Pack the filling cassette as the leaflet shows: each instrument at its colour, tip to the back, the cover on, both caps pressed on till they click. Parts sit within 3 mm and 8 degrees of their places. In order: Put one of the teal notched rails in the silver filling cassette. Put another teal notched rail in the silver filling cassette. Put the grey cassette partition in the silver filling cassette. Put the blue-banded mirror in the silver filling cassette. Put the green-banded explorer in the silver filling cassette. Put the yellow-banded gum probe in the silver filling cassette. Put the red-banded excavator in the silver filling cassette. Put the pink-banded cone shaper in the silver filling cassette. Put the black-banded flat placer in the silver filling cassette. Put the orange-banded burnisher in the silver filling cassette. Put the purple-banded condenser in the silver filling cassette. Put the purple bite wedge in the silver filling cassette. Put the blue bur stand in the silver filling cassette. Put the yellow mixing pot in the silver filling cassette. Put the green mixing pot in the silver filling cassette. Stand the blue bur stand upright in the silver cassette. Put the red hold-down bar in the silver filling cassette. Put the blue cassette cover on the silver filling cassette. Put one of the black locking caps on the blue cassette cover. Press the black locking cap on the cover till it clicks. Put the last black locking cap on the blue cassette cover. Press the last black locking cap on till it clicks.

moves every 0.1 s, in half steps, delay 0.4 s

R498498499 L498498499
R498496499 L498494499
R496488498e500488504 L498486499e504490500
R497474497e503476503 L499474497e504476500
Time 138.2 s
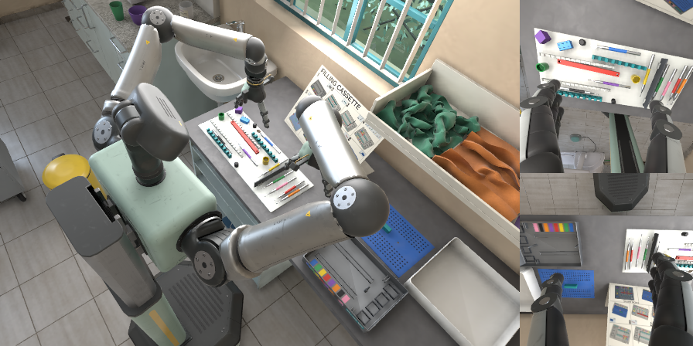C554 R546710400500600500433500574126t500425645i523574647m500574647r477574647e546627324 L504734491500600500567500426126t500576645i523426647m500426647r477426647e431645485

R497462497e503464503 L497464497e504464500
R499454497e500458504 L497454497e504460500
R498444499e496454505 L498444499e503454497
R498450499e498458505 L498450499e503458497
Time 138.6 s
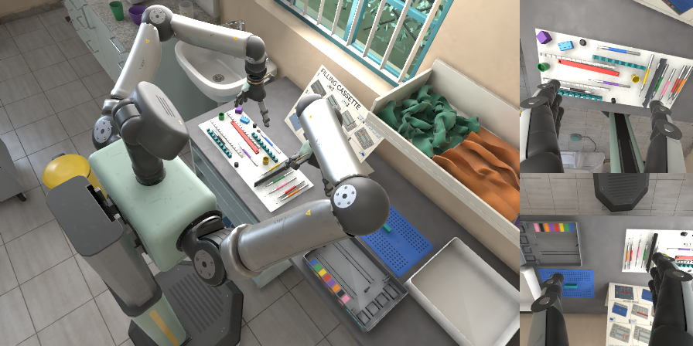C554 R546708400500600500433500574126t500425645i523574647m500574647r477574647e546626324 L504732491500600500567500426126t500576645i523426647m500426647r477426647e431644485

R498458499e500460504 L498458499e505462498
R498460499e502460505 L498460499e504462500
R498458499e502460505 L498458499e504460500
R499456497e500460504 L499456497e504460500
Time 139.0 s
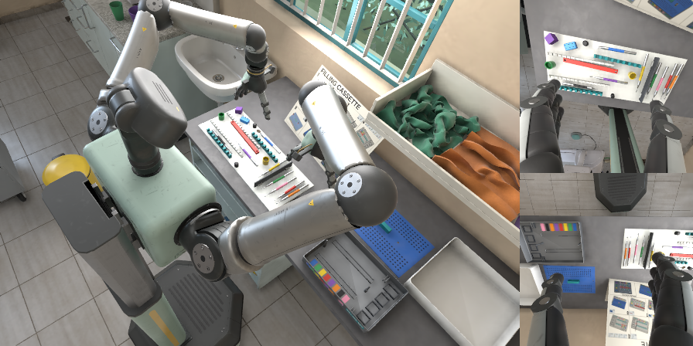C554 R546697400500600500433500574126t500425645i523574647m500574647r477574647e545615324 L504721491500600500567500426126t500576645i523426647m500426647r477426647e431632484

R497458497e500460504 L497460497e504462500
R496460498e502460505 L497460497e504462500
R498460499e502460505 L498458499e506460501
R498456499e500458504 L498456499e505460498
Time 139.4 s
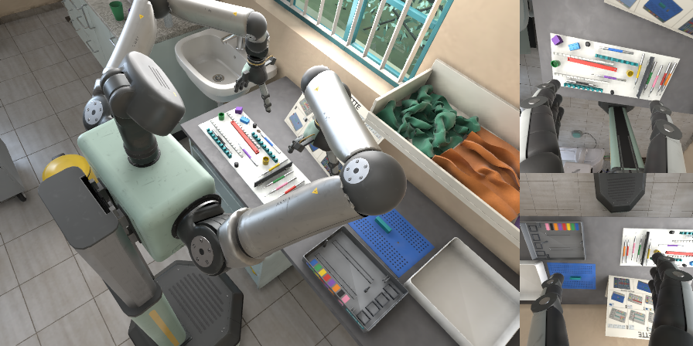C554 R546689400500600500433500574126t500425645i523574647m500574647r477574647e545608324 L504713491500600500567500426126t500576645i523426647m500426647r477426647e431626484

R499458497e500460504 L498458499e505460498
R499460497e502462505 L499460497e504462500
R496460498e502460505 L499458497e506462501
R496458498e502458505 L496458498e504460500
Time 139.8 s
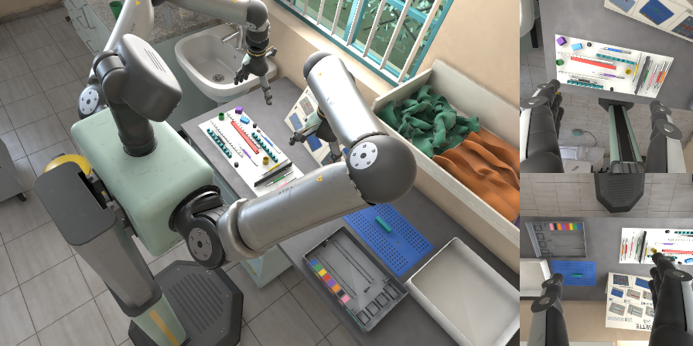C554 R546679400500600500433500574126t500425645i523574647m500574647r477574647e545597324 L504703491500600500567500426126t500576645i523426647m500426647r477426647e431614484

R498462499e504460506 L496462498e506462501
R498470499e506466507 L498472499e505468502
R497484497e504482506 L498484499
hold
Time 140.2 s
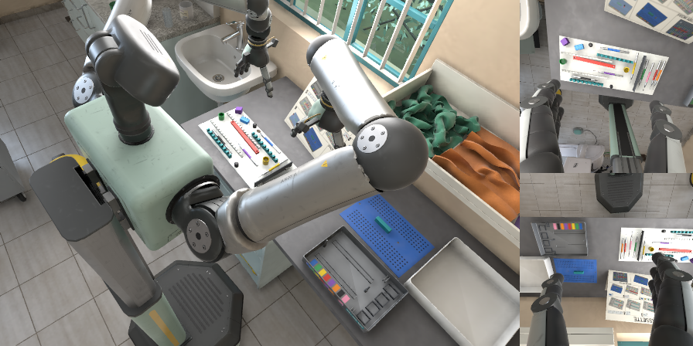C554 R546670400500600500433500574126t500425645i523574647m500574647r477574647e545588324 L504694491500600500567500426126t500576645i523426647m500426647r477426647e431606484

hold
L499496497
hold
hold
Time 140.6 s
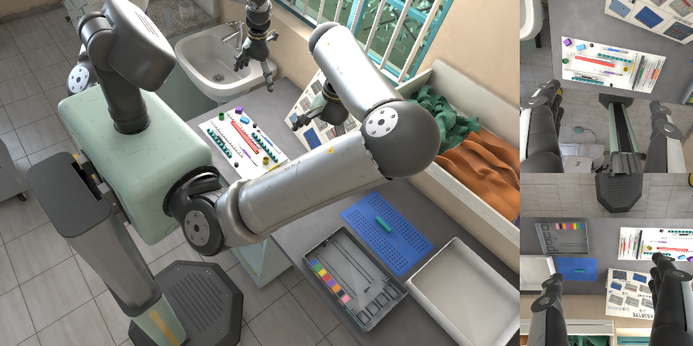C554 R546666400500600500433500574126t500425645i523574647m500574647r477574647e546583324 L504691491500600500567500426126t500576645i523426647m500426647r477426647e431601485

R498498499 B500503504
B498510515
B496520530
B495530545
B493539557
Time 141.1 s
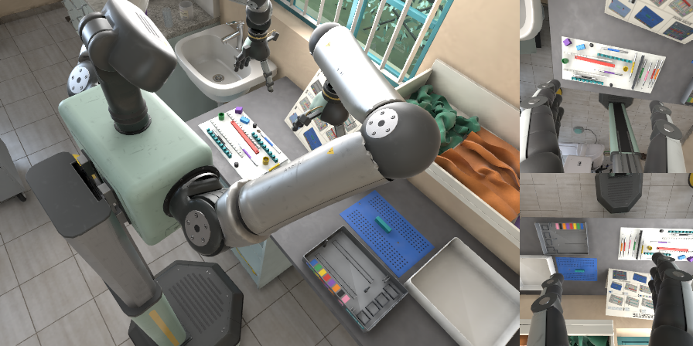C554 R546666400500600500432500574126t500425645i523574647m500574647r477574647e546583325 L504690491500600501567500426126t500576645i523426647m500426647r477426647e430601485

B491545565
B490548570
B491546569
B491544566
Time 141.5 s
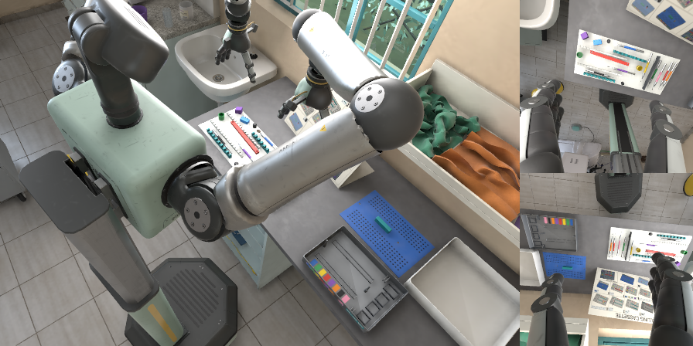C554 R535667417499600500425499567126t500425645i523574647m500574647r477574647e542583339 L483690503500600501574501433126t500576645i523426647m500426647r477426647e414601489

B492539559
B494531548
B496522533
B498512517
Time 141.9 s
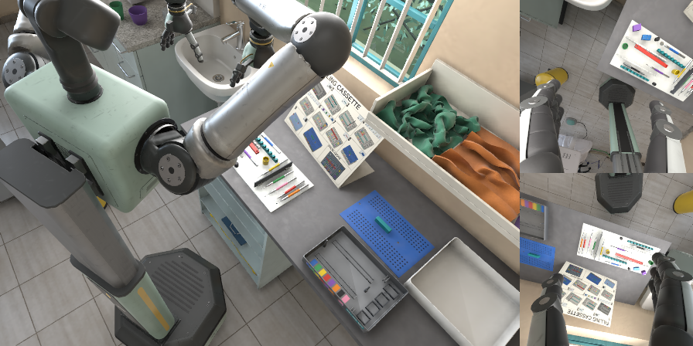C554 R501666450500600499413501550126t500425645i523574647m500574647r477574647e527583373 L433691523501600500587500450126t500576645i523426647m500426647r477426647e371601494

hold
hold
hold
hold
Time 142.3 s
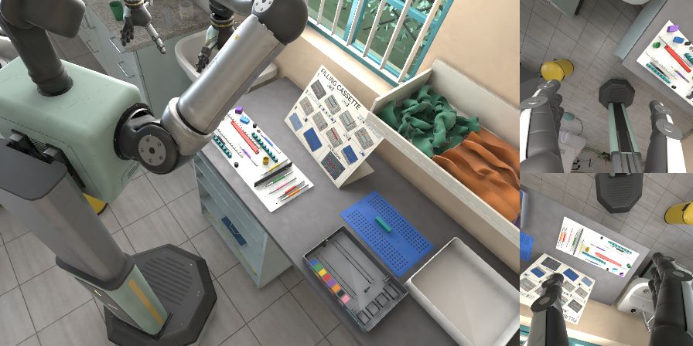C554 R478666465501600500408501538126t500425645i523574647m500574647r477574647e513583395 L402690529501600500592499462126t500576645i523426647m500426647r477426647e341601492

hold
hold
hold
hold
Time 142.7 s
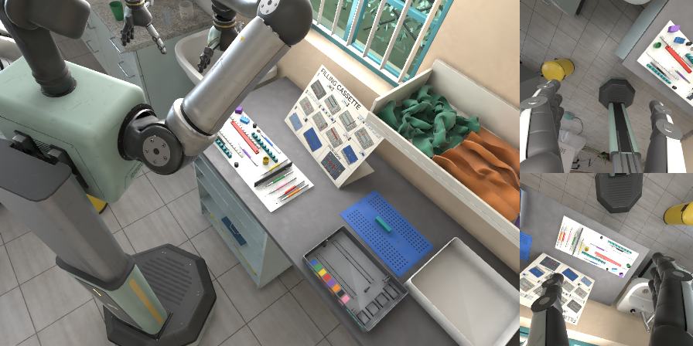C554 R481667464500600500408500538126t500425645i523574647m500574647r477574647e512583396 L404690528500600501592500462126t500576645i523426647m500426647r477426647e339601492

hold
R503500497
R503506499503504499500t500504500i500496500m500496500r500496500
R505516504503512499500t500507500i500493500m500493500r500493500
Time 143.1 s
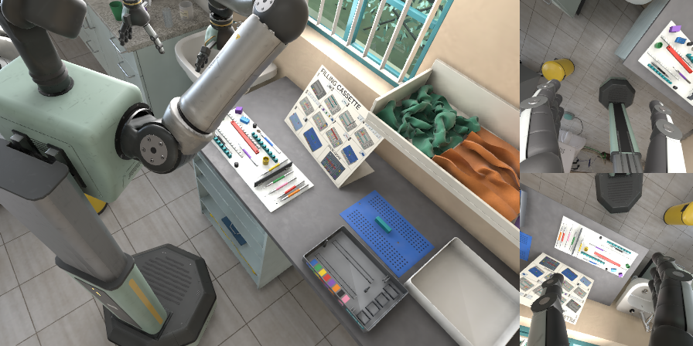C554 R479666465500600500407500538126t500425645i523574647m500574647r477574647e511583396 L402690529500600500592500462126t500576645i523426647m500426647r477426647e339601492

R513532510505522498500t500510500i500491500m500491500r500491500
R523548517508532497500t500510500i500490500m500490500r500490500
R533570524511546496500t500509500i500490500m500490500r500490500
R541586530512556497500t500507499i500489499m500489499r500489499e526544530
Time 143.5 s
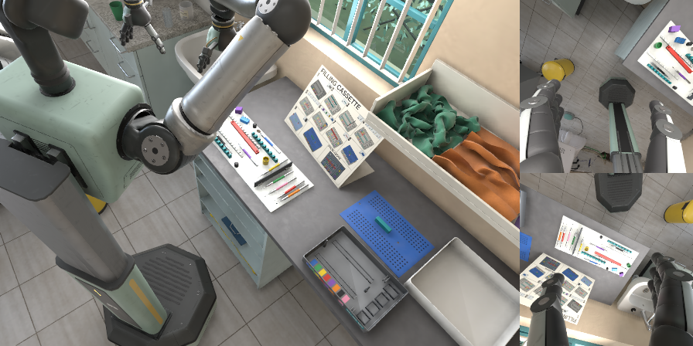C554 R480668465500600501409500542123t500428645i523569647m500569647r477569647e512584397 L403690529500600500592500462126t500576645i523426647m500426647r477426647e339601492

R546598534516562499500t500506499i500489499m500489499r500489499e528550530
R547606537521568498500t500506500i500489500m500489500r500489500e533564533
R549610538522572499500t500507499i500489500m500489500r500489500e544586533
R551610539523572502500t500508499i500489500m500489500r500489500
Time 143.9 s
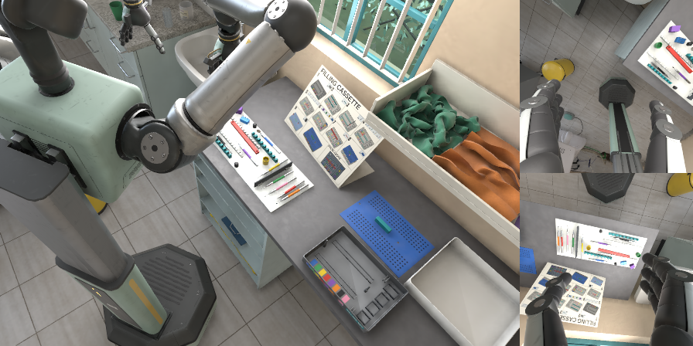C554 R487683471504600507427498568100t500439646i523557647m500557647r477557647e518592401 L402690529500600500592500462126t500576645i523426647m500426647r477426647e339601492

R551608539524570505500t500509500i500489500m500489500r500489500
R551612539526570505500t500510500i500489500m500489500r500489500e536604518
R551610539527568508500t500510500i500488500m500488500r500488500e537620510
R553610538528568511500t500510500i500488500m500488500r500488500
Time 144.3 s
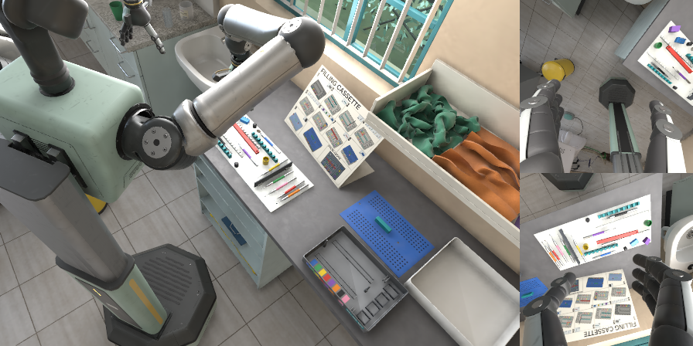C554 R498706480510598518471486595079t500447645i523543646m500543646r477543646e525608408 L402690529500600501592500462126t500576645i523426647m500426647r477426647e339601492

R553608538530568511500t500510500i500488500m500488500r500488500
R549608538531566514500t500511500i500489500m500489500r500489500e512602503
R547602537530562516500t500511500i500495500m500495500r500495500
R544592533528556515500t500512500i500496500m500496500r500496500
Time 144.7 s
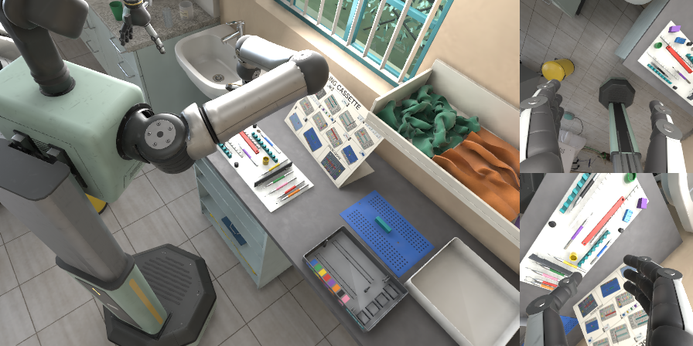C554 R509730490515594529523468592055t500457645i523530647m500530647r477530647e532630411 L403690529500600501592500462126t500576645i523426647m500426647r477426647e339601492

R535574529524544511500t500512500e496576500
R526558521520534509500t500503500i500499500m500499500r500499500e496568494
R517538512514524508500t500507498i500495499m500495499r500495499
R510520507509514504500t500502500i500499500m500499500r500499500
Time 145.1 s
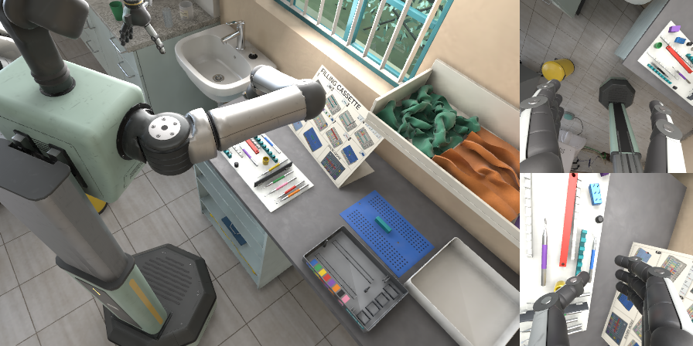C554 R519752499521590539564457564034t500469645i523521647m500521647r477521647e533649411 L403690529500600501592500462126t500576645i523426647m500426647r477426647e339601492

R503508503t500505500
hold
Rt500506498i500497499m500497499r500497499
Rt500514495i500492498m500492498r500492498
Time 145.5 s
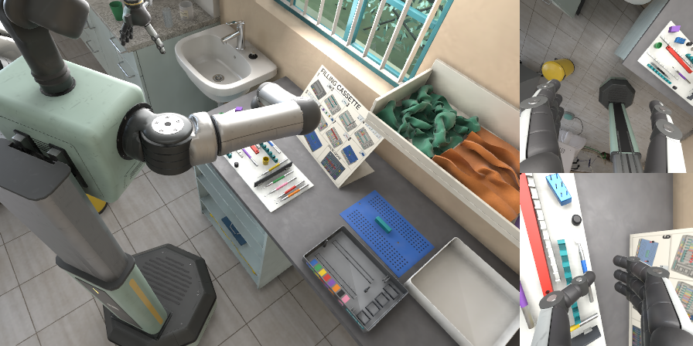C554 R524762502523587543578456546023t500476644i523517646m500517646r477517646e533659410 L403690529500600500592500462126t500576645i523426647m500426647r477426647e339601492

Rt500501500i500501500m500501500r500501500
Rt500497502
R496496498
R496494500
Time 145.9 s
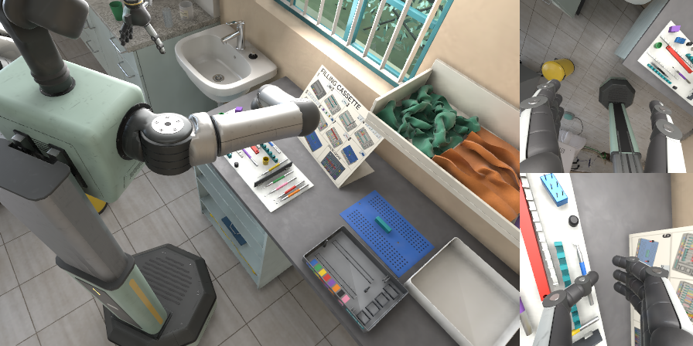C554 R524763502524587544578456545015t500483643i523515646m500515646r477515646e533660410 L403690529500600500592500462126t500576645i523426647m500426647r477426647e339601492

hold
hold
hold
R497498497e499512497
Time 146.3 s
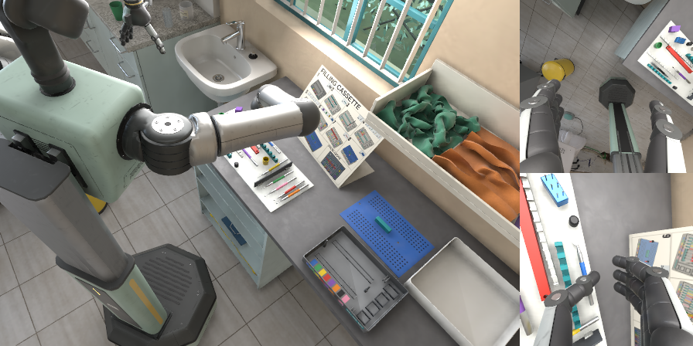C554 R524762502524587544578456545019t500481645i523518646m500518646r477518646e533660410 L403690529500600500592500462126t500576645i523426647m500426647r477426647e339601492

Re500534485
Re499548478
R499500497e497552477
Re495552478
Re492552479
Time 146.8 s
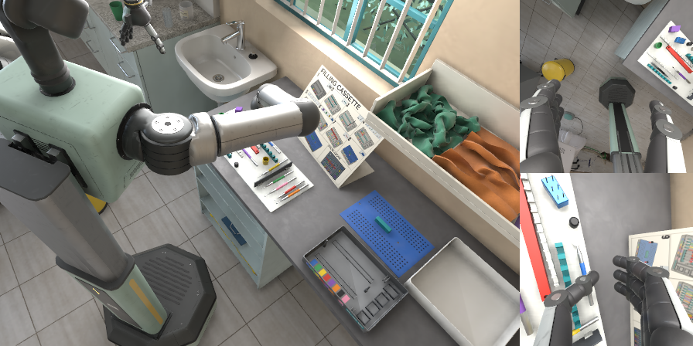C554 R524762503524587544578456545020t500480645i523518646m500518646r477518646e533660410 L403690529500600500592500462126t500576645i523426647m500426647r477426647e339601492

Re489552482
R498498499500500500500e484554482
Re481554483
Re481552485
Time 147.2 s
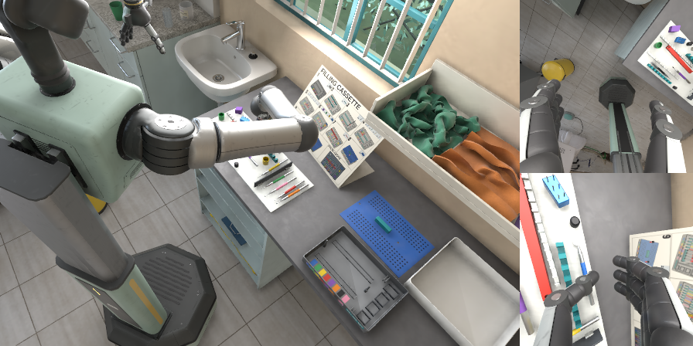C554 R524762503524587544578456545020t500480645i523518646m500518646r477518646e532673403 L403690529500600500592500462126t500576645i523426647m500426647r477426647e339601492

Re476554485
R496498498e473554488
Re470554489
R496498498500500500500e465554490
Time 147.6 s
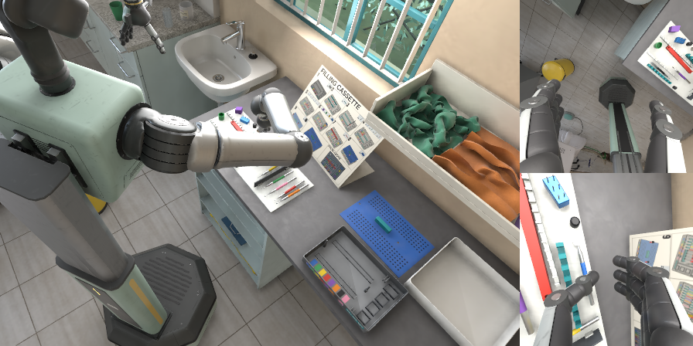C554 R524762503523587544578456545020t500480645i523518646m500518646r477518646e529685398 L403690529500600500592500462126t500576645i523426647m500426647r477426647e339601492

Re462552491
Re459552494
Re456552495
R496498498e452550498
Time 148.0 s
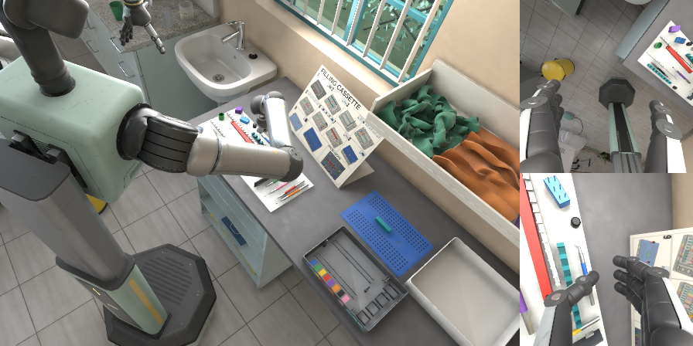C554 R524762503523587544578456545020t500480645i523518646m500518646r477518646e525693395 L403690529500600500592500462126t500576645i523426647m500426647r477426647e339601492

Re450548499
Re447544500
R496498500e445540501
Re444538503
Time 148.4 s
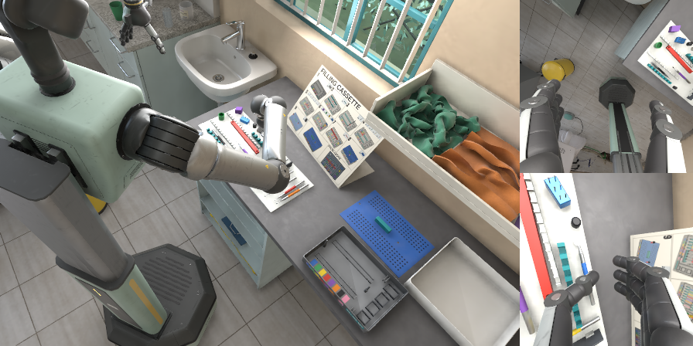C554 R524762502523587544578456545020t500480645i523518646m500518646r477518646e514707393 L403690529500600500592500462126t500576645i523426647m500426647r477426647e339601492

Re446534504
Re447530505
Re449524505
R498498499500500500500e453522507
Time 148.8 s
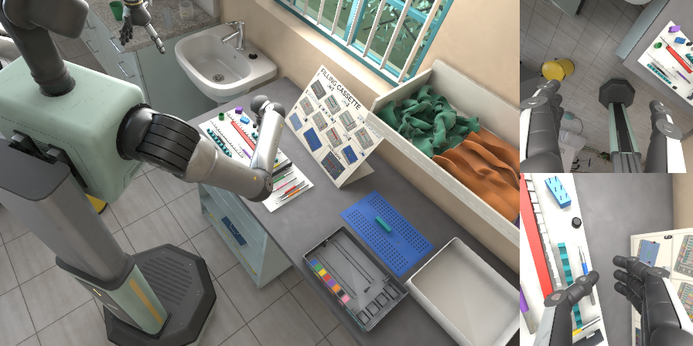C554 R524762503523587544578456545020t500480645i523518646m500518646r477518646e502717392 L403690529500600500592500462126t500576645i523426647m500426647r477426647e339601492

Re469514506
hold
R499496497
hold
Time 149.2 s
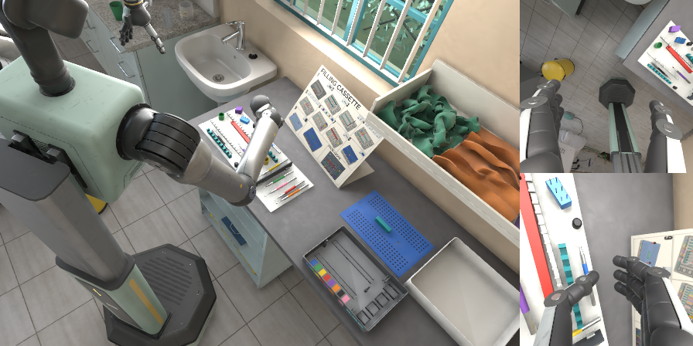C554 R524762502523587544578456545020t500480645i523518646m500518646r477518646e490723393 L402690529500600500592500462126t500576645i523426647m500426647r477426647e339601492

hold
R496498494497500503500
R493498490491500505500
R489496482481500509500
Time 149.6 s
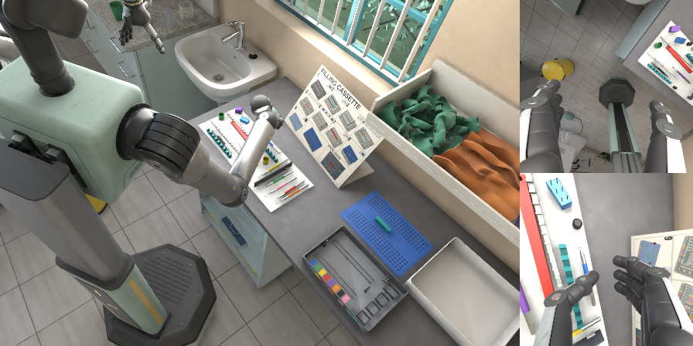C554 R524762502523587544578456545020t500480645i523518646m500518646r477518646e488724393 L402690529500600500592500462126t500576645i523426647m500426647r477426647e339601492

R486494472472500514500
R481494465466500517500
R478494461462500520500
R477496463462500520500
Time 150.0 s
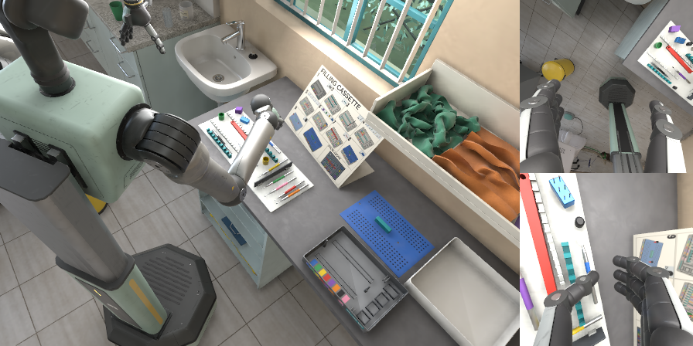C554 R523762501521589540579461547020t500480645i523518646m500518646r477518646e484724397 L403690529500600500592500462126t500576645i523426647m500426647r477426647e339601492

R480496467466500517500
R487496476475500511500
R492496483484500506500
R496498489492500503500
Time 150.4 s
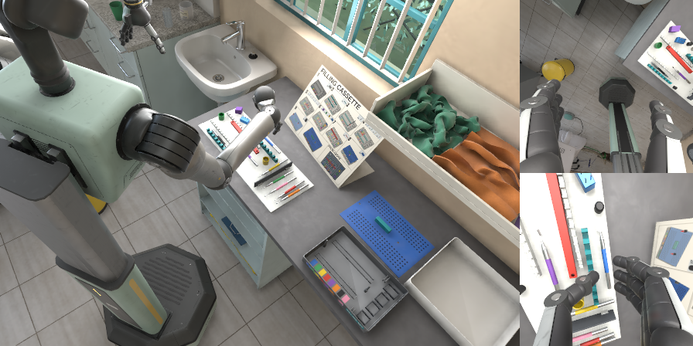C554 R519762493508598516583485554020t500480645i523518646m500518646r477518646e472721413 L402690529500600500592500462126t500576645i523426647m500426647r477426647e339601492

hold
hold
hold
hold
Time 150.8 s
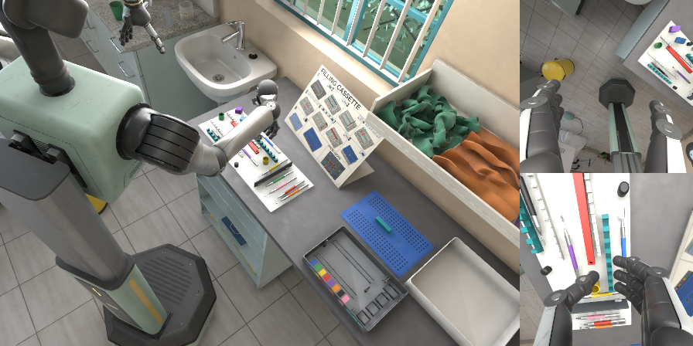C554 R516762489501600501583499555020t500480645i523518646m500518646r477518646e470719417 L402690529500600500592500462126t500576645i523426647m500426647r477426647e339601492

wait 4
R502498496
hold
hold
hold
R501506498
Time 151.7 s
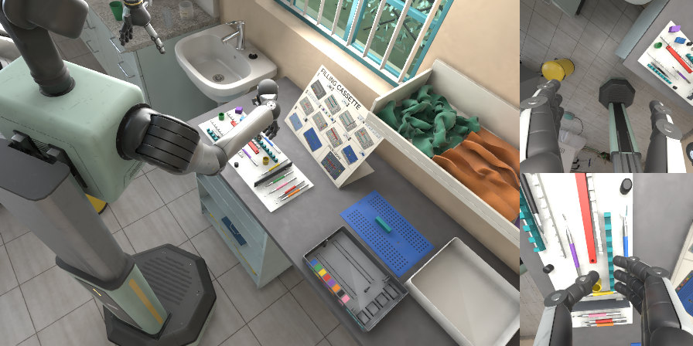C554 R516762488500600500583500555020t500480645i523518646m500518646r477518646e470718418 L402690529500600500592500462126t500576645i523426647m500426647r477426647e339601492

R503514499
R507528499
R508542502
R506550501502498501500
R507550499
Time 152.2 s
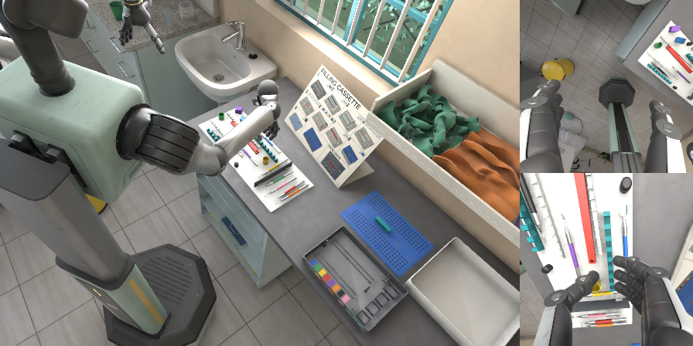C554 R517764488500600500583500555020t500480645i523518646m500518646r477518646e471719417 L402690529500600500592500462126t500576645i523426647m500426647r477426647e339601492

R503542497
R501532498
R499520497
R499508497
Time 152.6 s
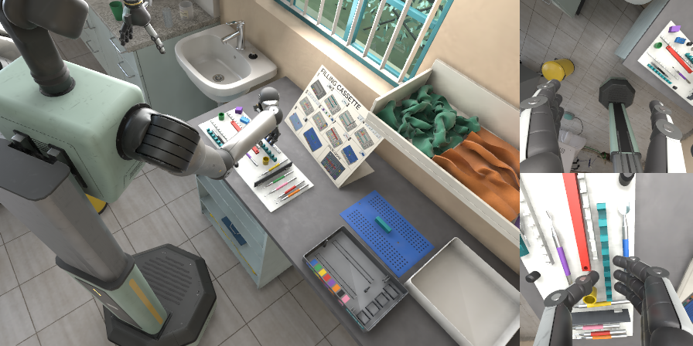C554 R518774489500600500583500556020t500480645i523518646m500518646r477518646e477719414 L402690529500600500592500462126t500576645i523426647m500426647r477426647e339601492

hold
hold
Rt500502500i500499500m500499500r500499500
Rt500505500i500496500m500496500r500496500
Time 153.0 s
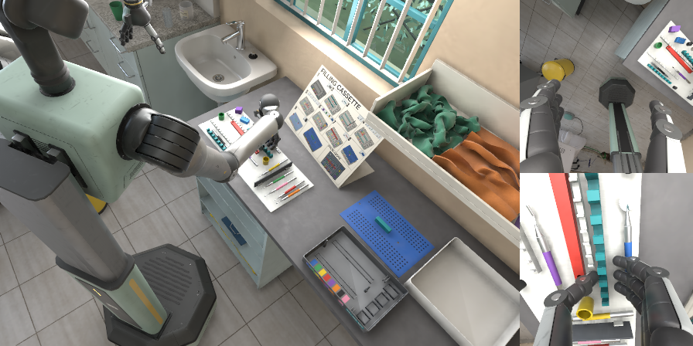C554 R519779489500600500583500556020t500480645i523518646m500518646r477518646e480719412 L402690529500600500592500462126t500576645i523426647m500426647r477426647e339601492

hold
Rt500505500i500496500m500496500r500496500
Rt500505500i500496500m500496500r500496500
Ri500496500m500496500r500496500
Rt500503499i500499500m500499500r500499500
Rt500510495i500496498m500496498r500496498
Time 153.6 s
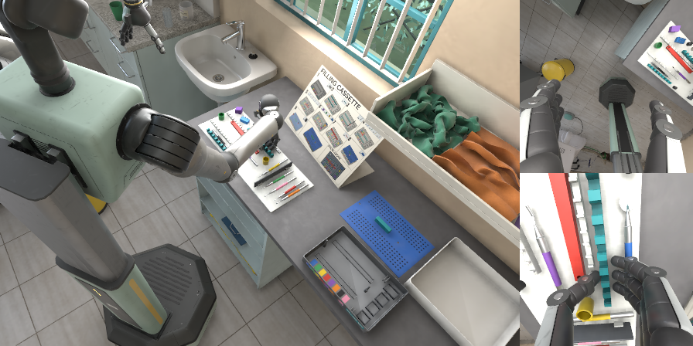C554 R519779489500600500583500556012t500484645i523515646m500515646r477515646e480719412 L402690529500600500592500462126t500576645i523426647m500426647r477426647e339601492

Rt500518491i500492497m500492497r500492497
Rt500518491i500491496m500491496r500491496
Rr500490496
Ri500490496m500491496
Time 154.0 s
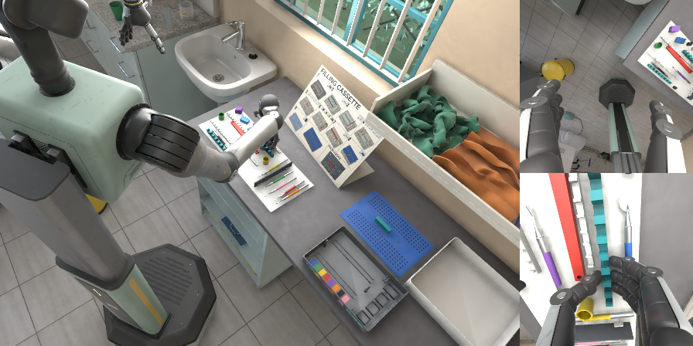C554 R518779489500600500583500556007t500488645i523512646m500512646r477513646e480719412 L402690529500600500592500462126t500576645i523426647m500426647r477426647e339601492

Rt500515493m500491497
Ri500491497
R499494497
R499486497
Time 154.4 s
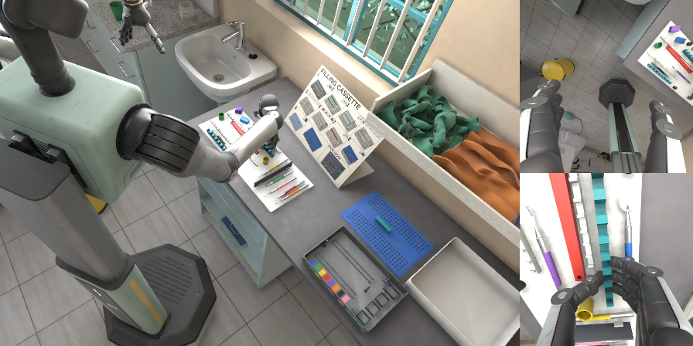C554 R518779489500600500583500556003t500490643i523511646m500511645r477512646e480719412 L402690529500600500592500462126t500576645i523426647m500426647r477426647e339601492

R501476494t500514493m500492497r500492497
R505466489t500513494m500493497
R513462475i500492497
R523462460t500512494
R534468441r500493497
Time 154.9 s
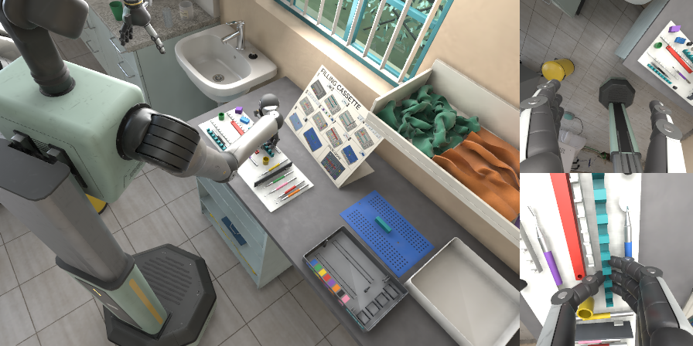C554 R519778489500600500583500556003t500490644i523511646m500511646r477511646e478719412 L402690529500600500592500462126t500576645i523426647m500426647r477426647e339601492

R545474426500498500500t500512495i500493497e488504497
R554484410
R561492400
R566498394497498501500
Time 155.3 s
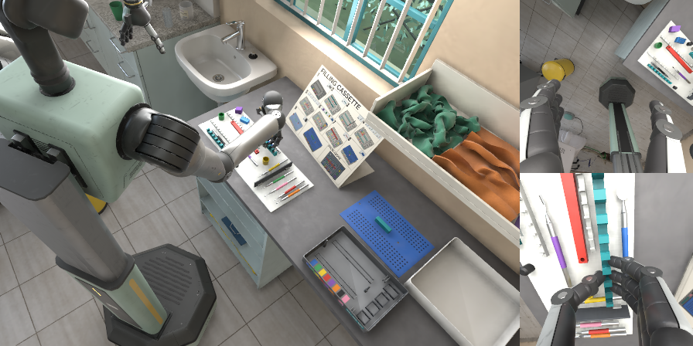C554 R522771484500600501583500556003t500490644i523511646m500511646r477511646e475721412 L402690529500600500592500462126t500576645i523426647m500426647r477426647e339601492

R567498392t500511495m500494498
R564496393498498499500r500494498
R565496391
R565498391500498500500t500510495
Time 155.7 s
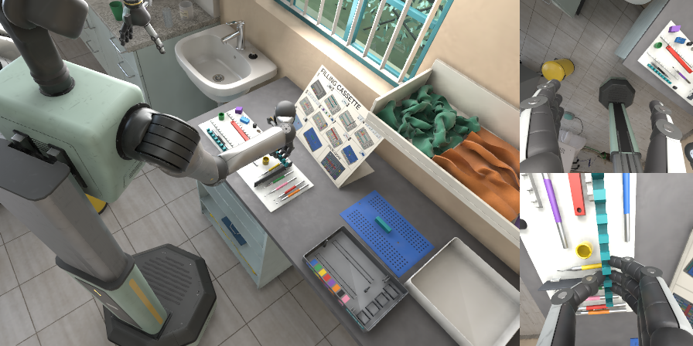C554 R535768463500600501582500557003t500490644i523511646m500511646r477511646e472723409 L402690529500600500592500462126t500576645i523426647m500426647r477426647e339601492

R564498393
R566496394500498500500
R567496392498498499500
R564496393498498499500
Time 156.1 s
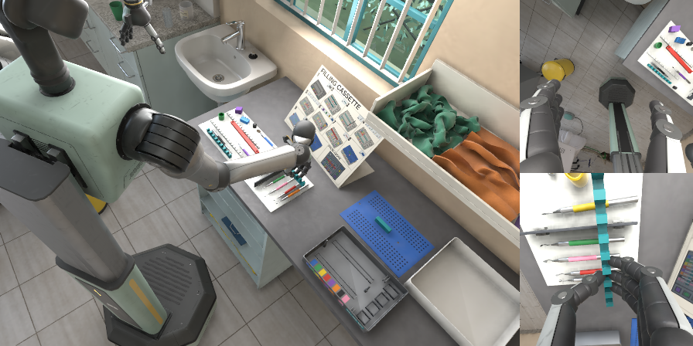C554 R549768439500600500581500558004t500490644i523511646m500511646r477511646e476724404 L402690529500600500592500462126t500576645i523426647m500426647r477426647e339601492

R564496393
R564496393500498500500
R565496391
R562496392501498498500
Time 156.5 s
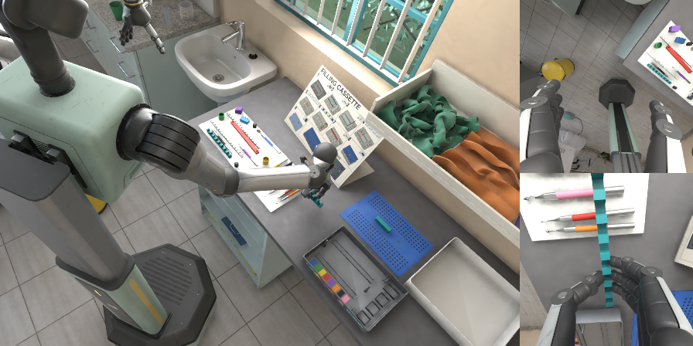C554 R562768419499600500581500559003t500490644i523511646m500511646r477511646e483723400 L403690529500600500592500462126t500576645i523426647m500426647r477426647e339601492

R562496392499498497500
R558496401
R552496410
R543496425500498500500
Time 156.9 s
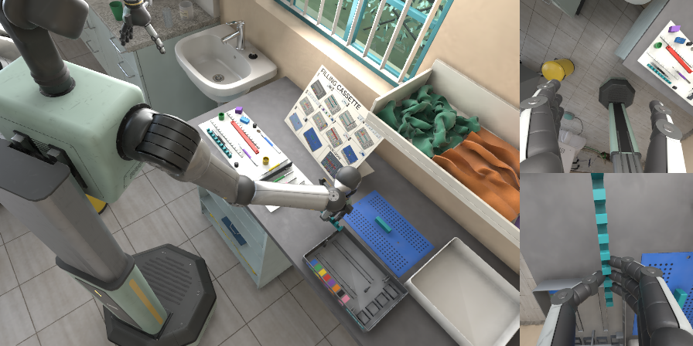C554 R577768396499600500580501560004t500490644i523511646m500511646r477511646e495721390 L403690529500600500592500462126t500576645i523426647m500426647r477426647e339601492

R533496442e539470449
R520496461e526478463
R511496476e514488478
R502496490e507496490
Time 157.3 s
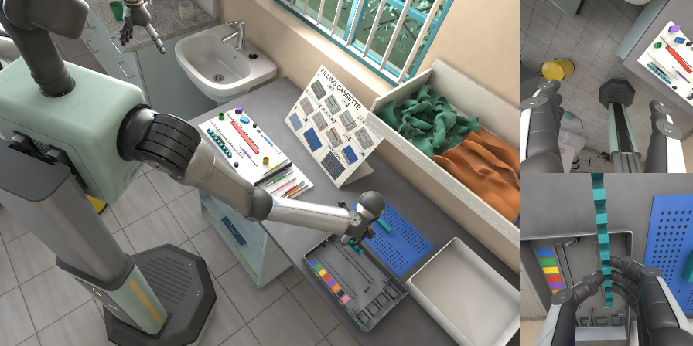C554 R592768372500600500579500561004t500490644i523511646m500511646r477511646e510714373 L403690528500600500592500462126t500576645i523426647m500426647r477426647e339601492

hold
hold
R496498498
hold
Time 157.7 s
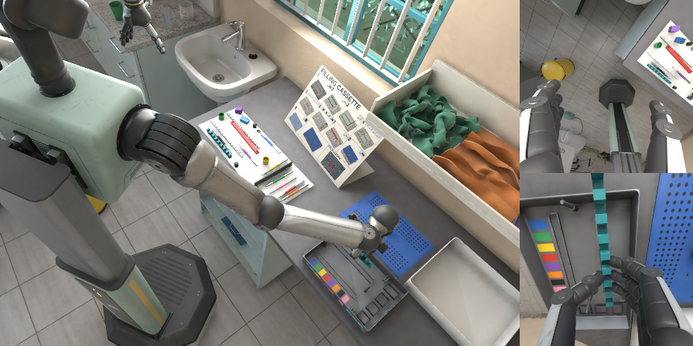C554 R596768365499600500579500562004t500490644i523511646m500511646r477511646e513711367 L403690528500600500592500462126t500576645i523426647m500426647r477426647e339601492

hold
hold
hold
hold
R497496501
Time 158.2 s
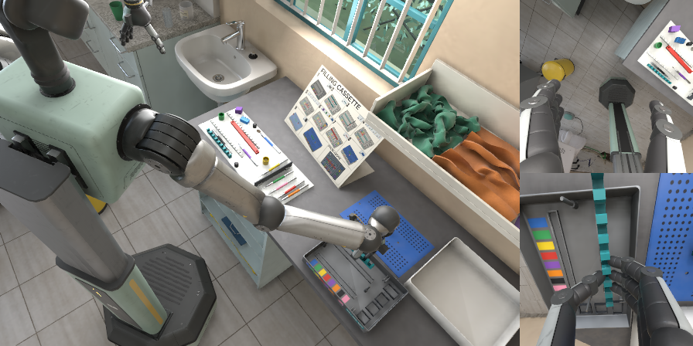C554 R596768365500600500579500562004t500490644i523511646m500511646r477511646e513711367 L403690529500600500592500462126t500576645i523426647m500426647r477426647e339601492

R496496500
R496496500
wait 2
R498500495
R501506489499500497500
R501516483497502497500
R503526479
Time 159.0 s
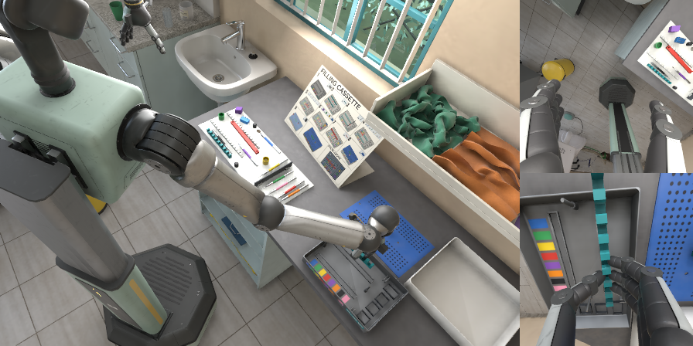C554 R596768365500600500579500562004t500490644i523511646m500511646r477511646e513711368 L403690529500600500592500462126t500576645i523426647m500426647r477426647e339601492

R502532481498502499500
R500532485498502499500
R499524493
R498516499
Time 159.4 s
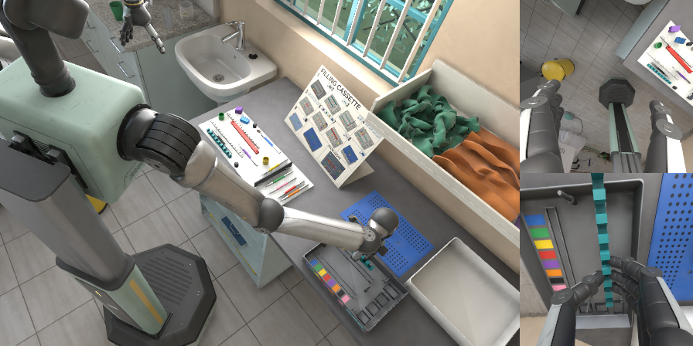C554 R597770362501600499579500561004t500490644i523511646m500511646r477511646e513711363 L403690529500600500592500462126t500576645i523426647m500426647r477426647e339601492

R497506501
R496500498
Rt500509496r500493497
hold
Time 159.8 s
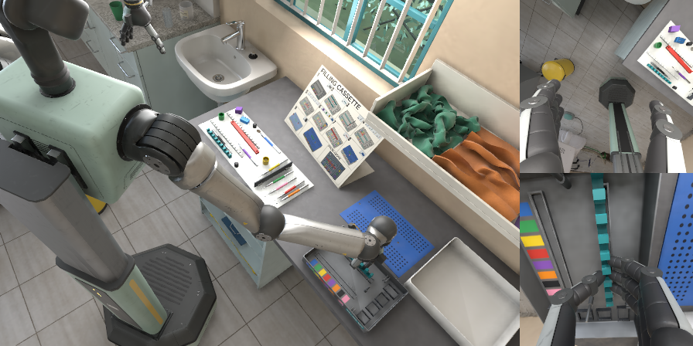C554 R597777360501600498580501560003t500490644i523511646m500511646r477511646e513711360 L403690528500600500592500462126t500576645i523426647m500426647r477426647e339601492

hold
R496496498502500496500
R496496498505500494500
R496498498509500489500
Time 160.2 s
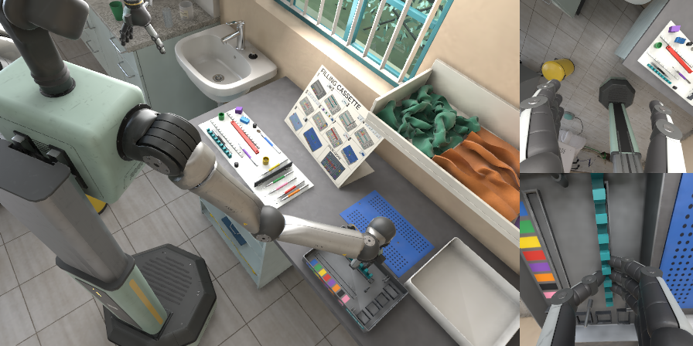C554 R597778360501600498580500560004t500489644i523511646m500511646r477511646e513711359 L403690529500600500592500462126t500576645i523426647m500426647r477426647e339601492

R498500499510500487500
R496504498509500491500
R497506497505500494500
R499508497
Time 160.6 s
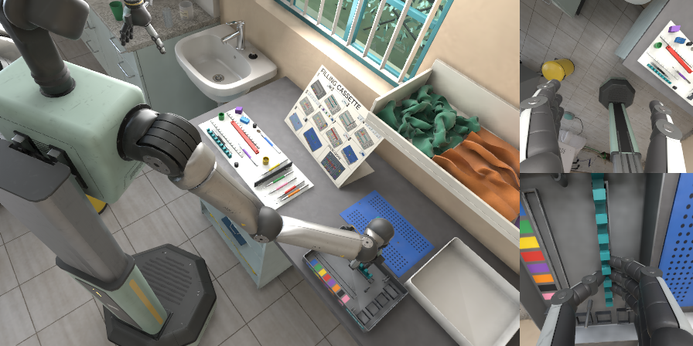C554 R597778360506600501580495560004t500489644i523511646m500511646r477511646e510713359 L403690529500600500592500462126t500576645i523426647m500426647r477426647e339601492

R498508499501500498500
hold
hold
hold
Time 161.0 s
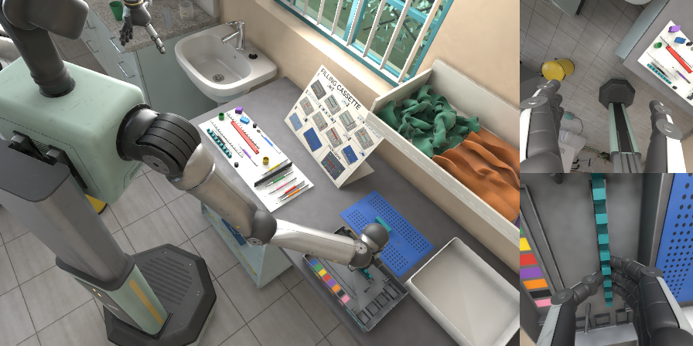C554 R597780360511599505579488560004t500489644i523511646m500511646r477511646e508714358 L403690529500600500592500462126t500576645i523426647m500426647r477426647e339601492

hold
hold
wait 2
R496496500
R496492500
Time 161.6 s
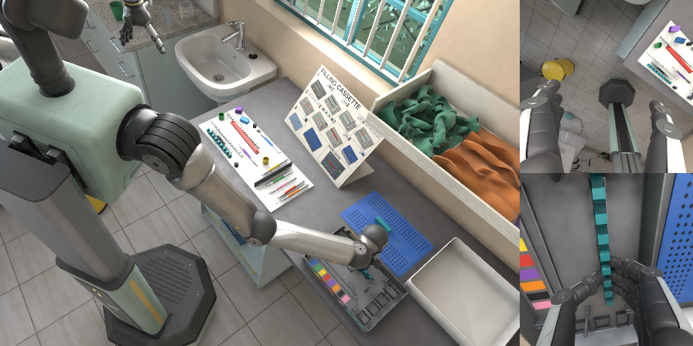C554 R598780360511599506579488560003t500489644i523511645m500511646r477511646e507714358 L403690529500600500592500462126t500576645i523426647m500426647r477426647e339601492

R498488499501500498500
R498486499500500496500
R496488498501500494500
R496492498501500494500t500510496m500493497
R498498499
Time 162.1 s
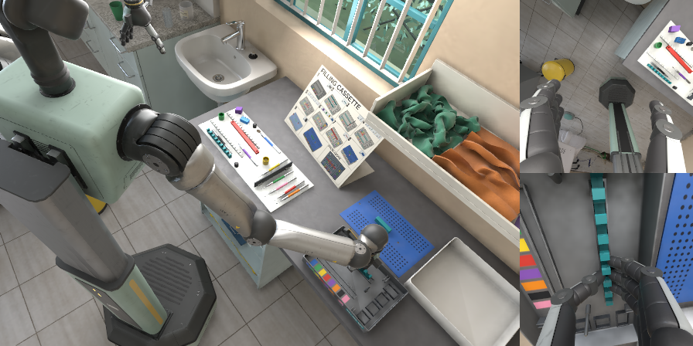C554 R597779360511599506579487560003t500489644i523511646m500511646r477511645e507715359 L403690529500600500592500462126t500576645i523426647m500426647r477426647e339601492

R497504501501500498500
R498506499
R496508498
R496506498
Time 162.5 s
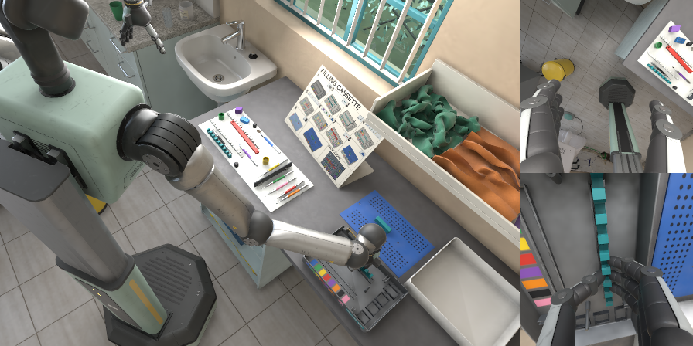C554 R597778360515599506579484560003t500489644i523511646m500510646r477510645e505716359 L403690529500600500592500462126t500576645i523426647m500426647r477426647e339601492

R496504498
R498502499
hold
hold
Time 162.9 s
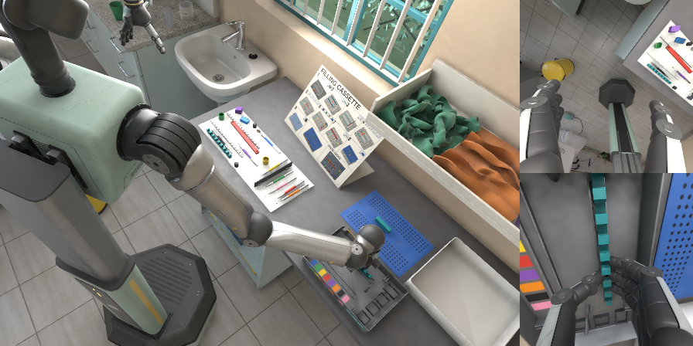C554 R597780360515599507579484560003t500489644i523511645m500510645r477510645e505716358 L403690529500600500592500462126t500576645i523426647m500426647r477426647e339601492

hold
hold
hold
hold
hold
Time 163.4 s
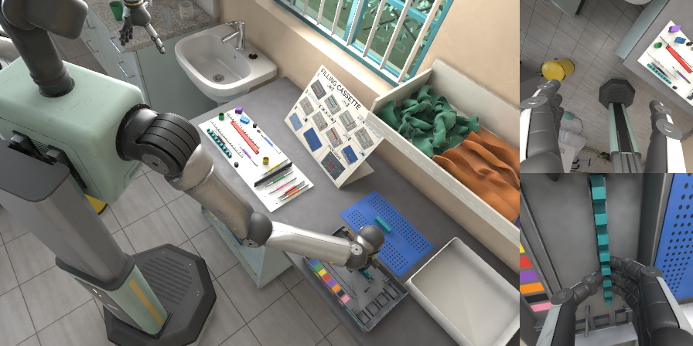C554 R597780360515599507579484560003t500489644i523510645m500510645r477510645e505716358 L403690529500600500592500462126t500576645i523426647m500426647r477426647e339601492

R498498499
R498494499
R498488499
R498484499498500499500
R500488500496500498500
R499494502495498498500
R498498499
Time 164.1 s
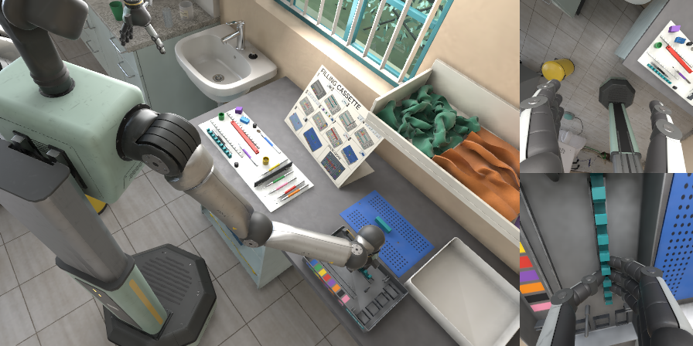C554 R597780360515599507579484560003t500489644i523510645m500510645r477510645e505716358 L403690529500600500592500462126t500576645i523426647m500426647r477426647e339601492

R496502498
R498506499
R498508499
R498506499
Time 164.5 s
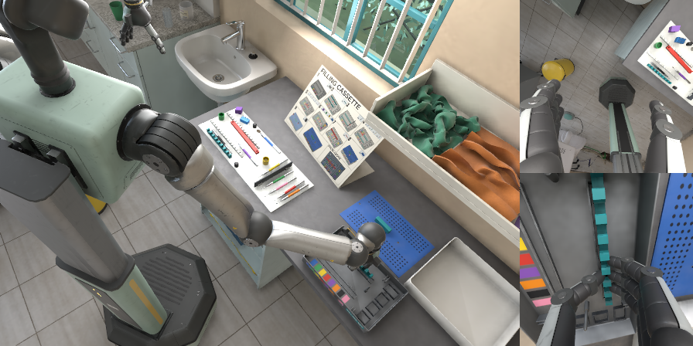C554 R598778360516599504578485560003t500489644i523510645m500510645r477510645e505716358 L403690529500600500592500462126t500576645i523426647m500426647r477426647e339601492

R496506498
hold
hold
R499506502
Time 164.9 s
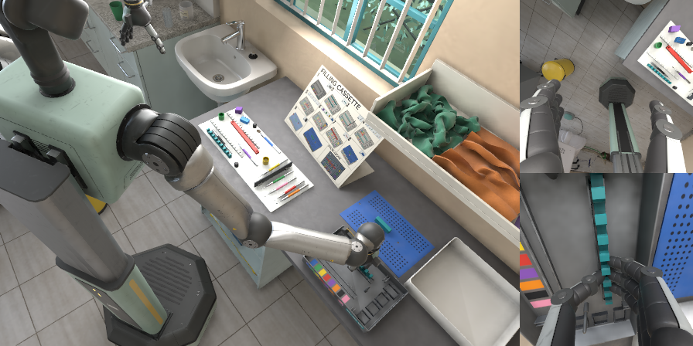C554 R598779360516599504578485561003t500489644i523510645m500510645r477510645e505716357 L403690529500600500592500462126t500576645i523426647m500426647r477426647e339601492

R500506504
R498506504
R496506505
R494506504
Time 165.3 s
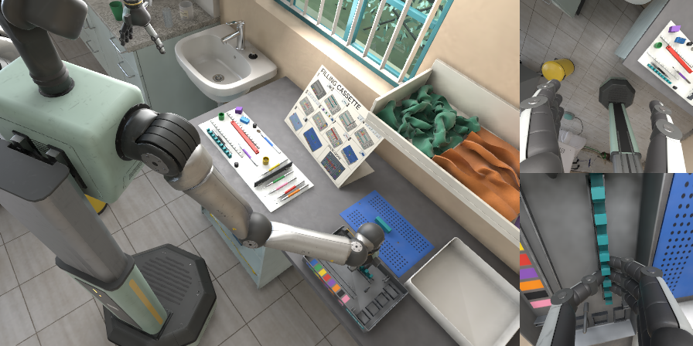C554 R598779360516599504578484561003t500489644i523510645m500510645r477510645e505716357 L402690529500600500592500462126t500576645i523426647m500426647r477426647e339601492

R491506500
R490506498
R491506496
R494506495
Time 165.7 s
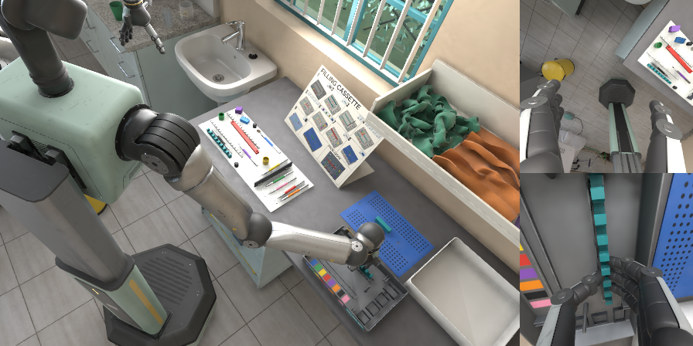C554 R598779360516599504578484560003t500489644i523510645m500510645r477510645e505716357 L403690528500600501592500462126t500576645i523426647m500426647r477426647e340601492

R494506495
R496506494
R501506494
R502504496
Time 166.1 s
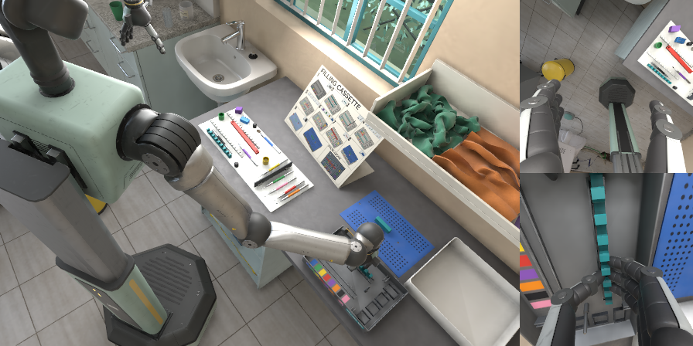C554 R598779360517599504578484561003t500489644i523510645m500510645r477510645e504717357 L403690529500600500592500462126t500576645i523426647m500426647r477426647e339601492

R502500501
R501500503
R502500505
R501500507
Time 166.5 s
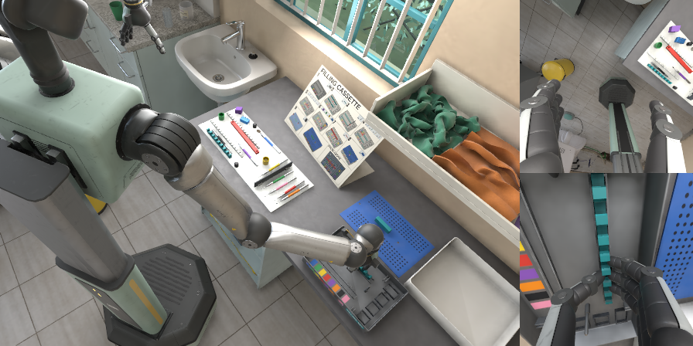C554 R598780359516599504578485561003t500489644i523510645m500510645r477510645e505716357 L403690529500600500592500462126t500576645i523426647m500426647r477426647e339601492

R499500506
R498500505
R495500502i500495498m500495498r500495498
R495500502501500498500
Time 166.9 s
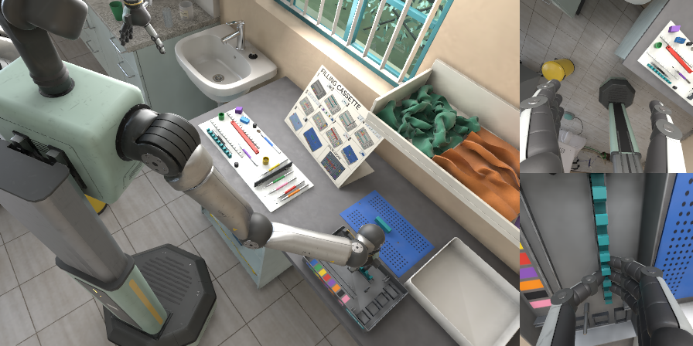C554 R598780359516599504578485560003t500489644i523510645m500509645r477510645e505716357 L403690528500600501592500462126t500576645i523426647m500426647r477426647e340601492

hold
hold
hold
hold
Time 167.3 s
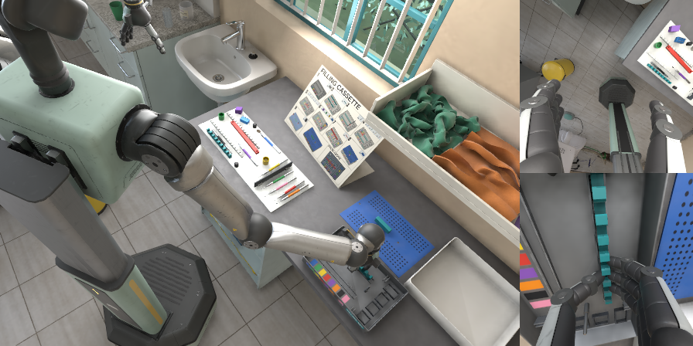C554 R598780360516599504578485560003t500489644i523510645m500509645r477510645e505716357 L403690528500600501592500462126t500576645i523426647m500426647r477426647e340601492

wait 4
R497498501
R497494501
R499490502499500497500
R499486502
R497488503496500498500
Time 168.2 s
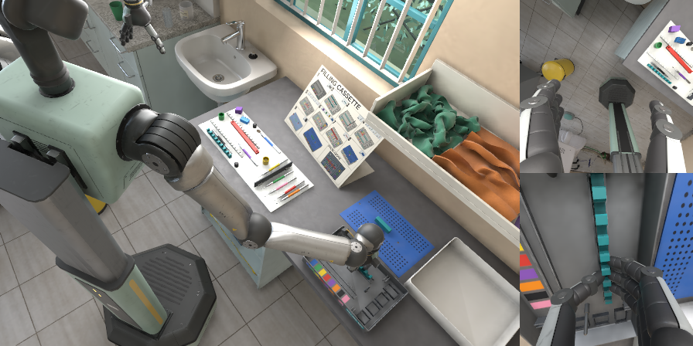C554 R598780360516599504578485560003t500489644i523510645m500510645r477510645e504716357 L403690529500600500592500462126t500576645i523426647m500426647r477426647e339601492

R495494502495500498500
hold
R499500497
R499506497
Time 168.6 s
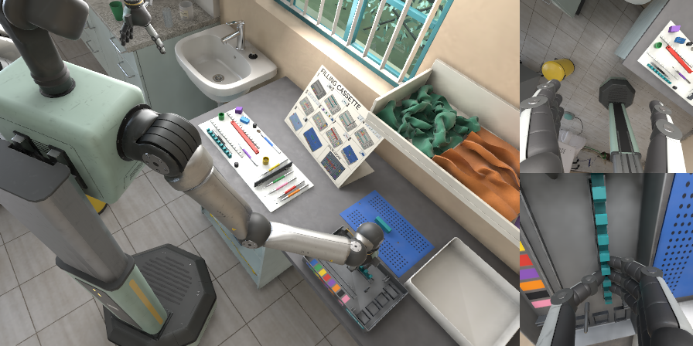C554 R598778360517598503578484560003t500489644i523510645m500510645r477510645e504717358 L403690529500600500592500462126t500576645i523426647m500426647r477426647e339601492

R496508498i500496499
R496506498
R496508498
hold
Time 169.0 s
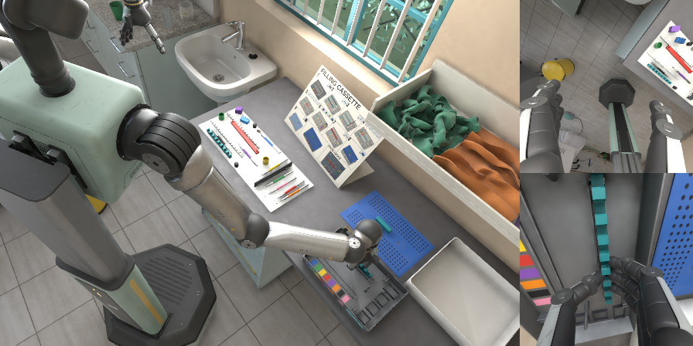C554 R598779360518598501578485561003t500489644i523510645m500510645r477510645e503717357 L403690529500600500592500462126t500576645i523426647m500426647r477426647e339601492

hold
R500508500
R501508503
R500508504
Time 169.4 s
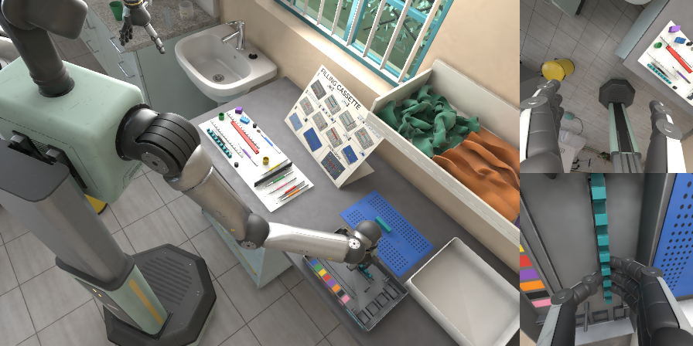C554 R598779360518598502578485561003t500489644i523511645m500510645r477510645e503717356 L402690529500600500592500462126t500576645i523426647m500426647r477426647e339601492

R496508505
R494510504
R491510500
R490508498
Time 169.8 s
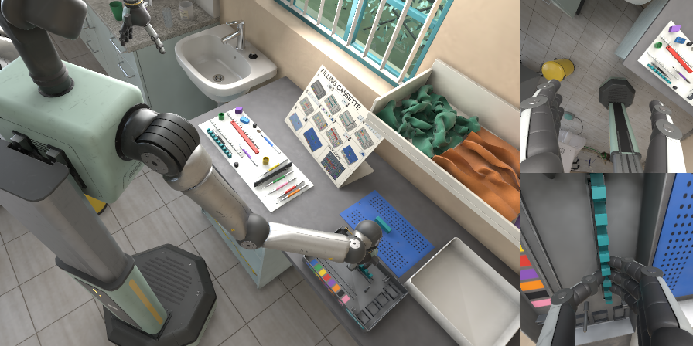C554 R598779361518598501578485561003t500489644i523510645m500510645r477510645e504717356 L402690529500600500592500462126t500576645i523426647m500426647r477426647e340601492

R491508496
R492508494
R494508493
R496508494
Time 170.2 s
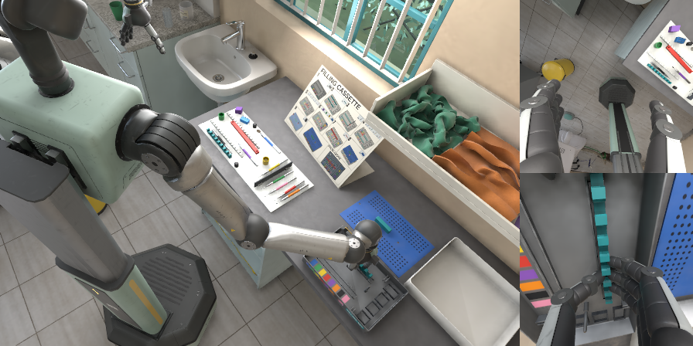C554 R598779361518598501578485561003t500489644i523511645m500510645r477510645e503718357 L403690529500600500592500462126t500576645i523426647m500426647r477426647e340601492

R502504495
R503504497
R503504499
R502502501
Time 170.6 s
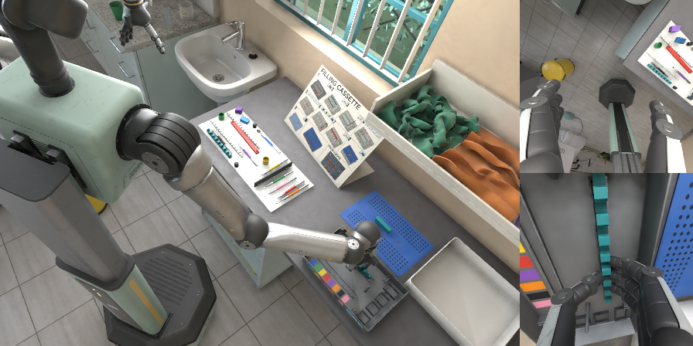C554 R597780360518598502578485561003t500489644i523511645m500510645r477510645e503718356 L403690529500600500592500462126t500576645i523426647m500426647r477426647e339601492

R503502503
R501504507
hold
R498504505
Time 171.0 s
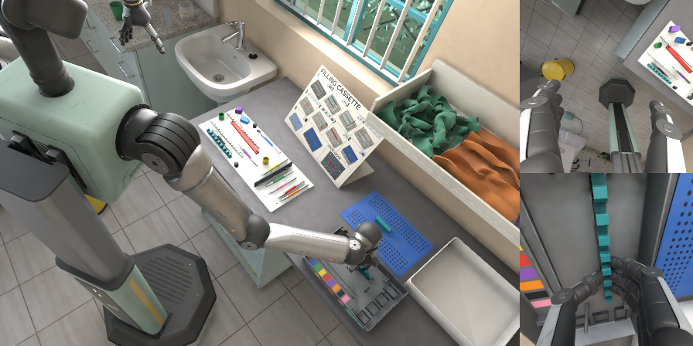C554 R598780360518598502578485561003t500489644i523511645m500510645r477510646e504717356 L402690529500600500592500462126t500576645i523426647m500426647r477426647e339601492

R495504502
hold
hold
hold
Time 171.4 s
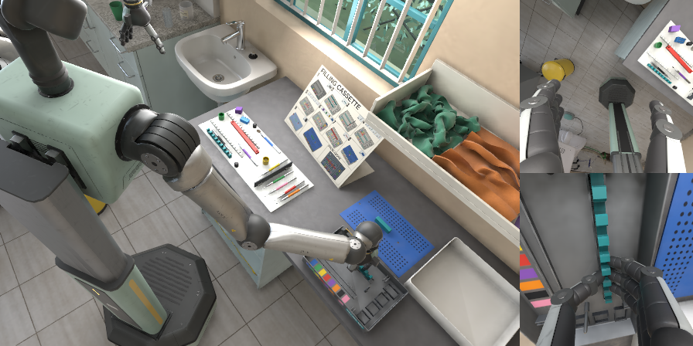C554 R598780360518598501578485561003t500489644i523510645m500510645r477510645e504717356 L402690528500600501592500462126t500576645i523426647m500426647r477426647e340601492

hold
hold
hold
hold
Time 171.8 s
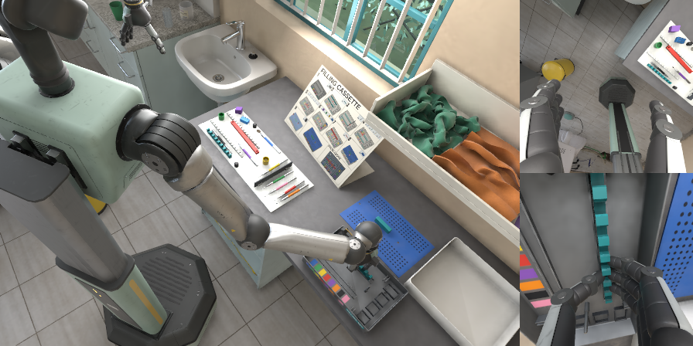C554 R598780360518598501578485561003t500489644i523511645m500510645r477510645e503717356 L403690528500600500592500462126t500576645i523426647m500426647r477426647e340601492

hold
R497500503
R497498503
R497494501498500499500
R498490499
R502488495496500498500
R503488493495500498500
R502492492
R501494494498500499500
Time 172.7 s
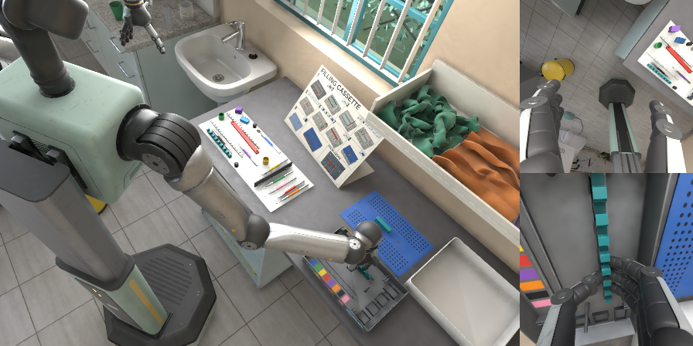C554 R598779360518598501578486561003t500489644i523511645m500510645r477510645e503717356 L403690529500600500592500462126t500576645i523426647m500426647r477426647e339601492

hold
hold
Rm500495498r500496498
hold
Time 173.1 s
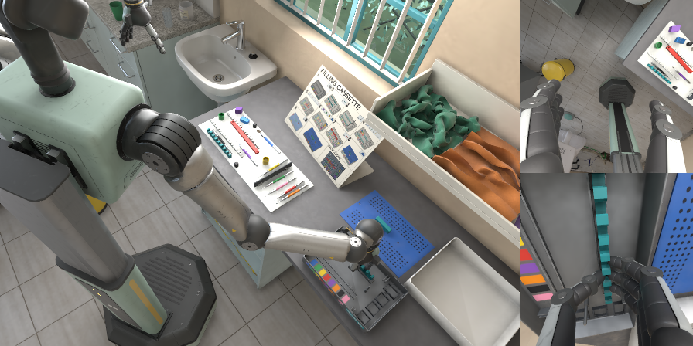C554 R599778359518598498578487561003t500489644i523511646m500510645r477510645e503717356 L403690529500600500592500462126t500576645i523426647m500426647r477426647e339601492

hold
R496498498499498502500
R497500497501498503500
R500500496503498503500
R499502497505500504500
R499504497503500503500
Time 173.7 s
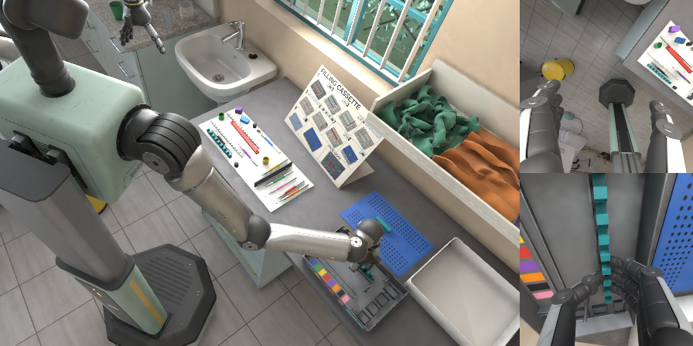C554 R599778358518598498578487561003t500489644i523511646m500510645r477510645e504717355 L403690529500600500592500462126t500576645i523426647m500426647r477426647e339601492

R497506497
R497504497
R496504498
hold
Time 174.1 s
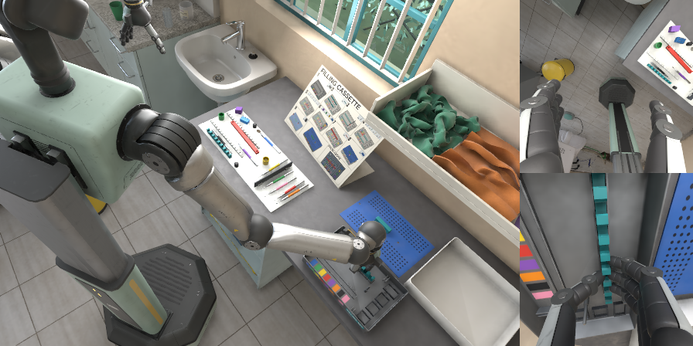C554 R599779358515599500578488562003t500489644i523511646m500510645r477510645e506715356 L403690529500600500592500462126t500576645i523426647m500426647r477426647e339601492

hold
hold
R496502498
hold
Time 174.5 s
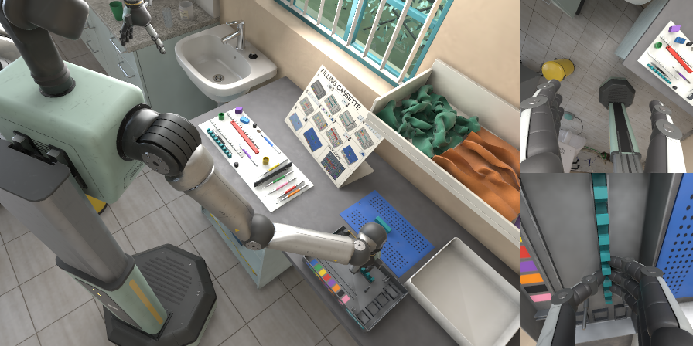C554 R599780358515599500578488562003t500489644i523511646m500510646r477510645e506715355 L403690529500600500592500462126t500576645i523426647m500426647r477426647e339601492

R496502498
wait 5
R499502497
hold
hold
hold
hold
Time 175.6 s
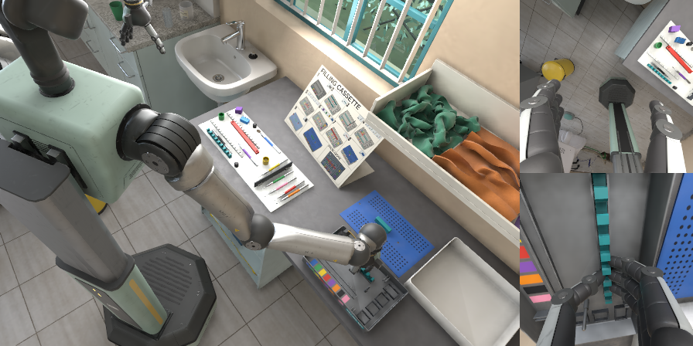C554 R599780358515599500578488562003t500489644i523511646m500510646r477510645e506715355 L403690529500600500592500462126t500576645i523426647m500426647r477426647e339601492

hold
R496500498
hold
R498498499t500508497i500496499m500496498r500497499
Rt500503499i500498500m500499500r500499500
Rt500499500i500501500m500501500r500501500
hold
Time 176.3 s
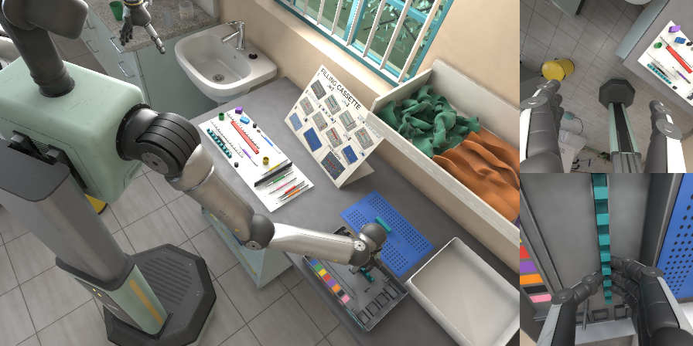C554 R599780358515599500578488562003t500489644i523511646m500510646r477510645e506715355 L403690529500600500592500462126t500576645i523426647m500426647r477426647e339601492

Rt500499500i500501500m500501500r500501500
Rt500499500i500501500m500501500r500501500
Rt500497500i500503500m500503500r500503500
Ri500503500
hold
Ri500499500m500500499r500500499
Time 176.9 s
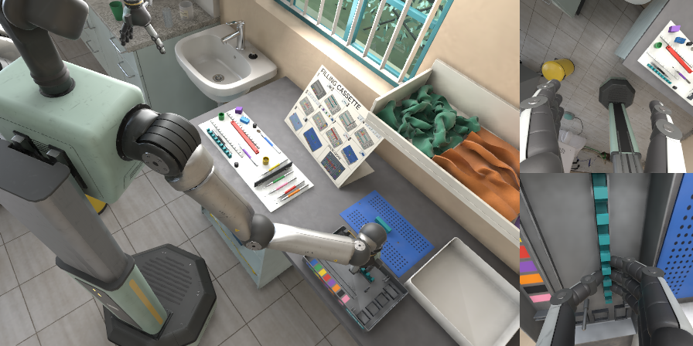C554 R599780358515599500578488562007t500487645i523513646m500512646r477512645e506715355 L403690529500600500592500462126t500576645i523426647m500426647r477426647e339601492

Rm500499500r500498500
R496494498t500498500i500499500m500501500r500500501
R496490498t500497500i500502500m500503501r500502501
R497482501t500496500i500504501m500504501r500504501
R497474501t500496500r500504501
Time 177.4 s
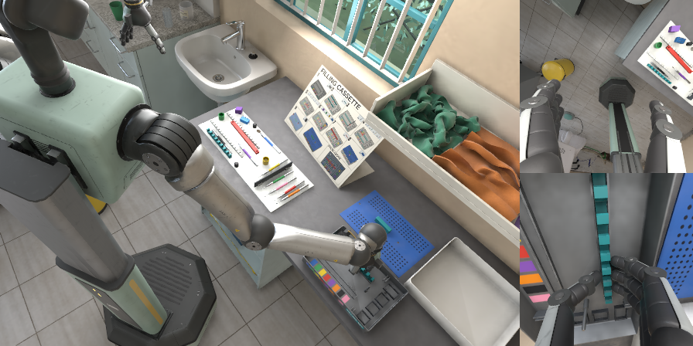C554 R599780358515599500578488562011t500485645i523515646m500514645r477514645e506715355 L403690529500600500592500462126t500576645i523426647m500426647r477426647e339601492

R498466499
R498460499m500502500
R498462499i500501500r500501500
R498466499m500501500
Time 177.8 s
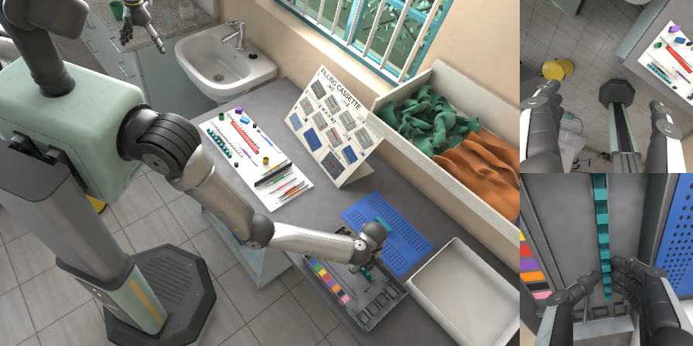C554 R599778358515599500578488562017t500482645i523516646m500516646r477516646e506715356 L403690529500600500592500462126t500576645i523426647m500426647r477426647e339601492

R498474499
R498484499
R496490498
hold
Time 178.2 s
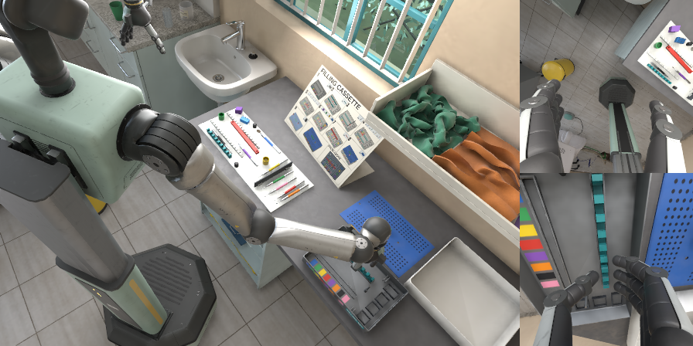C554 R599770358515599500578488562021t500480645i523518647m500518646r477518647e507715360 L403690529500600500592500462126t500576645i523426647m500426647r477426647e339601492

hold
hold
R498498499
Re496504505
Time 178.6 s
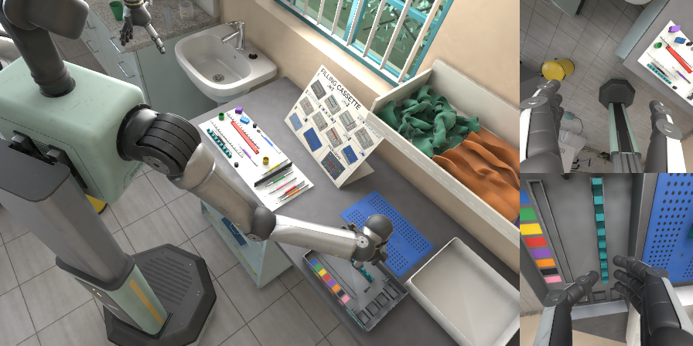C554 R599768358515599500578488562021t500480645i523518647m500518646r477518647e508715362 L403690529500600500592500462126t500576645i523426647m500426647r477426647e339601492

Re490510513
Re487512514
Re486510511
Re487508509
R496498500500500500500
hold
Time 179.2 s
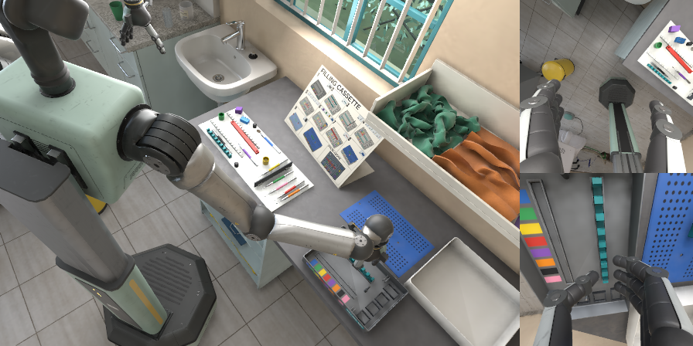C554 R599768358515599500578489562021t500480645i523518647m500518646r477518647e506717364 L403690529500600500592500462126t500576645i523426647m500426647r477426647e339601492

hold
hold
B496495507
B489484520
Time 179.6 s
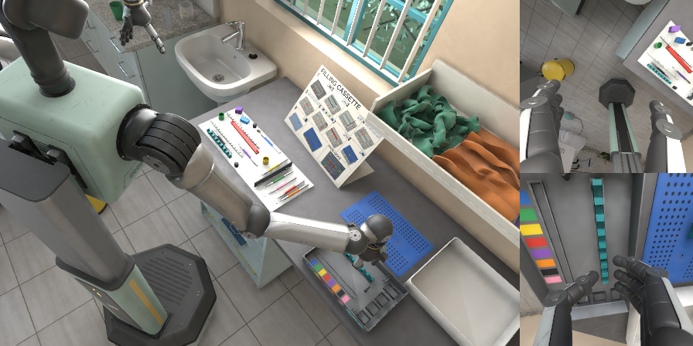C554 R599768358515599500578489562021t500480645i523518647m500518646r477518647e504718365 L403690529500600500592500462126t500576645i523426647m500426647r477426647e339601492

B481470535
B475460547
B471454554
R505504494 B471453555
B474458550
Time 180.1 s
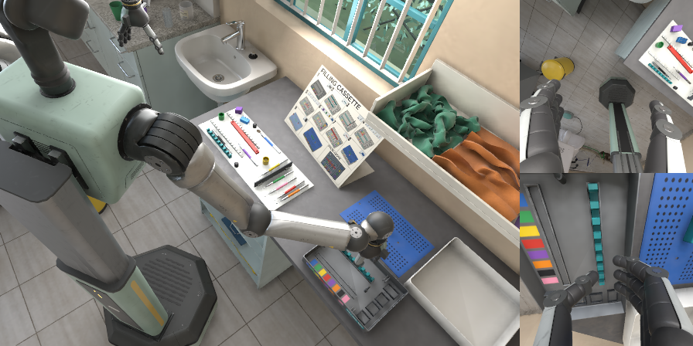C554 R602767363515599500575489565021t500480645i523518647m500518646r477518647e509718365 L399691526500600500594500465126t500576645i523426647m500426647r477426647e337601482

B479467540
B487479526
R491492505 B495491511
hold
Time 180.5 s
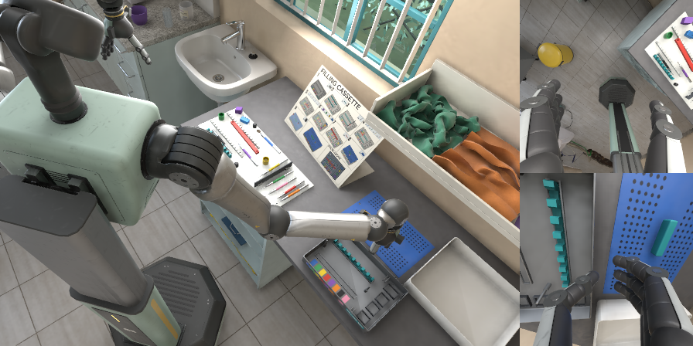C554 R617768375514599503564488576021t500480645i523518647m500518646r477518647e524718365 L391689503500600501598500481126t500576645i523426647m500426647r477426647e336601453

hold
hold
hold
hold
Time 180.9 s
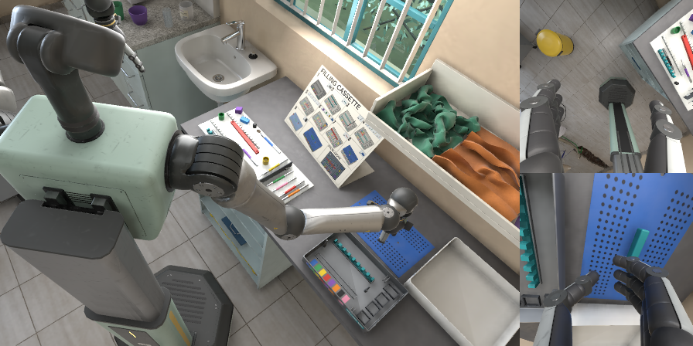C554 R622768383514599504559489580021t500480645i523518647m500518646r477518647e528718366 L388690497500600501599500487126t500576645i523426647m500426647r477426647e336601445

hold
hold
hold
L494500499
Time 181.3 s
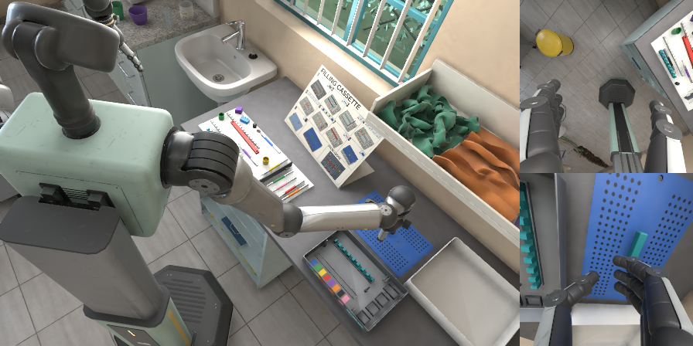C554 R621768383514599504559489580021t500480645i523518647m500518646r477518647e528718365 L387690497500600500599500487126t500576645i523426647m500426647r477426647e336601445

R496498498 L497498497
R490498502500496500500
R481498509498488499500
R463498523497480501500
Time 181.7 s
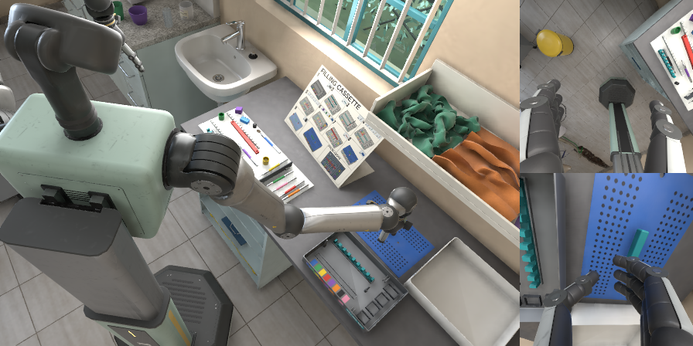C554 R621768383514599504559489580021t500480645i523518647m500518646r477518647e528718366 L387690497500600500599500487126t500576645i523426647m500426647r477426647e336601445

R445498534496470500500
R426498547494460499500
R412498559493452501500
R399498566492444503500
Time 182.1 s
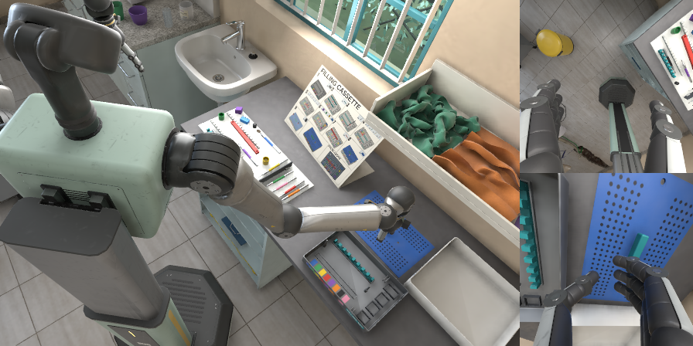C554 R620768384514599504556489582021t500480645i523518647m500518646r477518647e526719366 L388690497500600500599500487126t500576645i523426647m500426647r477426647e336601445

R394498568492440503500
R389500570492438503500
R390500573492436503500
R390500573492436503500
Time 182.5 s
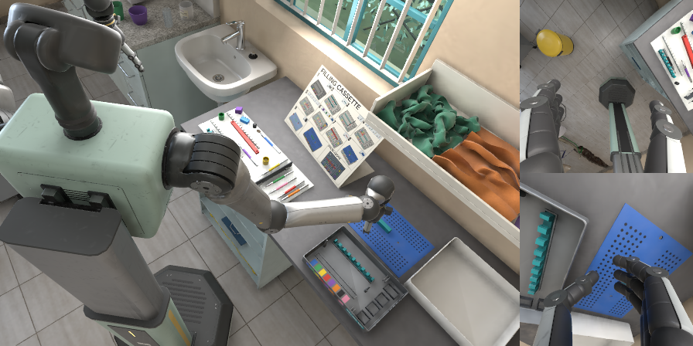C554 R602768396513599503525494597021t500480645i523518647m500518646r477518647e511725376 L387690497500600500599500487126t500576645i523426647m500426647r477426647e336601445

R391498571495438502500e426498541
R388500572494438504500e427500526
R390500573494438504500e432502509
R389500570494436504500e441506489
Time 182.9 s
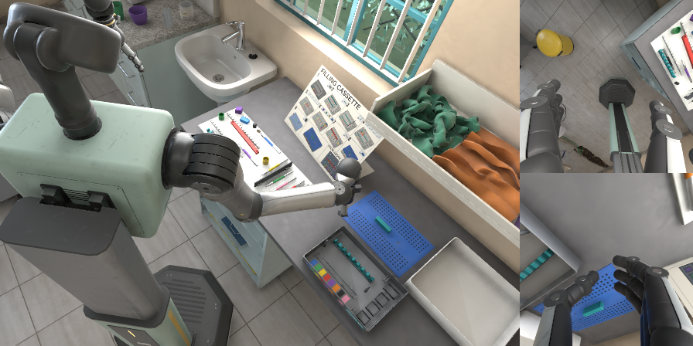C554 R581768410511599502484499599021t500480645i523518647m500518646r477518647e498728383 L387690497500600500599500487126t500576645i523426647m500426647r477426647e336601445

R391498569495438502500e453508474 L499498497
R391500569494438504500e467510467
R391502571496438505500e478508472
R390502573496438505500e484504482
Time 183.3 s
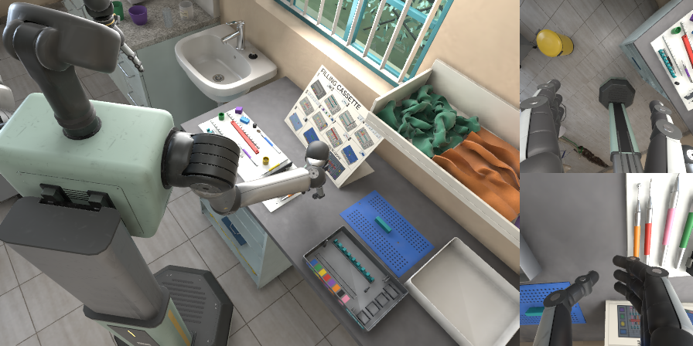C554 R554768428509600502436504577021t500480645i523518647m500518646r477518647e478728387 L387690497500600500599500487126t500576645i523426647m500426647r477426647e336601445

R390500573497436503500e491500491
R391500571498436504500e490496507
R391500569498438505500e492494518
R391500571498438505500e494492528
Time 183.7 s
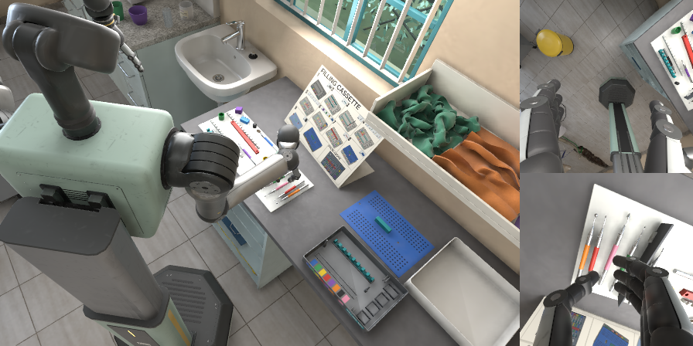C554 R531768444506600501408505539021t500480645i523518647m500518646r477518647e472730381 L387690497500600500599500487126t500576645i523426647m500426647r477426647e336601445

R396500569498440504500e498490532
R399498566500442504500e499488537
R412498557498448504500e500488538
R428498546500458504500e502488534
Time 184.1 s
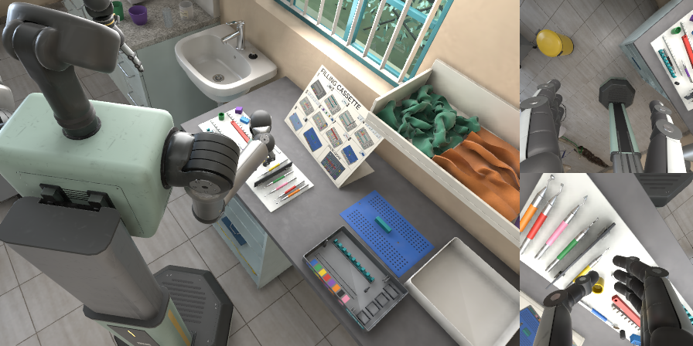C554 R507768460504600501400504492021t500480645i523518647m500518646r477518647e471729383 L387690497500600500599500487126t500576645i523426647m500426647r477426647e336601445

R444500536501468503500e503490528
R463500523501478503500e504492520
R479498512501486503500e505496513
R491498505
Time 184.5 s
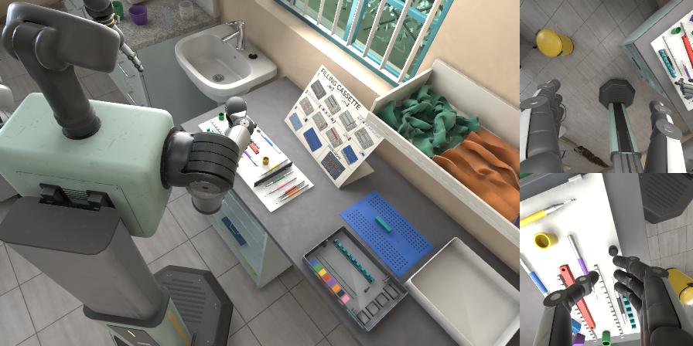C554 R488768473502600500410502456021t500480645i523518647m500518646r477518647e470727389 L387690497500600500599500487126t500576645i523426647m500426647r477426647e336601445

R498498499
hold
R502498496500500500500
hold
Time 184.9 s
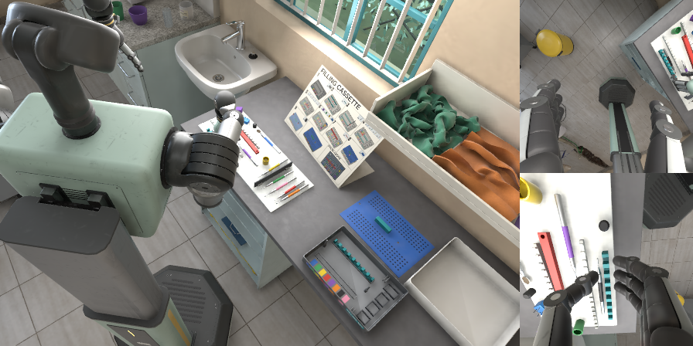C554 R479768479500600500420501440021t500480645i523518647m500518646r477518647e471726393 L387690497500600500599500487126t500576645i523426647m500426647r477426647e336601445

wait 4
R502500496
R503500497
R503500497
hold
hold
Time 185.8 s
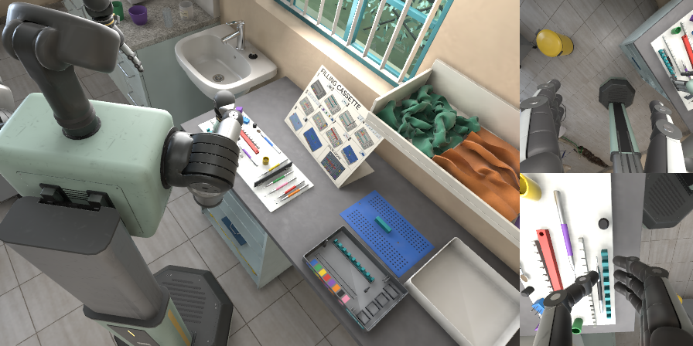C554 R478768479500600500420500440021t500480645i523518647m500518646r477518647e471726393 L387690497500600500599500487126t500576645i523426647m500426647r477426647e336601445

R497500501
R495504506
R492510514500502500500
R490518517
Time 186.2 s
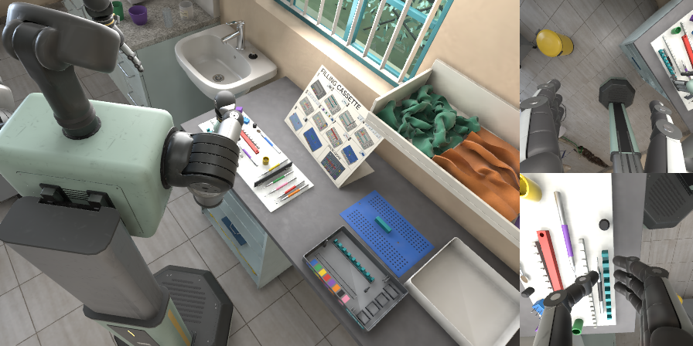C554 R479768479500600500420500440021t500480645i523518647m500518646r477518647e471726392 L387690497500600500599500487126t500576645i523426647m500426647r477426647e336601445

R493526516500502500500
R496530509
R497526503
R500520500
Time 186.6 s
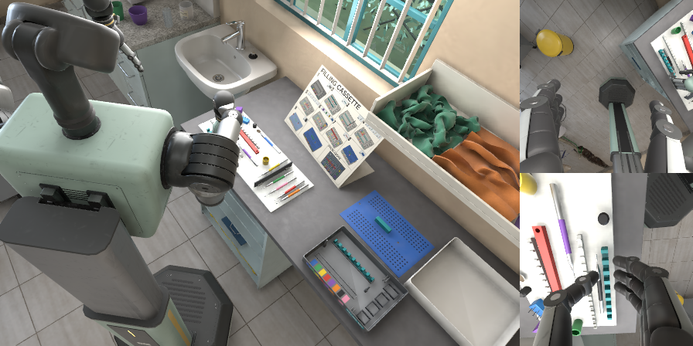C554 R477770481500600500419500441021t500480645i523518647m500518646r477518647e472725394 L387690497500600500599500487126t500576645i523426647m500426647r477426647e336601445

R502514496
R499506497
hold
R501498498
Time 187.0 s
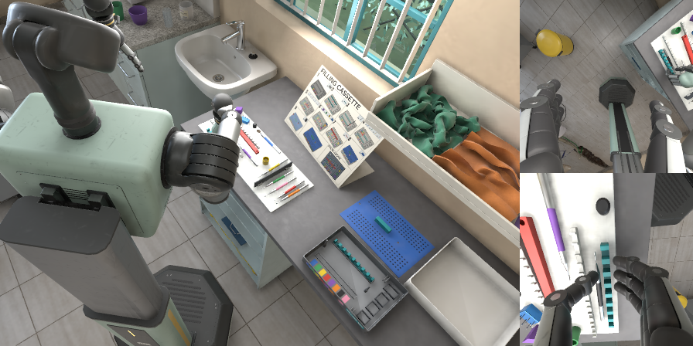C554 R476777484500600500419500441021t500480645i523518647m500518646r477518647e476725396 L387690497500600500599500487126t500576645i523426647m500426647r477426647e336601445

Rt500501500i500498500m500499500r500498500
Rt500504500i500495500m500495500r500495500
Ri500495500
Rt500504500i500495500m500495500r500495500
Rt500504500i500495500m500495500r500495500
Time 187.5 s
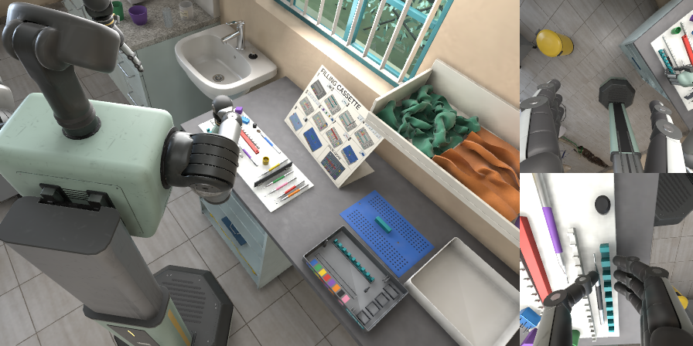C554 R476778484500600500419500441021t500480645i523518647m500518646r477518647e476725395 L387690497500600500599500487126t500576645i523426647m500426647r477426647e336601445

Rt500504500
Rt500501500i500499500m500500499r500499500
Rt500510496i500495498m500496498r500495498
Rt500518491i500491495m500491496r500490495
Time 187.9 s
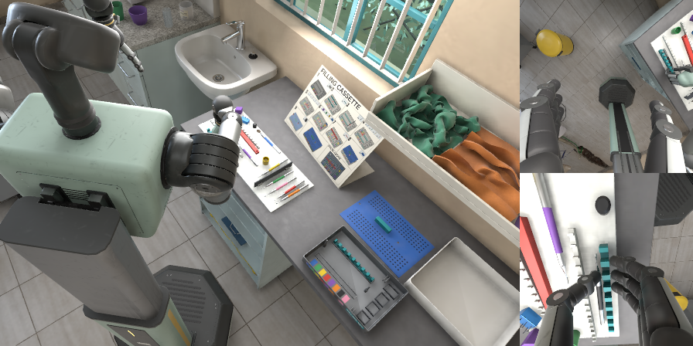C554 R476778484500600500419500441011t500484645i523512647m500513647r477512647e476725395 L387690497500600500599500487126t500576645i523426647m500426647r477426647e336601445

Rt500521489i500489495m500490496r500489495
Rt500520490m500490496r500489495
Ri500489496
Rt500520490r500489495
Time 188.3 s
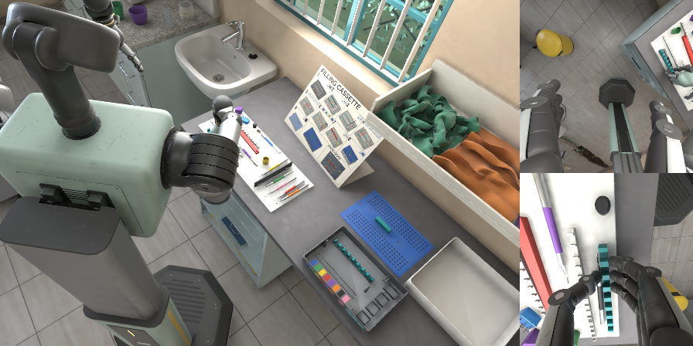C554 R476778484500600500419500441007t500486644i523511646m500511646r477511647e476725395 L387690497500600500599500487126t500576645i523426647m500426647r477426647e336601445

hold
R501492498
R501486498
R501474498
R502462496500502500500
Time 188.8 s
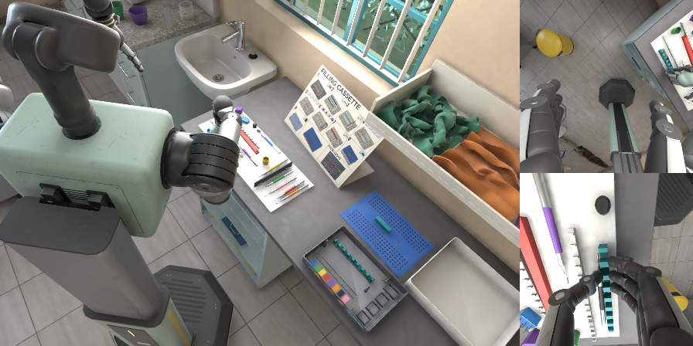C554 R476778484500600500419500441007t500486644i523510646m500511646r477511646e476725395 L387690497500600500599500487126t500576645i523426647m500426647r477426647e336601445

R508454488500512500500
R517454477500522500500
R530460463501534498500
R540466450501546498500
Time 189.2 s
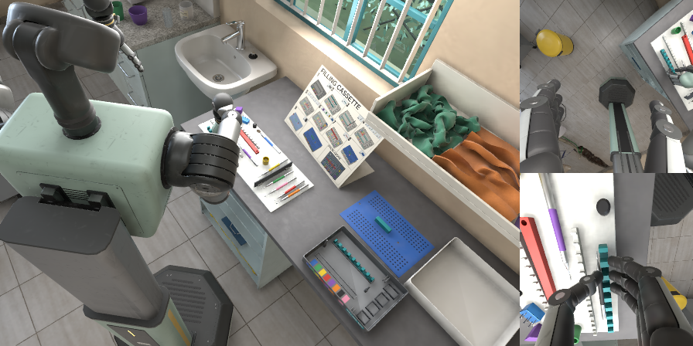C554 R476773483500600500419500442006t500487644i523511646m500511646r477511646e474725396 L387690497500600500599500487126t500576645i523426647m500426647r477426647e336601445

R552476438501562498500
R561488429501572498500
R567496421501580498500
R571498418502584496500
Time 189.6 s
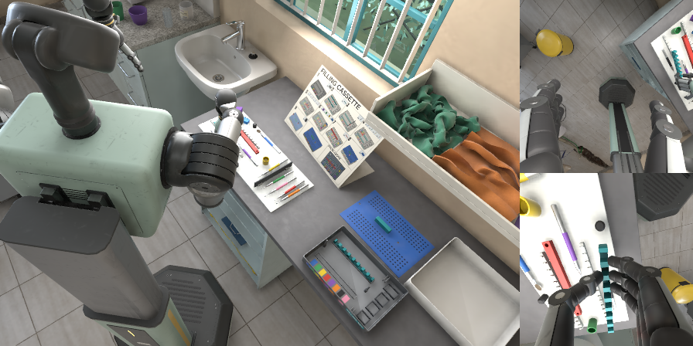C554 R481765478501600501409501459006t500487644i523511646m500511646r477511646e471726393 L387690497500600500599500487126t500576645i523426647m500426647r477426647e336601445

R571500416502584496500
R569500417503582497500
R569498417503582497500
R571498418503582499500
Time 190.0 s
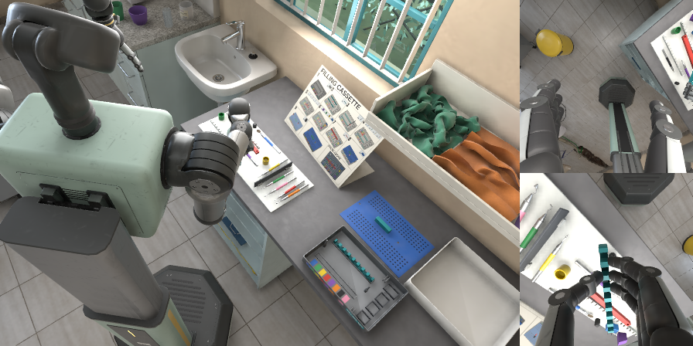C554 R494763462502600501401502514006t500487644i523511646m500511646r477511646e472730380 L387690497500600500599500487126t500576645i523426647m500426647r477426647e336601445

R571498416503582499500
R570500415503580499500
R570500413503574499500
R569500411503568499500
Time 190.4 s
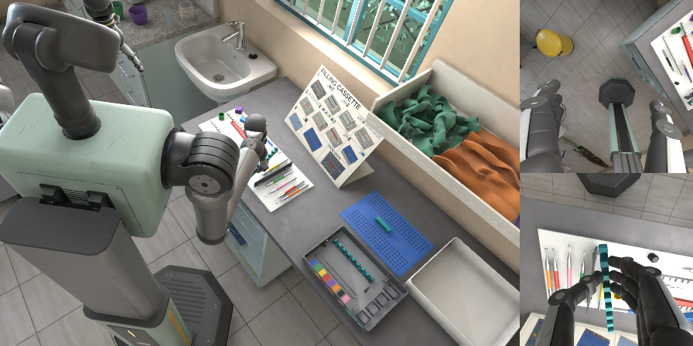C554 R512763442504600502434501575006t500487644i523511646m500511646r477511646e476733362 L387690497500600500599500487126t500576645i523426647m500426647r477426647e336601445

R569500406503562499500
R570502400500558500500
R571502398500552500500
R573504397502548501500
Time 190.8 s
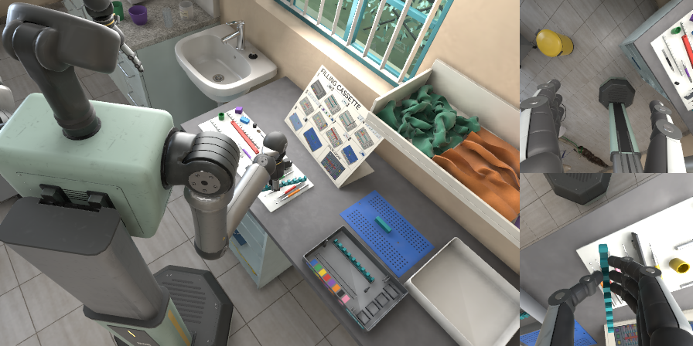C554 R527763423504600502485499599006t500487644i523511646m500511646r477511646e475732352 L387690497500600500599500487126t500576645i523426647m500426647r477426647e336601445

R572504396502548501500
R572504395499548502500
R573502397499546502500
R573502397499546502500t500519491i500488495m500491497r500488495
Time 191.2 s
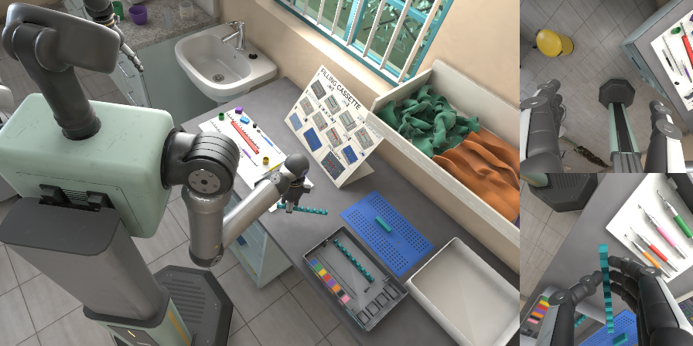C554 R543764401503600502525498597006t500487644i523511646m500511646r477511646e472732349 L387690497500600500599500487126t500576645i523426647m500426647r477426647e336601445

R566504403499542502500
R560504411499538502500
R550502428500532500500
R538502445498524499500
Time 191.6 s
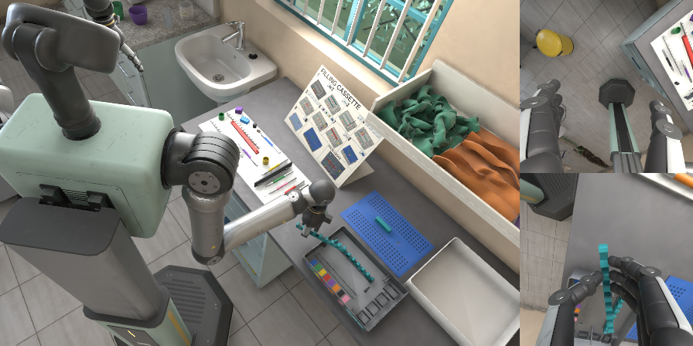C554 R558765379502600501558498581006t500487644i523511646m500511646r477511646e476732351 L387690497500600500599500487126t500576645i523426647m500426647r477426647e336601445

R523502464498516499500
R513500477498510499500
R507498490
hold
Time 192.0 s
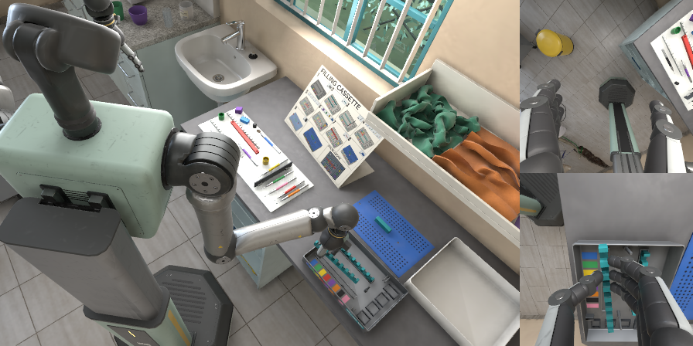C554 R569766363501600501576499565006t500487644i523511646m500511646r477511646e484732351 L387690497500600500599500487126t500576645i523426647m500426647r477426647e336601445

R498500499500500500500
hold
hold
hold
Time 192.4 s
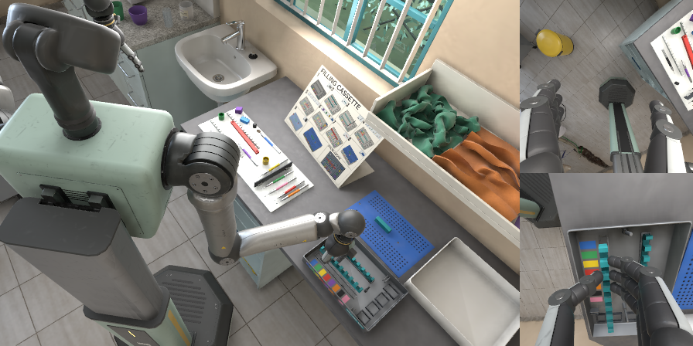C554 R571766360501600501579499561006t500487644i523511646m500511646r477511646e486732351 L387690497500600500599500487126t500576645i523426647m500426647r477426647e336601445

hold
hold
hold
R496498498
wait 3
R498504499
R496510498503500499500
R496520498503500497500
R496528498503502497500
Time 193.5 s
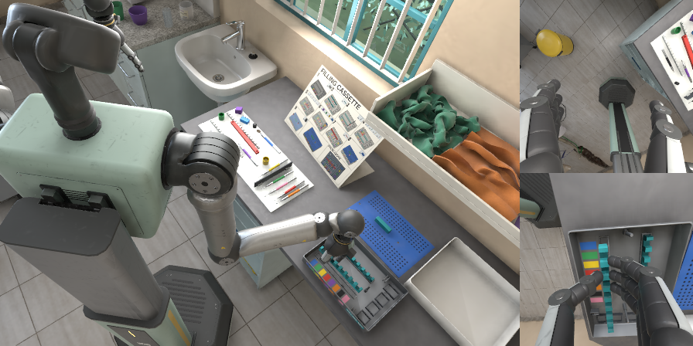C554 R571766360501600501579499561006t500487644i523511646m500511646r477511646e485732351 L387690497500600500599500487126t500576645i523426647m500426647r477426647e336601445

R496534498
R499534497501500498500
R501524498
R498514499
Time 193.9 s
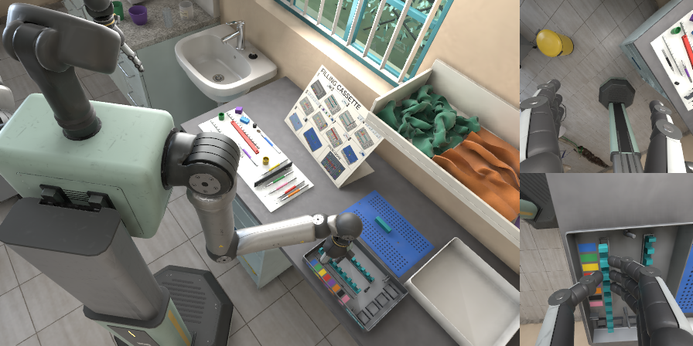C554 R571771360502600502579497561006t500487644i523511646m500511646r477511646e483733353 L387690497500600500599500487126t500576645i523426647m500426647r477426647e336601445

hold
R499500497
hold
hold
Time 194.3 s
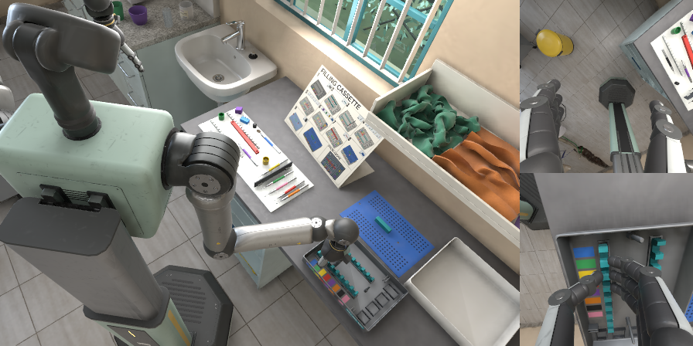C554 R571777360502600503580496561006t500487644i523511646m500511646r477511646e481733355 L387690497500600500599500487126t500576645i523426647m500426647r477426647e336601445

hold
R499498497503500499500t500518492r500489496
R499500497
R499504497503500499500
R499508497501500498500
R501510498t500517492r500489495
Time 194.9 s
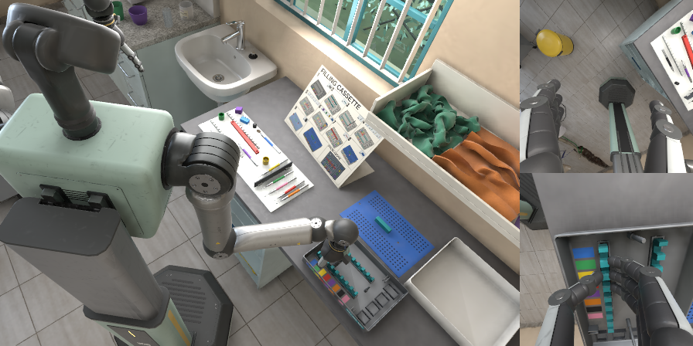C554 R571777360502600503579496561006t500487644i523511646m500511646r477511646e481733355 L387690497500600500599500487126t500576645i523426647m500426647r477426647e336601445

R501508498i500489495m500492497
hold
hold
hold
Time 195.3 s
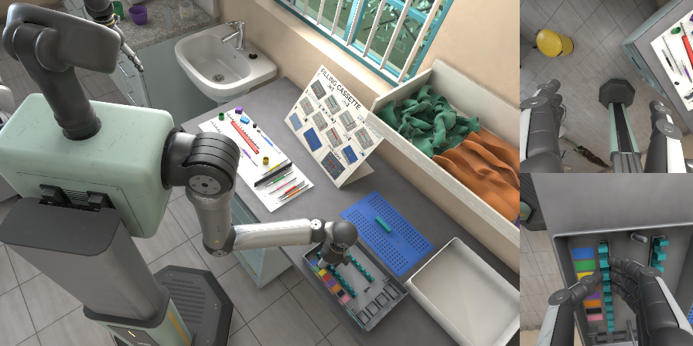C554 R571778360503600504579495560006t500487644i523510646m500511646r477511647e481733357 L387690497500600500599500487126t500576645i523426647m500426647r477426647e336601445

hold
Rt500513495i500492497m500494498r500492497
Rt500504498i500497499m500498499r500497499
Rt500499500i500501500m500501500r500501500
hold
Ri500501500m500501500r500501500
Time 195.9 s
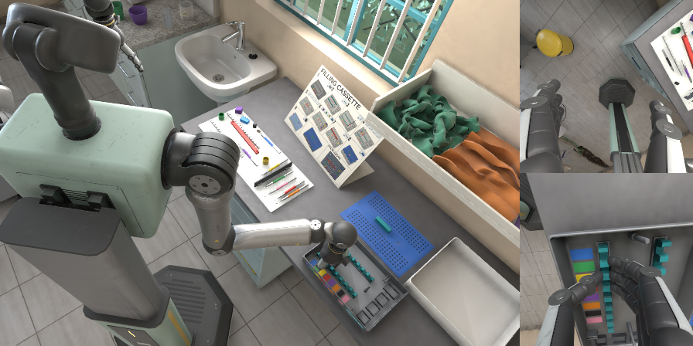C554 R571779360504600504579495561006t500486644i523510646m500511646r477511646e480733357 L387690497500600500599500487126t500576645i523426647m500426647r477426647e336601445

Rt500499500i500501500m500501500r500501500
Ri500502500m500502500r500502500
Rt500498500
hold
R498494499t500499500i500502500m500501500r500502500
R498486499t500502500i500501500m500499500r500500499
R497474501t500502500m500500501
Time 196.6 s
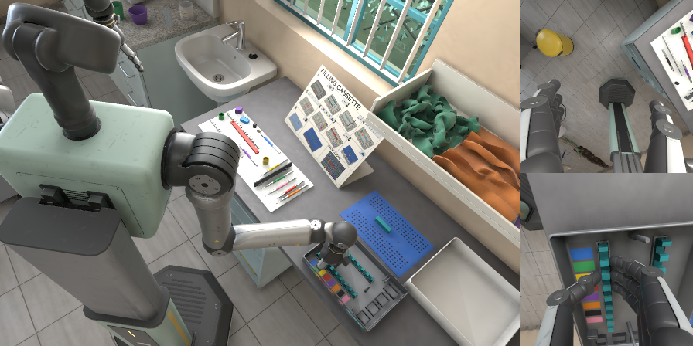C554 R571779360504600504579495561013t500483645i523514647m500514646r477514647e481733357 L387690497500600500599500487126t500576645i523426647m500426647r477426647e336601445

R496466505502502501500t500501500m500500501
R490460517502510501500m500501500
R484460535500518500500r500500501
R476466553499526502500
R468474571501534503500
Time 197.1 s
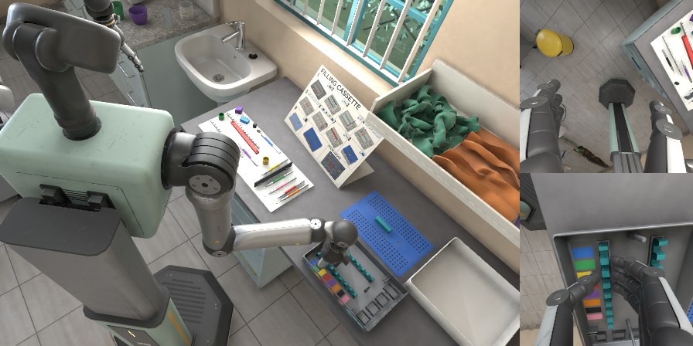C554 R571775360504600504579494561012t500484644i523515647m500514647r477514646e481733356 L387690497500600500599500487126t500576645i523426647m500426647r477426647e336601445

R459486589501544503500
R453494602500552504500
R452498610500554504500
R453502613501556503500
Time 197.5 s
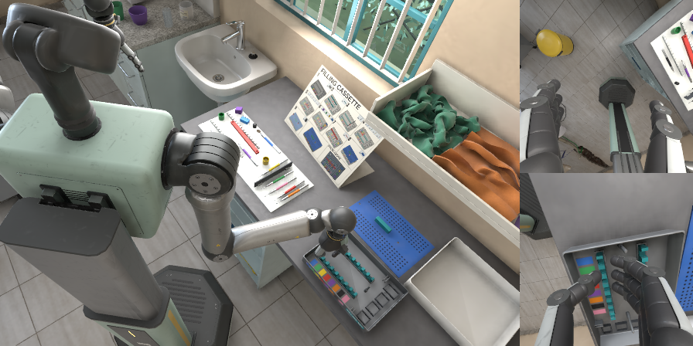C554 R567768370504600504588495547013t500484644i523515647m500515647r477514647e480732351 L387690497500600500599500487126t500576645i523426647m500426647r477426647e336601445

R452502614501558503500
R450502614501556503500
R452502614499556502500
R451500616499558502500
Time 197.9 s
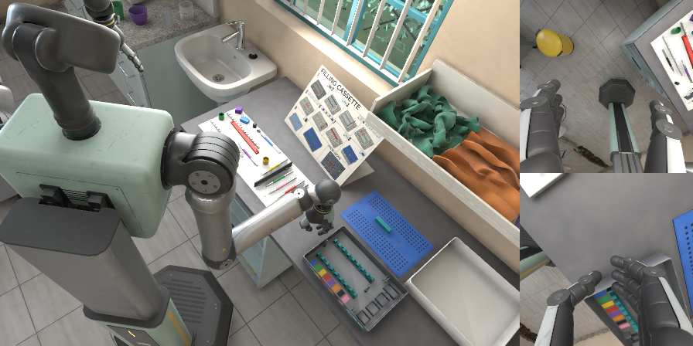C554 R557767393502600502599497511013t500484644i523515647m500515647r477514647e484732346 L387690497500600500599500487126t500576645i523426647m500426647r477426647e336601445

R452500614502558501500
R453500613502556501500
R456500605499552502500
R461498594500548500500
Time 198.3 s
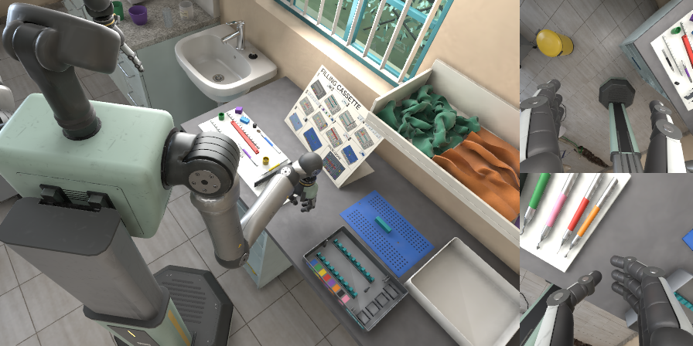C554 R547767418502600500595499469013t500484644i523515647m500515647r477514647e495731351 L387690497500600500599500487126t500576645i523426647m500426647r477426647e336601445

R469498578502540501500
R474498561502532501500
R482498540502520501500
R490498522500512500500
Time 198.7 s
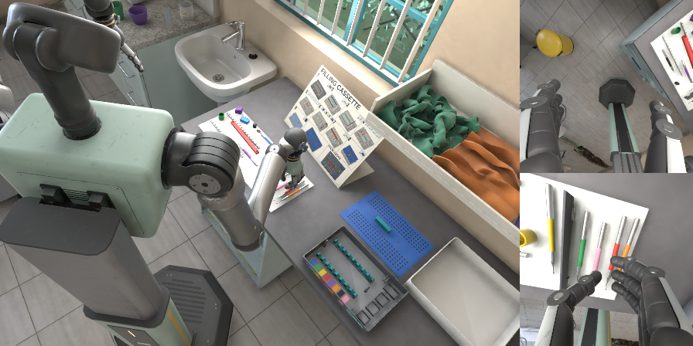C554 R538768440501600499578499438013t500484644i523515647m500515647r477514647e502730362 L387690497500600500599500487126t500576645i523426647m500426647r477426647e336601445

R494498508
R497498501
hold
hold
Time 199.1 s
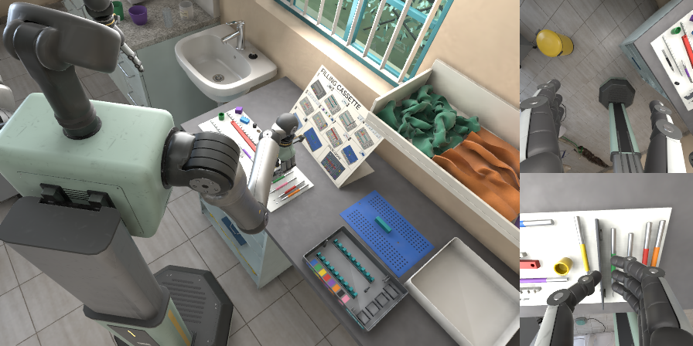C554 R532768454500600500561500421013t500484644i523515647m500515647r477514647e504728373 L387690497500600500599500487126t500576645i523426647m500426647r477426647e336601445

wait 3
R494500495502500501500
R487504490504500502500
R477510483505500502500
R470516480505500502500
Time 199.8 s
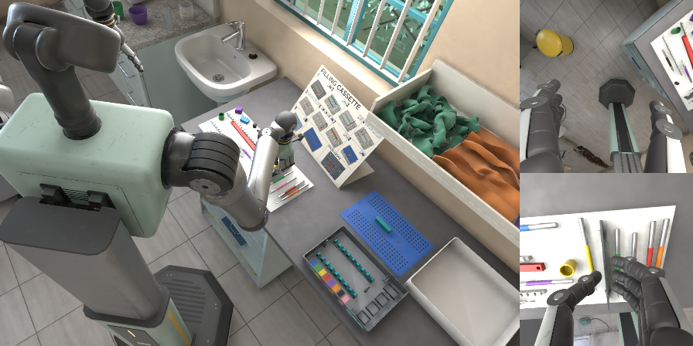C554 R531768455500600499559499419013t500484644i523515647m500515647r477514647e504728375 L387690497500600500599500487126t500576645i523426647m500426647r477426647e336601445

R470526480505500502500
R475532482505500502500
R485532489
R494528495
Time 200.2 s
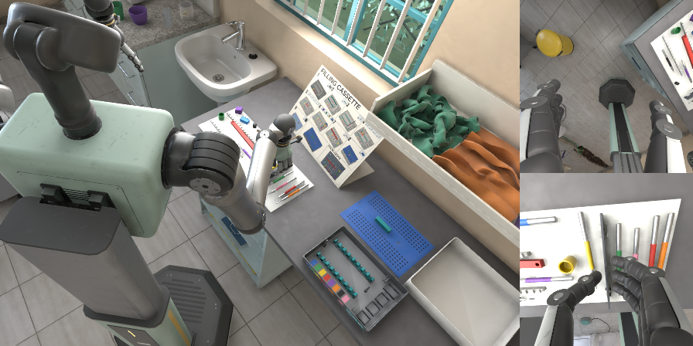C554 R529769453499600502559502419013t500484644i523515647m500515647r477514647e501729372 L387690497500600500599500487126t500576645i523426647m500426647r477426647e336601445

R498518499
R501510498
hold
hold
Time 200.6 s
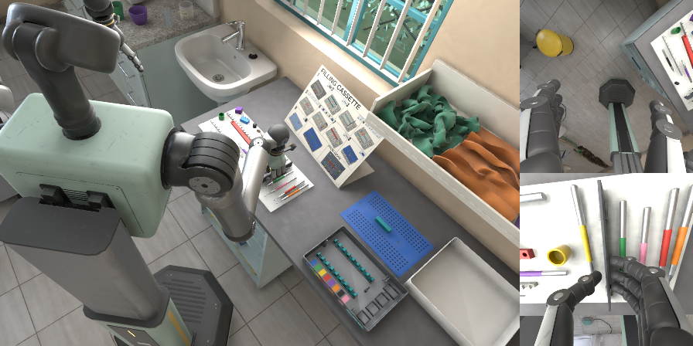C554 R523777450497600505559506420013t500484644i523515647m500515647r477514647e493731368 L387690497500600500599500487126t500576645i523426647m500426647r477426647e336601445

Rt500501501i500498500m500498500r500497500
Rt500504501i500495500m500495500r500494500
Rt500504500i500495500
R500498500t500506500i500494500m500495500r500494500
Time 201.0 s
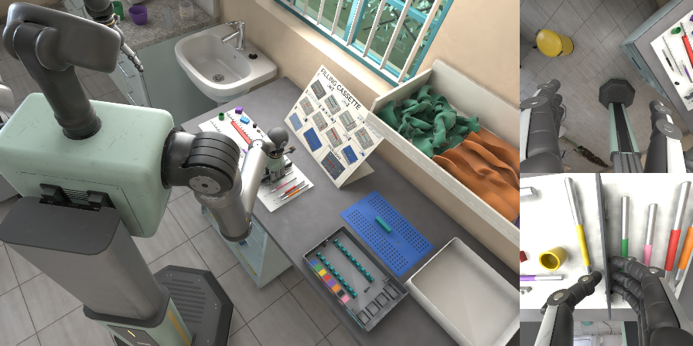C554 R523779450497600505559506419013t500484644i523515647m500515647r477514647e492732368 L387690497500600500599500487126t500576645i523426647m500426647r477426647e336601445

Rt500506500i500494500m500495500r500494500
Rt500505500i500494500m500495500r500499500
Rt500502499i500498499m500499499r500497498
Rt500512494i500493496m500494497r500491496
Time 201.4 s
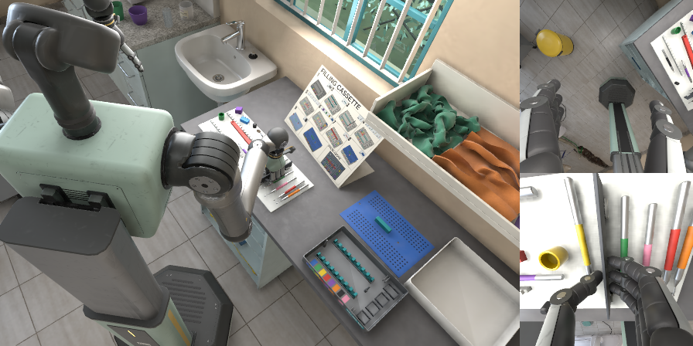C554 R523779450497600505559506420006t500487645i523511647m500511647r477509647e492732368 L387690497500600500599500487126t500576645i523426647m500426647r477426647e336601445

Rt500522487i500488493m500489494r500485493
Rt500528482i500483492m500485493r500482492
Ri500484492m500485493r500482491
hold
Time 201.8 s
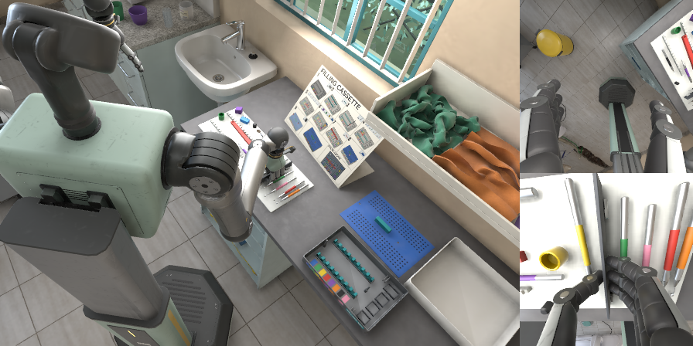C554 R524779450497600505559505419001t500490645i523508647m500508647r477508647e492732368 L387690497500600500599500487126t500576645i523426647m500426647r477426647e336601445

Rt500526484
hold
hold
R498492499
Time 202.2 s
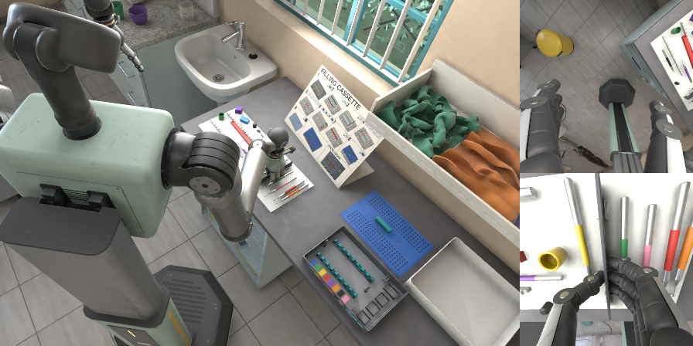C554 R524779450497600505559505419000t500492644i523508646m500508646r477507647e492732368 L387690497500600500599500487126t500576645i523426647m500426647r477426647e336601445

R498484499
R498470499
R499460497
R508452488502500501500
R515450476
R528452458503500497500
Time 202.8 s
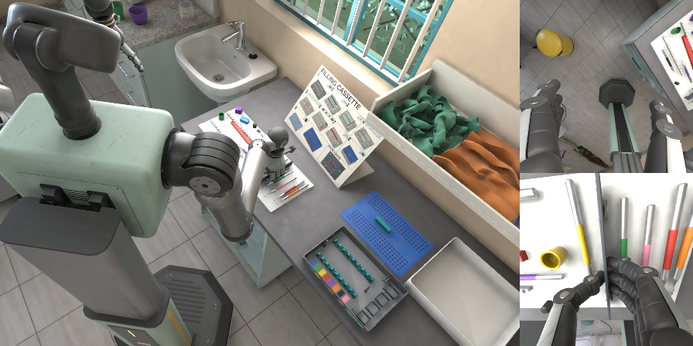C554 R524777450497600505559505420000t500492644i523508646m500508646r477507647e494731367 L387690497500600500599500487126t500576645i523426647m500426647r477426647e336601445

R540460441504500495500e527496455
R552474425504500495500
R560484411507500494500
R567492401507500494500
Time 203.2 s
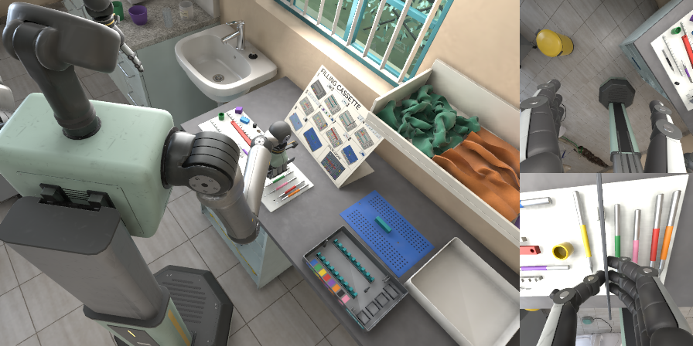C554 R525768448497600506559506420000t500492644i523507646m500507646r477507647e498731365 L387690497500600500599500487126t500576645i523426647m500426647r477426647e336601445

R572498396508500493500
R574500395506500492500
R572498395506500492500
R575498394506500492500
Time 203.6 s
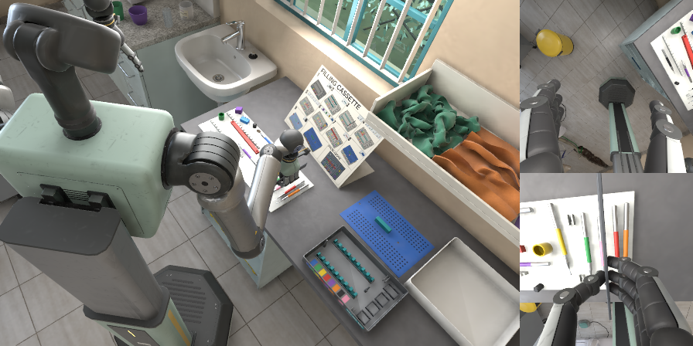C554 R536762433501599510559507420000t500492644i523507646m500507646r477507647e500730353 L387690497500600500599500487126t500576645i523426647m500426647r477426647e336601445

R572500395503500493500
R571502392
R572502390
R570504389496500500500
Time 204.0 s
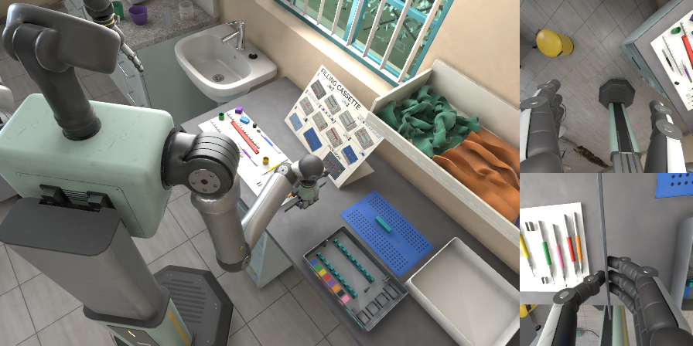C554 R552762410506599516560509420000t500492644i523507646m500507646r477507647e490731345 L387690497500600500599500487126t500576645i523426647m500426647r477426647e336601445

R566504389490500502500
R566502389489498504500
R565502387489498506500
R565504387489500506500
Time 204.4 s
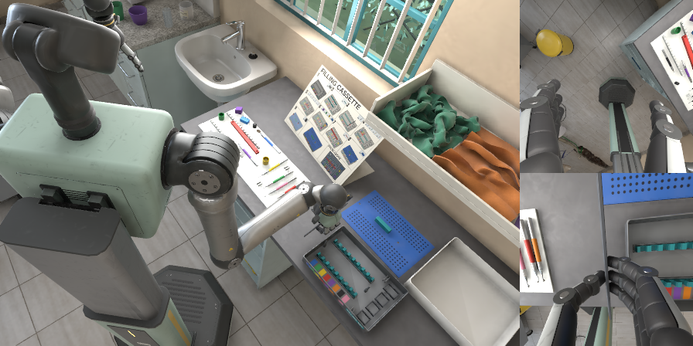C554 R570762383509598517560508420000t500492644i523507646m500507646r477507647e489732348 L387690497500600500599500487126t500576645i523426647m500426647r477426647e336601445

R563504390489500504500
R556504400489500504500
R550506411489500504500
R540506428492498503500
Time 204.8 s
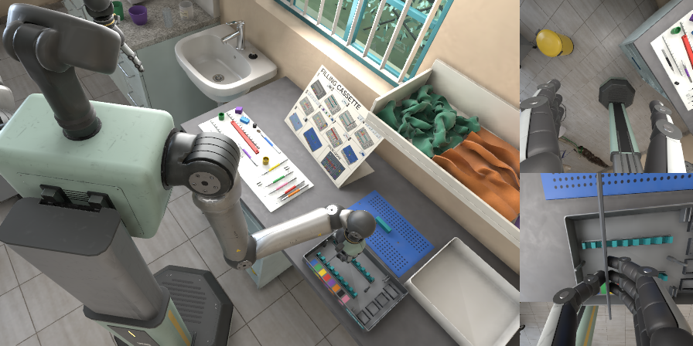C554 R584764359505599510561505421000t500492644i523508646m500507646r477507647e501729346 L387690497500600500599500487126t500576645i523426647m500426647r477426647e336601445

R529504445493498501500
R515504467
R506502481
R502500492
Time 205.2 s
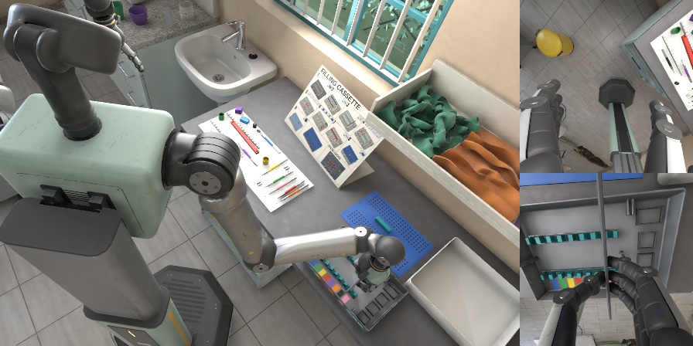C554 R596766338501600503561502421000t500492644i523508646m500507646r477507647e513725343 L388690497500600500599500487126t500576645i523426647m500426647r477426647e336601445

hold
hold
hold
Rt500525485i500483492m500485493r500482491
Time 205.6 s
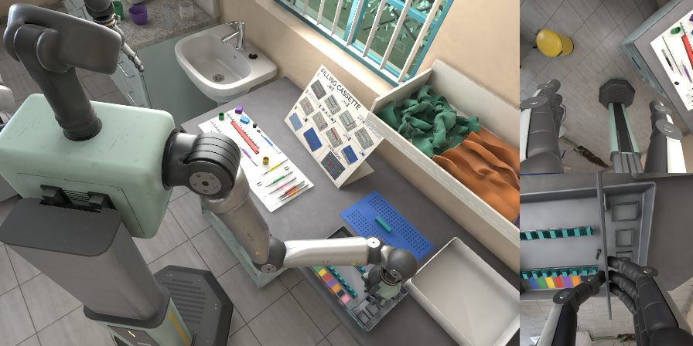C554 R600767331500600501561500421000t500492644i523508646m500507646r477507647e515723343 L387690497500600500599500487126t500576645i523426647m500426647r477426647e336601445

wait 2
R498500499499500497500
R498502499497500492500
R498504499497500488500
R498506499496500485500
R500508500496500485500
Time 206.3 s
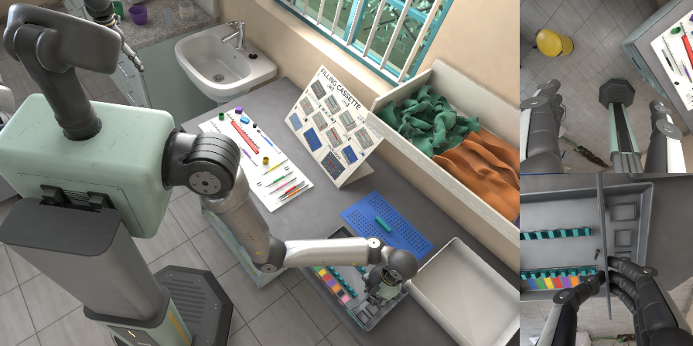C554 R600767331501600500561500421000t500492644i523507646m500507646r477507647e515724343 L388690497500600500599500487126t500576645i523426647m500426647r477426647e336601445

R497512501497500488500
R498512499
R496514498499500497500
R497508497
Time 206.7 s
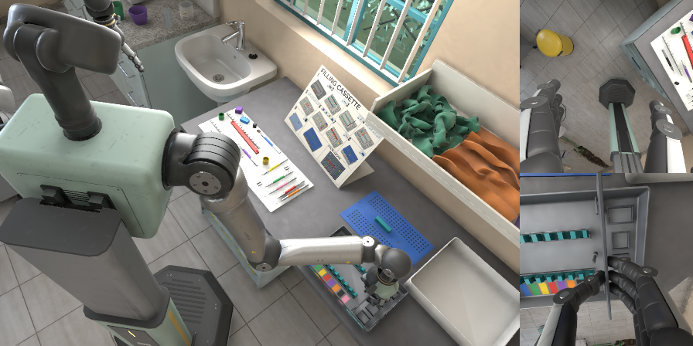C554 R600768331509600498561493421000t500492644i523507646m500507646r477507647e511726345 L388690497500600500599500487126t500576645i523426647m500426647r477426647e336601445

R494504495499500502500
R494502495
R494502495497500503500
R495502498496500505500
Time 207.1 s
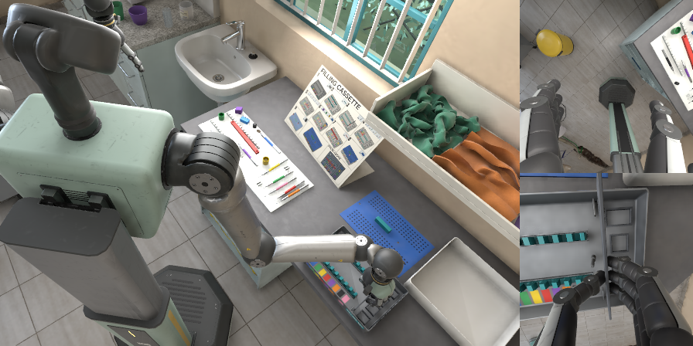C554 R600771332514599496560488421000t500492644i523507646m500507646r477507647e508727348 L388690497500600500599500487126t500576645i523426647m500426647r477426647e336601445

R496504498496502505500
R497504497495502506500
R497502497497500507500
R497502497498500504500
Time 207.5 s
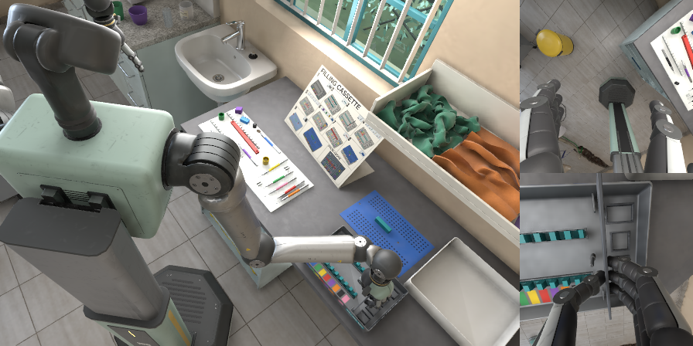C554 R600772331512599494561488421000t500492644i523507646m500507646r477507647e508727346 L388690497500600500599500487126t500576645i523426647m500426647r477426647e336601445

hold
R495498498
hold
hold
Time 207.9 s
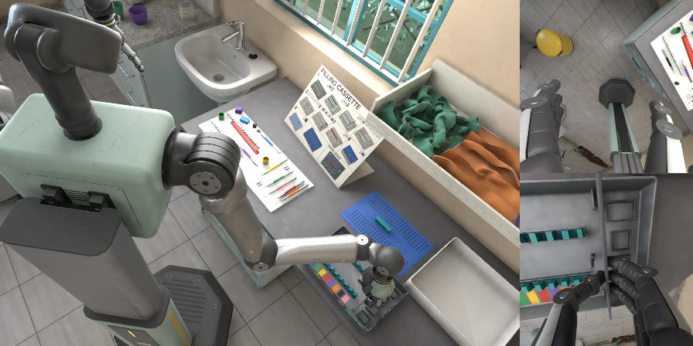C554 R600773331508599491561488422000t500492644i523507646m500507646r477507647e510726344 L388690497500600500599500487126t500576645i523426647m500426647r477426647e336601445

R497500497
R499502497
R498506499
R500512500
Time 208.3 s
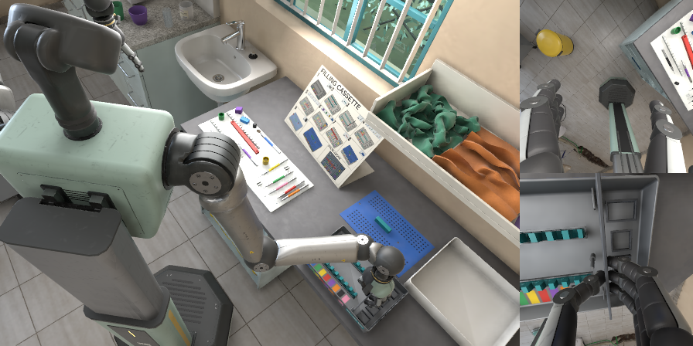C554 R600773331508599491561488422000t500492644i523507646m500507646r477507647e510726344 L388690497500600500599500487126t500576645i523426647m500426647r477426647e336601445

R500514500
R498510499
R496504500
R495500502
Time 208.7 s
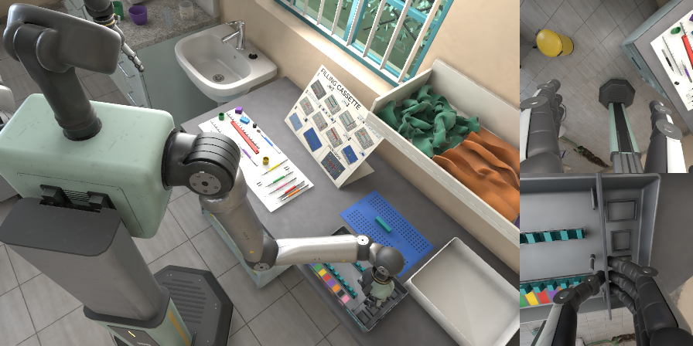C554 R600775331508599491561488421000t500492644i523507646m500507646r477507647e510726345 L387690497500600500599500487126t500576645i523426647m500426647r477426647e336601445

R494500504
R494500504
R496500498
R500500496t500524486r500481490
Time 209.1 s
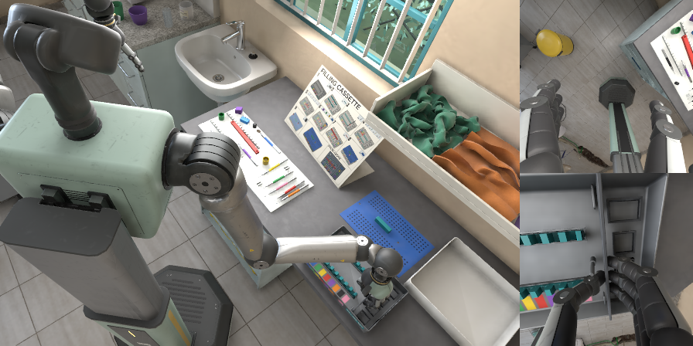C554 R600777332508599491561488421000t500492644i523507647m500507646r477507647e510726346 L388690497500600500599500487126t500576645i523426647m500426647r477426647e336601445

R502500495
hold
hold
R496500498
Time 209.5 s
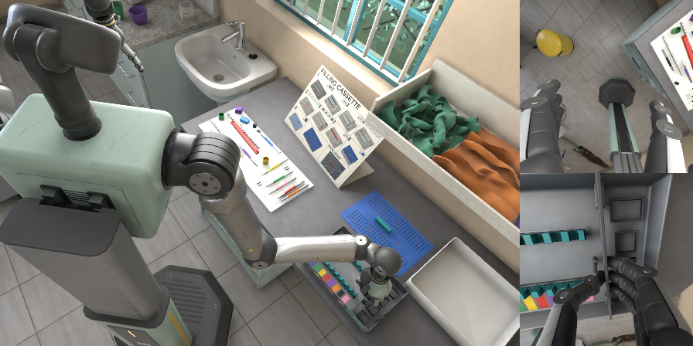C554 R599777332508599491561488421000t500492644i523507646m500507646r477507647e510727347 L387690497500600500599500487126t500576645i523426647m500426647r477426647e336601445

R495500502
hold
hold
R499500497
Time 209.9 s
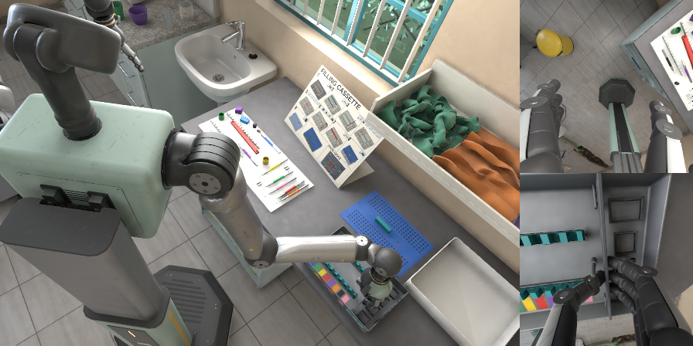C554 R600777332508599491561488421000t500492644i523507646m500507646r477507647e510727347 L387690497500600500599500487126t500576645i523426647m500426647r477426647e336601445

hold
hold
hold
hold
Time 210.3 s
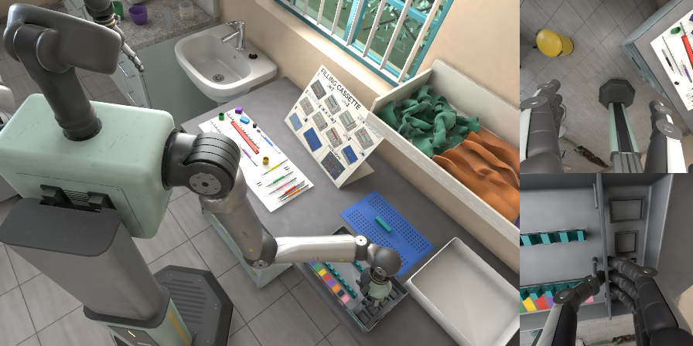C554 R599778332508599491561488421000t500492644i523507647m500507646r477507647e509727347 L388690497500600500599500487126t500576645i523426647m500426647r477426647e336601445

R499500497
R498504499
R498506499
R496508498
R498506499
R498504499
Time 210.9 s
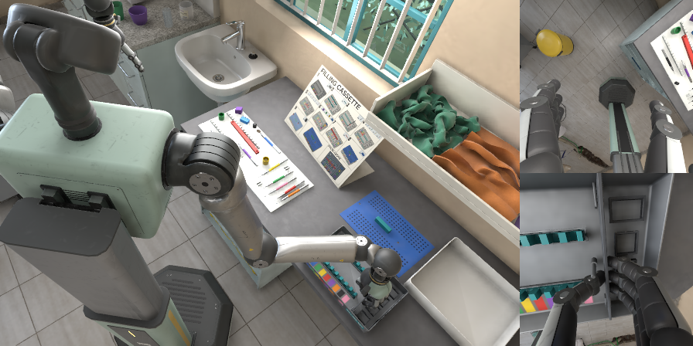C554 R600778332508599491561488421000t500492644i523507647m500507646r477507647e510727347 L387690497500600500599500487126t500576645i523426647m500426647r477426647e336601445

hold
hold
hold
Rt500513494i500491496m500492497r500490496
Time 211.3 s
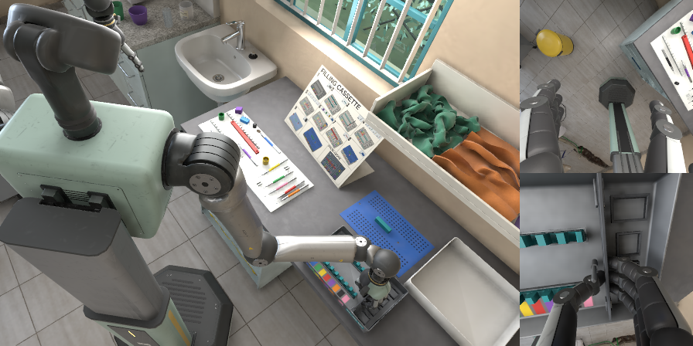C554 R600780332508599491561488421000t500492644i523507647m500507646r477507647e510727348 L387690497500600500599500487126t500576645i523426647m500426647r477426647e336601445

Rt500501500i500499500m500499500r500499500
Rt500499500i500501500m500501500r500501500
hold
Rt500500499i500501499m500501499r500501499
Rt500499499
Rt500495500i500505500m500505500r500505500
Rt500493500i500505500r500506500
Rr500505500
Rt500498501r500502500
R499494497
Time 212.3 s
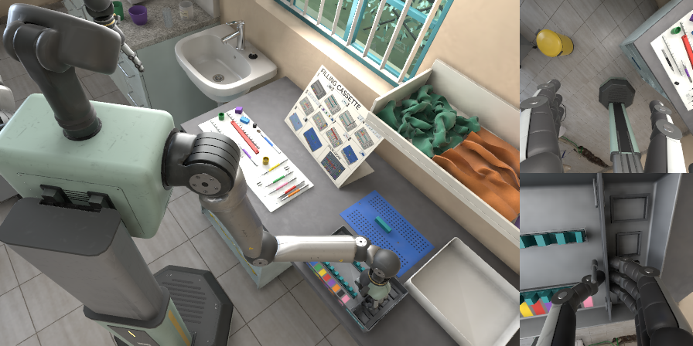C554 R600780332508599491561488421003t500489644i523510647m500510646r477509647e510727348 L388690497500600500599500487126t500576645i523426647m500426647r477426647e336601445

R498488499
R498476499502500501500
R496462498503500503500
R499452497506500505500
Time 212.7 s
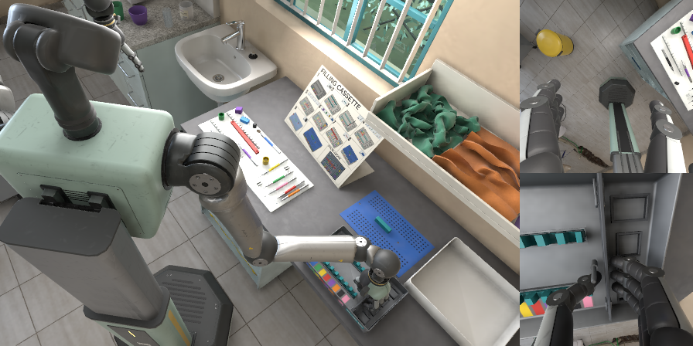C554 R600780332508599491561488421013t500484645i523515647m500514646r477514647e510727348 L387690497500600500599500487126t500576645i523426647m500426647r477426647e336601445

R500452496509500509500
R499460497511500509500
R499474497509500509500
R499484497506500505500
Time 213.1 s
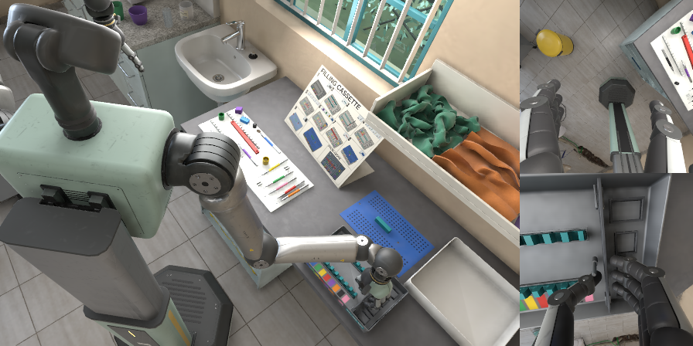C554 R599774332506599492561490421012t500484645i523515647m500514646r477514647e511726345 L388690497500600500599500487126t500576645i523426647m500426647r477426647e336601445

hold
hold
R498498499
hold
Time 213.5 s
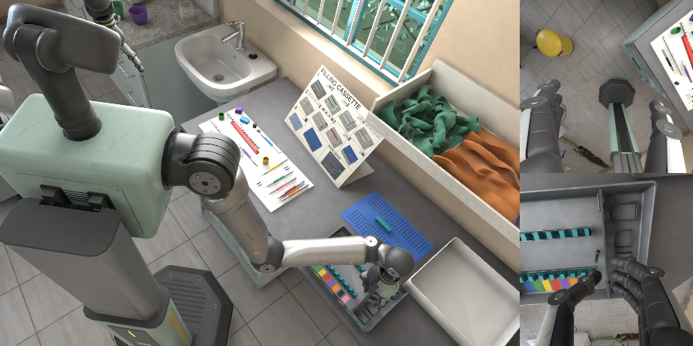C554 R600768332501600499561498421012t500484645i523515647m500514646r477514647e515724343 L388690497500600500599500487126t500576645i523426647m500426647r477426647e336601445

Rt500497501i500504502m500503501r500505501
Rt500483505i500518504m500517505r500527505
Rt500463506i500559499m500538505r500556500
Rt500452501i500568491m500551500r500575485
Rt500456496i500560482m500543495r500559480
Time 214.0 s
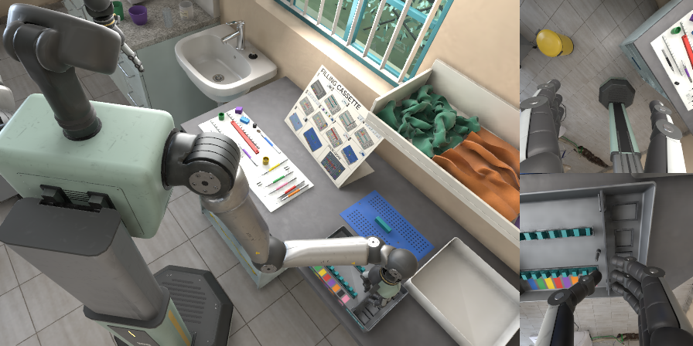C554 R600767332500600500561500421013t500484645i523515647m500515647r477515647e515724343 L387690497500600500599500487126t500576645i523426647m500426647r477426647e336601445

Rt500472494i500536481r500528486
Rt500483495r500512491
Ri500511492r500508493
Ri500505497
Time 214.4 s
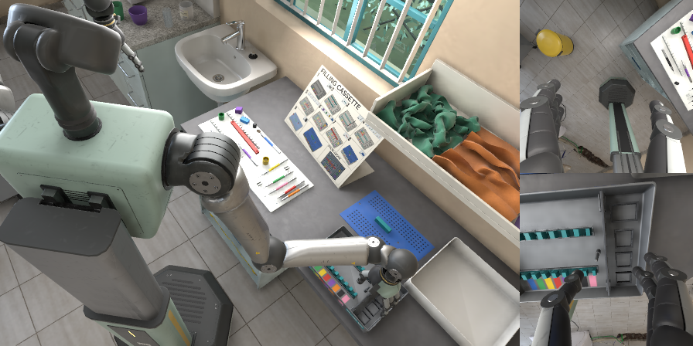C554 R600767332500600500561500421104t500441650i523582643m500563650r477588640e515724343 L387690497500600500599500487126t500576645i523426647m500426647r477426647e336601445

R497498503500496500500t500502499i500503498m500497500
R493498510500490500500t500507500m500493500
R487498523500482500500t500509500m500491500
R479500537500470500500t500510499m500490499
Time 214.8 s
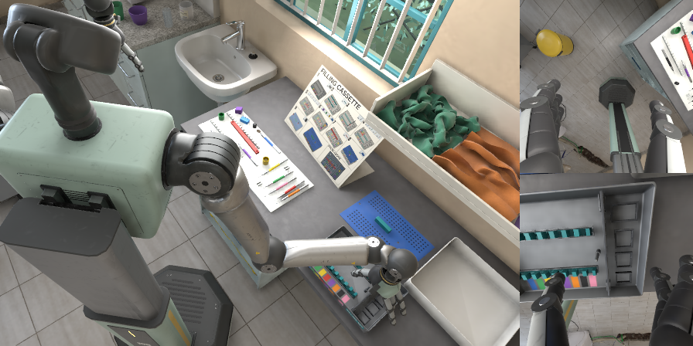C554 R600767332500600500561500421126t500425645i523602629m500573647r477601630e515724343 L387690497500600500599500487126t500576645i523426647m500426647r477426647e336601445

R471500553499454502500t500509499m500490499e475510506
R463500571501440503500t500508500m500490500e469514510
R457502584501430503500t500506500m500490500
R453502593502420501500t500506499m500489500
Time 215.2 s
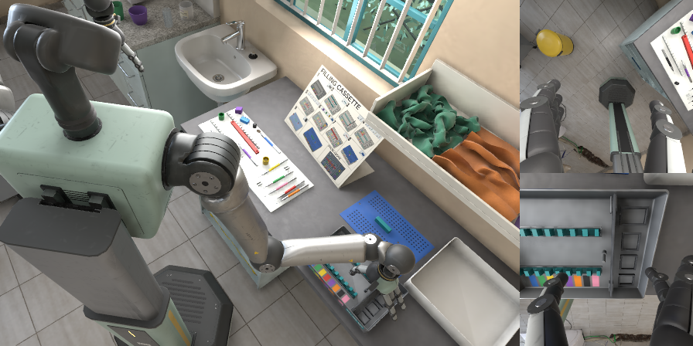C554 R597767337500600499572500430111t500435646i523603629m500563647r477602629e512725344 L388690497500600500599500487126t500576645i523426647m500426647r477426647e336601445

R451500597502416501500t500507500m500488498
R452500599501416503500t500508499m500488493
R452500599501418503500t500508500m500489489
R451500598501418503500t500508499m500490487
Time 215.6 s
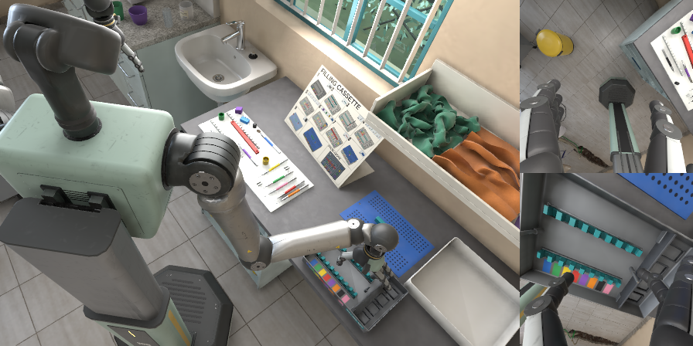C554 R589767355499600499597500475090t500443645i523603629m500551646r477602629e504729347 L387690497500600500599500487126t500576645i523426647m500426647r477426647e336601445

R451500598503416503500t500509496m500490491
R452500599503416503500t500509492m500490495
R452502599503418503500t500509489m500490498
R452500599503418503500t500509487m500490499
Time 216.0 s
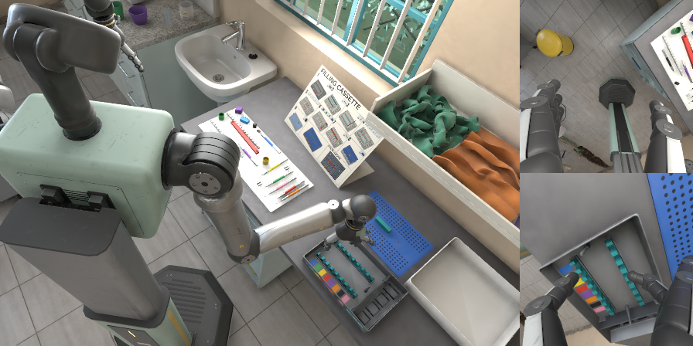C554 R580768374499600498595501530069t500450645i523603629m500536638r477602629e498731351 L387690497500600500599500487126t500576645i523426647m500426647r477426647e336601445

R452500599503416503500t500510491
R453500597503416503500t500509495m500495500
R452502599503416503500t500507498m500495500
R452502599503418503500t500506500
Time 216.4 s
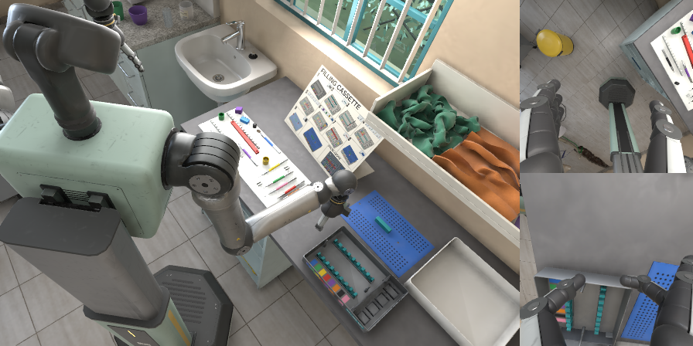C554 R569768400498600498552503586041t500464634i523603629m500523631r477602629e492732360 L387690497500600500599500487126t500576645i523426647m500426647r477426647e336601445

R452500599502418505500t500507501
R452500599502418505500
R452500599505416504500t500505500
R452500599505416504500t500504500
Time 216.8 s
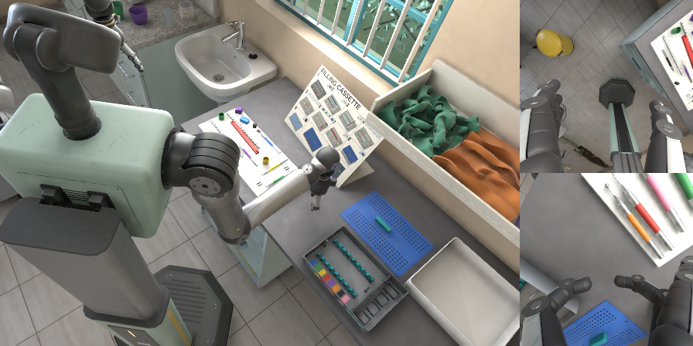C554 R560769419498600497498502600027t500472628i523603629m500517631r477602629e491732366 L387690497500600500599500487126t500576645i523426647m500426647r477426647e336601445

R453500597505418504500t500504499
R455500598505418504500t500500499m500499500
R454500600505416504500t500502498i500499501m500495498r500499502
R454500600505416504500t500501500i500500499m500500501r500501500
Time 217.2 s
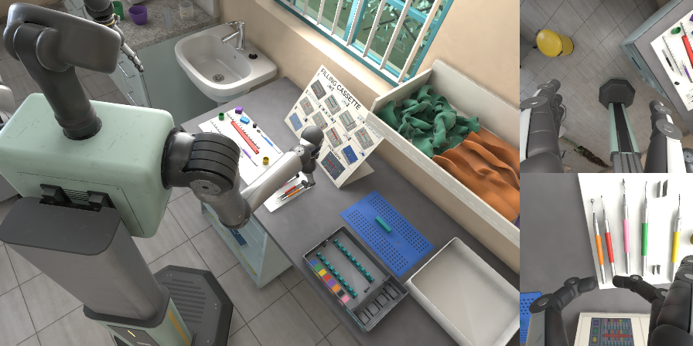C554 R548769444496600497433500574019t500479629i523603629m500516630r477602629e491730381 L387690497500600500599500487126t500576645i523426647m500426647r477426647e336601445

R453500597502418505500m500499500
R453500597504418506500t500502501m500502501
R458502593505422504500i500502498
R462504579505432504500i500502498
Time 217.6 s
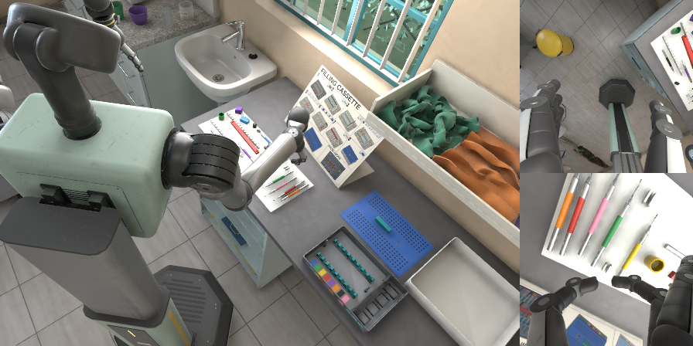C554 R539770464496600497404497527015t500480628i523602630m500513630r477602629e491726391 L387690497500600500599500487126t500576645i523426647m500426647r477426647e336601445

R468506565505444504500t500501500m500501500
R477506551505456504500
R482506534503470503500i500502498
R491504516502484501500i500505496
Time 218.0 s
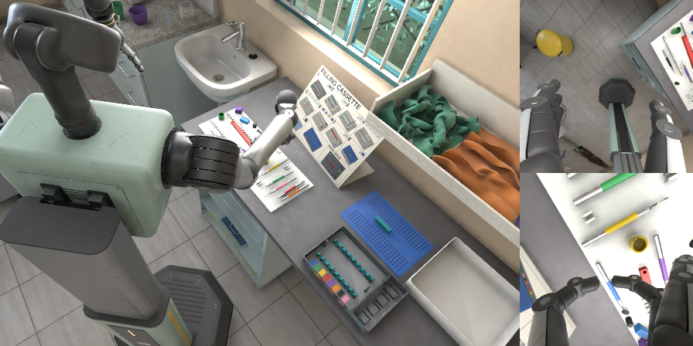C554 R528771487495600495408494462015t500482629i523599633m500515631r477602630e497716408 L387690497500600500599500487126t500576645i523426647m500426647r477426647e336601445

R496502505
R497500501502498501500
hold
Ri500502498
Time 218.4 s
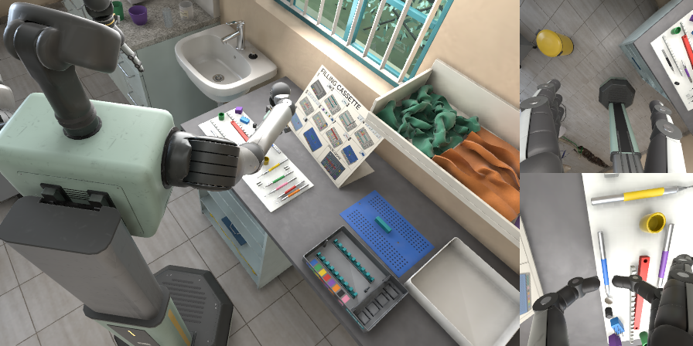C554 R525772495494600495420493441015t500482629i523597634m500515631r477602630e500710415 L387690497500600500599500487126t500576645i523426647m500426647r477426647e336601445

hold
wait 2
Ri500503497
hold
hold
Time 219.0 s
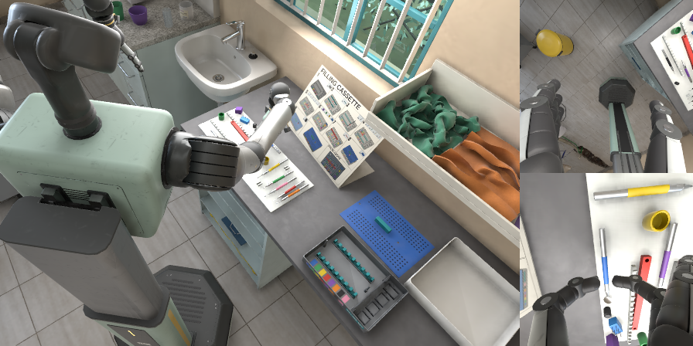C554 R524773496494600496420493440015t500483629i523601631m500515631r477602630e501710415 L387690497500600500599500487126t500576645i523426647m500426647r477426647e336601445

R499504497
R499514497
R499530497
R499540497501500498500
R502542496
R499536497
R499522497
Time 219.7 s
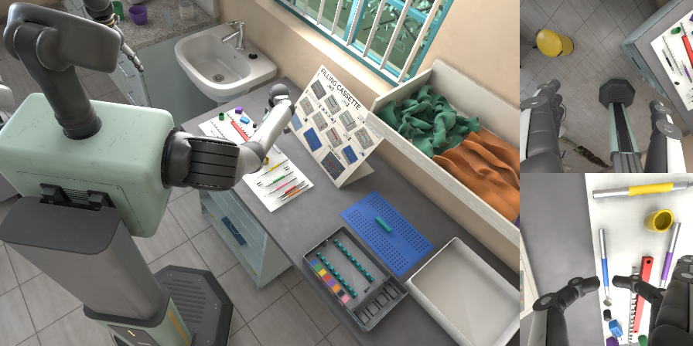C554 R524776496494600496421493440015t500483629i523601631m500515631r477602630e502709415 L387690497500600500599500487126t500576645i523426647m500426647r477426647e336601445

R499510497
hold
hold
Rt500500501i500502498m500498500
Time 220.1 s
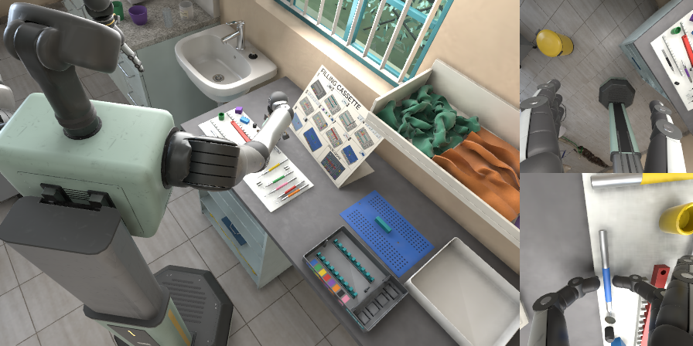C554 R524784496495600496420493440014t500483628i523601631m500515631r477602630e504708415 L387690497500600500599500487126t500576645i523426647m500426647r477426647e336601445

Rt500503501m500495500
hold
R496502494t500503501m500495500
Rt500503501m500495500
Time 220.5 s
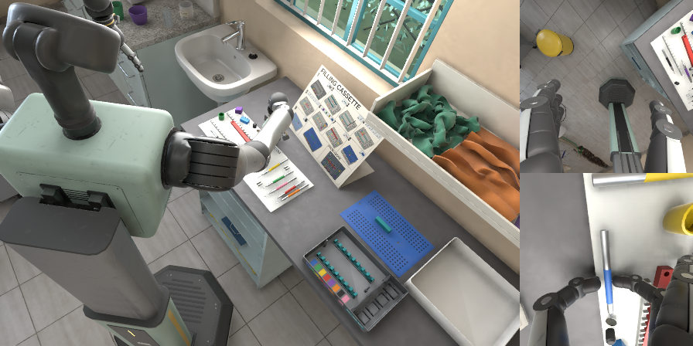C554 R525784496495600496420494440014t500484628i523601631m500515631r477602630e505708415 L387690497500600500599500487126t500576645i523426647m500426647r477426647e336601445

Rt500500501m500499500
Rt500501500i500502498m500496498r500499500
Rt500503498i500499501m500492495r500497503
Rt500506497i500496504m500489493r500494505
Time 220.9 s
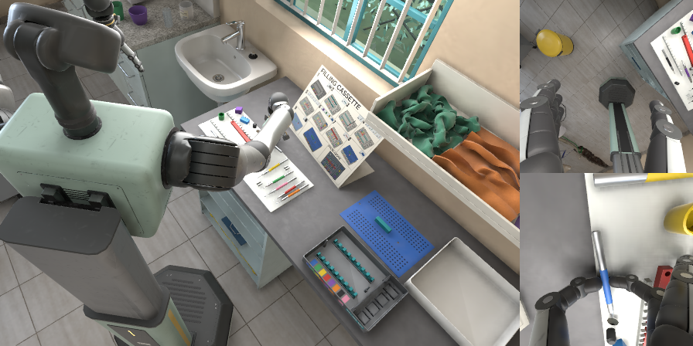C554 R525784496495600497420494440007t500486628i523600632m500510631r477602630e505708415 L387690497500600500599500487126t500576645i523426647m500426647r477426647e336601445

Ri500494505r500493505
Rt500505499i500494505m500492496r500494505
Rt500502500m500496499r500495503
Ri500500499r500497502
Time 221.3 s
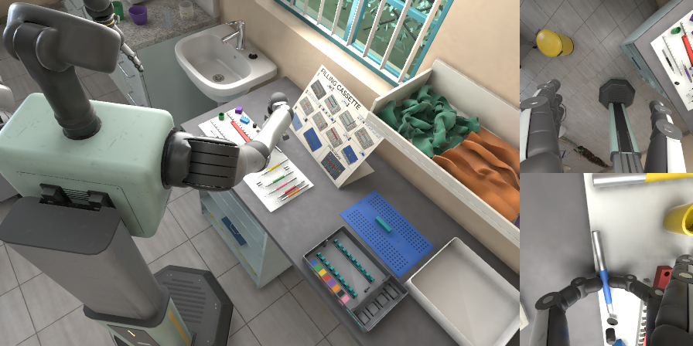C554 R525784496495600496420494440004t500486627i523599633m500509630r477599633e505708415 L387690497500600500599500487126t500576645i523426647m500426647r477426647e336601445

Ri500502499r500499501
R498498495i500501499r500498501
R498490495i500498501r500499500
R499478493500502500500i500498501r500501499
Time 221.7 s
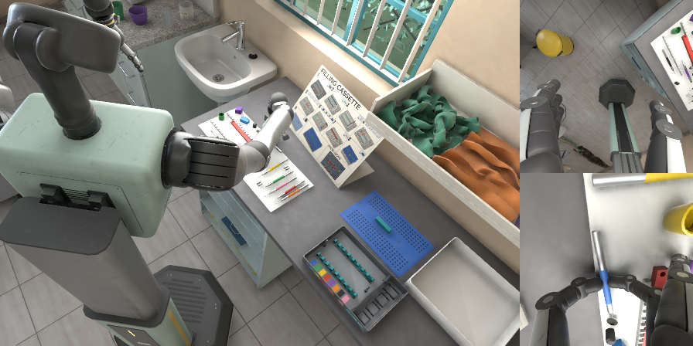C554 R525784496495600496420494440004t500487628i523593637m500509630r477593637e505708415 L387690497500600500599500487126t500576645i523426647m500426647r477426647e336601445

R503468488500504500500t500504499i500498501m500495498r500500499
R514462478501508503500t500504498i500499501m500494497r500499501
R525460465503512503500t500505498i500497502r500497502
R538466447504518506500i500496502m500492496r500496503
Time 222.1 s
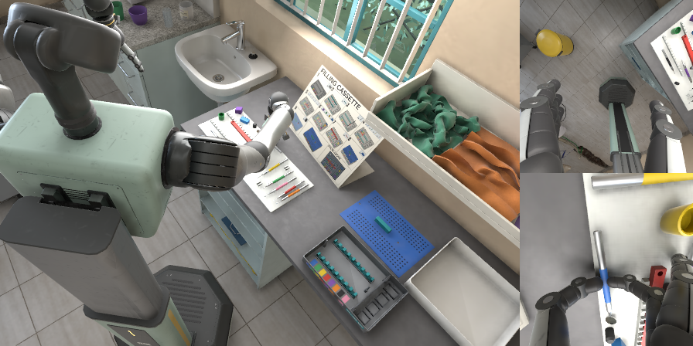C554 R525782496495600496420493440004t500486628i523592637m500508630r477592637e504709414 L387690497500600500599500487126t500576645i523426647m500426647r477426647e336601445

R550474433503522508500t500506497i500496503m500491495r500495503
R564484417502528510500i500496502r500495503
R571492407502532510500t500507496i500495503m500489494r500496502e486524467
R574496402502534510500m500489493r500496502e492520470
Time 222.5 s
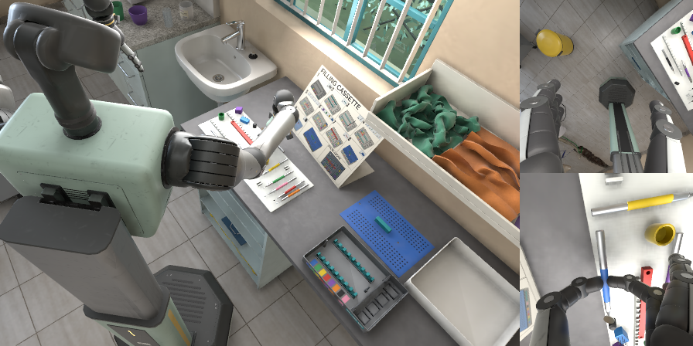C554 R529776490493600498416493446003t500487629i523590638m500508631r477591638e501712411 L387690497500600500599500487126t500576645i523426647m500426647r477426647e336601445

R575496402501534512500t500508496i500495502m500488493r500495502e503510479
R577496403500534513500t500508495i500495502r500495502
R577496403500534513500
R575496402500534513500i500497501r500497502
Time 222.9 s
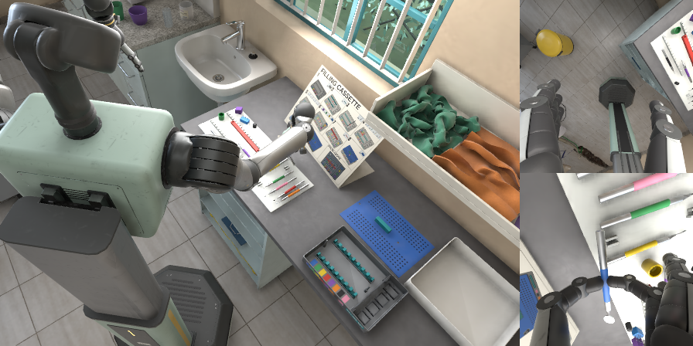C554 R545773469484599504406486468003t500487629i523584642m500508631r477585642e496720403 L387690497500600500599500487126t500576645i523426647m500426647r477426647e336601445

R575496402499534513500
R578496402499532513500
R576496401498532514500
R575494402495532515500
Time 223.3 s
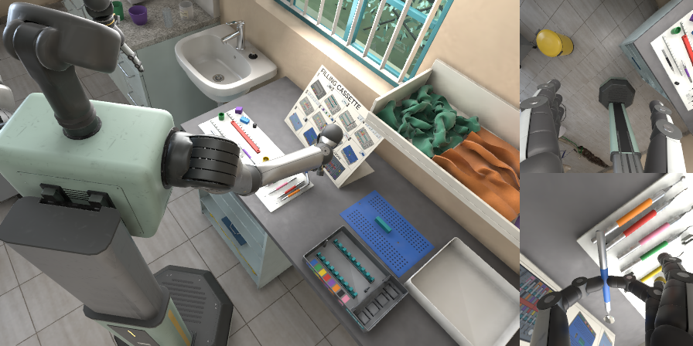C554 R560773451476597509403477490003t500487629i523580644m500508631r477580644e498720401 L387690497500600500599500487126t500576645i523426647m500426647r477426647e336601445

R575496404495532515500
R571496407496530514500
R562496416496526514500
R552496429495522511500
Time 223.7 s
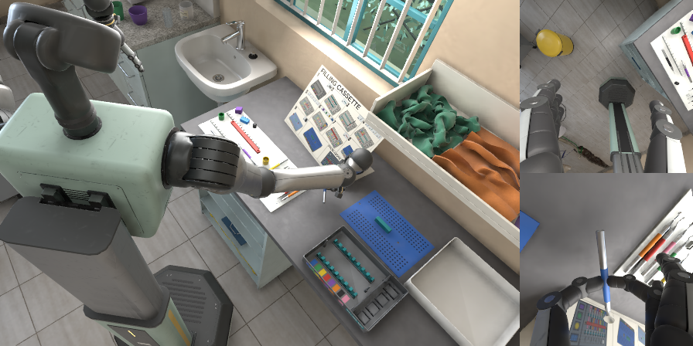C554 R576773430469594515407466514003t500487629i523578644m500508631r477578645e509718398 L387690497500600500599500487126t500576645i523426647m500426647r477426647e336601445

R538496445497518507500
R523496464498512505500
R514496478498506504500
R505496489
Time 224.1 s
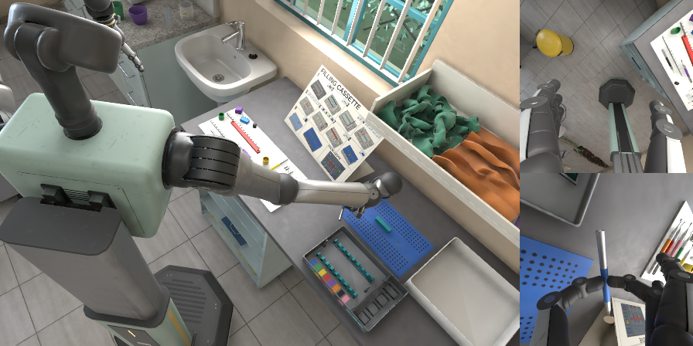C554 R593773410461590521417456535003t500487629i523578644m500508631r477578645e528713387 L388690497500600500599500487126t500576645i523426647m500426647r477426647e336601445

hold
R498498499
hold
hold
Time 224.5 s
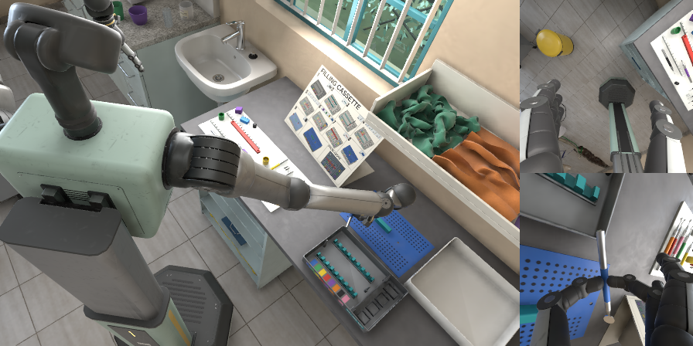C554 R597772404459589522421454541003t500487629i523578644m500508631r477578645e533710383 L387690497500600500599500487126t500576645i523426647m500426647r477426647e336601445

B500501499
B504506492
B511515479
B520526464
B527536451
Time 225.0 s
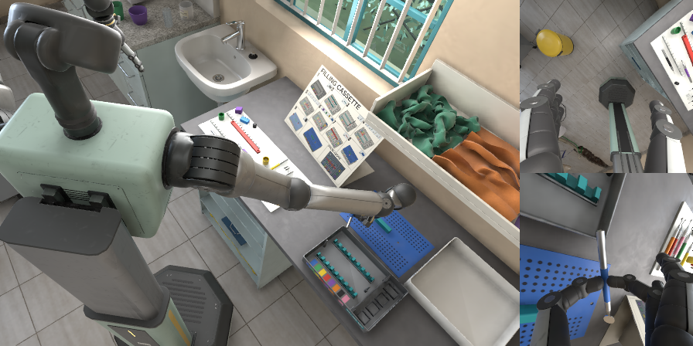C554 R597772405460589522421454541003t500487629i523578644m500508631r477578645e533710383 L388690497500600500599500487126t500576645i523426647m500426647r477426647e336601445

B533543442
B537547436
B539549432
R501500494500502500500 B538547432
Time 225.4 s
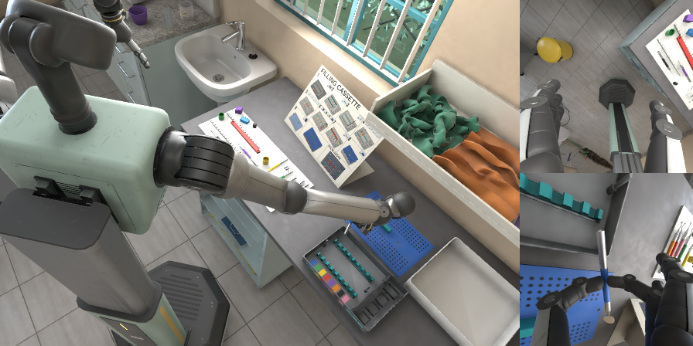C554 R593773395462589526426454548003t500487629i523578644m500508631r477578645e526711381 L394690508500600501597500477126t500576645i523426647m500426647r477426647e337601462

B534543438
B529537447
B523530458
B515521472
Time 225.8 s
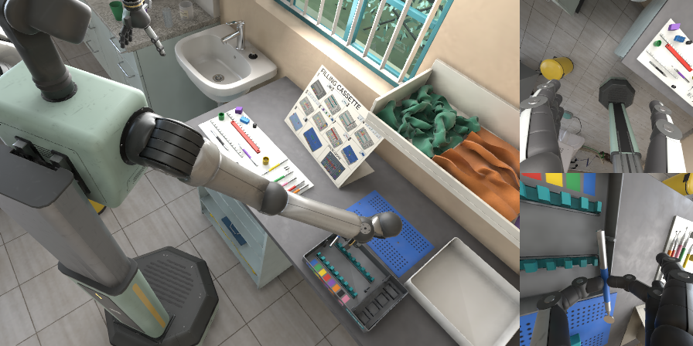C554 R580772380468589533437454563003t500487629i523578644m500508631r477578645e513711379 L407691531500600500591500458126t500576645i523426647m500426647r477426647e343601496

B507510486
hold
hold
hold
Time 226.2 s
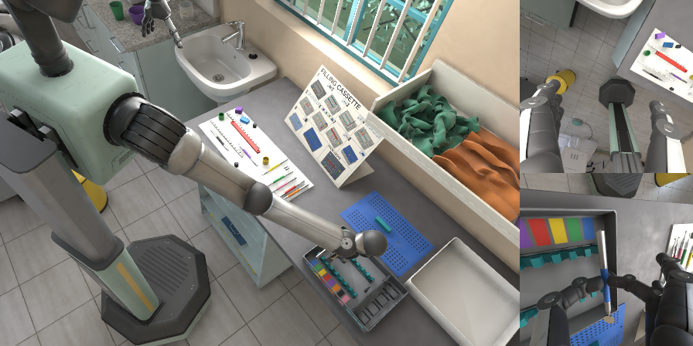C554 R571772371473589537446454571003t500487629i523578644m500508631r477578645e504711378 L420691543500600500585500447126t500576645i523426647m500426647r477426647e351601517

R499498502
hold
hold
hold
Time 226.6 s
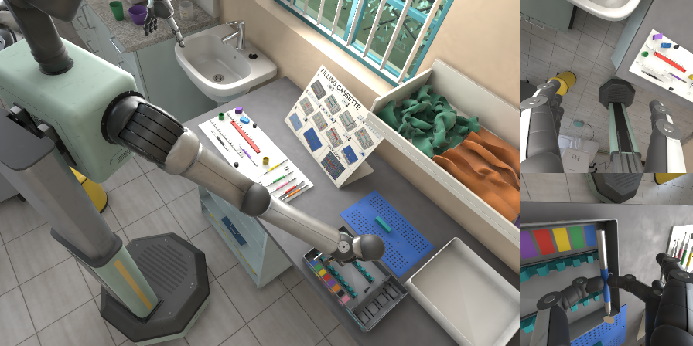C554 R571773369473589537446454571003t500487629i523578644m500508631r477578645e504711378 L421690542500600501584500446126t500576645i523426647m500426647r477426647e352601517

hold
hold
hold
hold
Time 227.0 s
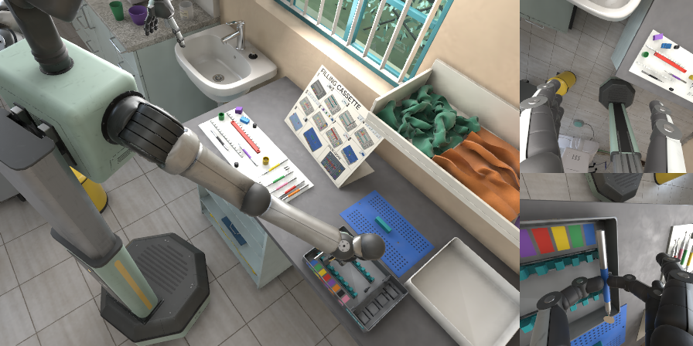C554 R571772371473589537446454571003t500487629i523578644m500508631r477578645e504711378 L420691543500600500584500446126t500576645i523426647m500426647r477426647e352601517

hold
hold
hold
R497502501
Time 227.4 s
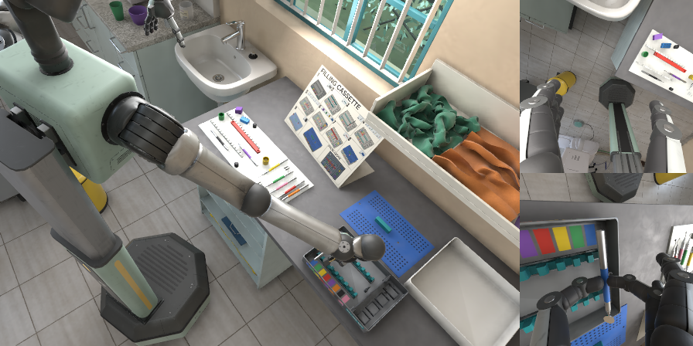C554 R571772370473589537446454571003t500487629i523578644m500508631r477578645e504711378 L421690542500600501584500446126t500576645i523426647m500426647r477426647e352601517

R498510504
R499520506
R499526506497500501500
R498526505
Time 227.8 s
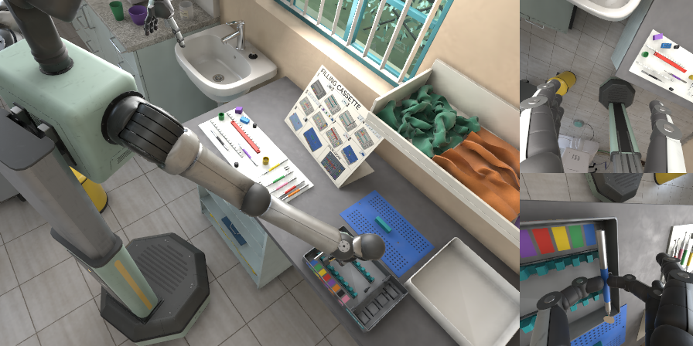C554 R571772370473589537446454571003t500487629i523578644m500508631r477578645e504711378 L420690543500600500584500446126t500576645i523426647m500426647r477426647e352601517

R497524503
R497518501
R498510499
R498504499
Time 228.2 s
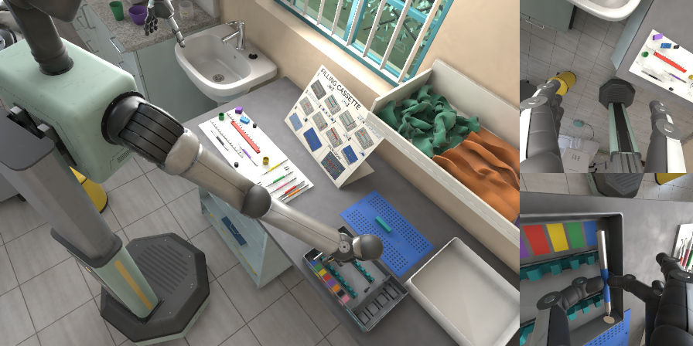C554 R571778372472589536446455571003t500487629i523578644m500508631r477578645e504711377 L421690543500600500584500446126t500576645i523426647m500426647r477426647e352601517

hold
Rt500509494i500499501m500489494r500499500
hold
hold
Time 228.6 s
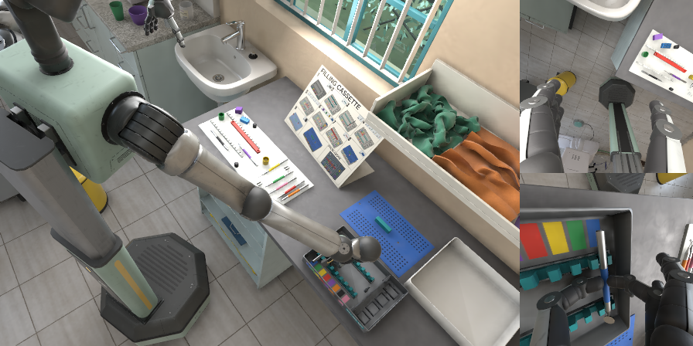C554 R571782372472589536446455571003t500487629i523578644m500508631r477578645e504710375 L421690543500600500584500446126t500576645i523426647m500426647r477426647e352601517

hold
hold
hold
R495496502
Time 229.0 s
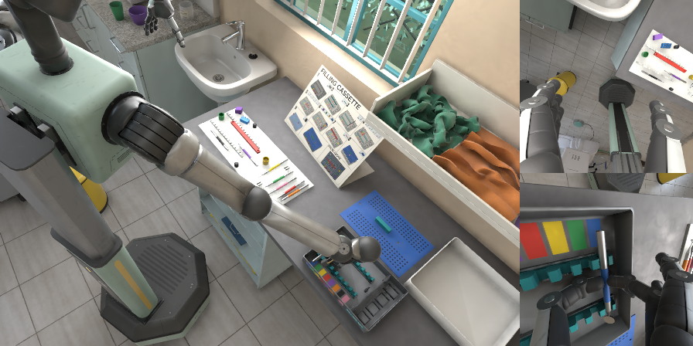C554 R571782372472589536446455571003t500488629i523577645m500508631r477577645e504710375 L421690543500600500584500446126t500576645i523426647m500426647r477426647e352601517

hold
R497498501
hold
Rt500507496m500491496
Rt500502499m500497499
Rt500499500m500501500
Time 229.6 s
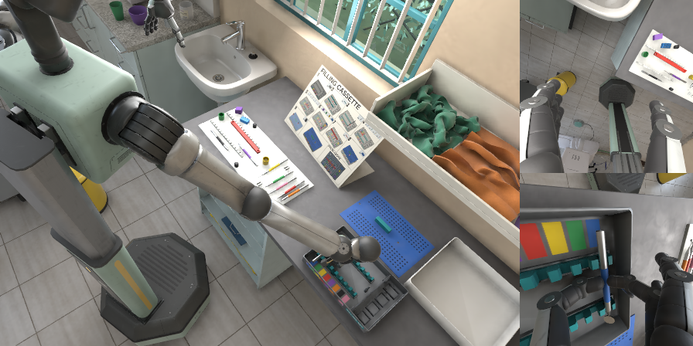C554 R571782372472589536446455571003t500488629i523577645m500508631r477577645e504710375 L421690543500600500584500446126t500576645i523426647m500426647r477426647e352601517

hold
Rt500499500
Rt500499500m500502500
Rt500496499m500504500
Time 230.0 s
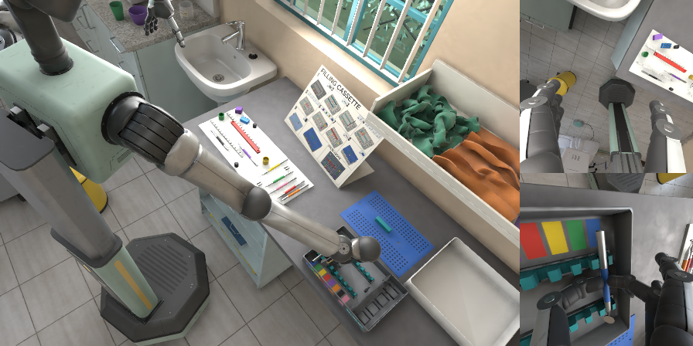C554 R571782372472589536446455571003t500487629i523577645m500508631r477577645e504710375 L421690543500600500584500446126t500576645i523426647m500426647r477426647e352601517

Rt500494500i500508496m500509500r500508496
Rt500496500i500514492m500509500r500514492
Rt500499500i500514492m500507500r500514492
Rt500501500i500513492m500503500r500516490
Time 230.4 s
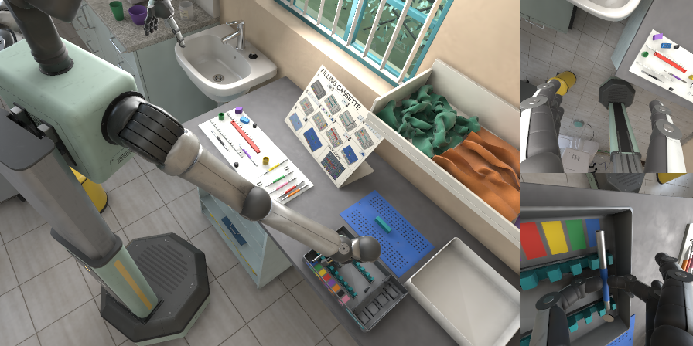C554 R571782372472589536446455571006t500485629i523577645m500509631r477577645e504710375 L421690543500600500584500446126t500576645i523426647m500426647r477426647e352601517

R496492498i500510493r500512492
R496484500i500510492r500509493
R497472503i500507494m500499500
R496464505497504501500m500498500
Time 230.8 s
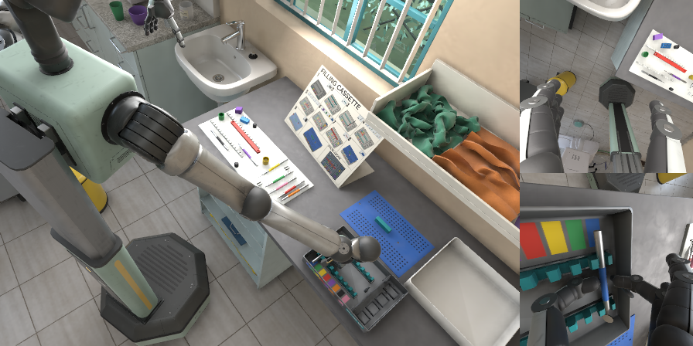C554 R571782372472589536446455571017t500482629i523592637m500517630r477593636e504710375 L420690543500600500584500446126t500576645i523426647m500426647r477426647e352601517

R497460512493512501500
R494460523488520501500
R489462539483534503500
R484468550479546503500
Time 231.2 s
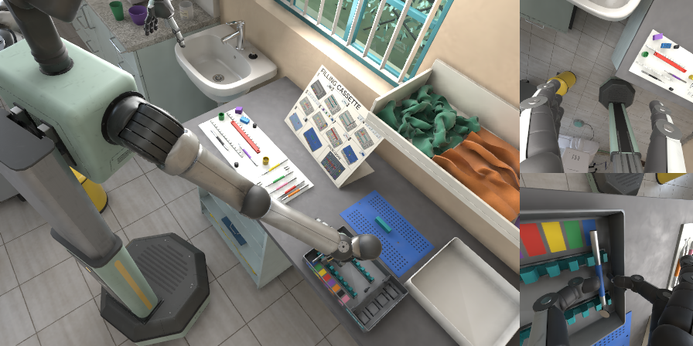C554 R571777373473589535447455572016t500483629i523601630m500517630r477602630e503711378 L421690543500600500584500446126t500576645i523426647m500426647r477426647e352601517

R481480562472556503500
R479490570471566502500
R480496577472574498500
R480498577474576495500
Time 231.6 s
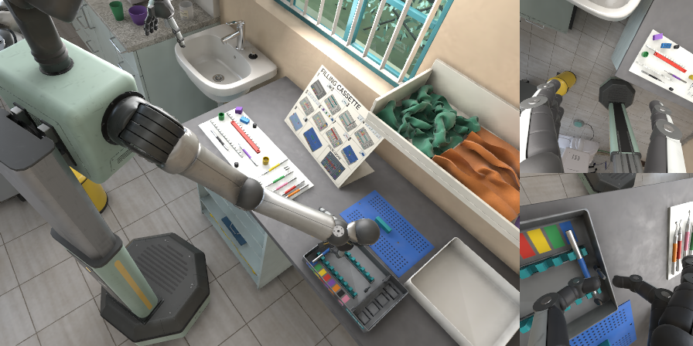C554 R570770379478592531464462585015t500483629i523602629m500516630r477602629e499714385 L421690543500600501584500446126t500576645i523426647m500426647r477426647e352601517

R478500578477576494500
R476500577479578493500
R472500575484578493500
R469502574488580492500
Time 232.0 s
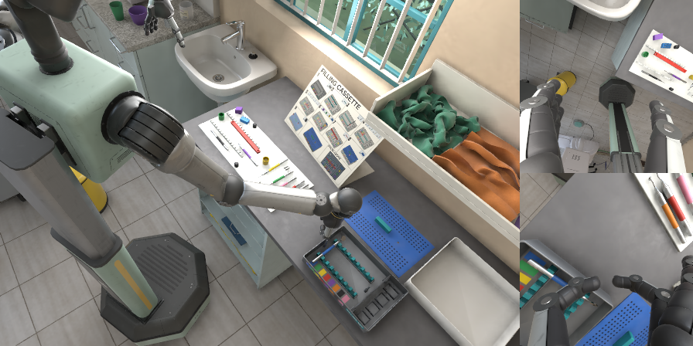C554 R566768394490598519512482598015t500483629i523602629m500516630r477602629e485722393 L420690543500600500584500446126t500576645i523426647m500426647r477426647e352601517

R466502570493580492500
R461502566494580493500
R456502563495582496500
R453502560499582497500
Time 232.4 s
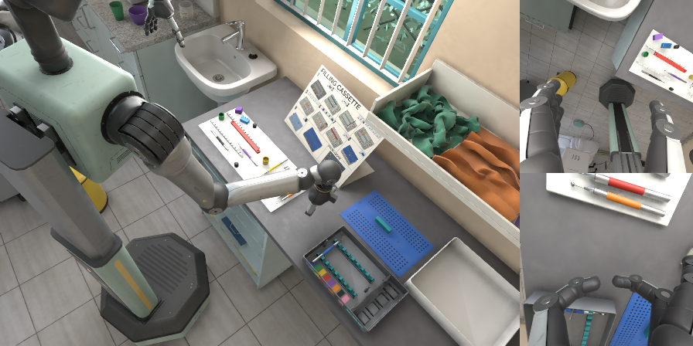C554 R561768412504600504570494572015t500483629i523602629m500516630r477602629e473728387 L420690543500600500584500446126t500576645i523426647m500426647r477426647e352601517

R451504559500582496500
R451504559500582496500
R452504557500582496500
R451504559501582494500
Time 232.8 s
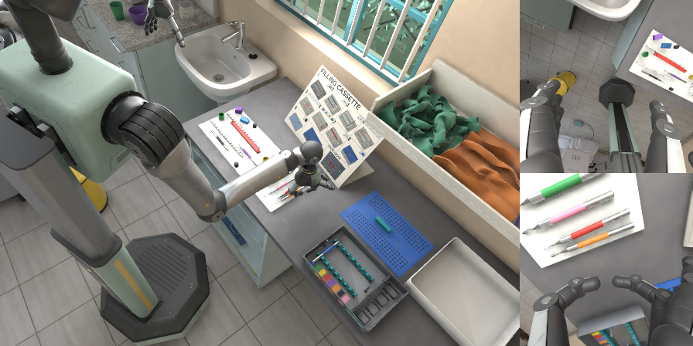C554 R553769425508600498596493527015t500483629i523602629m500516630r477602629e473728382 L420690543500600500584500446126t500576645i523426647m500426647r477426647e352601517

R455504554501574494500
R461504548501566494500
R467502538501554494500
R473502530500544496500
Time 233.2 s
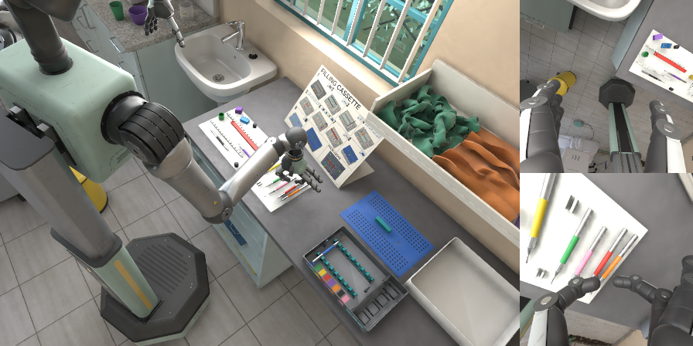C554 R543770438508599493593490466015t500483629i523602629m500516630r477602629e477727380 L420690543500600500584500446126t500576645i523426647m500426647r477426647e352601517

R483502519501528498500
R491500511501516498500
R494498504
hold
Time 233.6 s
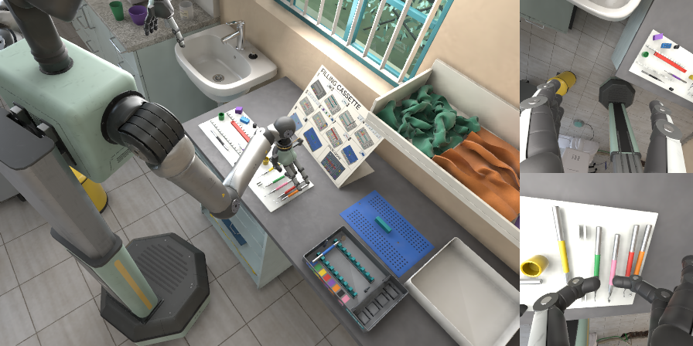C554 R534771449508599489565486425015t500483629i523602629m500516630r477602629e483724384 L420690543500600500584500446126t500576645i523426647m500426647r477426647e352601517

hold
hold
hold
hold
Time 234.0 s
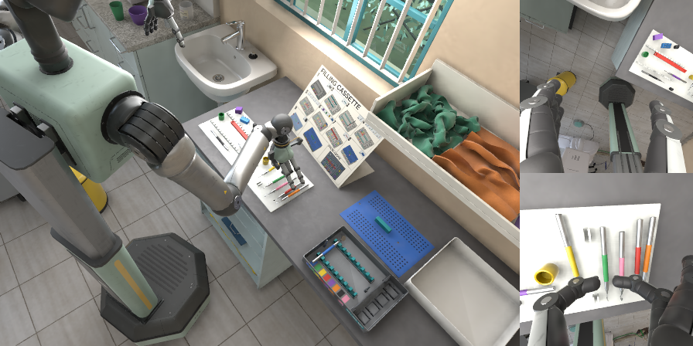C554 R533772450508599488559486421015t500483629i523602629m500516630r477602629e483724385 L420690543500600500584500446126t500576645i523426647m500426647r477426647e352601517

hold
hold
hold
R501500498
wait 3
R500502500500502500500
R503510499
R507520499503502499500
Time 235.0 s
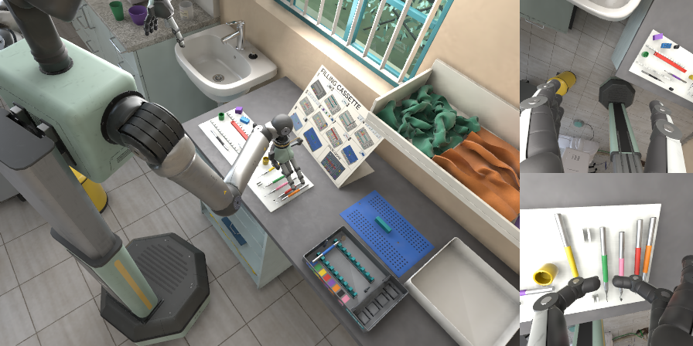C554 R534772450508599488560486421015t500483629i523602629m500516630r477602629e483724385 L420690543500600500584500446126t500576645i523426647m500426647r477426647e352601517

R509530500503504499500
R508536502
R506538501
R503532499
R499522497
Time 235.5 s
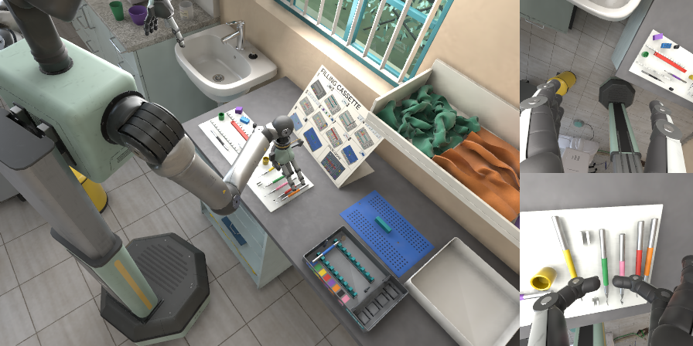C554 R535775450508599489558487420015t500483629i523602629m500516630r477602629e480725388 L420690543500600500584500446126t500576645i523426647m500426647r477426647e352601517

R498512499
R499506497
R499504497
hold
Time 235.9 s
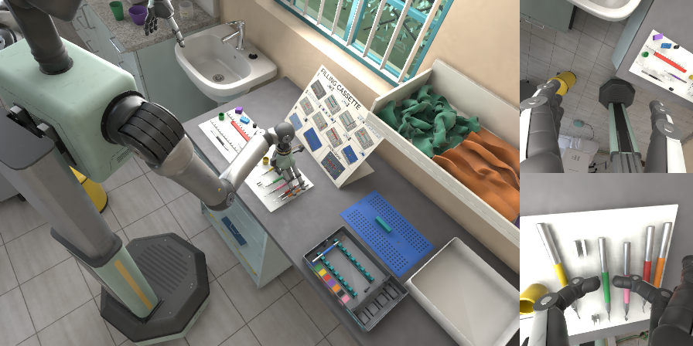C554 R536783451508599489558487419015t500483629i523602629m500516630r477602629e476726391 L420690543500600500584500446126t500576645i523426647m500426647r477426647e352601517

Rm500499500
Rt500503501m500495500
hold
Rm500495500
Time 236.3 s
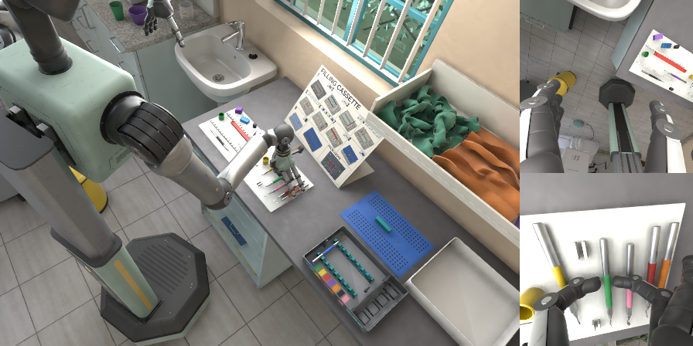C554 R536784451508599489558487419014t500484628i523602629m500516630r477602629e476726392 L420690543500600500584500446126t500576645i523426647m500426647r477426647e352601517

Rt500503501m500495500
hold
Rt500499500m500498499
Rt500500499i500499502m500496497r500496503
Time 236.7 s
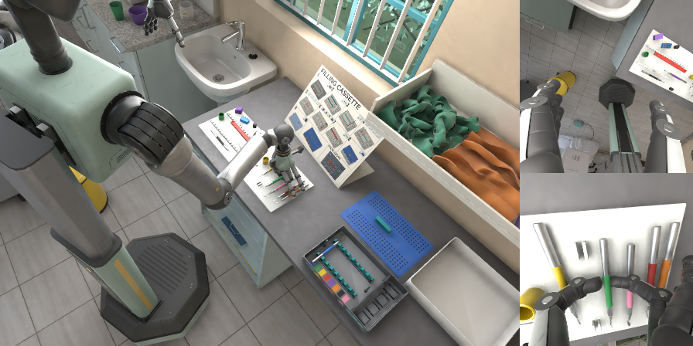C554 R536784451508599489558487419008t500486628i523602629m500512630r477602629e476726392 L420690543500600500584500446126t500576645i523426647m500426647r477426647e352601517

Ri500498502r500495505
Rt500502500i500495504m500495498r500494505
Ri500494505m500496499r500494505
Ri500495504r500496503
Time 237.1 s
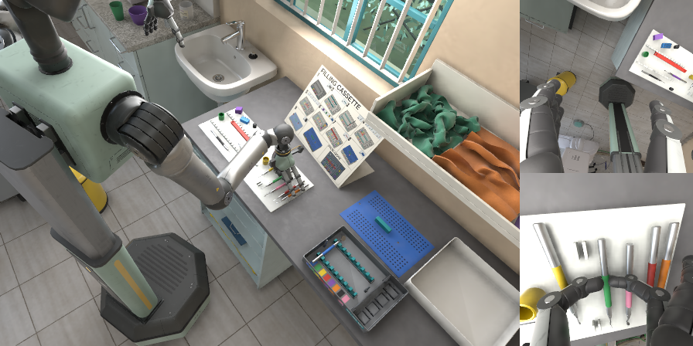C554 R536784451508599489558486419005t500487628i523602629m500510631r477602629e476726392 L420690543500600500584500446126t500576645i523426647m500426647r477426647e352601517

Ri500495504
hold
R500498496t500502499i500497502r500498501
R500490496
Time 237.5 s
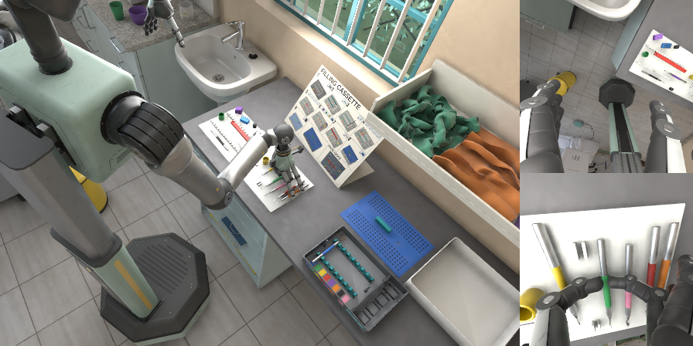C554 R536784451508599489558486419004t500487628i523597633m500509630r477595635e476726392 L420690543500600500584500446126t500576645i523426647m500426647r477426647e352601517

R499474497
R499458497
R502448492500494500500t500504498i500498501m500494497r500499501
R505446485499486502500i500497502r500497502
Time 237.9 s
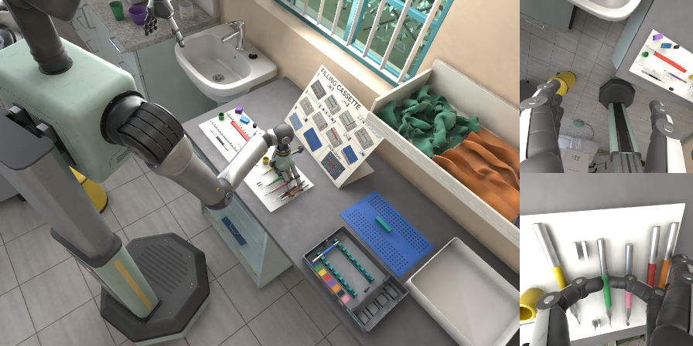C554 R536784451508599489558486419004t500487628i523593637m500509630r477593637e477726391 L420690543500600500584500446126t500576645i523426647m500426647r477426647e352601517

R510450474499474506500t500505498i500496503m500493496r500496503
R515456463500460509500i500496503m500492496r500495503e511496476
R521468448502446510500t500506497i500495503m500491495r500495503e496504474
R527482436504432511500m500490495e480510477
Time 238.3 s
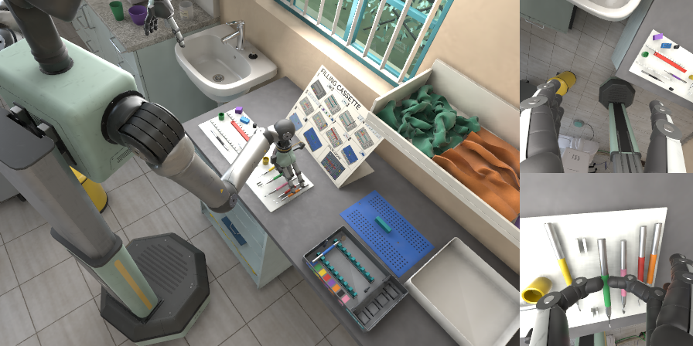C554 R537775450509599489560486421004t500487628i523591638m500509630r477592638e482725386 L420690543500600500584500446126t500576645i523426647m500426647r477426647e352601517

R530494426503422512500t500507496i500496502m500489494r500496502e467514485
R531498422504416511500i500495502m500488493r500496502
R532500420505414509500t500508496i500495503r500495502
R534500421506414507500i500495502r500495502
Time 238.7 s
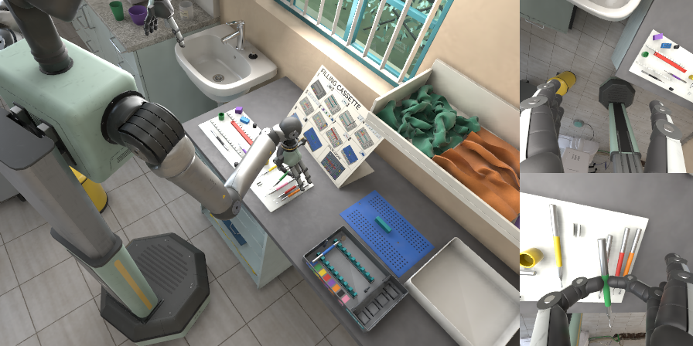C554 R541767441506600493583491446003t500488628i523586641m500509631r477586641e481725380 L420690543500600500584500446126t500576645i523426647m500426647r477426647e352601517

R535502419506412505500
R535502419506414505500
R534500421507414503500
R535500419510412502500
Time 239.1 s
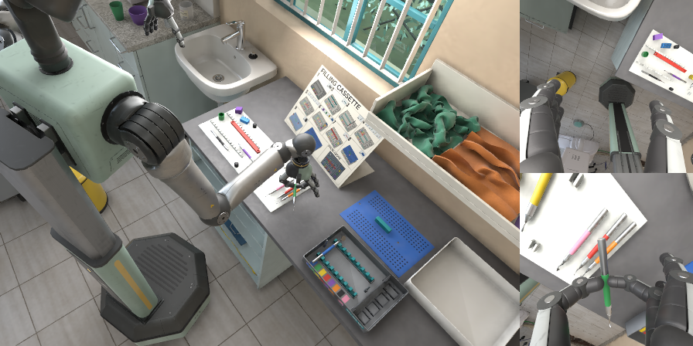C554 R548767424502600498600498505003t500488628i523581644m500509631r477581643e473728379 L420690543500600500584500446126t500576645i523426647m500426647r477426647e352601517

R535500419511414501500
R533500418509414500500
R532498420510414498500
R535498419512414497500
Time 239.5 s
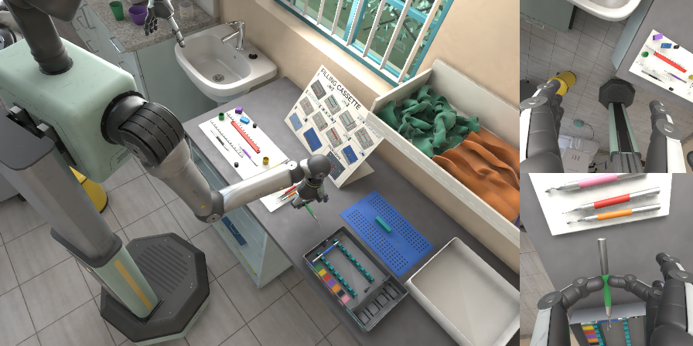C554 R555768407498600504576499565003t500488629i523578645m500509631r477579644e472729384 L420690543500600500584500446126t500576645i523426647m500426647r477426647e352601517

R535500419515414496500
R532502420513416495500
R529502427511424494500
R525504436511434494500
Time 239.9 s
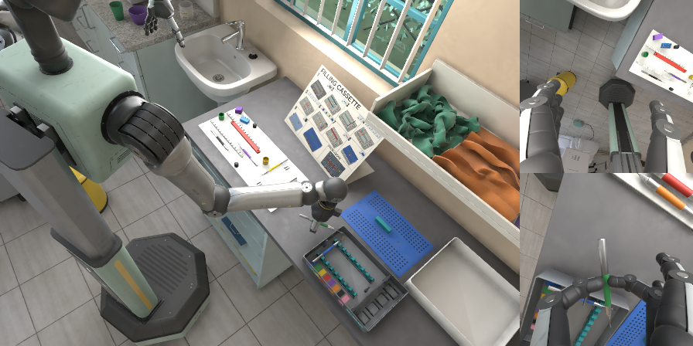C554 R563768389494599510522492597003t500488629i523578644m500509631r477579644e479726387 L420690543500600500584500446126t500576645i523426647m500426647r477426647e352601517

R519506449511448496500
R514506465508462497500
R507504479504478495500
R501502489502488496500
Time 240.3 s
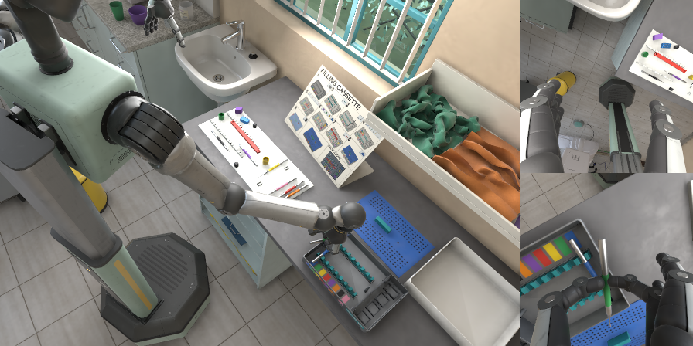C554 R570770373490598515463482591003t500488629i523578644m500509631r477579644e490720383 L421690543500600500584500446126t500576645i523426647m500426647r477426647e352601517

R498500495
hold
hold
hold
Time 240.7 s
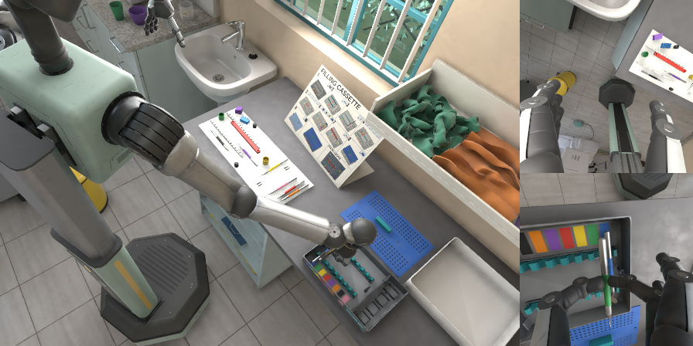C554 R573771367488598518442479578003t500488629i523578644m500509631r477579644e494718380 L421690542500600501584500446126t500576645i523426647m500426647r477426647e352601517

hold
hold
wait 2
R496504498
R496512498
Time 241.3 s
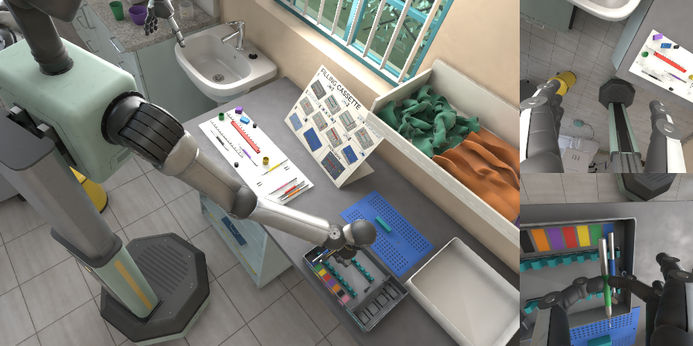C554 R573772366488598517440479577003t500488629i523578644m500509631r477579644e495718380 L421690543500600500584500446126t500576645i523426647m500426647r477426647e352601517

R496522498
R497530497
R497530497
R496526498
R496520500
R497512501
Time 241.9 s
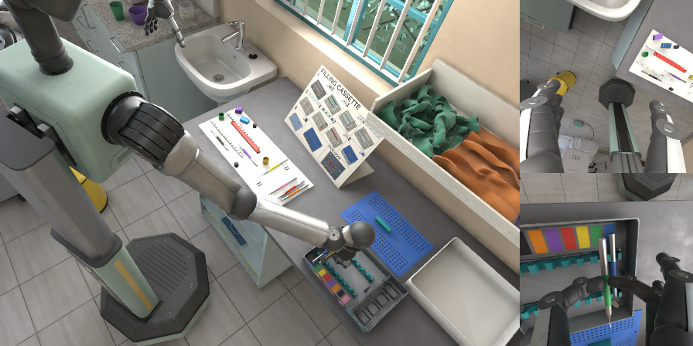C554 R573775366488598517440479577003t500488629i523578644m500509631r477579644e494718379 L420690543500600500584500446126t500576645i523426647m500426647r477426647e352601517

R498504499
R498500499
hold
hold
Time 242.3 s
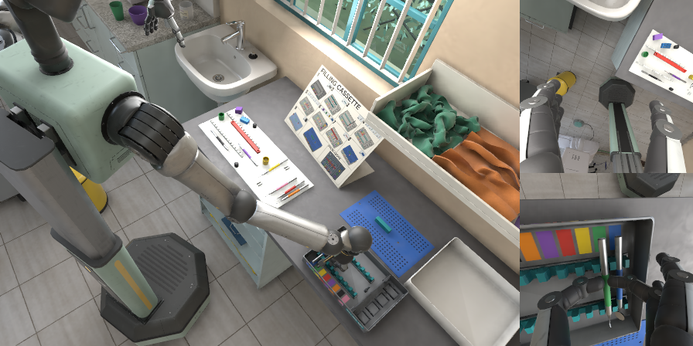C554 R573782366488598517440479577003t500488629i523578644m500509631r477579644e494718377 L421690543500600500584500446126t500576645i523426647m500426647r477426647e352601517

Rt500504498m500494497
Rt500500499m500499500
Rt500499500m500501500
Rt500499500
Rt500499500m500502500
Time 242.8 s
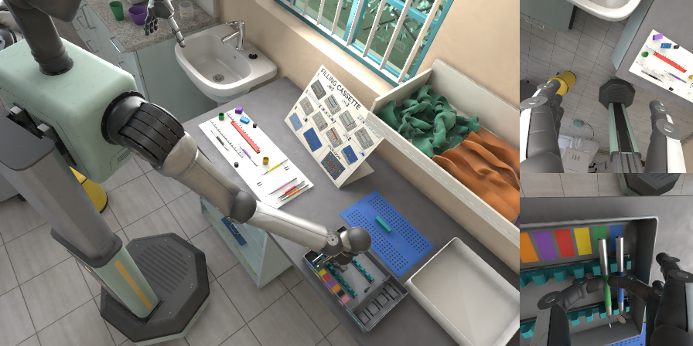C554 R573782366488598517440479577003t500488629i523578644m500509631r477579644e494718376 L421690543500600500584500446126t500576645i523426647m500426647r477426647e352601517

Rt500498500i500502499m500502500r500502499
Rt500495500i500511494m500505500r500511494
Rt500497500i500514492r500517490
Rt500498500i500517490
Ri500511493r500510493
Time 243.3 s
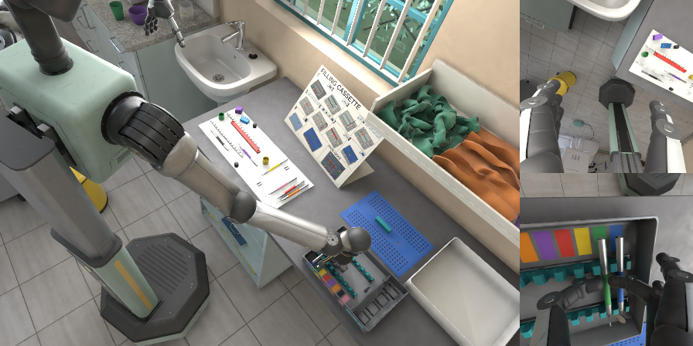C554 R573782366488598517440479577005t500487629i523578644m500510631r477579644e494718376 L420690543500600500584500446126t500576645i523426647m500426647r477426647e352601517

R496496498i500508494r500507495
R496490498i500505496r500506496
R497480503t500499500i500504496m500501499r500504497
R495470506i500503497r500502498
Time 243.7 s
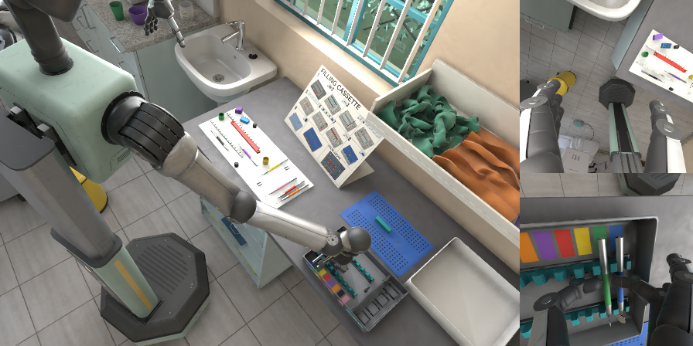C554 R573782366488598517440479577013t500484629i523595636m500514631r477594635e494718376 L421690543500600500584500446126t500576645i523426647m500426647r477426647e352601517

R489464519r500501499
R483464536498500499500r500503497
R475468555i500501500
R467472573
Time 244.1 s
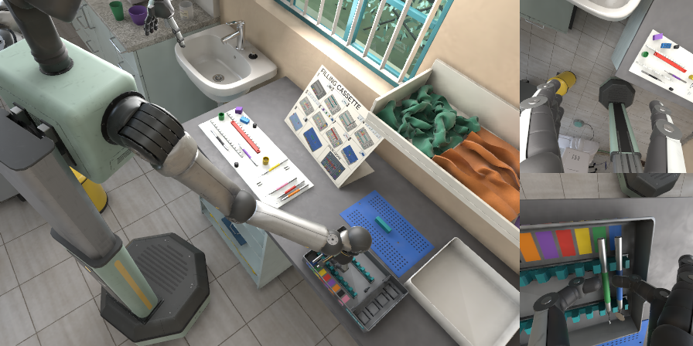C554 R573780366488598517440479577014t500484628i523600631m500515631r477601630e493719378 L421690543500600500584500446126t500576645i523426647m500426647r477426647e352601517

R458482591498500499500
R453492608
R449498615r500504496
R449500617498498499500
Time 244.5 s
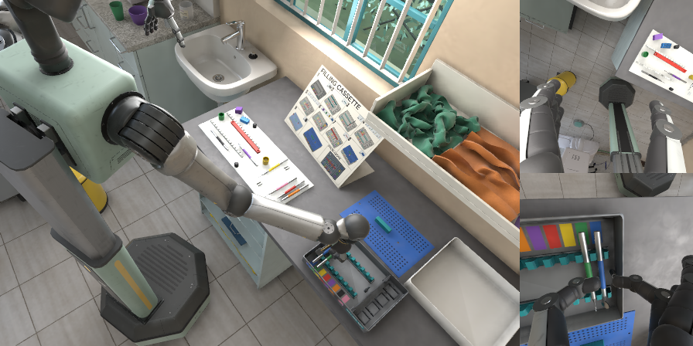C554 R570773373489598516440480577015t500483628i523603629m500516630r477600632e490720384 L421690543500600501584500446126t500576645i523426647m500426647r477426647e352601517

R447502616
R448502615
R449500617500500500500
R449500617498498499500
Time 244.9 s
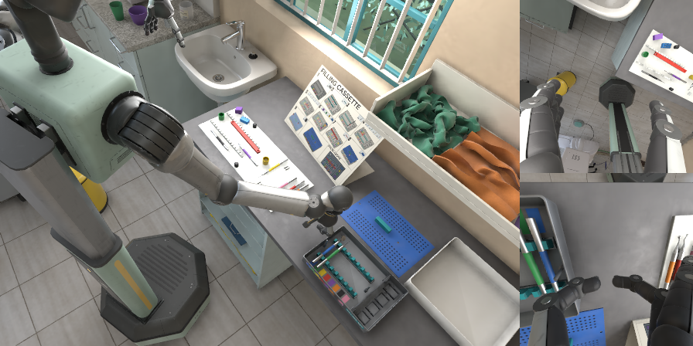C554 R559771399490598515440482578015t500483628i523603629m500516630r477600631e476725398 L420690543500600500584500446126t500576645i523426647m500426647r477426647e352601517

R448502615
R447502616499500497500
R451500612
R455500603500498500500
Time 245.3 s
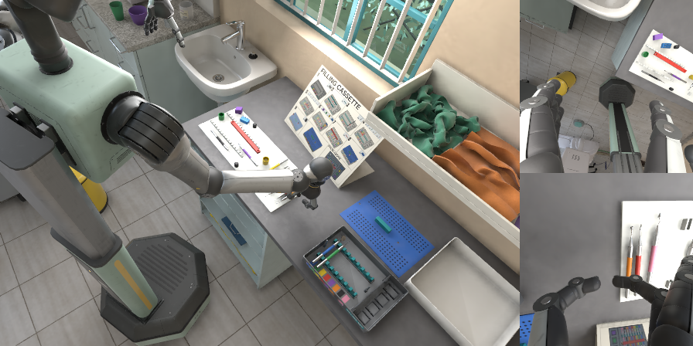C554 R548771425490599513439484578015t500483628i523603629m500516630r477600631e466727404 L420690543500600500584500446126t500576645i523426647m500426647r477426647e352601517

R461500590500498500500
R468500571
R477500551
R485498533
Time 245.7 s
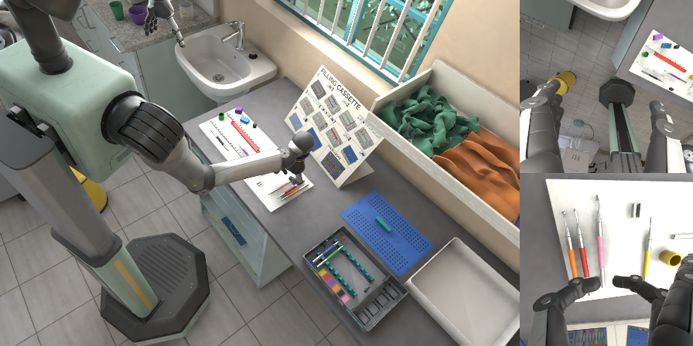C554 R538772450491599511439486578015t500483628i523603629m500516630r477600631e462727407 L420690543500600500584500446126t500576645i523426647m500426647r477426647e352601517

R491498516
hold
hold
hold
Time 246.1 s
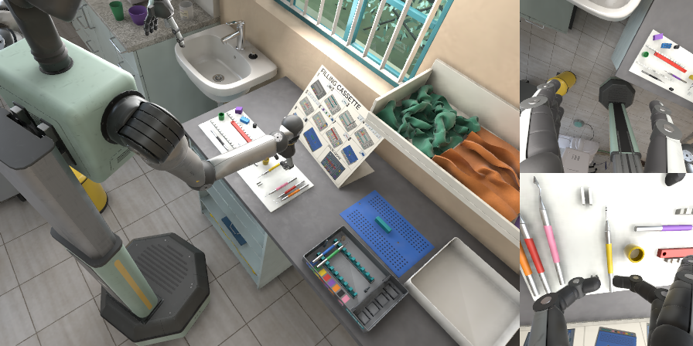C554 R532772464491599511438486577015t500483628i523603629m500516630r477600631e462726409 L420690543500600500584500446126t500576645i523426647m500426647r477426647e352601517

hold
hold
hold
hold
R499506497
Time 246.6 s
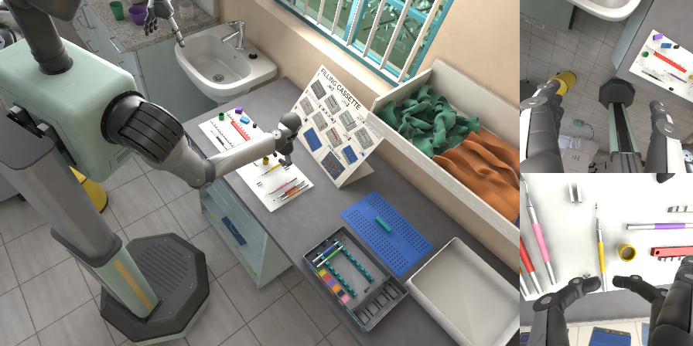C554 R531772465491599511438486577015t500483628i523603629m500516630r477600631e462726409 L420690543500600500584500446126t500576645i523426647m500426647r477426647e352601517

R499518497498500499500
R497532497
R497542497
R498542495
R500538496
R499524497
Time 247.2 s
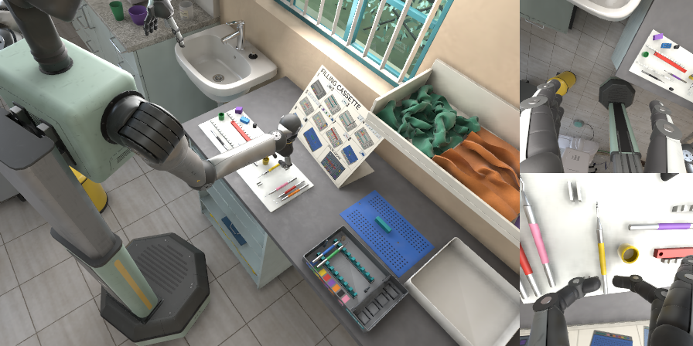C554 R531775465491599510438486577015t500483628i523603629m500516630r477600631e462726409 L420690543500600500584500446126t500576645i523426647m500426647r477426647e352601517

R498510499
R498504499t500499501
Rt500499502
hold
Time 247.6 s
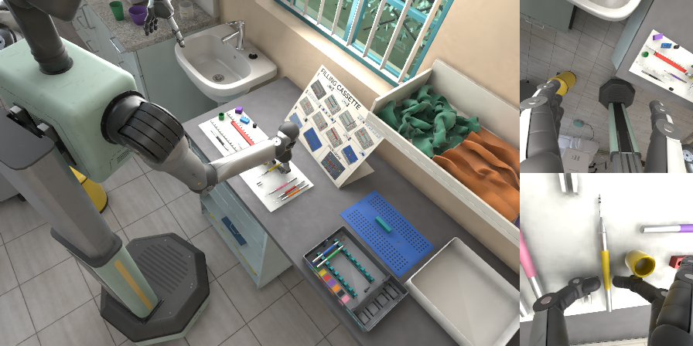C554 R531784465491599510438487577014t500483628i523603629m500516630r477600631e463727406 L420690543500600500584500446126t500576645i523426647m500426647r477426647e352601517

Rt500500502m500499500r500502498
Rt500503502m500495501
Rm500495500
R496504500t500503501m500495500r500503497
Rt500503501m500495500
Rt500498501m500498499
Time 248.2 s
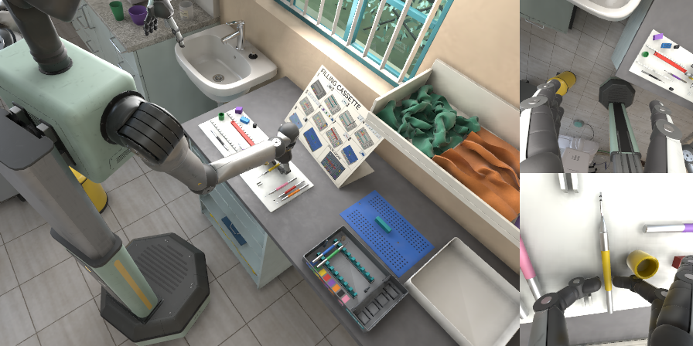C554 R531784465492599510438487577013t500484627i523603629m500515630r477600632e463727406 L420690543500600500584500446126t500576645i523426647m500426647r477426647e352601517

Rt500500499i500498501m500495497r500502498
Ri500497503r500500499
Rt500502500i500496503m500495497r500499500
Ri500494505
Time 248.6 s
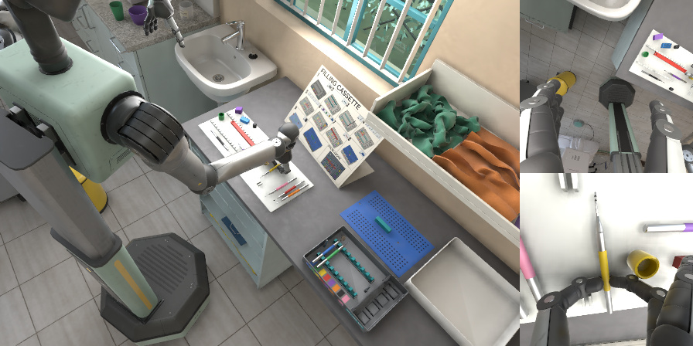C554 R531784465492599510438487577005t500488628i523603629m500511631r477599632e463727406 L420690543500600500584500446126t500576645i523426647m500426647r477426647e352601517

Ri500495504m500496498r500502499
Ri500495504
hold
hold
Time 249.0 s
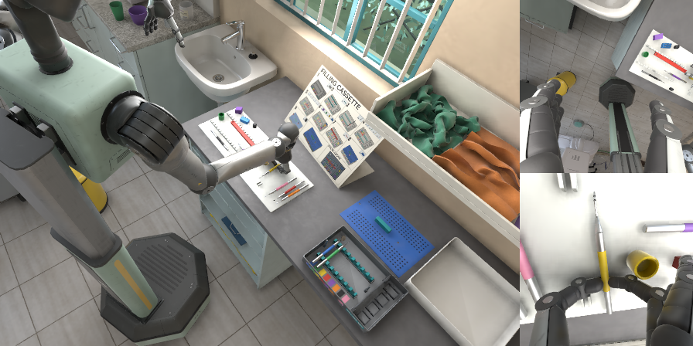C554 R531784465492599510438487577005t500487627i523599632m500510630r477595636e463727406 L420690543500600500584500446126t500576645i523426647m500426647r477426647e352601517

R496496498r500499500
R496488498
R498474499r500497502
R499460497t500503499m500495498r500496503
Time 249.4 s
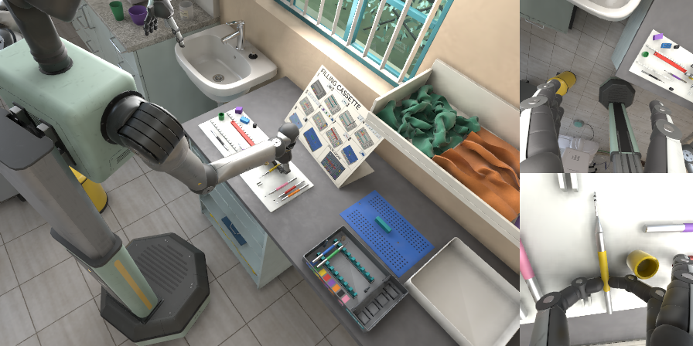C554 R531784465492599511438486577004t500487627i523595636m500510630r477597634e463727406 L420690543500600500584500446126t500576645i523426647m500426647r477426647e352601517

R502452490500506500500i500499501r500495503
R507450479497516501500t500504498i500498501m500494497r500495503
R515454467496530500500t500505498m500493497r500496503
R522460453493542501500t500505497m500492496r500496503e512504479
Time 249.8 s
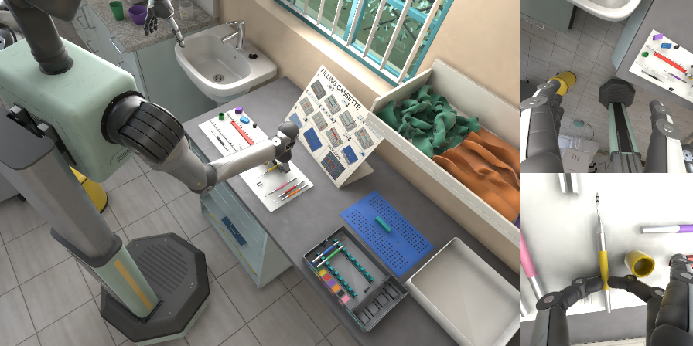C554 R531781465491599511438486577004t500487628i523594637m500509630r477595635e462727407 L420690543500600500584500446126t500576645i523426647m500426647r477426647e352601517

R528474434490556502500t500506497i500496503m500491496r500495503e517508468
R535486419490568502500t500507496i500494504m500490494e518508460
R538496412491576500500m500489494r500496502e518508456
R541500405489582499500t500508495m500488493r500495502
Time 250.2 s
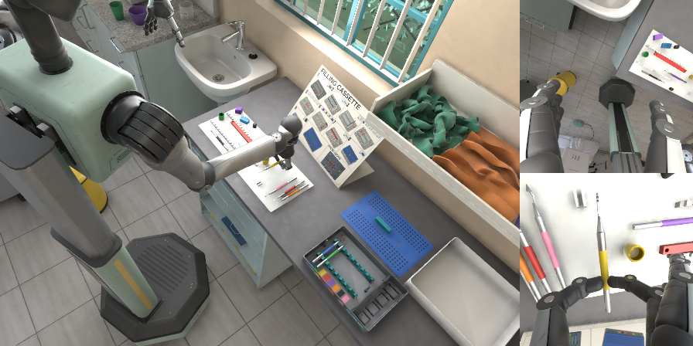C554 R533771460493599510451488587004t500487628i523591638m500509630r477589639e462727405 L420690543500600500584500446126t500576645i523426647m500426647r477426647e352601517

R541502406490582498500i500497502r500495503
R541502406490584498500
R541500406491582496500i500497501r500497502
R541500405493582497500i500499500
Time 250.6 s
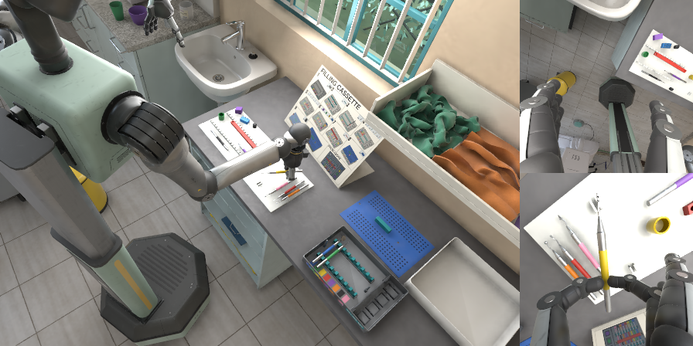C554 R541769442496600506502494600003t500488628i523586641m500509631r477584642e466729396 L420690543500600500584500446126t500576645i523426647m500426647r477426647e352601517

R539500406494582495500i500499500
R541500406494582493500i500497501
R541502405494582493500
R541500406495582491500i500496502
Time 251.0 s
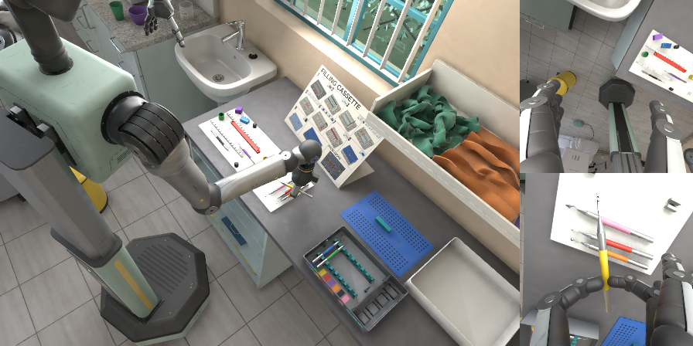C554 R551769421499600501561500579003t500488628i523583643m500509631r477579645e470729385 L420690543500600500584500446126t500576645i523426647m500426647r477426647e352601517

R539500406496582489500
R540500404496584489500
R540500408498582490500
R540500408499582488500
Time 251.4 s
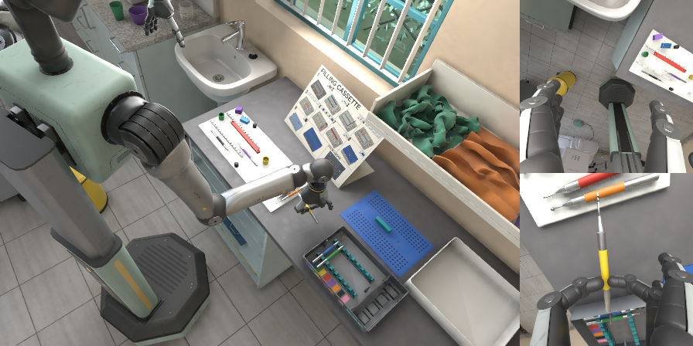C554 R560770401503600497596498529003t500488628i523580644m500509631r477579645e475728376 L420690543500600500584500446126t500576645i523426647m500426647r477426647e352601517

R536502415500574487500
R533502423499566488500
R526502439500552491500
R519500454500540491500
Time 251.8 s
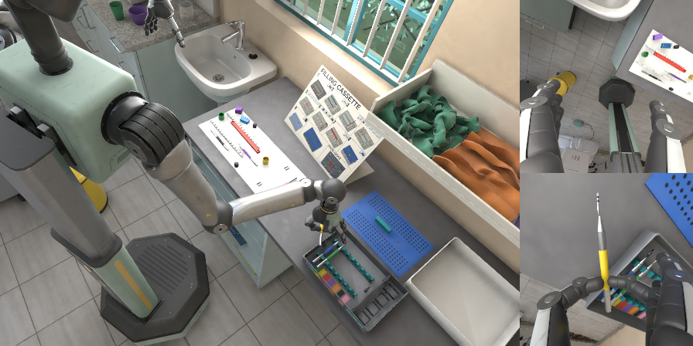C554 R569771380506600493594492467003t500488628i523578645m500509631r477579645e480725370 L420690543500600500584500446126t500576645i523426647m500426647r477426647e352601517

R511500470499526493500
R506500483499516497500
R499500493
hold
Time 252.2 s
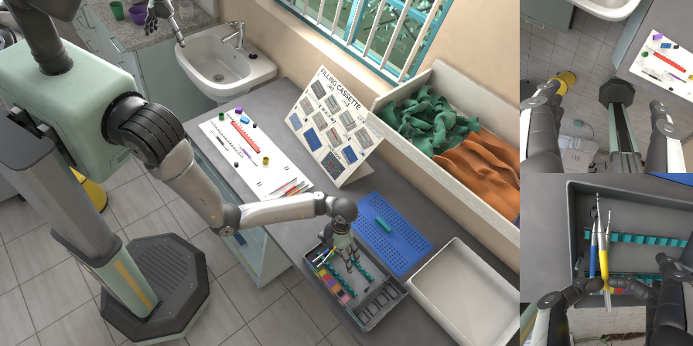C554 R576772366509599490571487431003t500488628i523578645m500509631r477579645e484723369 L421690543500600500584500446126t500576645i523426647m500426647r477426647e352601517

hold
hold
hold
hold
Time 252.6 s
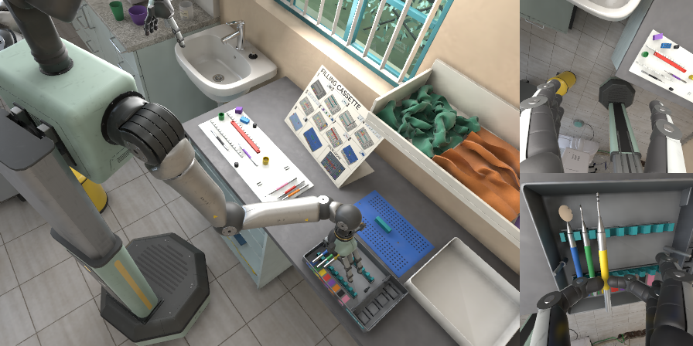C554 R578772362510599488560485422003t500488628i523578645m500509631r477579645e486722368 L421690543500600500584500446126t500576645i523426647m500426647r477426647e352601517

hold
R498504499
R496510498498500499500
R496516498
R495522498
R496524498
R498520499
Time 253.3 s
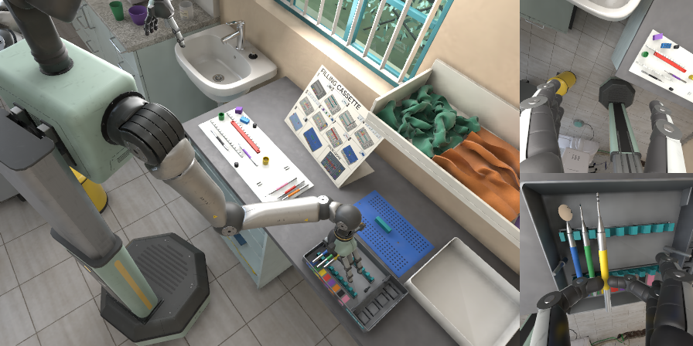C554 R578773362510599488561485422003t500488628i523578645m500509631r477579645e486722369 L421690543500600500584500446126t500576645i523426647m500426647r477426647e352601517

R496514498
R496508498
R498504499
R498502499
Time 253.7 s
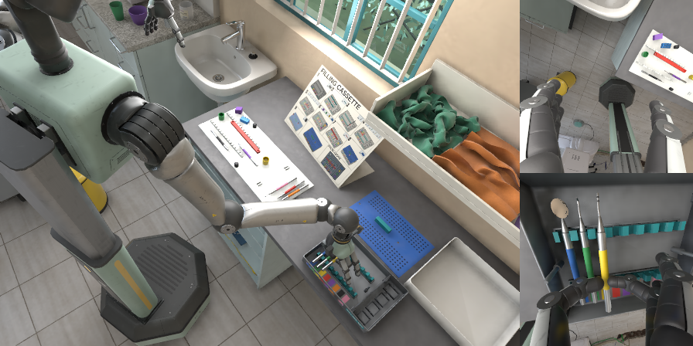C554 R577778361510599488560484422003t500488628i523578645m500509631r477579645e485723371 L421690543500600500584500446126t500576645i523426647m500426647r477426647e352601517

hold
R498500499500500500500
Rm500489494
hold
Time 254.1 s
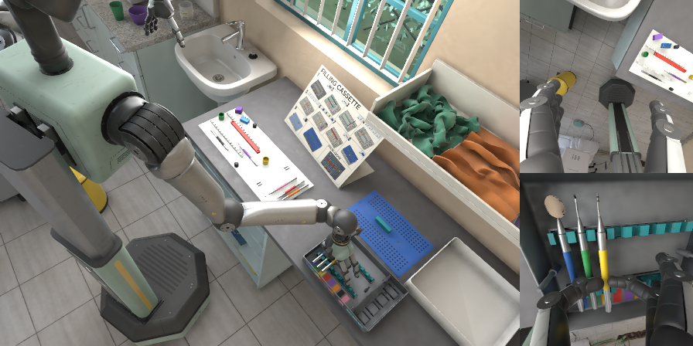C554 R577780361510599487560484422003t500488628i523578645m500509631r477579645e485723372 L420690543500600500584500446126t500576645i523426647m500426647r477426647e352601517

Rt500506496m500491496r500499500
R496500498t500502499m500497499
Rt500499500m500500499r500500501
Rm500501500r500500501
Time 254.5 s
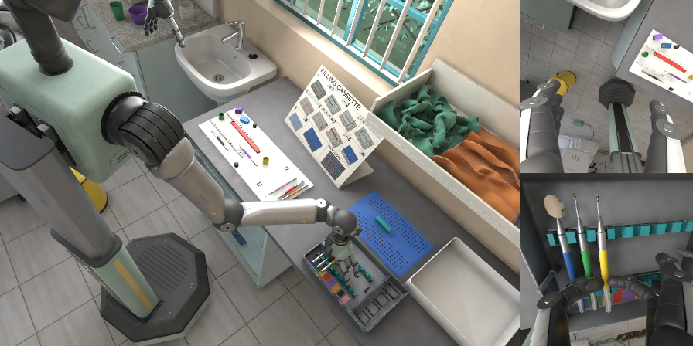C554 R577781361510599487560483422003t500488628i523578645m500509631r477579645e485723372 L420690543500600500584500446126t500576645i523426647m500426647r477426647e352601517

Rt500498500r500499500
Rt500498500m500502500r500501499
Rt500496500m500504500r500500499
Rt500494500m500504500r500498501
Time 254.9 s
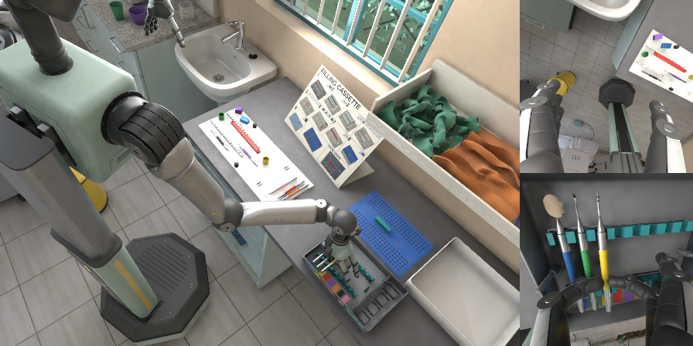C554 R577781361510599487560483422004t500488629i523578645m500509631r477580644e485723372 L420690543500600500584500446126t500576645i523426647m500426647r477426647e352601517

hold
Rt500495501
R497498501t500496501r500497501
R497490501r500497502
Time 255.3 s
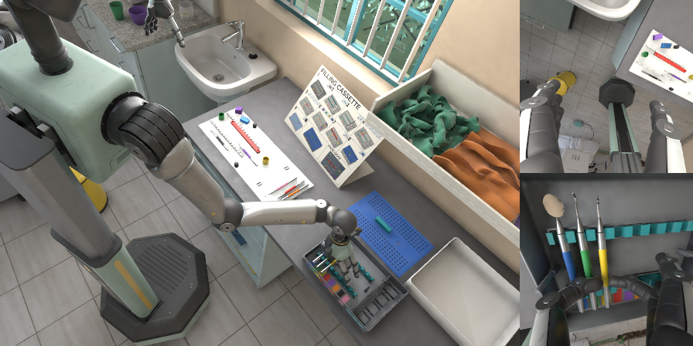C554 R577781361510599487560483422007t500486628i523578645m500511631r477581644e485723372 L420690543500600500584500446126t500576645i523426647m500426647r477426647e352601517

R498480499t500497502
R499464497504500502500t500500501i500502499r500501500
R498450499508500506500t500503500i500513493m500501499r500511494
R499448497513500510500i500518489r500512493
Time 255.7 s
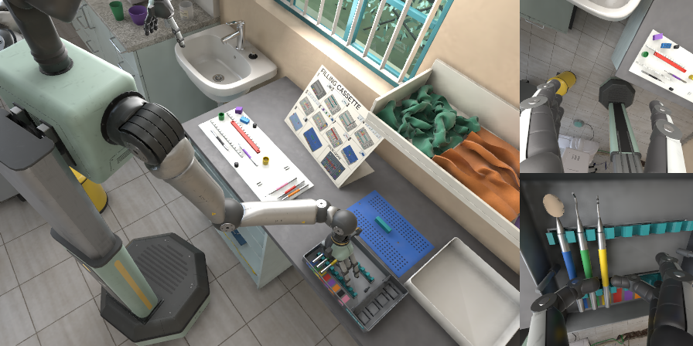C554 R577780361510599487560484422015t500481628i523578645m500514631r477580644e485723372 L420690543500600500584500446126t500576645i523426647m500426647r477426647e352601517

R499452497517500512500t500503500i500518488r500517489
R499466497515500511500i500512491r500513490
R498480499509500509500i500508494r500508493
R498490499505500504500r500504497
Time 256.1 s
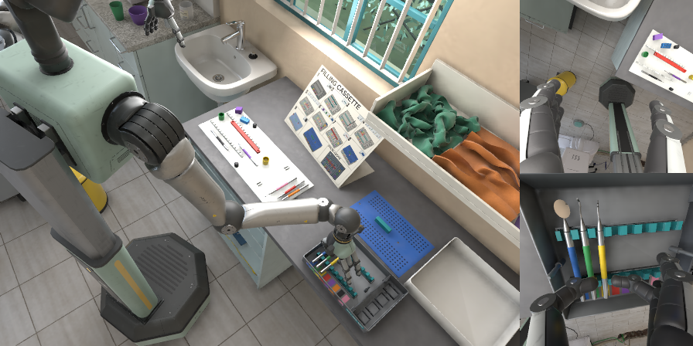C554 R577773361507599491561488422015t500481629i523585642m500514631r477585642e488721369 L420690543500600500584500446126t500576645i523426647m500426647r477426647e352601517

Ri500502498
Ri500501499
Rr500504496
Ri500503497m500500501
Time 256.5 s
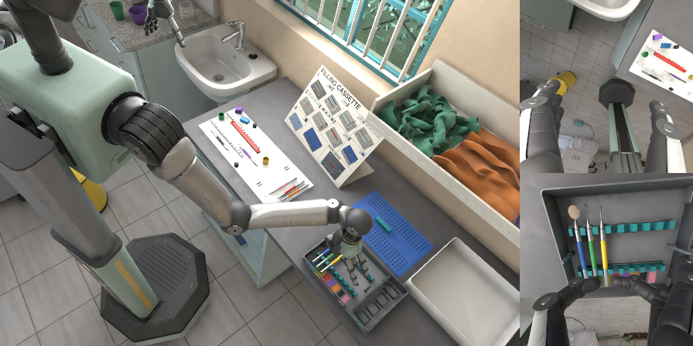C554 R577767361500600500561500421014t500483629i523601630m500515630r477596635e492719368 L421690543500600500584500446126t500576645i523426647m500426647r477426647e352601517

Rt500493507i500499500m500507506r500499500
Rt500477516i500490507m500525516r500491506
Rt500455518i500485510m500540517r500483510
Rt500451510i500483510m500546509r500485508
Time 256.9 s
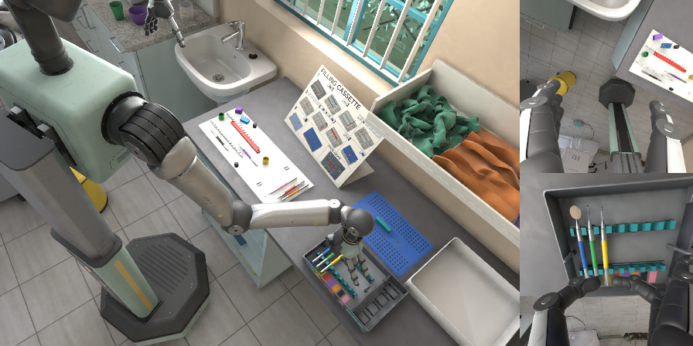C554 R577767361500600500561500421014t500483629i523600631m500515630r477599633e492719368 L420690543500600500584500446126t500576645i523426647m500426647r477426647e352601517

Rt500462501i500489505
Rt500478496i500496501
Rt500490497i500501498m500510498
Rr500504497
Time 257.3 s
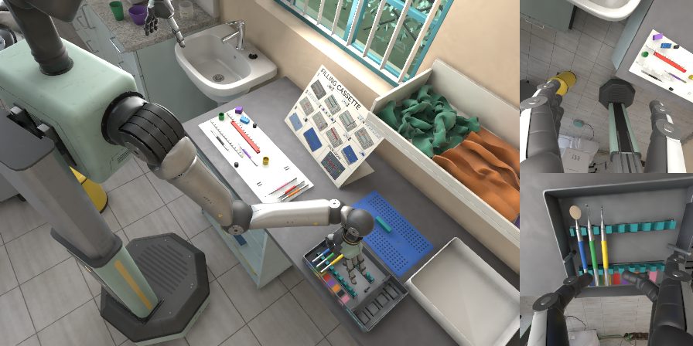C554 R577767361500600500561500421073t500455647i523585642m500546648r477582644e492719368 L421690543500600500584500446126t500576645i523426647m500426647r477426647e352601517

R497498501t500502499i500499498m500500499r500499498
R494498508t500505500i500496498m500495500r500496498
R488498517t500505500
R479498532t500504500m500496500
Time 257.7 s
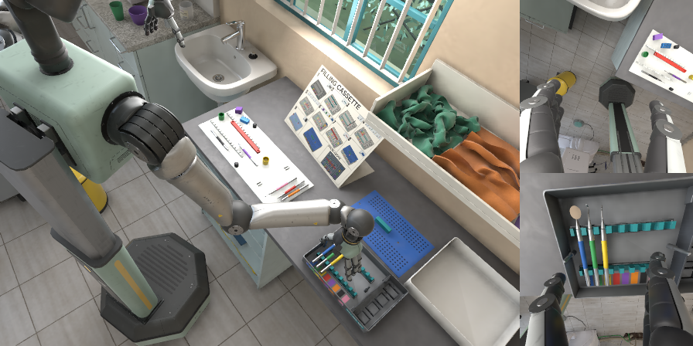C554 R577767361500600500561500421126t500426645i523573649m500572647r477573649e492719368 L421690543500600500584500446126t500576645i523426647m500426647r477426647e352601517

R471496548t500503500i500498499m500496500r500498499
R460498568t500503500i500497500m500496500r500497500
R452500586t500503500i500496500m500496500r500496500
R446498599t500503500i500496500m500496500r500496500
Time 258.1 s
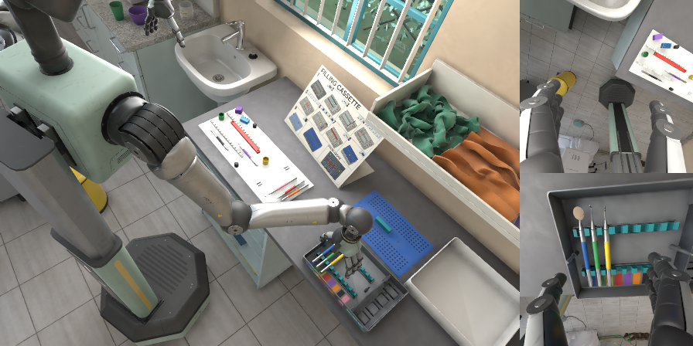C554 R576767364500600500561500421120t500431645i523568647m500568647r477568647e490720368 L421690543500600500584500446126t500576645i523426647m500426647r477426647e352601517

R441498605m500496500r500496500
R440498607t500502500i500497500m500496500r500496500
R440500607t500503500i500497500m500496500r500497500e488506508
R439498609i500497500m500496500r500497500
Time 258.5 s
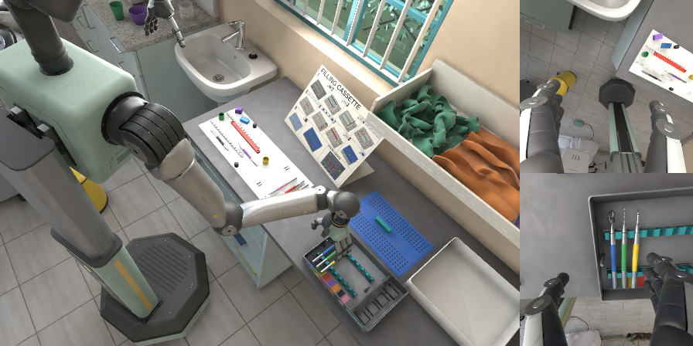C554 R568767380500600500561500421110t500434645i523565647m500563647r477565647e483724369 L420690543500600500584500446126t500576645i523426647m500426647r477426647e352601517

R440498607t500503500i500497500m500496500r500497500
R444498598t500503500i500497500m500496500r500496500
R449498591t500503500i500496500m500496500
R460498574t500503500m500496500r500496500
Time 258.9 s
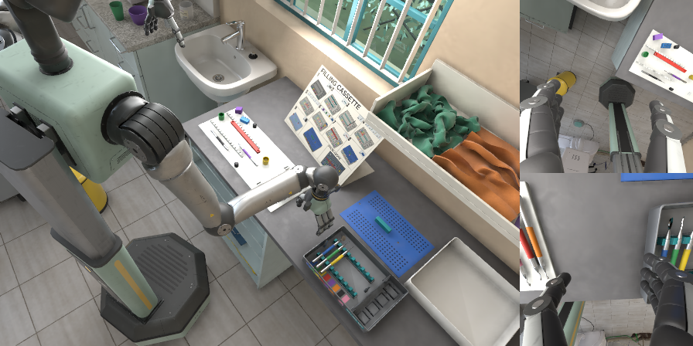C554 R555767404500600500561500421103t500437645i523561647m500558647r477560647e479726370 L420690543500600500584500446126t500576645i523426647m500426647r477426647e352601517

R467498558t500503500i500496500m500496500r500496500
R478498538t500503500i500496500m500496500r500496500
R486498522t500504500m500496500r500496500
Ri500496500m500496500r500496500
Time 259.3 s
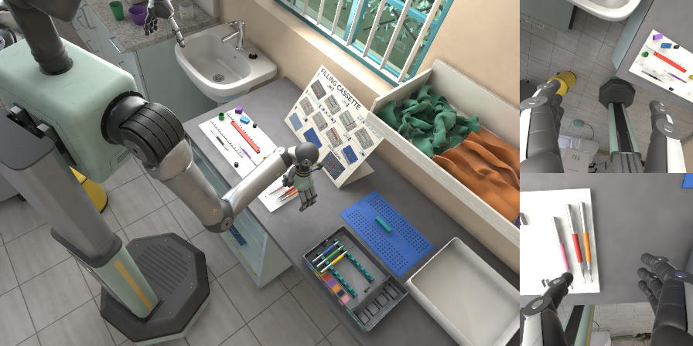C554 R545767423500600500561500421096t500440645i523558647m500554647r477557647e478726373 L420690543500600500584500446126t500576645i523426647m500426647r477426647e352601517

R497498501t500504500i500496500m500496500r500496500
R500498500500500500500t500504500i500496500m500496500r500496500
Rt500504500i500496500m500495500r500496500
R499498497t500504500i500496500m500495500r500496500
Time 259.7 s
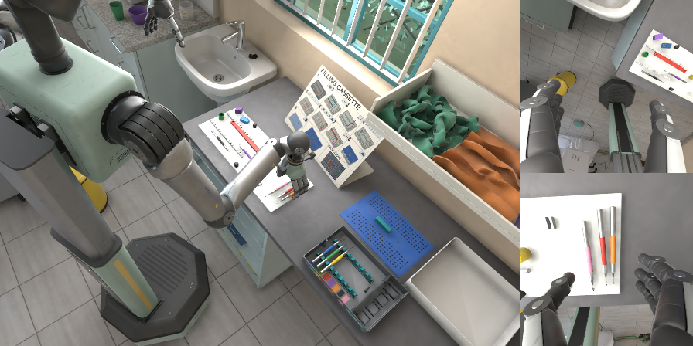C554 R540767433500600500561500421087t500444645i523553647m500549647r477552647e478727376 L420690543500600500584500446126t500576645i523426647m500426647r477426647e352601517

Rt500504500i500496500m500495500r500496500
Rt500504500i500496500m500495500r500496500
Rt500504500i500496500m500495500r500495500
Rt500504500i500495500m500495500r500495500
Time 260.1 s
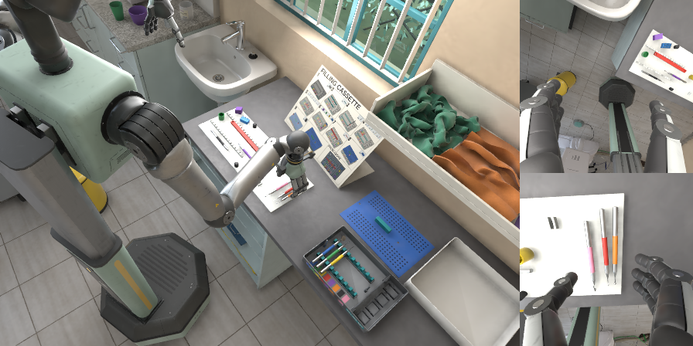C554 R540767433500600500561500421078t500448645i523548647m500544647r477547647e478726377 L420690543500600500584500446126t500576645i523426647m500426647r477426647e352601517

Rt500504500i500495500m500495500r500495500
Rt500504500i500495500m500495500r500495500
Rt500504500i500495500m500495500r500495500
Rt500504500i500495500m500495500r500495500
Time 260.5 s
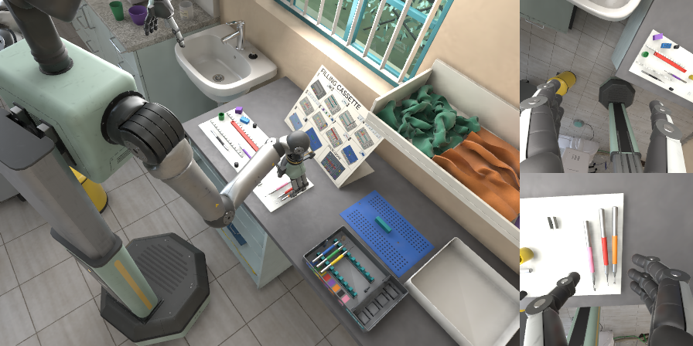C554 R540767433500600500561500421069t500452645i523544647m500538647r477542647e478726377 L420690543500600500584500446126t500576645i523426647m500426647r477426647e352601517

Rt500504500i500495500m500495500r500495500
Rt500504500i500495500m500494500r500495500
Rt500505500i500495500m500494500r500495500
Rt500505500i500494500m500494500r500494500
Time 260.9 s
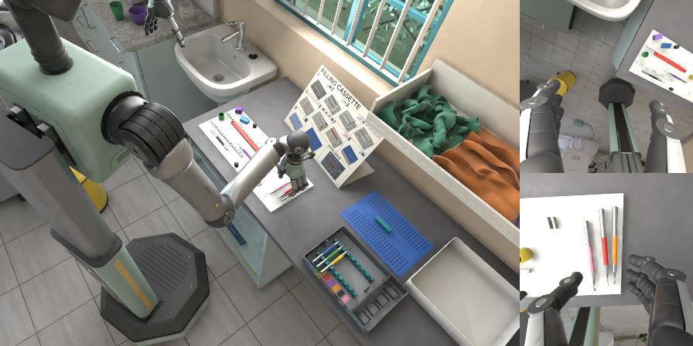C554 R540767433500600500561500421060t500455645i523539647m500533647r477537647e478726377 L420690543500600500584500446126t500576645i523426647m500426647r477426647e352601517

Rt500505500i500494500m500494500r500494500
Rt500505500i500494500m500494500r500494500
Rt500506500i500494500m500494500r500494500
Rt500506500i500494500m500494500r500494500
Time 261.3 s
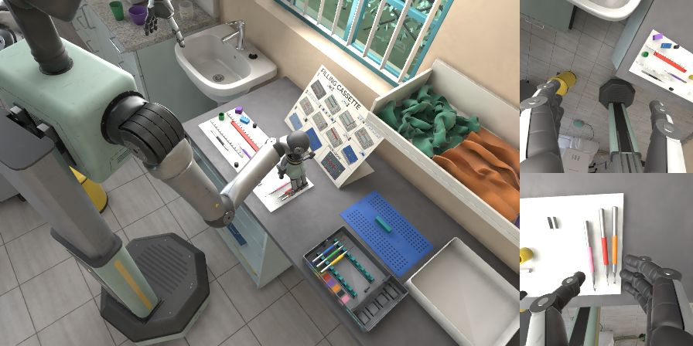C554 R540767433500600500561500421048t500460645i523532647m500526647r477531647e478726377 L420690543500600500584500446126t500576645i523426647m500426647r477426647e352601517

Rt500506500i500494500m500494500r500494500
Rt500506500i500494500m500494500r500494500
Rt500506500i500494500m500494500r500494500
Rt500506500i500494500m500494500r500494500
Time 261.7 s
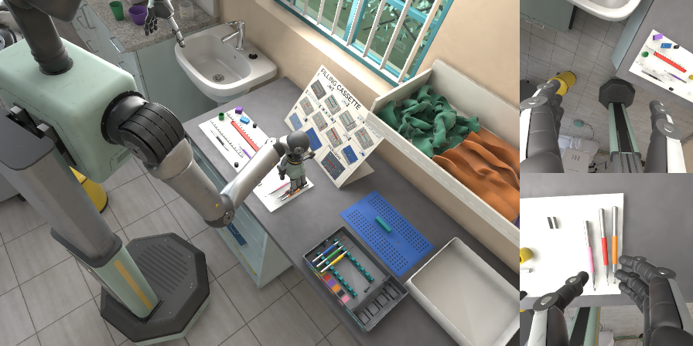C554 R540767433500600500561500421037t500465645i523526647m500520647r477525647e478726377 L420690543500600500584500446126t500576645i523426647m500426647r477426647e352601517

Rt500507500i500494500m500494500r500494500
Rt500507499i500494499m500494499r500494499
Rt500507499i500494499m500494499r500494499
Rt500506500i500494500r500494500
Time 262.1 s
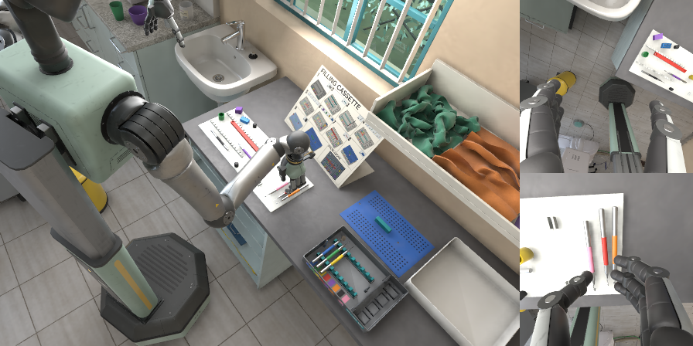C554 R540767433500600500561500421022t500472646i523518647m500512647r477517647e478726377 L420690543500600500584500446126t500576645i523426647m500426647r477426647e352601517

Rt500505500i500495500m500498500r500495500
Rt500505500i500495500r500495500
Rt500505500i500495500
Rt500505500
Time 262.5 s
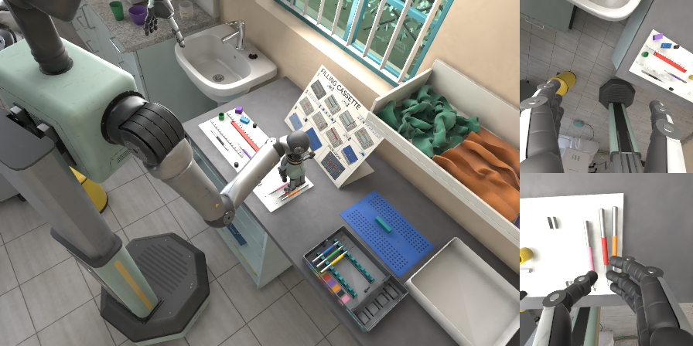C554 R540767433500600500561500421008t500480645i523511646m500505646r477510646e478726377 L420690543500600500584500446126t500576645i523426647m500426647r477426647e352601517

Rt500505500
Rt500505500
Rt500505500
Rt500506500
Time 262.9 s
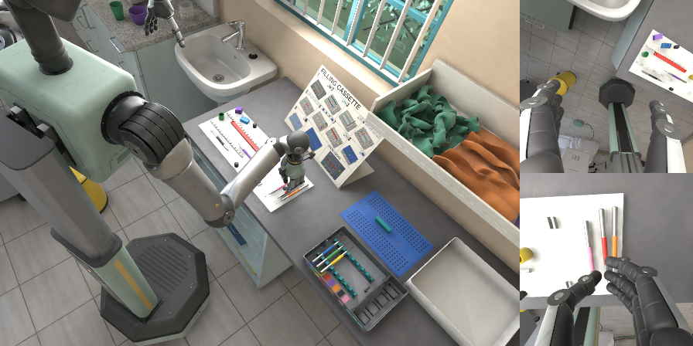C554 R540767433500600500561500421001t500485645i523506647m500504646r477505647e478726377 L420690543500600500584500446126t500576645i523426647m500426647r477426647e352601517

Rt500503498i500499499m500498499r500499499
R501502503t500504498i500498499m500497499r500498499
R506508505
R513518510r500499500
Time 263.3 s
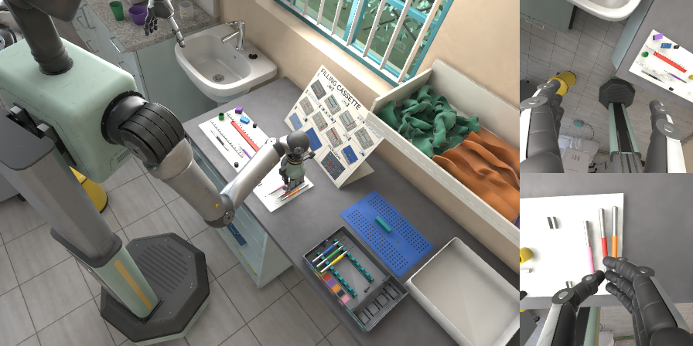C554 R540767433500600500561500421000t500489645i523504647m500505647r477504646e478726377 L420690543500600500584500446126t500576645i523426647m500426647r477426647e352601517

R518528515
R519536517
R516538514
R507532508
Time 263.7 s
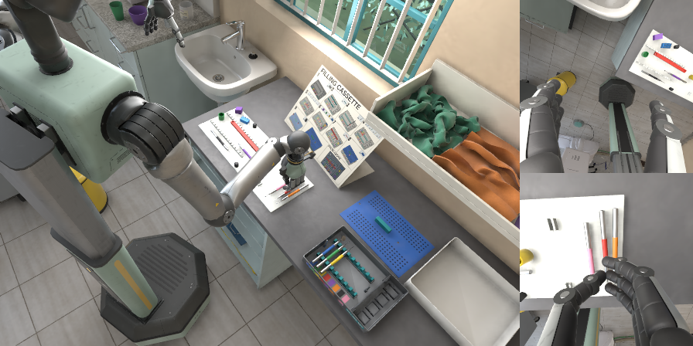C554 R541768433500600500561500421000t500491645i523503646m500506647r477503646e478727379 L420690543500600500584500446126t500576645i523426647m500426647r477426647e352601517

R501524503
R497514497
R497508497
hold
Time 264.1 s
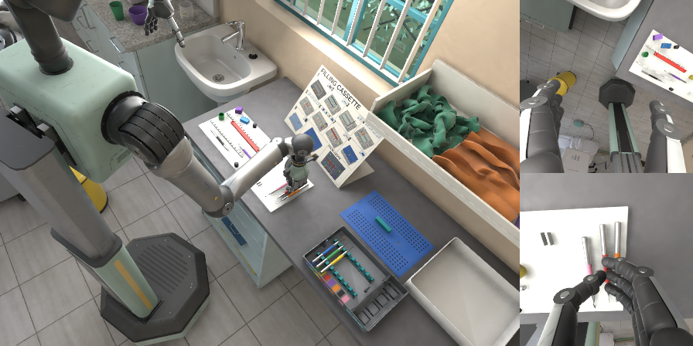C554 R545776437499600500561501421000t500491645i523502646m500506647r477503646e476727387 L420690543500600500584500446126t500576645i523426647m500426647r477426647e352601517

hold
R494506495
R487506490
R479506484t500505498i500502502m500495499r500502502
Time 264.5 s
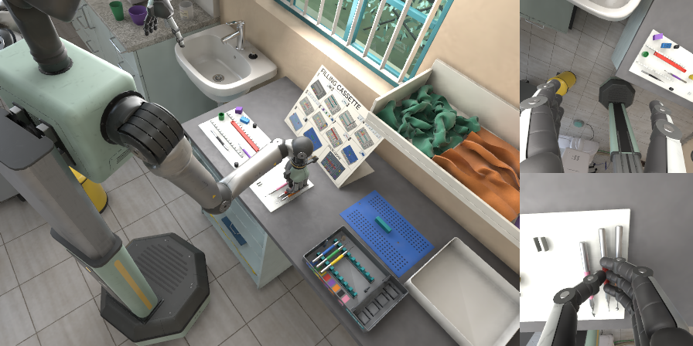C554 R545778437500600500561500421000t500491645i523500644m500506647r477501645e476727388 L420690543500600501584500446126t500576645i523426647m500426647r477426647e352601517

R472504479i500501501m500494498r500501501
R470504475m500494498
R468504474i500501501
R467504476
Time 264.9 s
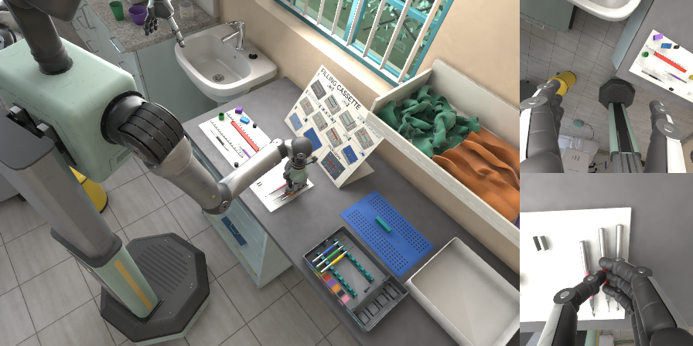C554 R544779436500600500561500421000t500492645i523499644m500506647r477499644e474728386 L420690543500600500584500446126t500576645i523426647m500426647r477426647e352601517

R467504476
R468504474
R466504473
R466504473
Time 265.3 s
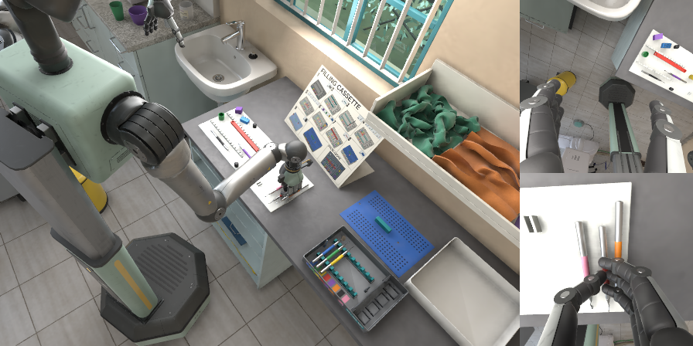C554 R538779432500600501561500421000t500492645i523498644m500506647r477498644e470729380 L420690543500600500584500446126t500576645i523426647m500426647r477426647e352601517

R467504476
R474504479
R479504484
R485504489
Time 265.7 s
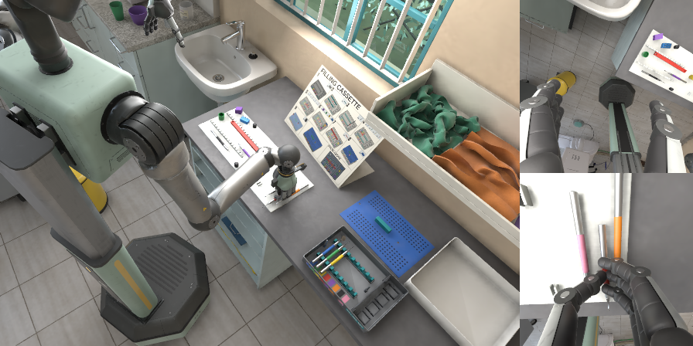C554 R532779427500600501561500421000t500492645i523497644m500506647r477498644e466730373 L420690543500600500584500446126t500576645i523426647m500426647r477426647e352601517

hold
hold
hold
R496500498
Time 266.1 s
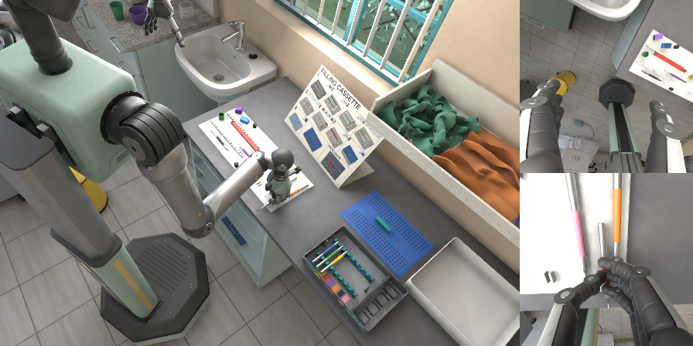C554 R528779424501600501561500421000t500492645i523497644m500506648r477498644e464730369 L420690543500600500584500446126t500576645i523426647m500426647r477426647e352601517

R496494498
R492484494
R487476490i500503501m500495498r500502501
R481470485t500505497i500502500
R475468482t500506497i500501500m500494497r500501500e514490465
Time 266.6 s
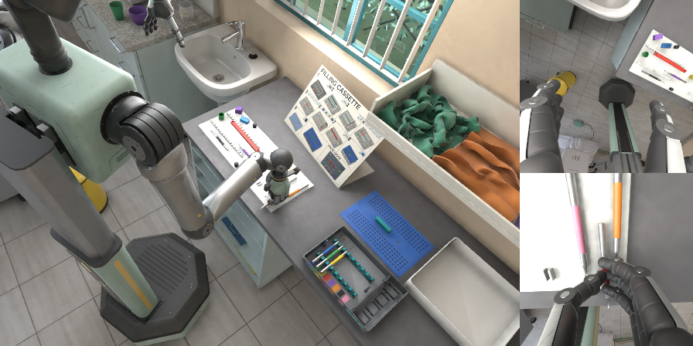C554 R527778423500600500561500421000t500492645i523498645m500506648r477499644e464730368 L420690543500600500584500446126t500576645i523426647m500426647r477426647e352601517

R476470480t500507497r500499500
R478476481t500507497i500499500m500493497
R479484484t500508497
R485490489t500502499i500502500m500495498r500502500
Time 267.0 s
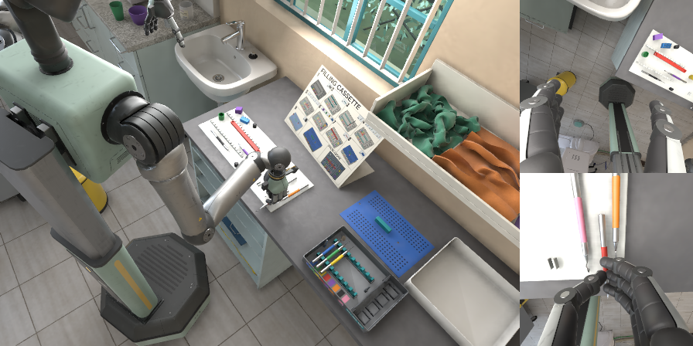C554 R524772421500600500561500421000t500493644i523500645m500506648r477501645e465729361 L420690543500600500584500446126t500576645i523426647m500426647r477426647e352601517

R492494494t500501500i500502501m500496499r500503501
Rt500500499i500502501
Rm500496498
Rt500501499
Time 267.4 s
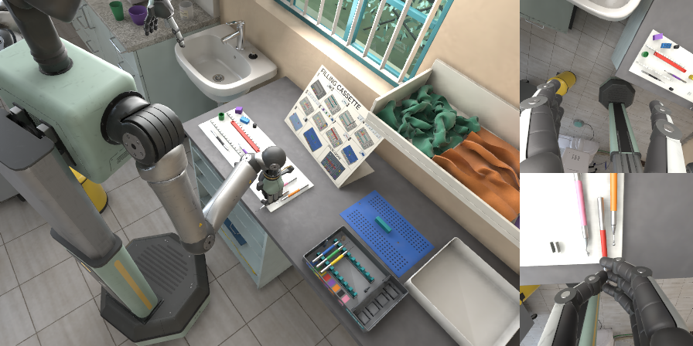C554 R520769417500600500561500421000t500493644i523500645m500507648r477500645e465727356 L420690543500600500584500446126t500576645i523426647m500426647r477426647e352601517

hold
hold
Rm500497499
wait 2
Rt500498501i500505502m500501500r500505502
Rt500483506i500531508m500517505r500526507
Rt500461508i500567502m500537506r500562504
Rt500448504i500583487m500551502r500579491
Rt500449496i500570476m500546497r500565483
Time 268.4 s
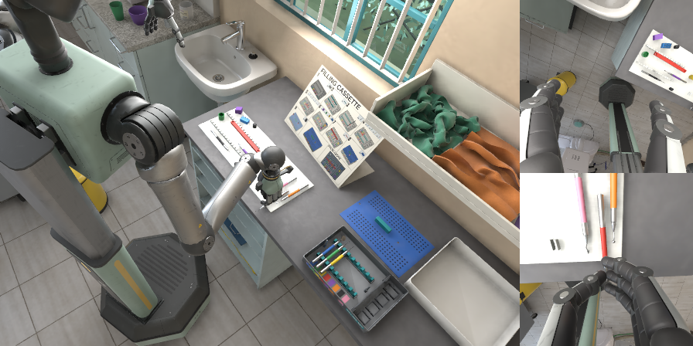C554 R520769417500600500561500421000t500492644i523502646m500506647r477502646e465727355 L420690543500600500584500446126t500576645i523426647m500426647r477426647e352601517

Rt500466494m500535493r500544478
Rt500479493i500517488
Rt500490496i500507494r500512490
Rt500494497
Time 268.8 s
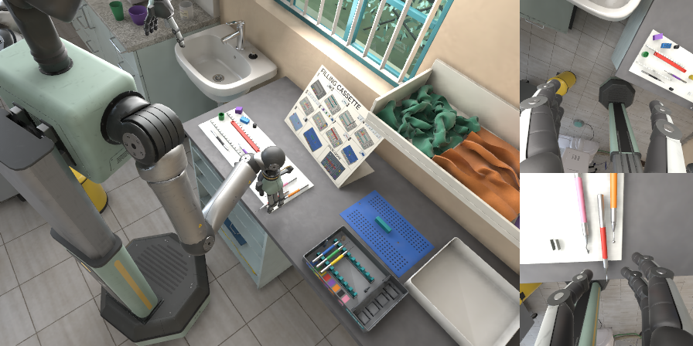C554 R520769417500600500561500421060t500461652i523561651m500539654r477557653e465727355 L420690543500600500584500446126t500576645i523426647m500426647r477426647e352601517

R502500501t500500499m500498500
R505502504t500505499m500494499
R509504509t500508500m500491500
R512506512t500510499m500490499
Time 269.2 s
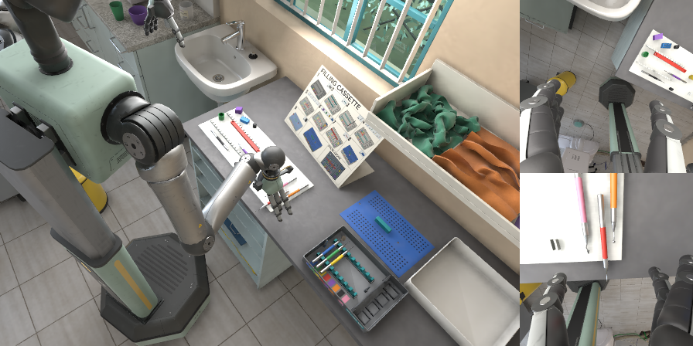C554 R520769417500600500561500421126t500428646i523601631m500572647r477600631e465727355 L420690543500600500584500446126t500576645i523426647m500426647r477426647e352601517

R514508513t500510500m500490500
R516510514t500508500m500490500
R515508511t500506500m500489500
R509506509t500506500m500489500
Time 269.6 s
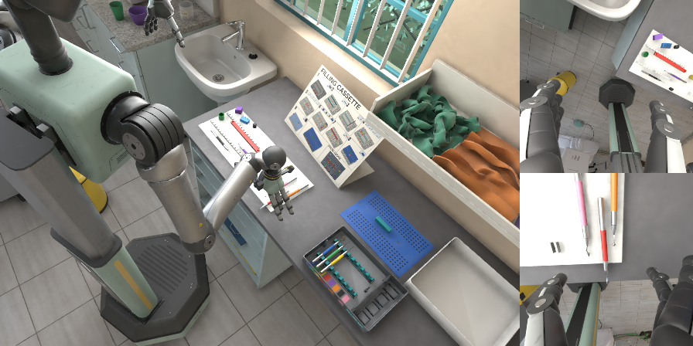C554 R521769418500600500561500421117t500431645i523603629m500567647r477599633e466728357 L420690543500600500584500446126t500576645i523426647m500426647r477426647e352601517

R505504504t500506500m500489498
Rt500507499m500489493
Rt500508499m500489489
Rt500509499m500489486
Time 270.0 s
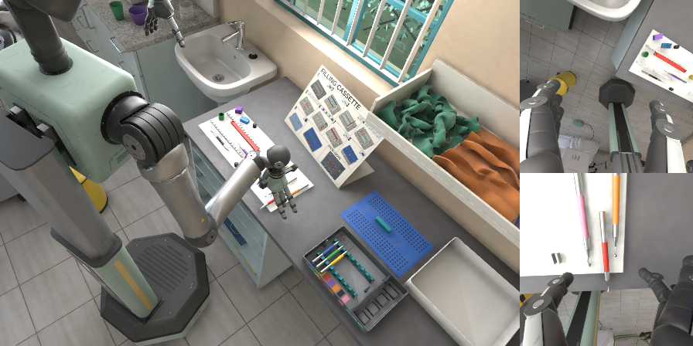C554 R524772421500600500561500421095t500441645i523603629m500554647r477598633e467729362 L420690543500600500584500446126t500576645i523426647m500426647r477426647e352601517

Rt500509496m500490490
Rt500509493m500490495
Rt500509490m500490499
Rt500509488m500489500
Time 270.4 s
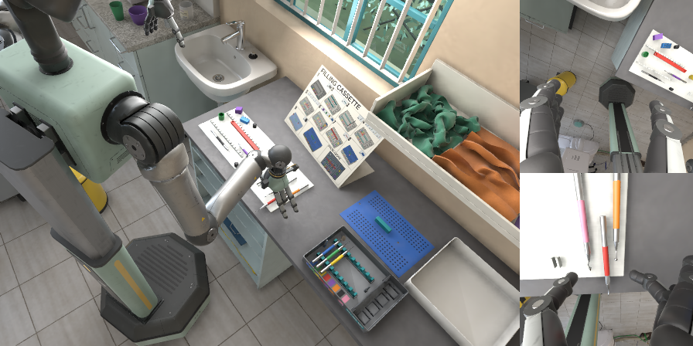C554 R525772422500600500561500421072t500449645i523603629m500538640r477598633e467729363 L420690543500600500584500446126t500576645i523426647m500426647r477426647e352601517

Rt500510490m500490500
Rt500509494m500495500
Rt500507498m500496500
Rt500506500
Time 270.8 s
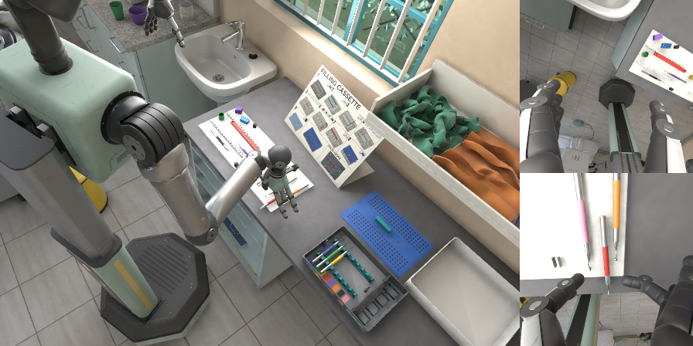C554 R525772422500600500561500421045t500462637i523603629m500524631r477598633e467729363 L420690543500600500584500446126t500576645i523426647m500426647r477426647e352601517

Rt500506501
Rt500506500
Rt500506500
Rt500505500
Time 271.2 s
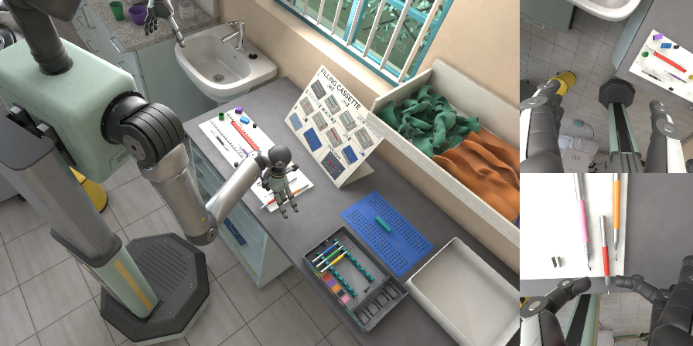C554 R525772422500600500561500421027t500472628i523603629m500517631r477598633e467729363 L420690543500600500584500446126t500576645i523426647m500426647r477426647e352601517

Rt500505500
Rt500500499m500498499
Rt500500499m500500499
Rt500500499m500499499
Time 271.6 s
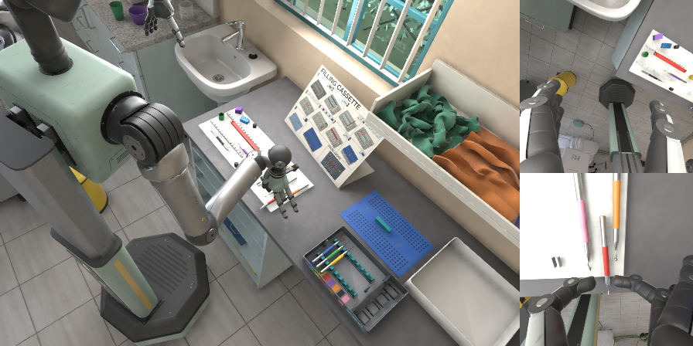C554 R525772422500600500561500421021t500477629i523603629m500516631r477598633e467729363 L420690543500600500584500446126t500576645i523426647m500426647r477426647e352601517

Rt500503499i500498502m500496498r500503497
Rt500506498i500494505m500492497r500499500
Rt500501501i500499500m500501501r500504496
Rt500501501i500502498m500504502r500504497
hold
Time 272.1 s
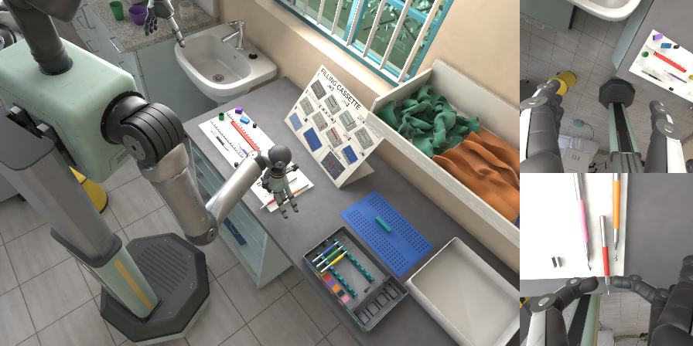C554 R525772422500600500561500421017t500480629i523603629m500515630r477598633e467729363 L420690543500600500584500446126t500576645i523426647m500426647r477426647e352601517

R498500499
R498506499500502500500r500504497
R500514500
R500526500
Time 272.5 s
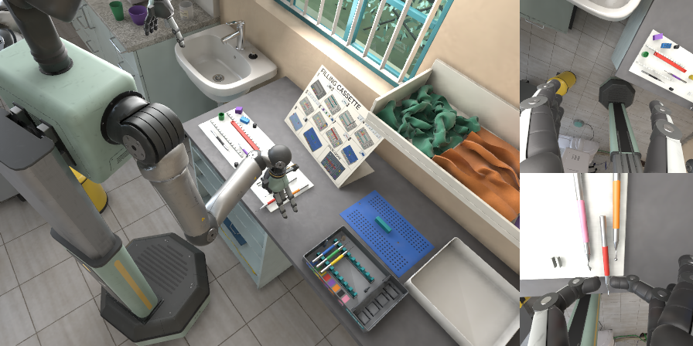C554 R525772422500600500561500421012t500483629i523600631m500513630r477597634e467729363 L420690543500600500584500446126t500576645i523426647m500426647r477426647e352601517

R498534499
R498538499
R498534499r500502498
R498528499
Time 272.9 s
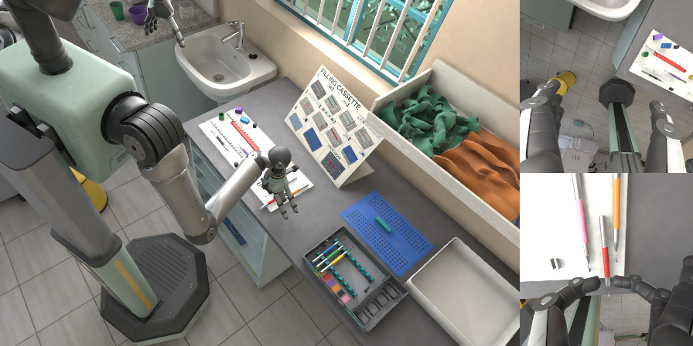C554 R526775422500600500561500420014t500483629i523603628m500515631r477601630e465730365 L420690543500600500584500446126t500576645i523426647m500426647r477426647e352601517

R499518497
R499510497
hold
Rt500499500
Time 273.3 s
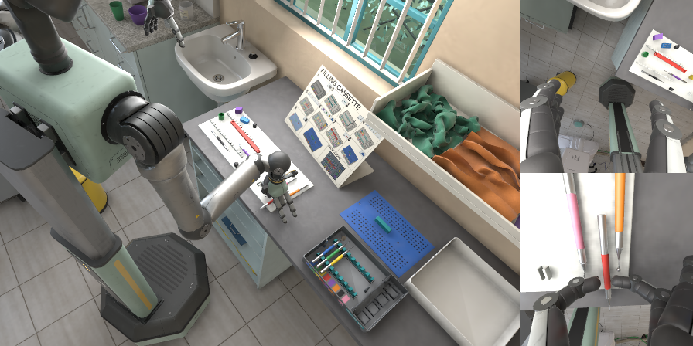C554 R525782422500600500561500421014t500483629i523603628m500515631r477601631e461731369 L420690543500600500584500446126t500576645i523426647m500426647r477426647e352601517

Rt500501500m500499500r500502498
Rt500504500m500495500
hold
Rt500504501m500495500
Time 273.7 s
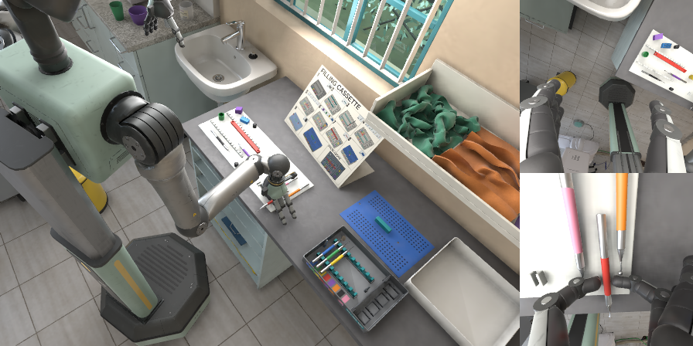C554 R525784422500600500561501421014t500483628i523603628m500515630r477601631e459731371 L420690543500600500584500446126t500576645i523426647m500426647r477426647e352601517

Rt500504501m500495500
Rt500499500i500499501m500499499r500502498
Rt500502498i500496503m500495497r500500499
Rt500505496i500494505m500491494r500497502
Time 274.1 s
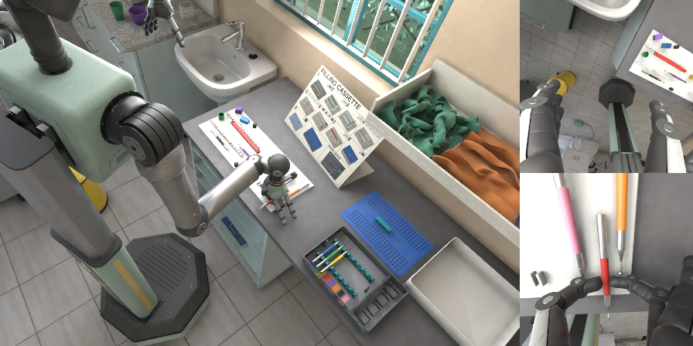C554 R525784422500600500561501421007t500486628i523603628m500511630r477600631e459731371 L420690543500600500584500446126t500576645i523426647m500426647r477426647e352601517

Rt500506496i500494505m500490494r500495504
Rt500507497i500494505m500489495r500495504
Ri500494505m500490495r500496503
Ri500493505m500491496
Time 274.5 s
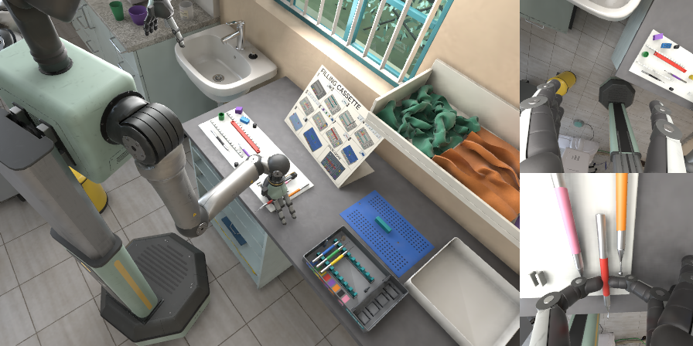C554 R525785422500600500561500421004t500487628i523600631m500509629r477597634e459731371 L420690543500600500584500446126t500576645i523426647m500426647r477426647e352601517

Rt500503499i500493504m500495498
Rt500502499i500495503m500497499r500501499
Rr500503498
Ri500501500r500504497
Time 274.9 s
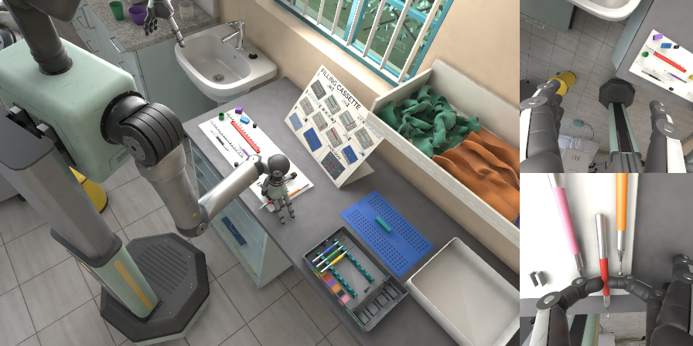C554 R525785422500600500561500420003t500488628i523593637m500509629r477591638e459731371 L420690543500600500584500446126t500576645i523426647m500426647r477426647e352601517

hold
Ri500501499m500496498r500502498
R499496497
R498490499
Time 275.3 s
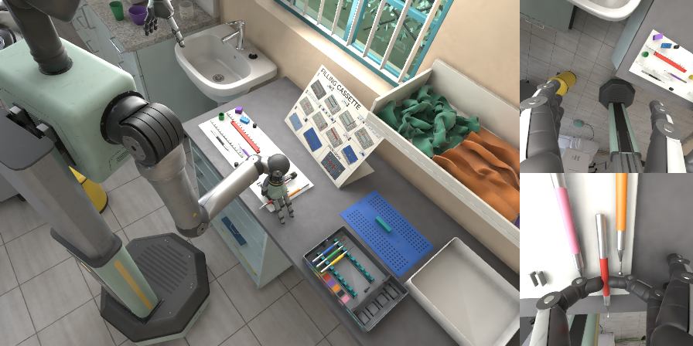C554 R525784422500600500561500421004t500487628i523590639m500509630r477594637e459731371 L420690543500600500584500446126t500576645i523426647m500426647r477426647e352601517

R498476499i500502499r500504497
R499462497t500503499i500501499m500495498
R503452488500492500500i500499501m500494498r500503497
R508450482502482501500t500504498i500497502m500493497r500501499
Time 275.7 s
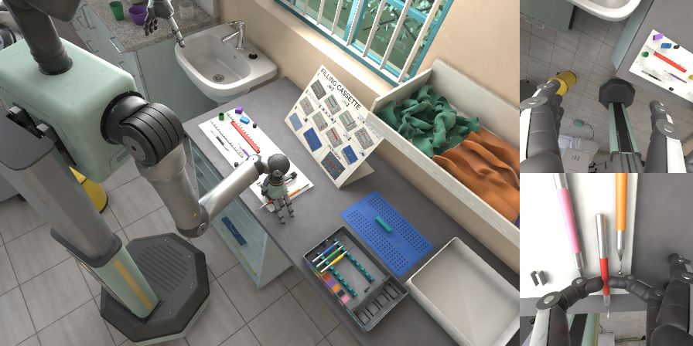C554 R525784422500600500561500420004t500487628i523590638m500509630r477592638e460731370 L420690543500600500584500446126t500576645i523426647m500426647r477426647e352601517

R516454470504468502500t500505497i500496503m500492496
R524462456505456502500t500506497i500495503r500501499
R531474442505442502500t500507497m500491495r500501499
R539486430506428501500t500507496i500496502m500490494r500501499
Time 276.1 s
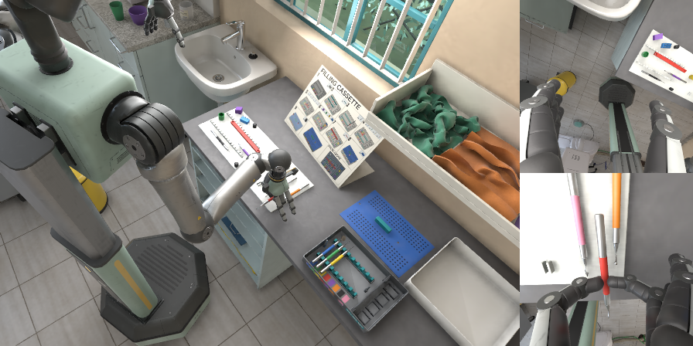C554 R526774420500600500566500425003t500487628i523591638m500508630r477592638e464730364 L420690543500600500584500446126t500576645i523426647m500426647r477426647e352601517

R542496422508420502500t500508496i500496502m500489494r500501499
R546498418509416500500i500495503m500488493r500501499e496504527
R547500416510414498500i500495503
R548500414511412496500
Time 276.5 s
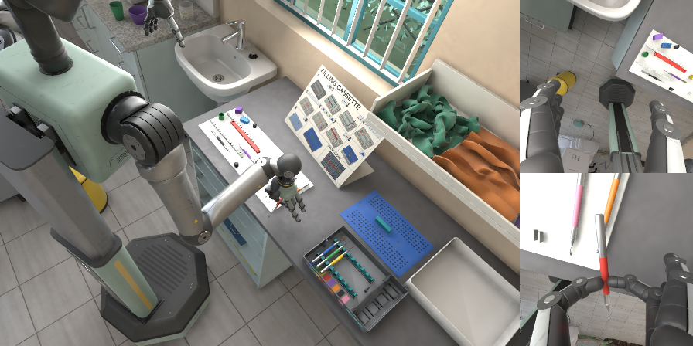C554 R533769408498600504591503458003t500488629i523586641m500509631r477589640e462730365 L420690543500600500584500446126t500576645i523426647m500426647r477426647e352601517

R546502418511414494500
R547500416510412493500t500508495r500503498
R546500413510412492500
R545500415511414490500
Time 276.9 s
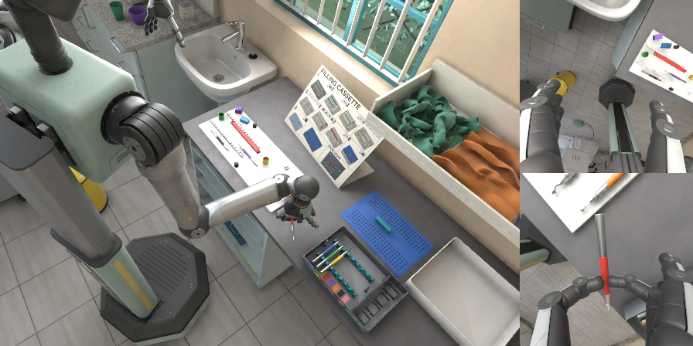C554 R543769391495599509598503521003t500488629i523580644m500509631r477585642e462731372 L420690543500600500584500446126t500576645i523426647m500426647r477426647e352601517

R545500415513414491500
R545500415511416490500
R546500413512414488500
R545500415512416488500
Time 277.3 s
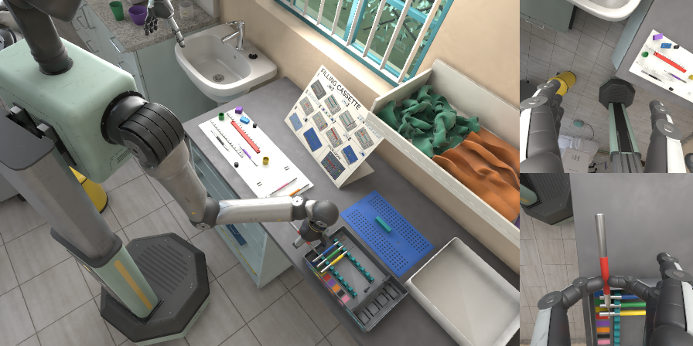C554 R554770372493599514565494576003t500488629i523579645m500509631r477585643e471729378 L420690543500600500584500446126t500576645i523426647m500426647r477426647e352601517

R542498422513422486500
R537500429513430486500
R528500443511444490500
R523500455508456493500
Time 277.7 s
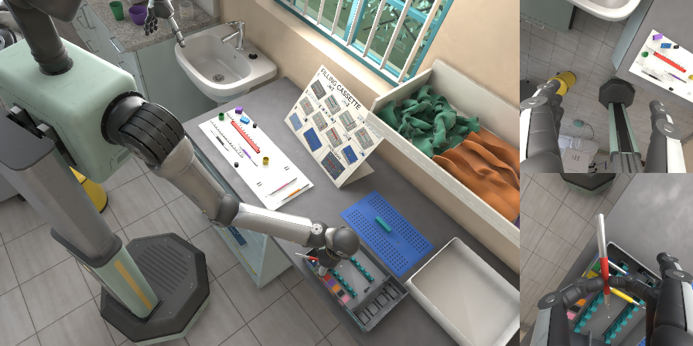C554 R564771354490598518506482598003t500488629i523579645m500509631r477585643e486723375 L421690543500600500584500446126t500576645i523426647m500426647r477426647e352601517

R514500469503470493500
R506500483502482495500
R502498492
hold
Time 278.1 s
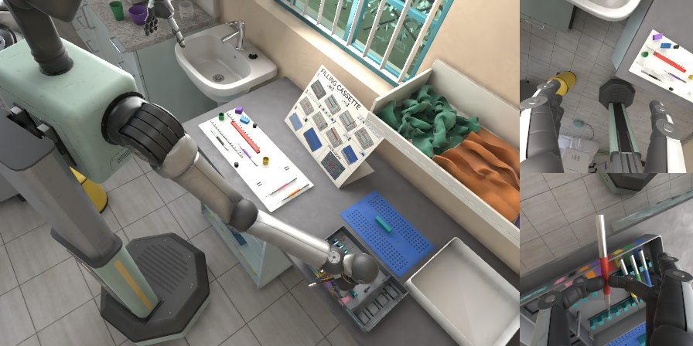C554 R571772342489597522465475590003t500488629i523579645m500509631r477585643e495717369 L421690542500600501584500446126t500576645i523426647m500426647r477426647e352601517

hold
hold
B499498504
B495493518
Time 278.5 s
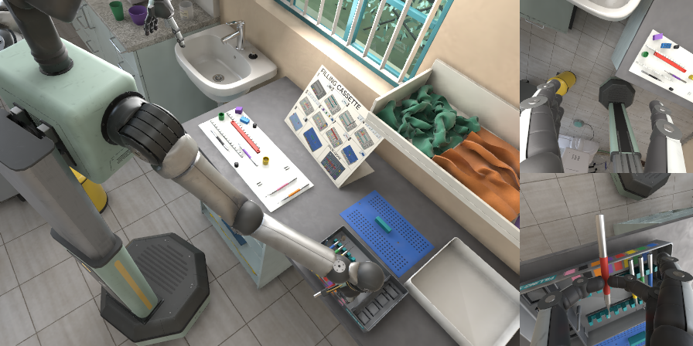C554 R573772339489597523454475585003t500488629i523579645m500509631r477585643e498714365 L420690543500600500584500446126t500576645i523426647m500426647r477426647e352601517

B490485536
B487480547
B487480548
B489484539
B494491521
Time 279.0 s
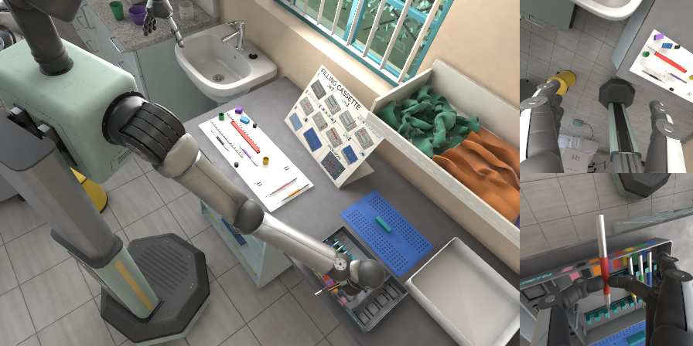C554 R576772344488597522451475584003t500488629i523579645m500509631r477585642e501714368 L416691542500600500586500449126t500576645i523426647m500426647r477426647e347601512

hold
hold
hold
hold
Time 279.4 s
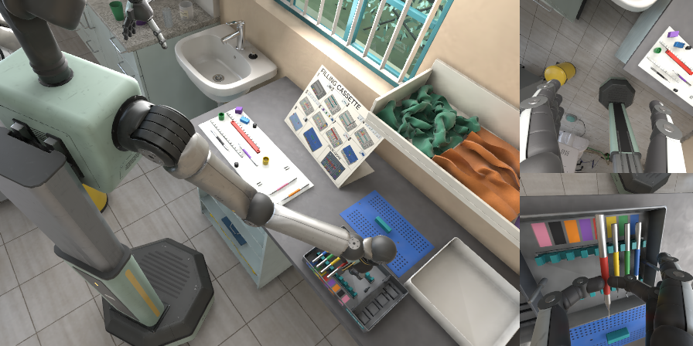C554 R584772358486597521442475577003t500488629i523579645m500509631r477585642e507714373 L402690535500600501592500460126t500576645i523426647m500426647r477426647e338601501

hold
hold
hold
hold
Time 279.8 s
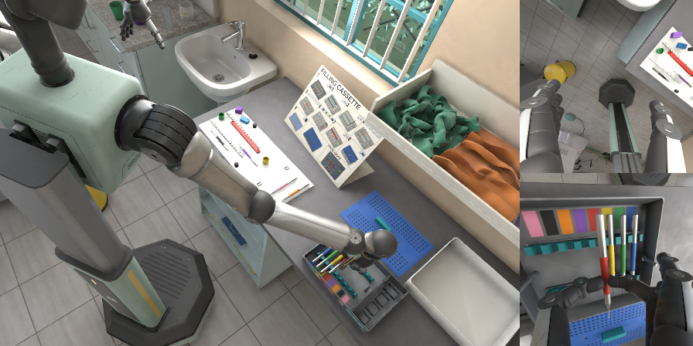C554 R585772361485597520441475577003t500488629i523579645m500509631r477585642e507714374 L401691537500600500592500461126t500576645i523426647m500426647r477426647e337601500

hold
hold
hold
hold
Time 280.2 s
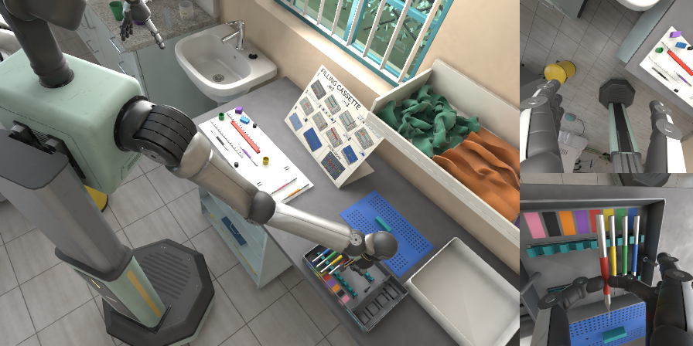C554 R585772360485597520441475577003t500488629i523579645m500509631r477585642e507714374 L401690535500600501592500461126t500576645i523426647m500426647r477426647e338601500

hold
hold
R498498499
R497504501
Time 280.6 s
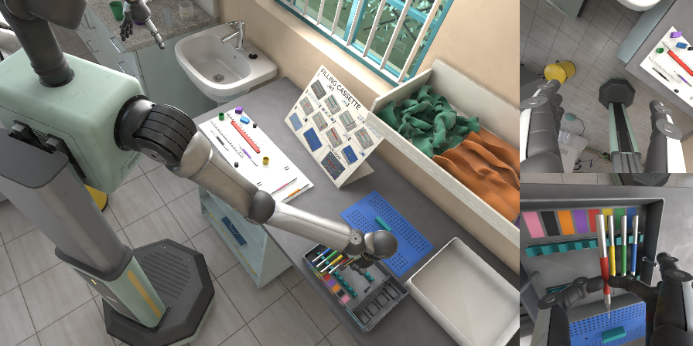C554 R585772360485597520441475577003t500488629i523579645m500509631r477585642e507714374 L401690536500600500592500461126t500576645i523426647m500426647r477426647e337601500

R496510500
R496522500
R497530501
R497530501
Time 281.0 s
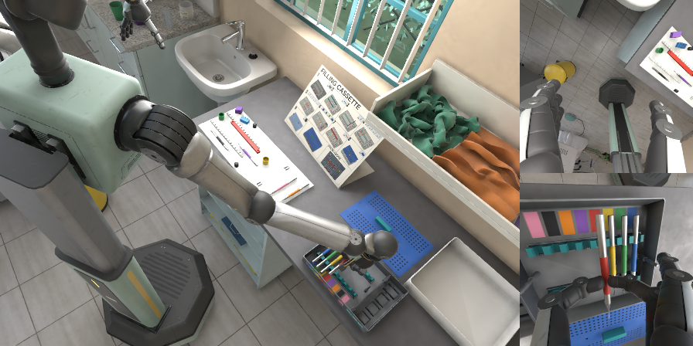C554 R585772360485597520441475577003t500488629i523579645m500509631r477586642e507714374 L401690536500600500592500461126t500576645i523426647m500426647r477426647e337601500

R498528499
R496520498
R496510498
R496506498
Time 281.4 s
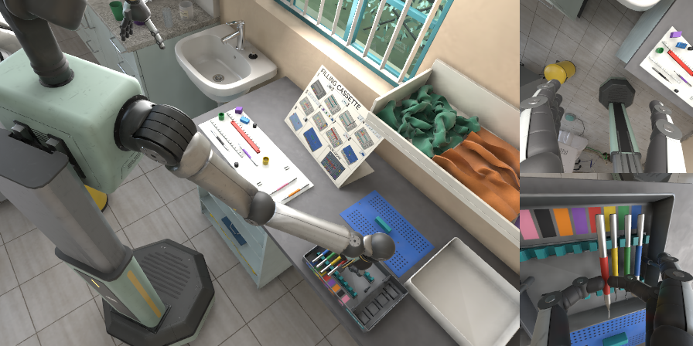C554 R585778361485597521441475577003t500488629i523579645m500509631r477586642e507714373 L401690536500600500592500461126t500576645i523426647m500426647r477426647e337601500

R498502499
hold
hold
R498498499t500504498m500493497r500502499
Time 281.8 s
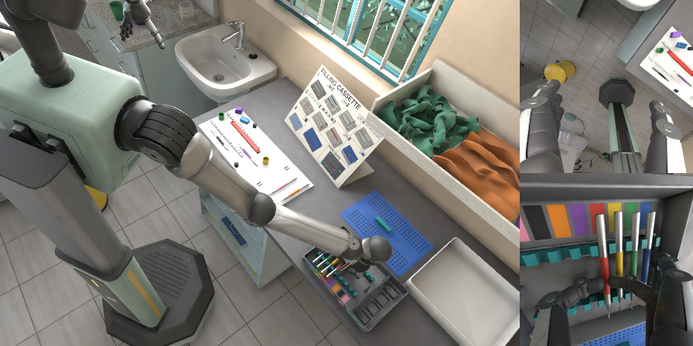C554 R585782361485597520441475577003t500488629i523579645m500509631r477586642e507713372 L401690536500600500592500461126t500576645i523426647m500426647r477426647e337601500

Rt500500499m500499500r500501500
Rt500499500m500501500
Rt500499500r500499500
Rt500499500m500501500
R496498498502500501500t500498500i500502499m500502500r500502499
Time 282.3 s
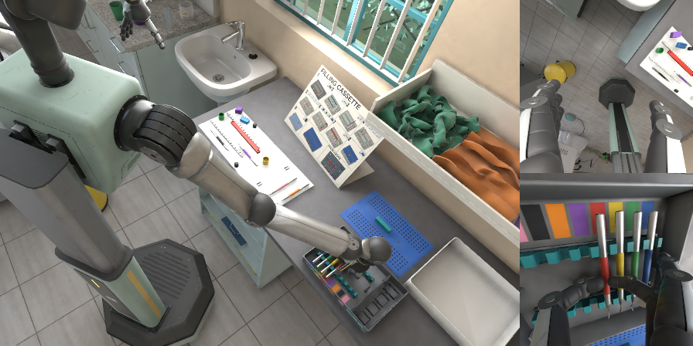C554 R585783361485597520441475577003t500488629i523579645m500509631r477586642e507713372 L401690536500600500592500461126t500576645i523426647m500426647r477426647e337601500

Rt500495500m500506500
Rt500496500m500505500
Ri500511494m500503499r500507495
Rt500499500i500513492r500512491
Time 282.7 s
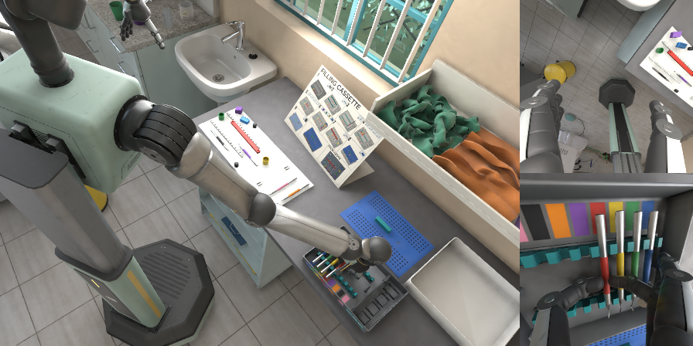C554 R585783361485597520441475577005t500487629i523579645m500510631r477583644e507713372 L401690536500600500592500461126t500576645i523426647m500426647r477426647e337601500

R497494501i500513491r500511492
R497490501i500511492r500509494
R496484505i500510492
R491476511498500499500r500507494
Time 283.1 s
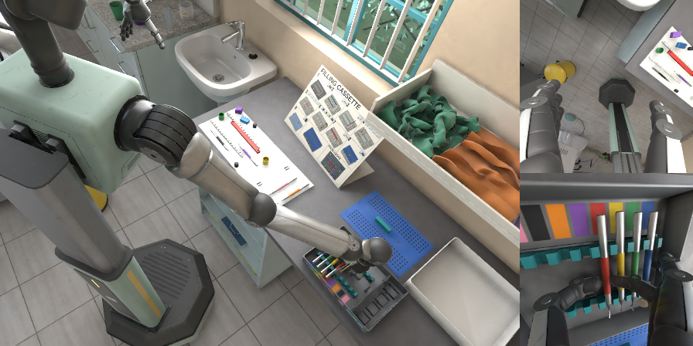C554 R585783360485597521441474576014t500483629i523584643m500515631r477587642e508713371 L401690536500600500592500461126t500576645i523426647m500426647r477426647e337601500

R482472525
R472472542499500497500i500502498r500505495
R462476560497500497500r500503497
R453482575495500498500
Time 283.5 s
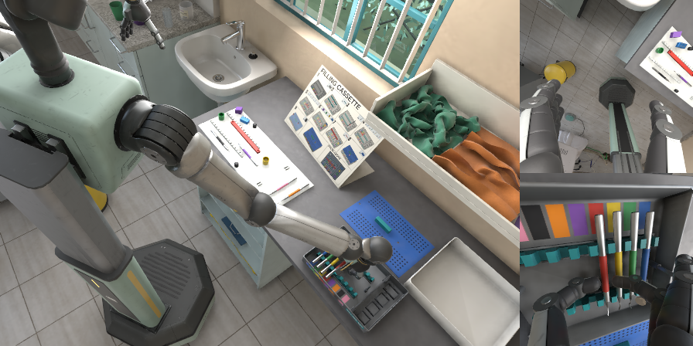C554 R584780361485597521441474576014t500483629i523600632m500515630r477596635e506714373 L401690536500600500592500461126t500576645i523426647m500426647r477426647e337601500

R446488590495500498500
R439492600495502496500
R437496603495502496500
R436498602495500498500
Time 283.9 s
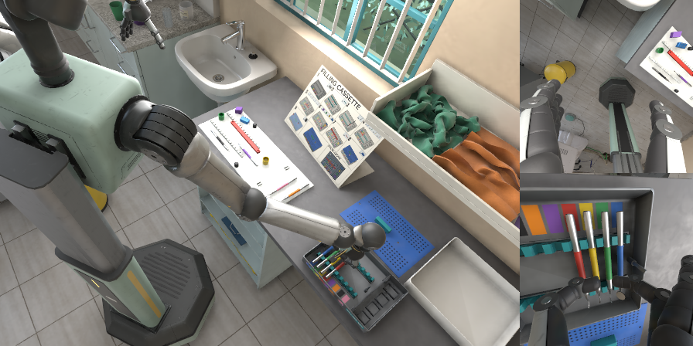C554 R579776370487597519441477577014t500483629i523602630m500515630r477601630e500719380 L401690536500600500592500461126t500576645i523426647m500426647r477426647e337601500

R436498601496500498500
R436498601496500498500
R437498605495500496500
R437496603495502496500
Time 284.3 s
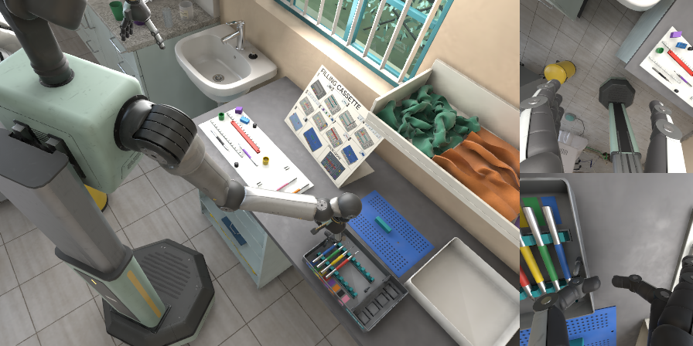C554 R567774391490598515441482579014t500483629i523602629m500515630r477602629e484726391 L401690536500600500592500461126t500576645i523426647m500426647r477426647e338601499

R437496599495502498500
R443498591496500498500
R451500579497500497500
R460498563
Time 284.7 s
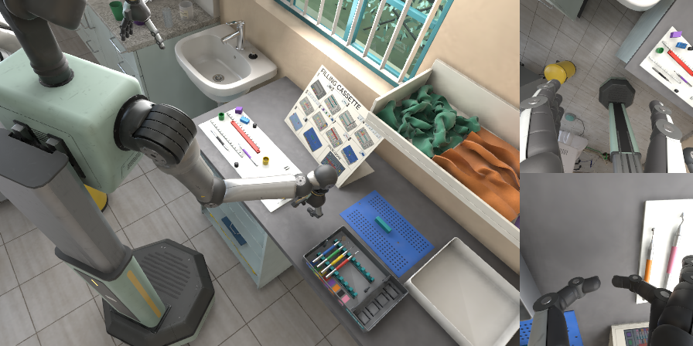C554 R552774416493599510441488580014t500483629i523602629m500515630r477602629e467730395 L401690536500600500592500461126t500576645i523426647m500426647r477426647e338601499

R471498544498500499500
R481498527
R490498513e504500495
R496498505
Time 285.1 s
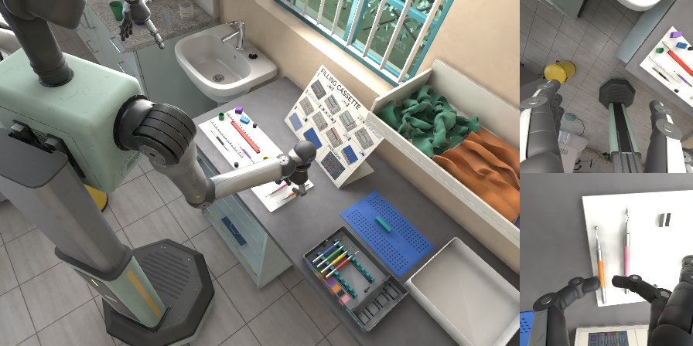C554 R542773434495600507441492580014t500483629i523602629m500515630r477602629e463731395 L401690536500600500592500461126t500576645i523426647m500426647r477426647e337601499

hold
hold
hold
hold
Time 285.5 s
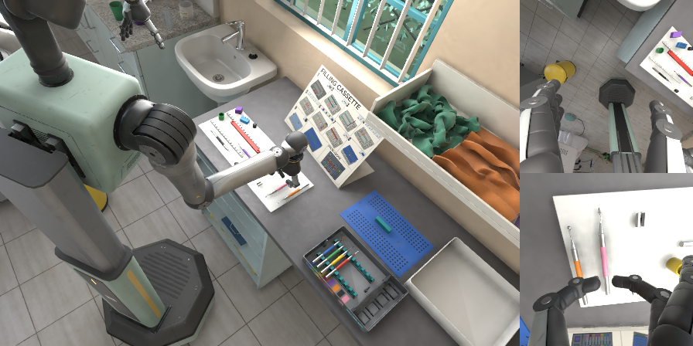C554 R537773441496600505441493580014t500483629i523602629m500515630r477602629e462731394 L401690536500600500592500461126t500576645i523426647m500426647r477426647e337601499

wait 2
R499506497
R501516498
R501532498
R501542498501498498500
R499542497
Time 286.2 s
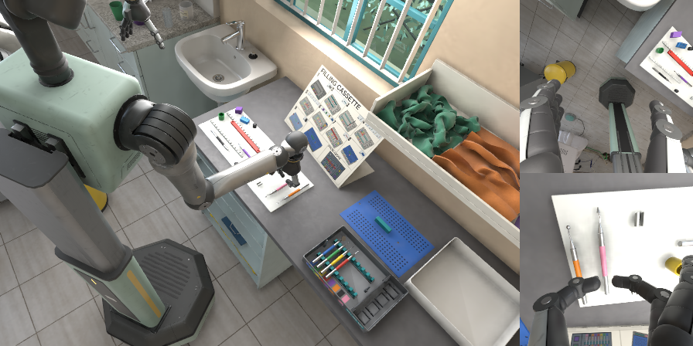C554 R537773441496600506441493580014t500483629i523602629m500515630r477602629e462731394 L401690536500600500592500461126t500576645i523426647m500426647r477426647e337601499

R499536497
R501522498
R499512497
R498506499t500499501
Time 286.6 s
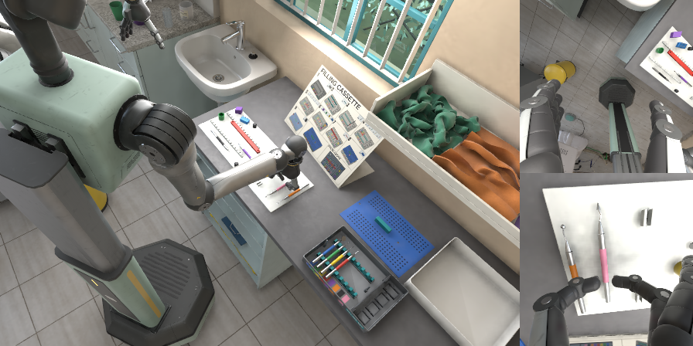C554 R538780441496600506441493580014t500483629i523602629m500515630r477602629e462731393 L401690536500600500592500461126t500576645i523426647m500426647r477426647e337601499

hold
Rt500502502m500497500
Rt500503502m500495500
hold
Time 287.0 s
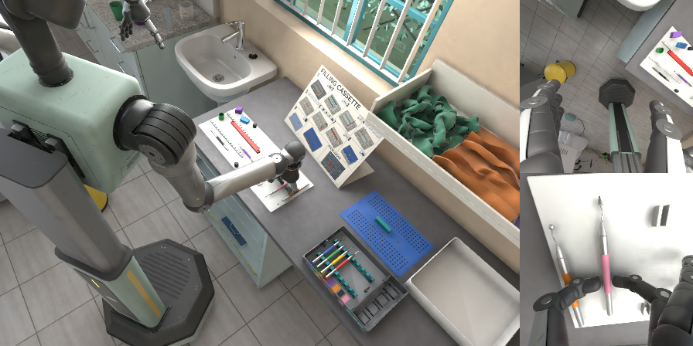C554 R538785441497600506440493580013t500484627i523602629m500515630r477602629e462731392 L401690536500600500592500461126t500576645i523426647m500426647r477426647e337601500

Rt500503502m500495501
Rt500498501m500500501
Rt500499500i500499501m500496498r500499501
Rt500503498i500495504m500492495r500496504
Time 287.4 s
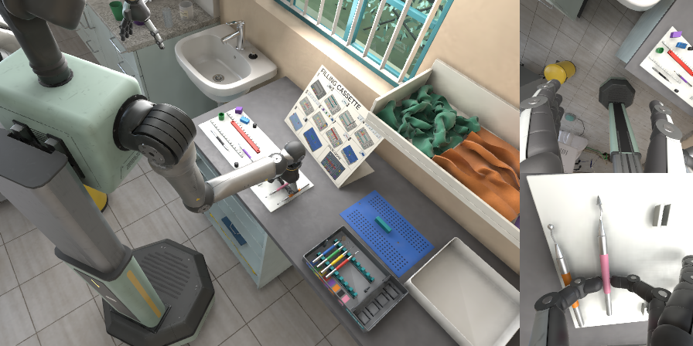C554 R538785441497600506440493580008t500486627i523602629m500512630r477602629e462731392 L401690536500600500592500461126t500576645i523426647m500426647r477426647e338601500

Rt500505498i500494505m500490494r500494505
Ri500494505r500494505
Rt500506498i500494505m500490495r500494505
Ri500493505r500493505
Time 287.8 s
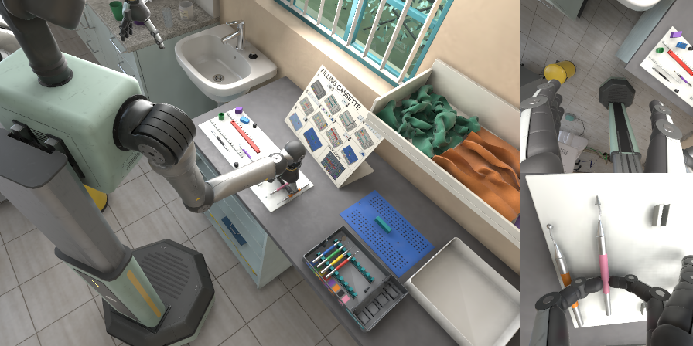C554 R538785441497600506440493580006t500486627i523602630m500510630r477602630e462731392 L401690536500600500592500461126t500576645i523426647m500426647r477426647e338601500

Ri500493505
Ri500493504r500493505
R499500497
R499494497i500493504r500493504
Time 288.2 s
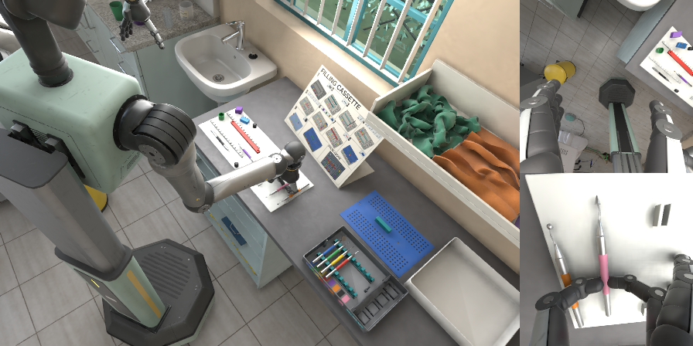C554 R538785441497600506440493580003t500487626i523595636m500508629r477595636e462731392 L401690536500600500592500461126t500576645i523426647m500426647r477426647e337601499

R500484496
R501470494498502499500t500507497i500493504m500489494r500495503
R506460487496510498500i500493504r500493504
R512458475496522498500
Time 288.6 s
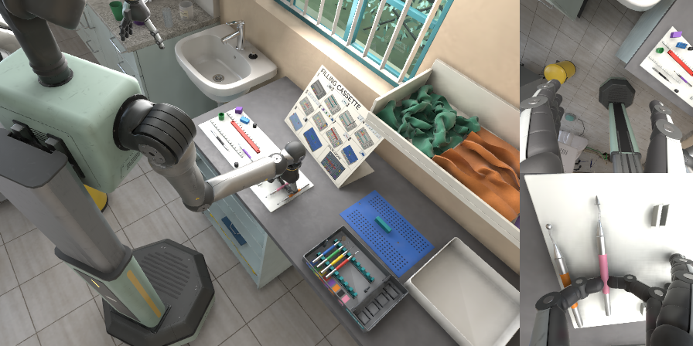C554 R538784441496600507440492580003t500487627i523590638m500508630r477591638e462731392 L401690536500600500592500461126t500576645i523426647m500426647r477426647e337601500

R521462459496536498500i500494503
R532466444495550498500
R539476430493564497500
R545488415491574496500
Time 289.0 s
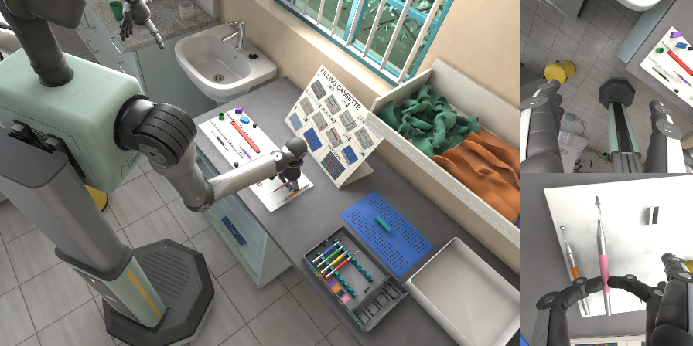C554 R539778439497600505444494583003t500488627i523583642m500509630r477584642e462731392 L401690536500600500592500461126t500576645i523426647m500426647r477426647e337601499

R551496407492582494500
R552498405493584492500
R553498403493586490500
R553498403494586489500
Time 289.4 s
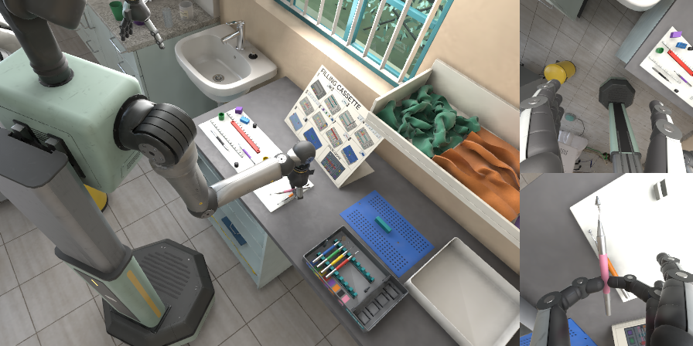C554 R548772423501600501490500600003t500488627i523579645m500509630r477581644e467731384 L401690536500600500592500461126t500576645i523426647m500426647r477426647e337601499

R552498405495586487500
R552500405496584485500
R552498405499584484500
R553498403499586482500
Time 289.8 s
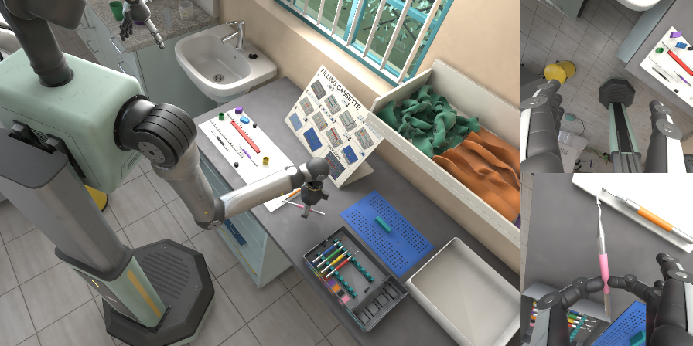C554 R560772402505600494553502585003t500488627i523578645m500509630r477581644e474730375 L401690536500600500592500461126t500576645i523426647m500426647r477426647e337601499

R552498405500584480500
R553498403500584480500
R552498405503582479500
R552498405504584477500
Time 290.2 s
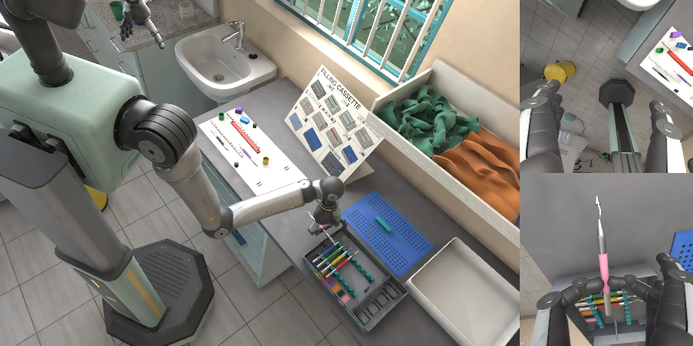C554 R570773384509599489590496543003t500488627i523578645m500509630r477581644e478728369 L401690536500600500592500461126t500576645i523426647m500426647r477426647e337601499

R548498410504580477500
R546496413504574477500
R540496426503564479500
R531496442503550484500
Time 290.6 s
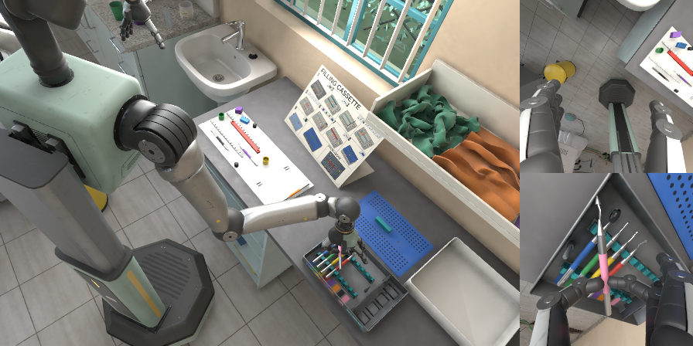C554 R582773363514598483597483481003t500488627i523578645m500509630r477581644e486725365 L401690536500600500592500461126t500576645i523426647m500426647r477426647e338601500

R522496457501536487500
R515496472500524491500
R506498487501512494500e514492513
R500498496
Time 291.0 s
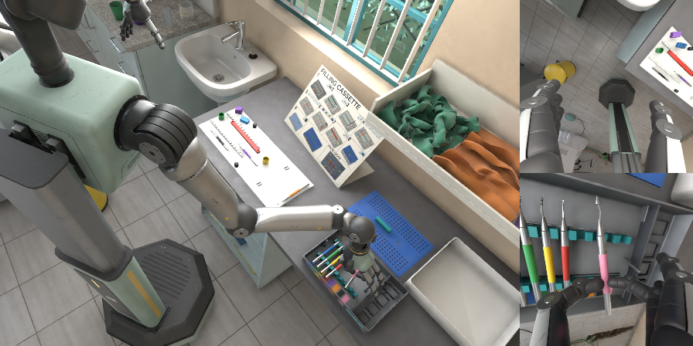C554 R592773346518596478570472435003t500488627i523578645m500509630r477581644e495721367 L401690536500600500592500461126t500576645i523426647m500426647r477426647e337601500

hold
hold
hold
hold
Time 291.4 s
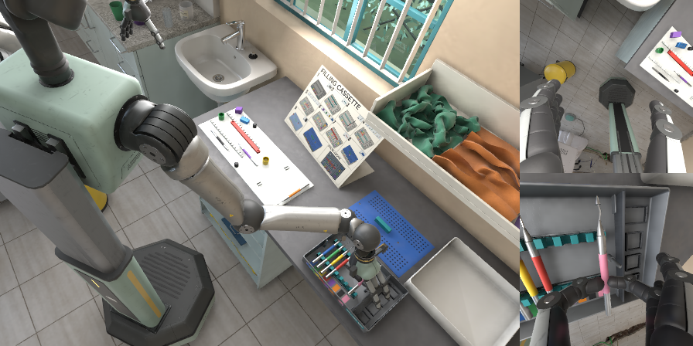C554 R595773340520595476557469424003t500488627i523578645m500509630r477581644e500718369 L401690536500600501592500461126t500576645i523426647m500426647r477426647e337601500

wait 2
R497502497
R498510495
R498518495499500502500
R498524495
R498524495
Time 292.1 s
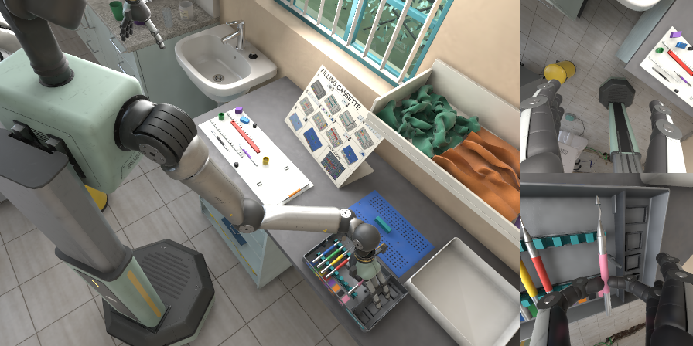C554 R595773340520595476558469425003t500488627i523578645m500509630r477581644e500718370 L401690536500600500592500461126t500576645i523426647m500426647r477426647e337601500

R499522497
R498516499
R496508498
R496504498
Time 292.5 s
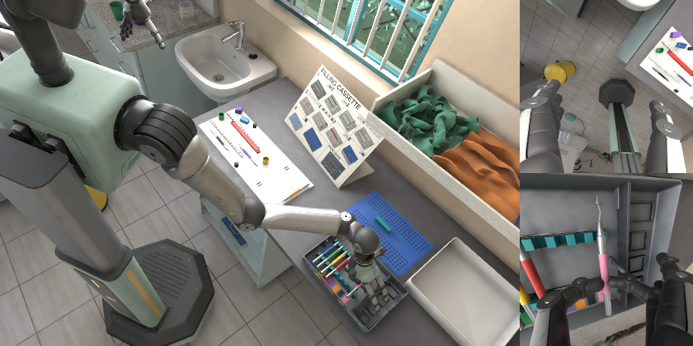C554 R595778339519595475558469425003t500488627i523578645m500509630r477581644e500718371 L401690536500600500592500461126t500576645i523426647m500426647r477426647e337601500

hold
R497500501
hold
hold
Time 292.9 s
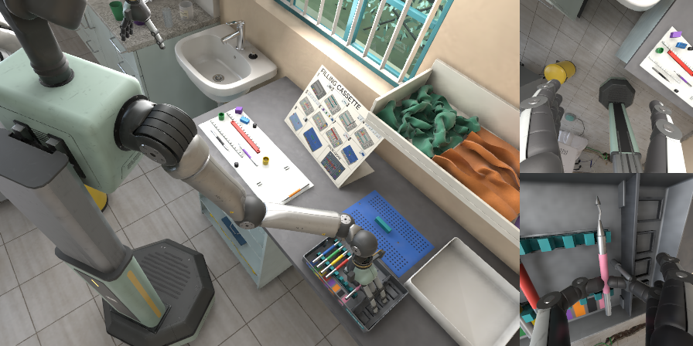C554 R595781339519595475558469425003t500488627i523578645m500509630r477581644e501718372 L401690536500600500592500461126t500576645i523426647m500426647r477426647e337601500

hold
R498496499
R500496500
hold
R500498500t500505498m500492496r500499500
Rt500502499m500497498
Rt500499500m500500499r500501500
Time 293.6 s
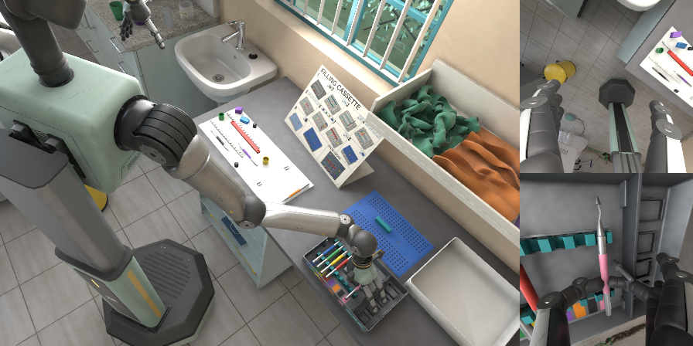C554 R595782339519595475558469425003t500488627i523578645m500509630r477581644e501718373 L401690536500600500592500461126t500576645i523426647m500426647r477426647e337601500

Rm500501500r500501500
Rt500499500
Rt500499500m500501500
Rt500497499m500503499
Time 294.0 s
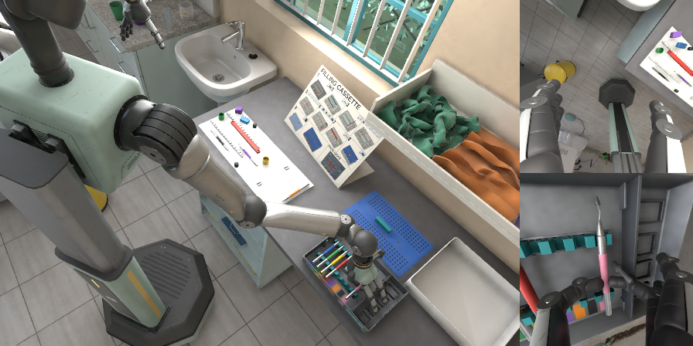C554 R596782340519595475558469425004t500487628i523578645m500510631r477581644e501718373 L401690536500600500592500461126t500576645i523426647m500426647r477426647e337601500

Rt500496499m500503499
hold
Rt500499500
R497496501t500501500
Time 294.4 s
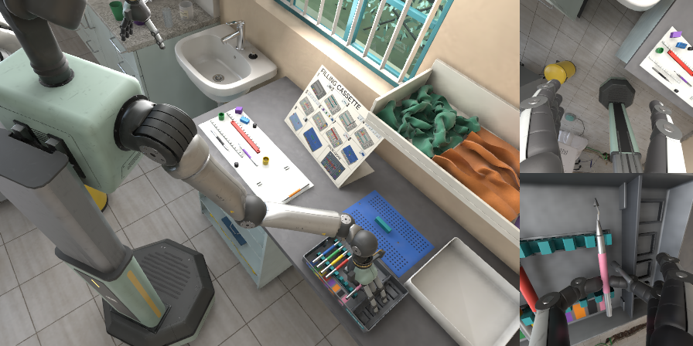C554 R596782340519595475558469425008t500486628i523578645m500511630r477581644e501718373 L401690536500600500592500461126t500576645i523426647m500426647r477426647e337601500

R497492501
R496486500t500500501i500508496m500502501r500507496
R490478508502498501500i500513493r500512493
R482474520502496501500i500514492r500512492
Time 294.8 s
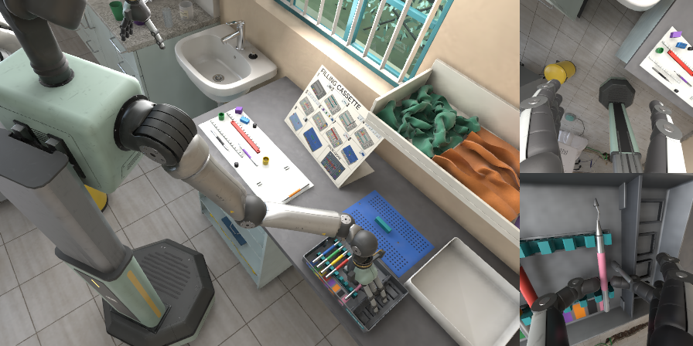C554 R596782340519595475558469425012t500483627i523578645m500513630r477581644e501718373 L401690536500600500592500461126t500576645i523426647m500426647r477426647e337601500

R468474536501490503500t500500501i500513491r500510493
R454476552500486504500t500500501i500511492
R440480569500482504500i500509493r500506495
R430486585501478507500
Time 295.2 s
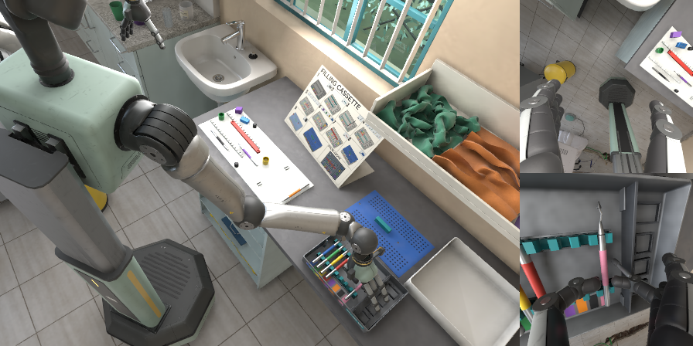C554 R594778342519595476559470425014t500483628i523590639m500515631r477593638e499719372 L401690536500600500592500461126t500576645i523426647m500426647r477426647e337601500

R421494596501474507500r500504497
R417498600503472508500i500502499
R414498601503472508500
R416498602501472507500r500504496
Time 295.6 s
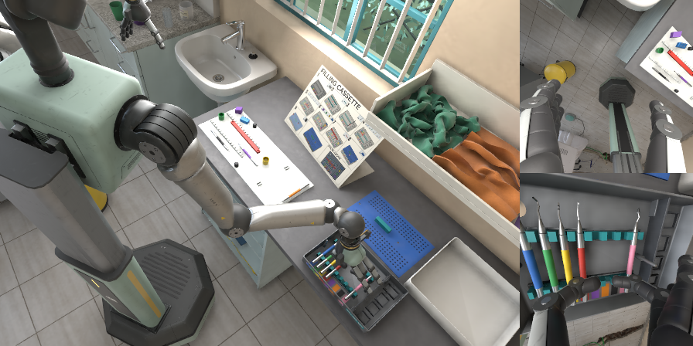C554 R582774357519596479570471434014t500483629i523601630m500515631r477596635e488724366 L401690536500600500592500461126t500576645i523426647m500426647r477426647e338601500

R414500601501472507500r500504496
R414498601504472506500
R416498602504472506500i500502498r500502498
R416498602502470505500
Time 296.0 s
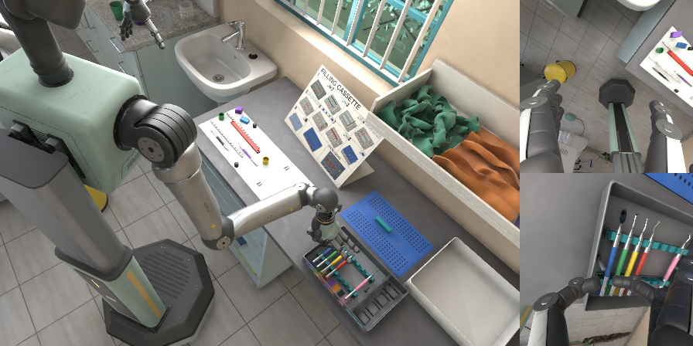C554 R565773379519597483583475450014t500483629i523602630m500515631r477598633e478726357 L401690536500600500592500461126t500576645i523426647m500426647r477426647e338601500

R416498602502470505500e513496495
R419498601502472505500r500502498
R418498603503472503500
R419496601503472503500r500504497
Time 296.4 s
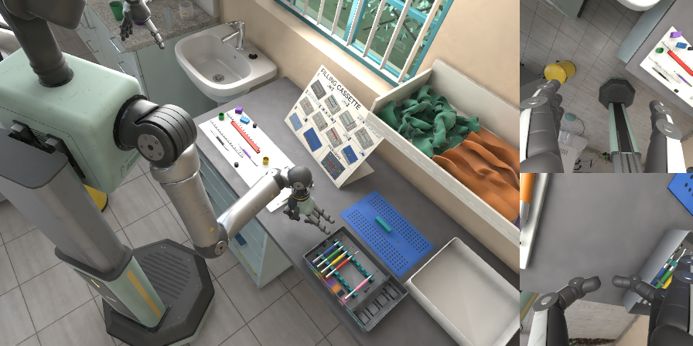C554 R547773402518598488593479469014t500483629i523601631m500515631r477597634e475725352 L401690536500600500592500461126t500576645i523426647m500426647r477426647e338601500

R418496603503470503500
R418498603503470503500r500505496
R419498601504472502500r500504496
R420496604504472502500r500504497
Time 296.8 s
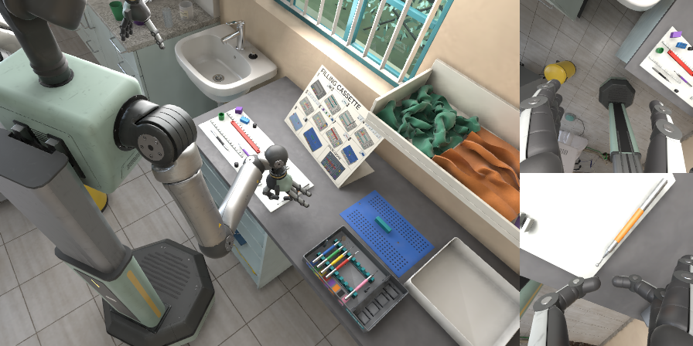C554 R529773424518598493598482489014t500483629i523601631m500515631r477595635e480725354 L401690536500600500592500461126t500576645i523426647m500426647r477426647e338601500

R420496602504472502500r500504497
R420498604504470502500
R420498602504470502500r500501499
R418496603504472500500r500501499
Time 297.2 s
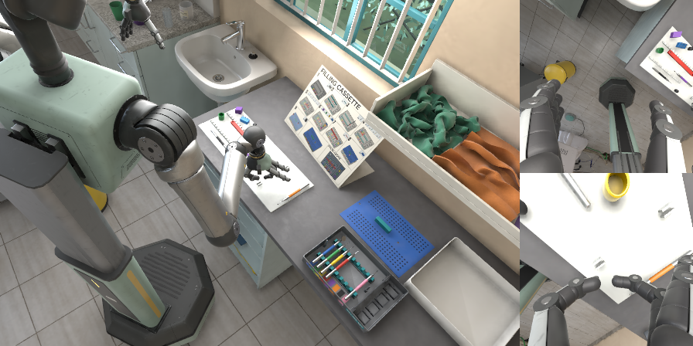C554 R511773447517598498598483510014t500483629i523601631m500515631r477599632e483726365 L401690536500600500592500461126t500576645i523426647m500426647r477426647e338601499

R418496603504472500500
R419498601504472500500
R424498595503474499500
R433498584503476499500
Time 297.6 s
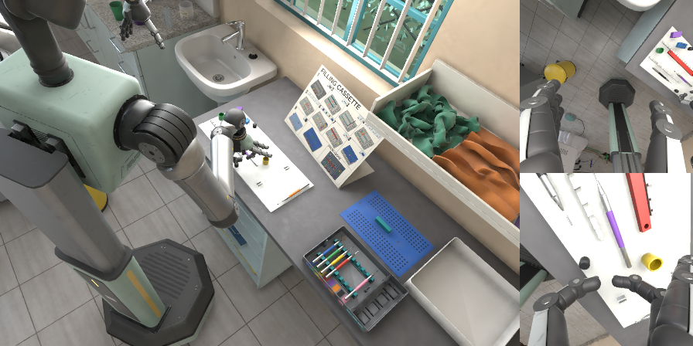C554 R493773470517599503594483531014t500483629i523601631m500515631r477601630e481728381 L401690536500600500592500461126t500576645i523426647m500426647r477426647e338601499

R444496569504480500500
R456496553504484502500
R469498534502488501500
R483498519
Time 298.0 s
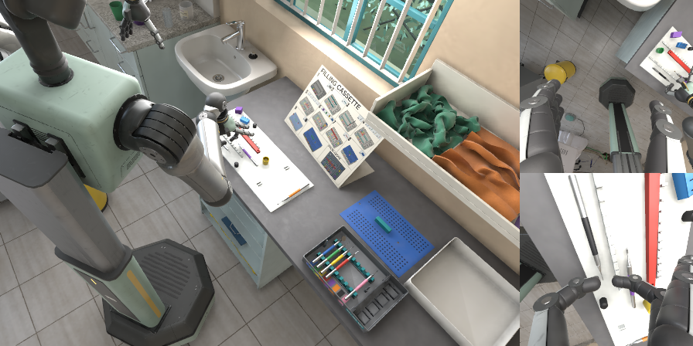C554 R477773491517598508585482549014t500483629i523601631m500515631r477601630e474728399 L401690536500600500592500461126t500576645i523426647m500426647r477426647e337601499

R494498508
R499498502502498501500
hold
hold
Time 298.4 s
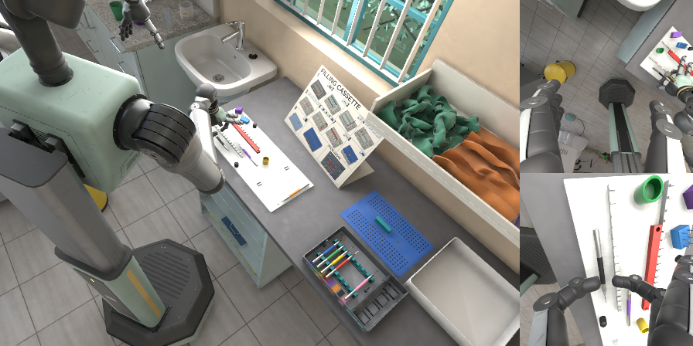C554 R469772500516598510581481556014t500483629i523601631m500515631r477601630e469727406 L401690536500600500592500461126t500576645i523426647m500426647r477426647e337601499

hold
hold
hold
hold
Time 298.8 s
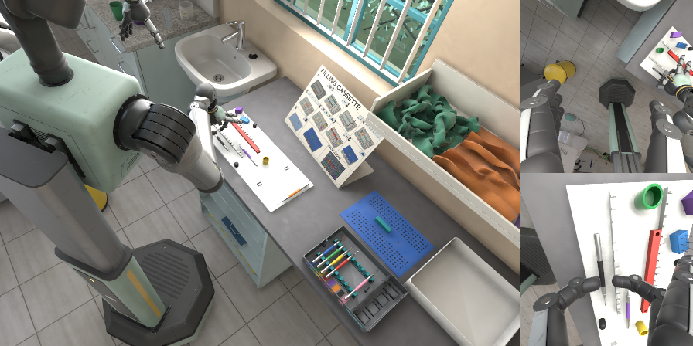C554 R469772500515598511580481556014t500483629i523601631m500515631r477601630e469727406 L401690536500600500592500461126t500576645i523426647m500426647r477426647e337601499

hold
R502498496
hold
R502498496
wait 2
R496504498
R494514499
R490526502
R488534501501498498500
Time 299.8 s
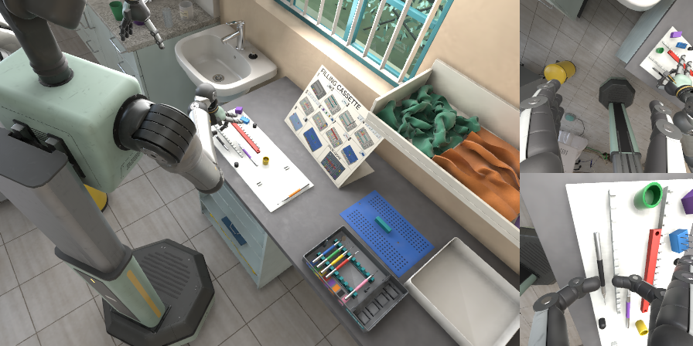C554 R469772500515598511581481556014t500483629i523601631m500515631r477601630e469727406 L401690536500600500592500461126t500576645i523426647m500426647r477426647e337601499

R491538500
R495534498
R499522497
R499510497
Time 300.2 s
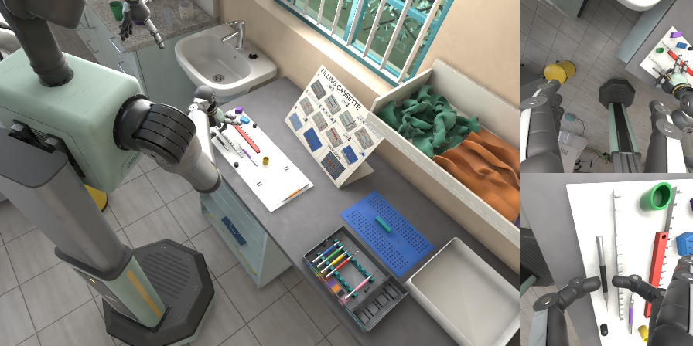C554 R467778501516598511580481557014t500483629i523601631m500515631r477601630e466727406 L401690536500600500592500461126t500576645i523426647m500426647r477426647e337601499

R498506495
R494506493
R495508491m500501501
R495508491
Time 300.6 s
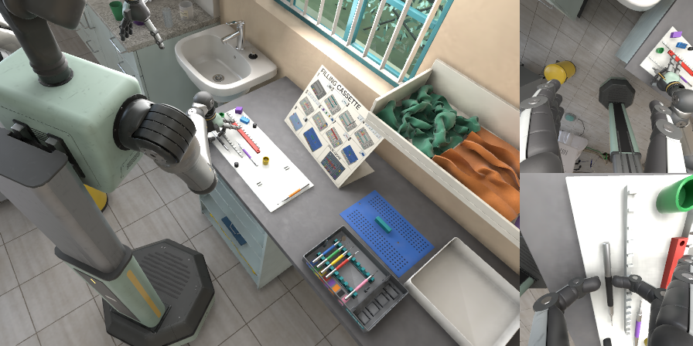C554 R467783501516598511580480557014t500483629i523601631m500515630r477601630e464728406 L401690536500600500592500461126t500576645i523426647m500426647r477426647e337601499

Rt500499501m500501501
Rt500498501
Rt500502501i500502498m500496500
Rt500504501m500495500
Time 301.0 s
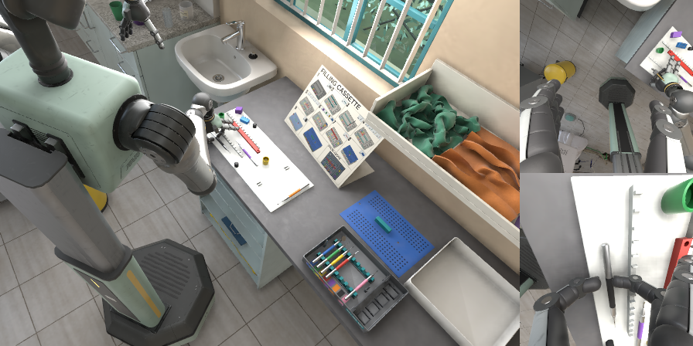C554 R465783500516598512580480557014t500484628i523601631m500516630r477601630e463728405 L401690536500600500592500461126t500576645i523426647m500426647r477426647e337601499

hold
Rt500503501m500494500
Rt500503500
R502506496m500495500
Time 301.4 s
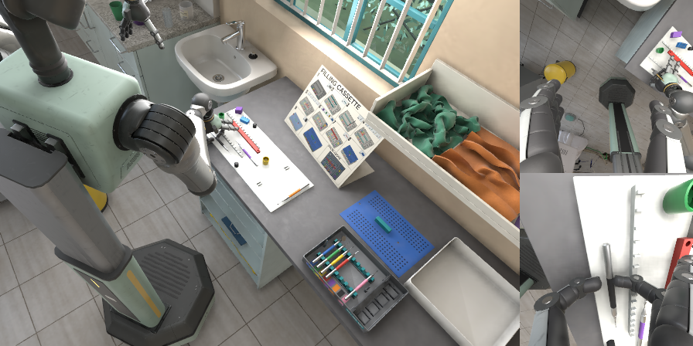C554 R465783500516598512580480557012t500486628i523601631m500516631r477601630e463728405 L401690536500600500592500461126t500576645i523426647m500426647r477426647e337601499

Rt500499500i500502498m500497498r500501499
Rt500500499i500500499m500494496r500499501
Rt500501499i500498502r500497502
Rt500503499i500497502m500493497r500496503
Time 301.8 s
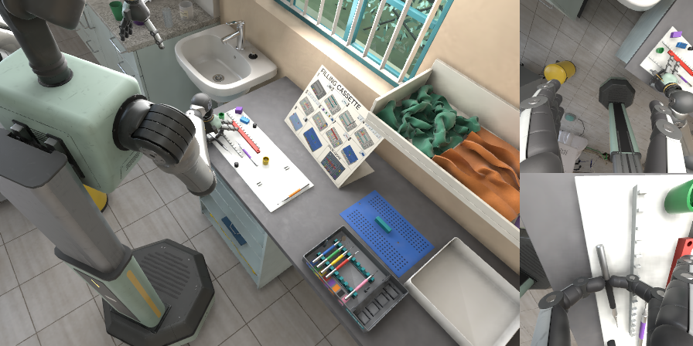C554 R465784500516598512580480557004t500489628i523600631m500511631r477601630e463728405 L401690536500600500592500461126t500576645i523426647m500426647r477426647e337601499

Ri500497502m500493497r500496503
Rt500504499i500497502m500492496r500494505
Ri500493505m500491496r500494505
R502500496m500490495r500493505
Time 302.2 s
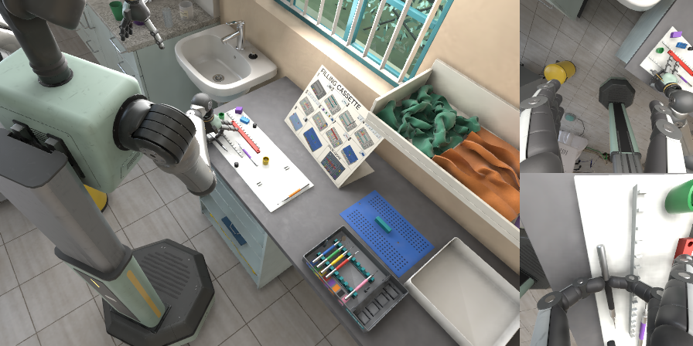C554 R465784500516598511580480557004t500489627i523597634m500510630r477598633e463728405 L401690536500600500592500461126t500576645i523426647m500426647r477426647e337601499

R502494496t500505498i500493504r500497502
R502482496t500506497i500494503m500488493
R502468496i500494503r500497502
R506456492500498500500i500493504
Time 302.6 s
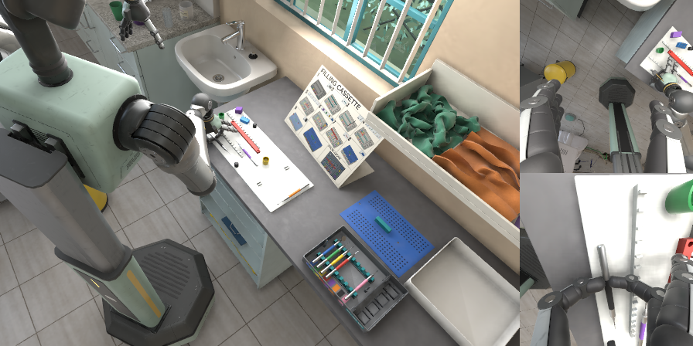C554 R465784500516598511580480557004t500489627i523592637m500510630r477593637e463728405 L401690536500600500592500461126t500576645i523426647m500426647r477426647e337601499

R513450482498496499500
R526450468497492501500i500495503r500498501
R537456453497486501500
R550470435497482501500e529506447
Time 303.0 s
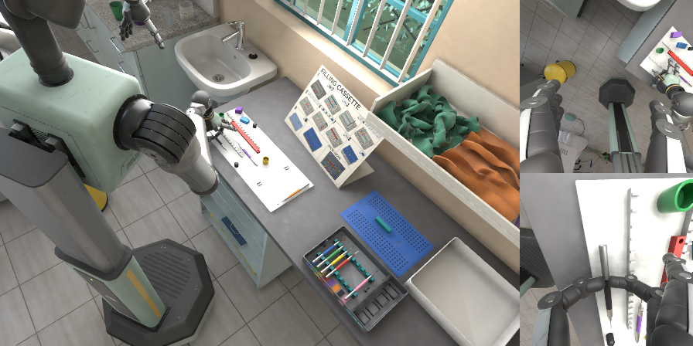C554 R465779499516598511580481557003t500489628i523585642m500510630r477589640e465728405 L401690536500600500592500461126t500576645i523426647m500426647r477426647e337601499

R562482418497478503500i500499500r500497501e520510428
R571492407497474503500
R576498401495472502500t500507496r500496502
R578500397496470500500r500495502
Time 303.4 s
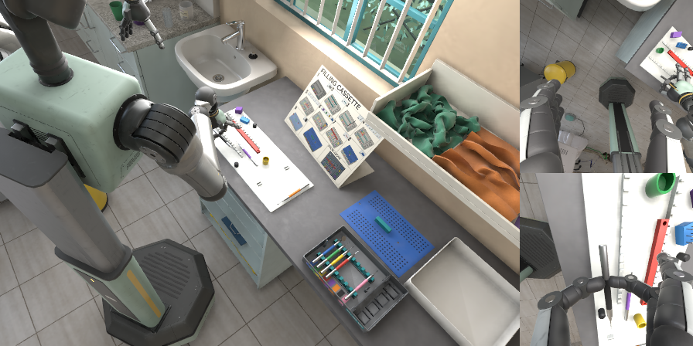C554 R473769490515598511574481565003t500489628i523579645m500510630r477586641e474728396 L401690536500600500592500461126t500576645i523426647m500426647r477426647e337601499

R579500395497470501500
R580500398497470501500
R579502400497470501500i500499500r500498501
R579502400497470501500
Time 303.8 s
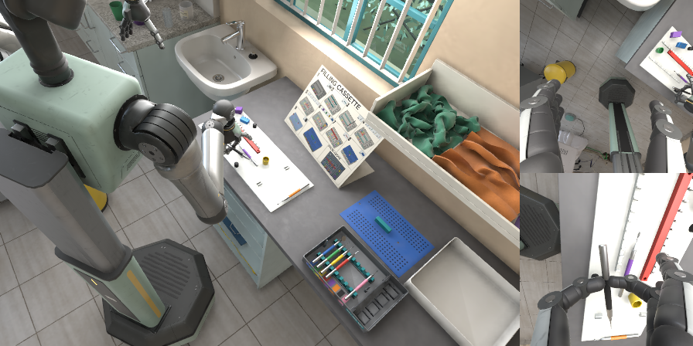C554 R490768469511599512559484579003t500489628i523578645m500510630r477582643e471731376 L401690536500600500592500461126t500576645i523426647m500426647r477426647e337601499

R578500402497470501500
R581500399497468501500
R580502398498470499500
R580502398498470499500
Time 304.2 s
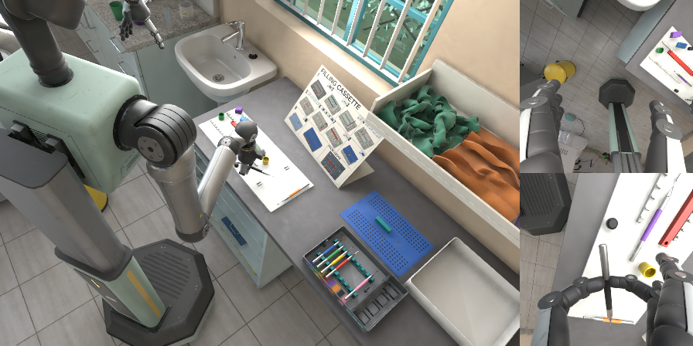C554 R507769446507599512540486591003t500489628i523577645m500510630r477578645e456732366 L401690536500600500592500461126t500576645i523426647m500426647r477426647e338601499

R581502399497470501500e515502535
R581502401499470502500e534502535
R582500401500470500500
R583500400500470500500
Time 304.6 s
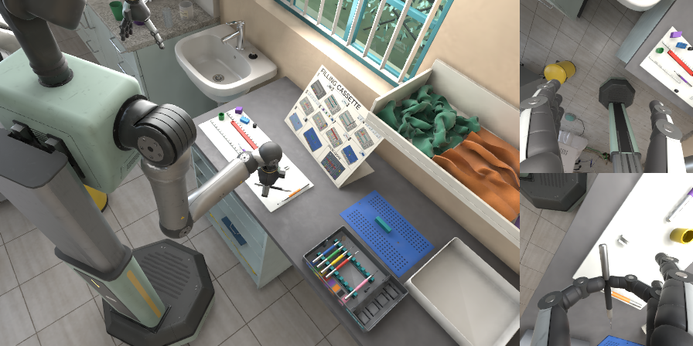C554 R522769426504599513520487597003t500489628i523577645m500510630r477578645e448732370 L401690536500600500592500461126t500576645i523426647m500426647r477426647e338601500

R581500399499470502500
R582500397500470500500
R581500399500470500500
R581500399500468500500
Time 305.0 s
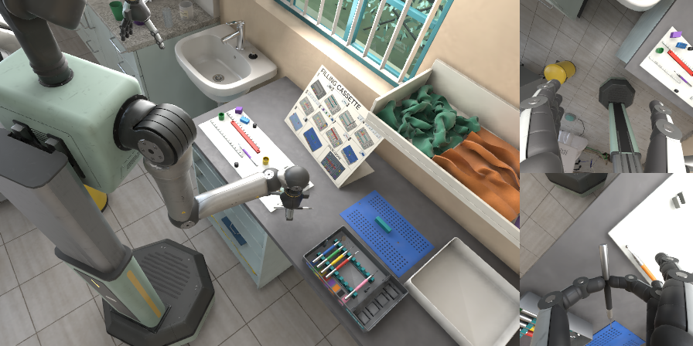C554 R542770401500599513495487599003t500489628i523577645m500510630r477578645e456733380 L401690536500600500592500461126t500576645i523426647m500426647r477426647e338601500

R580500398500470500500
R580498396500470500500
R578498397502470501500
R574500402503472499500
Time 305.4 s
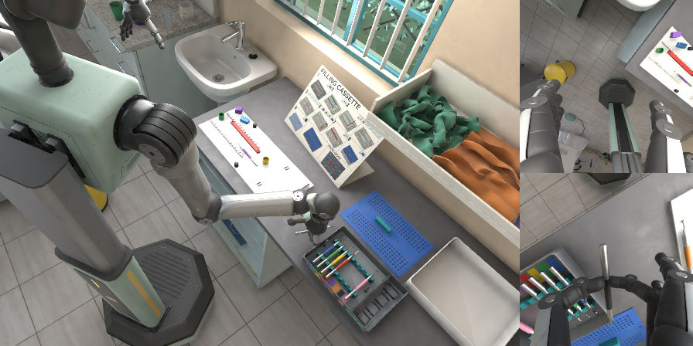C554 R560770379496599513473486595003t500489628i523577645m500510630r477578645e474730381 L401690536500600500592500461126t500576645i523426647m500426647r477426647e337601500

R567502412501474498500
R556502425501478498500
R543500440501484498500
R530500459500488500500
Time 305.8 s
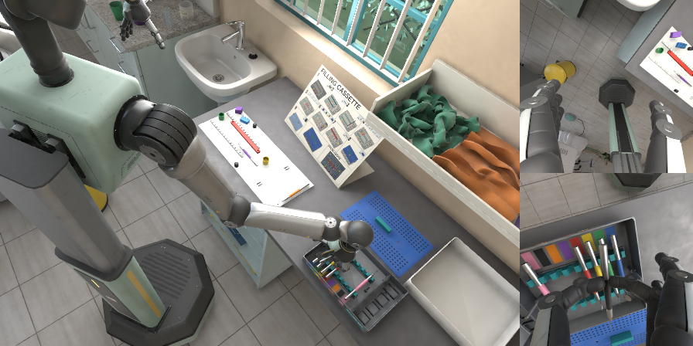C554 R577771357492599514452484586003t500489628i523577645m500510630r477578645e495722374 L401690536500600501592500461126t500576645i523426647m500426647r477426647e337601500

R515502476498494499500
R506500487499498497500
hold
hold
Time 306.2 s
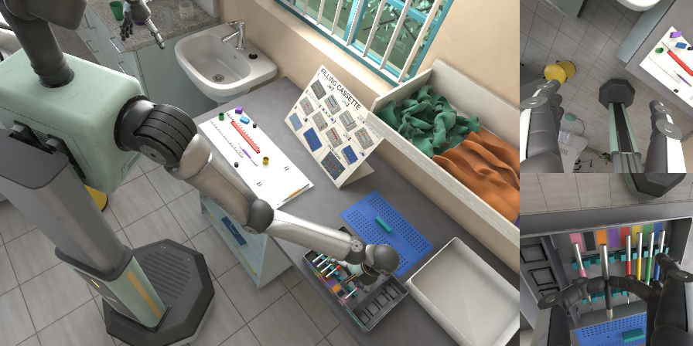C554 R587772344490599514441483579003t500489628i523577645m500510630r477578645e508712365 L401690536500600501592500461126t500576645i523426647m500426647r477426647e337601500

hold
hold
hold
R498498499
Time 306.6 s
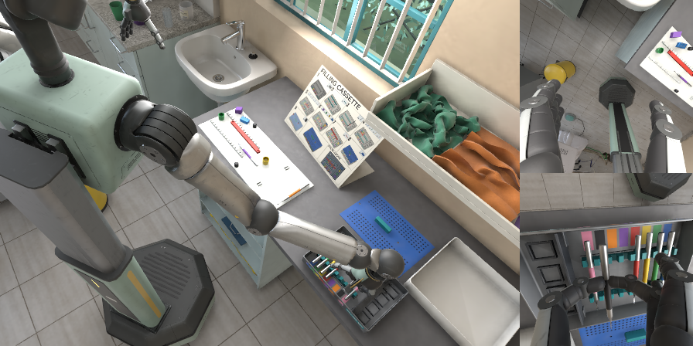C554 R588772342491599513440484578003t500489628i523577645m500510630r477578645e509711364 L401690536500600500592500461126t500576645i523426647m500426647r477426647e337601500

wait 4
R496498500
hold
R496496500
R496496498
hold
hold
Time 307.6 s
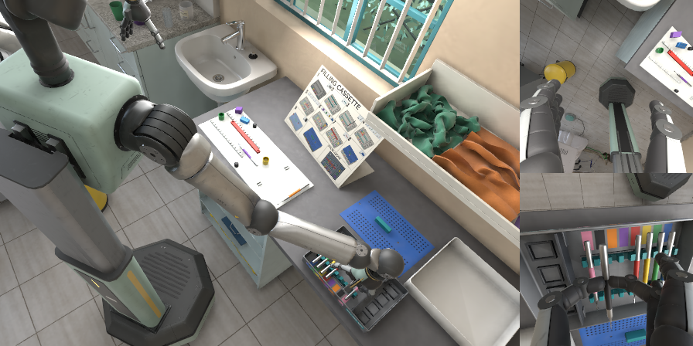C554 R588772342491599513440484578003t500489628i523577645m500510630r477578645e508711364 L401690536500600500592500461126t500576645i523426647m500426647r477426647e337601500

R498502499
R497510501501500498500
R499518502502500496500
R499526502
R498526499501502498500
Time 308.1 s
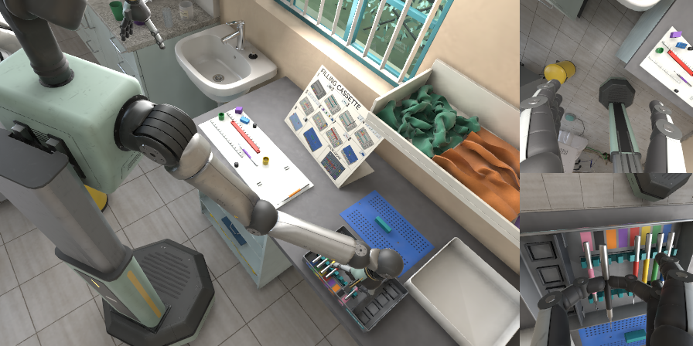C554 R588772342491599513440484578003t500489628i523577645m500510630r477578645e508711364 L401690536500600500592500461126t500576645i523426647m500426647r477426647e337601500

R498520499
R498514499501500498500
R498508499
R496504498
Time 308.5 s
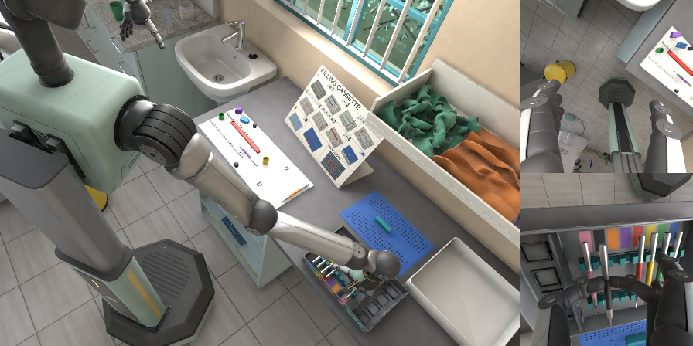C554 R588777343492599514440484578003t500489628i523577645m500510630r477578645e508711365 L401690536500600500592500461126t500576645i523426647m500426647r477426647e337601500

R496502498
hold
hold
Rt500505497m500491496
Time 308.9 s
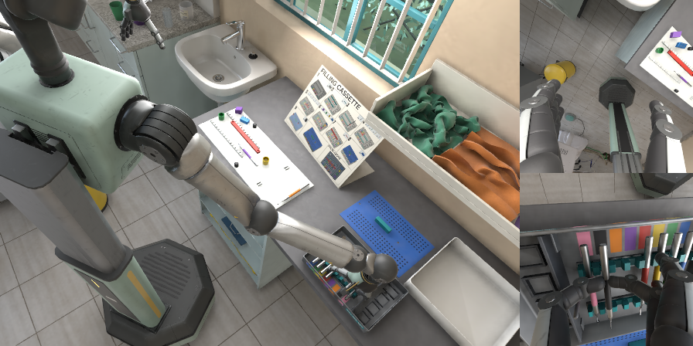C554 R589780343493599514440484579003t500489628i523577645m500510630r477578645e508711364 L401690536500600500592500461126t500576645i523426647m500426647r477426647e337601500

Rt500502499i500500501m500497499
Rt500499500i500499500m500501500
Ri500499500
Rt500499500i500500499
Rt500498500i500499500m500502500
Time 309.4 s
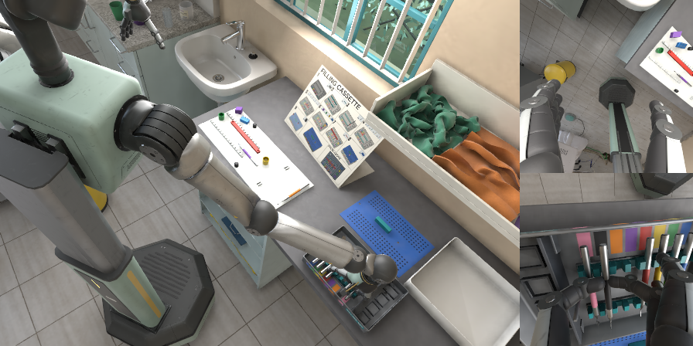C554 R588781343493599515440484578003t500489628i523578644m500510631r477578645e508711364 L401690536500600500592500461126t500576645i523426647m500426647r477426647e338601500

Rt500496500i500501500m500504500r500502499
Rt500495500
Rt500495500i500501500
Ri500501500
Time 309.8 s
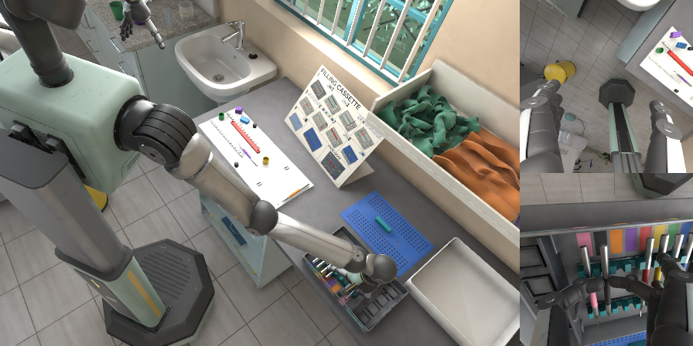C554 R588781343493599515440484578004t500488628i523578644m500511631r477578645e508711364 L401690536500600500592500461126t500576645i523426647m500426647r477426647e338601500

R498498499t500497501
R498492499
R497486501t500498501m500501500
R491480509498504499500t500500501i500504498r500504498
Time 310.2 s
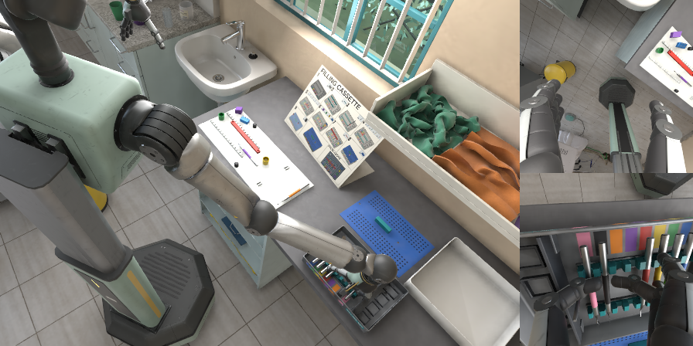C554 R588781343493599514440484578012t500484627i523580644m500514631r477579644e508711364 L401690536500600500592500461126t500576645i523426647m500426647r477426647e338601500

R484474521498506499500i500513493r500512493
R471474539497512501500i500514492r500514492
R462474555497516501500t500501500i500513491r500513491
R450480576497522501500i500509493r500511493
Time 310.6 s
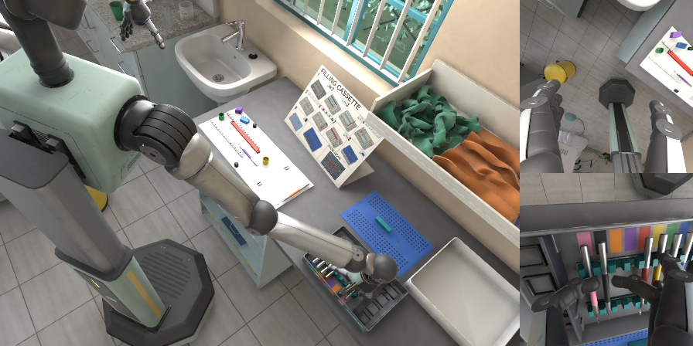C554 R588780343493599514440484578015t500482628i523580644m500515631r477579644e508712365 L401690536500600500592500461126t500576645i523426647m500426647r477426647e338601500

R441486592497526501500i500508494r500508494
R432494601497530501500r500506495e425540534
R430498604497532503500i500503497e423536524
R433500603497538503500r500504496e430528519
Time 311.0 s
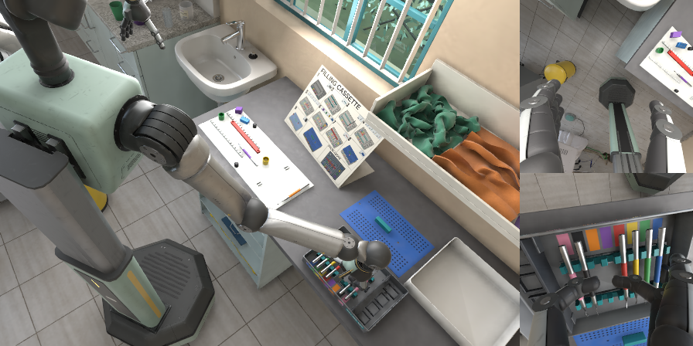C554 R583775351494599513447486584015t500482629i523594636m500515631r477593637e501718371 L401690536500600500592500461126t500576645i523426647m500426647r477426647e337601500

R442500594497544503500i500503497r500504496
R452500586496554505500i500503498
R462500577496562505500
R474500567496570505500
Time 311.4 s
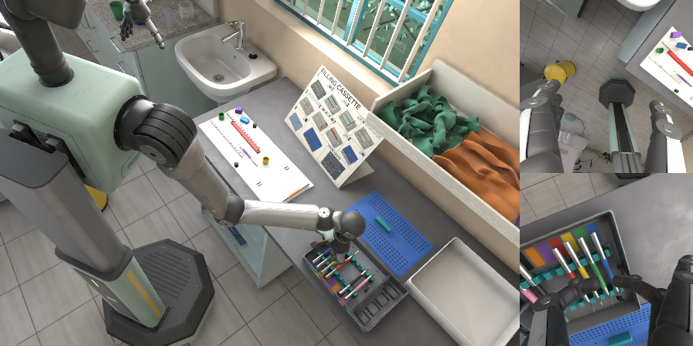C554 R568773375496599510470489595015t500483629i523600631m500515631r477598633e480729379 L401690536500600500592500461126t500576645i523426647m500426647r477426647e338601499

R482498560496576505500r500504496
R488498556496582505500
R489498552496584505500
R492498551496586505500
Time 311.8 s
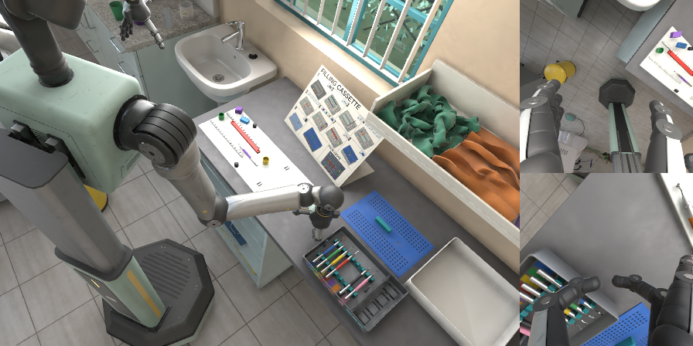C554 R560773391498600508506492600015t500483629i523601630m500515631r477598633e474730378 L401690536500600500592500461126t500576645i523426647m500426647r477426647e338601499

R492498551496588505500r500504496
R492498551497586503500e534490498
R490498550497584501500e536488503
R490498550497584501500
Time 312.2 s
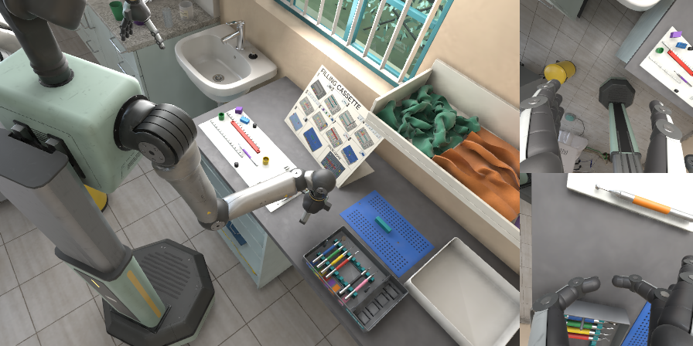C554 R556773406498600505568497573015t500483629i523602629m500515631r477598633e477729376 L401690536500600500592500461126t500576645i523426647m500426647r477426647e338601499

R492498551497586503500r500504496
R491498553497586501500
R490498550496584500500e526490525
R489498548496580500500e515494529
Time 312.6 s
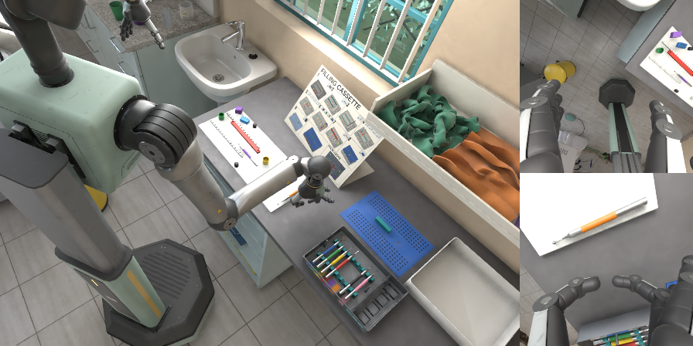C554 R555773417499600503598500518015t500483629i523602629m500515631r477598634e484727375 L401690536500600500592500461126t500576645i523426647m500426647r477426647e337601499

R493496543498572499500r500504497e513494530
R492496536498560499500e510494527
R494496528498548499500e504496524
R494498517500532500500r500504496
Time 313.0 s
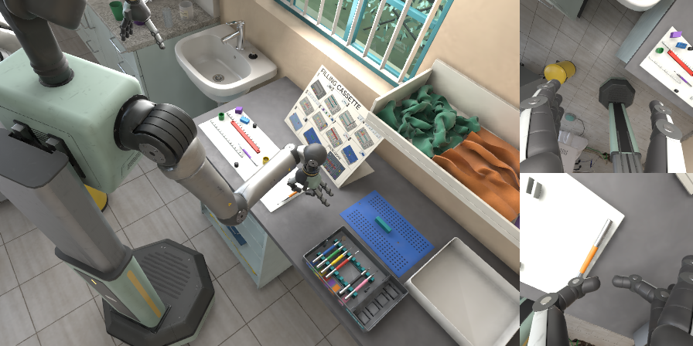C554 R554773427499600501593501462015t500483629i523602629m500515631r477597634e489725378 L401690536500600500592500461126t500576645i523426647m500426647r477426647e337601500

R496498509501518498500
R498498504501508498500r500504497
Rr500503498
Rr500503497
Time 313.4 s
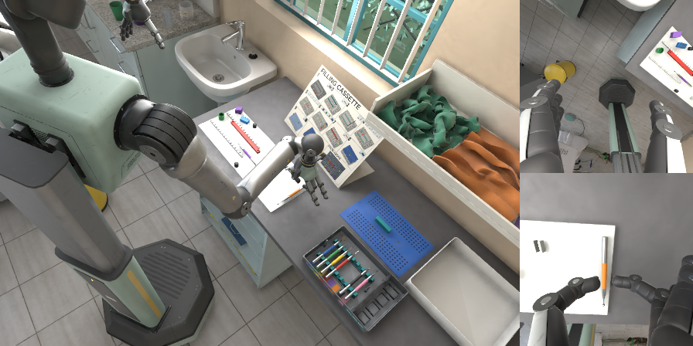C554 R553773436500600499566500425015t500483629i523602629m500515631r477599632e491724383 L401690536500600500592500461126t500576645i523426647m500426647r477426647e337601499

R498498499500500500500
Rr500502498
hold
hold
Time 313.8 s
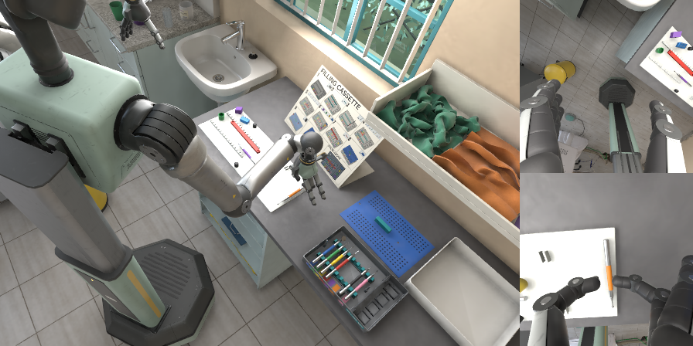C554 R552773437500600500559500419015t500483629i523602629m500515631r477602630e491724384 L401690536500600500592500461126t500576645i523426647m500426647r477426647e337601499

R493500492
R486506487
R477514478500498500500
R469520472
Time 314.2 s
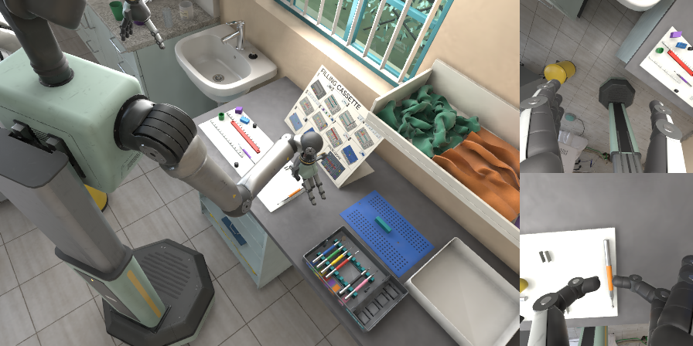C554 R552773437500600500559500419015t500483629i523602629m500515631r477601631e491724384 L401690536500600500592500461126t500576645i523426647m500426647r477426647e337601499

R469530472500498500500
R473538477
R482536485500498500500
R490532493
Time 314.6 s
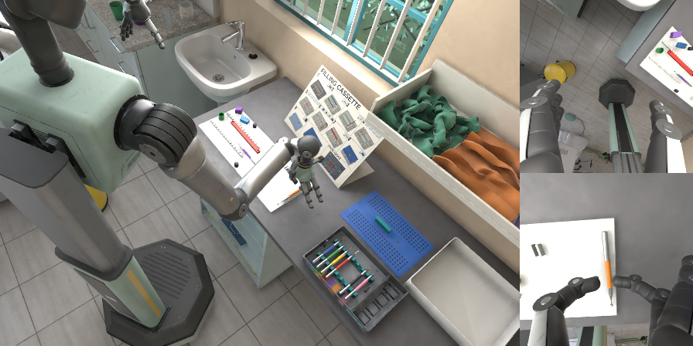C554 R548776433500600500560500420015t500483629i523602629m500515631r477601631e487726380 L401690536500600500592500461126t500576645i523426647m500426647r477426647e337601499

R496520498
R498510499
hold
hold
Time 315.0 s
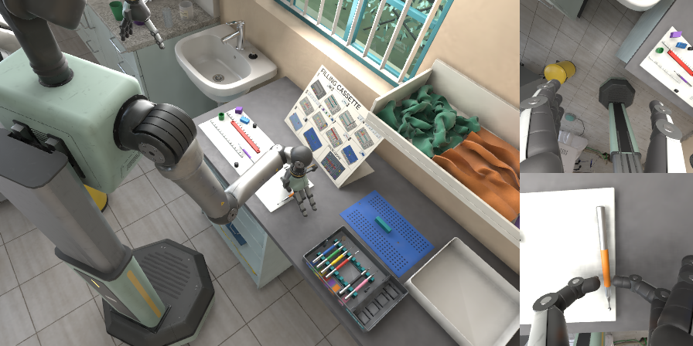C554 R544783430500600500561500421015t500483629i523602629m500515631r477601631e481728380 L401690536500600500592500461126t500576645i523426647m500426647r477426647e337601500

Rt500503501m500497501r500502499
Rt500504501m500496501
hold
Rt500503501m500496501
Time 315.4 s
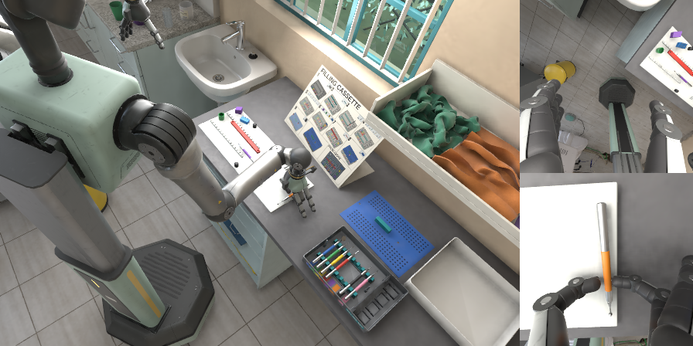C554 R544785430500600500561500421014t500483628i523602629m500515630r477601631e479729383 L401690536500600500592500461126t500576645i523426647m500426647r477426647e337601500

Rt500503501m500496501
Rt500499500m500498499
Rt500502498i500496504m500494497r500496503
Rt500505497i500494505m500490494r500494505
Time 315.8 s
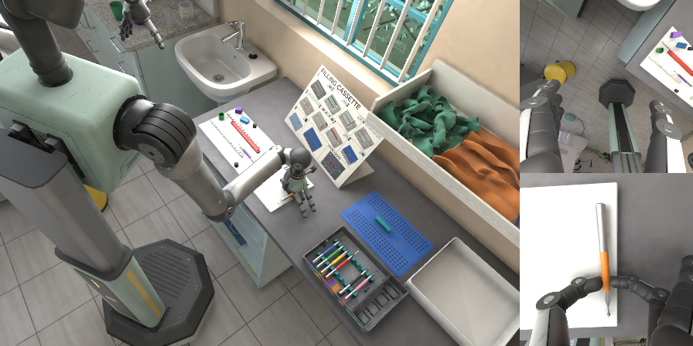C554 R544785430500600500561500421006t500487628i523602629m500511630r477602629e479729382 L401690536500600500592500461126t500576645i523426647m500426647r477426647e338601500

Rt500505497i500494505r500494505
Rt500506497i500494505m500490495r500494505
Ri500494505r500494505
Rt500506498i500493505m500491496r500493505
Rr500493504
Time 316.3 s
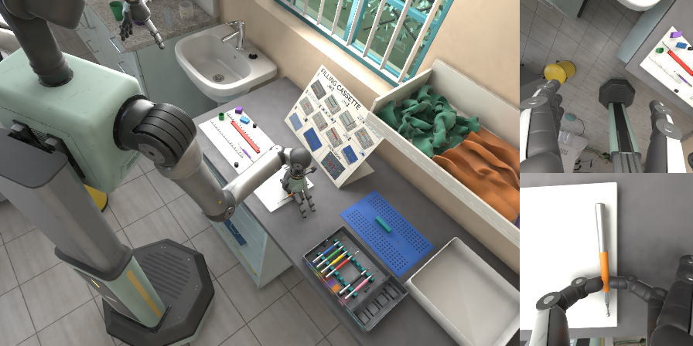C554 R544785430500600500561500421004t500487627i523599632m500509629r477599631e479729383 L401690536500600500592500461126t500576645i523426647m500426647r477426647e338601500

R499498497r500493504
R499494497i500495503r500493504
R499484497i500495503r500493504
R499470497t500504498m500493497r500493504
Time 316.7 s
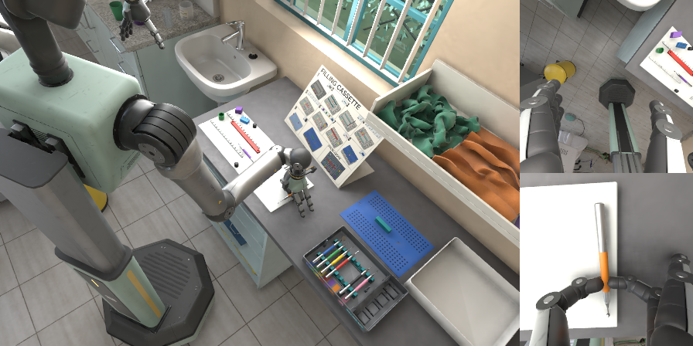C554 R544785430500600500561500421004t500488627i523592638m500509629r477591638e479729382 L401690536500600500592500461126t500576645i523426647m500426647r477426647e337601500

R502458492502494501500
R507454485502486501500t500506497i500498501m500491495r500498501
R511456476502474501500
R518462466501462503500t500507497i500497501m500489494r500499500
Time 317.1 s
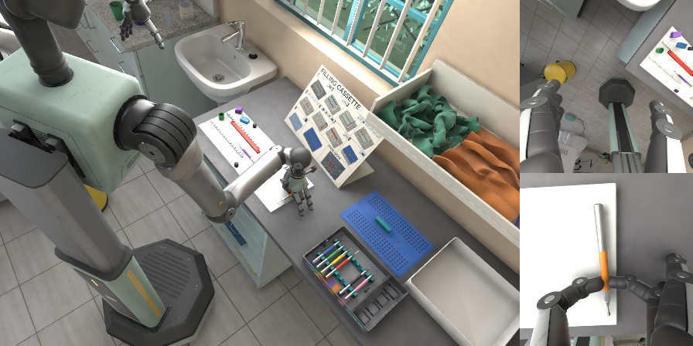C554 R544783430500600500561500421003t500488628i523587641m500509630r477584642e481728379 L401690536500600500592500461126t500576645i523426647m500426647r477426647e337601500

R527470455503448503500i500497502r500498501
R534484445504436502500t500507496i500496502
R537494438506428501500
R540496432506422501500
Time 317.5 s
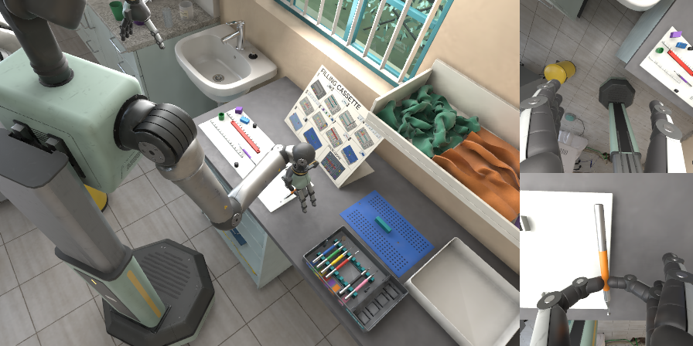C554 R546774426500600500572500430003t500488628i523585642m500509630r477581644e485726373 L401690536500600500592500461126t500576645i523426647m500426647r477426647e337601499

R541498431504420500500
R541500429505418498500i500498501m500488493r500499500e503500512
R542500431505418498500
R542498431505420498500
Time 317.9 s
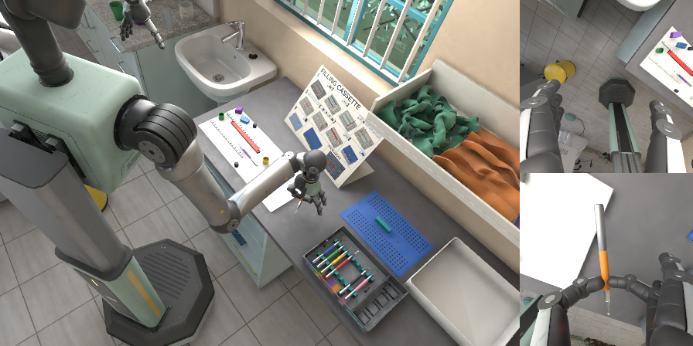C554 R553771416498600503594503466003t500488628i523581644m500509630r477579645e482727373 L401690536500600500592500461126t500576645i523426647m500426647r477426647e337601500

R541498429506420496500
R541500429506418496500
R541500431506418496500
R543498430509420495500
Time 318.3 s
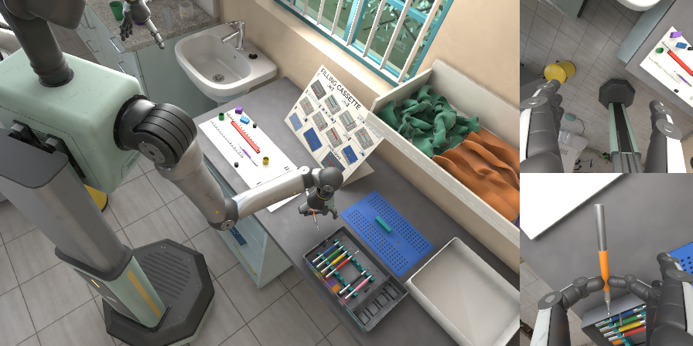C554 R564771399496600505594502533003t500488628i523579645m500509630r477578645e483727377 L401690536500600500592500461126t500576645i523426647m500426647r477426647e337601500

R541498429509420495500
R541498429507420494500
R541498431507420494500
R541498431510420493500
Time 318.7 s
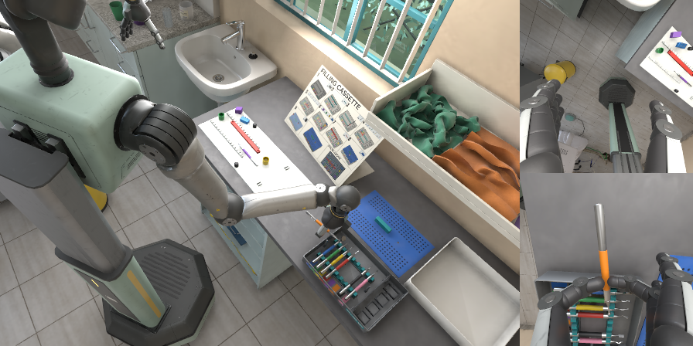C554 R572772386495600507564498576003t500488628i523579645m500509630r477578645e487726379 L401690536500600500592500461126t500576645i523426647m500426647r477426647e337601500

R540498432510422493500
R535498437508428493500
R529496445508440493500
R523498455507452494500
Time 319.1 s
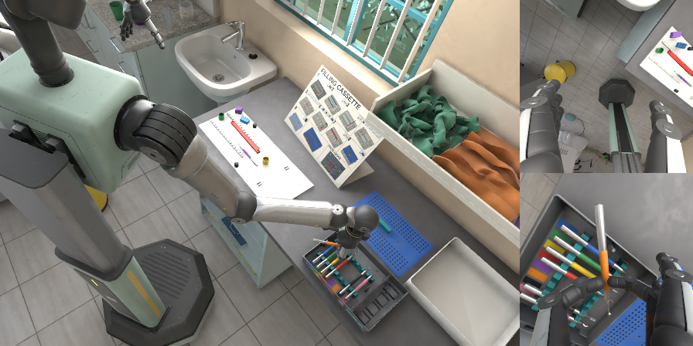C554 R582772369493599510501490599003t500488628i523579645m500509630r477578645e499719377 L401690536500600500592500461126t500576645i523426647m500426647r477426647e337601500

R517498468504464495500
R509496480502478496500
R503496488501488498500
hold
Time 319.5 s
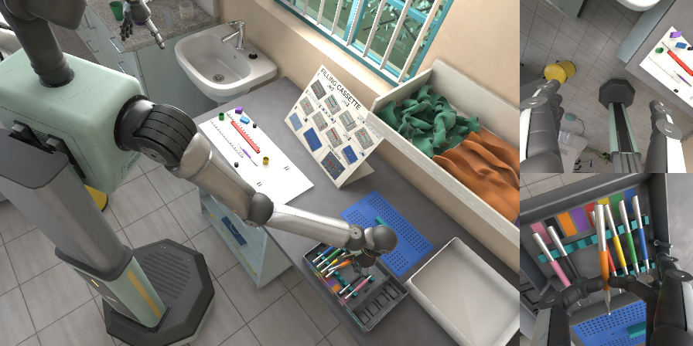C554 R590772356492599513453485587003t500488628i523579645m500509630r477578645e509712370 L401690536500600500592500461126t500576645i523426647m500426647r477426647e337601500

hold
hold
hold
hold
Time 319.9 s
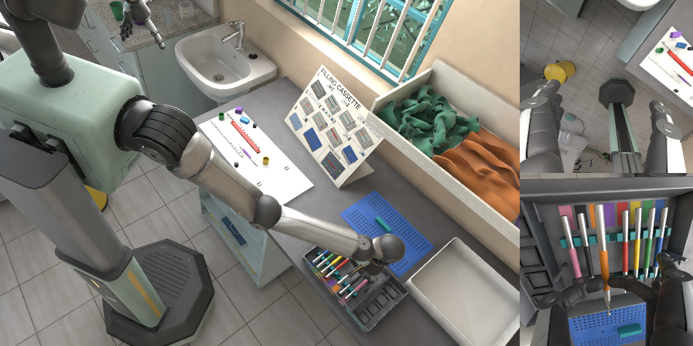C554 R593772353491599513440484578003t500488628i523579645m500509630r477578645e511710368 L401690536500600500592500461126t500576645i523426647m500426647r477426647e337601500

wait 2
R498504499
R499510502
R501518503501500498500
R501524503
R500524500
R498520499
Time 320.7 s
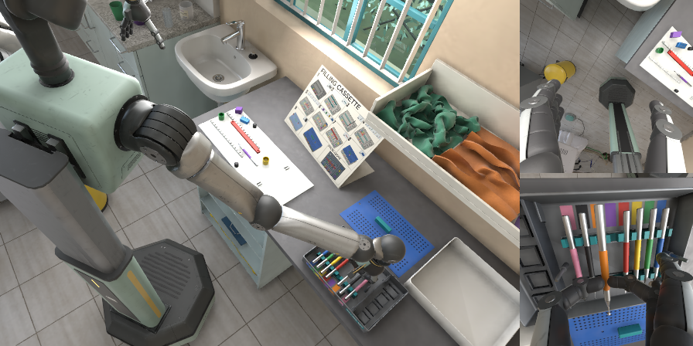C554 R593773353491599513440484578003t500488628i523579645m500509630r477578645e511709367 L401690536500600500592500461126t500576645i523426647m500426647r477426647e337601500

R497514501
R497508501
R496504498
hold
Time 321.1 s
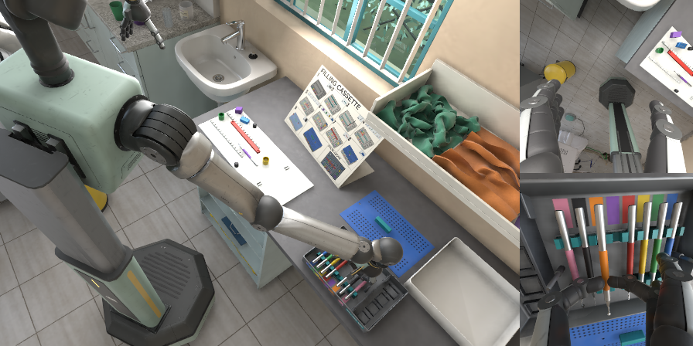C554 R593778353492599513440484578003t500488628i523579645m500509630r477578645e512709366 L401690536500600500592500461126t500576645i523426647m500426647r477426647e337601500

R497502501
hold
hold
Rt500505497m500491494
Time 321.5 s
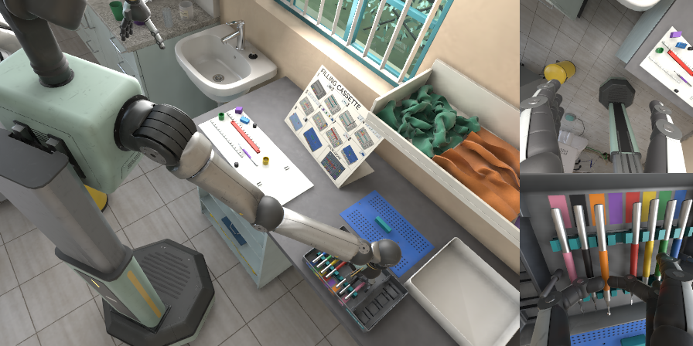C554 R593781353492599514440484578003t500488628i523579645m500509630r477579644e512708366 L401690536500600500592500461126t500576645i523426647m500426647r477426647e337601500

Rt500502499m500497498r500499500
Rt500499500m500501500r500499500
Rr500500501
Rt500499500m500501500r500500501
Rt500498500m500501500
Rt500496500m500503500r500499500
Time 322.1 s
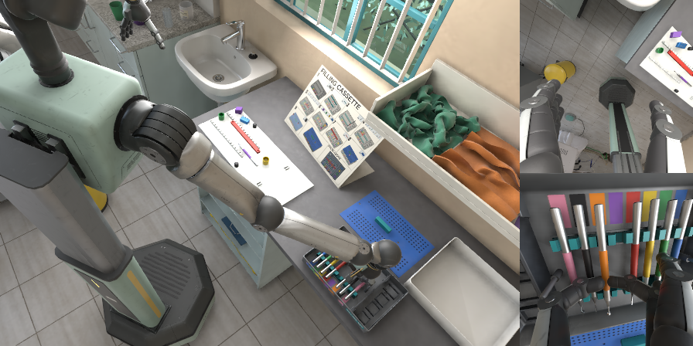C554 R593781353492599514440484578003t500488629i523579645m500509631r477579644e512708366 L401690536500600500592500461126t500576645i523426647m500426647r477426647e338601500

Rt500494500m500504500r500500499
Rt500494500
Rt500495501r500499500
R496500498t500496501
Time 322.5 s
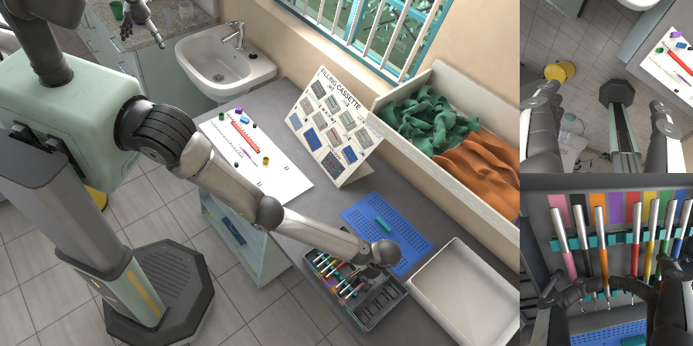C554 R593781353492599514440484578005t500487628i523579645m500510631r477580644e512708366 L401690536500600500592500461126t500576645i523426647m500426647r477426647e338601500

R496494498t500496501
R496488500i500504498m500502500r500503499
R492478507498504499500t500497501i500513492r500510495
R485470518498508499500t500501501i500517489m500501500r500516491
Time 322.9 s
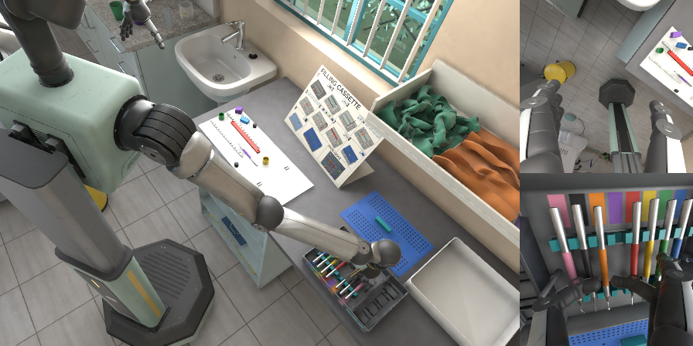C554 R593781354492599514440484578013t500483627i523579645m500514631r477580643e512708366 L401690536500600500592500461126t500576645i523426647m500426647r477426647e337601500

R474466532498512499500t500503501i500516490
R461468548497518501500t500503500i500510493r500510493
R448476566497526501500i500507494r500508494
R436484583497534501500i500505496r500506495
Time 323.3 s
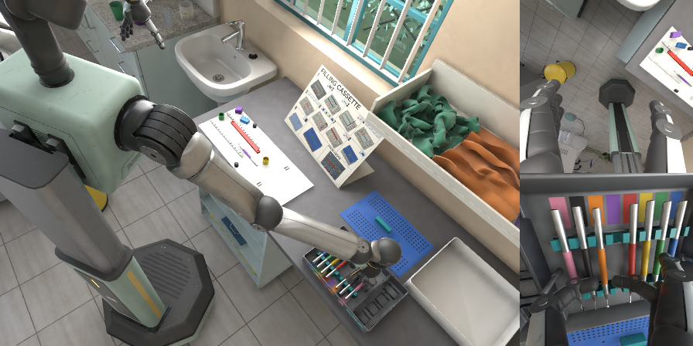C554 R593778354493599513441485579018t500480629i523586641m500515631r477586641e509711369 L401690536500600501592500461126t500576645i523426647m500426647r477426647e337601500

R425492596497538503500r500504497
R422498603497540503500e414542540
R418500608497542503500r500501499
R419500606497542503500
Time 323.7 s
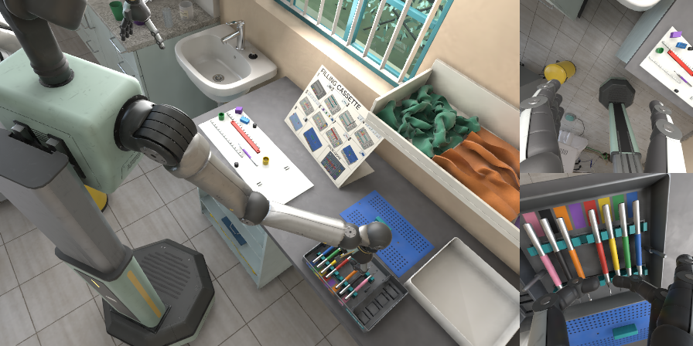C554 R584772366495599512455487588015t500482629i523599632m500515631r477600632e497721380 L401690536500600500592500461126t500576645i523426647m500426647r477426647e337601500

R419500606497542501500
R417502605497542501500r500503498
R416502607497542501500
R420500604497542501500r500502498
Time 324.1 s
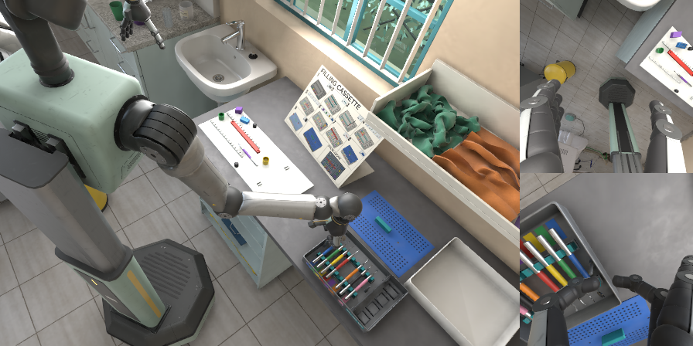C554 R569772386496599510480489597015t500482629i523603629m500515631r477603629e482727386 L401690536500600500592500461126t500576645i523426647m500426647r477426647e338601499

R420500604497542501500
R420502604498544499500
R420502604500544500500
R422500603500542500500
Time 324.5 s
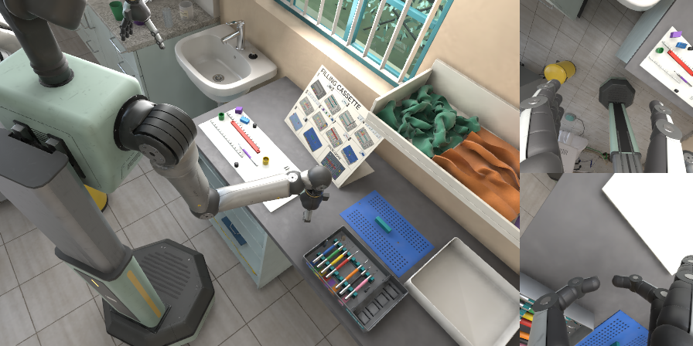C554 R550772412499600508516492598015t500482629i523603629m500515631r477602629e463732385 L401690536500600500592500461126t500576645i523426647m500426647r477426647e338601499

R421500605500542500500
R420500602500542500500
R427500597501540498500
R433500588501538498500
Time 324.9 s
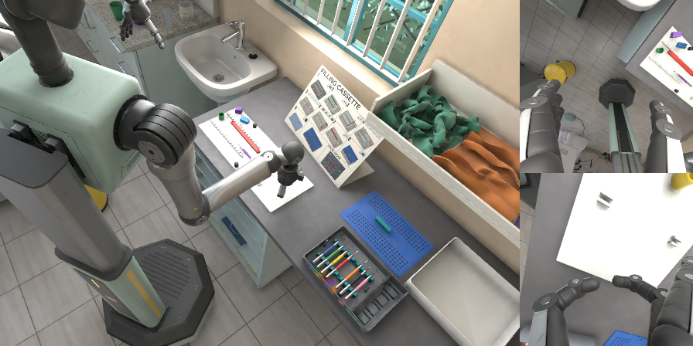C554 R532772436502600506546494588015t500482629i523603629m500515631r477603629e460733380 L401690536500600500592500461126t500576645i523426647m500426647r477426647e338601499

R445498572500530500500
R457498555500522500500
R472498538502516501500
R484498521503510499500
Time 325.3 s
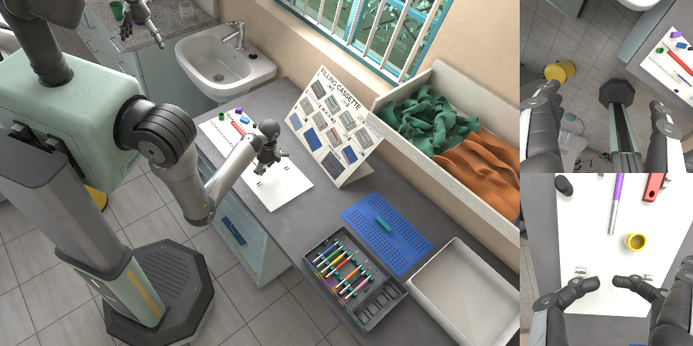C554 R516772458505600505571494570015t500482629i523603629m500515631r477603629e467732382 L401690536500600500592500461126t500576645i523426647m500426647r477426647e338601499

hold
R498498499
hold
hold
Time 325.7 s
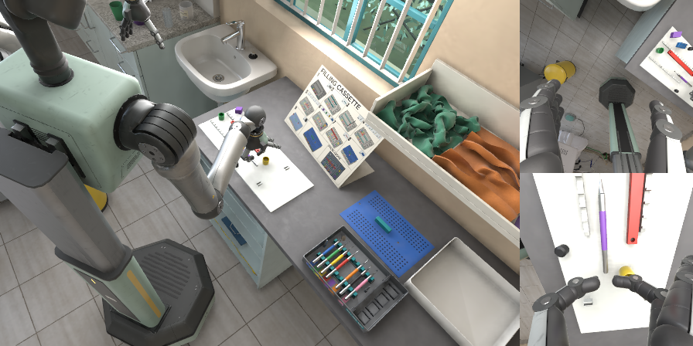C554 R508772468505600504580494559015t500482629i523603629m500515631r477603629e469731386 L401690536500600500592500461126t500576645i523426647m500426647r477426647e337601499

hold
hold
hold
hold
hold
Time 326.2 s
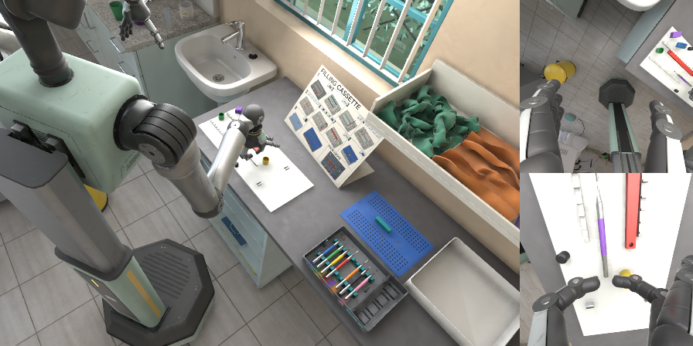C554 R507772470506600504581493558015t500482629i523603629m500515631r477603629e469731387 L401690536500600500592500461126t500576645i523426647m500426647r477426647e337601499

R501500498
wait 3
R499504497
R499512497
R499522497
R500530500
R498538499
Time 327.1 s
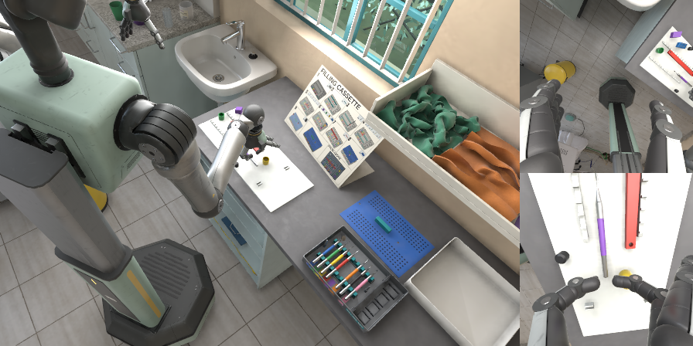C554 R508773470506600504581493558015t500482629i523603629m500515631r477603629e469731387 L401690536500600500592500461126t500576645i523426647m500426647r477426647e337601499

R498538499500500500500
R499530497
R501522498
R501512498
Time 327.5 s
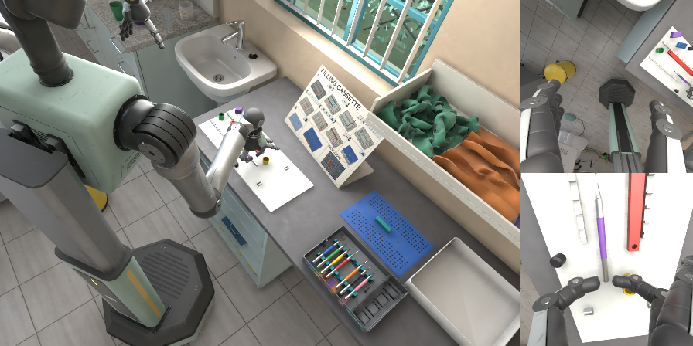C554 R508778470506600504581493558015t500482629i523603629m500515631r477603629e466731387 L401690536500600500592500461126t500576645i523426647m500426647r477426647e337601499

R499508497
hold
R501506498t500500502m500498500
Rt500503502m500495500
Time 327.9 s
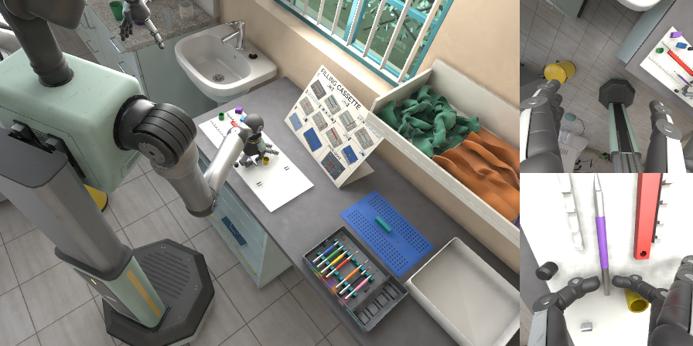C554 R508784470505600504582493558015t500483628i523603629m500515631r477603629e464732388 L401690536500600500592500461126t500576645i523426647m500426647r477426647e337601499

hold
Rt500503502m500495501
Rt500502502m500496501
Rt500499501m500498499
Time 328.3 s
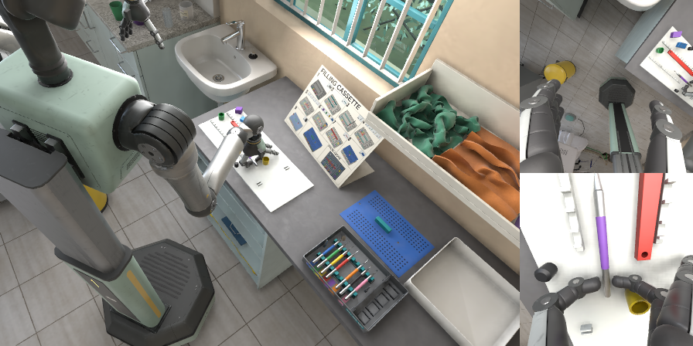C554 R507784470505600504581493558012t500484627i523603629m500514630r477603629e464732388 L401690536500600500592500461126t500576645i523426647m500426647r477426647e338601500

Rt500501499i500498502m500495496r500496504
Rt500504498i500494505m500490494r500494505
Rt500505498i500492506m500490494r500494505
Ri500493506m500490495r500494505
Rt500505499i500494505r500494505
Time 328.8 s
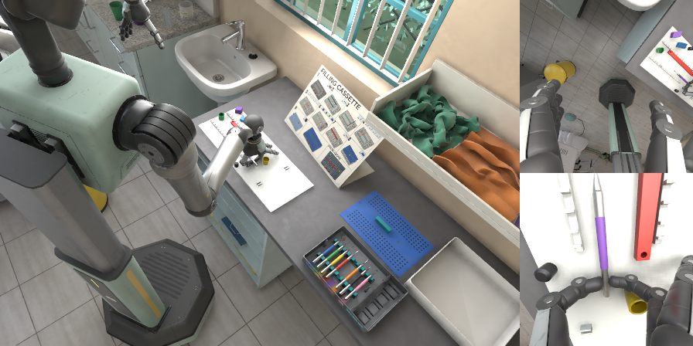C554 R508784470505600504581493558006t500487628i523603629m500510631r477603629e464732388 L401690536500600500592500461126t500576645i523426647m500426647r477426647e338601500

Ri500493505r500493505
Rm500492496
R500504496t500503500i500496503m500496499r500496503
R498500495t500502500i500501500m500498500r500498501
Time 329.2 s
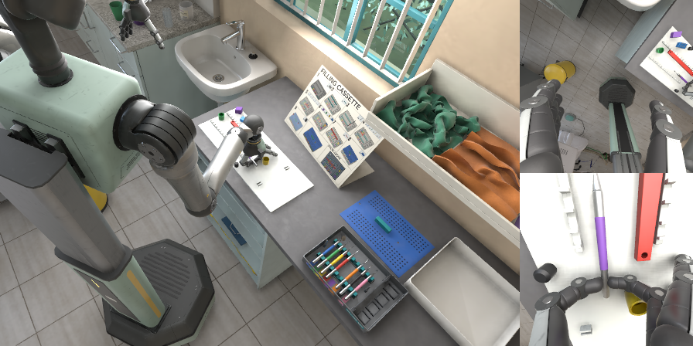C554 R508785470505600504581493558004t500487626i523596635m500509629r477596635e464732388 L401690536500600500592500461126t500576645i523426647m500426647r477426647e338601499

R498492495i500503498r500500499
R498478495r500503498
R500464496t500503499i500504497m500496498
R506452487499504502500m500494498
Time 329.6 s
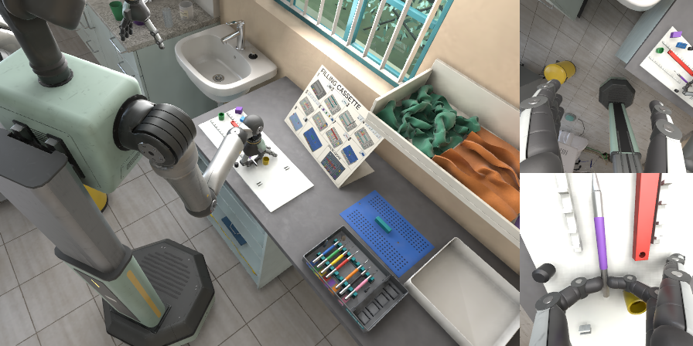C554 R508784470506600505581492557004t500487627i523592638m500509630r477593637e464732387 L401690536500600500592500461126t500576645i523426647m500426647r477426647e338601499

R513448475500508500500t500504498i500501499m500494497
R524454458498516499500t500505498i500499501m500493496r500501499e532494477
R531462442497522501500t500506497i500498501m500492495r500499500e529494469
R542476422499528502500i500497502m500491495r500499501e519498458
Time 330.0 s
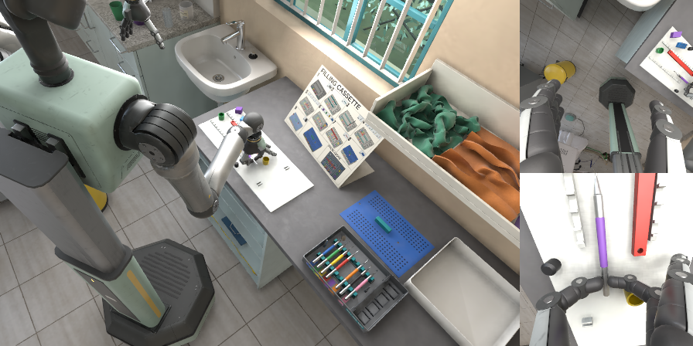C554 R508780469506600504581493558004t500487628i523594636m500509630r477592638e466732387 L401690536500600500592500461126t500576645i523426647m500426647r477426647e337601499

R551488407500532500500t500507496i500497502m500490494e510498450
R558494397498536499500i500494504m500489494r500501499e504496447
R561498391496540498500e499496449
R561502390496540498500t500508495i500494503m500488492r500499501e497496454
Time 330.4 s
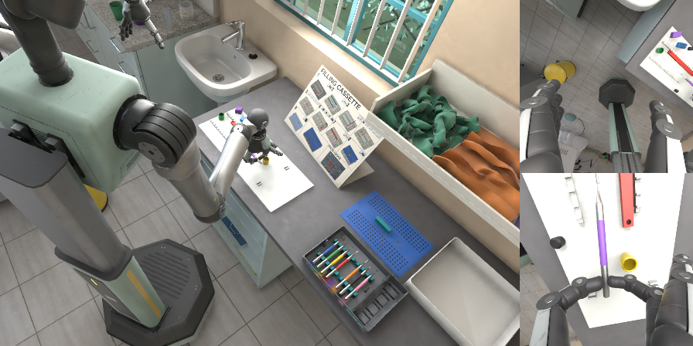C554 R514770459506600503589494546004t500487628i523594637m500509631r477591639e472731378 L401690536500600500592500461126t500576645i523426647m500426647r477426647e337601499

R563502390499540497500i500495503e499496460
R563502390499540497500i500495503r500501499e498494466
R561502390497540497500i500495503
R562500388497540497500i500497501r500499501
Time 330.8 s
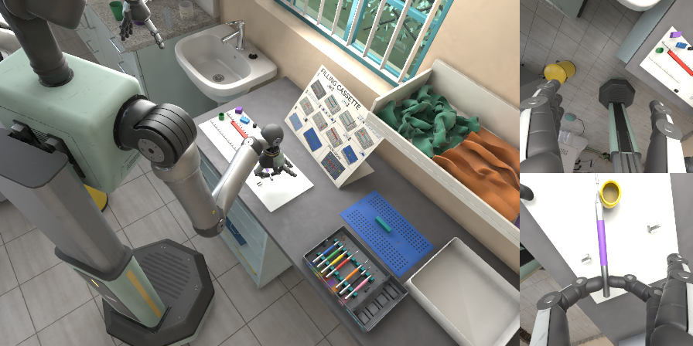C554 R525769439507600500597494523003t500487629i523589640m500509631r477589640e472730369 L401690536500600500592500461126t500576645i523426647m500426647r477426647e337601499

R562500388497540497500r500496502
R564500389498540495500i500499500r500496502
R564502389498540495500i500497501m500488493r500498501
R562502388498540495500r500497502
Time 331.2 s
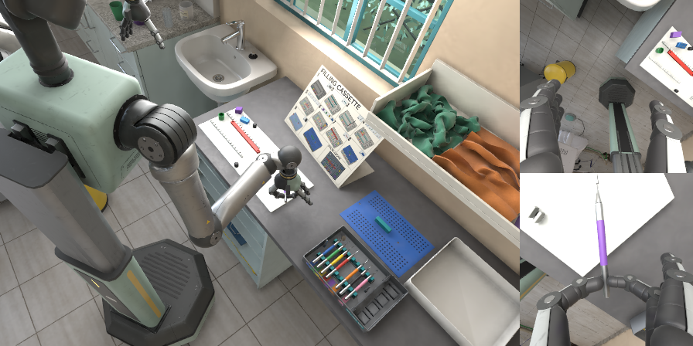C554 R540770412508600497599492489003t500487629i523582644m500509631r477589640e470729360 L401690536500600500592500461126t500576645i523426647m500426647r477426647e338601500

R562500392498538495500
R563500390498540495500
R563500390498540495500r500499500
R557500399499536493500
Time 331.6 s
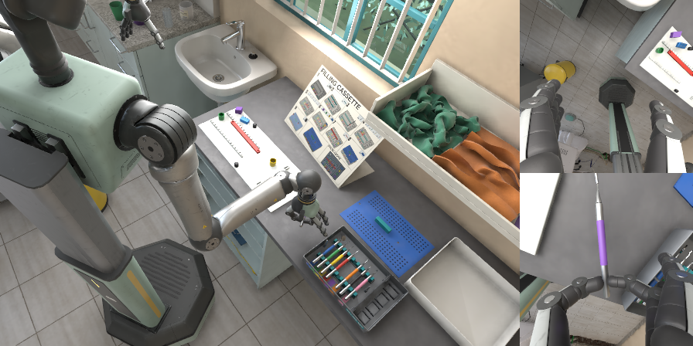C554 R554771388508599494591490460003t500487629i523579644m500509631r477585642e472728359 L401690536500600500592500461126t500576645i523426647m500426647r477426647e338601500

R553500408499532493500m500485489
R540502426498526495500t500505499m500491495r500498501
R532502444497520497500t500505499r500497501
R518500466499512497500
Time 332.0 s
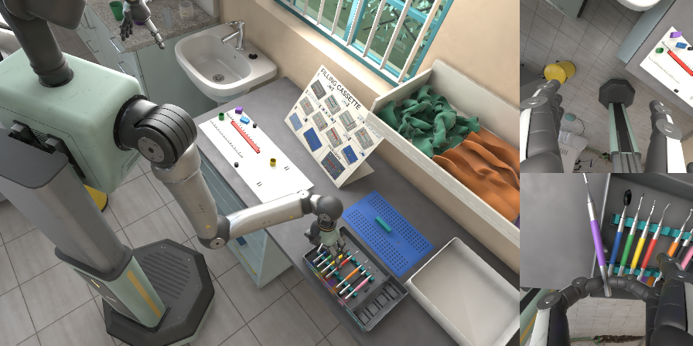C554 R568771364509599491575487436000t500489627i523578645m500507631r477582644e480727362 L401690536500600500592500461126t500576645i523426647m500426647r477426647e338601500

Rt500506498m500490494r500497501
Rr500498501
R496498498500500500500
R498494499t500504498i500503499m500493495r500503499
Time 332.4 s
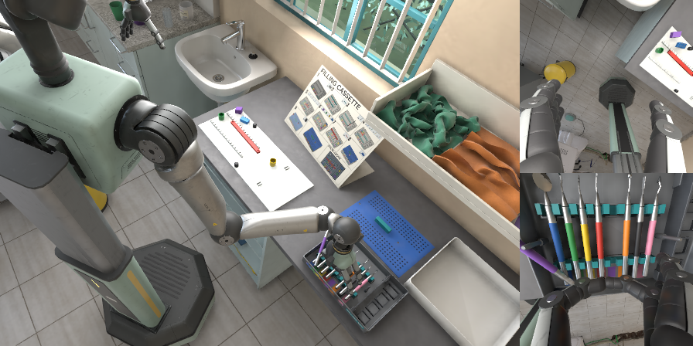C554 R577772349510599489562485423000t500491627i523578645m500504629r477580644e487724363 L401690536500600501592500461126t500576645i523426647m500426647r477426647e338601500

R498488499500498500500t500497500i500514493m500502498r500513493
R496484500500492500500t500491502i500517490m500511501r500514492
R492480503499482502500t500490502i500519487m500512501r500515490
R488480508498468505500i500511491r500513491
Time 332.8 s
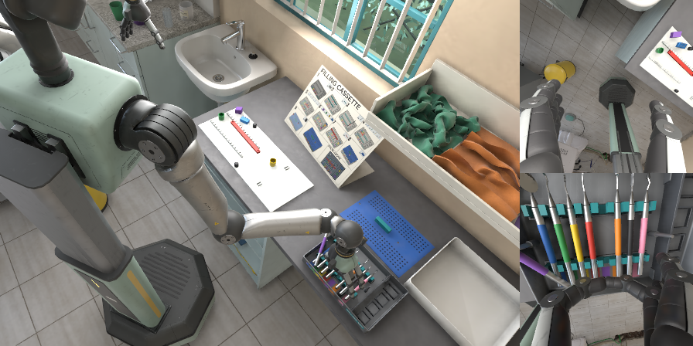C554 R576772349510599489561485422000t500492627i523578645m500504630r477578645e487724363 L401690536500600500592500461126t500576645i523426647m500426647r477426647e338601500

R483480512497454507500i500508494r500511492
R480484515496440509500t500498500m500501500
R478488519495428511500
R476492520494420513500t500501500m500499500
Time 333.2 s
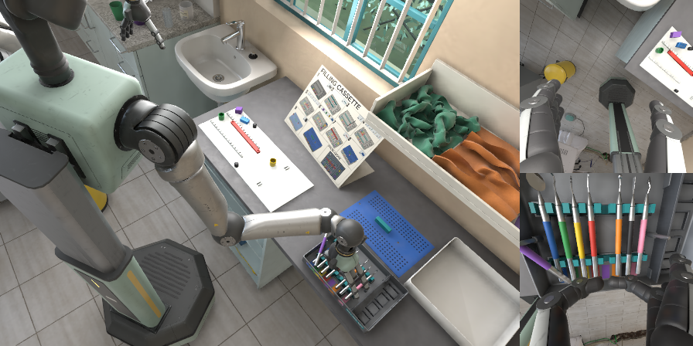C554 R576769349510599489569485429011t500485629i523598633m500514630r477594636e486724360 L401690536500600500592500461126t500576645i523426647m500426647r477426647e338601500

R474496519494416513500r500502498
R473498521495414511500
R473498521497412512500
R473498521496414514500
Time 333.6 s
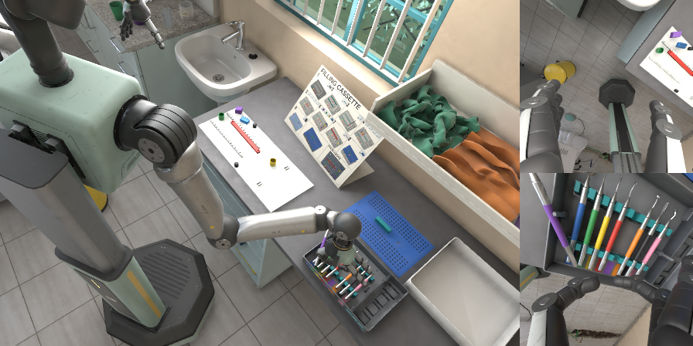C554 R572766353508599490595490470017t500482629i523602629m500516631r477601631e481726360 L401690536500600500592500461126t500576645i523426647m500426647r477426647e338601500

R475498521496416514500
R477500522499414513500
R482500520503414512500
R486500520505414513500
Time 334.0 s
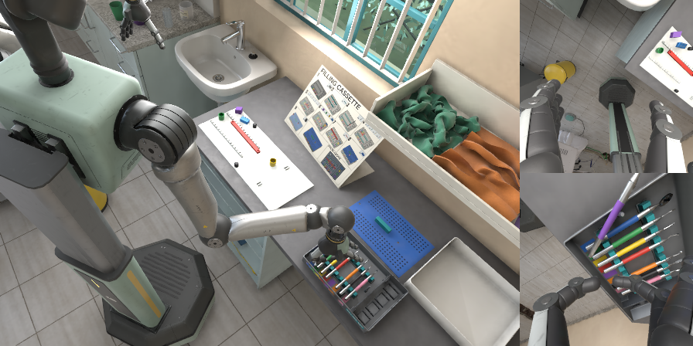C554 R567766358506599490594498534015t500483629i523603629m500516631r477601631e476728363 L401690536500600500592500461126t500576645i523426647m500426647r477426647e338601500

R491500520508414512500
R498502519510414511500
R505502518516414509500
R508502517518414508500
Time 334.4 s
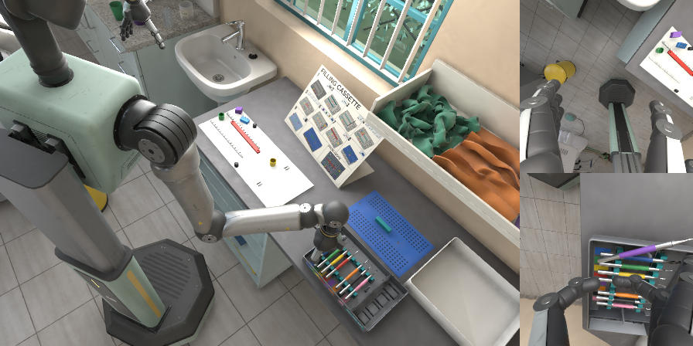C554 R563766363503600492554506584015t500483629i523603629m500516631r477601631e474730369 L401690536500600500592500461126t500576645i523426647m500426647r477426647e338601500

R510502518522416506500
R511502518523416504500
R511504518522416499500
R510504516523420497500
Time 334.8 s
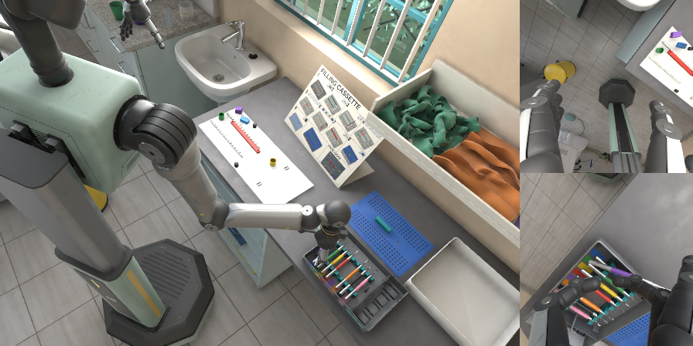C554 R563767367497600501491499600015t500483629i523603629m500516631r477601631e478729380 L401690536500600500592500461126t500576645i523426647m500426647r477426647e338601500

R509504515521430497500
R508504512518442495500
R505504509516454494500
R502504505511468496500
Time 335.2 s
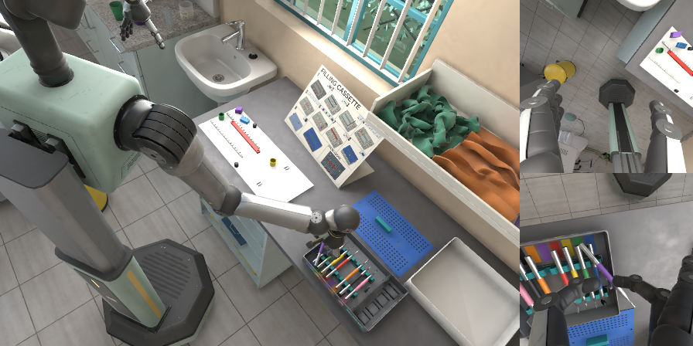C554 R565768371492599513440485579015t500483629i523603629m500516631r477601631e485726388 L401690536500600500592500461126t500576645i523426647m500426647r477426647e338601500

R501502503506482496500
R499500502503492499500
hold
hold
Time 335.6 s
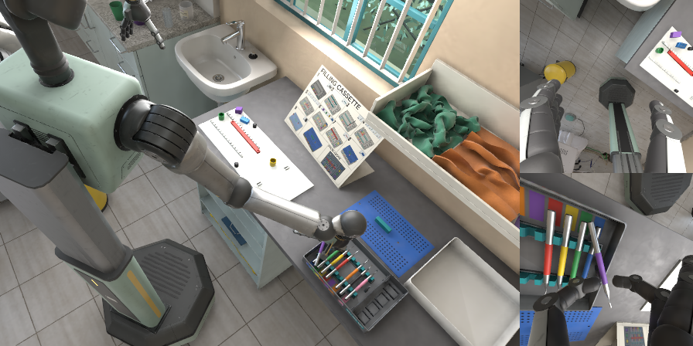C554 R567770374488597522412479542015t500483629i523603629m500516631r477601631e492722392 L401690536500600500592500461126t500576645i523426647m500426647r477426647e337601500

hold
hold
hold
hold
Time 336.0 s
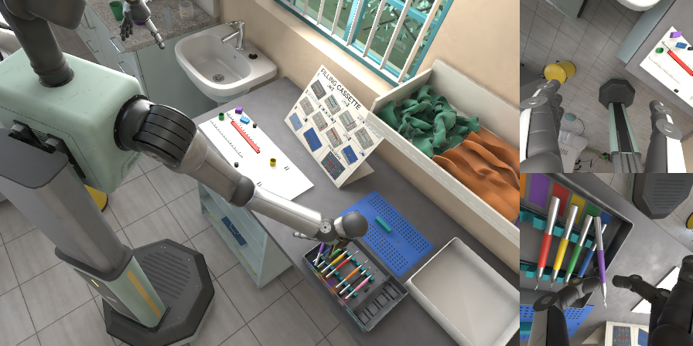C554 R567770375487596523408479533015t500483629i523603629m500516631r477601631e493722392 L401690536500600500592500461126t500576645i523426647m500426647r477426647e337601500

hold
hold
R496498498
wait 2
R496500498503500499500
R498504499506500501500
R499512497509500504500
R500518496513500506500
R500520496513500506500
R499520497509500504500
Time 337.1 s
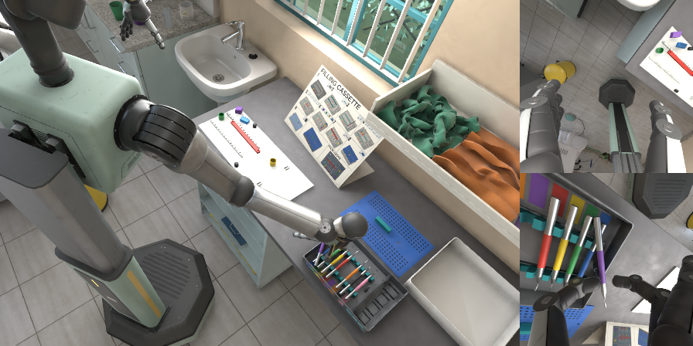C554 R567771375487596524408479533015t500483629i523603629m500516631r477601631e493722392 L401690536500600500592500461126t500576645i523426647m500426647r477426647e338601500

R498516499505500502500
R498512499
R498506499
R496504498
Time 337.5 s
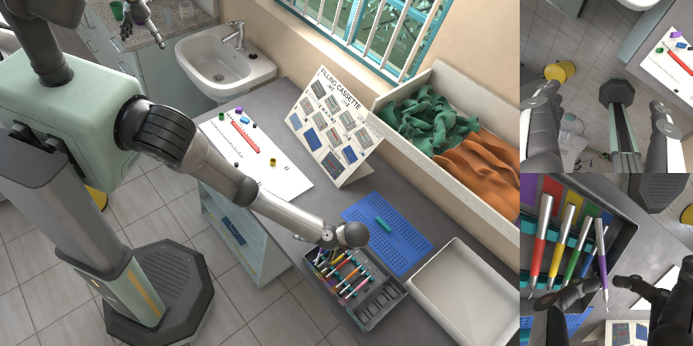C554 R567775375483593533409472531015t500483629i523603629m500516631r477601631e497720390 L401690536500600500592500461126t500576645i523426647m500426647r477426647e337601500

hold
hold
Rt500501500m500499500r500502498
Rt500504500m500495500
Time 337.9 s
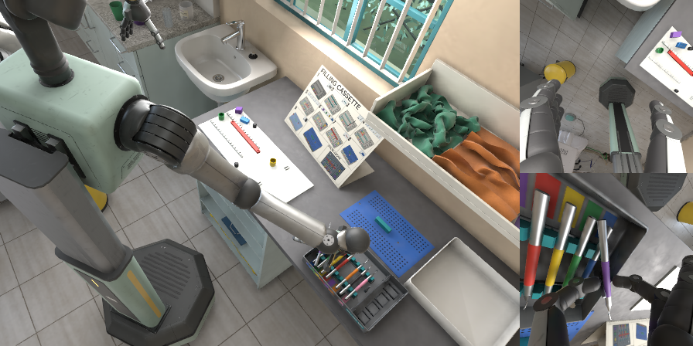C554 R567778375482592534409471531015t500483629i523603629m500516631r477601631e497720389 L401690536500600500592500461126t500576645i523426647m500426647r477426647e337601500

hold
Rt500504500m500495500r500502498
Rt500504500m500500501
Rt500504500m500501500
Rt500499500m500499500
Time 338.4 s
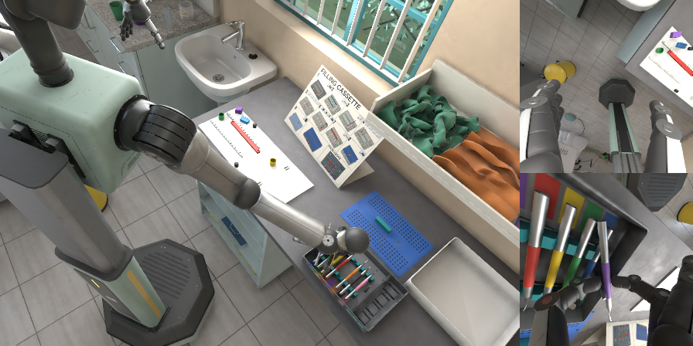C554 R567778375482592534409471531009t500485629i523603629m500512630r477601631e497720389 L401690536500600500592500461126t500576645i523426647m500426647r477426647e338601500

Rt500501498i500498502m500494497r500501499
Rt500503497i500494505m500490495r500498502
Rt500506496m500488493r500495504
Ri500494505m500489494r500493505
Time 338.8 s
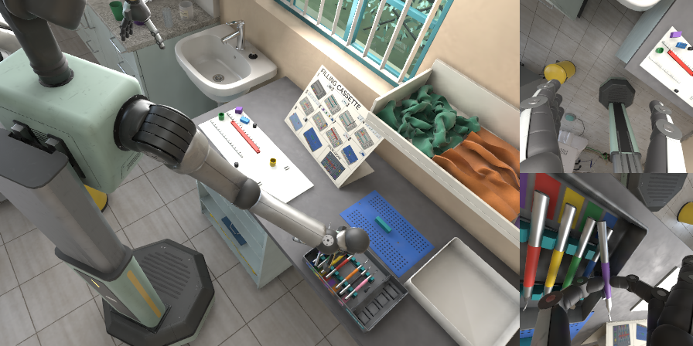C554 R567778375482592534409471531006t500488629i523603629m500512630r477600631e497720389 L401690536500600500592500461126t500576645i523426647m500426647r477426647e338601500

Rt500506497i500494505r500493505
Ri500494505r500493505
Ri500493505r500493504
Ri500496503m500489494r500494504
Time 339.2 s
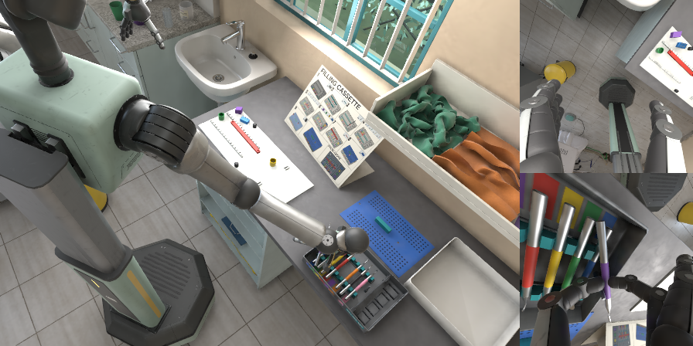C554 R567778375482592534409471531003t500489628i523597634m500509629r477595636e497720389 L401690536500600500592500461126t500576645i523426647m500426647r477426647e338601500

Rr500495503
R498494499i500499501r500495502
R498490499498500499500r500498501
R498484499495500498500r500498501
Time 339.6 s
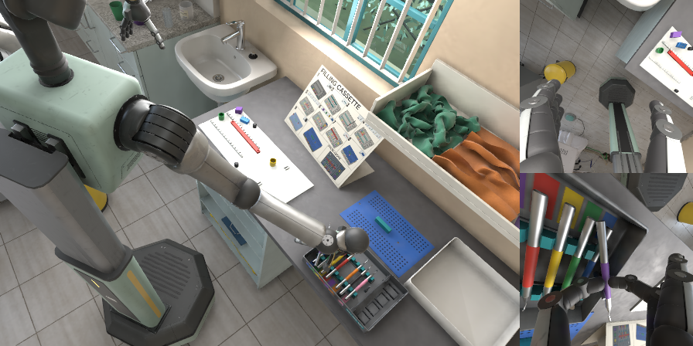C554 R567778375482592534409471531003t500489628i523590639m500510630r477587641e497720389 L401690536500600500592500461126t500576645i523426647m500426647r477426647e338601500

R498478499494500495500r500496502
R498474499492500494500r500497501
R498470499487502494500
R502472496483504494500r500498501
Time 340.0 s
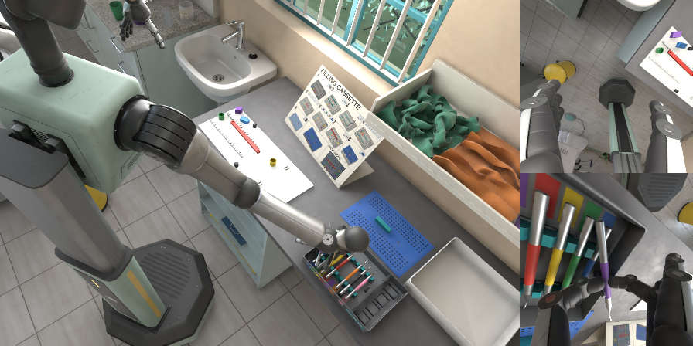C554 R567777375483593532409472531003t500489628i523589640m500510630r477583643e496720390 L401690536500600500592500461126t500576645i523426647m500426647r477426647e338601500

R509478489483510494500
R520486476486518498500
R529494465490526502500
R535498461492530503500
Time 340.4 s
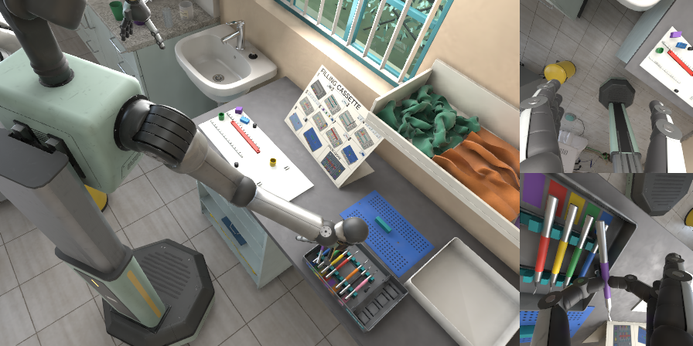C554 R568772375487596525409478534003t500489628i523589640m500509630r477580644e494721392 L401690536500600500592500461126t500576645i523426647m500426647r477426647e338601500

R536500459494530504500
R534498459494530504500
R534498459492532503500
R533498462492530503500
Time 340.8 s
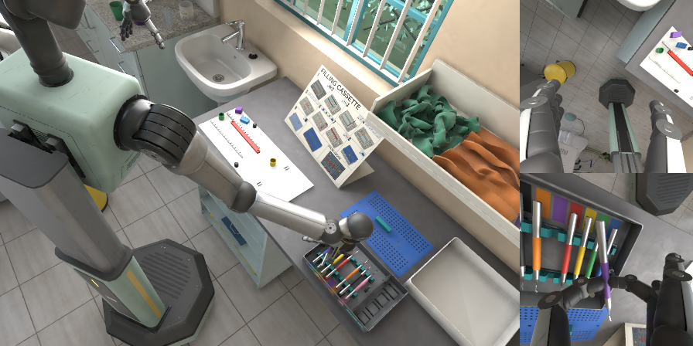C554 R574770368490598517416483552003t500489628i523589640m500509630r477578645e496721385 L401690536500600500592500461126t500576645i523426647m500426647r477426647e337601500

R532498464495528502500
R524498471496520500500
R515498482496512500500
R506496492498506499500
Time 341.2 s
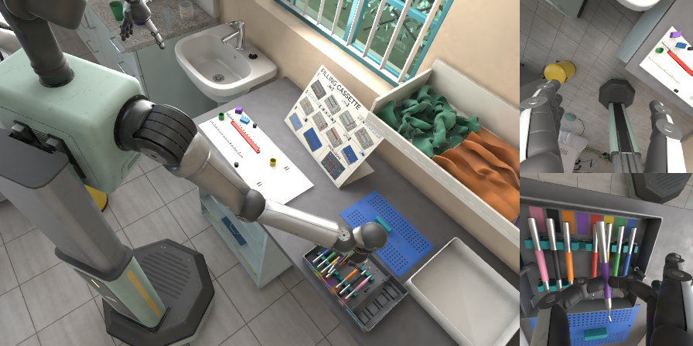C554 R581770360490598515429483569003t500489628i523589640m500509630r477578645e501718378 L401690536500600500592500461126t500576645i523426647m500426647r477426647e337601500

R499496497
hold
R497498501500500500500
R498498499
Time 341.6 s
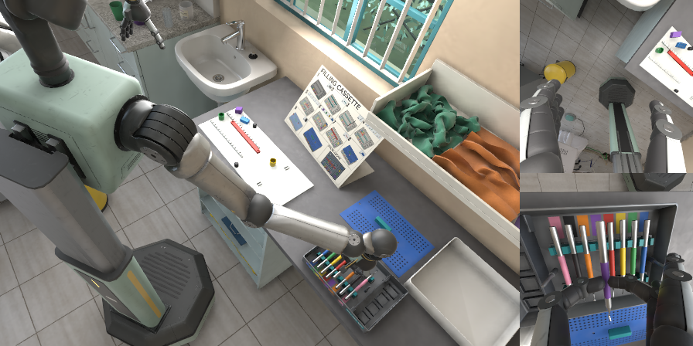C554 R586770355491599513439484578003t500489628i523589640m500509630r477578645e505715372 L401690536500600500592500461126t500576645i523426647m500426647r477426647e337601500

hold
hold
R498504499
R498512499
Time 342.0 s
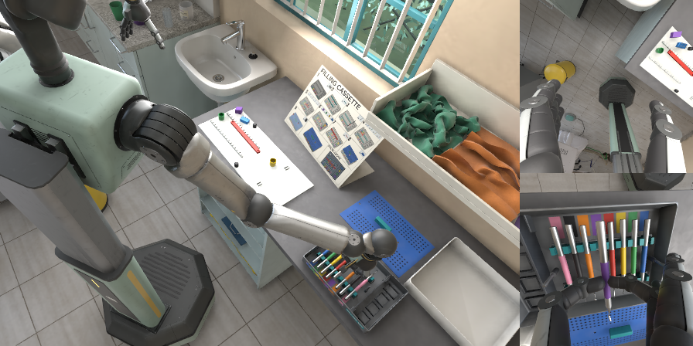C554 R586770355491599513439484578003t500489628i523589640m500509630r477578645e505715372 L401690536500600500592500461126t500576645i523426647m500426647r477426647e337601500

R498522499501502498500
R500530500
R498534499
R498530499
R498520499
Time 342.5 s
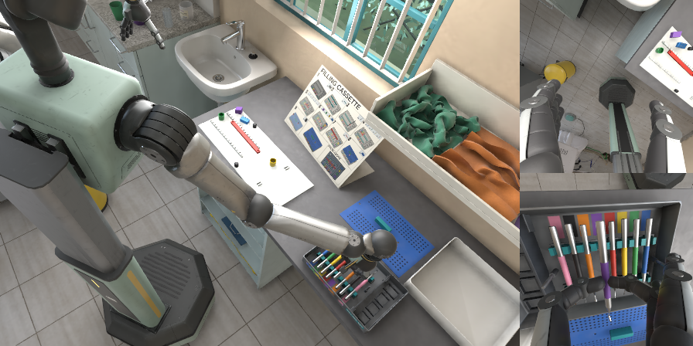C554 R587772355491599513440484578003t500489628i523589640m500509630r477578645e505715371 L401690536500600500592500461126t500576645i523426647m500426647r477426647e337601500

R498510499
R498504499
R498502499
hold
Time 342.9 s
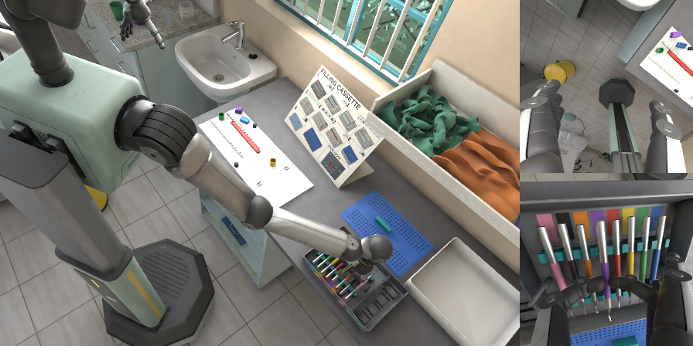C554 R587780356492599513440484578003t500489628i523589640m500509630r477578645e505715370 L401690536500600500592500461126t500576645i523426647m500426647r477426647e337601500

hold
Rt500504497m500491495
Rt500501499m500497498
Rt500499500m500501500
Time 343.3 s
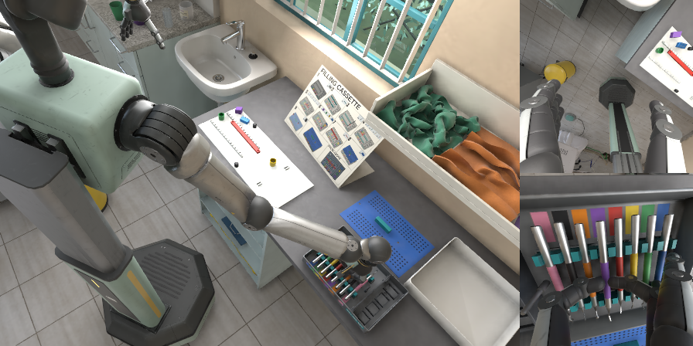C554 R587781356492599513440485579003t500489628i523589640m500509630r477578645e505714370 L401690536500600500592500461126t500576645i523426647m500426647r477426647e337601500

hold
Rt500499500m500501500
Rt500498500m500501500
Rt500496500m500503500
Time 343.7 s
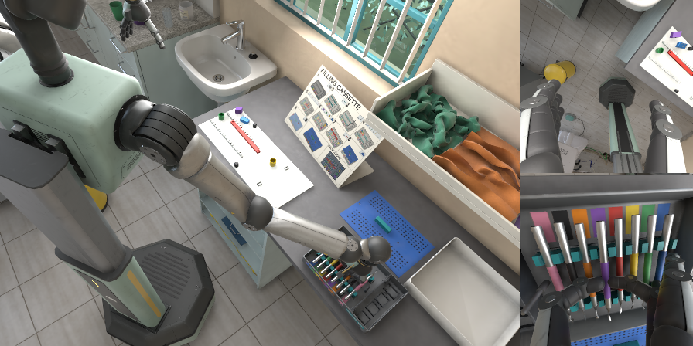C554 R587781356492599513440485579004t500488628i523589640m500510630r477578645e505715370 L401690536500600500592500461126t500576645i523426647m500426647r477426647e338601500

Rt500495501m500503500
Rt500495501
Rt500495501
R496498498m500501500
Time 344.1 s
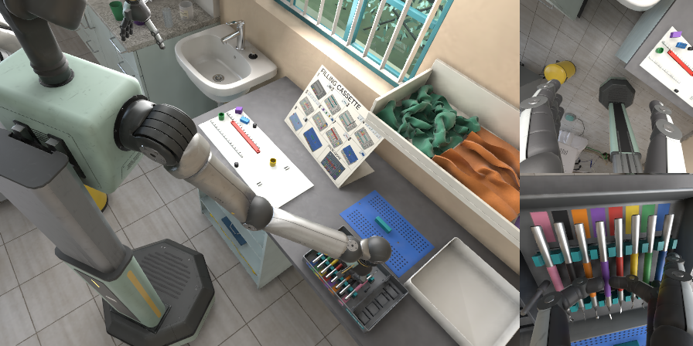C554 R587781356492599513440485579005t500488628i523589640m500511630r477578645e505715370 L401690536500600500592500461126t500576645i523426647m500426647r477426647e338601500

R496490498
R498480499
R498464499497500497500t500500501i500504497r500507496
R497452501494500495500t500501500i500507495r500514492
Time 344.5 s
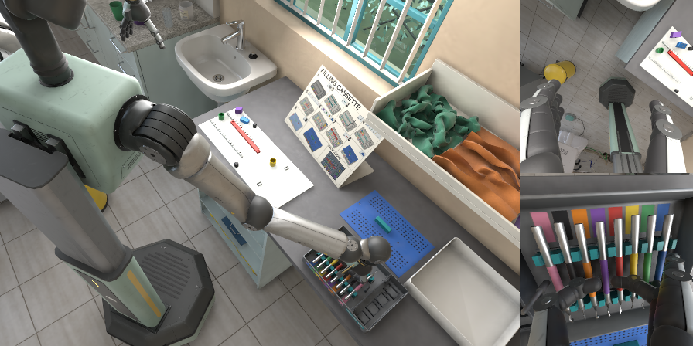C554 R587781356492599513440485579012t500484627i523589640m500514630r477578645e505715370 L401690536500600500592500461126t500576645i523426647m500426647r477426647e337601500

R497450503488500492500t500502500i500507495m500501500r500517490
R497452501484500491500i500508494r500513491
R496466500485500493500t500501501r500511492
R497480501489500495500i500504496r500508494
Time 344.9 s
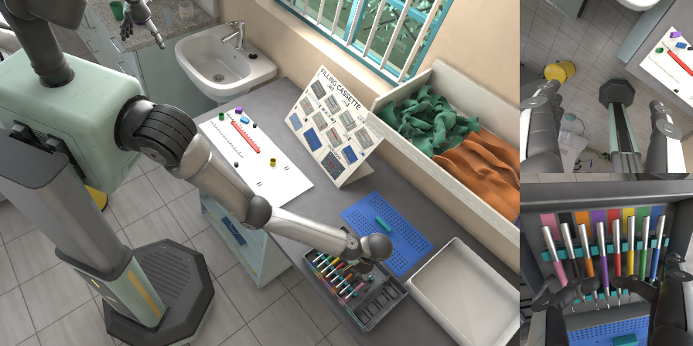C554 R587775355494599511440488579014t500482628i523592638m500514630r477584642e504716371 L401690536500600500592500461126t500576645i523426647m500426647r477426647e338601500

Ri500504496
R498498499r500502498
Ri500505496
Rr500502498
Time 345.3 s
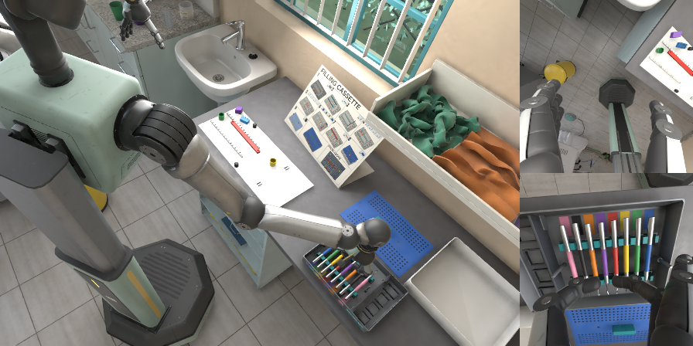C554 R587767356499600501440499580014t500483629i523598633m500515630r477601631e500719371 L401690536500600500592500461126t500576645i523426647m500426647r477426647e337601500

Ri500503497m500500501
Rt500493507i500498502m500507507r500499501
Rt500476516i500490507m500525516r500490507
Rt500456517i500482511m500540516r500485510
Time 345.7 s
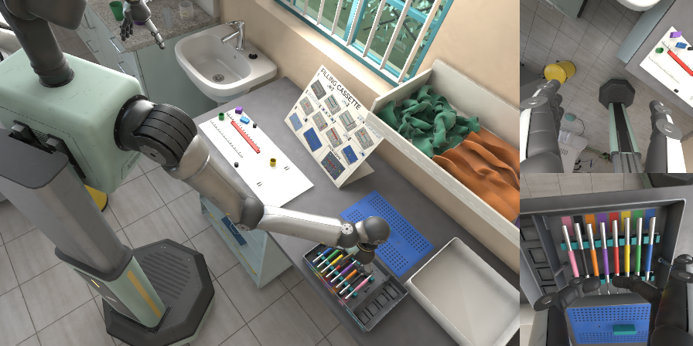C554 R587767356500600500439500580014t500483629i523600632m500515630r477600631e500719371 L401690536500600500592500461126t500576645i523426647m500426647r477426647e338601500

Rt500451509i500483510m500546509r500481511
Rt500463502i500484508r500483509
Rt500478498
Rt500489497m500509498
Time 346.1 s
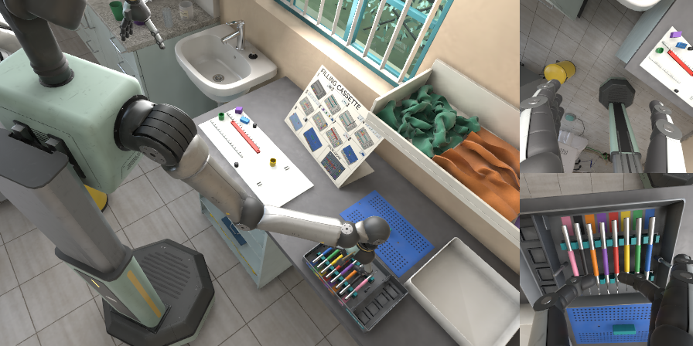C554 R587767356500600500439500580041t500471640i523593637m500530643r477594636e500719371 L401690536500600500592500461126t500576645i523426647m500426647r477426647e337601500

Rr500497501
R496498500t500500499i500497500m500501499r500497500
R492498507500502500500t500504499i500494500m500495499r500494500
R490498517500504500500t500507500i500492500m500491500r500492500
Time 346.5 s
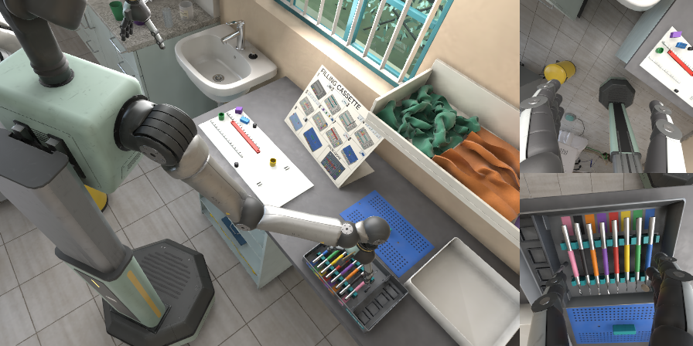C554 R587767356500600500439500580126t500426646i523575646m500570648r477576646e500719371 L401690536500600500592500461126t500576645i523426647m500426647r477426647e337601500

R482496534501508498500t500510500i500491500m500490500r500490500
R472498551500512500500t500510500i500490500m500490500r500490500
R460500572500516500500t500509500i500490500m500489500r500490500
R455500589500520500500t500507500i500489500m500489500r500490500e451526526
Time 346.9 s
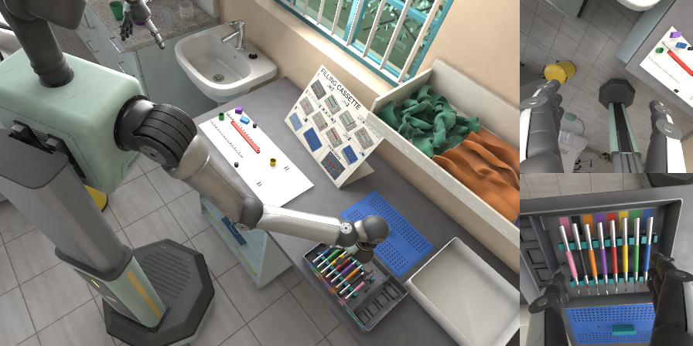C554 R586767358499600500441499581119t500430645i523568647m500567647r477568647e499719372 L401690536500600500592500461126t500576645i523426647m500426647r477426647e337601500

R449500602500524500500t500506500i500489500m500489500r500489500e447524524
R444500608500524500500t500506500i500489500m500489500r500489500
R442500612500526500500t500507500i500489500m500489500r500489500
R444500613500526500500t500508499i500489500m500488500r500489500
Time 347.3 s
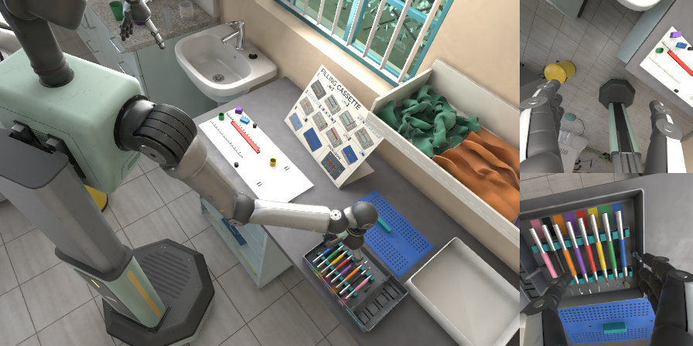C554 R579767373500600500451500587096t500440646i523556647m500554647r477556647e490724378 L401690536500600500592500461126t500576645i523426647m500426647r477426647e338601500

R444500613500526500500t500509499i500489500m500488500r500489500
R442500612502526501500t500510500i500488500m500488500r500489500
R442500612502526501500t500510500i500488500m500488500r500488500
R445500611500524500500t500510500i500488500m500495500r500488500
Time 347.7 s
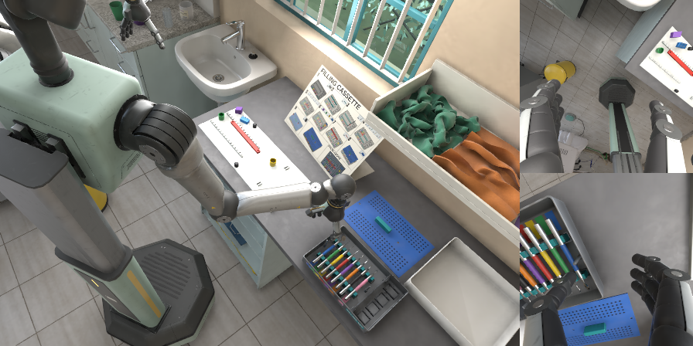C554 R567767397500600499468501595075t500447646i523542647m500540647r477542647e480728383 L401690536500600500592500461126t500576645i523426647m500426647r477426647e338601500

R445500611500524500500t500510500i500494500m500495500r500494500
R444500613503526499500t500511500i500495500m500496500r500495500
R445500611503526499500t500512500
R446500609502526501500i500499500m500499500r500499500
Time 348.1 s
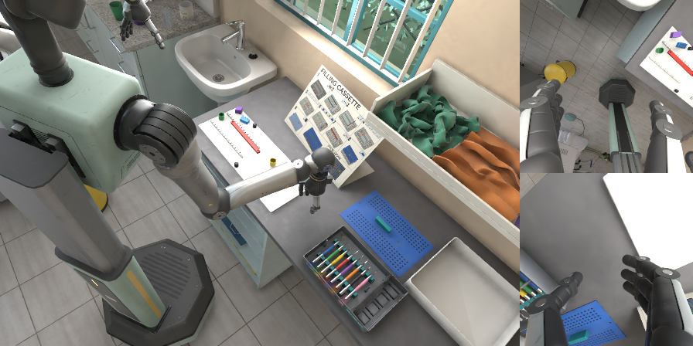C554 R555768422500600499487501599052t500458645i523528647m500527647r477529647e475730385 L401690536500600500592500461126t500576645i523426647m500426647r477426647e338601500

R445498611500526500500t500504499i500497499m500497499r500497499
R445498611500526500500t500502500i500499500m500499500r500499500
R445500611502526501500t500504500
R445500611503526499500t500504499i500499500m500499500r500498500
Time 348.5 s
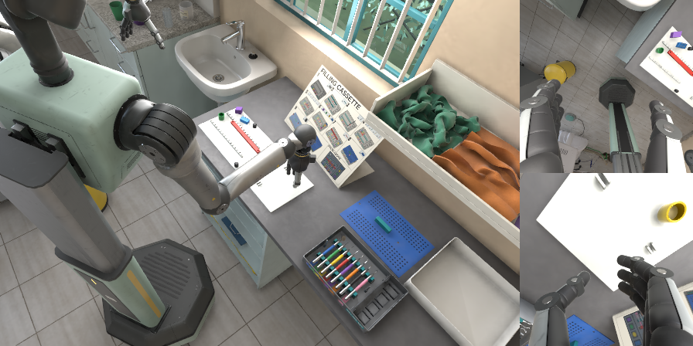C554 R543768447500600500507500600037t500469645i523524647m500524647r477525647e475729391 L401690536500600500592500461126t500576645i523426647m500426647r477426647e337601500

R444500613501526498500t500509498i500496499m500496499r500496499
R445500611500526500500t500502500i500501500m500501500r500501500
R446498609502526501500r500502500
R446498609503526499500r500502500
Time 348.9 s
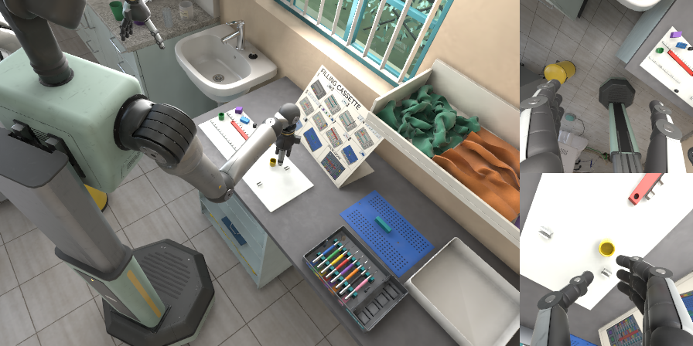C554 R532768472500600500526500596032t500473645i523523647m500523647r477523647e477726401 L401690536500600500592500461126t500576645i523426647m500426647r477426647e337601499

R448498604503524499500i500501500m500501500
R452498595503522499500
R463498576503518499500
R471498559502514501500
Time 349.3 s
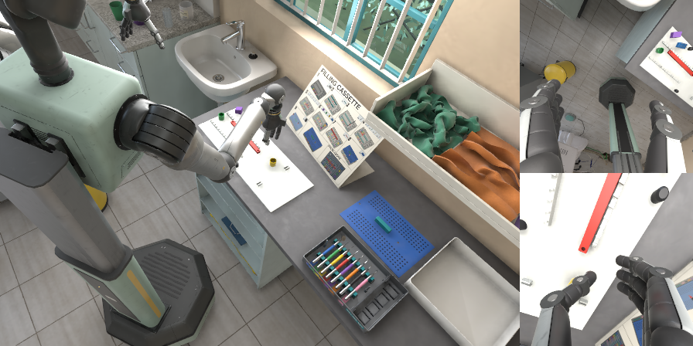C554 R520769496500600499545501589030t500476645i523523647m500523647r477523647e477719418 L401690536500600500592500461126t500576645i523426647m500426647r477426647e337601499

R481498537502508501500
R488496521501504498500
R495498506501502498500
hold
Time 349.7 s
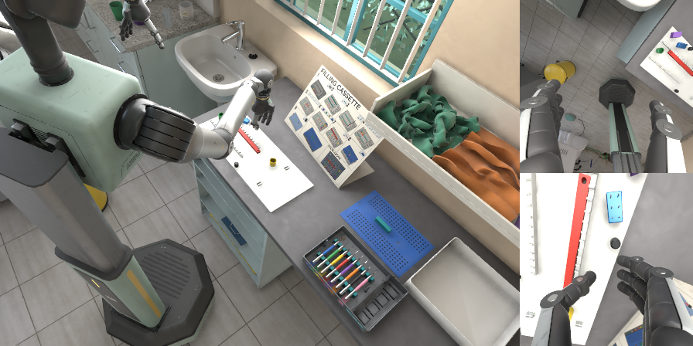C554 R512769513500600500556500583030t500475645i523523647m500523646r477523646e475712430 L401690536500600500592500461126t500576645i523426647m500426647r477426647e337601499

hold
hold
hold
hold
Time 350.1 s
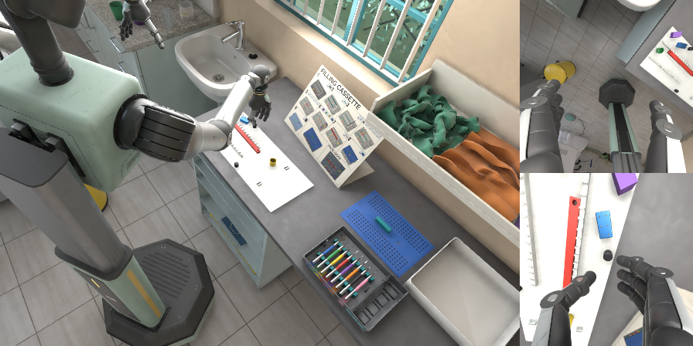C554 R510769517500600500559500581030t500475645i523523647m500523646r477523646e474708435 L401690536500600500592500461126t500576645i523426647m500426647r477426647e337601499

R502498496
hold
R502498496
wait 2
B500499501
B500494509
B501485525
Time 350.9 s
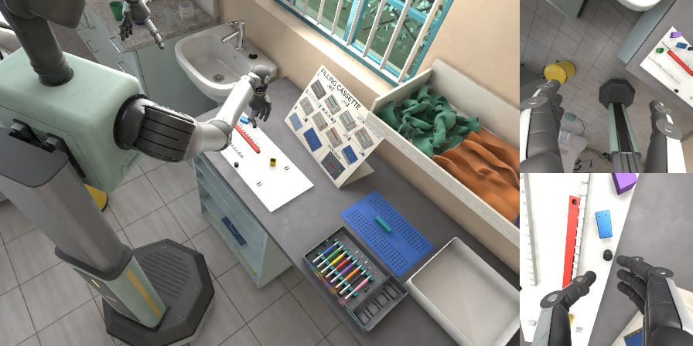C554 R510769517500600500559500581030t500475645i523523647m500523646r477523646e474708435 L401690536500600500592500461126t500576645i523426647m500426647r477426647e337601499

B502474542
B504465554
B504460562
B504459566
B504461563
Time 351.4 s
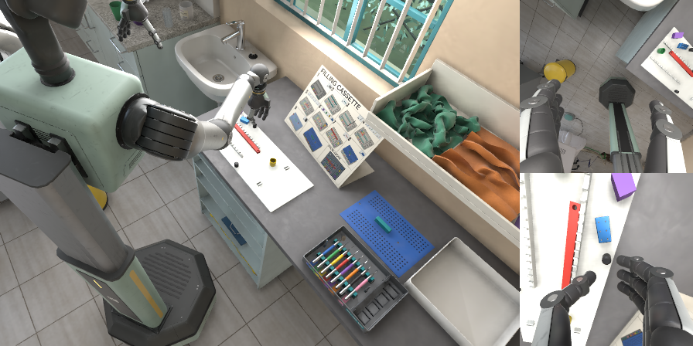C554 R507769522501600500554500584030t500475645i523523647m500523646r477523646e476708438 L396690535500600500594500466126t500576645i523426647m500426647r477426647e335601493

B504465555
B503474542
B502484528
hold
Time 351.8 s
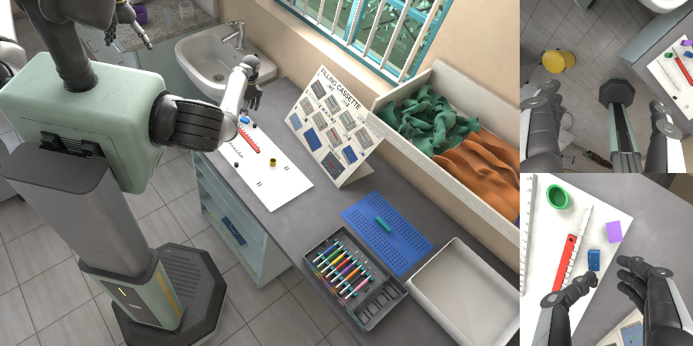C554 R497769536500600500538500593030t500475645i523523647m500523646r477523646e481708449 L387690528500600500599500484126t500576645i523426647m500426647r477426647e333601476

hold
hold
hold
hold
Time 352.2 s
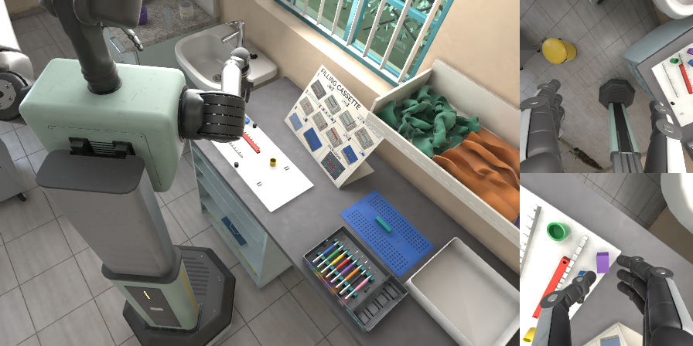C554 R490769544500600500528500596030t500475645i523523647m500523646r477523646e483708454 L381690525500600500600500494126t500576645i523426647m500426647r477426647e332601469

hold
hold
hold
hold
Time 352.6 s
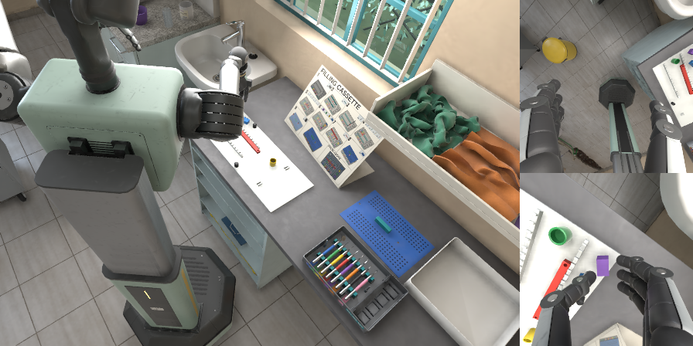C554 R488769544500600500527500596030t500475645i523523647m500523646r477523646e483708454 L379690524500600500600500495126t500576645i523426647m500426647r477426647e332601468

hold
hold
R501504494500502500500
R500510491
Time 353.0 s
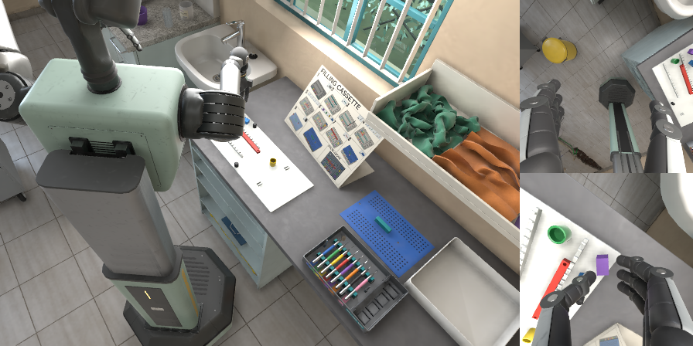C554 R489769544500600500528500596030t500475645i523523647m500523646r477523646e483708454 L380690524500600500600500495126t500576645i523426647m500426647r477426647e332601469

R500522491500504500500
R500530491
R500532491500502500500
R499528493
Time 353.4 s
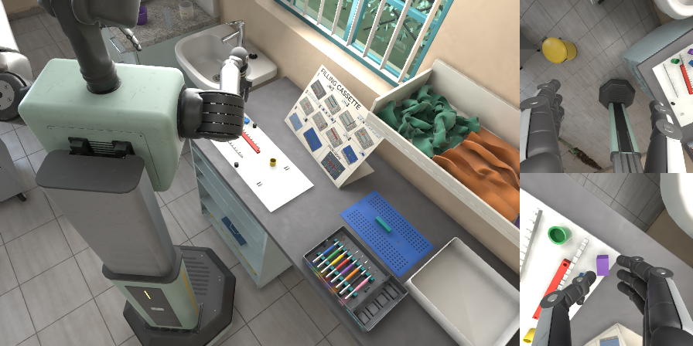C554 R489770544500600500528500596030t500475645i523523647m500523646r477523646e483709454 L380690524500600500600500495126t500576645i523426647m500426647r477426647e332601469

R500516496
R501508498
hold
hold
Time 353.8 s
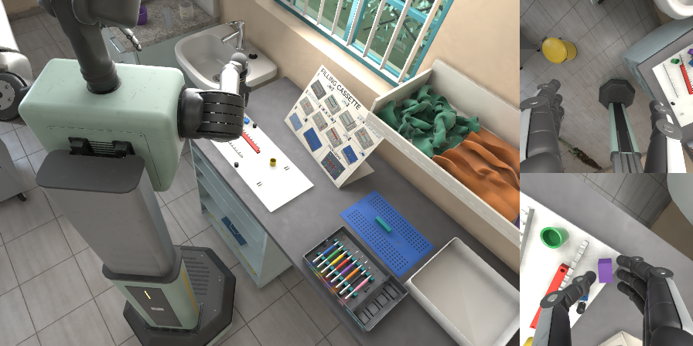C554 R489775543500600500530500595030t500475645i523523647m500523646r477523646e482709453 L380690524500600500600500495126t500576645i523426647m500426647r477426647e332601469

Rt500502500i500498500m500499500r500499500
Rt500505500i500495500m500495500r500495500
hold
Rt500505500i500495500m500495500r500495500
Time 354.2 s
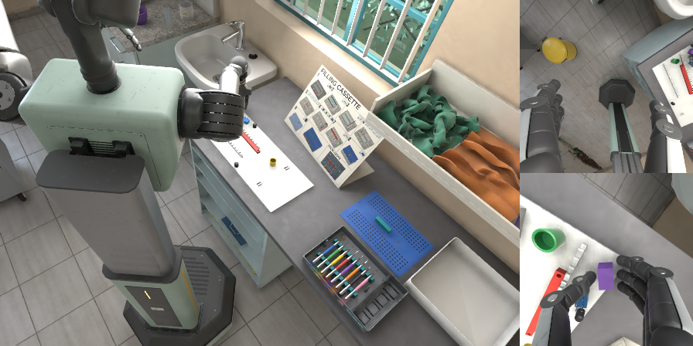C554 R488778543500600500530500595030t500475645i523523647m500523646r477523646e481709454 L380690524500600500600500495126t500576645i523426647m500426647r477426647e332601469

Rt500505500i500495500m500495500r500495500
Rt500504499i500498500m500498500r500498500
Rt500512495i500494498m500494498r500495498
Rt500520490i500491496m500489495r500491496
Rt500517492r500492497
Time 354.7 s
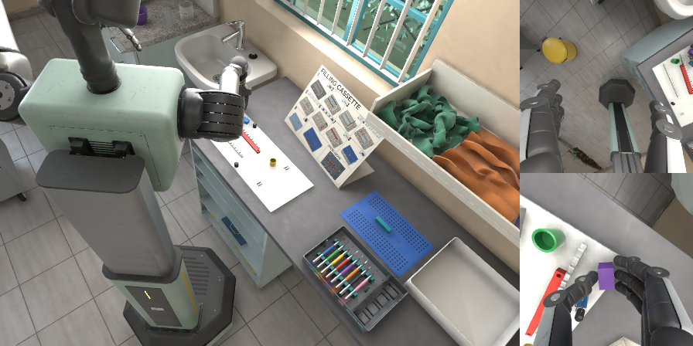C554 R488778543500600500530500595020t500480645i523518647m500519647r477518646e481709454 L380690524500600500600500495126t500576645i523426647m500426647r477426647e332601469

Rt500513495m500484495
Rt500508497i500498500m500481494
Rt500507498i500500501
Rt500506498m500483495r500500501
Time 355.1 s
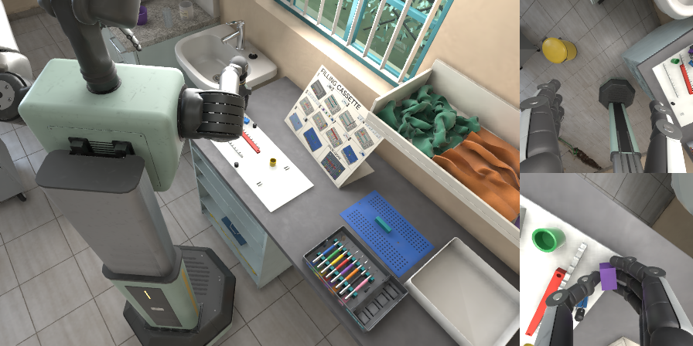C554 R488778543500600500530500595017t500486643i523512645m500520647r477513645e481709454 L380690524500600500600500495126t500576645i523426647m500426647r477426647e332601469

Rt500505499i500501501m500487496r500502501
R500492496t500504499i500502501
R500484496t500503499i500502501m500489497r500503501
R502474495t500503499i500502501
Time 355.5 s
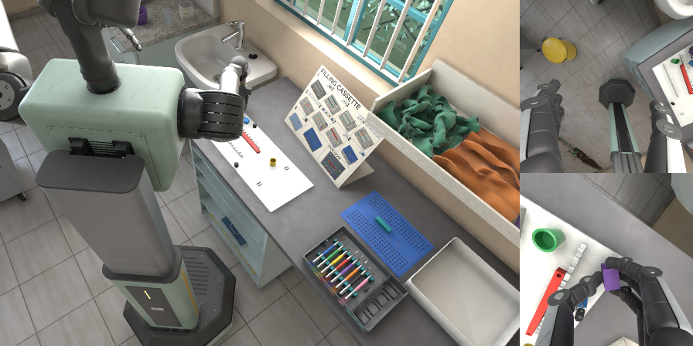C554 R488778543500600500530500595016t500487643i523508644m500521647r477508643e481709454 L380690524500600500600500495126t500576645i523426647m500426647r477426647e332601469

R505464489500502500500t500502500i500502501r500502501
R513458477t500502500m500490497r500502501
R522458462500502500500
R533464442499504497500t500502500i500502501m500492498r500502501
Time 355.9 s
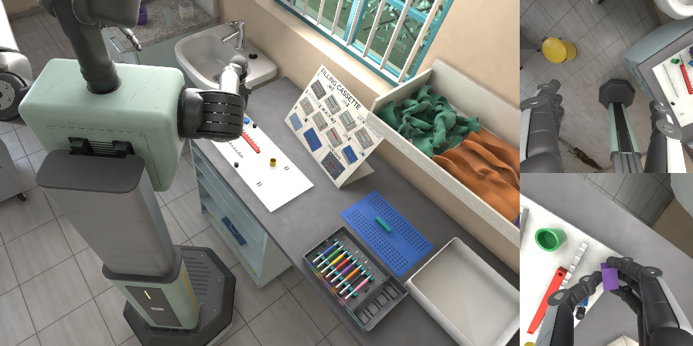C554 R488776542500600500530500595017t500486644i523510645m500521647r477510644e482710453 L380690524500600500600500495126t500576645i523426647m500426647r477426647e332601469

R541472424497506497500t500502499m500493498
R551484407495506496500t500501499i500502500m500494498
R559492395496506494500i500502500m500495499r500502501
R564498389496508494500
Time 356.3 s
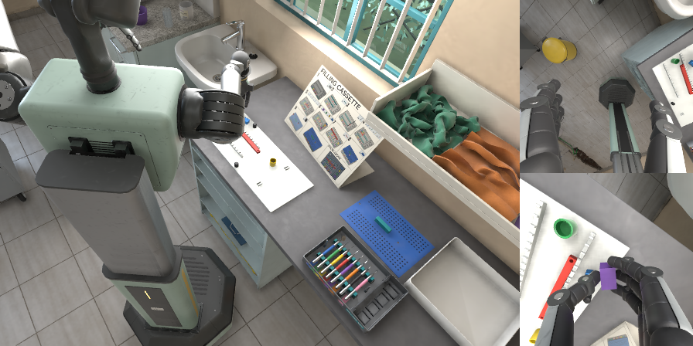C554 R492768537501600500532499595018t500484645i523511645m500519647r477512645e487716445 L380690525500600500600500495126t500576645i523426647m500426647r477426647e332601469

R565500387498508495500t500503499m500494498r500501500
R565500387498508495500t500505499i500499500m500493498r500499500
R564500384496508494500t500506498r500499499
R563498386496508494500
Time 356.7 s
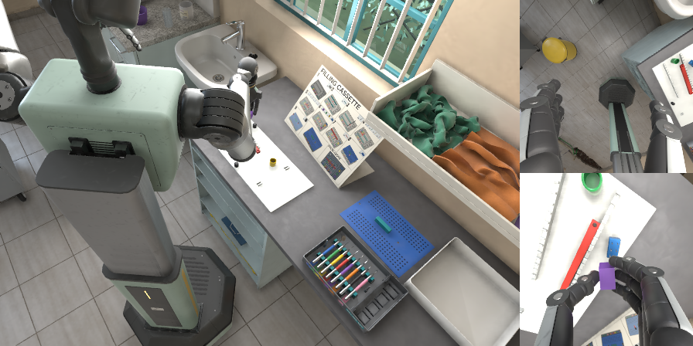C554 R504764516505600499536499593019t500482645i523513646m500518647r477514646e499724427 L380690524500600500600500495126t500576645i523426647m500426647r477426647e332601469

R565498387496508494500m500494498e538498407
R564500389496508494500t500504499e533494408
R565500387496508494500e524490405
R563500386498508495500m500493498e512488407
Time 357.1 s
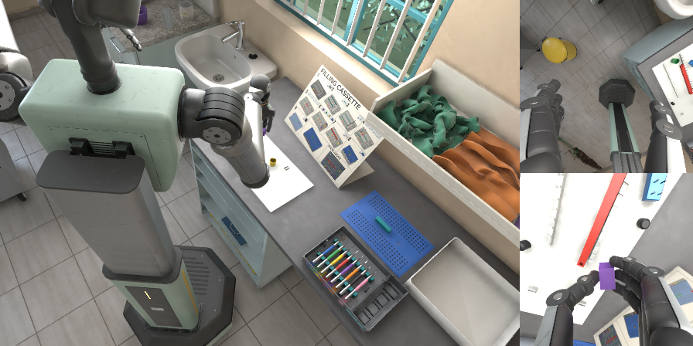C554 R518765492509600497541499591018t500483645i523513646m500518647r477513646e509728404 L380690524500600500600500495126t500576645i523426647m500426647r477426647e332601469

R561498390498508495500e502486409
R560498387496508494500m500494498
R560498387498508495500
R559500386497508497500t500503499
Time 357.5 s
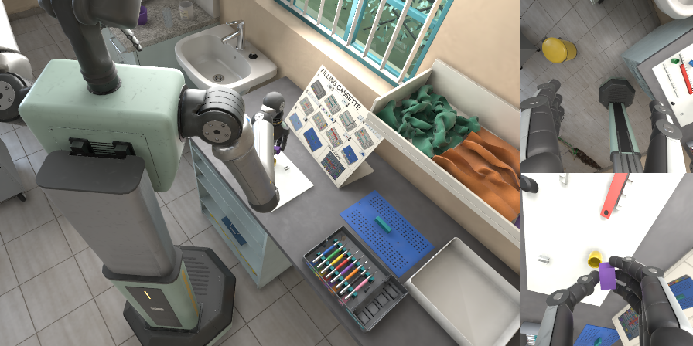C554 R532765467513599495547498588018t500483645i523513646m500519647r477513645e513726382 L380690524500600500600500495126t500576645i523426647m500426647r477426647e332601469

R557500385496510498500i500501500
R554500386497510501500
R551502383498510504500
R550502382498510505500m500493498e453502483
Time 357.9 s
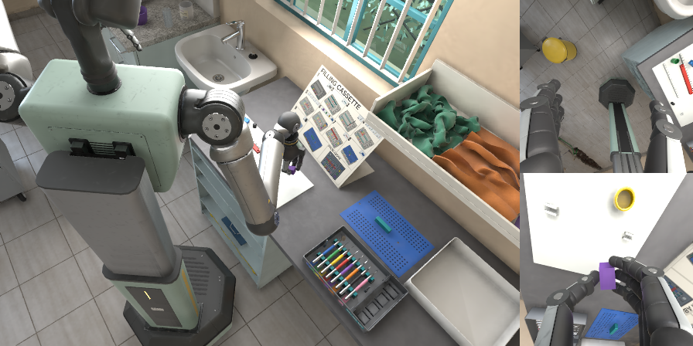C554 R546765442516599493552497585018t500483645i523513646m500519647r477513645e507723364 L380690524500600500600500495126t500576645i523426647m500426647r477426647e333601469

R549502379497512507500t500504499e467502491
R549502379497512507500i500499500e476502500
R548502381497512507500
R549502379497512507500
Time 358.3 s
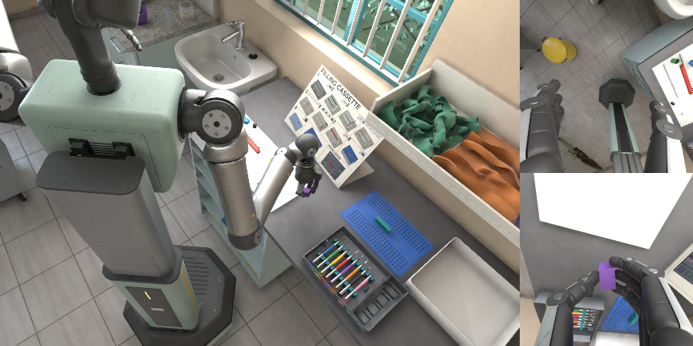C554 R558765417513599491558499581018t500483645i523513646m500518647r477513645e495723357 L380690524500600500600500495126t500576645i523426647m500426647r477426647e333601469

R548504381497512507500m500494498
R549502379495510506500
R550502382495510506500t500503499i500501500
R549502379495512506500e547492497
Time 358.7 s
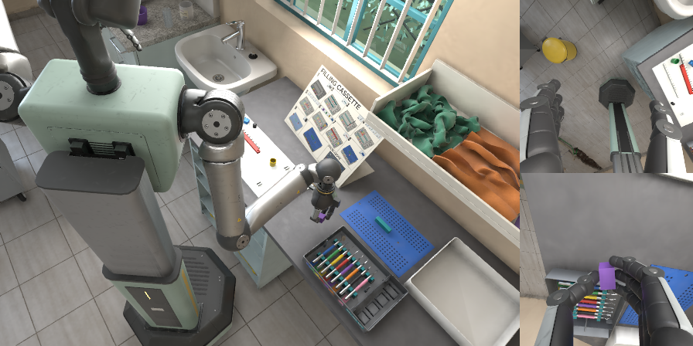C554 R568765390507599488565504576018t500483645i523513646m500518647r477513645e491725359 L380690524500600500600500495126t500576645i523426647m500426647r477426647e333601469

R549502379495512506500m500495498r500501500
R549500377495512506500
R548500381495510506500m500494498
R544502390495510506500t500504499i500499500m500493498
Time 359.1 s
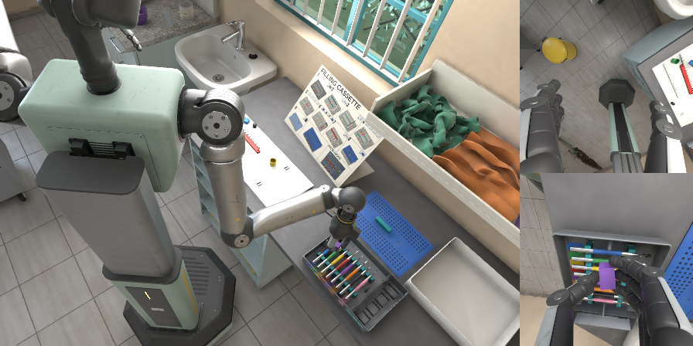C554 R577766367501599486570509571018t500483645i523513646m500518647r477513645e495725360 L380690524500600500600500495126t500576645i523426647m500426647r477426647e333601469

R539502399495510506500t500505498r500499500
R534500416496508505500
R525498435497506503500
R515498456
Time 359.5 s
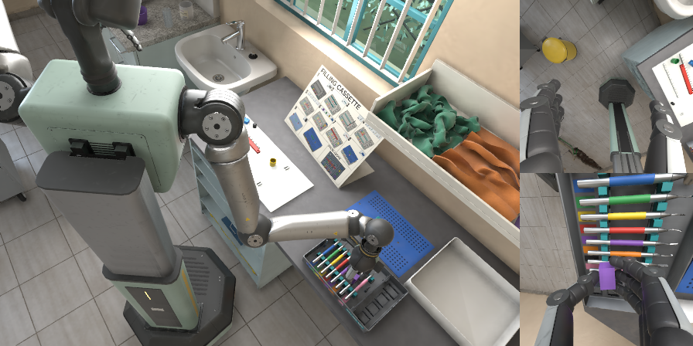C554 R589766338493598483576516563018t500482645i523513646m500518647r477514645e511720360 L380690524500600500600500495126t500576645i523426647m500426647r477426647e333601469

R507498475
R503500488498500499500
R500500496
hold
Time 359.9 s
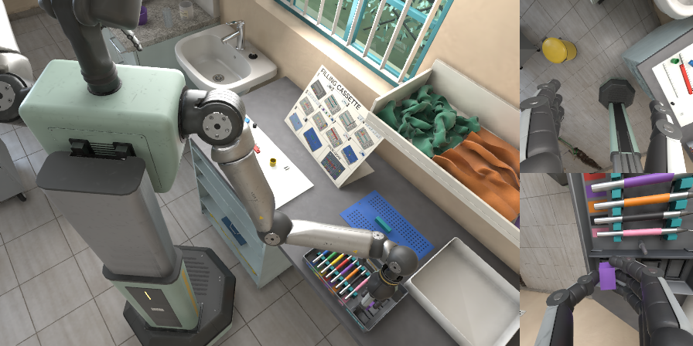C554 R596767321488598482579520558018t500483645i523513646m500519647r477513645e521715359 L380690524500600500600500495126t500576645i523426647m500426647r477426647e333601469

hold
hold
hold
hold
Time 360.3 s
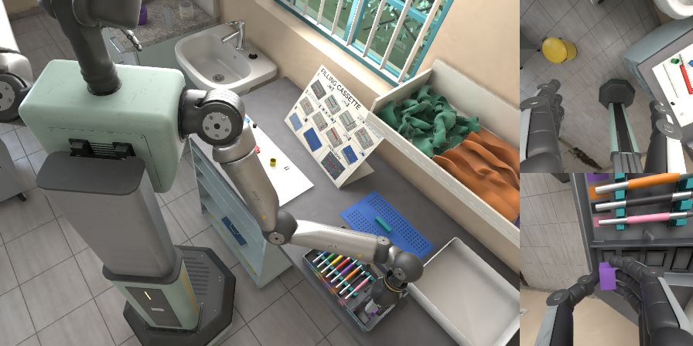C554 R597767319489597481579521558018t500483645i523513646m500519647r477513645e522715359 L380690524500600500600500495126t500576645i523426647m500426647r477426647e333601469

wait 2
R496498500
hold
Rt500503499
hold
Rm500492498
R497500497t500504499
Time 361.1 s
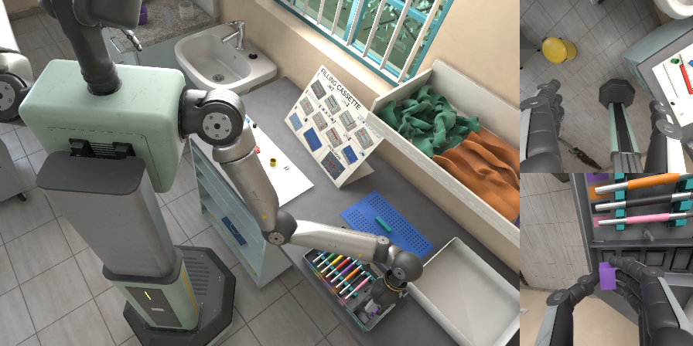C554 R596767319489597481579521558018t500483645i523513646m500519647r477513645e522715359 L380690524500600500600500495126t500576645i523426647m500426647r477426647e333601469

R495502496
R494508493503500499500
R495516491503500497500
R493524490504498495500t500504499m500494498
R493528490i500501500r500501500
R494528493502498496500
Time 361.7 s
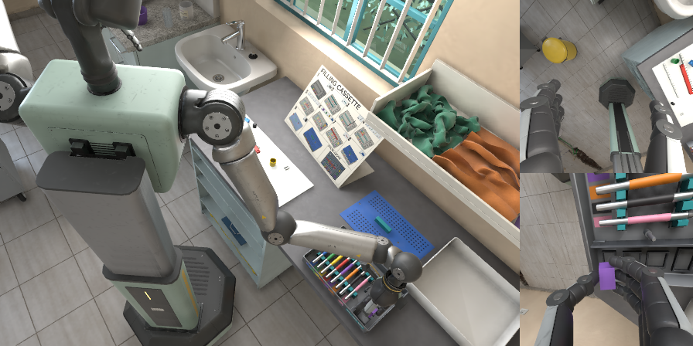C554 R596768319489598481579520558018t500482645i523513646m500518647r477513645e521715359 L380690524500600500600500495126t500576645i523426647m500426647r477426647e333601469

R498520495501500498500t500503499
R499512497m500495498
Rt500504499m500494498
R498502499
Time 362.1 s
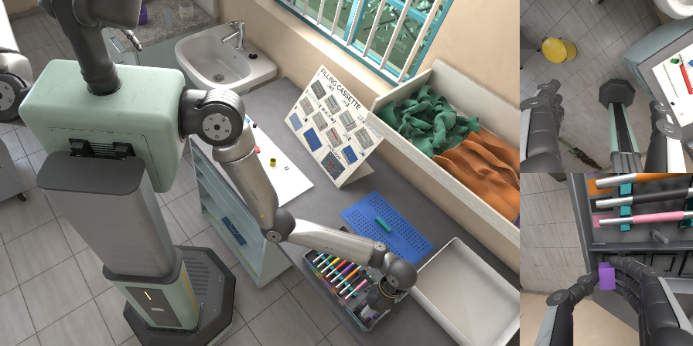C554 R595774317491598483578517560018t500482645i523513646m500518647r477514645e521717363 L380690524500600500600500495126t500576645i523426647m500426647r477426647e333601469

Rt500505498i500499500m500493498r500499500
hold
hold
R498500499501498498500t500504499
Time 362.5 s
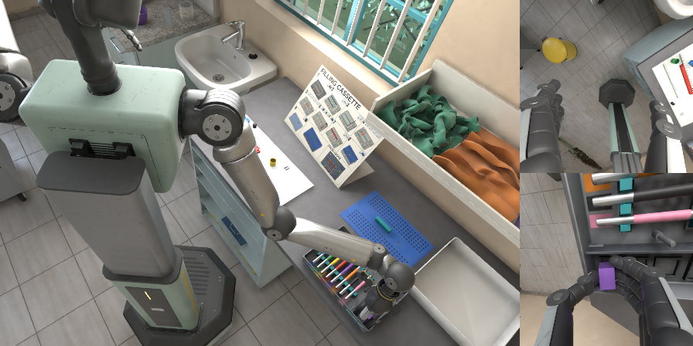C554 R595776317491598483579517559018t500482645i523513646m500518647r477514645e522717363 L380690524500600500600500495126t500576645i523426647m500426647r477426647e333601469

R498502499
R496506498
R497508497
R499508497t500503499i500501500m500494498r500501500
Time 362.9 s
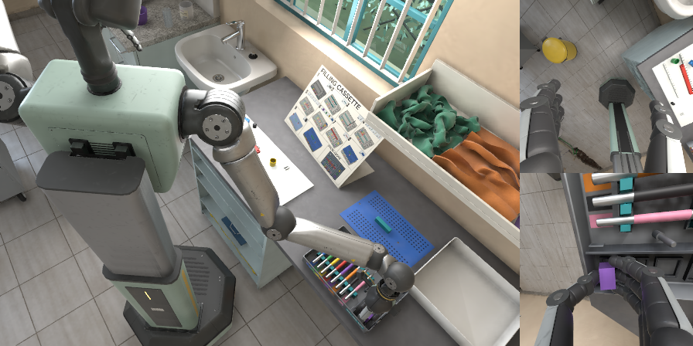C554 R595776317492598483578517560018t500483645i523513646m500518647r477513645e521717364 L380690524500600500600500495126t500576645i523426647m500426647r477426647e333601469

R499506497
R496504498t500502499m500495498
hold
R497500501m500493498
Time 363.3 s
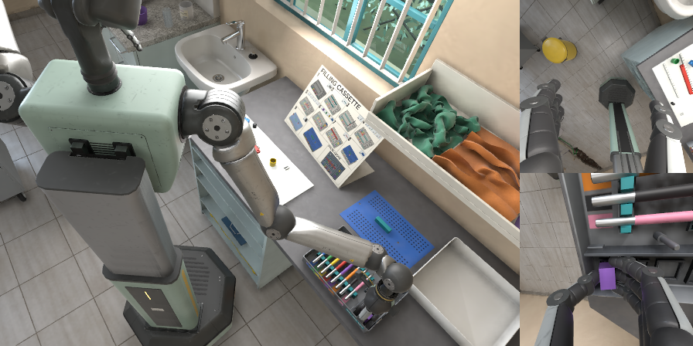C554 R595778317492598484578516560018t500483645i523513646m500518647r477513645e522717364 L380690524500600500600500495126t500576645i523426647m500426647r477426647e333601469

Rt500504499i500499500m500492498r500499500
R497498501t500505498m500491497
R498498504t500506498i500498499r500498500
Rr500499500
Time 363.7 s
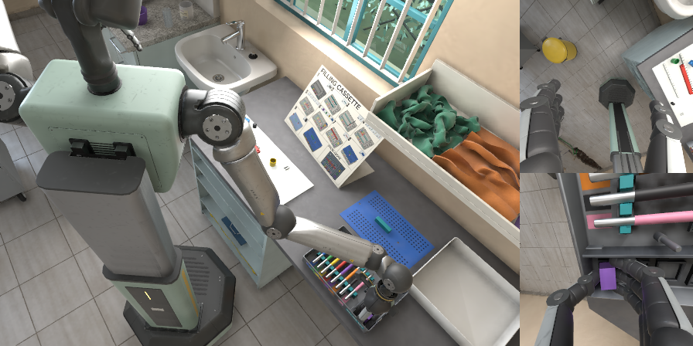C554 R595778317492598483578516560018t500483645i523513646m500519647r477514645e522717365 L380690524500600500600500495126t500576645i523426647m500426647r477426647e333601469

Rt500505499m500492498
hold
Ri500501501
Rt500504498m500494498r500501500
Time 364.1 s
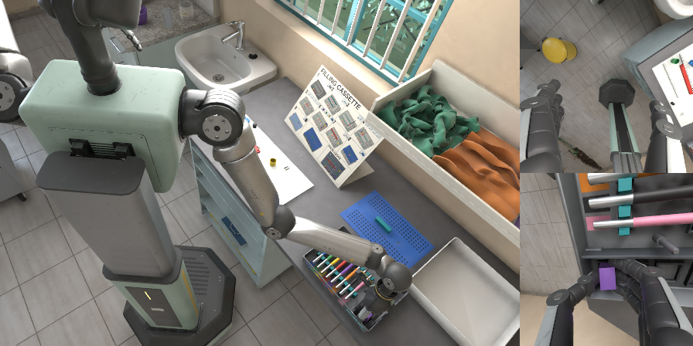C554 R595778318492598483578516560017t500483645i523512646m500518647r477513645e521718365 L380690524500600500600500495126t500576645i523426647m500426647r477426647e333601469

hold
Rt500502499i500501500m500495498
R498500499t500503499
Rt500505499m500493498
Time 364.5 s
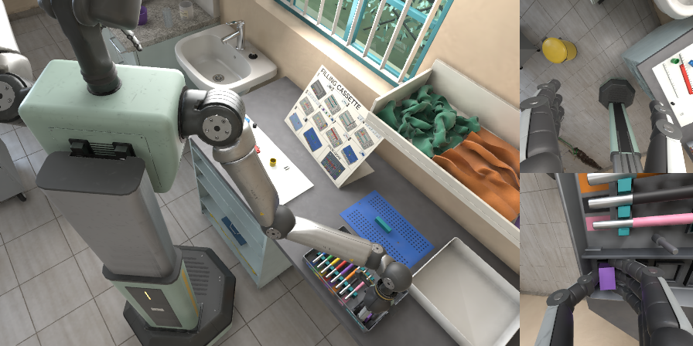C554 R595778318492598483578516560018t500483645i523512646m500518647r477513645e521718365 L380690524500600500600500495126t500576645i523426647m500426647r477426647e333601469

R498502499t500507498i500499500r500499500
Rt500506498m500494498
Rt500502500m500498500
R499500502t500499500i500501500m500501500r500501500
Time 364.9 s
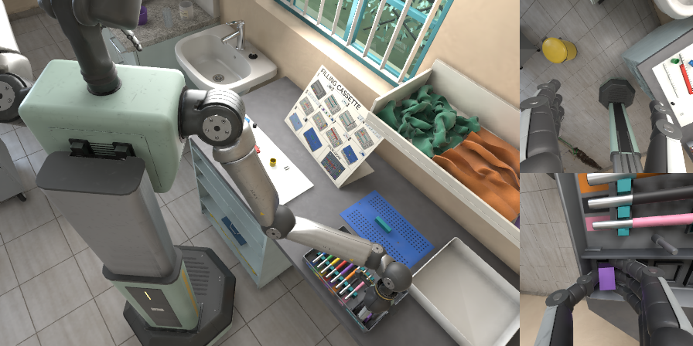C554 R595778318492598483578516560018t500482645i523513646m500518647r477513645e522718365 L380690524500600500600500495126t500576645i523426647m500426647r477426647e333601469

Ri500502500
Rt500499500m500501500r500502500
Rt500499500i500503500m500502500r500503500
Rt500497500i500505500m500504500r500505500
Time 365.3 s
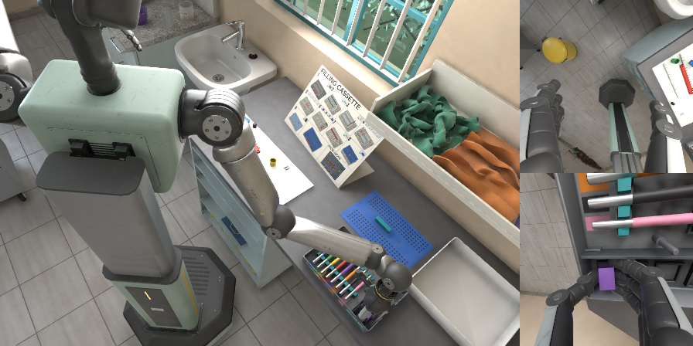C554 R595779318492598483578516560019t500481645i523512646m500518647r477513646e522718365 L380690524500600500600500495126t500576645i523426647m500426647r477426647e333601469

Rt500496499i500506500m500503500
Rt500496499m500501500
Rt500496499i500504500r500501500
Rt500496500
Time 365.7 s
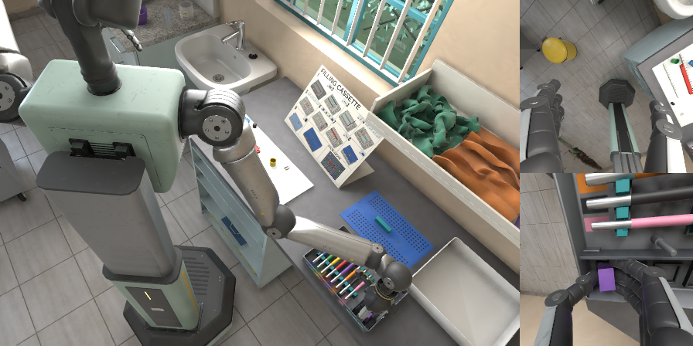C554 R596779319492598484578516560023t500480645i523515646m500520647r477516645e522718365 L380690524500600500600500495126t500576645i523426647m500426647r477426647e333601469

Rt500496501
Rt500495501i500501501
R497492497
R496486498t500492502i500505501m500502500r500503501
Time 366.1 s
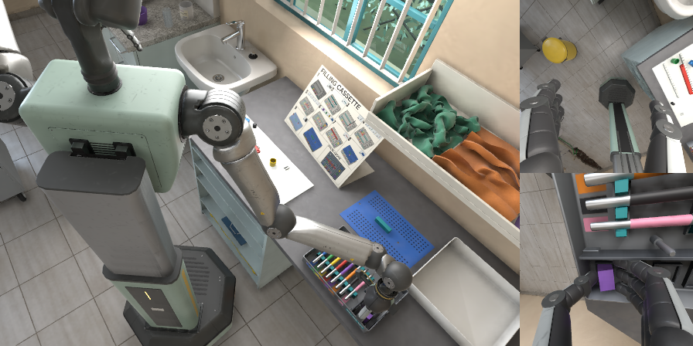C554 R596779319492598484578516560025t500479644i523519646m500522647r477518646e522718365 L380690524500600500600500495126t500576645i523426647m500426647r477426647e333601469

R496474500i500505501r500504501
R493464506t500493502i500505501r500504501
R487460518501498498500i500504500
R482460536503498497500t500501500r500502500
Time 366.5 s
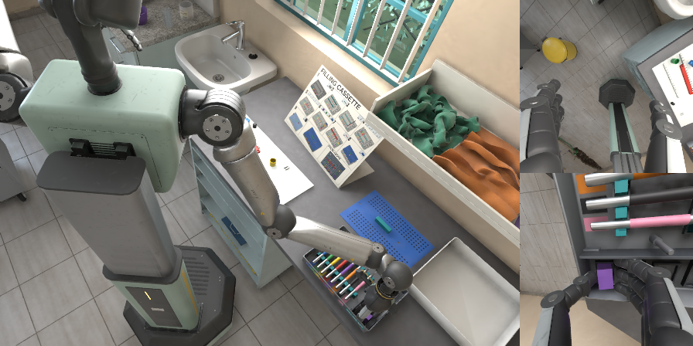C554 R596777319492598484578516560027t500477644i523521646m500522647r477519646e521717365 L380690524500600500600500495126t500576645i523426647m500426647r477426647e333601469

R473466558503498497500t500503499i500500499e461512489
R467470577503496497500t500504499i500498500
R459482595504496495500
R453494608507496494500i500498500
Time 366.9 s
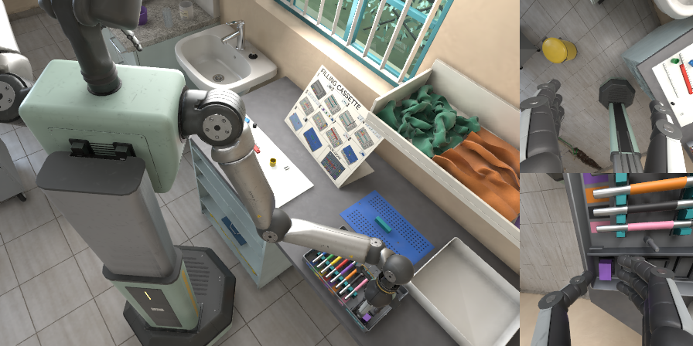C554 R593770323493599484578515561035t500471646i523526647m500523647r477522647e516719362 L380690524500600501600500495126t500576645i523426647m500426647r477426647e333601469

R449500615507496494500
R449500617507496494500e443514500
R448500619507494494500e446510497
R449500617505494494500
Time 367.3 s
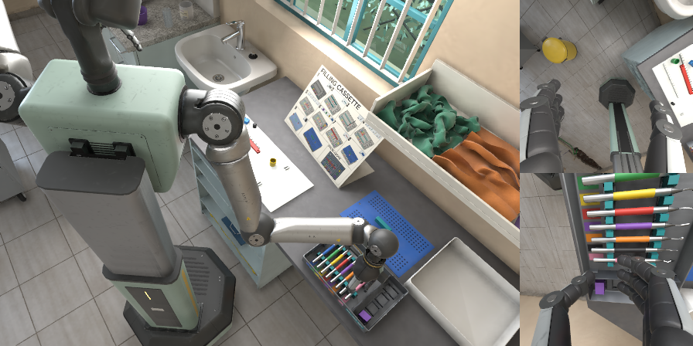C554 R585765343498599486577510563031t500474645i523524647m500523647r477523646e504723361 L380690524500600500600500495126t500576645i523426647m500426647r477426647e333601469

R448500619505496494500
R449500617505496494500
R449500615507496494500
R449500615507494494500
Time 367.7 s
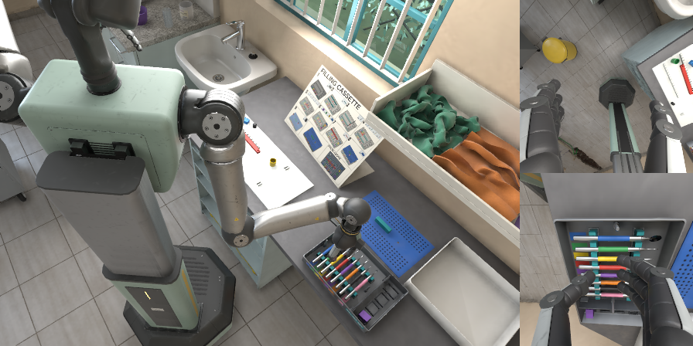C554 R575765369503599490574504567031t500474645i523524647m500523647r477523646e492726361 L380690524500600500600500495126t500576645i523426647m500426647r477426647e333601469

R449500617505494494500e503494488
R449498615505496494500
R450500614504496495500
R449500615503494497500
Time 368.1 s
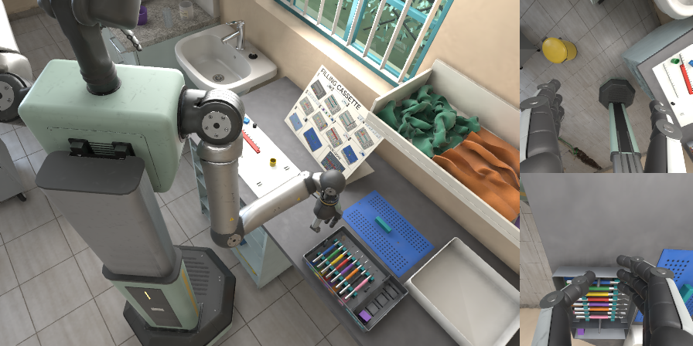C554 R564766395508599494572498569031t500474645i523524647m500523647r477523646e486726360 L380690524500600500600500495126t500576645i523426647m500426647r477426647e333601469

R448500615503494497500
R446500614504494500500
R443502615504494502500e556508550
R442502612501492503500e554510564
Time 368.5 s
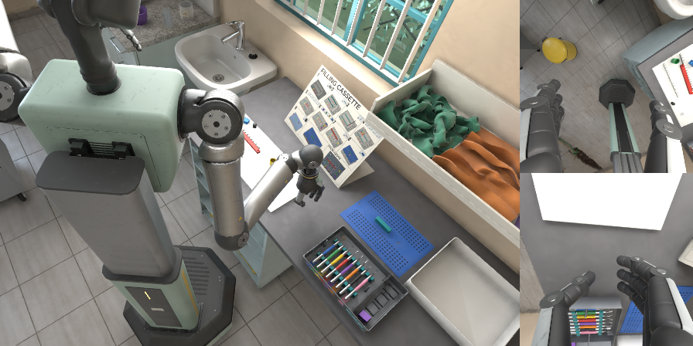C554 R553766421512599496569494572031t500474645i523524647m500523647r477523646e493724358 L380690524500600500600500495126t500576645i523426647m500426647r477426647e333601469

R442502612500492504500e541514578
R440502611502494505500e526516591
R440500613502494505500
R443500610502494505500
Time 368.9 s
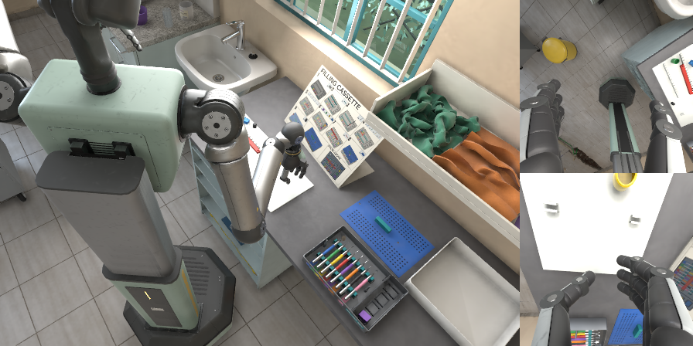C554 R542766443512599498566493575031t500474645i523524647m500523647r477523646e502725364 L380690524500600500600500495126t500576645i523426647m500426647r477426647e333601469

R442502612502494505500
R440502613502492505500
R440500613502492505500
R441500609502494505500
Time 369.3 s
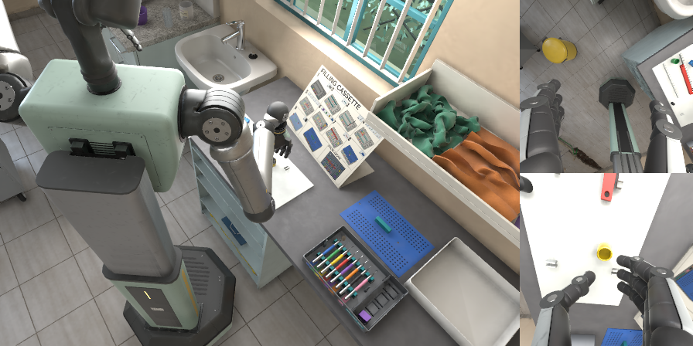C554 R527767471509600498562496578031t500474645i523524647m500523647r477523646e509728388 L380690524500600500600500495126t500576645i523426647m500426647r477426647e333601469

R440502611502494505500
R441502609502494505500
R445500602502494505500
R449500591503494503500
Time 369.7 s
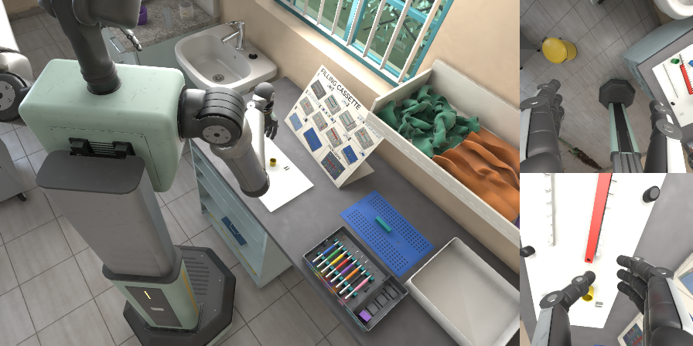C554 R516768493505600499559498581031t500474645i523524647m500523647r477523646e506729405 L380690524500600500600500495126t500576645i523426647m500426647r477426647e332601469

R458502573503496503500
R468502556503496503500
R482500536
R489500519
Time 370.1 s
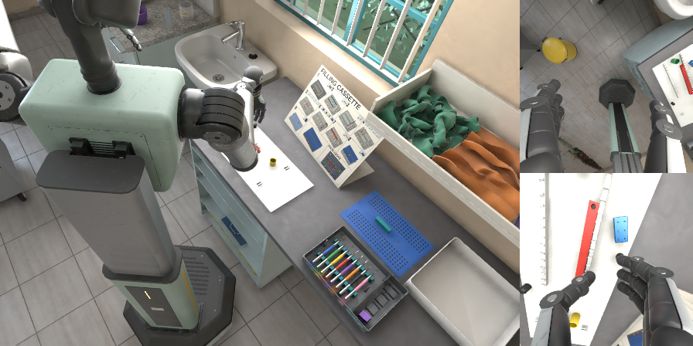C554 R502768519501600499554500584031t500474645i523524647m500523647r477523646e494723432 L380690525500600500600500495126t500576645i523426647m500426647r477426647e332601469

hold
hold
hold
R501498498
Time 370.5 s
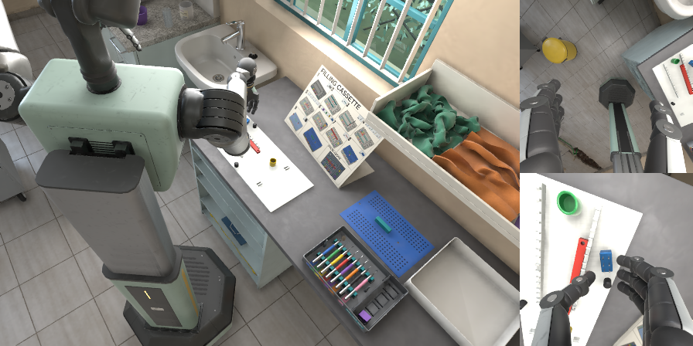C554 R497769528500600499553501585031t500474645i523524647m500523647r477523646e490720439 L380690525500600500600500495126t500576645i523426647m500426647r477426647e332601469

hold
hold
hold
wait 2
R502498496
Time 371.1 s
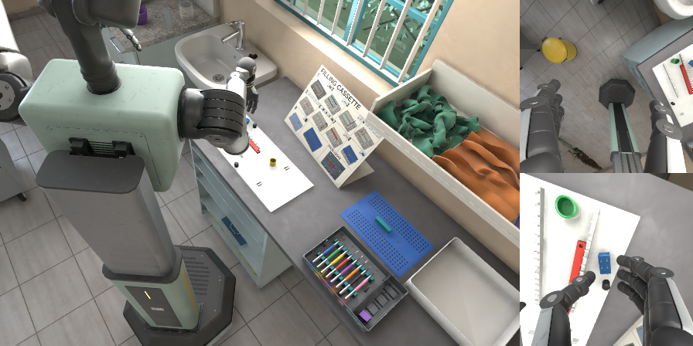C554 R496769529500600500553500585031t500474645i523524647m500523647r477523646e489719440 L380690524500600500600500495126t500576645i523426647m500426647r477426647e332601469

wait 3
R500504496
R500514496502498501500
R499526493
R501532494
R500532496
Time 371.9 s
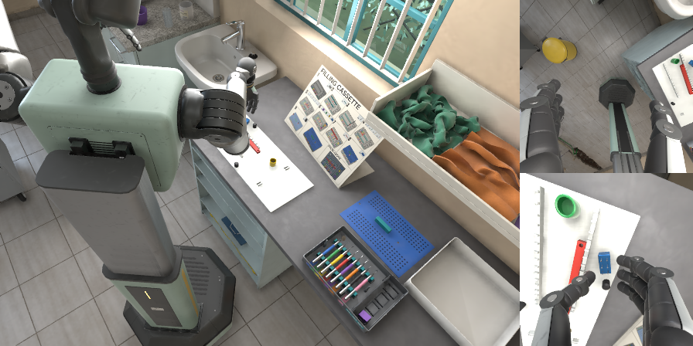C554 R497769528500600500553500585031t500474645i523524647m500523647r477523646e489719440 L380690524500600500600500495126t500576645i523426647m500426647r477426647e332601469

R499528497
R499518497
R501508498
R501502498
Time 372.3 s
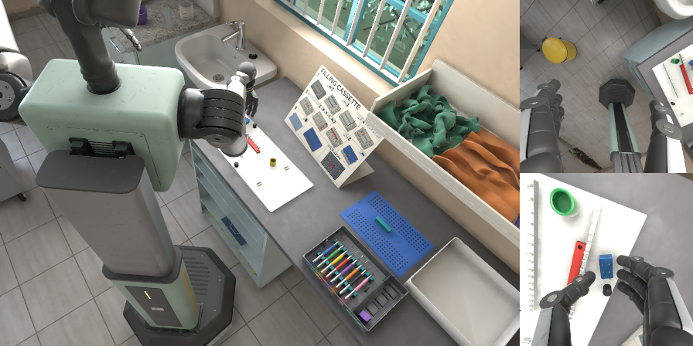C554 R497775528500600500552500585031t500474645i523524647m500523647r477523646e487720439 L380690524500600500600500495126t500576645i523426647m500426647r477426647e332601469

hold
Rt500502500i500498500m500497500r500499500
Rt500505500i500495500m500494500r500495500
Rt500505500
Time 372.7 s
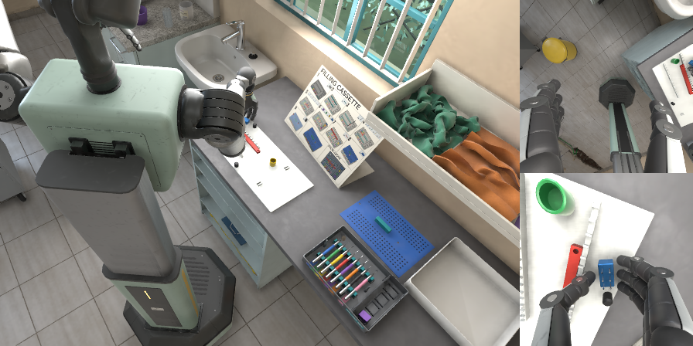C554 R496779528500600500552500585031t500474645i523524647m500523647r477523646e486720439 L380690524500600500600500495126t500576645i523426647m500426647r477426647e332601469

Rt500505500i500495500m500494500r500495500
Rt500505500i500495500r500495500
Rt500504499i500498500m500497499r500498500
Rt500512495i500495498m500493497r500495498
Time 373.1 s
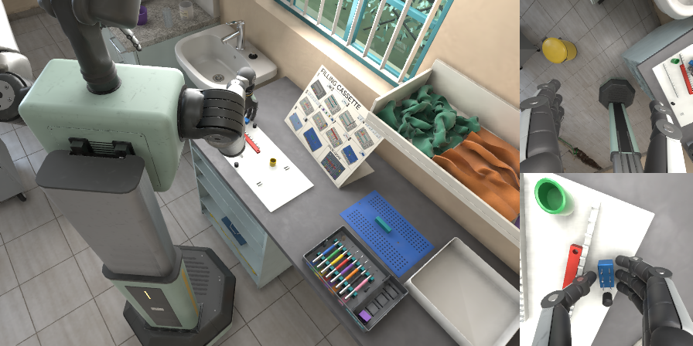C554 R496779528500600500552500585023t500478645i523520647m500519647r477520646e486720439 L380690524500600500600500495126t500576645i523426647m500426647r477426647e332601469

Rt500520491i500491496m500488495r500492496
Rt500518492r500492497
Rt500517493i500491497m500487496
Rm500485494r500497499
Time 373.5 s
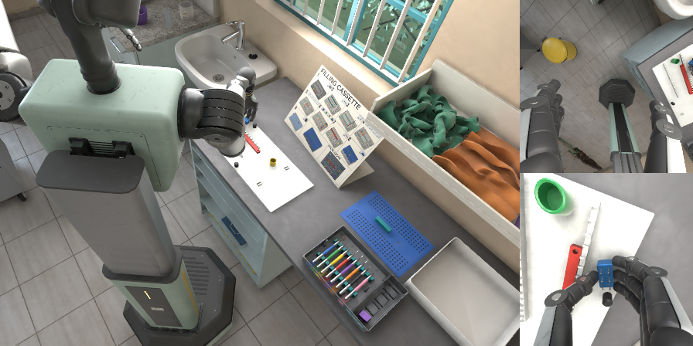C554 R496779528500600500552500585018t500481645i523517647m500517647r477516646e486720439 L380690524500600500600500495126t500576645i523426647m500426647r477426647e332601469

Ri500491497m500484494r500500501
Rt500514494r500501501
hold
R501492498t500513495i500492498m500485495
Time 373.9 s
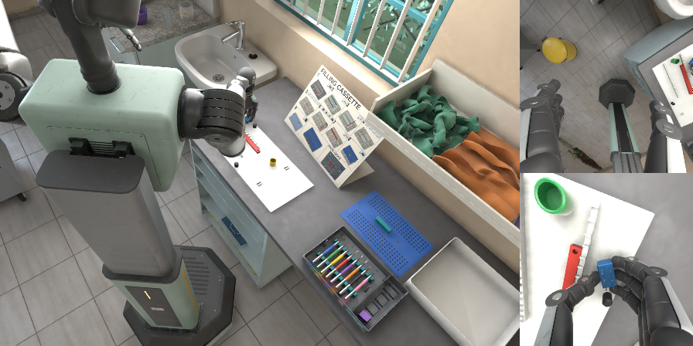C554 R496779528500600500552500585016t500484643i523516646m500518647r477510644e486720439 L380690524500600500600500495126t500576645i523426647m500426647r477426647e332601469

R502486496r500501501
R508480488501500498500t500512495
R513476475r500502500
R524472458501502498500t500511496i500493497m500486495
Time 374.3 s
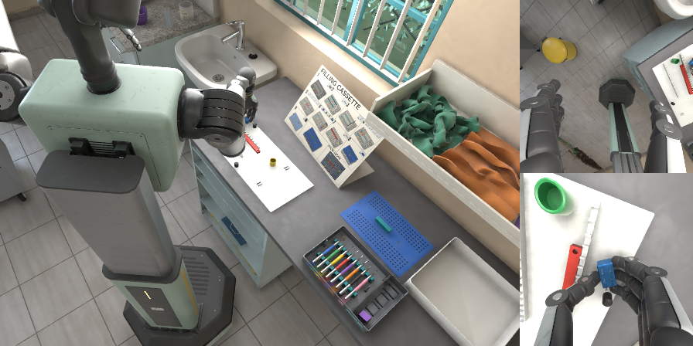C554 R496779528500600500552500585016t500484644i523516646m500518647r477511645e486720439 L380690524500600500600500495126t500576645i523426647m500426647r477426647e332601469

R535472443r500502500
R547480425501504498500t500510496
R559486410502506496500t500511496i500494498
R564492398500506496500
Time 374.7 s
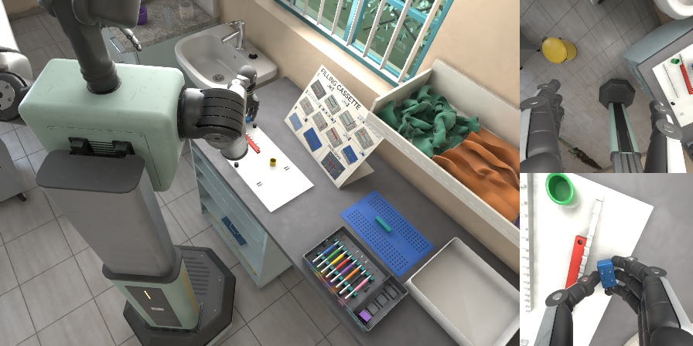C554 R498775524501600501552499585016t500484644i523516646m500518647r477511645e488722436 L380690525500600500600500495126t500576645i523426647m500426647r477426647e332601469

R567494392500506496500e541514411
R568496390500506496500e534510410
R570498391500506496500e522508409
R569498393502504496500e512504411
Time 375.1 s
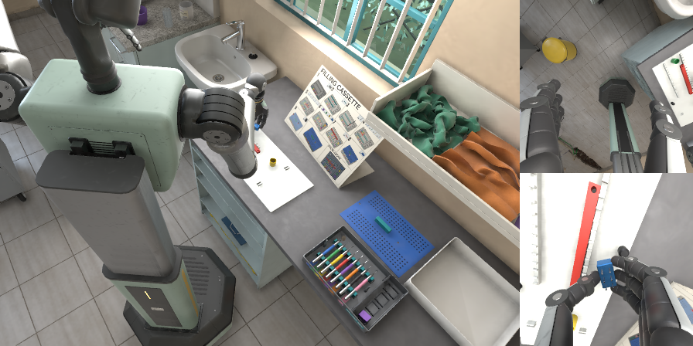C554 R512771504504600502556496583017t500483644i523516646m500518647r477512645e498728416 L380690524500600500600500495126t500576645i523426647m500426647r477426647e332601469

R570496391502504496500e504500414
R569496393500506496500e494498418
R567498392501506494500e481496425
R568498390501506494500e471496434
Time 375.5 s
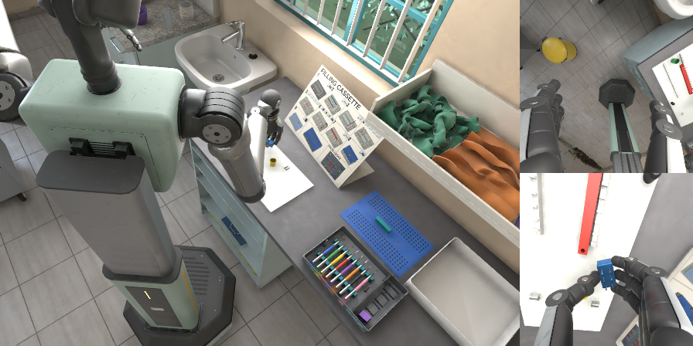C554 R525770484506600503559494581017t500483644i523516646m500518647r477512645e503730400 L380690524500600500600500495126t500576645i523426647m500426647r477426647e332601469

R570496391502506496500e465498447
R569496393502506496500e458500463
R568498395501506494500e455500477
R569498393501506494500e454502494
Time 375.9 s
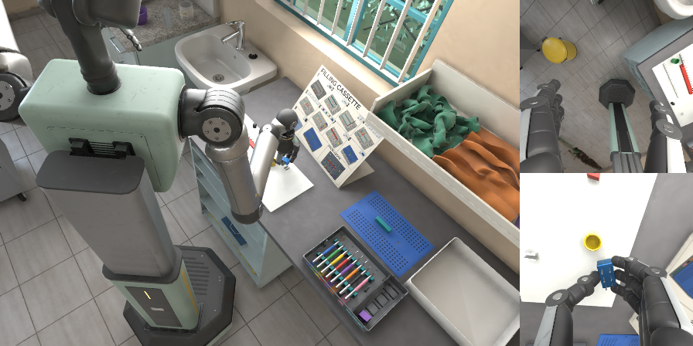C554 R542770457510599504562490578017t500483644i523516646m500518647r477512645e498730378 L380690524500600500600500495126t500576645i523426647m500426647r477426647e332601469

R571496392502506495500e459504512
R571496394502506495500
R571498392502506495500m500485494r500501501
R571498394502506495500
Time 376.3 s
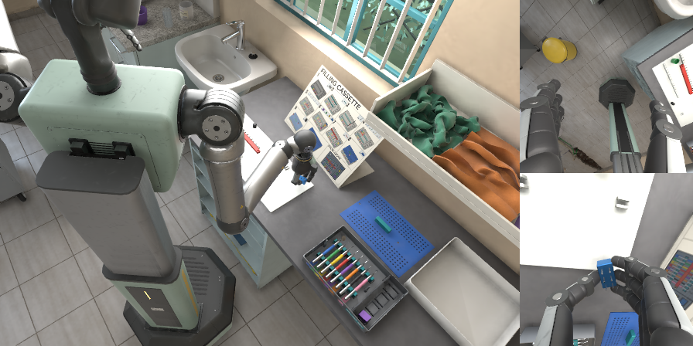C554 R557769434514599505565487575017t500483644i523516646m500518647r477512645e487730374 L380690524500600500600500495126t500576645i523426647m500426647r477426647e333601469

R570498396501506494500
R573498393500506496500
R573498393502506496500
R572496395502506495500
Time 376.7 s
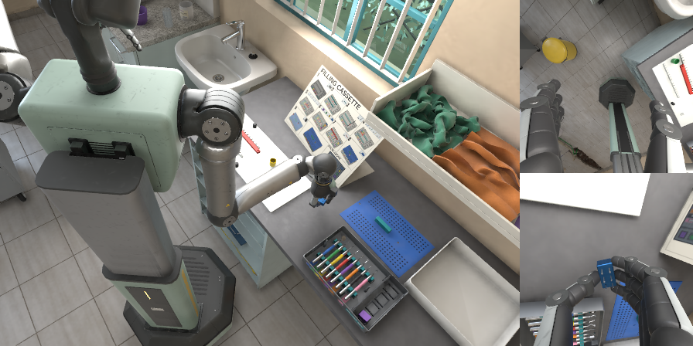C554 R572769410517598507568483572017t500483644i523516646m500518647r477513645e482732383 L380690524500600500600500495126t500576645i523426647m500426647r477426647e333601469

R571496392502506495500
R571496394502506495500
R571496392502506495500
R571496394502506495500t500510496
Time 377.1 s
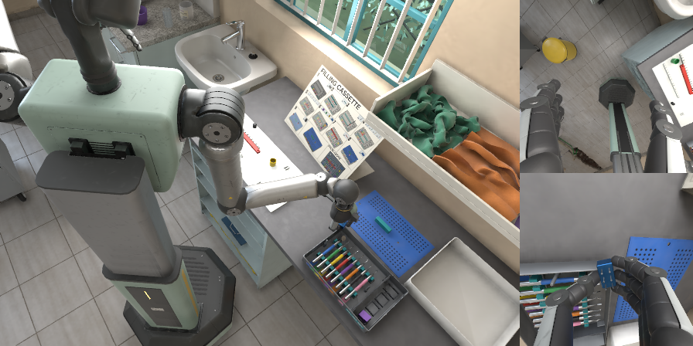C554 R588769386521598508570480568017t500483644i523516646m500518647r477513646e493732392 L380690524500600500600500495126t500576645i523426647m500426647r477426647e333601469

R571494394502506496500
R565494400500506496500
R559494408501504494500
R547496425502504496500
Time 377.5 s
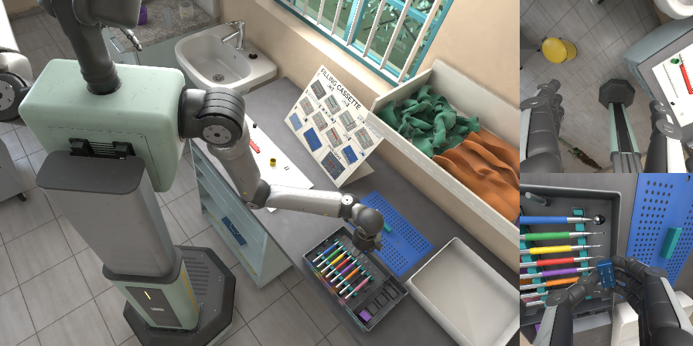C554 R603769363524597509572476565017t500483644i523516646m500518647r477513646e512727394 L380690524500600500600500495126t500576645i523426647m500426647r477426647e333601469

R537496442502504496500
R525496461
R515496476
hold
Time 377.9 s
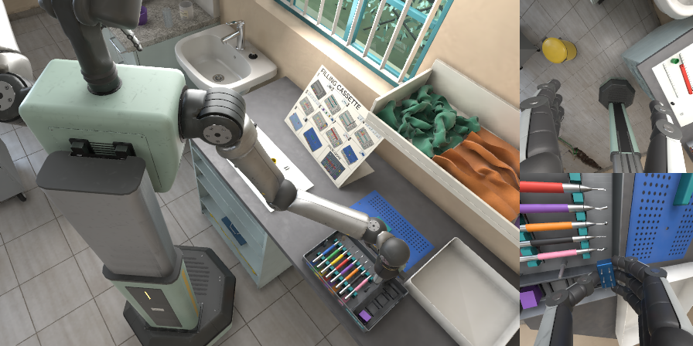C554 R615768345527596510574473562017t500483644i523516646m500518647r477513646e525721390 L380690524500600500600500495126t500576645i523426647m500426647r477426647e333601469

R500496496
hold
hold
hold
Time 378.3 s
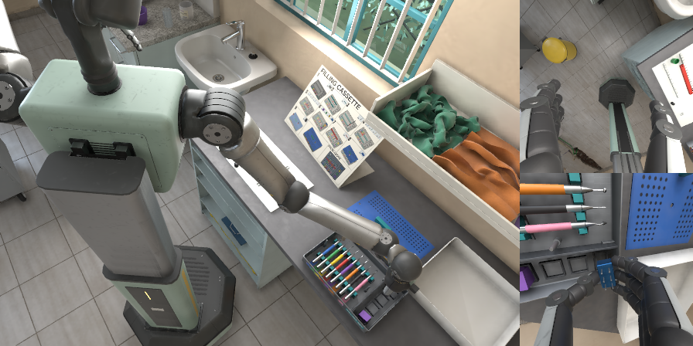C554 R620768338528596510574472561017t500483644i523516646m500518647r477513646e533715385 L380690524500600500600500495126t500576645i523426647m500426647r477426647e333601469

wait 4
R496498498
hold
hold
hold
R499500497503502497500
R500504496506506496500
R501512494511508494500
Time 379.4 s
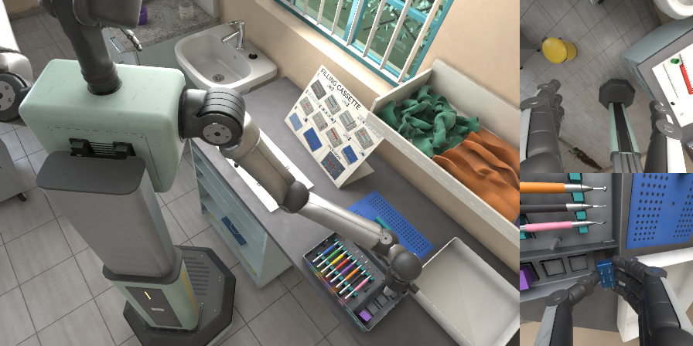C554 R620768338528596510574472561017t500483644i523516646m500518647r477513646e533716385 L380690524500600500600500495126t500576645i523426647m500426647r477426647e333601469

R501520494514508493500
R502526495512508492500
R502528495510508493500
R500524496506504496500
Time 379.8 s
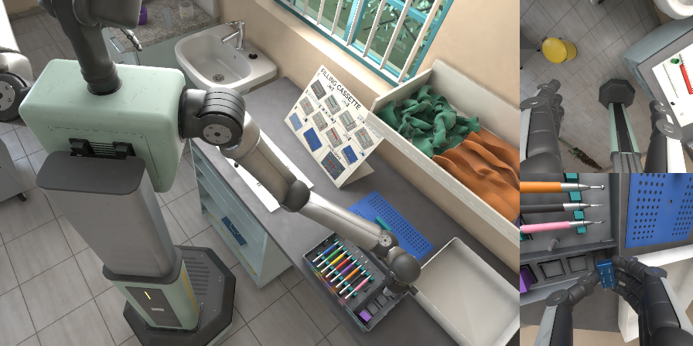C554 R620769337531594513575467557017t500483644i523516646m500518647r477513646e534715386 L380690524500600500600500495126t500576645i523426647m500426647r477426647e333601469

R498514499
hold
R496502498
hold
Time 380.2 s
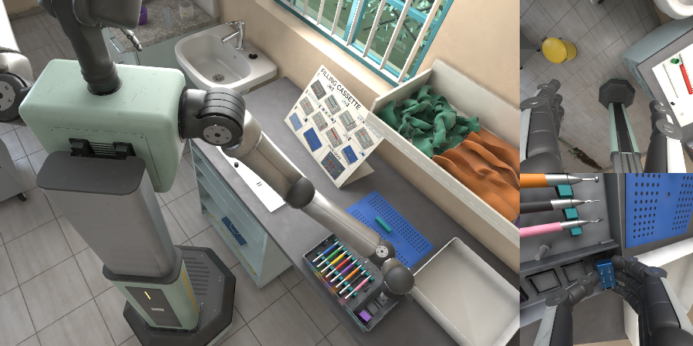C554 R621776337535592519577460550017t500483644i523516646m500518647r477513646e537712387 L380690524500600500600500495126t500576645i523426647m500426647r477426647e333601469

hold
hold
R498500499499502502500
R498502499498502504500
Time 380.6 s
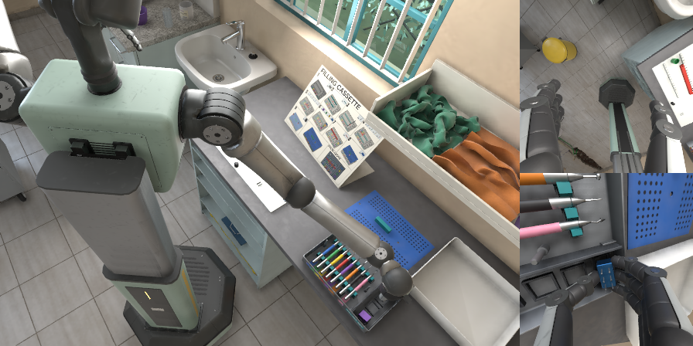C554 R621777337536592519576460551017t500483644i523516646m500518647r477513646e537713387 L380690524500600500600500495126t500576645i523426647m500426647r477426647e333601469

R499506497498500505500e508494493
R501508498500500504500
R501508498
R499506497
hold
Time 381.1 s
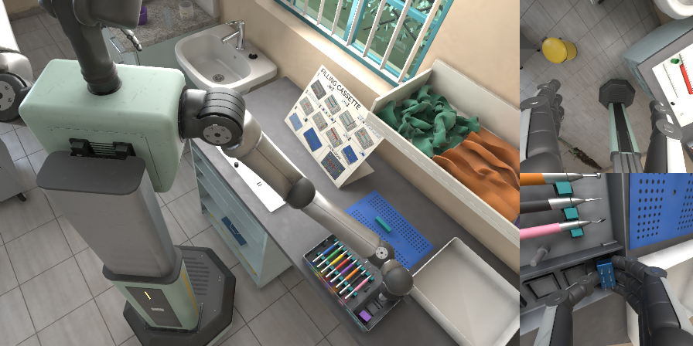C554 R621778337533593517578463551017t500483644i523516646m500518647r477513646e538712386 L380690524500600500600500495126t500576645i523426647m500426647r477426647e333601469

R496498498
R494498499
hold
R496498500m500484494r500501501
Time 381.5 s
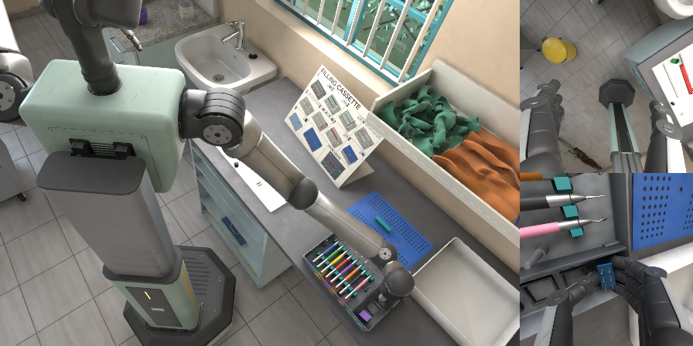C554 R621779337532593518578463550017t500483644i523516646m500518647r477513646e539711386 L380690524500600500600500495126t500576645i523426647m500426647r477426647e333601469

R494498499
hold
R494500499
hold
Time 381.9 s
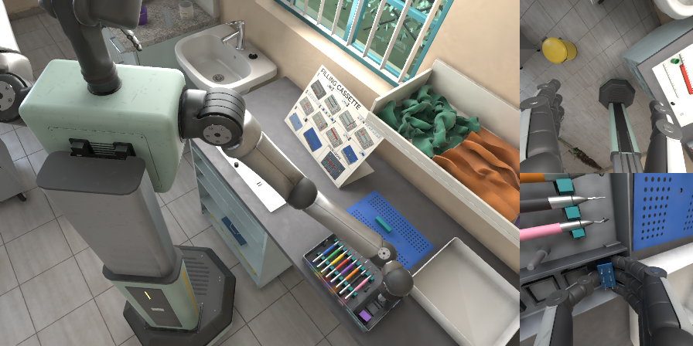C554 R621779337533593518578463550017t500483644i523516646m500518647r477513646e538712386 L380690524500600500600500495126t500576645i523426647m500426647r477426647e333601469

Rt500509497m500485494
hold
R494500499499500502500
hold
hold
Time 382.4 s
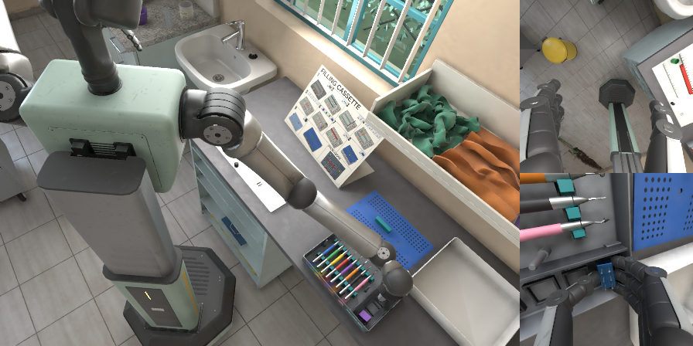C554 R620779337533593518578463550017t500483644i523516646m500518647r477514646e538712386 L380690524500600500600500495126t500576645i523426647m500426647r477426647e333601469

hold
R494502499t500508497m500486494r500501500
hold
Rt500506498i500496498m500489496
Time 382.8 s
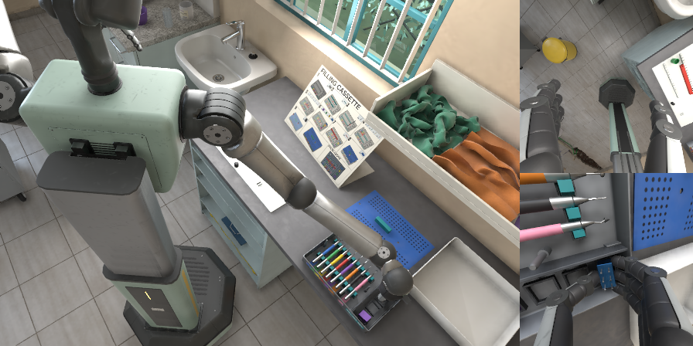C554 R620779337532593517578464550017t500483644i523516646m500517647r477514646e538712386 L380690524500600500600500495126t500576645i523426647m500426647r477426647e333601469

R494502499t500502499i500499499m500496499r500500501
Rt500499500i500501500m500500501r500500501
R494502499r500501500
Rt500499500m500500499
Rt500498500i500501500m500500499r500501499
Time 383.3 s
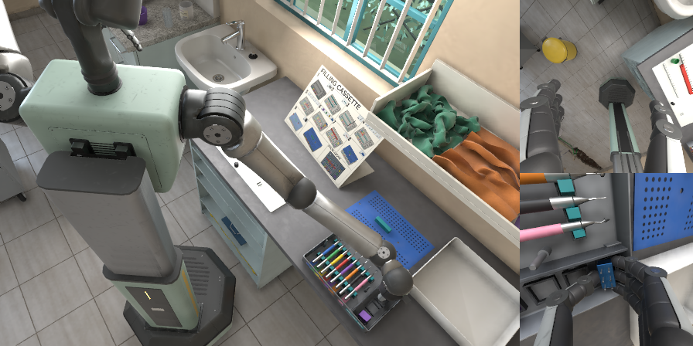C554 R620779337532593517578464550018t500483644i523516646m500518647r477514646e538712386 L380690524500600500600500495126t500576645i523426647m500426647r477426647e333601469

Rt500495500i500502500m500501499r500503500
Ri500502500r500503500
Rt500494501m500501500r500503500
hold
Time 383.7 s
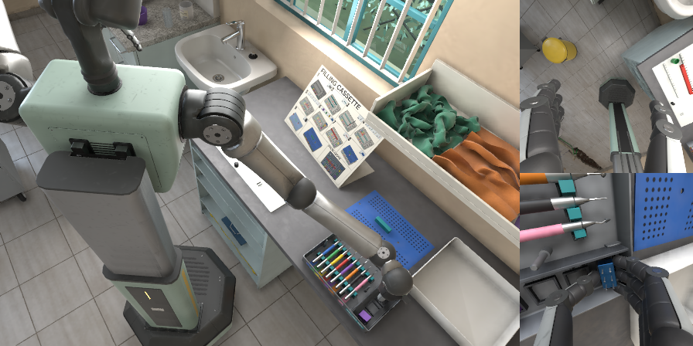C554 R620779337532593517578464550020t500483644i523518646m500521647r477516646e538712386 L380690524500600500600500495126t500576645i523426647m500426647r477426647e333601469

Rt500493502
Rm500499499
Rt500492502
R496496498
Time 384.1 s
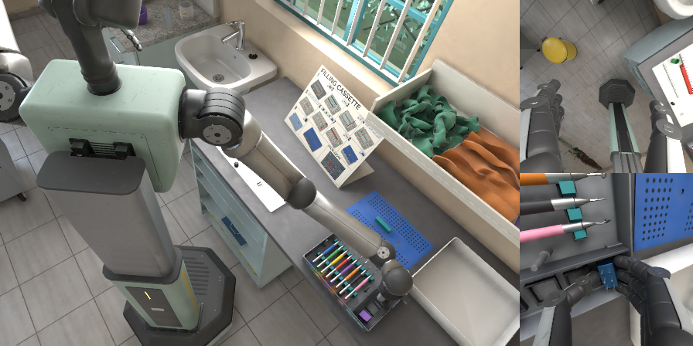C554 R620779337532593517578464550023t500481643i523520646m500522647r477519646e538712386 L380690524500600500600500495126t500576645i523426647m500426647r477426647e333601469

R495490498t500490502i500501500m500501500r500501500
R493480501t500486502i500505500m500505500r500507500
R490470508t500486501i500506500
R482464520t500496500
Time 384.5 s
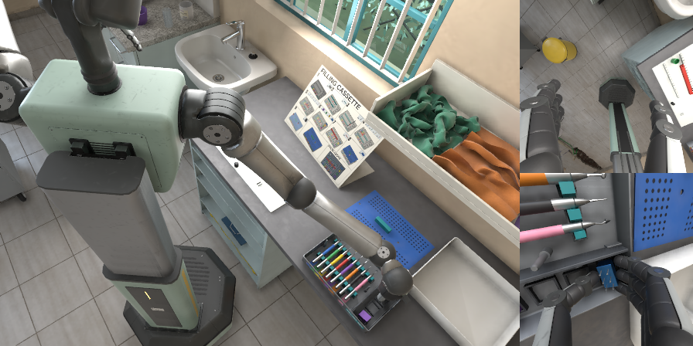C554 R620779337532593517578464550025t500479644i523520646m500522646r477519646e538712386 L380690524500600500600500495126t500576645i523426647m500426647r477426647e333601469

R473464536499500502500t500502499
R457470555498500505500t500505499
R448476571498498505500t500504500
R439486586498498505500
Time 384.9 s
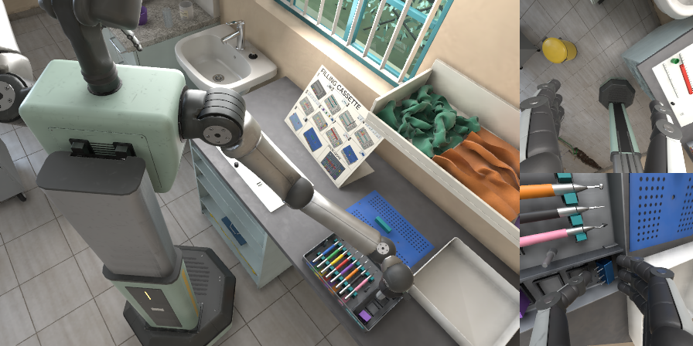C554 R618773339532593517578464550041t500467645i523525646m500526646r477525646e535715388 L380690524500600500600500495126t500576645i523426647m500426647r477426647e333601469

R430494596497498507500
R426500600497498507500
R425502602498498508500
R426502600498498508500
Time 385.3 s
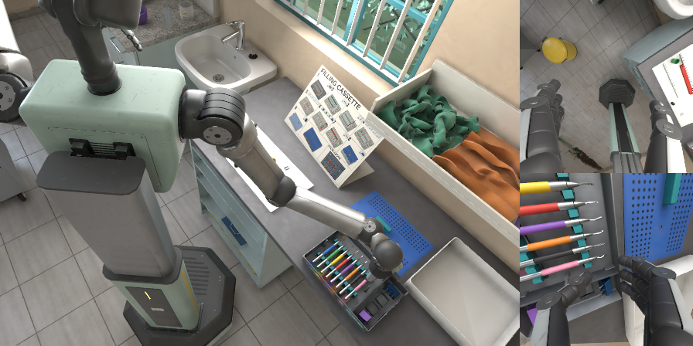C554 R608768354529595514579468552038t500471645i523526646m500527646r477526646e520724395 L380690524500600500600500495126t500576645i523426647m500426647r477426647e333601469

R424502599496498509500e410518470
R424500599496498509500e421510457
R424502599498498508500e432504451
R426502598498500508500e446498449
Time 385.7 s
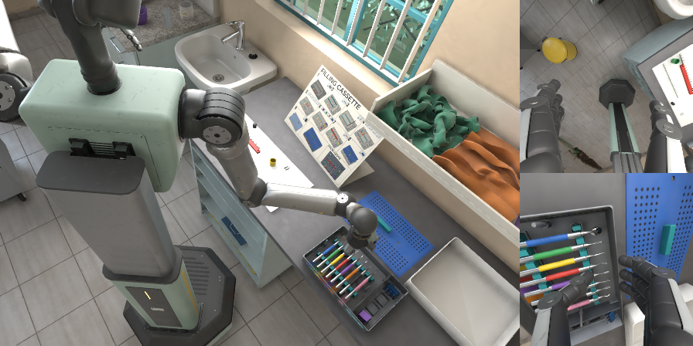C554 R594768374524596512580473553037t500472645i523526646m500527646r477526646e504730397 L380690524500600500600500495126t500576645i523426647m500426647r477426647e333601469

R426500598497500507500
R426500598497498507500
R426502598496498509500
R426502600496498509500
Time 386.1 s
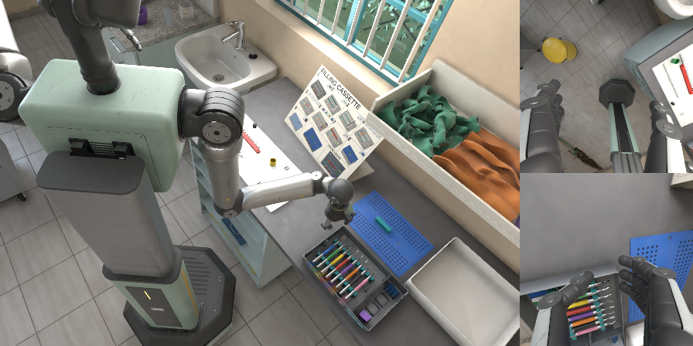C554 R578768396518598509581479555037t500472645i523526646m500527646r477526646e486732389 L380690524500600500600500495126t500576645i523426647m500426647r477426647e333601469

R429500597497498507500
R428500599498498508500
R428500599496498509500
R428500599496498509500
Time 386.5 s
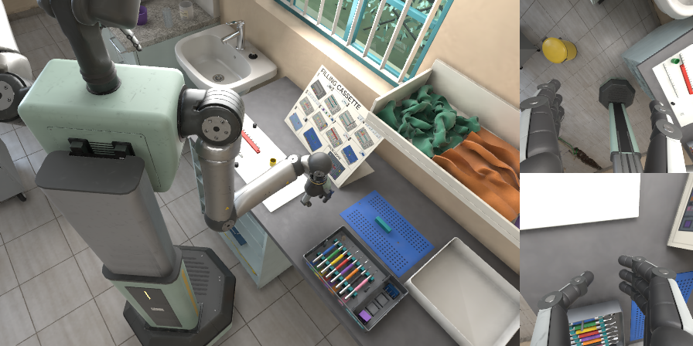C554 R562768418513599506582486556037t500472645i523526646m500527646r477526646e481731375 L380690524500600500600500495126t500576645i523426647m500426647r477426647e333601469

R429500597497498507500e555502534
R436500592497500507500
R442498583498500505500
R453498569498498505500
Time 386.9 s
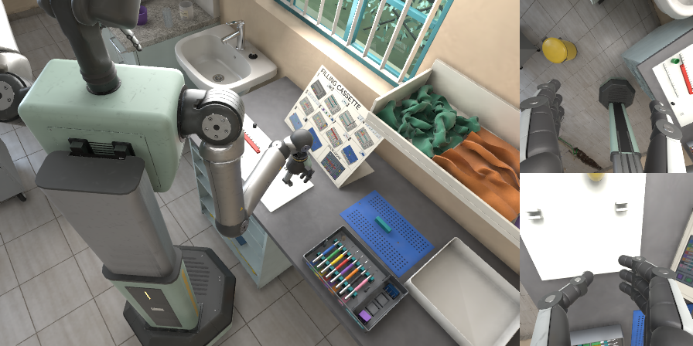C554 R546768441507600503581493558037t500472645i523526646m500527646r477526646e489729370 L380690524500600500600500495126t500576645i523426647m500426647r477426647e333601469

R465500552
R475500535501500503500
R485498519501500503500
R492498507
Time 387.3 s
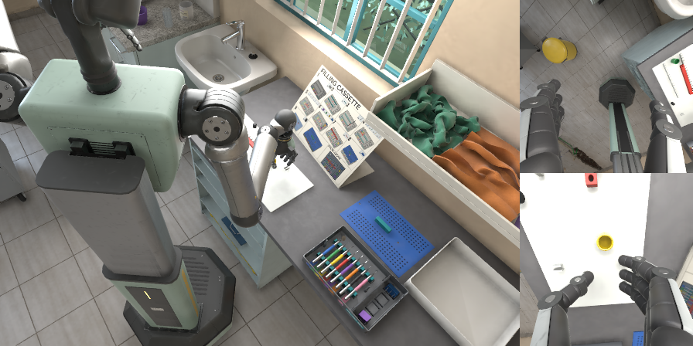C554 R531768461502600500581498558037t500472645i523526646m500527646r477526646e500729379 L380690524500600500600500495126t500576645i523426647m500426647r477426647e333601469

hold
hold
hold
R501498498
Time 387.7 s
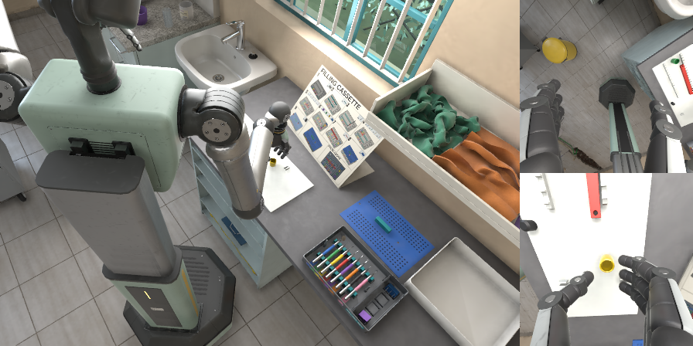C554 R526768468500600500581500559037t500472645i523526646m500527646r477526646e501730386 L380690524500600500600500495126t500576645i523426647m500426647r477426647e332601469

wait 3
R501504498
R502512496
R502522496
R501530498
R501530498
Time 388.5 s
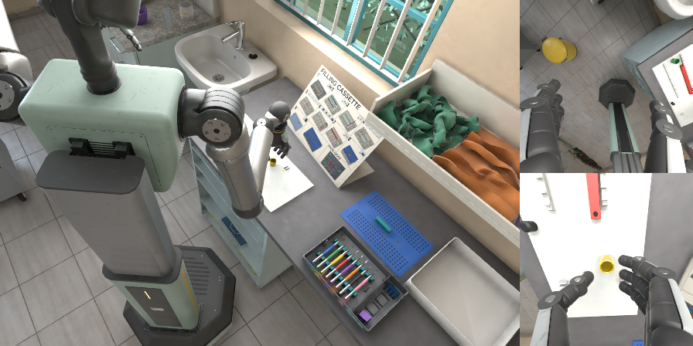C554 R527768468500600500581500559037t500472645i523526646m500527646r477526646e501730386 L380690524500600500600500495126t500576645i523426647m500426647r477426647e332601469

R501526498
R499516497
R499508497
hold
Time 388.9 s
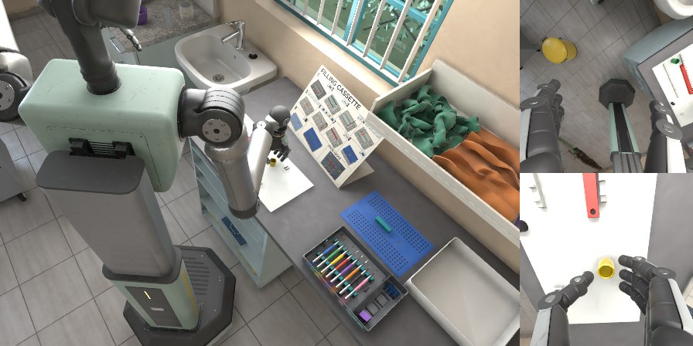C554 R527774468500600500581500559037t500472645i523526646m500527646r477526646e498731387 L380690524500600500600500495126t500576645i523426647m500426647r477426647e332601469

hold
Rt500502500i500499500m500499500r500499500
Rt500505500i500495500m500496500r500495500
Rt500505500
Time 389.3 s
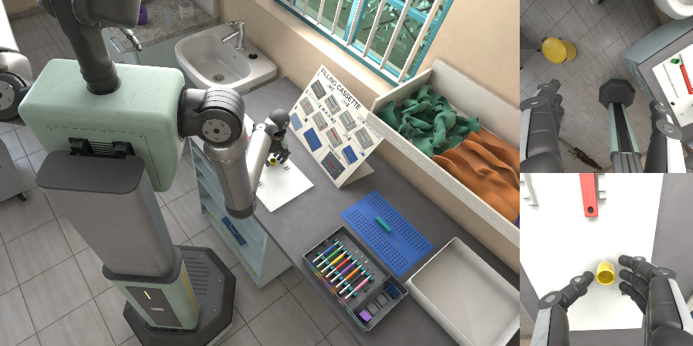C554 R527777467500600500581500559037t500472645i523526646m500527646r477526646e495731387 L380690524500600500600500495126t500576645i523426647m500426647r477426647e332601469

Rt500505500i500495500m500496500r500495500
Rt500504500i500496500m500496500r500496500
Rt500503499i500499500m500499500r500499500
Rt500509497i500496499m500496499r500496499
Rt500501500i500499500m500498500r500499500
Rt500502500i500499500r500499500
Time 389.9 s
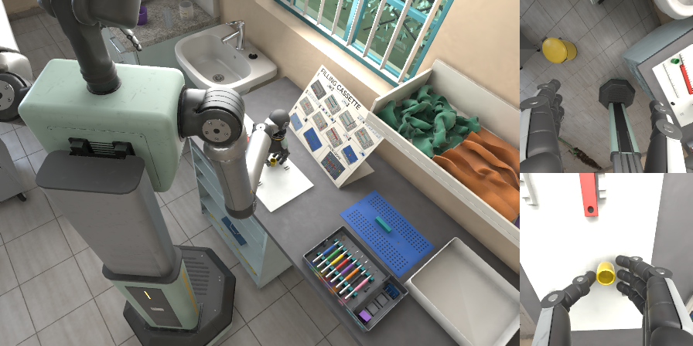C554 R527777467500600500581500559028t500477645i523521646m500523646r477521646e495731387 L380690524500600500600500495126t500576645i523426647m500426647r477426647e332601469

Rt500505499i500498500m500496499r500498500
Rt500508497i500496499m500495498r500496499
Rt500506498i500497499r500497499
Rt500504499m500495499
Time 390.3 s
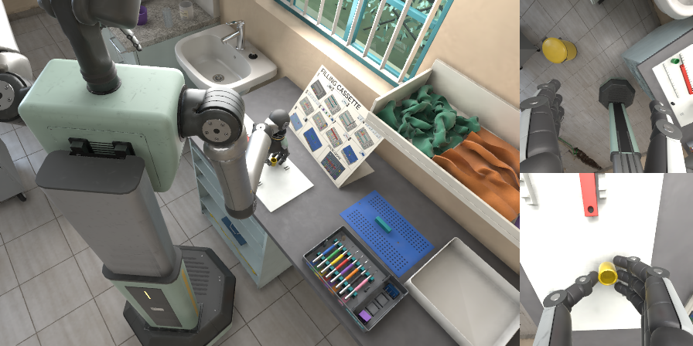C554 R527777467500600500581500559023t500480644i523518646m500522647r477518646e495731387 L380690524500600500600500495126t500576645i523426647m500426647r477426647e332601469

Rt500501500m500495499
Ri500501501m500496500r500501501
Rt500500501i500502501r500502501
R501494498m500497500
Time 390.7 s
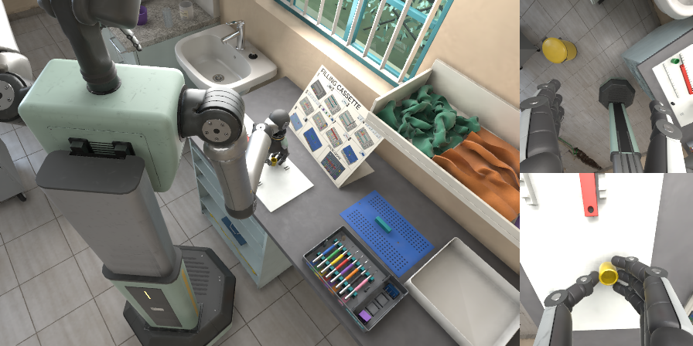C554 R527777467500600500581500559022t500482644i523516645m500522646r477516645e495731387 L380690524500600500600500495126t500576645i523426647m500426647r477426647e332601469

R502488495t500499500
R507482484i500501500m500498499r500501500
R515478472
R528478453
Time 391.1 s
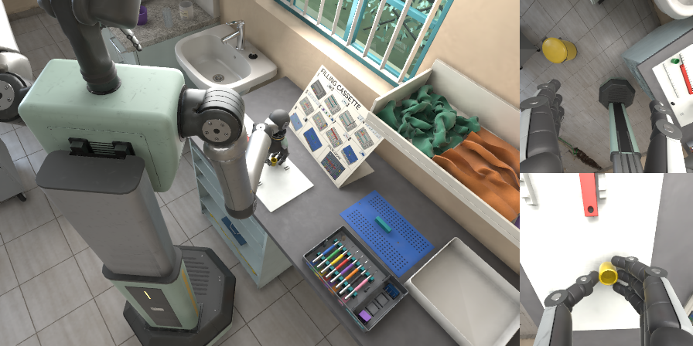C554 R527777467500600500581500559023t500481645i523517646m500522647r477517646e496731387 L380690524500600500600500495126t500576645i523426647m500426647r477426647e332601469

R539478434r500501500
R552482416
R559486404t500502500
R563492395501500498500r500499500e476496461
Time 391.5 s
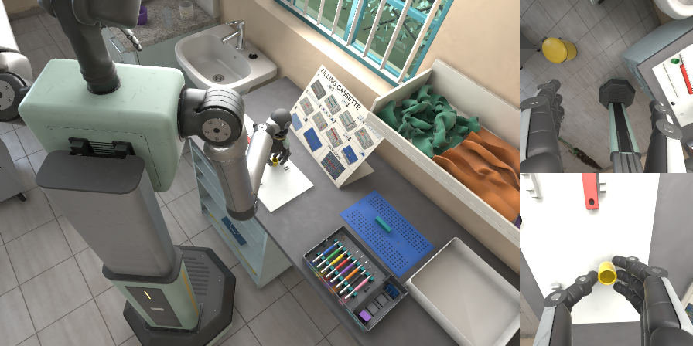C554 R530773463500600500581500559024t500479645i523518646m500521647r477518646e496731383 L380690524500600500600500495126t500576645i523426647m500426647r477426647e332601469

R568494390t500503499m500498499e475496469
R569494388501498498500t500502499e475498482
R569494388
R570494391t500501500m500498500
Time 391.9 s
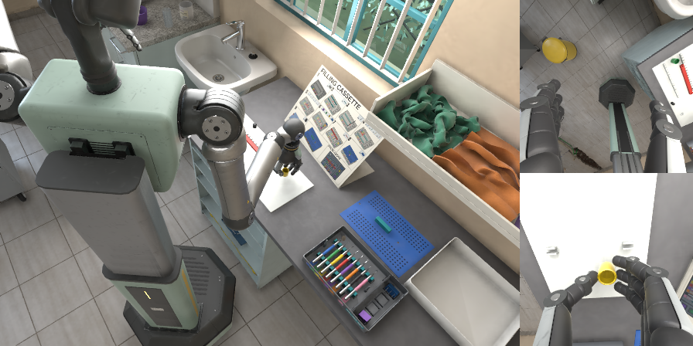C554 R542770445500600501581499559024t500480645i523518646m500521647r477518646e491730374 L380690524500600500600500495126t500576645i523426647m500426647r477426647e332601469

R570494389499500497500r500501500
R570496391
R570494389499500497500t500501500
R571494387
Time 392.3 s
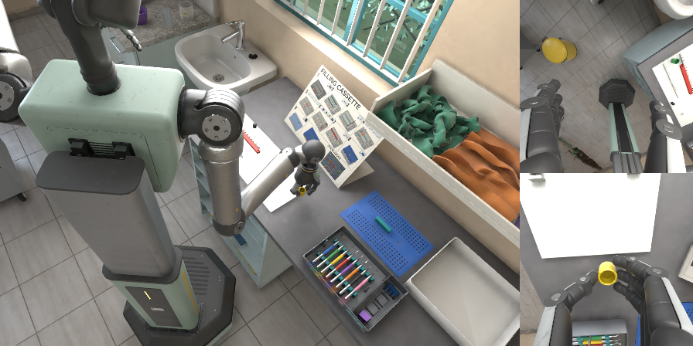C554 R556769420501600502580498560023t500480645i523518646m500521646r477517646e486730372 L380690524500600500600500495126t500576645i523426647m500426647r477426647e333601469

R570494389501500498500
R571494387
R571494387499498497500
R570494389
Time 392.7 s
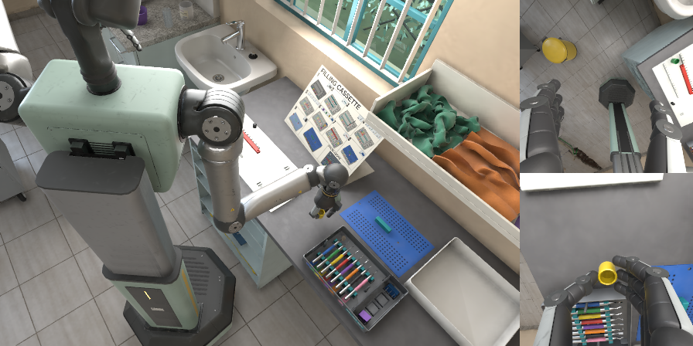C554 R570769399502600502580497560024t500480645i523518646m500521647r477518646e488730375 L380690524500600500600500495126t500576645i523426647m500426647r477426647e333601469

R571492387499500497500
R569492387
R569492388499500497500
R565492396
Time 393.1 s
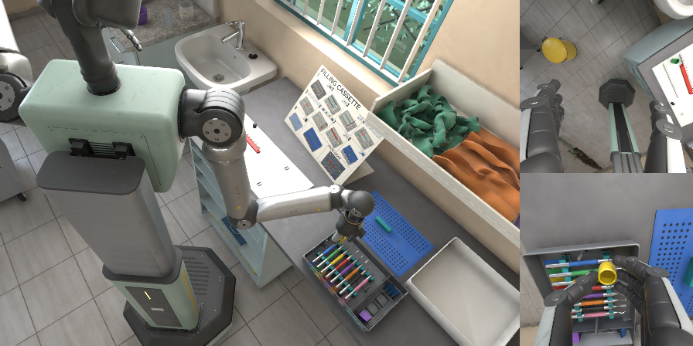C554 R584768375503600502580496560024t500480645i523518646m500521647r477518646e499730378 L380690524500600500600500495126t500576645i523426647m500426647r477426647e333601469

R559492404499500497500
R548494423
R538494440
R525494459497500497500
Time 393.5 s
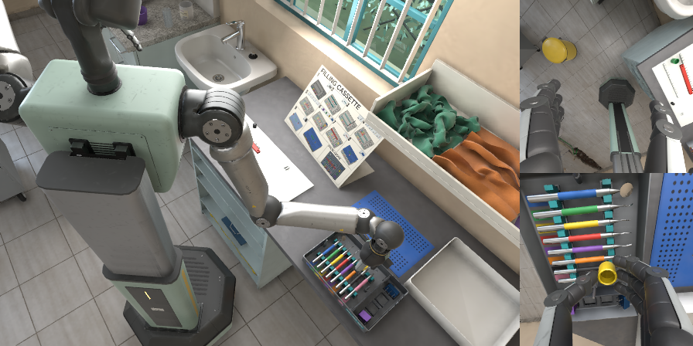C554 R601767348503600503580495560024t500480645i523518646m500521647r477518646e521722376 L380690524500600500600500495126t500576645i523426647m500426647r477426647e333601469

R514494474
hold
hold
R499498497
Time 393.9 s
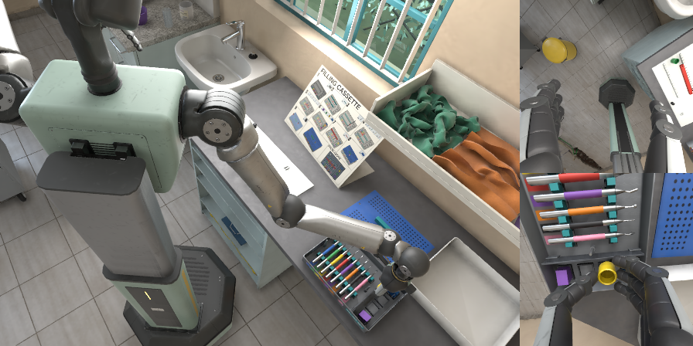C554 R611766333504600503580495560024t500480645i523518646m500521647r477518646e531714372 L380690524500600500600500495126t500576645i523426647m500426647r477426647e333601469

hold
hold
hold
R498498499
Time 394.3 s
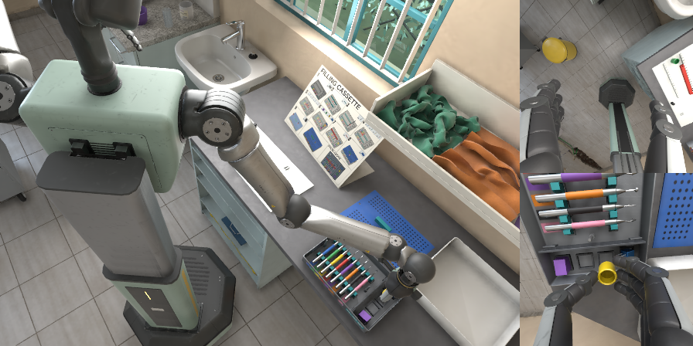C554 R612766331505600502580495560024t500480645i523518646m500521647r477518646e532713371 L380690524500600500600500495126t500576645i523426647m500426647r477426647e333601469

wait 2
R499506497503500499500
R499514497503500497500
R499526497504500495500
R499536497504500495500
R499536497m500499500
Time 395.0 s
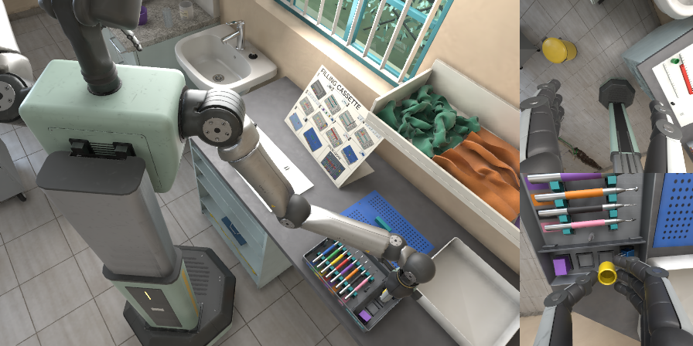C554 R612766331505600502580495560024t500480645i523518646m500521647r477518646e532713371 L380690524500600500600500495126t500576645i523426647m500426647r477426647e333601469

R499532497
R497524497
R496514498e509494504
R498508499e507494503
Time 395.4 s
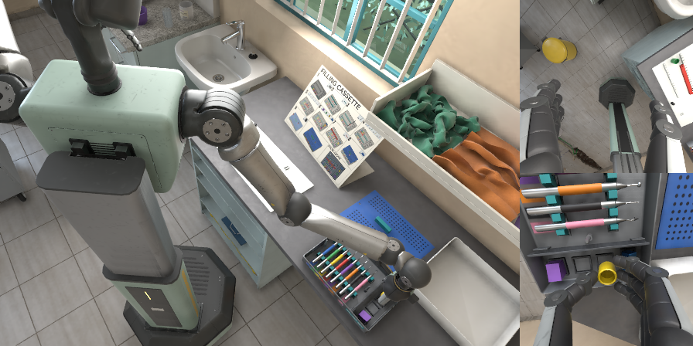C554 R613773330508600505580491560024t500480645i523518646m500521647r477518646e533713374 L380690524500600500600500495126t500576645i523426647m500426647r477426647e333601469

hold
R497500497
hold
hold
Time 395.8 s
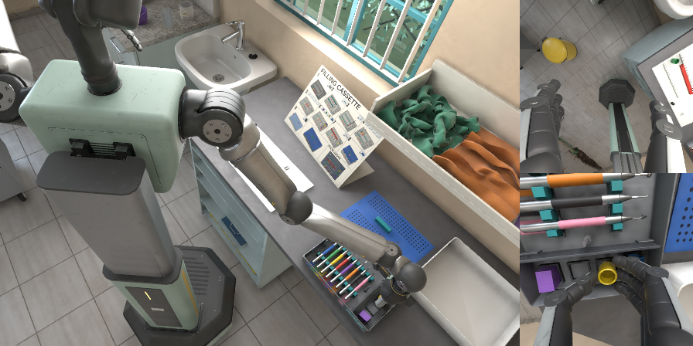C554 R613778330508600505580491560024t500480645i523518646m500522647r477518646e534713374 L380690524500600500600500495126t500576645i523426647m500426647r477426647e333601469

hold
R498500499
hold
R498500499
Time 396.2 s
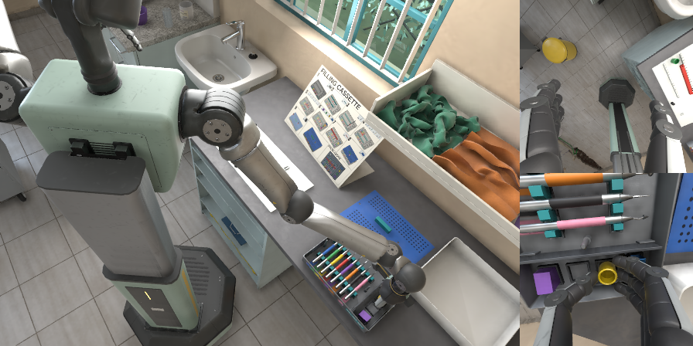C554 R613778330508600505580491560024t500480645i523518646m500522647r477518646e534712374 L380690524500600500600500495126t500576645i523426647m500426647r477426647e333601469

Rt500500499
Rt500500499m500499500
Rt500499500m500501500
Ri500501500r500501500
Rt500499501i500502500m500502500r500502500
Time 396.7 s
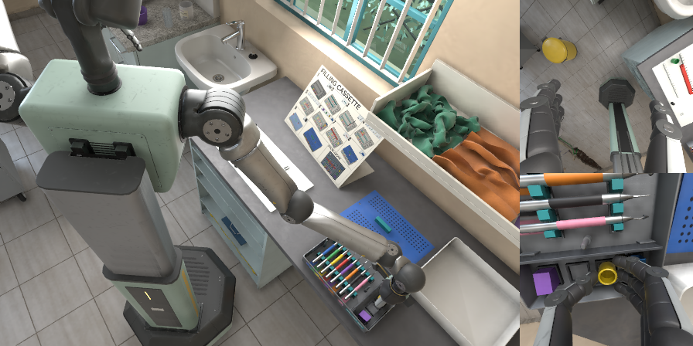C554 R613779330508600505580491560024t500480645i523518646m500522647r477518646e534712374 L380690524500600500600500495126t500576645i523426647m500426647r477426647e333601469

Rt500498500i500502500r500502500
Rt500496500i500504500m500504500r500504500
Rt500496500i500504500
Rr500503500
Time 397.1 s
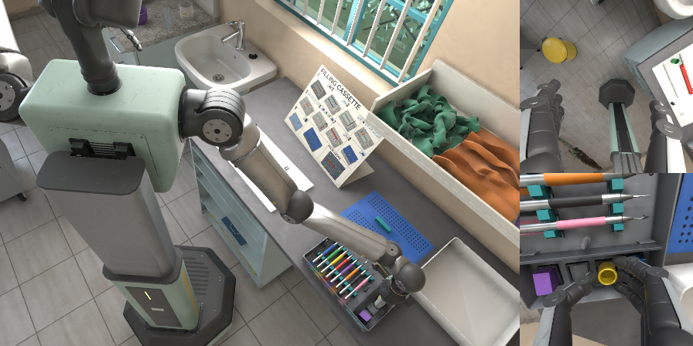C554 R613779330508600505580491560025t500479645i523518646m500522647r477518646e534712374 L380690524500600500600500495126t500576645i523426647m500426647r477426647e333601469

Rt500498500m500503500
Rm500503500
R499494497m500503500
R498486499t500498500i500502500m500505500r500502500
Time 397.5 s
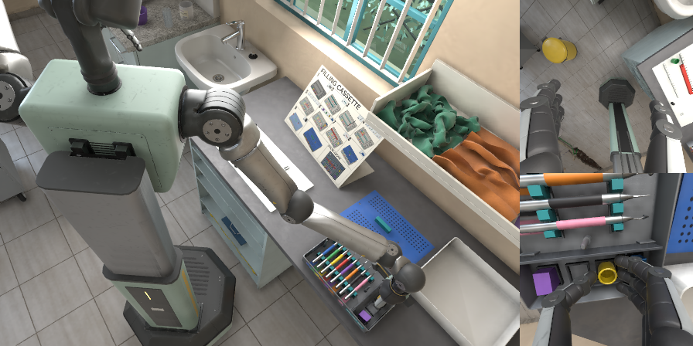C554 R613778330508600505580491560031t500476645i523522646m500525647r477522646e534712374 L380690524500600500600500495126t500576645i523426647m500426647r477426647e333601469

R497474501t500497500i500503500m500505500r500503500
R493466506m500501500
R484460517i500502500m500498500
R472462531m500497500
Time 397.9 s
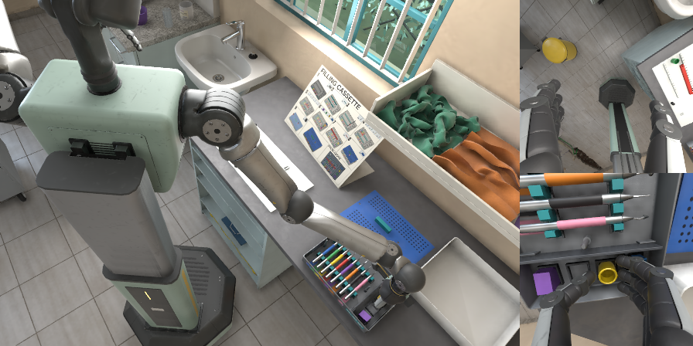C554 R613778330508600505580491560033t500474645i523523646m500526647r477523646e534712374 L380690524500600500600500495126t500576645i523426647m500426647r477426647e333601469

R462466549
R450472565
R438484584501500503500
R429496597
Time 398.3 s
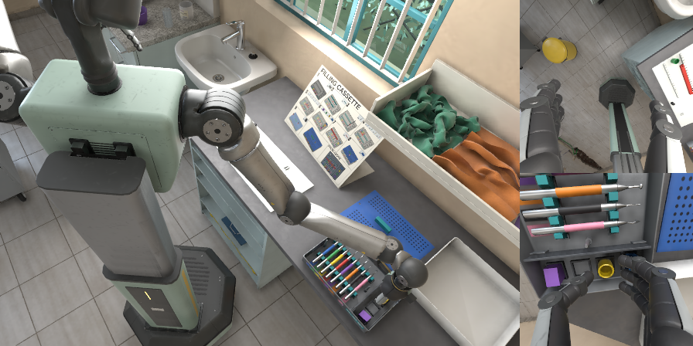C554 R611771332508600505580491560039t500472645i523526646m500529647r477526646e531714374 L380690524500600500600500495126t500576645i523426647m500426647r477426647e333601469

R425502602
R422502603501500503500
R422502603e416522497
R423502601501500503500
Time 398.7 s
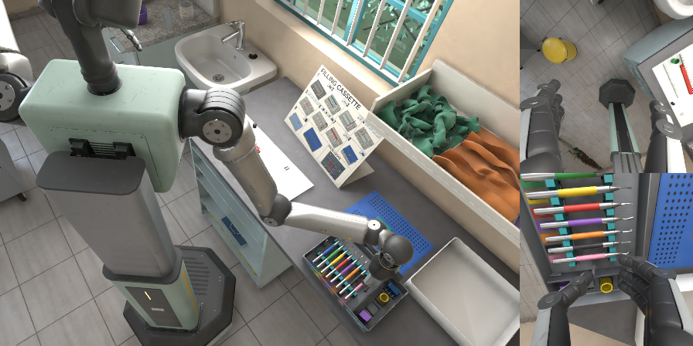C554 R600766349508600504580491560037t500472645i523526646m500527647r477526646e513725378 L380690524500600500600500495126t500576645i523426647m500426647r477426647e333601469

R422502603501500503500
R422502603
R422504603501500503500
R425502602
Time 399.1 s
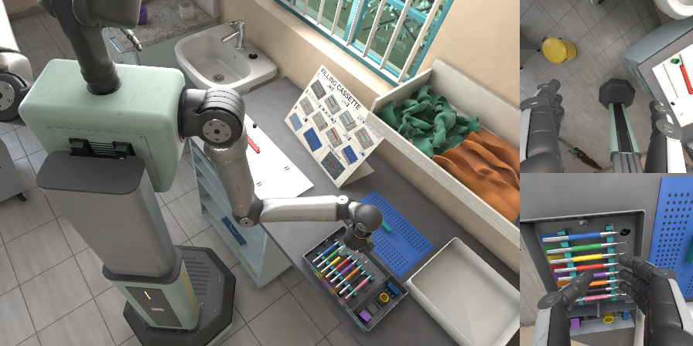C554 R585766369507600504580492560037t500472645i523526646m500527647r477526646e499730379 L380690525500600500600500495126t500576645i523426647m500426647r477426647e333601469

R425502602499500502500e464492468
R424502599
R423504601
R425502602501500503500
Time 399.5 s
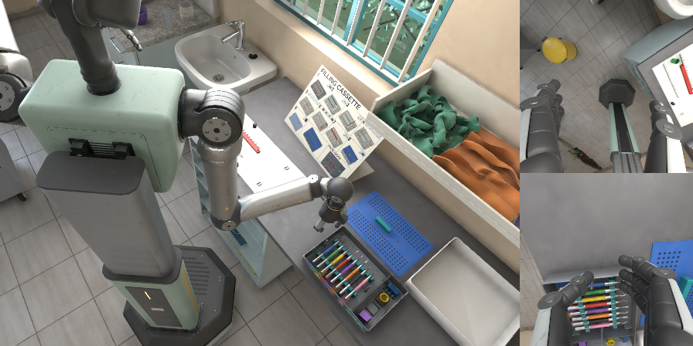C554 R569766392506600504580493560037t500472645i523526646m500527647r477526646e483731376 L380690524500600500600500495126t500576645i523426647m500426647r477426647e333601469

R427502603
R427502603499502502500
R427502603
R427502601499500502500
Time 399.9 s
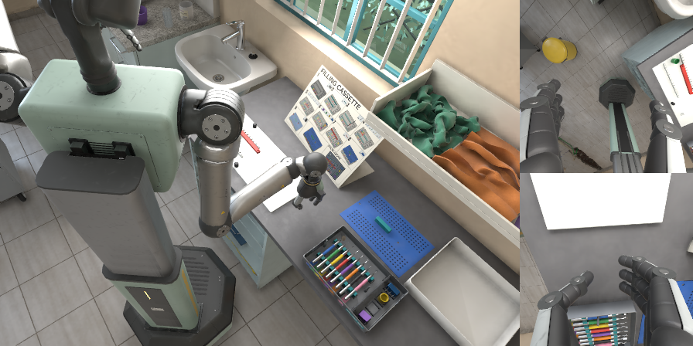C554 R550767418505600503580494560037t500472645i523526646m500527647r477526646e478729368 L380690524500600500600500495126t500576645i523426647m500426647r477426647e333601469

R427502601
R427502603e553510553
R429502602501500503500e546510567
R428502604e532510583
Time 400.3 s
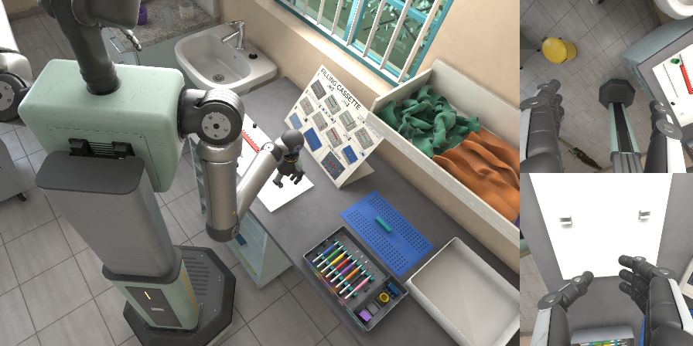C554 R534767440504600502580495559037t500472645i523526646m500527647r477526646e487728367 L380690524500600500600500495126t500576645i523426647m500426647r477426647e333601469

R428500604e519510592
R428500604500500500500e508508598
R428500604e496504604
R428500604499502502500e485498605
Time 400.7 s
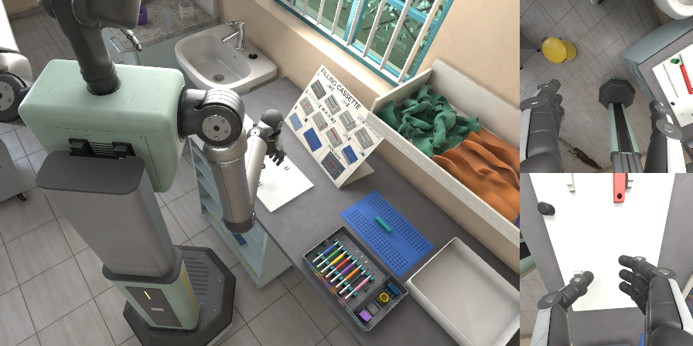C554 R520767460503600502580496560037t500472645i523526646m500527647r477526646e496730376 L380690524500600500600500495126t500576645i523426647m500426647r477426647e333601469

R427500603e475492607
R426500605
R427502601
R427500601501500503500
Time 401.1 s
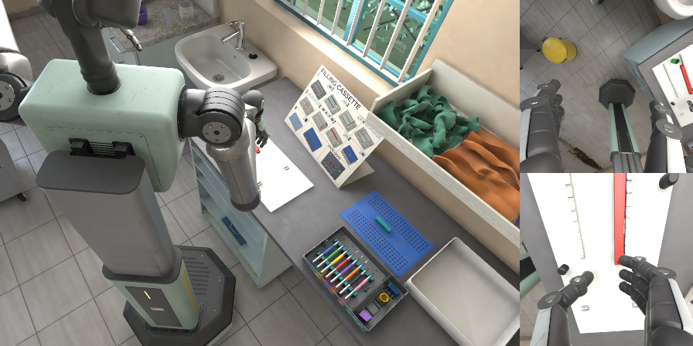C554 R502768486503600501580497559037t500472645i523526646m500527647r477526646e498731402 L380690524500600500600500495126t500576645i523426647m500426647r477426647e332601469

R433500595
R439500586
R451500568
R463500551
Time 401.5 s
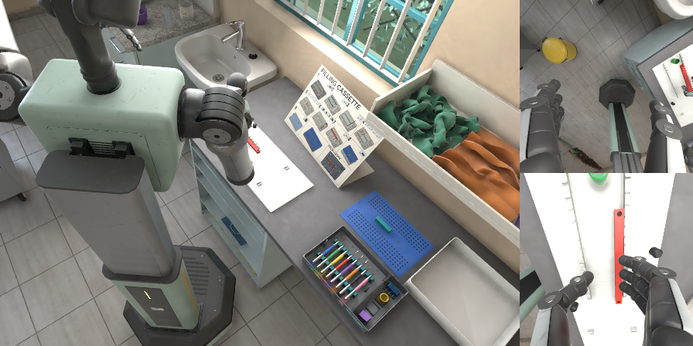C554 R485768509502600500581499559037t500472645i523526646m500527647r477526646e490727424 L380690525500600500600500495126t500576645i523426647m500426647r477426647e332601469

R476500533
R487498518
R495498506
hold
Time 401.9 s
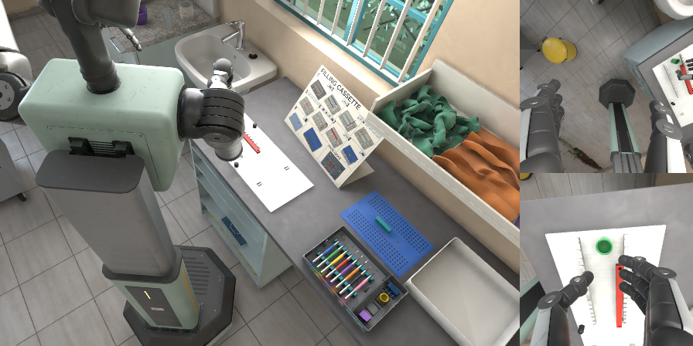C554 R474769525501600499581500559037t500472645i523526646m500527647r477526646e483721437 L380690525500600500600500495126t500576645i523426647m500426647r477426647e332601469

hold
hold
hold
hold
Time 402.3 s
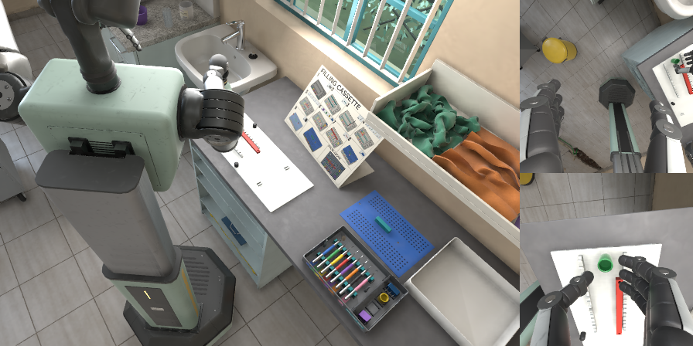C554 R470769531501600500581499559037t500472645i523526646m500527647r477526646e479718442 L380690524500600500600500495126t500576645i523426647m500426647r477426647e332601469

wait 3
R503500497
hold
R503498497
hold
hold
Ri500501500r500501500
Rt500493502i500512503m500507502r500512503
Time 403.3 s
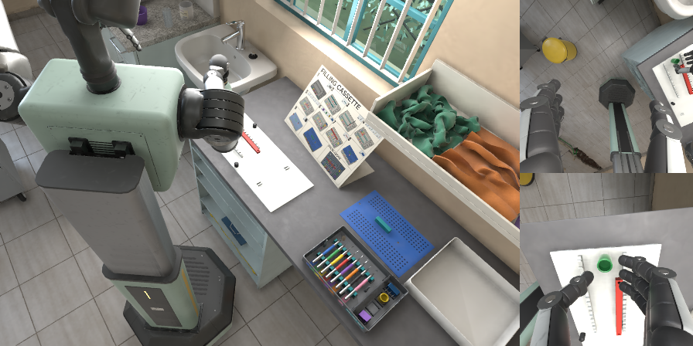C554 R470769531501600500581499559037t500472645i523526646m500527647r477526646e480718442 L380690524500600500600500495126t500576645i523426647m500426647r477426647e332601469

Rt500478505i500535502m500522504r500535502
Rt500462502i500553495m500537502r500553495
Rt500463499i500559483m500539498r500559483
Rt500470495i500537486m500527496r500537486
Ri500519489r500519489
Ri500511491r500511491
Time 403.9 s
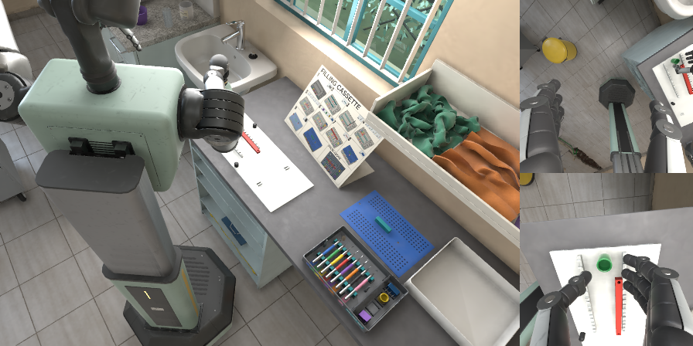C554 R470769531501600500581499559063t500460649i523548650m500540650r477548650e480718442 L380690524500600500600500495126t500576645i523426647m500426647r477426647e332601469

hold
Rt500500499m500499499
Rt500505500m500495500
Rt500508500m500492500
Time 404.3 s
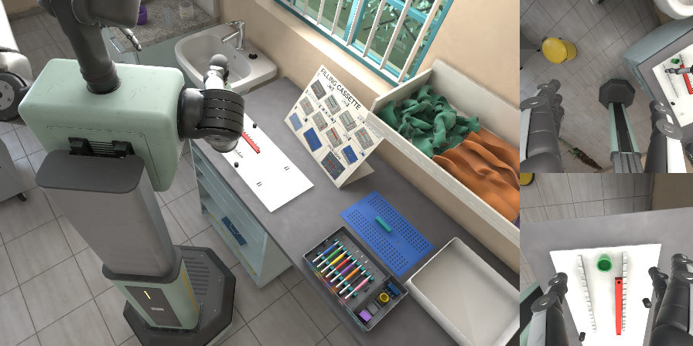C554 R470769531501600500581499559126t500428646i523595636m500573647r477594636e480718442 L380690524500600500600500495126t500576645i523426647m500426647r477426647e332601469

Rt500510500m500490500
Rt500510500m500490500
Rt500509500m500490500
Rt500507500m500490500
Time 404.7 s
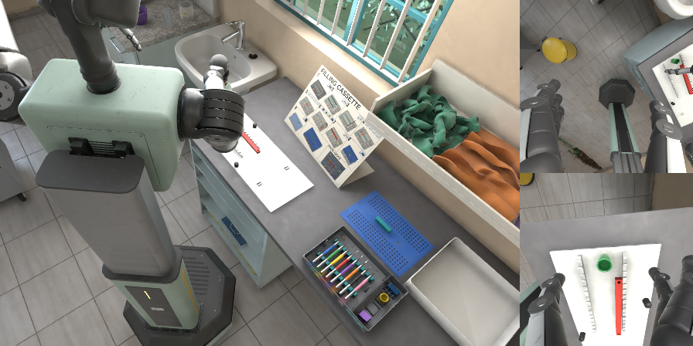C554 R470769531501600500581499559124t500428645i523602629m500570647r477602629e480718442 L380690524500600500600500495126t500576645i523426647m500426647r477426647e332601469

Rt500506499m500489499
Rt500506499m500489499
Rt500507500m500489500
Rt500508500m500490500
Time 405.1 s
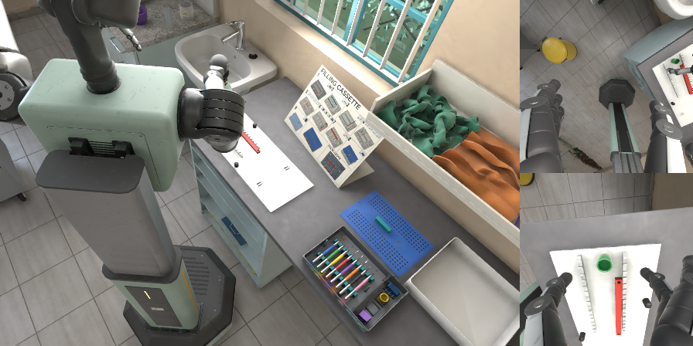C554 R470769531501600500581499559097t500440646i523602629m500556647r477602629e480718442 L380690524500600500600500495126t500576645i523426647m500426647r477426647e332601469

Rt500508500m500489500
Rt500509500m500489500
Rt500509500m500488500
Rt500509500m500495500
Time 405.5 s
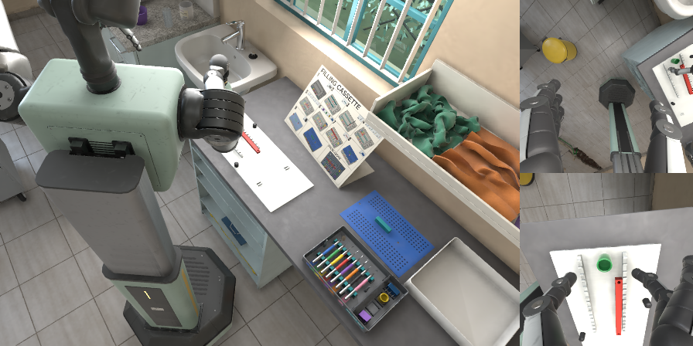C554 R470769531501600500581499559080t500446645i523602629m500544646r477602629e480718442 L380690524500600500600500495126t500576645i523426647m500426647r477426647e332601469

Rt500509500m500495500
Rt500509500m500497500
Rt500510500m500497500
Rt500503499m500496499
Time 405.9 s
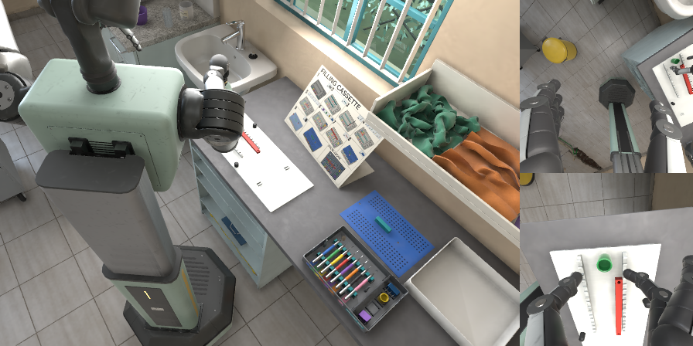C554 R470769531501600500581499559058t500456645i523602629m500531647r477602629e480718442 L380690524500600500600500495126t500576645i523426647m500426647r477426647e332601469

Rt500512497i500497503m500481494r500499502
Rt500502500i500500501m500500501r500501500
Rt500501500m500503501
Rt500501501i500501499m500509503
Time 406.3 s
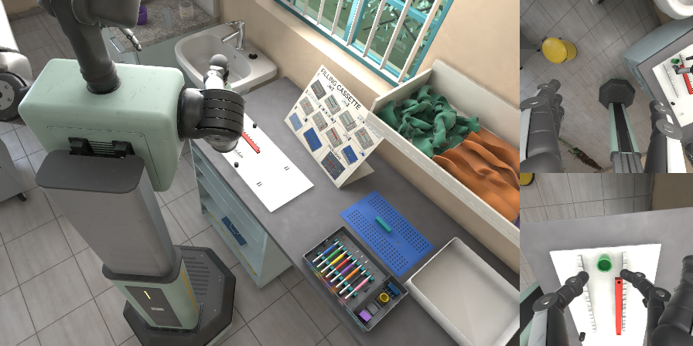C554 R470769531501600500581499559043t500466645i523602629m500527646r477602629e480718442 L380690524500600500600500495126t500576645i523426647m500426647r477426647e332601469

hold
Ri500502498
Rm500501500
hold
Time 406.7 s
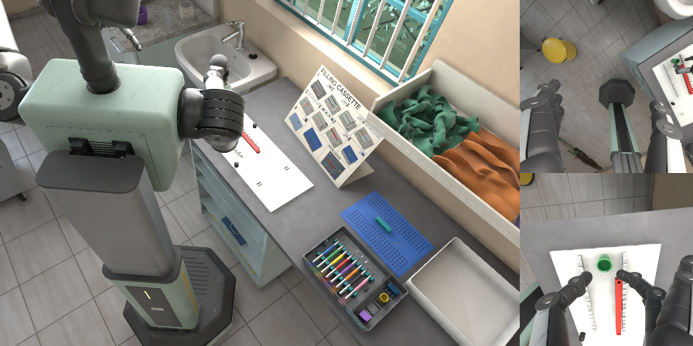C554 R470769531501600500581499559037t500470645i523601630m500525646r477603629e480718442 L380690524500600500600500495126t500576645i523426647m500426647r477426647e332601469

hold
R499504497
R497512497499500502500
R497522497
R497528497
R499530497502500501500
R499526497
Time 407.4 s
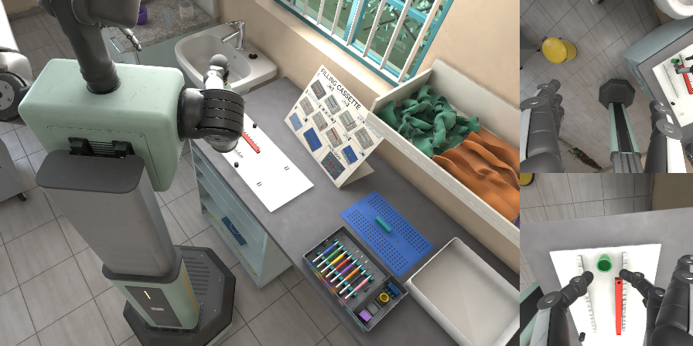C554 R470770531500600500581500559038t500472645i523601631m500527647r477603629e479718442 L380690524500600500600500495126t500576645i523426647m500426647r477426647e332601469

R501516498
R501508498
hold
hold
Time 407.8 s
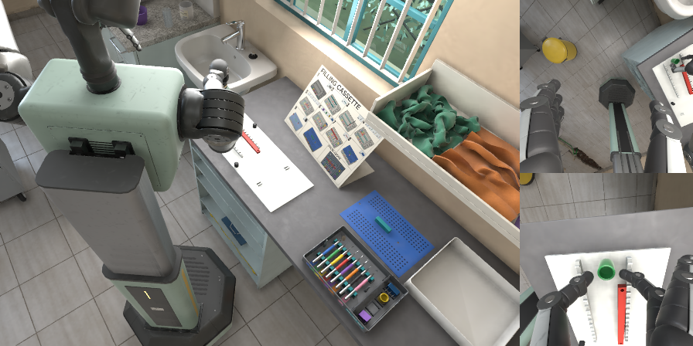C554 R470775531500600500581500559038t500472645i523601631m500527647r477603629e477719441 L380690524500600500600500495126t500576645i523426647m500426647r477426647e332601469

Rt500502500i500502498m500498500
Rt500505500m500495500
Rm500495500
Rt500505500m500495500
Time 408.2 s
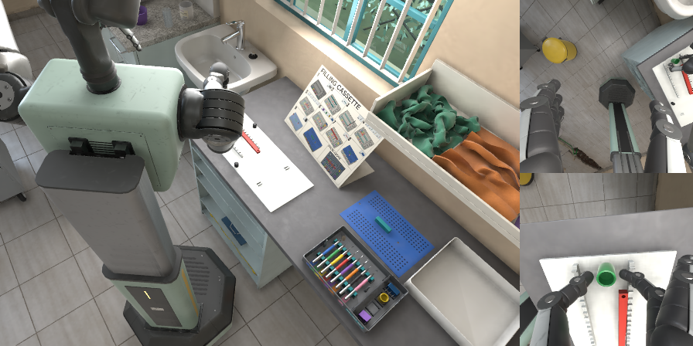C554 R469778531499600500581500559037t500472645i523601631m500527647r477603629e477719441 L380690524500600500600500495126t500576645i523426647m500426647r477426647e332601469

Rt500501500m500499500
Rt500507498i500501499m500488496r500498502
Rt500501500i500503497m500498500r500499500
Rt500503499i500503498m500496499
Rt500509497i500501499m500487495r500498502
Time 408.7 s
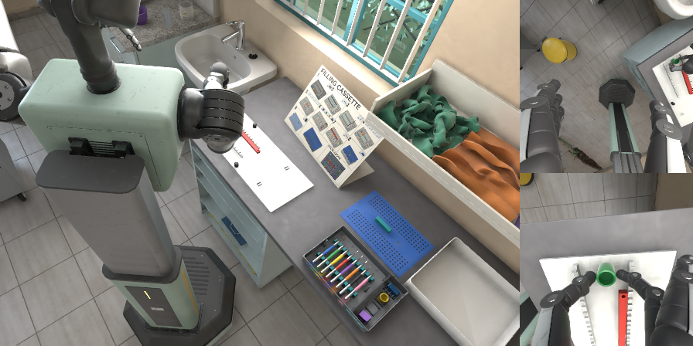C554 R470778531500600500581500559027t500477645i523600632m500521647r477603629e477719441 L380690524500600500600500495126t500576645i523426647m500426647r477426647e332601469

Rt500515494i500496503m500477490r500497503
Rt500515495i500494505m500479491r500495504
Ri500494505m500480492r500493505
Ri500494505r500494505
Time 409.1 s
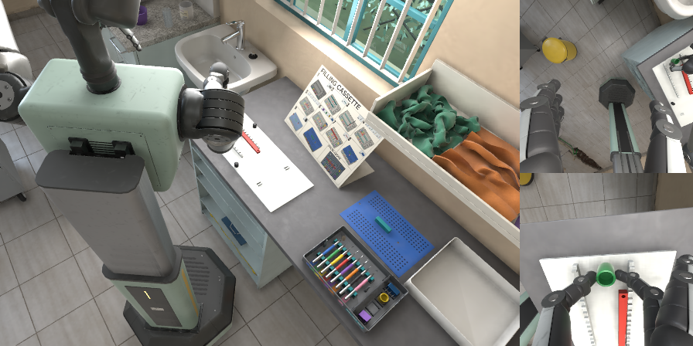C554 R470778531500600500581500559023t500478644i523601631m500519646r477599632e477719441 L380690524500600500600500495126t500576645i523426647m500426647r477426647e332601469

Rt500512496i500493505m500481493r500494504
Rm500482493r500494504
Rt500510497m500483494
R501492498i500497502m500484494r500496502
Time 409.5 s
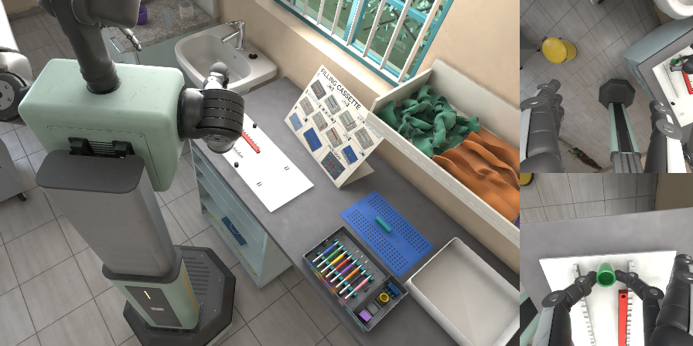C554 R470778531500600500581500559020t500479644i523596635m500518645r477594636e477719441 L380690524500600500600500495126t500576645i523426647m500426647r477426647e332601469

R502484496t500509497i500497502m500485494
R502472496m500486495r500497501
R503464493t500508497r500496502
R512456483500502500500m500487495r500495502
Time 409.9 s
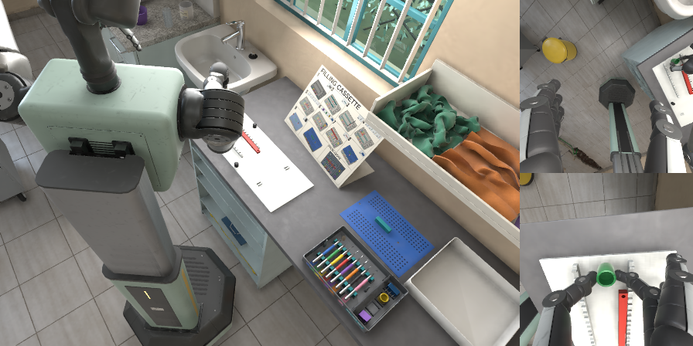C554 R470778531500600500581500559021t500479644i523589640m500518646r477588641e477719441 L380690524500600500600500495126t500576645i523426647m500426647r477426647e332601469

R523454469r500495502
R535458452501502498500
R547466436501504498500
R560478417501506498500
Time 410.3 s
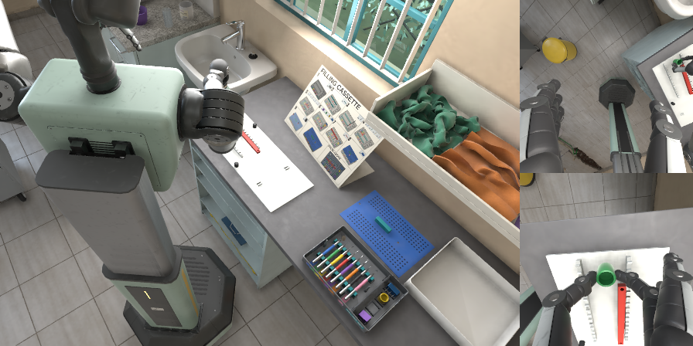C554 R470771530500600500581500559021t500479644i523586642m500518646r477583643e479720440 L380690524500600500600500495126t500576645i523426647m500426647r477426647e332601469

R570488404499506497500
R576496396499506497500
R577500394501506498500
R578500393501506498500
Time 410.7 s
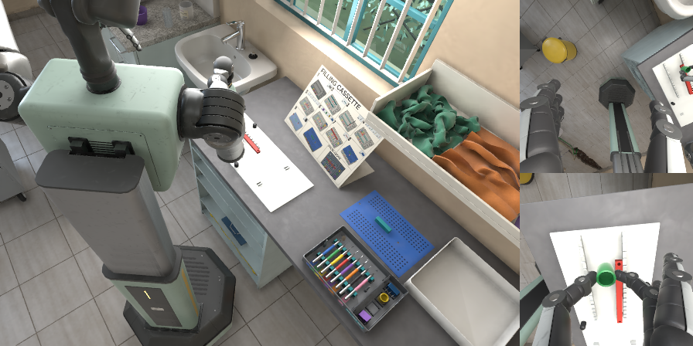C554 R478763519501600502582498557021t500479644i523586642m500518646r477579645e489725429 L380690524500600500600500495126t500576645i523426647m500426647r477426647e332601469

R578500393500508496500
R577500394500508496500
R577500394501506498500
R577498394501506498500
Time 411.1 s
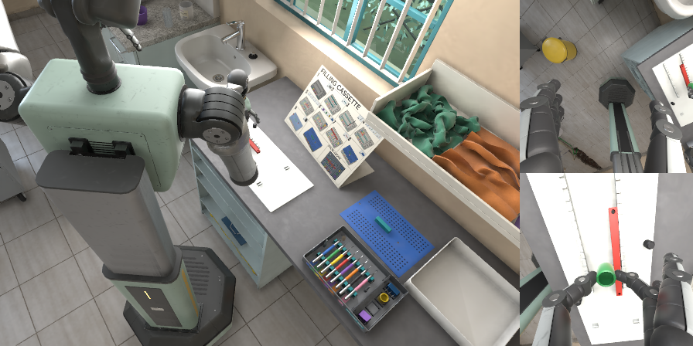C554 R495763497502600503585496553021t500479644i523586642m500518646r477578645e500730407 L380690524500600500600500495126t500576645i523426647m500426647r477426647e332601469

R577498394502506496500
R577500394502508496500e491486410
R575500394500508496500e477486421
R577500394500506496500e460488433
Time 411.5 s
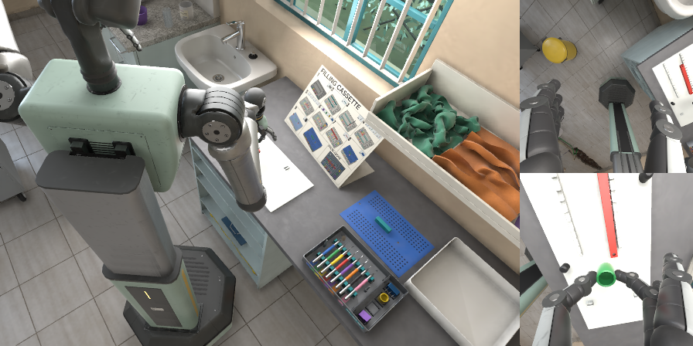C554 R512763474505600504587494548021t500479644i523586642m500518646r477578645e503730384 L380690524500600500600500495126t500576645i523426647m500426647r477426647e332601469

R577500394502506496500e449492448
R572500395501508498500e445496466
R571502392501510498500e446498484
R572502390500512500500
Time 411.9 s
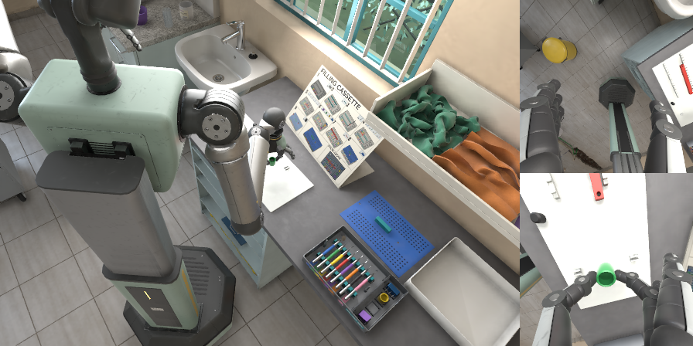C554 R527762454507600505589492544021t500479644i523586642m500518646r477578645e499727370 L380690524500600500600500495126t500576645i523426647m500426647r477426647e332601469

R570504389499512502500
R569504388499514502500
R566504385497514501500
R566504385497514503500
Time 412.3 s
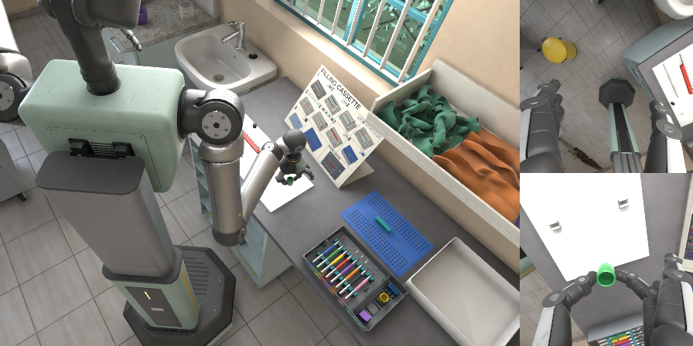C554 R545763427509599506592490538021t500479644i523586642m500518646r477578645e484727362 L380690524500600500600500495126t500576645i523426647m500426647r477426647e333601469

R565506387498514504500e531504510
R566506385498514504500
R566504385497514503500
R563502386497514501500
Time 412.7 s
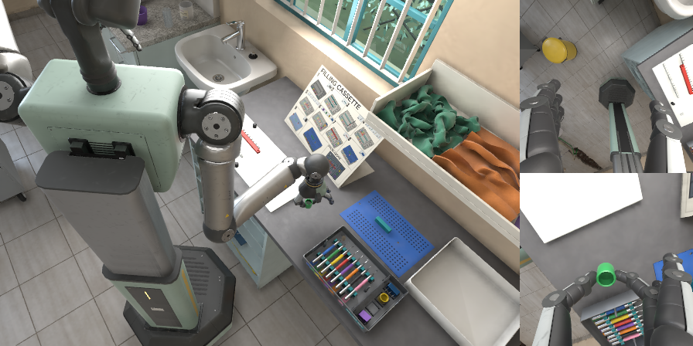C554 R560763403508600504596491528021t500479644i523586642m500518646r477578645e482728366 L380690524500600500600500495126t500576645i523426647m500426647r477426647e333601469

R564502384499516502500
R564502384498516504500
R563502386497514503500
R564502384497514501500
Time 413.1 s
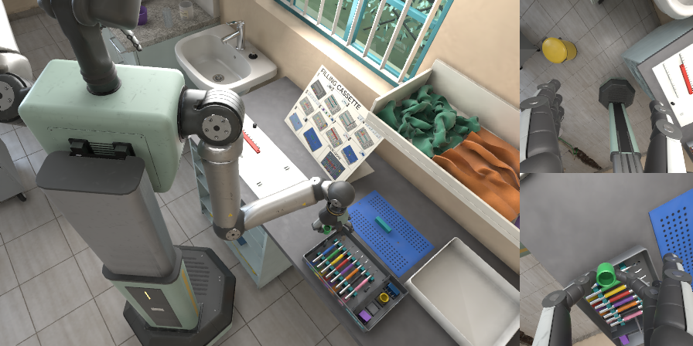C554 R574764378505600503598494518021t500479644i523586642m500518646r477578645e492728368 L380690524500600500600500495126t500576645i523426647m500426647r477426647e333601469

R562502388497514501500
R560502393495512502500
R552504405495510502500
R541504424497510501500
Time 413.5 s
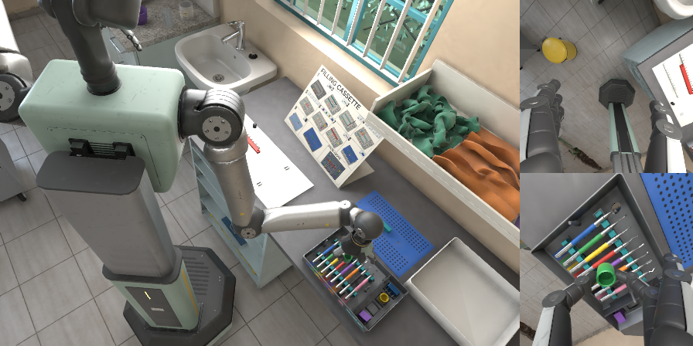C554 R588765353503600502600497507021t500479644i523586642m500518646r477578645e508725369 L380690524500600500600500495126t500576645i523426647m500426647r477426647e333601469

R532502440498508499500
R520500461
R510500478498502499500
R503500488
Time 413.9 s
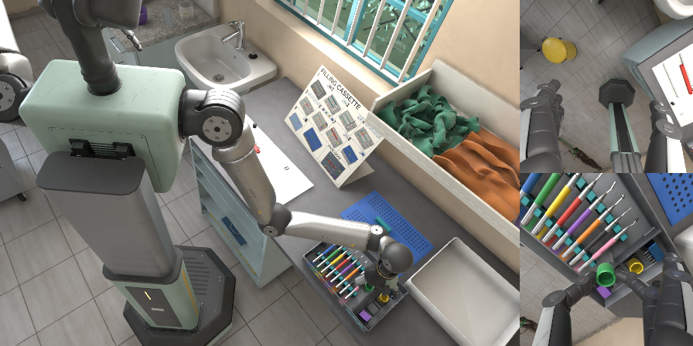C554 R600766331501600500600499498021t500479644i523586642m500518646r477578645e525717367 L380690524500600500600500495126t500576645i523426647m500426647r477426647e333601469

hold
R498498499498500499500
hold
hold
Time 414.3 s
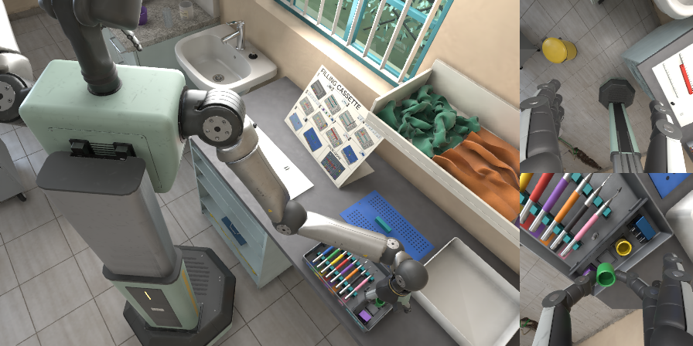C554 R604766324501600500600499495021t500479644i523586642m500518646r477578645e530713366 L380690524500600500600500495126t500576645i523426647m500426647r477426647e333601469

hold
hold
hold
hold
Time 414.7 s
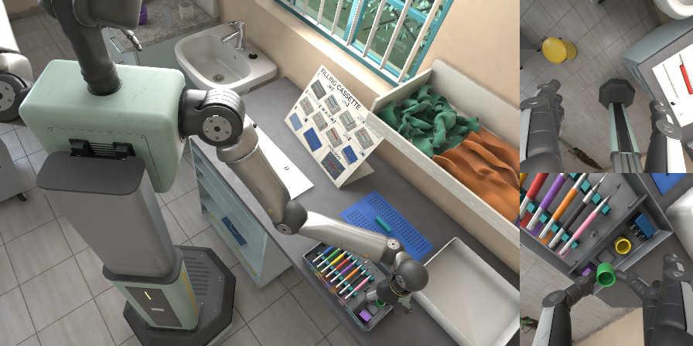C554 R604766324501600499600499495021t500479644i523586642m500518646r477578645e529713366 L380690524500600500600500495126t500576645i523426647m500426647r477426647e333601469

R496498498
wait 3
R497504497
R497512497
R498522499502500501500
R498532499
R498536499e513494515
R498536499
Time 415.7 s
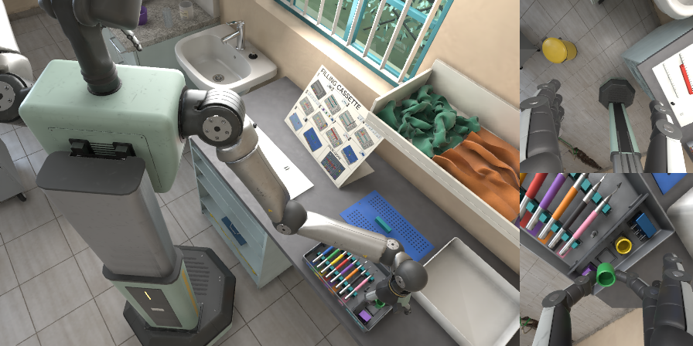C554 R604768323501600499600499495021t500479644i523586642m500518646r477578645e529714367 L380690524500600500600500495126t500576645i523426647m500426647r477426647e333601469

R499528497
R496522498
R496518500i500498501m500486495r500499501
R497512501
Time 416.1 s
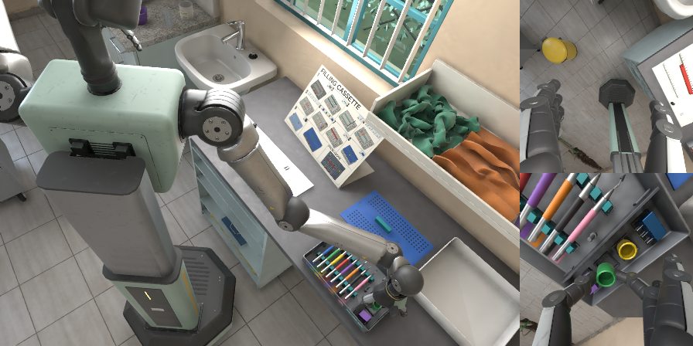C554 R604775324501600500600499495021t500479644i523587641m500518646r477578645e532713370 L380690524500600500600500495126t500576645i523426647m500426647r477426647e333601469

R497508501
R496506500i500493504
hold
hold
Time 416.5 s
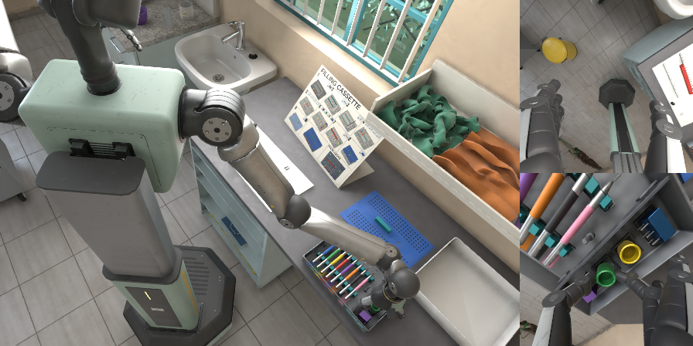C554 R604778323502600500600498494021t500479644i523593637m500518646r477578645e532713371 L380690524500600500600500495126t500576645i523426647m500426647r477426647e333601469

hold
R498498499500500500500
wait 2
Ri500493504
R498498499500500500500
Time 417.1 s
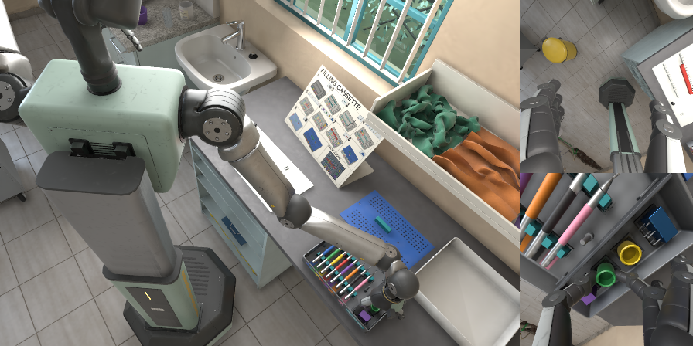C554 R604779323502600500600498494021t500479644i523592637m500518646r477578645e532713371 L380690524500600500600500495126t500576645i523426647m500426647r477426647e333601469

hold
hold
Ri500493504m500487495
hold
Rt500505499i500497502m500493498
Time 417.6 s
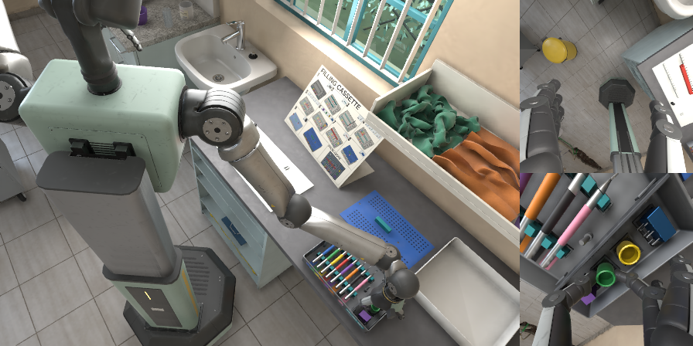C554 R604779323502600500600498493021t500479644i523590638m500517646r477578645e533713371 L380690524500600500600500495126t500576645i523426647m500426647r477426647e333601469

Rt500499500i500501500m500499500
Ri500501500m500501500
Ri500499501
Rt500499500m500501500
Rm500501500
Rt500498500m500503500
Ri500497501
hold
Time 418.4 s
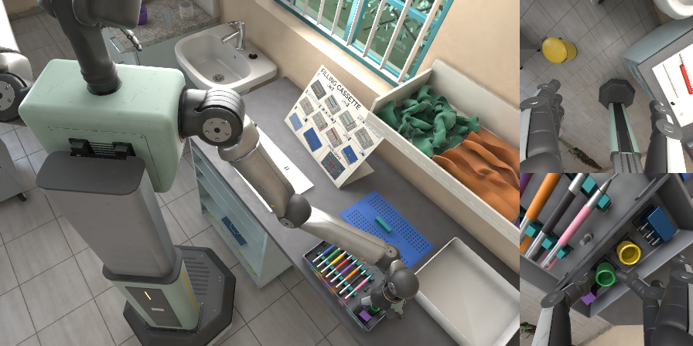C554 R604779323502600500600498493024t500477644i523592637m500519646r477578645e532713371 L380690524500600500600500495126t500576645i523426647m500426647r477426647e333601469

Rm500504500
R496496498500498500500t500501500
R496494500501496503500i500497502m500505500
R498488504501498503500
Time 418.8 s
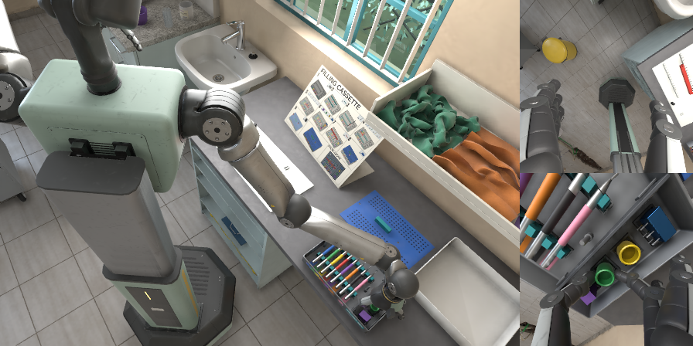C554 R604779323502600500600498493026t500475645i523592638m500519646r477578645e532713371 L380690524500600500600500495126t500576645i523426647m500426647r477426647e333601469

R504480506500504500500
R512474512498516499500t500502500i500510492m500499501r500525484
R522472519498530499500t500504500i500512491m500497501
R534474527497542497500
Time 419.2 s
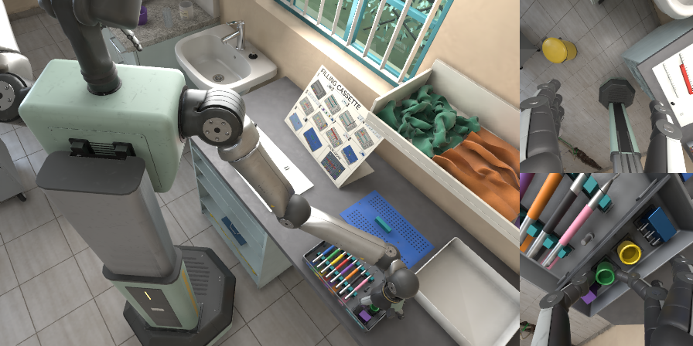C554 R604778323501600500600499494028t500475645i523592637m500521645r477578645e532713371 L380690524500600500600500495126t500576645i523426647m500426647r477426647e333601469

R543480535498554495500t500504500m500496500r500507494
R551486539496562494500t500504500m500495500
R552490541496564494500t500504500m500495500
R545494536498556495500t500504500m500495500
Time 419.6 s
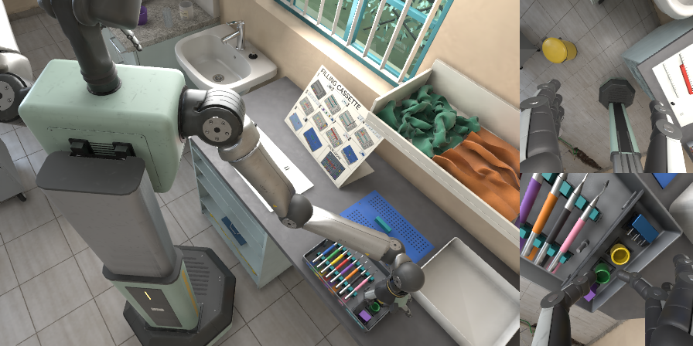C554 R608773327502600498597498478026t500478645i523600631m500522646r477599633e536710372 L380690524500600500600500495126t500576645i523426647m500426647r477426647e333601469

R537494530498546495500t500504500m500495500
R525496522498534495500t500504500m500495500
R514496513500522496500t500504500m500495500
R506498505501512498500t500504500m500495500
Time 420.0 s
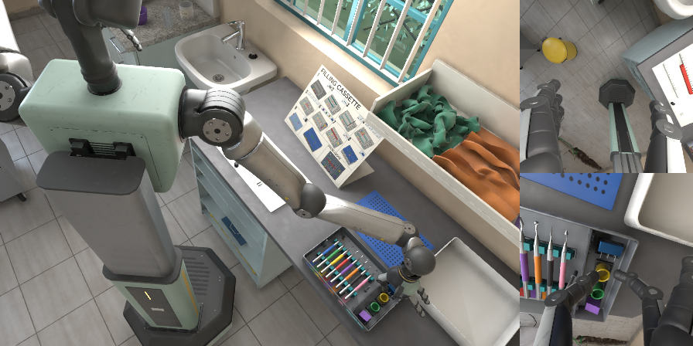C554 R619771336504600495578493437017t500482644i523602629m500516647r477602630e546703378 L380690524500600500600500495126t500576645i523426647m500426647r477426647e333601469

Rt500504500m500495500
Rt500504500m500495500
R499498497t500504501m500495500
Rt500504501m500497500
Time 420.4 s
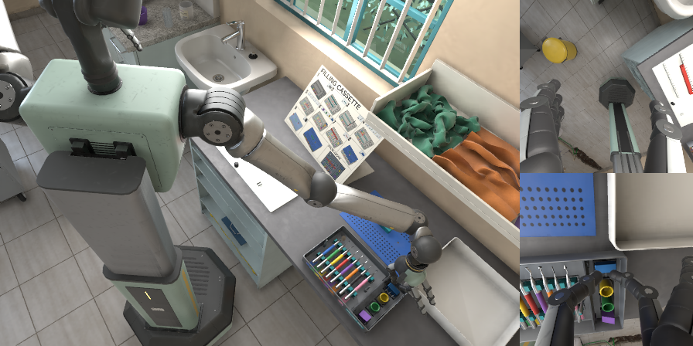C554 R624771340506600493561491421007t500486644i523602629m500511647r477602630e550699382 L380690524500600500600500495126t500576645i523426647m500426647r477426647e332601469

Rt500504500
Rt500507496i500499501m500487494r500499500
Rt500504498i500495504m500493497r500495504
Ri500494505m500493497
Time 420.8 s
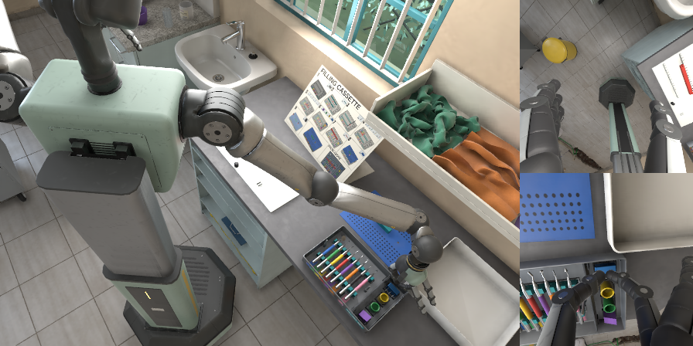C554 R625771340505600493560491421000t500490645i523602629m500506647r477602630e550699382 L380690524500600500600500495126t500576645i523426647m500426647r477426647e332601469

Ri500494504r500498502
Ri500495504
R498502499t500503498i500496503m500494497
R499510502
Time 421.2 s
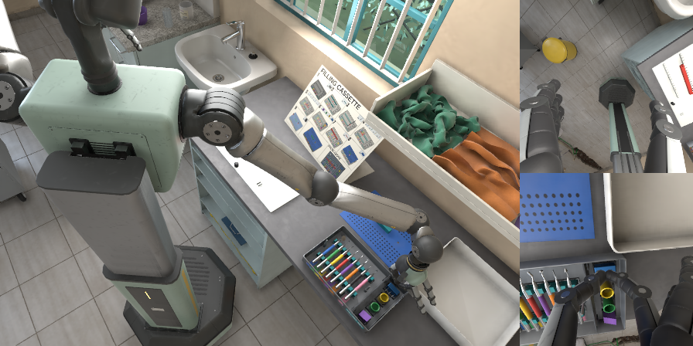C554 R625771340506600493560491421000t500492645i523600631m500505647r477596634e550699382 L380690524500600500600500495126t500576645i523426647m500426647r477426647e332601469

R499518502i500497503m500495497
R499522502t500503499m500495498
R500520500
R499514497i500501499m500495498
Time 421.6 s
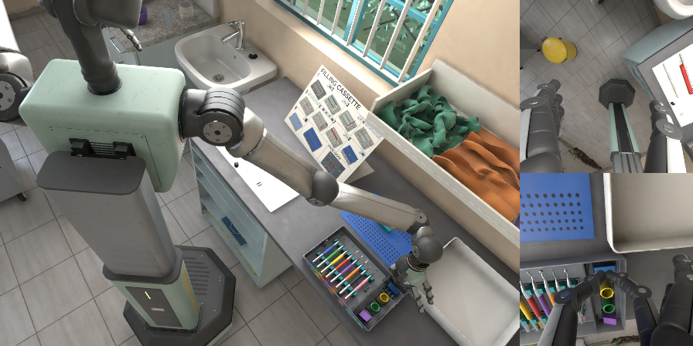C554 R625771340506600493561491421000t500491645i523594636m500505647r477596635e550699382 L380690524500600500600500495126t500576645i523426647m500426647r477426647e332601469

R498506499i500502498
Rt500512494m500480489
Rt500521487i500498501m500467476r500499501
R499504497t500525482i500494504m500461468r500497502
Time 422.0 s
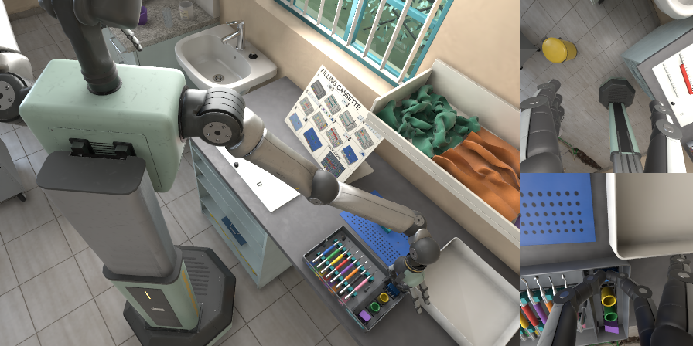C554 R625776341505600493560491421000t500491645i523592638m500505647r477596635e550698382 L380690524500600500600500495126t500576645i523426647m500426647r477426647e332601469

Rt500519487i500493504m500468476r500492506
R497502497t500512492i500493504m500476485
R497504497t500521487i500493504m500466474r500493504
R496506498t500524485i500493504m500463470r500497502
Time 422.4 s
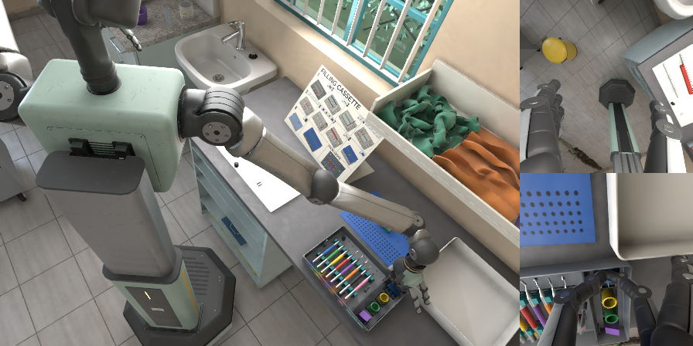C554 R625776341505600493560491421000t500493643i523593637m500504646r477596635e550698382 L380690524500600500600500495126t500576645i523426647m500426647r477426647e333601469

R495508498i500493504m500462470
R495510498t500525485i500494503r500498501
R495512498r500500499
R499500497500500500500r500500499
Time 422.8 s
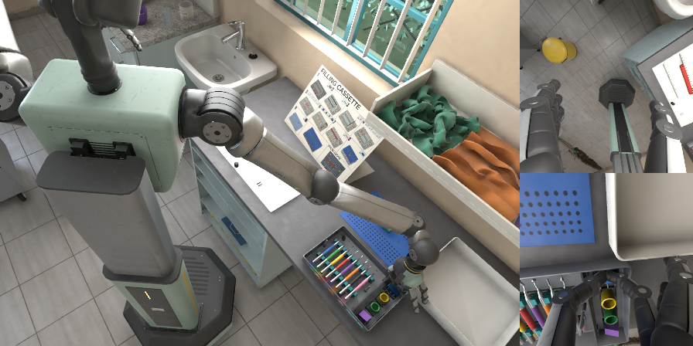C554 R625776341506600493560491421000t500493642i523585642m500504645r477587641e550698382 L380690524500600500600500495126t500576645i523426647m500426647r477426647e333601469

Rm500461470r500498501
Rr500494503
Rt500526485
hold
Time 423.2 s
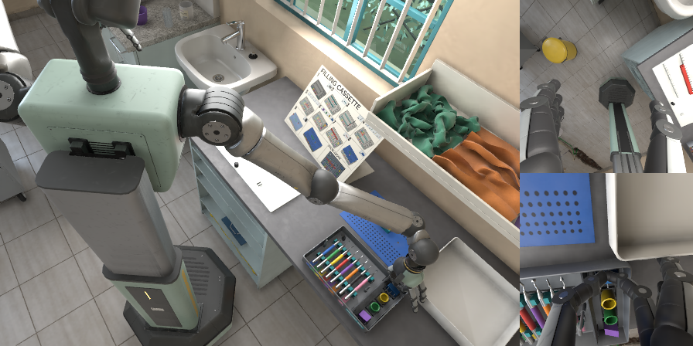C554 R625777341506600493560491421000t500493642i523579645m500504645r477585642e550698382 L380690525500600500600500495126t500576645i523426647m500426647r477426647e333601469

Rr500496501
Rr500497501
R498500499501502498500
R496500498502504496500m500460469
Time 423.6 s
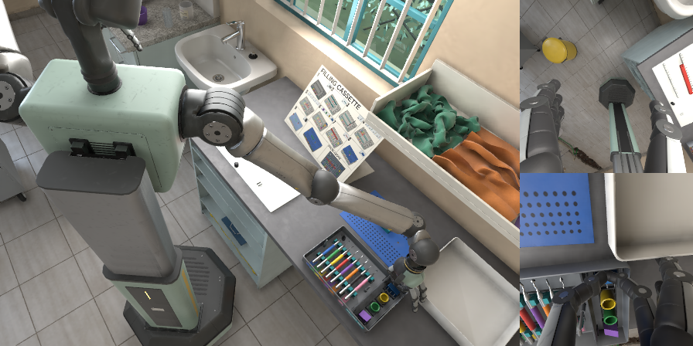C554 R626776341506600493560491421000t500494642i523578645m500504646r477581644e550698382 L380690524500600500600500495126t500576645i523426647m500426647r477426647e333601469

R496500498503508493500
R496498498504510491500
R496498498504510491500
R496498498504508491500
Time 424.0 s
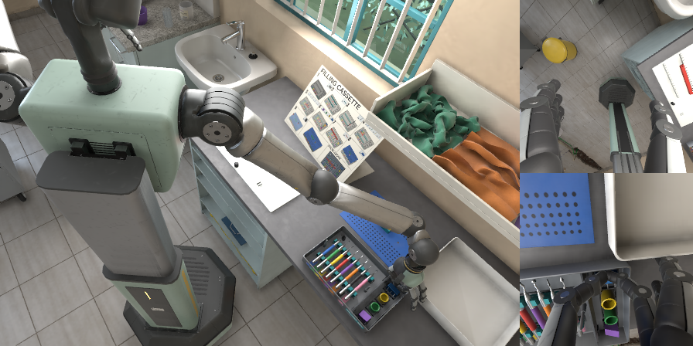C554 R626776341507600493559490420000t500494643i523578645m500504646r477578645e550699382 L380690524500600500600500495126t500576645i523426647m500426647r477426647e333601469

R496498500503508493500t500520489i500499500m500466477r500499501
R496498498502506495500t500515493i500498501m500473484r500498501
Rt500514494m500475486
Rt500516493m500473484r500499500
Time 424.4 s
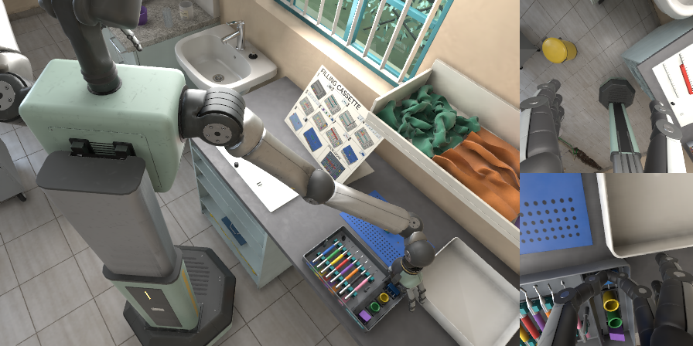C554 R625776341513599495553489416000t500494643i523578645m500504646r477578645e548702385 L380690524500600500600500495126t500576645i523426647m500426647r477426647e333601469

Rt500519490i500501500m500469480r500501500
Rt500521488i500501499m500465476
Rt500525485i500501499m500460470
R496500498t500526483m500459468
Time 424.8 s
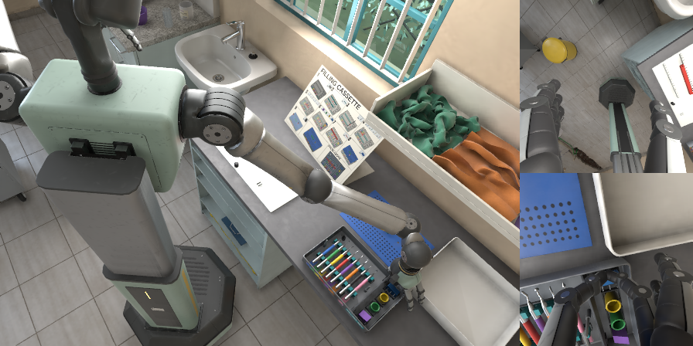C554 R625776341515599496550489414000t500494644i523577646m500505647r477577646e547703386 L380690524500600500600500495126t500576645i523426647m500426647r477426647e332601469

R496502498t500525483m500460468
R498504499t500519488i500494502m500467477r500496502
R498504499t500512492i500493503m500475484r500493503
R497504497t500506496i500493503m500484491r500493503
R495504496t500499499i500493502m500494497r500495502
R497504497t500498500i500503499m500498499r500502498
R498504499t500508495i500512495m500484491r500511495
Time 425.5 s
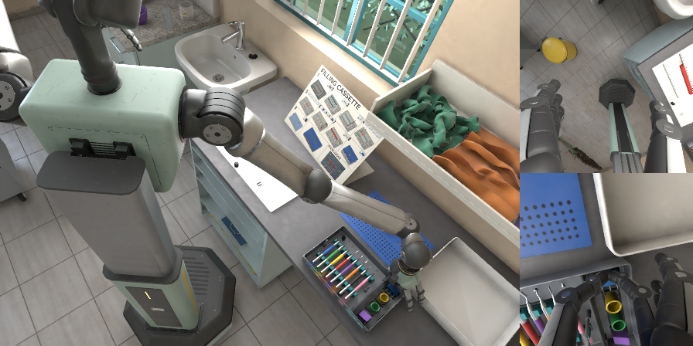C554 R625777341515599496550489414000t500495643i523574646m500505647r477576647e547703386 L380690524500600500600500495126t500576645i523426647m500426647r477426647e332601469

R500504500t500512494i500512496m500481489r500510495
R500504500t500512495i500506498r500506498
R500504500m500481490r500501500
R500502500i500498500r500499501
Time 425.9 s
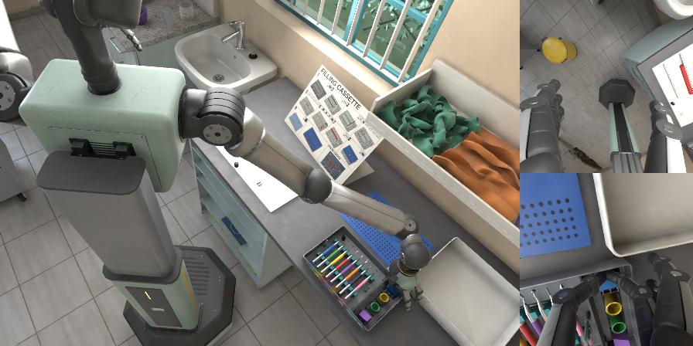C554 R625778341515599496550489414000t500491643i523569648m500505646r477570648e547703386 L380690524500600500600500495126t500576645i523426647m500426647r477426647e332601469

Rt500512495
Rt500515493i500499500m500476486r500499500
Rt500517491m500472482
Rt500520490m500468479
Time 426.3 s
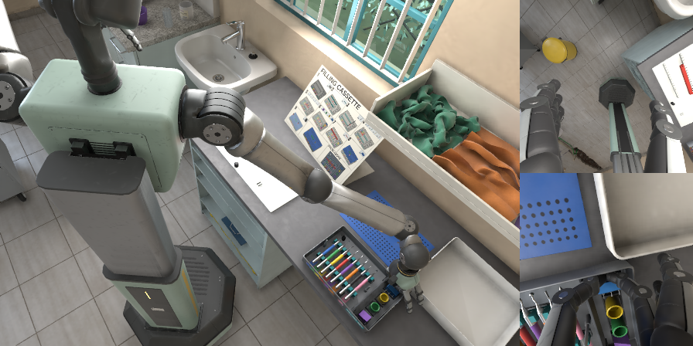C554 R625780341515599496550489414000t500493643i523580645m500504646r477580645e547703386 L380690524500600500600500495126t500576645i523426647m500426647r477426647e333601469

Rt500524487m500462473r500499500
Rt500526485m500459469
R499496497t500522487i500496502m500463473r500496502
R499492497t500515490i500493503m500471480r500493503
R501488498t500509494i500493503m500479488r500493503
R498488499t500502497i500493503m500489494r500493503
R498486499t500497500i500496501m500498499r500497501
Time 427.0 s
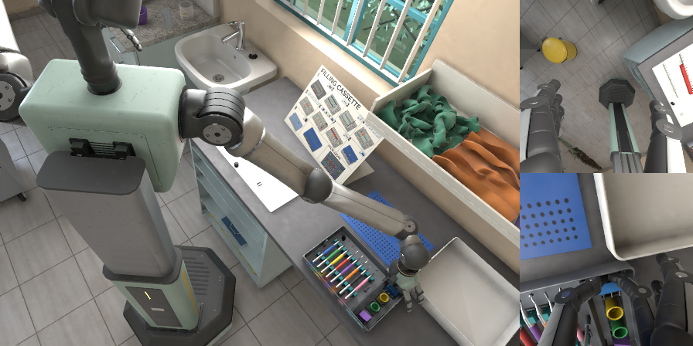C554 R625780341515599496550489414000t500495643i523577645m500505647r477577645e547703386 L380690524500600500600500495126t500576645i523426647m500426647r477426647e333601469

R496486498i500507497r500508497
R495484498i500514494r500514494
R495486496i500516493r500515493
R495490496i500512494r500512494
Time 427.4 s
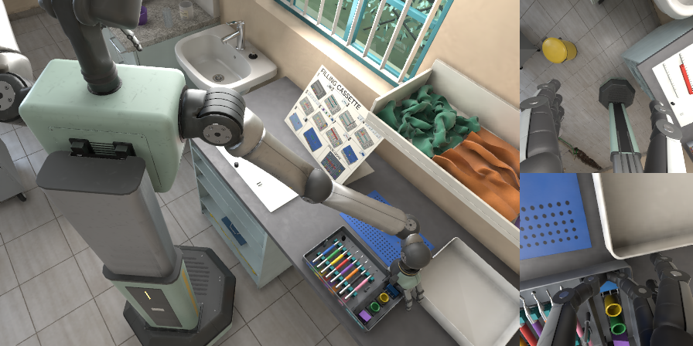C554 R626778341515599496550488414000t500492643i523570648m500505646r477570649e547703386 L380690524500600500600500495126t500576645i523426647m500426647r477426647e333601469

Ri500508496r500508495
Ri500505497r500505497
R498498499r500503498
Rt500501500
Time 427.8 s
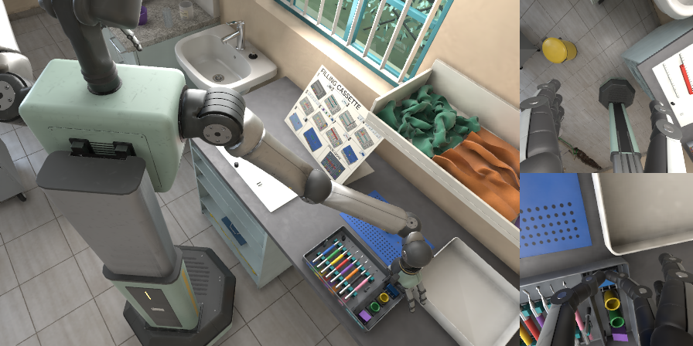C554 R625775341515599496550489414000t500490643i523585642m500505646r477585642e547703386 L380690524500600500600500495126t500576645i523426647m500426647r477426647e333601469

Ri500501499
Rr500501499
Rm500497499
Rt500502500
hold
R495498496497498501500
R492496494492494503500
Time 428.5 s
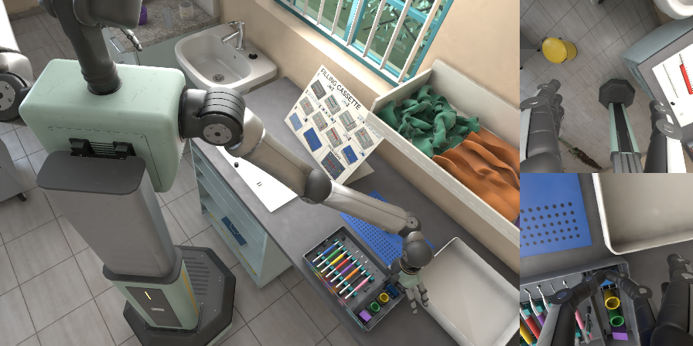C554 R625775341515599496550489414000t500490643i523590638m500505646r477590638e547703386 L380690524500600500600500495126t500576645i523426647m500426647r477426647e333601469

R486496492487490505500
R482496487484488506500
R481496485487490505500
R479498484m500496498
R482502485497498501500
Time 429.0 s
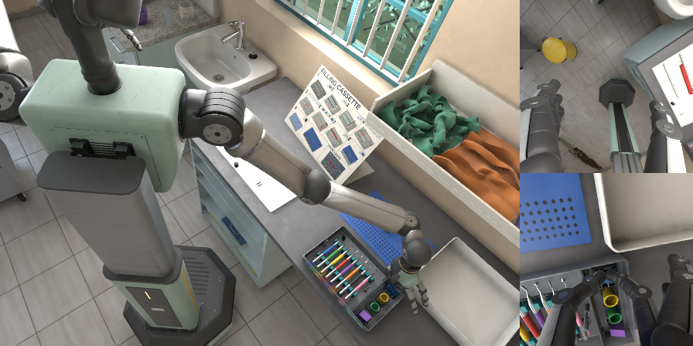C554 R624774340513599491554485417000t500491644i523590638m500505647r477590638e545705386 L380690524500600500600500495126t500576645i523426647m500426647r477426647e332601469

R485506489
R490508493500500500500
R495508496
R498508499
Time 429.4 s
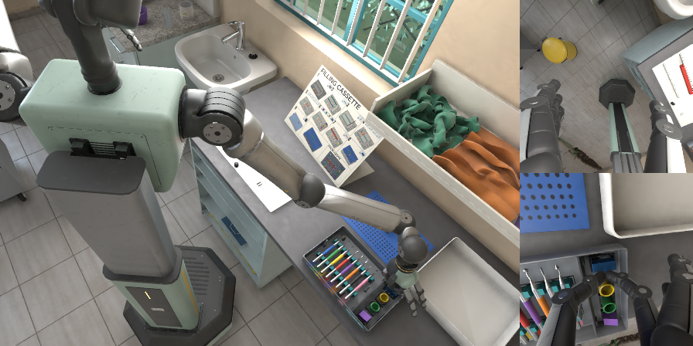C554 R620774337512598485558481421000t500491644i523590638m500505647r477590638e543707385 L380690524500600500600500495126t500576645i523426647m500426647r477426647e333601469

R500504500
hold
Rt500503498i500495503m500493496r500495503
Rt500501499i500496502m500496498r500496503
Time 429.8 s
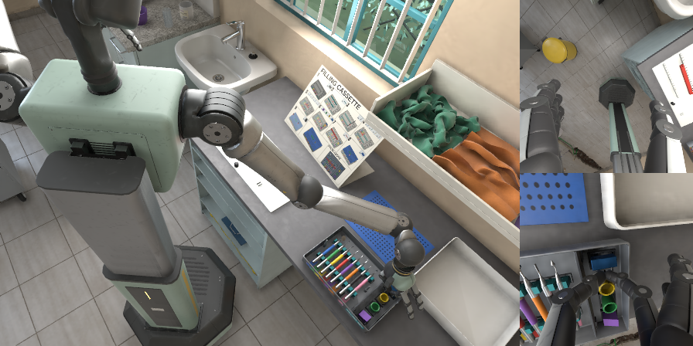C554 R619776336512598485558481421000t500491644i523590638m500505647r477590638e541709385 L380690524500600500600500495126t500576645i523426647m500426647r477426647e333601469

Ri500499501m500497499r500499501
R499500497i500502499m500497499r500502499
R500500500t500501500i500503499
R502498501t500506497i500503498m500488494r500503498
R504498502t500516491i500501499m500473482r500501499
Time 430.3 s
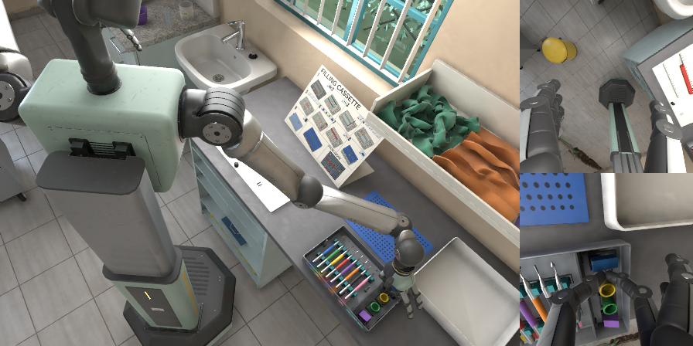C554 R619777336512598485558481421000t500491643i523587640m500505646r477588640e542708385 L380690524500600500600500495126t500576645i523426647m500426647r477426647e333601469

R504496502t500510495i500493504m500482490r500493504
R503494503t500503499i500493504m500493497r500493504
R503494503t500499501i500493504m500499500r500493504
R503494503t500498501m500499500r500497501
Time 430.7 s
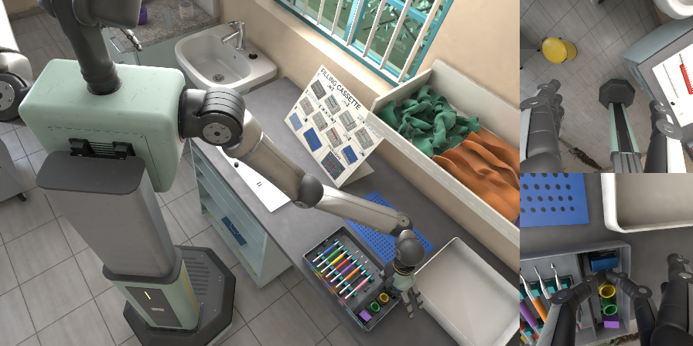C554 R619777336512598485558481421000t500491643i523590639m500504646r477590639e542708385 L380690524500600500600500495126t500576645i523426647m500426647r477426647e333601469

R505496504t500498500i500502499m500499499r500502499
R505498504t500504497i500506497m500490494r500506497
R505500504t500515491m500475483r500506497
R506500505t500523484i500500499m500464470r500501500
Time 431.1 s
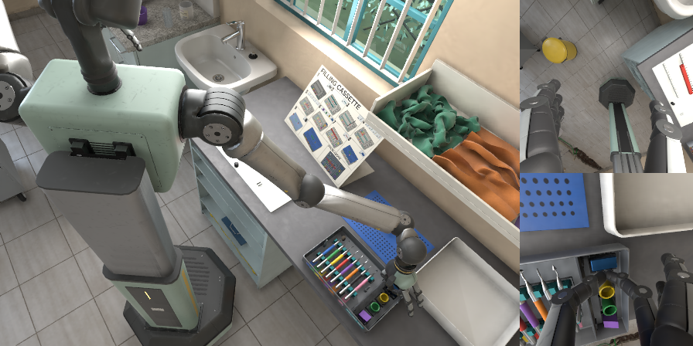C554 R621775337512598485558481421000t500491643i523583643m500505647r477582643e543707385 L380690524500600500600500495126t500576645i523426647m500426647r477426647e333601469

R507498503t500519488i500495503m500469476r500494503
R504496502t500512492i500493504m500477484r500493504
R501496503t500488504i500517488m500507504r500517488
R501496503t500488503m500508504
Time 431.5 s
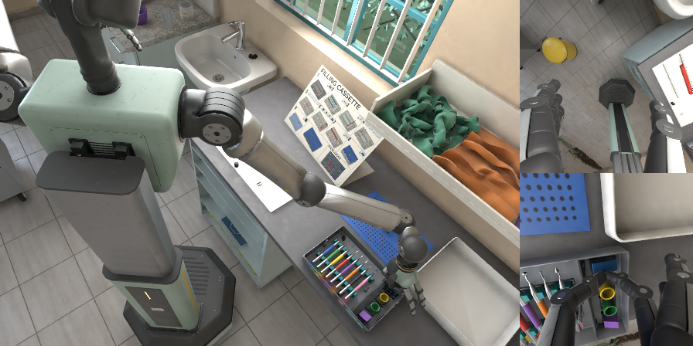C554 R622775339511598485558481421000t500493641i523587640m500504644r477588640e544706385 L380690524500600500600500495126t500576645i523426647m500426647r477426647e333601469

R504498502t500488503
Rm500503501
Rm500499500
Rt500497501m500497499
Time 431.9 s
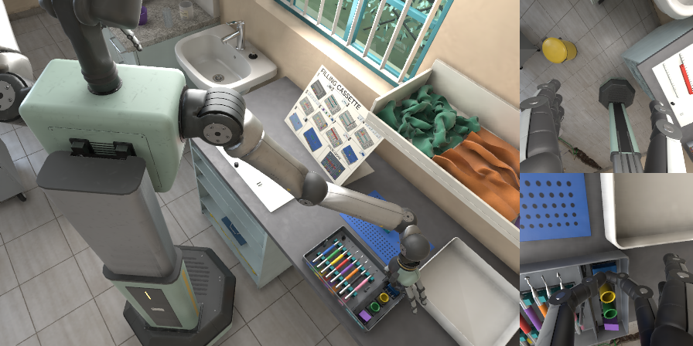C554 R623775339512598485558481421000t500489641i523592638m500505646r477592637e544706386 L380690524500600500600500495126t500576645i523426647m500426647r477426647e332601469

Rt500501499i500499501m500489495r500499501
Rt500513494i500495504m500474484r500496503
Rt500524488i500494505m500464472r500494505
Rt500522488i500494505r500494505
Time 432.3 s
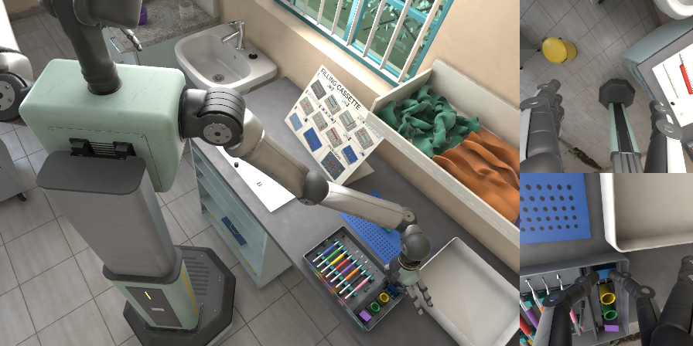C554 R624775340512598485558481421011t500480643i523602630m500509648r477602629e545705386 L380690524500600500600500495126t500576645i523426647m500426647r477426647e333601469

Rt500514493i500494505m500482487r500494505
Rt500508497i500493505m500490494r500494505
Rt500501499i500493505m500498499r500493505
Rt500494502i500493504m500507504r500493504
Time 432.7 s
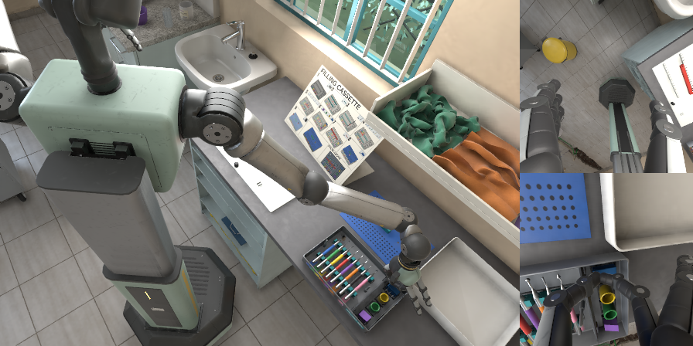C554 R624775340512598485558481421000t500485641i523598633m500496640r477598633e545705386 L380690524500600500600500495126t500576645i523426647m500426647r477426647e332601469

Rt500492502i500493504m500510505r500495503
Ri500496502
Rt500508497i500499500m500488493
Rt500521491m500470479
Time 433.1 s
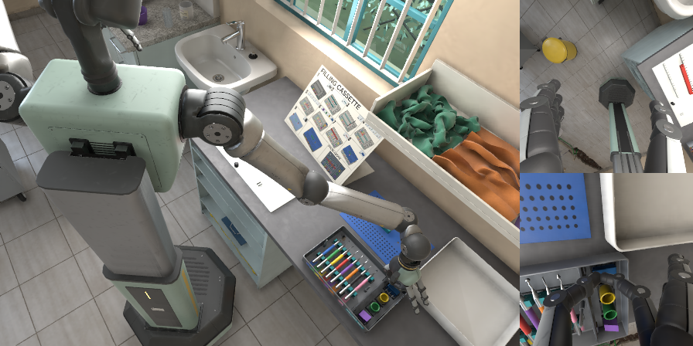C554 R624775340512598485558481421000t500483642i523589640m500499642r477589640e545705386 L380690524500600500600500495126t500576645i523426647m500426647r477426647e332601469

Rt500526488i500498501m500467474r500498501
Rt500518492i500493504m500479484r500495503
Rt500511495m500487491r500493504
Rt500504498i500493503m500495497r500493504
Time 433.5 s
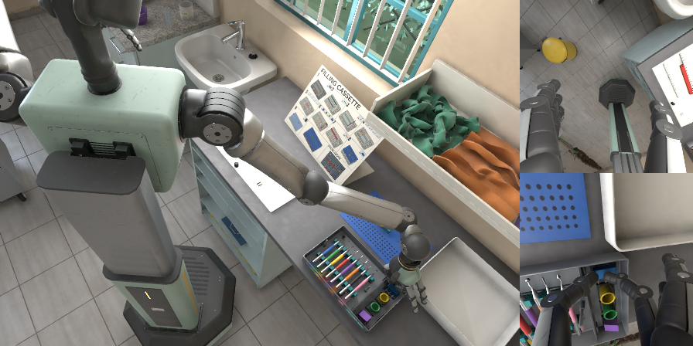C554 R624775340512598485558481421000t500484641i523585641m500496640r477587641e545705386 L380690524500600500600500495126t500576645i523426647m500426647r477426647e332601469

Rt500497501i500493503m500504502r500493503
Rt500492502i500494503m500511505r500496502
Ri500502499r500502498
Rt500501499i500510495m500498499r500507496
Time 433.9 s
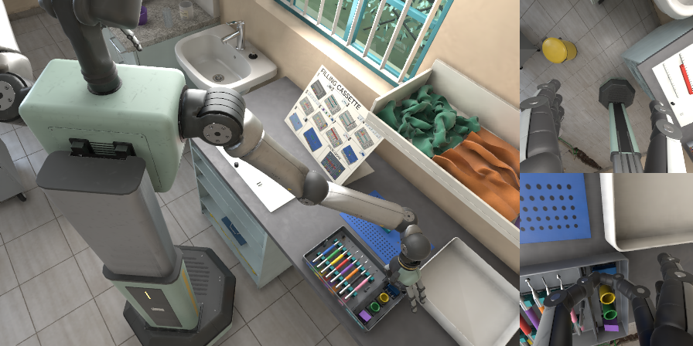C554 R624775340512598485558481421000t500484641i523578645m500497640r477581644e545705386 L380690524500600500600500495126t500576645i523426647m500426647r477426647e332601469

Rt500515494i500512494m500478486r500508495
Rt500526488i500506497m500465474r500504498
Ri500499500m500473479r500499501
Rt500514494i500493503m500483489r500493503
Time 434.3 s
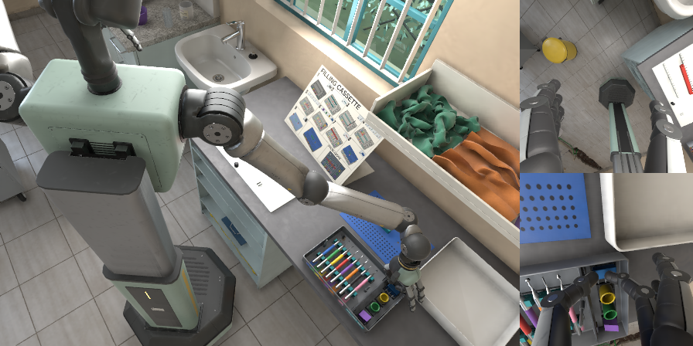C554 R624775340512598485558481421009t500479643i523576646m500506644r477578645e545705386 L380690524500600500600500495126t500576645i523426647m500426647r477426647e332601469

Rt500507497i500493503m500491495r500493503
Rt500501500i500493503m500499500r500493503
Rt500494502i500493503m500508504r500493503
Rt500492502i500498501m500511505r500497501
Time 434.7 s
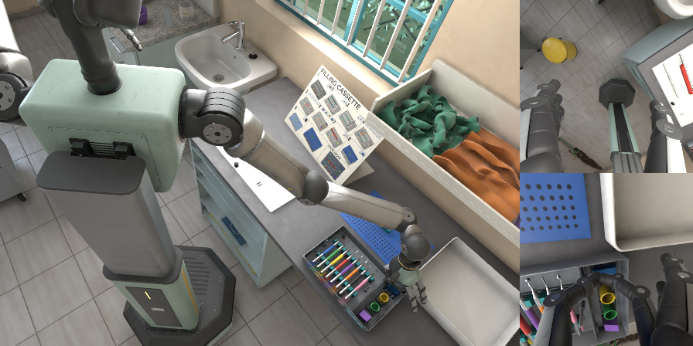C554 R624775340512598485558481421000t500485641i523582643m500496639r477583643e545705386 L380690524500600500600500495126t500576645i523426647m500426647r477426647e332601469

Ri500506497m500509504r500506497
Rt500508497i500512495m500488493r500512494
Rt500521491m500471480r500510495
Rt500526488i500503499m500467475r500503499
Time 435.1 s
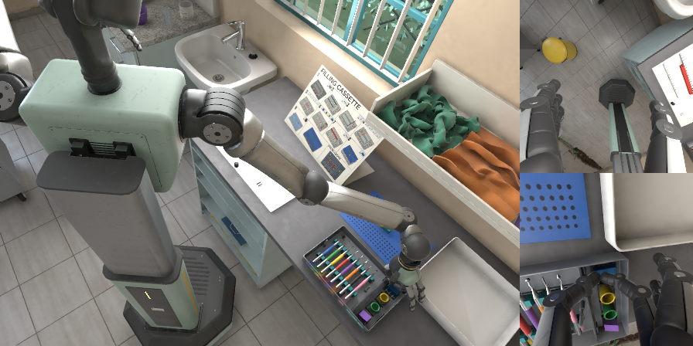C554 R624775340512598485558481421004t500481643i523574647m500502643r477574647e545705386 L380690524500600500600500495126t500576645i523426647m500426647r477426647e332601469

Rt500517491i500495502m500479485r500495503
Rt500511495i500493504m500487492r500493503
Rt500504498i500493503m500496498r500493503
Rt500497501i500493503m500504503r500493503
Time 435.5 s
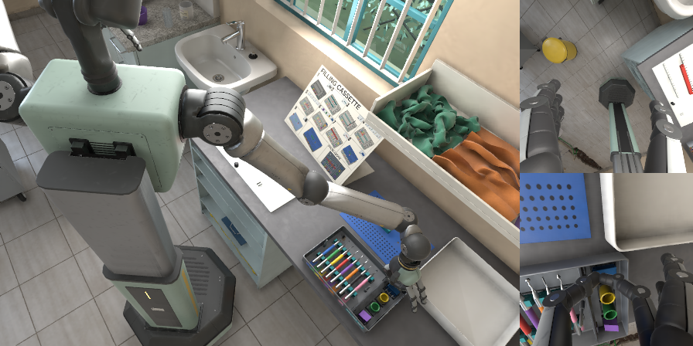C554 R624775340512598485558481421000t500484641i523585642m500496639r477584642e545705386 L380690524500600500600500495126t500576645i523426647m500426647r477426647e332601469

Rt500492502m500511505r500493503
Ri500502499r500502499
Rt500501500i500510495m500499499r500511495
Rt500515494i500511494m500479487r500513494
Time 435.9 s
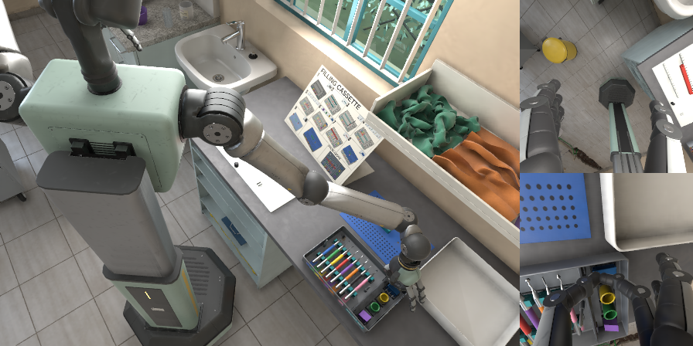C554 R624775340512598485558481421000t500483642i523576646m500497640r477576646e545705386 L380690524500600500600500495126t500576645i523426647m500426647r477426647e332601469

Rt500526487i500506497m500466474r500507497
Rt500522489i500499500m500473480r500499501
Rt500514494i500493503m500483489r500493503
Rt500507497i500493503m500492495r500493503
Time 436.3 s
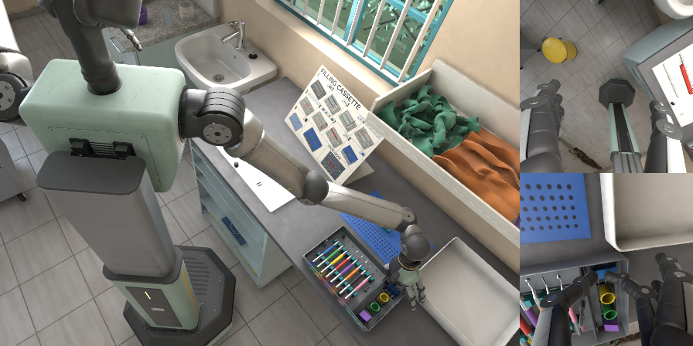C554 R624775340512598485558481421000t500482642i523582643m500498640r477582643e545705386 L380690524500600500600500495126t500576645i523426647m500426647r477426647e332601469

Rt500501499i500493503m500500501r500493503
Rt500494502i500493503m500509505r500493503
Rt500492502i500498502m500511505r500497501
Ri500506498m500509504r500506497
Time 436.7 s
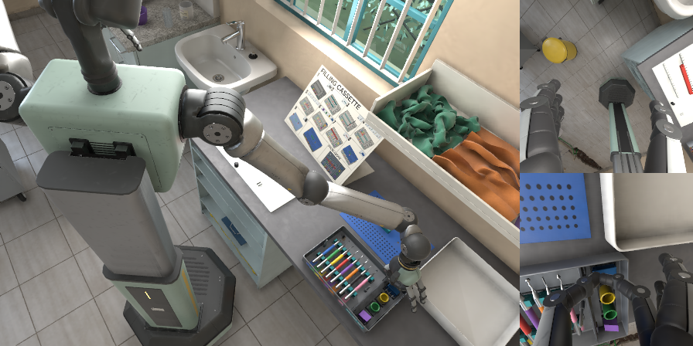C554 R624775340512598485558481421000t500484641i523578644m500496639r477579644e545705386 L380690524500600500600500495126t500576645i523426647m500426647r477426647e332601469

Rt500508497i500512495m500488493r500512495
Rt500521491i500509495m500471480
Rt500526488i500503498m500467475r500502499
Rt500517492i500495502m500480485r500496502
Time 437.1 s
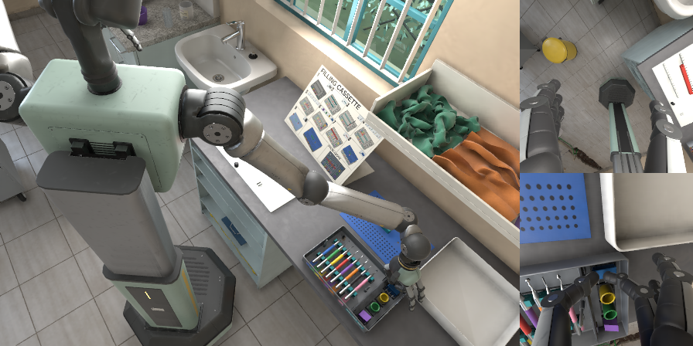C554 R624775340512598485558481421010t500478643i523576646m500506644r477575646e545705386 L380690524500600500600500495126t500576645i523426647m500426647r477426647e332601469

Rt500510495i500493503m500488492r500493504
Rt500504498i500493503m500496498r500493503
Rt500497501i500493503m500504503r500493503
Rt500492503i500494503m500511506
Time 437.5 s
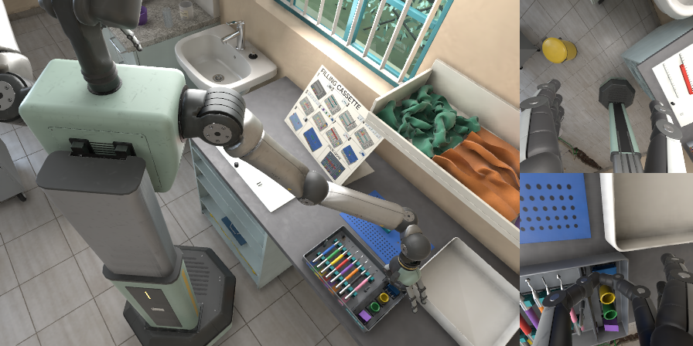C554 R624775340512598485558481421000t500484641i523582643m500496639r477583643e545705386 L380690524500600500600500495126t500576645i523426647m500426647r477426647e332601469

Ri500502499r500502499
Rt500501500i500510495m500499499r500509495
Rt500515494i500512494m500479487r500511494
Rt500526487i500507497m500466474r500506497
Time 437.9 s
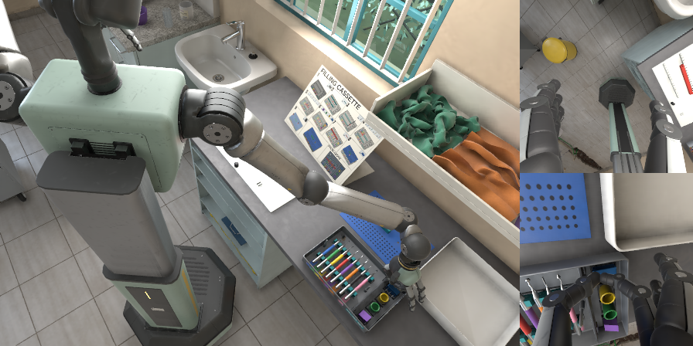C554 R624775340512598485558481421000t500482642i523575646m500498641r477575646e545705386 L380690524500600500600500495126t500576645i523426647m500426647r477426647e332601469

Rt500522489i500500501m500473480r500500501
Rt500514494i500493503m500484489r500493503
Rt500507497i500493503m500492495r500493503
Rt500501499i500493503m500500501r500493503
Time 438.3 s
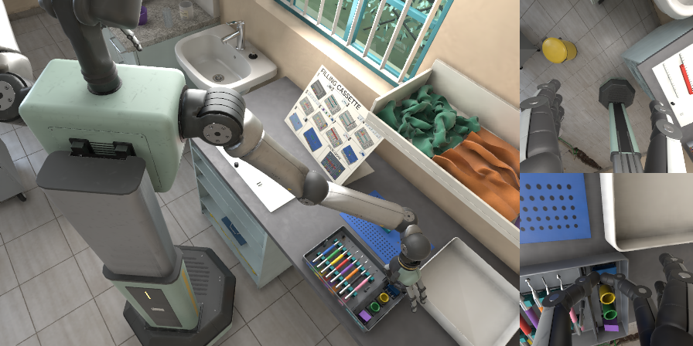C554 R624775340512598485558481421000t500484641i523584642m500496639r477584642e545705386 L380690524500600500600500495126t500576645i523426647m500426647r477426647e332601469

Rt500494502i500493503m500509505r500493503
Rt500492502i500497501m500511505r500497501
Ri500506498r500506497
Rt500508497i500512495m500488493r500512494
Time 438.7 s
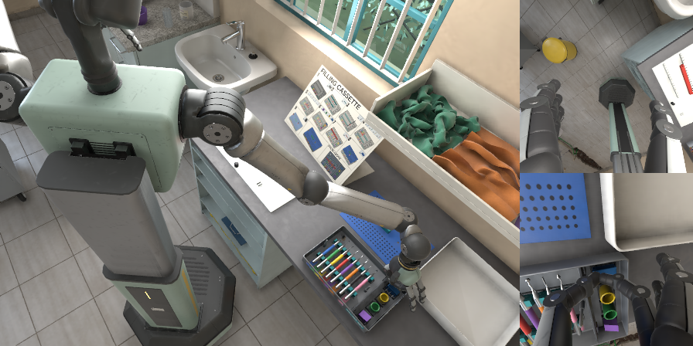C554 R624775340512598485558481421000t500484641i523577645m500497640r477577645e545705386 L380690524500600500600500495126t500576645i523426647m500426647r477426647e332601469

Rt500522491m500471480r500510495
Rt500526488i500502499m500467475r500503499
Rt500517492i500496502m500480486r500495503
Rt500510495i500493504m500488492r500493503
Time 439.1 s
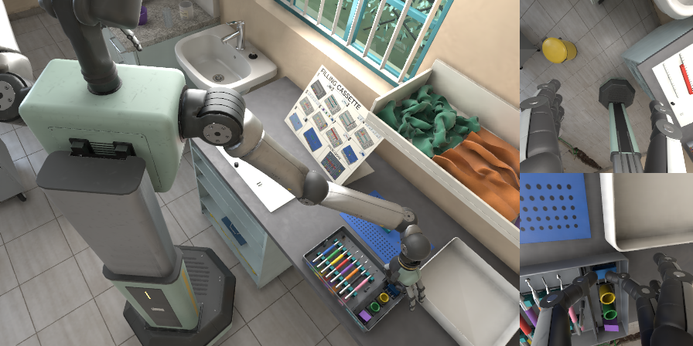C554 R624775340512598485558481421007t500479643i523580644m500503643r477579644e545705386 L380690524500600500600500495126t500576645i523426647m500426647r477426647e332601469

Rt500504498i500493503m500496498r500493503
Rt500497501i500493503m500504503r500493503
Rt500492503i500496501m500512506r500493503
Ri500502499r500502499
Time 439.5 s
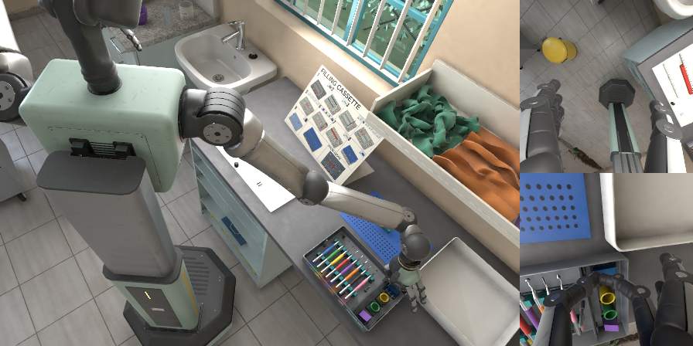C554 R624775340512598485558481421000t500484641i523581644m500496639r477581644e545705386 L380690524500600500600500495126t500576645i523426647m500426647r477426647e332601469

Rt500501499i500510495m500498499r500511495
Rt500516493i500511494m500478486r500513494
Rt500526487i500506497m500465474r500507497
Rt500522489i500499500m500474479r500499500
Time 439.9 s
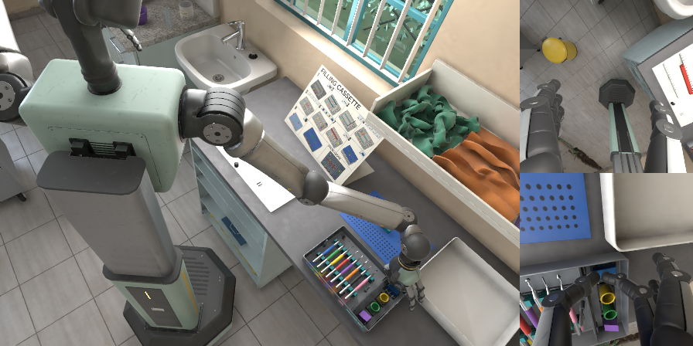C554 R624775340512598485558481421005t500480643i523574647m500503643r477573647e545705386 L380690524500600500600500495126t500576645i523426647m500426647r477426647e332601469

Rt500514494i500493503m500483489r500493503
Rt500507497i500493503m500491495r500493503
Rt500501500i500493503m500500501r500493503
Rt500494502i500493503m500508504r500493503
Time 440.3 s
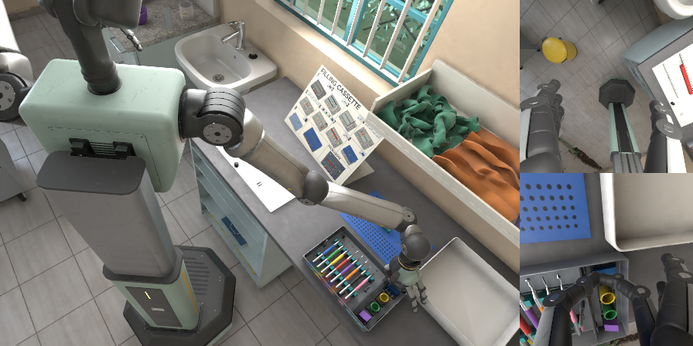C554 R624775340512598485558481421000t500484641i523584642m500496639r477584642e545705386 L380690524500600500600500495126t500576645i523426647m500426647r477426647e332601469

Rt500492502i500497501m500511505r500497501
Ri500506498r500506498
R496496498t500497501i500509496r500509496
R496494498t500501501i500516492m500506502r500517492
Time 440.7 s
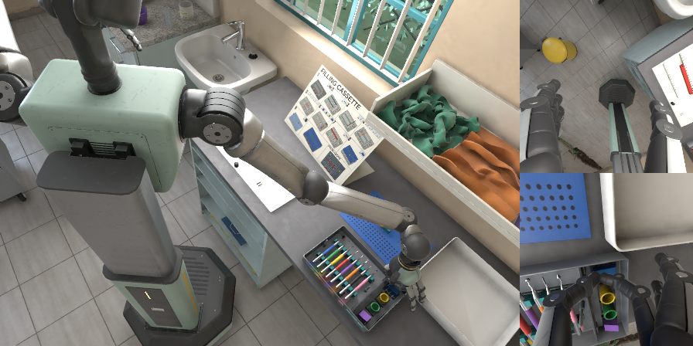C554 R624775340512598485558481421000t500483642i523575646m500498641r477575646e545705386 L380690524500600500600500495126t500576645i523426647m500426647r477426647e332601469

R496492498503500499500t500503501i500518489m500509502r500519488
R494492499t500501501i500517489m500512501r500517488
R487492500507498499500t500497501i500513490m500512501r500511491
R482494501510498498500t500493501m500512501r500509492
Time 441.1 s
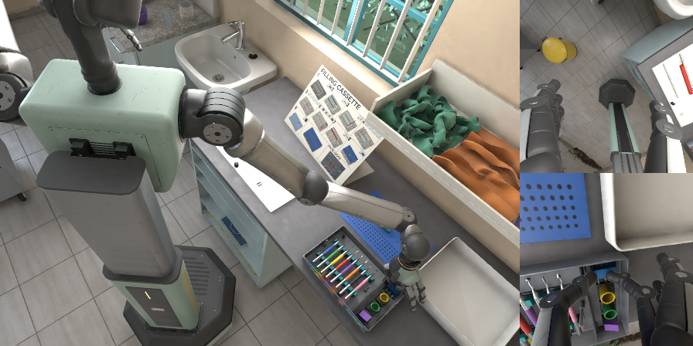C554 R624775340512598485558481421013t500477644i523583642m500508645r477584642e545706386 L380690524500600500600500495126t500576645i523426647m500426647r477426647e332601469

R480496500511498496500t500491500m500511500r500507494
R479500502513498495500t500492500m500508500r500503497
R479504503515498496500
R479504503512498497500t500491502i500501500
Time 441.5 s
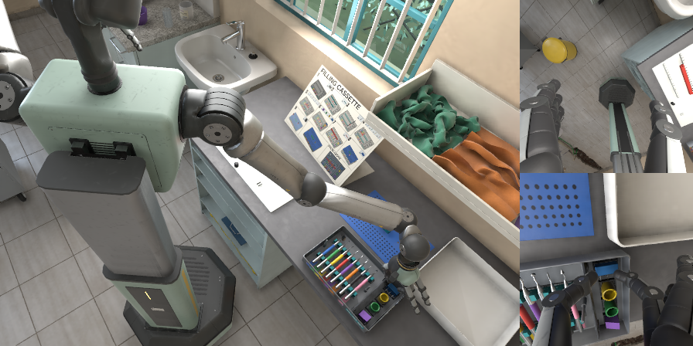C554 R621773340513599490559484421027t500476645i523601630m500522647r477600632e543707385 L380690524500600500600500495126t500576645i523426647m500426647r477426647e333601469

R484500501508498497500t500496501
R489498499505498498500t500499500
R494498499504500500500
Rt500501500
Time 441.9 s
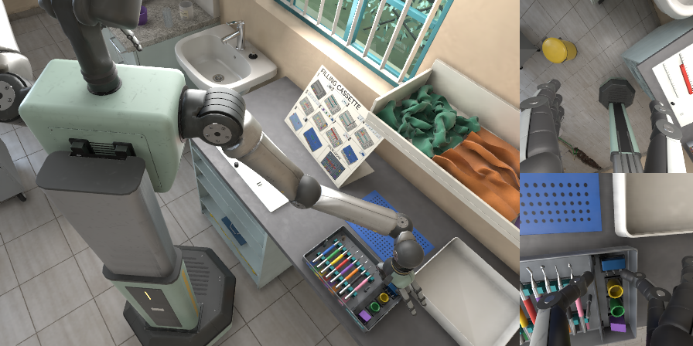C554 R617774341516599499559489420041t500470645i523603629m500529647r477602629e539710386 L380690524500600500600500495126t500576645i523426647m500426647r477426647e333601469

hold
hold
hold
hold
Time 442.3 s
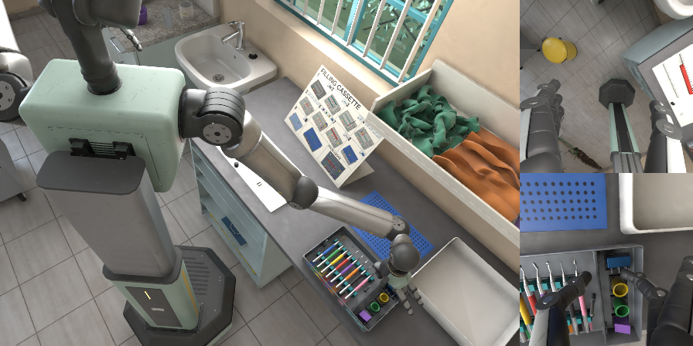C554 R616774341517599502560491420043t500469645i523603629m500529647r477603629e539711385 L380690524500600500600500495126t500576645i523426647m500426647r477426647e333601469

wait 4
R499502497
R499504497
R498506499
R498508499498500499500
R499508497
R498506499
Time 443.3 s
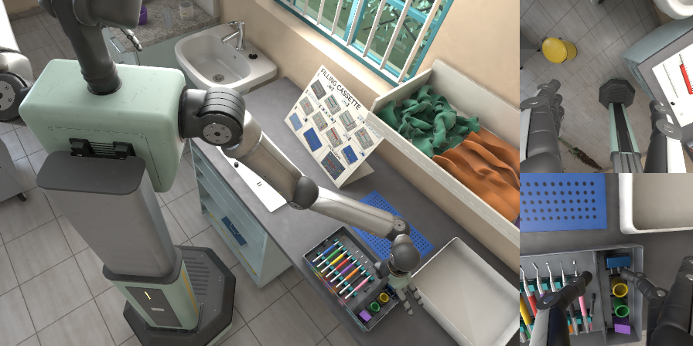C554 R616775341517599502560492420042t500469645i523603629m500529647r477603629e539711386 L380690524500600500600500495126t500576645i523426647m500426647r477426647e333601469

R498502499
R498498499
Rm500499500
hold
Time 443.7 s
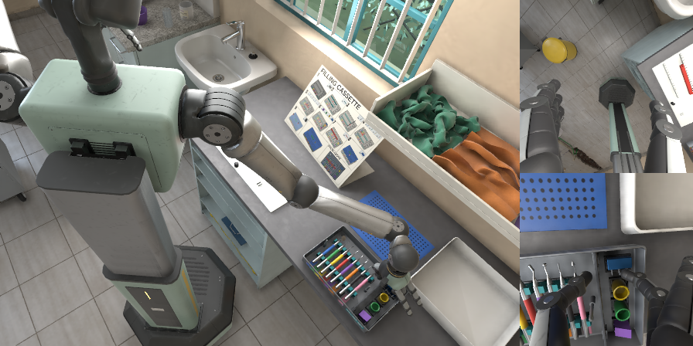C554 R616776341517599501560491420042t500469645i523603629m500529647r477603629e539711387 L380690524500600500600500495126t500576645i523426647m500426647r477426647e333601469

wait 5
R499500497
R501500498499500502500
R503500499498500504500
R502498501498500505500
R504496502497500507500m500501500
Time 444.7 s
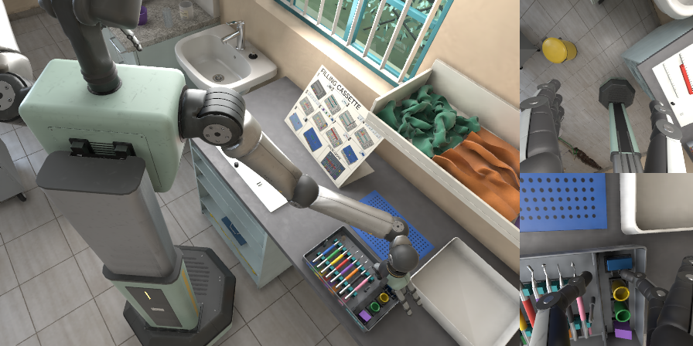C554 R617776341517599501560491420042t500469645i523603629m500529647r477603629e539711387 L380690524500600500600500495126t500576645i523426647m500426647r477426647e333601469

R504496502495500506500
R502496501495500506500
R502496501495500506500
R504494502495500506500
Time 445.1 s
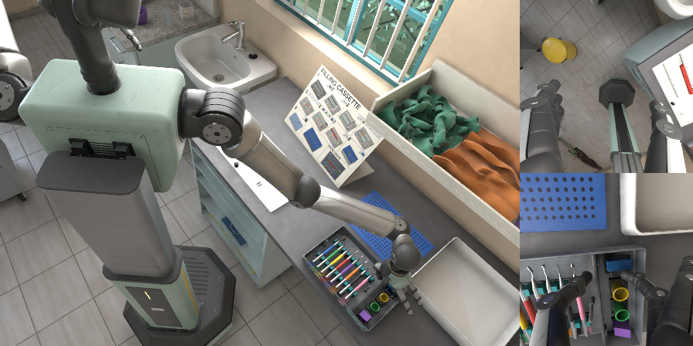C554 R617776342513599499560491421041t500469645i523603629m500528646r477603629e541709385 L380690524500600500600500495126t500576645i523426647m500426647r477426647e333601469

R504494502495500506500
R502496501495500506500
R504496502495500506500
R504496502496500505500
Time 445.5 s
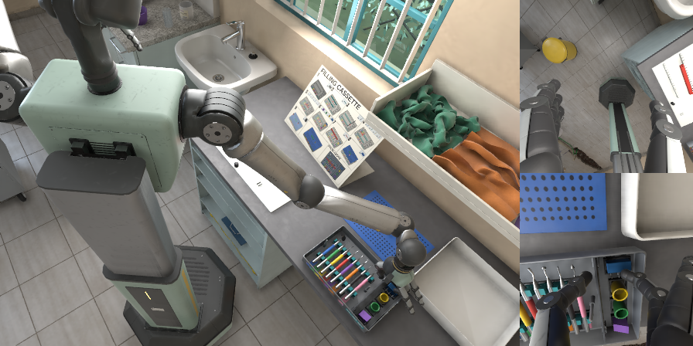C554 R618776342508600495561491421042t500469645i523603629m500529646r477603629e543707384 L380690524500600500600500495126t500576645i523426647m500426647r477426647e333601469

R501496503498500505500
R499498502498500505500
hold
hold
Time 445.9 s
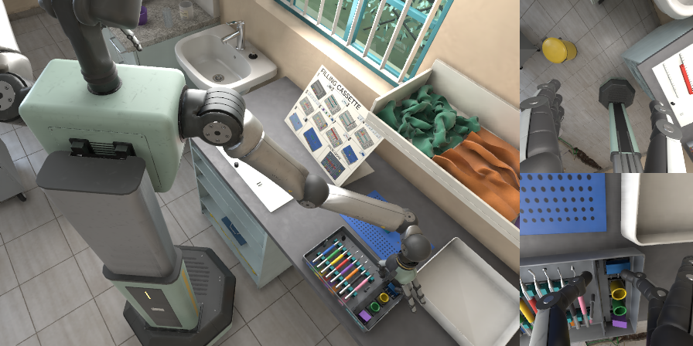C554 R619775343503600491561491421042t500469645i523603629m500529646r477603629e545704383 L380690524500600500600500495126t500576645i523426647m500426647r477426647e333601469

hold
hold
hold
R495498496
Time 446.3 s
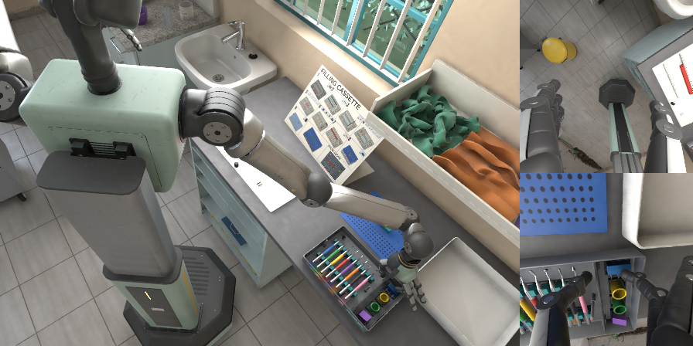C554 R620775343501599490561491421042t500469645i523603629m500529646r477603629e546703383 L380690524500600500600500495126t500576645i523426647m500426647r477426647e332601469

R494498495
R490498493
R488498492
R486500492501500498500
R486500492
R487504494
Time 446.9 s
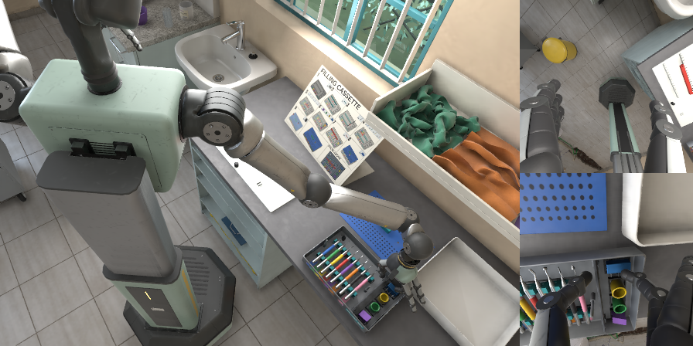C554 R619775342501599490561491421042t500469645i523603629m500529646r477603629e546704383 L380690524500600500600500495126t500576645i523426647m500426647r477426647e332601469

R494506495
R497508497
R498506499
R498502499
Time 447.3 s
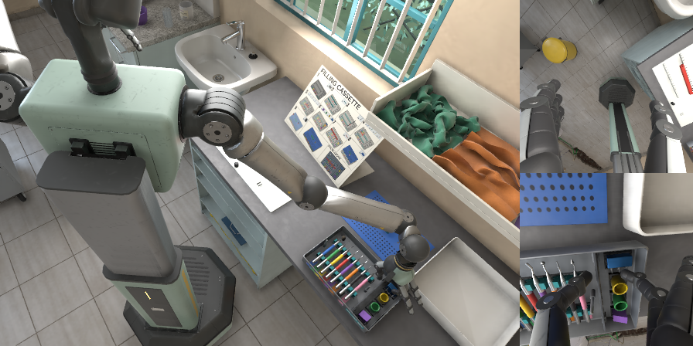C554 R616776341502599490561491421042t500469645i523603629m500529646r477603629e543706382 L380690524500600500600500495126t500576645i523426647m500426647r477426647e333601469

hold
hold
hold
hold
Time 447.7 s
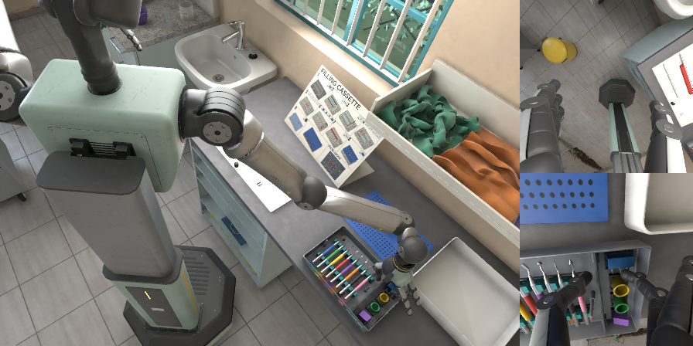C554 R616777341502600490561491421042t500469645i523603629m500529646r477603629e543706382 L380690524500600500600500495126t500576645i523426647m500426647r477426647e333601469

R500498500
R502498501m500500501
R504498502
R504498502
R502496501
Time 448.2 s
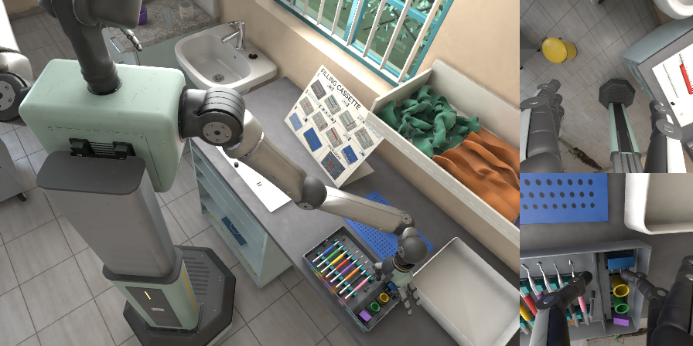C554 R616777341502599490561491421042t500469645i523603629m500529646r477603629e543706383 L380690524500600500600500495126t500576645i523426647m500426647r477426647e333601469

R501496503500500500500
R503496503
R504496502
R504496502
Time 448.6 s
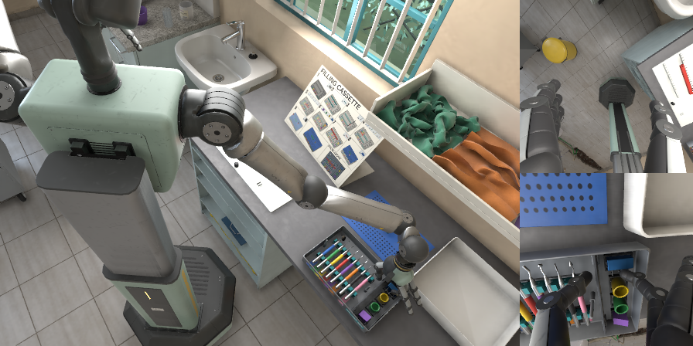C554 R617777341502599490561491421041t500469645i523603629m500529647r477603629e544705383 L380690524500600500600500495126t500576645i523426647m500426647r477426647e333601469

R503498503m500501500
R503498503
R503498503
R505498504
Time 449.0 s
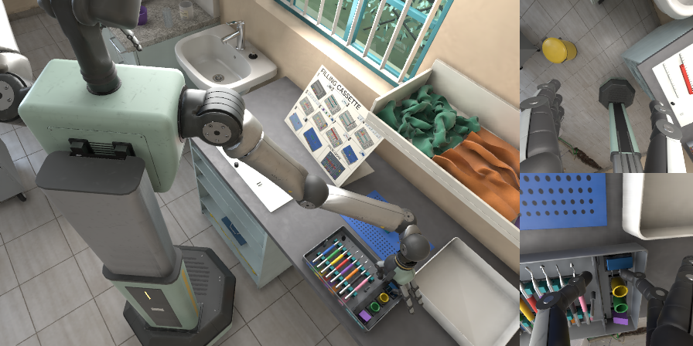C554 R618776342502599489560491421041t500469645i523603629m500528647r477603629e545705383 L380690524500600500600500495126t500576645i523426647m500426647r477426647e333601469

R505500504
R503500503
R503502503
hold
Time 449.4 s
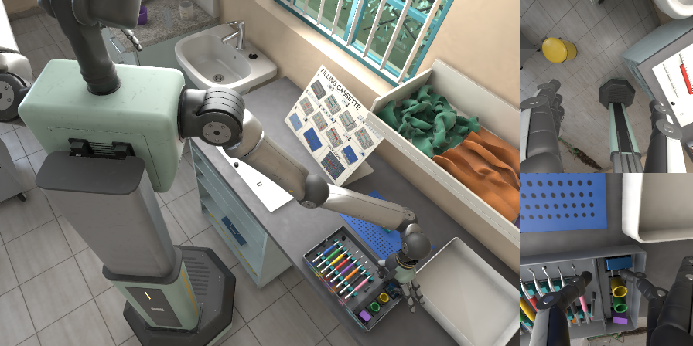C554 R619775343502599489560490421042t500469645i523603629m500529647r477603629e545704383 L380690524500600500600500495126t500576645i523426647m500426647r477426647e333601469

R500502500
R500500500
hold
hold
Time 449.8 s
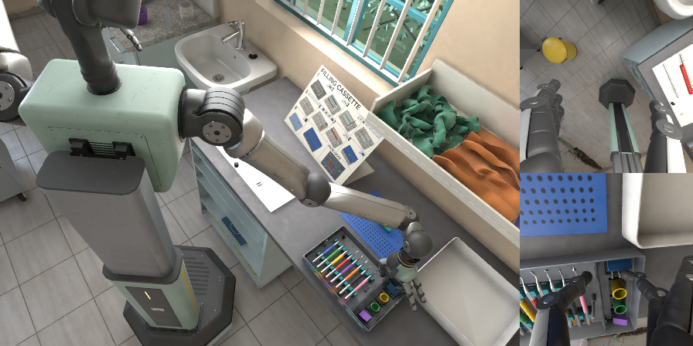C554 R620775344502599489561490421042t500469645i523603629m500529646r477603629e546704383 L380690524500600500600500495126t500576645i523426647m500426647r477426647e333601469

hold
hold
hold
hold
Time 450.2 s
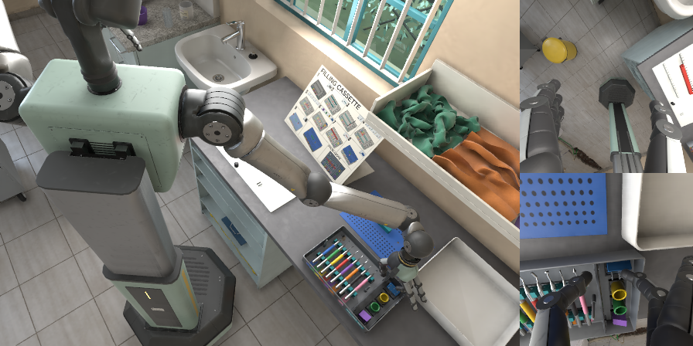C554 R620775344502599490561491421042t500469645i523603629m500529647r477603629e546703384 L380690524500600500600500495126t500576645i523426647m500426647r477426647e333601469

R497502501498500504500
R497502501498500505500
R497502501498500505500m500499500
R497502501498500505500
R497502501498500505500
R498502499498502505500
R499502497498502505500m500498500
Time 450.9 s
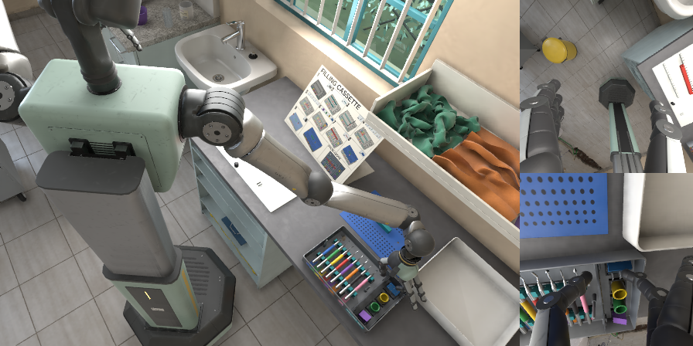C554 R620775344499599488561491421043t500469645i523603629m500530647r477603629e548702383 L380690524500600500600500495126t500576645i523426647m500426647r477426647e333601469

R502502496498500505500
hold
R499502497498500504500m500499501
hold
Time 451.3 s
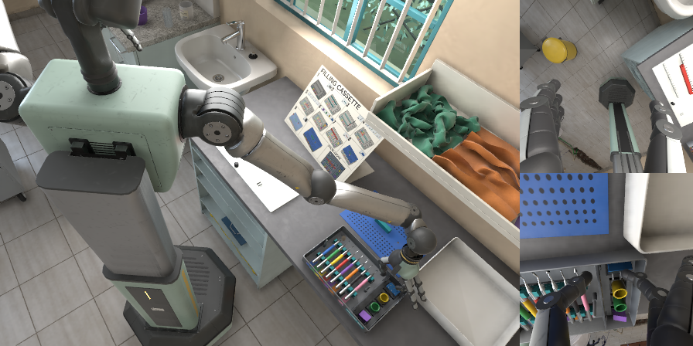C554 R620775345496599486561491421043t500469645i523603629m500530646r477603629e549700383 L380690524500600500600500495126t500576645i523426647m500426647r477426647e333601469

R496502500498500504500
R495502502498500504500
R495502502498500504500m500500501
hold
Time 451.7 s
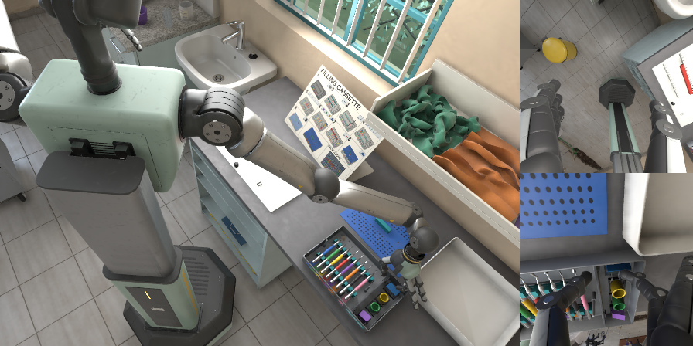C554 R621775344493598484561491422041t500469645i523603629m500528646r477603629e551698383 L380690524500600500600500495126t500576645i523426647m500426647r477426647e333601469

R496504500499500502500
hold
R496504498500502504500m500499500
R497504497500502504500
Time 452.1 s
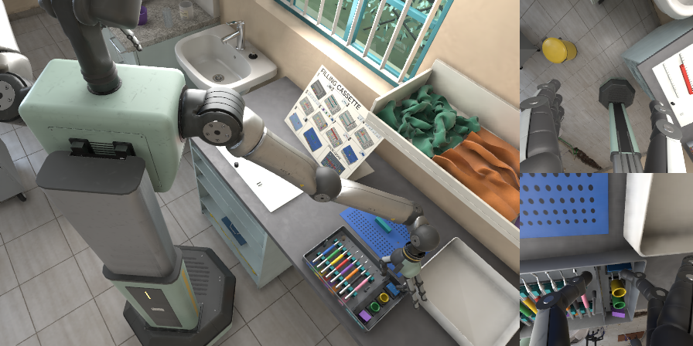C554 R621775345492598482562491422042t500469645i523603629m500529647r477603629e552696383 L380690524500600500600500495126t500576645i523426647m500426647r477426647e333601469

R497504497498500504500
R497504497498500504500
hold
R496504498501500503500
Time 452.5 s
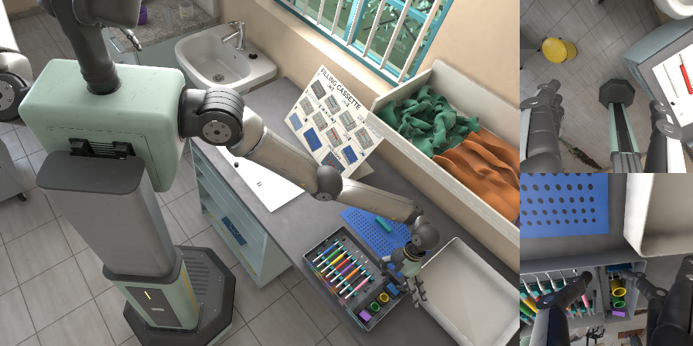C554 R621775345490598480562491422041t500469645i523603629m500529647r477603629e553695383 L380690524500600500600500495126t500576645i523426647m500426647r477426647e332601469

R496504498498500504500
R494504499m500501501
hold
hold
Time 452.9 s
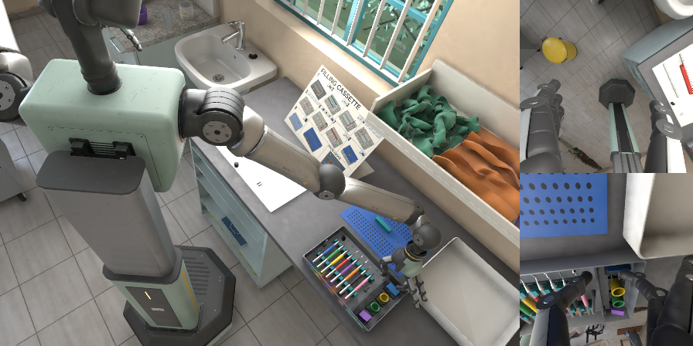C554 R621776345489597479562491422041t500469645i523603629m500528646r477603629e554693383 L380690524500600500600500495126t500576645i523426647m500426647r477426647e333601469

hold
Rm500501500
hold
hold
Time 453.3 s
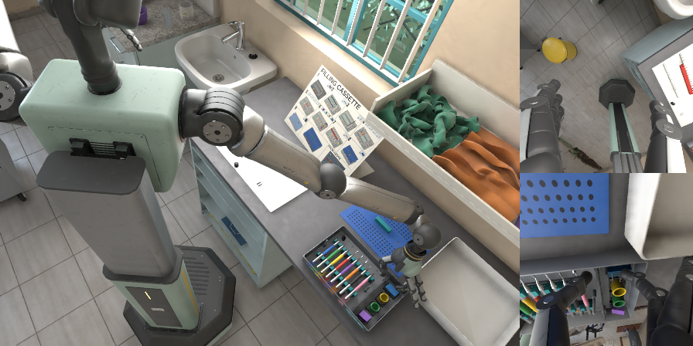C554 R621776345487597478562491422041t500469645i523603629m500529647r477603629e554693384 L380690524500600500600500495126t500576645i523426647m500426647r477426647e332601469

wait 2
R499500497
R500500496
R498500495
R497500497503500499500
R496498498
R494498499
hold
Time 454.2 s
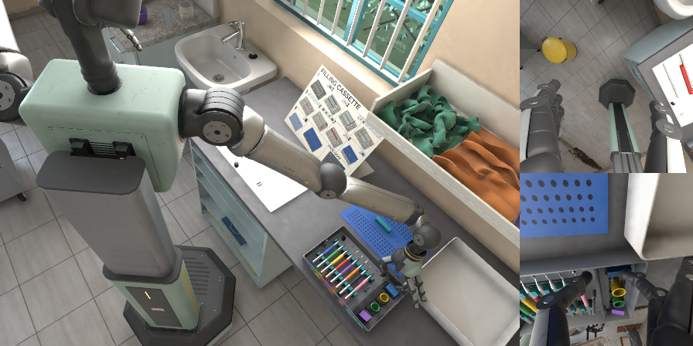C554 R621776344487597478562491422041t500469645i523603629m500529646r477603629e555692383 L380690524500600500600500495126t500576645i523426647m500426647r477426647e332601469

R496498498501500498500m500499500
hold
R497500497
R498500495
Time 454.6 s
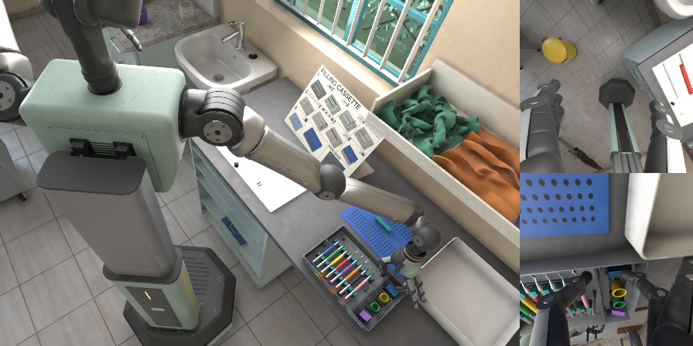C554 R621777345488597479562491422043t500469645i523603629m500530647r477603629e554693383 L380690524500600500600500495126t500576645i523426647m500426647r477426647e332601469

Rm500499500
R495500498503500499500
hold
hold
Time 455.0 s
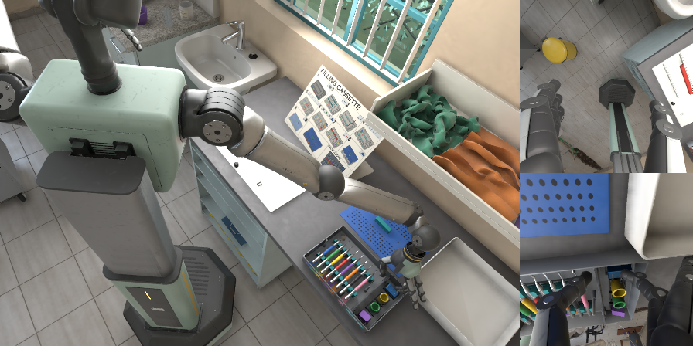C554 R621777344489597480562491422042t500469645i523603629m500529647r477603629e554694383 L380690524500600500600500495126t500576645i523426647m500426647r477426647e332601469

hold
hold
hold
hold
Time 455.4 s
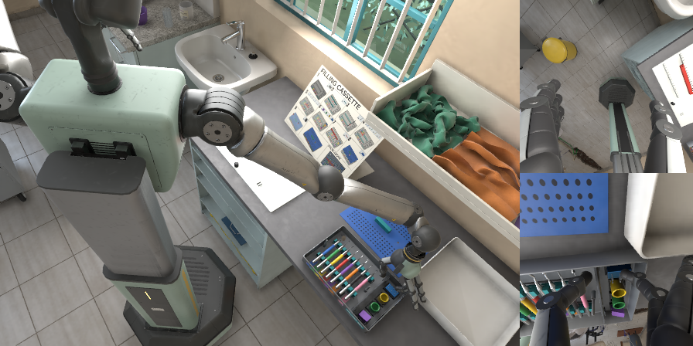C554 R621777344489597480562491422042t500469645i523603629m500529646r477603629e553694383 L380690524500600500600500495126t500576645i523426647m500426647r477426647e332601469

hold
R496500498501502498500
hold
R497500501503500499500
R499500502503500497500
R500498500503500497500
R500494500504500495500
R500492500504500495500
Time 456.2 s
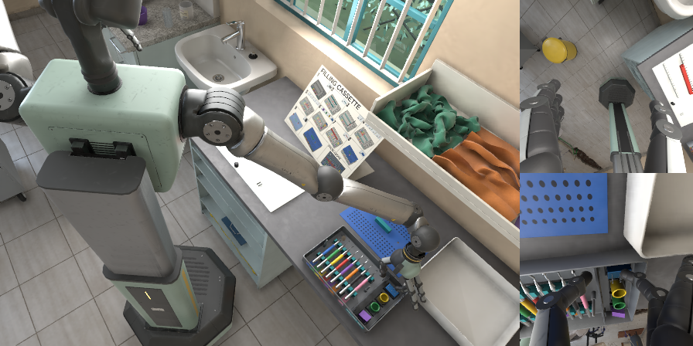C554 R621777344490598481562491422042t500469645i523603629m500529647r477603629e553695383 L380690524500600500600500495126t500576645i523426647m500426647r477426647e332601469

R500490500504500495500
R500490500502500495500
R498490499502500495500
R498492499
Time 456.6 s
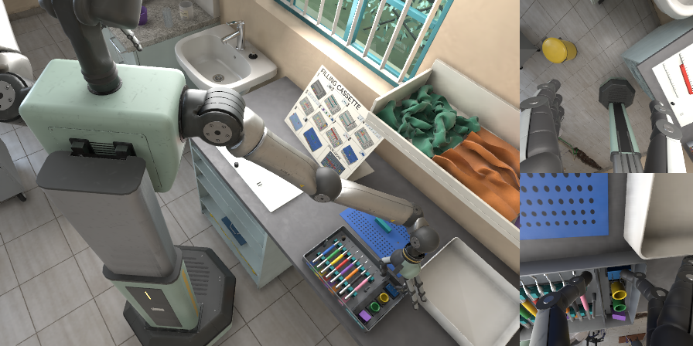C554 R621776345493598484562491422041t500469645i523603629m500529647r477603629e551697383 L380690524500600500600500495126t500576645i523426647m500426647r477426647e332601469

hold
hold
hold
hold
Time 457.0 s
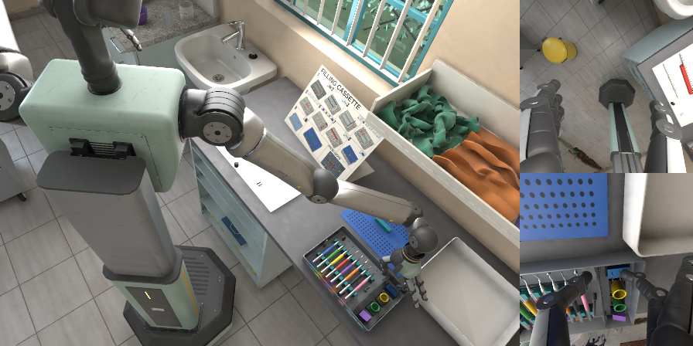C554 R621775345496599485561491421041t500469645i523603629m500529647r477603629e550699383 L380690524500600500600500495126t500576645i523426647m500426647r477426647e332601469

hold
R497490497505500498500
R497480497508500497500
R496472498512500497500
R498468499517500497500
R499472497517500497500
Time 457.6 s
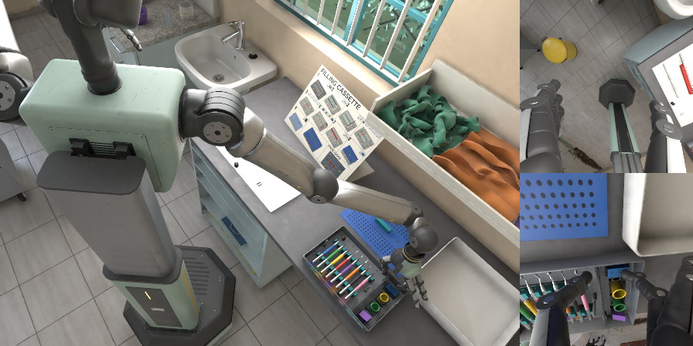C554 R622774345496599487561492421041t500469645i523603629m500529647r477603629e550699383 L380690524500600500600500495126t500576645i523426647m500426647r477426647e332601469

R497480497512500497500
R497488497507500499500
hold
R498498499
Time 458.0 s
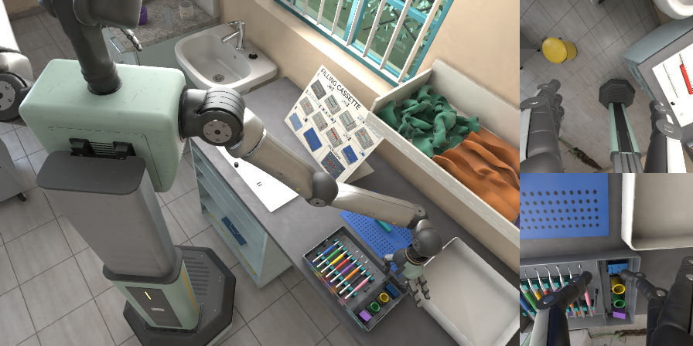C554 R622768345499600497561498421041t500470645i523603629m500529647r477603629e550699380 L380690524500600500600500495126t500576645i523426647m500426647r477426647e332601469

hold
hold
hold
Rt500498501i500498501m500503501r500499501
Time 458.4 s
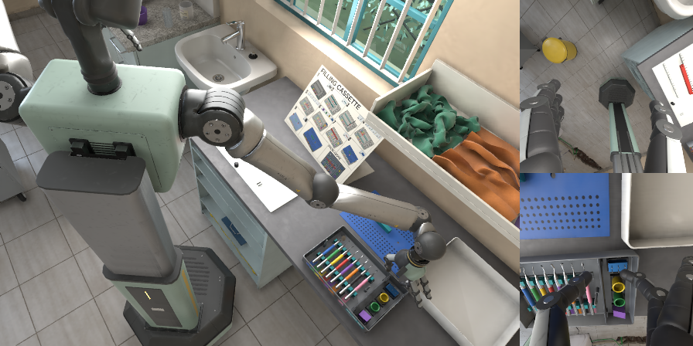C554 R622767345500600500561500421041t500470645i523603629m500529647r477603629e550698379 L380690524500600500600500495126t500576645i523426647m500426647r477426647e333601469

Rt500487504i500492507m500513503r500492507
Rt500475504i500483512m500529503r500482513
Rt500464501i500477515m500534501r500476515
Rt500467497i500481511m500531497r500479511
Ri500487506m500520496r500487506
Rt500487496m500510497
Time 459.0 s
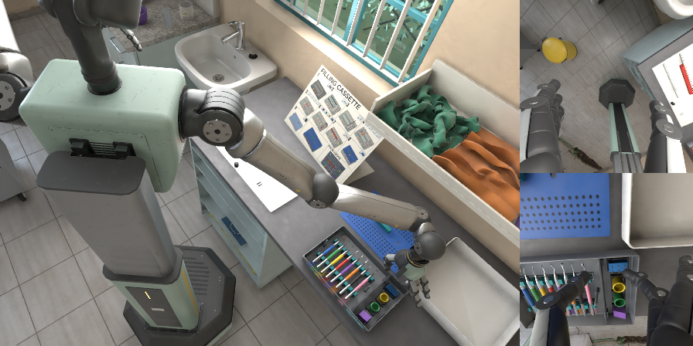C554 R621767345499600500561500421065t500459648i523595635m500542650r477595635e550698379 L380690524500600500600500495126t500576645i523426647m500426647r477426647e332601469

hold
Ri500499500
hold
Re485518495
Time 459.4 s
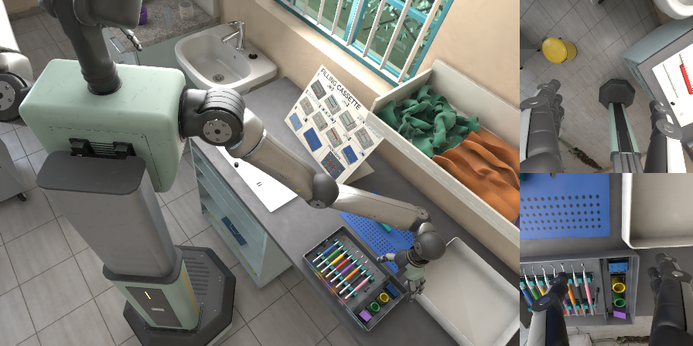C554 R621767345499600500561500421125t500430647i523576646m500572647r477576646e550698379 L380690524500600500600500495126t500576645i523426647m500426647r477426647e332601469

Re472530489
Re470530489
Re473526492
R496500498e475524493
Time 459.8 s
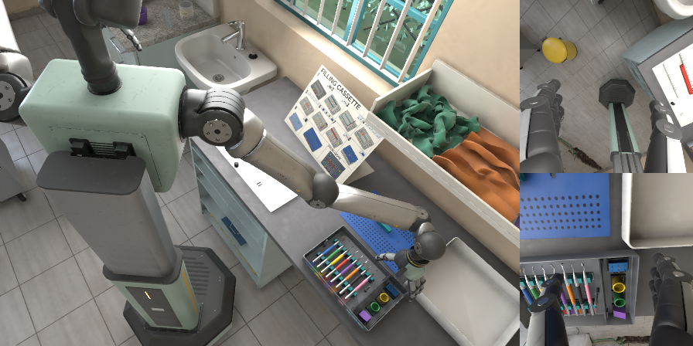C554 R622767345500600500561500421126t500425645i523574647m500574647r477574646e548700379 L380690524500600500600500495126t500576645i523426647m500426647r477426647e332601469

Re478522494
Re480518495
Re482514496
hold
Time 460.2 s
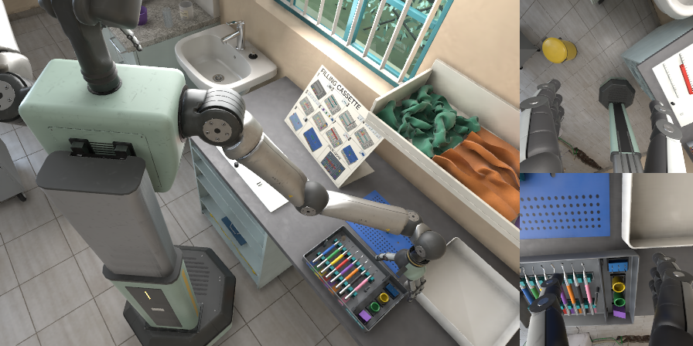C554 R621767345499600500561500421126t500424645i523574646m500574647r477574646e544704377 L380690524500600500600500495126t500576645i523426647m500426647r477426647e332601469

Re492508498
hold
R496498498
hold
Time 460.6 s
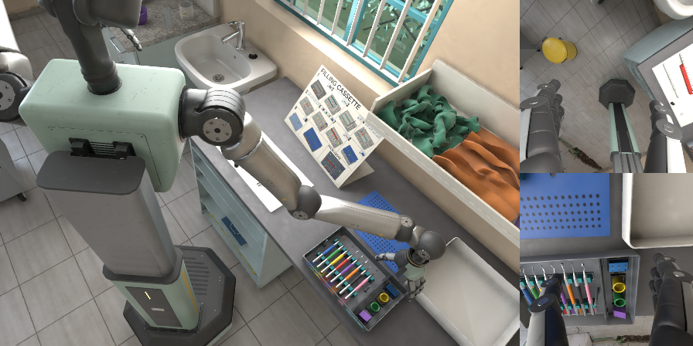C554 R621767345499600500561500421126t500424645i523574646m500574647r477574646e539708376 L380690524500600500600500495126t500576645i523426647m500426647r477426647e333601469

hold
R494496504500498500500t500503500i500497500m500497500r500497500
R491494511500496500500t500507500i500493500m500494500r500493500
R481494527500494500500t500510500i500491500m500491500r500491500
R469492543500490500500t500511500i500490500m500490500r500490500
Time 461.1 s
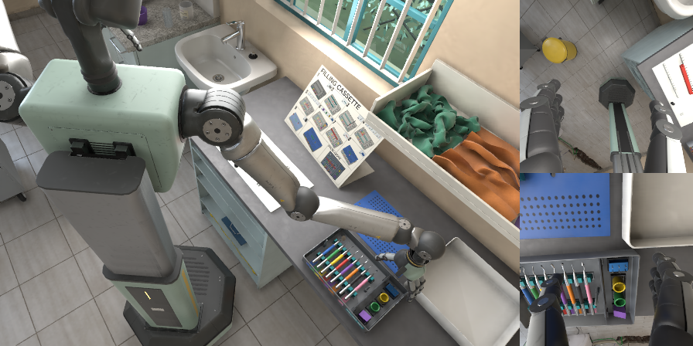C554 R621767345500600500561500421126t500424645i523574646m500574647r477574646e538710375 L380690524500600500600500495126t500576645i523426647m500426647r477426647e333601469

R457494561500484500500t500509500i500490500m500490500r500490500
R446494579502478501500t500508500i500490500m500490500r500490500
R437496594502474501500t500506500i500489500m500489500r500489500
R430498604502472501500t500506500i500489500m500489500r500489500
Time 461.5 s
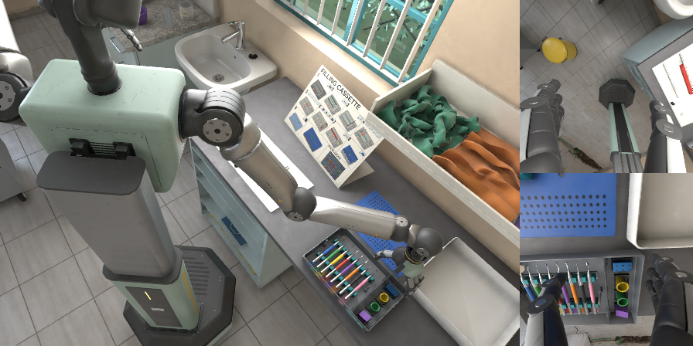C554 R619766349500600500564500423115t500433645i523565647m500566647r477566647e533714377 L380690524500600500600500495126t500576645i523426647m500426647r477426647e333601469

R429500608502472501500t500506500i500489500m500489500r500489500
R425500611502470501500t500507500i500489500m500489500r500489500
R425500611501470503500t500508500i500488500m500489500r500488500
R428500610501470503500t500509500i500488500m500489500r500488500
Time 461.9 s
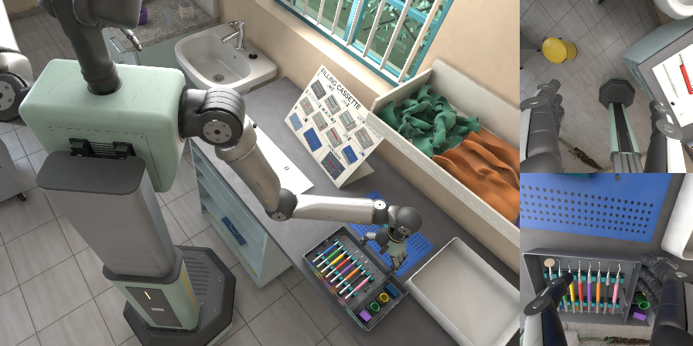C554 R607765368500600500576500435093t500442645i523553647m500553647r477553647e518724383 L380690524500600500600500495126t500576645i523426647m500426647r477426647e333601469

R428500610502470501500t500510500i500488500m500488500r500488500
R427500607502472501500t500510500i500488500m500488500r500489500
R426500605502472501500t500510500i500488500m500488500r500488500
R422500603500470500500t500510500i500494500m500493500r500494500
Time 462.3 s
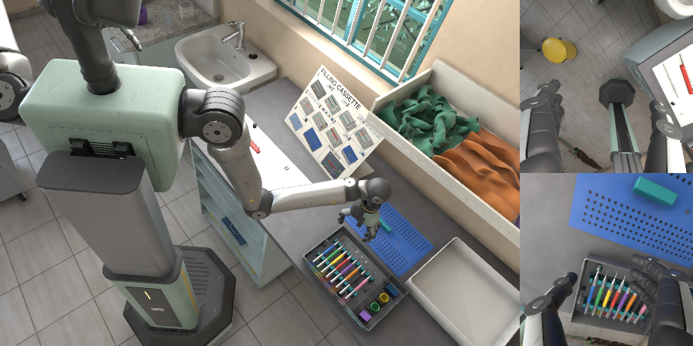C554 R591765392500600499588500453073t500449646i523539647m500540647r477539647e504729387 L380690524500600500600500495126t500576645i523426647m500426647r477426647e333601469

R419500601500470500500t500510500i500495500m500494500r500494500
R415502600501470503500t500511500i500496500m500496500r500496500
R412502596501472503500t500512500
R410502591502472501500t500506500i500499500
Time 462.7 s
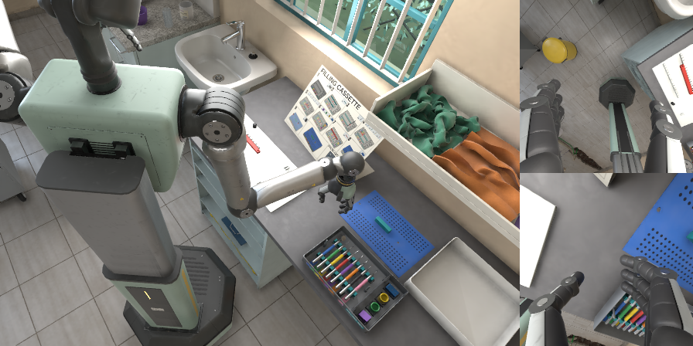C554 R576765416500600500596500474048t500460646i523525647m500526647r477526647e493732388 L380690524500600500600500495126t500576645i523426647m500426647r477426647e333601469

R406502589502470501500t500508498i500495499m500495499r500495499
R405502588502470501500t500503499i500499500m500499500r500499500
R405502588502472501500t500503499
R405502588502472501500t500503500i500502500r500502500
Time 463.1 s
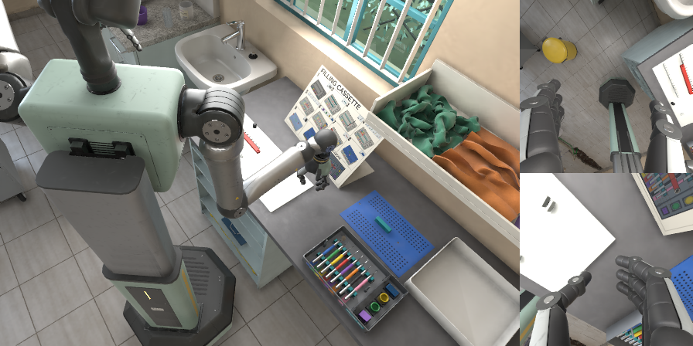C554 R559766436500600499600500493034t500470646i523521647m500522647r477521647e488732387 L380690524500600500600500495126t500576645i523426647m500426647r477426647e333601469

R406502589499470502500m500501500
R406502589499470502500
R406502591502470501500
R409502588502472501500
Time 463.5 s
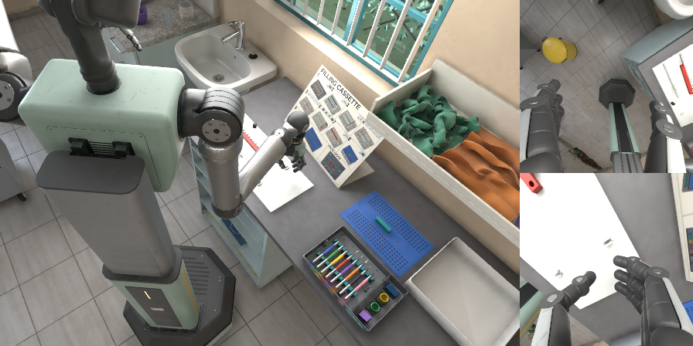C554 R536766458500600500598500517026t500476645i523519647m500520647r477519647e485732388 L380690524500600500600500495126t500576645i523426647m500426647r477426647e332601469

R414502582502474501500
R422500574502476501500
R434500562501480503500
R450500547501484503500
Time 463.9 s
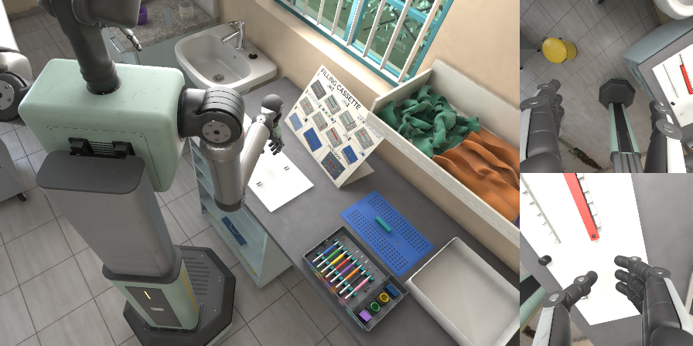C554 R518767476500600499593500537024t500478645i523521647m500520647r477521647e487732395 L380690524500600500600500495126t500576645i523426647m500426647r477426647e332601469

R466500531502490501500
R479500517502494501500
R493498506
R498498499
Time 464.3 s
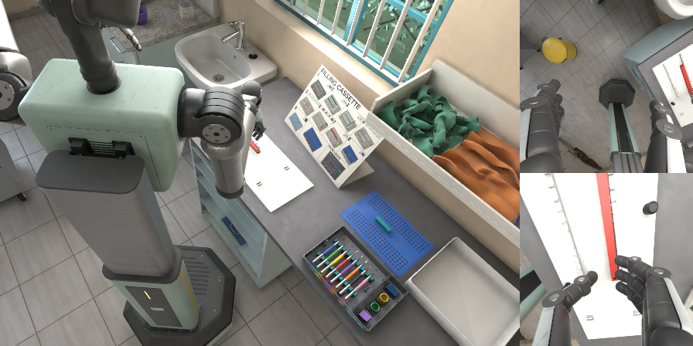C554 R499767494500600499584501554024t500478645i523521647m500520647r477521647e486731408 L380690525500600500600500495126t500576645i523426647m500426647r477426647e332601469

R501498498500500500500
hold
hold
hold
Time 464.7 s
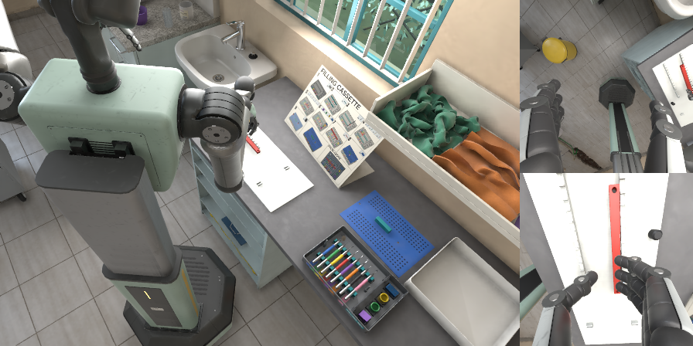C554 R495767498500600500582500557024t500478645i523521647m500520647r477521647e485731410 L380690524500600500600500495126t500576645i523426647m500426647r477426647e332601469

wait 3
R502500496
hold
hold
R501498498
hold
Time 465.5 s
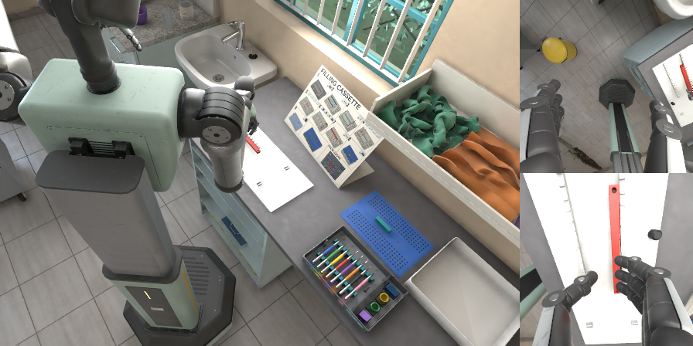C554 R496767498500600500582500557024t500478645i523521647m500520647r477521647e485731410 L380690524500600500600500495126t500576645i523426647m500426647r477426647e332601469

R501498498500498500500
R501498498500494500500
R501498498500488500500
R502500496500474500500
R502500496501462503500
R502498496501448503500
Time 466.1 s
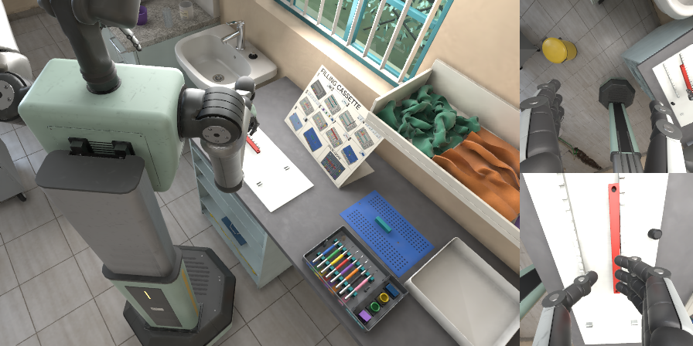C554 R496767497500600500581500558024t500478645i523521647m500520647r477521647e485731410 L380690524500600500600500495126t500576645i523426647m500426647r477426647e332601469

R503498497501436503500
R503498497501426503500
R503498497501420503500
R503498497501418503500
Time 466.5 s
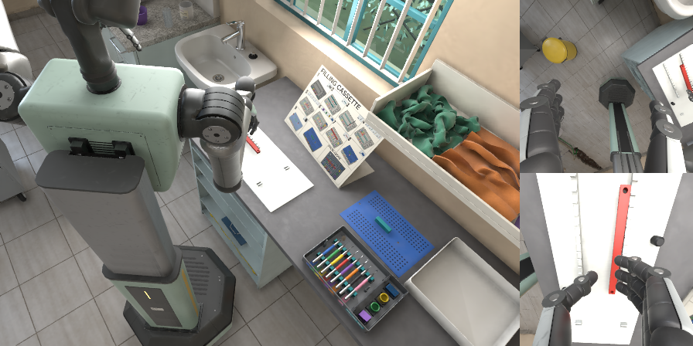C554 R496767497499600500566501575024t500478645i523521647m500520647r477521647e483731410 L380690524500600500600500495126t500576645i523426647m500426647r477426647e332601469

R503498497501416503500
R505498498501416503500
R504498500503418503500
R505498502504418502500
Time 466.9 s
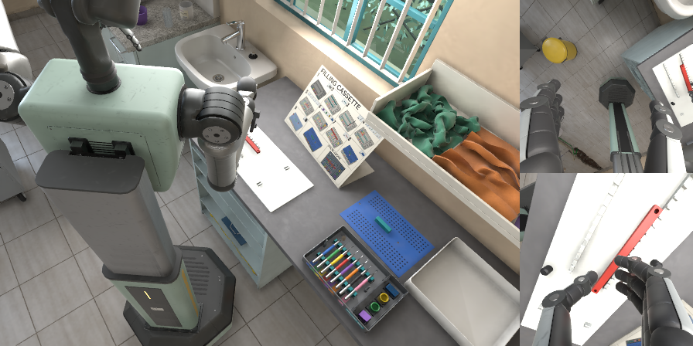C554 R497767497498600500516501599024t500478645i523521647m500520647r477521647e478731412 L380690524500600500600500495126t500576645i523426647m500426647r477426647e332601469

R506498505502416501500
R507498510503418499500
R505500513503418499500
R507498514503416499500
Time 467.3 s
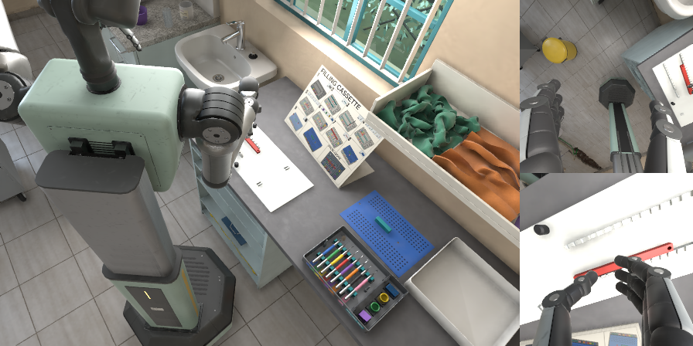C554 R498767497496600500455499589024t500478645i523521647m500520647r477521647e473730414 L380690524500600500600500495126t500576645i523426647m500426647r477426647e332601469

R508498517501416498500
R508498517501416498500
R508498517500418500500
R506498516500422500500
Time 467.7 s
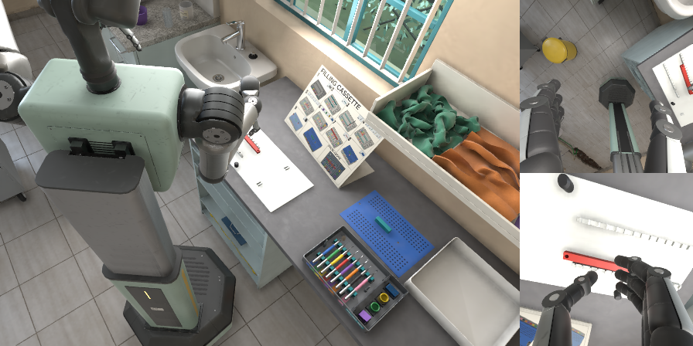C554 R499767500498600500411498545024t500478645i523521647m500520647r477521647e472728419 L380690524500600500600500495126t500576645i523426647m500426647r477426647e332601469

R505498513501430498500
R505498509501442498500
R506498507500456500500e511498509
R503498503500470500500e514500502
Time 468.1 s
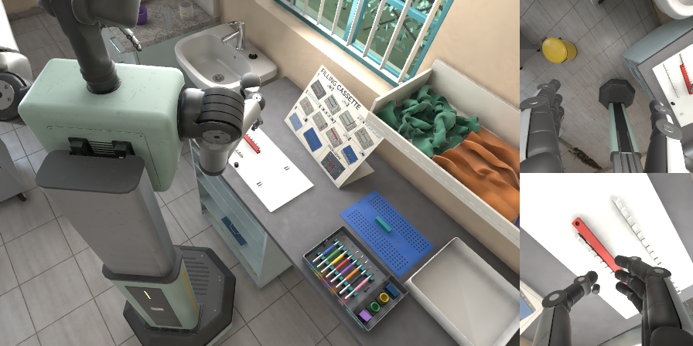C554 R500767503499600500400499492024t500478645i523521647m500520647r477521647e472726424 L380690524500600500600500495126t500576645i523426647m500426647r477426647e332601469

R502498501500482500500
R500498500500492500500
hold
hold
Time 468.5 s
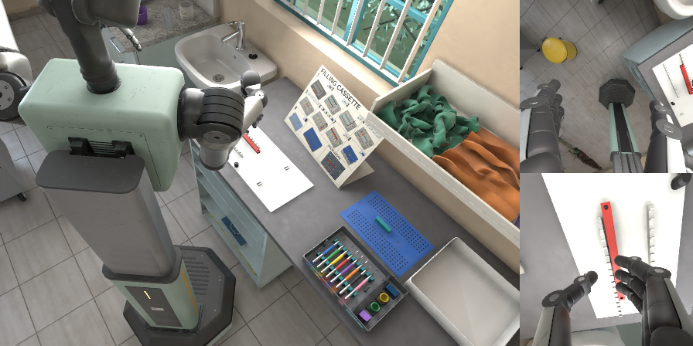C554 R501767506500600500413500450024t500478645i523521647m500520647r477521647e472725428 L380690524500600500600500495126t500576645i523426647m500426647r477426647e332601469

hold
hold
hold
hold
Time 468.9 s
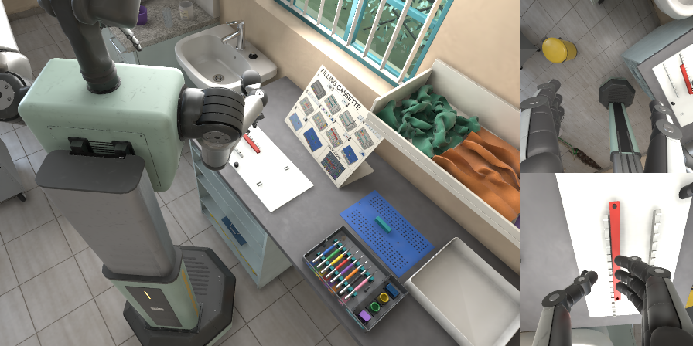C554 R501767507500600500418500443024t500478645i523521647m500520647r477521647e473725428 L380690524500600500600500495126t500576645i523426647m500426647r477426647e332601469

R500504500
R497512503502500501500
R494522504
R493530506
R496534505
R497532503
R497526501
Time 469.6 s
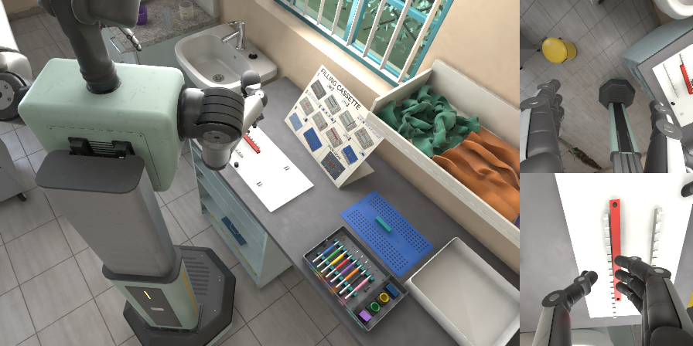C554 R501769507500600500418500443024t500478645i523521647m500520647r477521647e474725428 L380690524500600500600500495126t500576645i523426647m500426647r477426647e332601469

R498518499
R501510498
R502510496
R501510494500502500500
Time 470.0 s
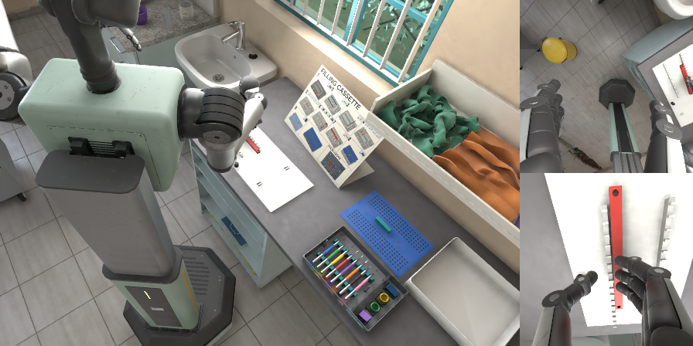C554 R500776509500600500418500443024t500478645i523521647m500520647r477521647e480726426 L380690524500600500600500495126t500576645i523426647m500426647r477426647e332601469

R502510490r500501501
R503508484500504500500i500501501m500502501
R504508477498506499500
R503508475499506497500m500503501
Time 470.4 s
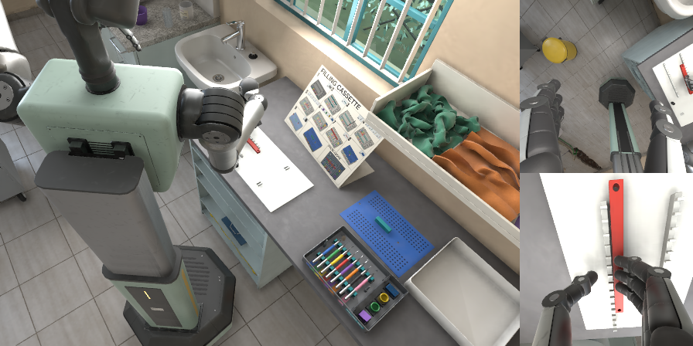C554 R499777509500600501418500443024t500478645i523520646m500519646r477520646e480726426 L379690524500600501600500495126t500576645i523426647m500426647r477426647e332601469

R501508474501506498500i500503502m500504502r500503502
R501508474500506500500
R501508474498504499500i500504502m500505502r500504502
R502510477498504499500i500505502
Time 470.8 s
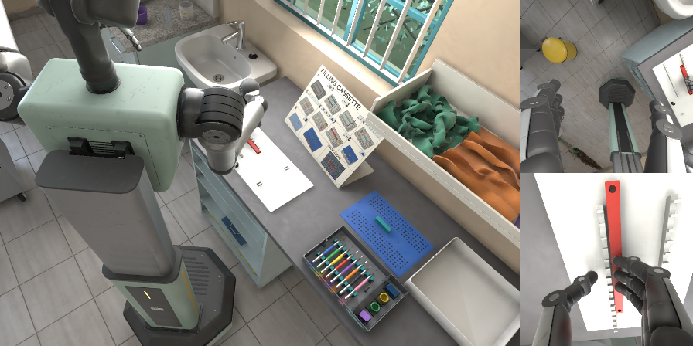C554 R500777507499600501416500445023t500478645i523519646m500518646r477519646e479727425 L380691525500600500600500495126t500576645i523426647m500426647r477426647e332601469

R502510477498506499500r500504502
R501510478
R500510480498502499500i500506501r500505501
Rm500504501r500505501
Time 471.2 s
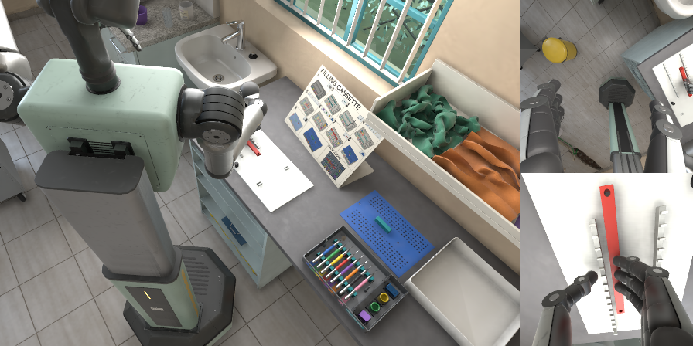C554 R500777503500600501414500449023t500478645i523518646m500519646r477519646e477728421 L380690524500600500600500495126t500576645i523426647m500426647r477426647e332601469

hold
Rm500504502r500505502
hold
hold
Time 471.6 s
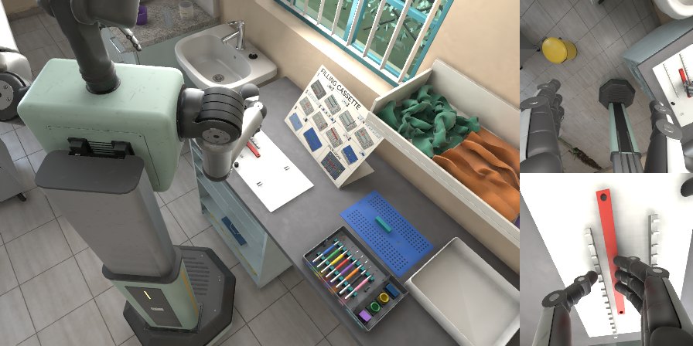C554 R500777500500600501413500451024t500478645i523519647m500520646r477519646e475728419 L379690524500600500600500495126t500576645i523426647m500426647r477426647e332601469

Re516506483
Ri500498500e522510477
Ri500497499e522508477
Ri500497499e523506480
Re523506480
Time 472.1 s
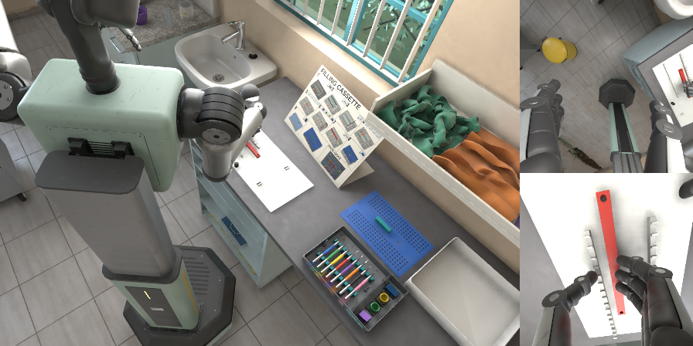C554 R500777500499600501412500452024t500478645i523524647m500520647r477520646e476729418 L380690524500600500600500495126t500576645i523426647m500426647r477426647e332601469

Rm500505501r500505502e522504481
Re523504484
R500504491r500506502
R500494487
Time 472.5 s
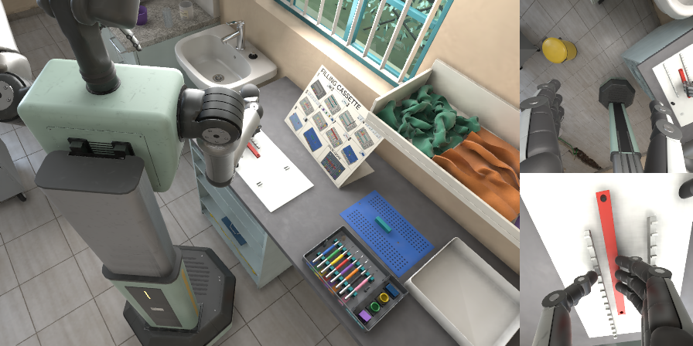C554 R500777500499600501412500452024t500478645i523521646m500520647r477520647e479730414 L380690524500600500600500495126t500576645i523426647m500426647r477426647e332601469

R502488477
R507484461m500498500r500503500
R508484449m500496499r500497499
R505486445r500496498
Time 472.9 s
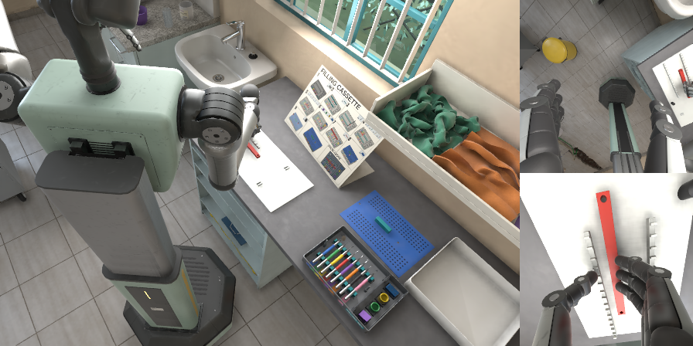C554 R500777499500600500413500452028t500478645i523521646m500524647r477523648e480731411 L380690524500600500600500495126t500576645i523426647m500426647r477426647e332601469

R505490452r500496499
R505494465
R505496480
R502498492
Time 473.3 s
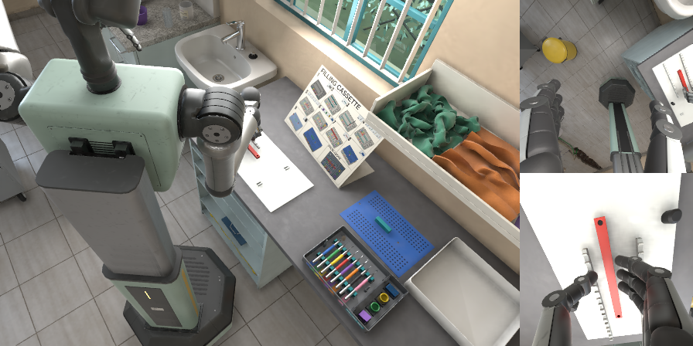C554 R501774489500600500413500451026t500478645i523521646m500522647r477523647e477732404 L380690524500600500600500495126t500576645i523426647m500426647r477426647e332601469

hold
hold
hold
R504500502502496501500t500502500i500498500m500498500r500498500
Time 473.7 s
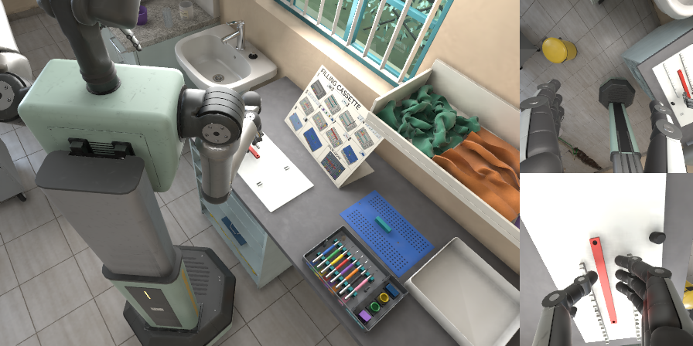C554 R502773485500600500413500451025t500478645i523521646m500521647r477521647e476732400 L380690524500600500600500495126t500576645i523426647m500426647r477426647e332601469

R505504504502492501500i500499500m500499500
R506514507499488502500t500508498i500496499m500496499r500495499
R507522510500486500500t500500501i500501500m500499500r500499500
R506528507500490500500t500504498i500497499m500497499r500497499
R502528501500494500500t500498501i500500501m500500501r500501501
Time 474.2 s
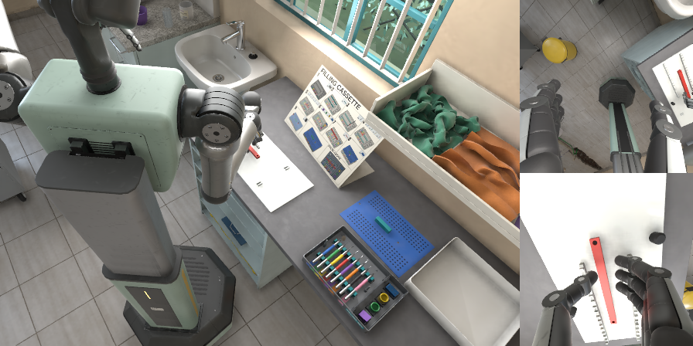C554 R502773485500600501413500450024t500479645i523520646m500520647r477520647e475732401 L380690524500600500600500495126t500576645i523426647m500426647r477426647e332601469

R501520498r500501500
R502510496
R501506498t500500501i500499500m500498500r500499500
R501506498t500504500i500495500m500495500r500496500
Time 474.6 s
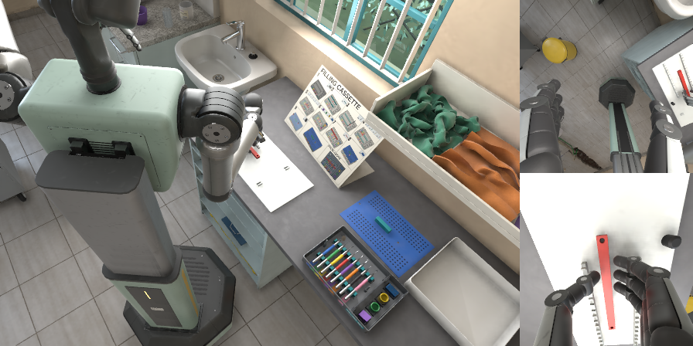C554 R503779487500600500418500443018t500482644i523519646m500518646r477517646e477732402 L380690525500600500600500495126t500576645i523426647m500426647r477426647e332601469

hold
Rt500504500i500495500m500495500r500496500
Rt500505498i500498499m500498499r500498499
Rt500515493i500493497m500492497r500493497
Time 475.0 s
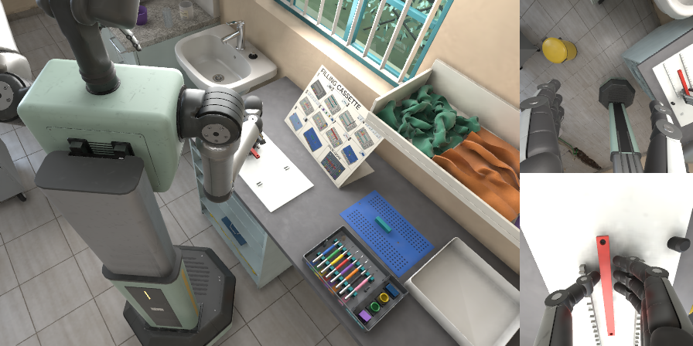C554 R503780487500600500418500442018t500482645i523518647m500517647r477517646e477732402 L379690524500600501600500495126t500576645i523426647m500426647r477426647e332601469

Rt500524488i500489495m500488495r500488495
Rt500522489r500489496
Rt500522489i500488496m500487496r500488496
Rm500487495
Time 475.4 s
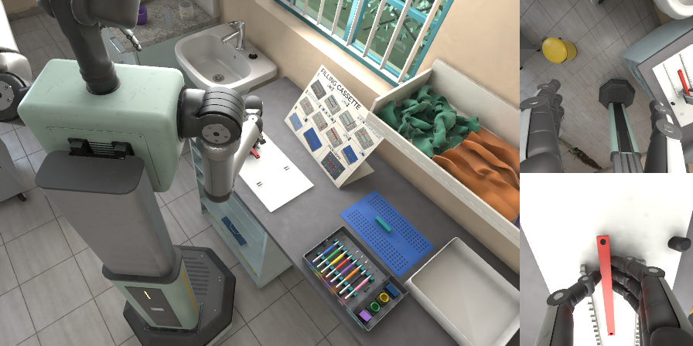C554 R503780487500600501418500442013t500484645i523515647m500515646r477515646e477732402 L380690524500600500600500495126t500576645i523426647m500426647r477426647e333601469

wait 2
R502498496
R502492496
R502478495500504500500t500520491i500489496m500488496r500489496
R506466492500508500500
R513462482500520500500e498500495
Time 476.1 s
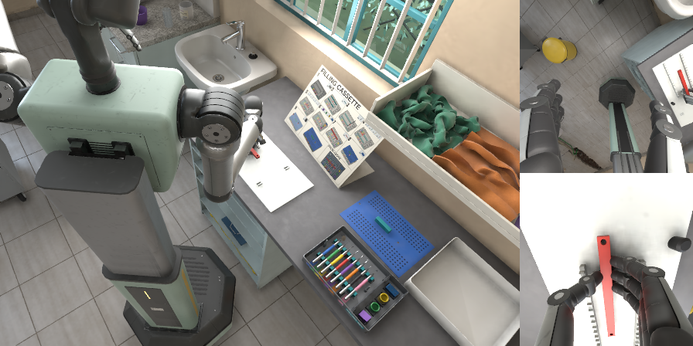C554 R503780487500600500418500442010t500486644i523514646m500514646r477514646e477732402 L380690524500600500600500495126t500576645i523426647m500426647r477426647e332601469

R523464469500532500500t500519491i500490496e502500486
R533470456500548500500m500489496r500490496
R543476445500560500500t500518491
R552486434500572500500i500491496
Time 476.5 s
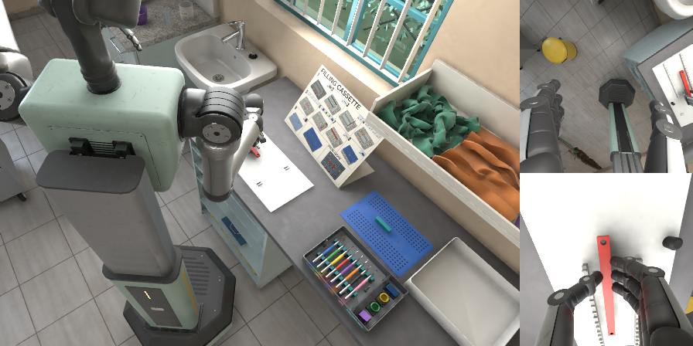C554 R504775486499600500416500446010t500486644i523514646m500514646r477514646e476732401 L380690524500600500600500495126t500576645i523426647m500426647r477426647e332601469

R557494427500580500500
R560498426498584499500
R562498423498586499500
R562498423498584499500
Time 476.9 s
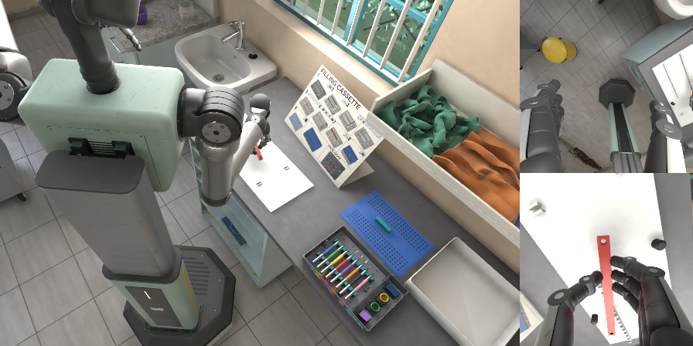C554 R511770477499600501403499476010t500486644i523514646m500514646r477514646e476732397 L380690524500600500600500495126t500576645i523426647m500426647r477426647e332601469

R562500423498586499500
R559500424498586499500
R559498424498584499500
R560498422498580499500
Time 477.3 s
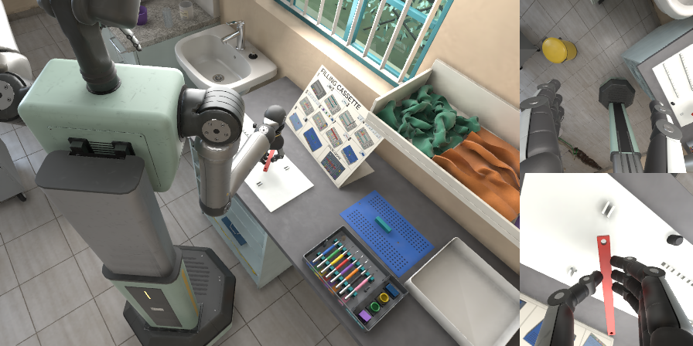C554 R526769459499600501410499544010t500486644i523514646m500514646r477514646e475732386 L380690524500600500600500495126t500576645i523426647m500426647r477426647e332601469

R560498417498578499500
R559498410498574499500
R559496404499568497500
R557496399499560497500
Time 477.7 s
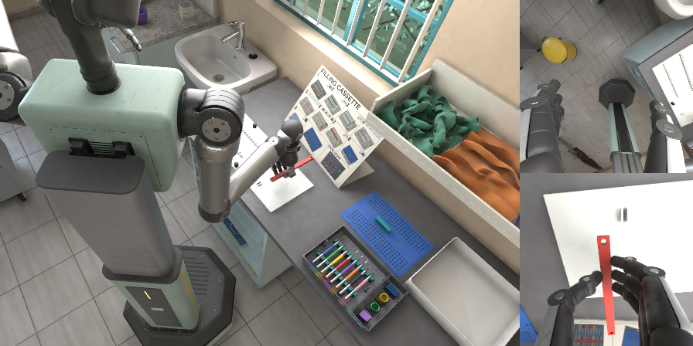C554 R537769445499600500448499585010t500486644i523514646m500514646r477514646e475731383 L380690524500600500600500495126t500576645i523426647m500426647r477426647e332601469

R556496392498556499500e515500487
R556496387498552499500e521500488
R556494383499550497500e526500492
R556494383499548497500e532498493
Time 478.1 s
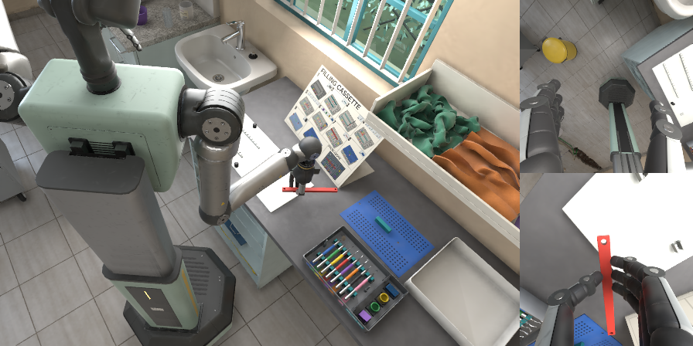C554 R552769423499600501507500600010t500486644i523514646m500514646r477514646e476731380 L380690524500600500600500495126t500576645i523426647m500426647r477426647e332601469

R556494383498548499500
R550496391498544499500
R546496400498540499500
R538496416498532499500
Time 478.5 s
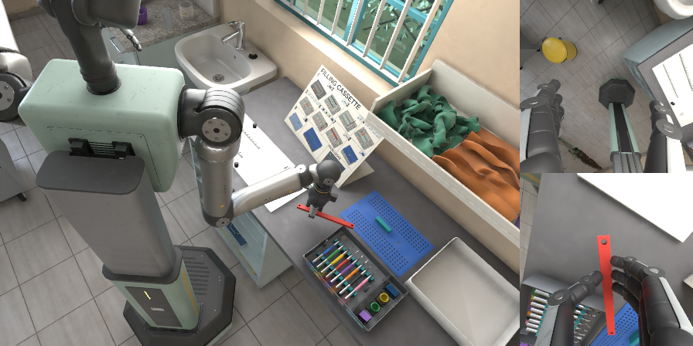C554 R564768398500600501546499589010t500486644i523514646m500514646r477514646e481731379 L380690524500600500600500495126t500576645i523426647m500426647r477426647e333601469

R530494435498526499500
R520496456498518499500
R510498474498510499500
R503498488
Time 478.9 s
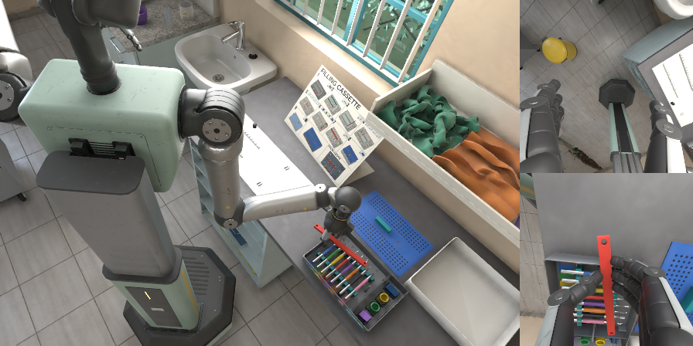C554 R574768376499600501572500570010t500486644i523514646m500514646r477514646e491730378 L380690524500600500600500495126t500576645i523426647m500426647r477426647e333601469

hold
R499498497
hold
hold
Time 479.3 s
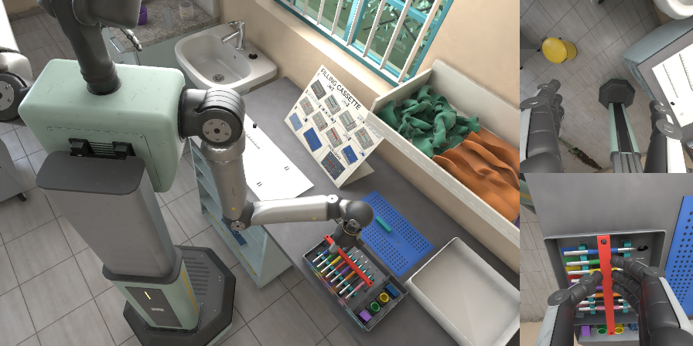C554 R578768367499600500579500561010t500486644i523514646m500514646r477514646e494730376 L380690524500600500600500495126t500576645i523426647m500426647r477426647e333601469

hold
R498498499
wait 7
R496500498502500496500
R497500497503500493500
R497498497506500492500t500517492m500488495r500489495
R497498497507500490500
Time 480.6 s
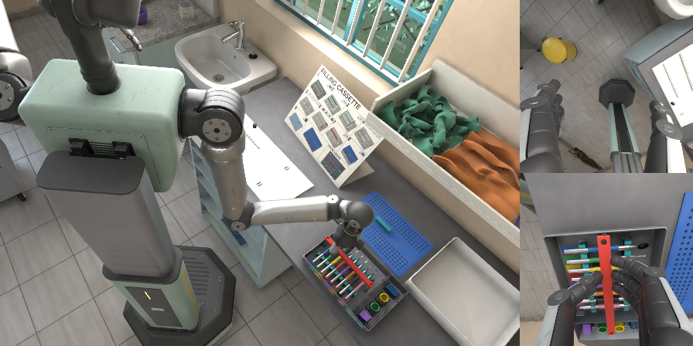C554 R578767367500600500579500561010t500486644i523514646m500514646r477514646e494730376 L380690524500600500600500495126t500576645i523426647m500426647r477426647e333601469

R497500497504500491500
R497500497503502493500
hold
hold
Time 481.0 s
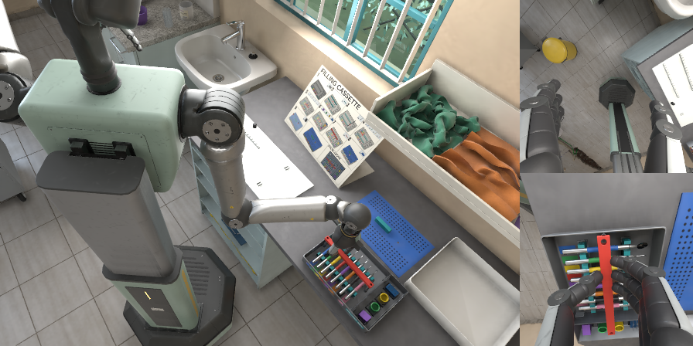C554 R578768367505600503579494561010t500486644i523514646m500514646r477514646e492731381 L380690524500600500600500495126t500576645i523426647m500426647r477426647e333601469

hold
hold
hold
R501500498500498500500
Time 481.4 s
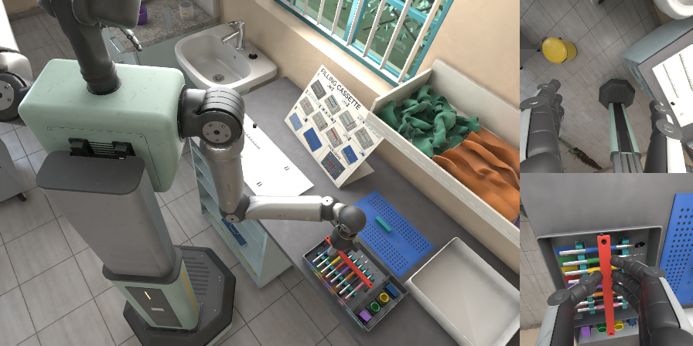C554 R578768367509599505579490560010t500486644i523514646m500514646r477514646e491731384 L380690524500600500600500495126t500576645i523426647m500426647r477426647e333601469

hold
R501504498
R499510497
R499510497
R499506497499498502500
hold
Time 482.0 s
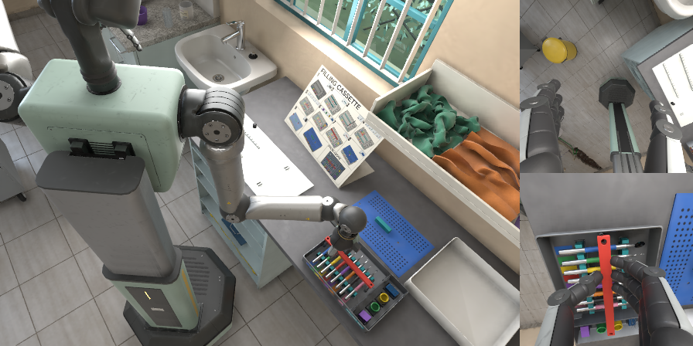C554 R578768367509599505579490561010t500486644i523514646m500514646r477514646e491731384 L380690524500600500600500495126t500576645i523426647m500426647r477426647e333601469

R499500497500500500500
hold
hold
R498502499
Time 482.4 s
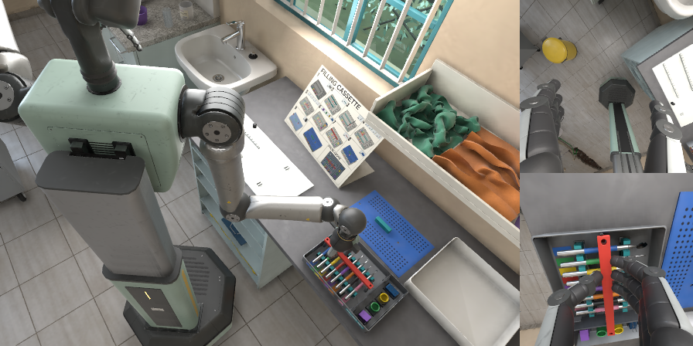C554 R578770367508600505578491561010t500486644i523514646m500514646r477514646e491731384 L380690524500600500600500495126t500576645i523426647m500426647r477426647e333601469

R498508499
R499512497
R499516497
R499518497
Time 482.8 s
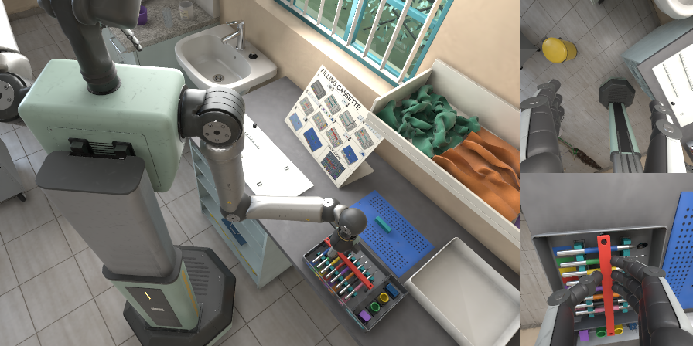C554 R578770367508600505578491561010t500486644i523514646m500514646r477514646e491731384 L380690524500600500600500495126t500576645i523426647m500426647r477426647e333601469

R498516499
R498514499
R499510497t500514494i500493498m500490496r500492497
Rt500505498i500497499m500497499r500497499
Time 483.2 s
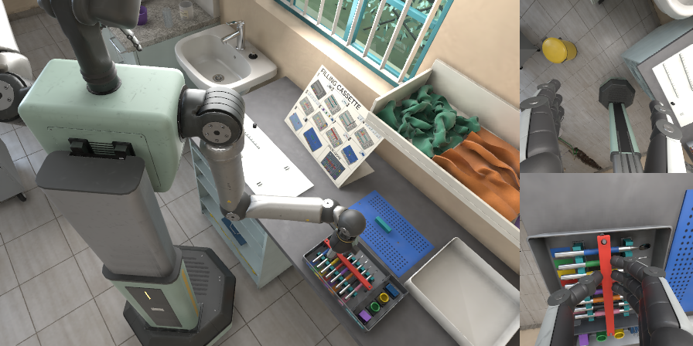C554 R578774367508600505578491561010t500486644i523514646m500514646r477514646e491732387 L380690524500600500600500495126t500576645i523426647m500426647r477426647e333601469

Rt500499500i500501500m500501500r500501500
hold
Ri500501500m500501500r500501500
Rt500499500i500501500m500501500
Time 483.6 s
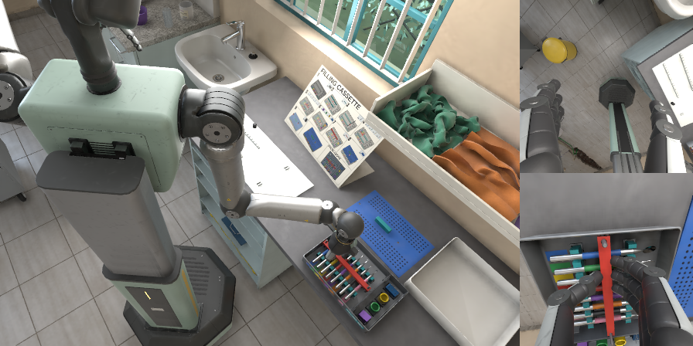C554 R578777367508600505578491561010t500486644i523514646m500514646r477514646e491732388 L380690524500600500600500495126t500576645i523426647m500426647r477426647e333601469

Rr500501500
R498494499
R500488500i500501500
R505482502t500498500i500502500m500502500r500502500
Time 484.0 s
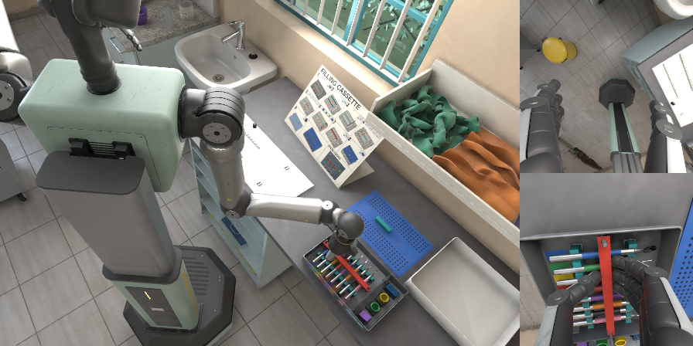C554 R578777367508600505578491561014t500484644i523516646m500516647r477516646e491732388 L380690524500600500600500495126t500576645i523426647m500426647r477426647e333601469

R515476507m500503500
R528474515499500502500t500497500i500502500m500503500r500503500
R543474526t500497500
R560480536498502504500
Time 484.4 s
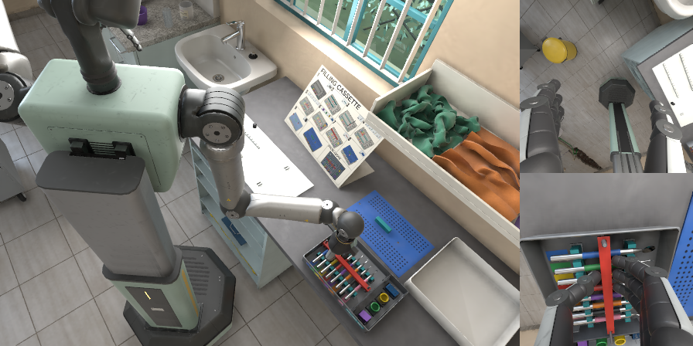C554 R578775367508600505578491561015t500483644i523517646m500516647r477516646e492732387 L380690524500600500600500495126t500576645i523426647m500426647r477426647e333601469

R573486547498502504500i500501500m500501500
R586490552498502504500
R592494558498502504500
R594496558497502503500
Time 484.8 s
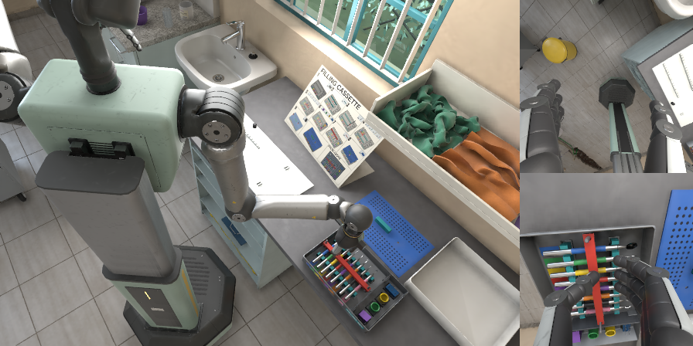C554 R586770372507600504579492561021t500480644i523519646m500519647r477519646e500730384 L380690524500600500600500495126t500576645i523426647m500426647r477426647e333601469

R592498558497502503500
R586496552499502502500
R578496547499502502500
R563496540
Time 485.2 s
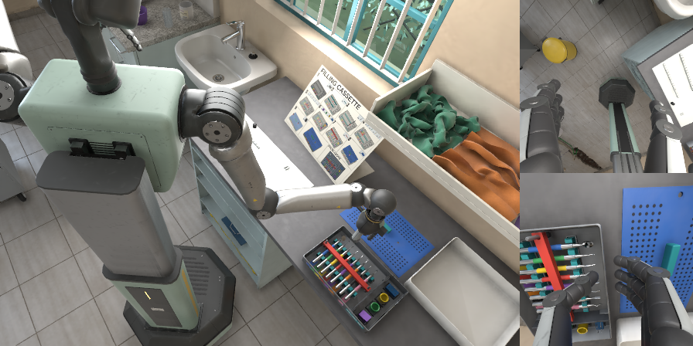C554 R603769382503600503580496560023t500479644i523520646m500520647r477519646e515726386 L380690524500600500600500495126t500576645i523426647m500426647r477426647e333601469

R549496531498500499500
R531496519
R517496510500502500500
R507496503
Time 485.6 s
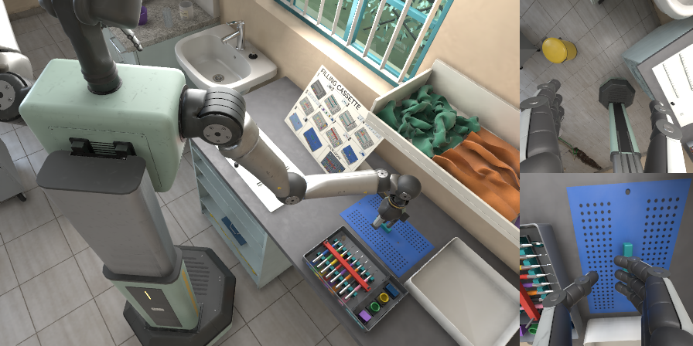C554 R624769395500600500581500559023t500479644i523520646m500520647r477520646e537713395 L380690524500600500600500495126t500576645i523426647m500426647r477426647e332601469

R500496500501500498500
hold
hold
hold
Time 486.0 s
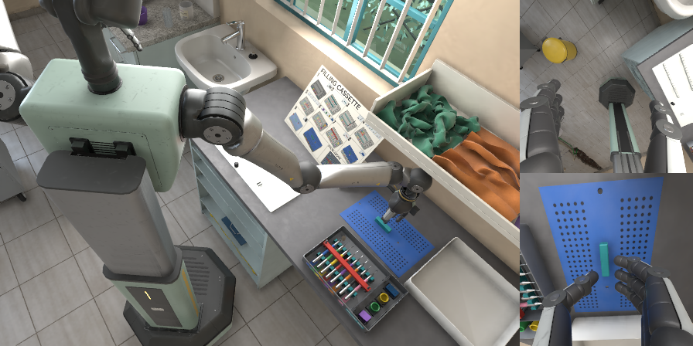C554 R630768400499600500581501558023t500479644i523520646m500520647r477520646e543708398 L380690524500600500600500495126t500576645i523426647m500426647r477426647e332601469

hold
hold
R497504497
R495512496
R494522495
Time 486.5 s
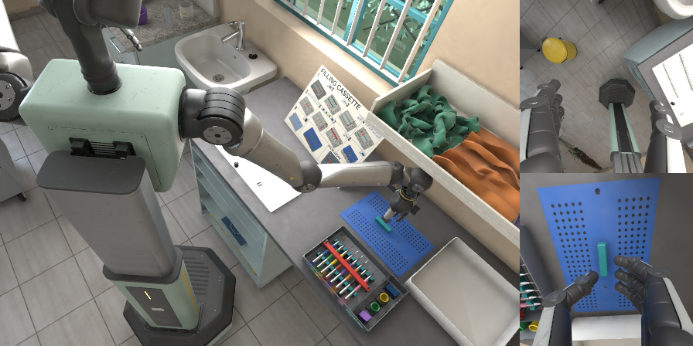C554 R630768400500600500581500559023t500479644i523520646m500520647r477520646e542708398 L380690524500600500600500495126t500576645i523426647m500426647r477426647e332601469

R494532495
R494538495502502501500
R495538496
R497532497
R496522498
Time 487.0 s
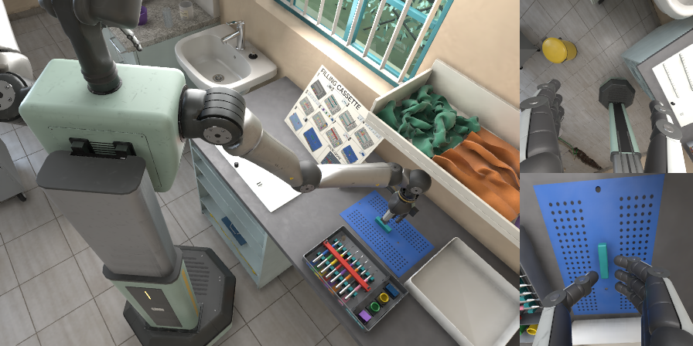C554 R630772399500600500581500559023t500479644i523520646m500520647r477520646e541709399 L380690524500600500600500495126t500576645i523426647m500426647r477426647e332601469

R496512498
R497506497
hold
hold
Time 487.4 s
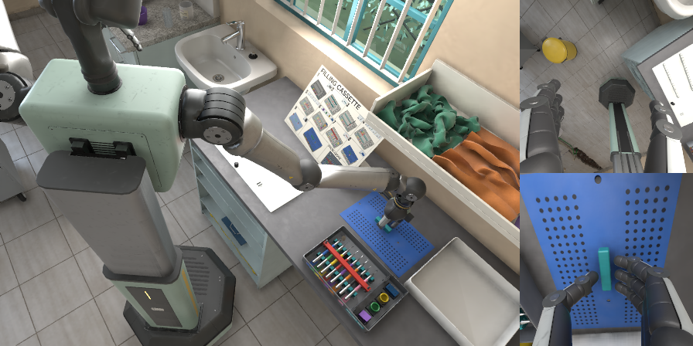C554 R629780399499600501582500558023t500479644i523520646m500520647r477520646e542708400 L380690524500600500600500495126t500576645i523426647m500426647r477426647e332601469

Ri500498500m500498500r500499500
Rt500504500i500495500m500495500r500496500
hold
Ri500495500m500495500r500496500
Rt500504500i500495500m500495500r500496500
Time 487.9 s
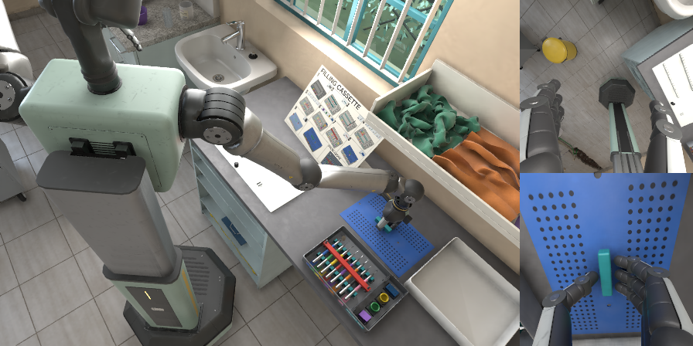C554 R629782398500600501582500558023t500479644i523520647m500520647r477520646e542708400 L380690524500600500600500495126t500576645i523426647m500426647r477426647e332601469

Ri500495500m500495500r500496500
Rt500499501i500500499m500500499r500496501
Rt500505498i500497498m500496498r500498499
Rt500516493i500491497m500491497r500493497
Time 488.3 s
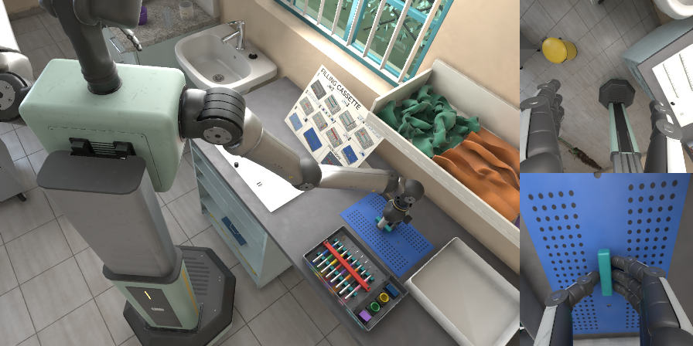C554 R629782398500600500582500558013t500483645i523514647m500514647r477514647e542708400 L380690524500600500600500495126t500576645i523426647m500426647r477426647e332601469

Rt500526486i500485494m500485494r500487493
Rt500528485i500484494m500484494r500485494
Rr500486494
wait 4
R498496499
R498494499
hold
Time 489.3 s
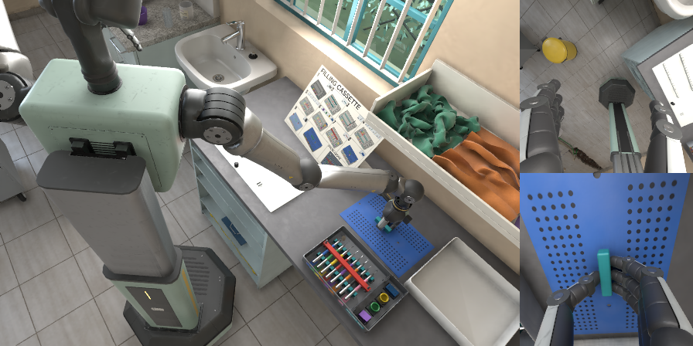C554 R629782399500600501582500558010t500485644i523512646m500513646r477513646e542708400 L380690524500600500600500495126t500576645i523426647m500426647r477426647e332601469

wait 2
R496490498
R496484498
R496476498
R495466496
R489456491
R478452486500498500500
R462454476
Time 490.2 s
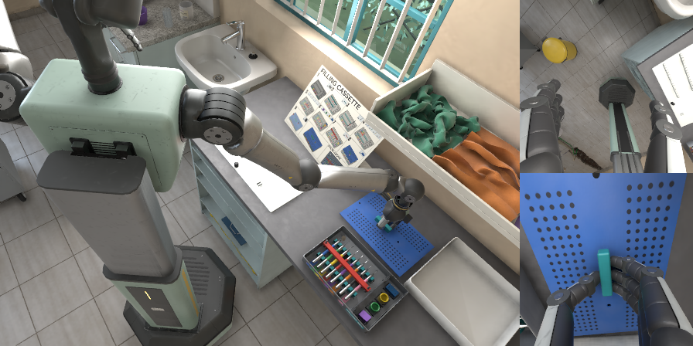C554 R629780399500600501582500558010t500485644i523513646m500513647r477513646e541709400 L380690524500600500600500495126t500576645i523426647m500426647r477426647e332601469

R451460469498498499500
R441468460498498499500
R438476458500496500500e456530458
R443482461
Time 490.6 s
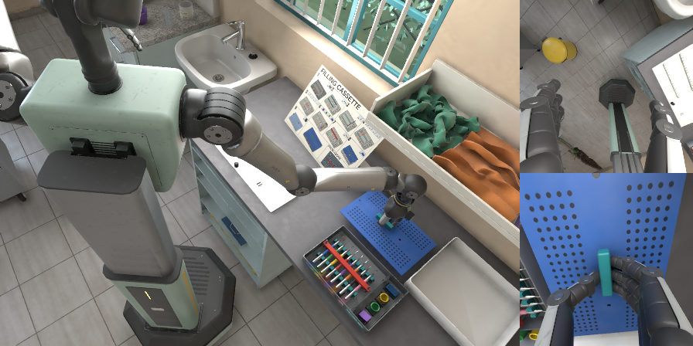C554 R625771396500600500581500559010t500485644i523513646m500513647r477513646e536713395 L380690524500600500600500495126t500576645i523426647m500426647r477426647e332601469

R452488469499498502500
R466492478
R480494486
hold
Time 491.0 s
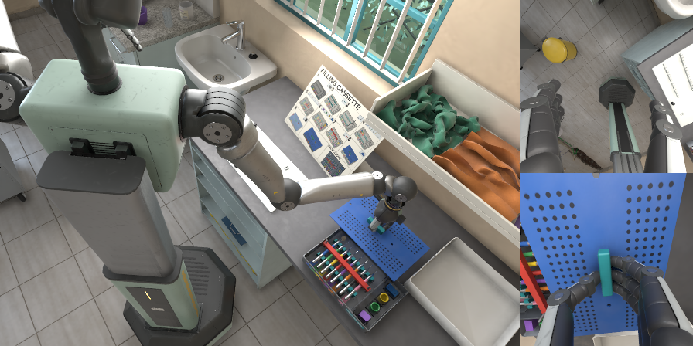C554 R612766387501600500580499560010t500485644i523513646m500513647r477513646e526720387 L380690524500600500600500495126t500576645i523426647m500426647r477426647e332601469

R497496497
hold
hold
R497494497
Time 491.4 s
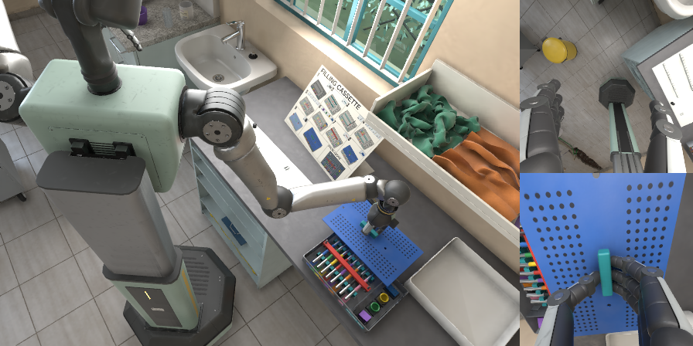C554 R608765384500600500579500561010t500485644i523513646m500513647r477513646e522722384 L380690524500600500600500495126t500576645i523426647m500426647r477426647e333601469

hold
hold
Rm500484493r500485493
hold
hold
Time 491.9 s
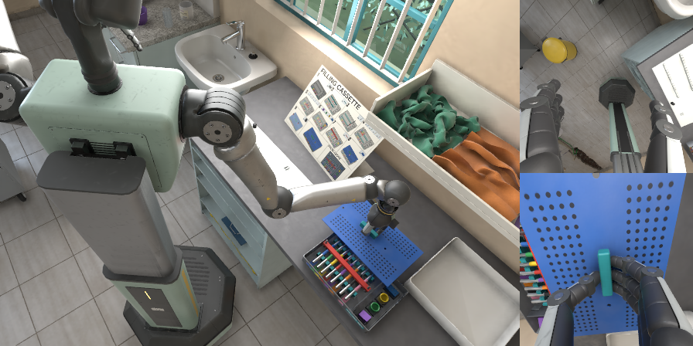C554 R608765384500600499580501561010t500485644i523513646m500513647r477513646e522722383 L380690524500600500600500495126t500576645i523426647m500426647r477426647e332601469

R494496493
R490496484501500498500
R482496472
R476498461501500498500
R471498452501500498500
R467498447502500496500
R466498445
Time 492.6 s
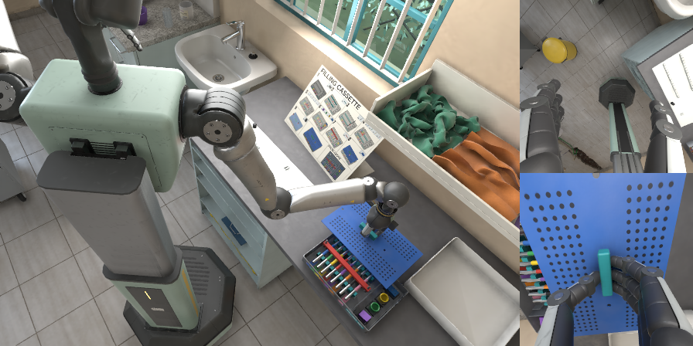C554 R606765381500600500580500561010t500485644i523513646m500513647r477513646e520723382 L380690524500600500600500495126t500576645i523426647m500426647r477426647e332601469

R467500443503500499500
R469498444503500499500
R468500446501500498500
R469500448501500498500
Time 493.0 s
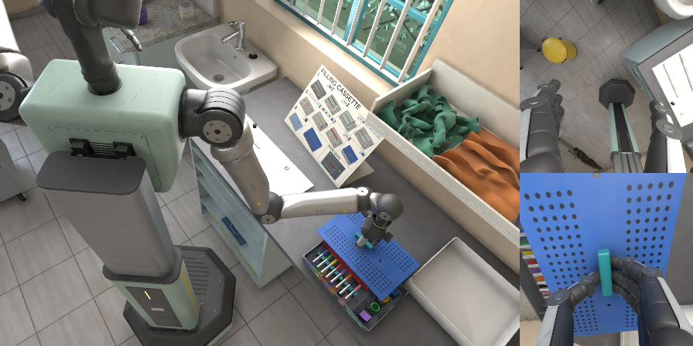C554 R600766372502600501580498561010t500485644i523513646m500513647r477513646e515725380 L380690524500600500600500495126t500576645i523426647m500426647r477426647e332601469

R470502451501500498500
R477504463501500498500
R485506475
R492506488
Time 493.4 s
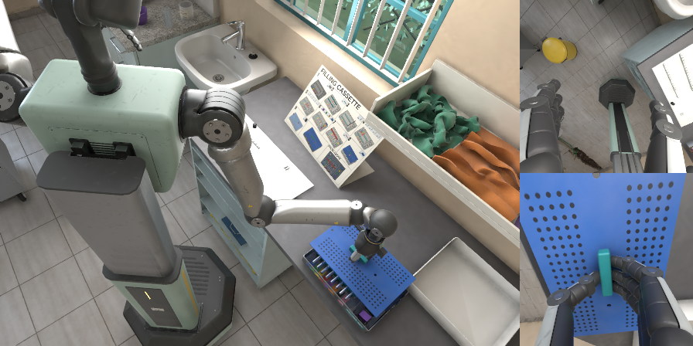C554 R593766359503600503580496560010t500485644i523513646m500513647r477513646e508727378 L380690524500600500600500495126t500576645i523426647m500426647r477426647e333601469

R496506494
R497506497
R497508497
hold
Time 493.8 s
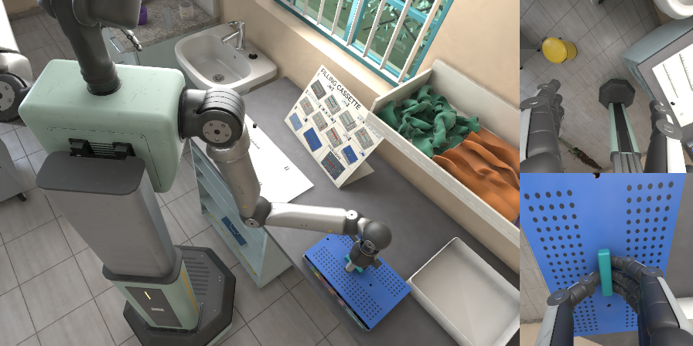C554 R590768353504600503580495560010t500485644i523513646m500513647r477513646e506728378 L380690524500600500600500495126t500576645i523426647m500426647r477426647e333601469

hold
R500508500
hold
R499508502
R497508501
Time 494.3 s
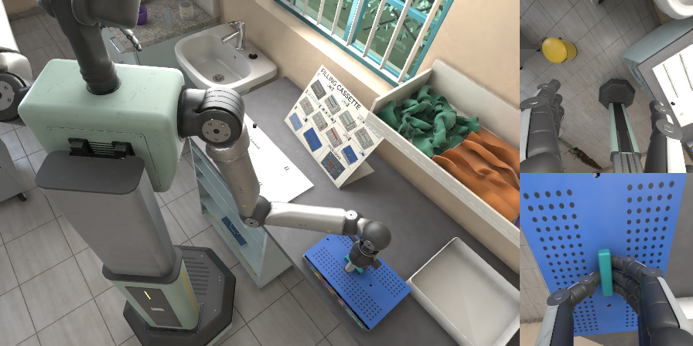C554 R590768353504600503580495560009t500486644i523513646m500513647r477513646e506728378 L380690524500600500600500495126t500576645i523426647m500426647r477426647e333601469

R496508500
R494508499
R492508498
R493508497t500525487r500484493
R494506495
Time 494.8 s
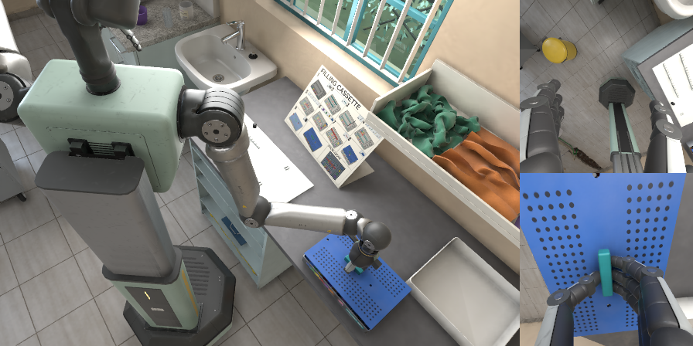C554 R590768353504600503580495560009t500486644i523513646m500513647r477513646e506728378 L380690524500600500600500495126t500576645i523426647m500426647r477426647e333601469

R498496495
R500494496
R502494496
R503496497
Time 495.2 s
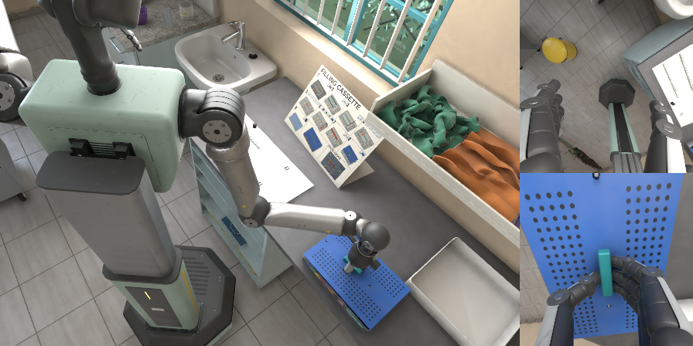C554 R589769353504600503580495560010t500486644i523513647m500513647r477513646e506728379 L380690524500600500600500495126t500576645i523426647m500426647r477426647e333601469

R503496497501500498500
R504496500
R504496502
hold
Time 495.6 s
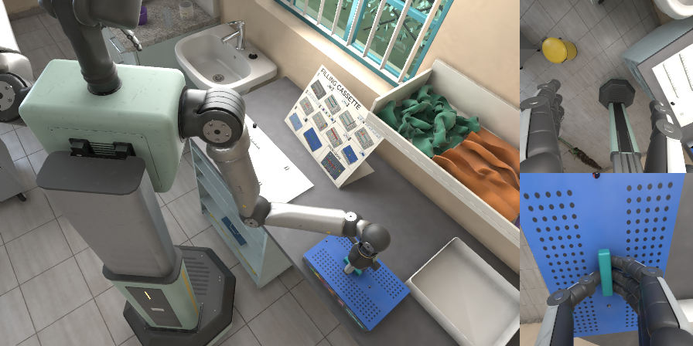C554 R589769352504600503580495560010t500485644i523513647m500513647r477513646e506728379 L380690524500600500600500495126t500576645i523426647m500426647r477426647e333601469

R501496503
R499496502
R498496499
hold
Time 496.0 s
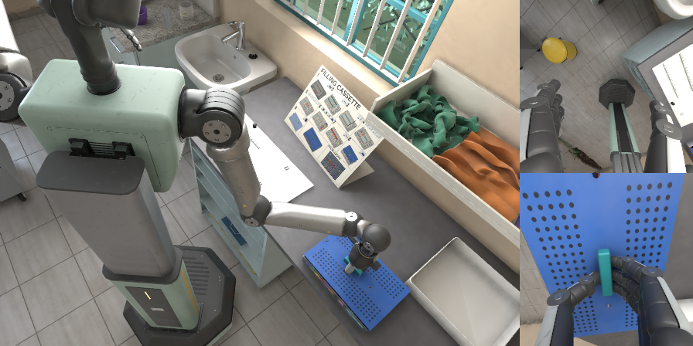C554 R590770353504600503580495560010t500485644i523513647m500513647r477513646e506728379 L380690524500600500600500495126t500576645i523426647m500426647r477426647e333601469

hold
R498500499
R498504499
R498508499
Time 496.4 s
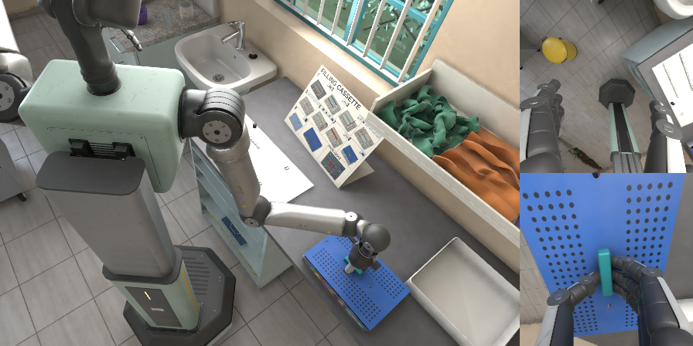C554 R590770353504600503580495560010t500485644i523513647m500513647r477513646e506728379 L380690524500600500600500495126t500576645i523426647m500426647r477426647e333601469

R498510499t500520491i500488495m500487495r500488495
R498506499t500507498i500496499m500496499r500496499
Rt500499500i500501500m500501500r500501500
hold
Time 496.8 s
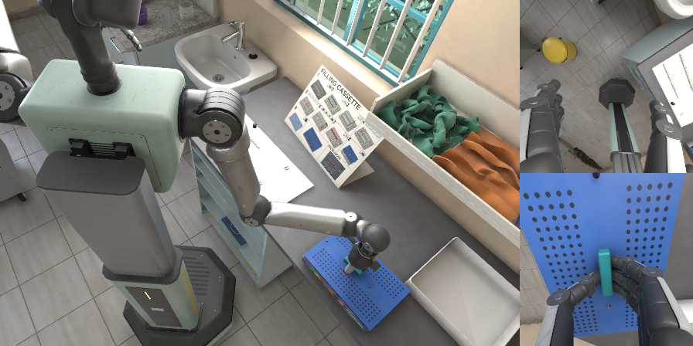C554 R590770353504600503580495560010t500485644i523513647m500513647r477513646e506728380 L380690524500600500600500495126t500576645i523426647m500426647r477426647e333601469

Ri500501500m500501500r500501500
Rt500500499
Rt500499500i500501500m500501500r500501500
hold
R498498499t500499500
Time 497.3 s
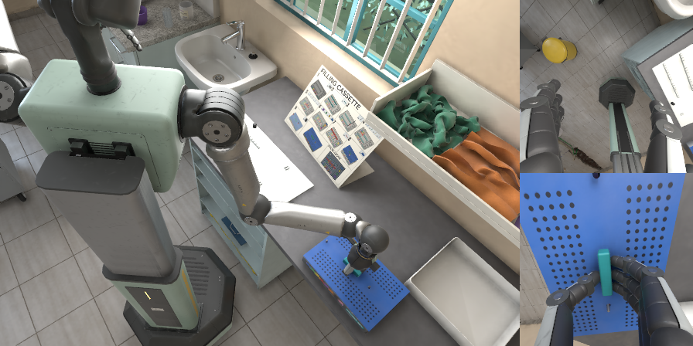C554 R590772353504600503580495560014t500482644i523515647m500515647r477515647e506728380 L380690524500600500600500495126t500576645i523426647m500426647r477426647e333601469

R498494499
R498488499i500501500m500501500r500501500
R493480506t500496500i500506500m500506500r500505500
R487476518t500495501r500506500
R479474537e478502486
R470474552499500502500e469504486
R461480570t500499500e457508493
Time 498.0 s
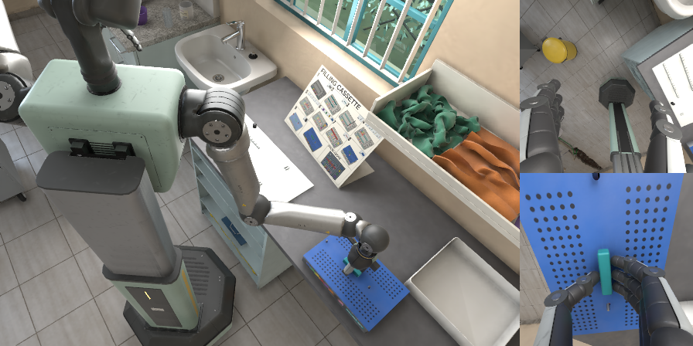C554 R590771353504600503580495560016t500481644i523515647m500515647r477516647e506728380 L380690524500600500600500495126t500576645i523426647m500426647r477426647e333601469

R453488588e451510497
R448494599502498501500
R444498604501498503500
R442500608499498502500
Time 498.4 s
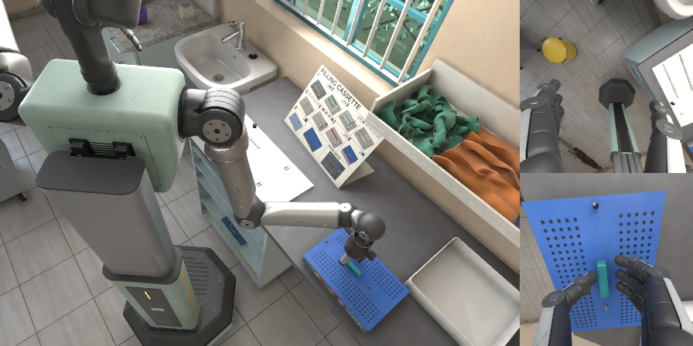C554 R585765362504600502580495560026t500477645i523521647m500521647r477521647e498729377 L380690524500600500600500495126t500576645i523426647m500426647r477426647e333601469

R445500607
R444500608502498501500
R442498608501498503500
R441500605e496496485
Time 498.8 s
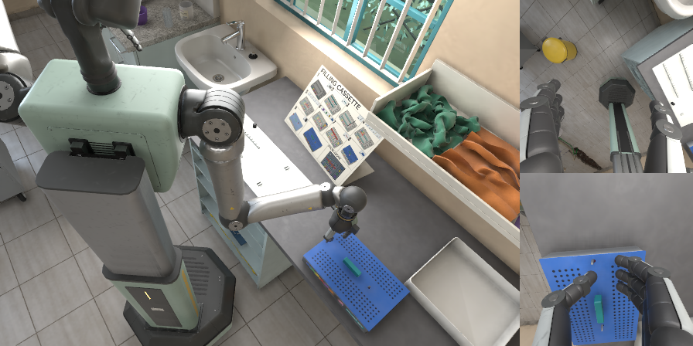C554 R574764385503600502579496561026t500477645i523521647m500521647r477521647e487731376 L380690524500600500600500495126t500576645i523426647m500426647r477426647e333601469

R437500603
R433500599502498501500
R429500597499498502500
R425502591499498502500
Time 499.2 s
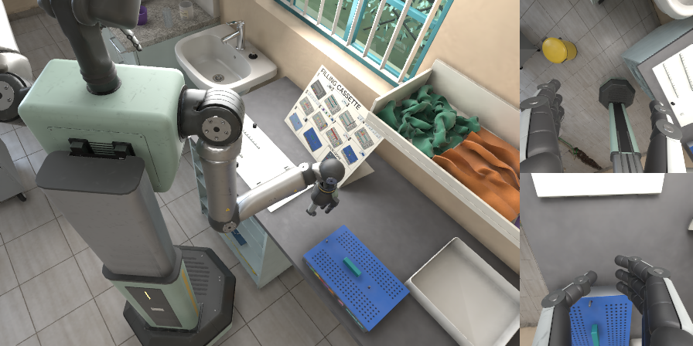C554 R561764409503600501578497562026t500477645i523521647m500521647r477521647e483730373 L380690524500600500600500495126t500576645i523426647m500426647r477426647e333601469

R422502590
R419504586502498501500
R419502586
R416502587499498502500
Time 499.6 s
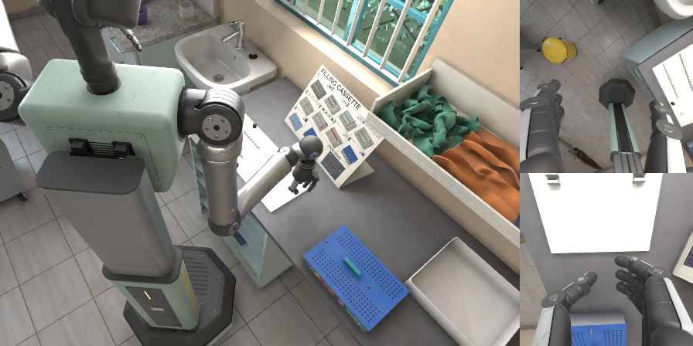C554 R548764428502600501578498563026t500477645i523521647m500521647r477521647e484729371 L380690524500600500600500495126t500576645i523426647m500426647r477426647e333601469

R416502587
R418504588
R421502587502498501500
R422502583
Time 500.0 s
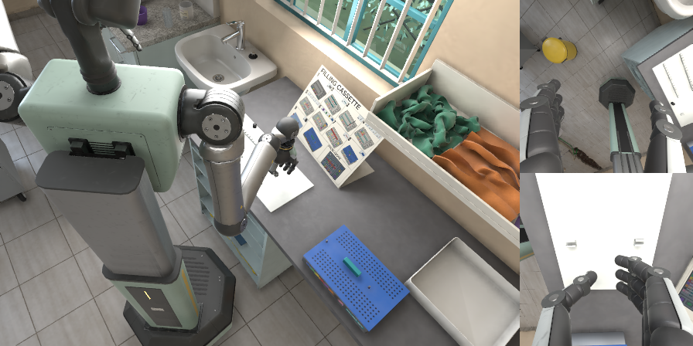C554 R531765448502600501577498564026t500477645i523521647m500521647r477521647e489729372 L380690524500600500600500495126t500576645i523426647m500426647r477426647e333601469

R431502574
R444502560
R457500546501500503500
R471498531
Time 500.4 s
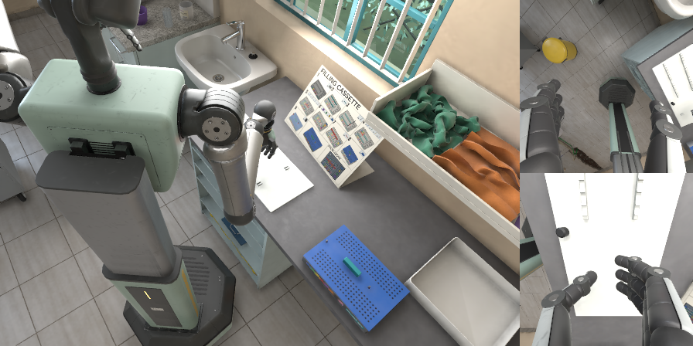C554 R510766470501600500576499565026t500477645i523521647m500521647r477521647e496731386 L380690524500600500600500495126t500576645i523426647m500426647r477426647e333601469

R483498519
R492500507500498500500
hold
hold
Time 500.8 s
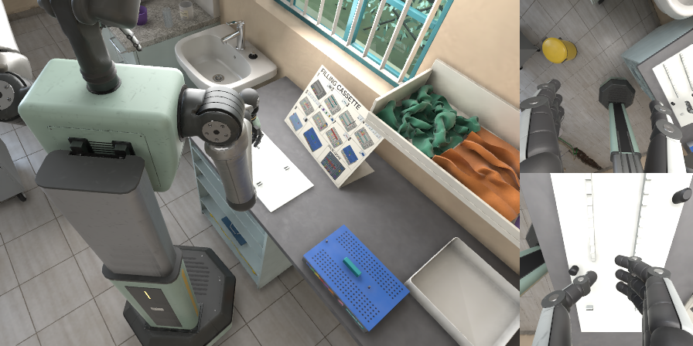C554 R498766482500600500576500565026t500477645i523521647m500521647r477521647e495732396 L380690524500600500600500495126t500576645i523426647m500426647r477426647e332601469

hold
hold
hold
R502500496
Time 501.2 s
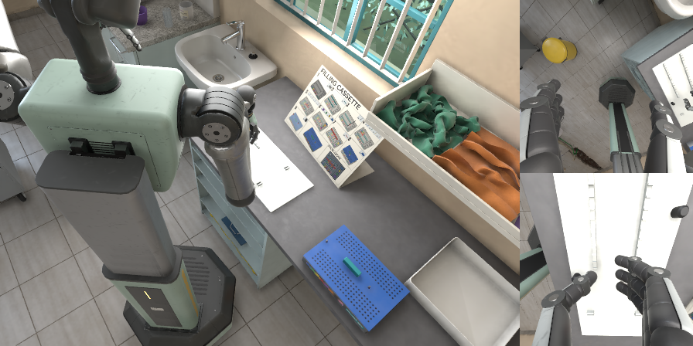C554 R497766484500600500575500566026t500477645i523521647m500521647r477521647e495732398 L380690524500600500600500495126t500576645i523426647m500426647r477426647e332601469

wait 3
B497503498
B488512491
R499498497 B477523482
B470530477
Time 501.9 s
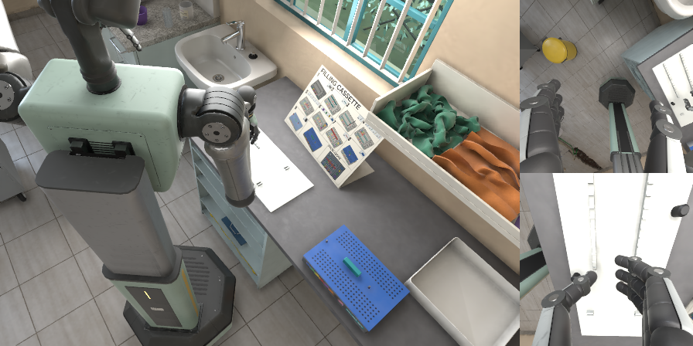C554 R497766484500600500575500566026t500477645i523521647m500521647r477521647e495732397 L380690524500600500600500495126t500576645i523426647m500426647r477426647e332601469

B470531478
B477524483
B488512491
hold
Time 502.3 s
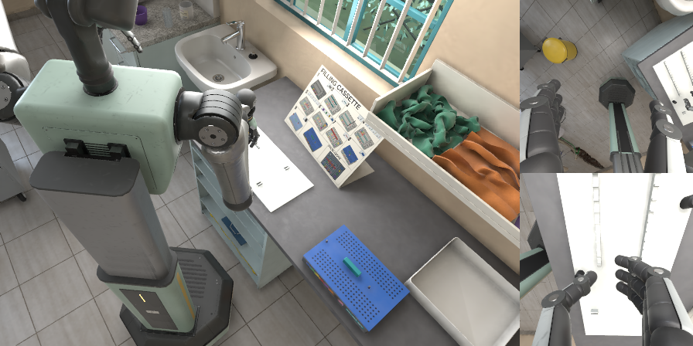C554 R495767476499600499578501563026t500477645i523521647m500521647r477521647e487732386 L380691521499600500600501491126t500576645i523426647m500426647r477426647e327601465

hold
hold
hold
hold
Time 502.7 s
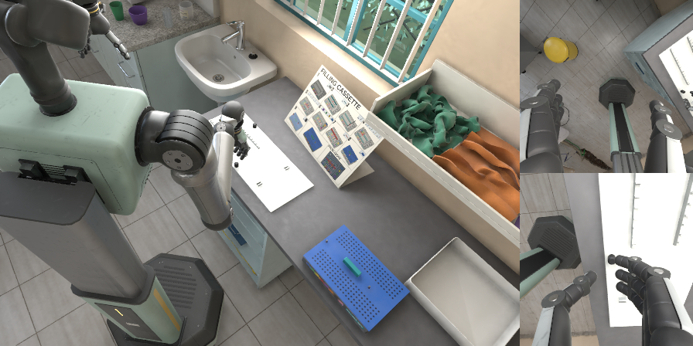C554 R487765463501600500580499560026t500477645i523521647m500521647r477521647e479732378 L372690512501600501599499487126t500576645i523426647m500426647r477426647e324601462

hold
hold
hold
hold
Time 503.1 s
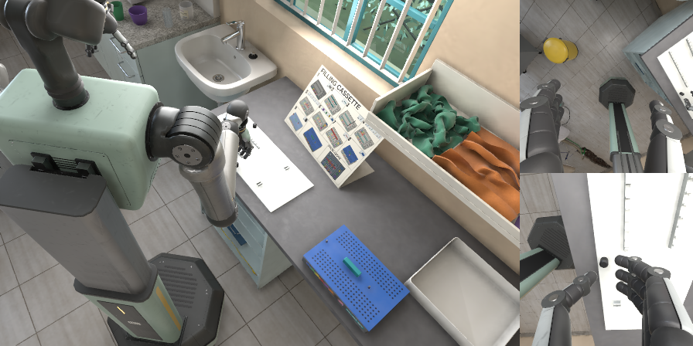C554 R490767465500600499580501560026t500477645i523521647m500521647r477521647e480732379 L377691515499600500599501487126t500576645i523426647m500426647r477426647e324601462

hold
hold
hold
hold
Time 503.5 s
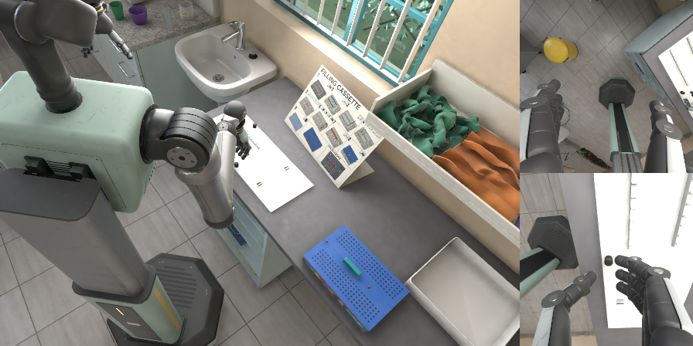C554 R489767465500600500580500560026t500477645i523521647m500521647r477521647e480732378 L375690514500600500599500487126t500576645i523426647m500426647r477426647e324601462

hold
R501506498
R501512498
R502524496
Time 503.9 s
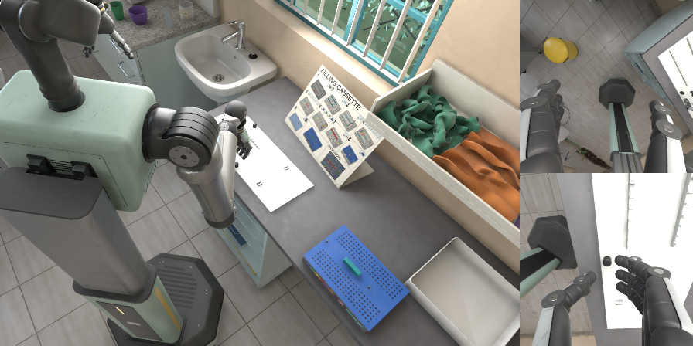C554 R489767464500600500580500560026t500477645i523521647m500521647r477521647e480732378 L375690514500600500599500487126t500576645i523426647m500426647r477426647e324601462

R502532495
R502538496
R500540496
R499534497
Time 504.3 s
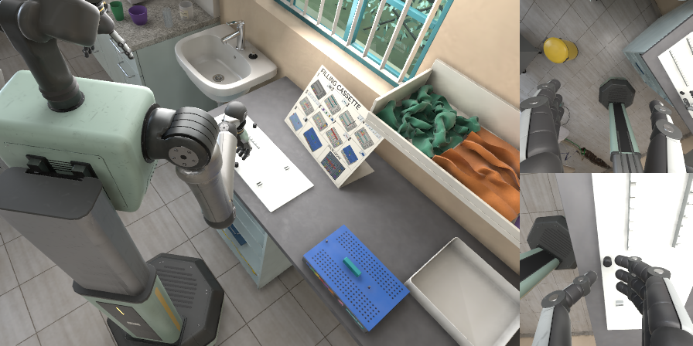C554 R489769465500600500580500560026t500477645i523521647m500521647r477521647e479732378 L375690514500600500599500487126t500576645i523426647m500426647r477426647e324601462

R501524498
R501514498
R501506498
hold
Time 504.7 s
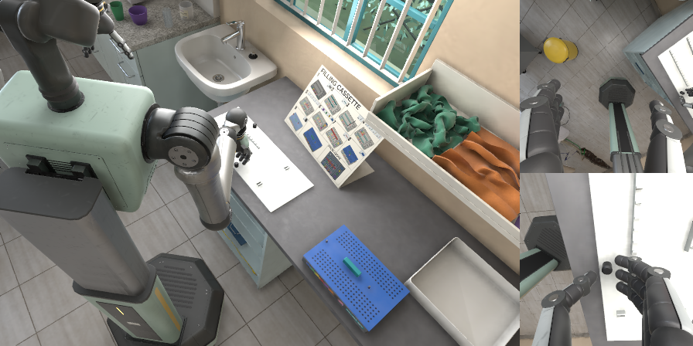C554 R489777464500600499580500560026t500477645i523521647m500521647r477521647e476732376 L375690514500600500599500487126t500576645i523426647m500426647r477426647e324601462

Ri500501500
Rt500502500i500498500m500498500r500498500
Rt500505500i500495500m500494500r500495500
Rr500495500
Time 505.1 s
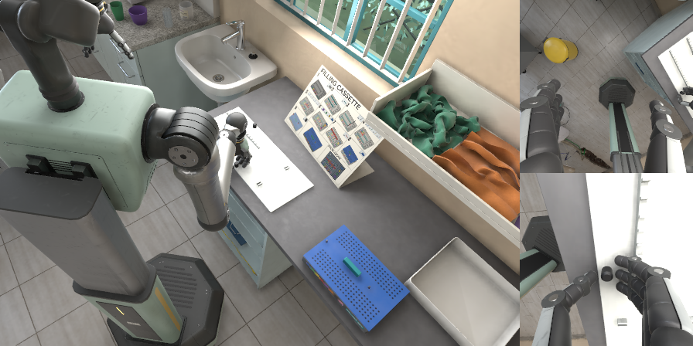C554 R489780464500600500580500560026t500477645i523521647m500521647r477521647e475732376 L375690514500600500599500487126t500576645i523426647m500426647r477426647e324601462

Rt500505500i500495500m500494500r500495500
Rt500505500i500495500m500495500r500495500
Rt500505500i500495500m500496500r500495500
Rt500505498i500498499m500496499r500498499
Rt500515493i500494497m500490496r500494497
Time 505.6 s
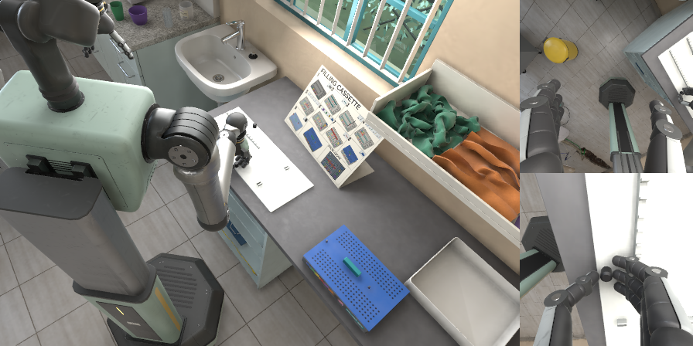C554 R490780464500600500580500559016t500481645i523516647m500516647r477517647e475732376 L375690514500600500599500487126t500576645i523426647m500426647r477426647e324601462

Rt500523488i500490495m500485494r500490495
Rt500519491i500492497r500492497
Ri500494498m500482493r500494498
Rt500513494
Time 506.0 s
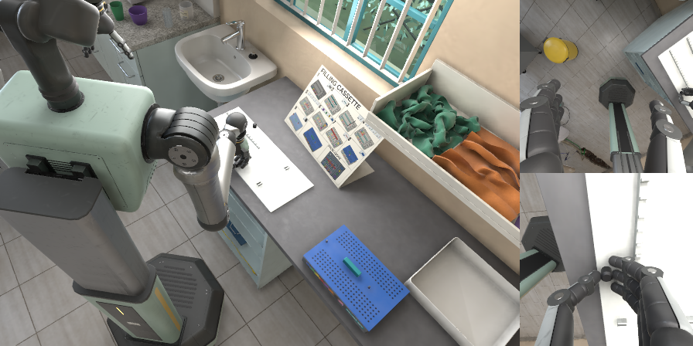C554 R490780464500600500580500560013t500484645i523512646m500515647r477512646e475732376 L375690514500600500599500487126t500576645i523426647m500426647r477426647e324601462

Rt500512495i500499500m500483494r500499500
R501500498t500510496i500501501r500501501
R501496498t500509497i500502501m500484495
R502490495t500508497r500502501
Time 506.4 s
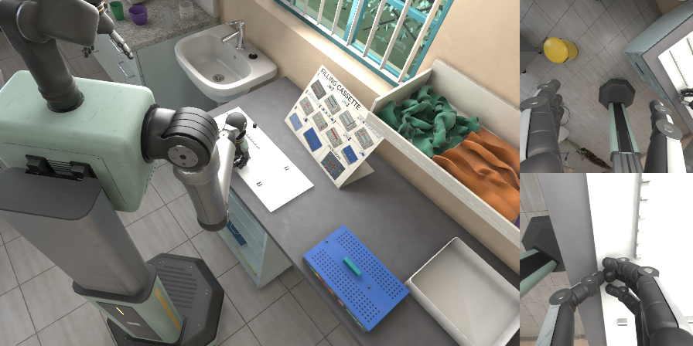C554 R489780464500600500580500560010t500490642i523503642m500518647r477503642e475732376 L375690514500600500599500487126t500576645i523426647m500426647r477426647e324601462

R511482485i500501501m500481493
R523478473t500507498i500501501m500483494
R537476458t500506498i500502501m500485495r500501501
R552476444t500505498m500486495r500502501
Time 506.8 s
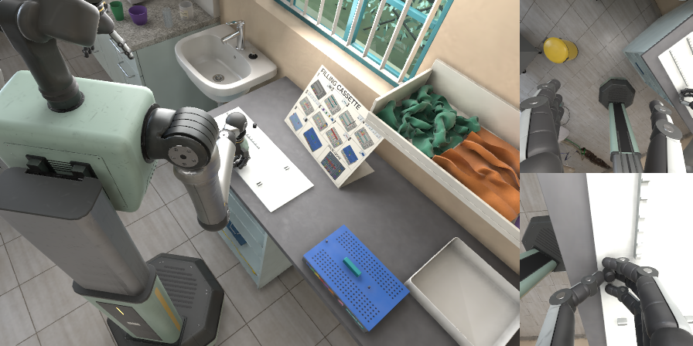C554 R490779464500600500580500560011t500489643i523504643m500518648r477504643e475732376 L375690514500600500599500487126t500576645i523426647m500426647r477426647e324601462

R566480429t500505498i500502501m500487496r500502501
R578484417t500503499i500502501r500502501
R584488408500500500500i500502501m500488496r500502501
R587490406t500503499
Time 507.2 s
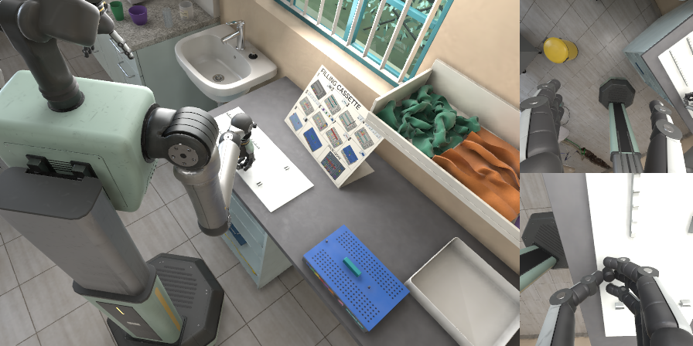C554 R496775457500600500580500560011t500488644i523505644m500517648r477505644e476732372 L375690514500600500599500487126t500576645i523426647m500426647r477426647e324601462

R589490406500498500500
R589492406i500501500r500501500
R590492405t500504499m500488496
R592492406
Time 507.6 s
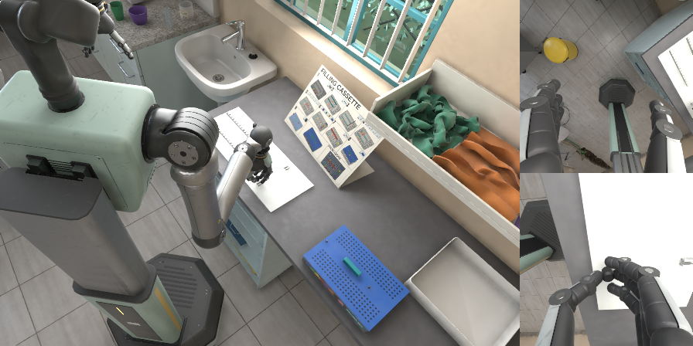C554 R515772436500600500580500559012t500486645i523507645m500516648r477507645e471731361 L375690514500600500599500487126t500576645i523426647m500426647r477426647e324601462

R591490407
R590490405
R592492404
R591492407
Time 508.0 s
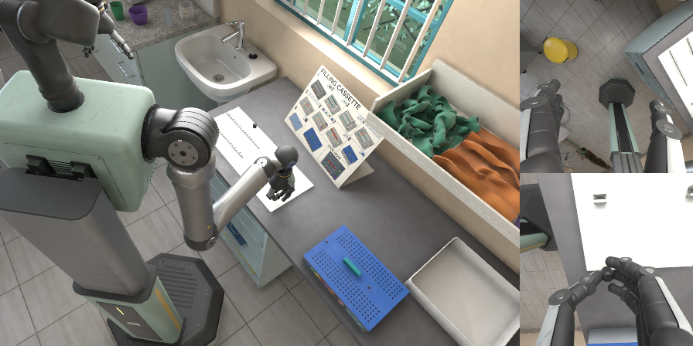C554 R535770415500600501580500560012t500485645i523508645m500515648r477508645e467731361 L375690514500600500599500487126t500576645i523426647m500426647r477426647e324601462

R586490412499498497500m500490496
R577490419
R564492432i500501500r500501500
R548494447
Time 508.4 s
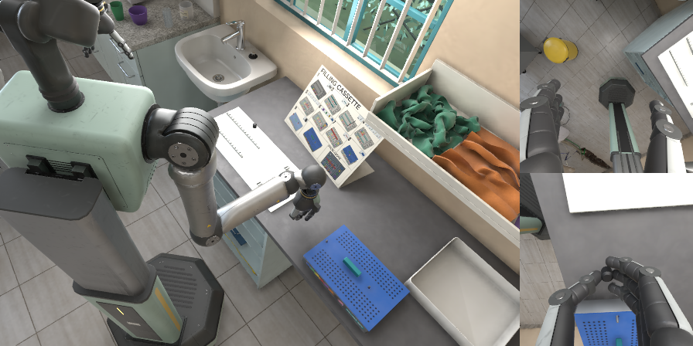C554 R554768395500600500580500560012t500485645i523508645m500515648r477508645e474732365 L375690514500600500599500487126t500576645i523426647m500426647r477426647e324601462

R531496466
R518496480
R507498490t500506498i500499500m500489496r500499500
hold
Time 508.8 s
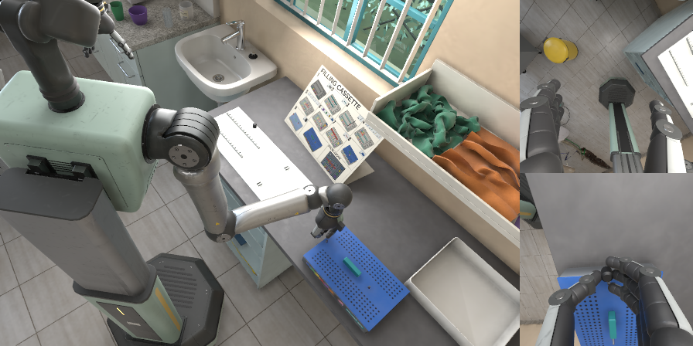C554 R569767380500600500579500561012t500485645i523509645m500515647r477509645e483731367 L376690514500600500599500487126t500576645i523426647m500426647r477426647e324601462

hold
hold
Rm500490496
hold
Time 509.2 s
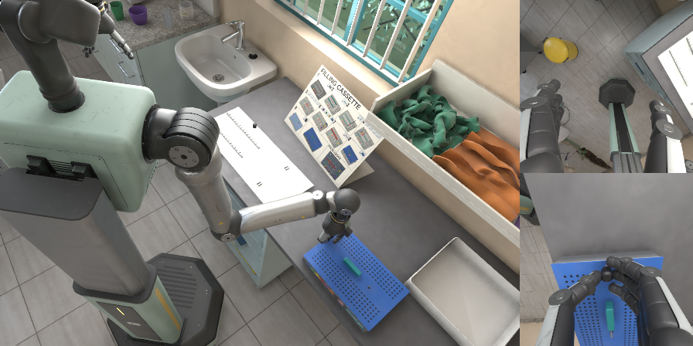C554 R571767377500600500579500561012t500485645i523508645m500515647r477508645e485730367 L375690514500600500599500487126t500576645i523426647m500426647r477426647e324601462

Rt500505498i500501501r500501501
hold
Rm500491497
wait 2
Rt500504499
hold
R496496498
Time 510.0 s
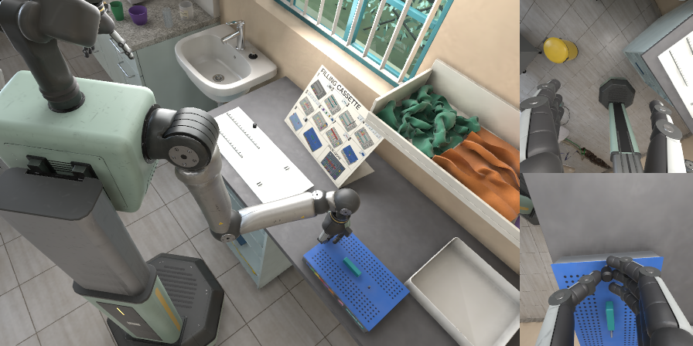C554 R571767377501600500579500561012t500485645i523509646m500515647r477509646e485730367 L375690514500600500599500487126t500576645i523426647m500426647r477426647e324601462

Rm500492497
Ri500501500r500501500
hold
hold
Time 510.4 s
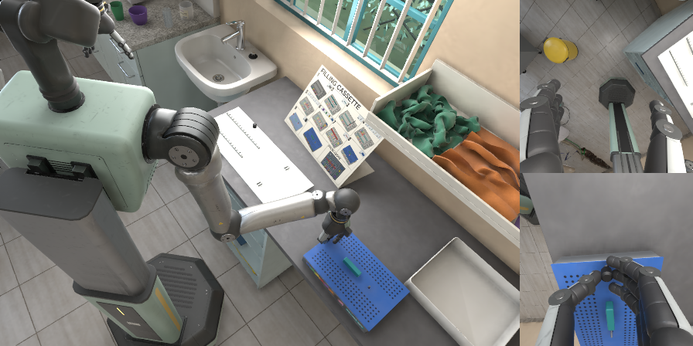C554 R571767377501600500579500561013t500484645i523509646m500515647r477509646e485730367 L375690514500600500599500487126t500576645i523426647m500426647r477426647e324601462

R499500497
R501502498499500502500t500505498m500491497
R501504498i500499500r500499500
R501504498499500502500
R501506498t500505498
R499506497
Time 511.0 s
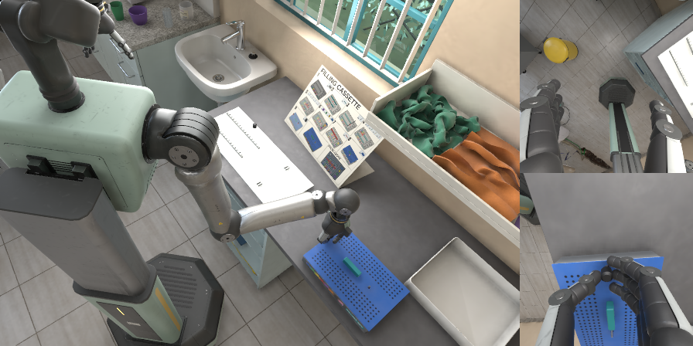C554 R571767377500600500579500561013t500484646i523510646m500515647r477510646e485730367 L375690514500600500599500487126t500576645i523426647m500426647r477426647e324601462

R499506497m500492497
hold
R498500499
hold
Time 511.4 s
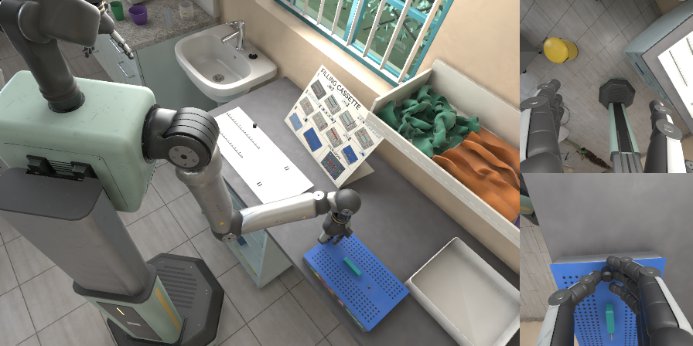C554 R571769377499600499579501561012t500485645i523509646m500515647r477509646e486730367 L375690514500600500599500487126t500576645i523426647m500426647r477426647e324601462

hold
R498502499
R498504499
R498506499m500491497
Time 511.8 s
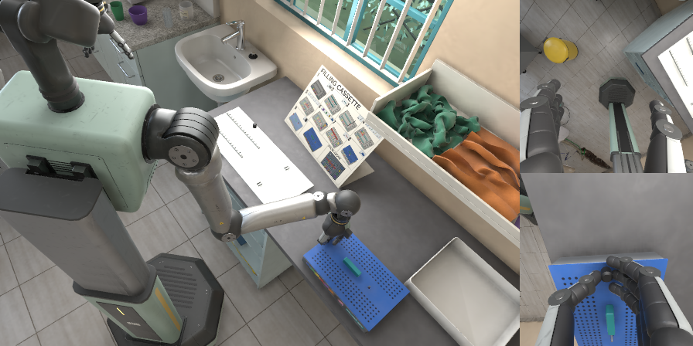C554 R571769377499600499579501561012t500485645i523509646m500515647r477509646e486730368 L375690514500600500599500487126t500576645i523426647m500426647r477426647e324601462

R499506497t500504499m500493498
Rt500501500m500498500
Rt500499500m500501500
Ri500501500r500501500
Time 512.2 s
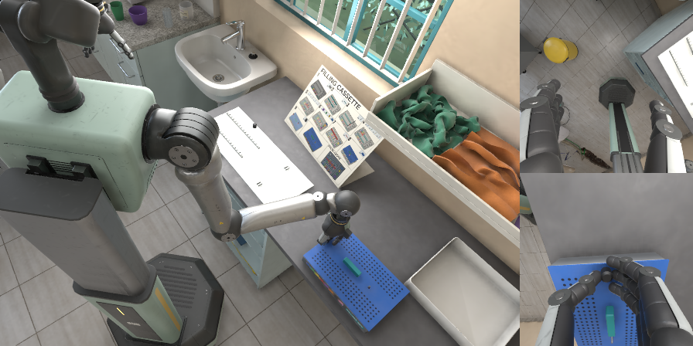C554 R571770377499600499579501561012t500484645i523509646m500515647r477509646e485730368 L375690514500600500599500487126t500576645i523426647m500426647r477426647e324601462

Ri500502500m500501499r500502500
Rt500499500m500501500
Rt500497500i500504500m500503500r500504500
Rt500495499i500507500m500504499r500507500
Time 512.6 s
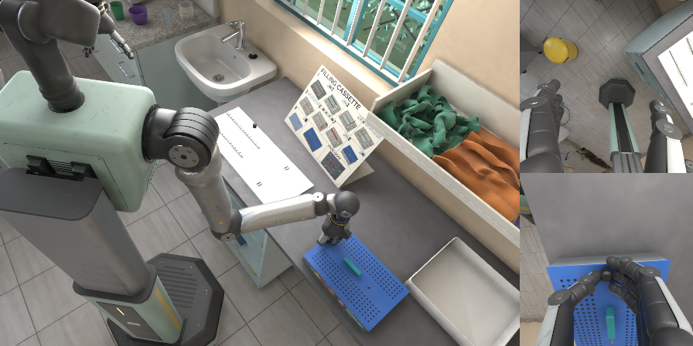C554 R571771377499600499579501561015t500483646i523509646m500516648r477509646e485730368 L375690514500600500599500487126t500576645i523426647m500426647r477426647e324601462

Ri500507500r500507500
Rt500499500i500505501m500501500r500505501
R498496499
R498488499t500501500
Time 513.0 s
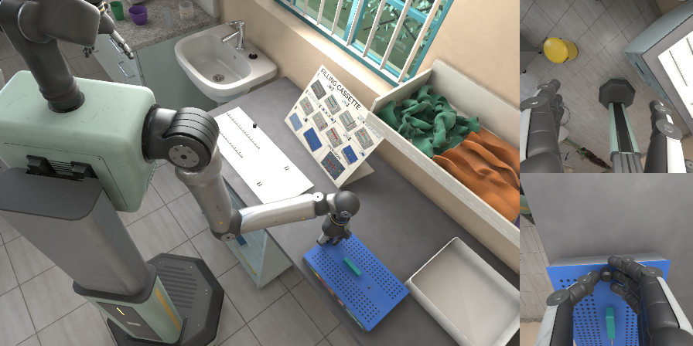C554 R571771377499600499579501561018t500481646i523512646m500518647r477512646e485730368 L375690514500600500599500487126t500576645i523426647m500426647r477426647e324601462

R498480499i500501500r500501500
R496476498503500499500
R496478498
R496486498501500498500
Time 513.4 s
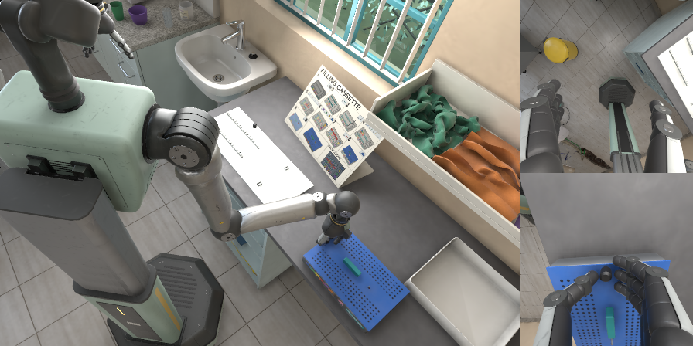C554 R571771377499600499579501561023t500479645i523518647m500519647r477518647e485730368 L375690514500600500599500487126t500576645i523426647m500426647r477426647e324601462

hold
hold
Rt500502500i500498500m500497499r500498500
Rt500505500i500495500m500494500r500495500
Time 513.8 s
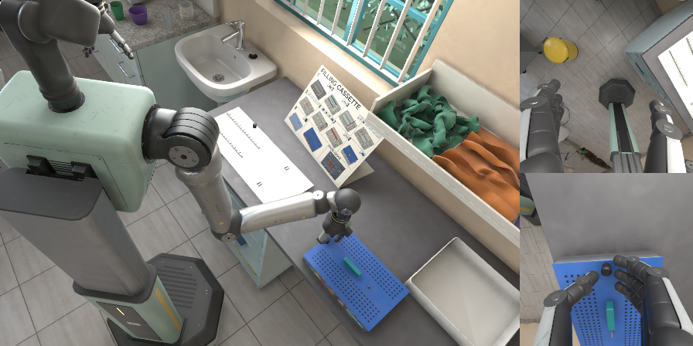C554 R571766377500600500579500561022t500480645i523519647m500519647r477519647e485730368 L375690514500600500599500487126t500576645i523426647m500426647r477426647e324601462

Rt500505500
Rt500505500i500495500m500495500r500495500
Rt500505500i500495500m500494500r500495500
Rt500505500i500495500m500494500r500495500
Rt500505500i500495500m500494500r500495500
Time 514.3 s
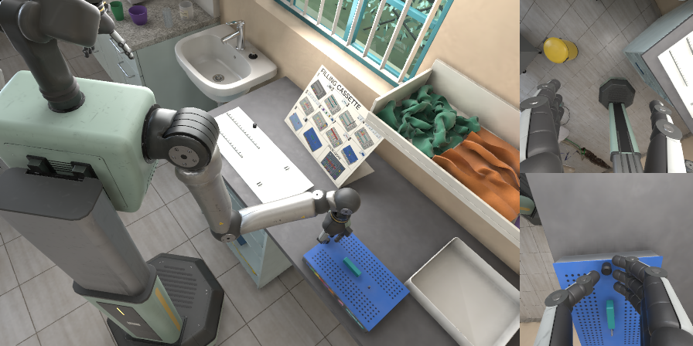C554 R571766377500600500579500561014t500483645i523515647m500515647r477516647e485730367 L375690514500600500599500487126t500576645i523426647m500426647r477426647e324601462

Rt500505500i500495500m500494500r500495500
Rt500505500i500495500r500495500
Rt500501500i500499500m500498500r500499500
Rt500508496i500496498m500494497r500496498
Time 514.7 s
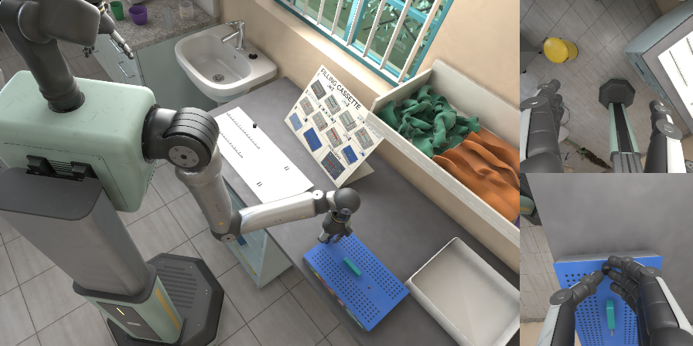C554 R571766377500600500579500561003t500488645i523510647m500509647r477510647e485730367 L375690514500600500599500487126t500576645i523426647m500426647r477426647e324601462

R498500499t500518491i500490496m500489495r500491496
R498504499t500521489i500489495m500487494r500489495
R499508497t500513494i500495498m500490496r500495498
R499512497t500504497i500503501m500493497r500502501
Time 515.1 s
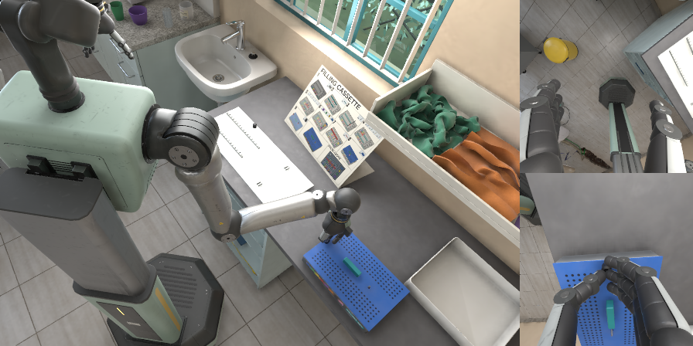C554 R571766377500600500579500561000t500491645i523506646m500506647r477506646e485730367 L375690514500600500599500487126t500576645i523426647m500426647r477426647e324601462

R498514499t500498500i500507503m500496499r500507503
R499516497m500497499r500506503
hold
Rt500501499
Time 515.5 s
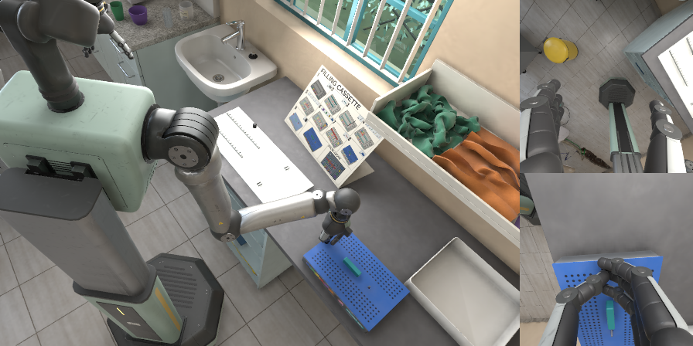C554 R571767377501600500579500561000t500495643i523498643m500507647r477498643e485730368 L375690514500600500599500487126t500576645i523426647m500426647r477426647e324601462

hold
Rt500501499
hold
R497514497m500499501
R495516496
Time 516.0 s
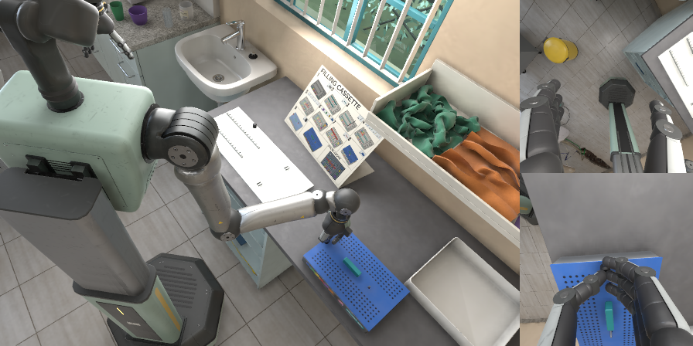C554 R571767378501600500579499561000t500491644i523504645m500505645r477504646e485730368 L375690514500600500599500487126t500576645i523426647m500426647r477426647e324601462

R495518496
Rm500500501
R495520496
Rt500511495i500495498m500494499r500495498
Rt500514493i500494497m500492498r500494497
Rt500510496i500497499m500494499r500497498
R495518496t500505499i500502501m500495500r500502501
R497514497t500503500m500495500
R497510497
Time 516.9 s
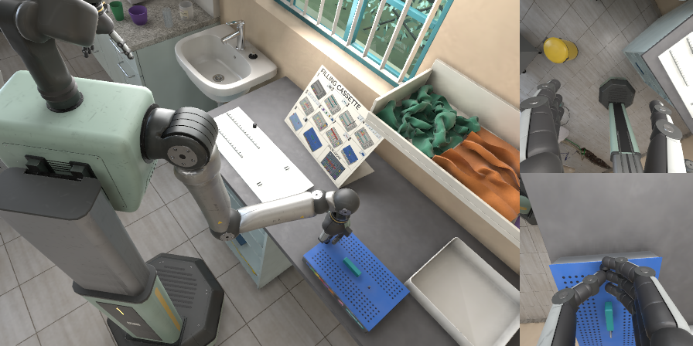C554 R571767378501600500579499561000t500492643i523502645m500506645r477502645e485730368 L375690514500600500599500487126t500576645i523426647m500426647r477426647e324601462

R497504497t500504499
R495498496t500505498
R494498495t500506498m500495499
R492500494t500507498m500494498r500499500
R494506495t500507497i500499500m500493497
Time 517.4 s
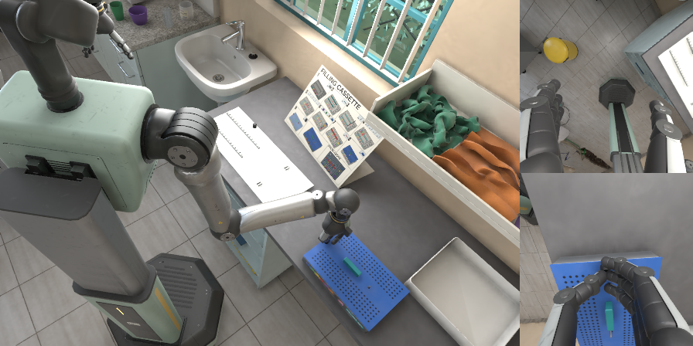C554 R571767378501600500579499561000t500492644i523502645m500506646r477502645e485730368 L375690514500600500599500487126t500576645i523426647m500426647r477426647e324601462

R495512496t500508497m500492497r500499499
R495518496t500508496i500498499r500499499
R495524496t500509496m500491497r500499499
R494526495t500502499i500502501m500495499r500502501
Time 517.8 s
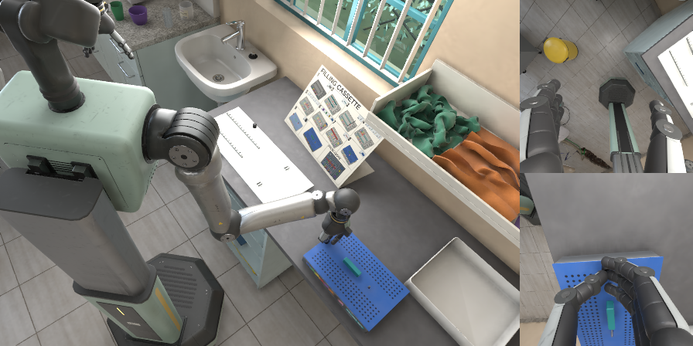C554 R570767377500600500579500561000t500494644i523502645m500507647r477502645e484730367 L375690514500600500599500487126t500576645i523426647m500426647r477426647e324601462

R494528495t500500499m500497500r500503501
Rt500499499
Ri500502501m500498501r500502501
hold
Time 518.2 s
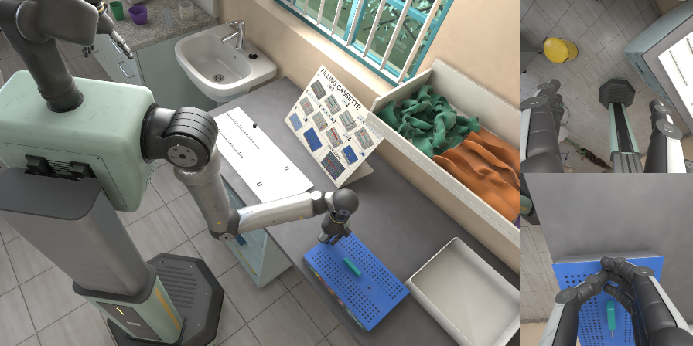C554 R571767377502600500579498561000t500494644i523501644m500507646r477501644e484730368 L375690514500600500599500487126t500576645i523426647m500426647r477426647e324601462

hold
R488526501t500506498i500498499m500496501r500498499
R483526512t500501499i500503500m500501502r500503500
R473524534t500491501i500512501m500510503r500511501
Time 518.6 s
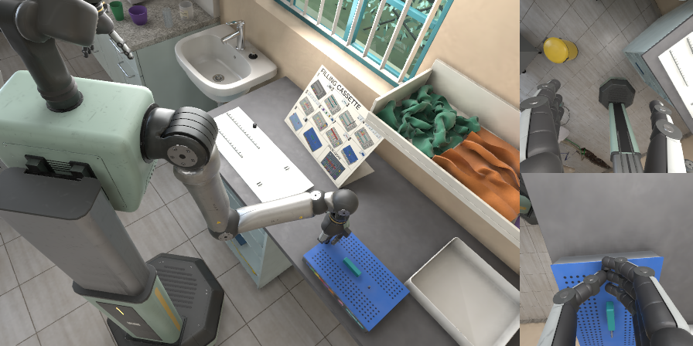C554 R571767377502600500579498561000t500492644i523504646m500506644r477504646e484730368 L375691514500600500599500487126t500576645i523426647m500426647r477426647e324601462

R464524559t500484501i500518501m500515502r500517501e481504498
R456520581m500517504r500515501e481504498
R454502596m500510501r500509500
R449496606m500504500r500504500
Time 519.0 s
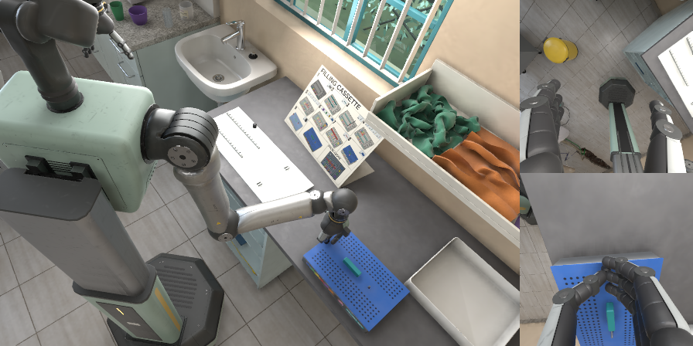C554 R570768378502600500580498560000t500491643i523504646m500505644r477505646e484731368 L375690514500600501599500487126t500576645i523426647m500426647r477426647e324601462

R447496612
R446496614
R447496616
R448498619
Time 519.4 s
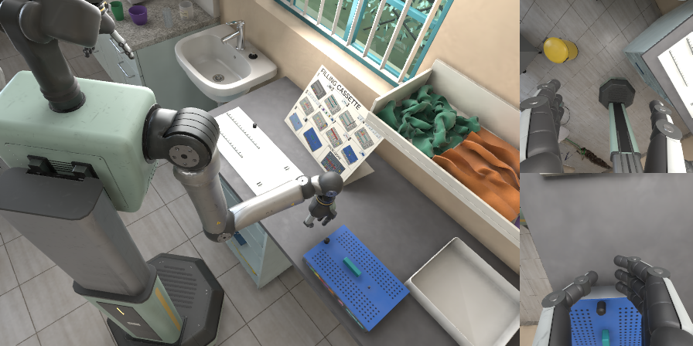C554 R560770401500600499579500561026t500477644i523521647m500521647r477522647e479731368 L375690514500600500599500487126t500576645i523426647m500426647r477426647e324601462

R448498619
R448496619
R447496616
R449496615
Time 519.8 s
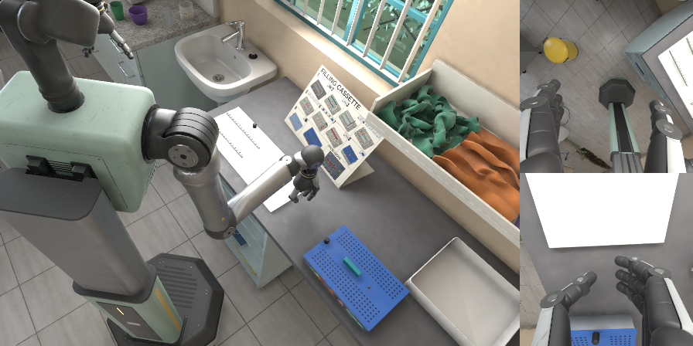C554 R548770426500600499579500561027t500476644i523521647m500521646r477522647e481731371 L375690514500600501599500487126t500576645i523426647m500426647r477426647e324601462

R449498615
R449496617
R447496616500502500500
R447496616
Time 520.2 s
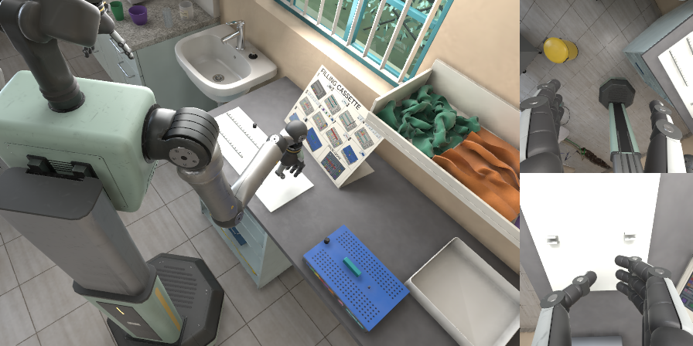C554 R537770453500600500579500561027t500476644i523521647m500521646r477522647e486730382 L375690514500600500599500487126t500576645i523426647m500426647r477426647e324601462

R449496617
R449496617
R448496615
R450496609
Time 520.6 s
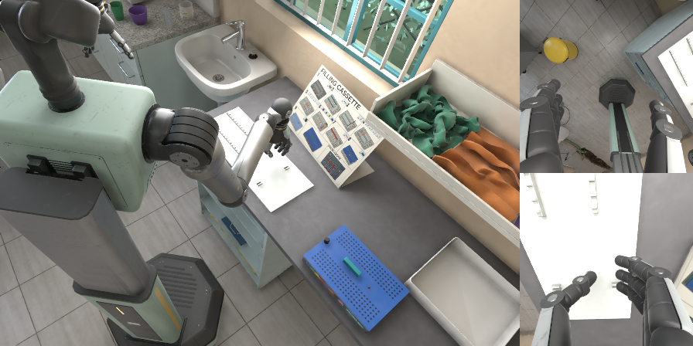C554 R526769479500600499580501560027t500476644i523521647m500521646r477522647e488727400 L375690514500600500599500487126t500576645i523426647m500426647r477426647e324601462

R455496598503500499500
R465496581
R472496562
R482496540
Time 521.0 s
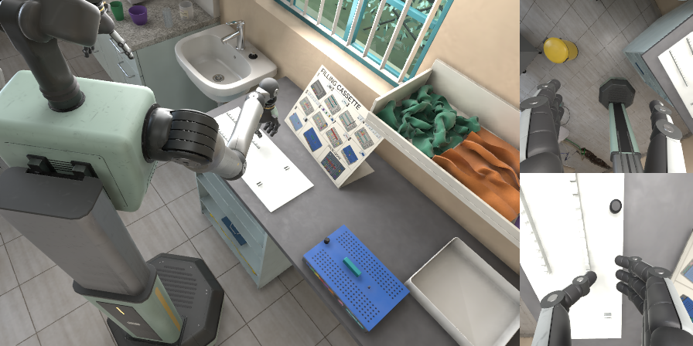C554 R515769504500600499580501560027t500476644i523521647m500521646r477522647e485718421 L375690514500600500599500487126t500576645i523426647m500426647r477426647e323601462

R488496521
R495498506
R498498499
hold
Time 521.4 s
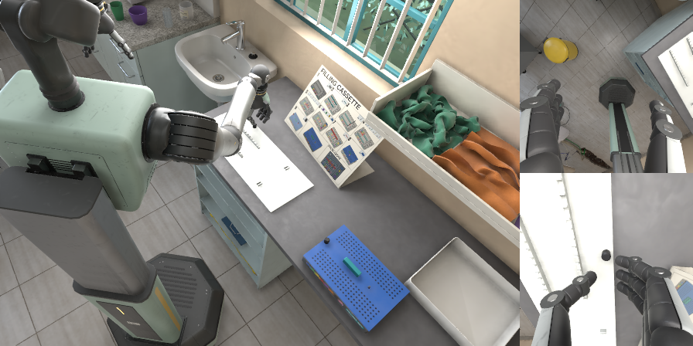C554 R509768518500600499580500560027t500476644i523521647m500521646r477522647e483711432 L375690514500600500599500487126t500576645i523426647m500426647r477426647e323601462

hold
hold
hold
hold
hold
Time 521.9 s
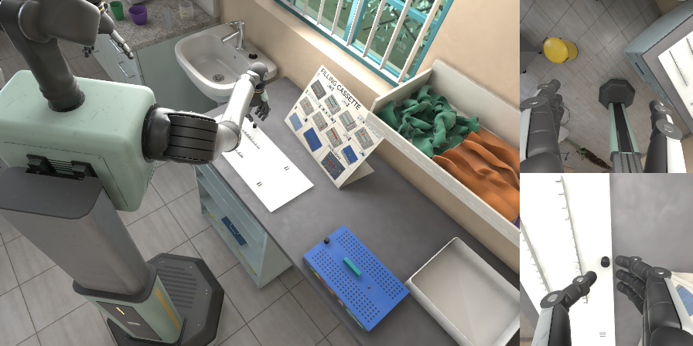C554 R508768520500600500580500560027t500476644i523521647m500521646r477522647e482708434 L375690514500600500599500487126t500576645i523426647m500426647r477426647e323601462

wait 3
R502506496
R500514496
R497528497
R497538497
R497538497
R499532497
R501520498
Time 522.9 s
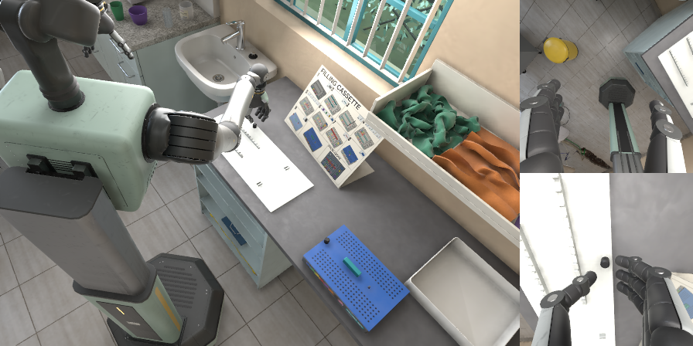C554 R508770520500600500580500560027t500476644i523521647m500521646r477522647e481709434 L375690514500600500599500487126t500576645i523426647m500426647r477426647e323601462

R501508498
hold
R500498496
Rt500501500i500498500m500499500r500498500
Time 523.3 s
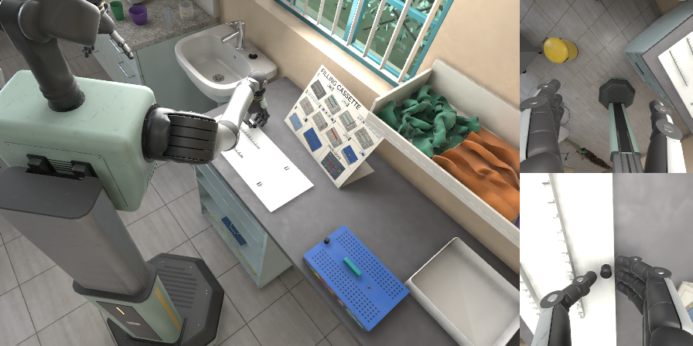C554 R508779520500600500580500560027t500476644i523521647m500521646r477522647e480708435 L375690514500600500599500487126t500576645i523426647m500426647r477426647e323601462

Rt500504500i500495500m500495500r500495500
Rt500508500m500492500r500492500
Rt500510500i500495500m500495500r500495500
Rt500504500i500495500m500495500r500495500
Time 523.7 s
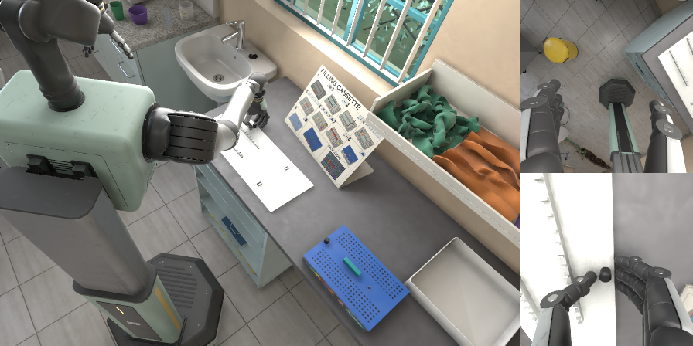C554 R508780520500600500580500560027t500476644i523521647m500521646r477522647e480708435 L375690514500600500599500487126t500576645i523426647m500426647r477426647e323601462

Rt500499500i500495500m500499500r500496500
Rt500508497i500495498m500493498r500495498
Rt500519492i500491496m500489496r500491496
Rt500523488i500488494m500487494r500490495
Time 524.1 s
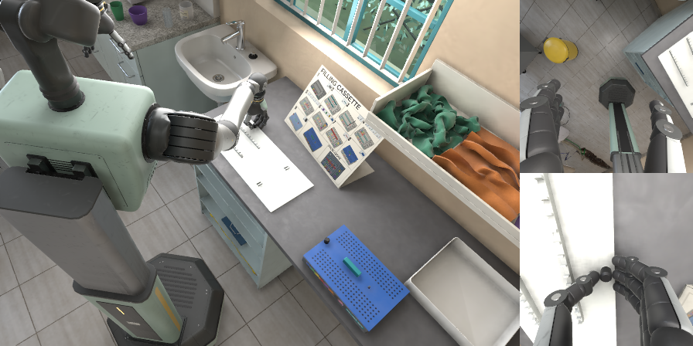C554 R508780520500600500580500560015t500483645i523516647m500516647r477515647e480708435 L375690514500600500599500487126t500576645i523426647m500426647r477426647e323601462

Rt500519490m500485494
Rt500515493i500494498m500479492r500495499
Rt500510496i500498500m500476491r500498500
hold
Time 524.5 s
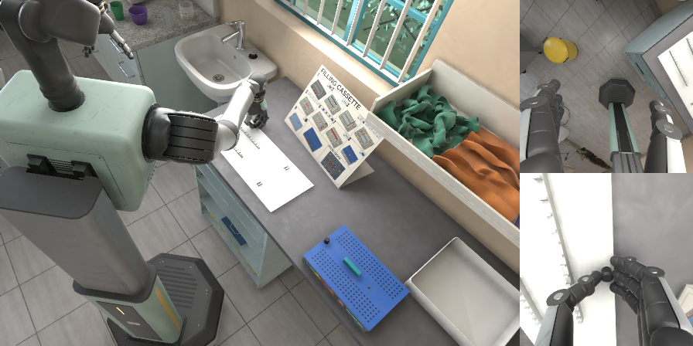C554 R508780520500600500580500560012t500486644i523514646m500516647r477510645e480708435 L375690514500600500599500487126t500576645i523426647m500426647r477426647e323601462

Rt500508497i500500501
R499492497t500508497i500501501m500480493r500501501
R499484497t500507497i500502501m500483494r500502501
R499472497t500506498i500502501m500484495
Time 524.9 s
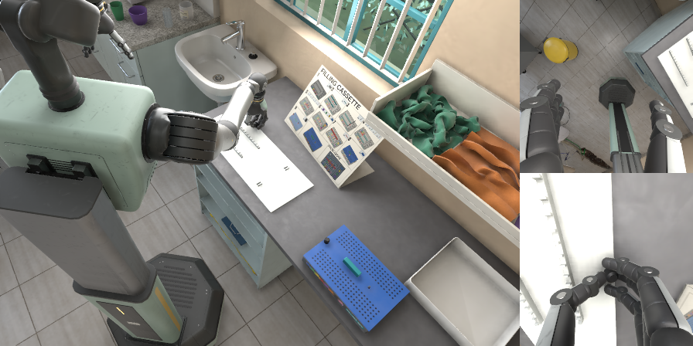C554 R508780520500600500580500560010t500492642i523503642m500520648r477502642e480708435 L375690514500600500599500487126t500576645i523426647m500426647r477426647e323601462

R500460496t500505498i500503501m500485495r500503501
R505450489t500504499i500503501
R509446480t500503499m500487496r500503502
R517450464i500502501m500485495
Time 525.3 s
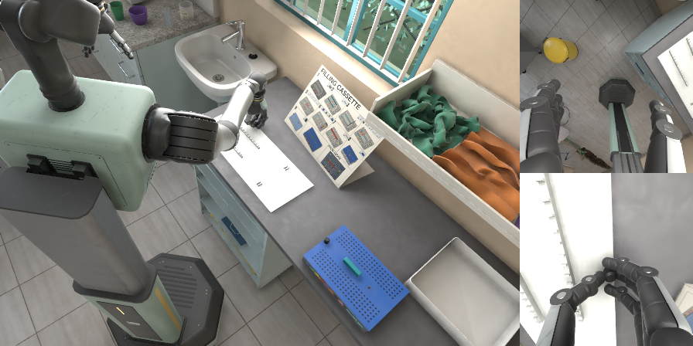C554 R507778520500600500580500560011t500490643i523504643m500519648r477503643e480708435 L375690514500600500599500487126t500576645i523426647m500426647r477426647e323601462

R527456446i500501501m500485495
R536470426m500487495
R545480411m500489496
R552492396t500505498i500501500
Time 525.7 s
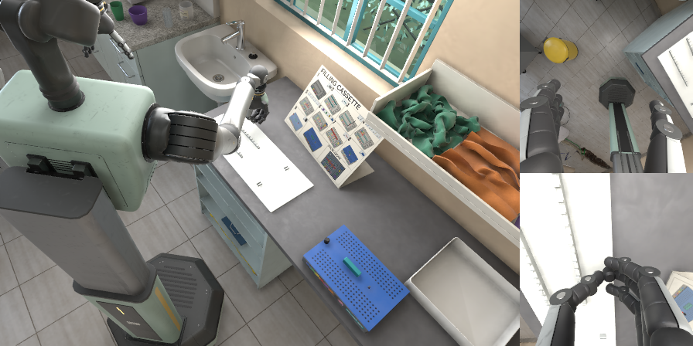C554 R508769518500600500580500560012t500488644i523507644m500517648r477505644e482710432 L375690514500600500599500487126t500576645i523426647m500426647r477426647e323601462

R555498389r500501500
R557502385
R557500385t500505499m500488496
R558500388e514518425
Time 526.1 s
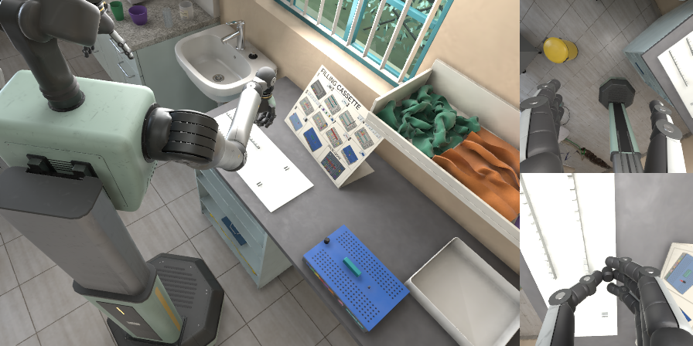C554 R516762504500600501580499560012t500486644i523508645m500516647r477507645e488718419 L375690514500600500599500487126t500576645i523426647m500426647r477426647e323601462

R557500385t500506498i500499500r500499500e511514428
R557500385e505512432
R559500386499498502500m500490496r500500501e500510438
R558500388t500506498i500501501m500491497
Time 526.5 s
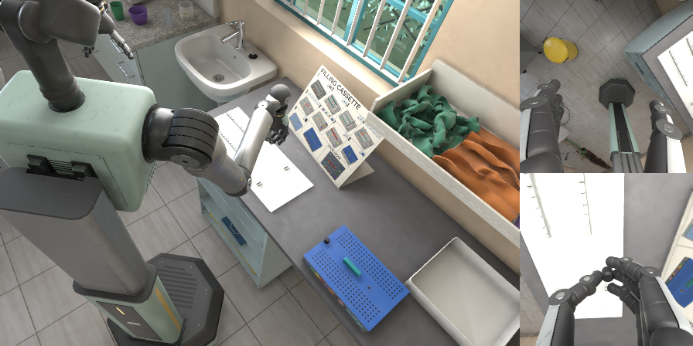C554 R530762476500600501580499560012t500486645i523509645m500516647r477507645e492727396 L375690514500600500599500487126t500576645i523426647m500426647r477426647e324601462

R557502385t500505498r500501500
R556502387t500504499r500501500
R556500387t500503499i500501500m500492497
R559498386r500502500
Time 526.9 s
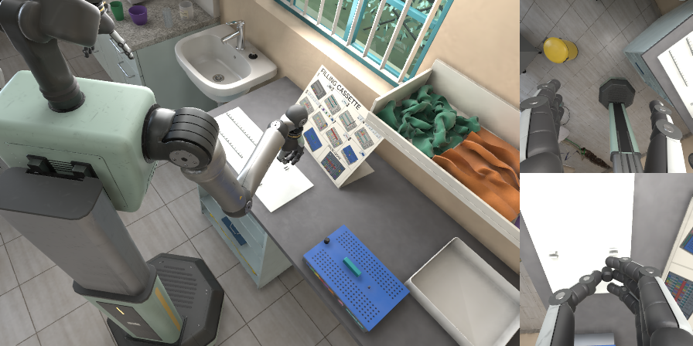C554 R541762455500600501580500561012t500485645i523508645m500515647r477507645e491729385 L375690514500600500599500487126t500576645i523426647m500426647r477426647e324601462

R558500388i500501500m500493497
R556500387
R557500385t500505498m500492497
R559500386t500506498i500499500m500491497r500499500
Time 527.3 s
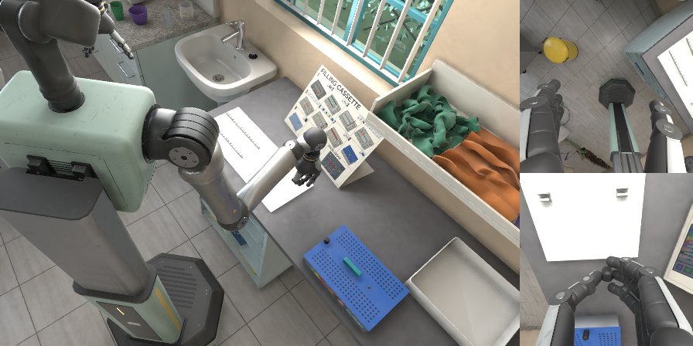C554 R554763430499600501579500561012t500485645i523509646m500515647r477508646e489730375 L375690514500600500599500487126t500576645i523426647m500426647r477426647e324601462

R559500386t500507497r500498500
R559498386m500490497
R559498386
R557500385501500498500
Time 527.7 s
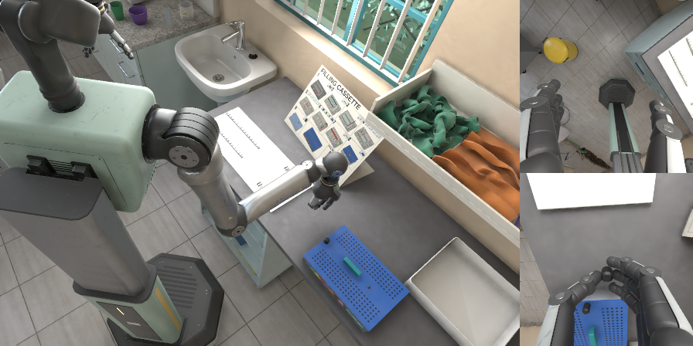C554 R567763405499600500579500561013t500485645i523510646m500515647r477509646e489730371 L375690514500600500599500487126t500576645i523426647m500426647r477426647e324601462

R558498383
R557498385
R558500388t500505499m500491497
R550502400
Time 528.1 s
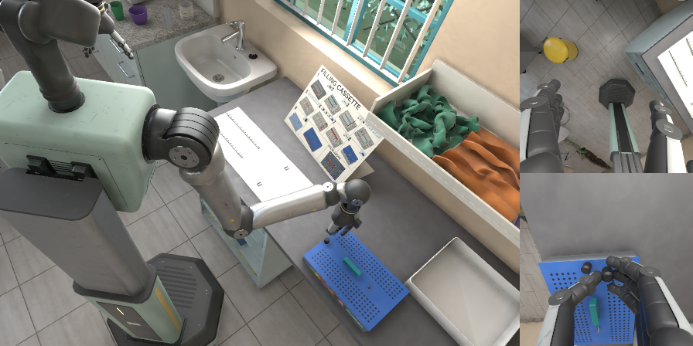C554 R581764377499600500579500561012t500486645i523509646m500516647r477508646e497727369 L375690514500600500599500487126t500576645i523426647m500426647r477426647e324601462

R543502410r500501500
R535504428t500505498i500501500
R526504448t500504498m500492497
R515504467t500503499
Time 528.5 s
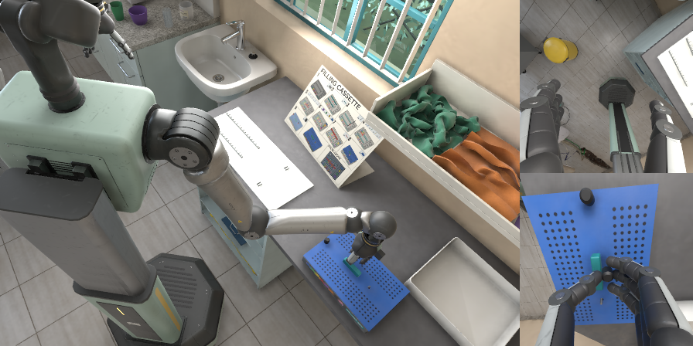C554 R594764353500600501579500561012t500485645i523509646m500516648r477507646e509721365 L376690514500600500599500487126t500576645i523426647m500426647r477426647e324601462

R506502483i500501500r500501500
R500500491t500504498m500491497
Rt500505498i500499500r500499500
Rt500506498i500499500r500499500
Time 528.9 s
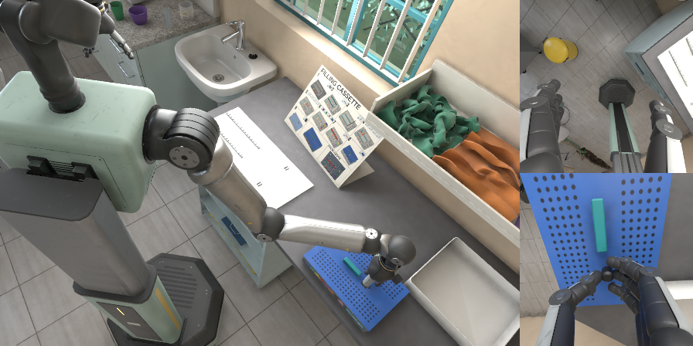C554 R601766339500600501579500561012t500485645i523509646m500516647r477508646e516716362 L376690514500600500599500487126t500576645i523426647m500426647r477426647e324601462

Rt500507498m500490497
hold
R498498499
Rt500505498m500491497
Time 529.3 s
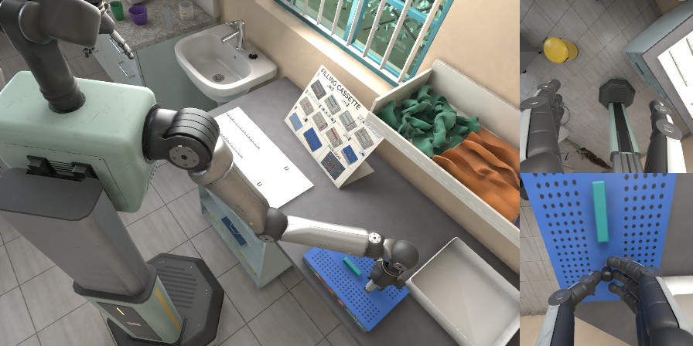C554 R602766338500600500579500561012t500485645i523510646m500515647r477508646e516716361 L375690514500600500599500487126t500576645i523426647m500426647r477426647e324601462

Rt500504498
R498498499i500501500m500492497r500501500
Rt500503499
Rt500504499m500491497
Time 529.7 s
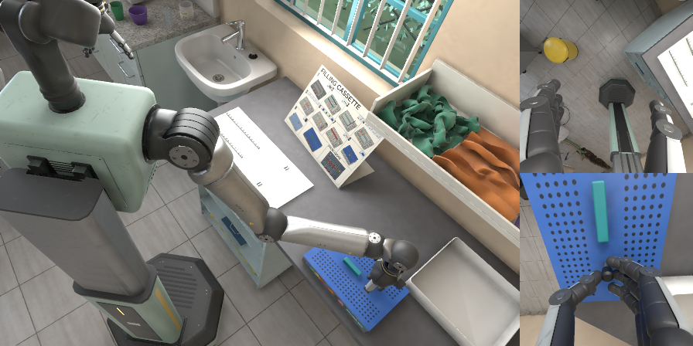C554 R602766338500600500579500561012t500485645i523509646m500515648r477508645e516716361 L376690514500600500599500487126t500576645i523426647m500426647r477426647e324601462

Rt500506498i500499500m500490497r500499500
Rt500507498
hold
R496498500t500506498m500491497
Rt500505498m500492497
R498498499t500503499i500501500r500501500
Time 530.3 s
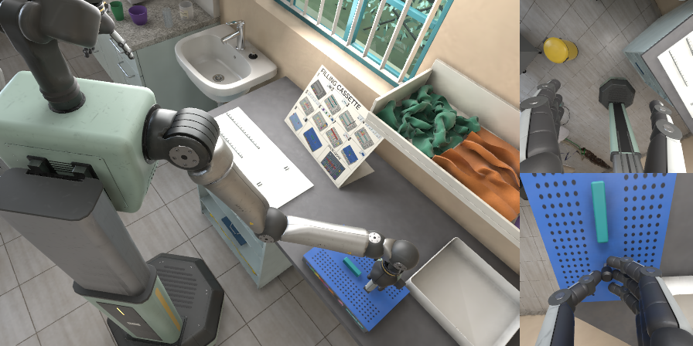C554 R602766338500600500579500561012t500485645i523509646m500515648r477508646e516716361 L376690514500600500599500487126t500576645i523426647m500426647r477426647e324601462

Ri500502500m500493497
Rt500502499r500502501
R496502498t500503499
R494506499499500497500t500505498i500499500m500492497r500501500
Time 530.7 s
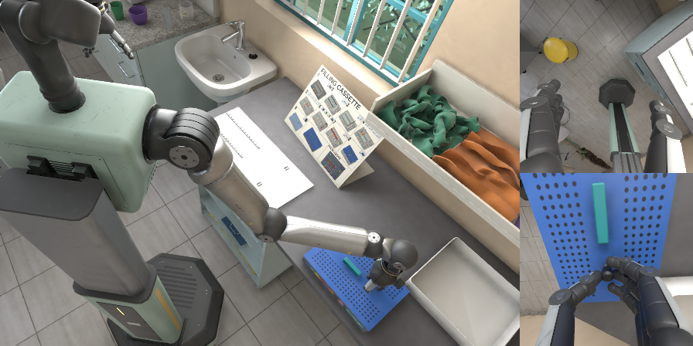C554 R601767338500600500579500561012t500485645i523509646m500515648r477508645e516716362 L375690514500600500599500487126t500576645i523426647m500426647r477426647e324601462

R494508499t500507497r500499499
R495508498m500492497
R496508498t500507497m500491497r500498499
R496508498t500508498i500499500m500490497
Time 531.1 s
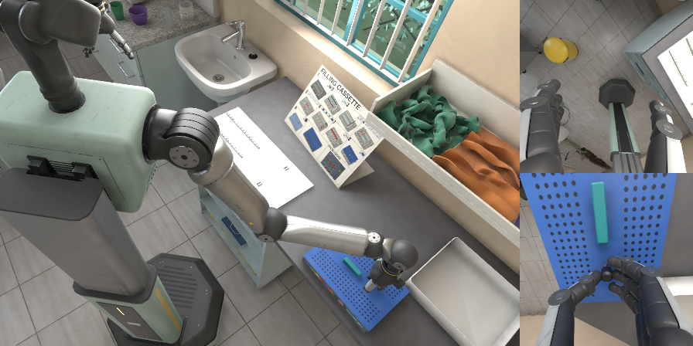C554 R601767338501600500579499561013t500484645i523510646m500515647r477509646e515717362 L376690514500600500599500487126t500576645i523426647m500426647r477426647e324601462

R498504499501500498500t500508497i500498499m500489496
Rt500508497r500499500
hold
hold
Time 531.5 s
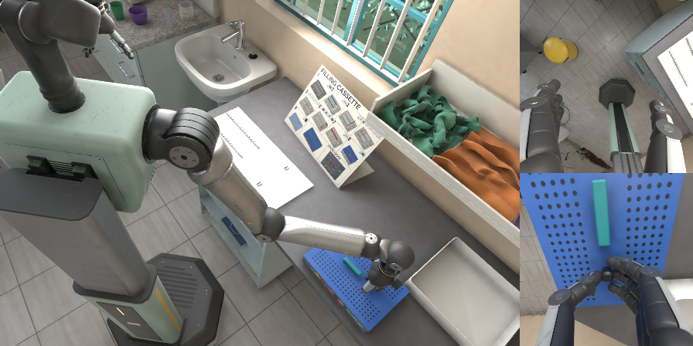C554 R601769338501600500579499561012t500486645i523509645m500515647r477508645e514717362 L375690514500600500599500487126t500576645i523426647m500426647r477426647e324601462

R500502500
R500502500t500506498m500490496
Rm500489496
R497502501i500501500
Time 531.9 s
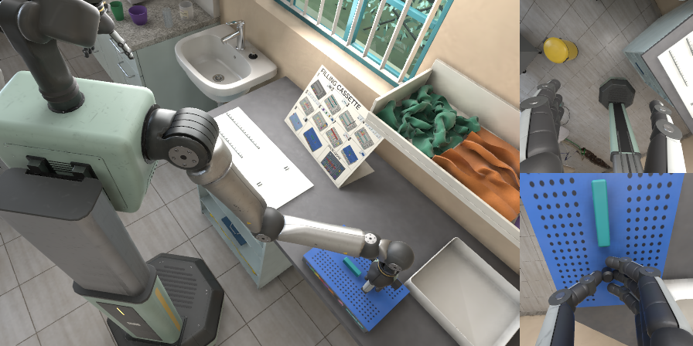C554 R601769338502600500579498561011t500486644i523508645m500515647r477507645e514718362 L375690514500600500599500487126t500576645i523426647m500426647r477426647e324601462

R496502500
R494502499
R495502498
R494502495
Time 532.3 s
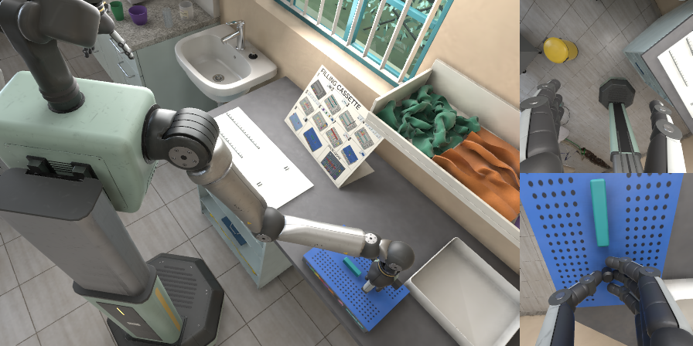C554 R601769338502600500579499561011t500486645i523508645m500515647r477507645e514718362 L375690514500600500599500487126t500576645i523426647m500426647r477426647e324601462

hold
R496502494
R498502495
R500502496
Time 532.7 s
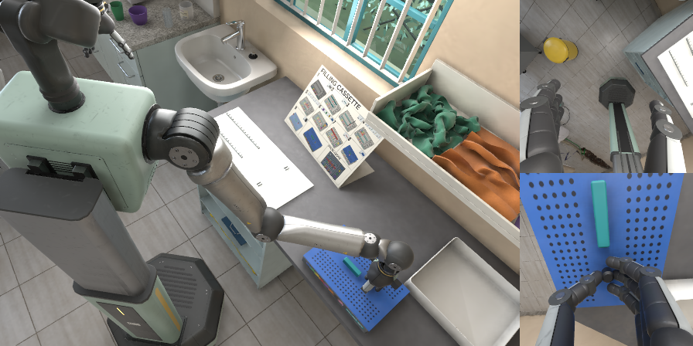C554 R601769338502600500579498561012t500486644i523508645m500516647r477507645e514718362 L376690514500600500599500487126t500576645i523426647m500426647r477426647e324601462

hold
R501502498
hold
R500502500
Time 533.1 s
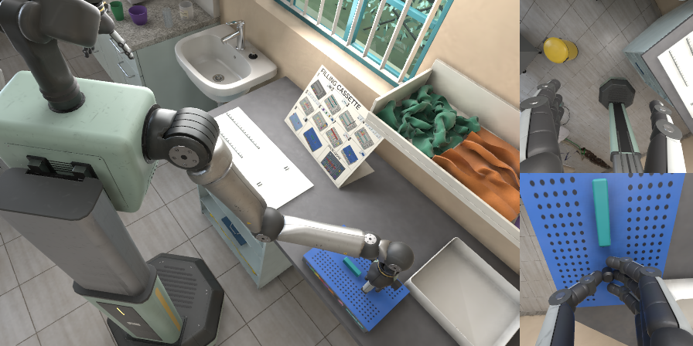C554 R601769338502600500579498561012t500486644i523508645m500516647r477507645e514718362 L375690514500600500599500487126t500576645i523426647m500426647r477426647e324601462

R499502502
hold
R496502500
R495502498
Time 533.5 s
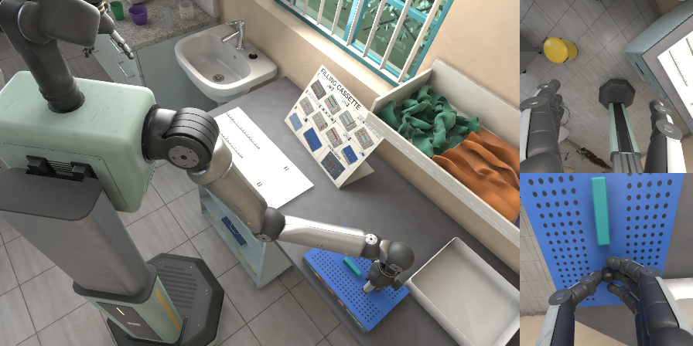C554 R601769338502600500579498561012t500486644i523508645m500516647r477507645e514717362 L375690514500600500599500487126t500576645i523426647m500426647r477426647e324601462

hold
hold
hold
hold
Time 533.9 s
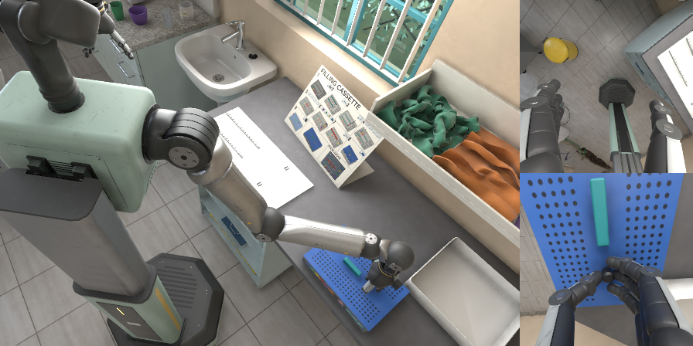C554 R601769338502600500579498561012t500486644i523508645m500516647r477507645e514718362 L375690514500600500599500487126t500576645i523426647m500426647r477426647e324601462

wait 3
R496504498
R498508499
R499510497
R499512497t500505499i500499500m500491497
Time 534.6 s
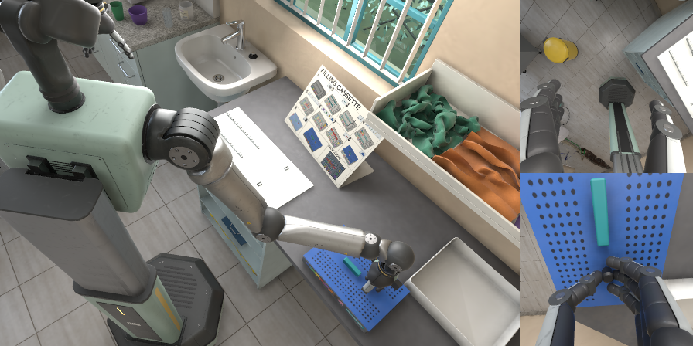C554 R601769338502600500579498561012t500486644i523508645m500516647r477507645e514718362 L375690514500600500599500487126t500576645i523426647m500426647r477426647e324601462

Rt500502499i500499500m500497499
Rt500499500i500501500m500501500
Rr500501500
Rt500499500i500502500m500501500r500502500
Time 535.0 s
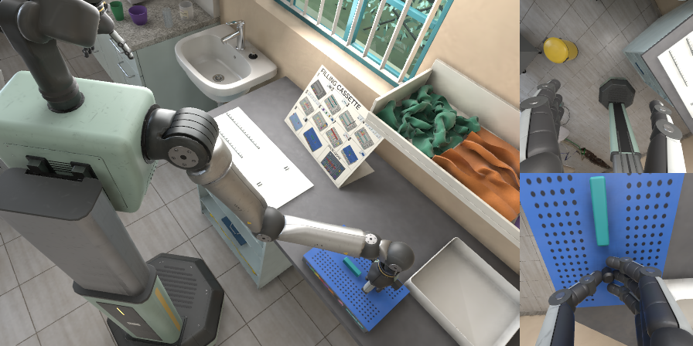C554 R601770338502600500579498561012t500486644i523508645m500516647r477507645e515717362 L375690514500600500599500487126t500576645i523426647m500426647r477426647e324601462

Rt500499500i500502500
Rt500497500i500504500m500503500r500504500
Rt500495500i500506501m500504500r500508501
Ri500507501m500502499r500509501
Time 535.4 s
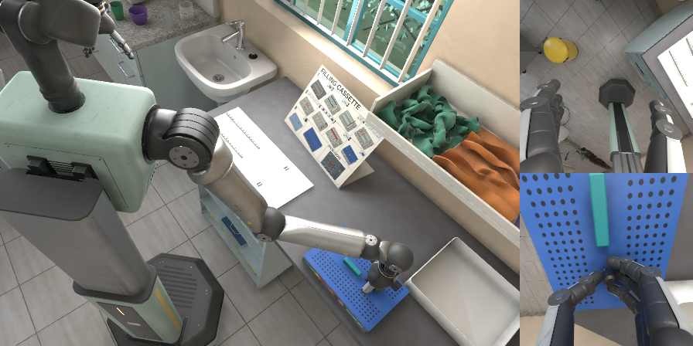C554 R601771338502600500579499561015t500485645i523509645m500518648r477508645e515717363 L376690514500600500599500487126t500576645i523426647m500426647r477426647e324601462

Ri500506501m500500499r500507501
Ri500504501m500499499r500504501
R496488498m500499500
R495478498499500502500
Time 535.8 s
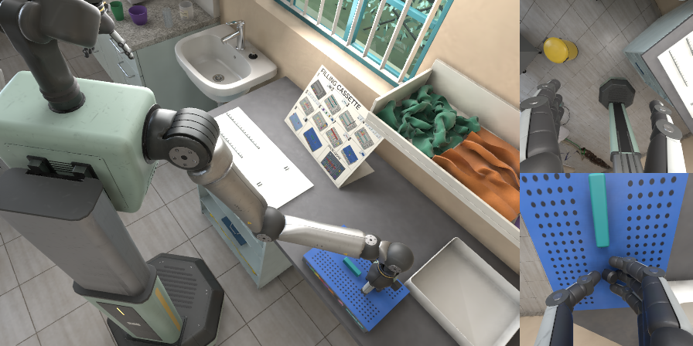C554 R601771338502600500579499561021t500482645i523514645m500520647r477513645e514717363 L375690514500600500599500487126t500576645i523426647m500426647r477426647e324601462

R493476497r500501500
R495478496501500503500
R497486497
hold
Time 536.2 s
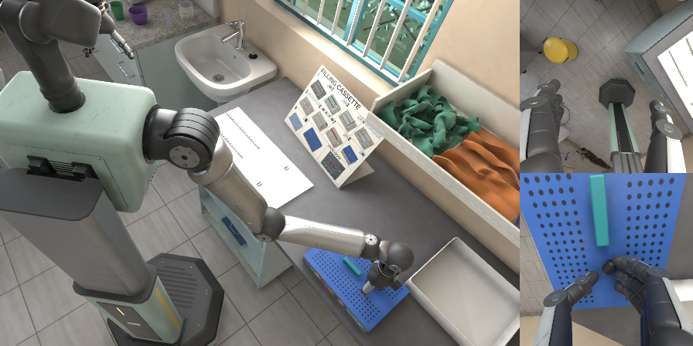C554 R601770338502600500579499561022t500480645i523518646m500520647r477518646e514717362 L376690514500600500599500487126t500576645i523426647m500426647r477426647e324601462

hold
Rt500501500i500499500m500498500r500499500
R496496498t500505500i500496500m500495500r500495500
Rm500495500
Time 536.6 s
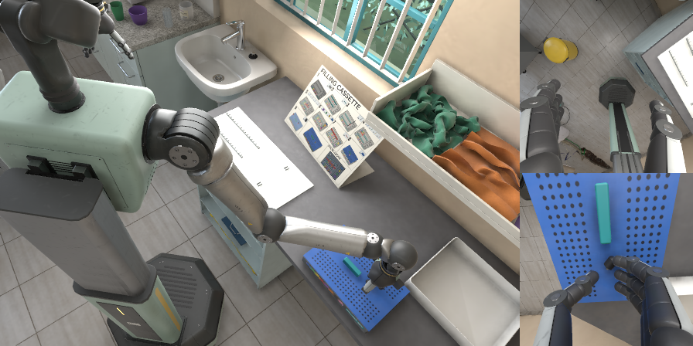C554 R601767338500600500579500561022t500480645i523518646m500519647r477519646e515717361 L376690514500600500599500487126t500576645i523426647m500426647r477426647e324601462

Rt500505500i500496500m500495500r500495500
Rt500505500i500496500m500495500r500495500
Rt500504500i500496500m500495500r500495500
Rt500504500i500496500m500494500r500495500
Rt500505500i500496500m500494500r500495500
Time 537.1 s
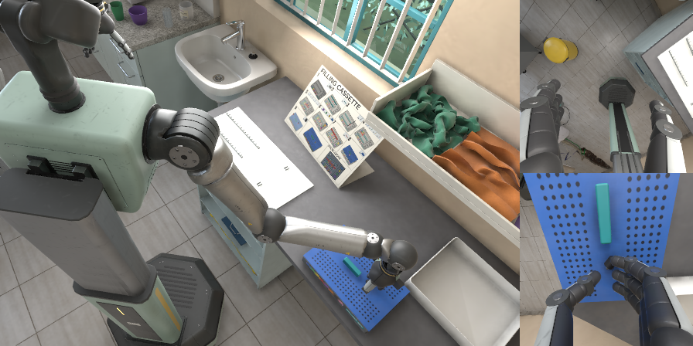C554 R600766338500600500579500561013t500484645i523515646m500514647r477514647e515717361 L375690514500600500599500487126t500576645i523426647m500426647r477426647e324601462

R498498499i500496500m500494500r500495500
Rt500505500i500496500r500495500
Rt500504500i500496500
R498500499t500503499i500499500m500497499r500498499
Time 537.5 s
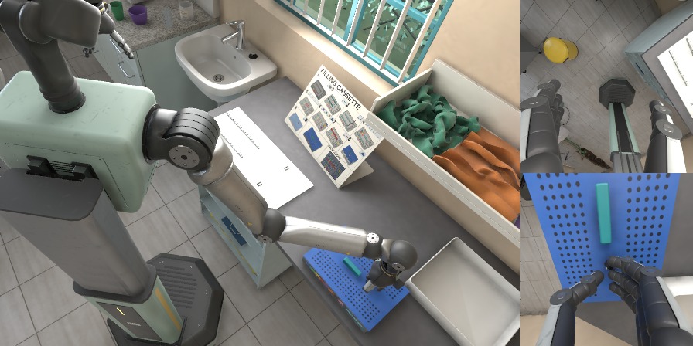C554 R601766338500600500579500561002t500489645i523510646m500508647r477509647e515717361 L376690514500600500599500487126t500576645i523426647m500426647r477426647e324601462

R499504497t500506498i500498499m500495498r500497499
R499508497t500504498m500496498r500498499
R498508499i500499500r500499500
R496510498
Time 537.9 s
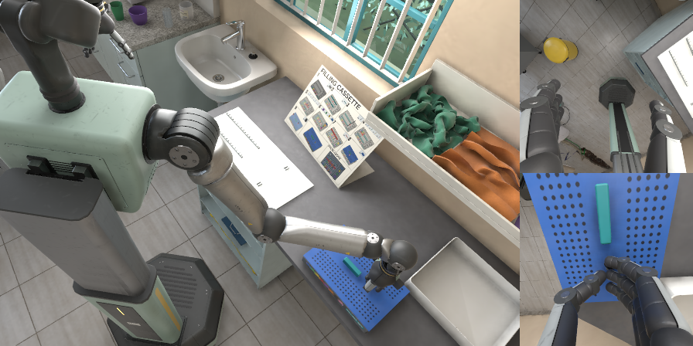C554 R601766338500600500579500561000t500492645i523506646m500506648r477504647e515717361 L375690514500600500599500487126t500576645i523426647m500426647r477426647e324601462

R496512498
R496514498
R496516498t500503499
Rt500503499m500498500
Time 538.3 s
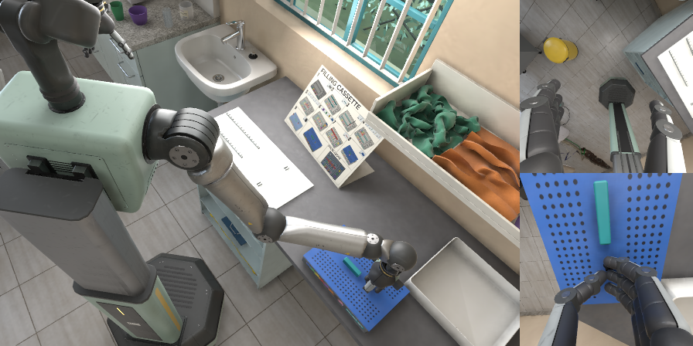C554 R601768338500600500579500561000t500492645i523505646m500506647r477503646e515717362 L375690514500600500599500487126t500576645i523426647m500426647r477426647e324601462

R495516496t500502499
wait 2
R495518498m500499501
hold
R495520498
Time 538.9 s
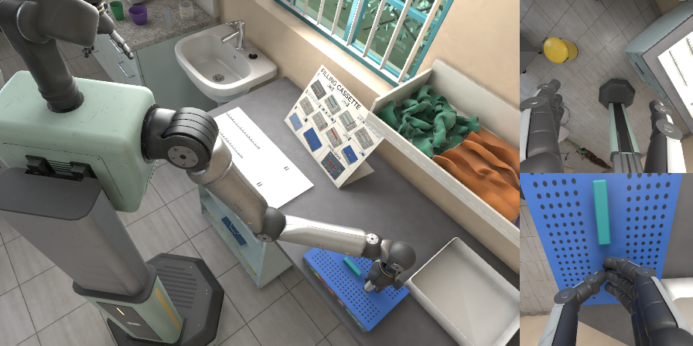C554 R601768338501600500579499561000t500491645i523505646m500505646r477503646e515717362 L375690514500600500599500487126t500576645i523426647m500426647r477426647e324601462

R495522496t500502499
Rm500500501
Rt500502498
hold
Rt500501499
Rm500501502
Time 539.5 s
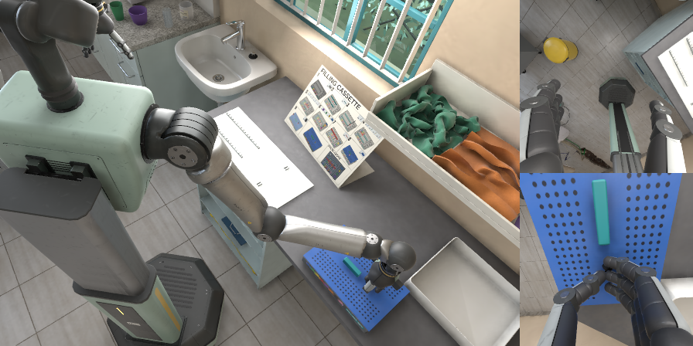C554 R601768338501600501579499561000t500491645i523505646m500505645r477503646e515717362 L375691514500600500599500487126t500576645i523426647m500426647r477426647e324601462

hold
R495516496
R497512497
R497508497
R499504497
R499500497m500501501
R499496497t500501499
R498492499
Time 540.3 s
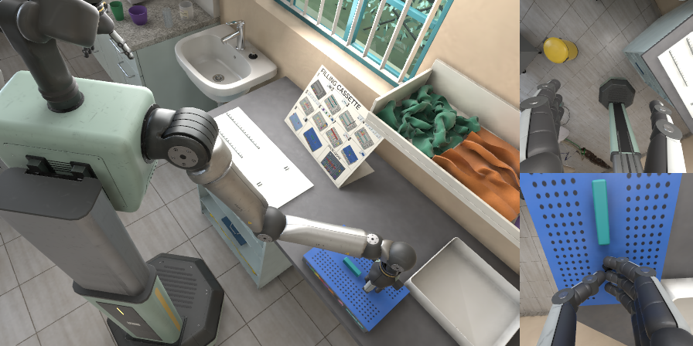C554 R601768338500600501579499561000t500490644i523505646m500505645r477503646e515717362 L375690514500600500599500487126t500576645i523426647m500426647r477426647e324601462

R498488499
R496484498t500511495i500495498m500494498r500495498
R496476498t500521488i500490495m500488495r500489495
R498468499t500523485i500489494m500486493r500488493
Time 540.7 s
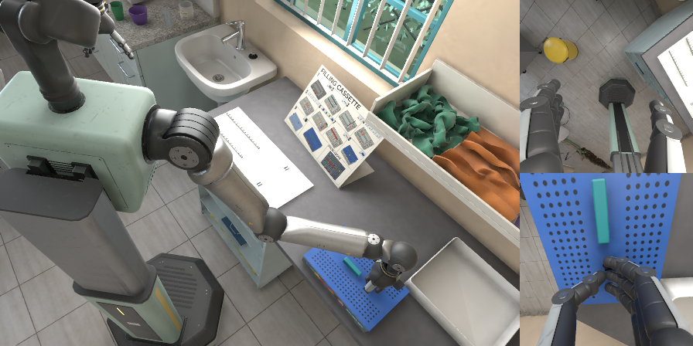C554 R601768338500600500579500561000t500491644i523505646m500506646r477503646e516717362 L376690514500600500599500487126t500576645i523426647m500426647r477426647e324601462

R499468497t500514491i500495497m500489495r500495497
R499474497t500505496i500503501m500491496r500503501
R498486499t500498501i500508504m500494498r500508504
R498494499t500492503i500510505m500498500r500509505
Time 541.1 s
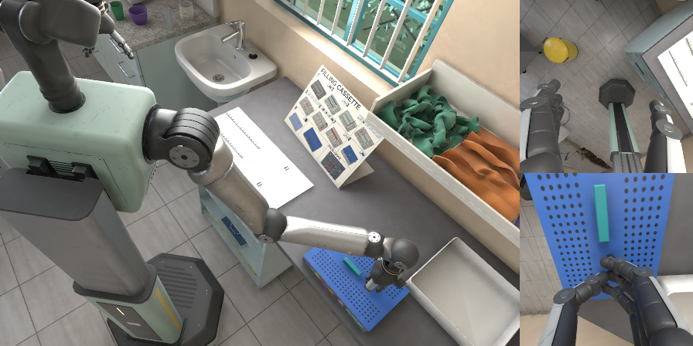C554 R601763338500600500579500561000t500497641i523497642m500508647r477494642e516716361 L375690514500600500599500487126t500576645i523426647m500426647r477426647e324601462

Ri500507503
Rr500504502
Rt500503499i500499500m500496498r500499500
Rt500515492i500492496m500490495r500493496
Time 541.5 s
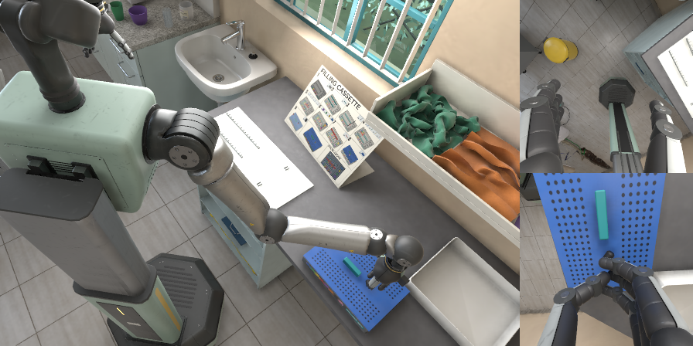C554 R602760338500600500579500561000t500495641i523502644m500509647r477499644e516716360 L376690514500600500599500487126t500576645i523426647m500426647r477426647e324601462

Rt500524485i500487494m500485492r500487493
Rt500520487i500490495m500486493r500490494
Rt500511493i500498499m500488495r500498499
Rt500502499i500505503m500491497r500505503
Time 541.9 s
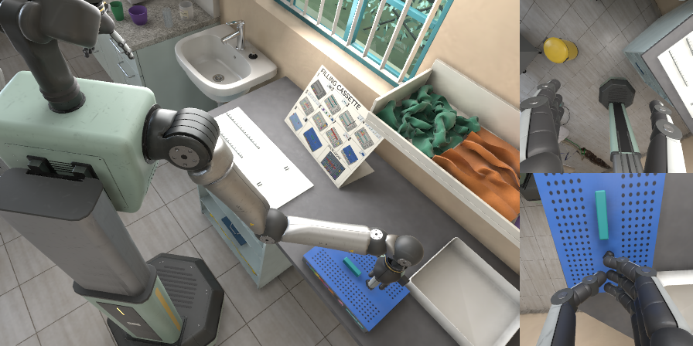C554 R601760338500600500579500561000t500492642i523504646m500507647r477501646e516716360 L375690514500600500599500487126t500576645i523426647m500426647r477426647e324601462

Rt500499500i500508504m500493498r500508505
Rt500491504i500513506m500503502r500515508
Rt500464512i500547510m500526506r500545511
Rt500444511i500581498m500553505r500577501
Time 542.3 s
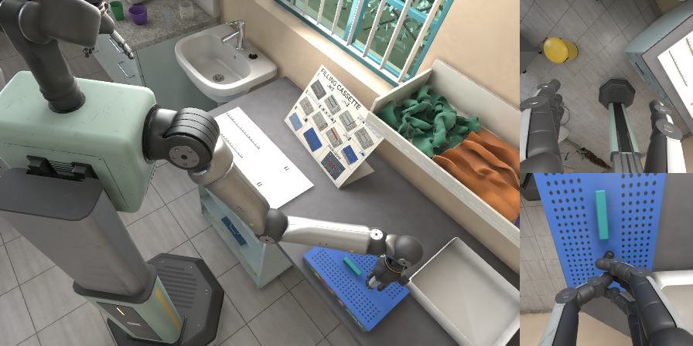C554 R601760338500600500579500561000t500501638i523495641m500510647r477492640e516716360 L375690514500600500599500487126t500576645i523426647m500426647r477426647e324601462

Rt500438503i500580487m500557498r500587483
Rt500453496i500561475r500561479
Rt500471493m500520493
Rt500484495i500514490r500512491
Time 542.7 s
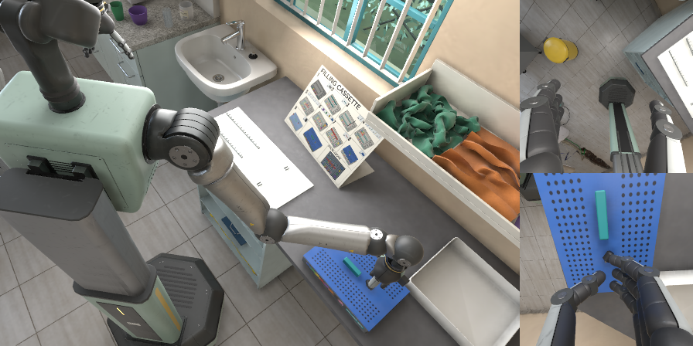C554 R601760338500600500579500561044t500472650i523541654m500534655r477537654e516716360 L375690514500600500599500487126t500576645i523426647m500426647r477426647e324601462

Rt500491496r500508493
Rt500498498i500502499m500500499r500506495
R498498499497502501500t500504499m500495499
R497500501494506499500t500508500m500492499
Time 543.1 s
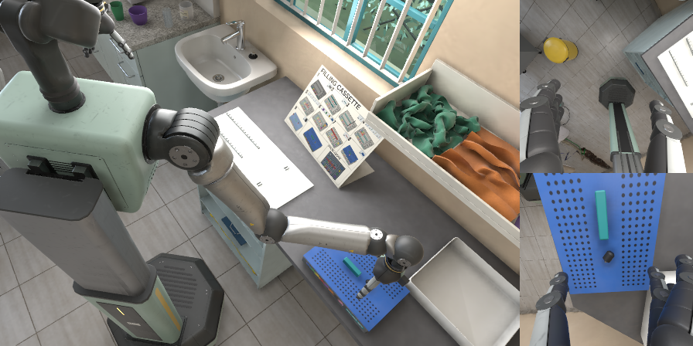C554 R601760338500600500579500561126t500427646i523600631m500574648r477597634e516716360 L375690514500600500599500487126t500576645i523426647m500426647r477426647e324601462

R497500503487512499500t500510500m500490499
R497500503481518498500t500510499m500491499
R498500505477522498500t500509500m500490500
R497502507473526496500t500508500m500490500
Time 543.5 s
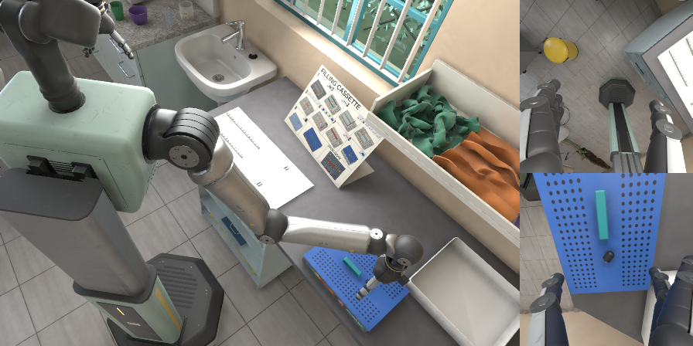C554 R602760338500600498581501559123t500428645i523603629m500569647r477603629e516716360 L376690514500600500599500487126t500576645i523426647m500426647r477426647e324601462

R497504507474526495500t500507500m500489500
R498504505475526493500t500506500m500489500
R499502506474526490500t500507500m500489500
R498502508474524490500t500507500m500489500
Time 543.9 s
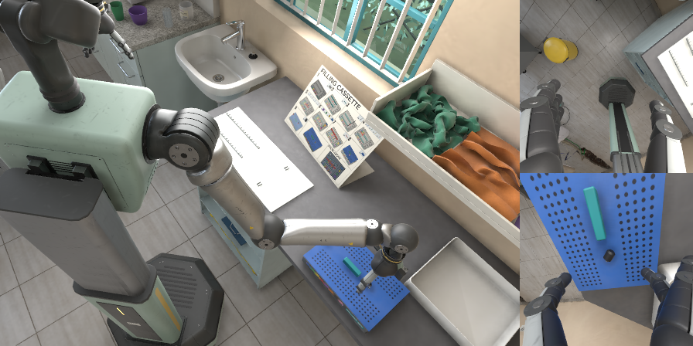C554 R601760339500598481589509544099t500439645i523602629m500557647r477603629e514716355 L375690514500600500599500487126t500576645i523426647m500426647r477426647e324601462

R497502507474524490500t500508500m500488500
R497504507473524488500t500509500m500488500
R498504505473522488500t500509500m500488500
R498506505476520489500t500509500m500488500
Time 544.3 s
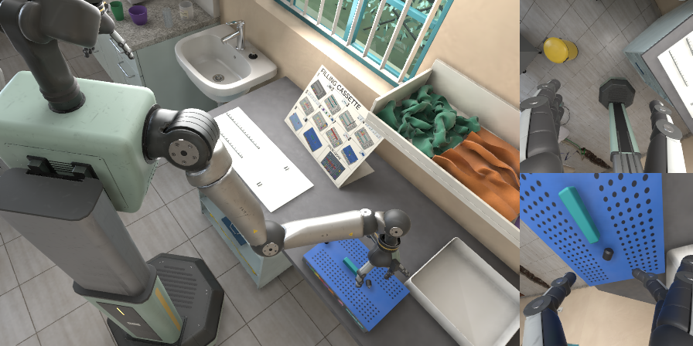C554 R601761341500592462597510524079t500446645i523602629m500543647r477603629e514714349 L375690514500600500599500487126t500576645i523426647m500426647r477426647e324601462

R498510505481516489500t500509500m500494500
R498512504486512492500t500509500m500495500e519488511
R498510499492506494500t500510500m500496500e514494513
R498506499497502497500t500511500
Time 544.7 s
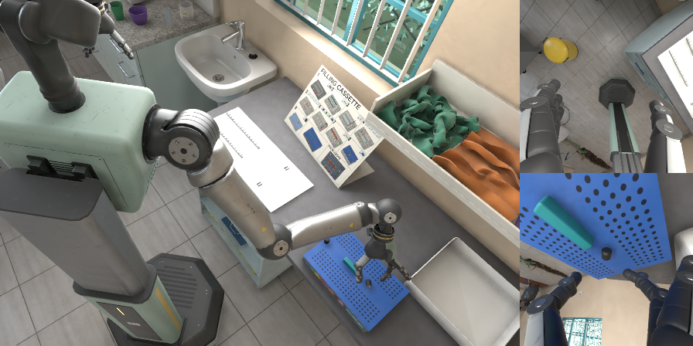C554 R601763342499583444600505506056t500456645i523602629m500529647r477603629e519709346 L375690514500600500599500487126t500576645i523426647m500426647r477426647e324601462

R496504498t500512500
Rt500504499m500493498r500499501
Rt500512496i500498502m500481493r500495504
Rt500503499i500500499m500501500r500500499
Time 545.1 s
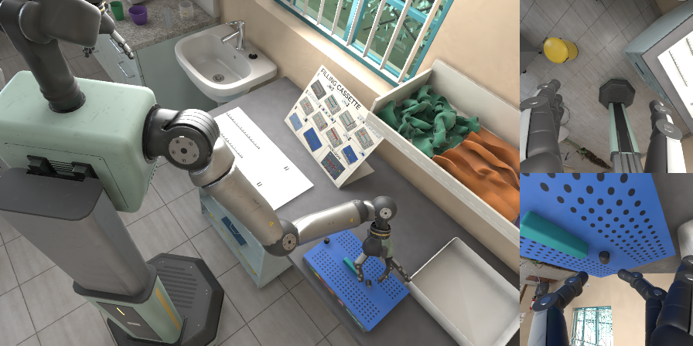C554 R601765343500579438600500500039t500466646i523602629m500524647r477603629e521708348 L376690514500600500599500487126t500576645i523426647m500426647r477426647e324601462

Rt500503500r500501499
Ri500502498
Rt500500501i500502498
hold
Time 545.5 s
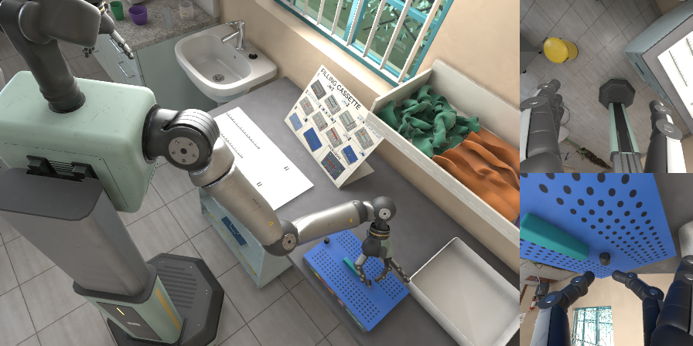C554 R601765343500579438600500500019t500475644i523602630m500512643r477600631e521708348 L375690514500600500599500487126t500576645i523426647m500426647r477426647e324601462

R498500499
R498502499
R498506499
R497514501i500503498
R497520503503500499500
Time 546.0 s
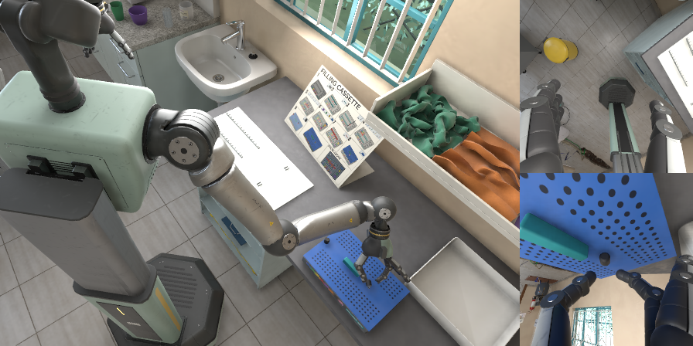C554 R601765343500579438600500500029t500476645i523599633m500522646r477603629e521708348 L375690514500600500599500487126t500576645i523426647m500426647r477426647e324601462

R497520501i500504496
R498516499
R498510499500498500500i500502498
R496506498
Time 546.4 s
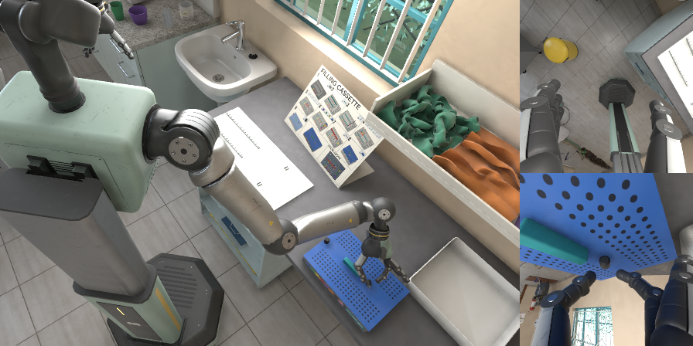C554 R601767343500579438600500500029t500476645i523599633m500522646r477602629e521709350 L375690514500600500599500487126t500576645i523426647m500426647r477426647e324601462

hold
hold
Rt500503500m500497500
Rt500506500m500494500
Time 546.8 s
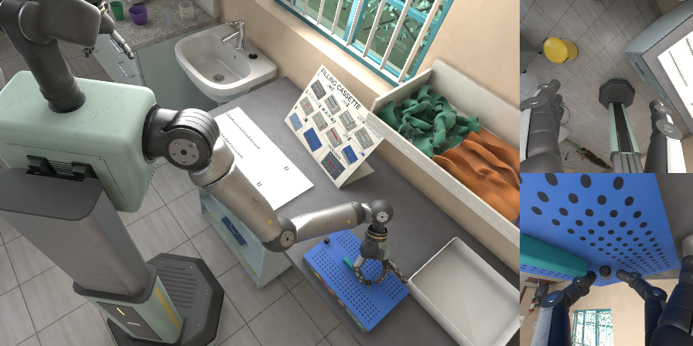C554 R601771343500579439600500500029t500476645i523602629m500522646r477602629e520710352 L375690514500600500599500487126t500576645i523426647m500426647r477426647e324601462

Rt500510500m500490500
Rt500503499i500499501m500495498
Rt500513495i500496504m500482492r500496504
Rt500522490i500494505m500468483r500494505
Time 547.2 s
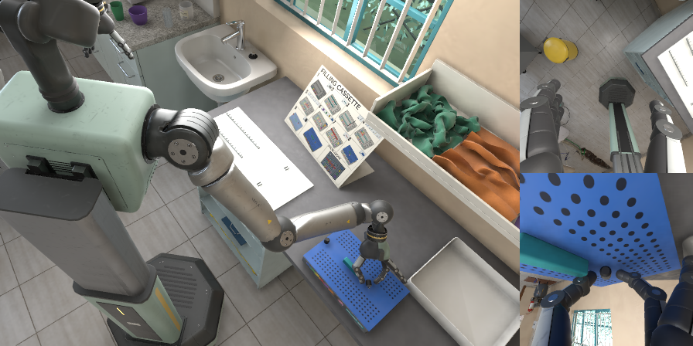C554 R601771343500580439600501501026t500477645i523603629m500521646r477602629e520710352 L375690514500600500599500487126t500576645i523426647m500426647r477426647e324601462

Rt500528485i500494505m500462476r500494505
Rt500527486i500494505m500464477r500494505
Ri500494505r500494505
Rt500524487i500493505m500466478r500493505
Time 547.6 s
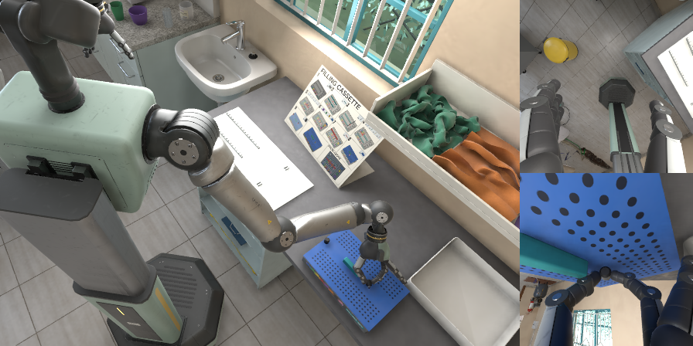C554 R601772343500579439600500501009t500485643i523600632m500512644r477600632e520710352 L376690514500600500599500487126t500576645i523426647m500426647r477426647e324601462

Rt500518491m500465476
Rm500466478
Ri500496502m500467479r500496502
R497508497t500517491i500495503m500468479r500495503
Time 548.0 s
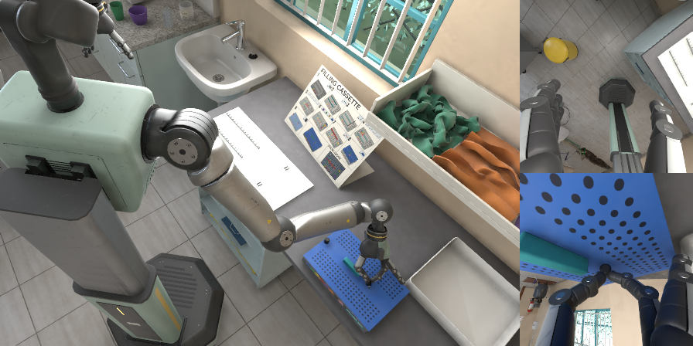C554 R601770344501579439600500501001t500491641i523594637m500510644r477594637e520710352 L375690514500600500599500487126t500576645i523426647m500426647r477426647e324601462

R497506497i500495503m500469480r500495503
R497500497t500516492i500495503m500470481r500495503
R496494498t500515492
R496486498m500471482r500498501
R496478498
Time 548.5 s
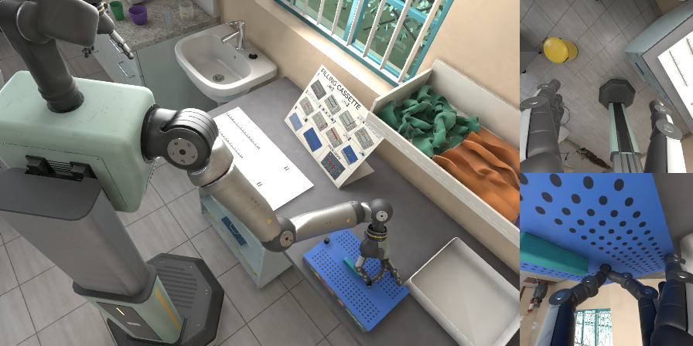C554 R601770344501579439600500501001t500491641i523586642m500509644r477585642e520710352 L375690514500600500599500487126t500576645i523426647m500426647r477426647e324601462

R496478500t500510496m500478488r500499500
R497486501t500504499i500498501m500487494r500498501
R498492499t500501500m500490496r500498501
Ri500499500m500492496r500498501
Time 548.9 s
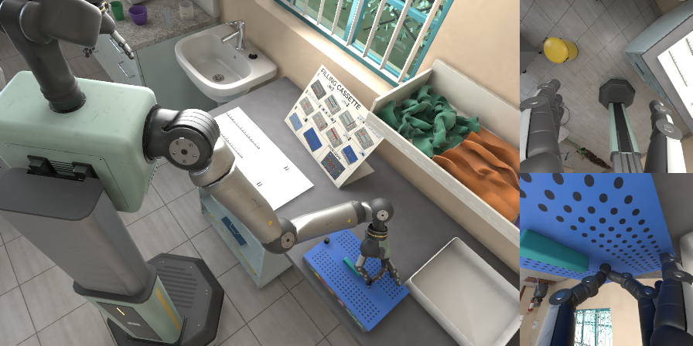C554 R601768344500579439600500501000t500491641i523582644m500509645r477582644e520709350 L376690514500600500599500487126t500576645i523426647m500426647r477426647e324601462

Rm500493497
Rt500504500m500494498
Rt500505499i500498500m500494498
Rt500495503i500522485m500507504r500523484
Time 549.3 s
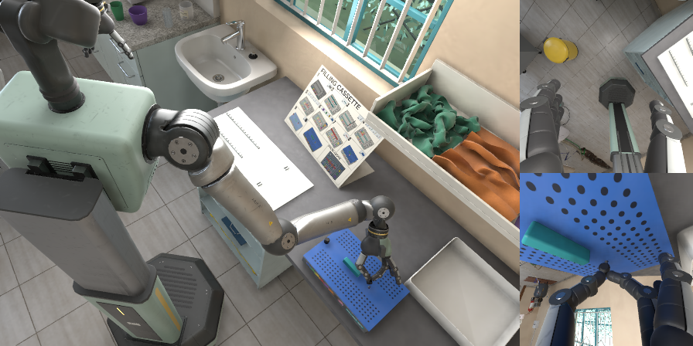C554 R601766344500579439600500501000t500490642i523580644m500506644r477580645e521709349 L375690514500600500599500487126t500576645i523426647m500426647r477426647e324601462

Rt500496502i500517490m500507503r500519488
Ri500514491r500515490
Rt500498501i500508494r500508493
Rt500495501m500505501
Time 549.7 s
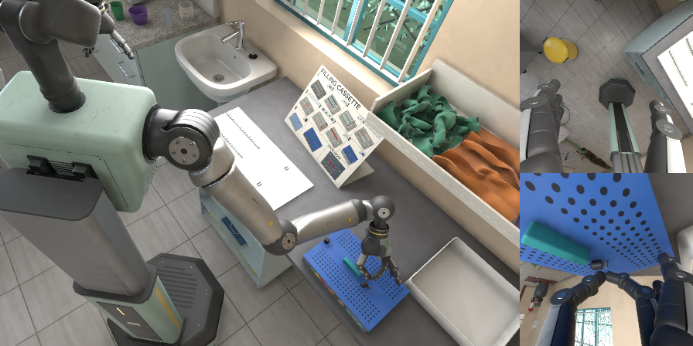C554 R601766344500579439600500501000t500491643i523580644m500505644r477580645e521709349 L376690514500600500599500487126t500576645i523426647m500426647r477426647e324601462

Rt500492500m500508500r500504497
Rt500489500m500511500
hold
hold
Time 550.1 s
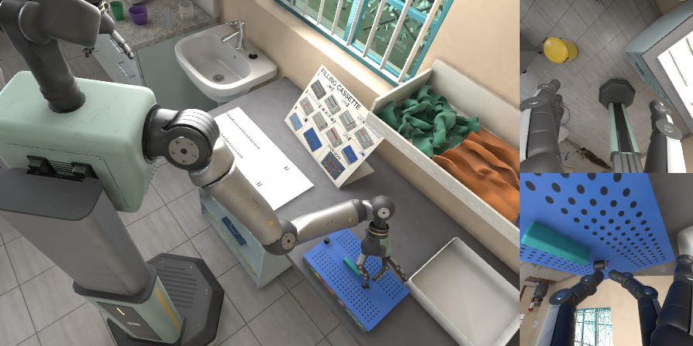C554 R601766344500579439600500501007t500487645i523600632m500511646r477600631e521709349 L375690514500600500599500487126t500576645i523426647m500426647r477426647e324601462

hold
hold
hold
hold
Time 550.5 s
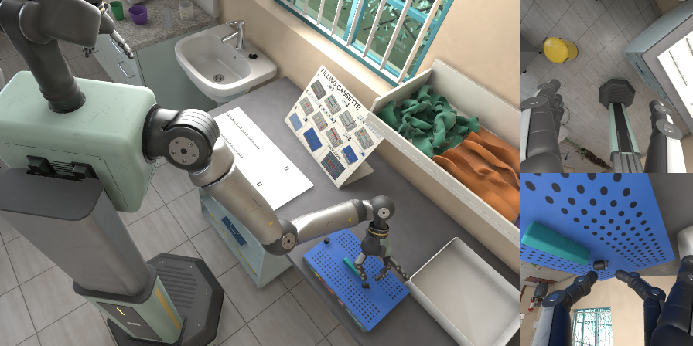C554 R601766344500579439600500501029t500476645i523602629m500523647r477603629e521709349 L375690514500600500599500487126t500576645i523426647m500426647r477426647e324601462

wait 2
R497496497503496503500
R497494497506490507500t500503499i500499501m500494498r500499501
R497494497509484513500t500501500i500500499m500499500r500499500
R495492496513476519500t500503499i500499500m500495499
R494490493517468525500t500507498i500496503m500490497r500497502
R496488494521462527500t500500501i500502499m500501501r500502498
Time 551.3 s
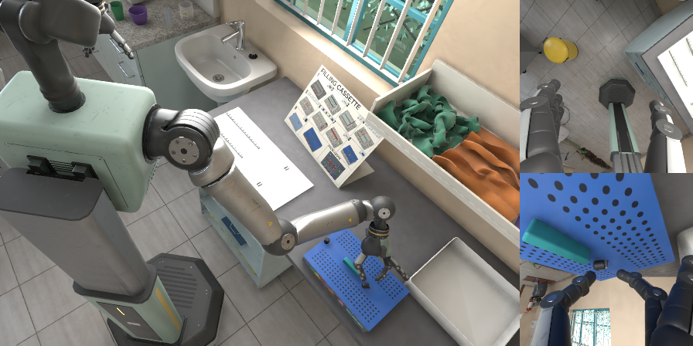C554 R601766344500580440600502503029t500476645i523602629m500523646r477603629e521709349 L376690514500600500599500487126t500576645i523426647m500426647r477426647e324601462

R496490494522460528500i500502499r500502498
R494490493521458525500r500506495
R495490491522458523500
R497490492523458522500t500499500r500506495
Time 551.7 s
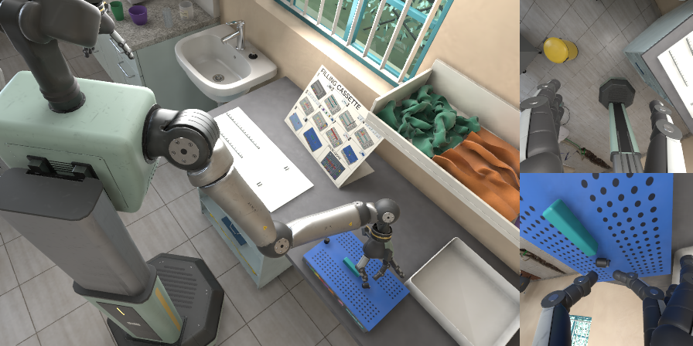C554 R601765343498586449596516524018t500480644i523600631m500515644r477597634e518711348 L375690514500600500599500487126t500576645i523426647m500426647r477426647e324601462

R496492494522458519500m500501500r500503498
R494494493523456517500
R495496491523456517500
R497498492524456515500
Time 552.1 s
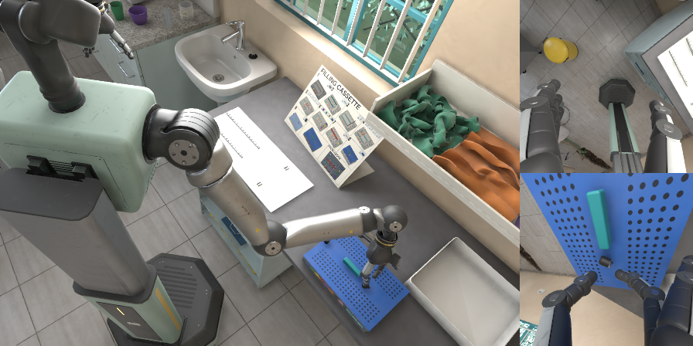C554 R600763342495593463579526556025t500477645i523603629m500521647r477601631e515714350 L375690514500600500599500487126t500576645i523426647m500426647r477426647e324601462

R496500494523456513500
R496502494524454511500
R495502491524454509500
R495502491525456507500
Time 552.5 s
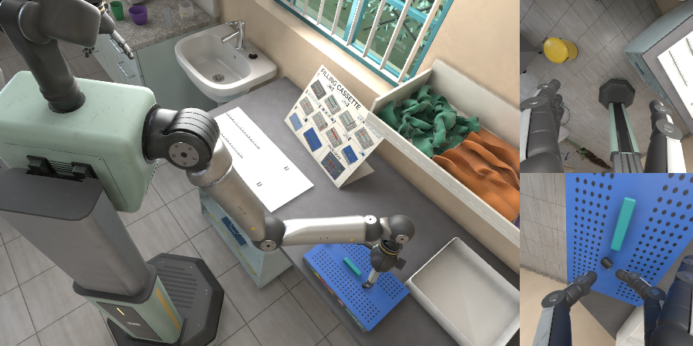C554 R599763341492598480548521585027t500477645i523603629m500521647r477602629e515716356 L375690514500600500599500487126t500576645i523426647m500426647r477426647e324601462

R497502492522460506500
R496500494518464504500
R497498497514474502500
R497498497508486502500
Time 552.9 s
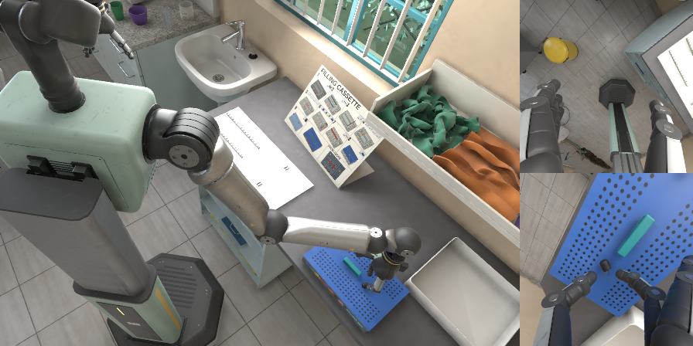C554 R599764340490599495515507599027t500477645i523603629m500521647r477602629e517715360 L376690514500600500599500487126t500576645i523426647m500426647r477426647e324601462

R497498497504494500500
hold
hold
hold
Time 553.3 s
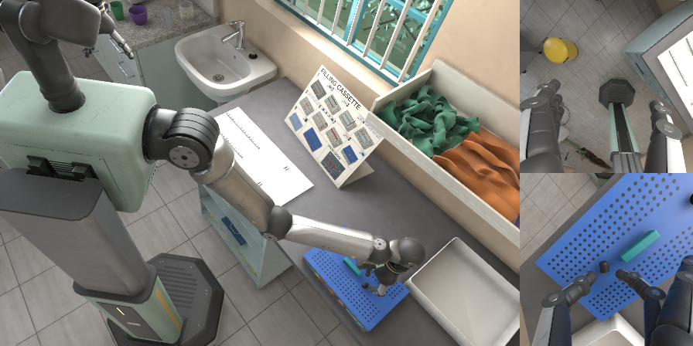C554 R598764340488599503495496600027t500477645i523603629m500521647r477602629e519714362 L376690514500600500599500487126t500576645i523426647m500426647r477426647e324601462

hold
R498502499
R496506498
R497512497498502499500
R497518497
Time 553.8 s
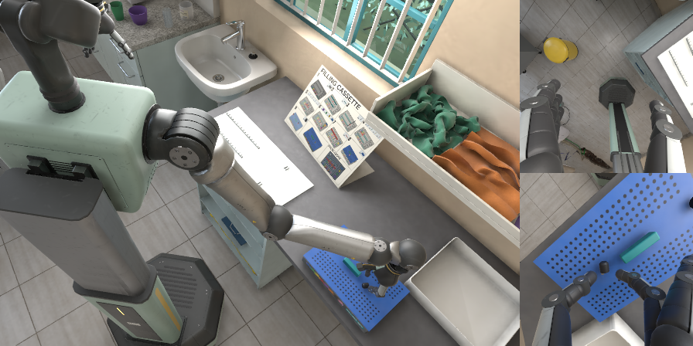C554 R598764340488599504494495600027t500477645i523603629m500521647r477602629e519714362 L375690514500600500599500487126t500576645i523426647m500426647r477426647e324601462

R495522496
R495522496
R497516497
R499512497
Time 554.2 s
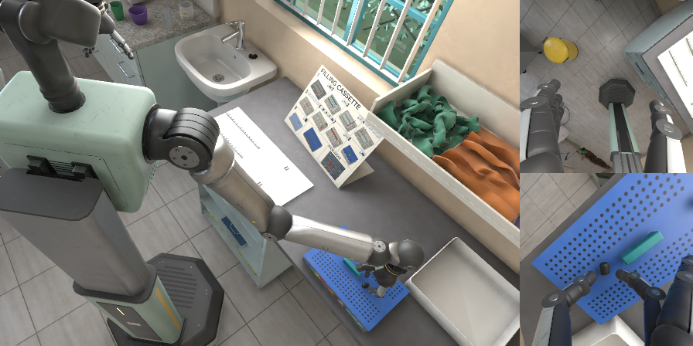C554 R598767339488599503495496600027t500477645i523603629m500521647r477602629e519714362 L375690514500600500599500487126t500576645i523426647m500426647r477426647e324601462

R496508498
hold
hold
R499498497500502500500
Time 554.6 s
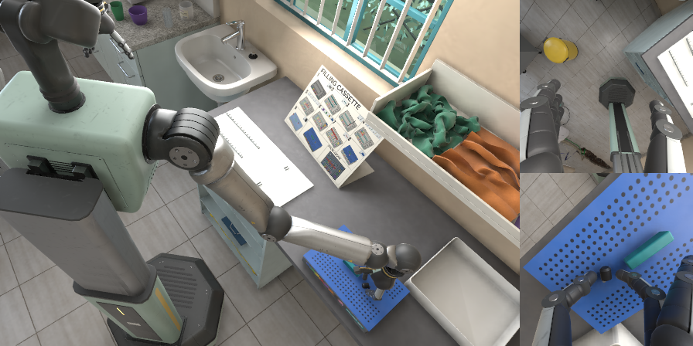C554 R598771339488599503495496600027t500477645i523603629m500521647r477602629e518714361 L376690514500600500599500487126t500576645i523426647m500426647r477426647e324601462

hold
hold
R498498499t500501500m500498500
Rt500505500m500495500
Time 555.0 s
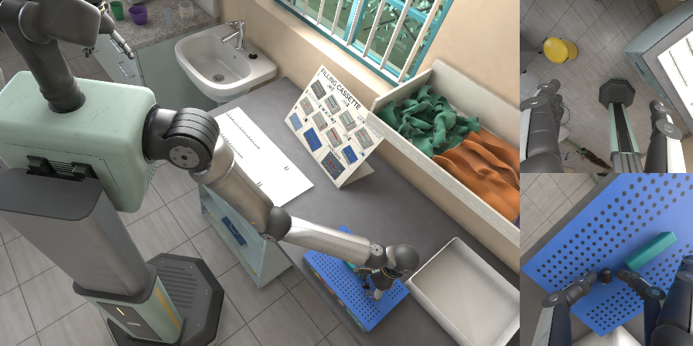C554 R598772339488599503495496600027t500477645i523603629m500521647r477602629e518715361 L375690514500600500599500487126t500576645i523426647m500426647r477426647e324601462

Rm500495500
Rt500505500m500495500
Rt500505500m500495500
Rt500503499m500495498r500500501
Rt500507498i500498502m500489496r500496504
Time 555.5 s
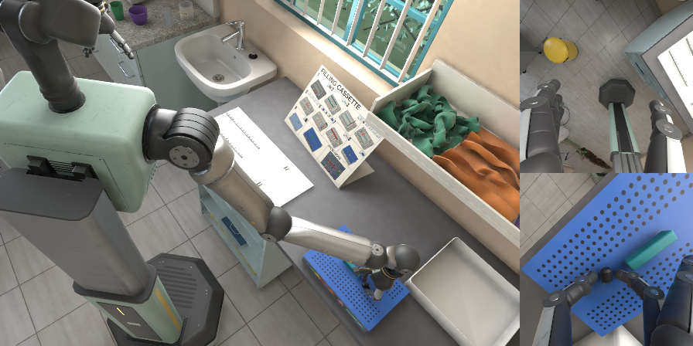C554 R598772339488599503496496600020t500480645i523603629m500518647r477602629e518714361 L375690514500600500599500487126t500576645i523426647m500426647r477426647e324601462

Rt500511495i500494505m500482492r500494505
Rt500512495i500492506m500482492r500492506
Rt500513495i500493505m500482492r500493505
Ri500494505r500493505
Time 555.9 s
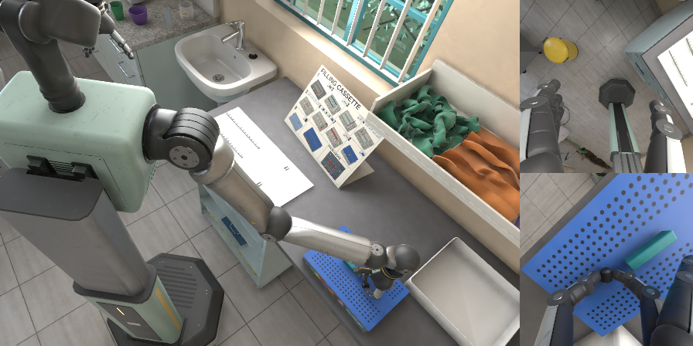C554 R598772339488599503496496600014t500483645i523603629m500514646r477603629e518714361 L375690514500600500599500487126t500576645i523426647m500426647r477426647e324601462

Ri500493504r500493504
Ri500493504r500493504
Ri500496503r500493504
R498496499r500493504
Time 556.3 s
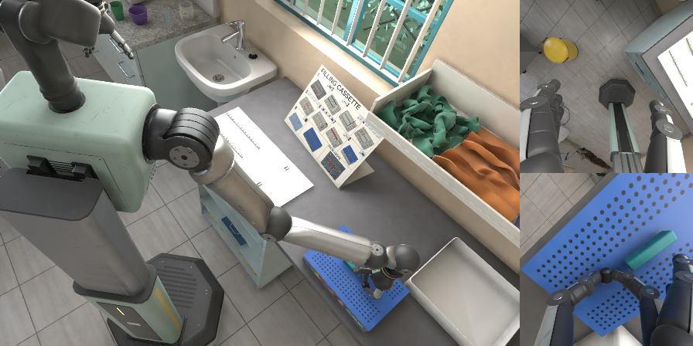C554 R598772339488599503496496600011t500484644i523594636m500513646r477594636e518714361 L375690514500600500599500487126t500576645i523426647m500426647r477426647e324601462

R498492499
R498486499500502500500r500493503
R498480499500506500500
R501480503498516499500
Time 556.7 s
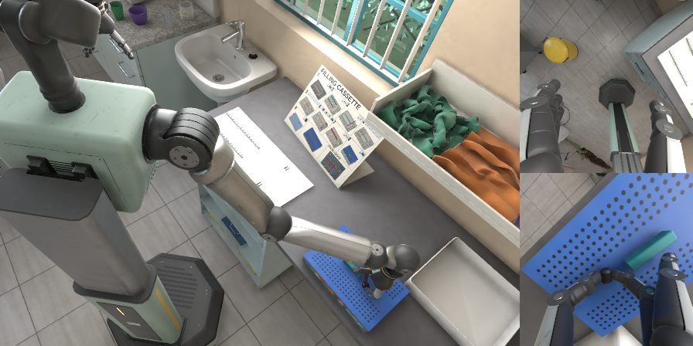C554 R598772339488599503496496600011t500484644i523587642m500513646r477584642e518714361 L375690514500600500599500487126t500576645i523426647m500426647r477426647e324601462

R506484505499526497500
R509490509499540497500
R512496512499550497500
R513498515501554498500
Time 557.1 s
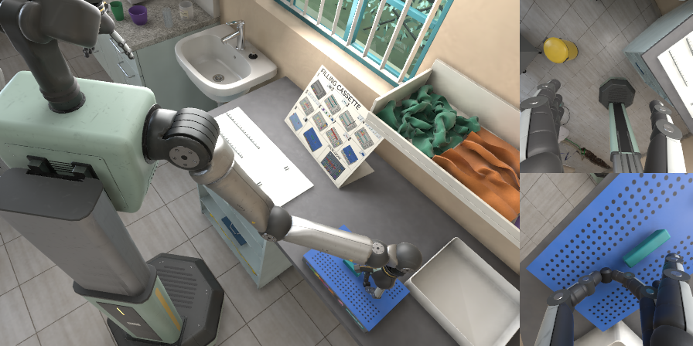C554 R598769339488599503500497600011t500484644i523589640m500513646r477578644e518714362 L375690514500600500599500487126t500576645i523426647m500426647r477426647e324601462

R513498515501556498500
R514498513501556498500
R512498512501556498500
R514498513500558500500
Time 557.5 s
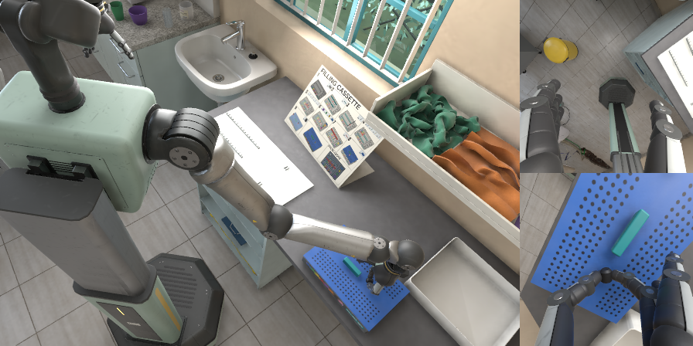C554 R601767342492599506536497593011t500484644i523589640m500513646r477578645e520714363 L375690514500600500599500487126t500576645i523426647m500426647r477426647e324601462

R511498514502556501500
R512500512503552499500
R510502511503548499500
R509506509502538501500
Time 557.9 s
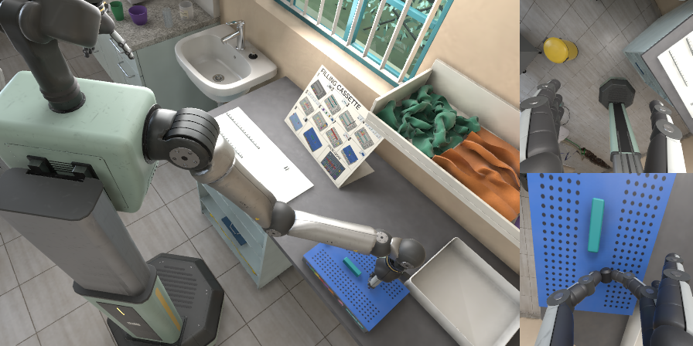C554 R605768345496599510572496570011t500485644i523589640m500513646r477578645e521713365 L375690514500600500599500487126t500576645i523426647m500426647r477426647e324601462

R506510505502526501500
R502512501502514501500
R498512499
R498508499500502500500
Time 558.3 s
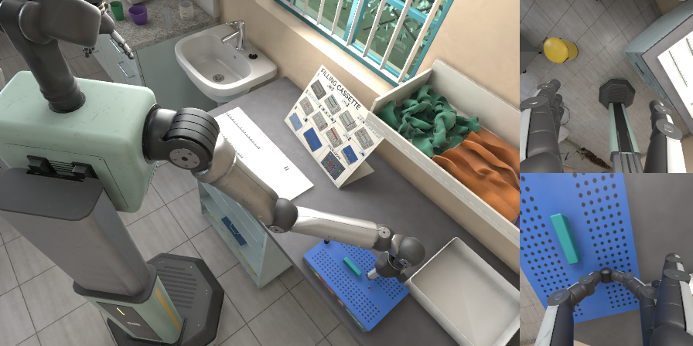C554 R607768348499599512590496543011t500485644i523589640m500513646r477578645e523712367 L376690514500600500599500487126t500576645i523426647m500426647r477426647e324601462

Rt500509496m500486494
R496500498t500504499m500494498
Rt500499500m500501500
hold
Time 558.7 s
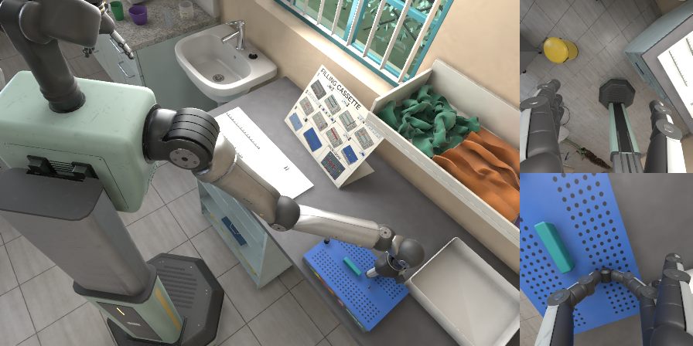C554 R608771349499599513594496534011t500485644i523589640m500513646r477578645e524711368 L376690514500600500599500487126t500576645i523426647m500426647r477426647e324601462

Rt500499500
Rt500499500m500500499
Rt500497500i500502499m500503500r500503499
Rt500493500i500505496m500507500r500509496
Ri500509493r500516491
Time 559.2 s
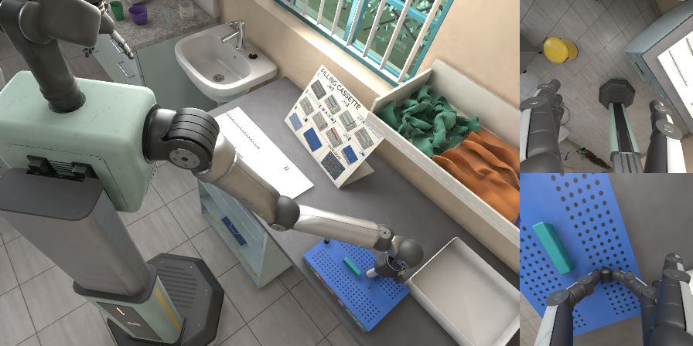C554 R608772349499599513594496534015t500483645i523589640m500515646r477578645e524711368 L375690514500600500599500487126t500576645i523426647m500426647r477426647e324601462

Rt500496500i500507495m500504500r500516490
Ri500507495r500514490
R498496499498500499500i500510492r500509493
R497494501495500498500r500506495
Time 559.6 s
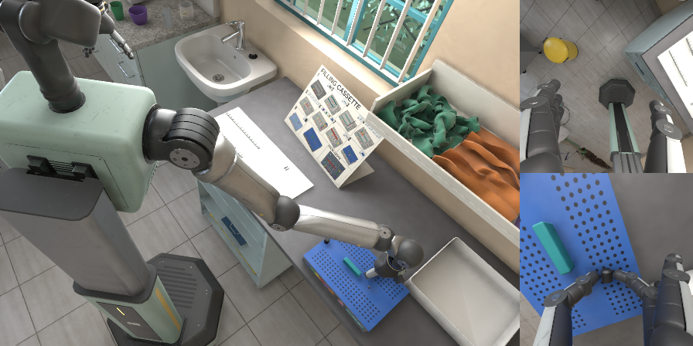C554 R608772349499599513594496534023t500479645i523590640m500519646r477583642e524711368 L375690514500600500599500487126t500576645i523426647m500426647r477426647e324601462

R497494501484500493500i500504496r500504497
R497496503474498490500i500503497
R496496505468498488500
R496498505465498486500
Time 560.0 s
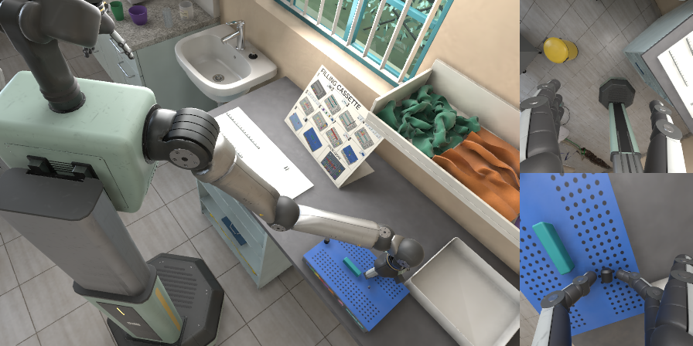C554 R608771349500599511594496534028t500476645i523600632m500522646r477600631e523712368 L376690514500600500599500487126t500576645i523426647m500426647r477426647e324601462

R496500505464498488500
R497500503464498488500i500504496
R497500503465498486500e487500466
R494500504465498486500
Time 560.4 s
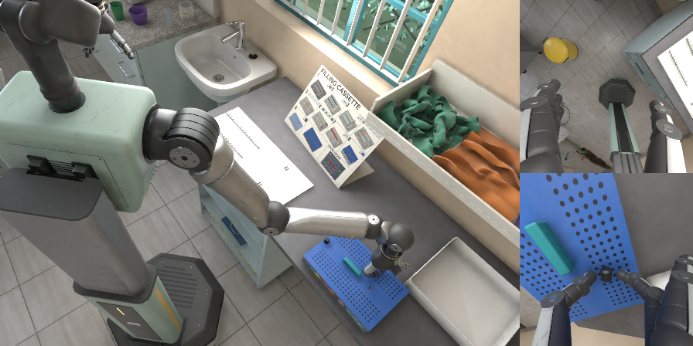C554 R608771349509599488593496536028t500476645i523599632m500522646r477603629e515717365 L375690514500600500599500487126t500576645i523426647m500426647r477426647e324601462

R496500505464500488500
R497500503466500489500
R497500501472498489500
R496500498479498493500
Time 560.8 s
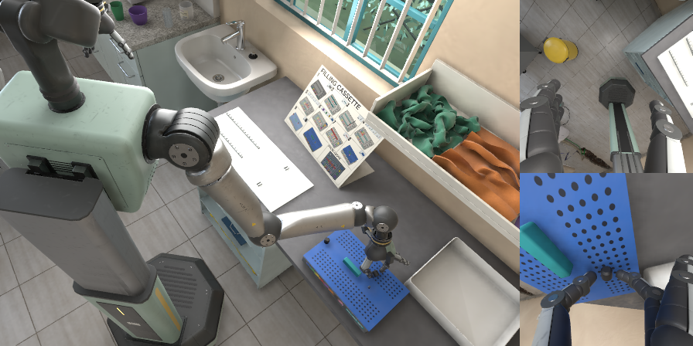C554 R608771350518591462592497538028t500476645i523600632m500522646r477603629e512718357 L376690514500600500599500487126t500576645i523426647m500426647r477426647e324601462

R496498498488500497500
hold
hold
R496500498
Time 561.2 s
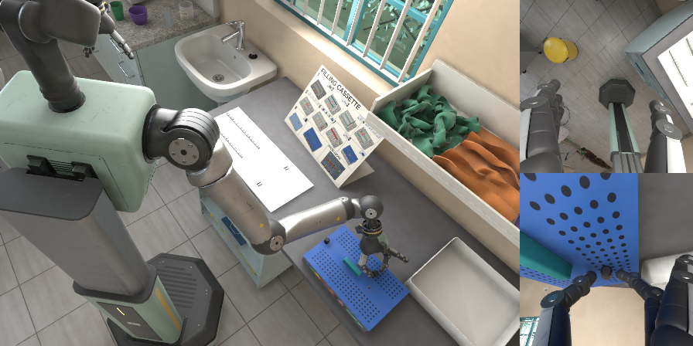C554 R608771350525579444592499539028t500476645i523600632m500522646r477603629e515714351 L376690514500600500599500487126t500576645i523426647m500426647r477426647e324601462

R498502499
R498502499502502501500
R498504499
R500502500501502498500
R498502499501502498500
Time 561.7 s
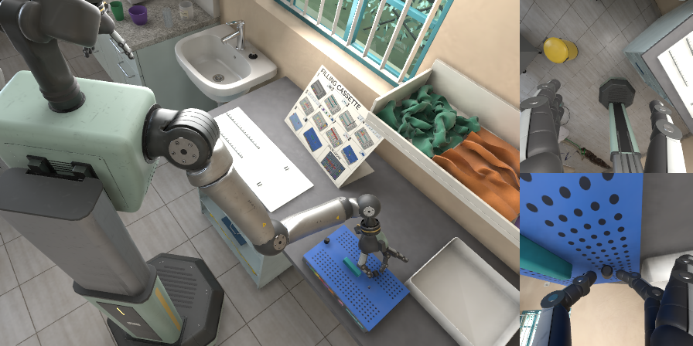C554 R607771351525578442592499539028t500476645i523600632m500522646r477603629e515714351 L375690514500600500599500487126t500576645i523426647m500426647r477426647e324601462

hold
hold
hold
Rt500503500i500503497m500497500
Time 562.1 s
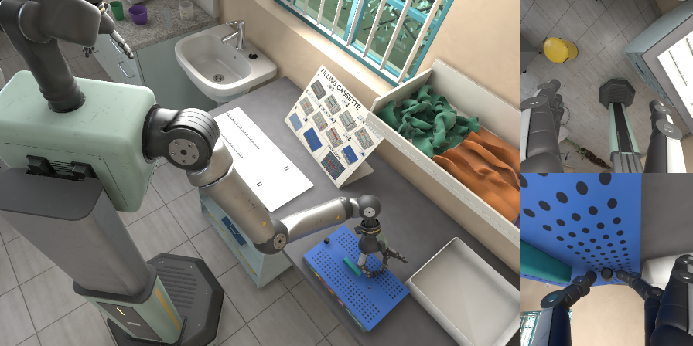C554 R608772351524578442593499538028t500476645i523600632m500522646r477603629e515714352 L375690514500600500599500487126t500576645i523426647m500426647r477426647e324601462

Rt500504500m500496500
Rm500496500
Rt500504500m500496500
Rt500505500m500496500
Rm500496500
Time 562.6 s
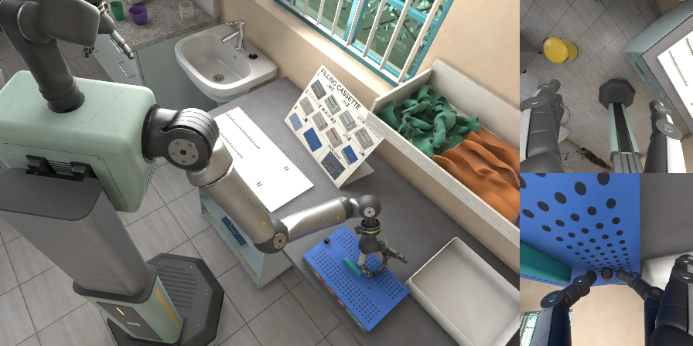C554 R607772351524578442593499537025t500477645i523599632m500520646r477603629e516714352 L375690514500600500599500487126t500576645i523426647m500426647r477426647e324601462

Rt500505500m500496500
Rt500506500
Rt500503500m500501500
Rt500507498i500503498m500492497r500498502
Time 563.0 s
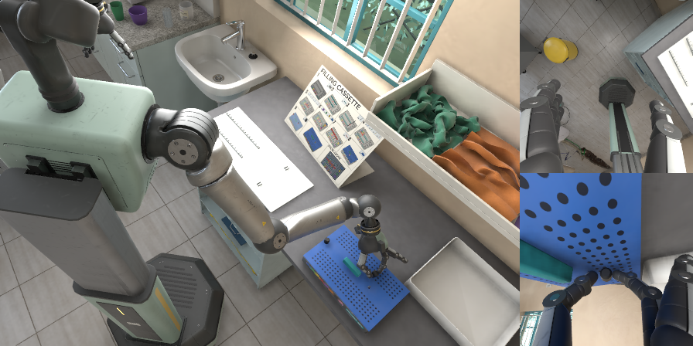C554 R607772351524578442593499537019t500479645i523599633m500515646r477603629e516714352 L375690514500600500599500487126t500576645i523426647m500426647r477426647e324601462

Rt500512495i500499500m500483493r500494505
Rt500516493i500496503m500478490
Ri500494505m500481491r500494505
Ri500494505m500481491r500494505
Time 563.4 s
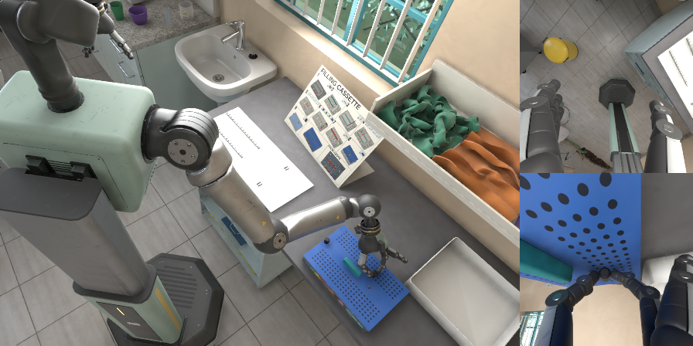C554 R607772351524578442593499537016t500480646i523599633m500514646r477603629e516714352 L375690514500600500599500487126t500576645i523426647m500426647r477426647e324601462

Ri500493505m500480491r500494505
Rr500493505
Ri500495503r500496503
Ri500495503
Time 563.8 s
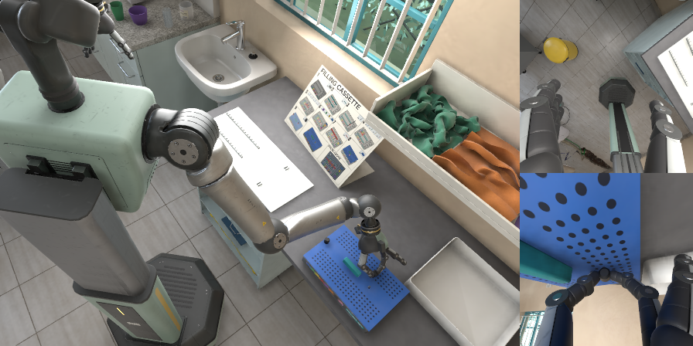C554 R607772351524578442593499537011t500483644i523595636m500511646r477596635e516714352 L375690514500600500599500487126t500576645i523426647m500426647r477426647e324601462

Ri500495503r500499501
R500500500
R500496500i500496502
R498490499
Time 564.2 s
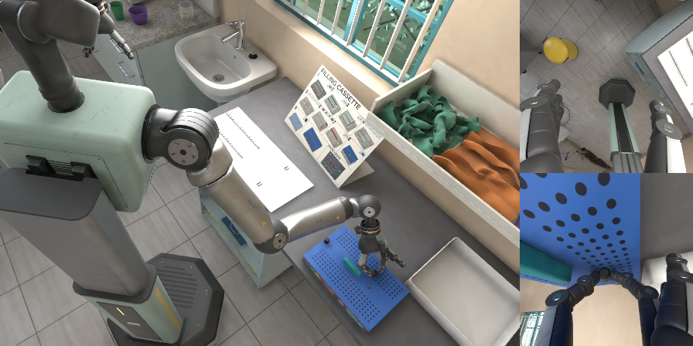C554 R608772351524578442593499537011t500483644i523588640m500511646r477590640e516714352 L375690514500600500599500487126t500576645i523426647m500426647r477426647e324601462

R499482497t500512495m500483492
R497476497502502496500t500508498i500497501m500490496
R495474496503506493500t500506498m500492497
R495476496507514484500i500497501
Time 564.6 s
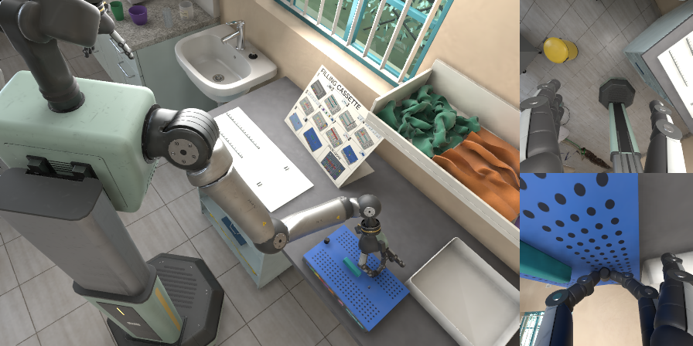C554 R608771351524578442593499537011t500483644i523583643m500511646r477589640e516713351 L376690514500600500599500487126t500576645i523426647m500426647r477426647e324601462

R494482493513522475500i500497501
R493488490519526469500t500507498m500490496
R492492488521530463500
R492492488523532460500t500508497m500488495
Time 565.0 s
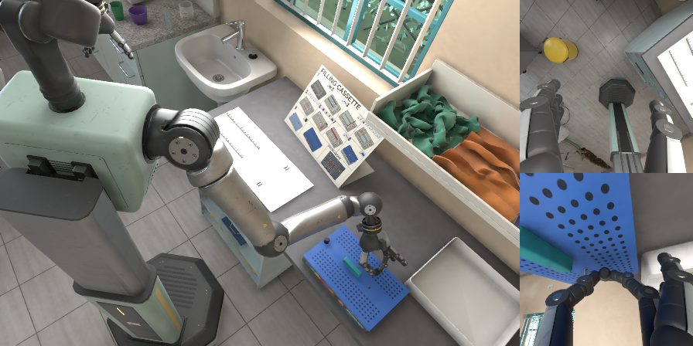C554 R608766351526578444594492532012t500482645i523579644m500512646r477589640e515712349 L375690514500600500599500487126t500576645i523426647m500426647r477426647e324601462

R492490488525534461500t500510496m500486494
R492490488526534461500t500511496m500484493
R494492489527532464500t500512496m500482492
R492494490527532464500t500513495m500481491
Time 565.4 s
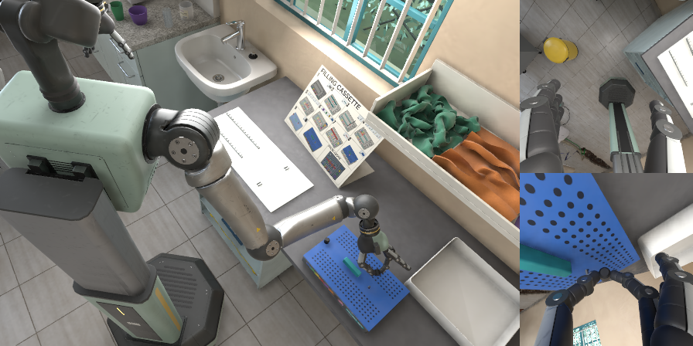C554 R607765348535579449593464508012t500482645i523577645m500512646r477589640e509717348 L376690514500600500599500487126t500576645i523426647m500426647r477426647e324601462

R492492490527532464500
R492494488529532465500t500512495
R494494489531532466500m500482492
R494498489533532467500
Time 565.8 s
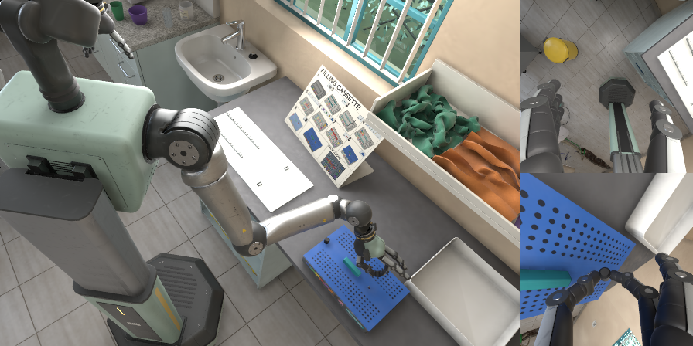C554 R606763346544578456578442476011t500483645i523577645m500512646r477589640e499724356 L375690514500600500599500487126t500576645i523426647m500426647r477426647e324601462

R492500488535532467500
R492502488535530467500
R492502488535530467500
R492502488536530468500
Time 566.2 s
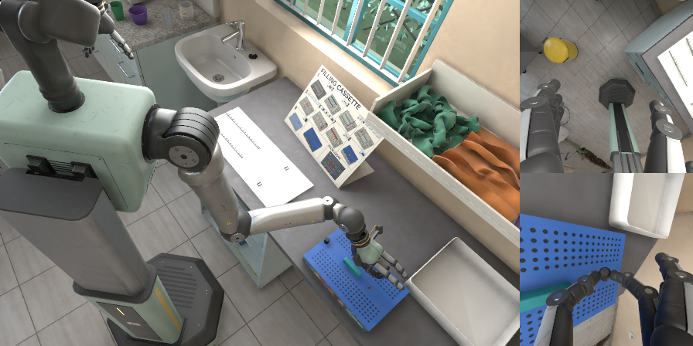C554 R605762344553576461555435448011t500483645i523577645m500512646r477589640e492728366 L375690514500600500599500487126t500576645i523426647m500426647r477426647e324601462

R493504486538530469500t500509497m500485494
R493504486540530470500t500508497m500487494
R492504488541528473500t500507498m500489495
R492504488540526474500t500504499i500501500m500492497
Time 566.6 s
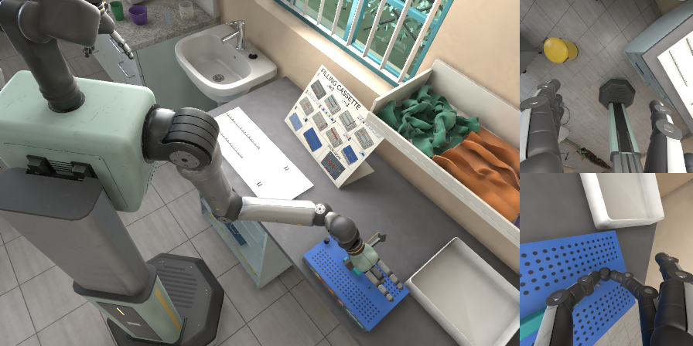C554 R603763342563571468521445419011t500483645i523577645m500512646r477589640e484730387 L375690514500600500599500487126t500576645i523426647m500426647r477426647e324601462

R495504487538524474500i500502499r500501499
R496506489534520478500i500503499
R494510493526516486500t500505498
R496510494516510490500i500502499m500493497r500498501
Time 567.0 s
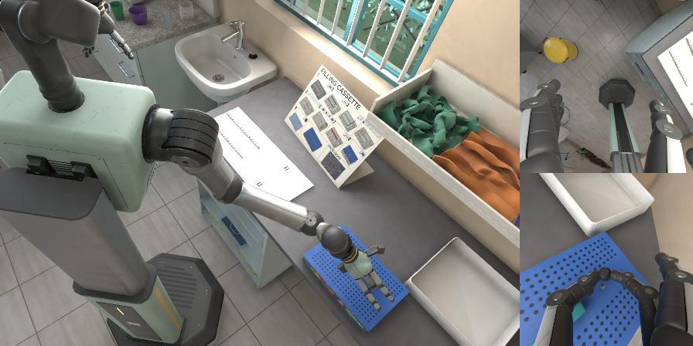C554 R602764339571566475493470405012t500482645i523578645m500512646r477589640e485727401 L375690514500600500599500487126t500576645i523426647m500426647r477426647e324601462

R498508495507504494500
R499506497i500502499
R498502499m500492497r500497501
hold
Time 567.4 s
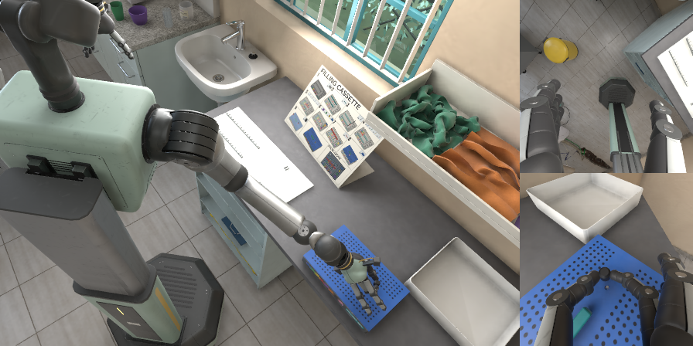C554 R602766338576561478479491403012t500482645i523581644m500512646r477589640e489724407 L375690514500600500599500487126t500576645i523426647m500426647r477426647e324601462

Ri500499501m500491496r500496502
Rt500506498i500498501r500495502
Ri500497501r500495502
Rr500496502
hold
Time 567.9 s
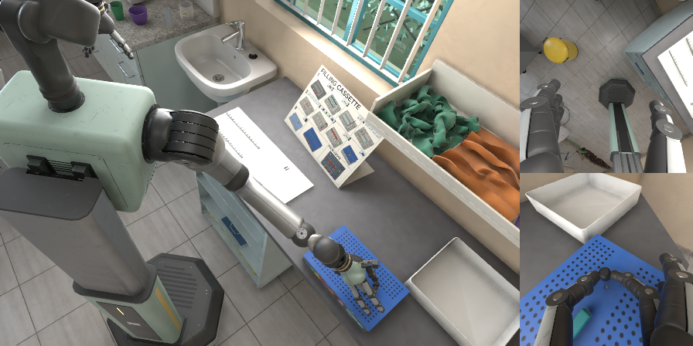C554 R602767338576561478479492403012t500482645i523582643m500512646r477585642e489724407 L375690514500600500599500487126t500576645i523426647m500426647r477426647e324601462

Ri500499501r500498501
hold
hold
R499498497504502500500i500499500
R499498497507506499500
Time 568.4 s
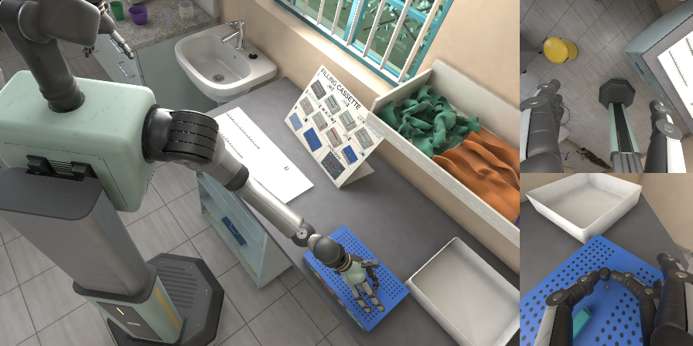C554 R602767338576561478479492403012t500482645i523579645m500512646r477579645e489724407 L375690514500600500599500487126t500576645i523426647m500426647r477426647e324601462

R498498499511508496500
R496498498512510497500
R497498497513512495500
R499498497513512495500
R498498499515510496500
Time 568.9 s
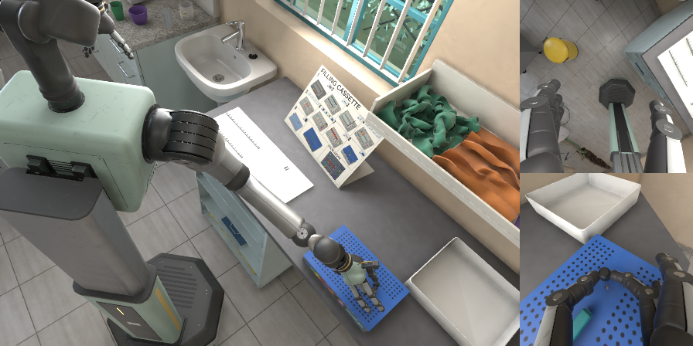C554 R602767338576561479477495403012t500482645i523578645m500512646r477578645e490723408 L375690514500600500599500487126t500576645i523426647m500426647r477426647e324601462

R498498499514510498500
R499498497514512498500
R496500498515512496500t500508497m500488495
R496504500515512496500t500509496m500486494
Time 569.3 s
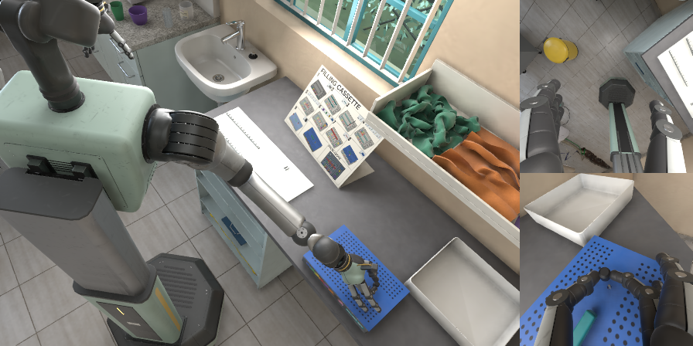C554 R602767338576561478468507405012t500482645i523578645m500512646r477578645e493721411 L375690514500600500599500487126t500576645i523426647m500426647r477426647e324601462

R496508500517512497500t500511496m500484493
R496510500519512498500t500512496m500482492
R495514502521512497500t500513495m500480490
R495516506521514497500t500514495m500479490
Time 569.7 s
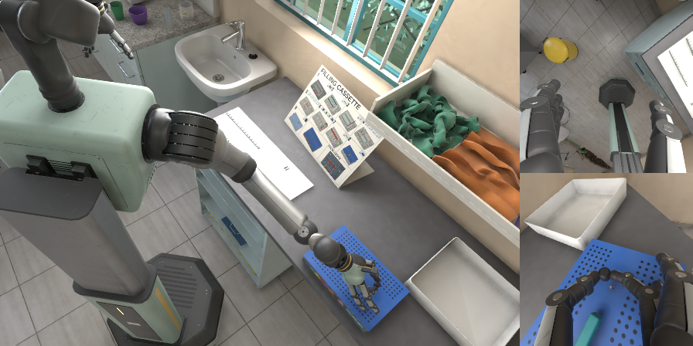C554 R602766337576561478461516409012t500482645i523578645m500512646r477579644e495719414 L375690514500600500599500487126t500576645i523426647m500426647r477426647e324601462

R494520508524514496500t500514494m500480490
R494522508526514496500m500480491
R494526508528516497500
R493528510528516495500
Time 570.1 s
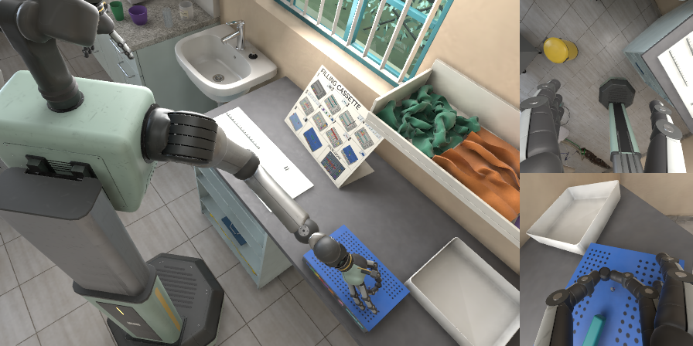C554 R602765337577560477456523413011t500483645i523578645m500511646r477579644e498717415 L375690514500600500599500487126t500576645i523426647m500426647r477426647e324601462

R495530511531516494500
R497534512531514494500t500513495m500481491
R498536514531514494500e517486512
R497540516534516493500
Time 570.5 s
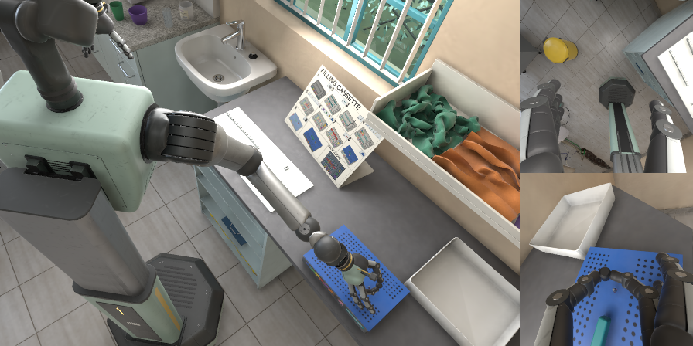C554 R602763336576560475449532420011t500483644i523578645m500512646r477579644e501714417 L375690514500600500599500487126t500576645i523426647m500426647r477426647e324601462

R496542518536516492500
R497544521538516493500
R498546523538516493500
R500548524539516491500
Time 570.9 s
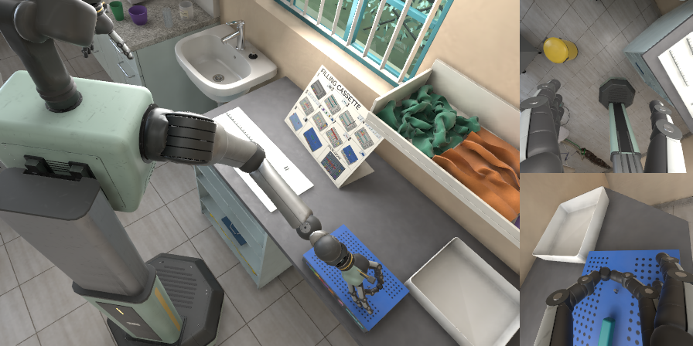C554 R601762335576560474444539427011t500483644i523578645m500512646r477578644e503713418 L375691514500600500599500487126t500576645i523426647m500426647r477426647e324601462

R501552522539516491500
R502554525540516490500e523480508
R503554528540516490500e516484507
R505556528540514490500e516486507
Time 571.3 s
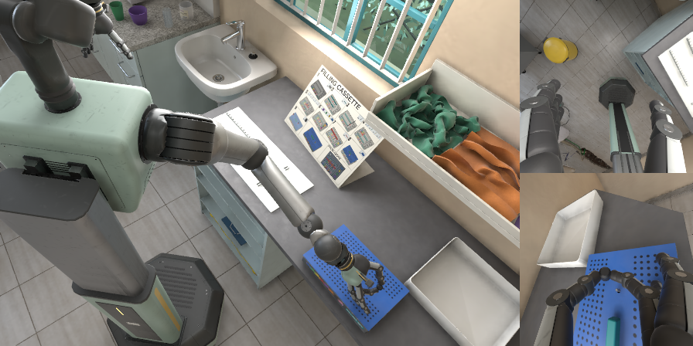C554 R601761334575560473439547436011t500483644i523578645m500512646r477576645e505710420 L374691514500600500599500487126t500576645i523426647m500426647r477426647e324601462

R505558527539514487500e517486506
R506558525539516487500e515486505
R506560529540516490500e515486507
R507562534540514490500e515486507
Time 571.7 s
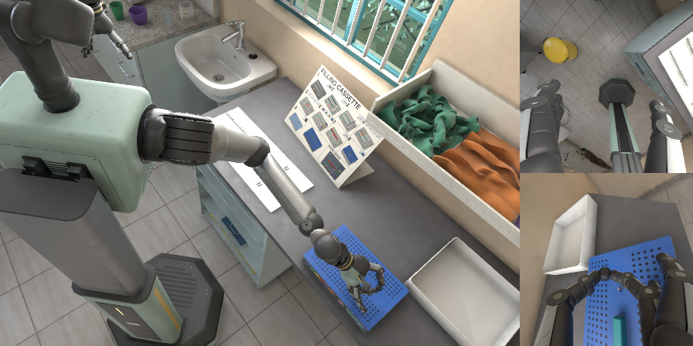C554 R600760334574561473435555447011t500483644i523578645m500512646r477571647e506709421 L374690514500600500599500487126t500576645i523426647m500426647r477426647e324601462

R507562538541516488500e514484508
R508564541543516487500e515482511
R508564545543516487500e517482512
R508560545541516488500e516482514
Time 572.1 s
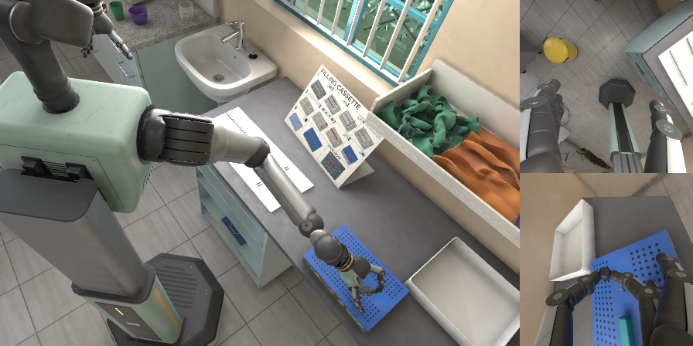C554 R600759332574561472434562458011t500483644i523578645m500512646r477570647e506710420 L374690513500600501599500487126t500576645i523426647m500426647r477426647e325601463

R510548522533516486500e515486507
R510544518529514489500e512490503
R508544517531514490500e510490502
R510546518531512490500e510492502
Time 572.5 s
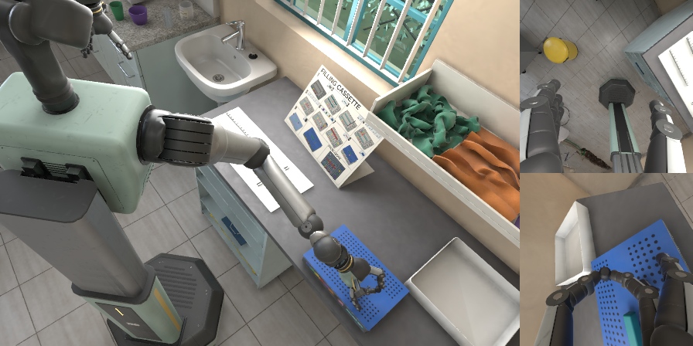C554 R599761335574562475433568470011t500483644i523578645m500512646r477552651e506709421 L374690513500600501599500487126t500576645i523426647m500426647r477426647e324601462

R509546519528512491500e510494502
R510546522527512490500e507494503
R512546523527510490500e508492502
R510546522527510490500e508494502
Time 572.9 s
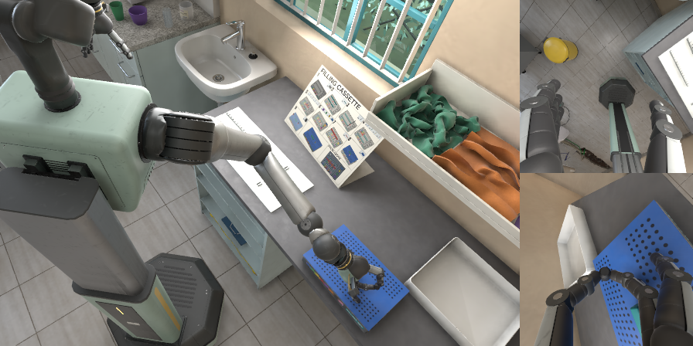C554 R599761335574562475434575489011t500483644i523569648m500512646r477551651e507708421 L374690514500600501599500487126t500576645i523426647m500426647r477426647e324601462

R510544518527512490500e506496501
R509544519527512490500e505496502
R510542518526510492500e505494502
R511542520523510493500e504496502
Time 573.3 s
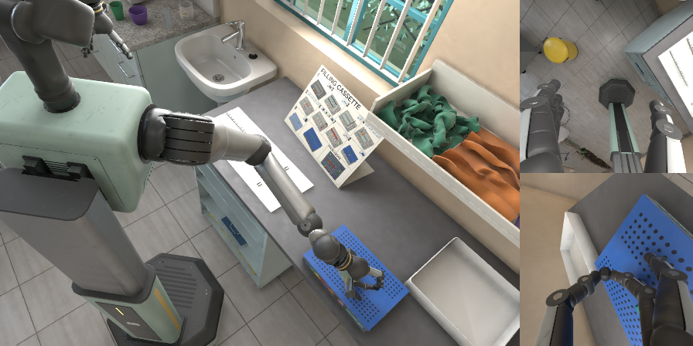C554 R599762335575562475437577502011t500483644i523561650m500512646r477552652e507708421 L374690514500600500599500487126t500576645i523426647m500426647r477426647e324601462

R510540518523510493500e504494502
R509540519523510493500e509490504
R509540519523512493500e515484507
R510540522524512491500e518482508
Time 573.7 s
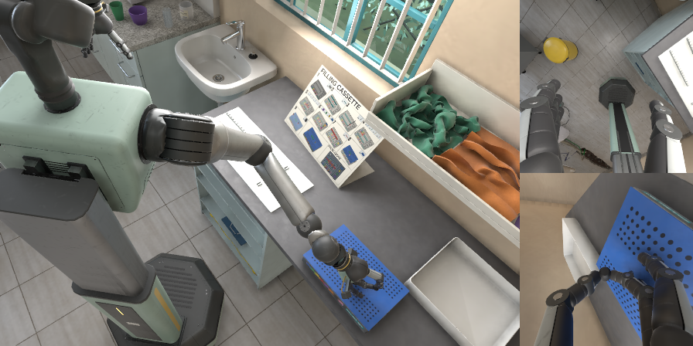C554 R599762335575562476441579517011t500483644i523554651m500512646r477553651e507708421 L374690514500600500599500487126t500576645i523426647m500426647r477426647e324601462

R511540525524510491500
R513538526526510492500
R514538528527512493500
R515538531527512493500
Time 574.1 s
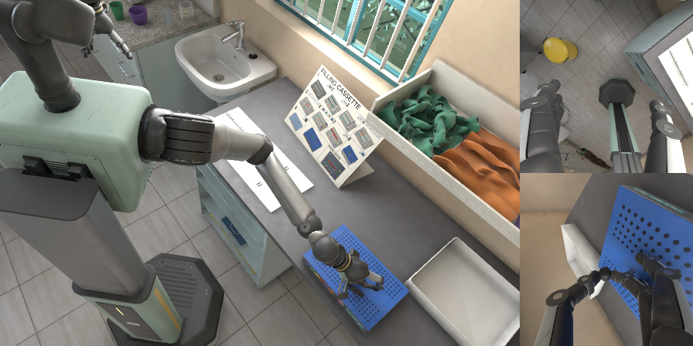C554 R599762335575562475445578528011t500483644i523551652m500512646r477555651e509707422 L374690514500600500599500487126t500576645i523426647m500426647r477426647e324601462

R516536532527512493500
R517536534527514493500
R517536534527514493500
R515536535527514493500
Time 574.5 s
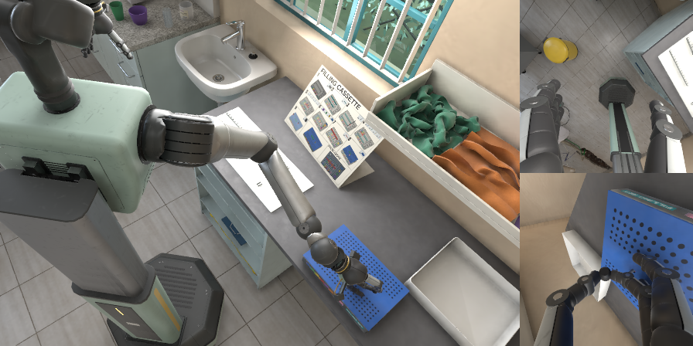C554 R598763333575561475451577541011t500483644i523546652m500512646r477557651e512704422 L374690513500600501599500487126t500576645i523426647m500426647r477426647e325601463

R515534535527514493500
R509536533527514493500
R505534528525514494500
R502534525522512495500
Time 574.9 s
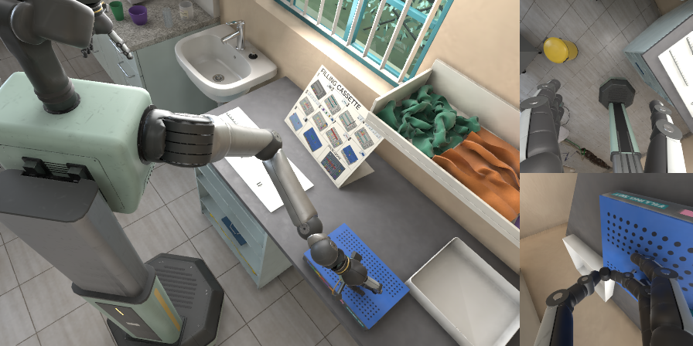C554 R598763333575561476456574551011t500483644i523544652m500512646r477560651e515701423 L374690513500600501599500487126t500576645i523426647m500426647r477426647e324601462

R502532521522512495500
R500530513520512494500
R502526510520512496500
R504526511520510496500
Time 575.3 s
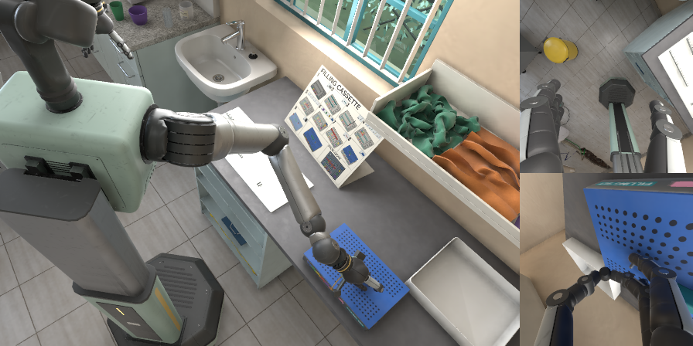C554 R600763336576561477465568565011t500483644i523541652m500512646r477560651e520696424 L374690514500600500599500487126t500576645i523426647m500426647r477426647e324601462

R505524513518510495500
R505524513520512496500
R505524513520512496500
R505524513520510496500e511492496
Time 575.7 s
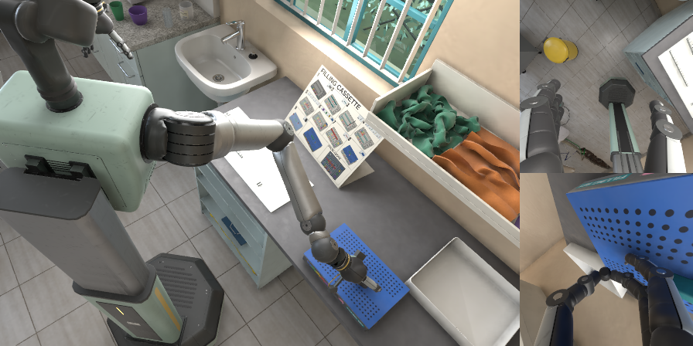C554 R600764336575561477474561575011t500483644i523537652m500512646r477577645e523692424 L374690514500600500599500487126t500576645i523426647m500426647r477426647e324601462

R505524513520510496500e508494497
R503522512518510495500e505496498
R505522513518510495500e503496499
R504522511518512495500e500500500
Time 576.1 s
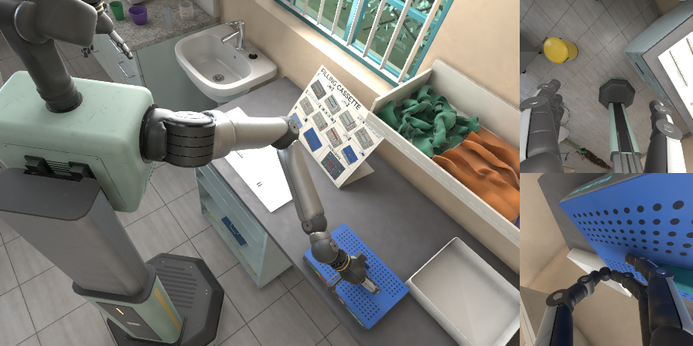C554 R599764336575561476482554582011t500483644i523536652m500512646r477577645e526689423 L375690514500600500599500487126t500576645i523426647m500426647r477426647e324601462

R504522511517510497500e501500498
R505522513512506499500e498502499
hold
R506520516504500500500
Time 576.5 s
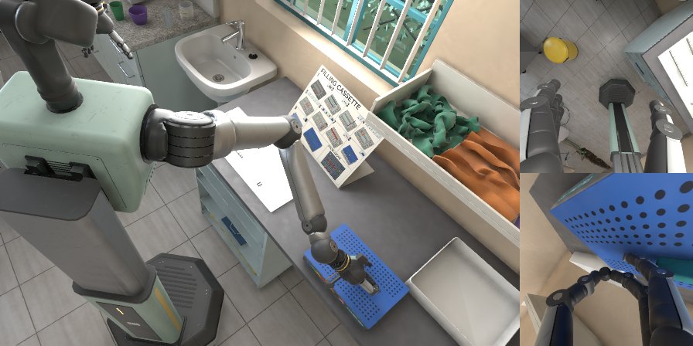C554 R600764336576561477491544589011t500483644i523538652m500512646r477577645e527688423 L375690514500600500599500487126t500576645i523426647m500426647r477426647e324601462

hold
hold
R507518514
R505516513
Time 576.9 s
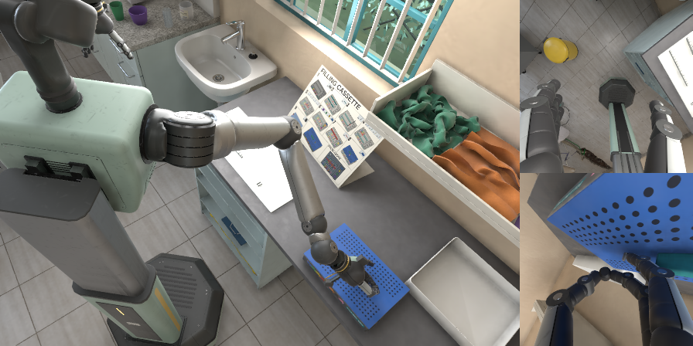C554 R599765336576561477495540592011t500483644i523539652m500512646r477577645e527688423 L375690514500600500599500487126t500576645i523426647m500426647r477426647e324601462

R504514511
R503508508
R501502507
R499496506
R499486506
R497472507
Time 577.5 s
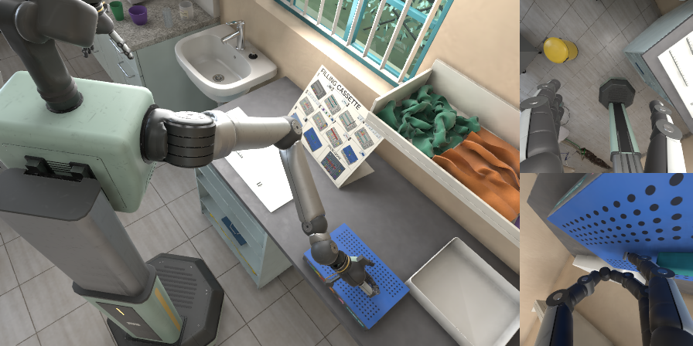C554 R600764335576561478495539592011t500483644i523543653m500512646r477577645e527688423 L375690514500600500599500487126t500576645i523426647m500426647r477426647e324601462

R494462508
R493454506
R496452500498500499500
R498454495495496502500t500508497i500502499m500487495e482506516
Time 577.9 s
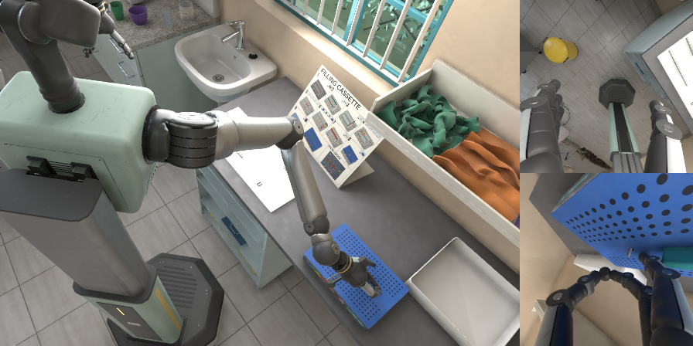C554 R601761335576561478495539592011t500483644i523562651m500512646r477577645e527687424 L376690514500600501599500487126t500576645i523426647m500426647r477426647e324601462

R499466497487490505500t500505498m500492497e472522514
R500476500477484507500e466530513
R502486505466478511500i500501500r500501500e458540510
R500492504458472514500e449552505
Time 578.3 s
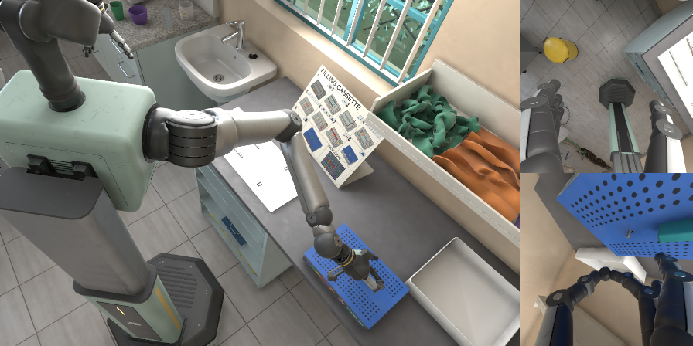C554 R600752336576561478495539592011t500483644i523577645m500512646r477577645e525686427 L375690514500600500599500487126t500576645i523426647m500426647r477426647e324601462

R500498504454470514500
R500500504453470516500t500507498m500490496
R502500505453468516500t500508497i500499500m500487495
R502498505452468518500t500510497m500485494
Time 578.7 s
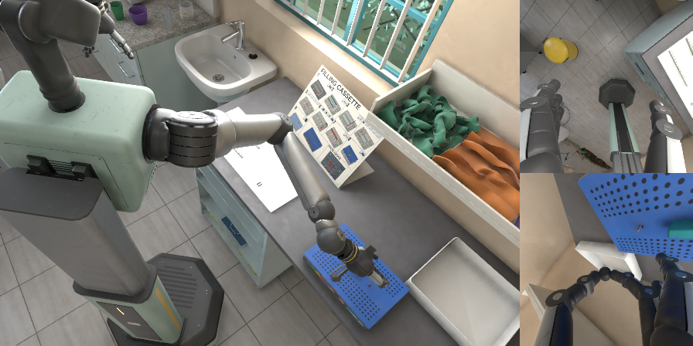C554 R600747337574562476479556580012t500483644i523578645m500512646r477578645e516695428 L376690514500600500599500487126t500576645i523426647m500426647r477426647e324601462

R500498504452468518500t500511496m500484493r500499500
R500500504454468519500t500512496m500482492
R500500504454468519500t500513495m500481491e453546468
R502500505453468520500t500511496m500484493
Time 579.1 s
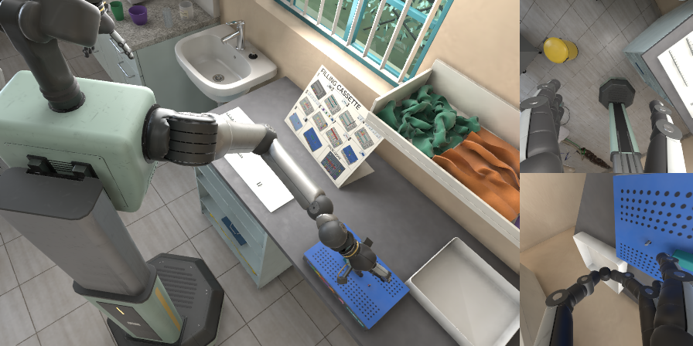C554 R601747338573562471455575549011t500483645i523578645m500512646r477578645e506706426 L375690514500600500599500487126t500576645i523426647m500426647r477426647e324601462

R500504504455468521500m500483492
R501506503458468520500
R499512502459466518500t500510496m500484493
R499516502459466518500
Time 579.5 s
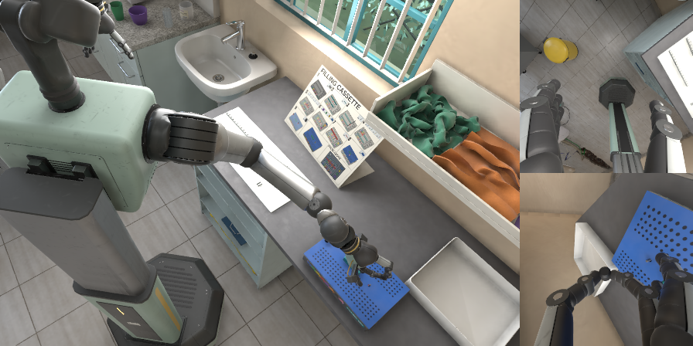C554 R601747339572562467439578513011t500483645i523578645m500512646r477577645e498713421 L375690514500600500599500487126t500576645i523426647m500426647r477426647e324601462

R498520499460466519500
R497522497460466519500
R496524498460464519500
R498522499460464519500
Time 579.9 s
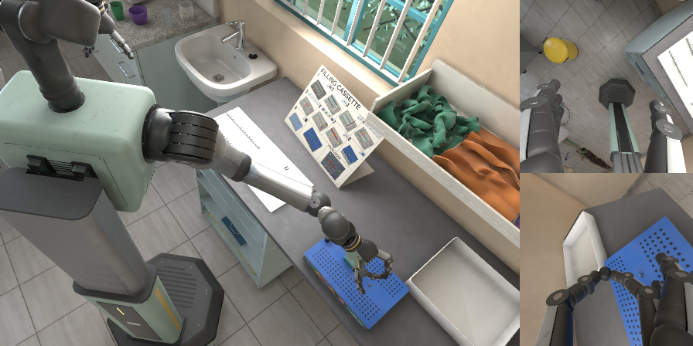C554 R602749340570561464429563467011t500483645i523578645m500512646r477577645e489722411 L375690514500600500599500487126t500576645i523426647m500426647r477426647e324601462

R499522497460466519500e473522444
R499522497462466520500
R496524498462466520500t500508497m500487495
R498524499466468517500t500505498m500492497
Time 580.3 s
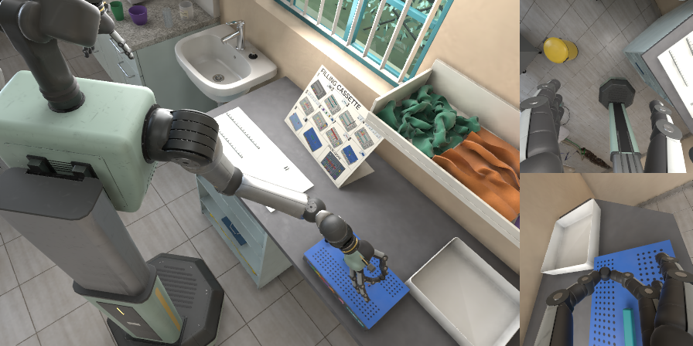C554 R602754340571561464435537434011t500483645i523578645m500512646r477577645e482728401 L375690514500600500599500487126t500576645i523426647m500426647r477426647e324601462

R498524499474476513500t500506498m500490496
R498524499481484509500t500505498m500492496
R498524499489490506500t500504498i500502499m500493497r500503499
R499522497i500504498r500504498
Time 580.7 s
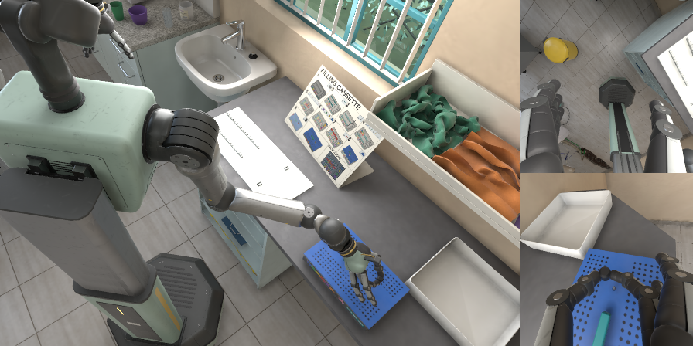C554 R602760340570562464451505413011t500483645i523578645m500512646r477577645e477731389 L375690514500600500599500487126t500576645i523426647m500426647r477426647e324601462

R499514497t500505498m500492497
R496508498t500506498i500501500m500491496r500501500
R496504498i500499501r500498501
R499500497i500497501
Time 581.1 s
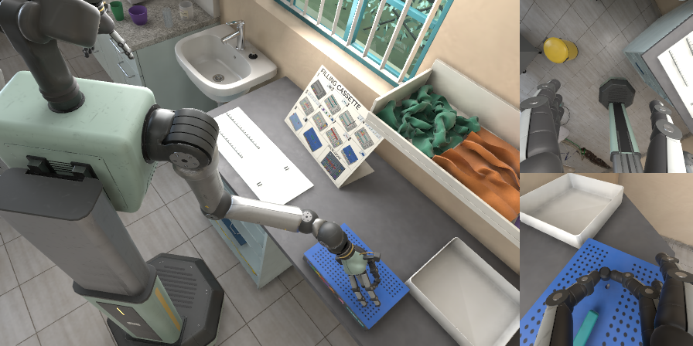C554 R602765340570561464461491408012t500482645i523578645m500512646r477579644e476732386 L375690514500600500599500487126t500576645i523426647m500426647r477426647e324601462

hold
Ri500498501m500491497r500498501
hold
hold
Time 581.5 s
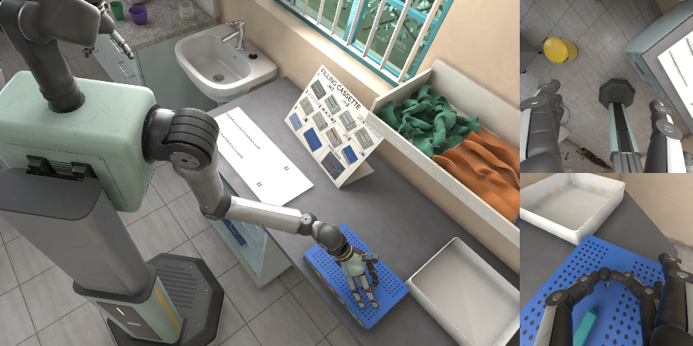C554 R602767340570561465461491408012t500482644i523581644m500512646r477581644e476732386 L375690514500600500599500487126t500576645i523426647m500426647r477426647e324601462

hold
R494498499
R490500498
R486500498
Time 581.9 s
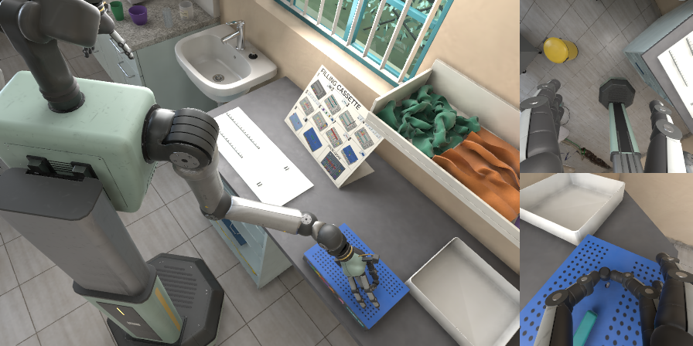C554 R602767340570561465461491408012t500482644i523578645m500512646r477578645e476732386 L375690514500600500599500487126t500576645i523426647m500426647r477426647e324601462

R486500498
R487502499499500502500
R492504498
hold
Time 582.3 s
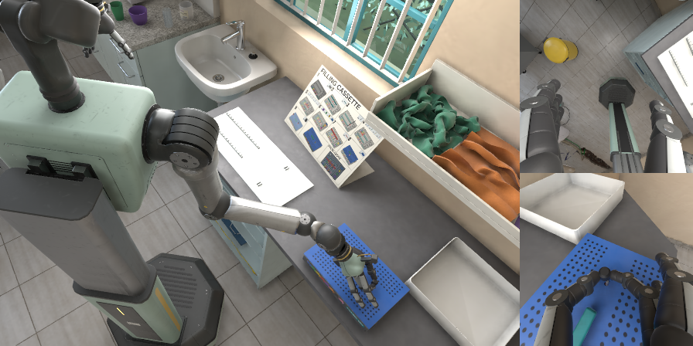C554 R600767340570561464461491408012t500482644i523578645m500512646r477577645e474732386 L375690514500600500599500487126t500576645i523426647m500426647r477426647e324601462

hold
hold
hold
hold
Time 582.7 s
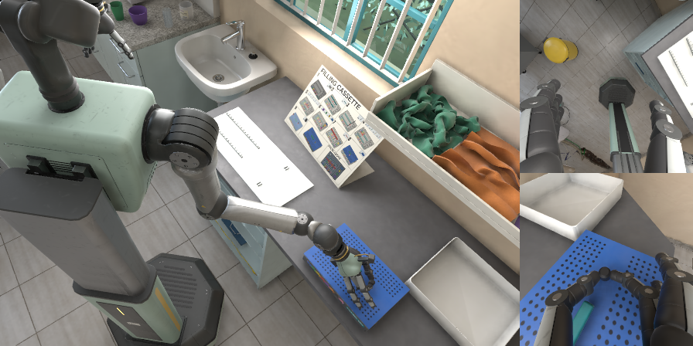C554 R599768340570562464461490408012t500482644i523578645m500512646r477577645e473732386 L375690514500600500599500487126t500576645i523426647m500426647r477426647e324601462

hold
R498500499
R498500499501500498500
R498502499
R499502497
R499504497
hold
R498502499
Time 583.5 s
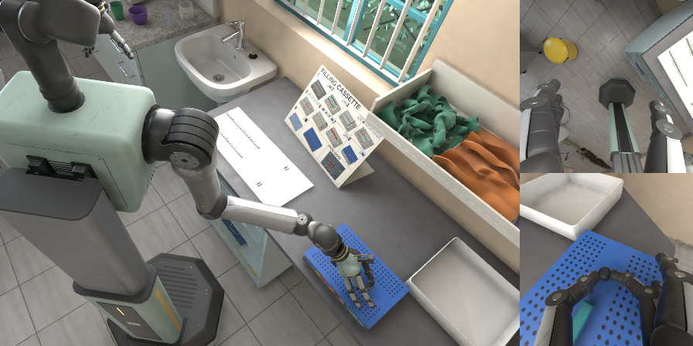C554 R599768340570562464461491408012t500482644i523578645m500512646r477577645e473732386 L375690514500600500599500487126t500576645i523426647m500426647r477426647e324601462

R498504499
R498504499
R499502497
hold
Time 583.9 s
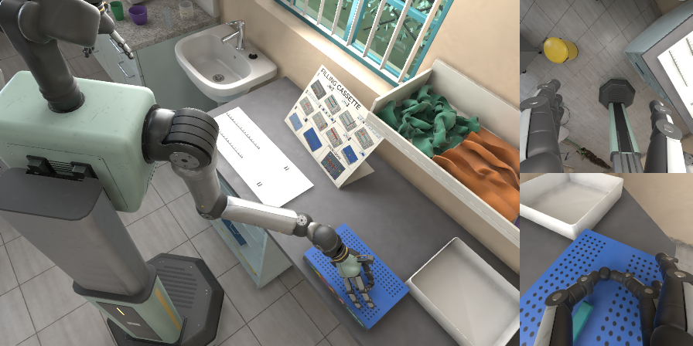C554 R599769340570561464461491408012t500482644i523578645m500512646r477577645e473732386 L375690514500600500599500487126t500576645i523426647m500426647r477426647e324601462

R499500497
hold
hold
R498498499
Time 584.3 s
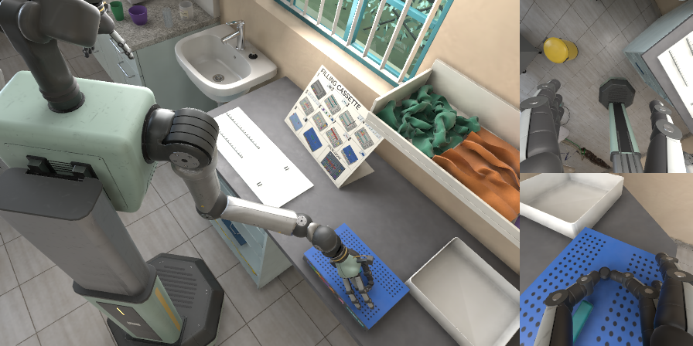C554 R599770340570562464461491408012t500482644i523578645m500512646r477577645e473732386 L375690514500600500599500487126t500576645i523426647m500426647r477426647e324601462

hold
hold
R498500499
hold
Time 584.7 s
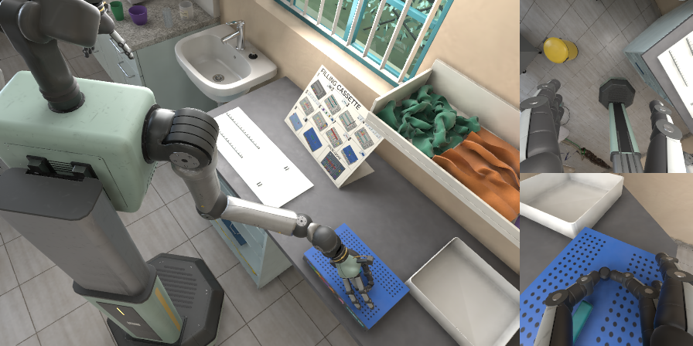C554 R599770340570561464461491408012t500482644i523578645m500512646r477577645e473732386 L375690514500600500599500487126t500576645i523426647m500426647r477426647e324601462

R499502497
Rt500505499m500493497
Rt500502499m500498499
R498500499t500499500m500501500
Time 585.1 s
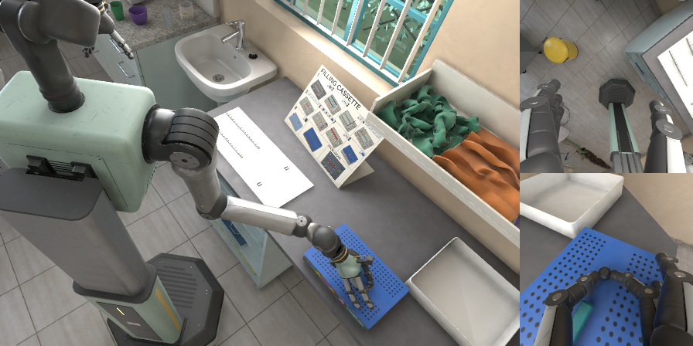C554 R599770340570561464461491408012t500482644i523578645m500512646r477577645e473732386 L375690514500600500599500487126t500576645i523426647m500426647r477426647e324601462

hold
Rt500499500
Rt500499500m500501500
Rt500497500m500503500
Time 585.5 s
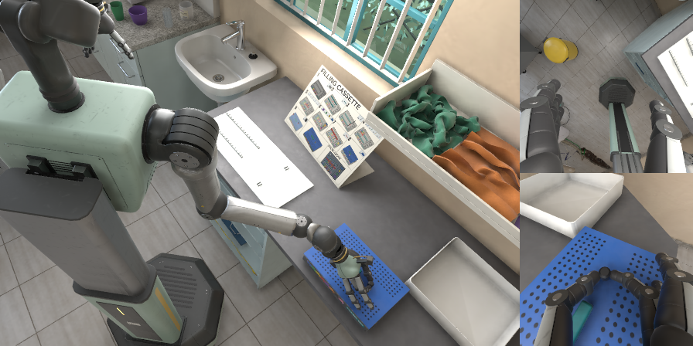C554 R599771340570561464461491408014t500482645i523578645m500513646r477578645e473732386 L375690514500600500599500487126t500576645i523426647m500426647r477426647e324601462

Rt500496500m500504500
hold
Rt500499500
Rt500501500
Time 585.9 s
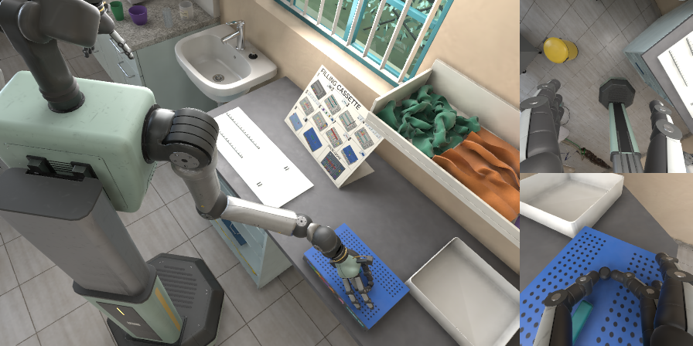C554 R599771340570561464461491408017t500480645i523578645m500515646r477578645e473732386 L375690514500600500599500487126t500576645i523426647m500426647r477426647e324601462

hold
R499498497
R499496497
R499492497
R498486499
R498480499i500511494m500502500r500511494
R501478498502500505500t500499500i500516491m500503500r500516491
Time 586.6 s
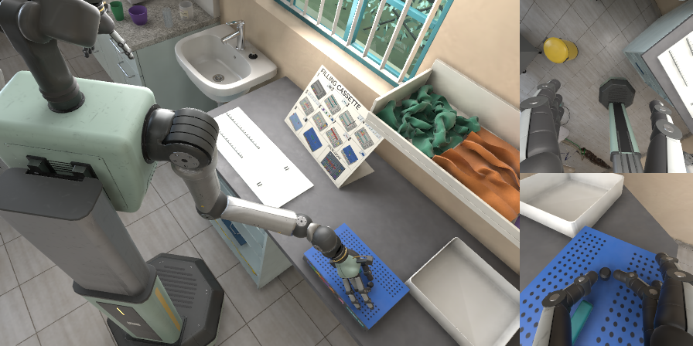C554 R599771340570562464461491408022t500478645i523578645m500518646r477578645e473732386 L375690514500600500599500487126t500576645i523426647m500426647r477426647e324601462

R503478499506500511500i500519488r500516490
R503482497511500520500i500514490r500514490
R504486495515500531500t500501500i500511492m500498500r500511491
R506490496519500540500t500505500m500495500r500508494e575490446
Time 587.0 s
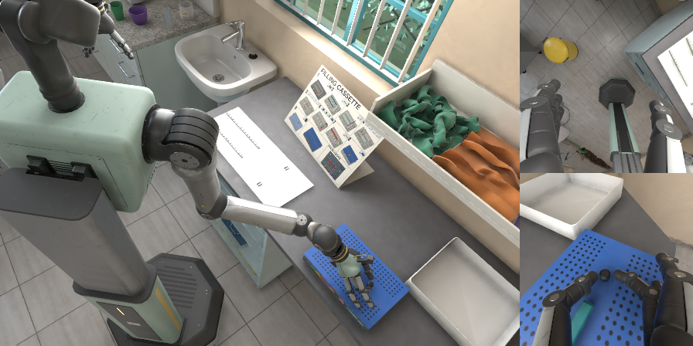C554 R598768340570562464461491408022t500479645i523583643m500519646r477583643e474732386 L375690514500600500599500487126t500576645i523426647m500426647r477426647e324601462

R510492498522500543500e583484424
R510492498523500546500t500504500m500496500
R508492497523500546500i500499501m500496499r500499501
R506492496522500543500t500507498i500497503m500489496r500496504
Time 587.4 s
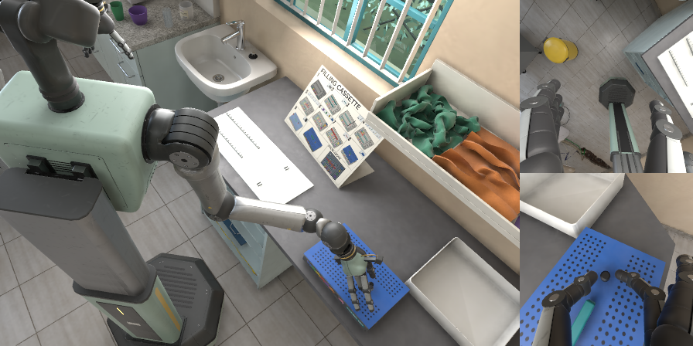C554 R599765340558576470463492407023t500478645i523601630m500520646r477600631e485731381 L375690514500600500599500487126t500576645i523426647m500426647r477426647e324601462

R506494496521500540500t500500501i500499500m500499500r500499500
R503496497517500534500t500504499i500499500m500495499r500499501
R502500496513500526500t500499501i500502498m500505502r500502498
R499502497507500514500i500502498
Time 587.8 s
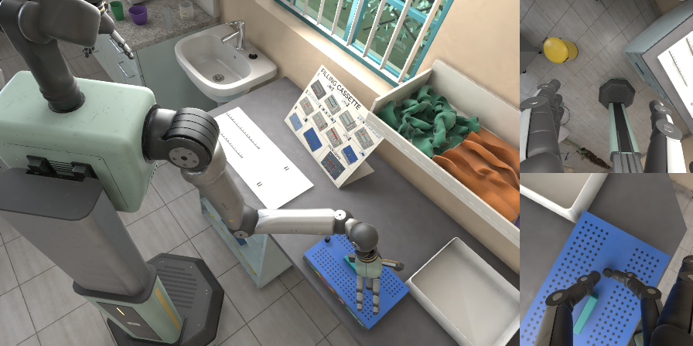C554 R601764340530594485465496406013t500483645i523602629m500514646r477602629e504724365 L376690514500600500599500487126t500576645i523426647m500426647r477426647e324601462

R499502497502500505500
hold
hold
Ri500503498
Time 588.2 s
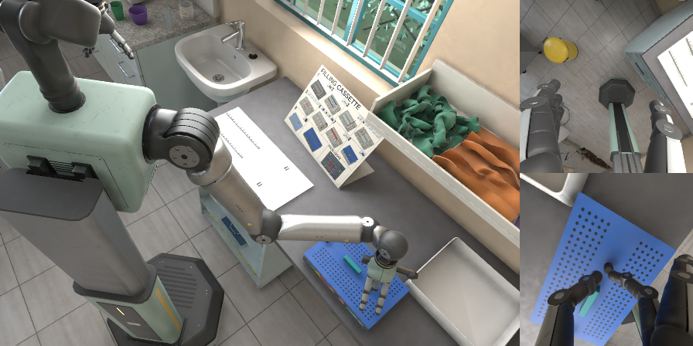C554 R602764340509599495465499406007t500485644i523598633m500510645r477602630e513718361 L376690514500600500599500487126t500576645i523426647m500426647r477426647e324601462

hold
Ri500504496
Ri500503497
hold
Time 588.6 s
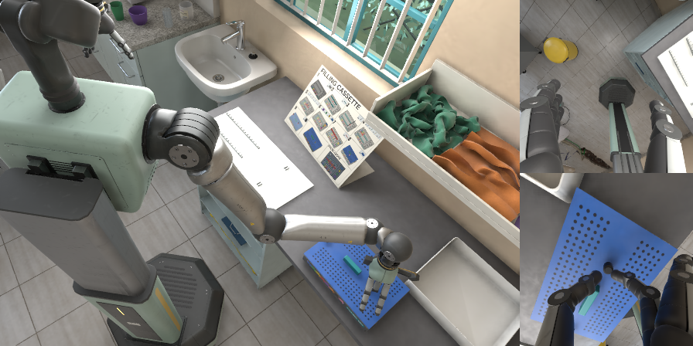C554 R602765340507600496465499406012t500484645i523598633m500514646r477602629e515717361 L375690514500600500599500487126t500576645i523426647m500426647r477426647e324601462

hold
R498500499502500501500t500504500m500497500
R496504498t500505500m500496500
R496506498t500505500m500495500
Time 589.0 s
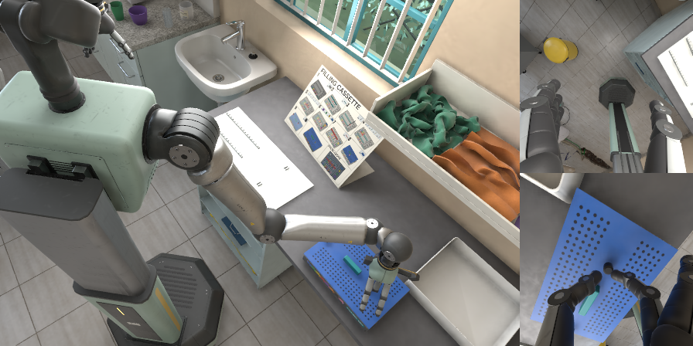C554 R602765340507600496465499406012t500484645i523602630m500514646r477602629e515717361 L376690514500600500599500487126t500576645i523426647m500426647r477426647e324601462

R496506498t500505500m500495500
Rt500505500m500495500
Rt500505500m500495500
Rt500502499m500498499
Rt500506497i500498502m500491496r500498502
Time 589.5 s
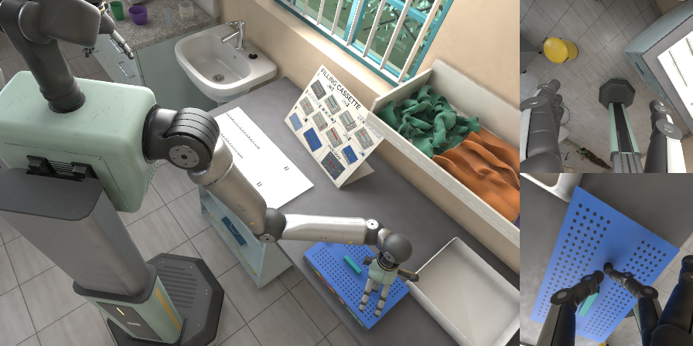C554 R602766340506600497465499406004t500489645i523602629m500510646r477602629e515717362 L376690514500600500599500487126t500576645i523426647m500426647r477426647e324601462

Ri500494505r500494505
Rt500504499i500494505m500495498r500494505
Ri500494505r500494505
R498500499500498500500i500494505m500495498r500494505
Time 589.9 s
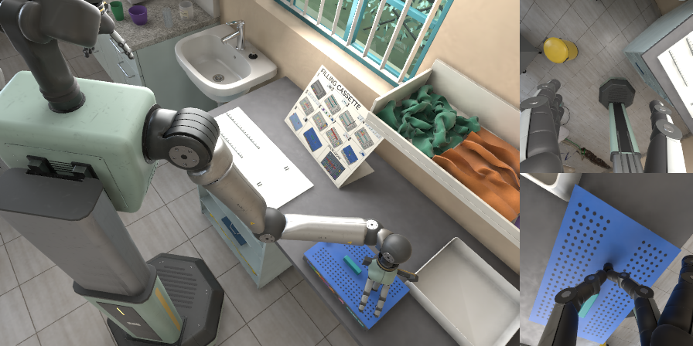C554 R602766340506600497465499406000t500492645i523602630m500507646r477602629e515717362 L375690514500600500599500487126t500576645i523426647m500426647r477426647e324601462

R498504499r500495504
R496508498t500503498i500498501m500495498r500498502
R496510498i500502499r500501499
R498516499i500502499
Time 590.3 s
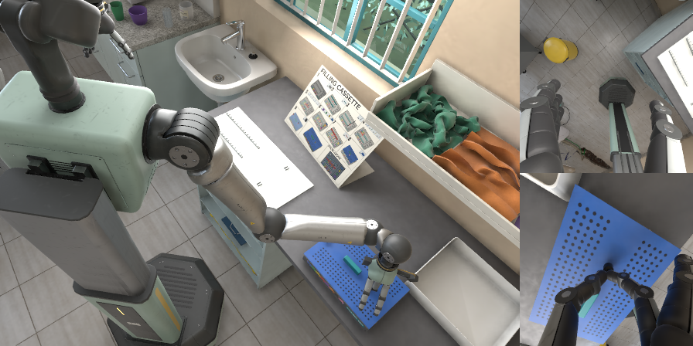C554 R602766340506600497466499406000t500493645i523595635m500507646r477595635e515717362 L375690514500600500599500487126t500576645i523426647m500426647r477426647e324601462

R500520500i500499500m500497499
R500520500t500503499i500500499r500499501
R500522500t500502499i500502498r500498501
R500522500502500501500i500505496r500499501
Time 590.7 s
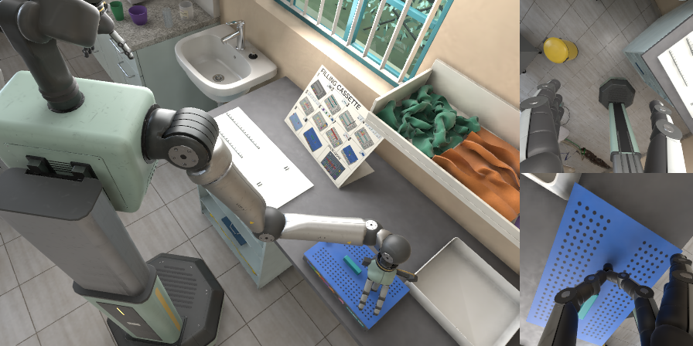C554 R602767340506600497466499406000t500492645i523595636m500506645r477593637e515717362 L375690514500600500599500487126t500576645i523426647m500426647r477426647e324601462

Rt500507497m500491498r500501499
Rt500512494i500503498m500484494r500498501
Ri500501499m500483493r500498502
Rt500512494i500499500r500499501
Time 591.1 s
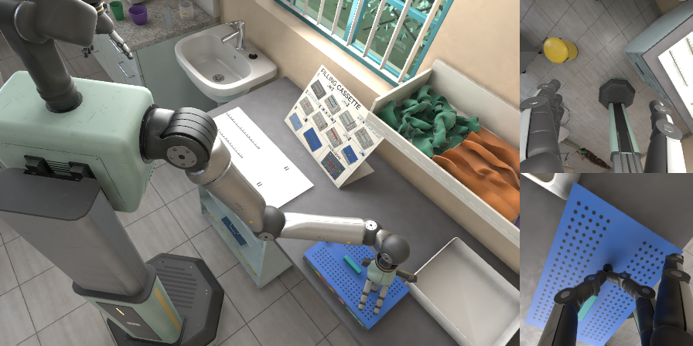C554 R602768340507600497466499406000t500492645i523591639m500506644r477593637e515717363 L375690514500600500599500487126t500576645i523426647m500426647r477426647e324601462

Ri500498501r500501499
Rt500512495i500494504m500482494r500499500
R500516500i500493504r500499501
R500512500r500496503
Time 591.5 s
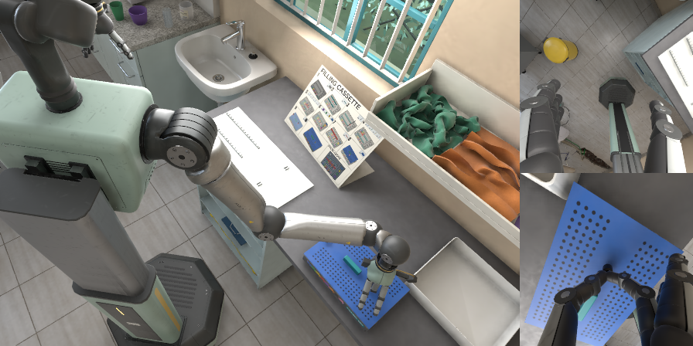C554 R601768340507600497466499406000t500493644i523591638m500506644r477590639e515717363 L375690514500600500599500487126t500576645i523426647m500426647r477426647e324601462

R502504501m500482493r500495503
R500492500i500498501m500483493r500497502
R498474499t500501498i500504498m500494497r500504497
R494456495t500482501i500513492m500516501r500512492
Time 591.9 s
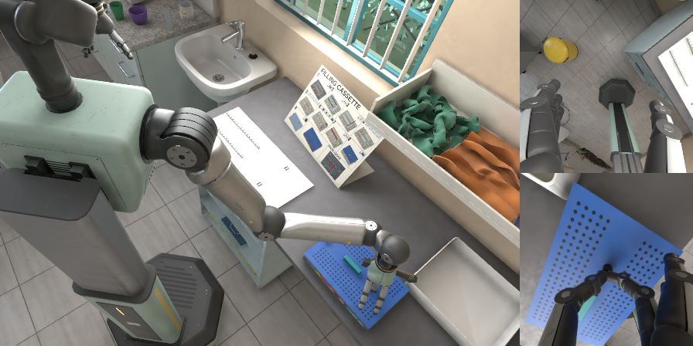C554 R601768340507600497466499406000t500493644i523585642m500505644r477590640e515717363 L375690514500600500599500487126t500576645i523426647m500426647r477426647e324601462

R478452486t500470500i500513491m500531501
R458456476i500511492m500531502r500509493
R440468468t500480500i500509493r500507494
R428478460i500507494r500506495
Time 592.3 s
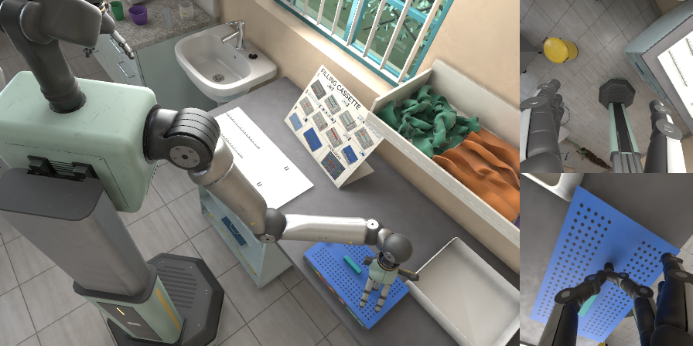C554 R602763340506600497466499406000t500490645i523588640m500507645r477590639e515717360 L376690514500600500599500487126t500576645i523426647m500426647r477426647e324601462

R421484455
R420486454r500502498
R426488460
R436488466e450514488
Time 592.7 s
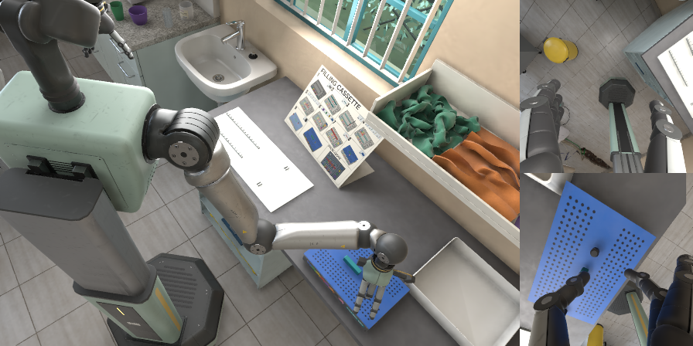C554 R590756334507600497466500406056t500463645i523601631m500537647r477600631e505720351 L375690514500600500599500487126t500576645i523426647m500426647r477426647e324601462

R454492475r500503497e464512501
R473496483e481510509
R487498490
hold
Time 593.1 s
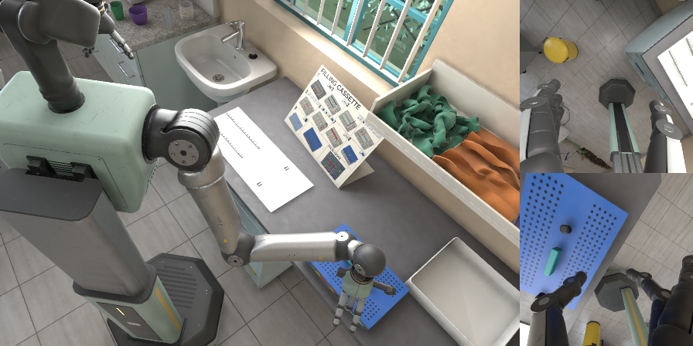C554 R576753326507600497466500406059t500461645i523603629m500538647r477600631e495723346 L375690514500600500599500487126t500576645i523426647m500426647r477426647e324601462

hold
hold
hold
hold
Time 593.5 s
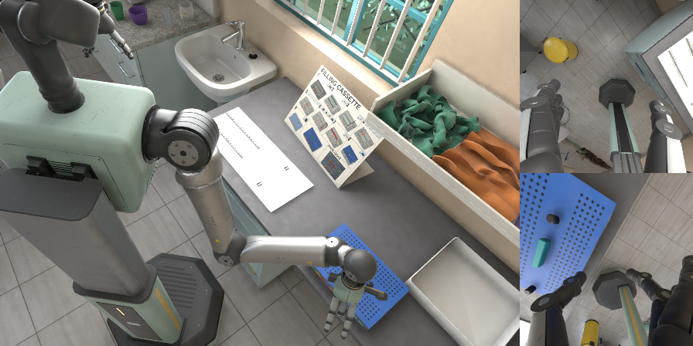C554 R571752323506600497466499406059t500461645i523603629m500538647r477600631e489725347 L375690514500600500599500487126t500576645i523426647m500426647r477426647e324601462

R498498499
hold
hold
hold
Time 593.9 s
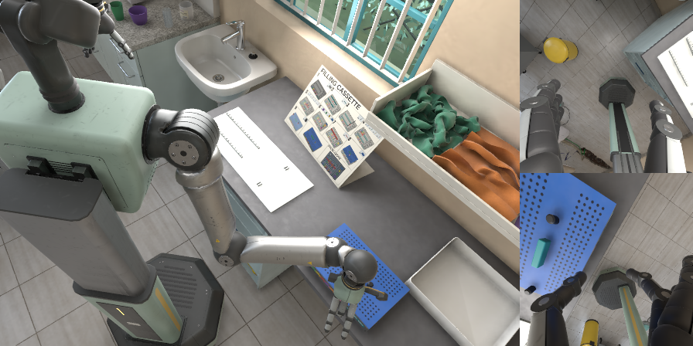C554 R571753323506600497466499406059t500461645i523603629m500538647r477600631e489725347 L375690514500600500599500487126t500576645i523426647m500426647r477426647e324601462

hold
hold
hold
hold
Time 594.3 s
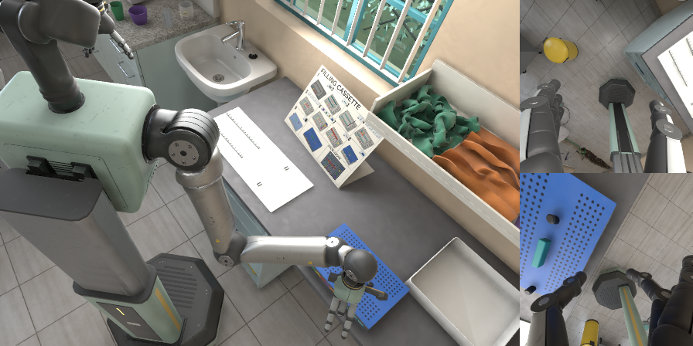C554 R571752323506600497466499406059t500461645i523603629m500538647r477600631e489725347 L375690514500600500599500487126t500576645i523426647m500426647r477426647e324601462

done
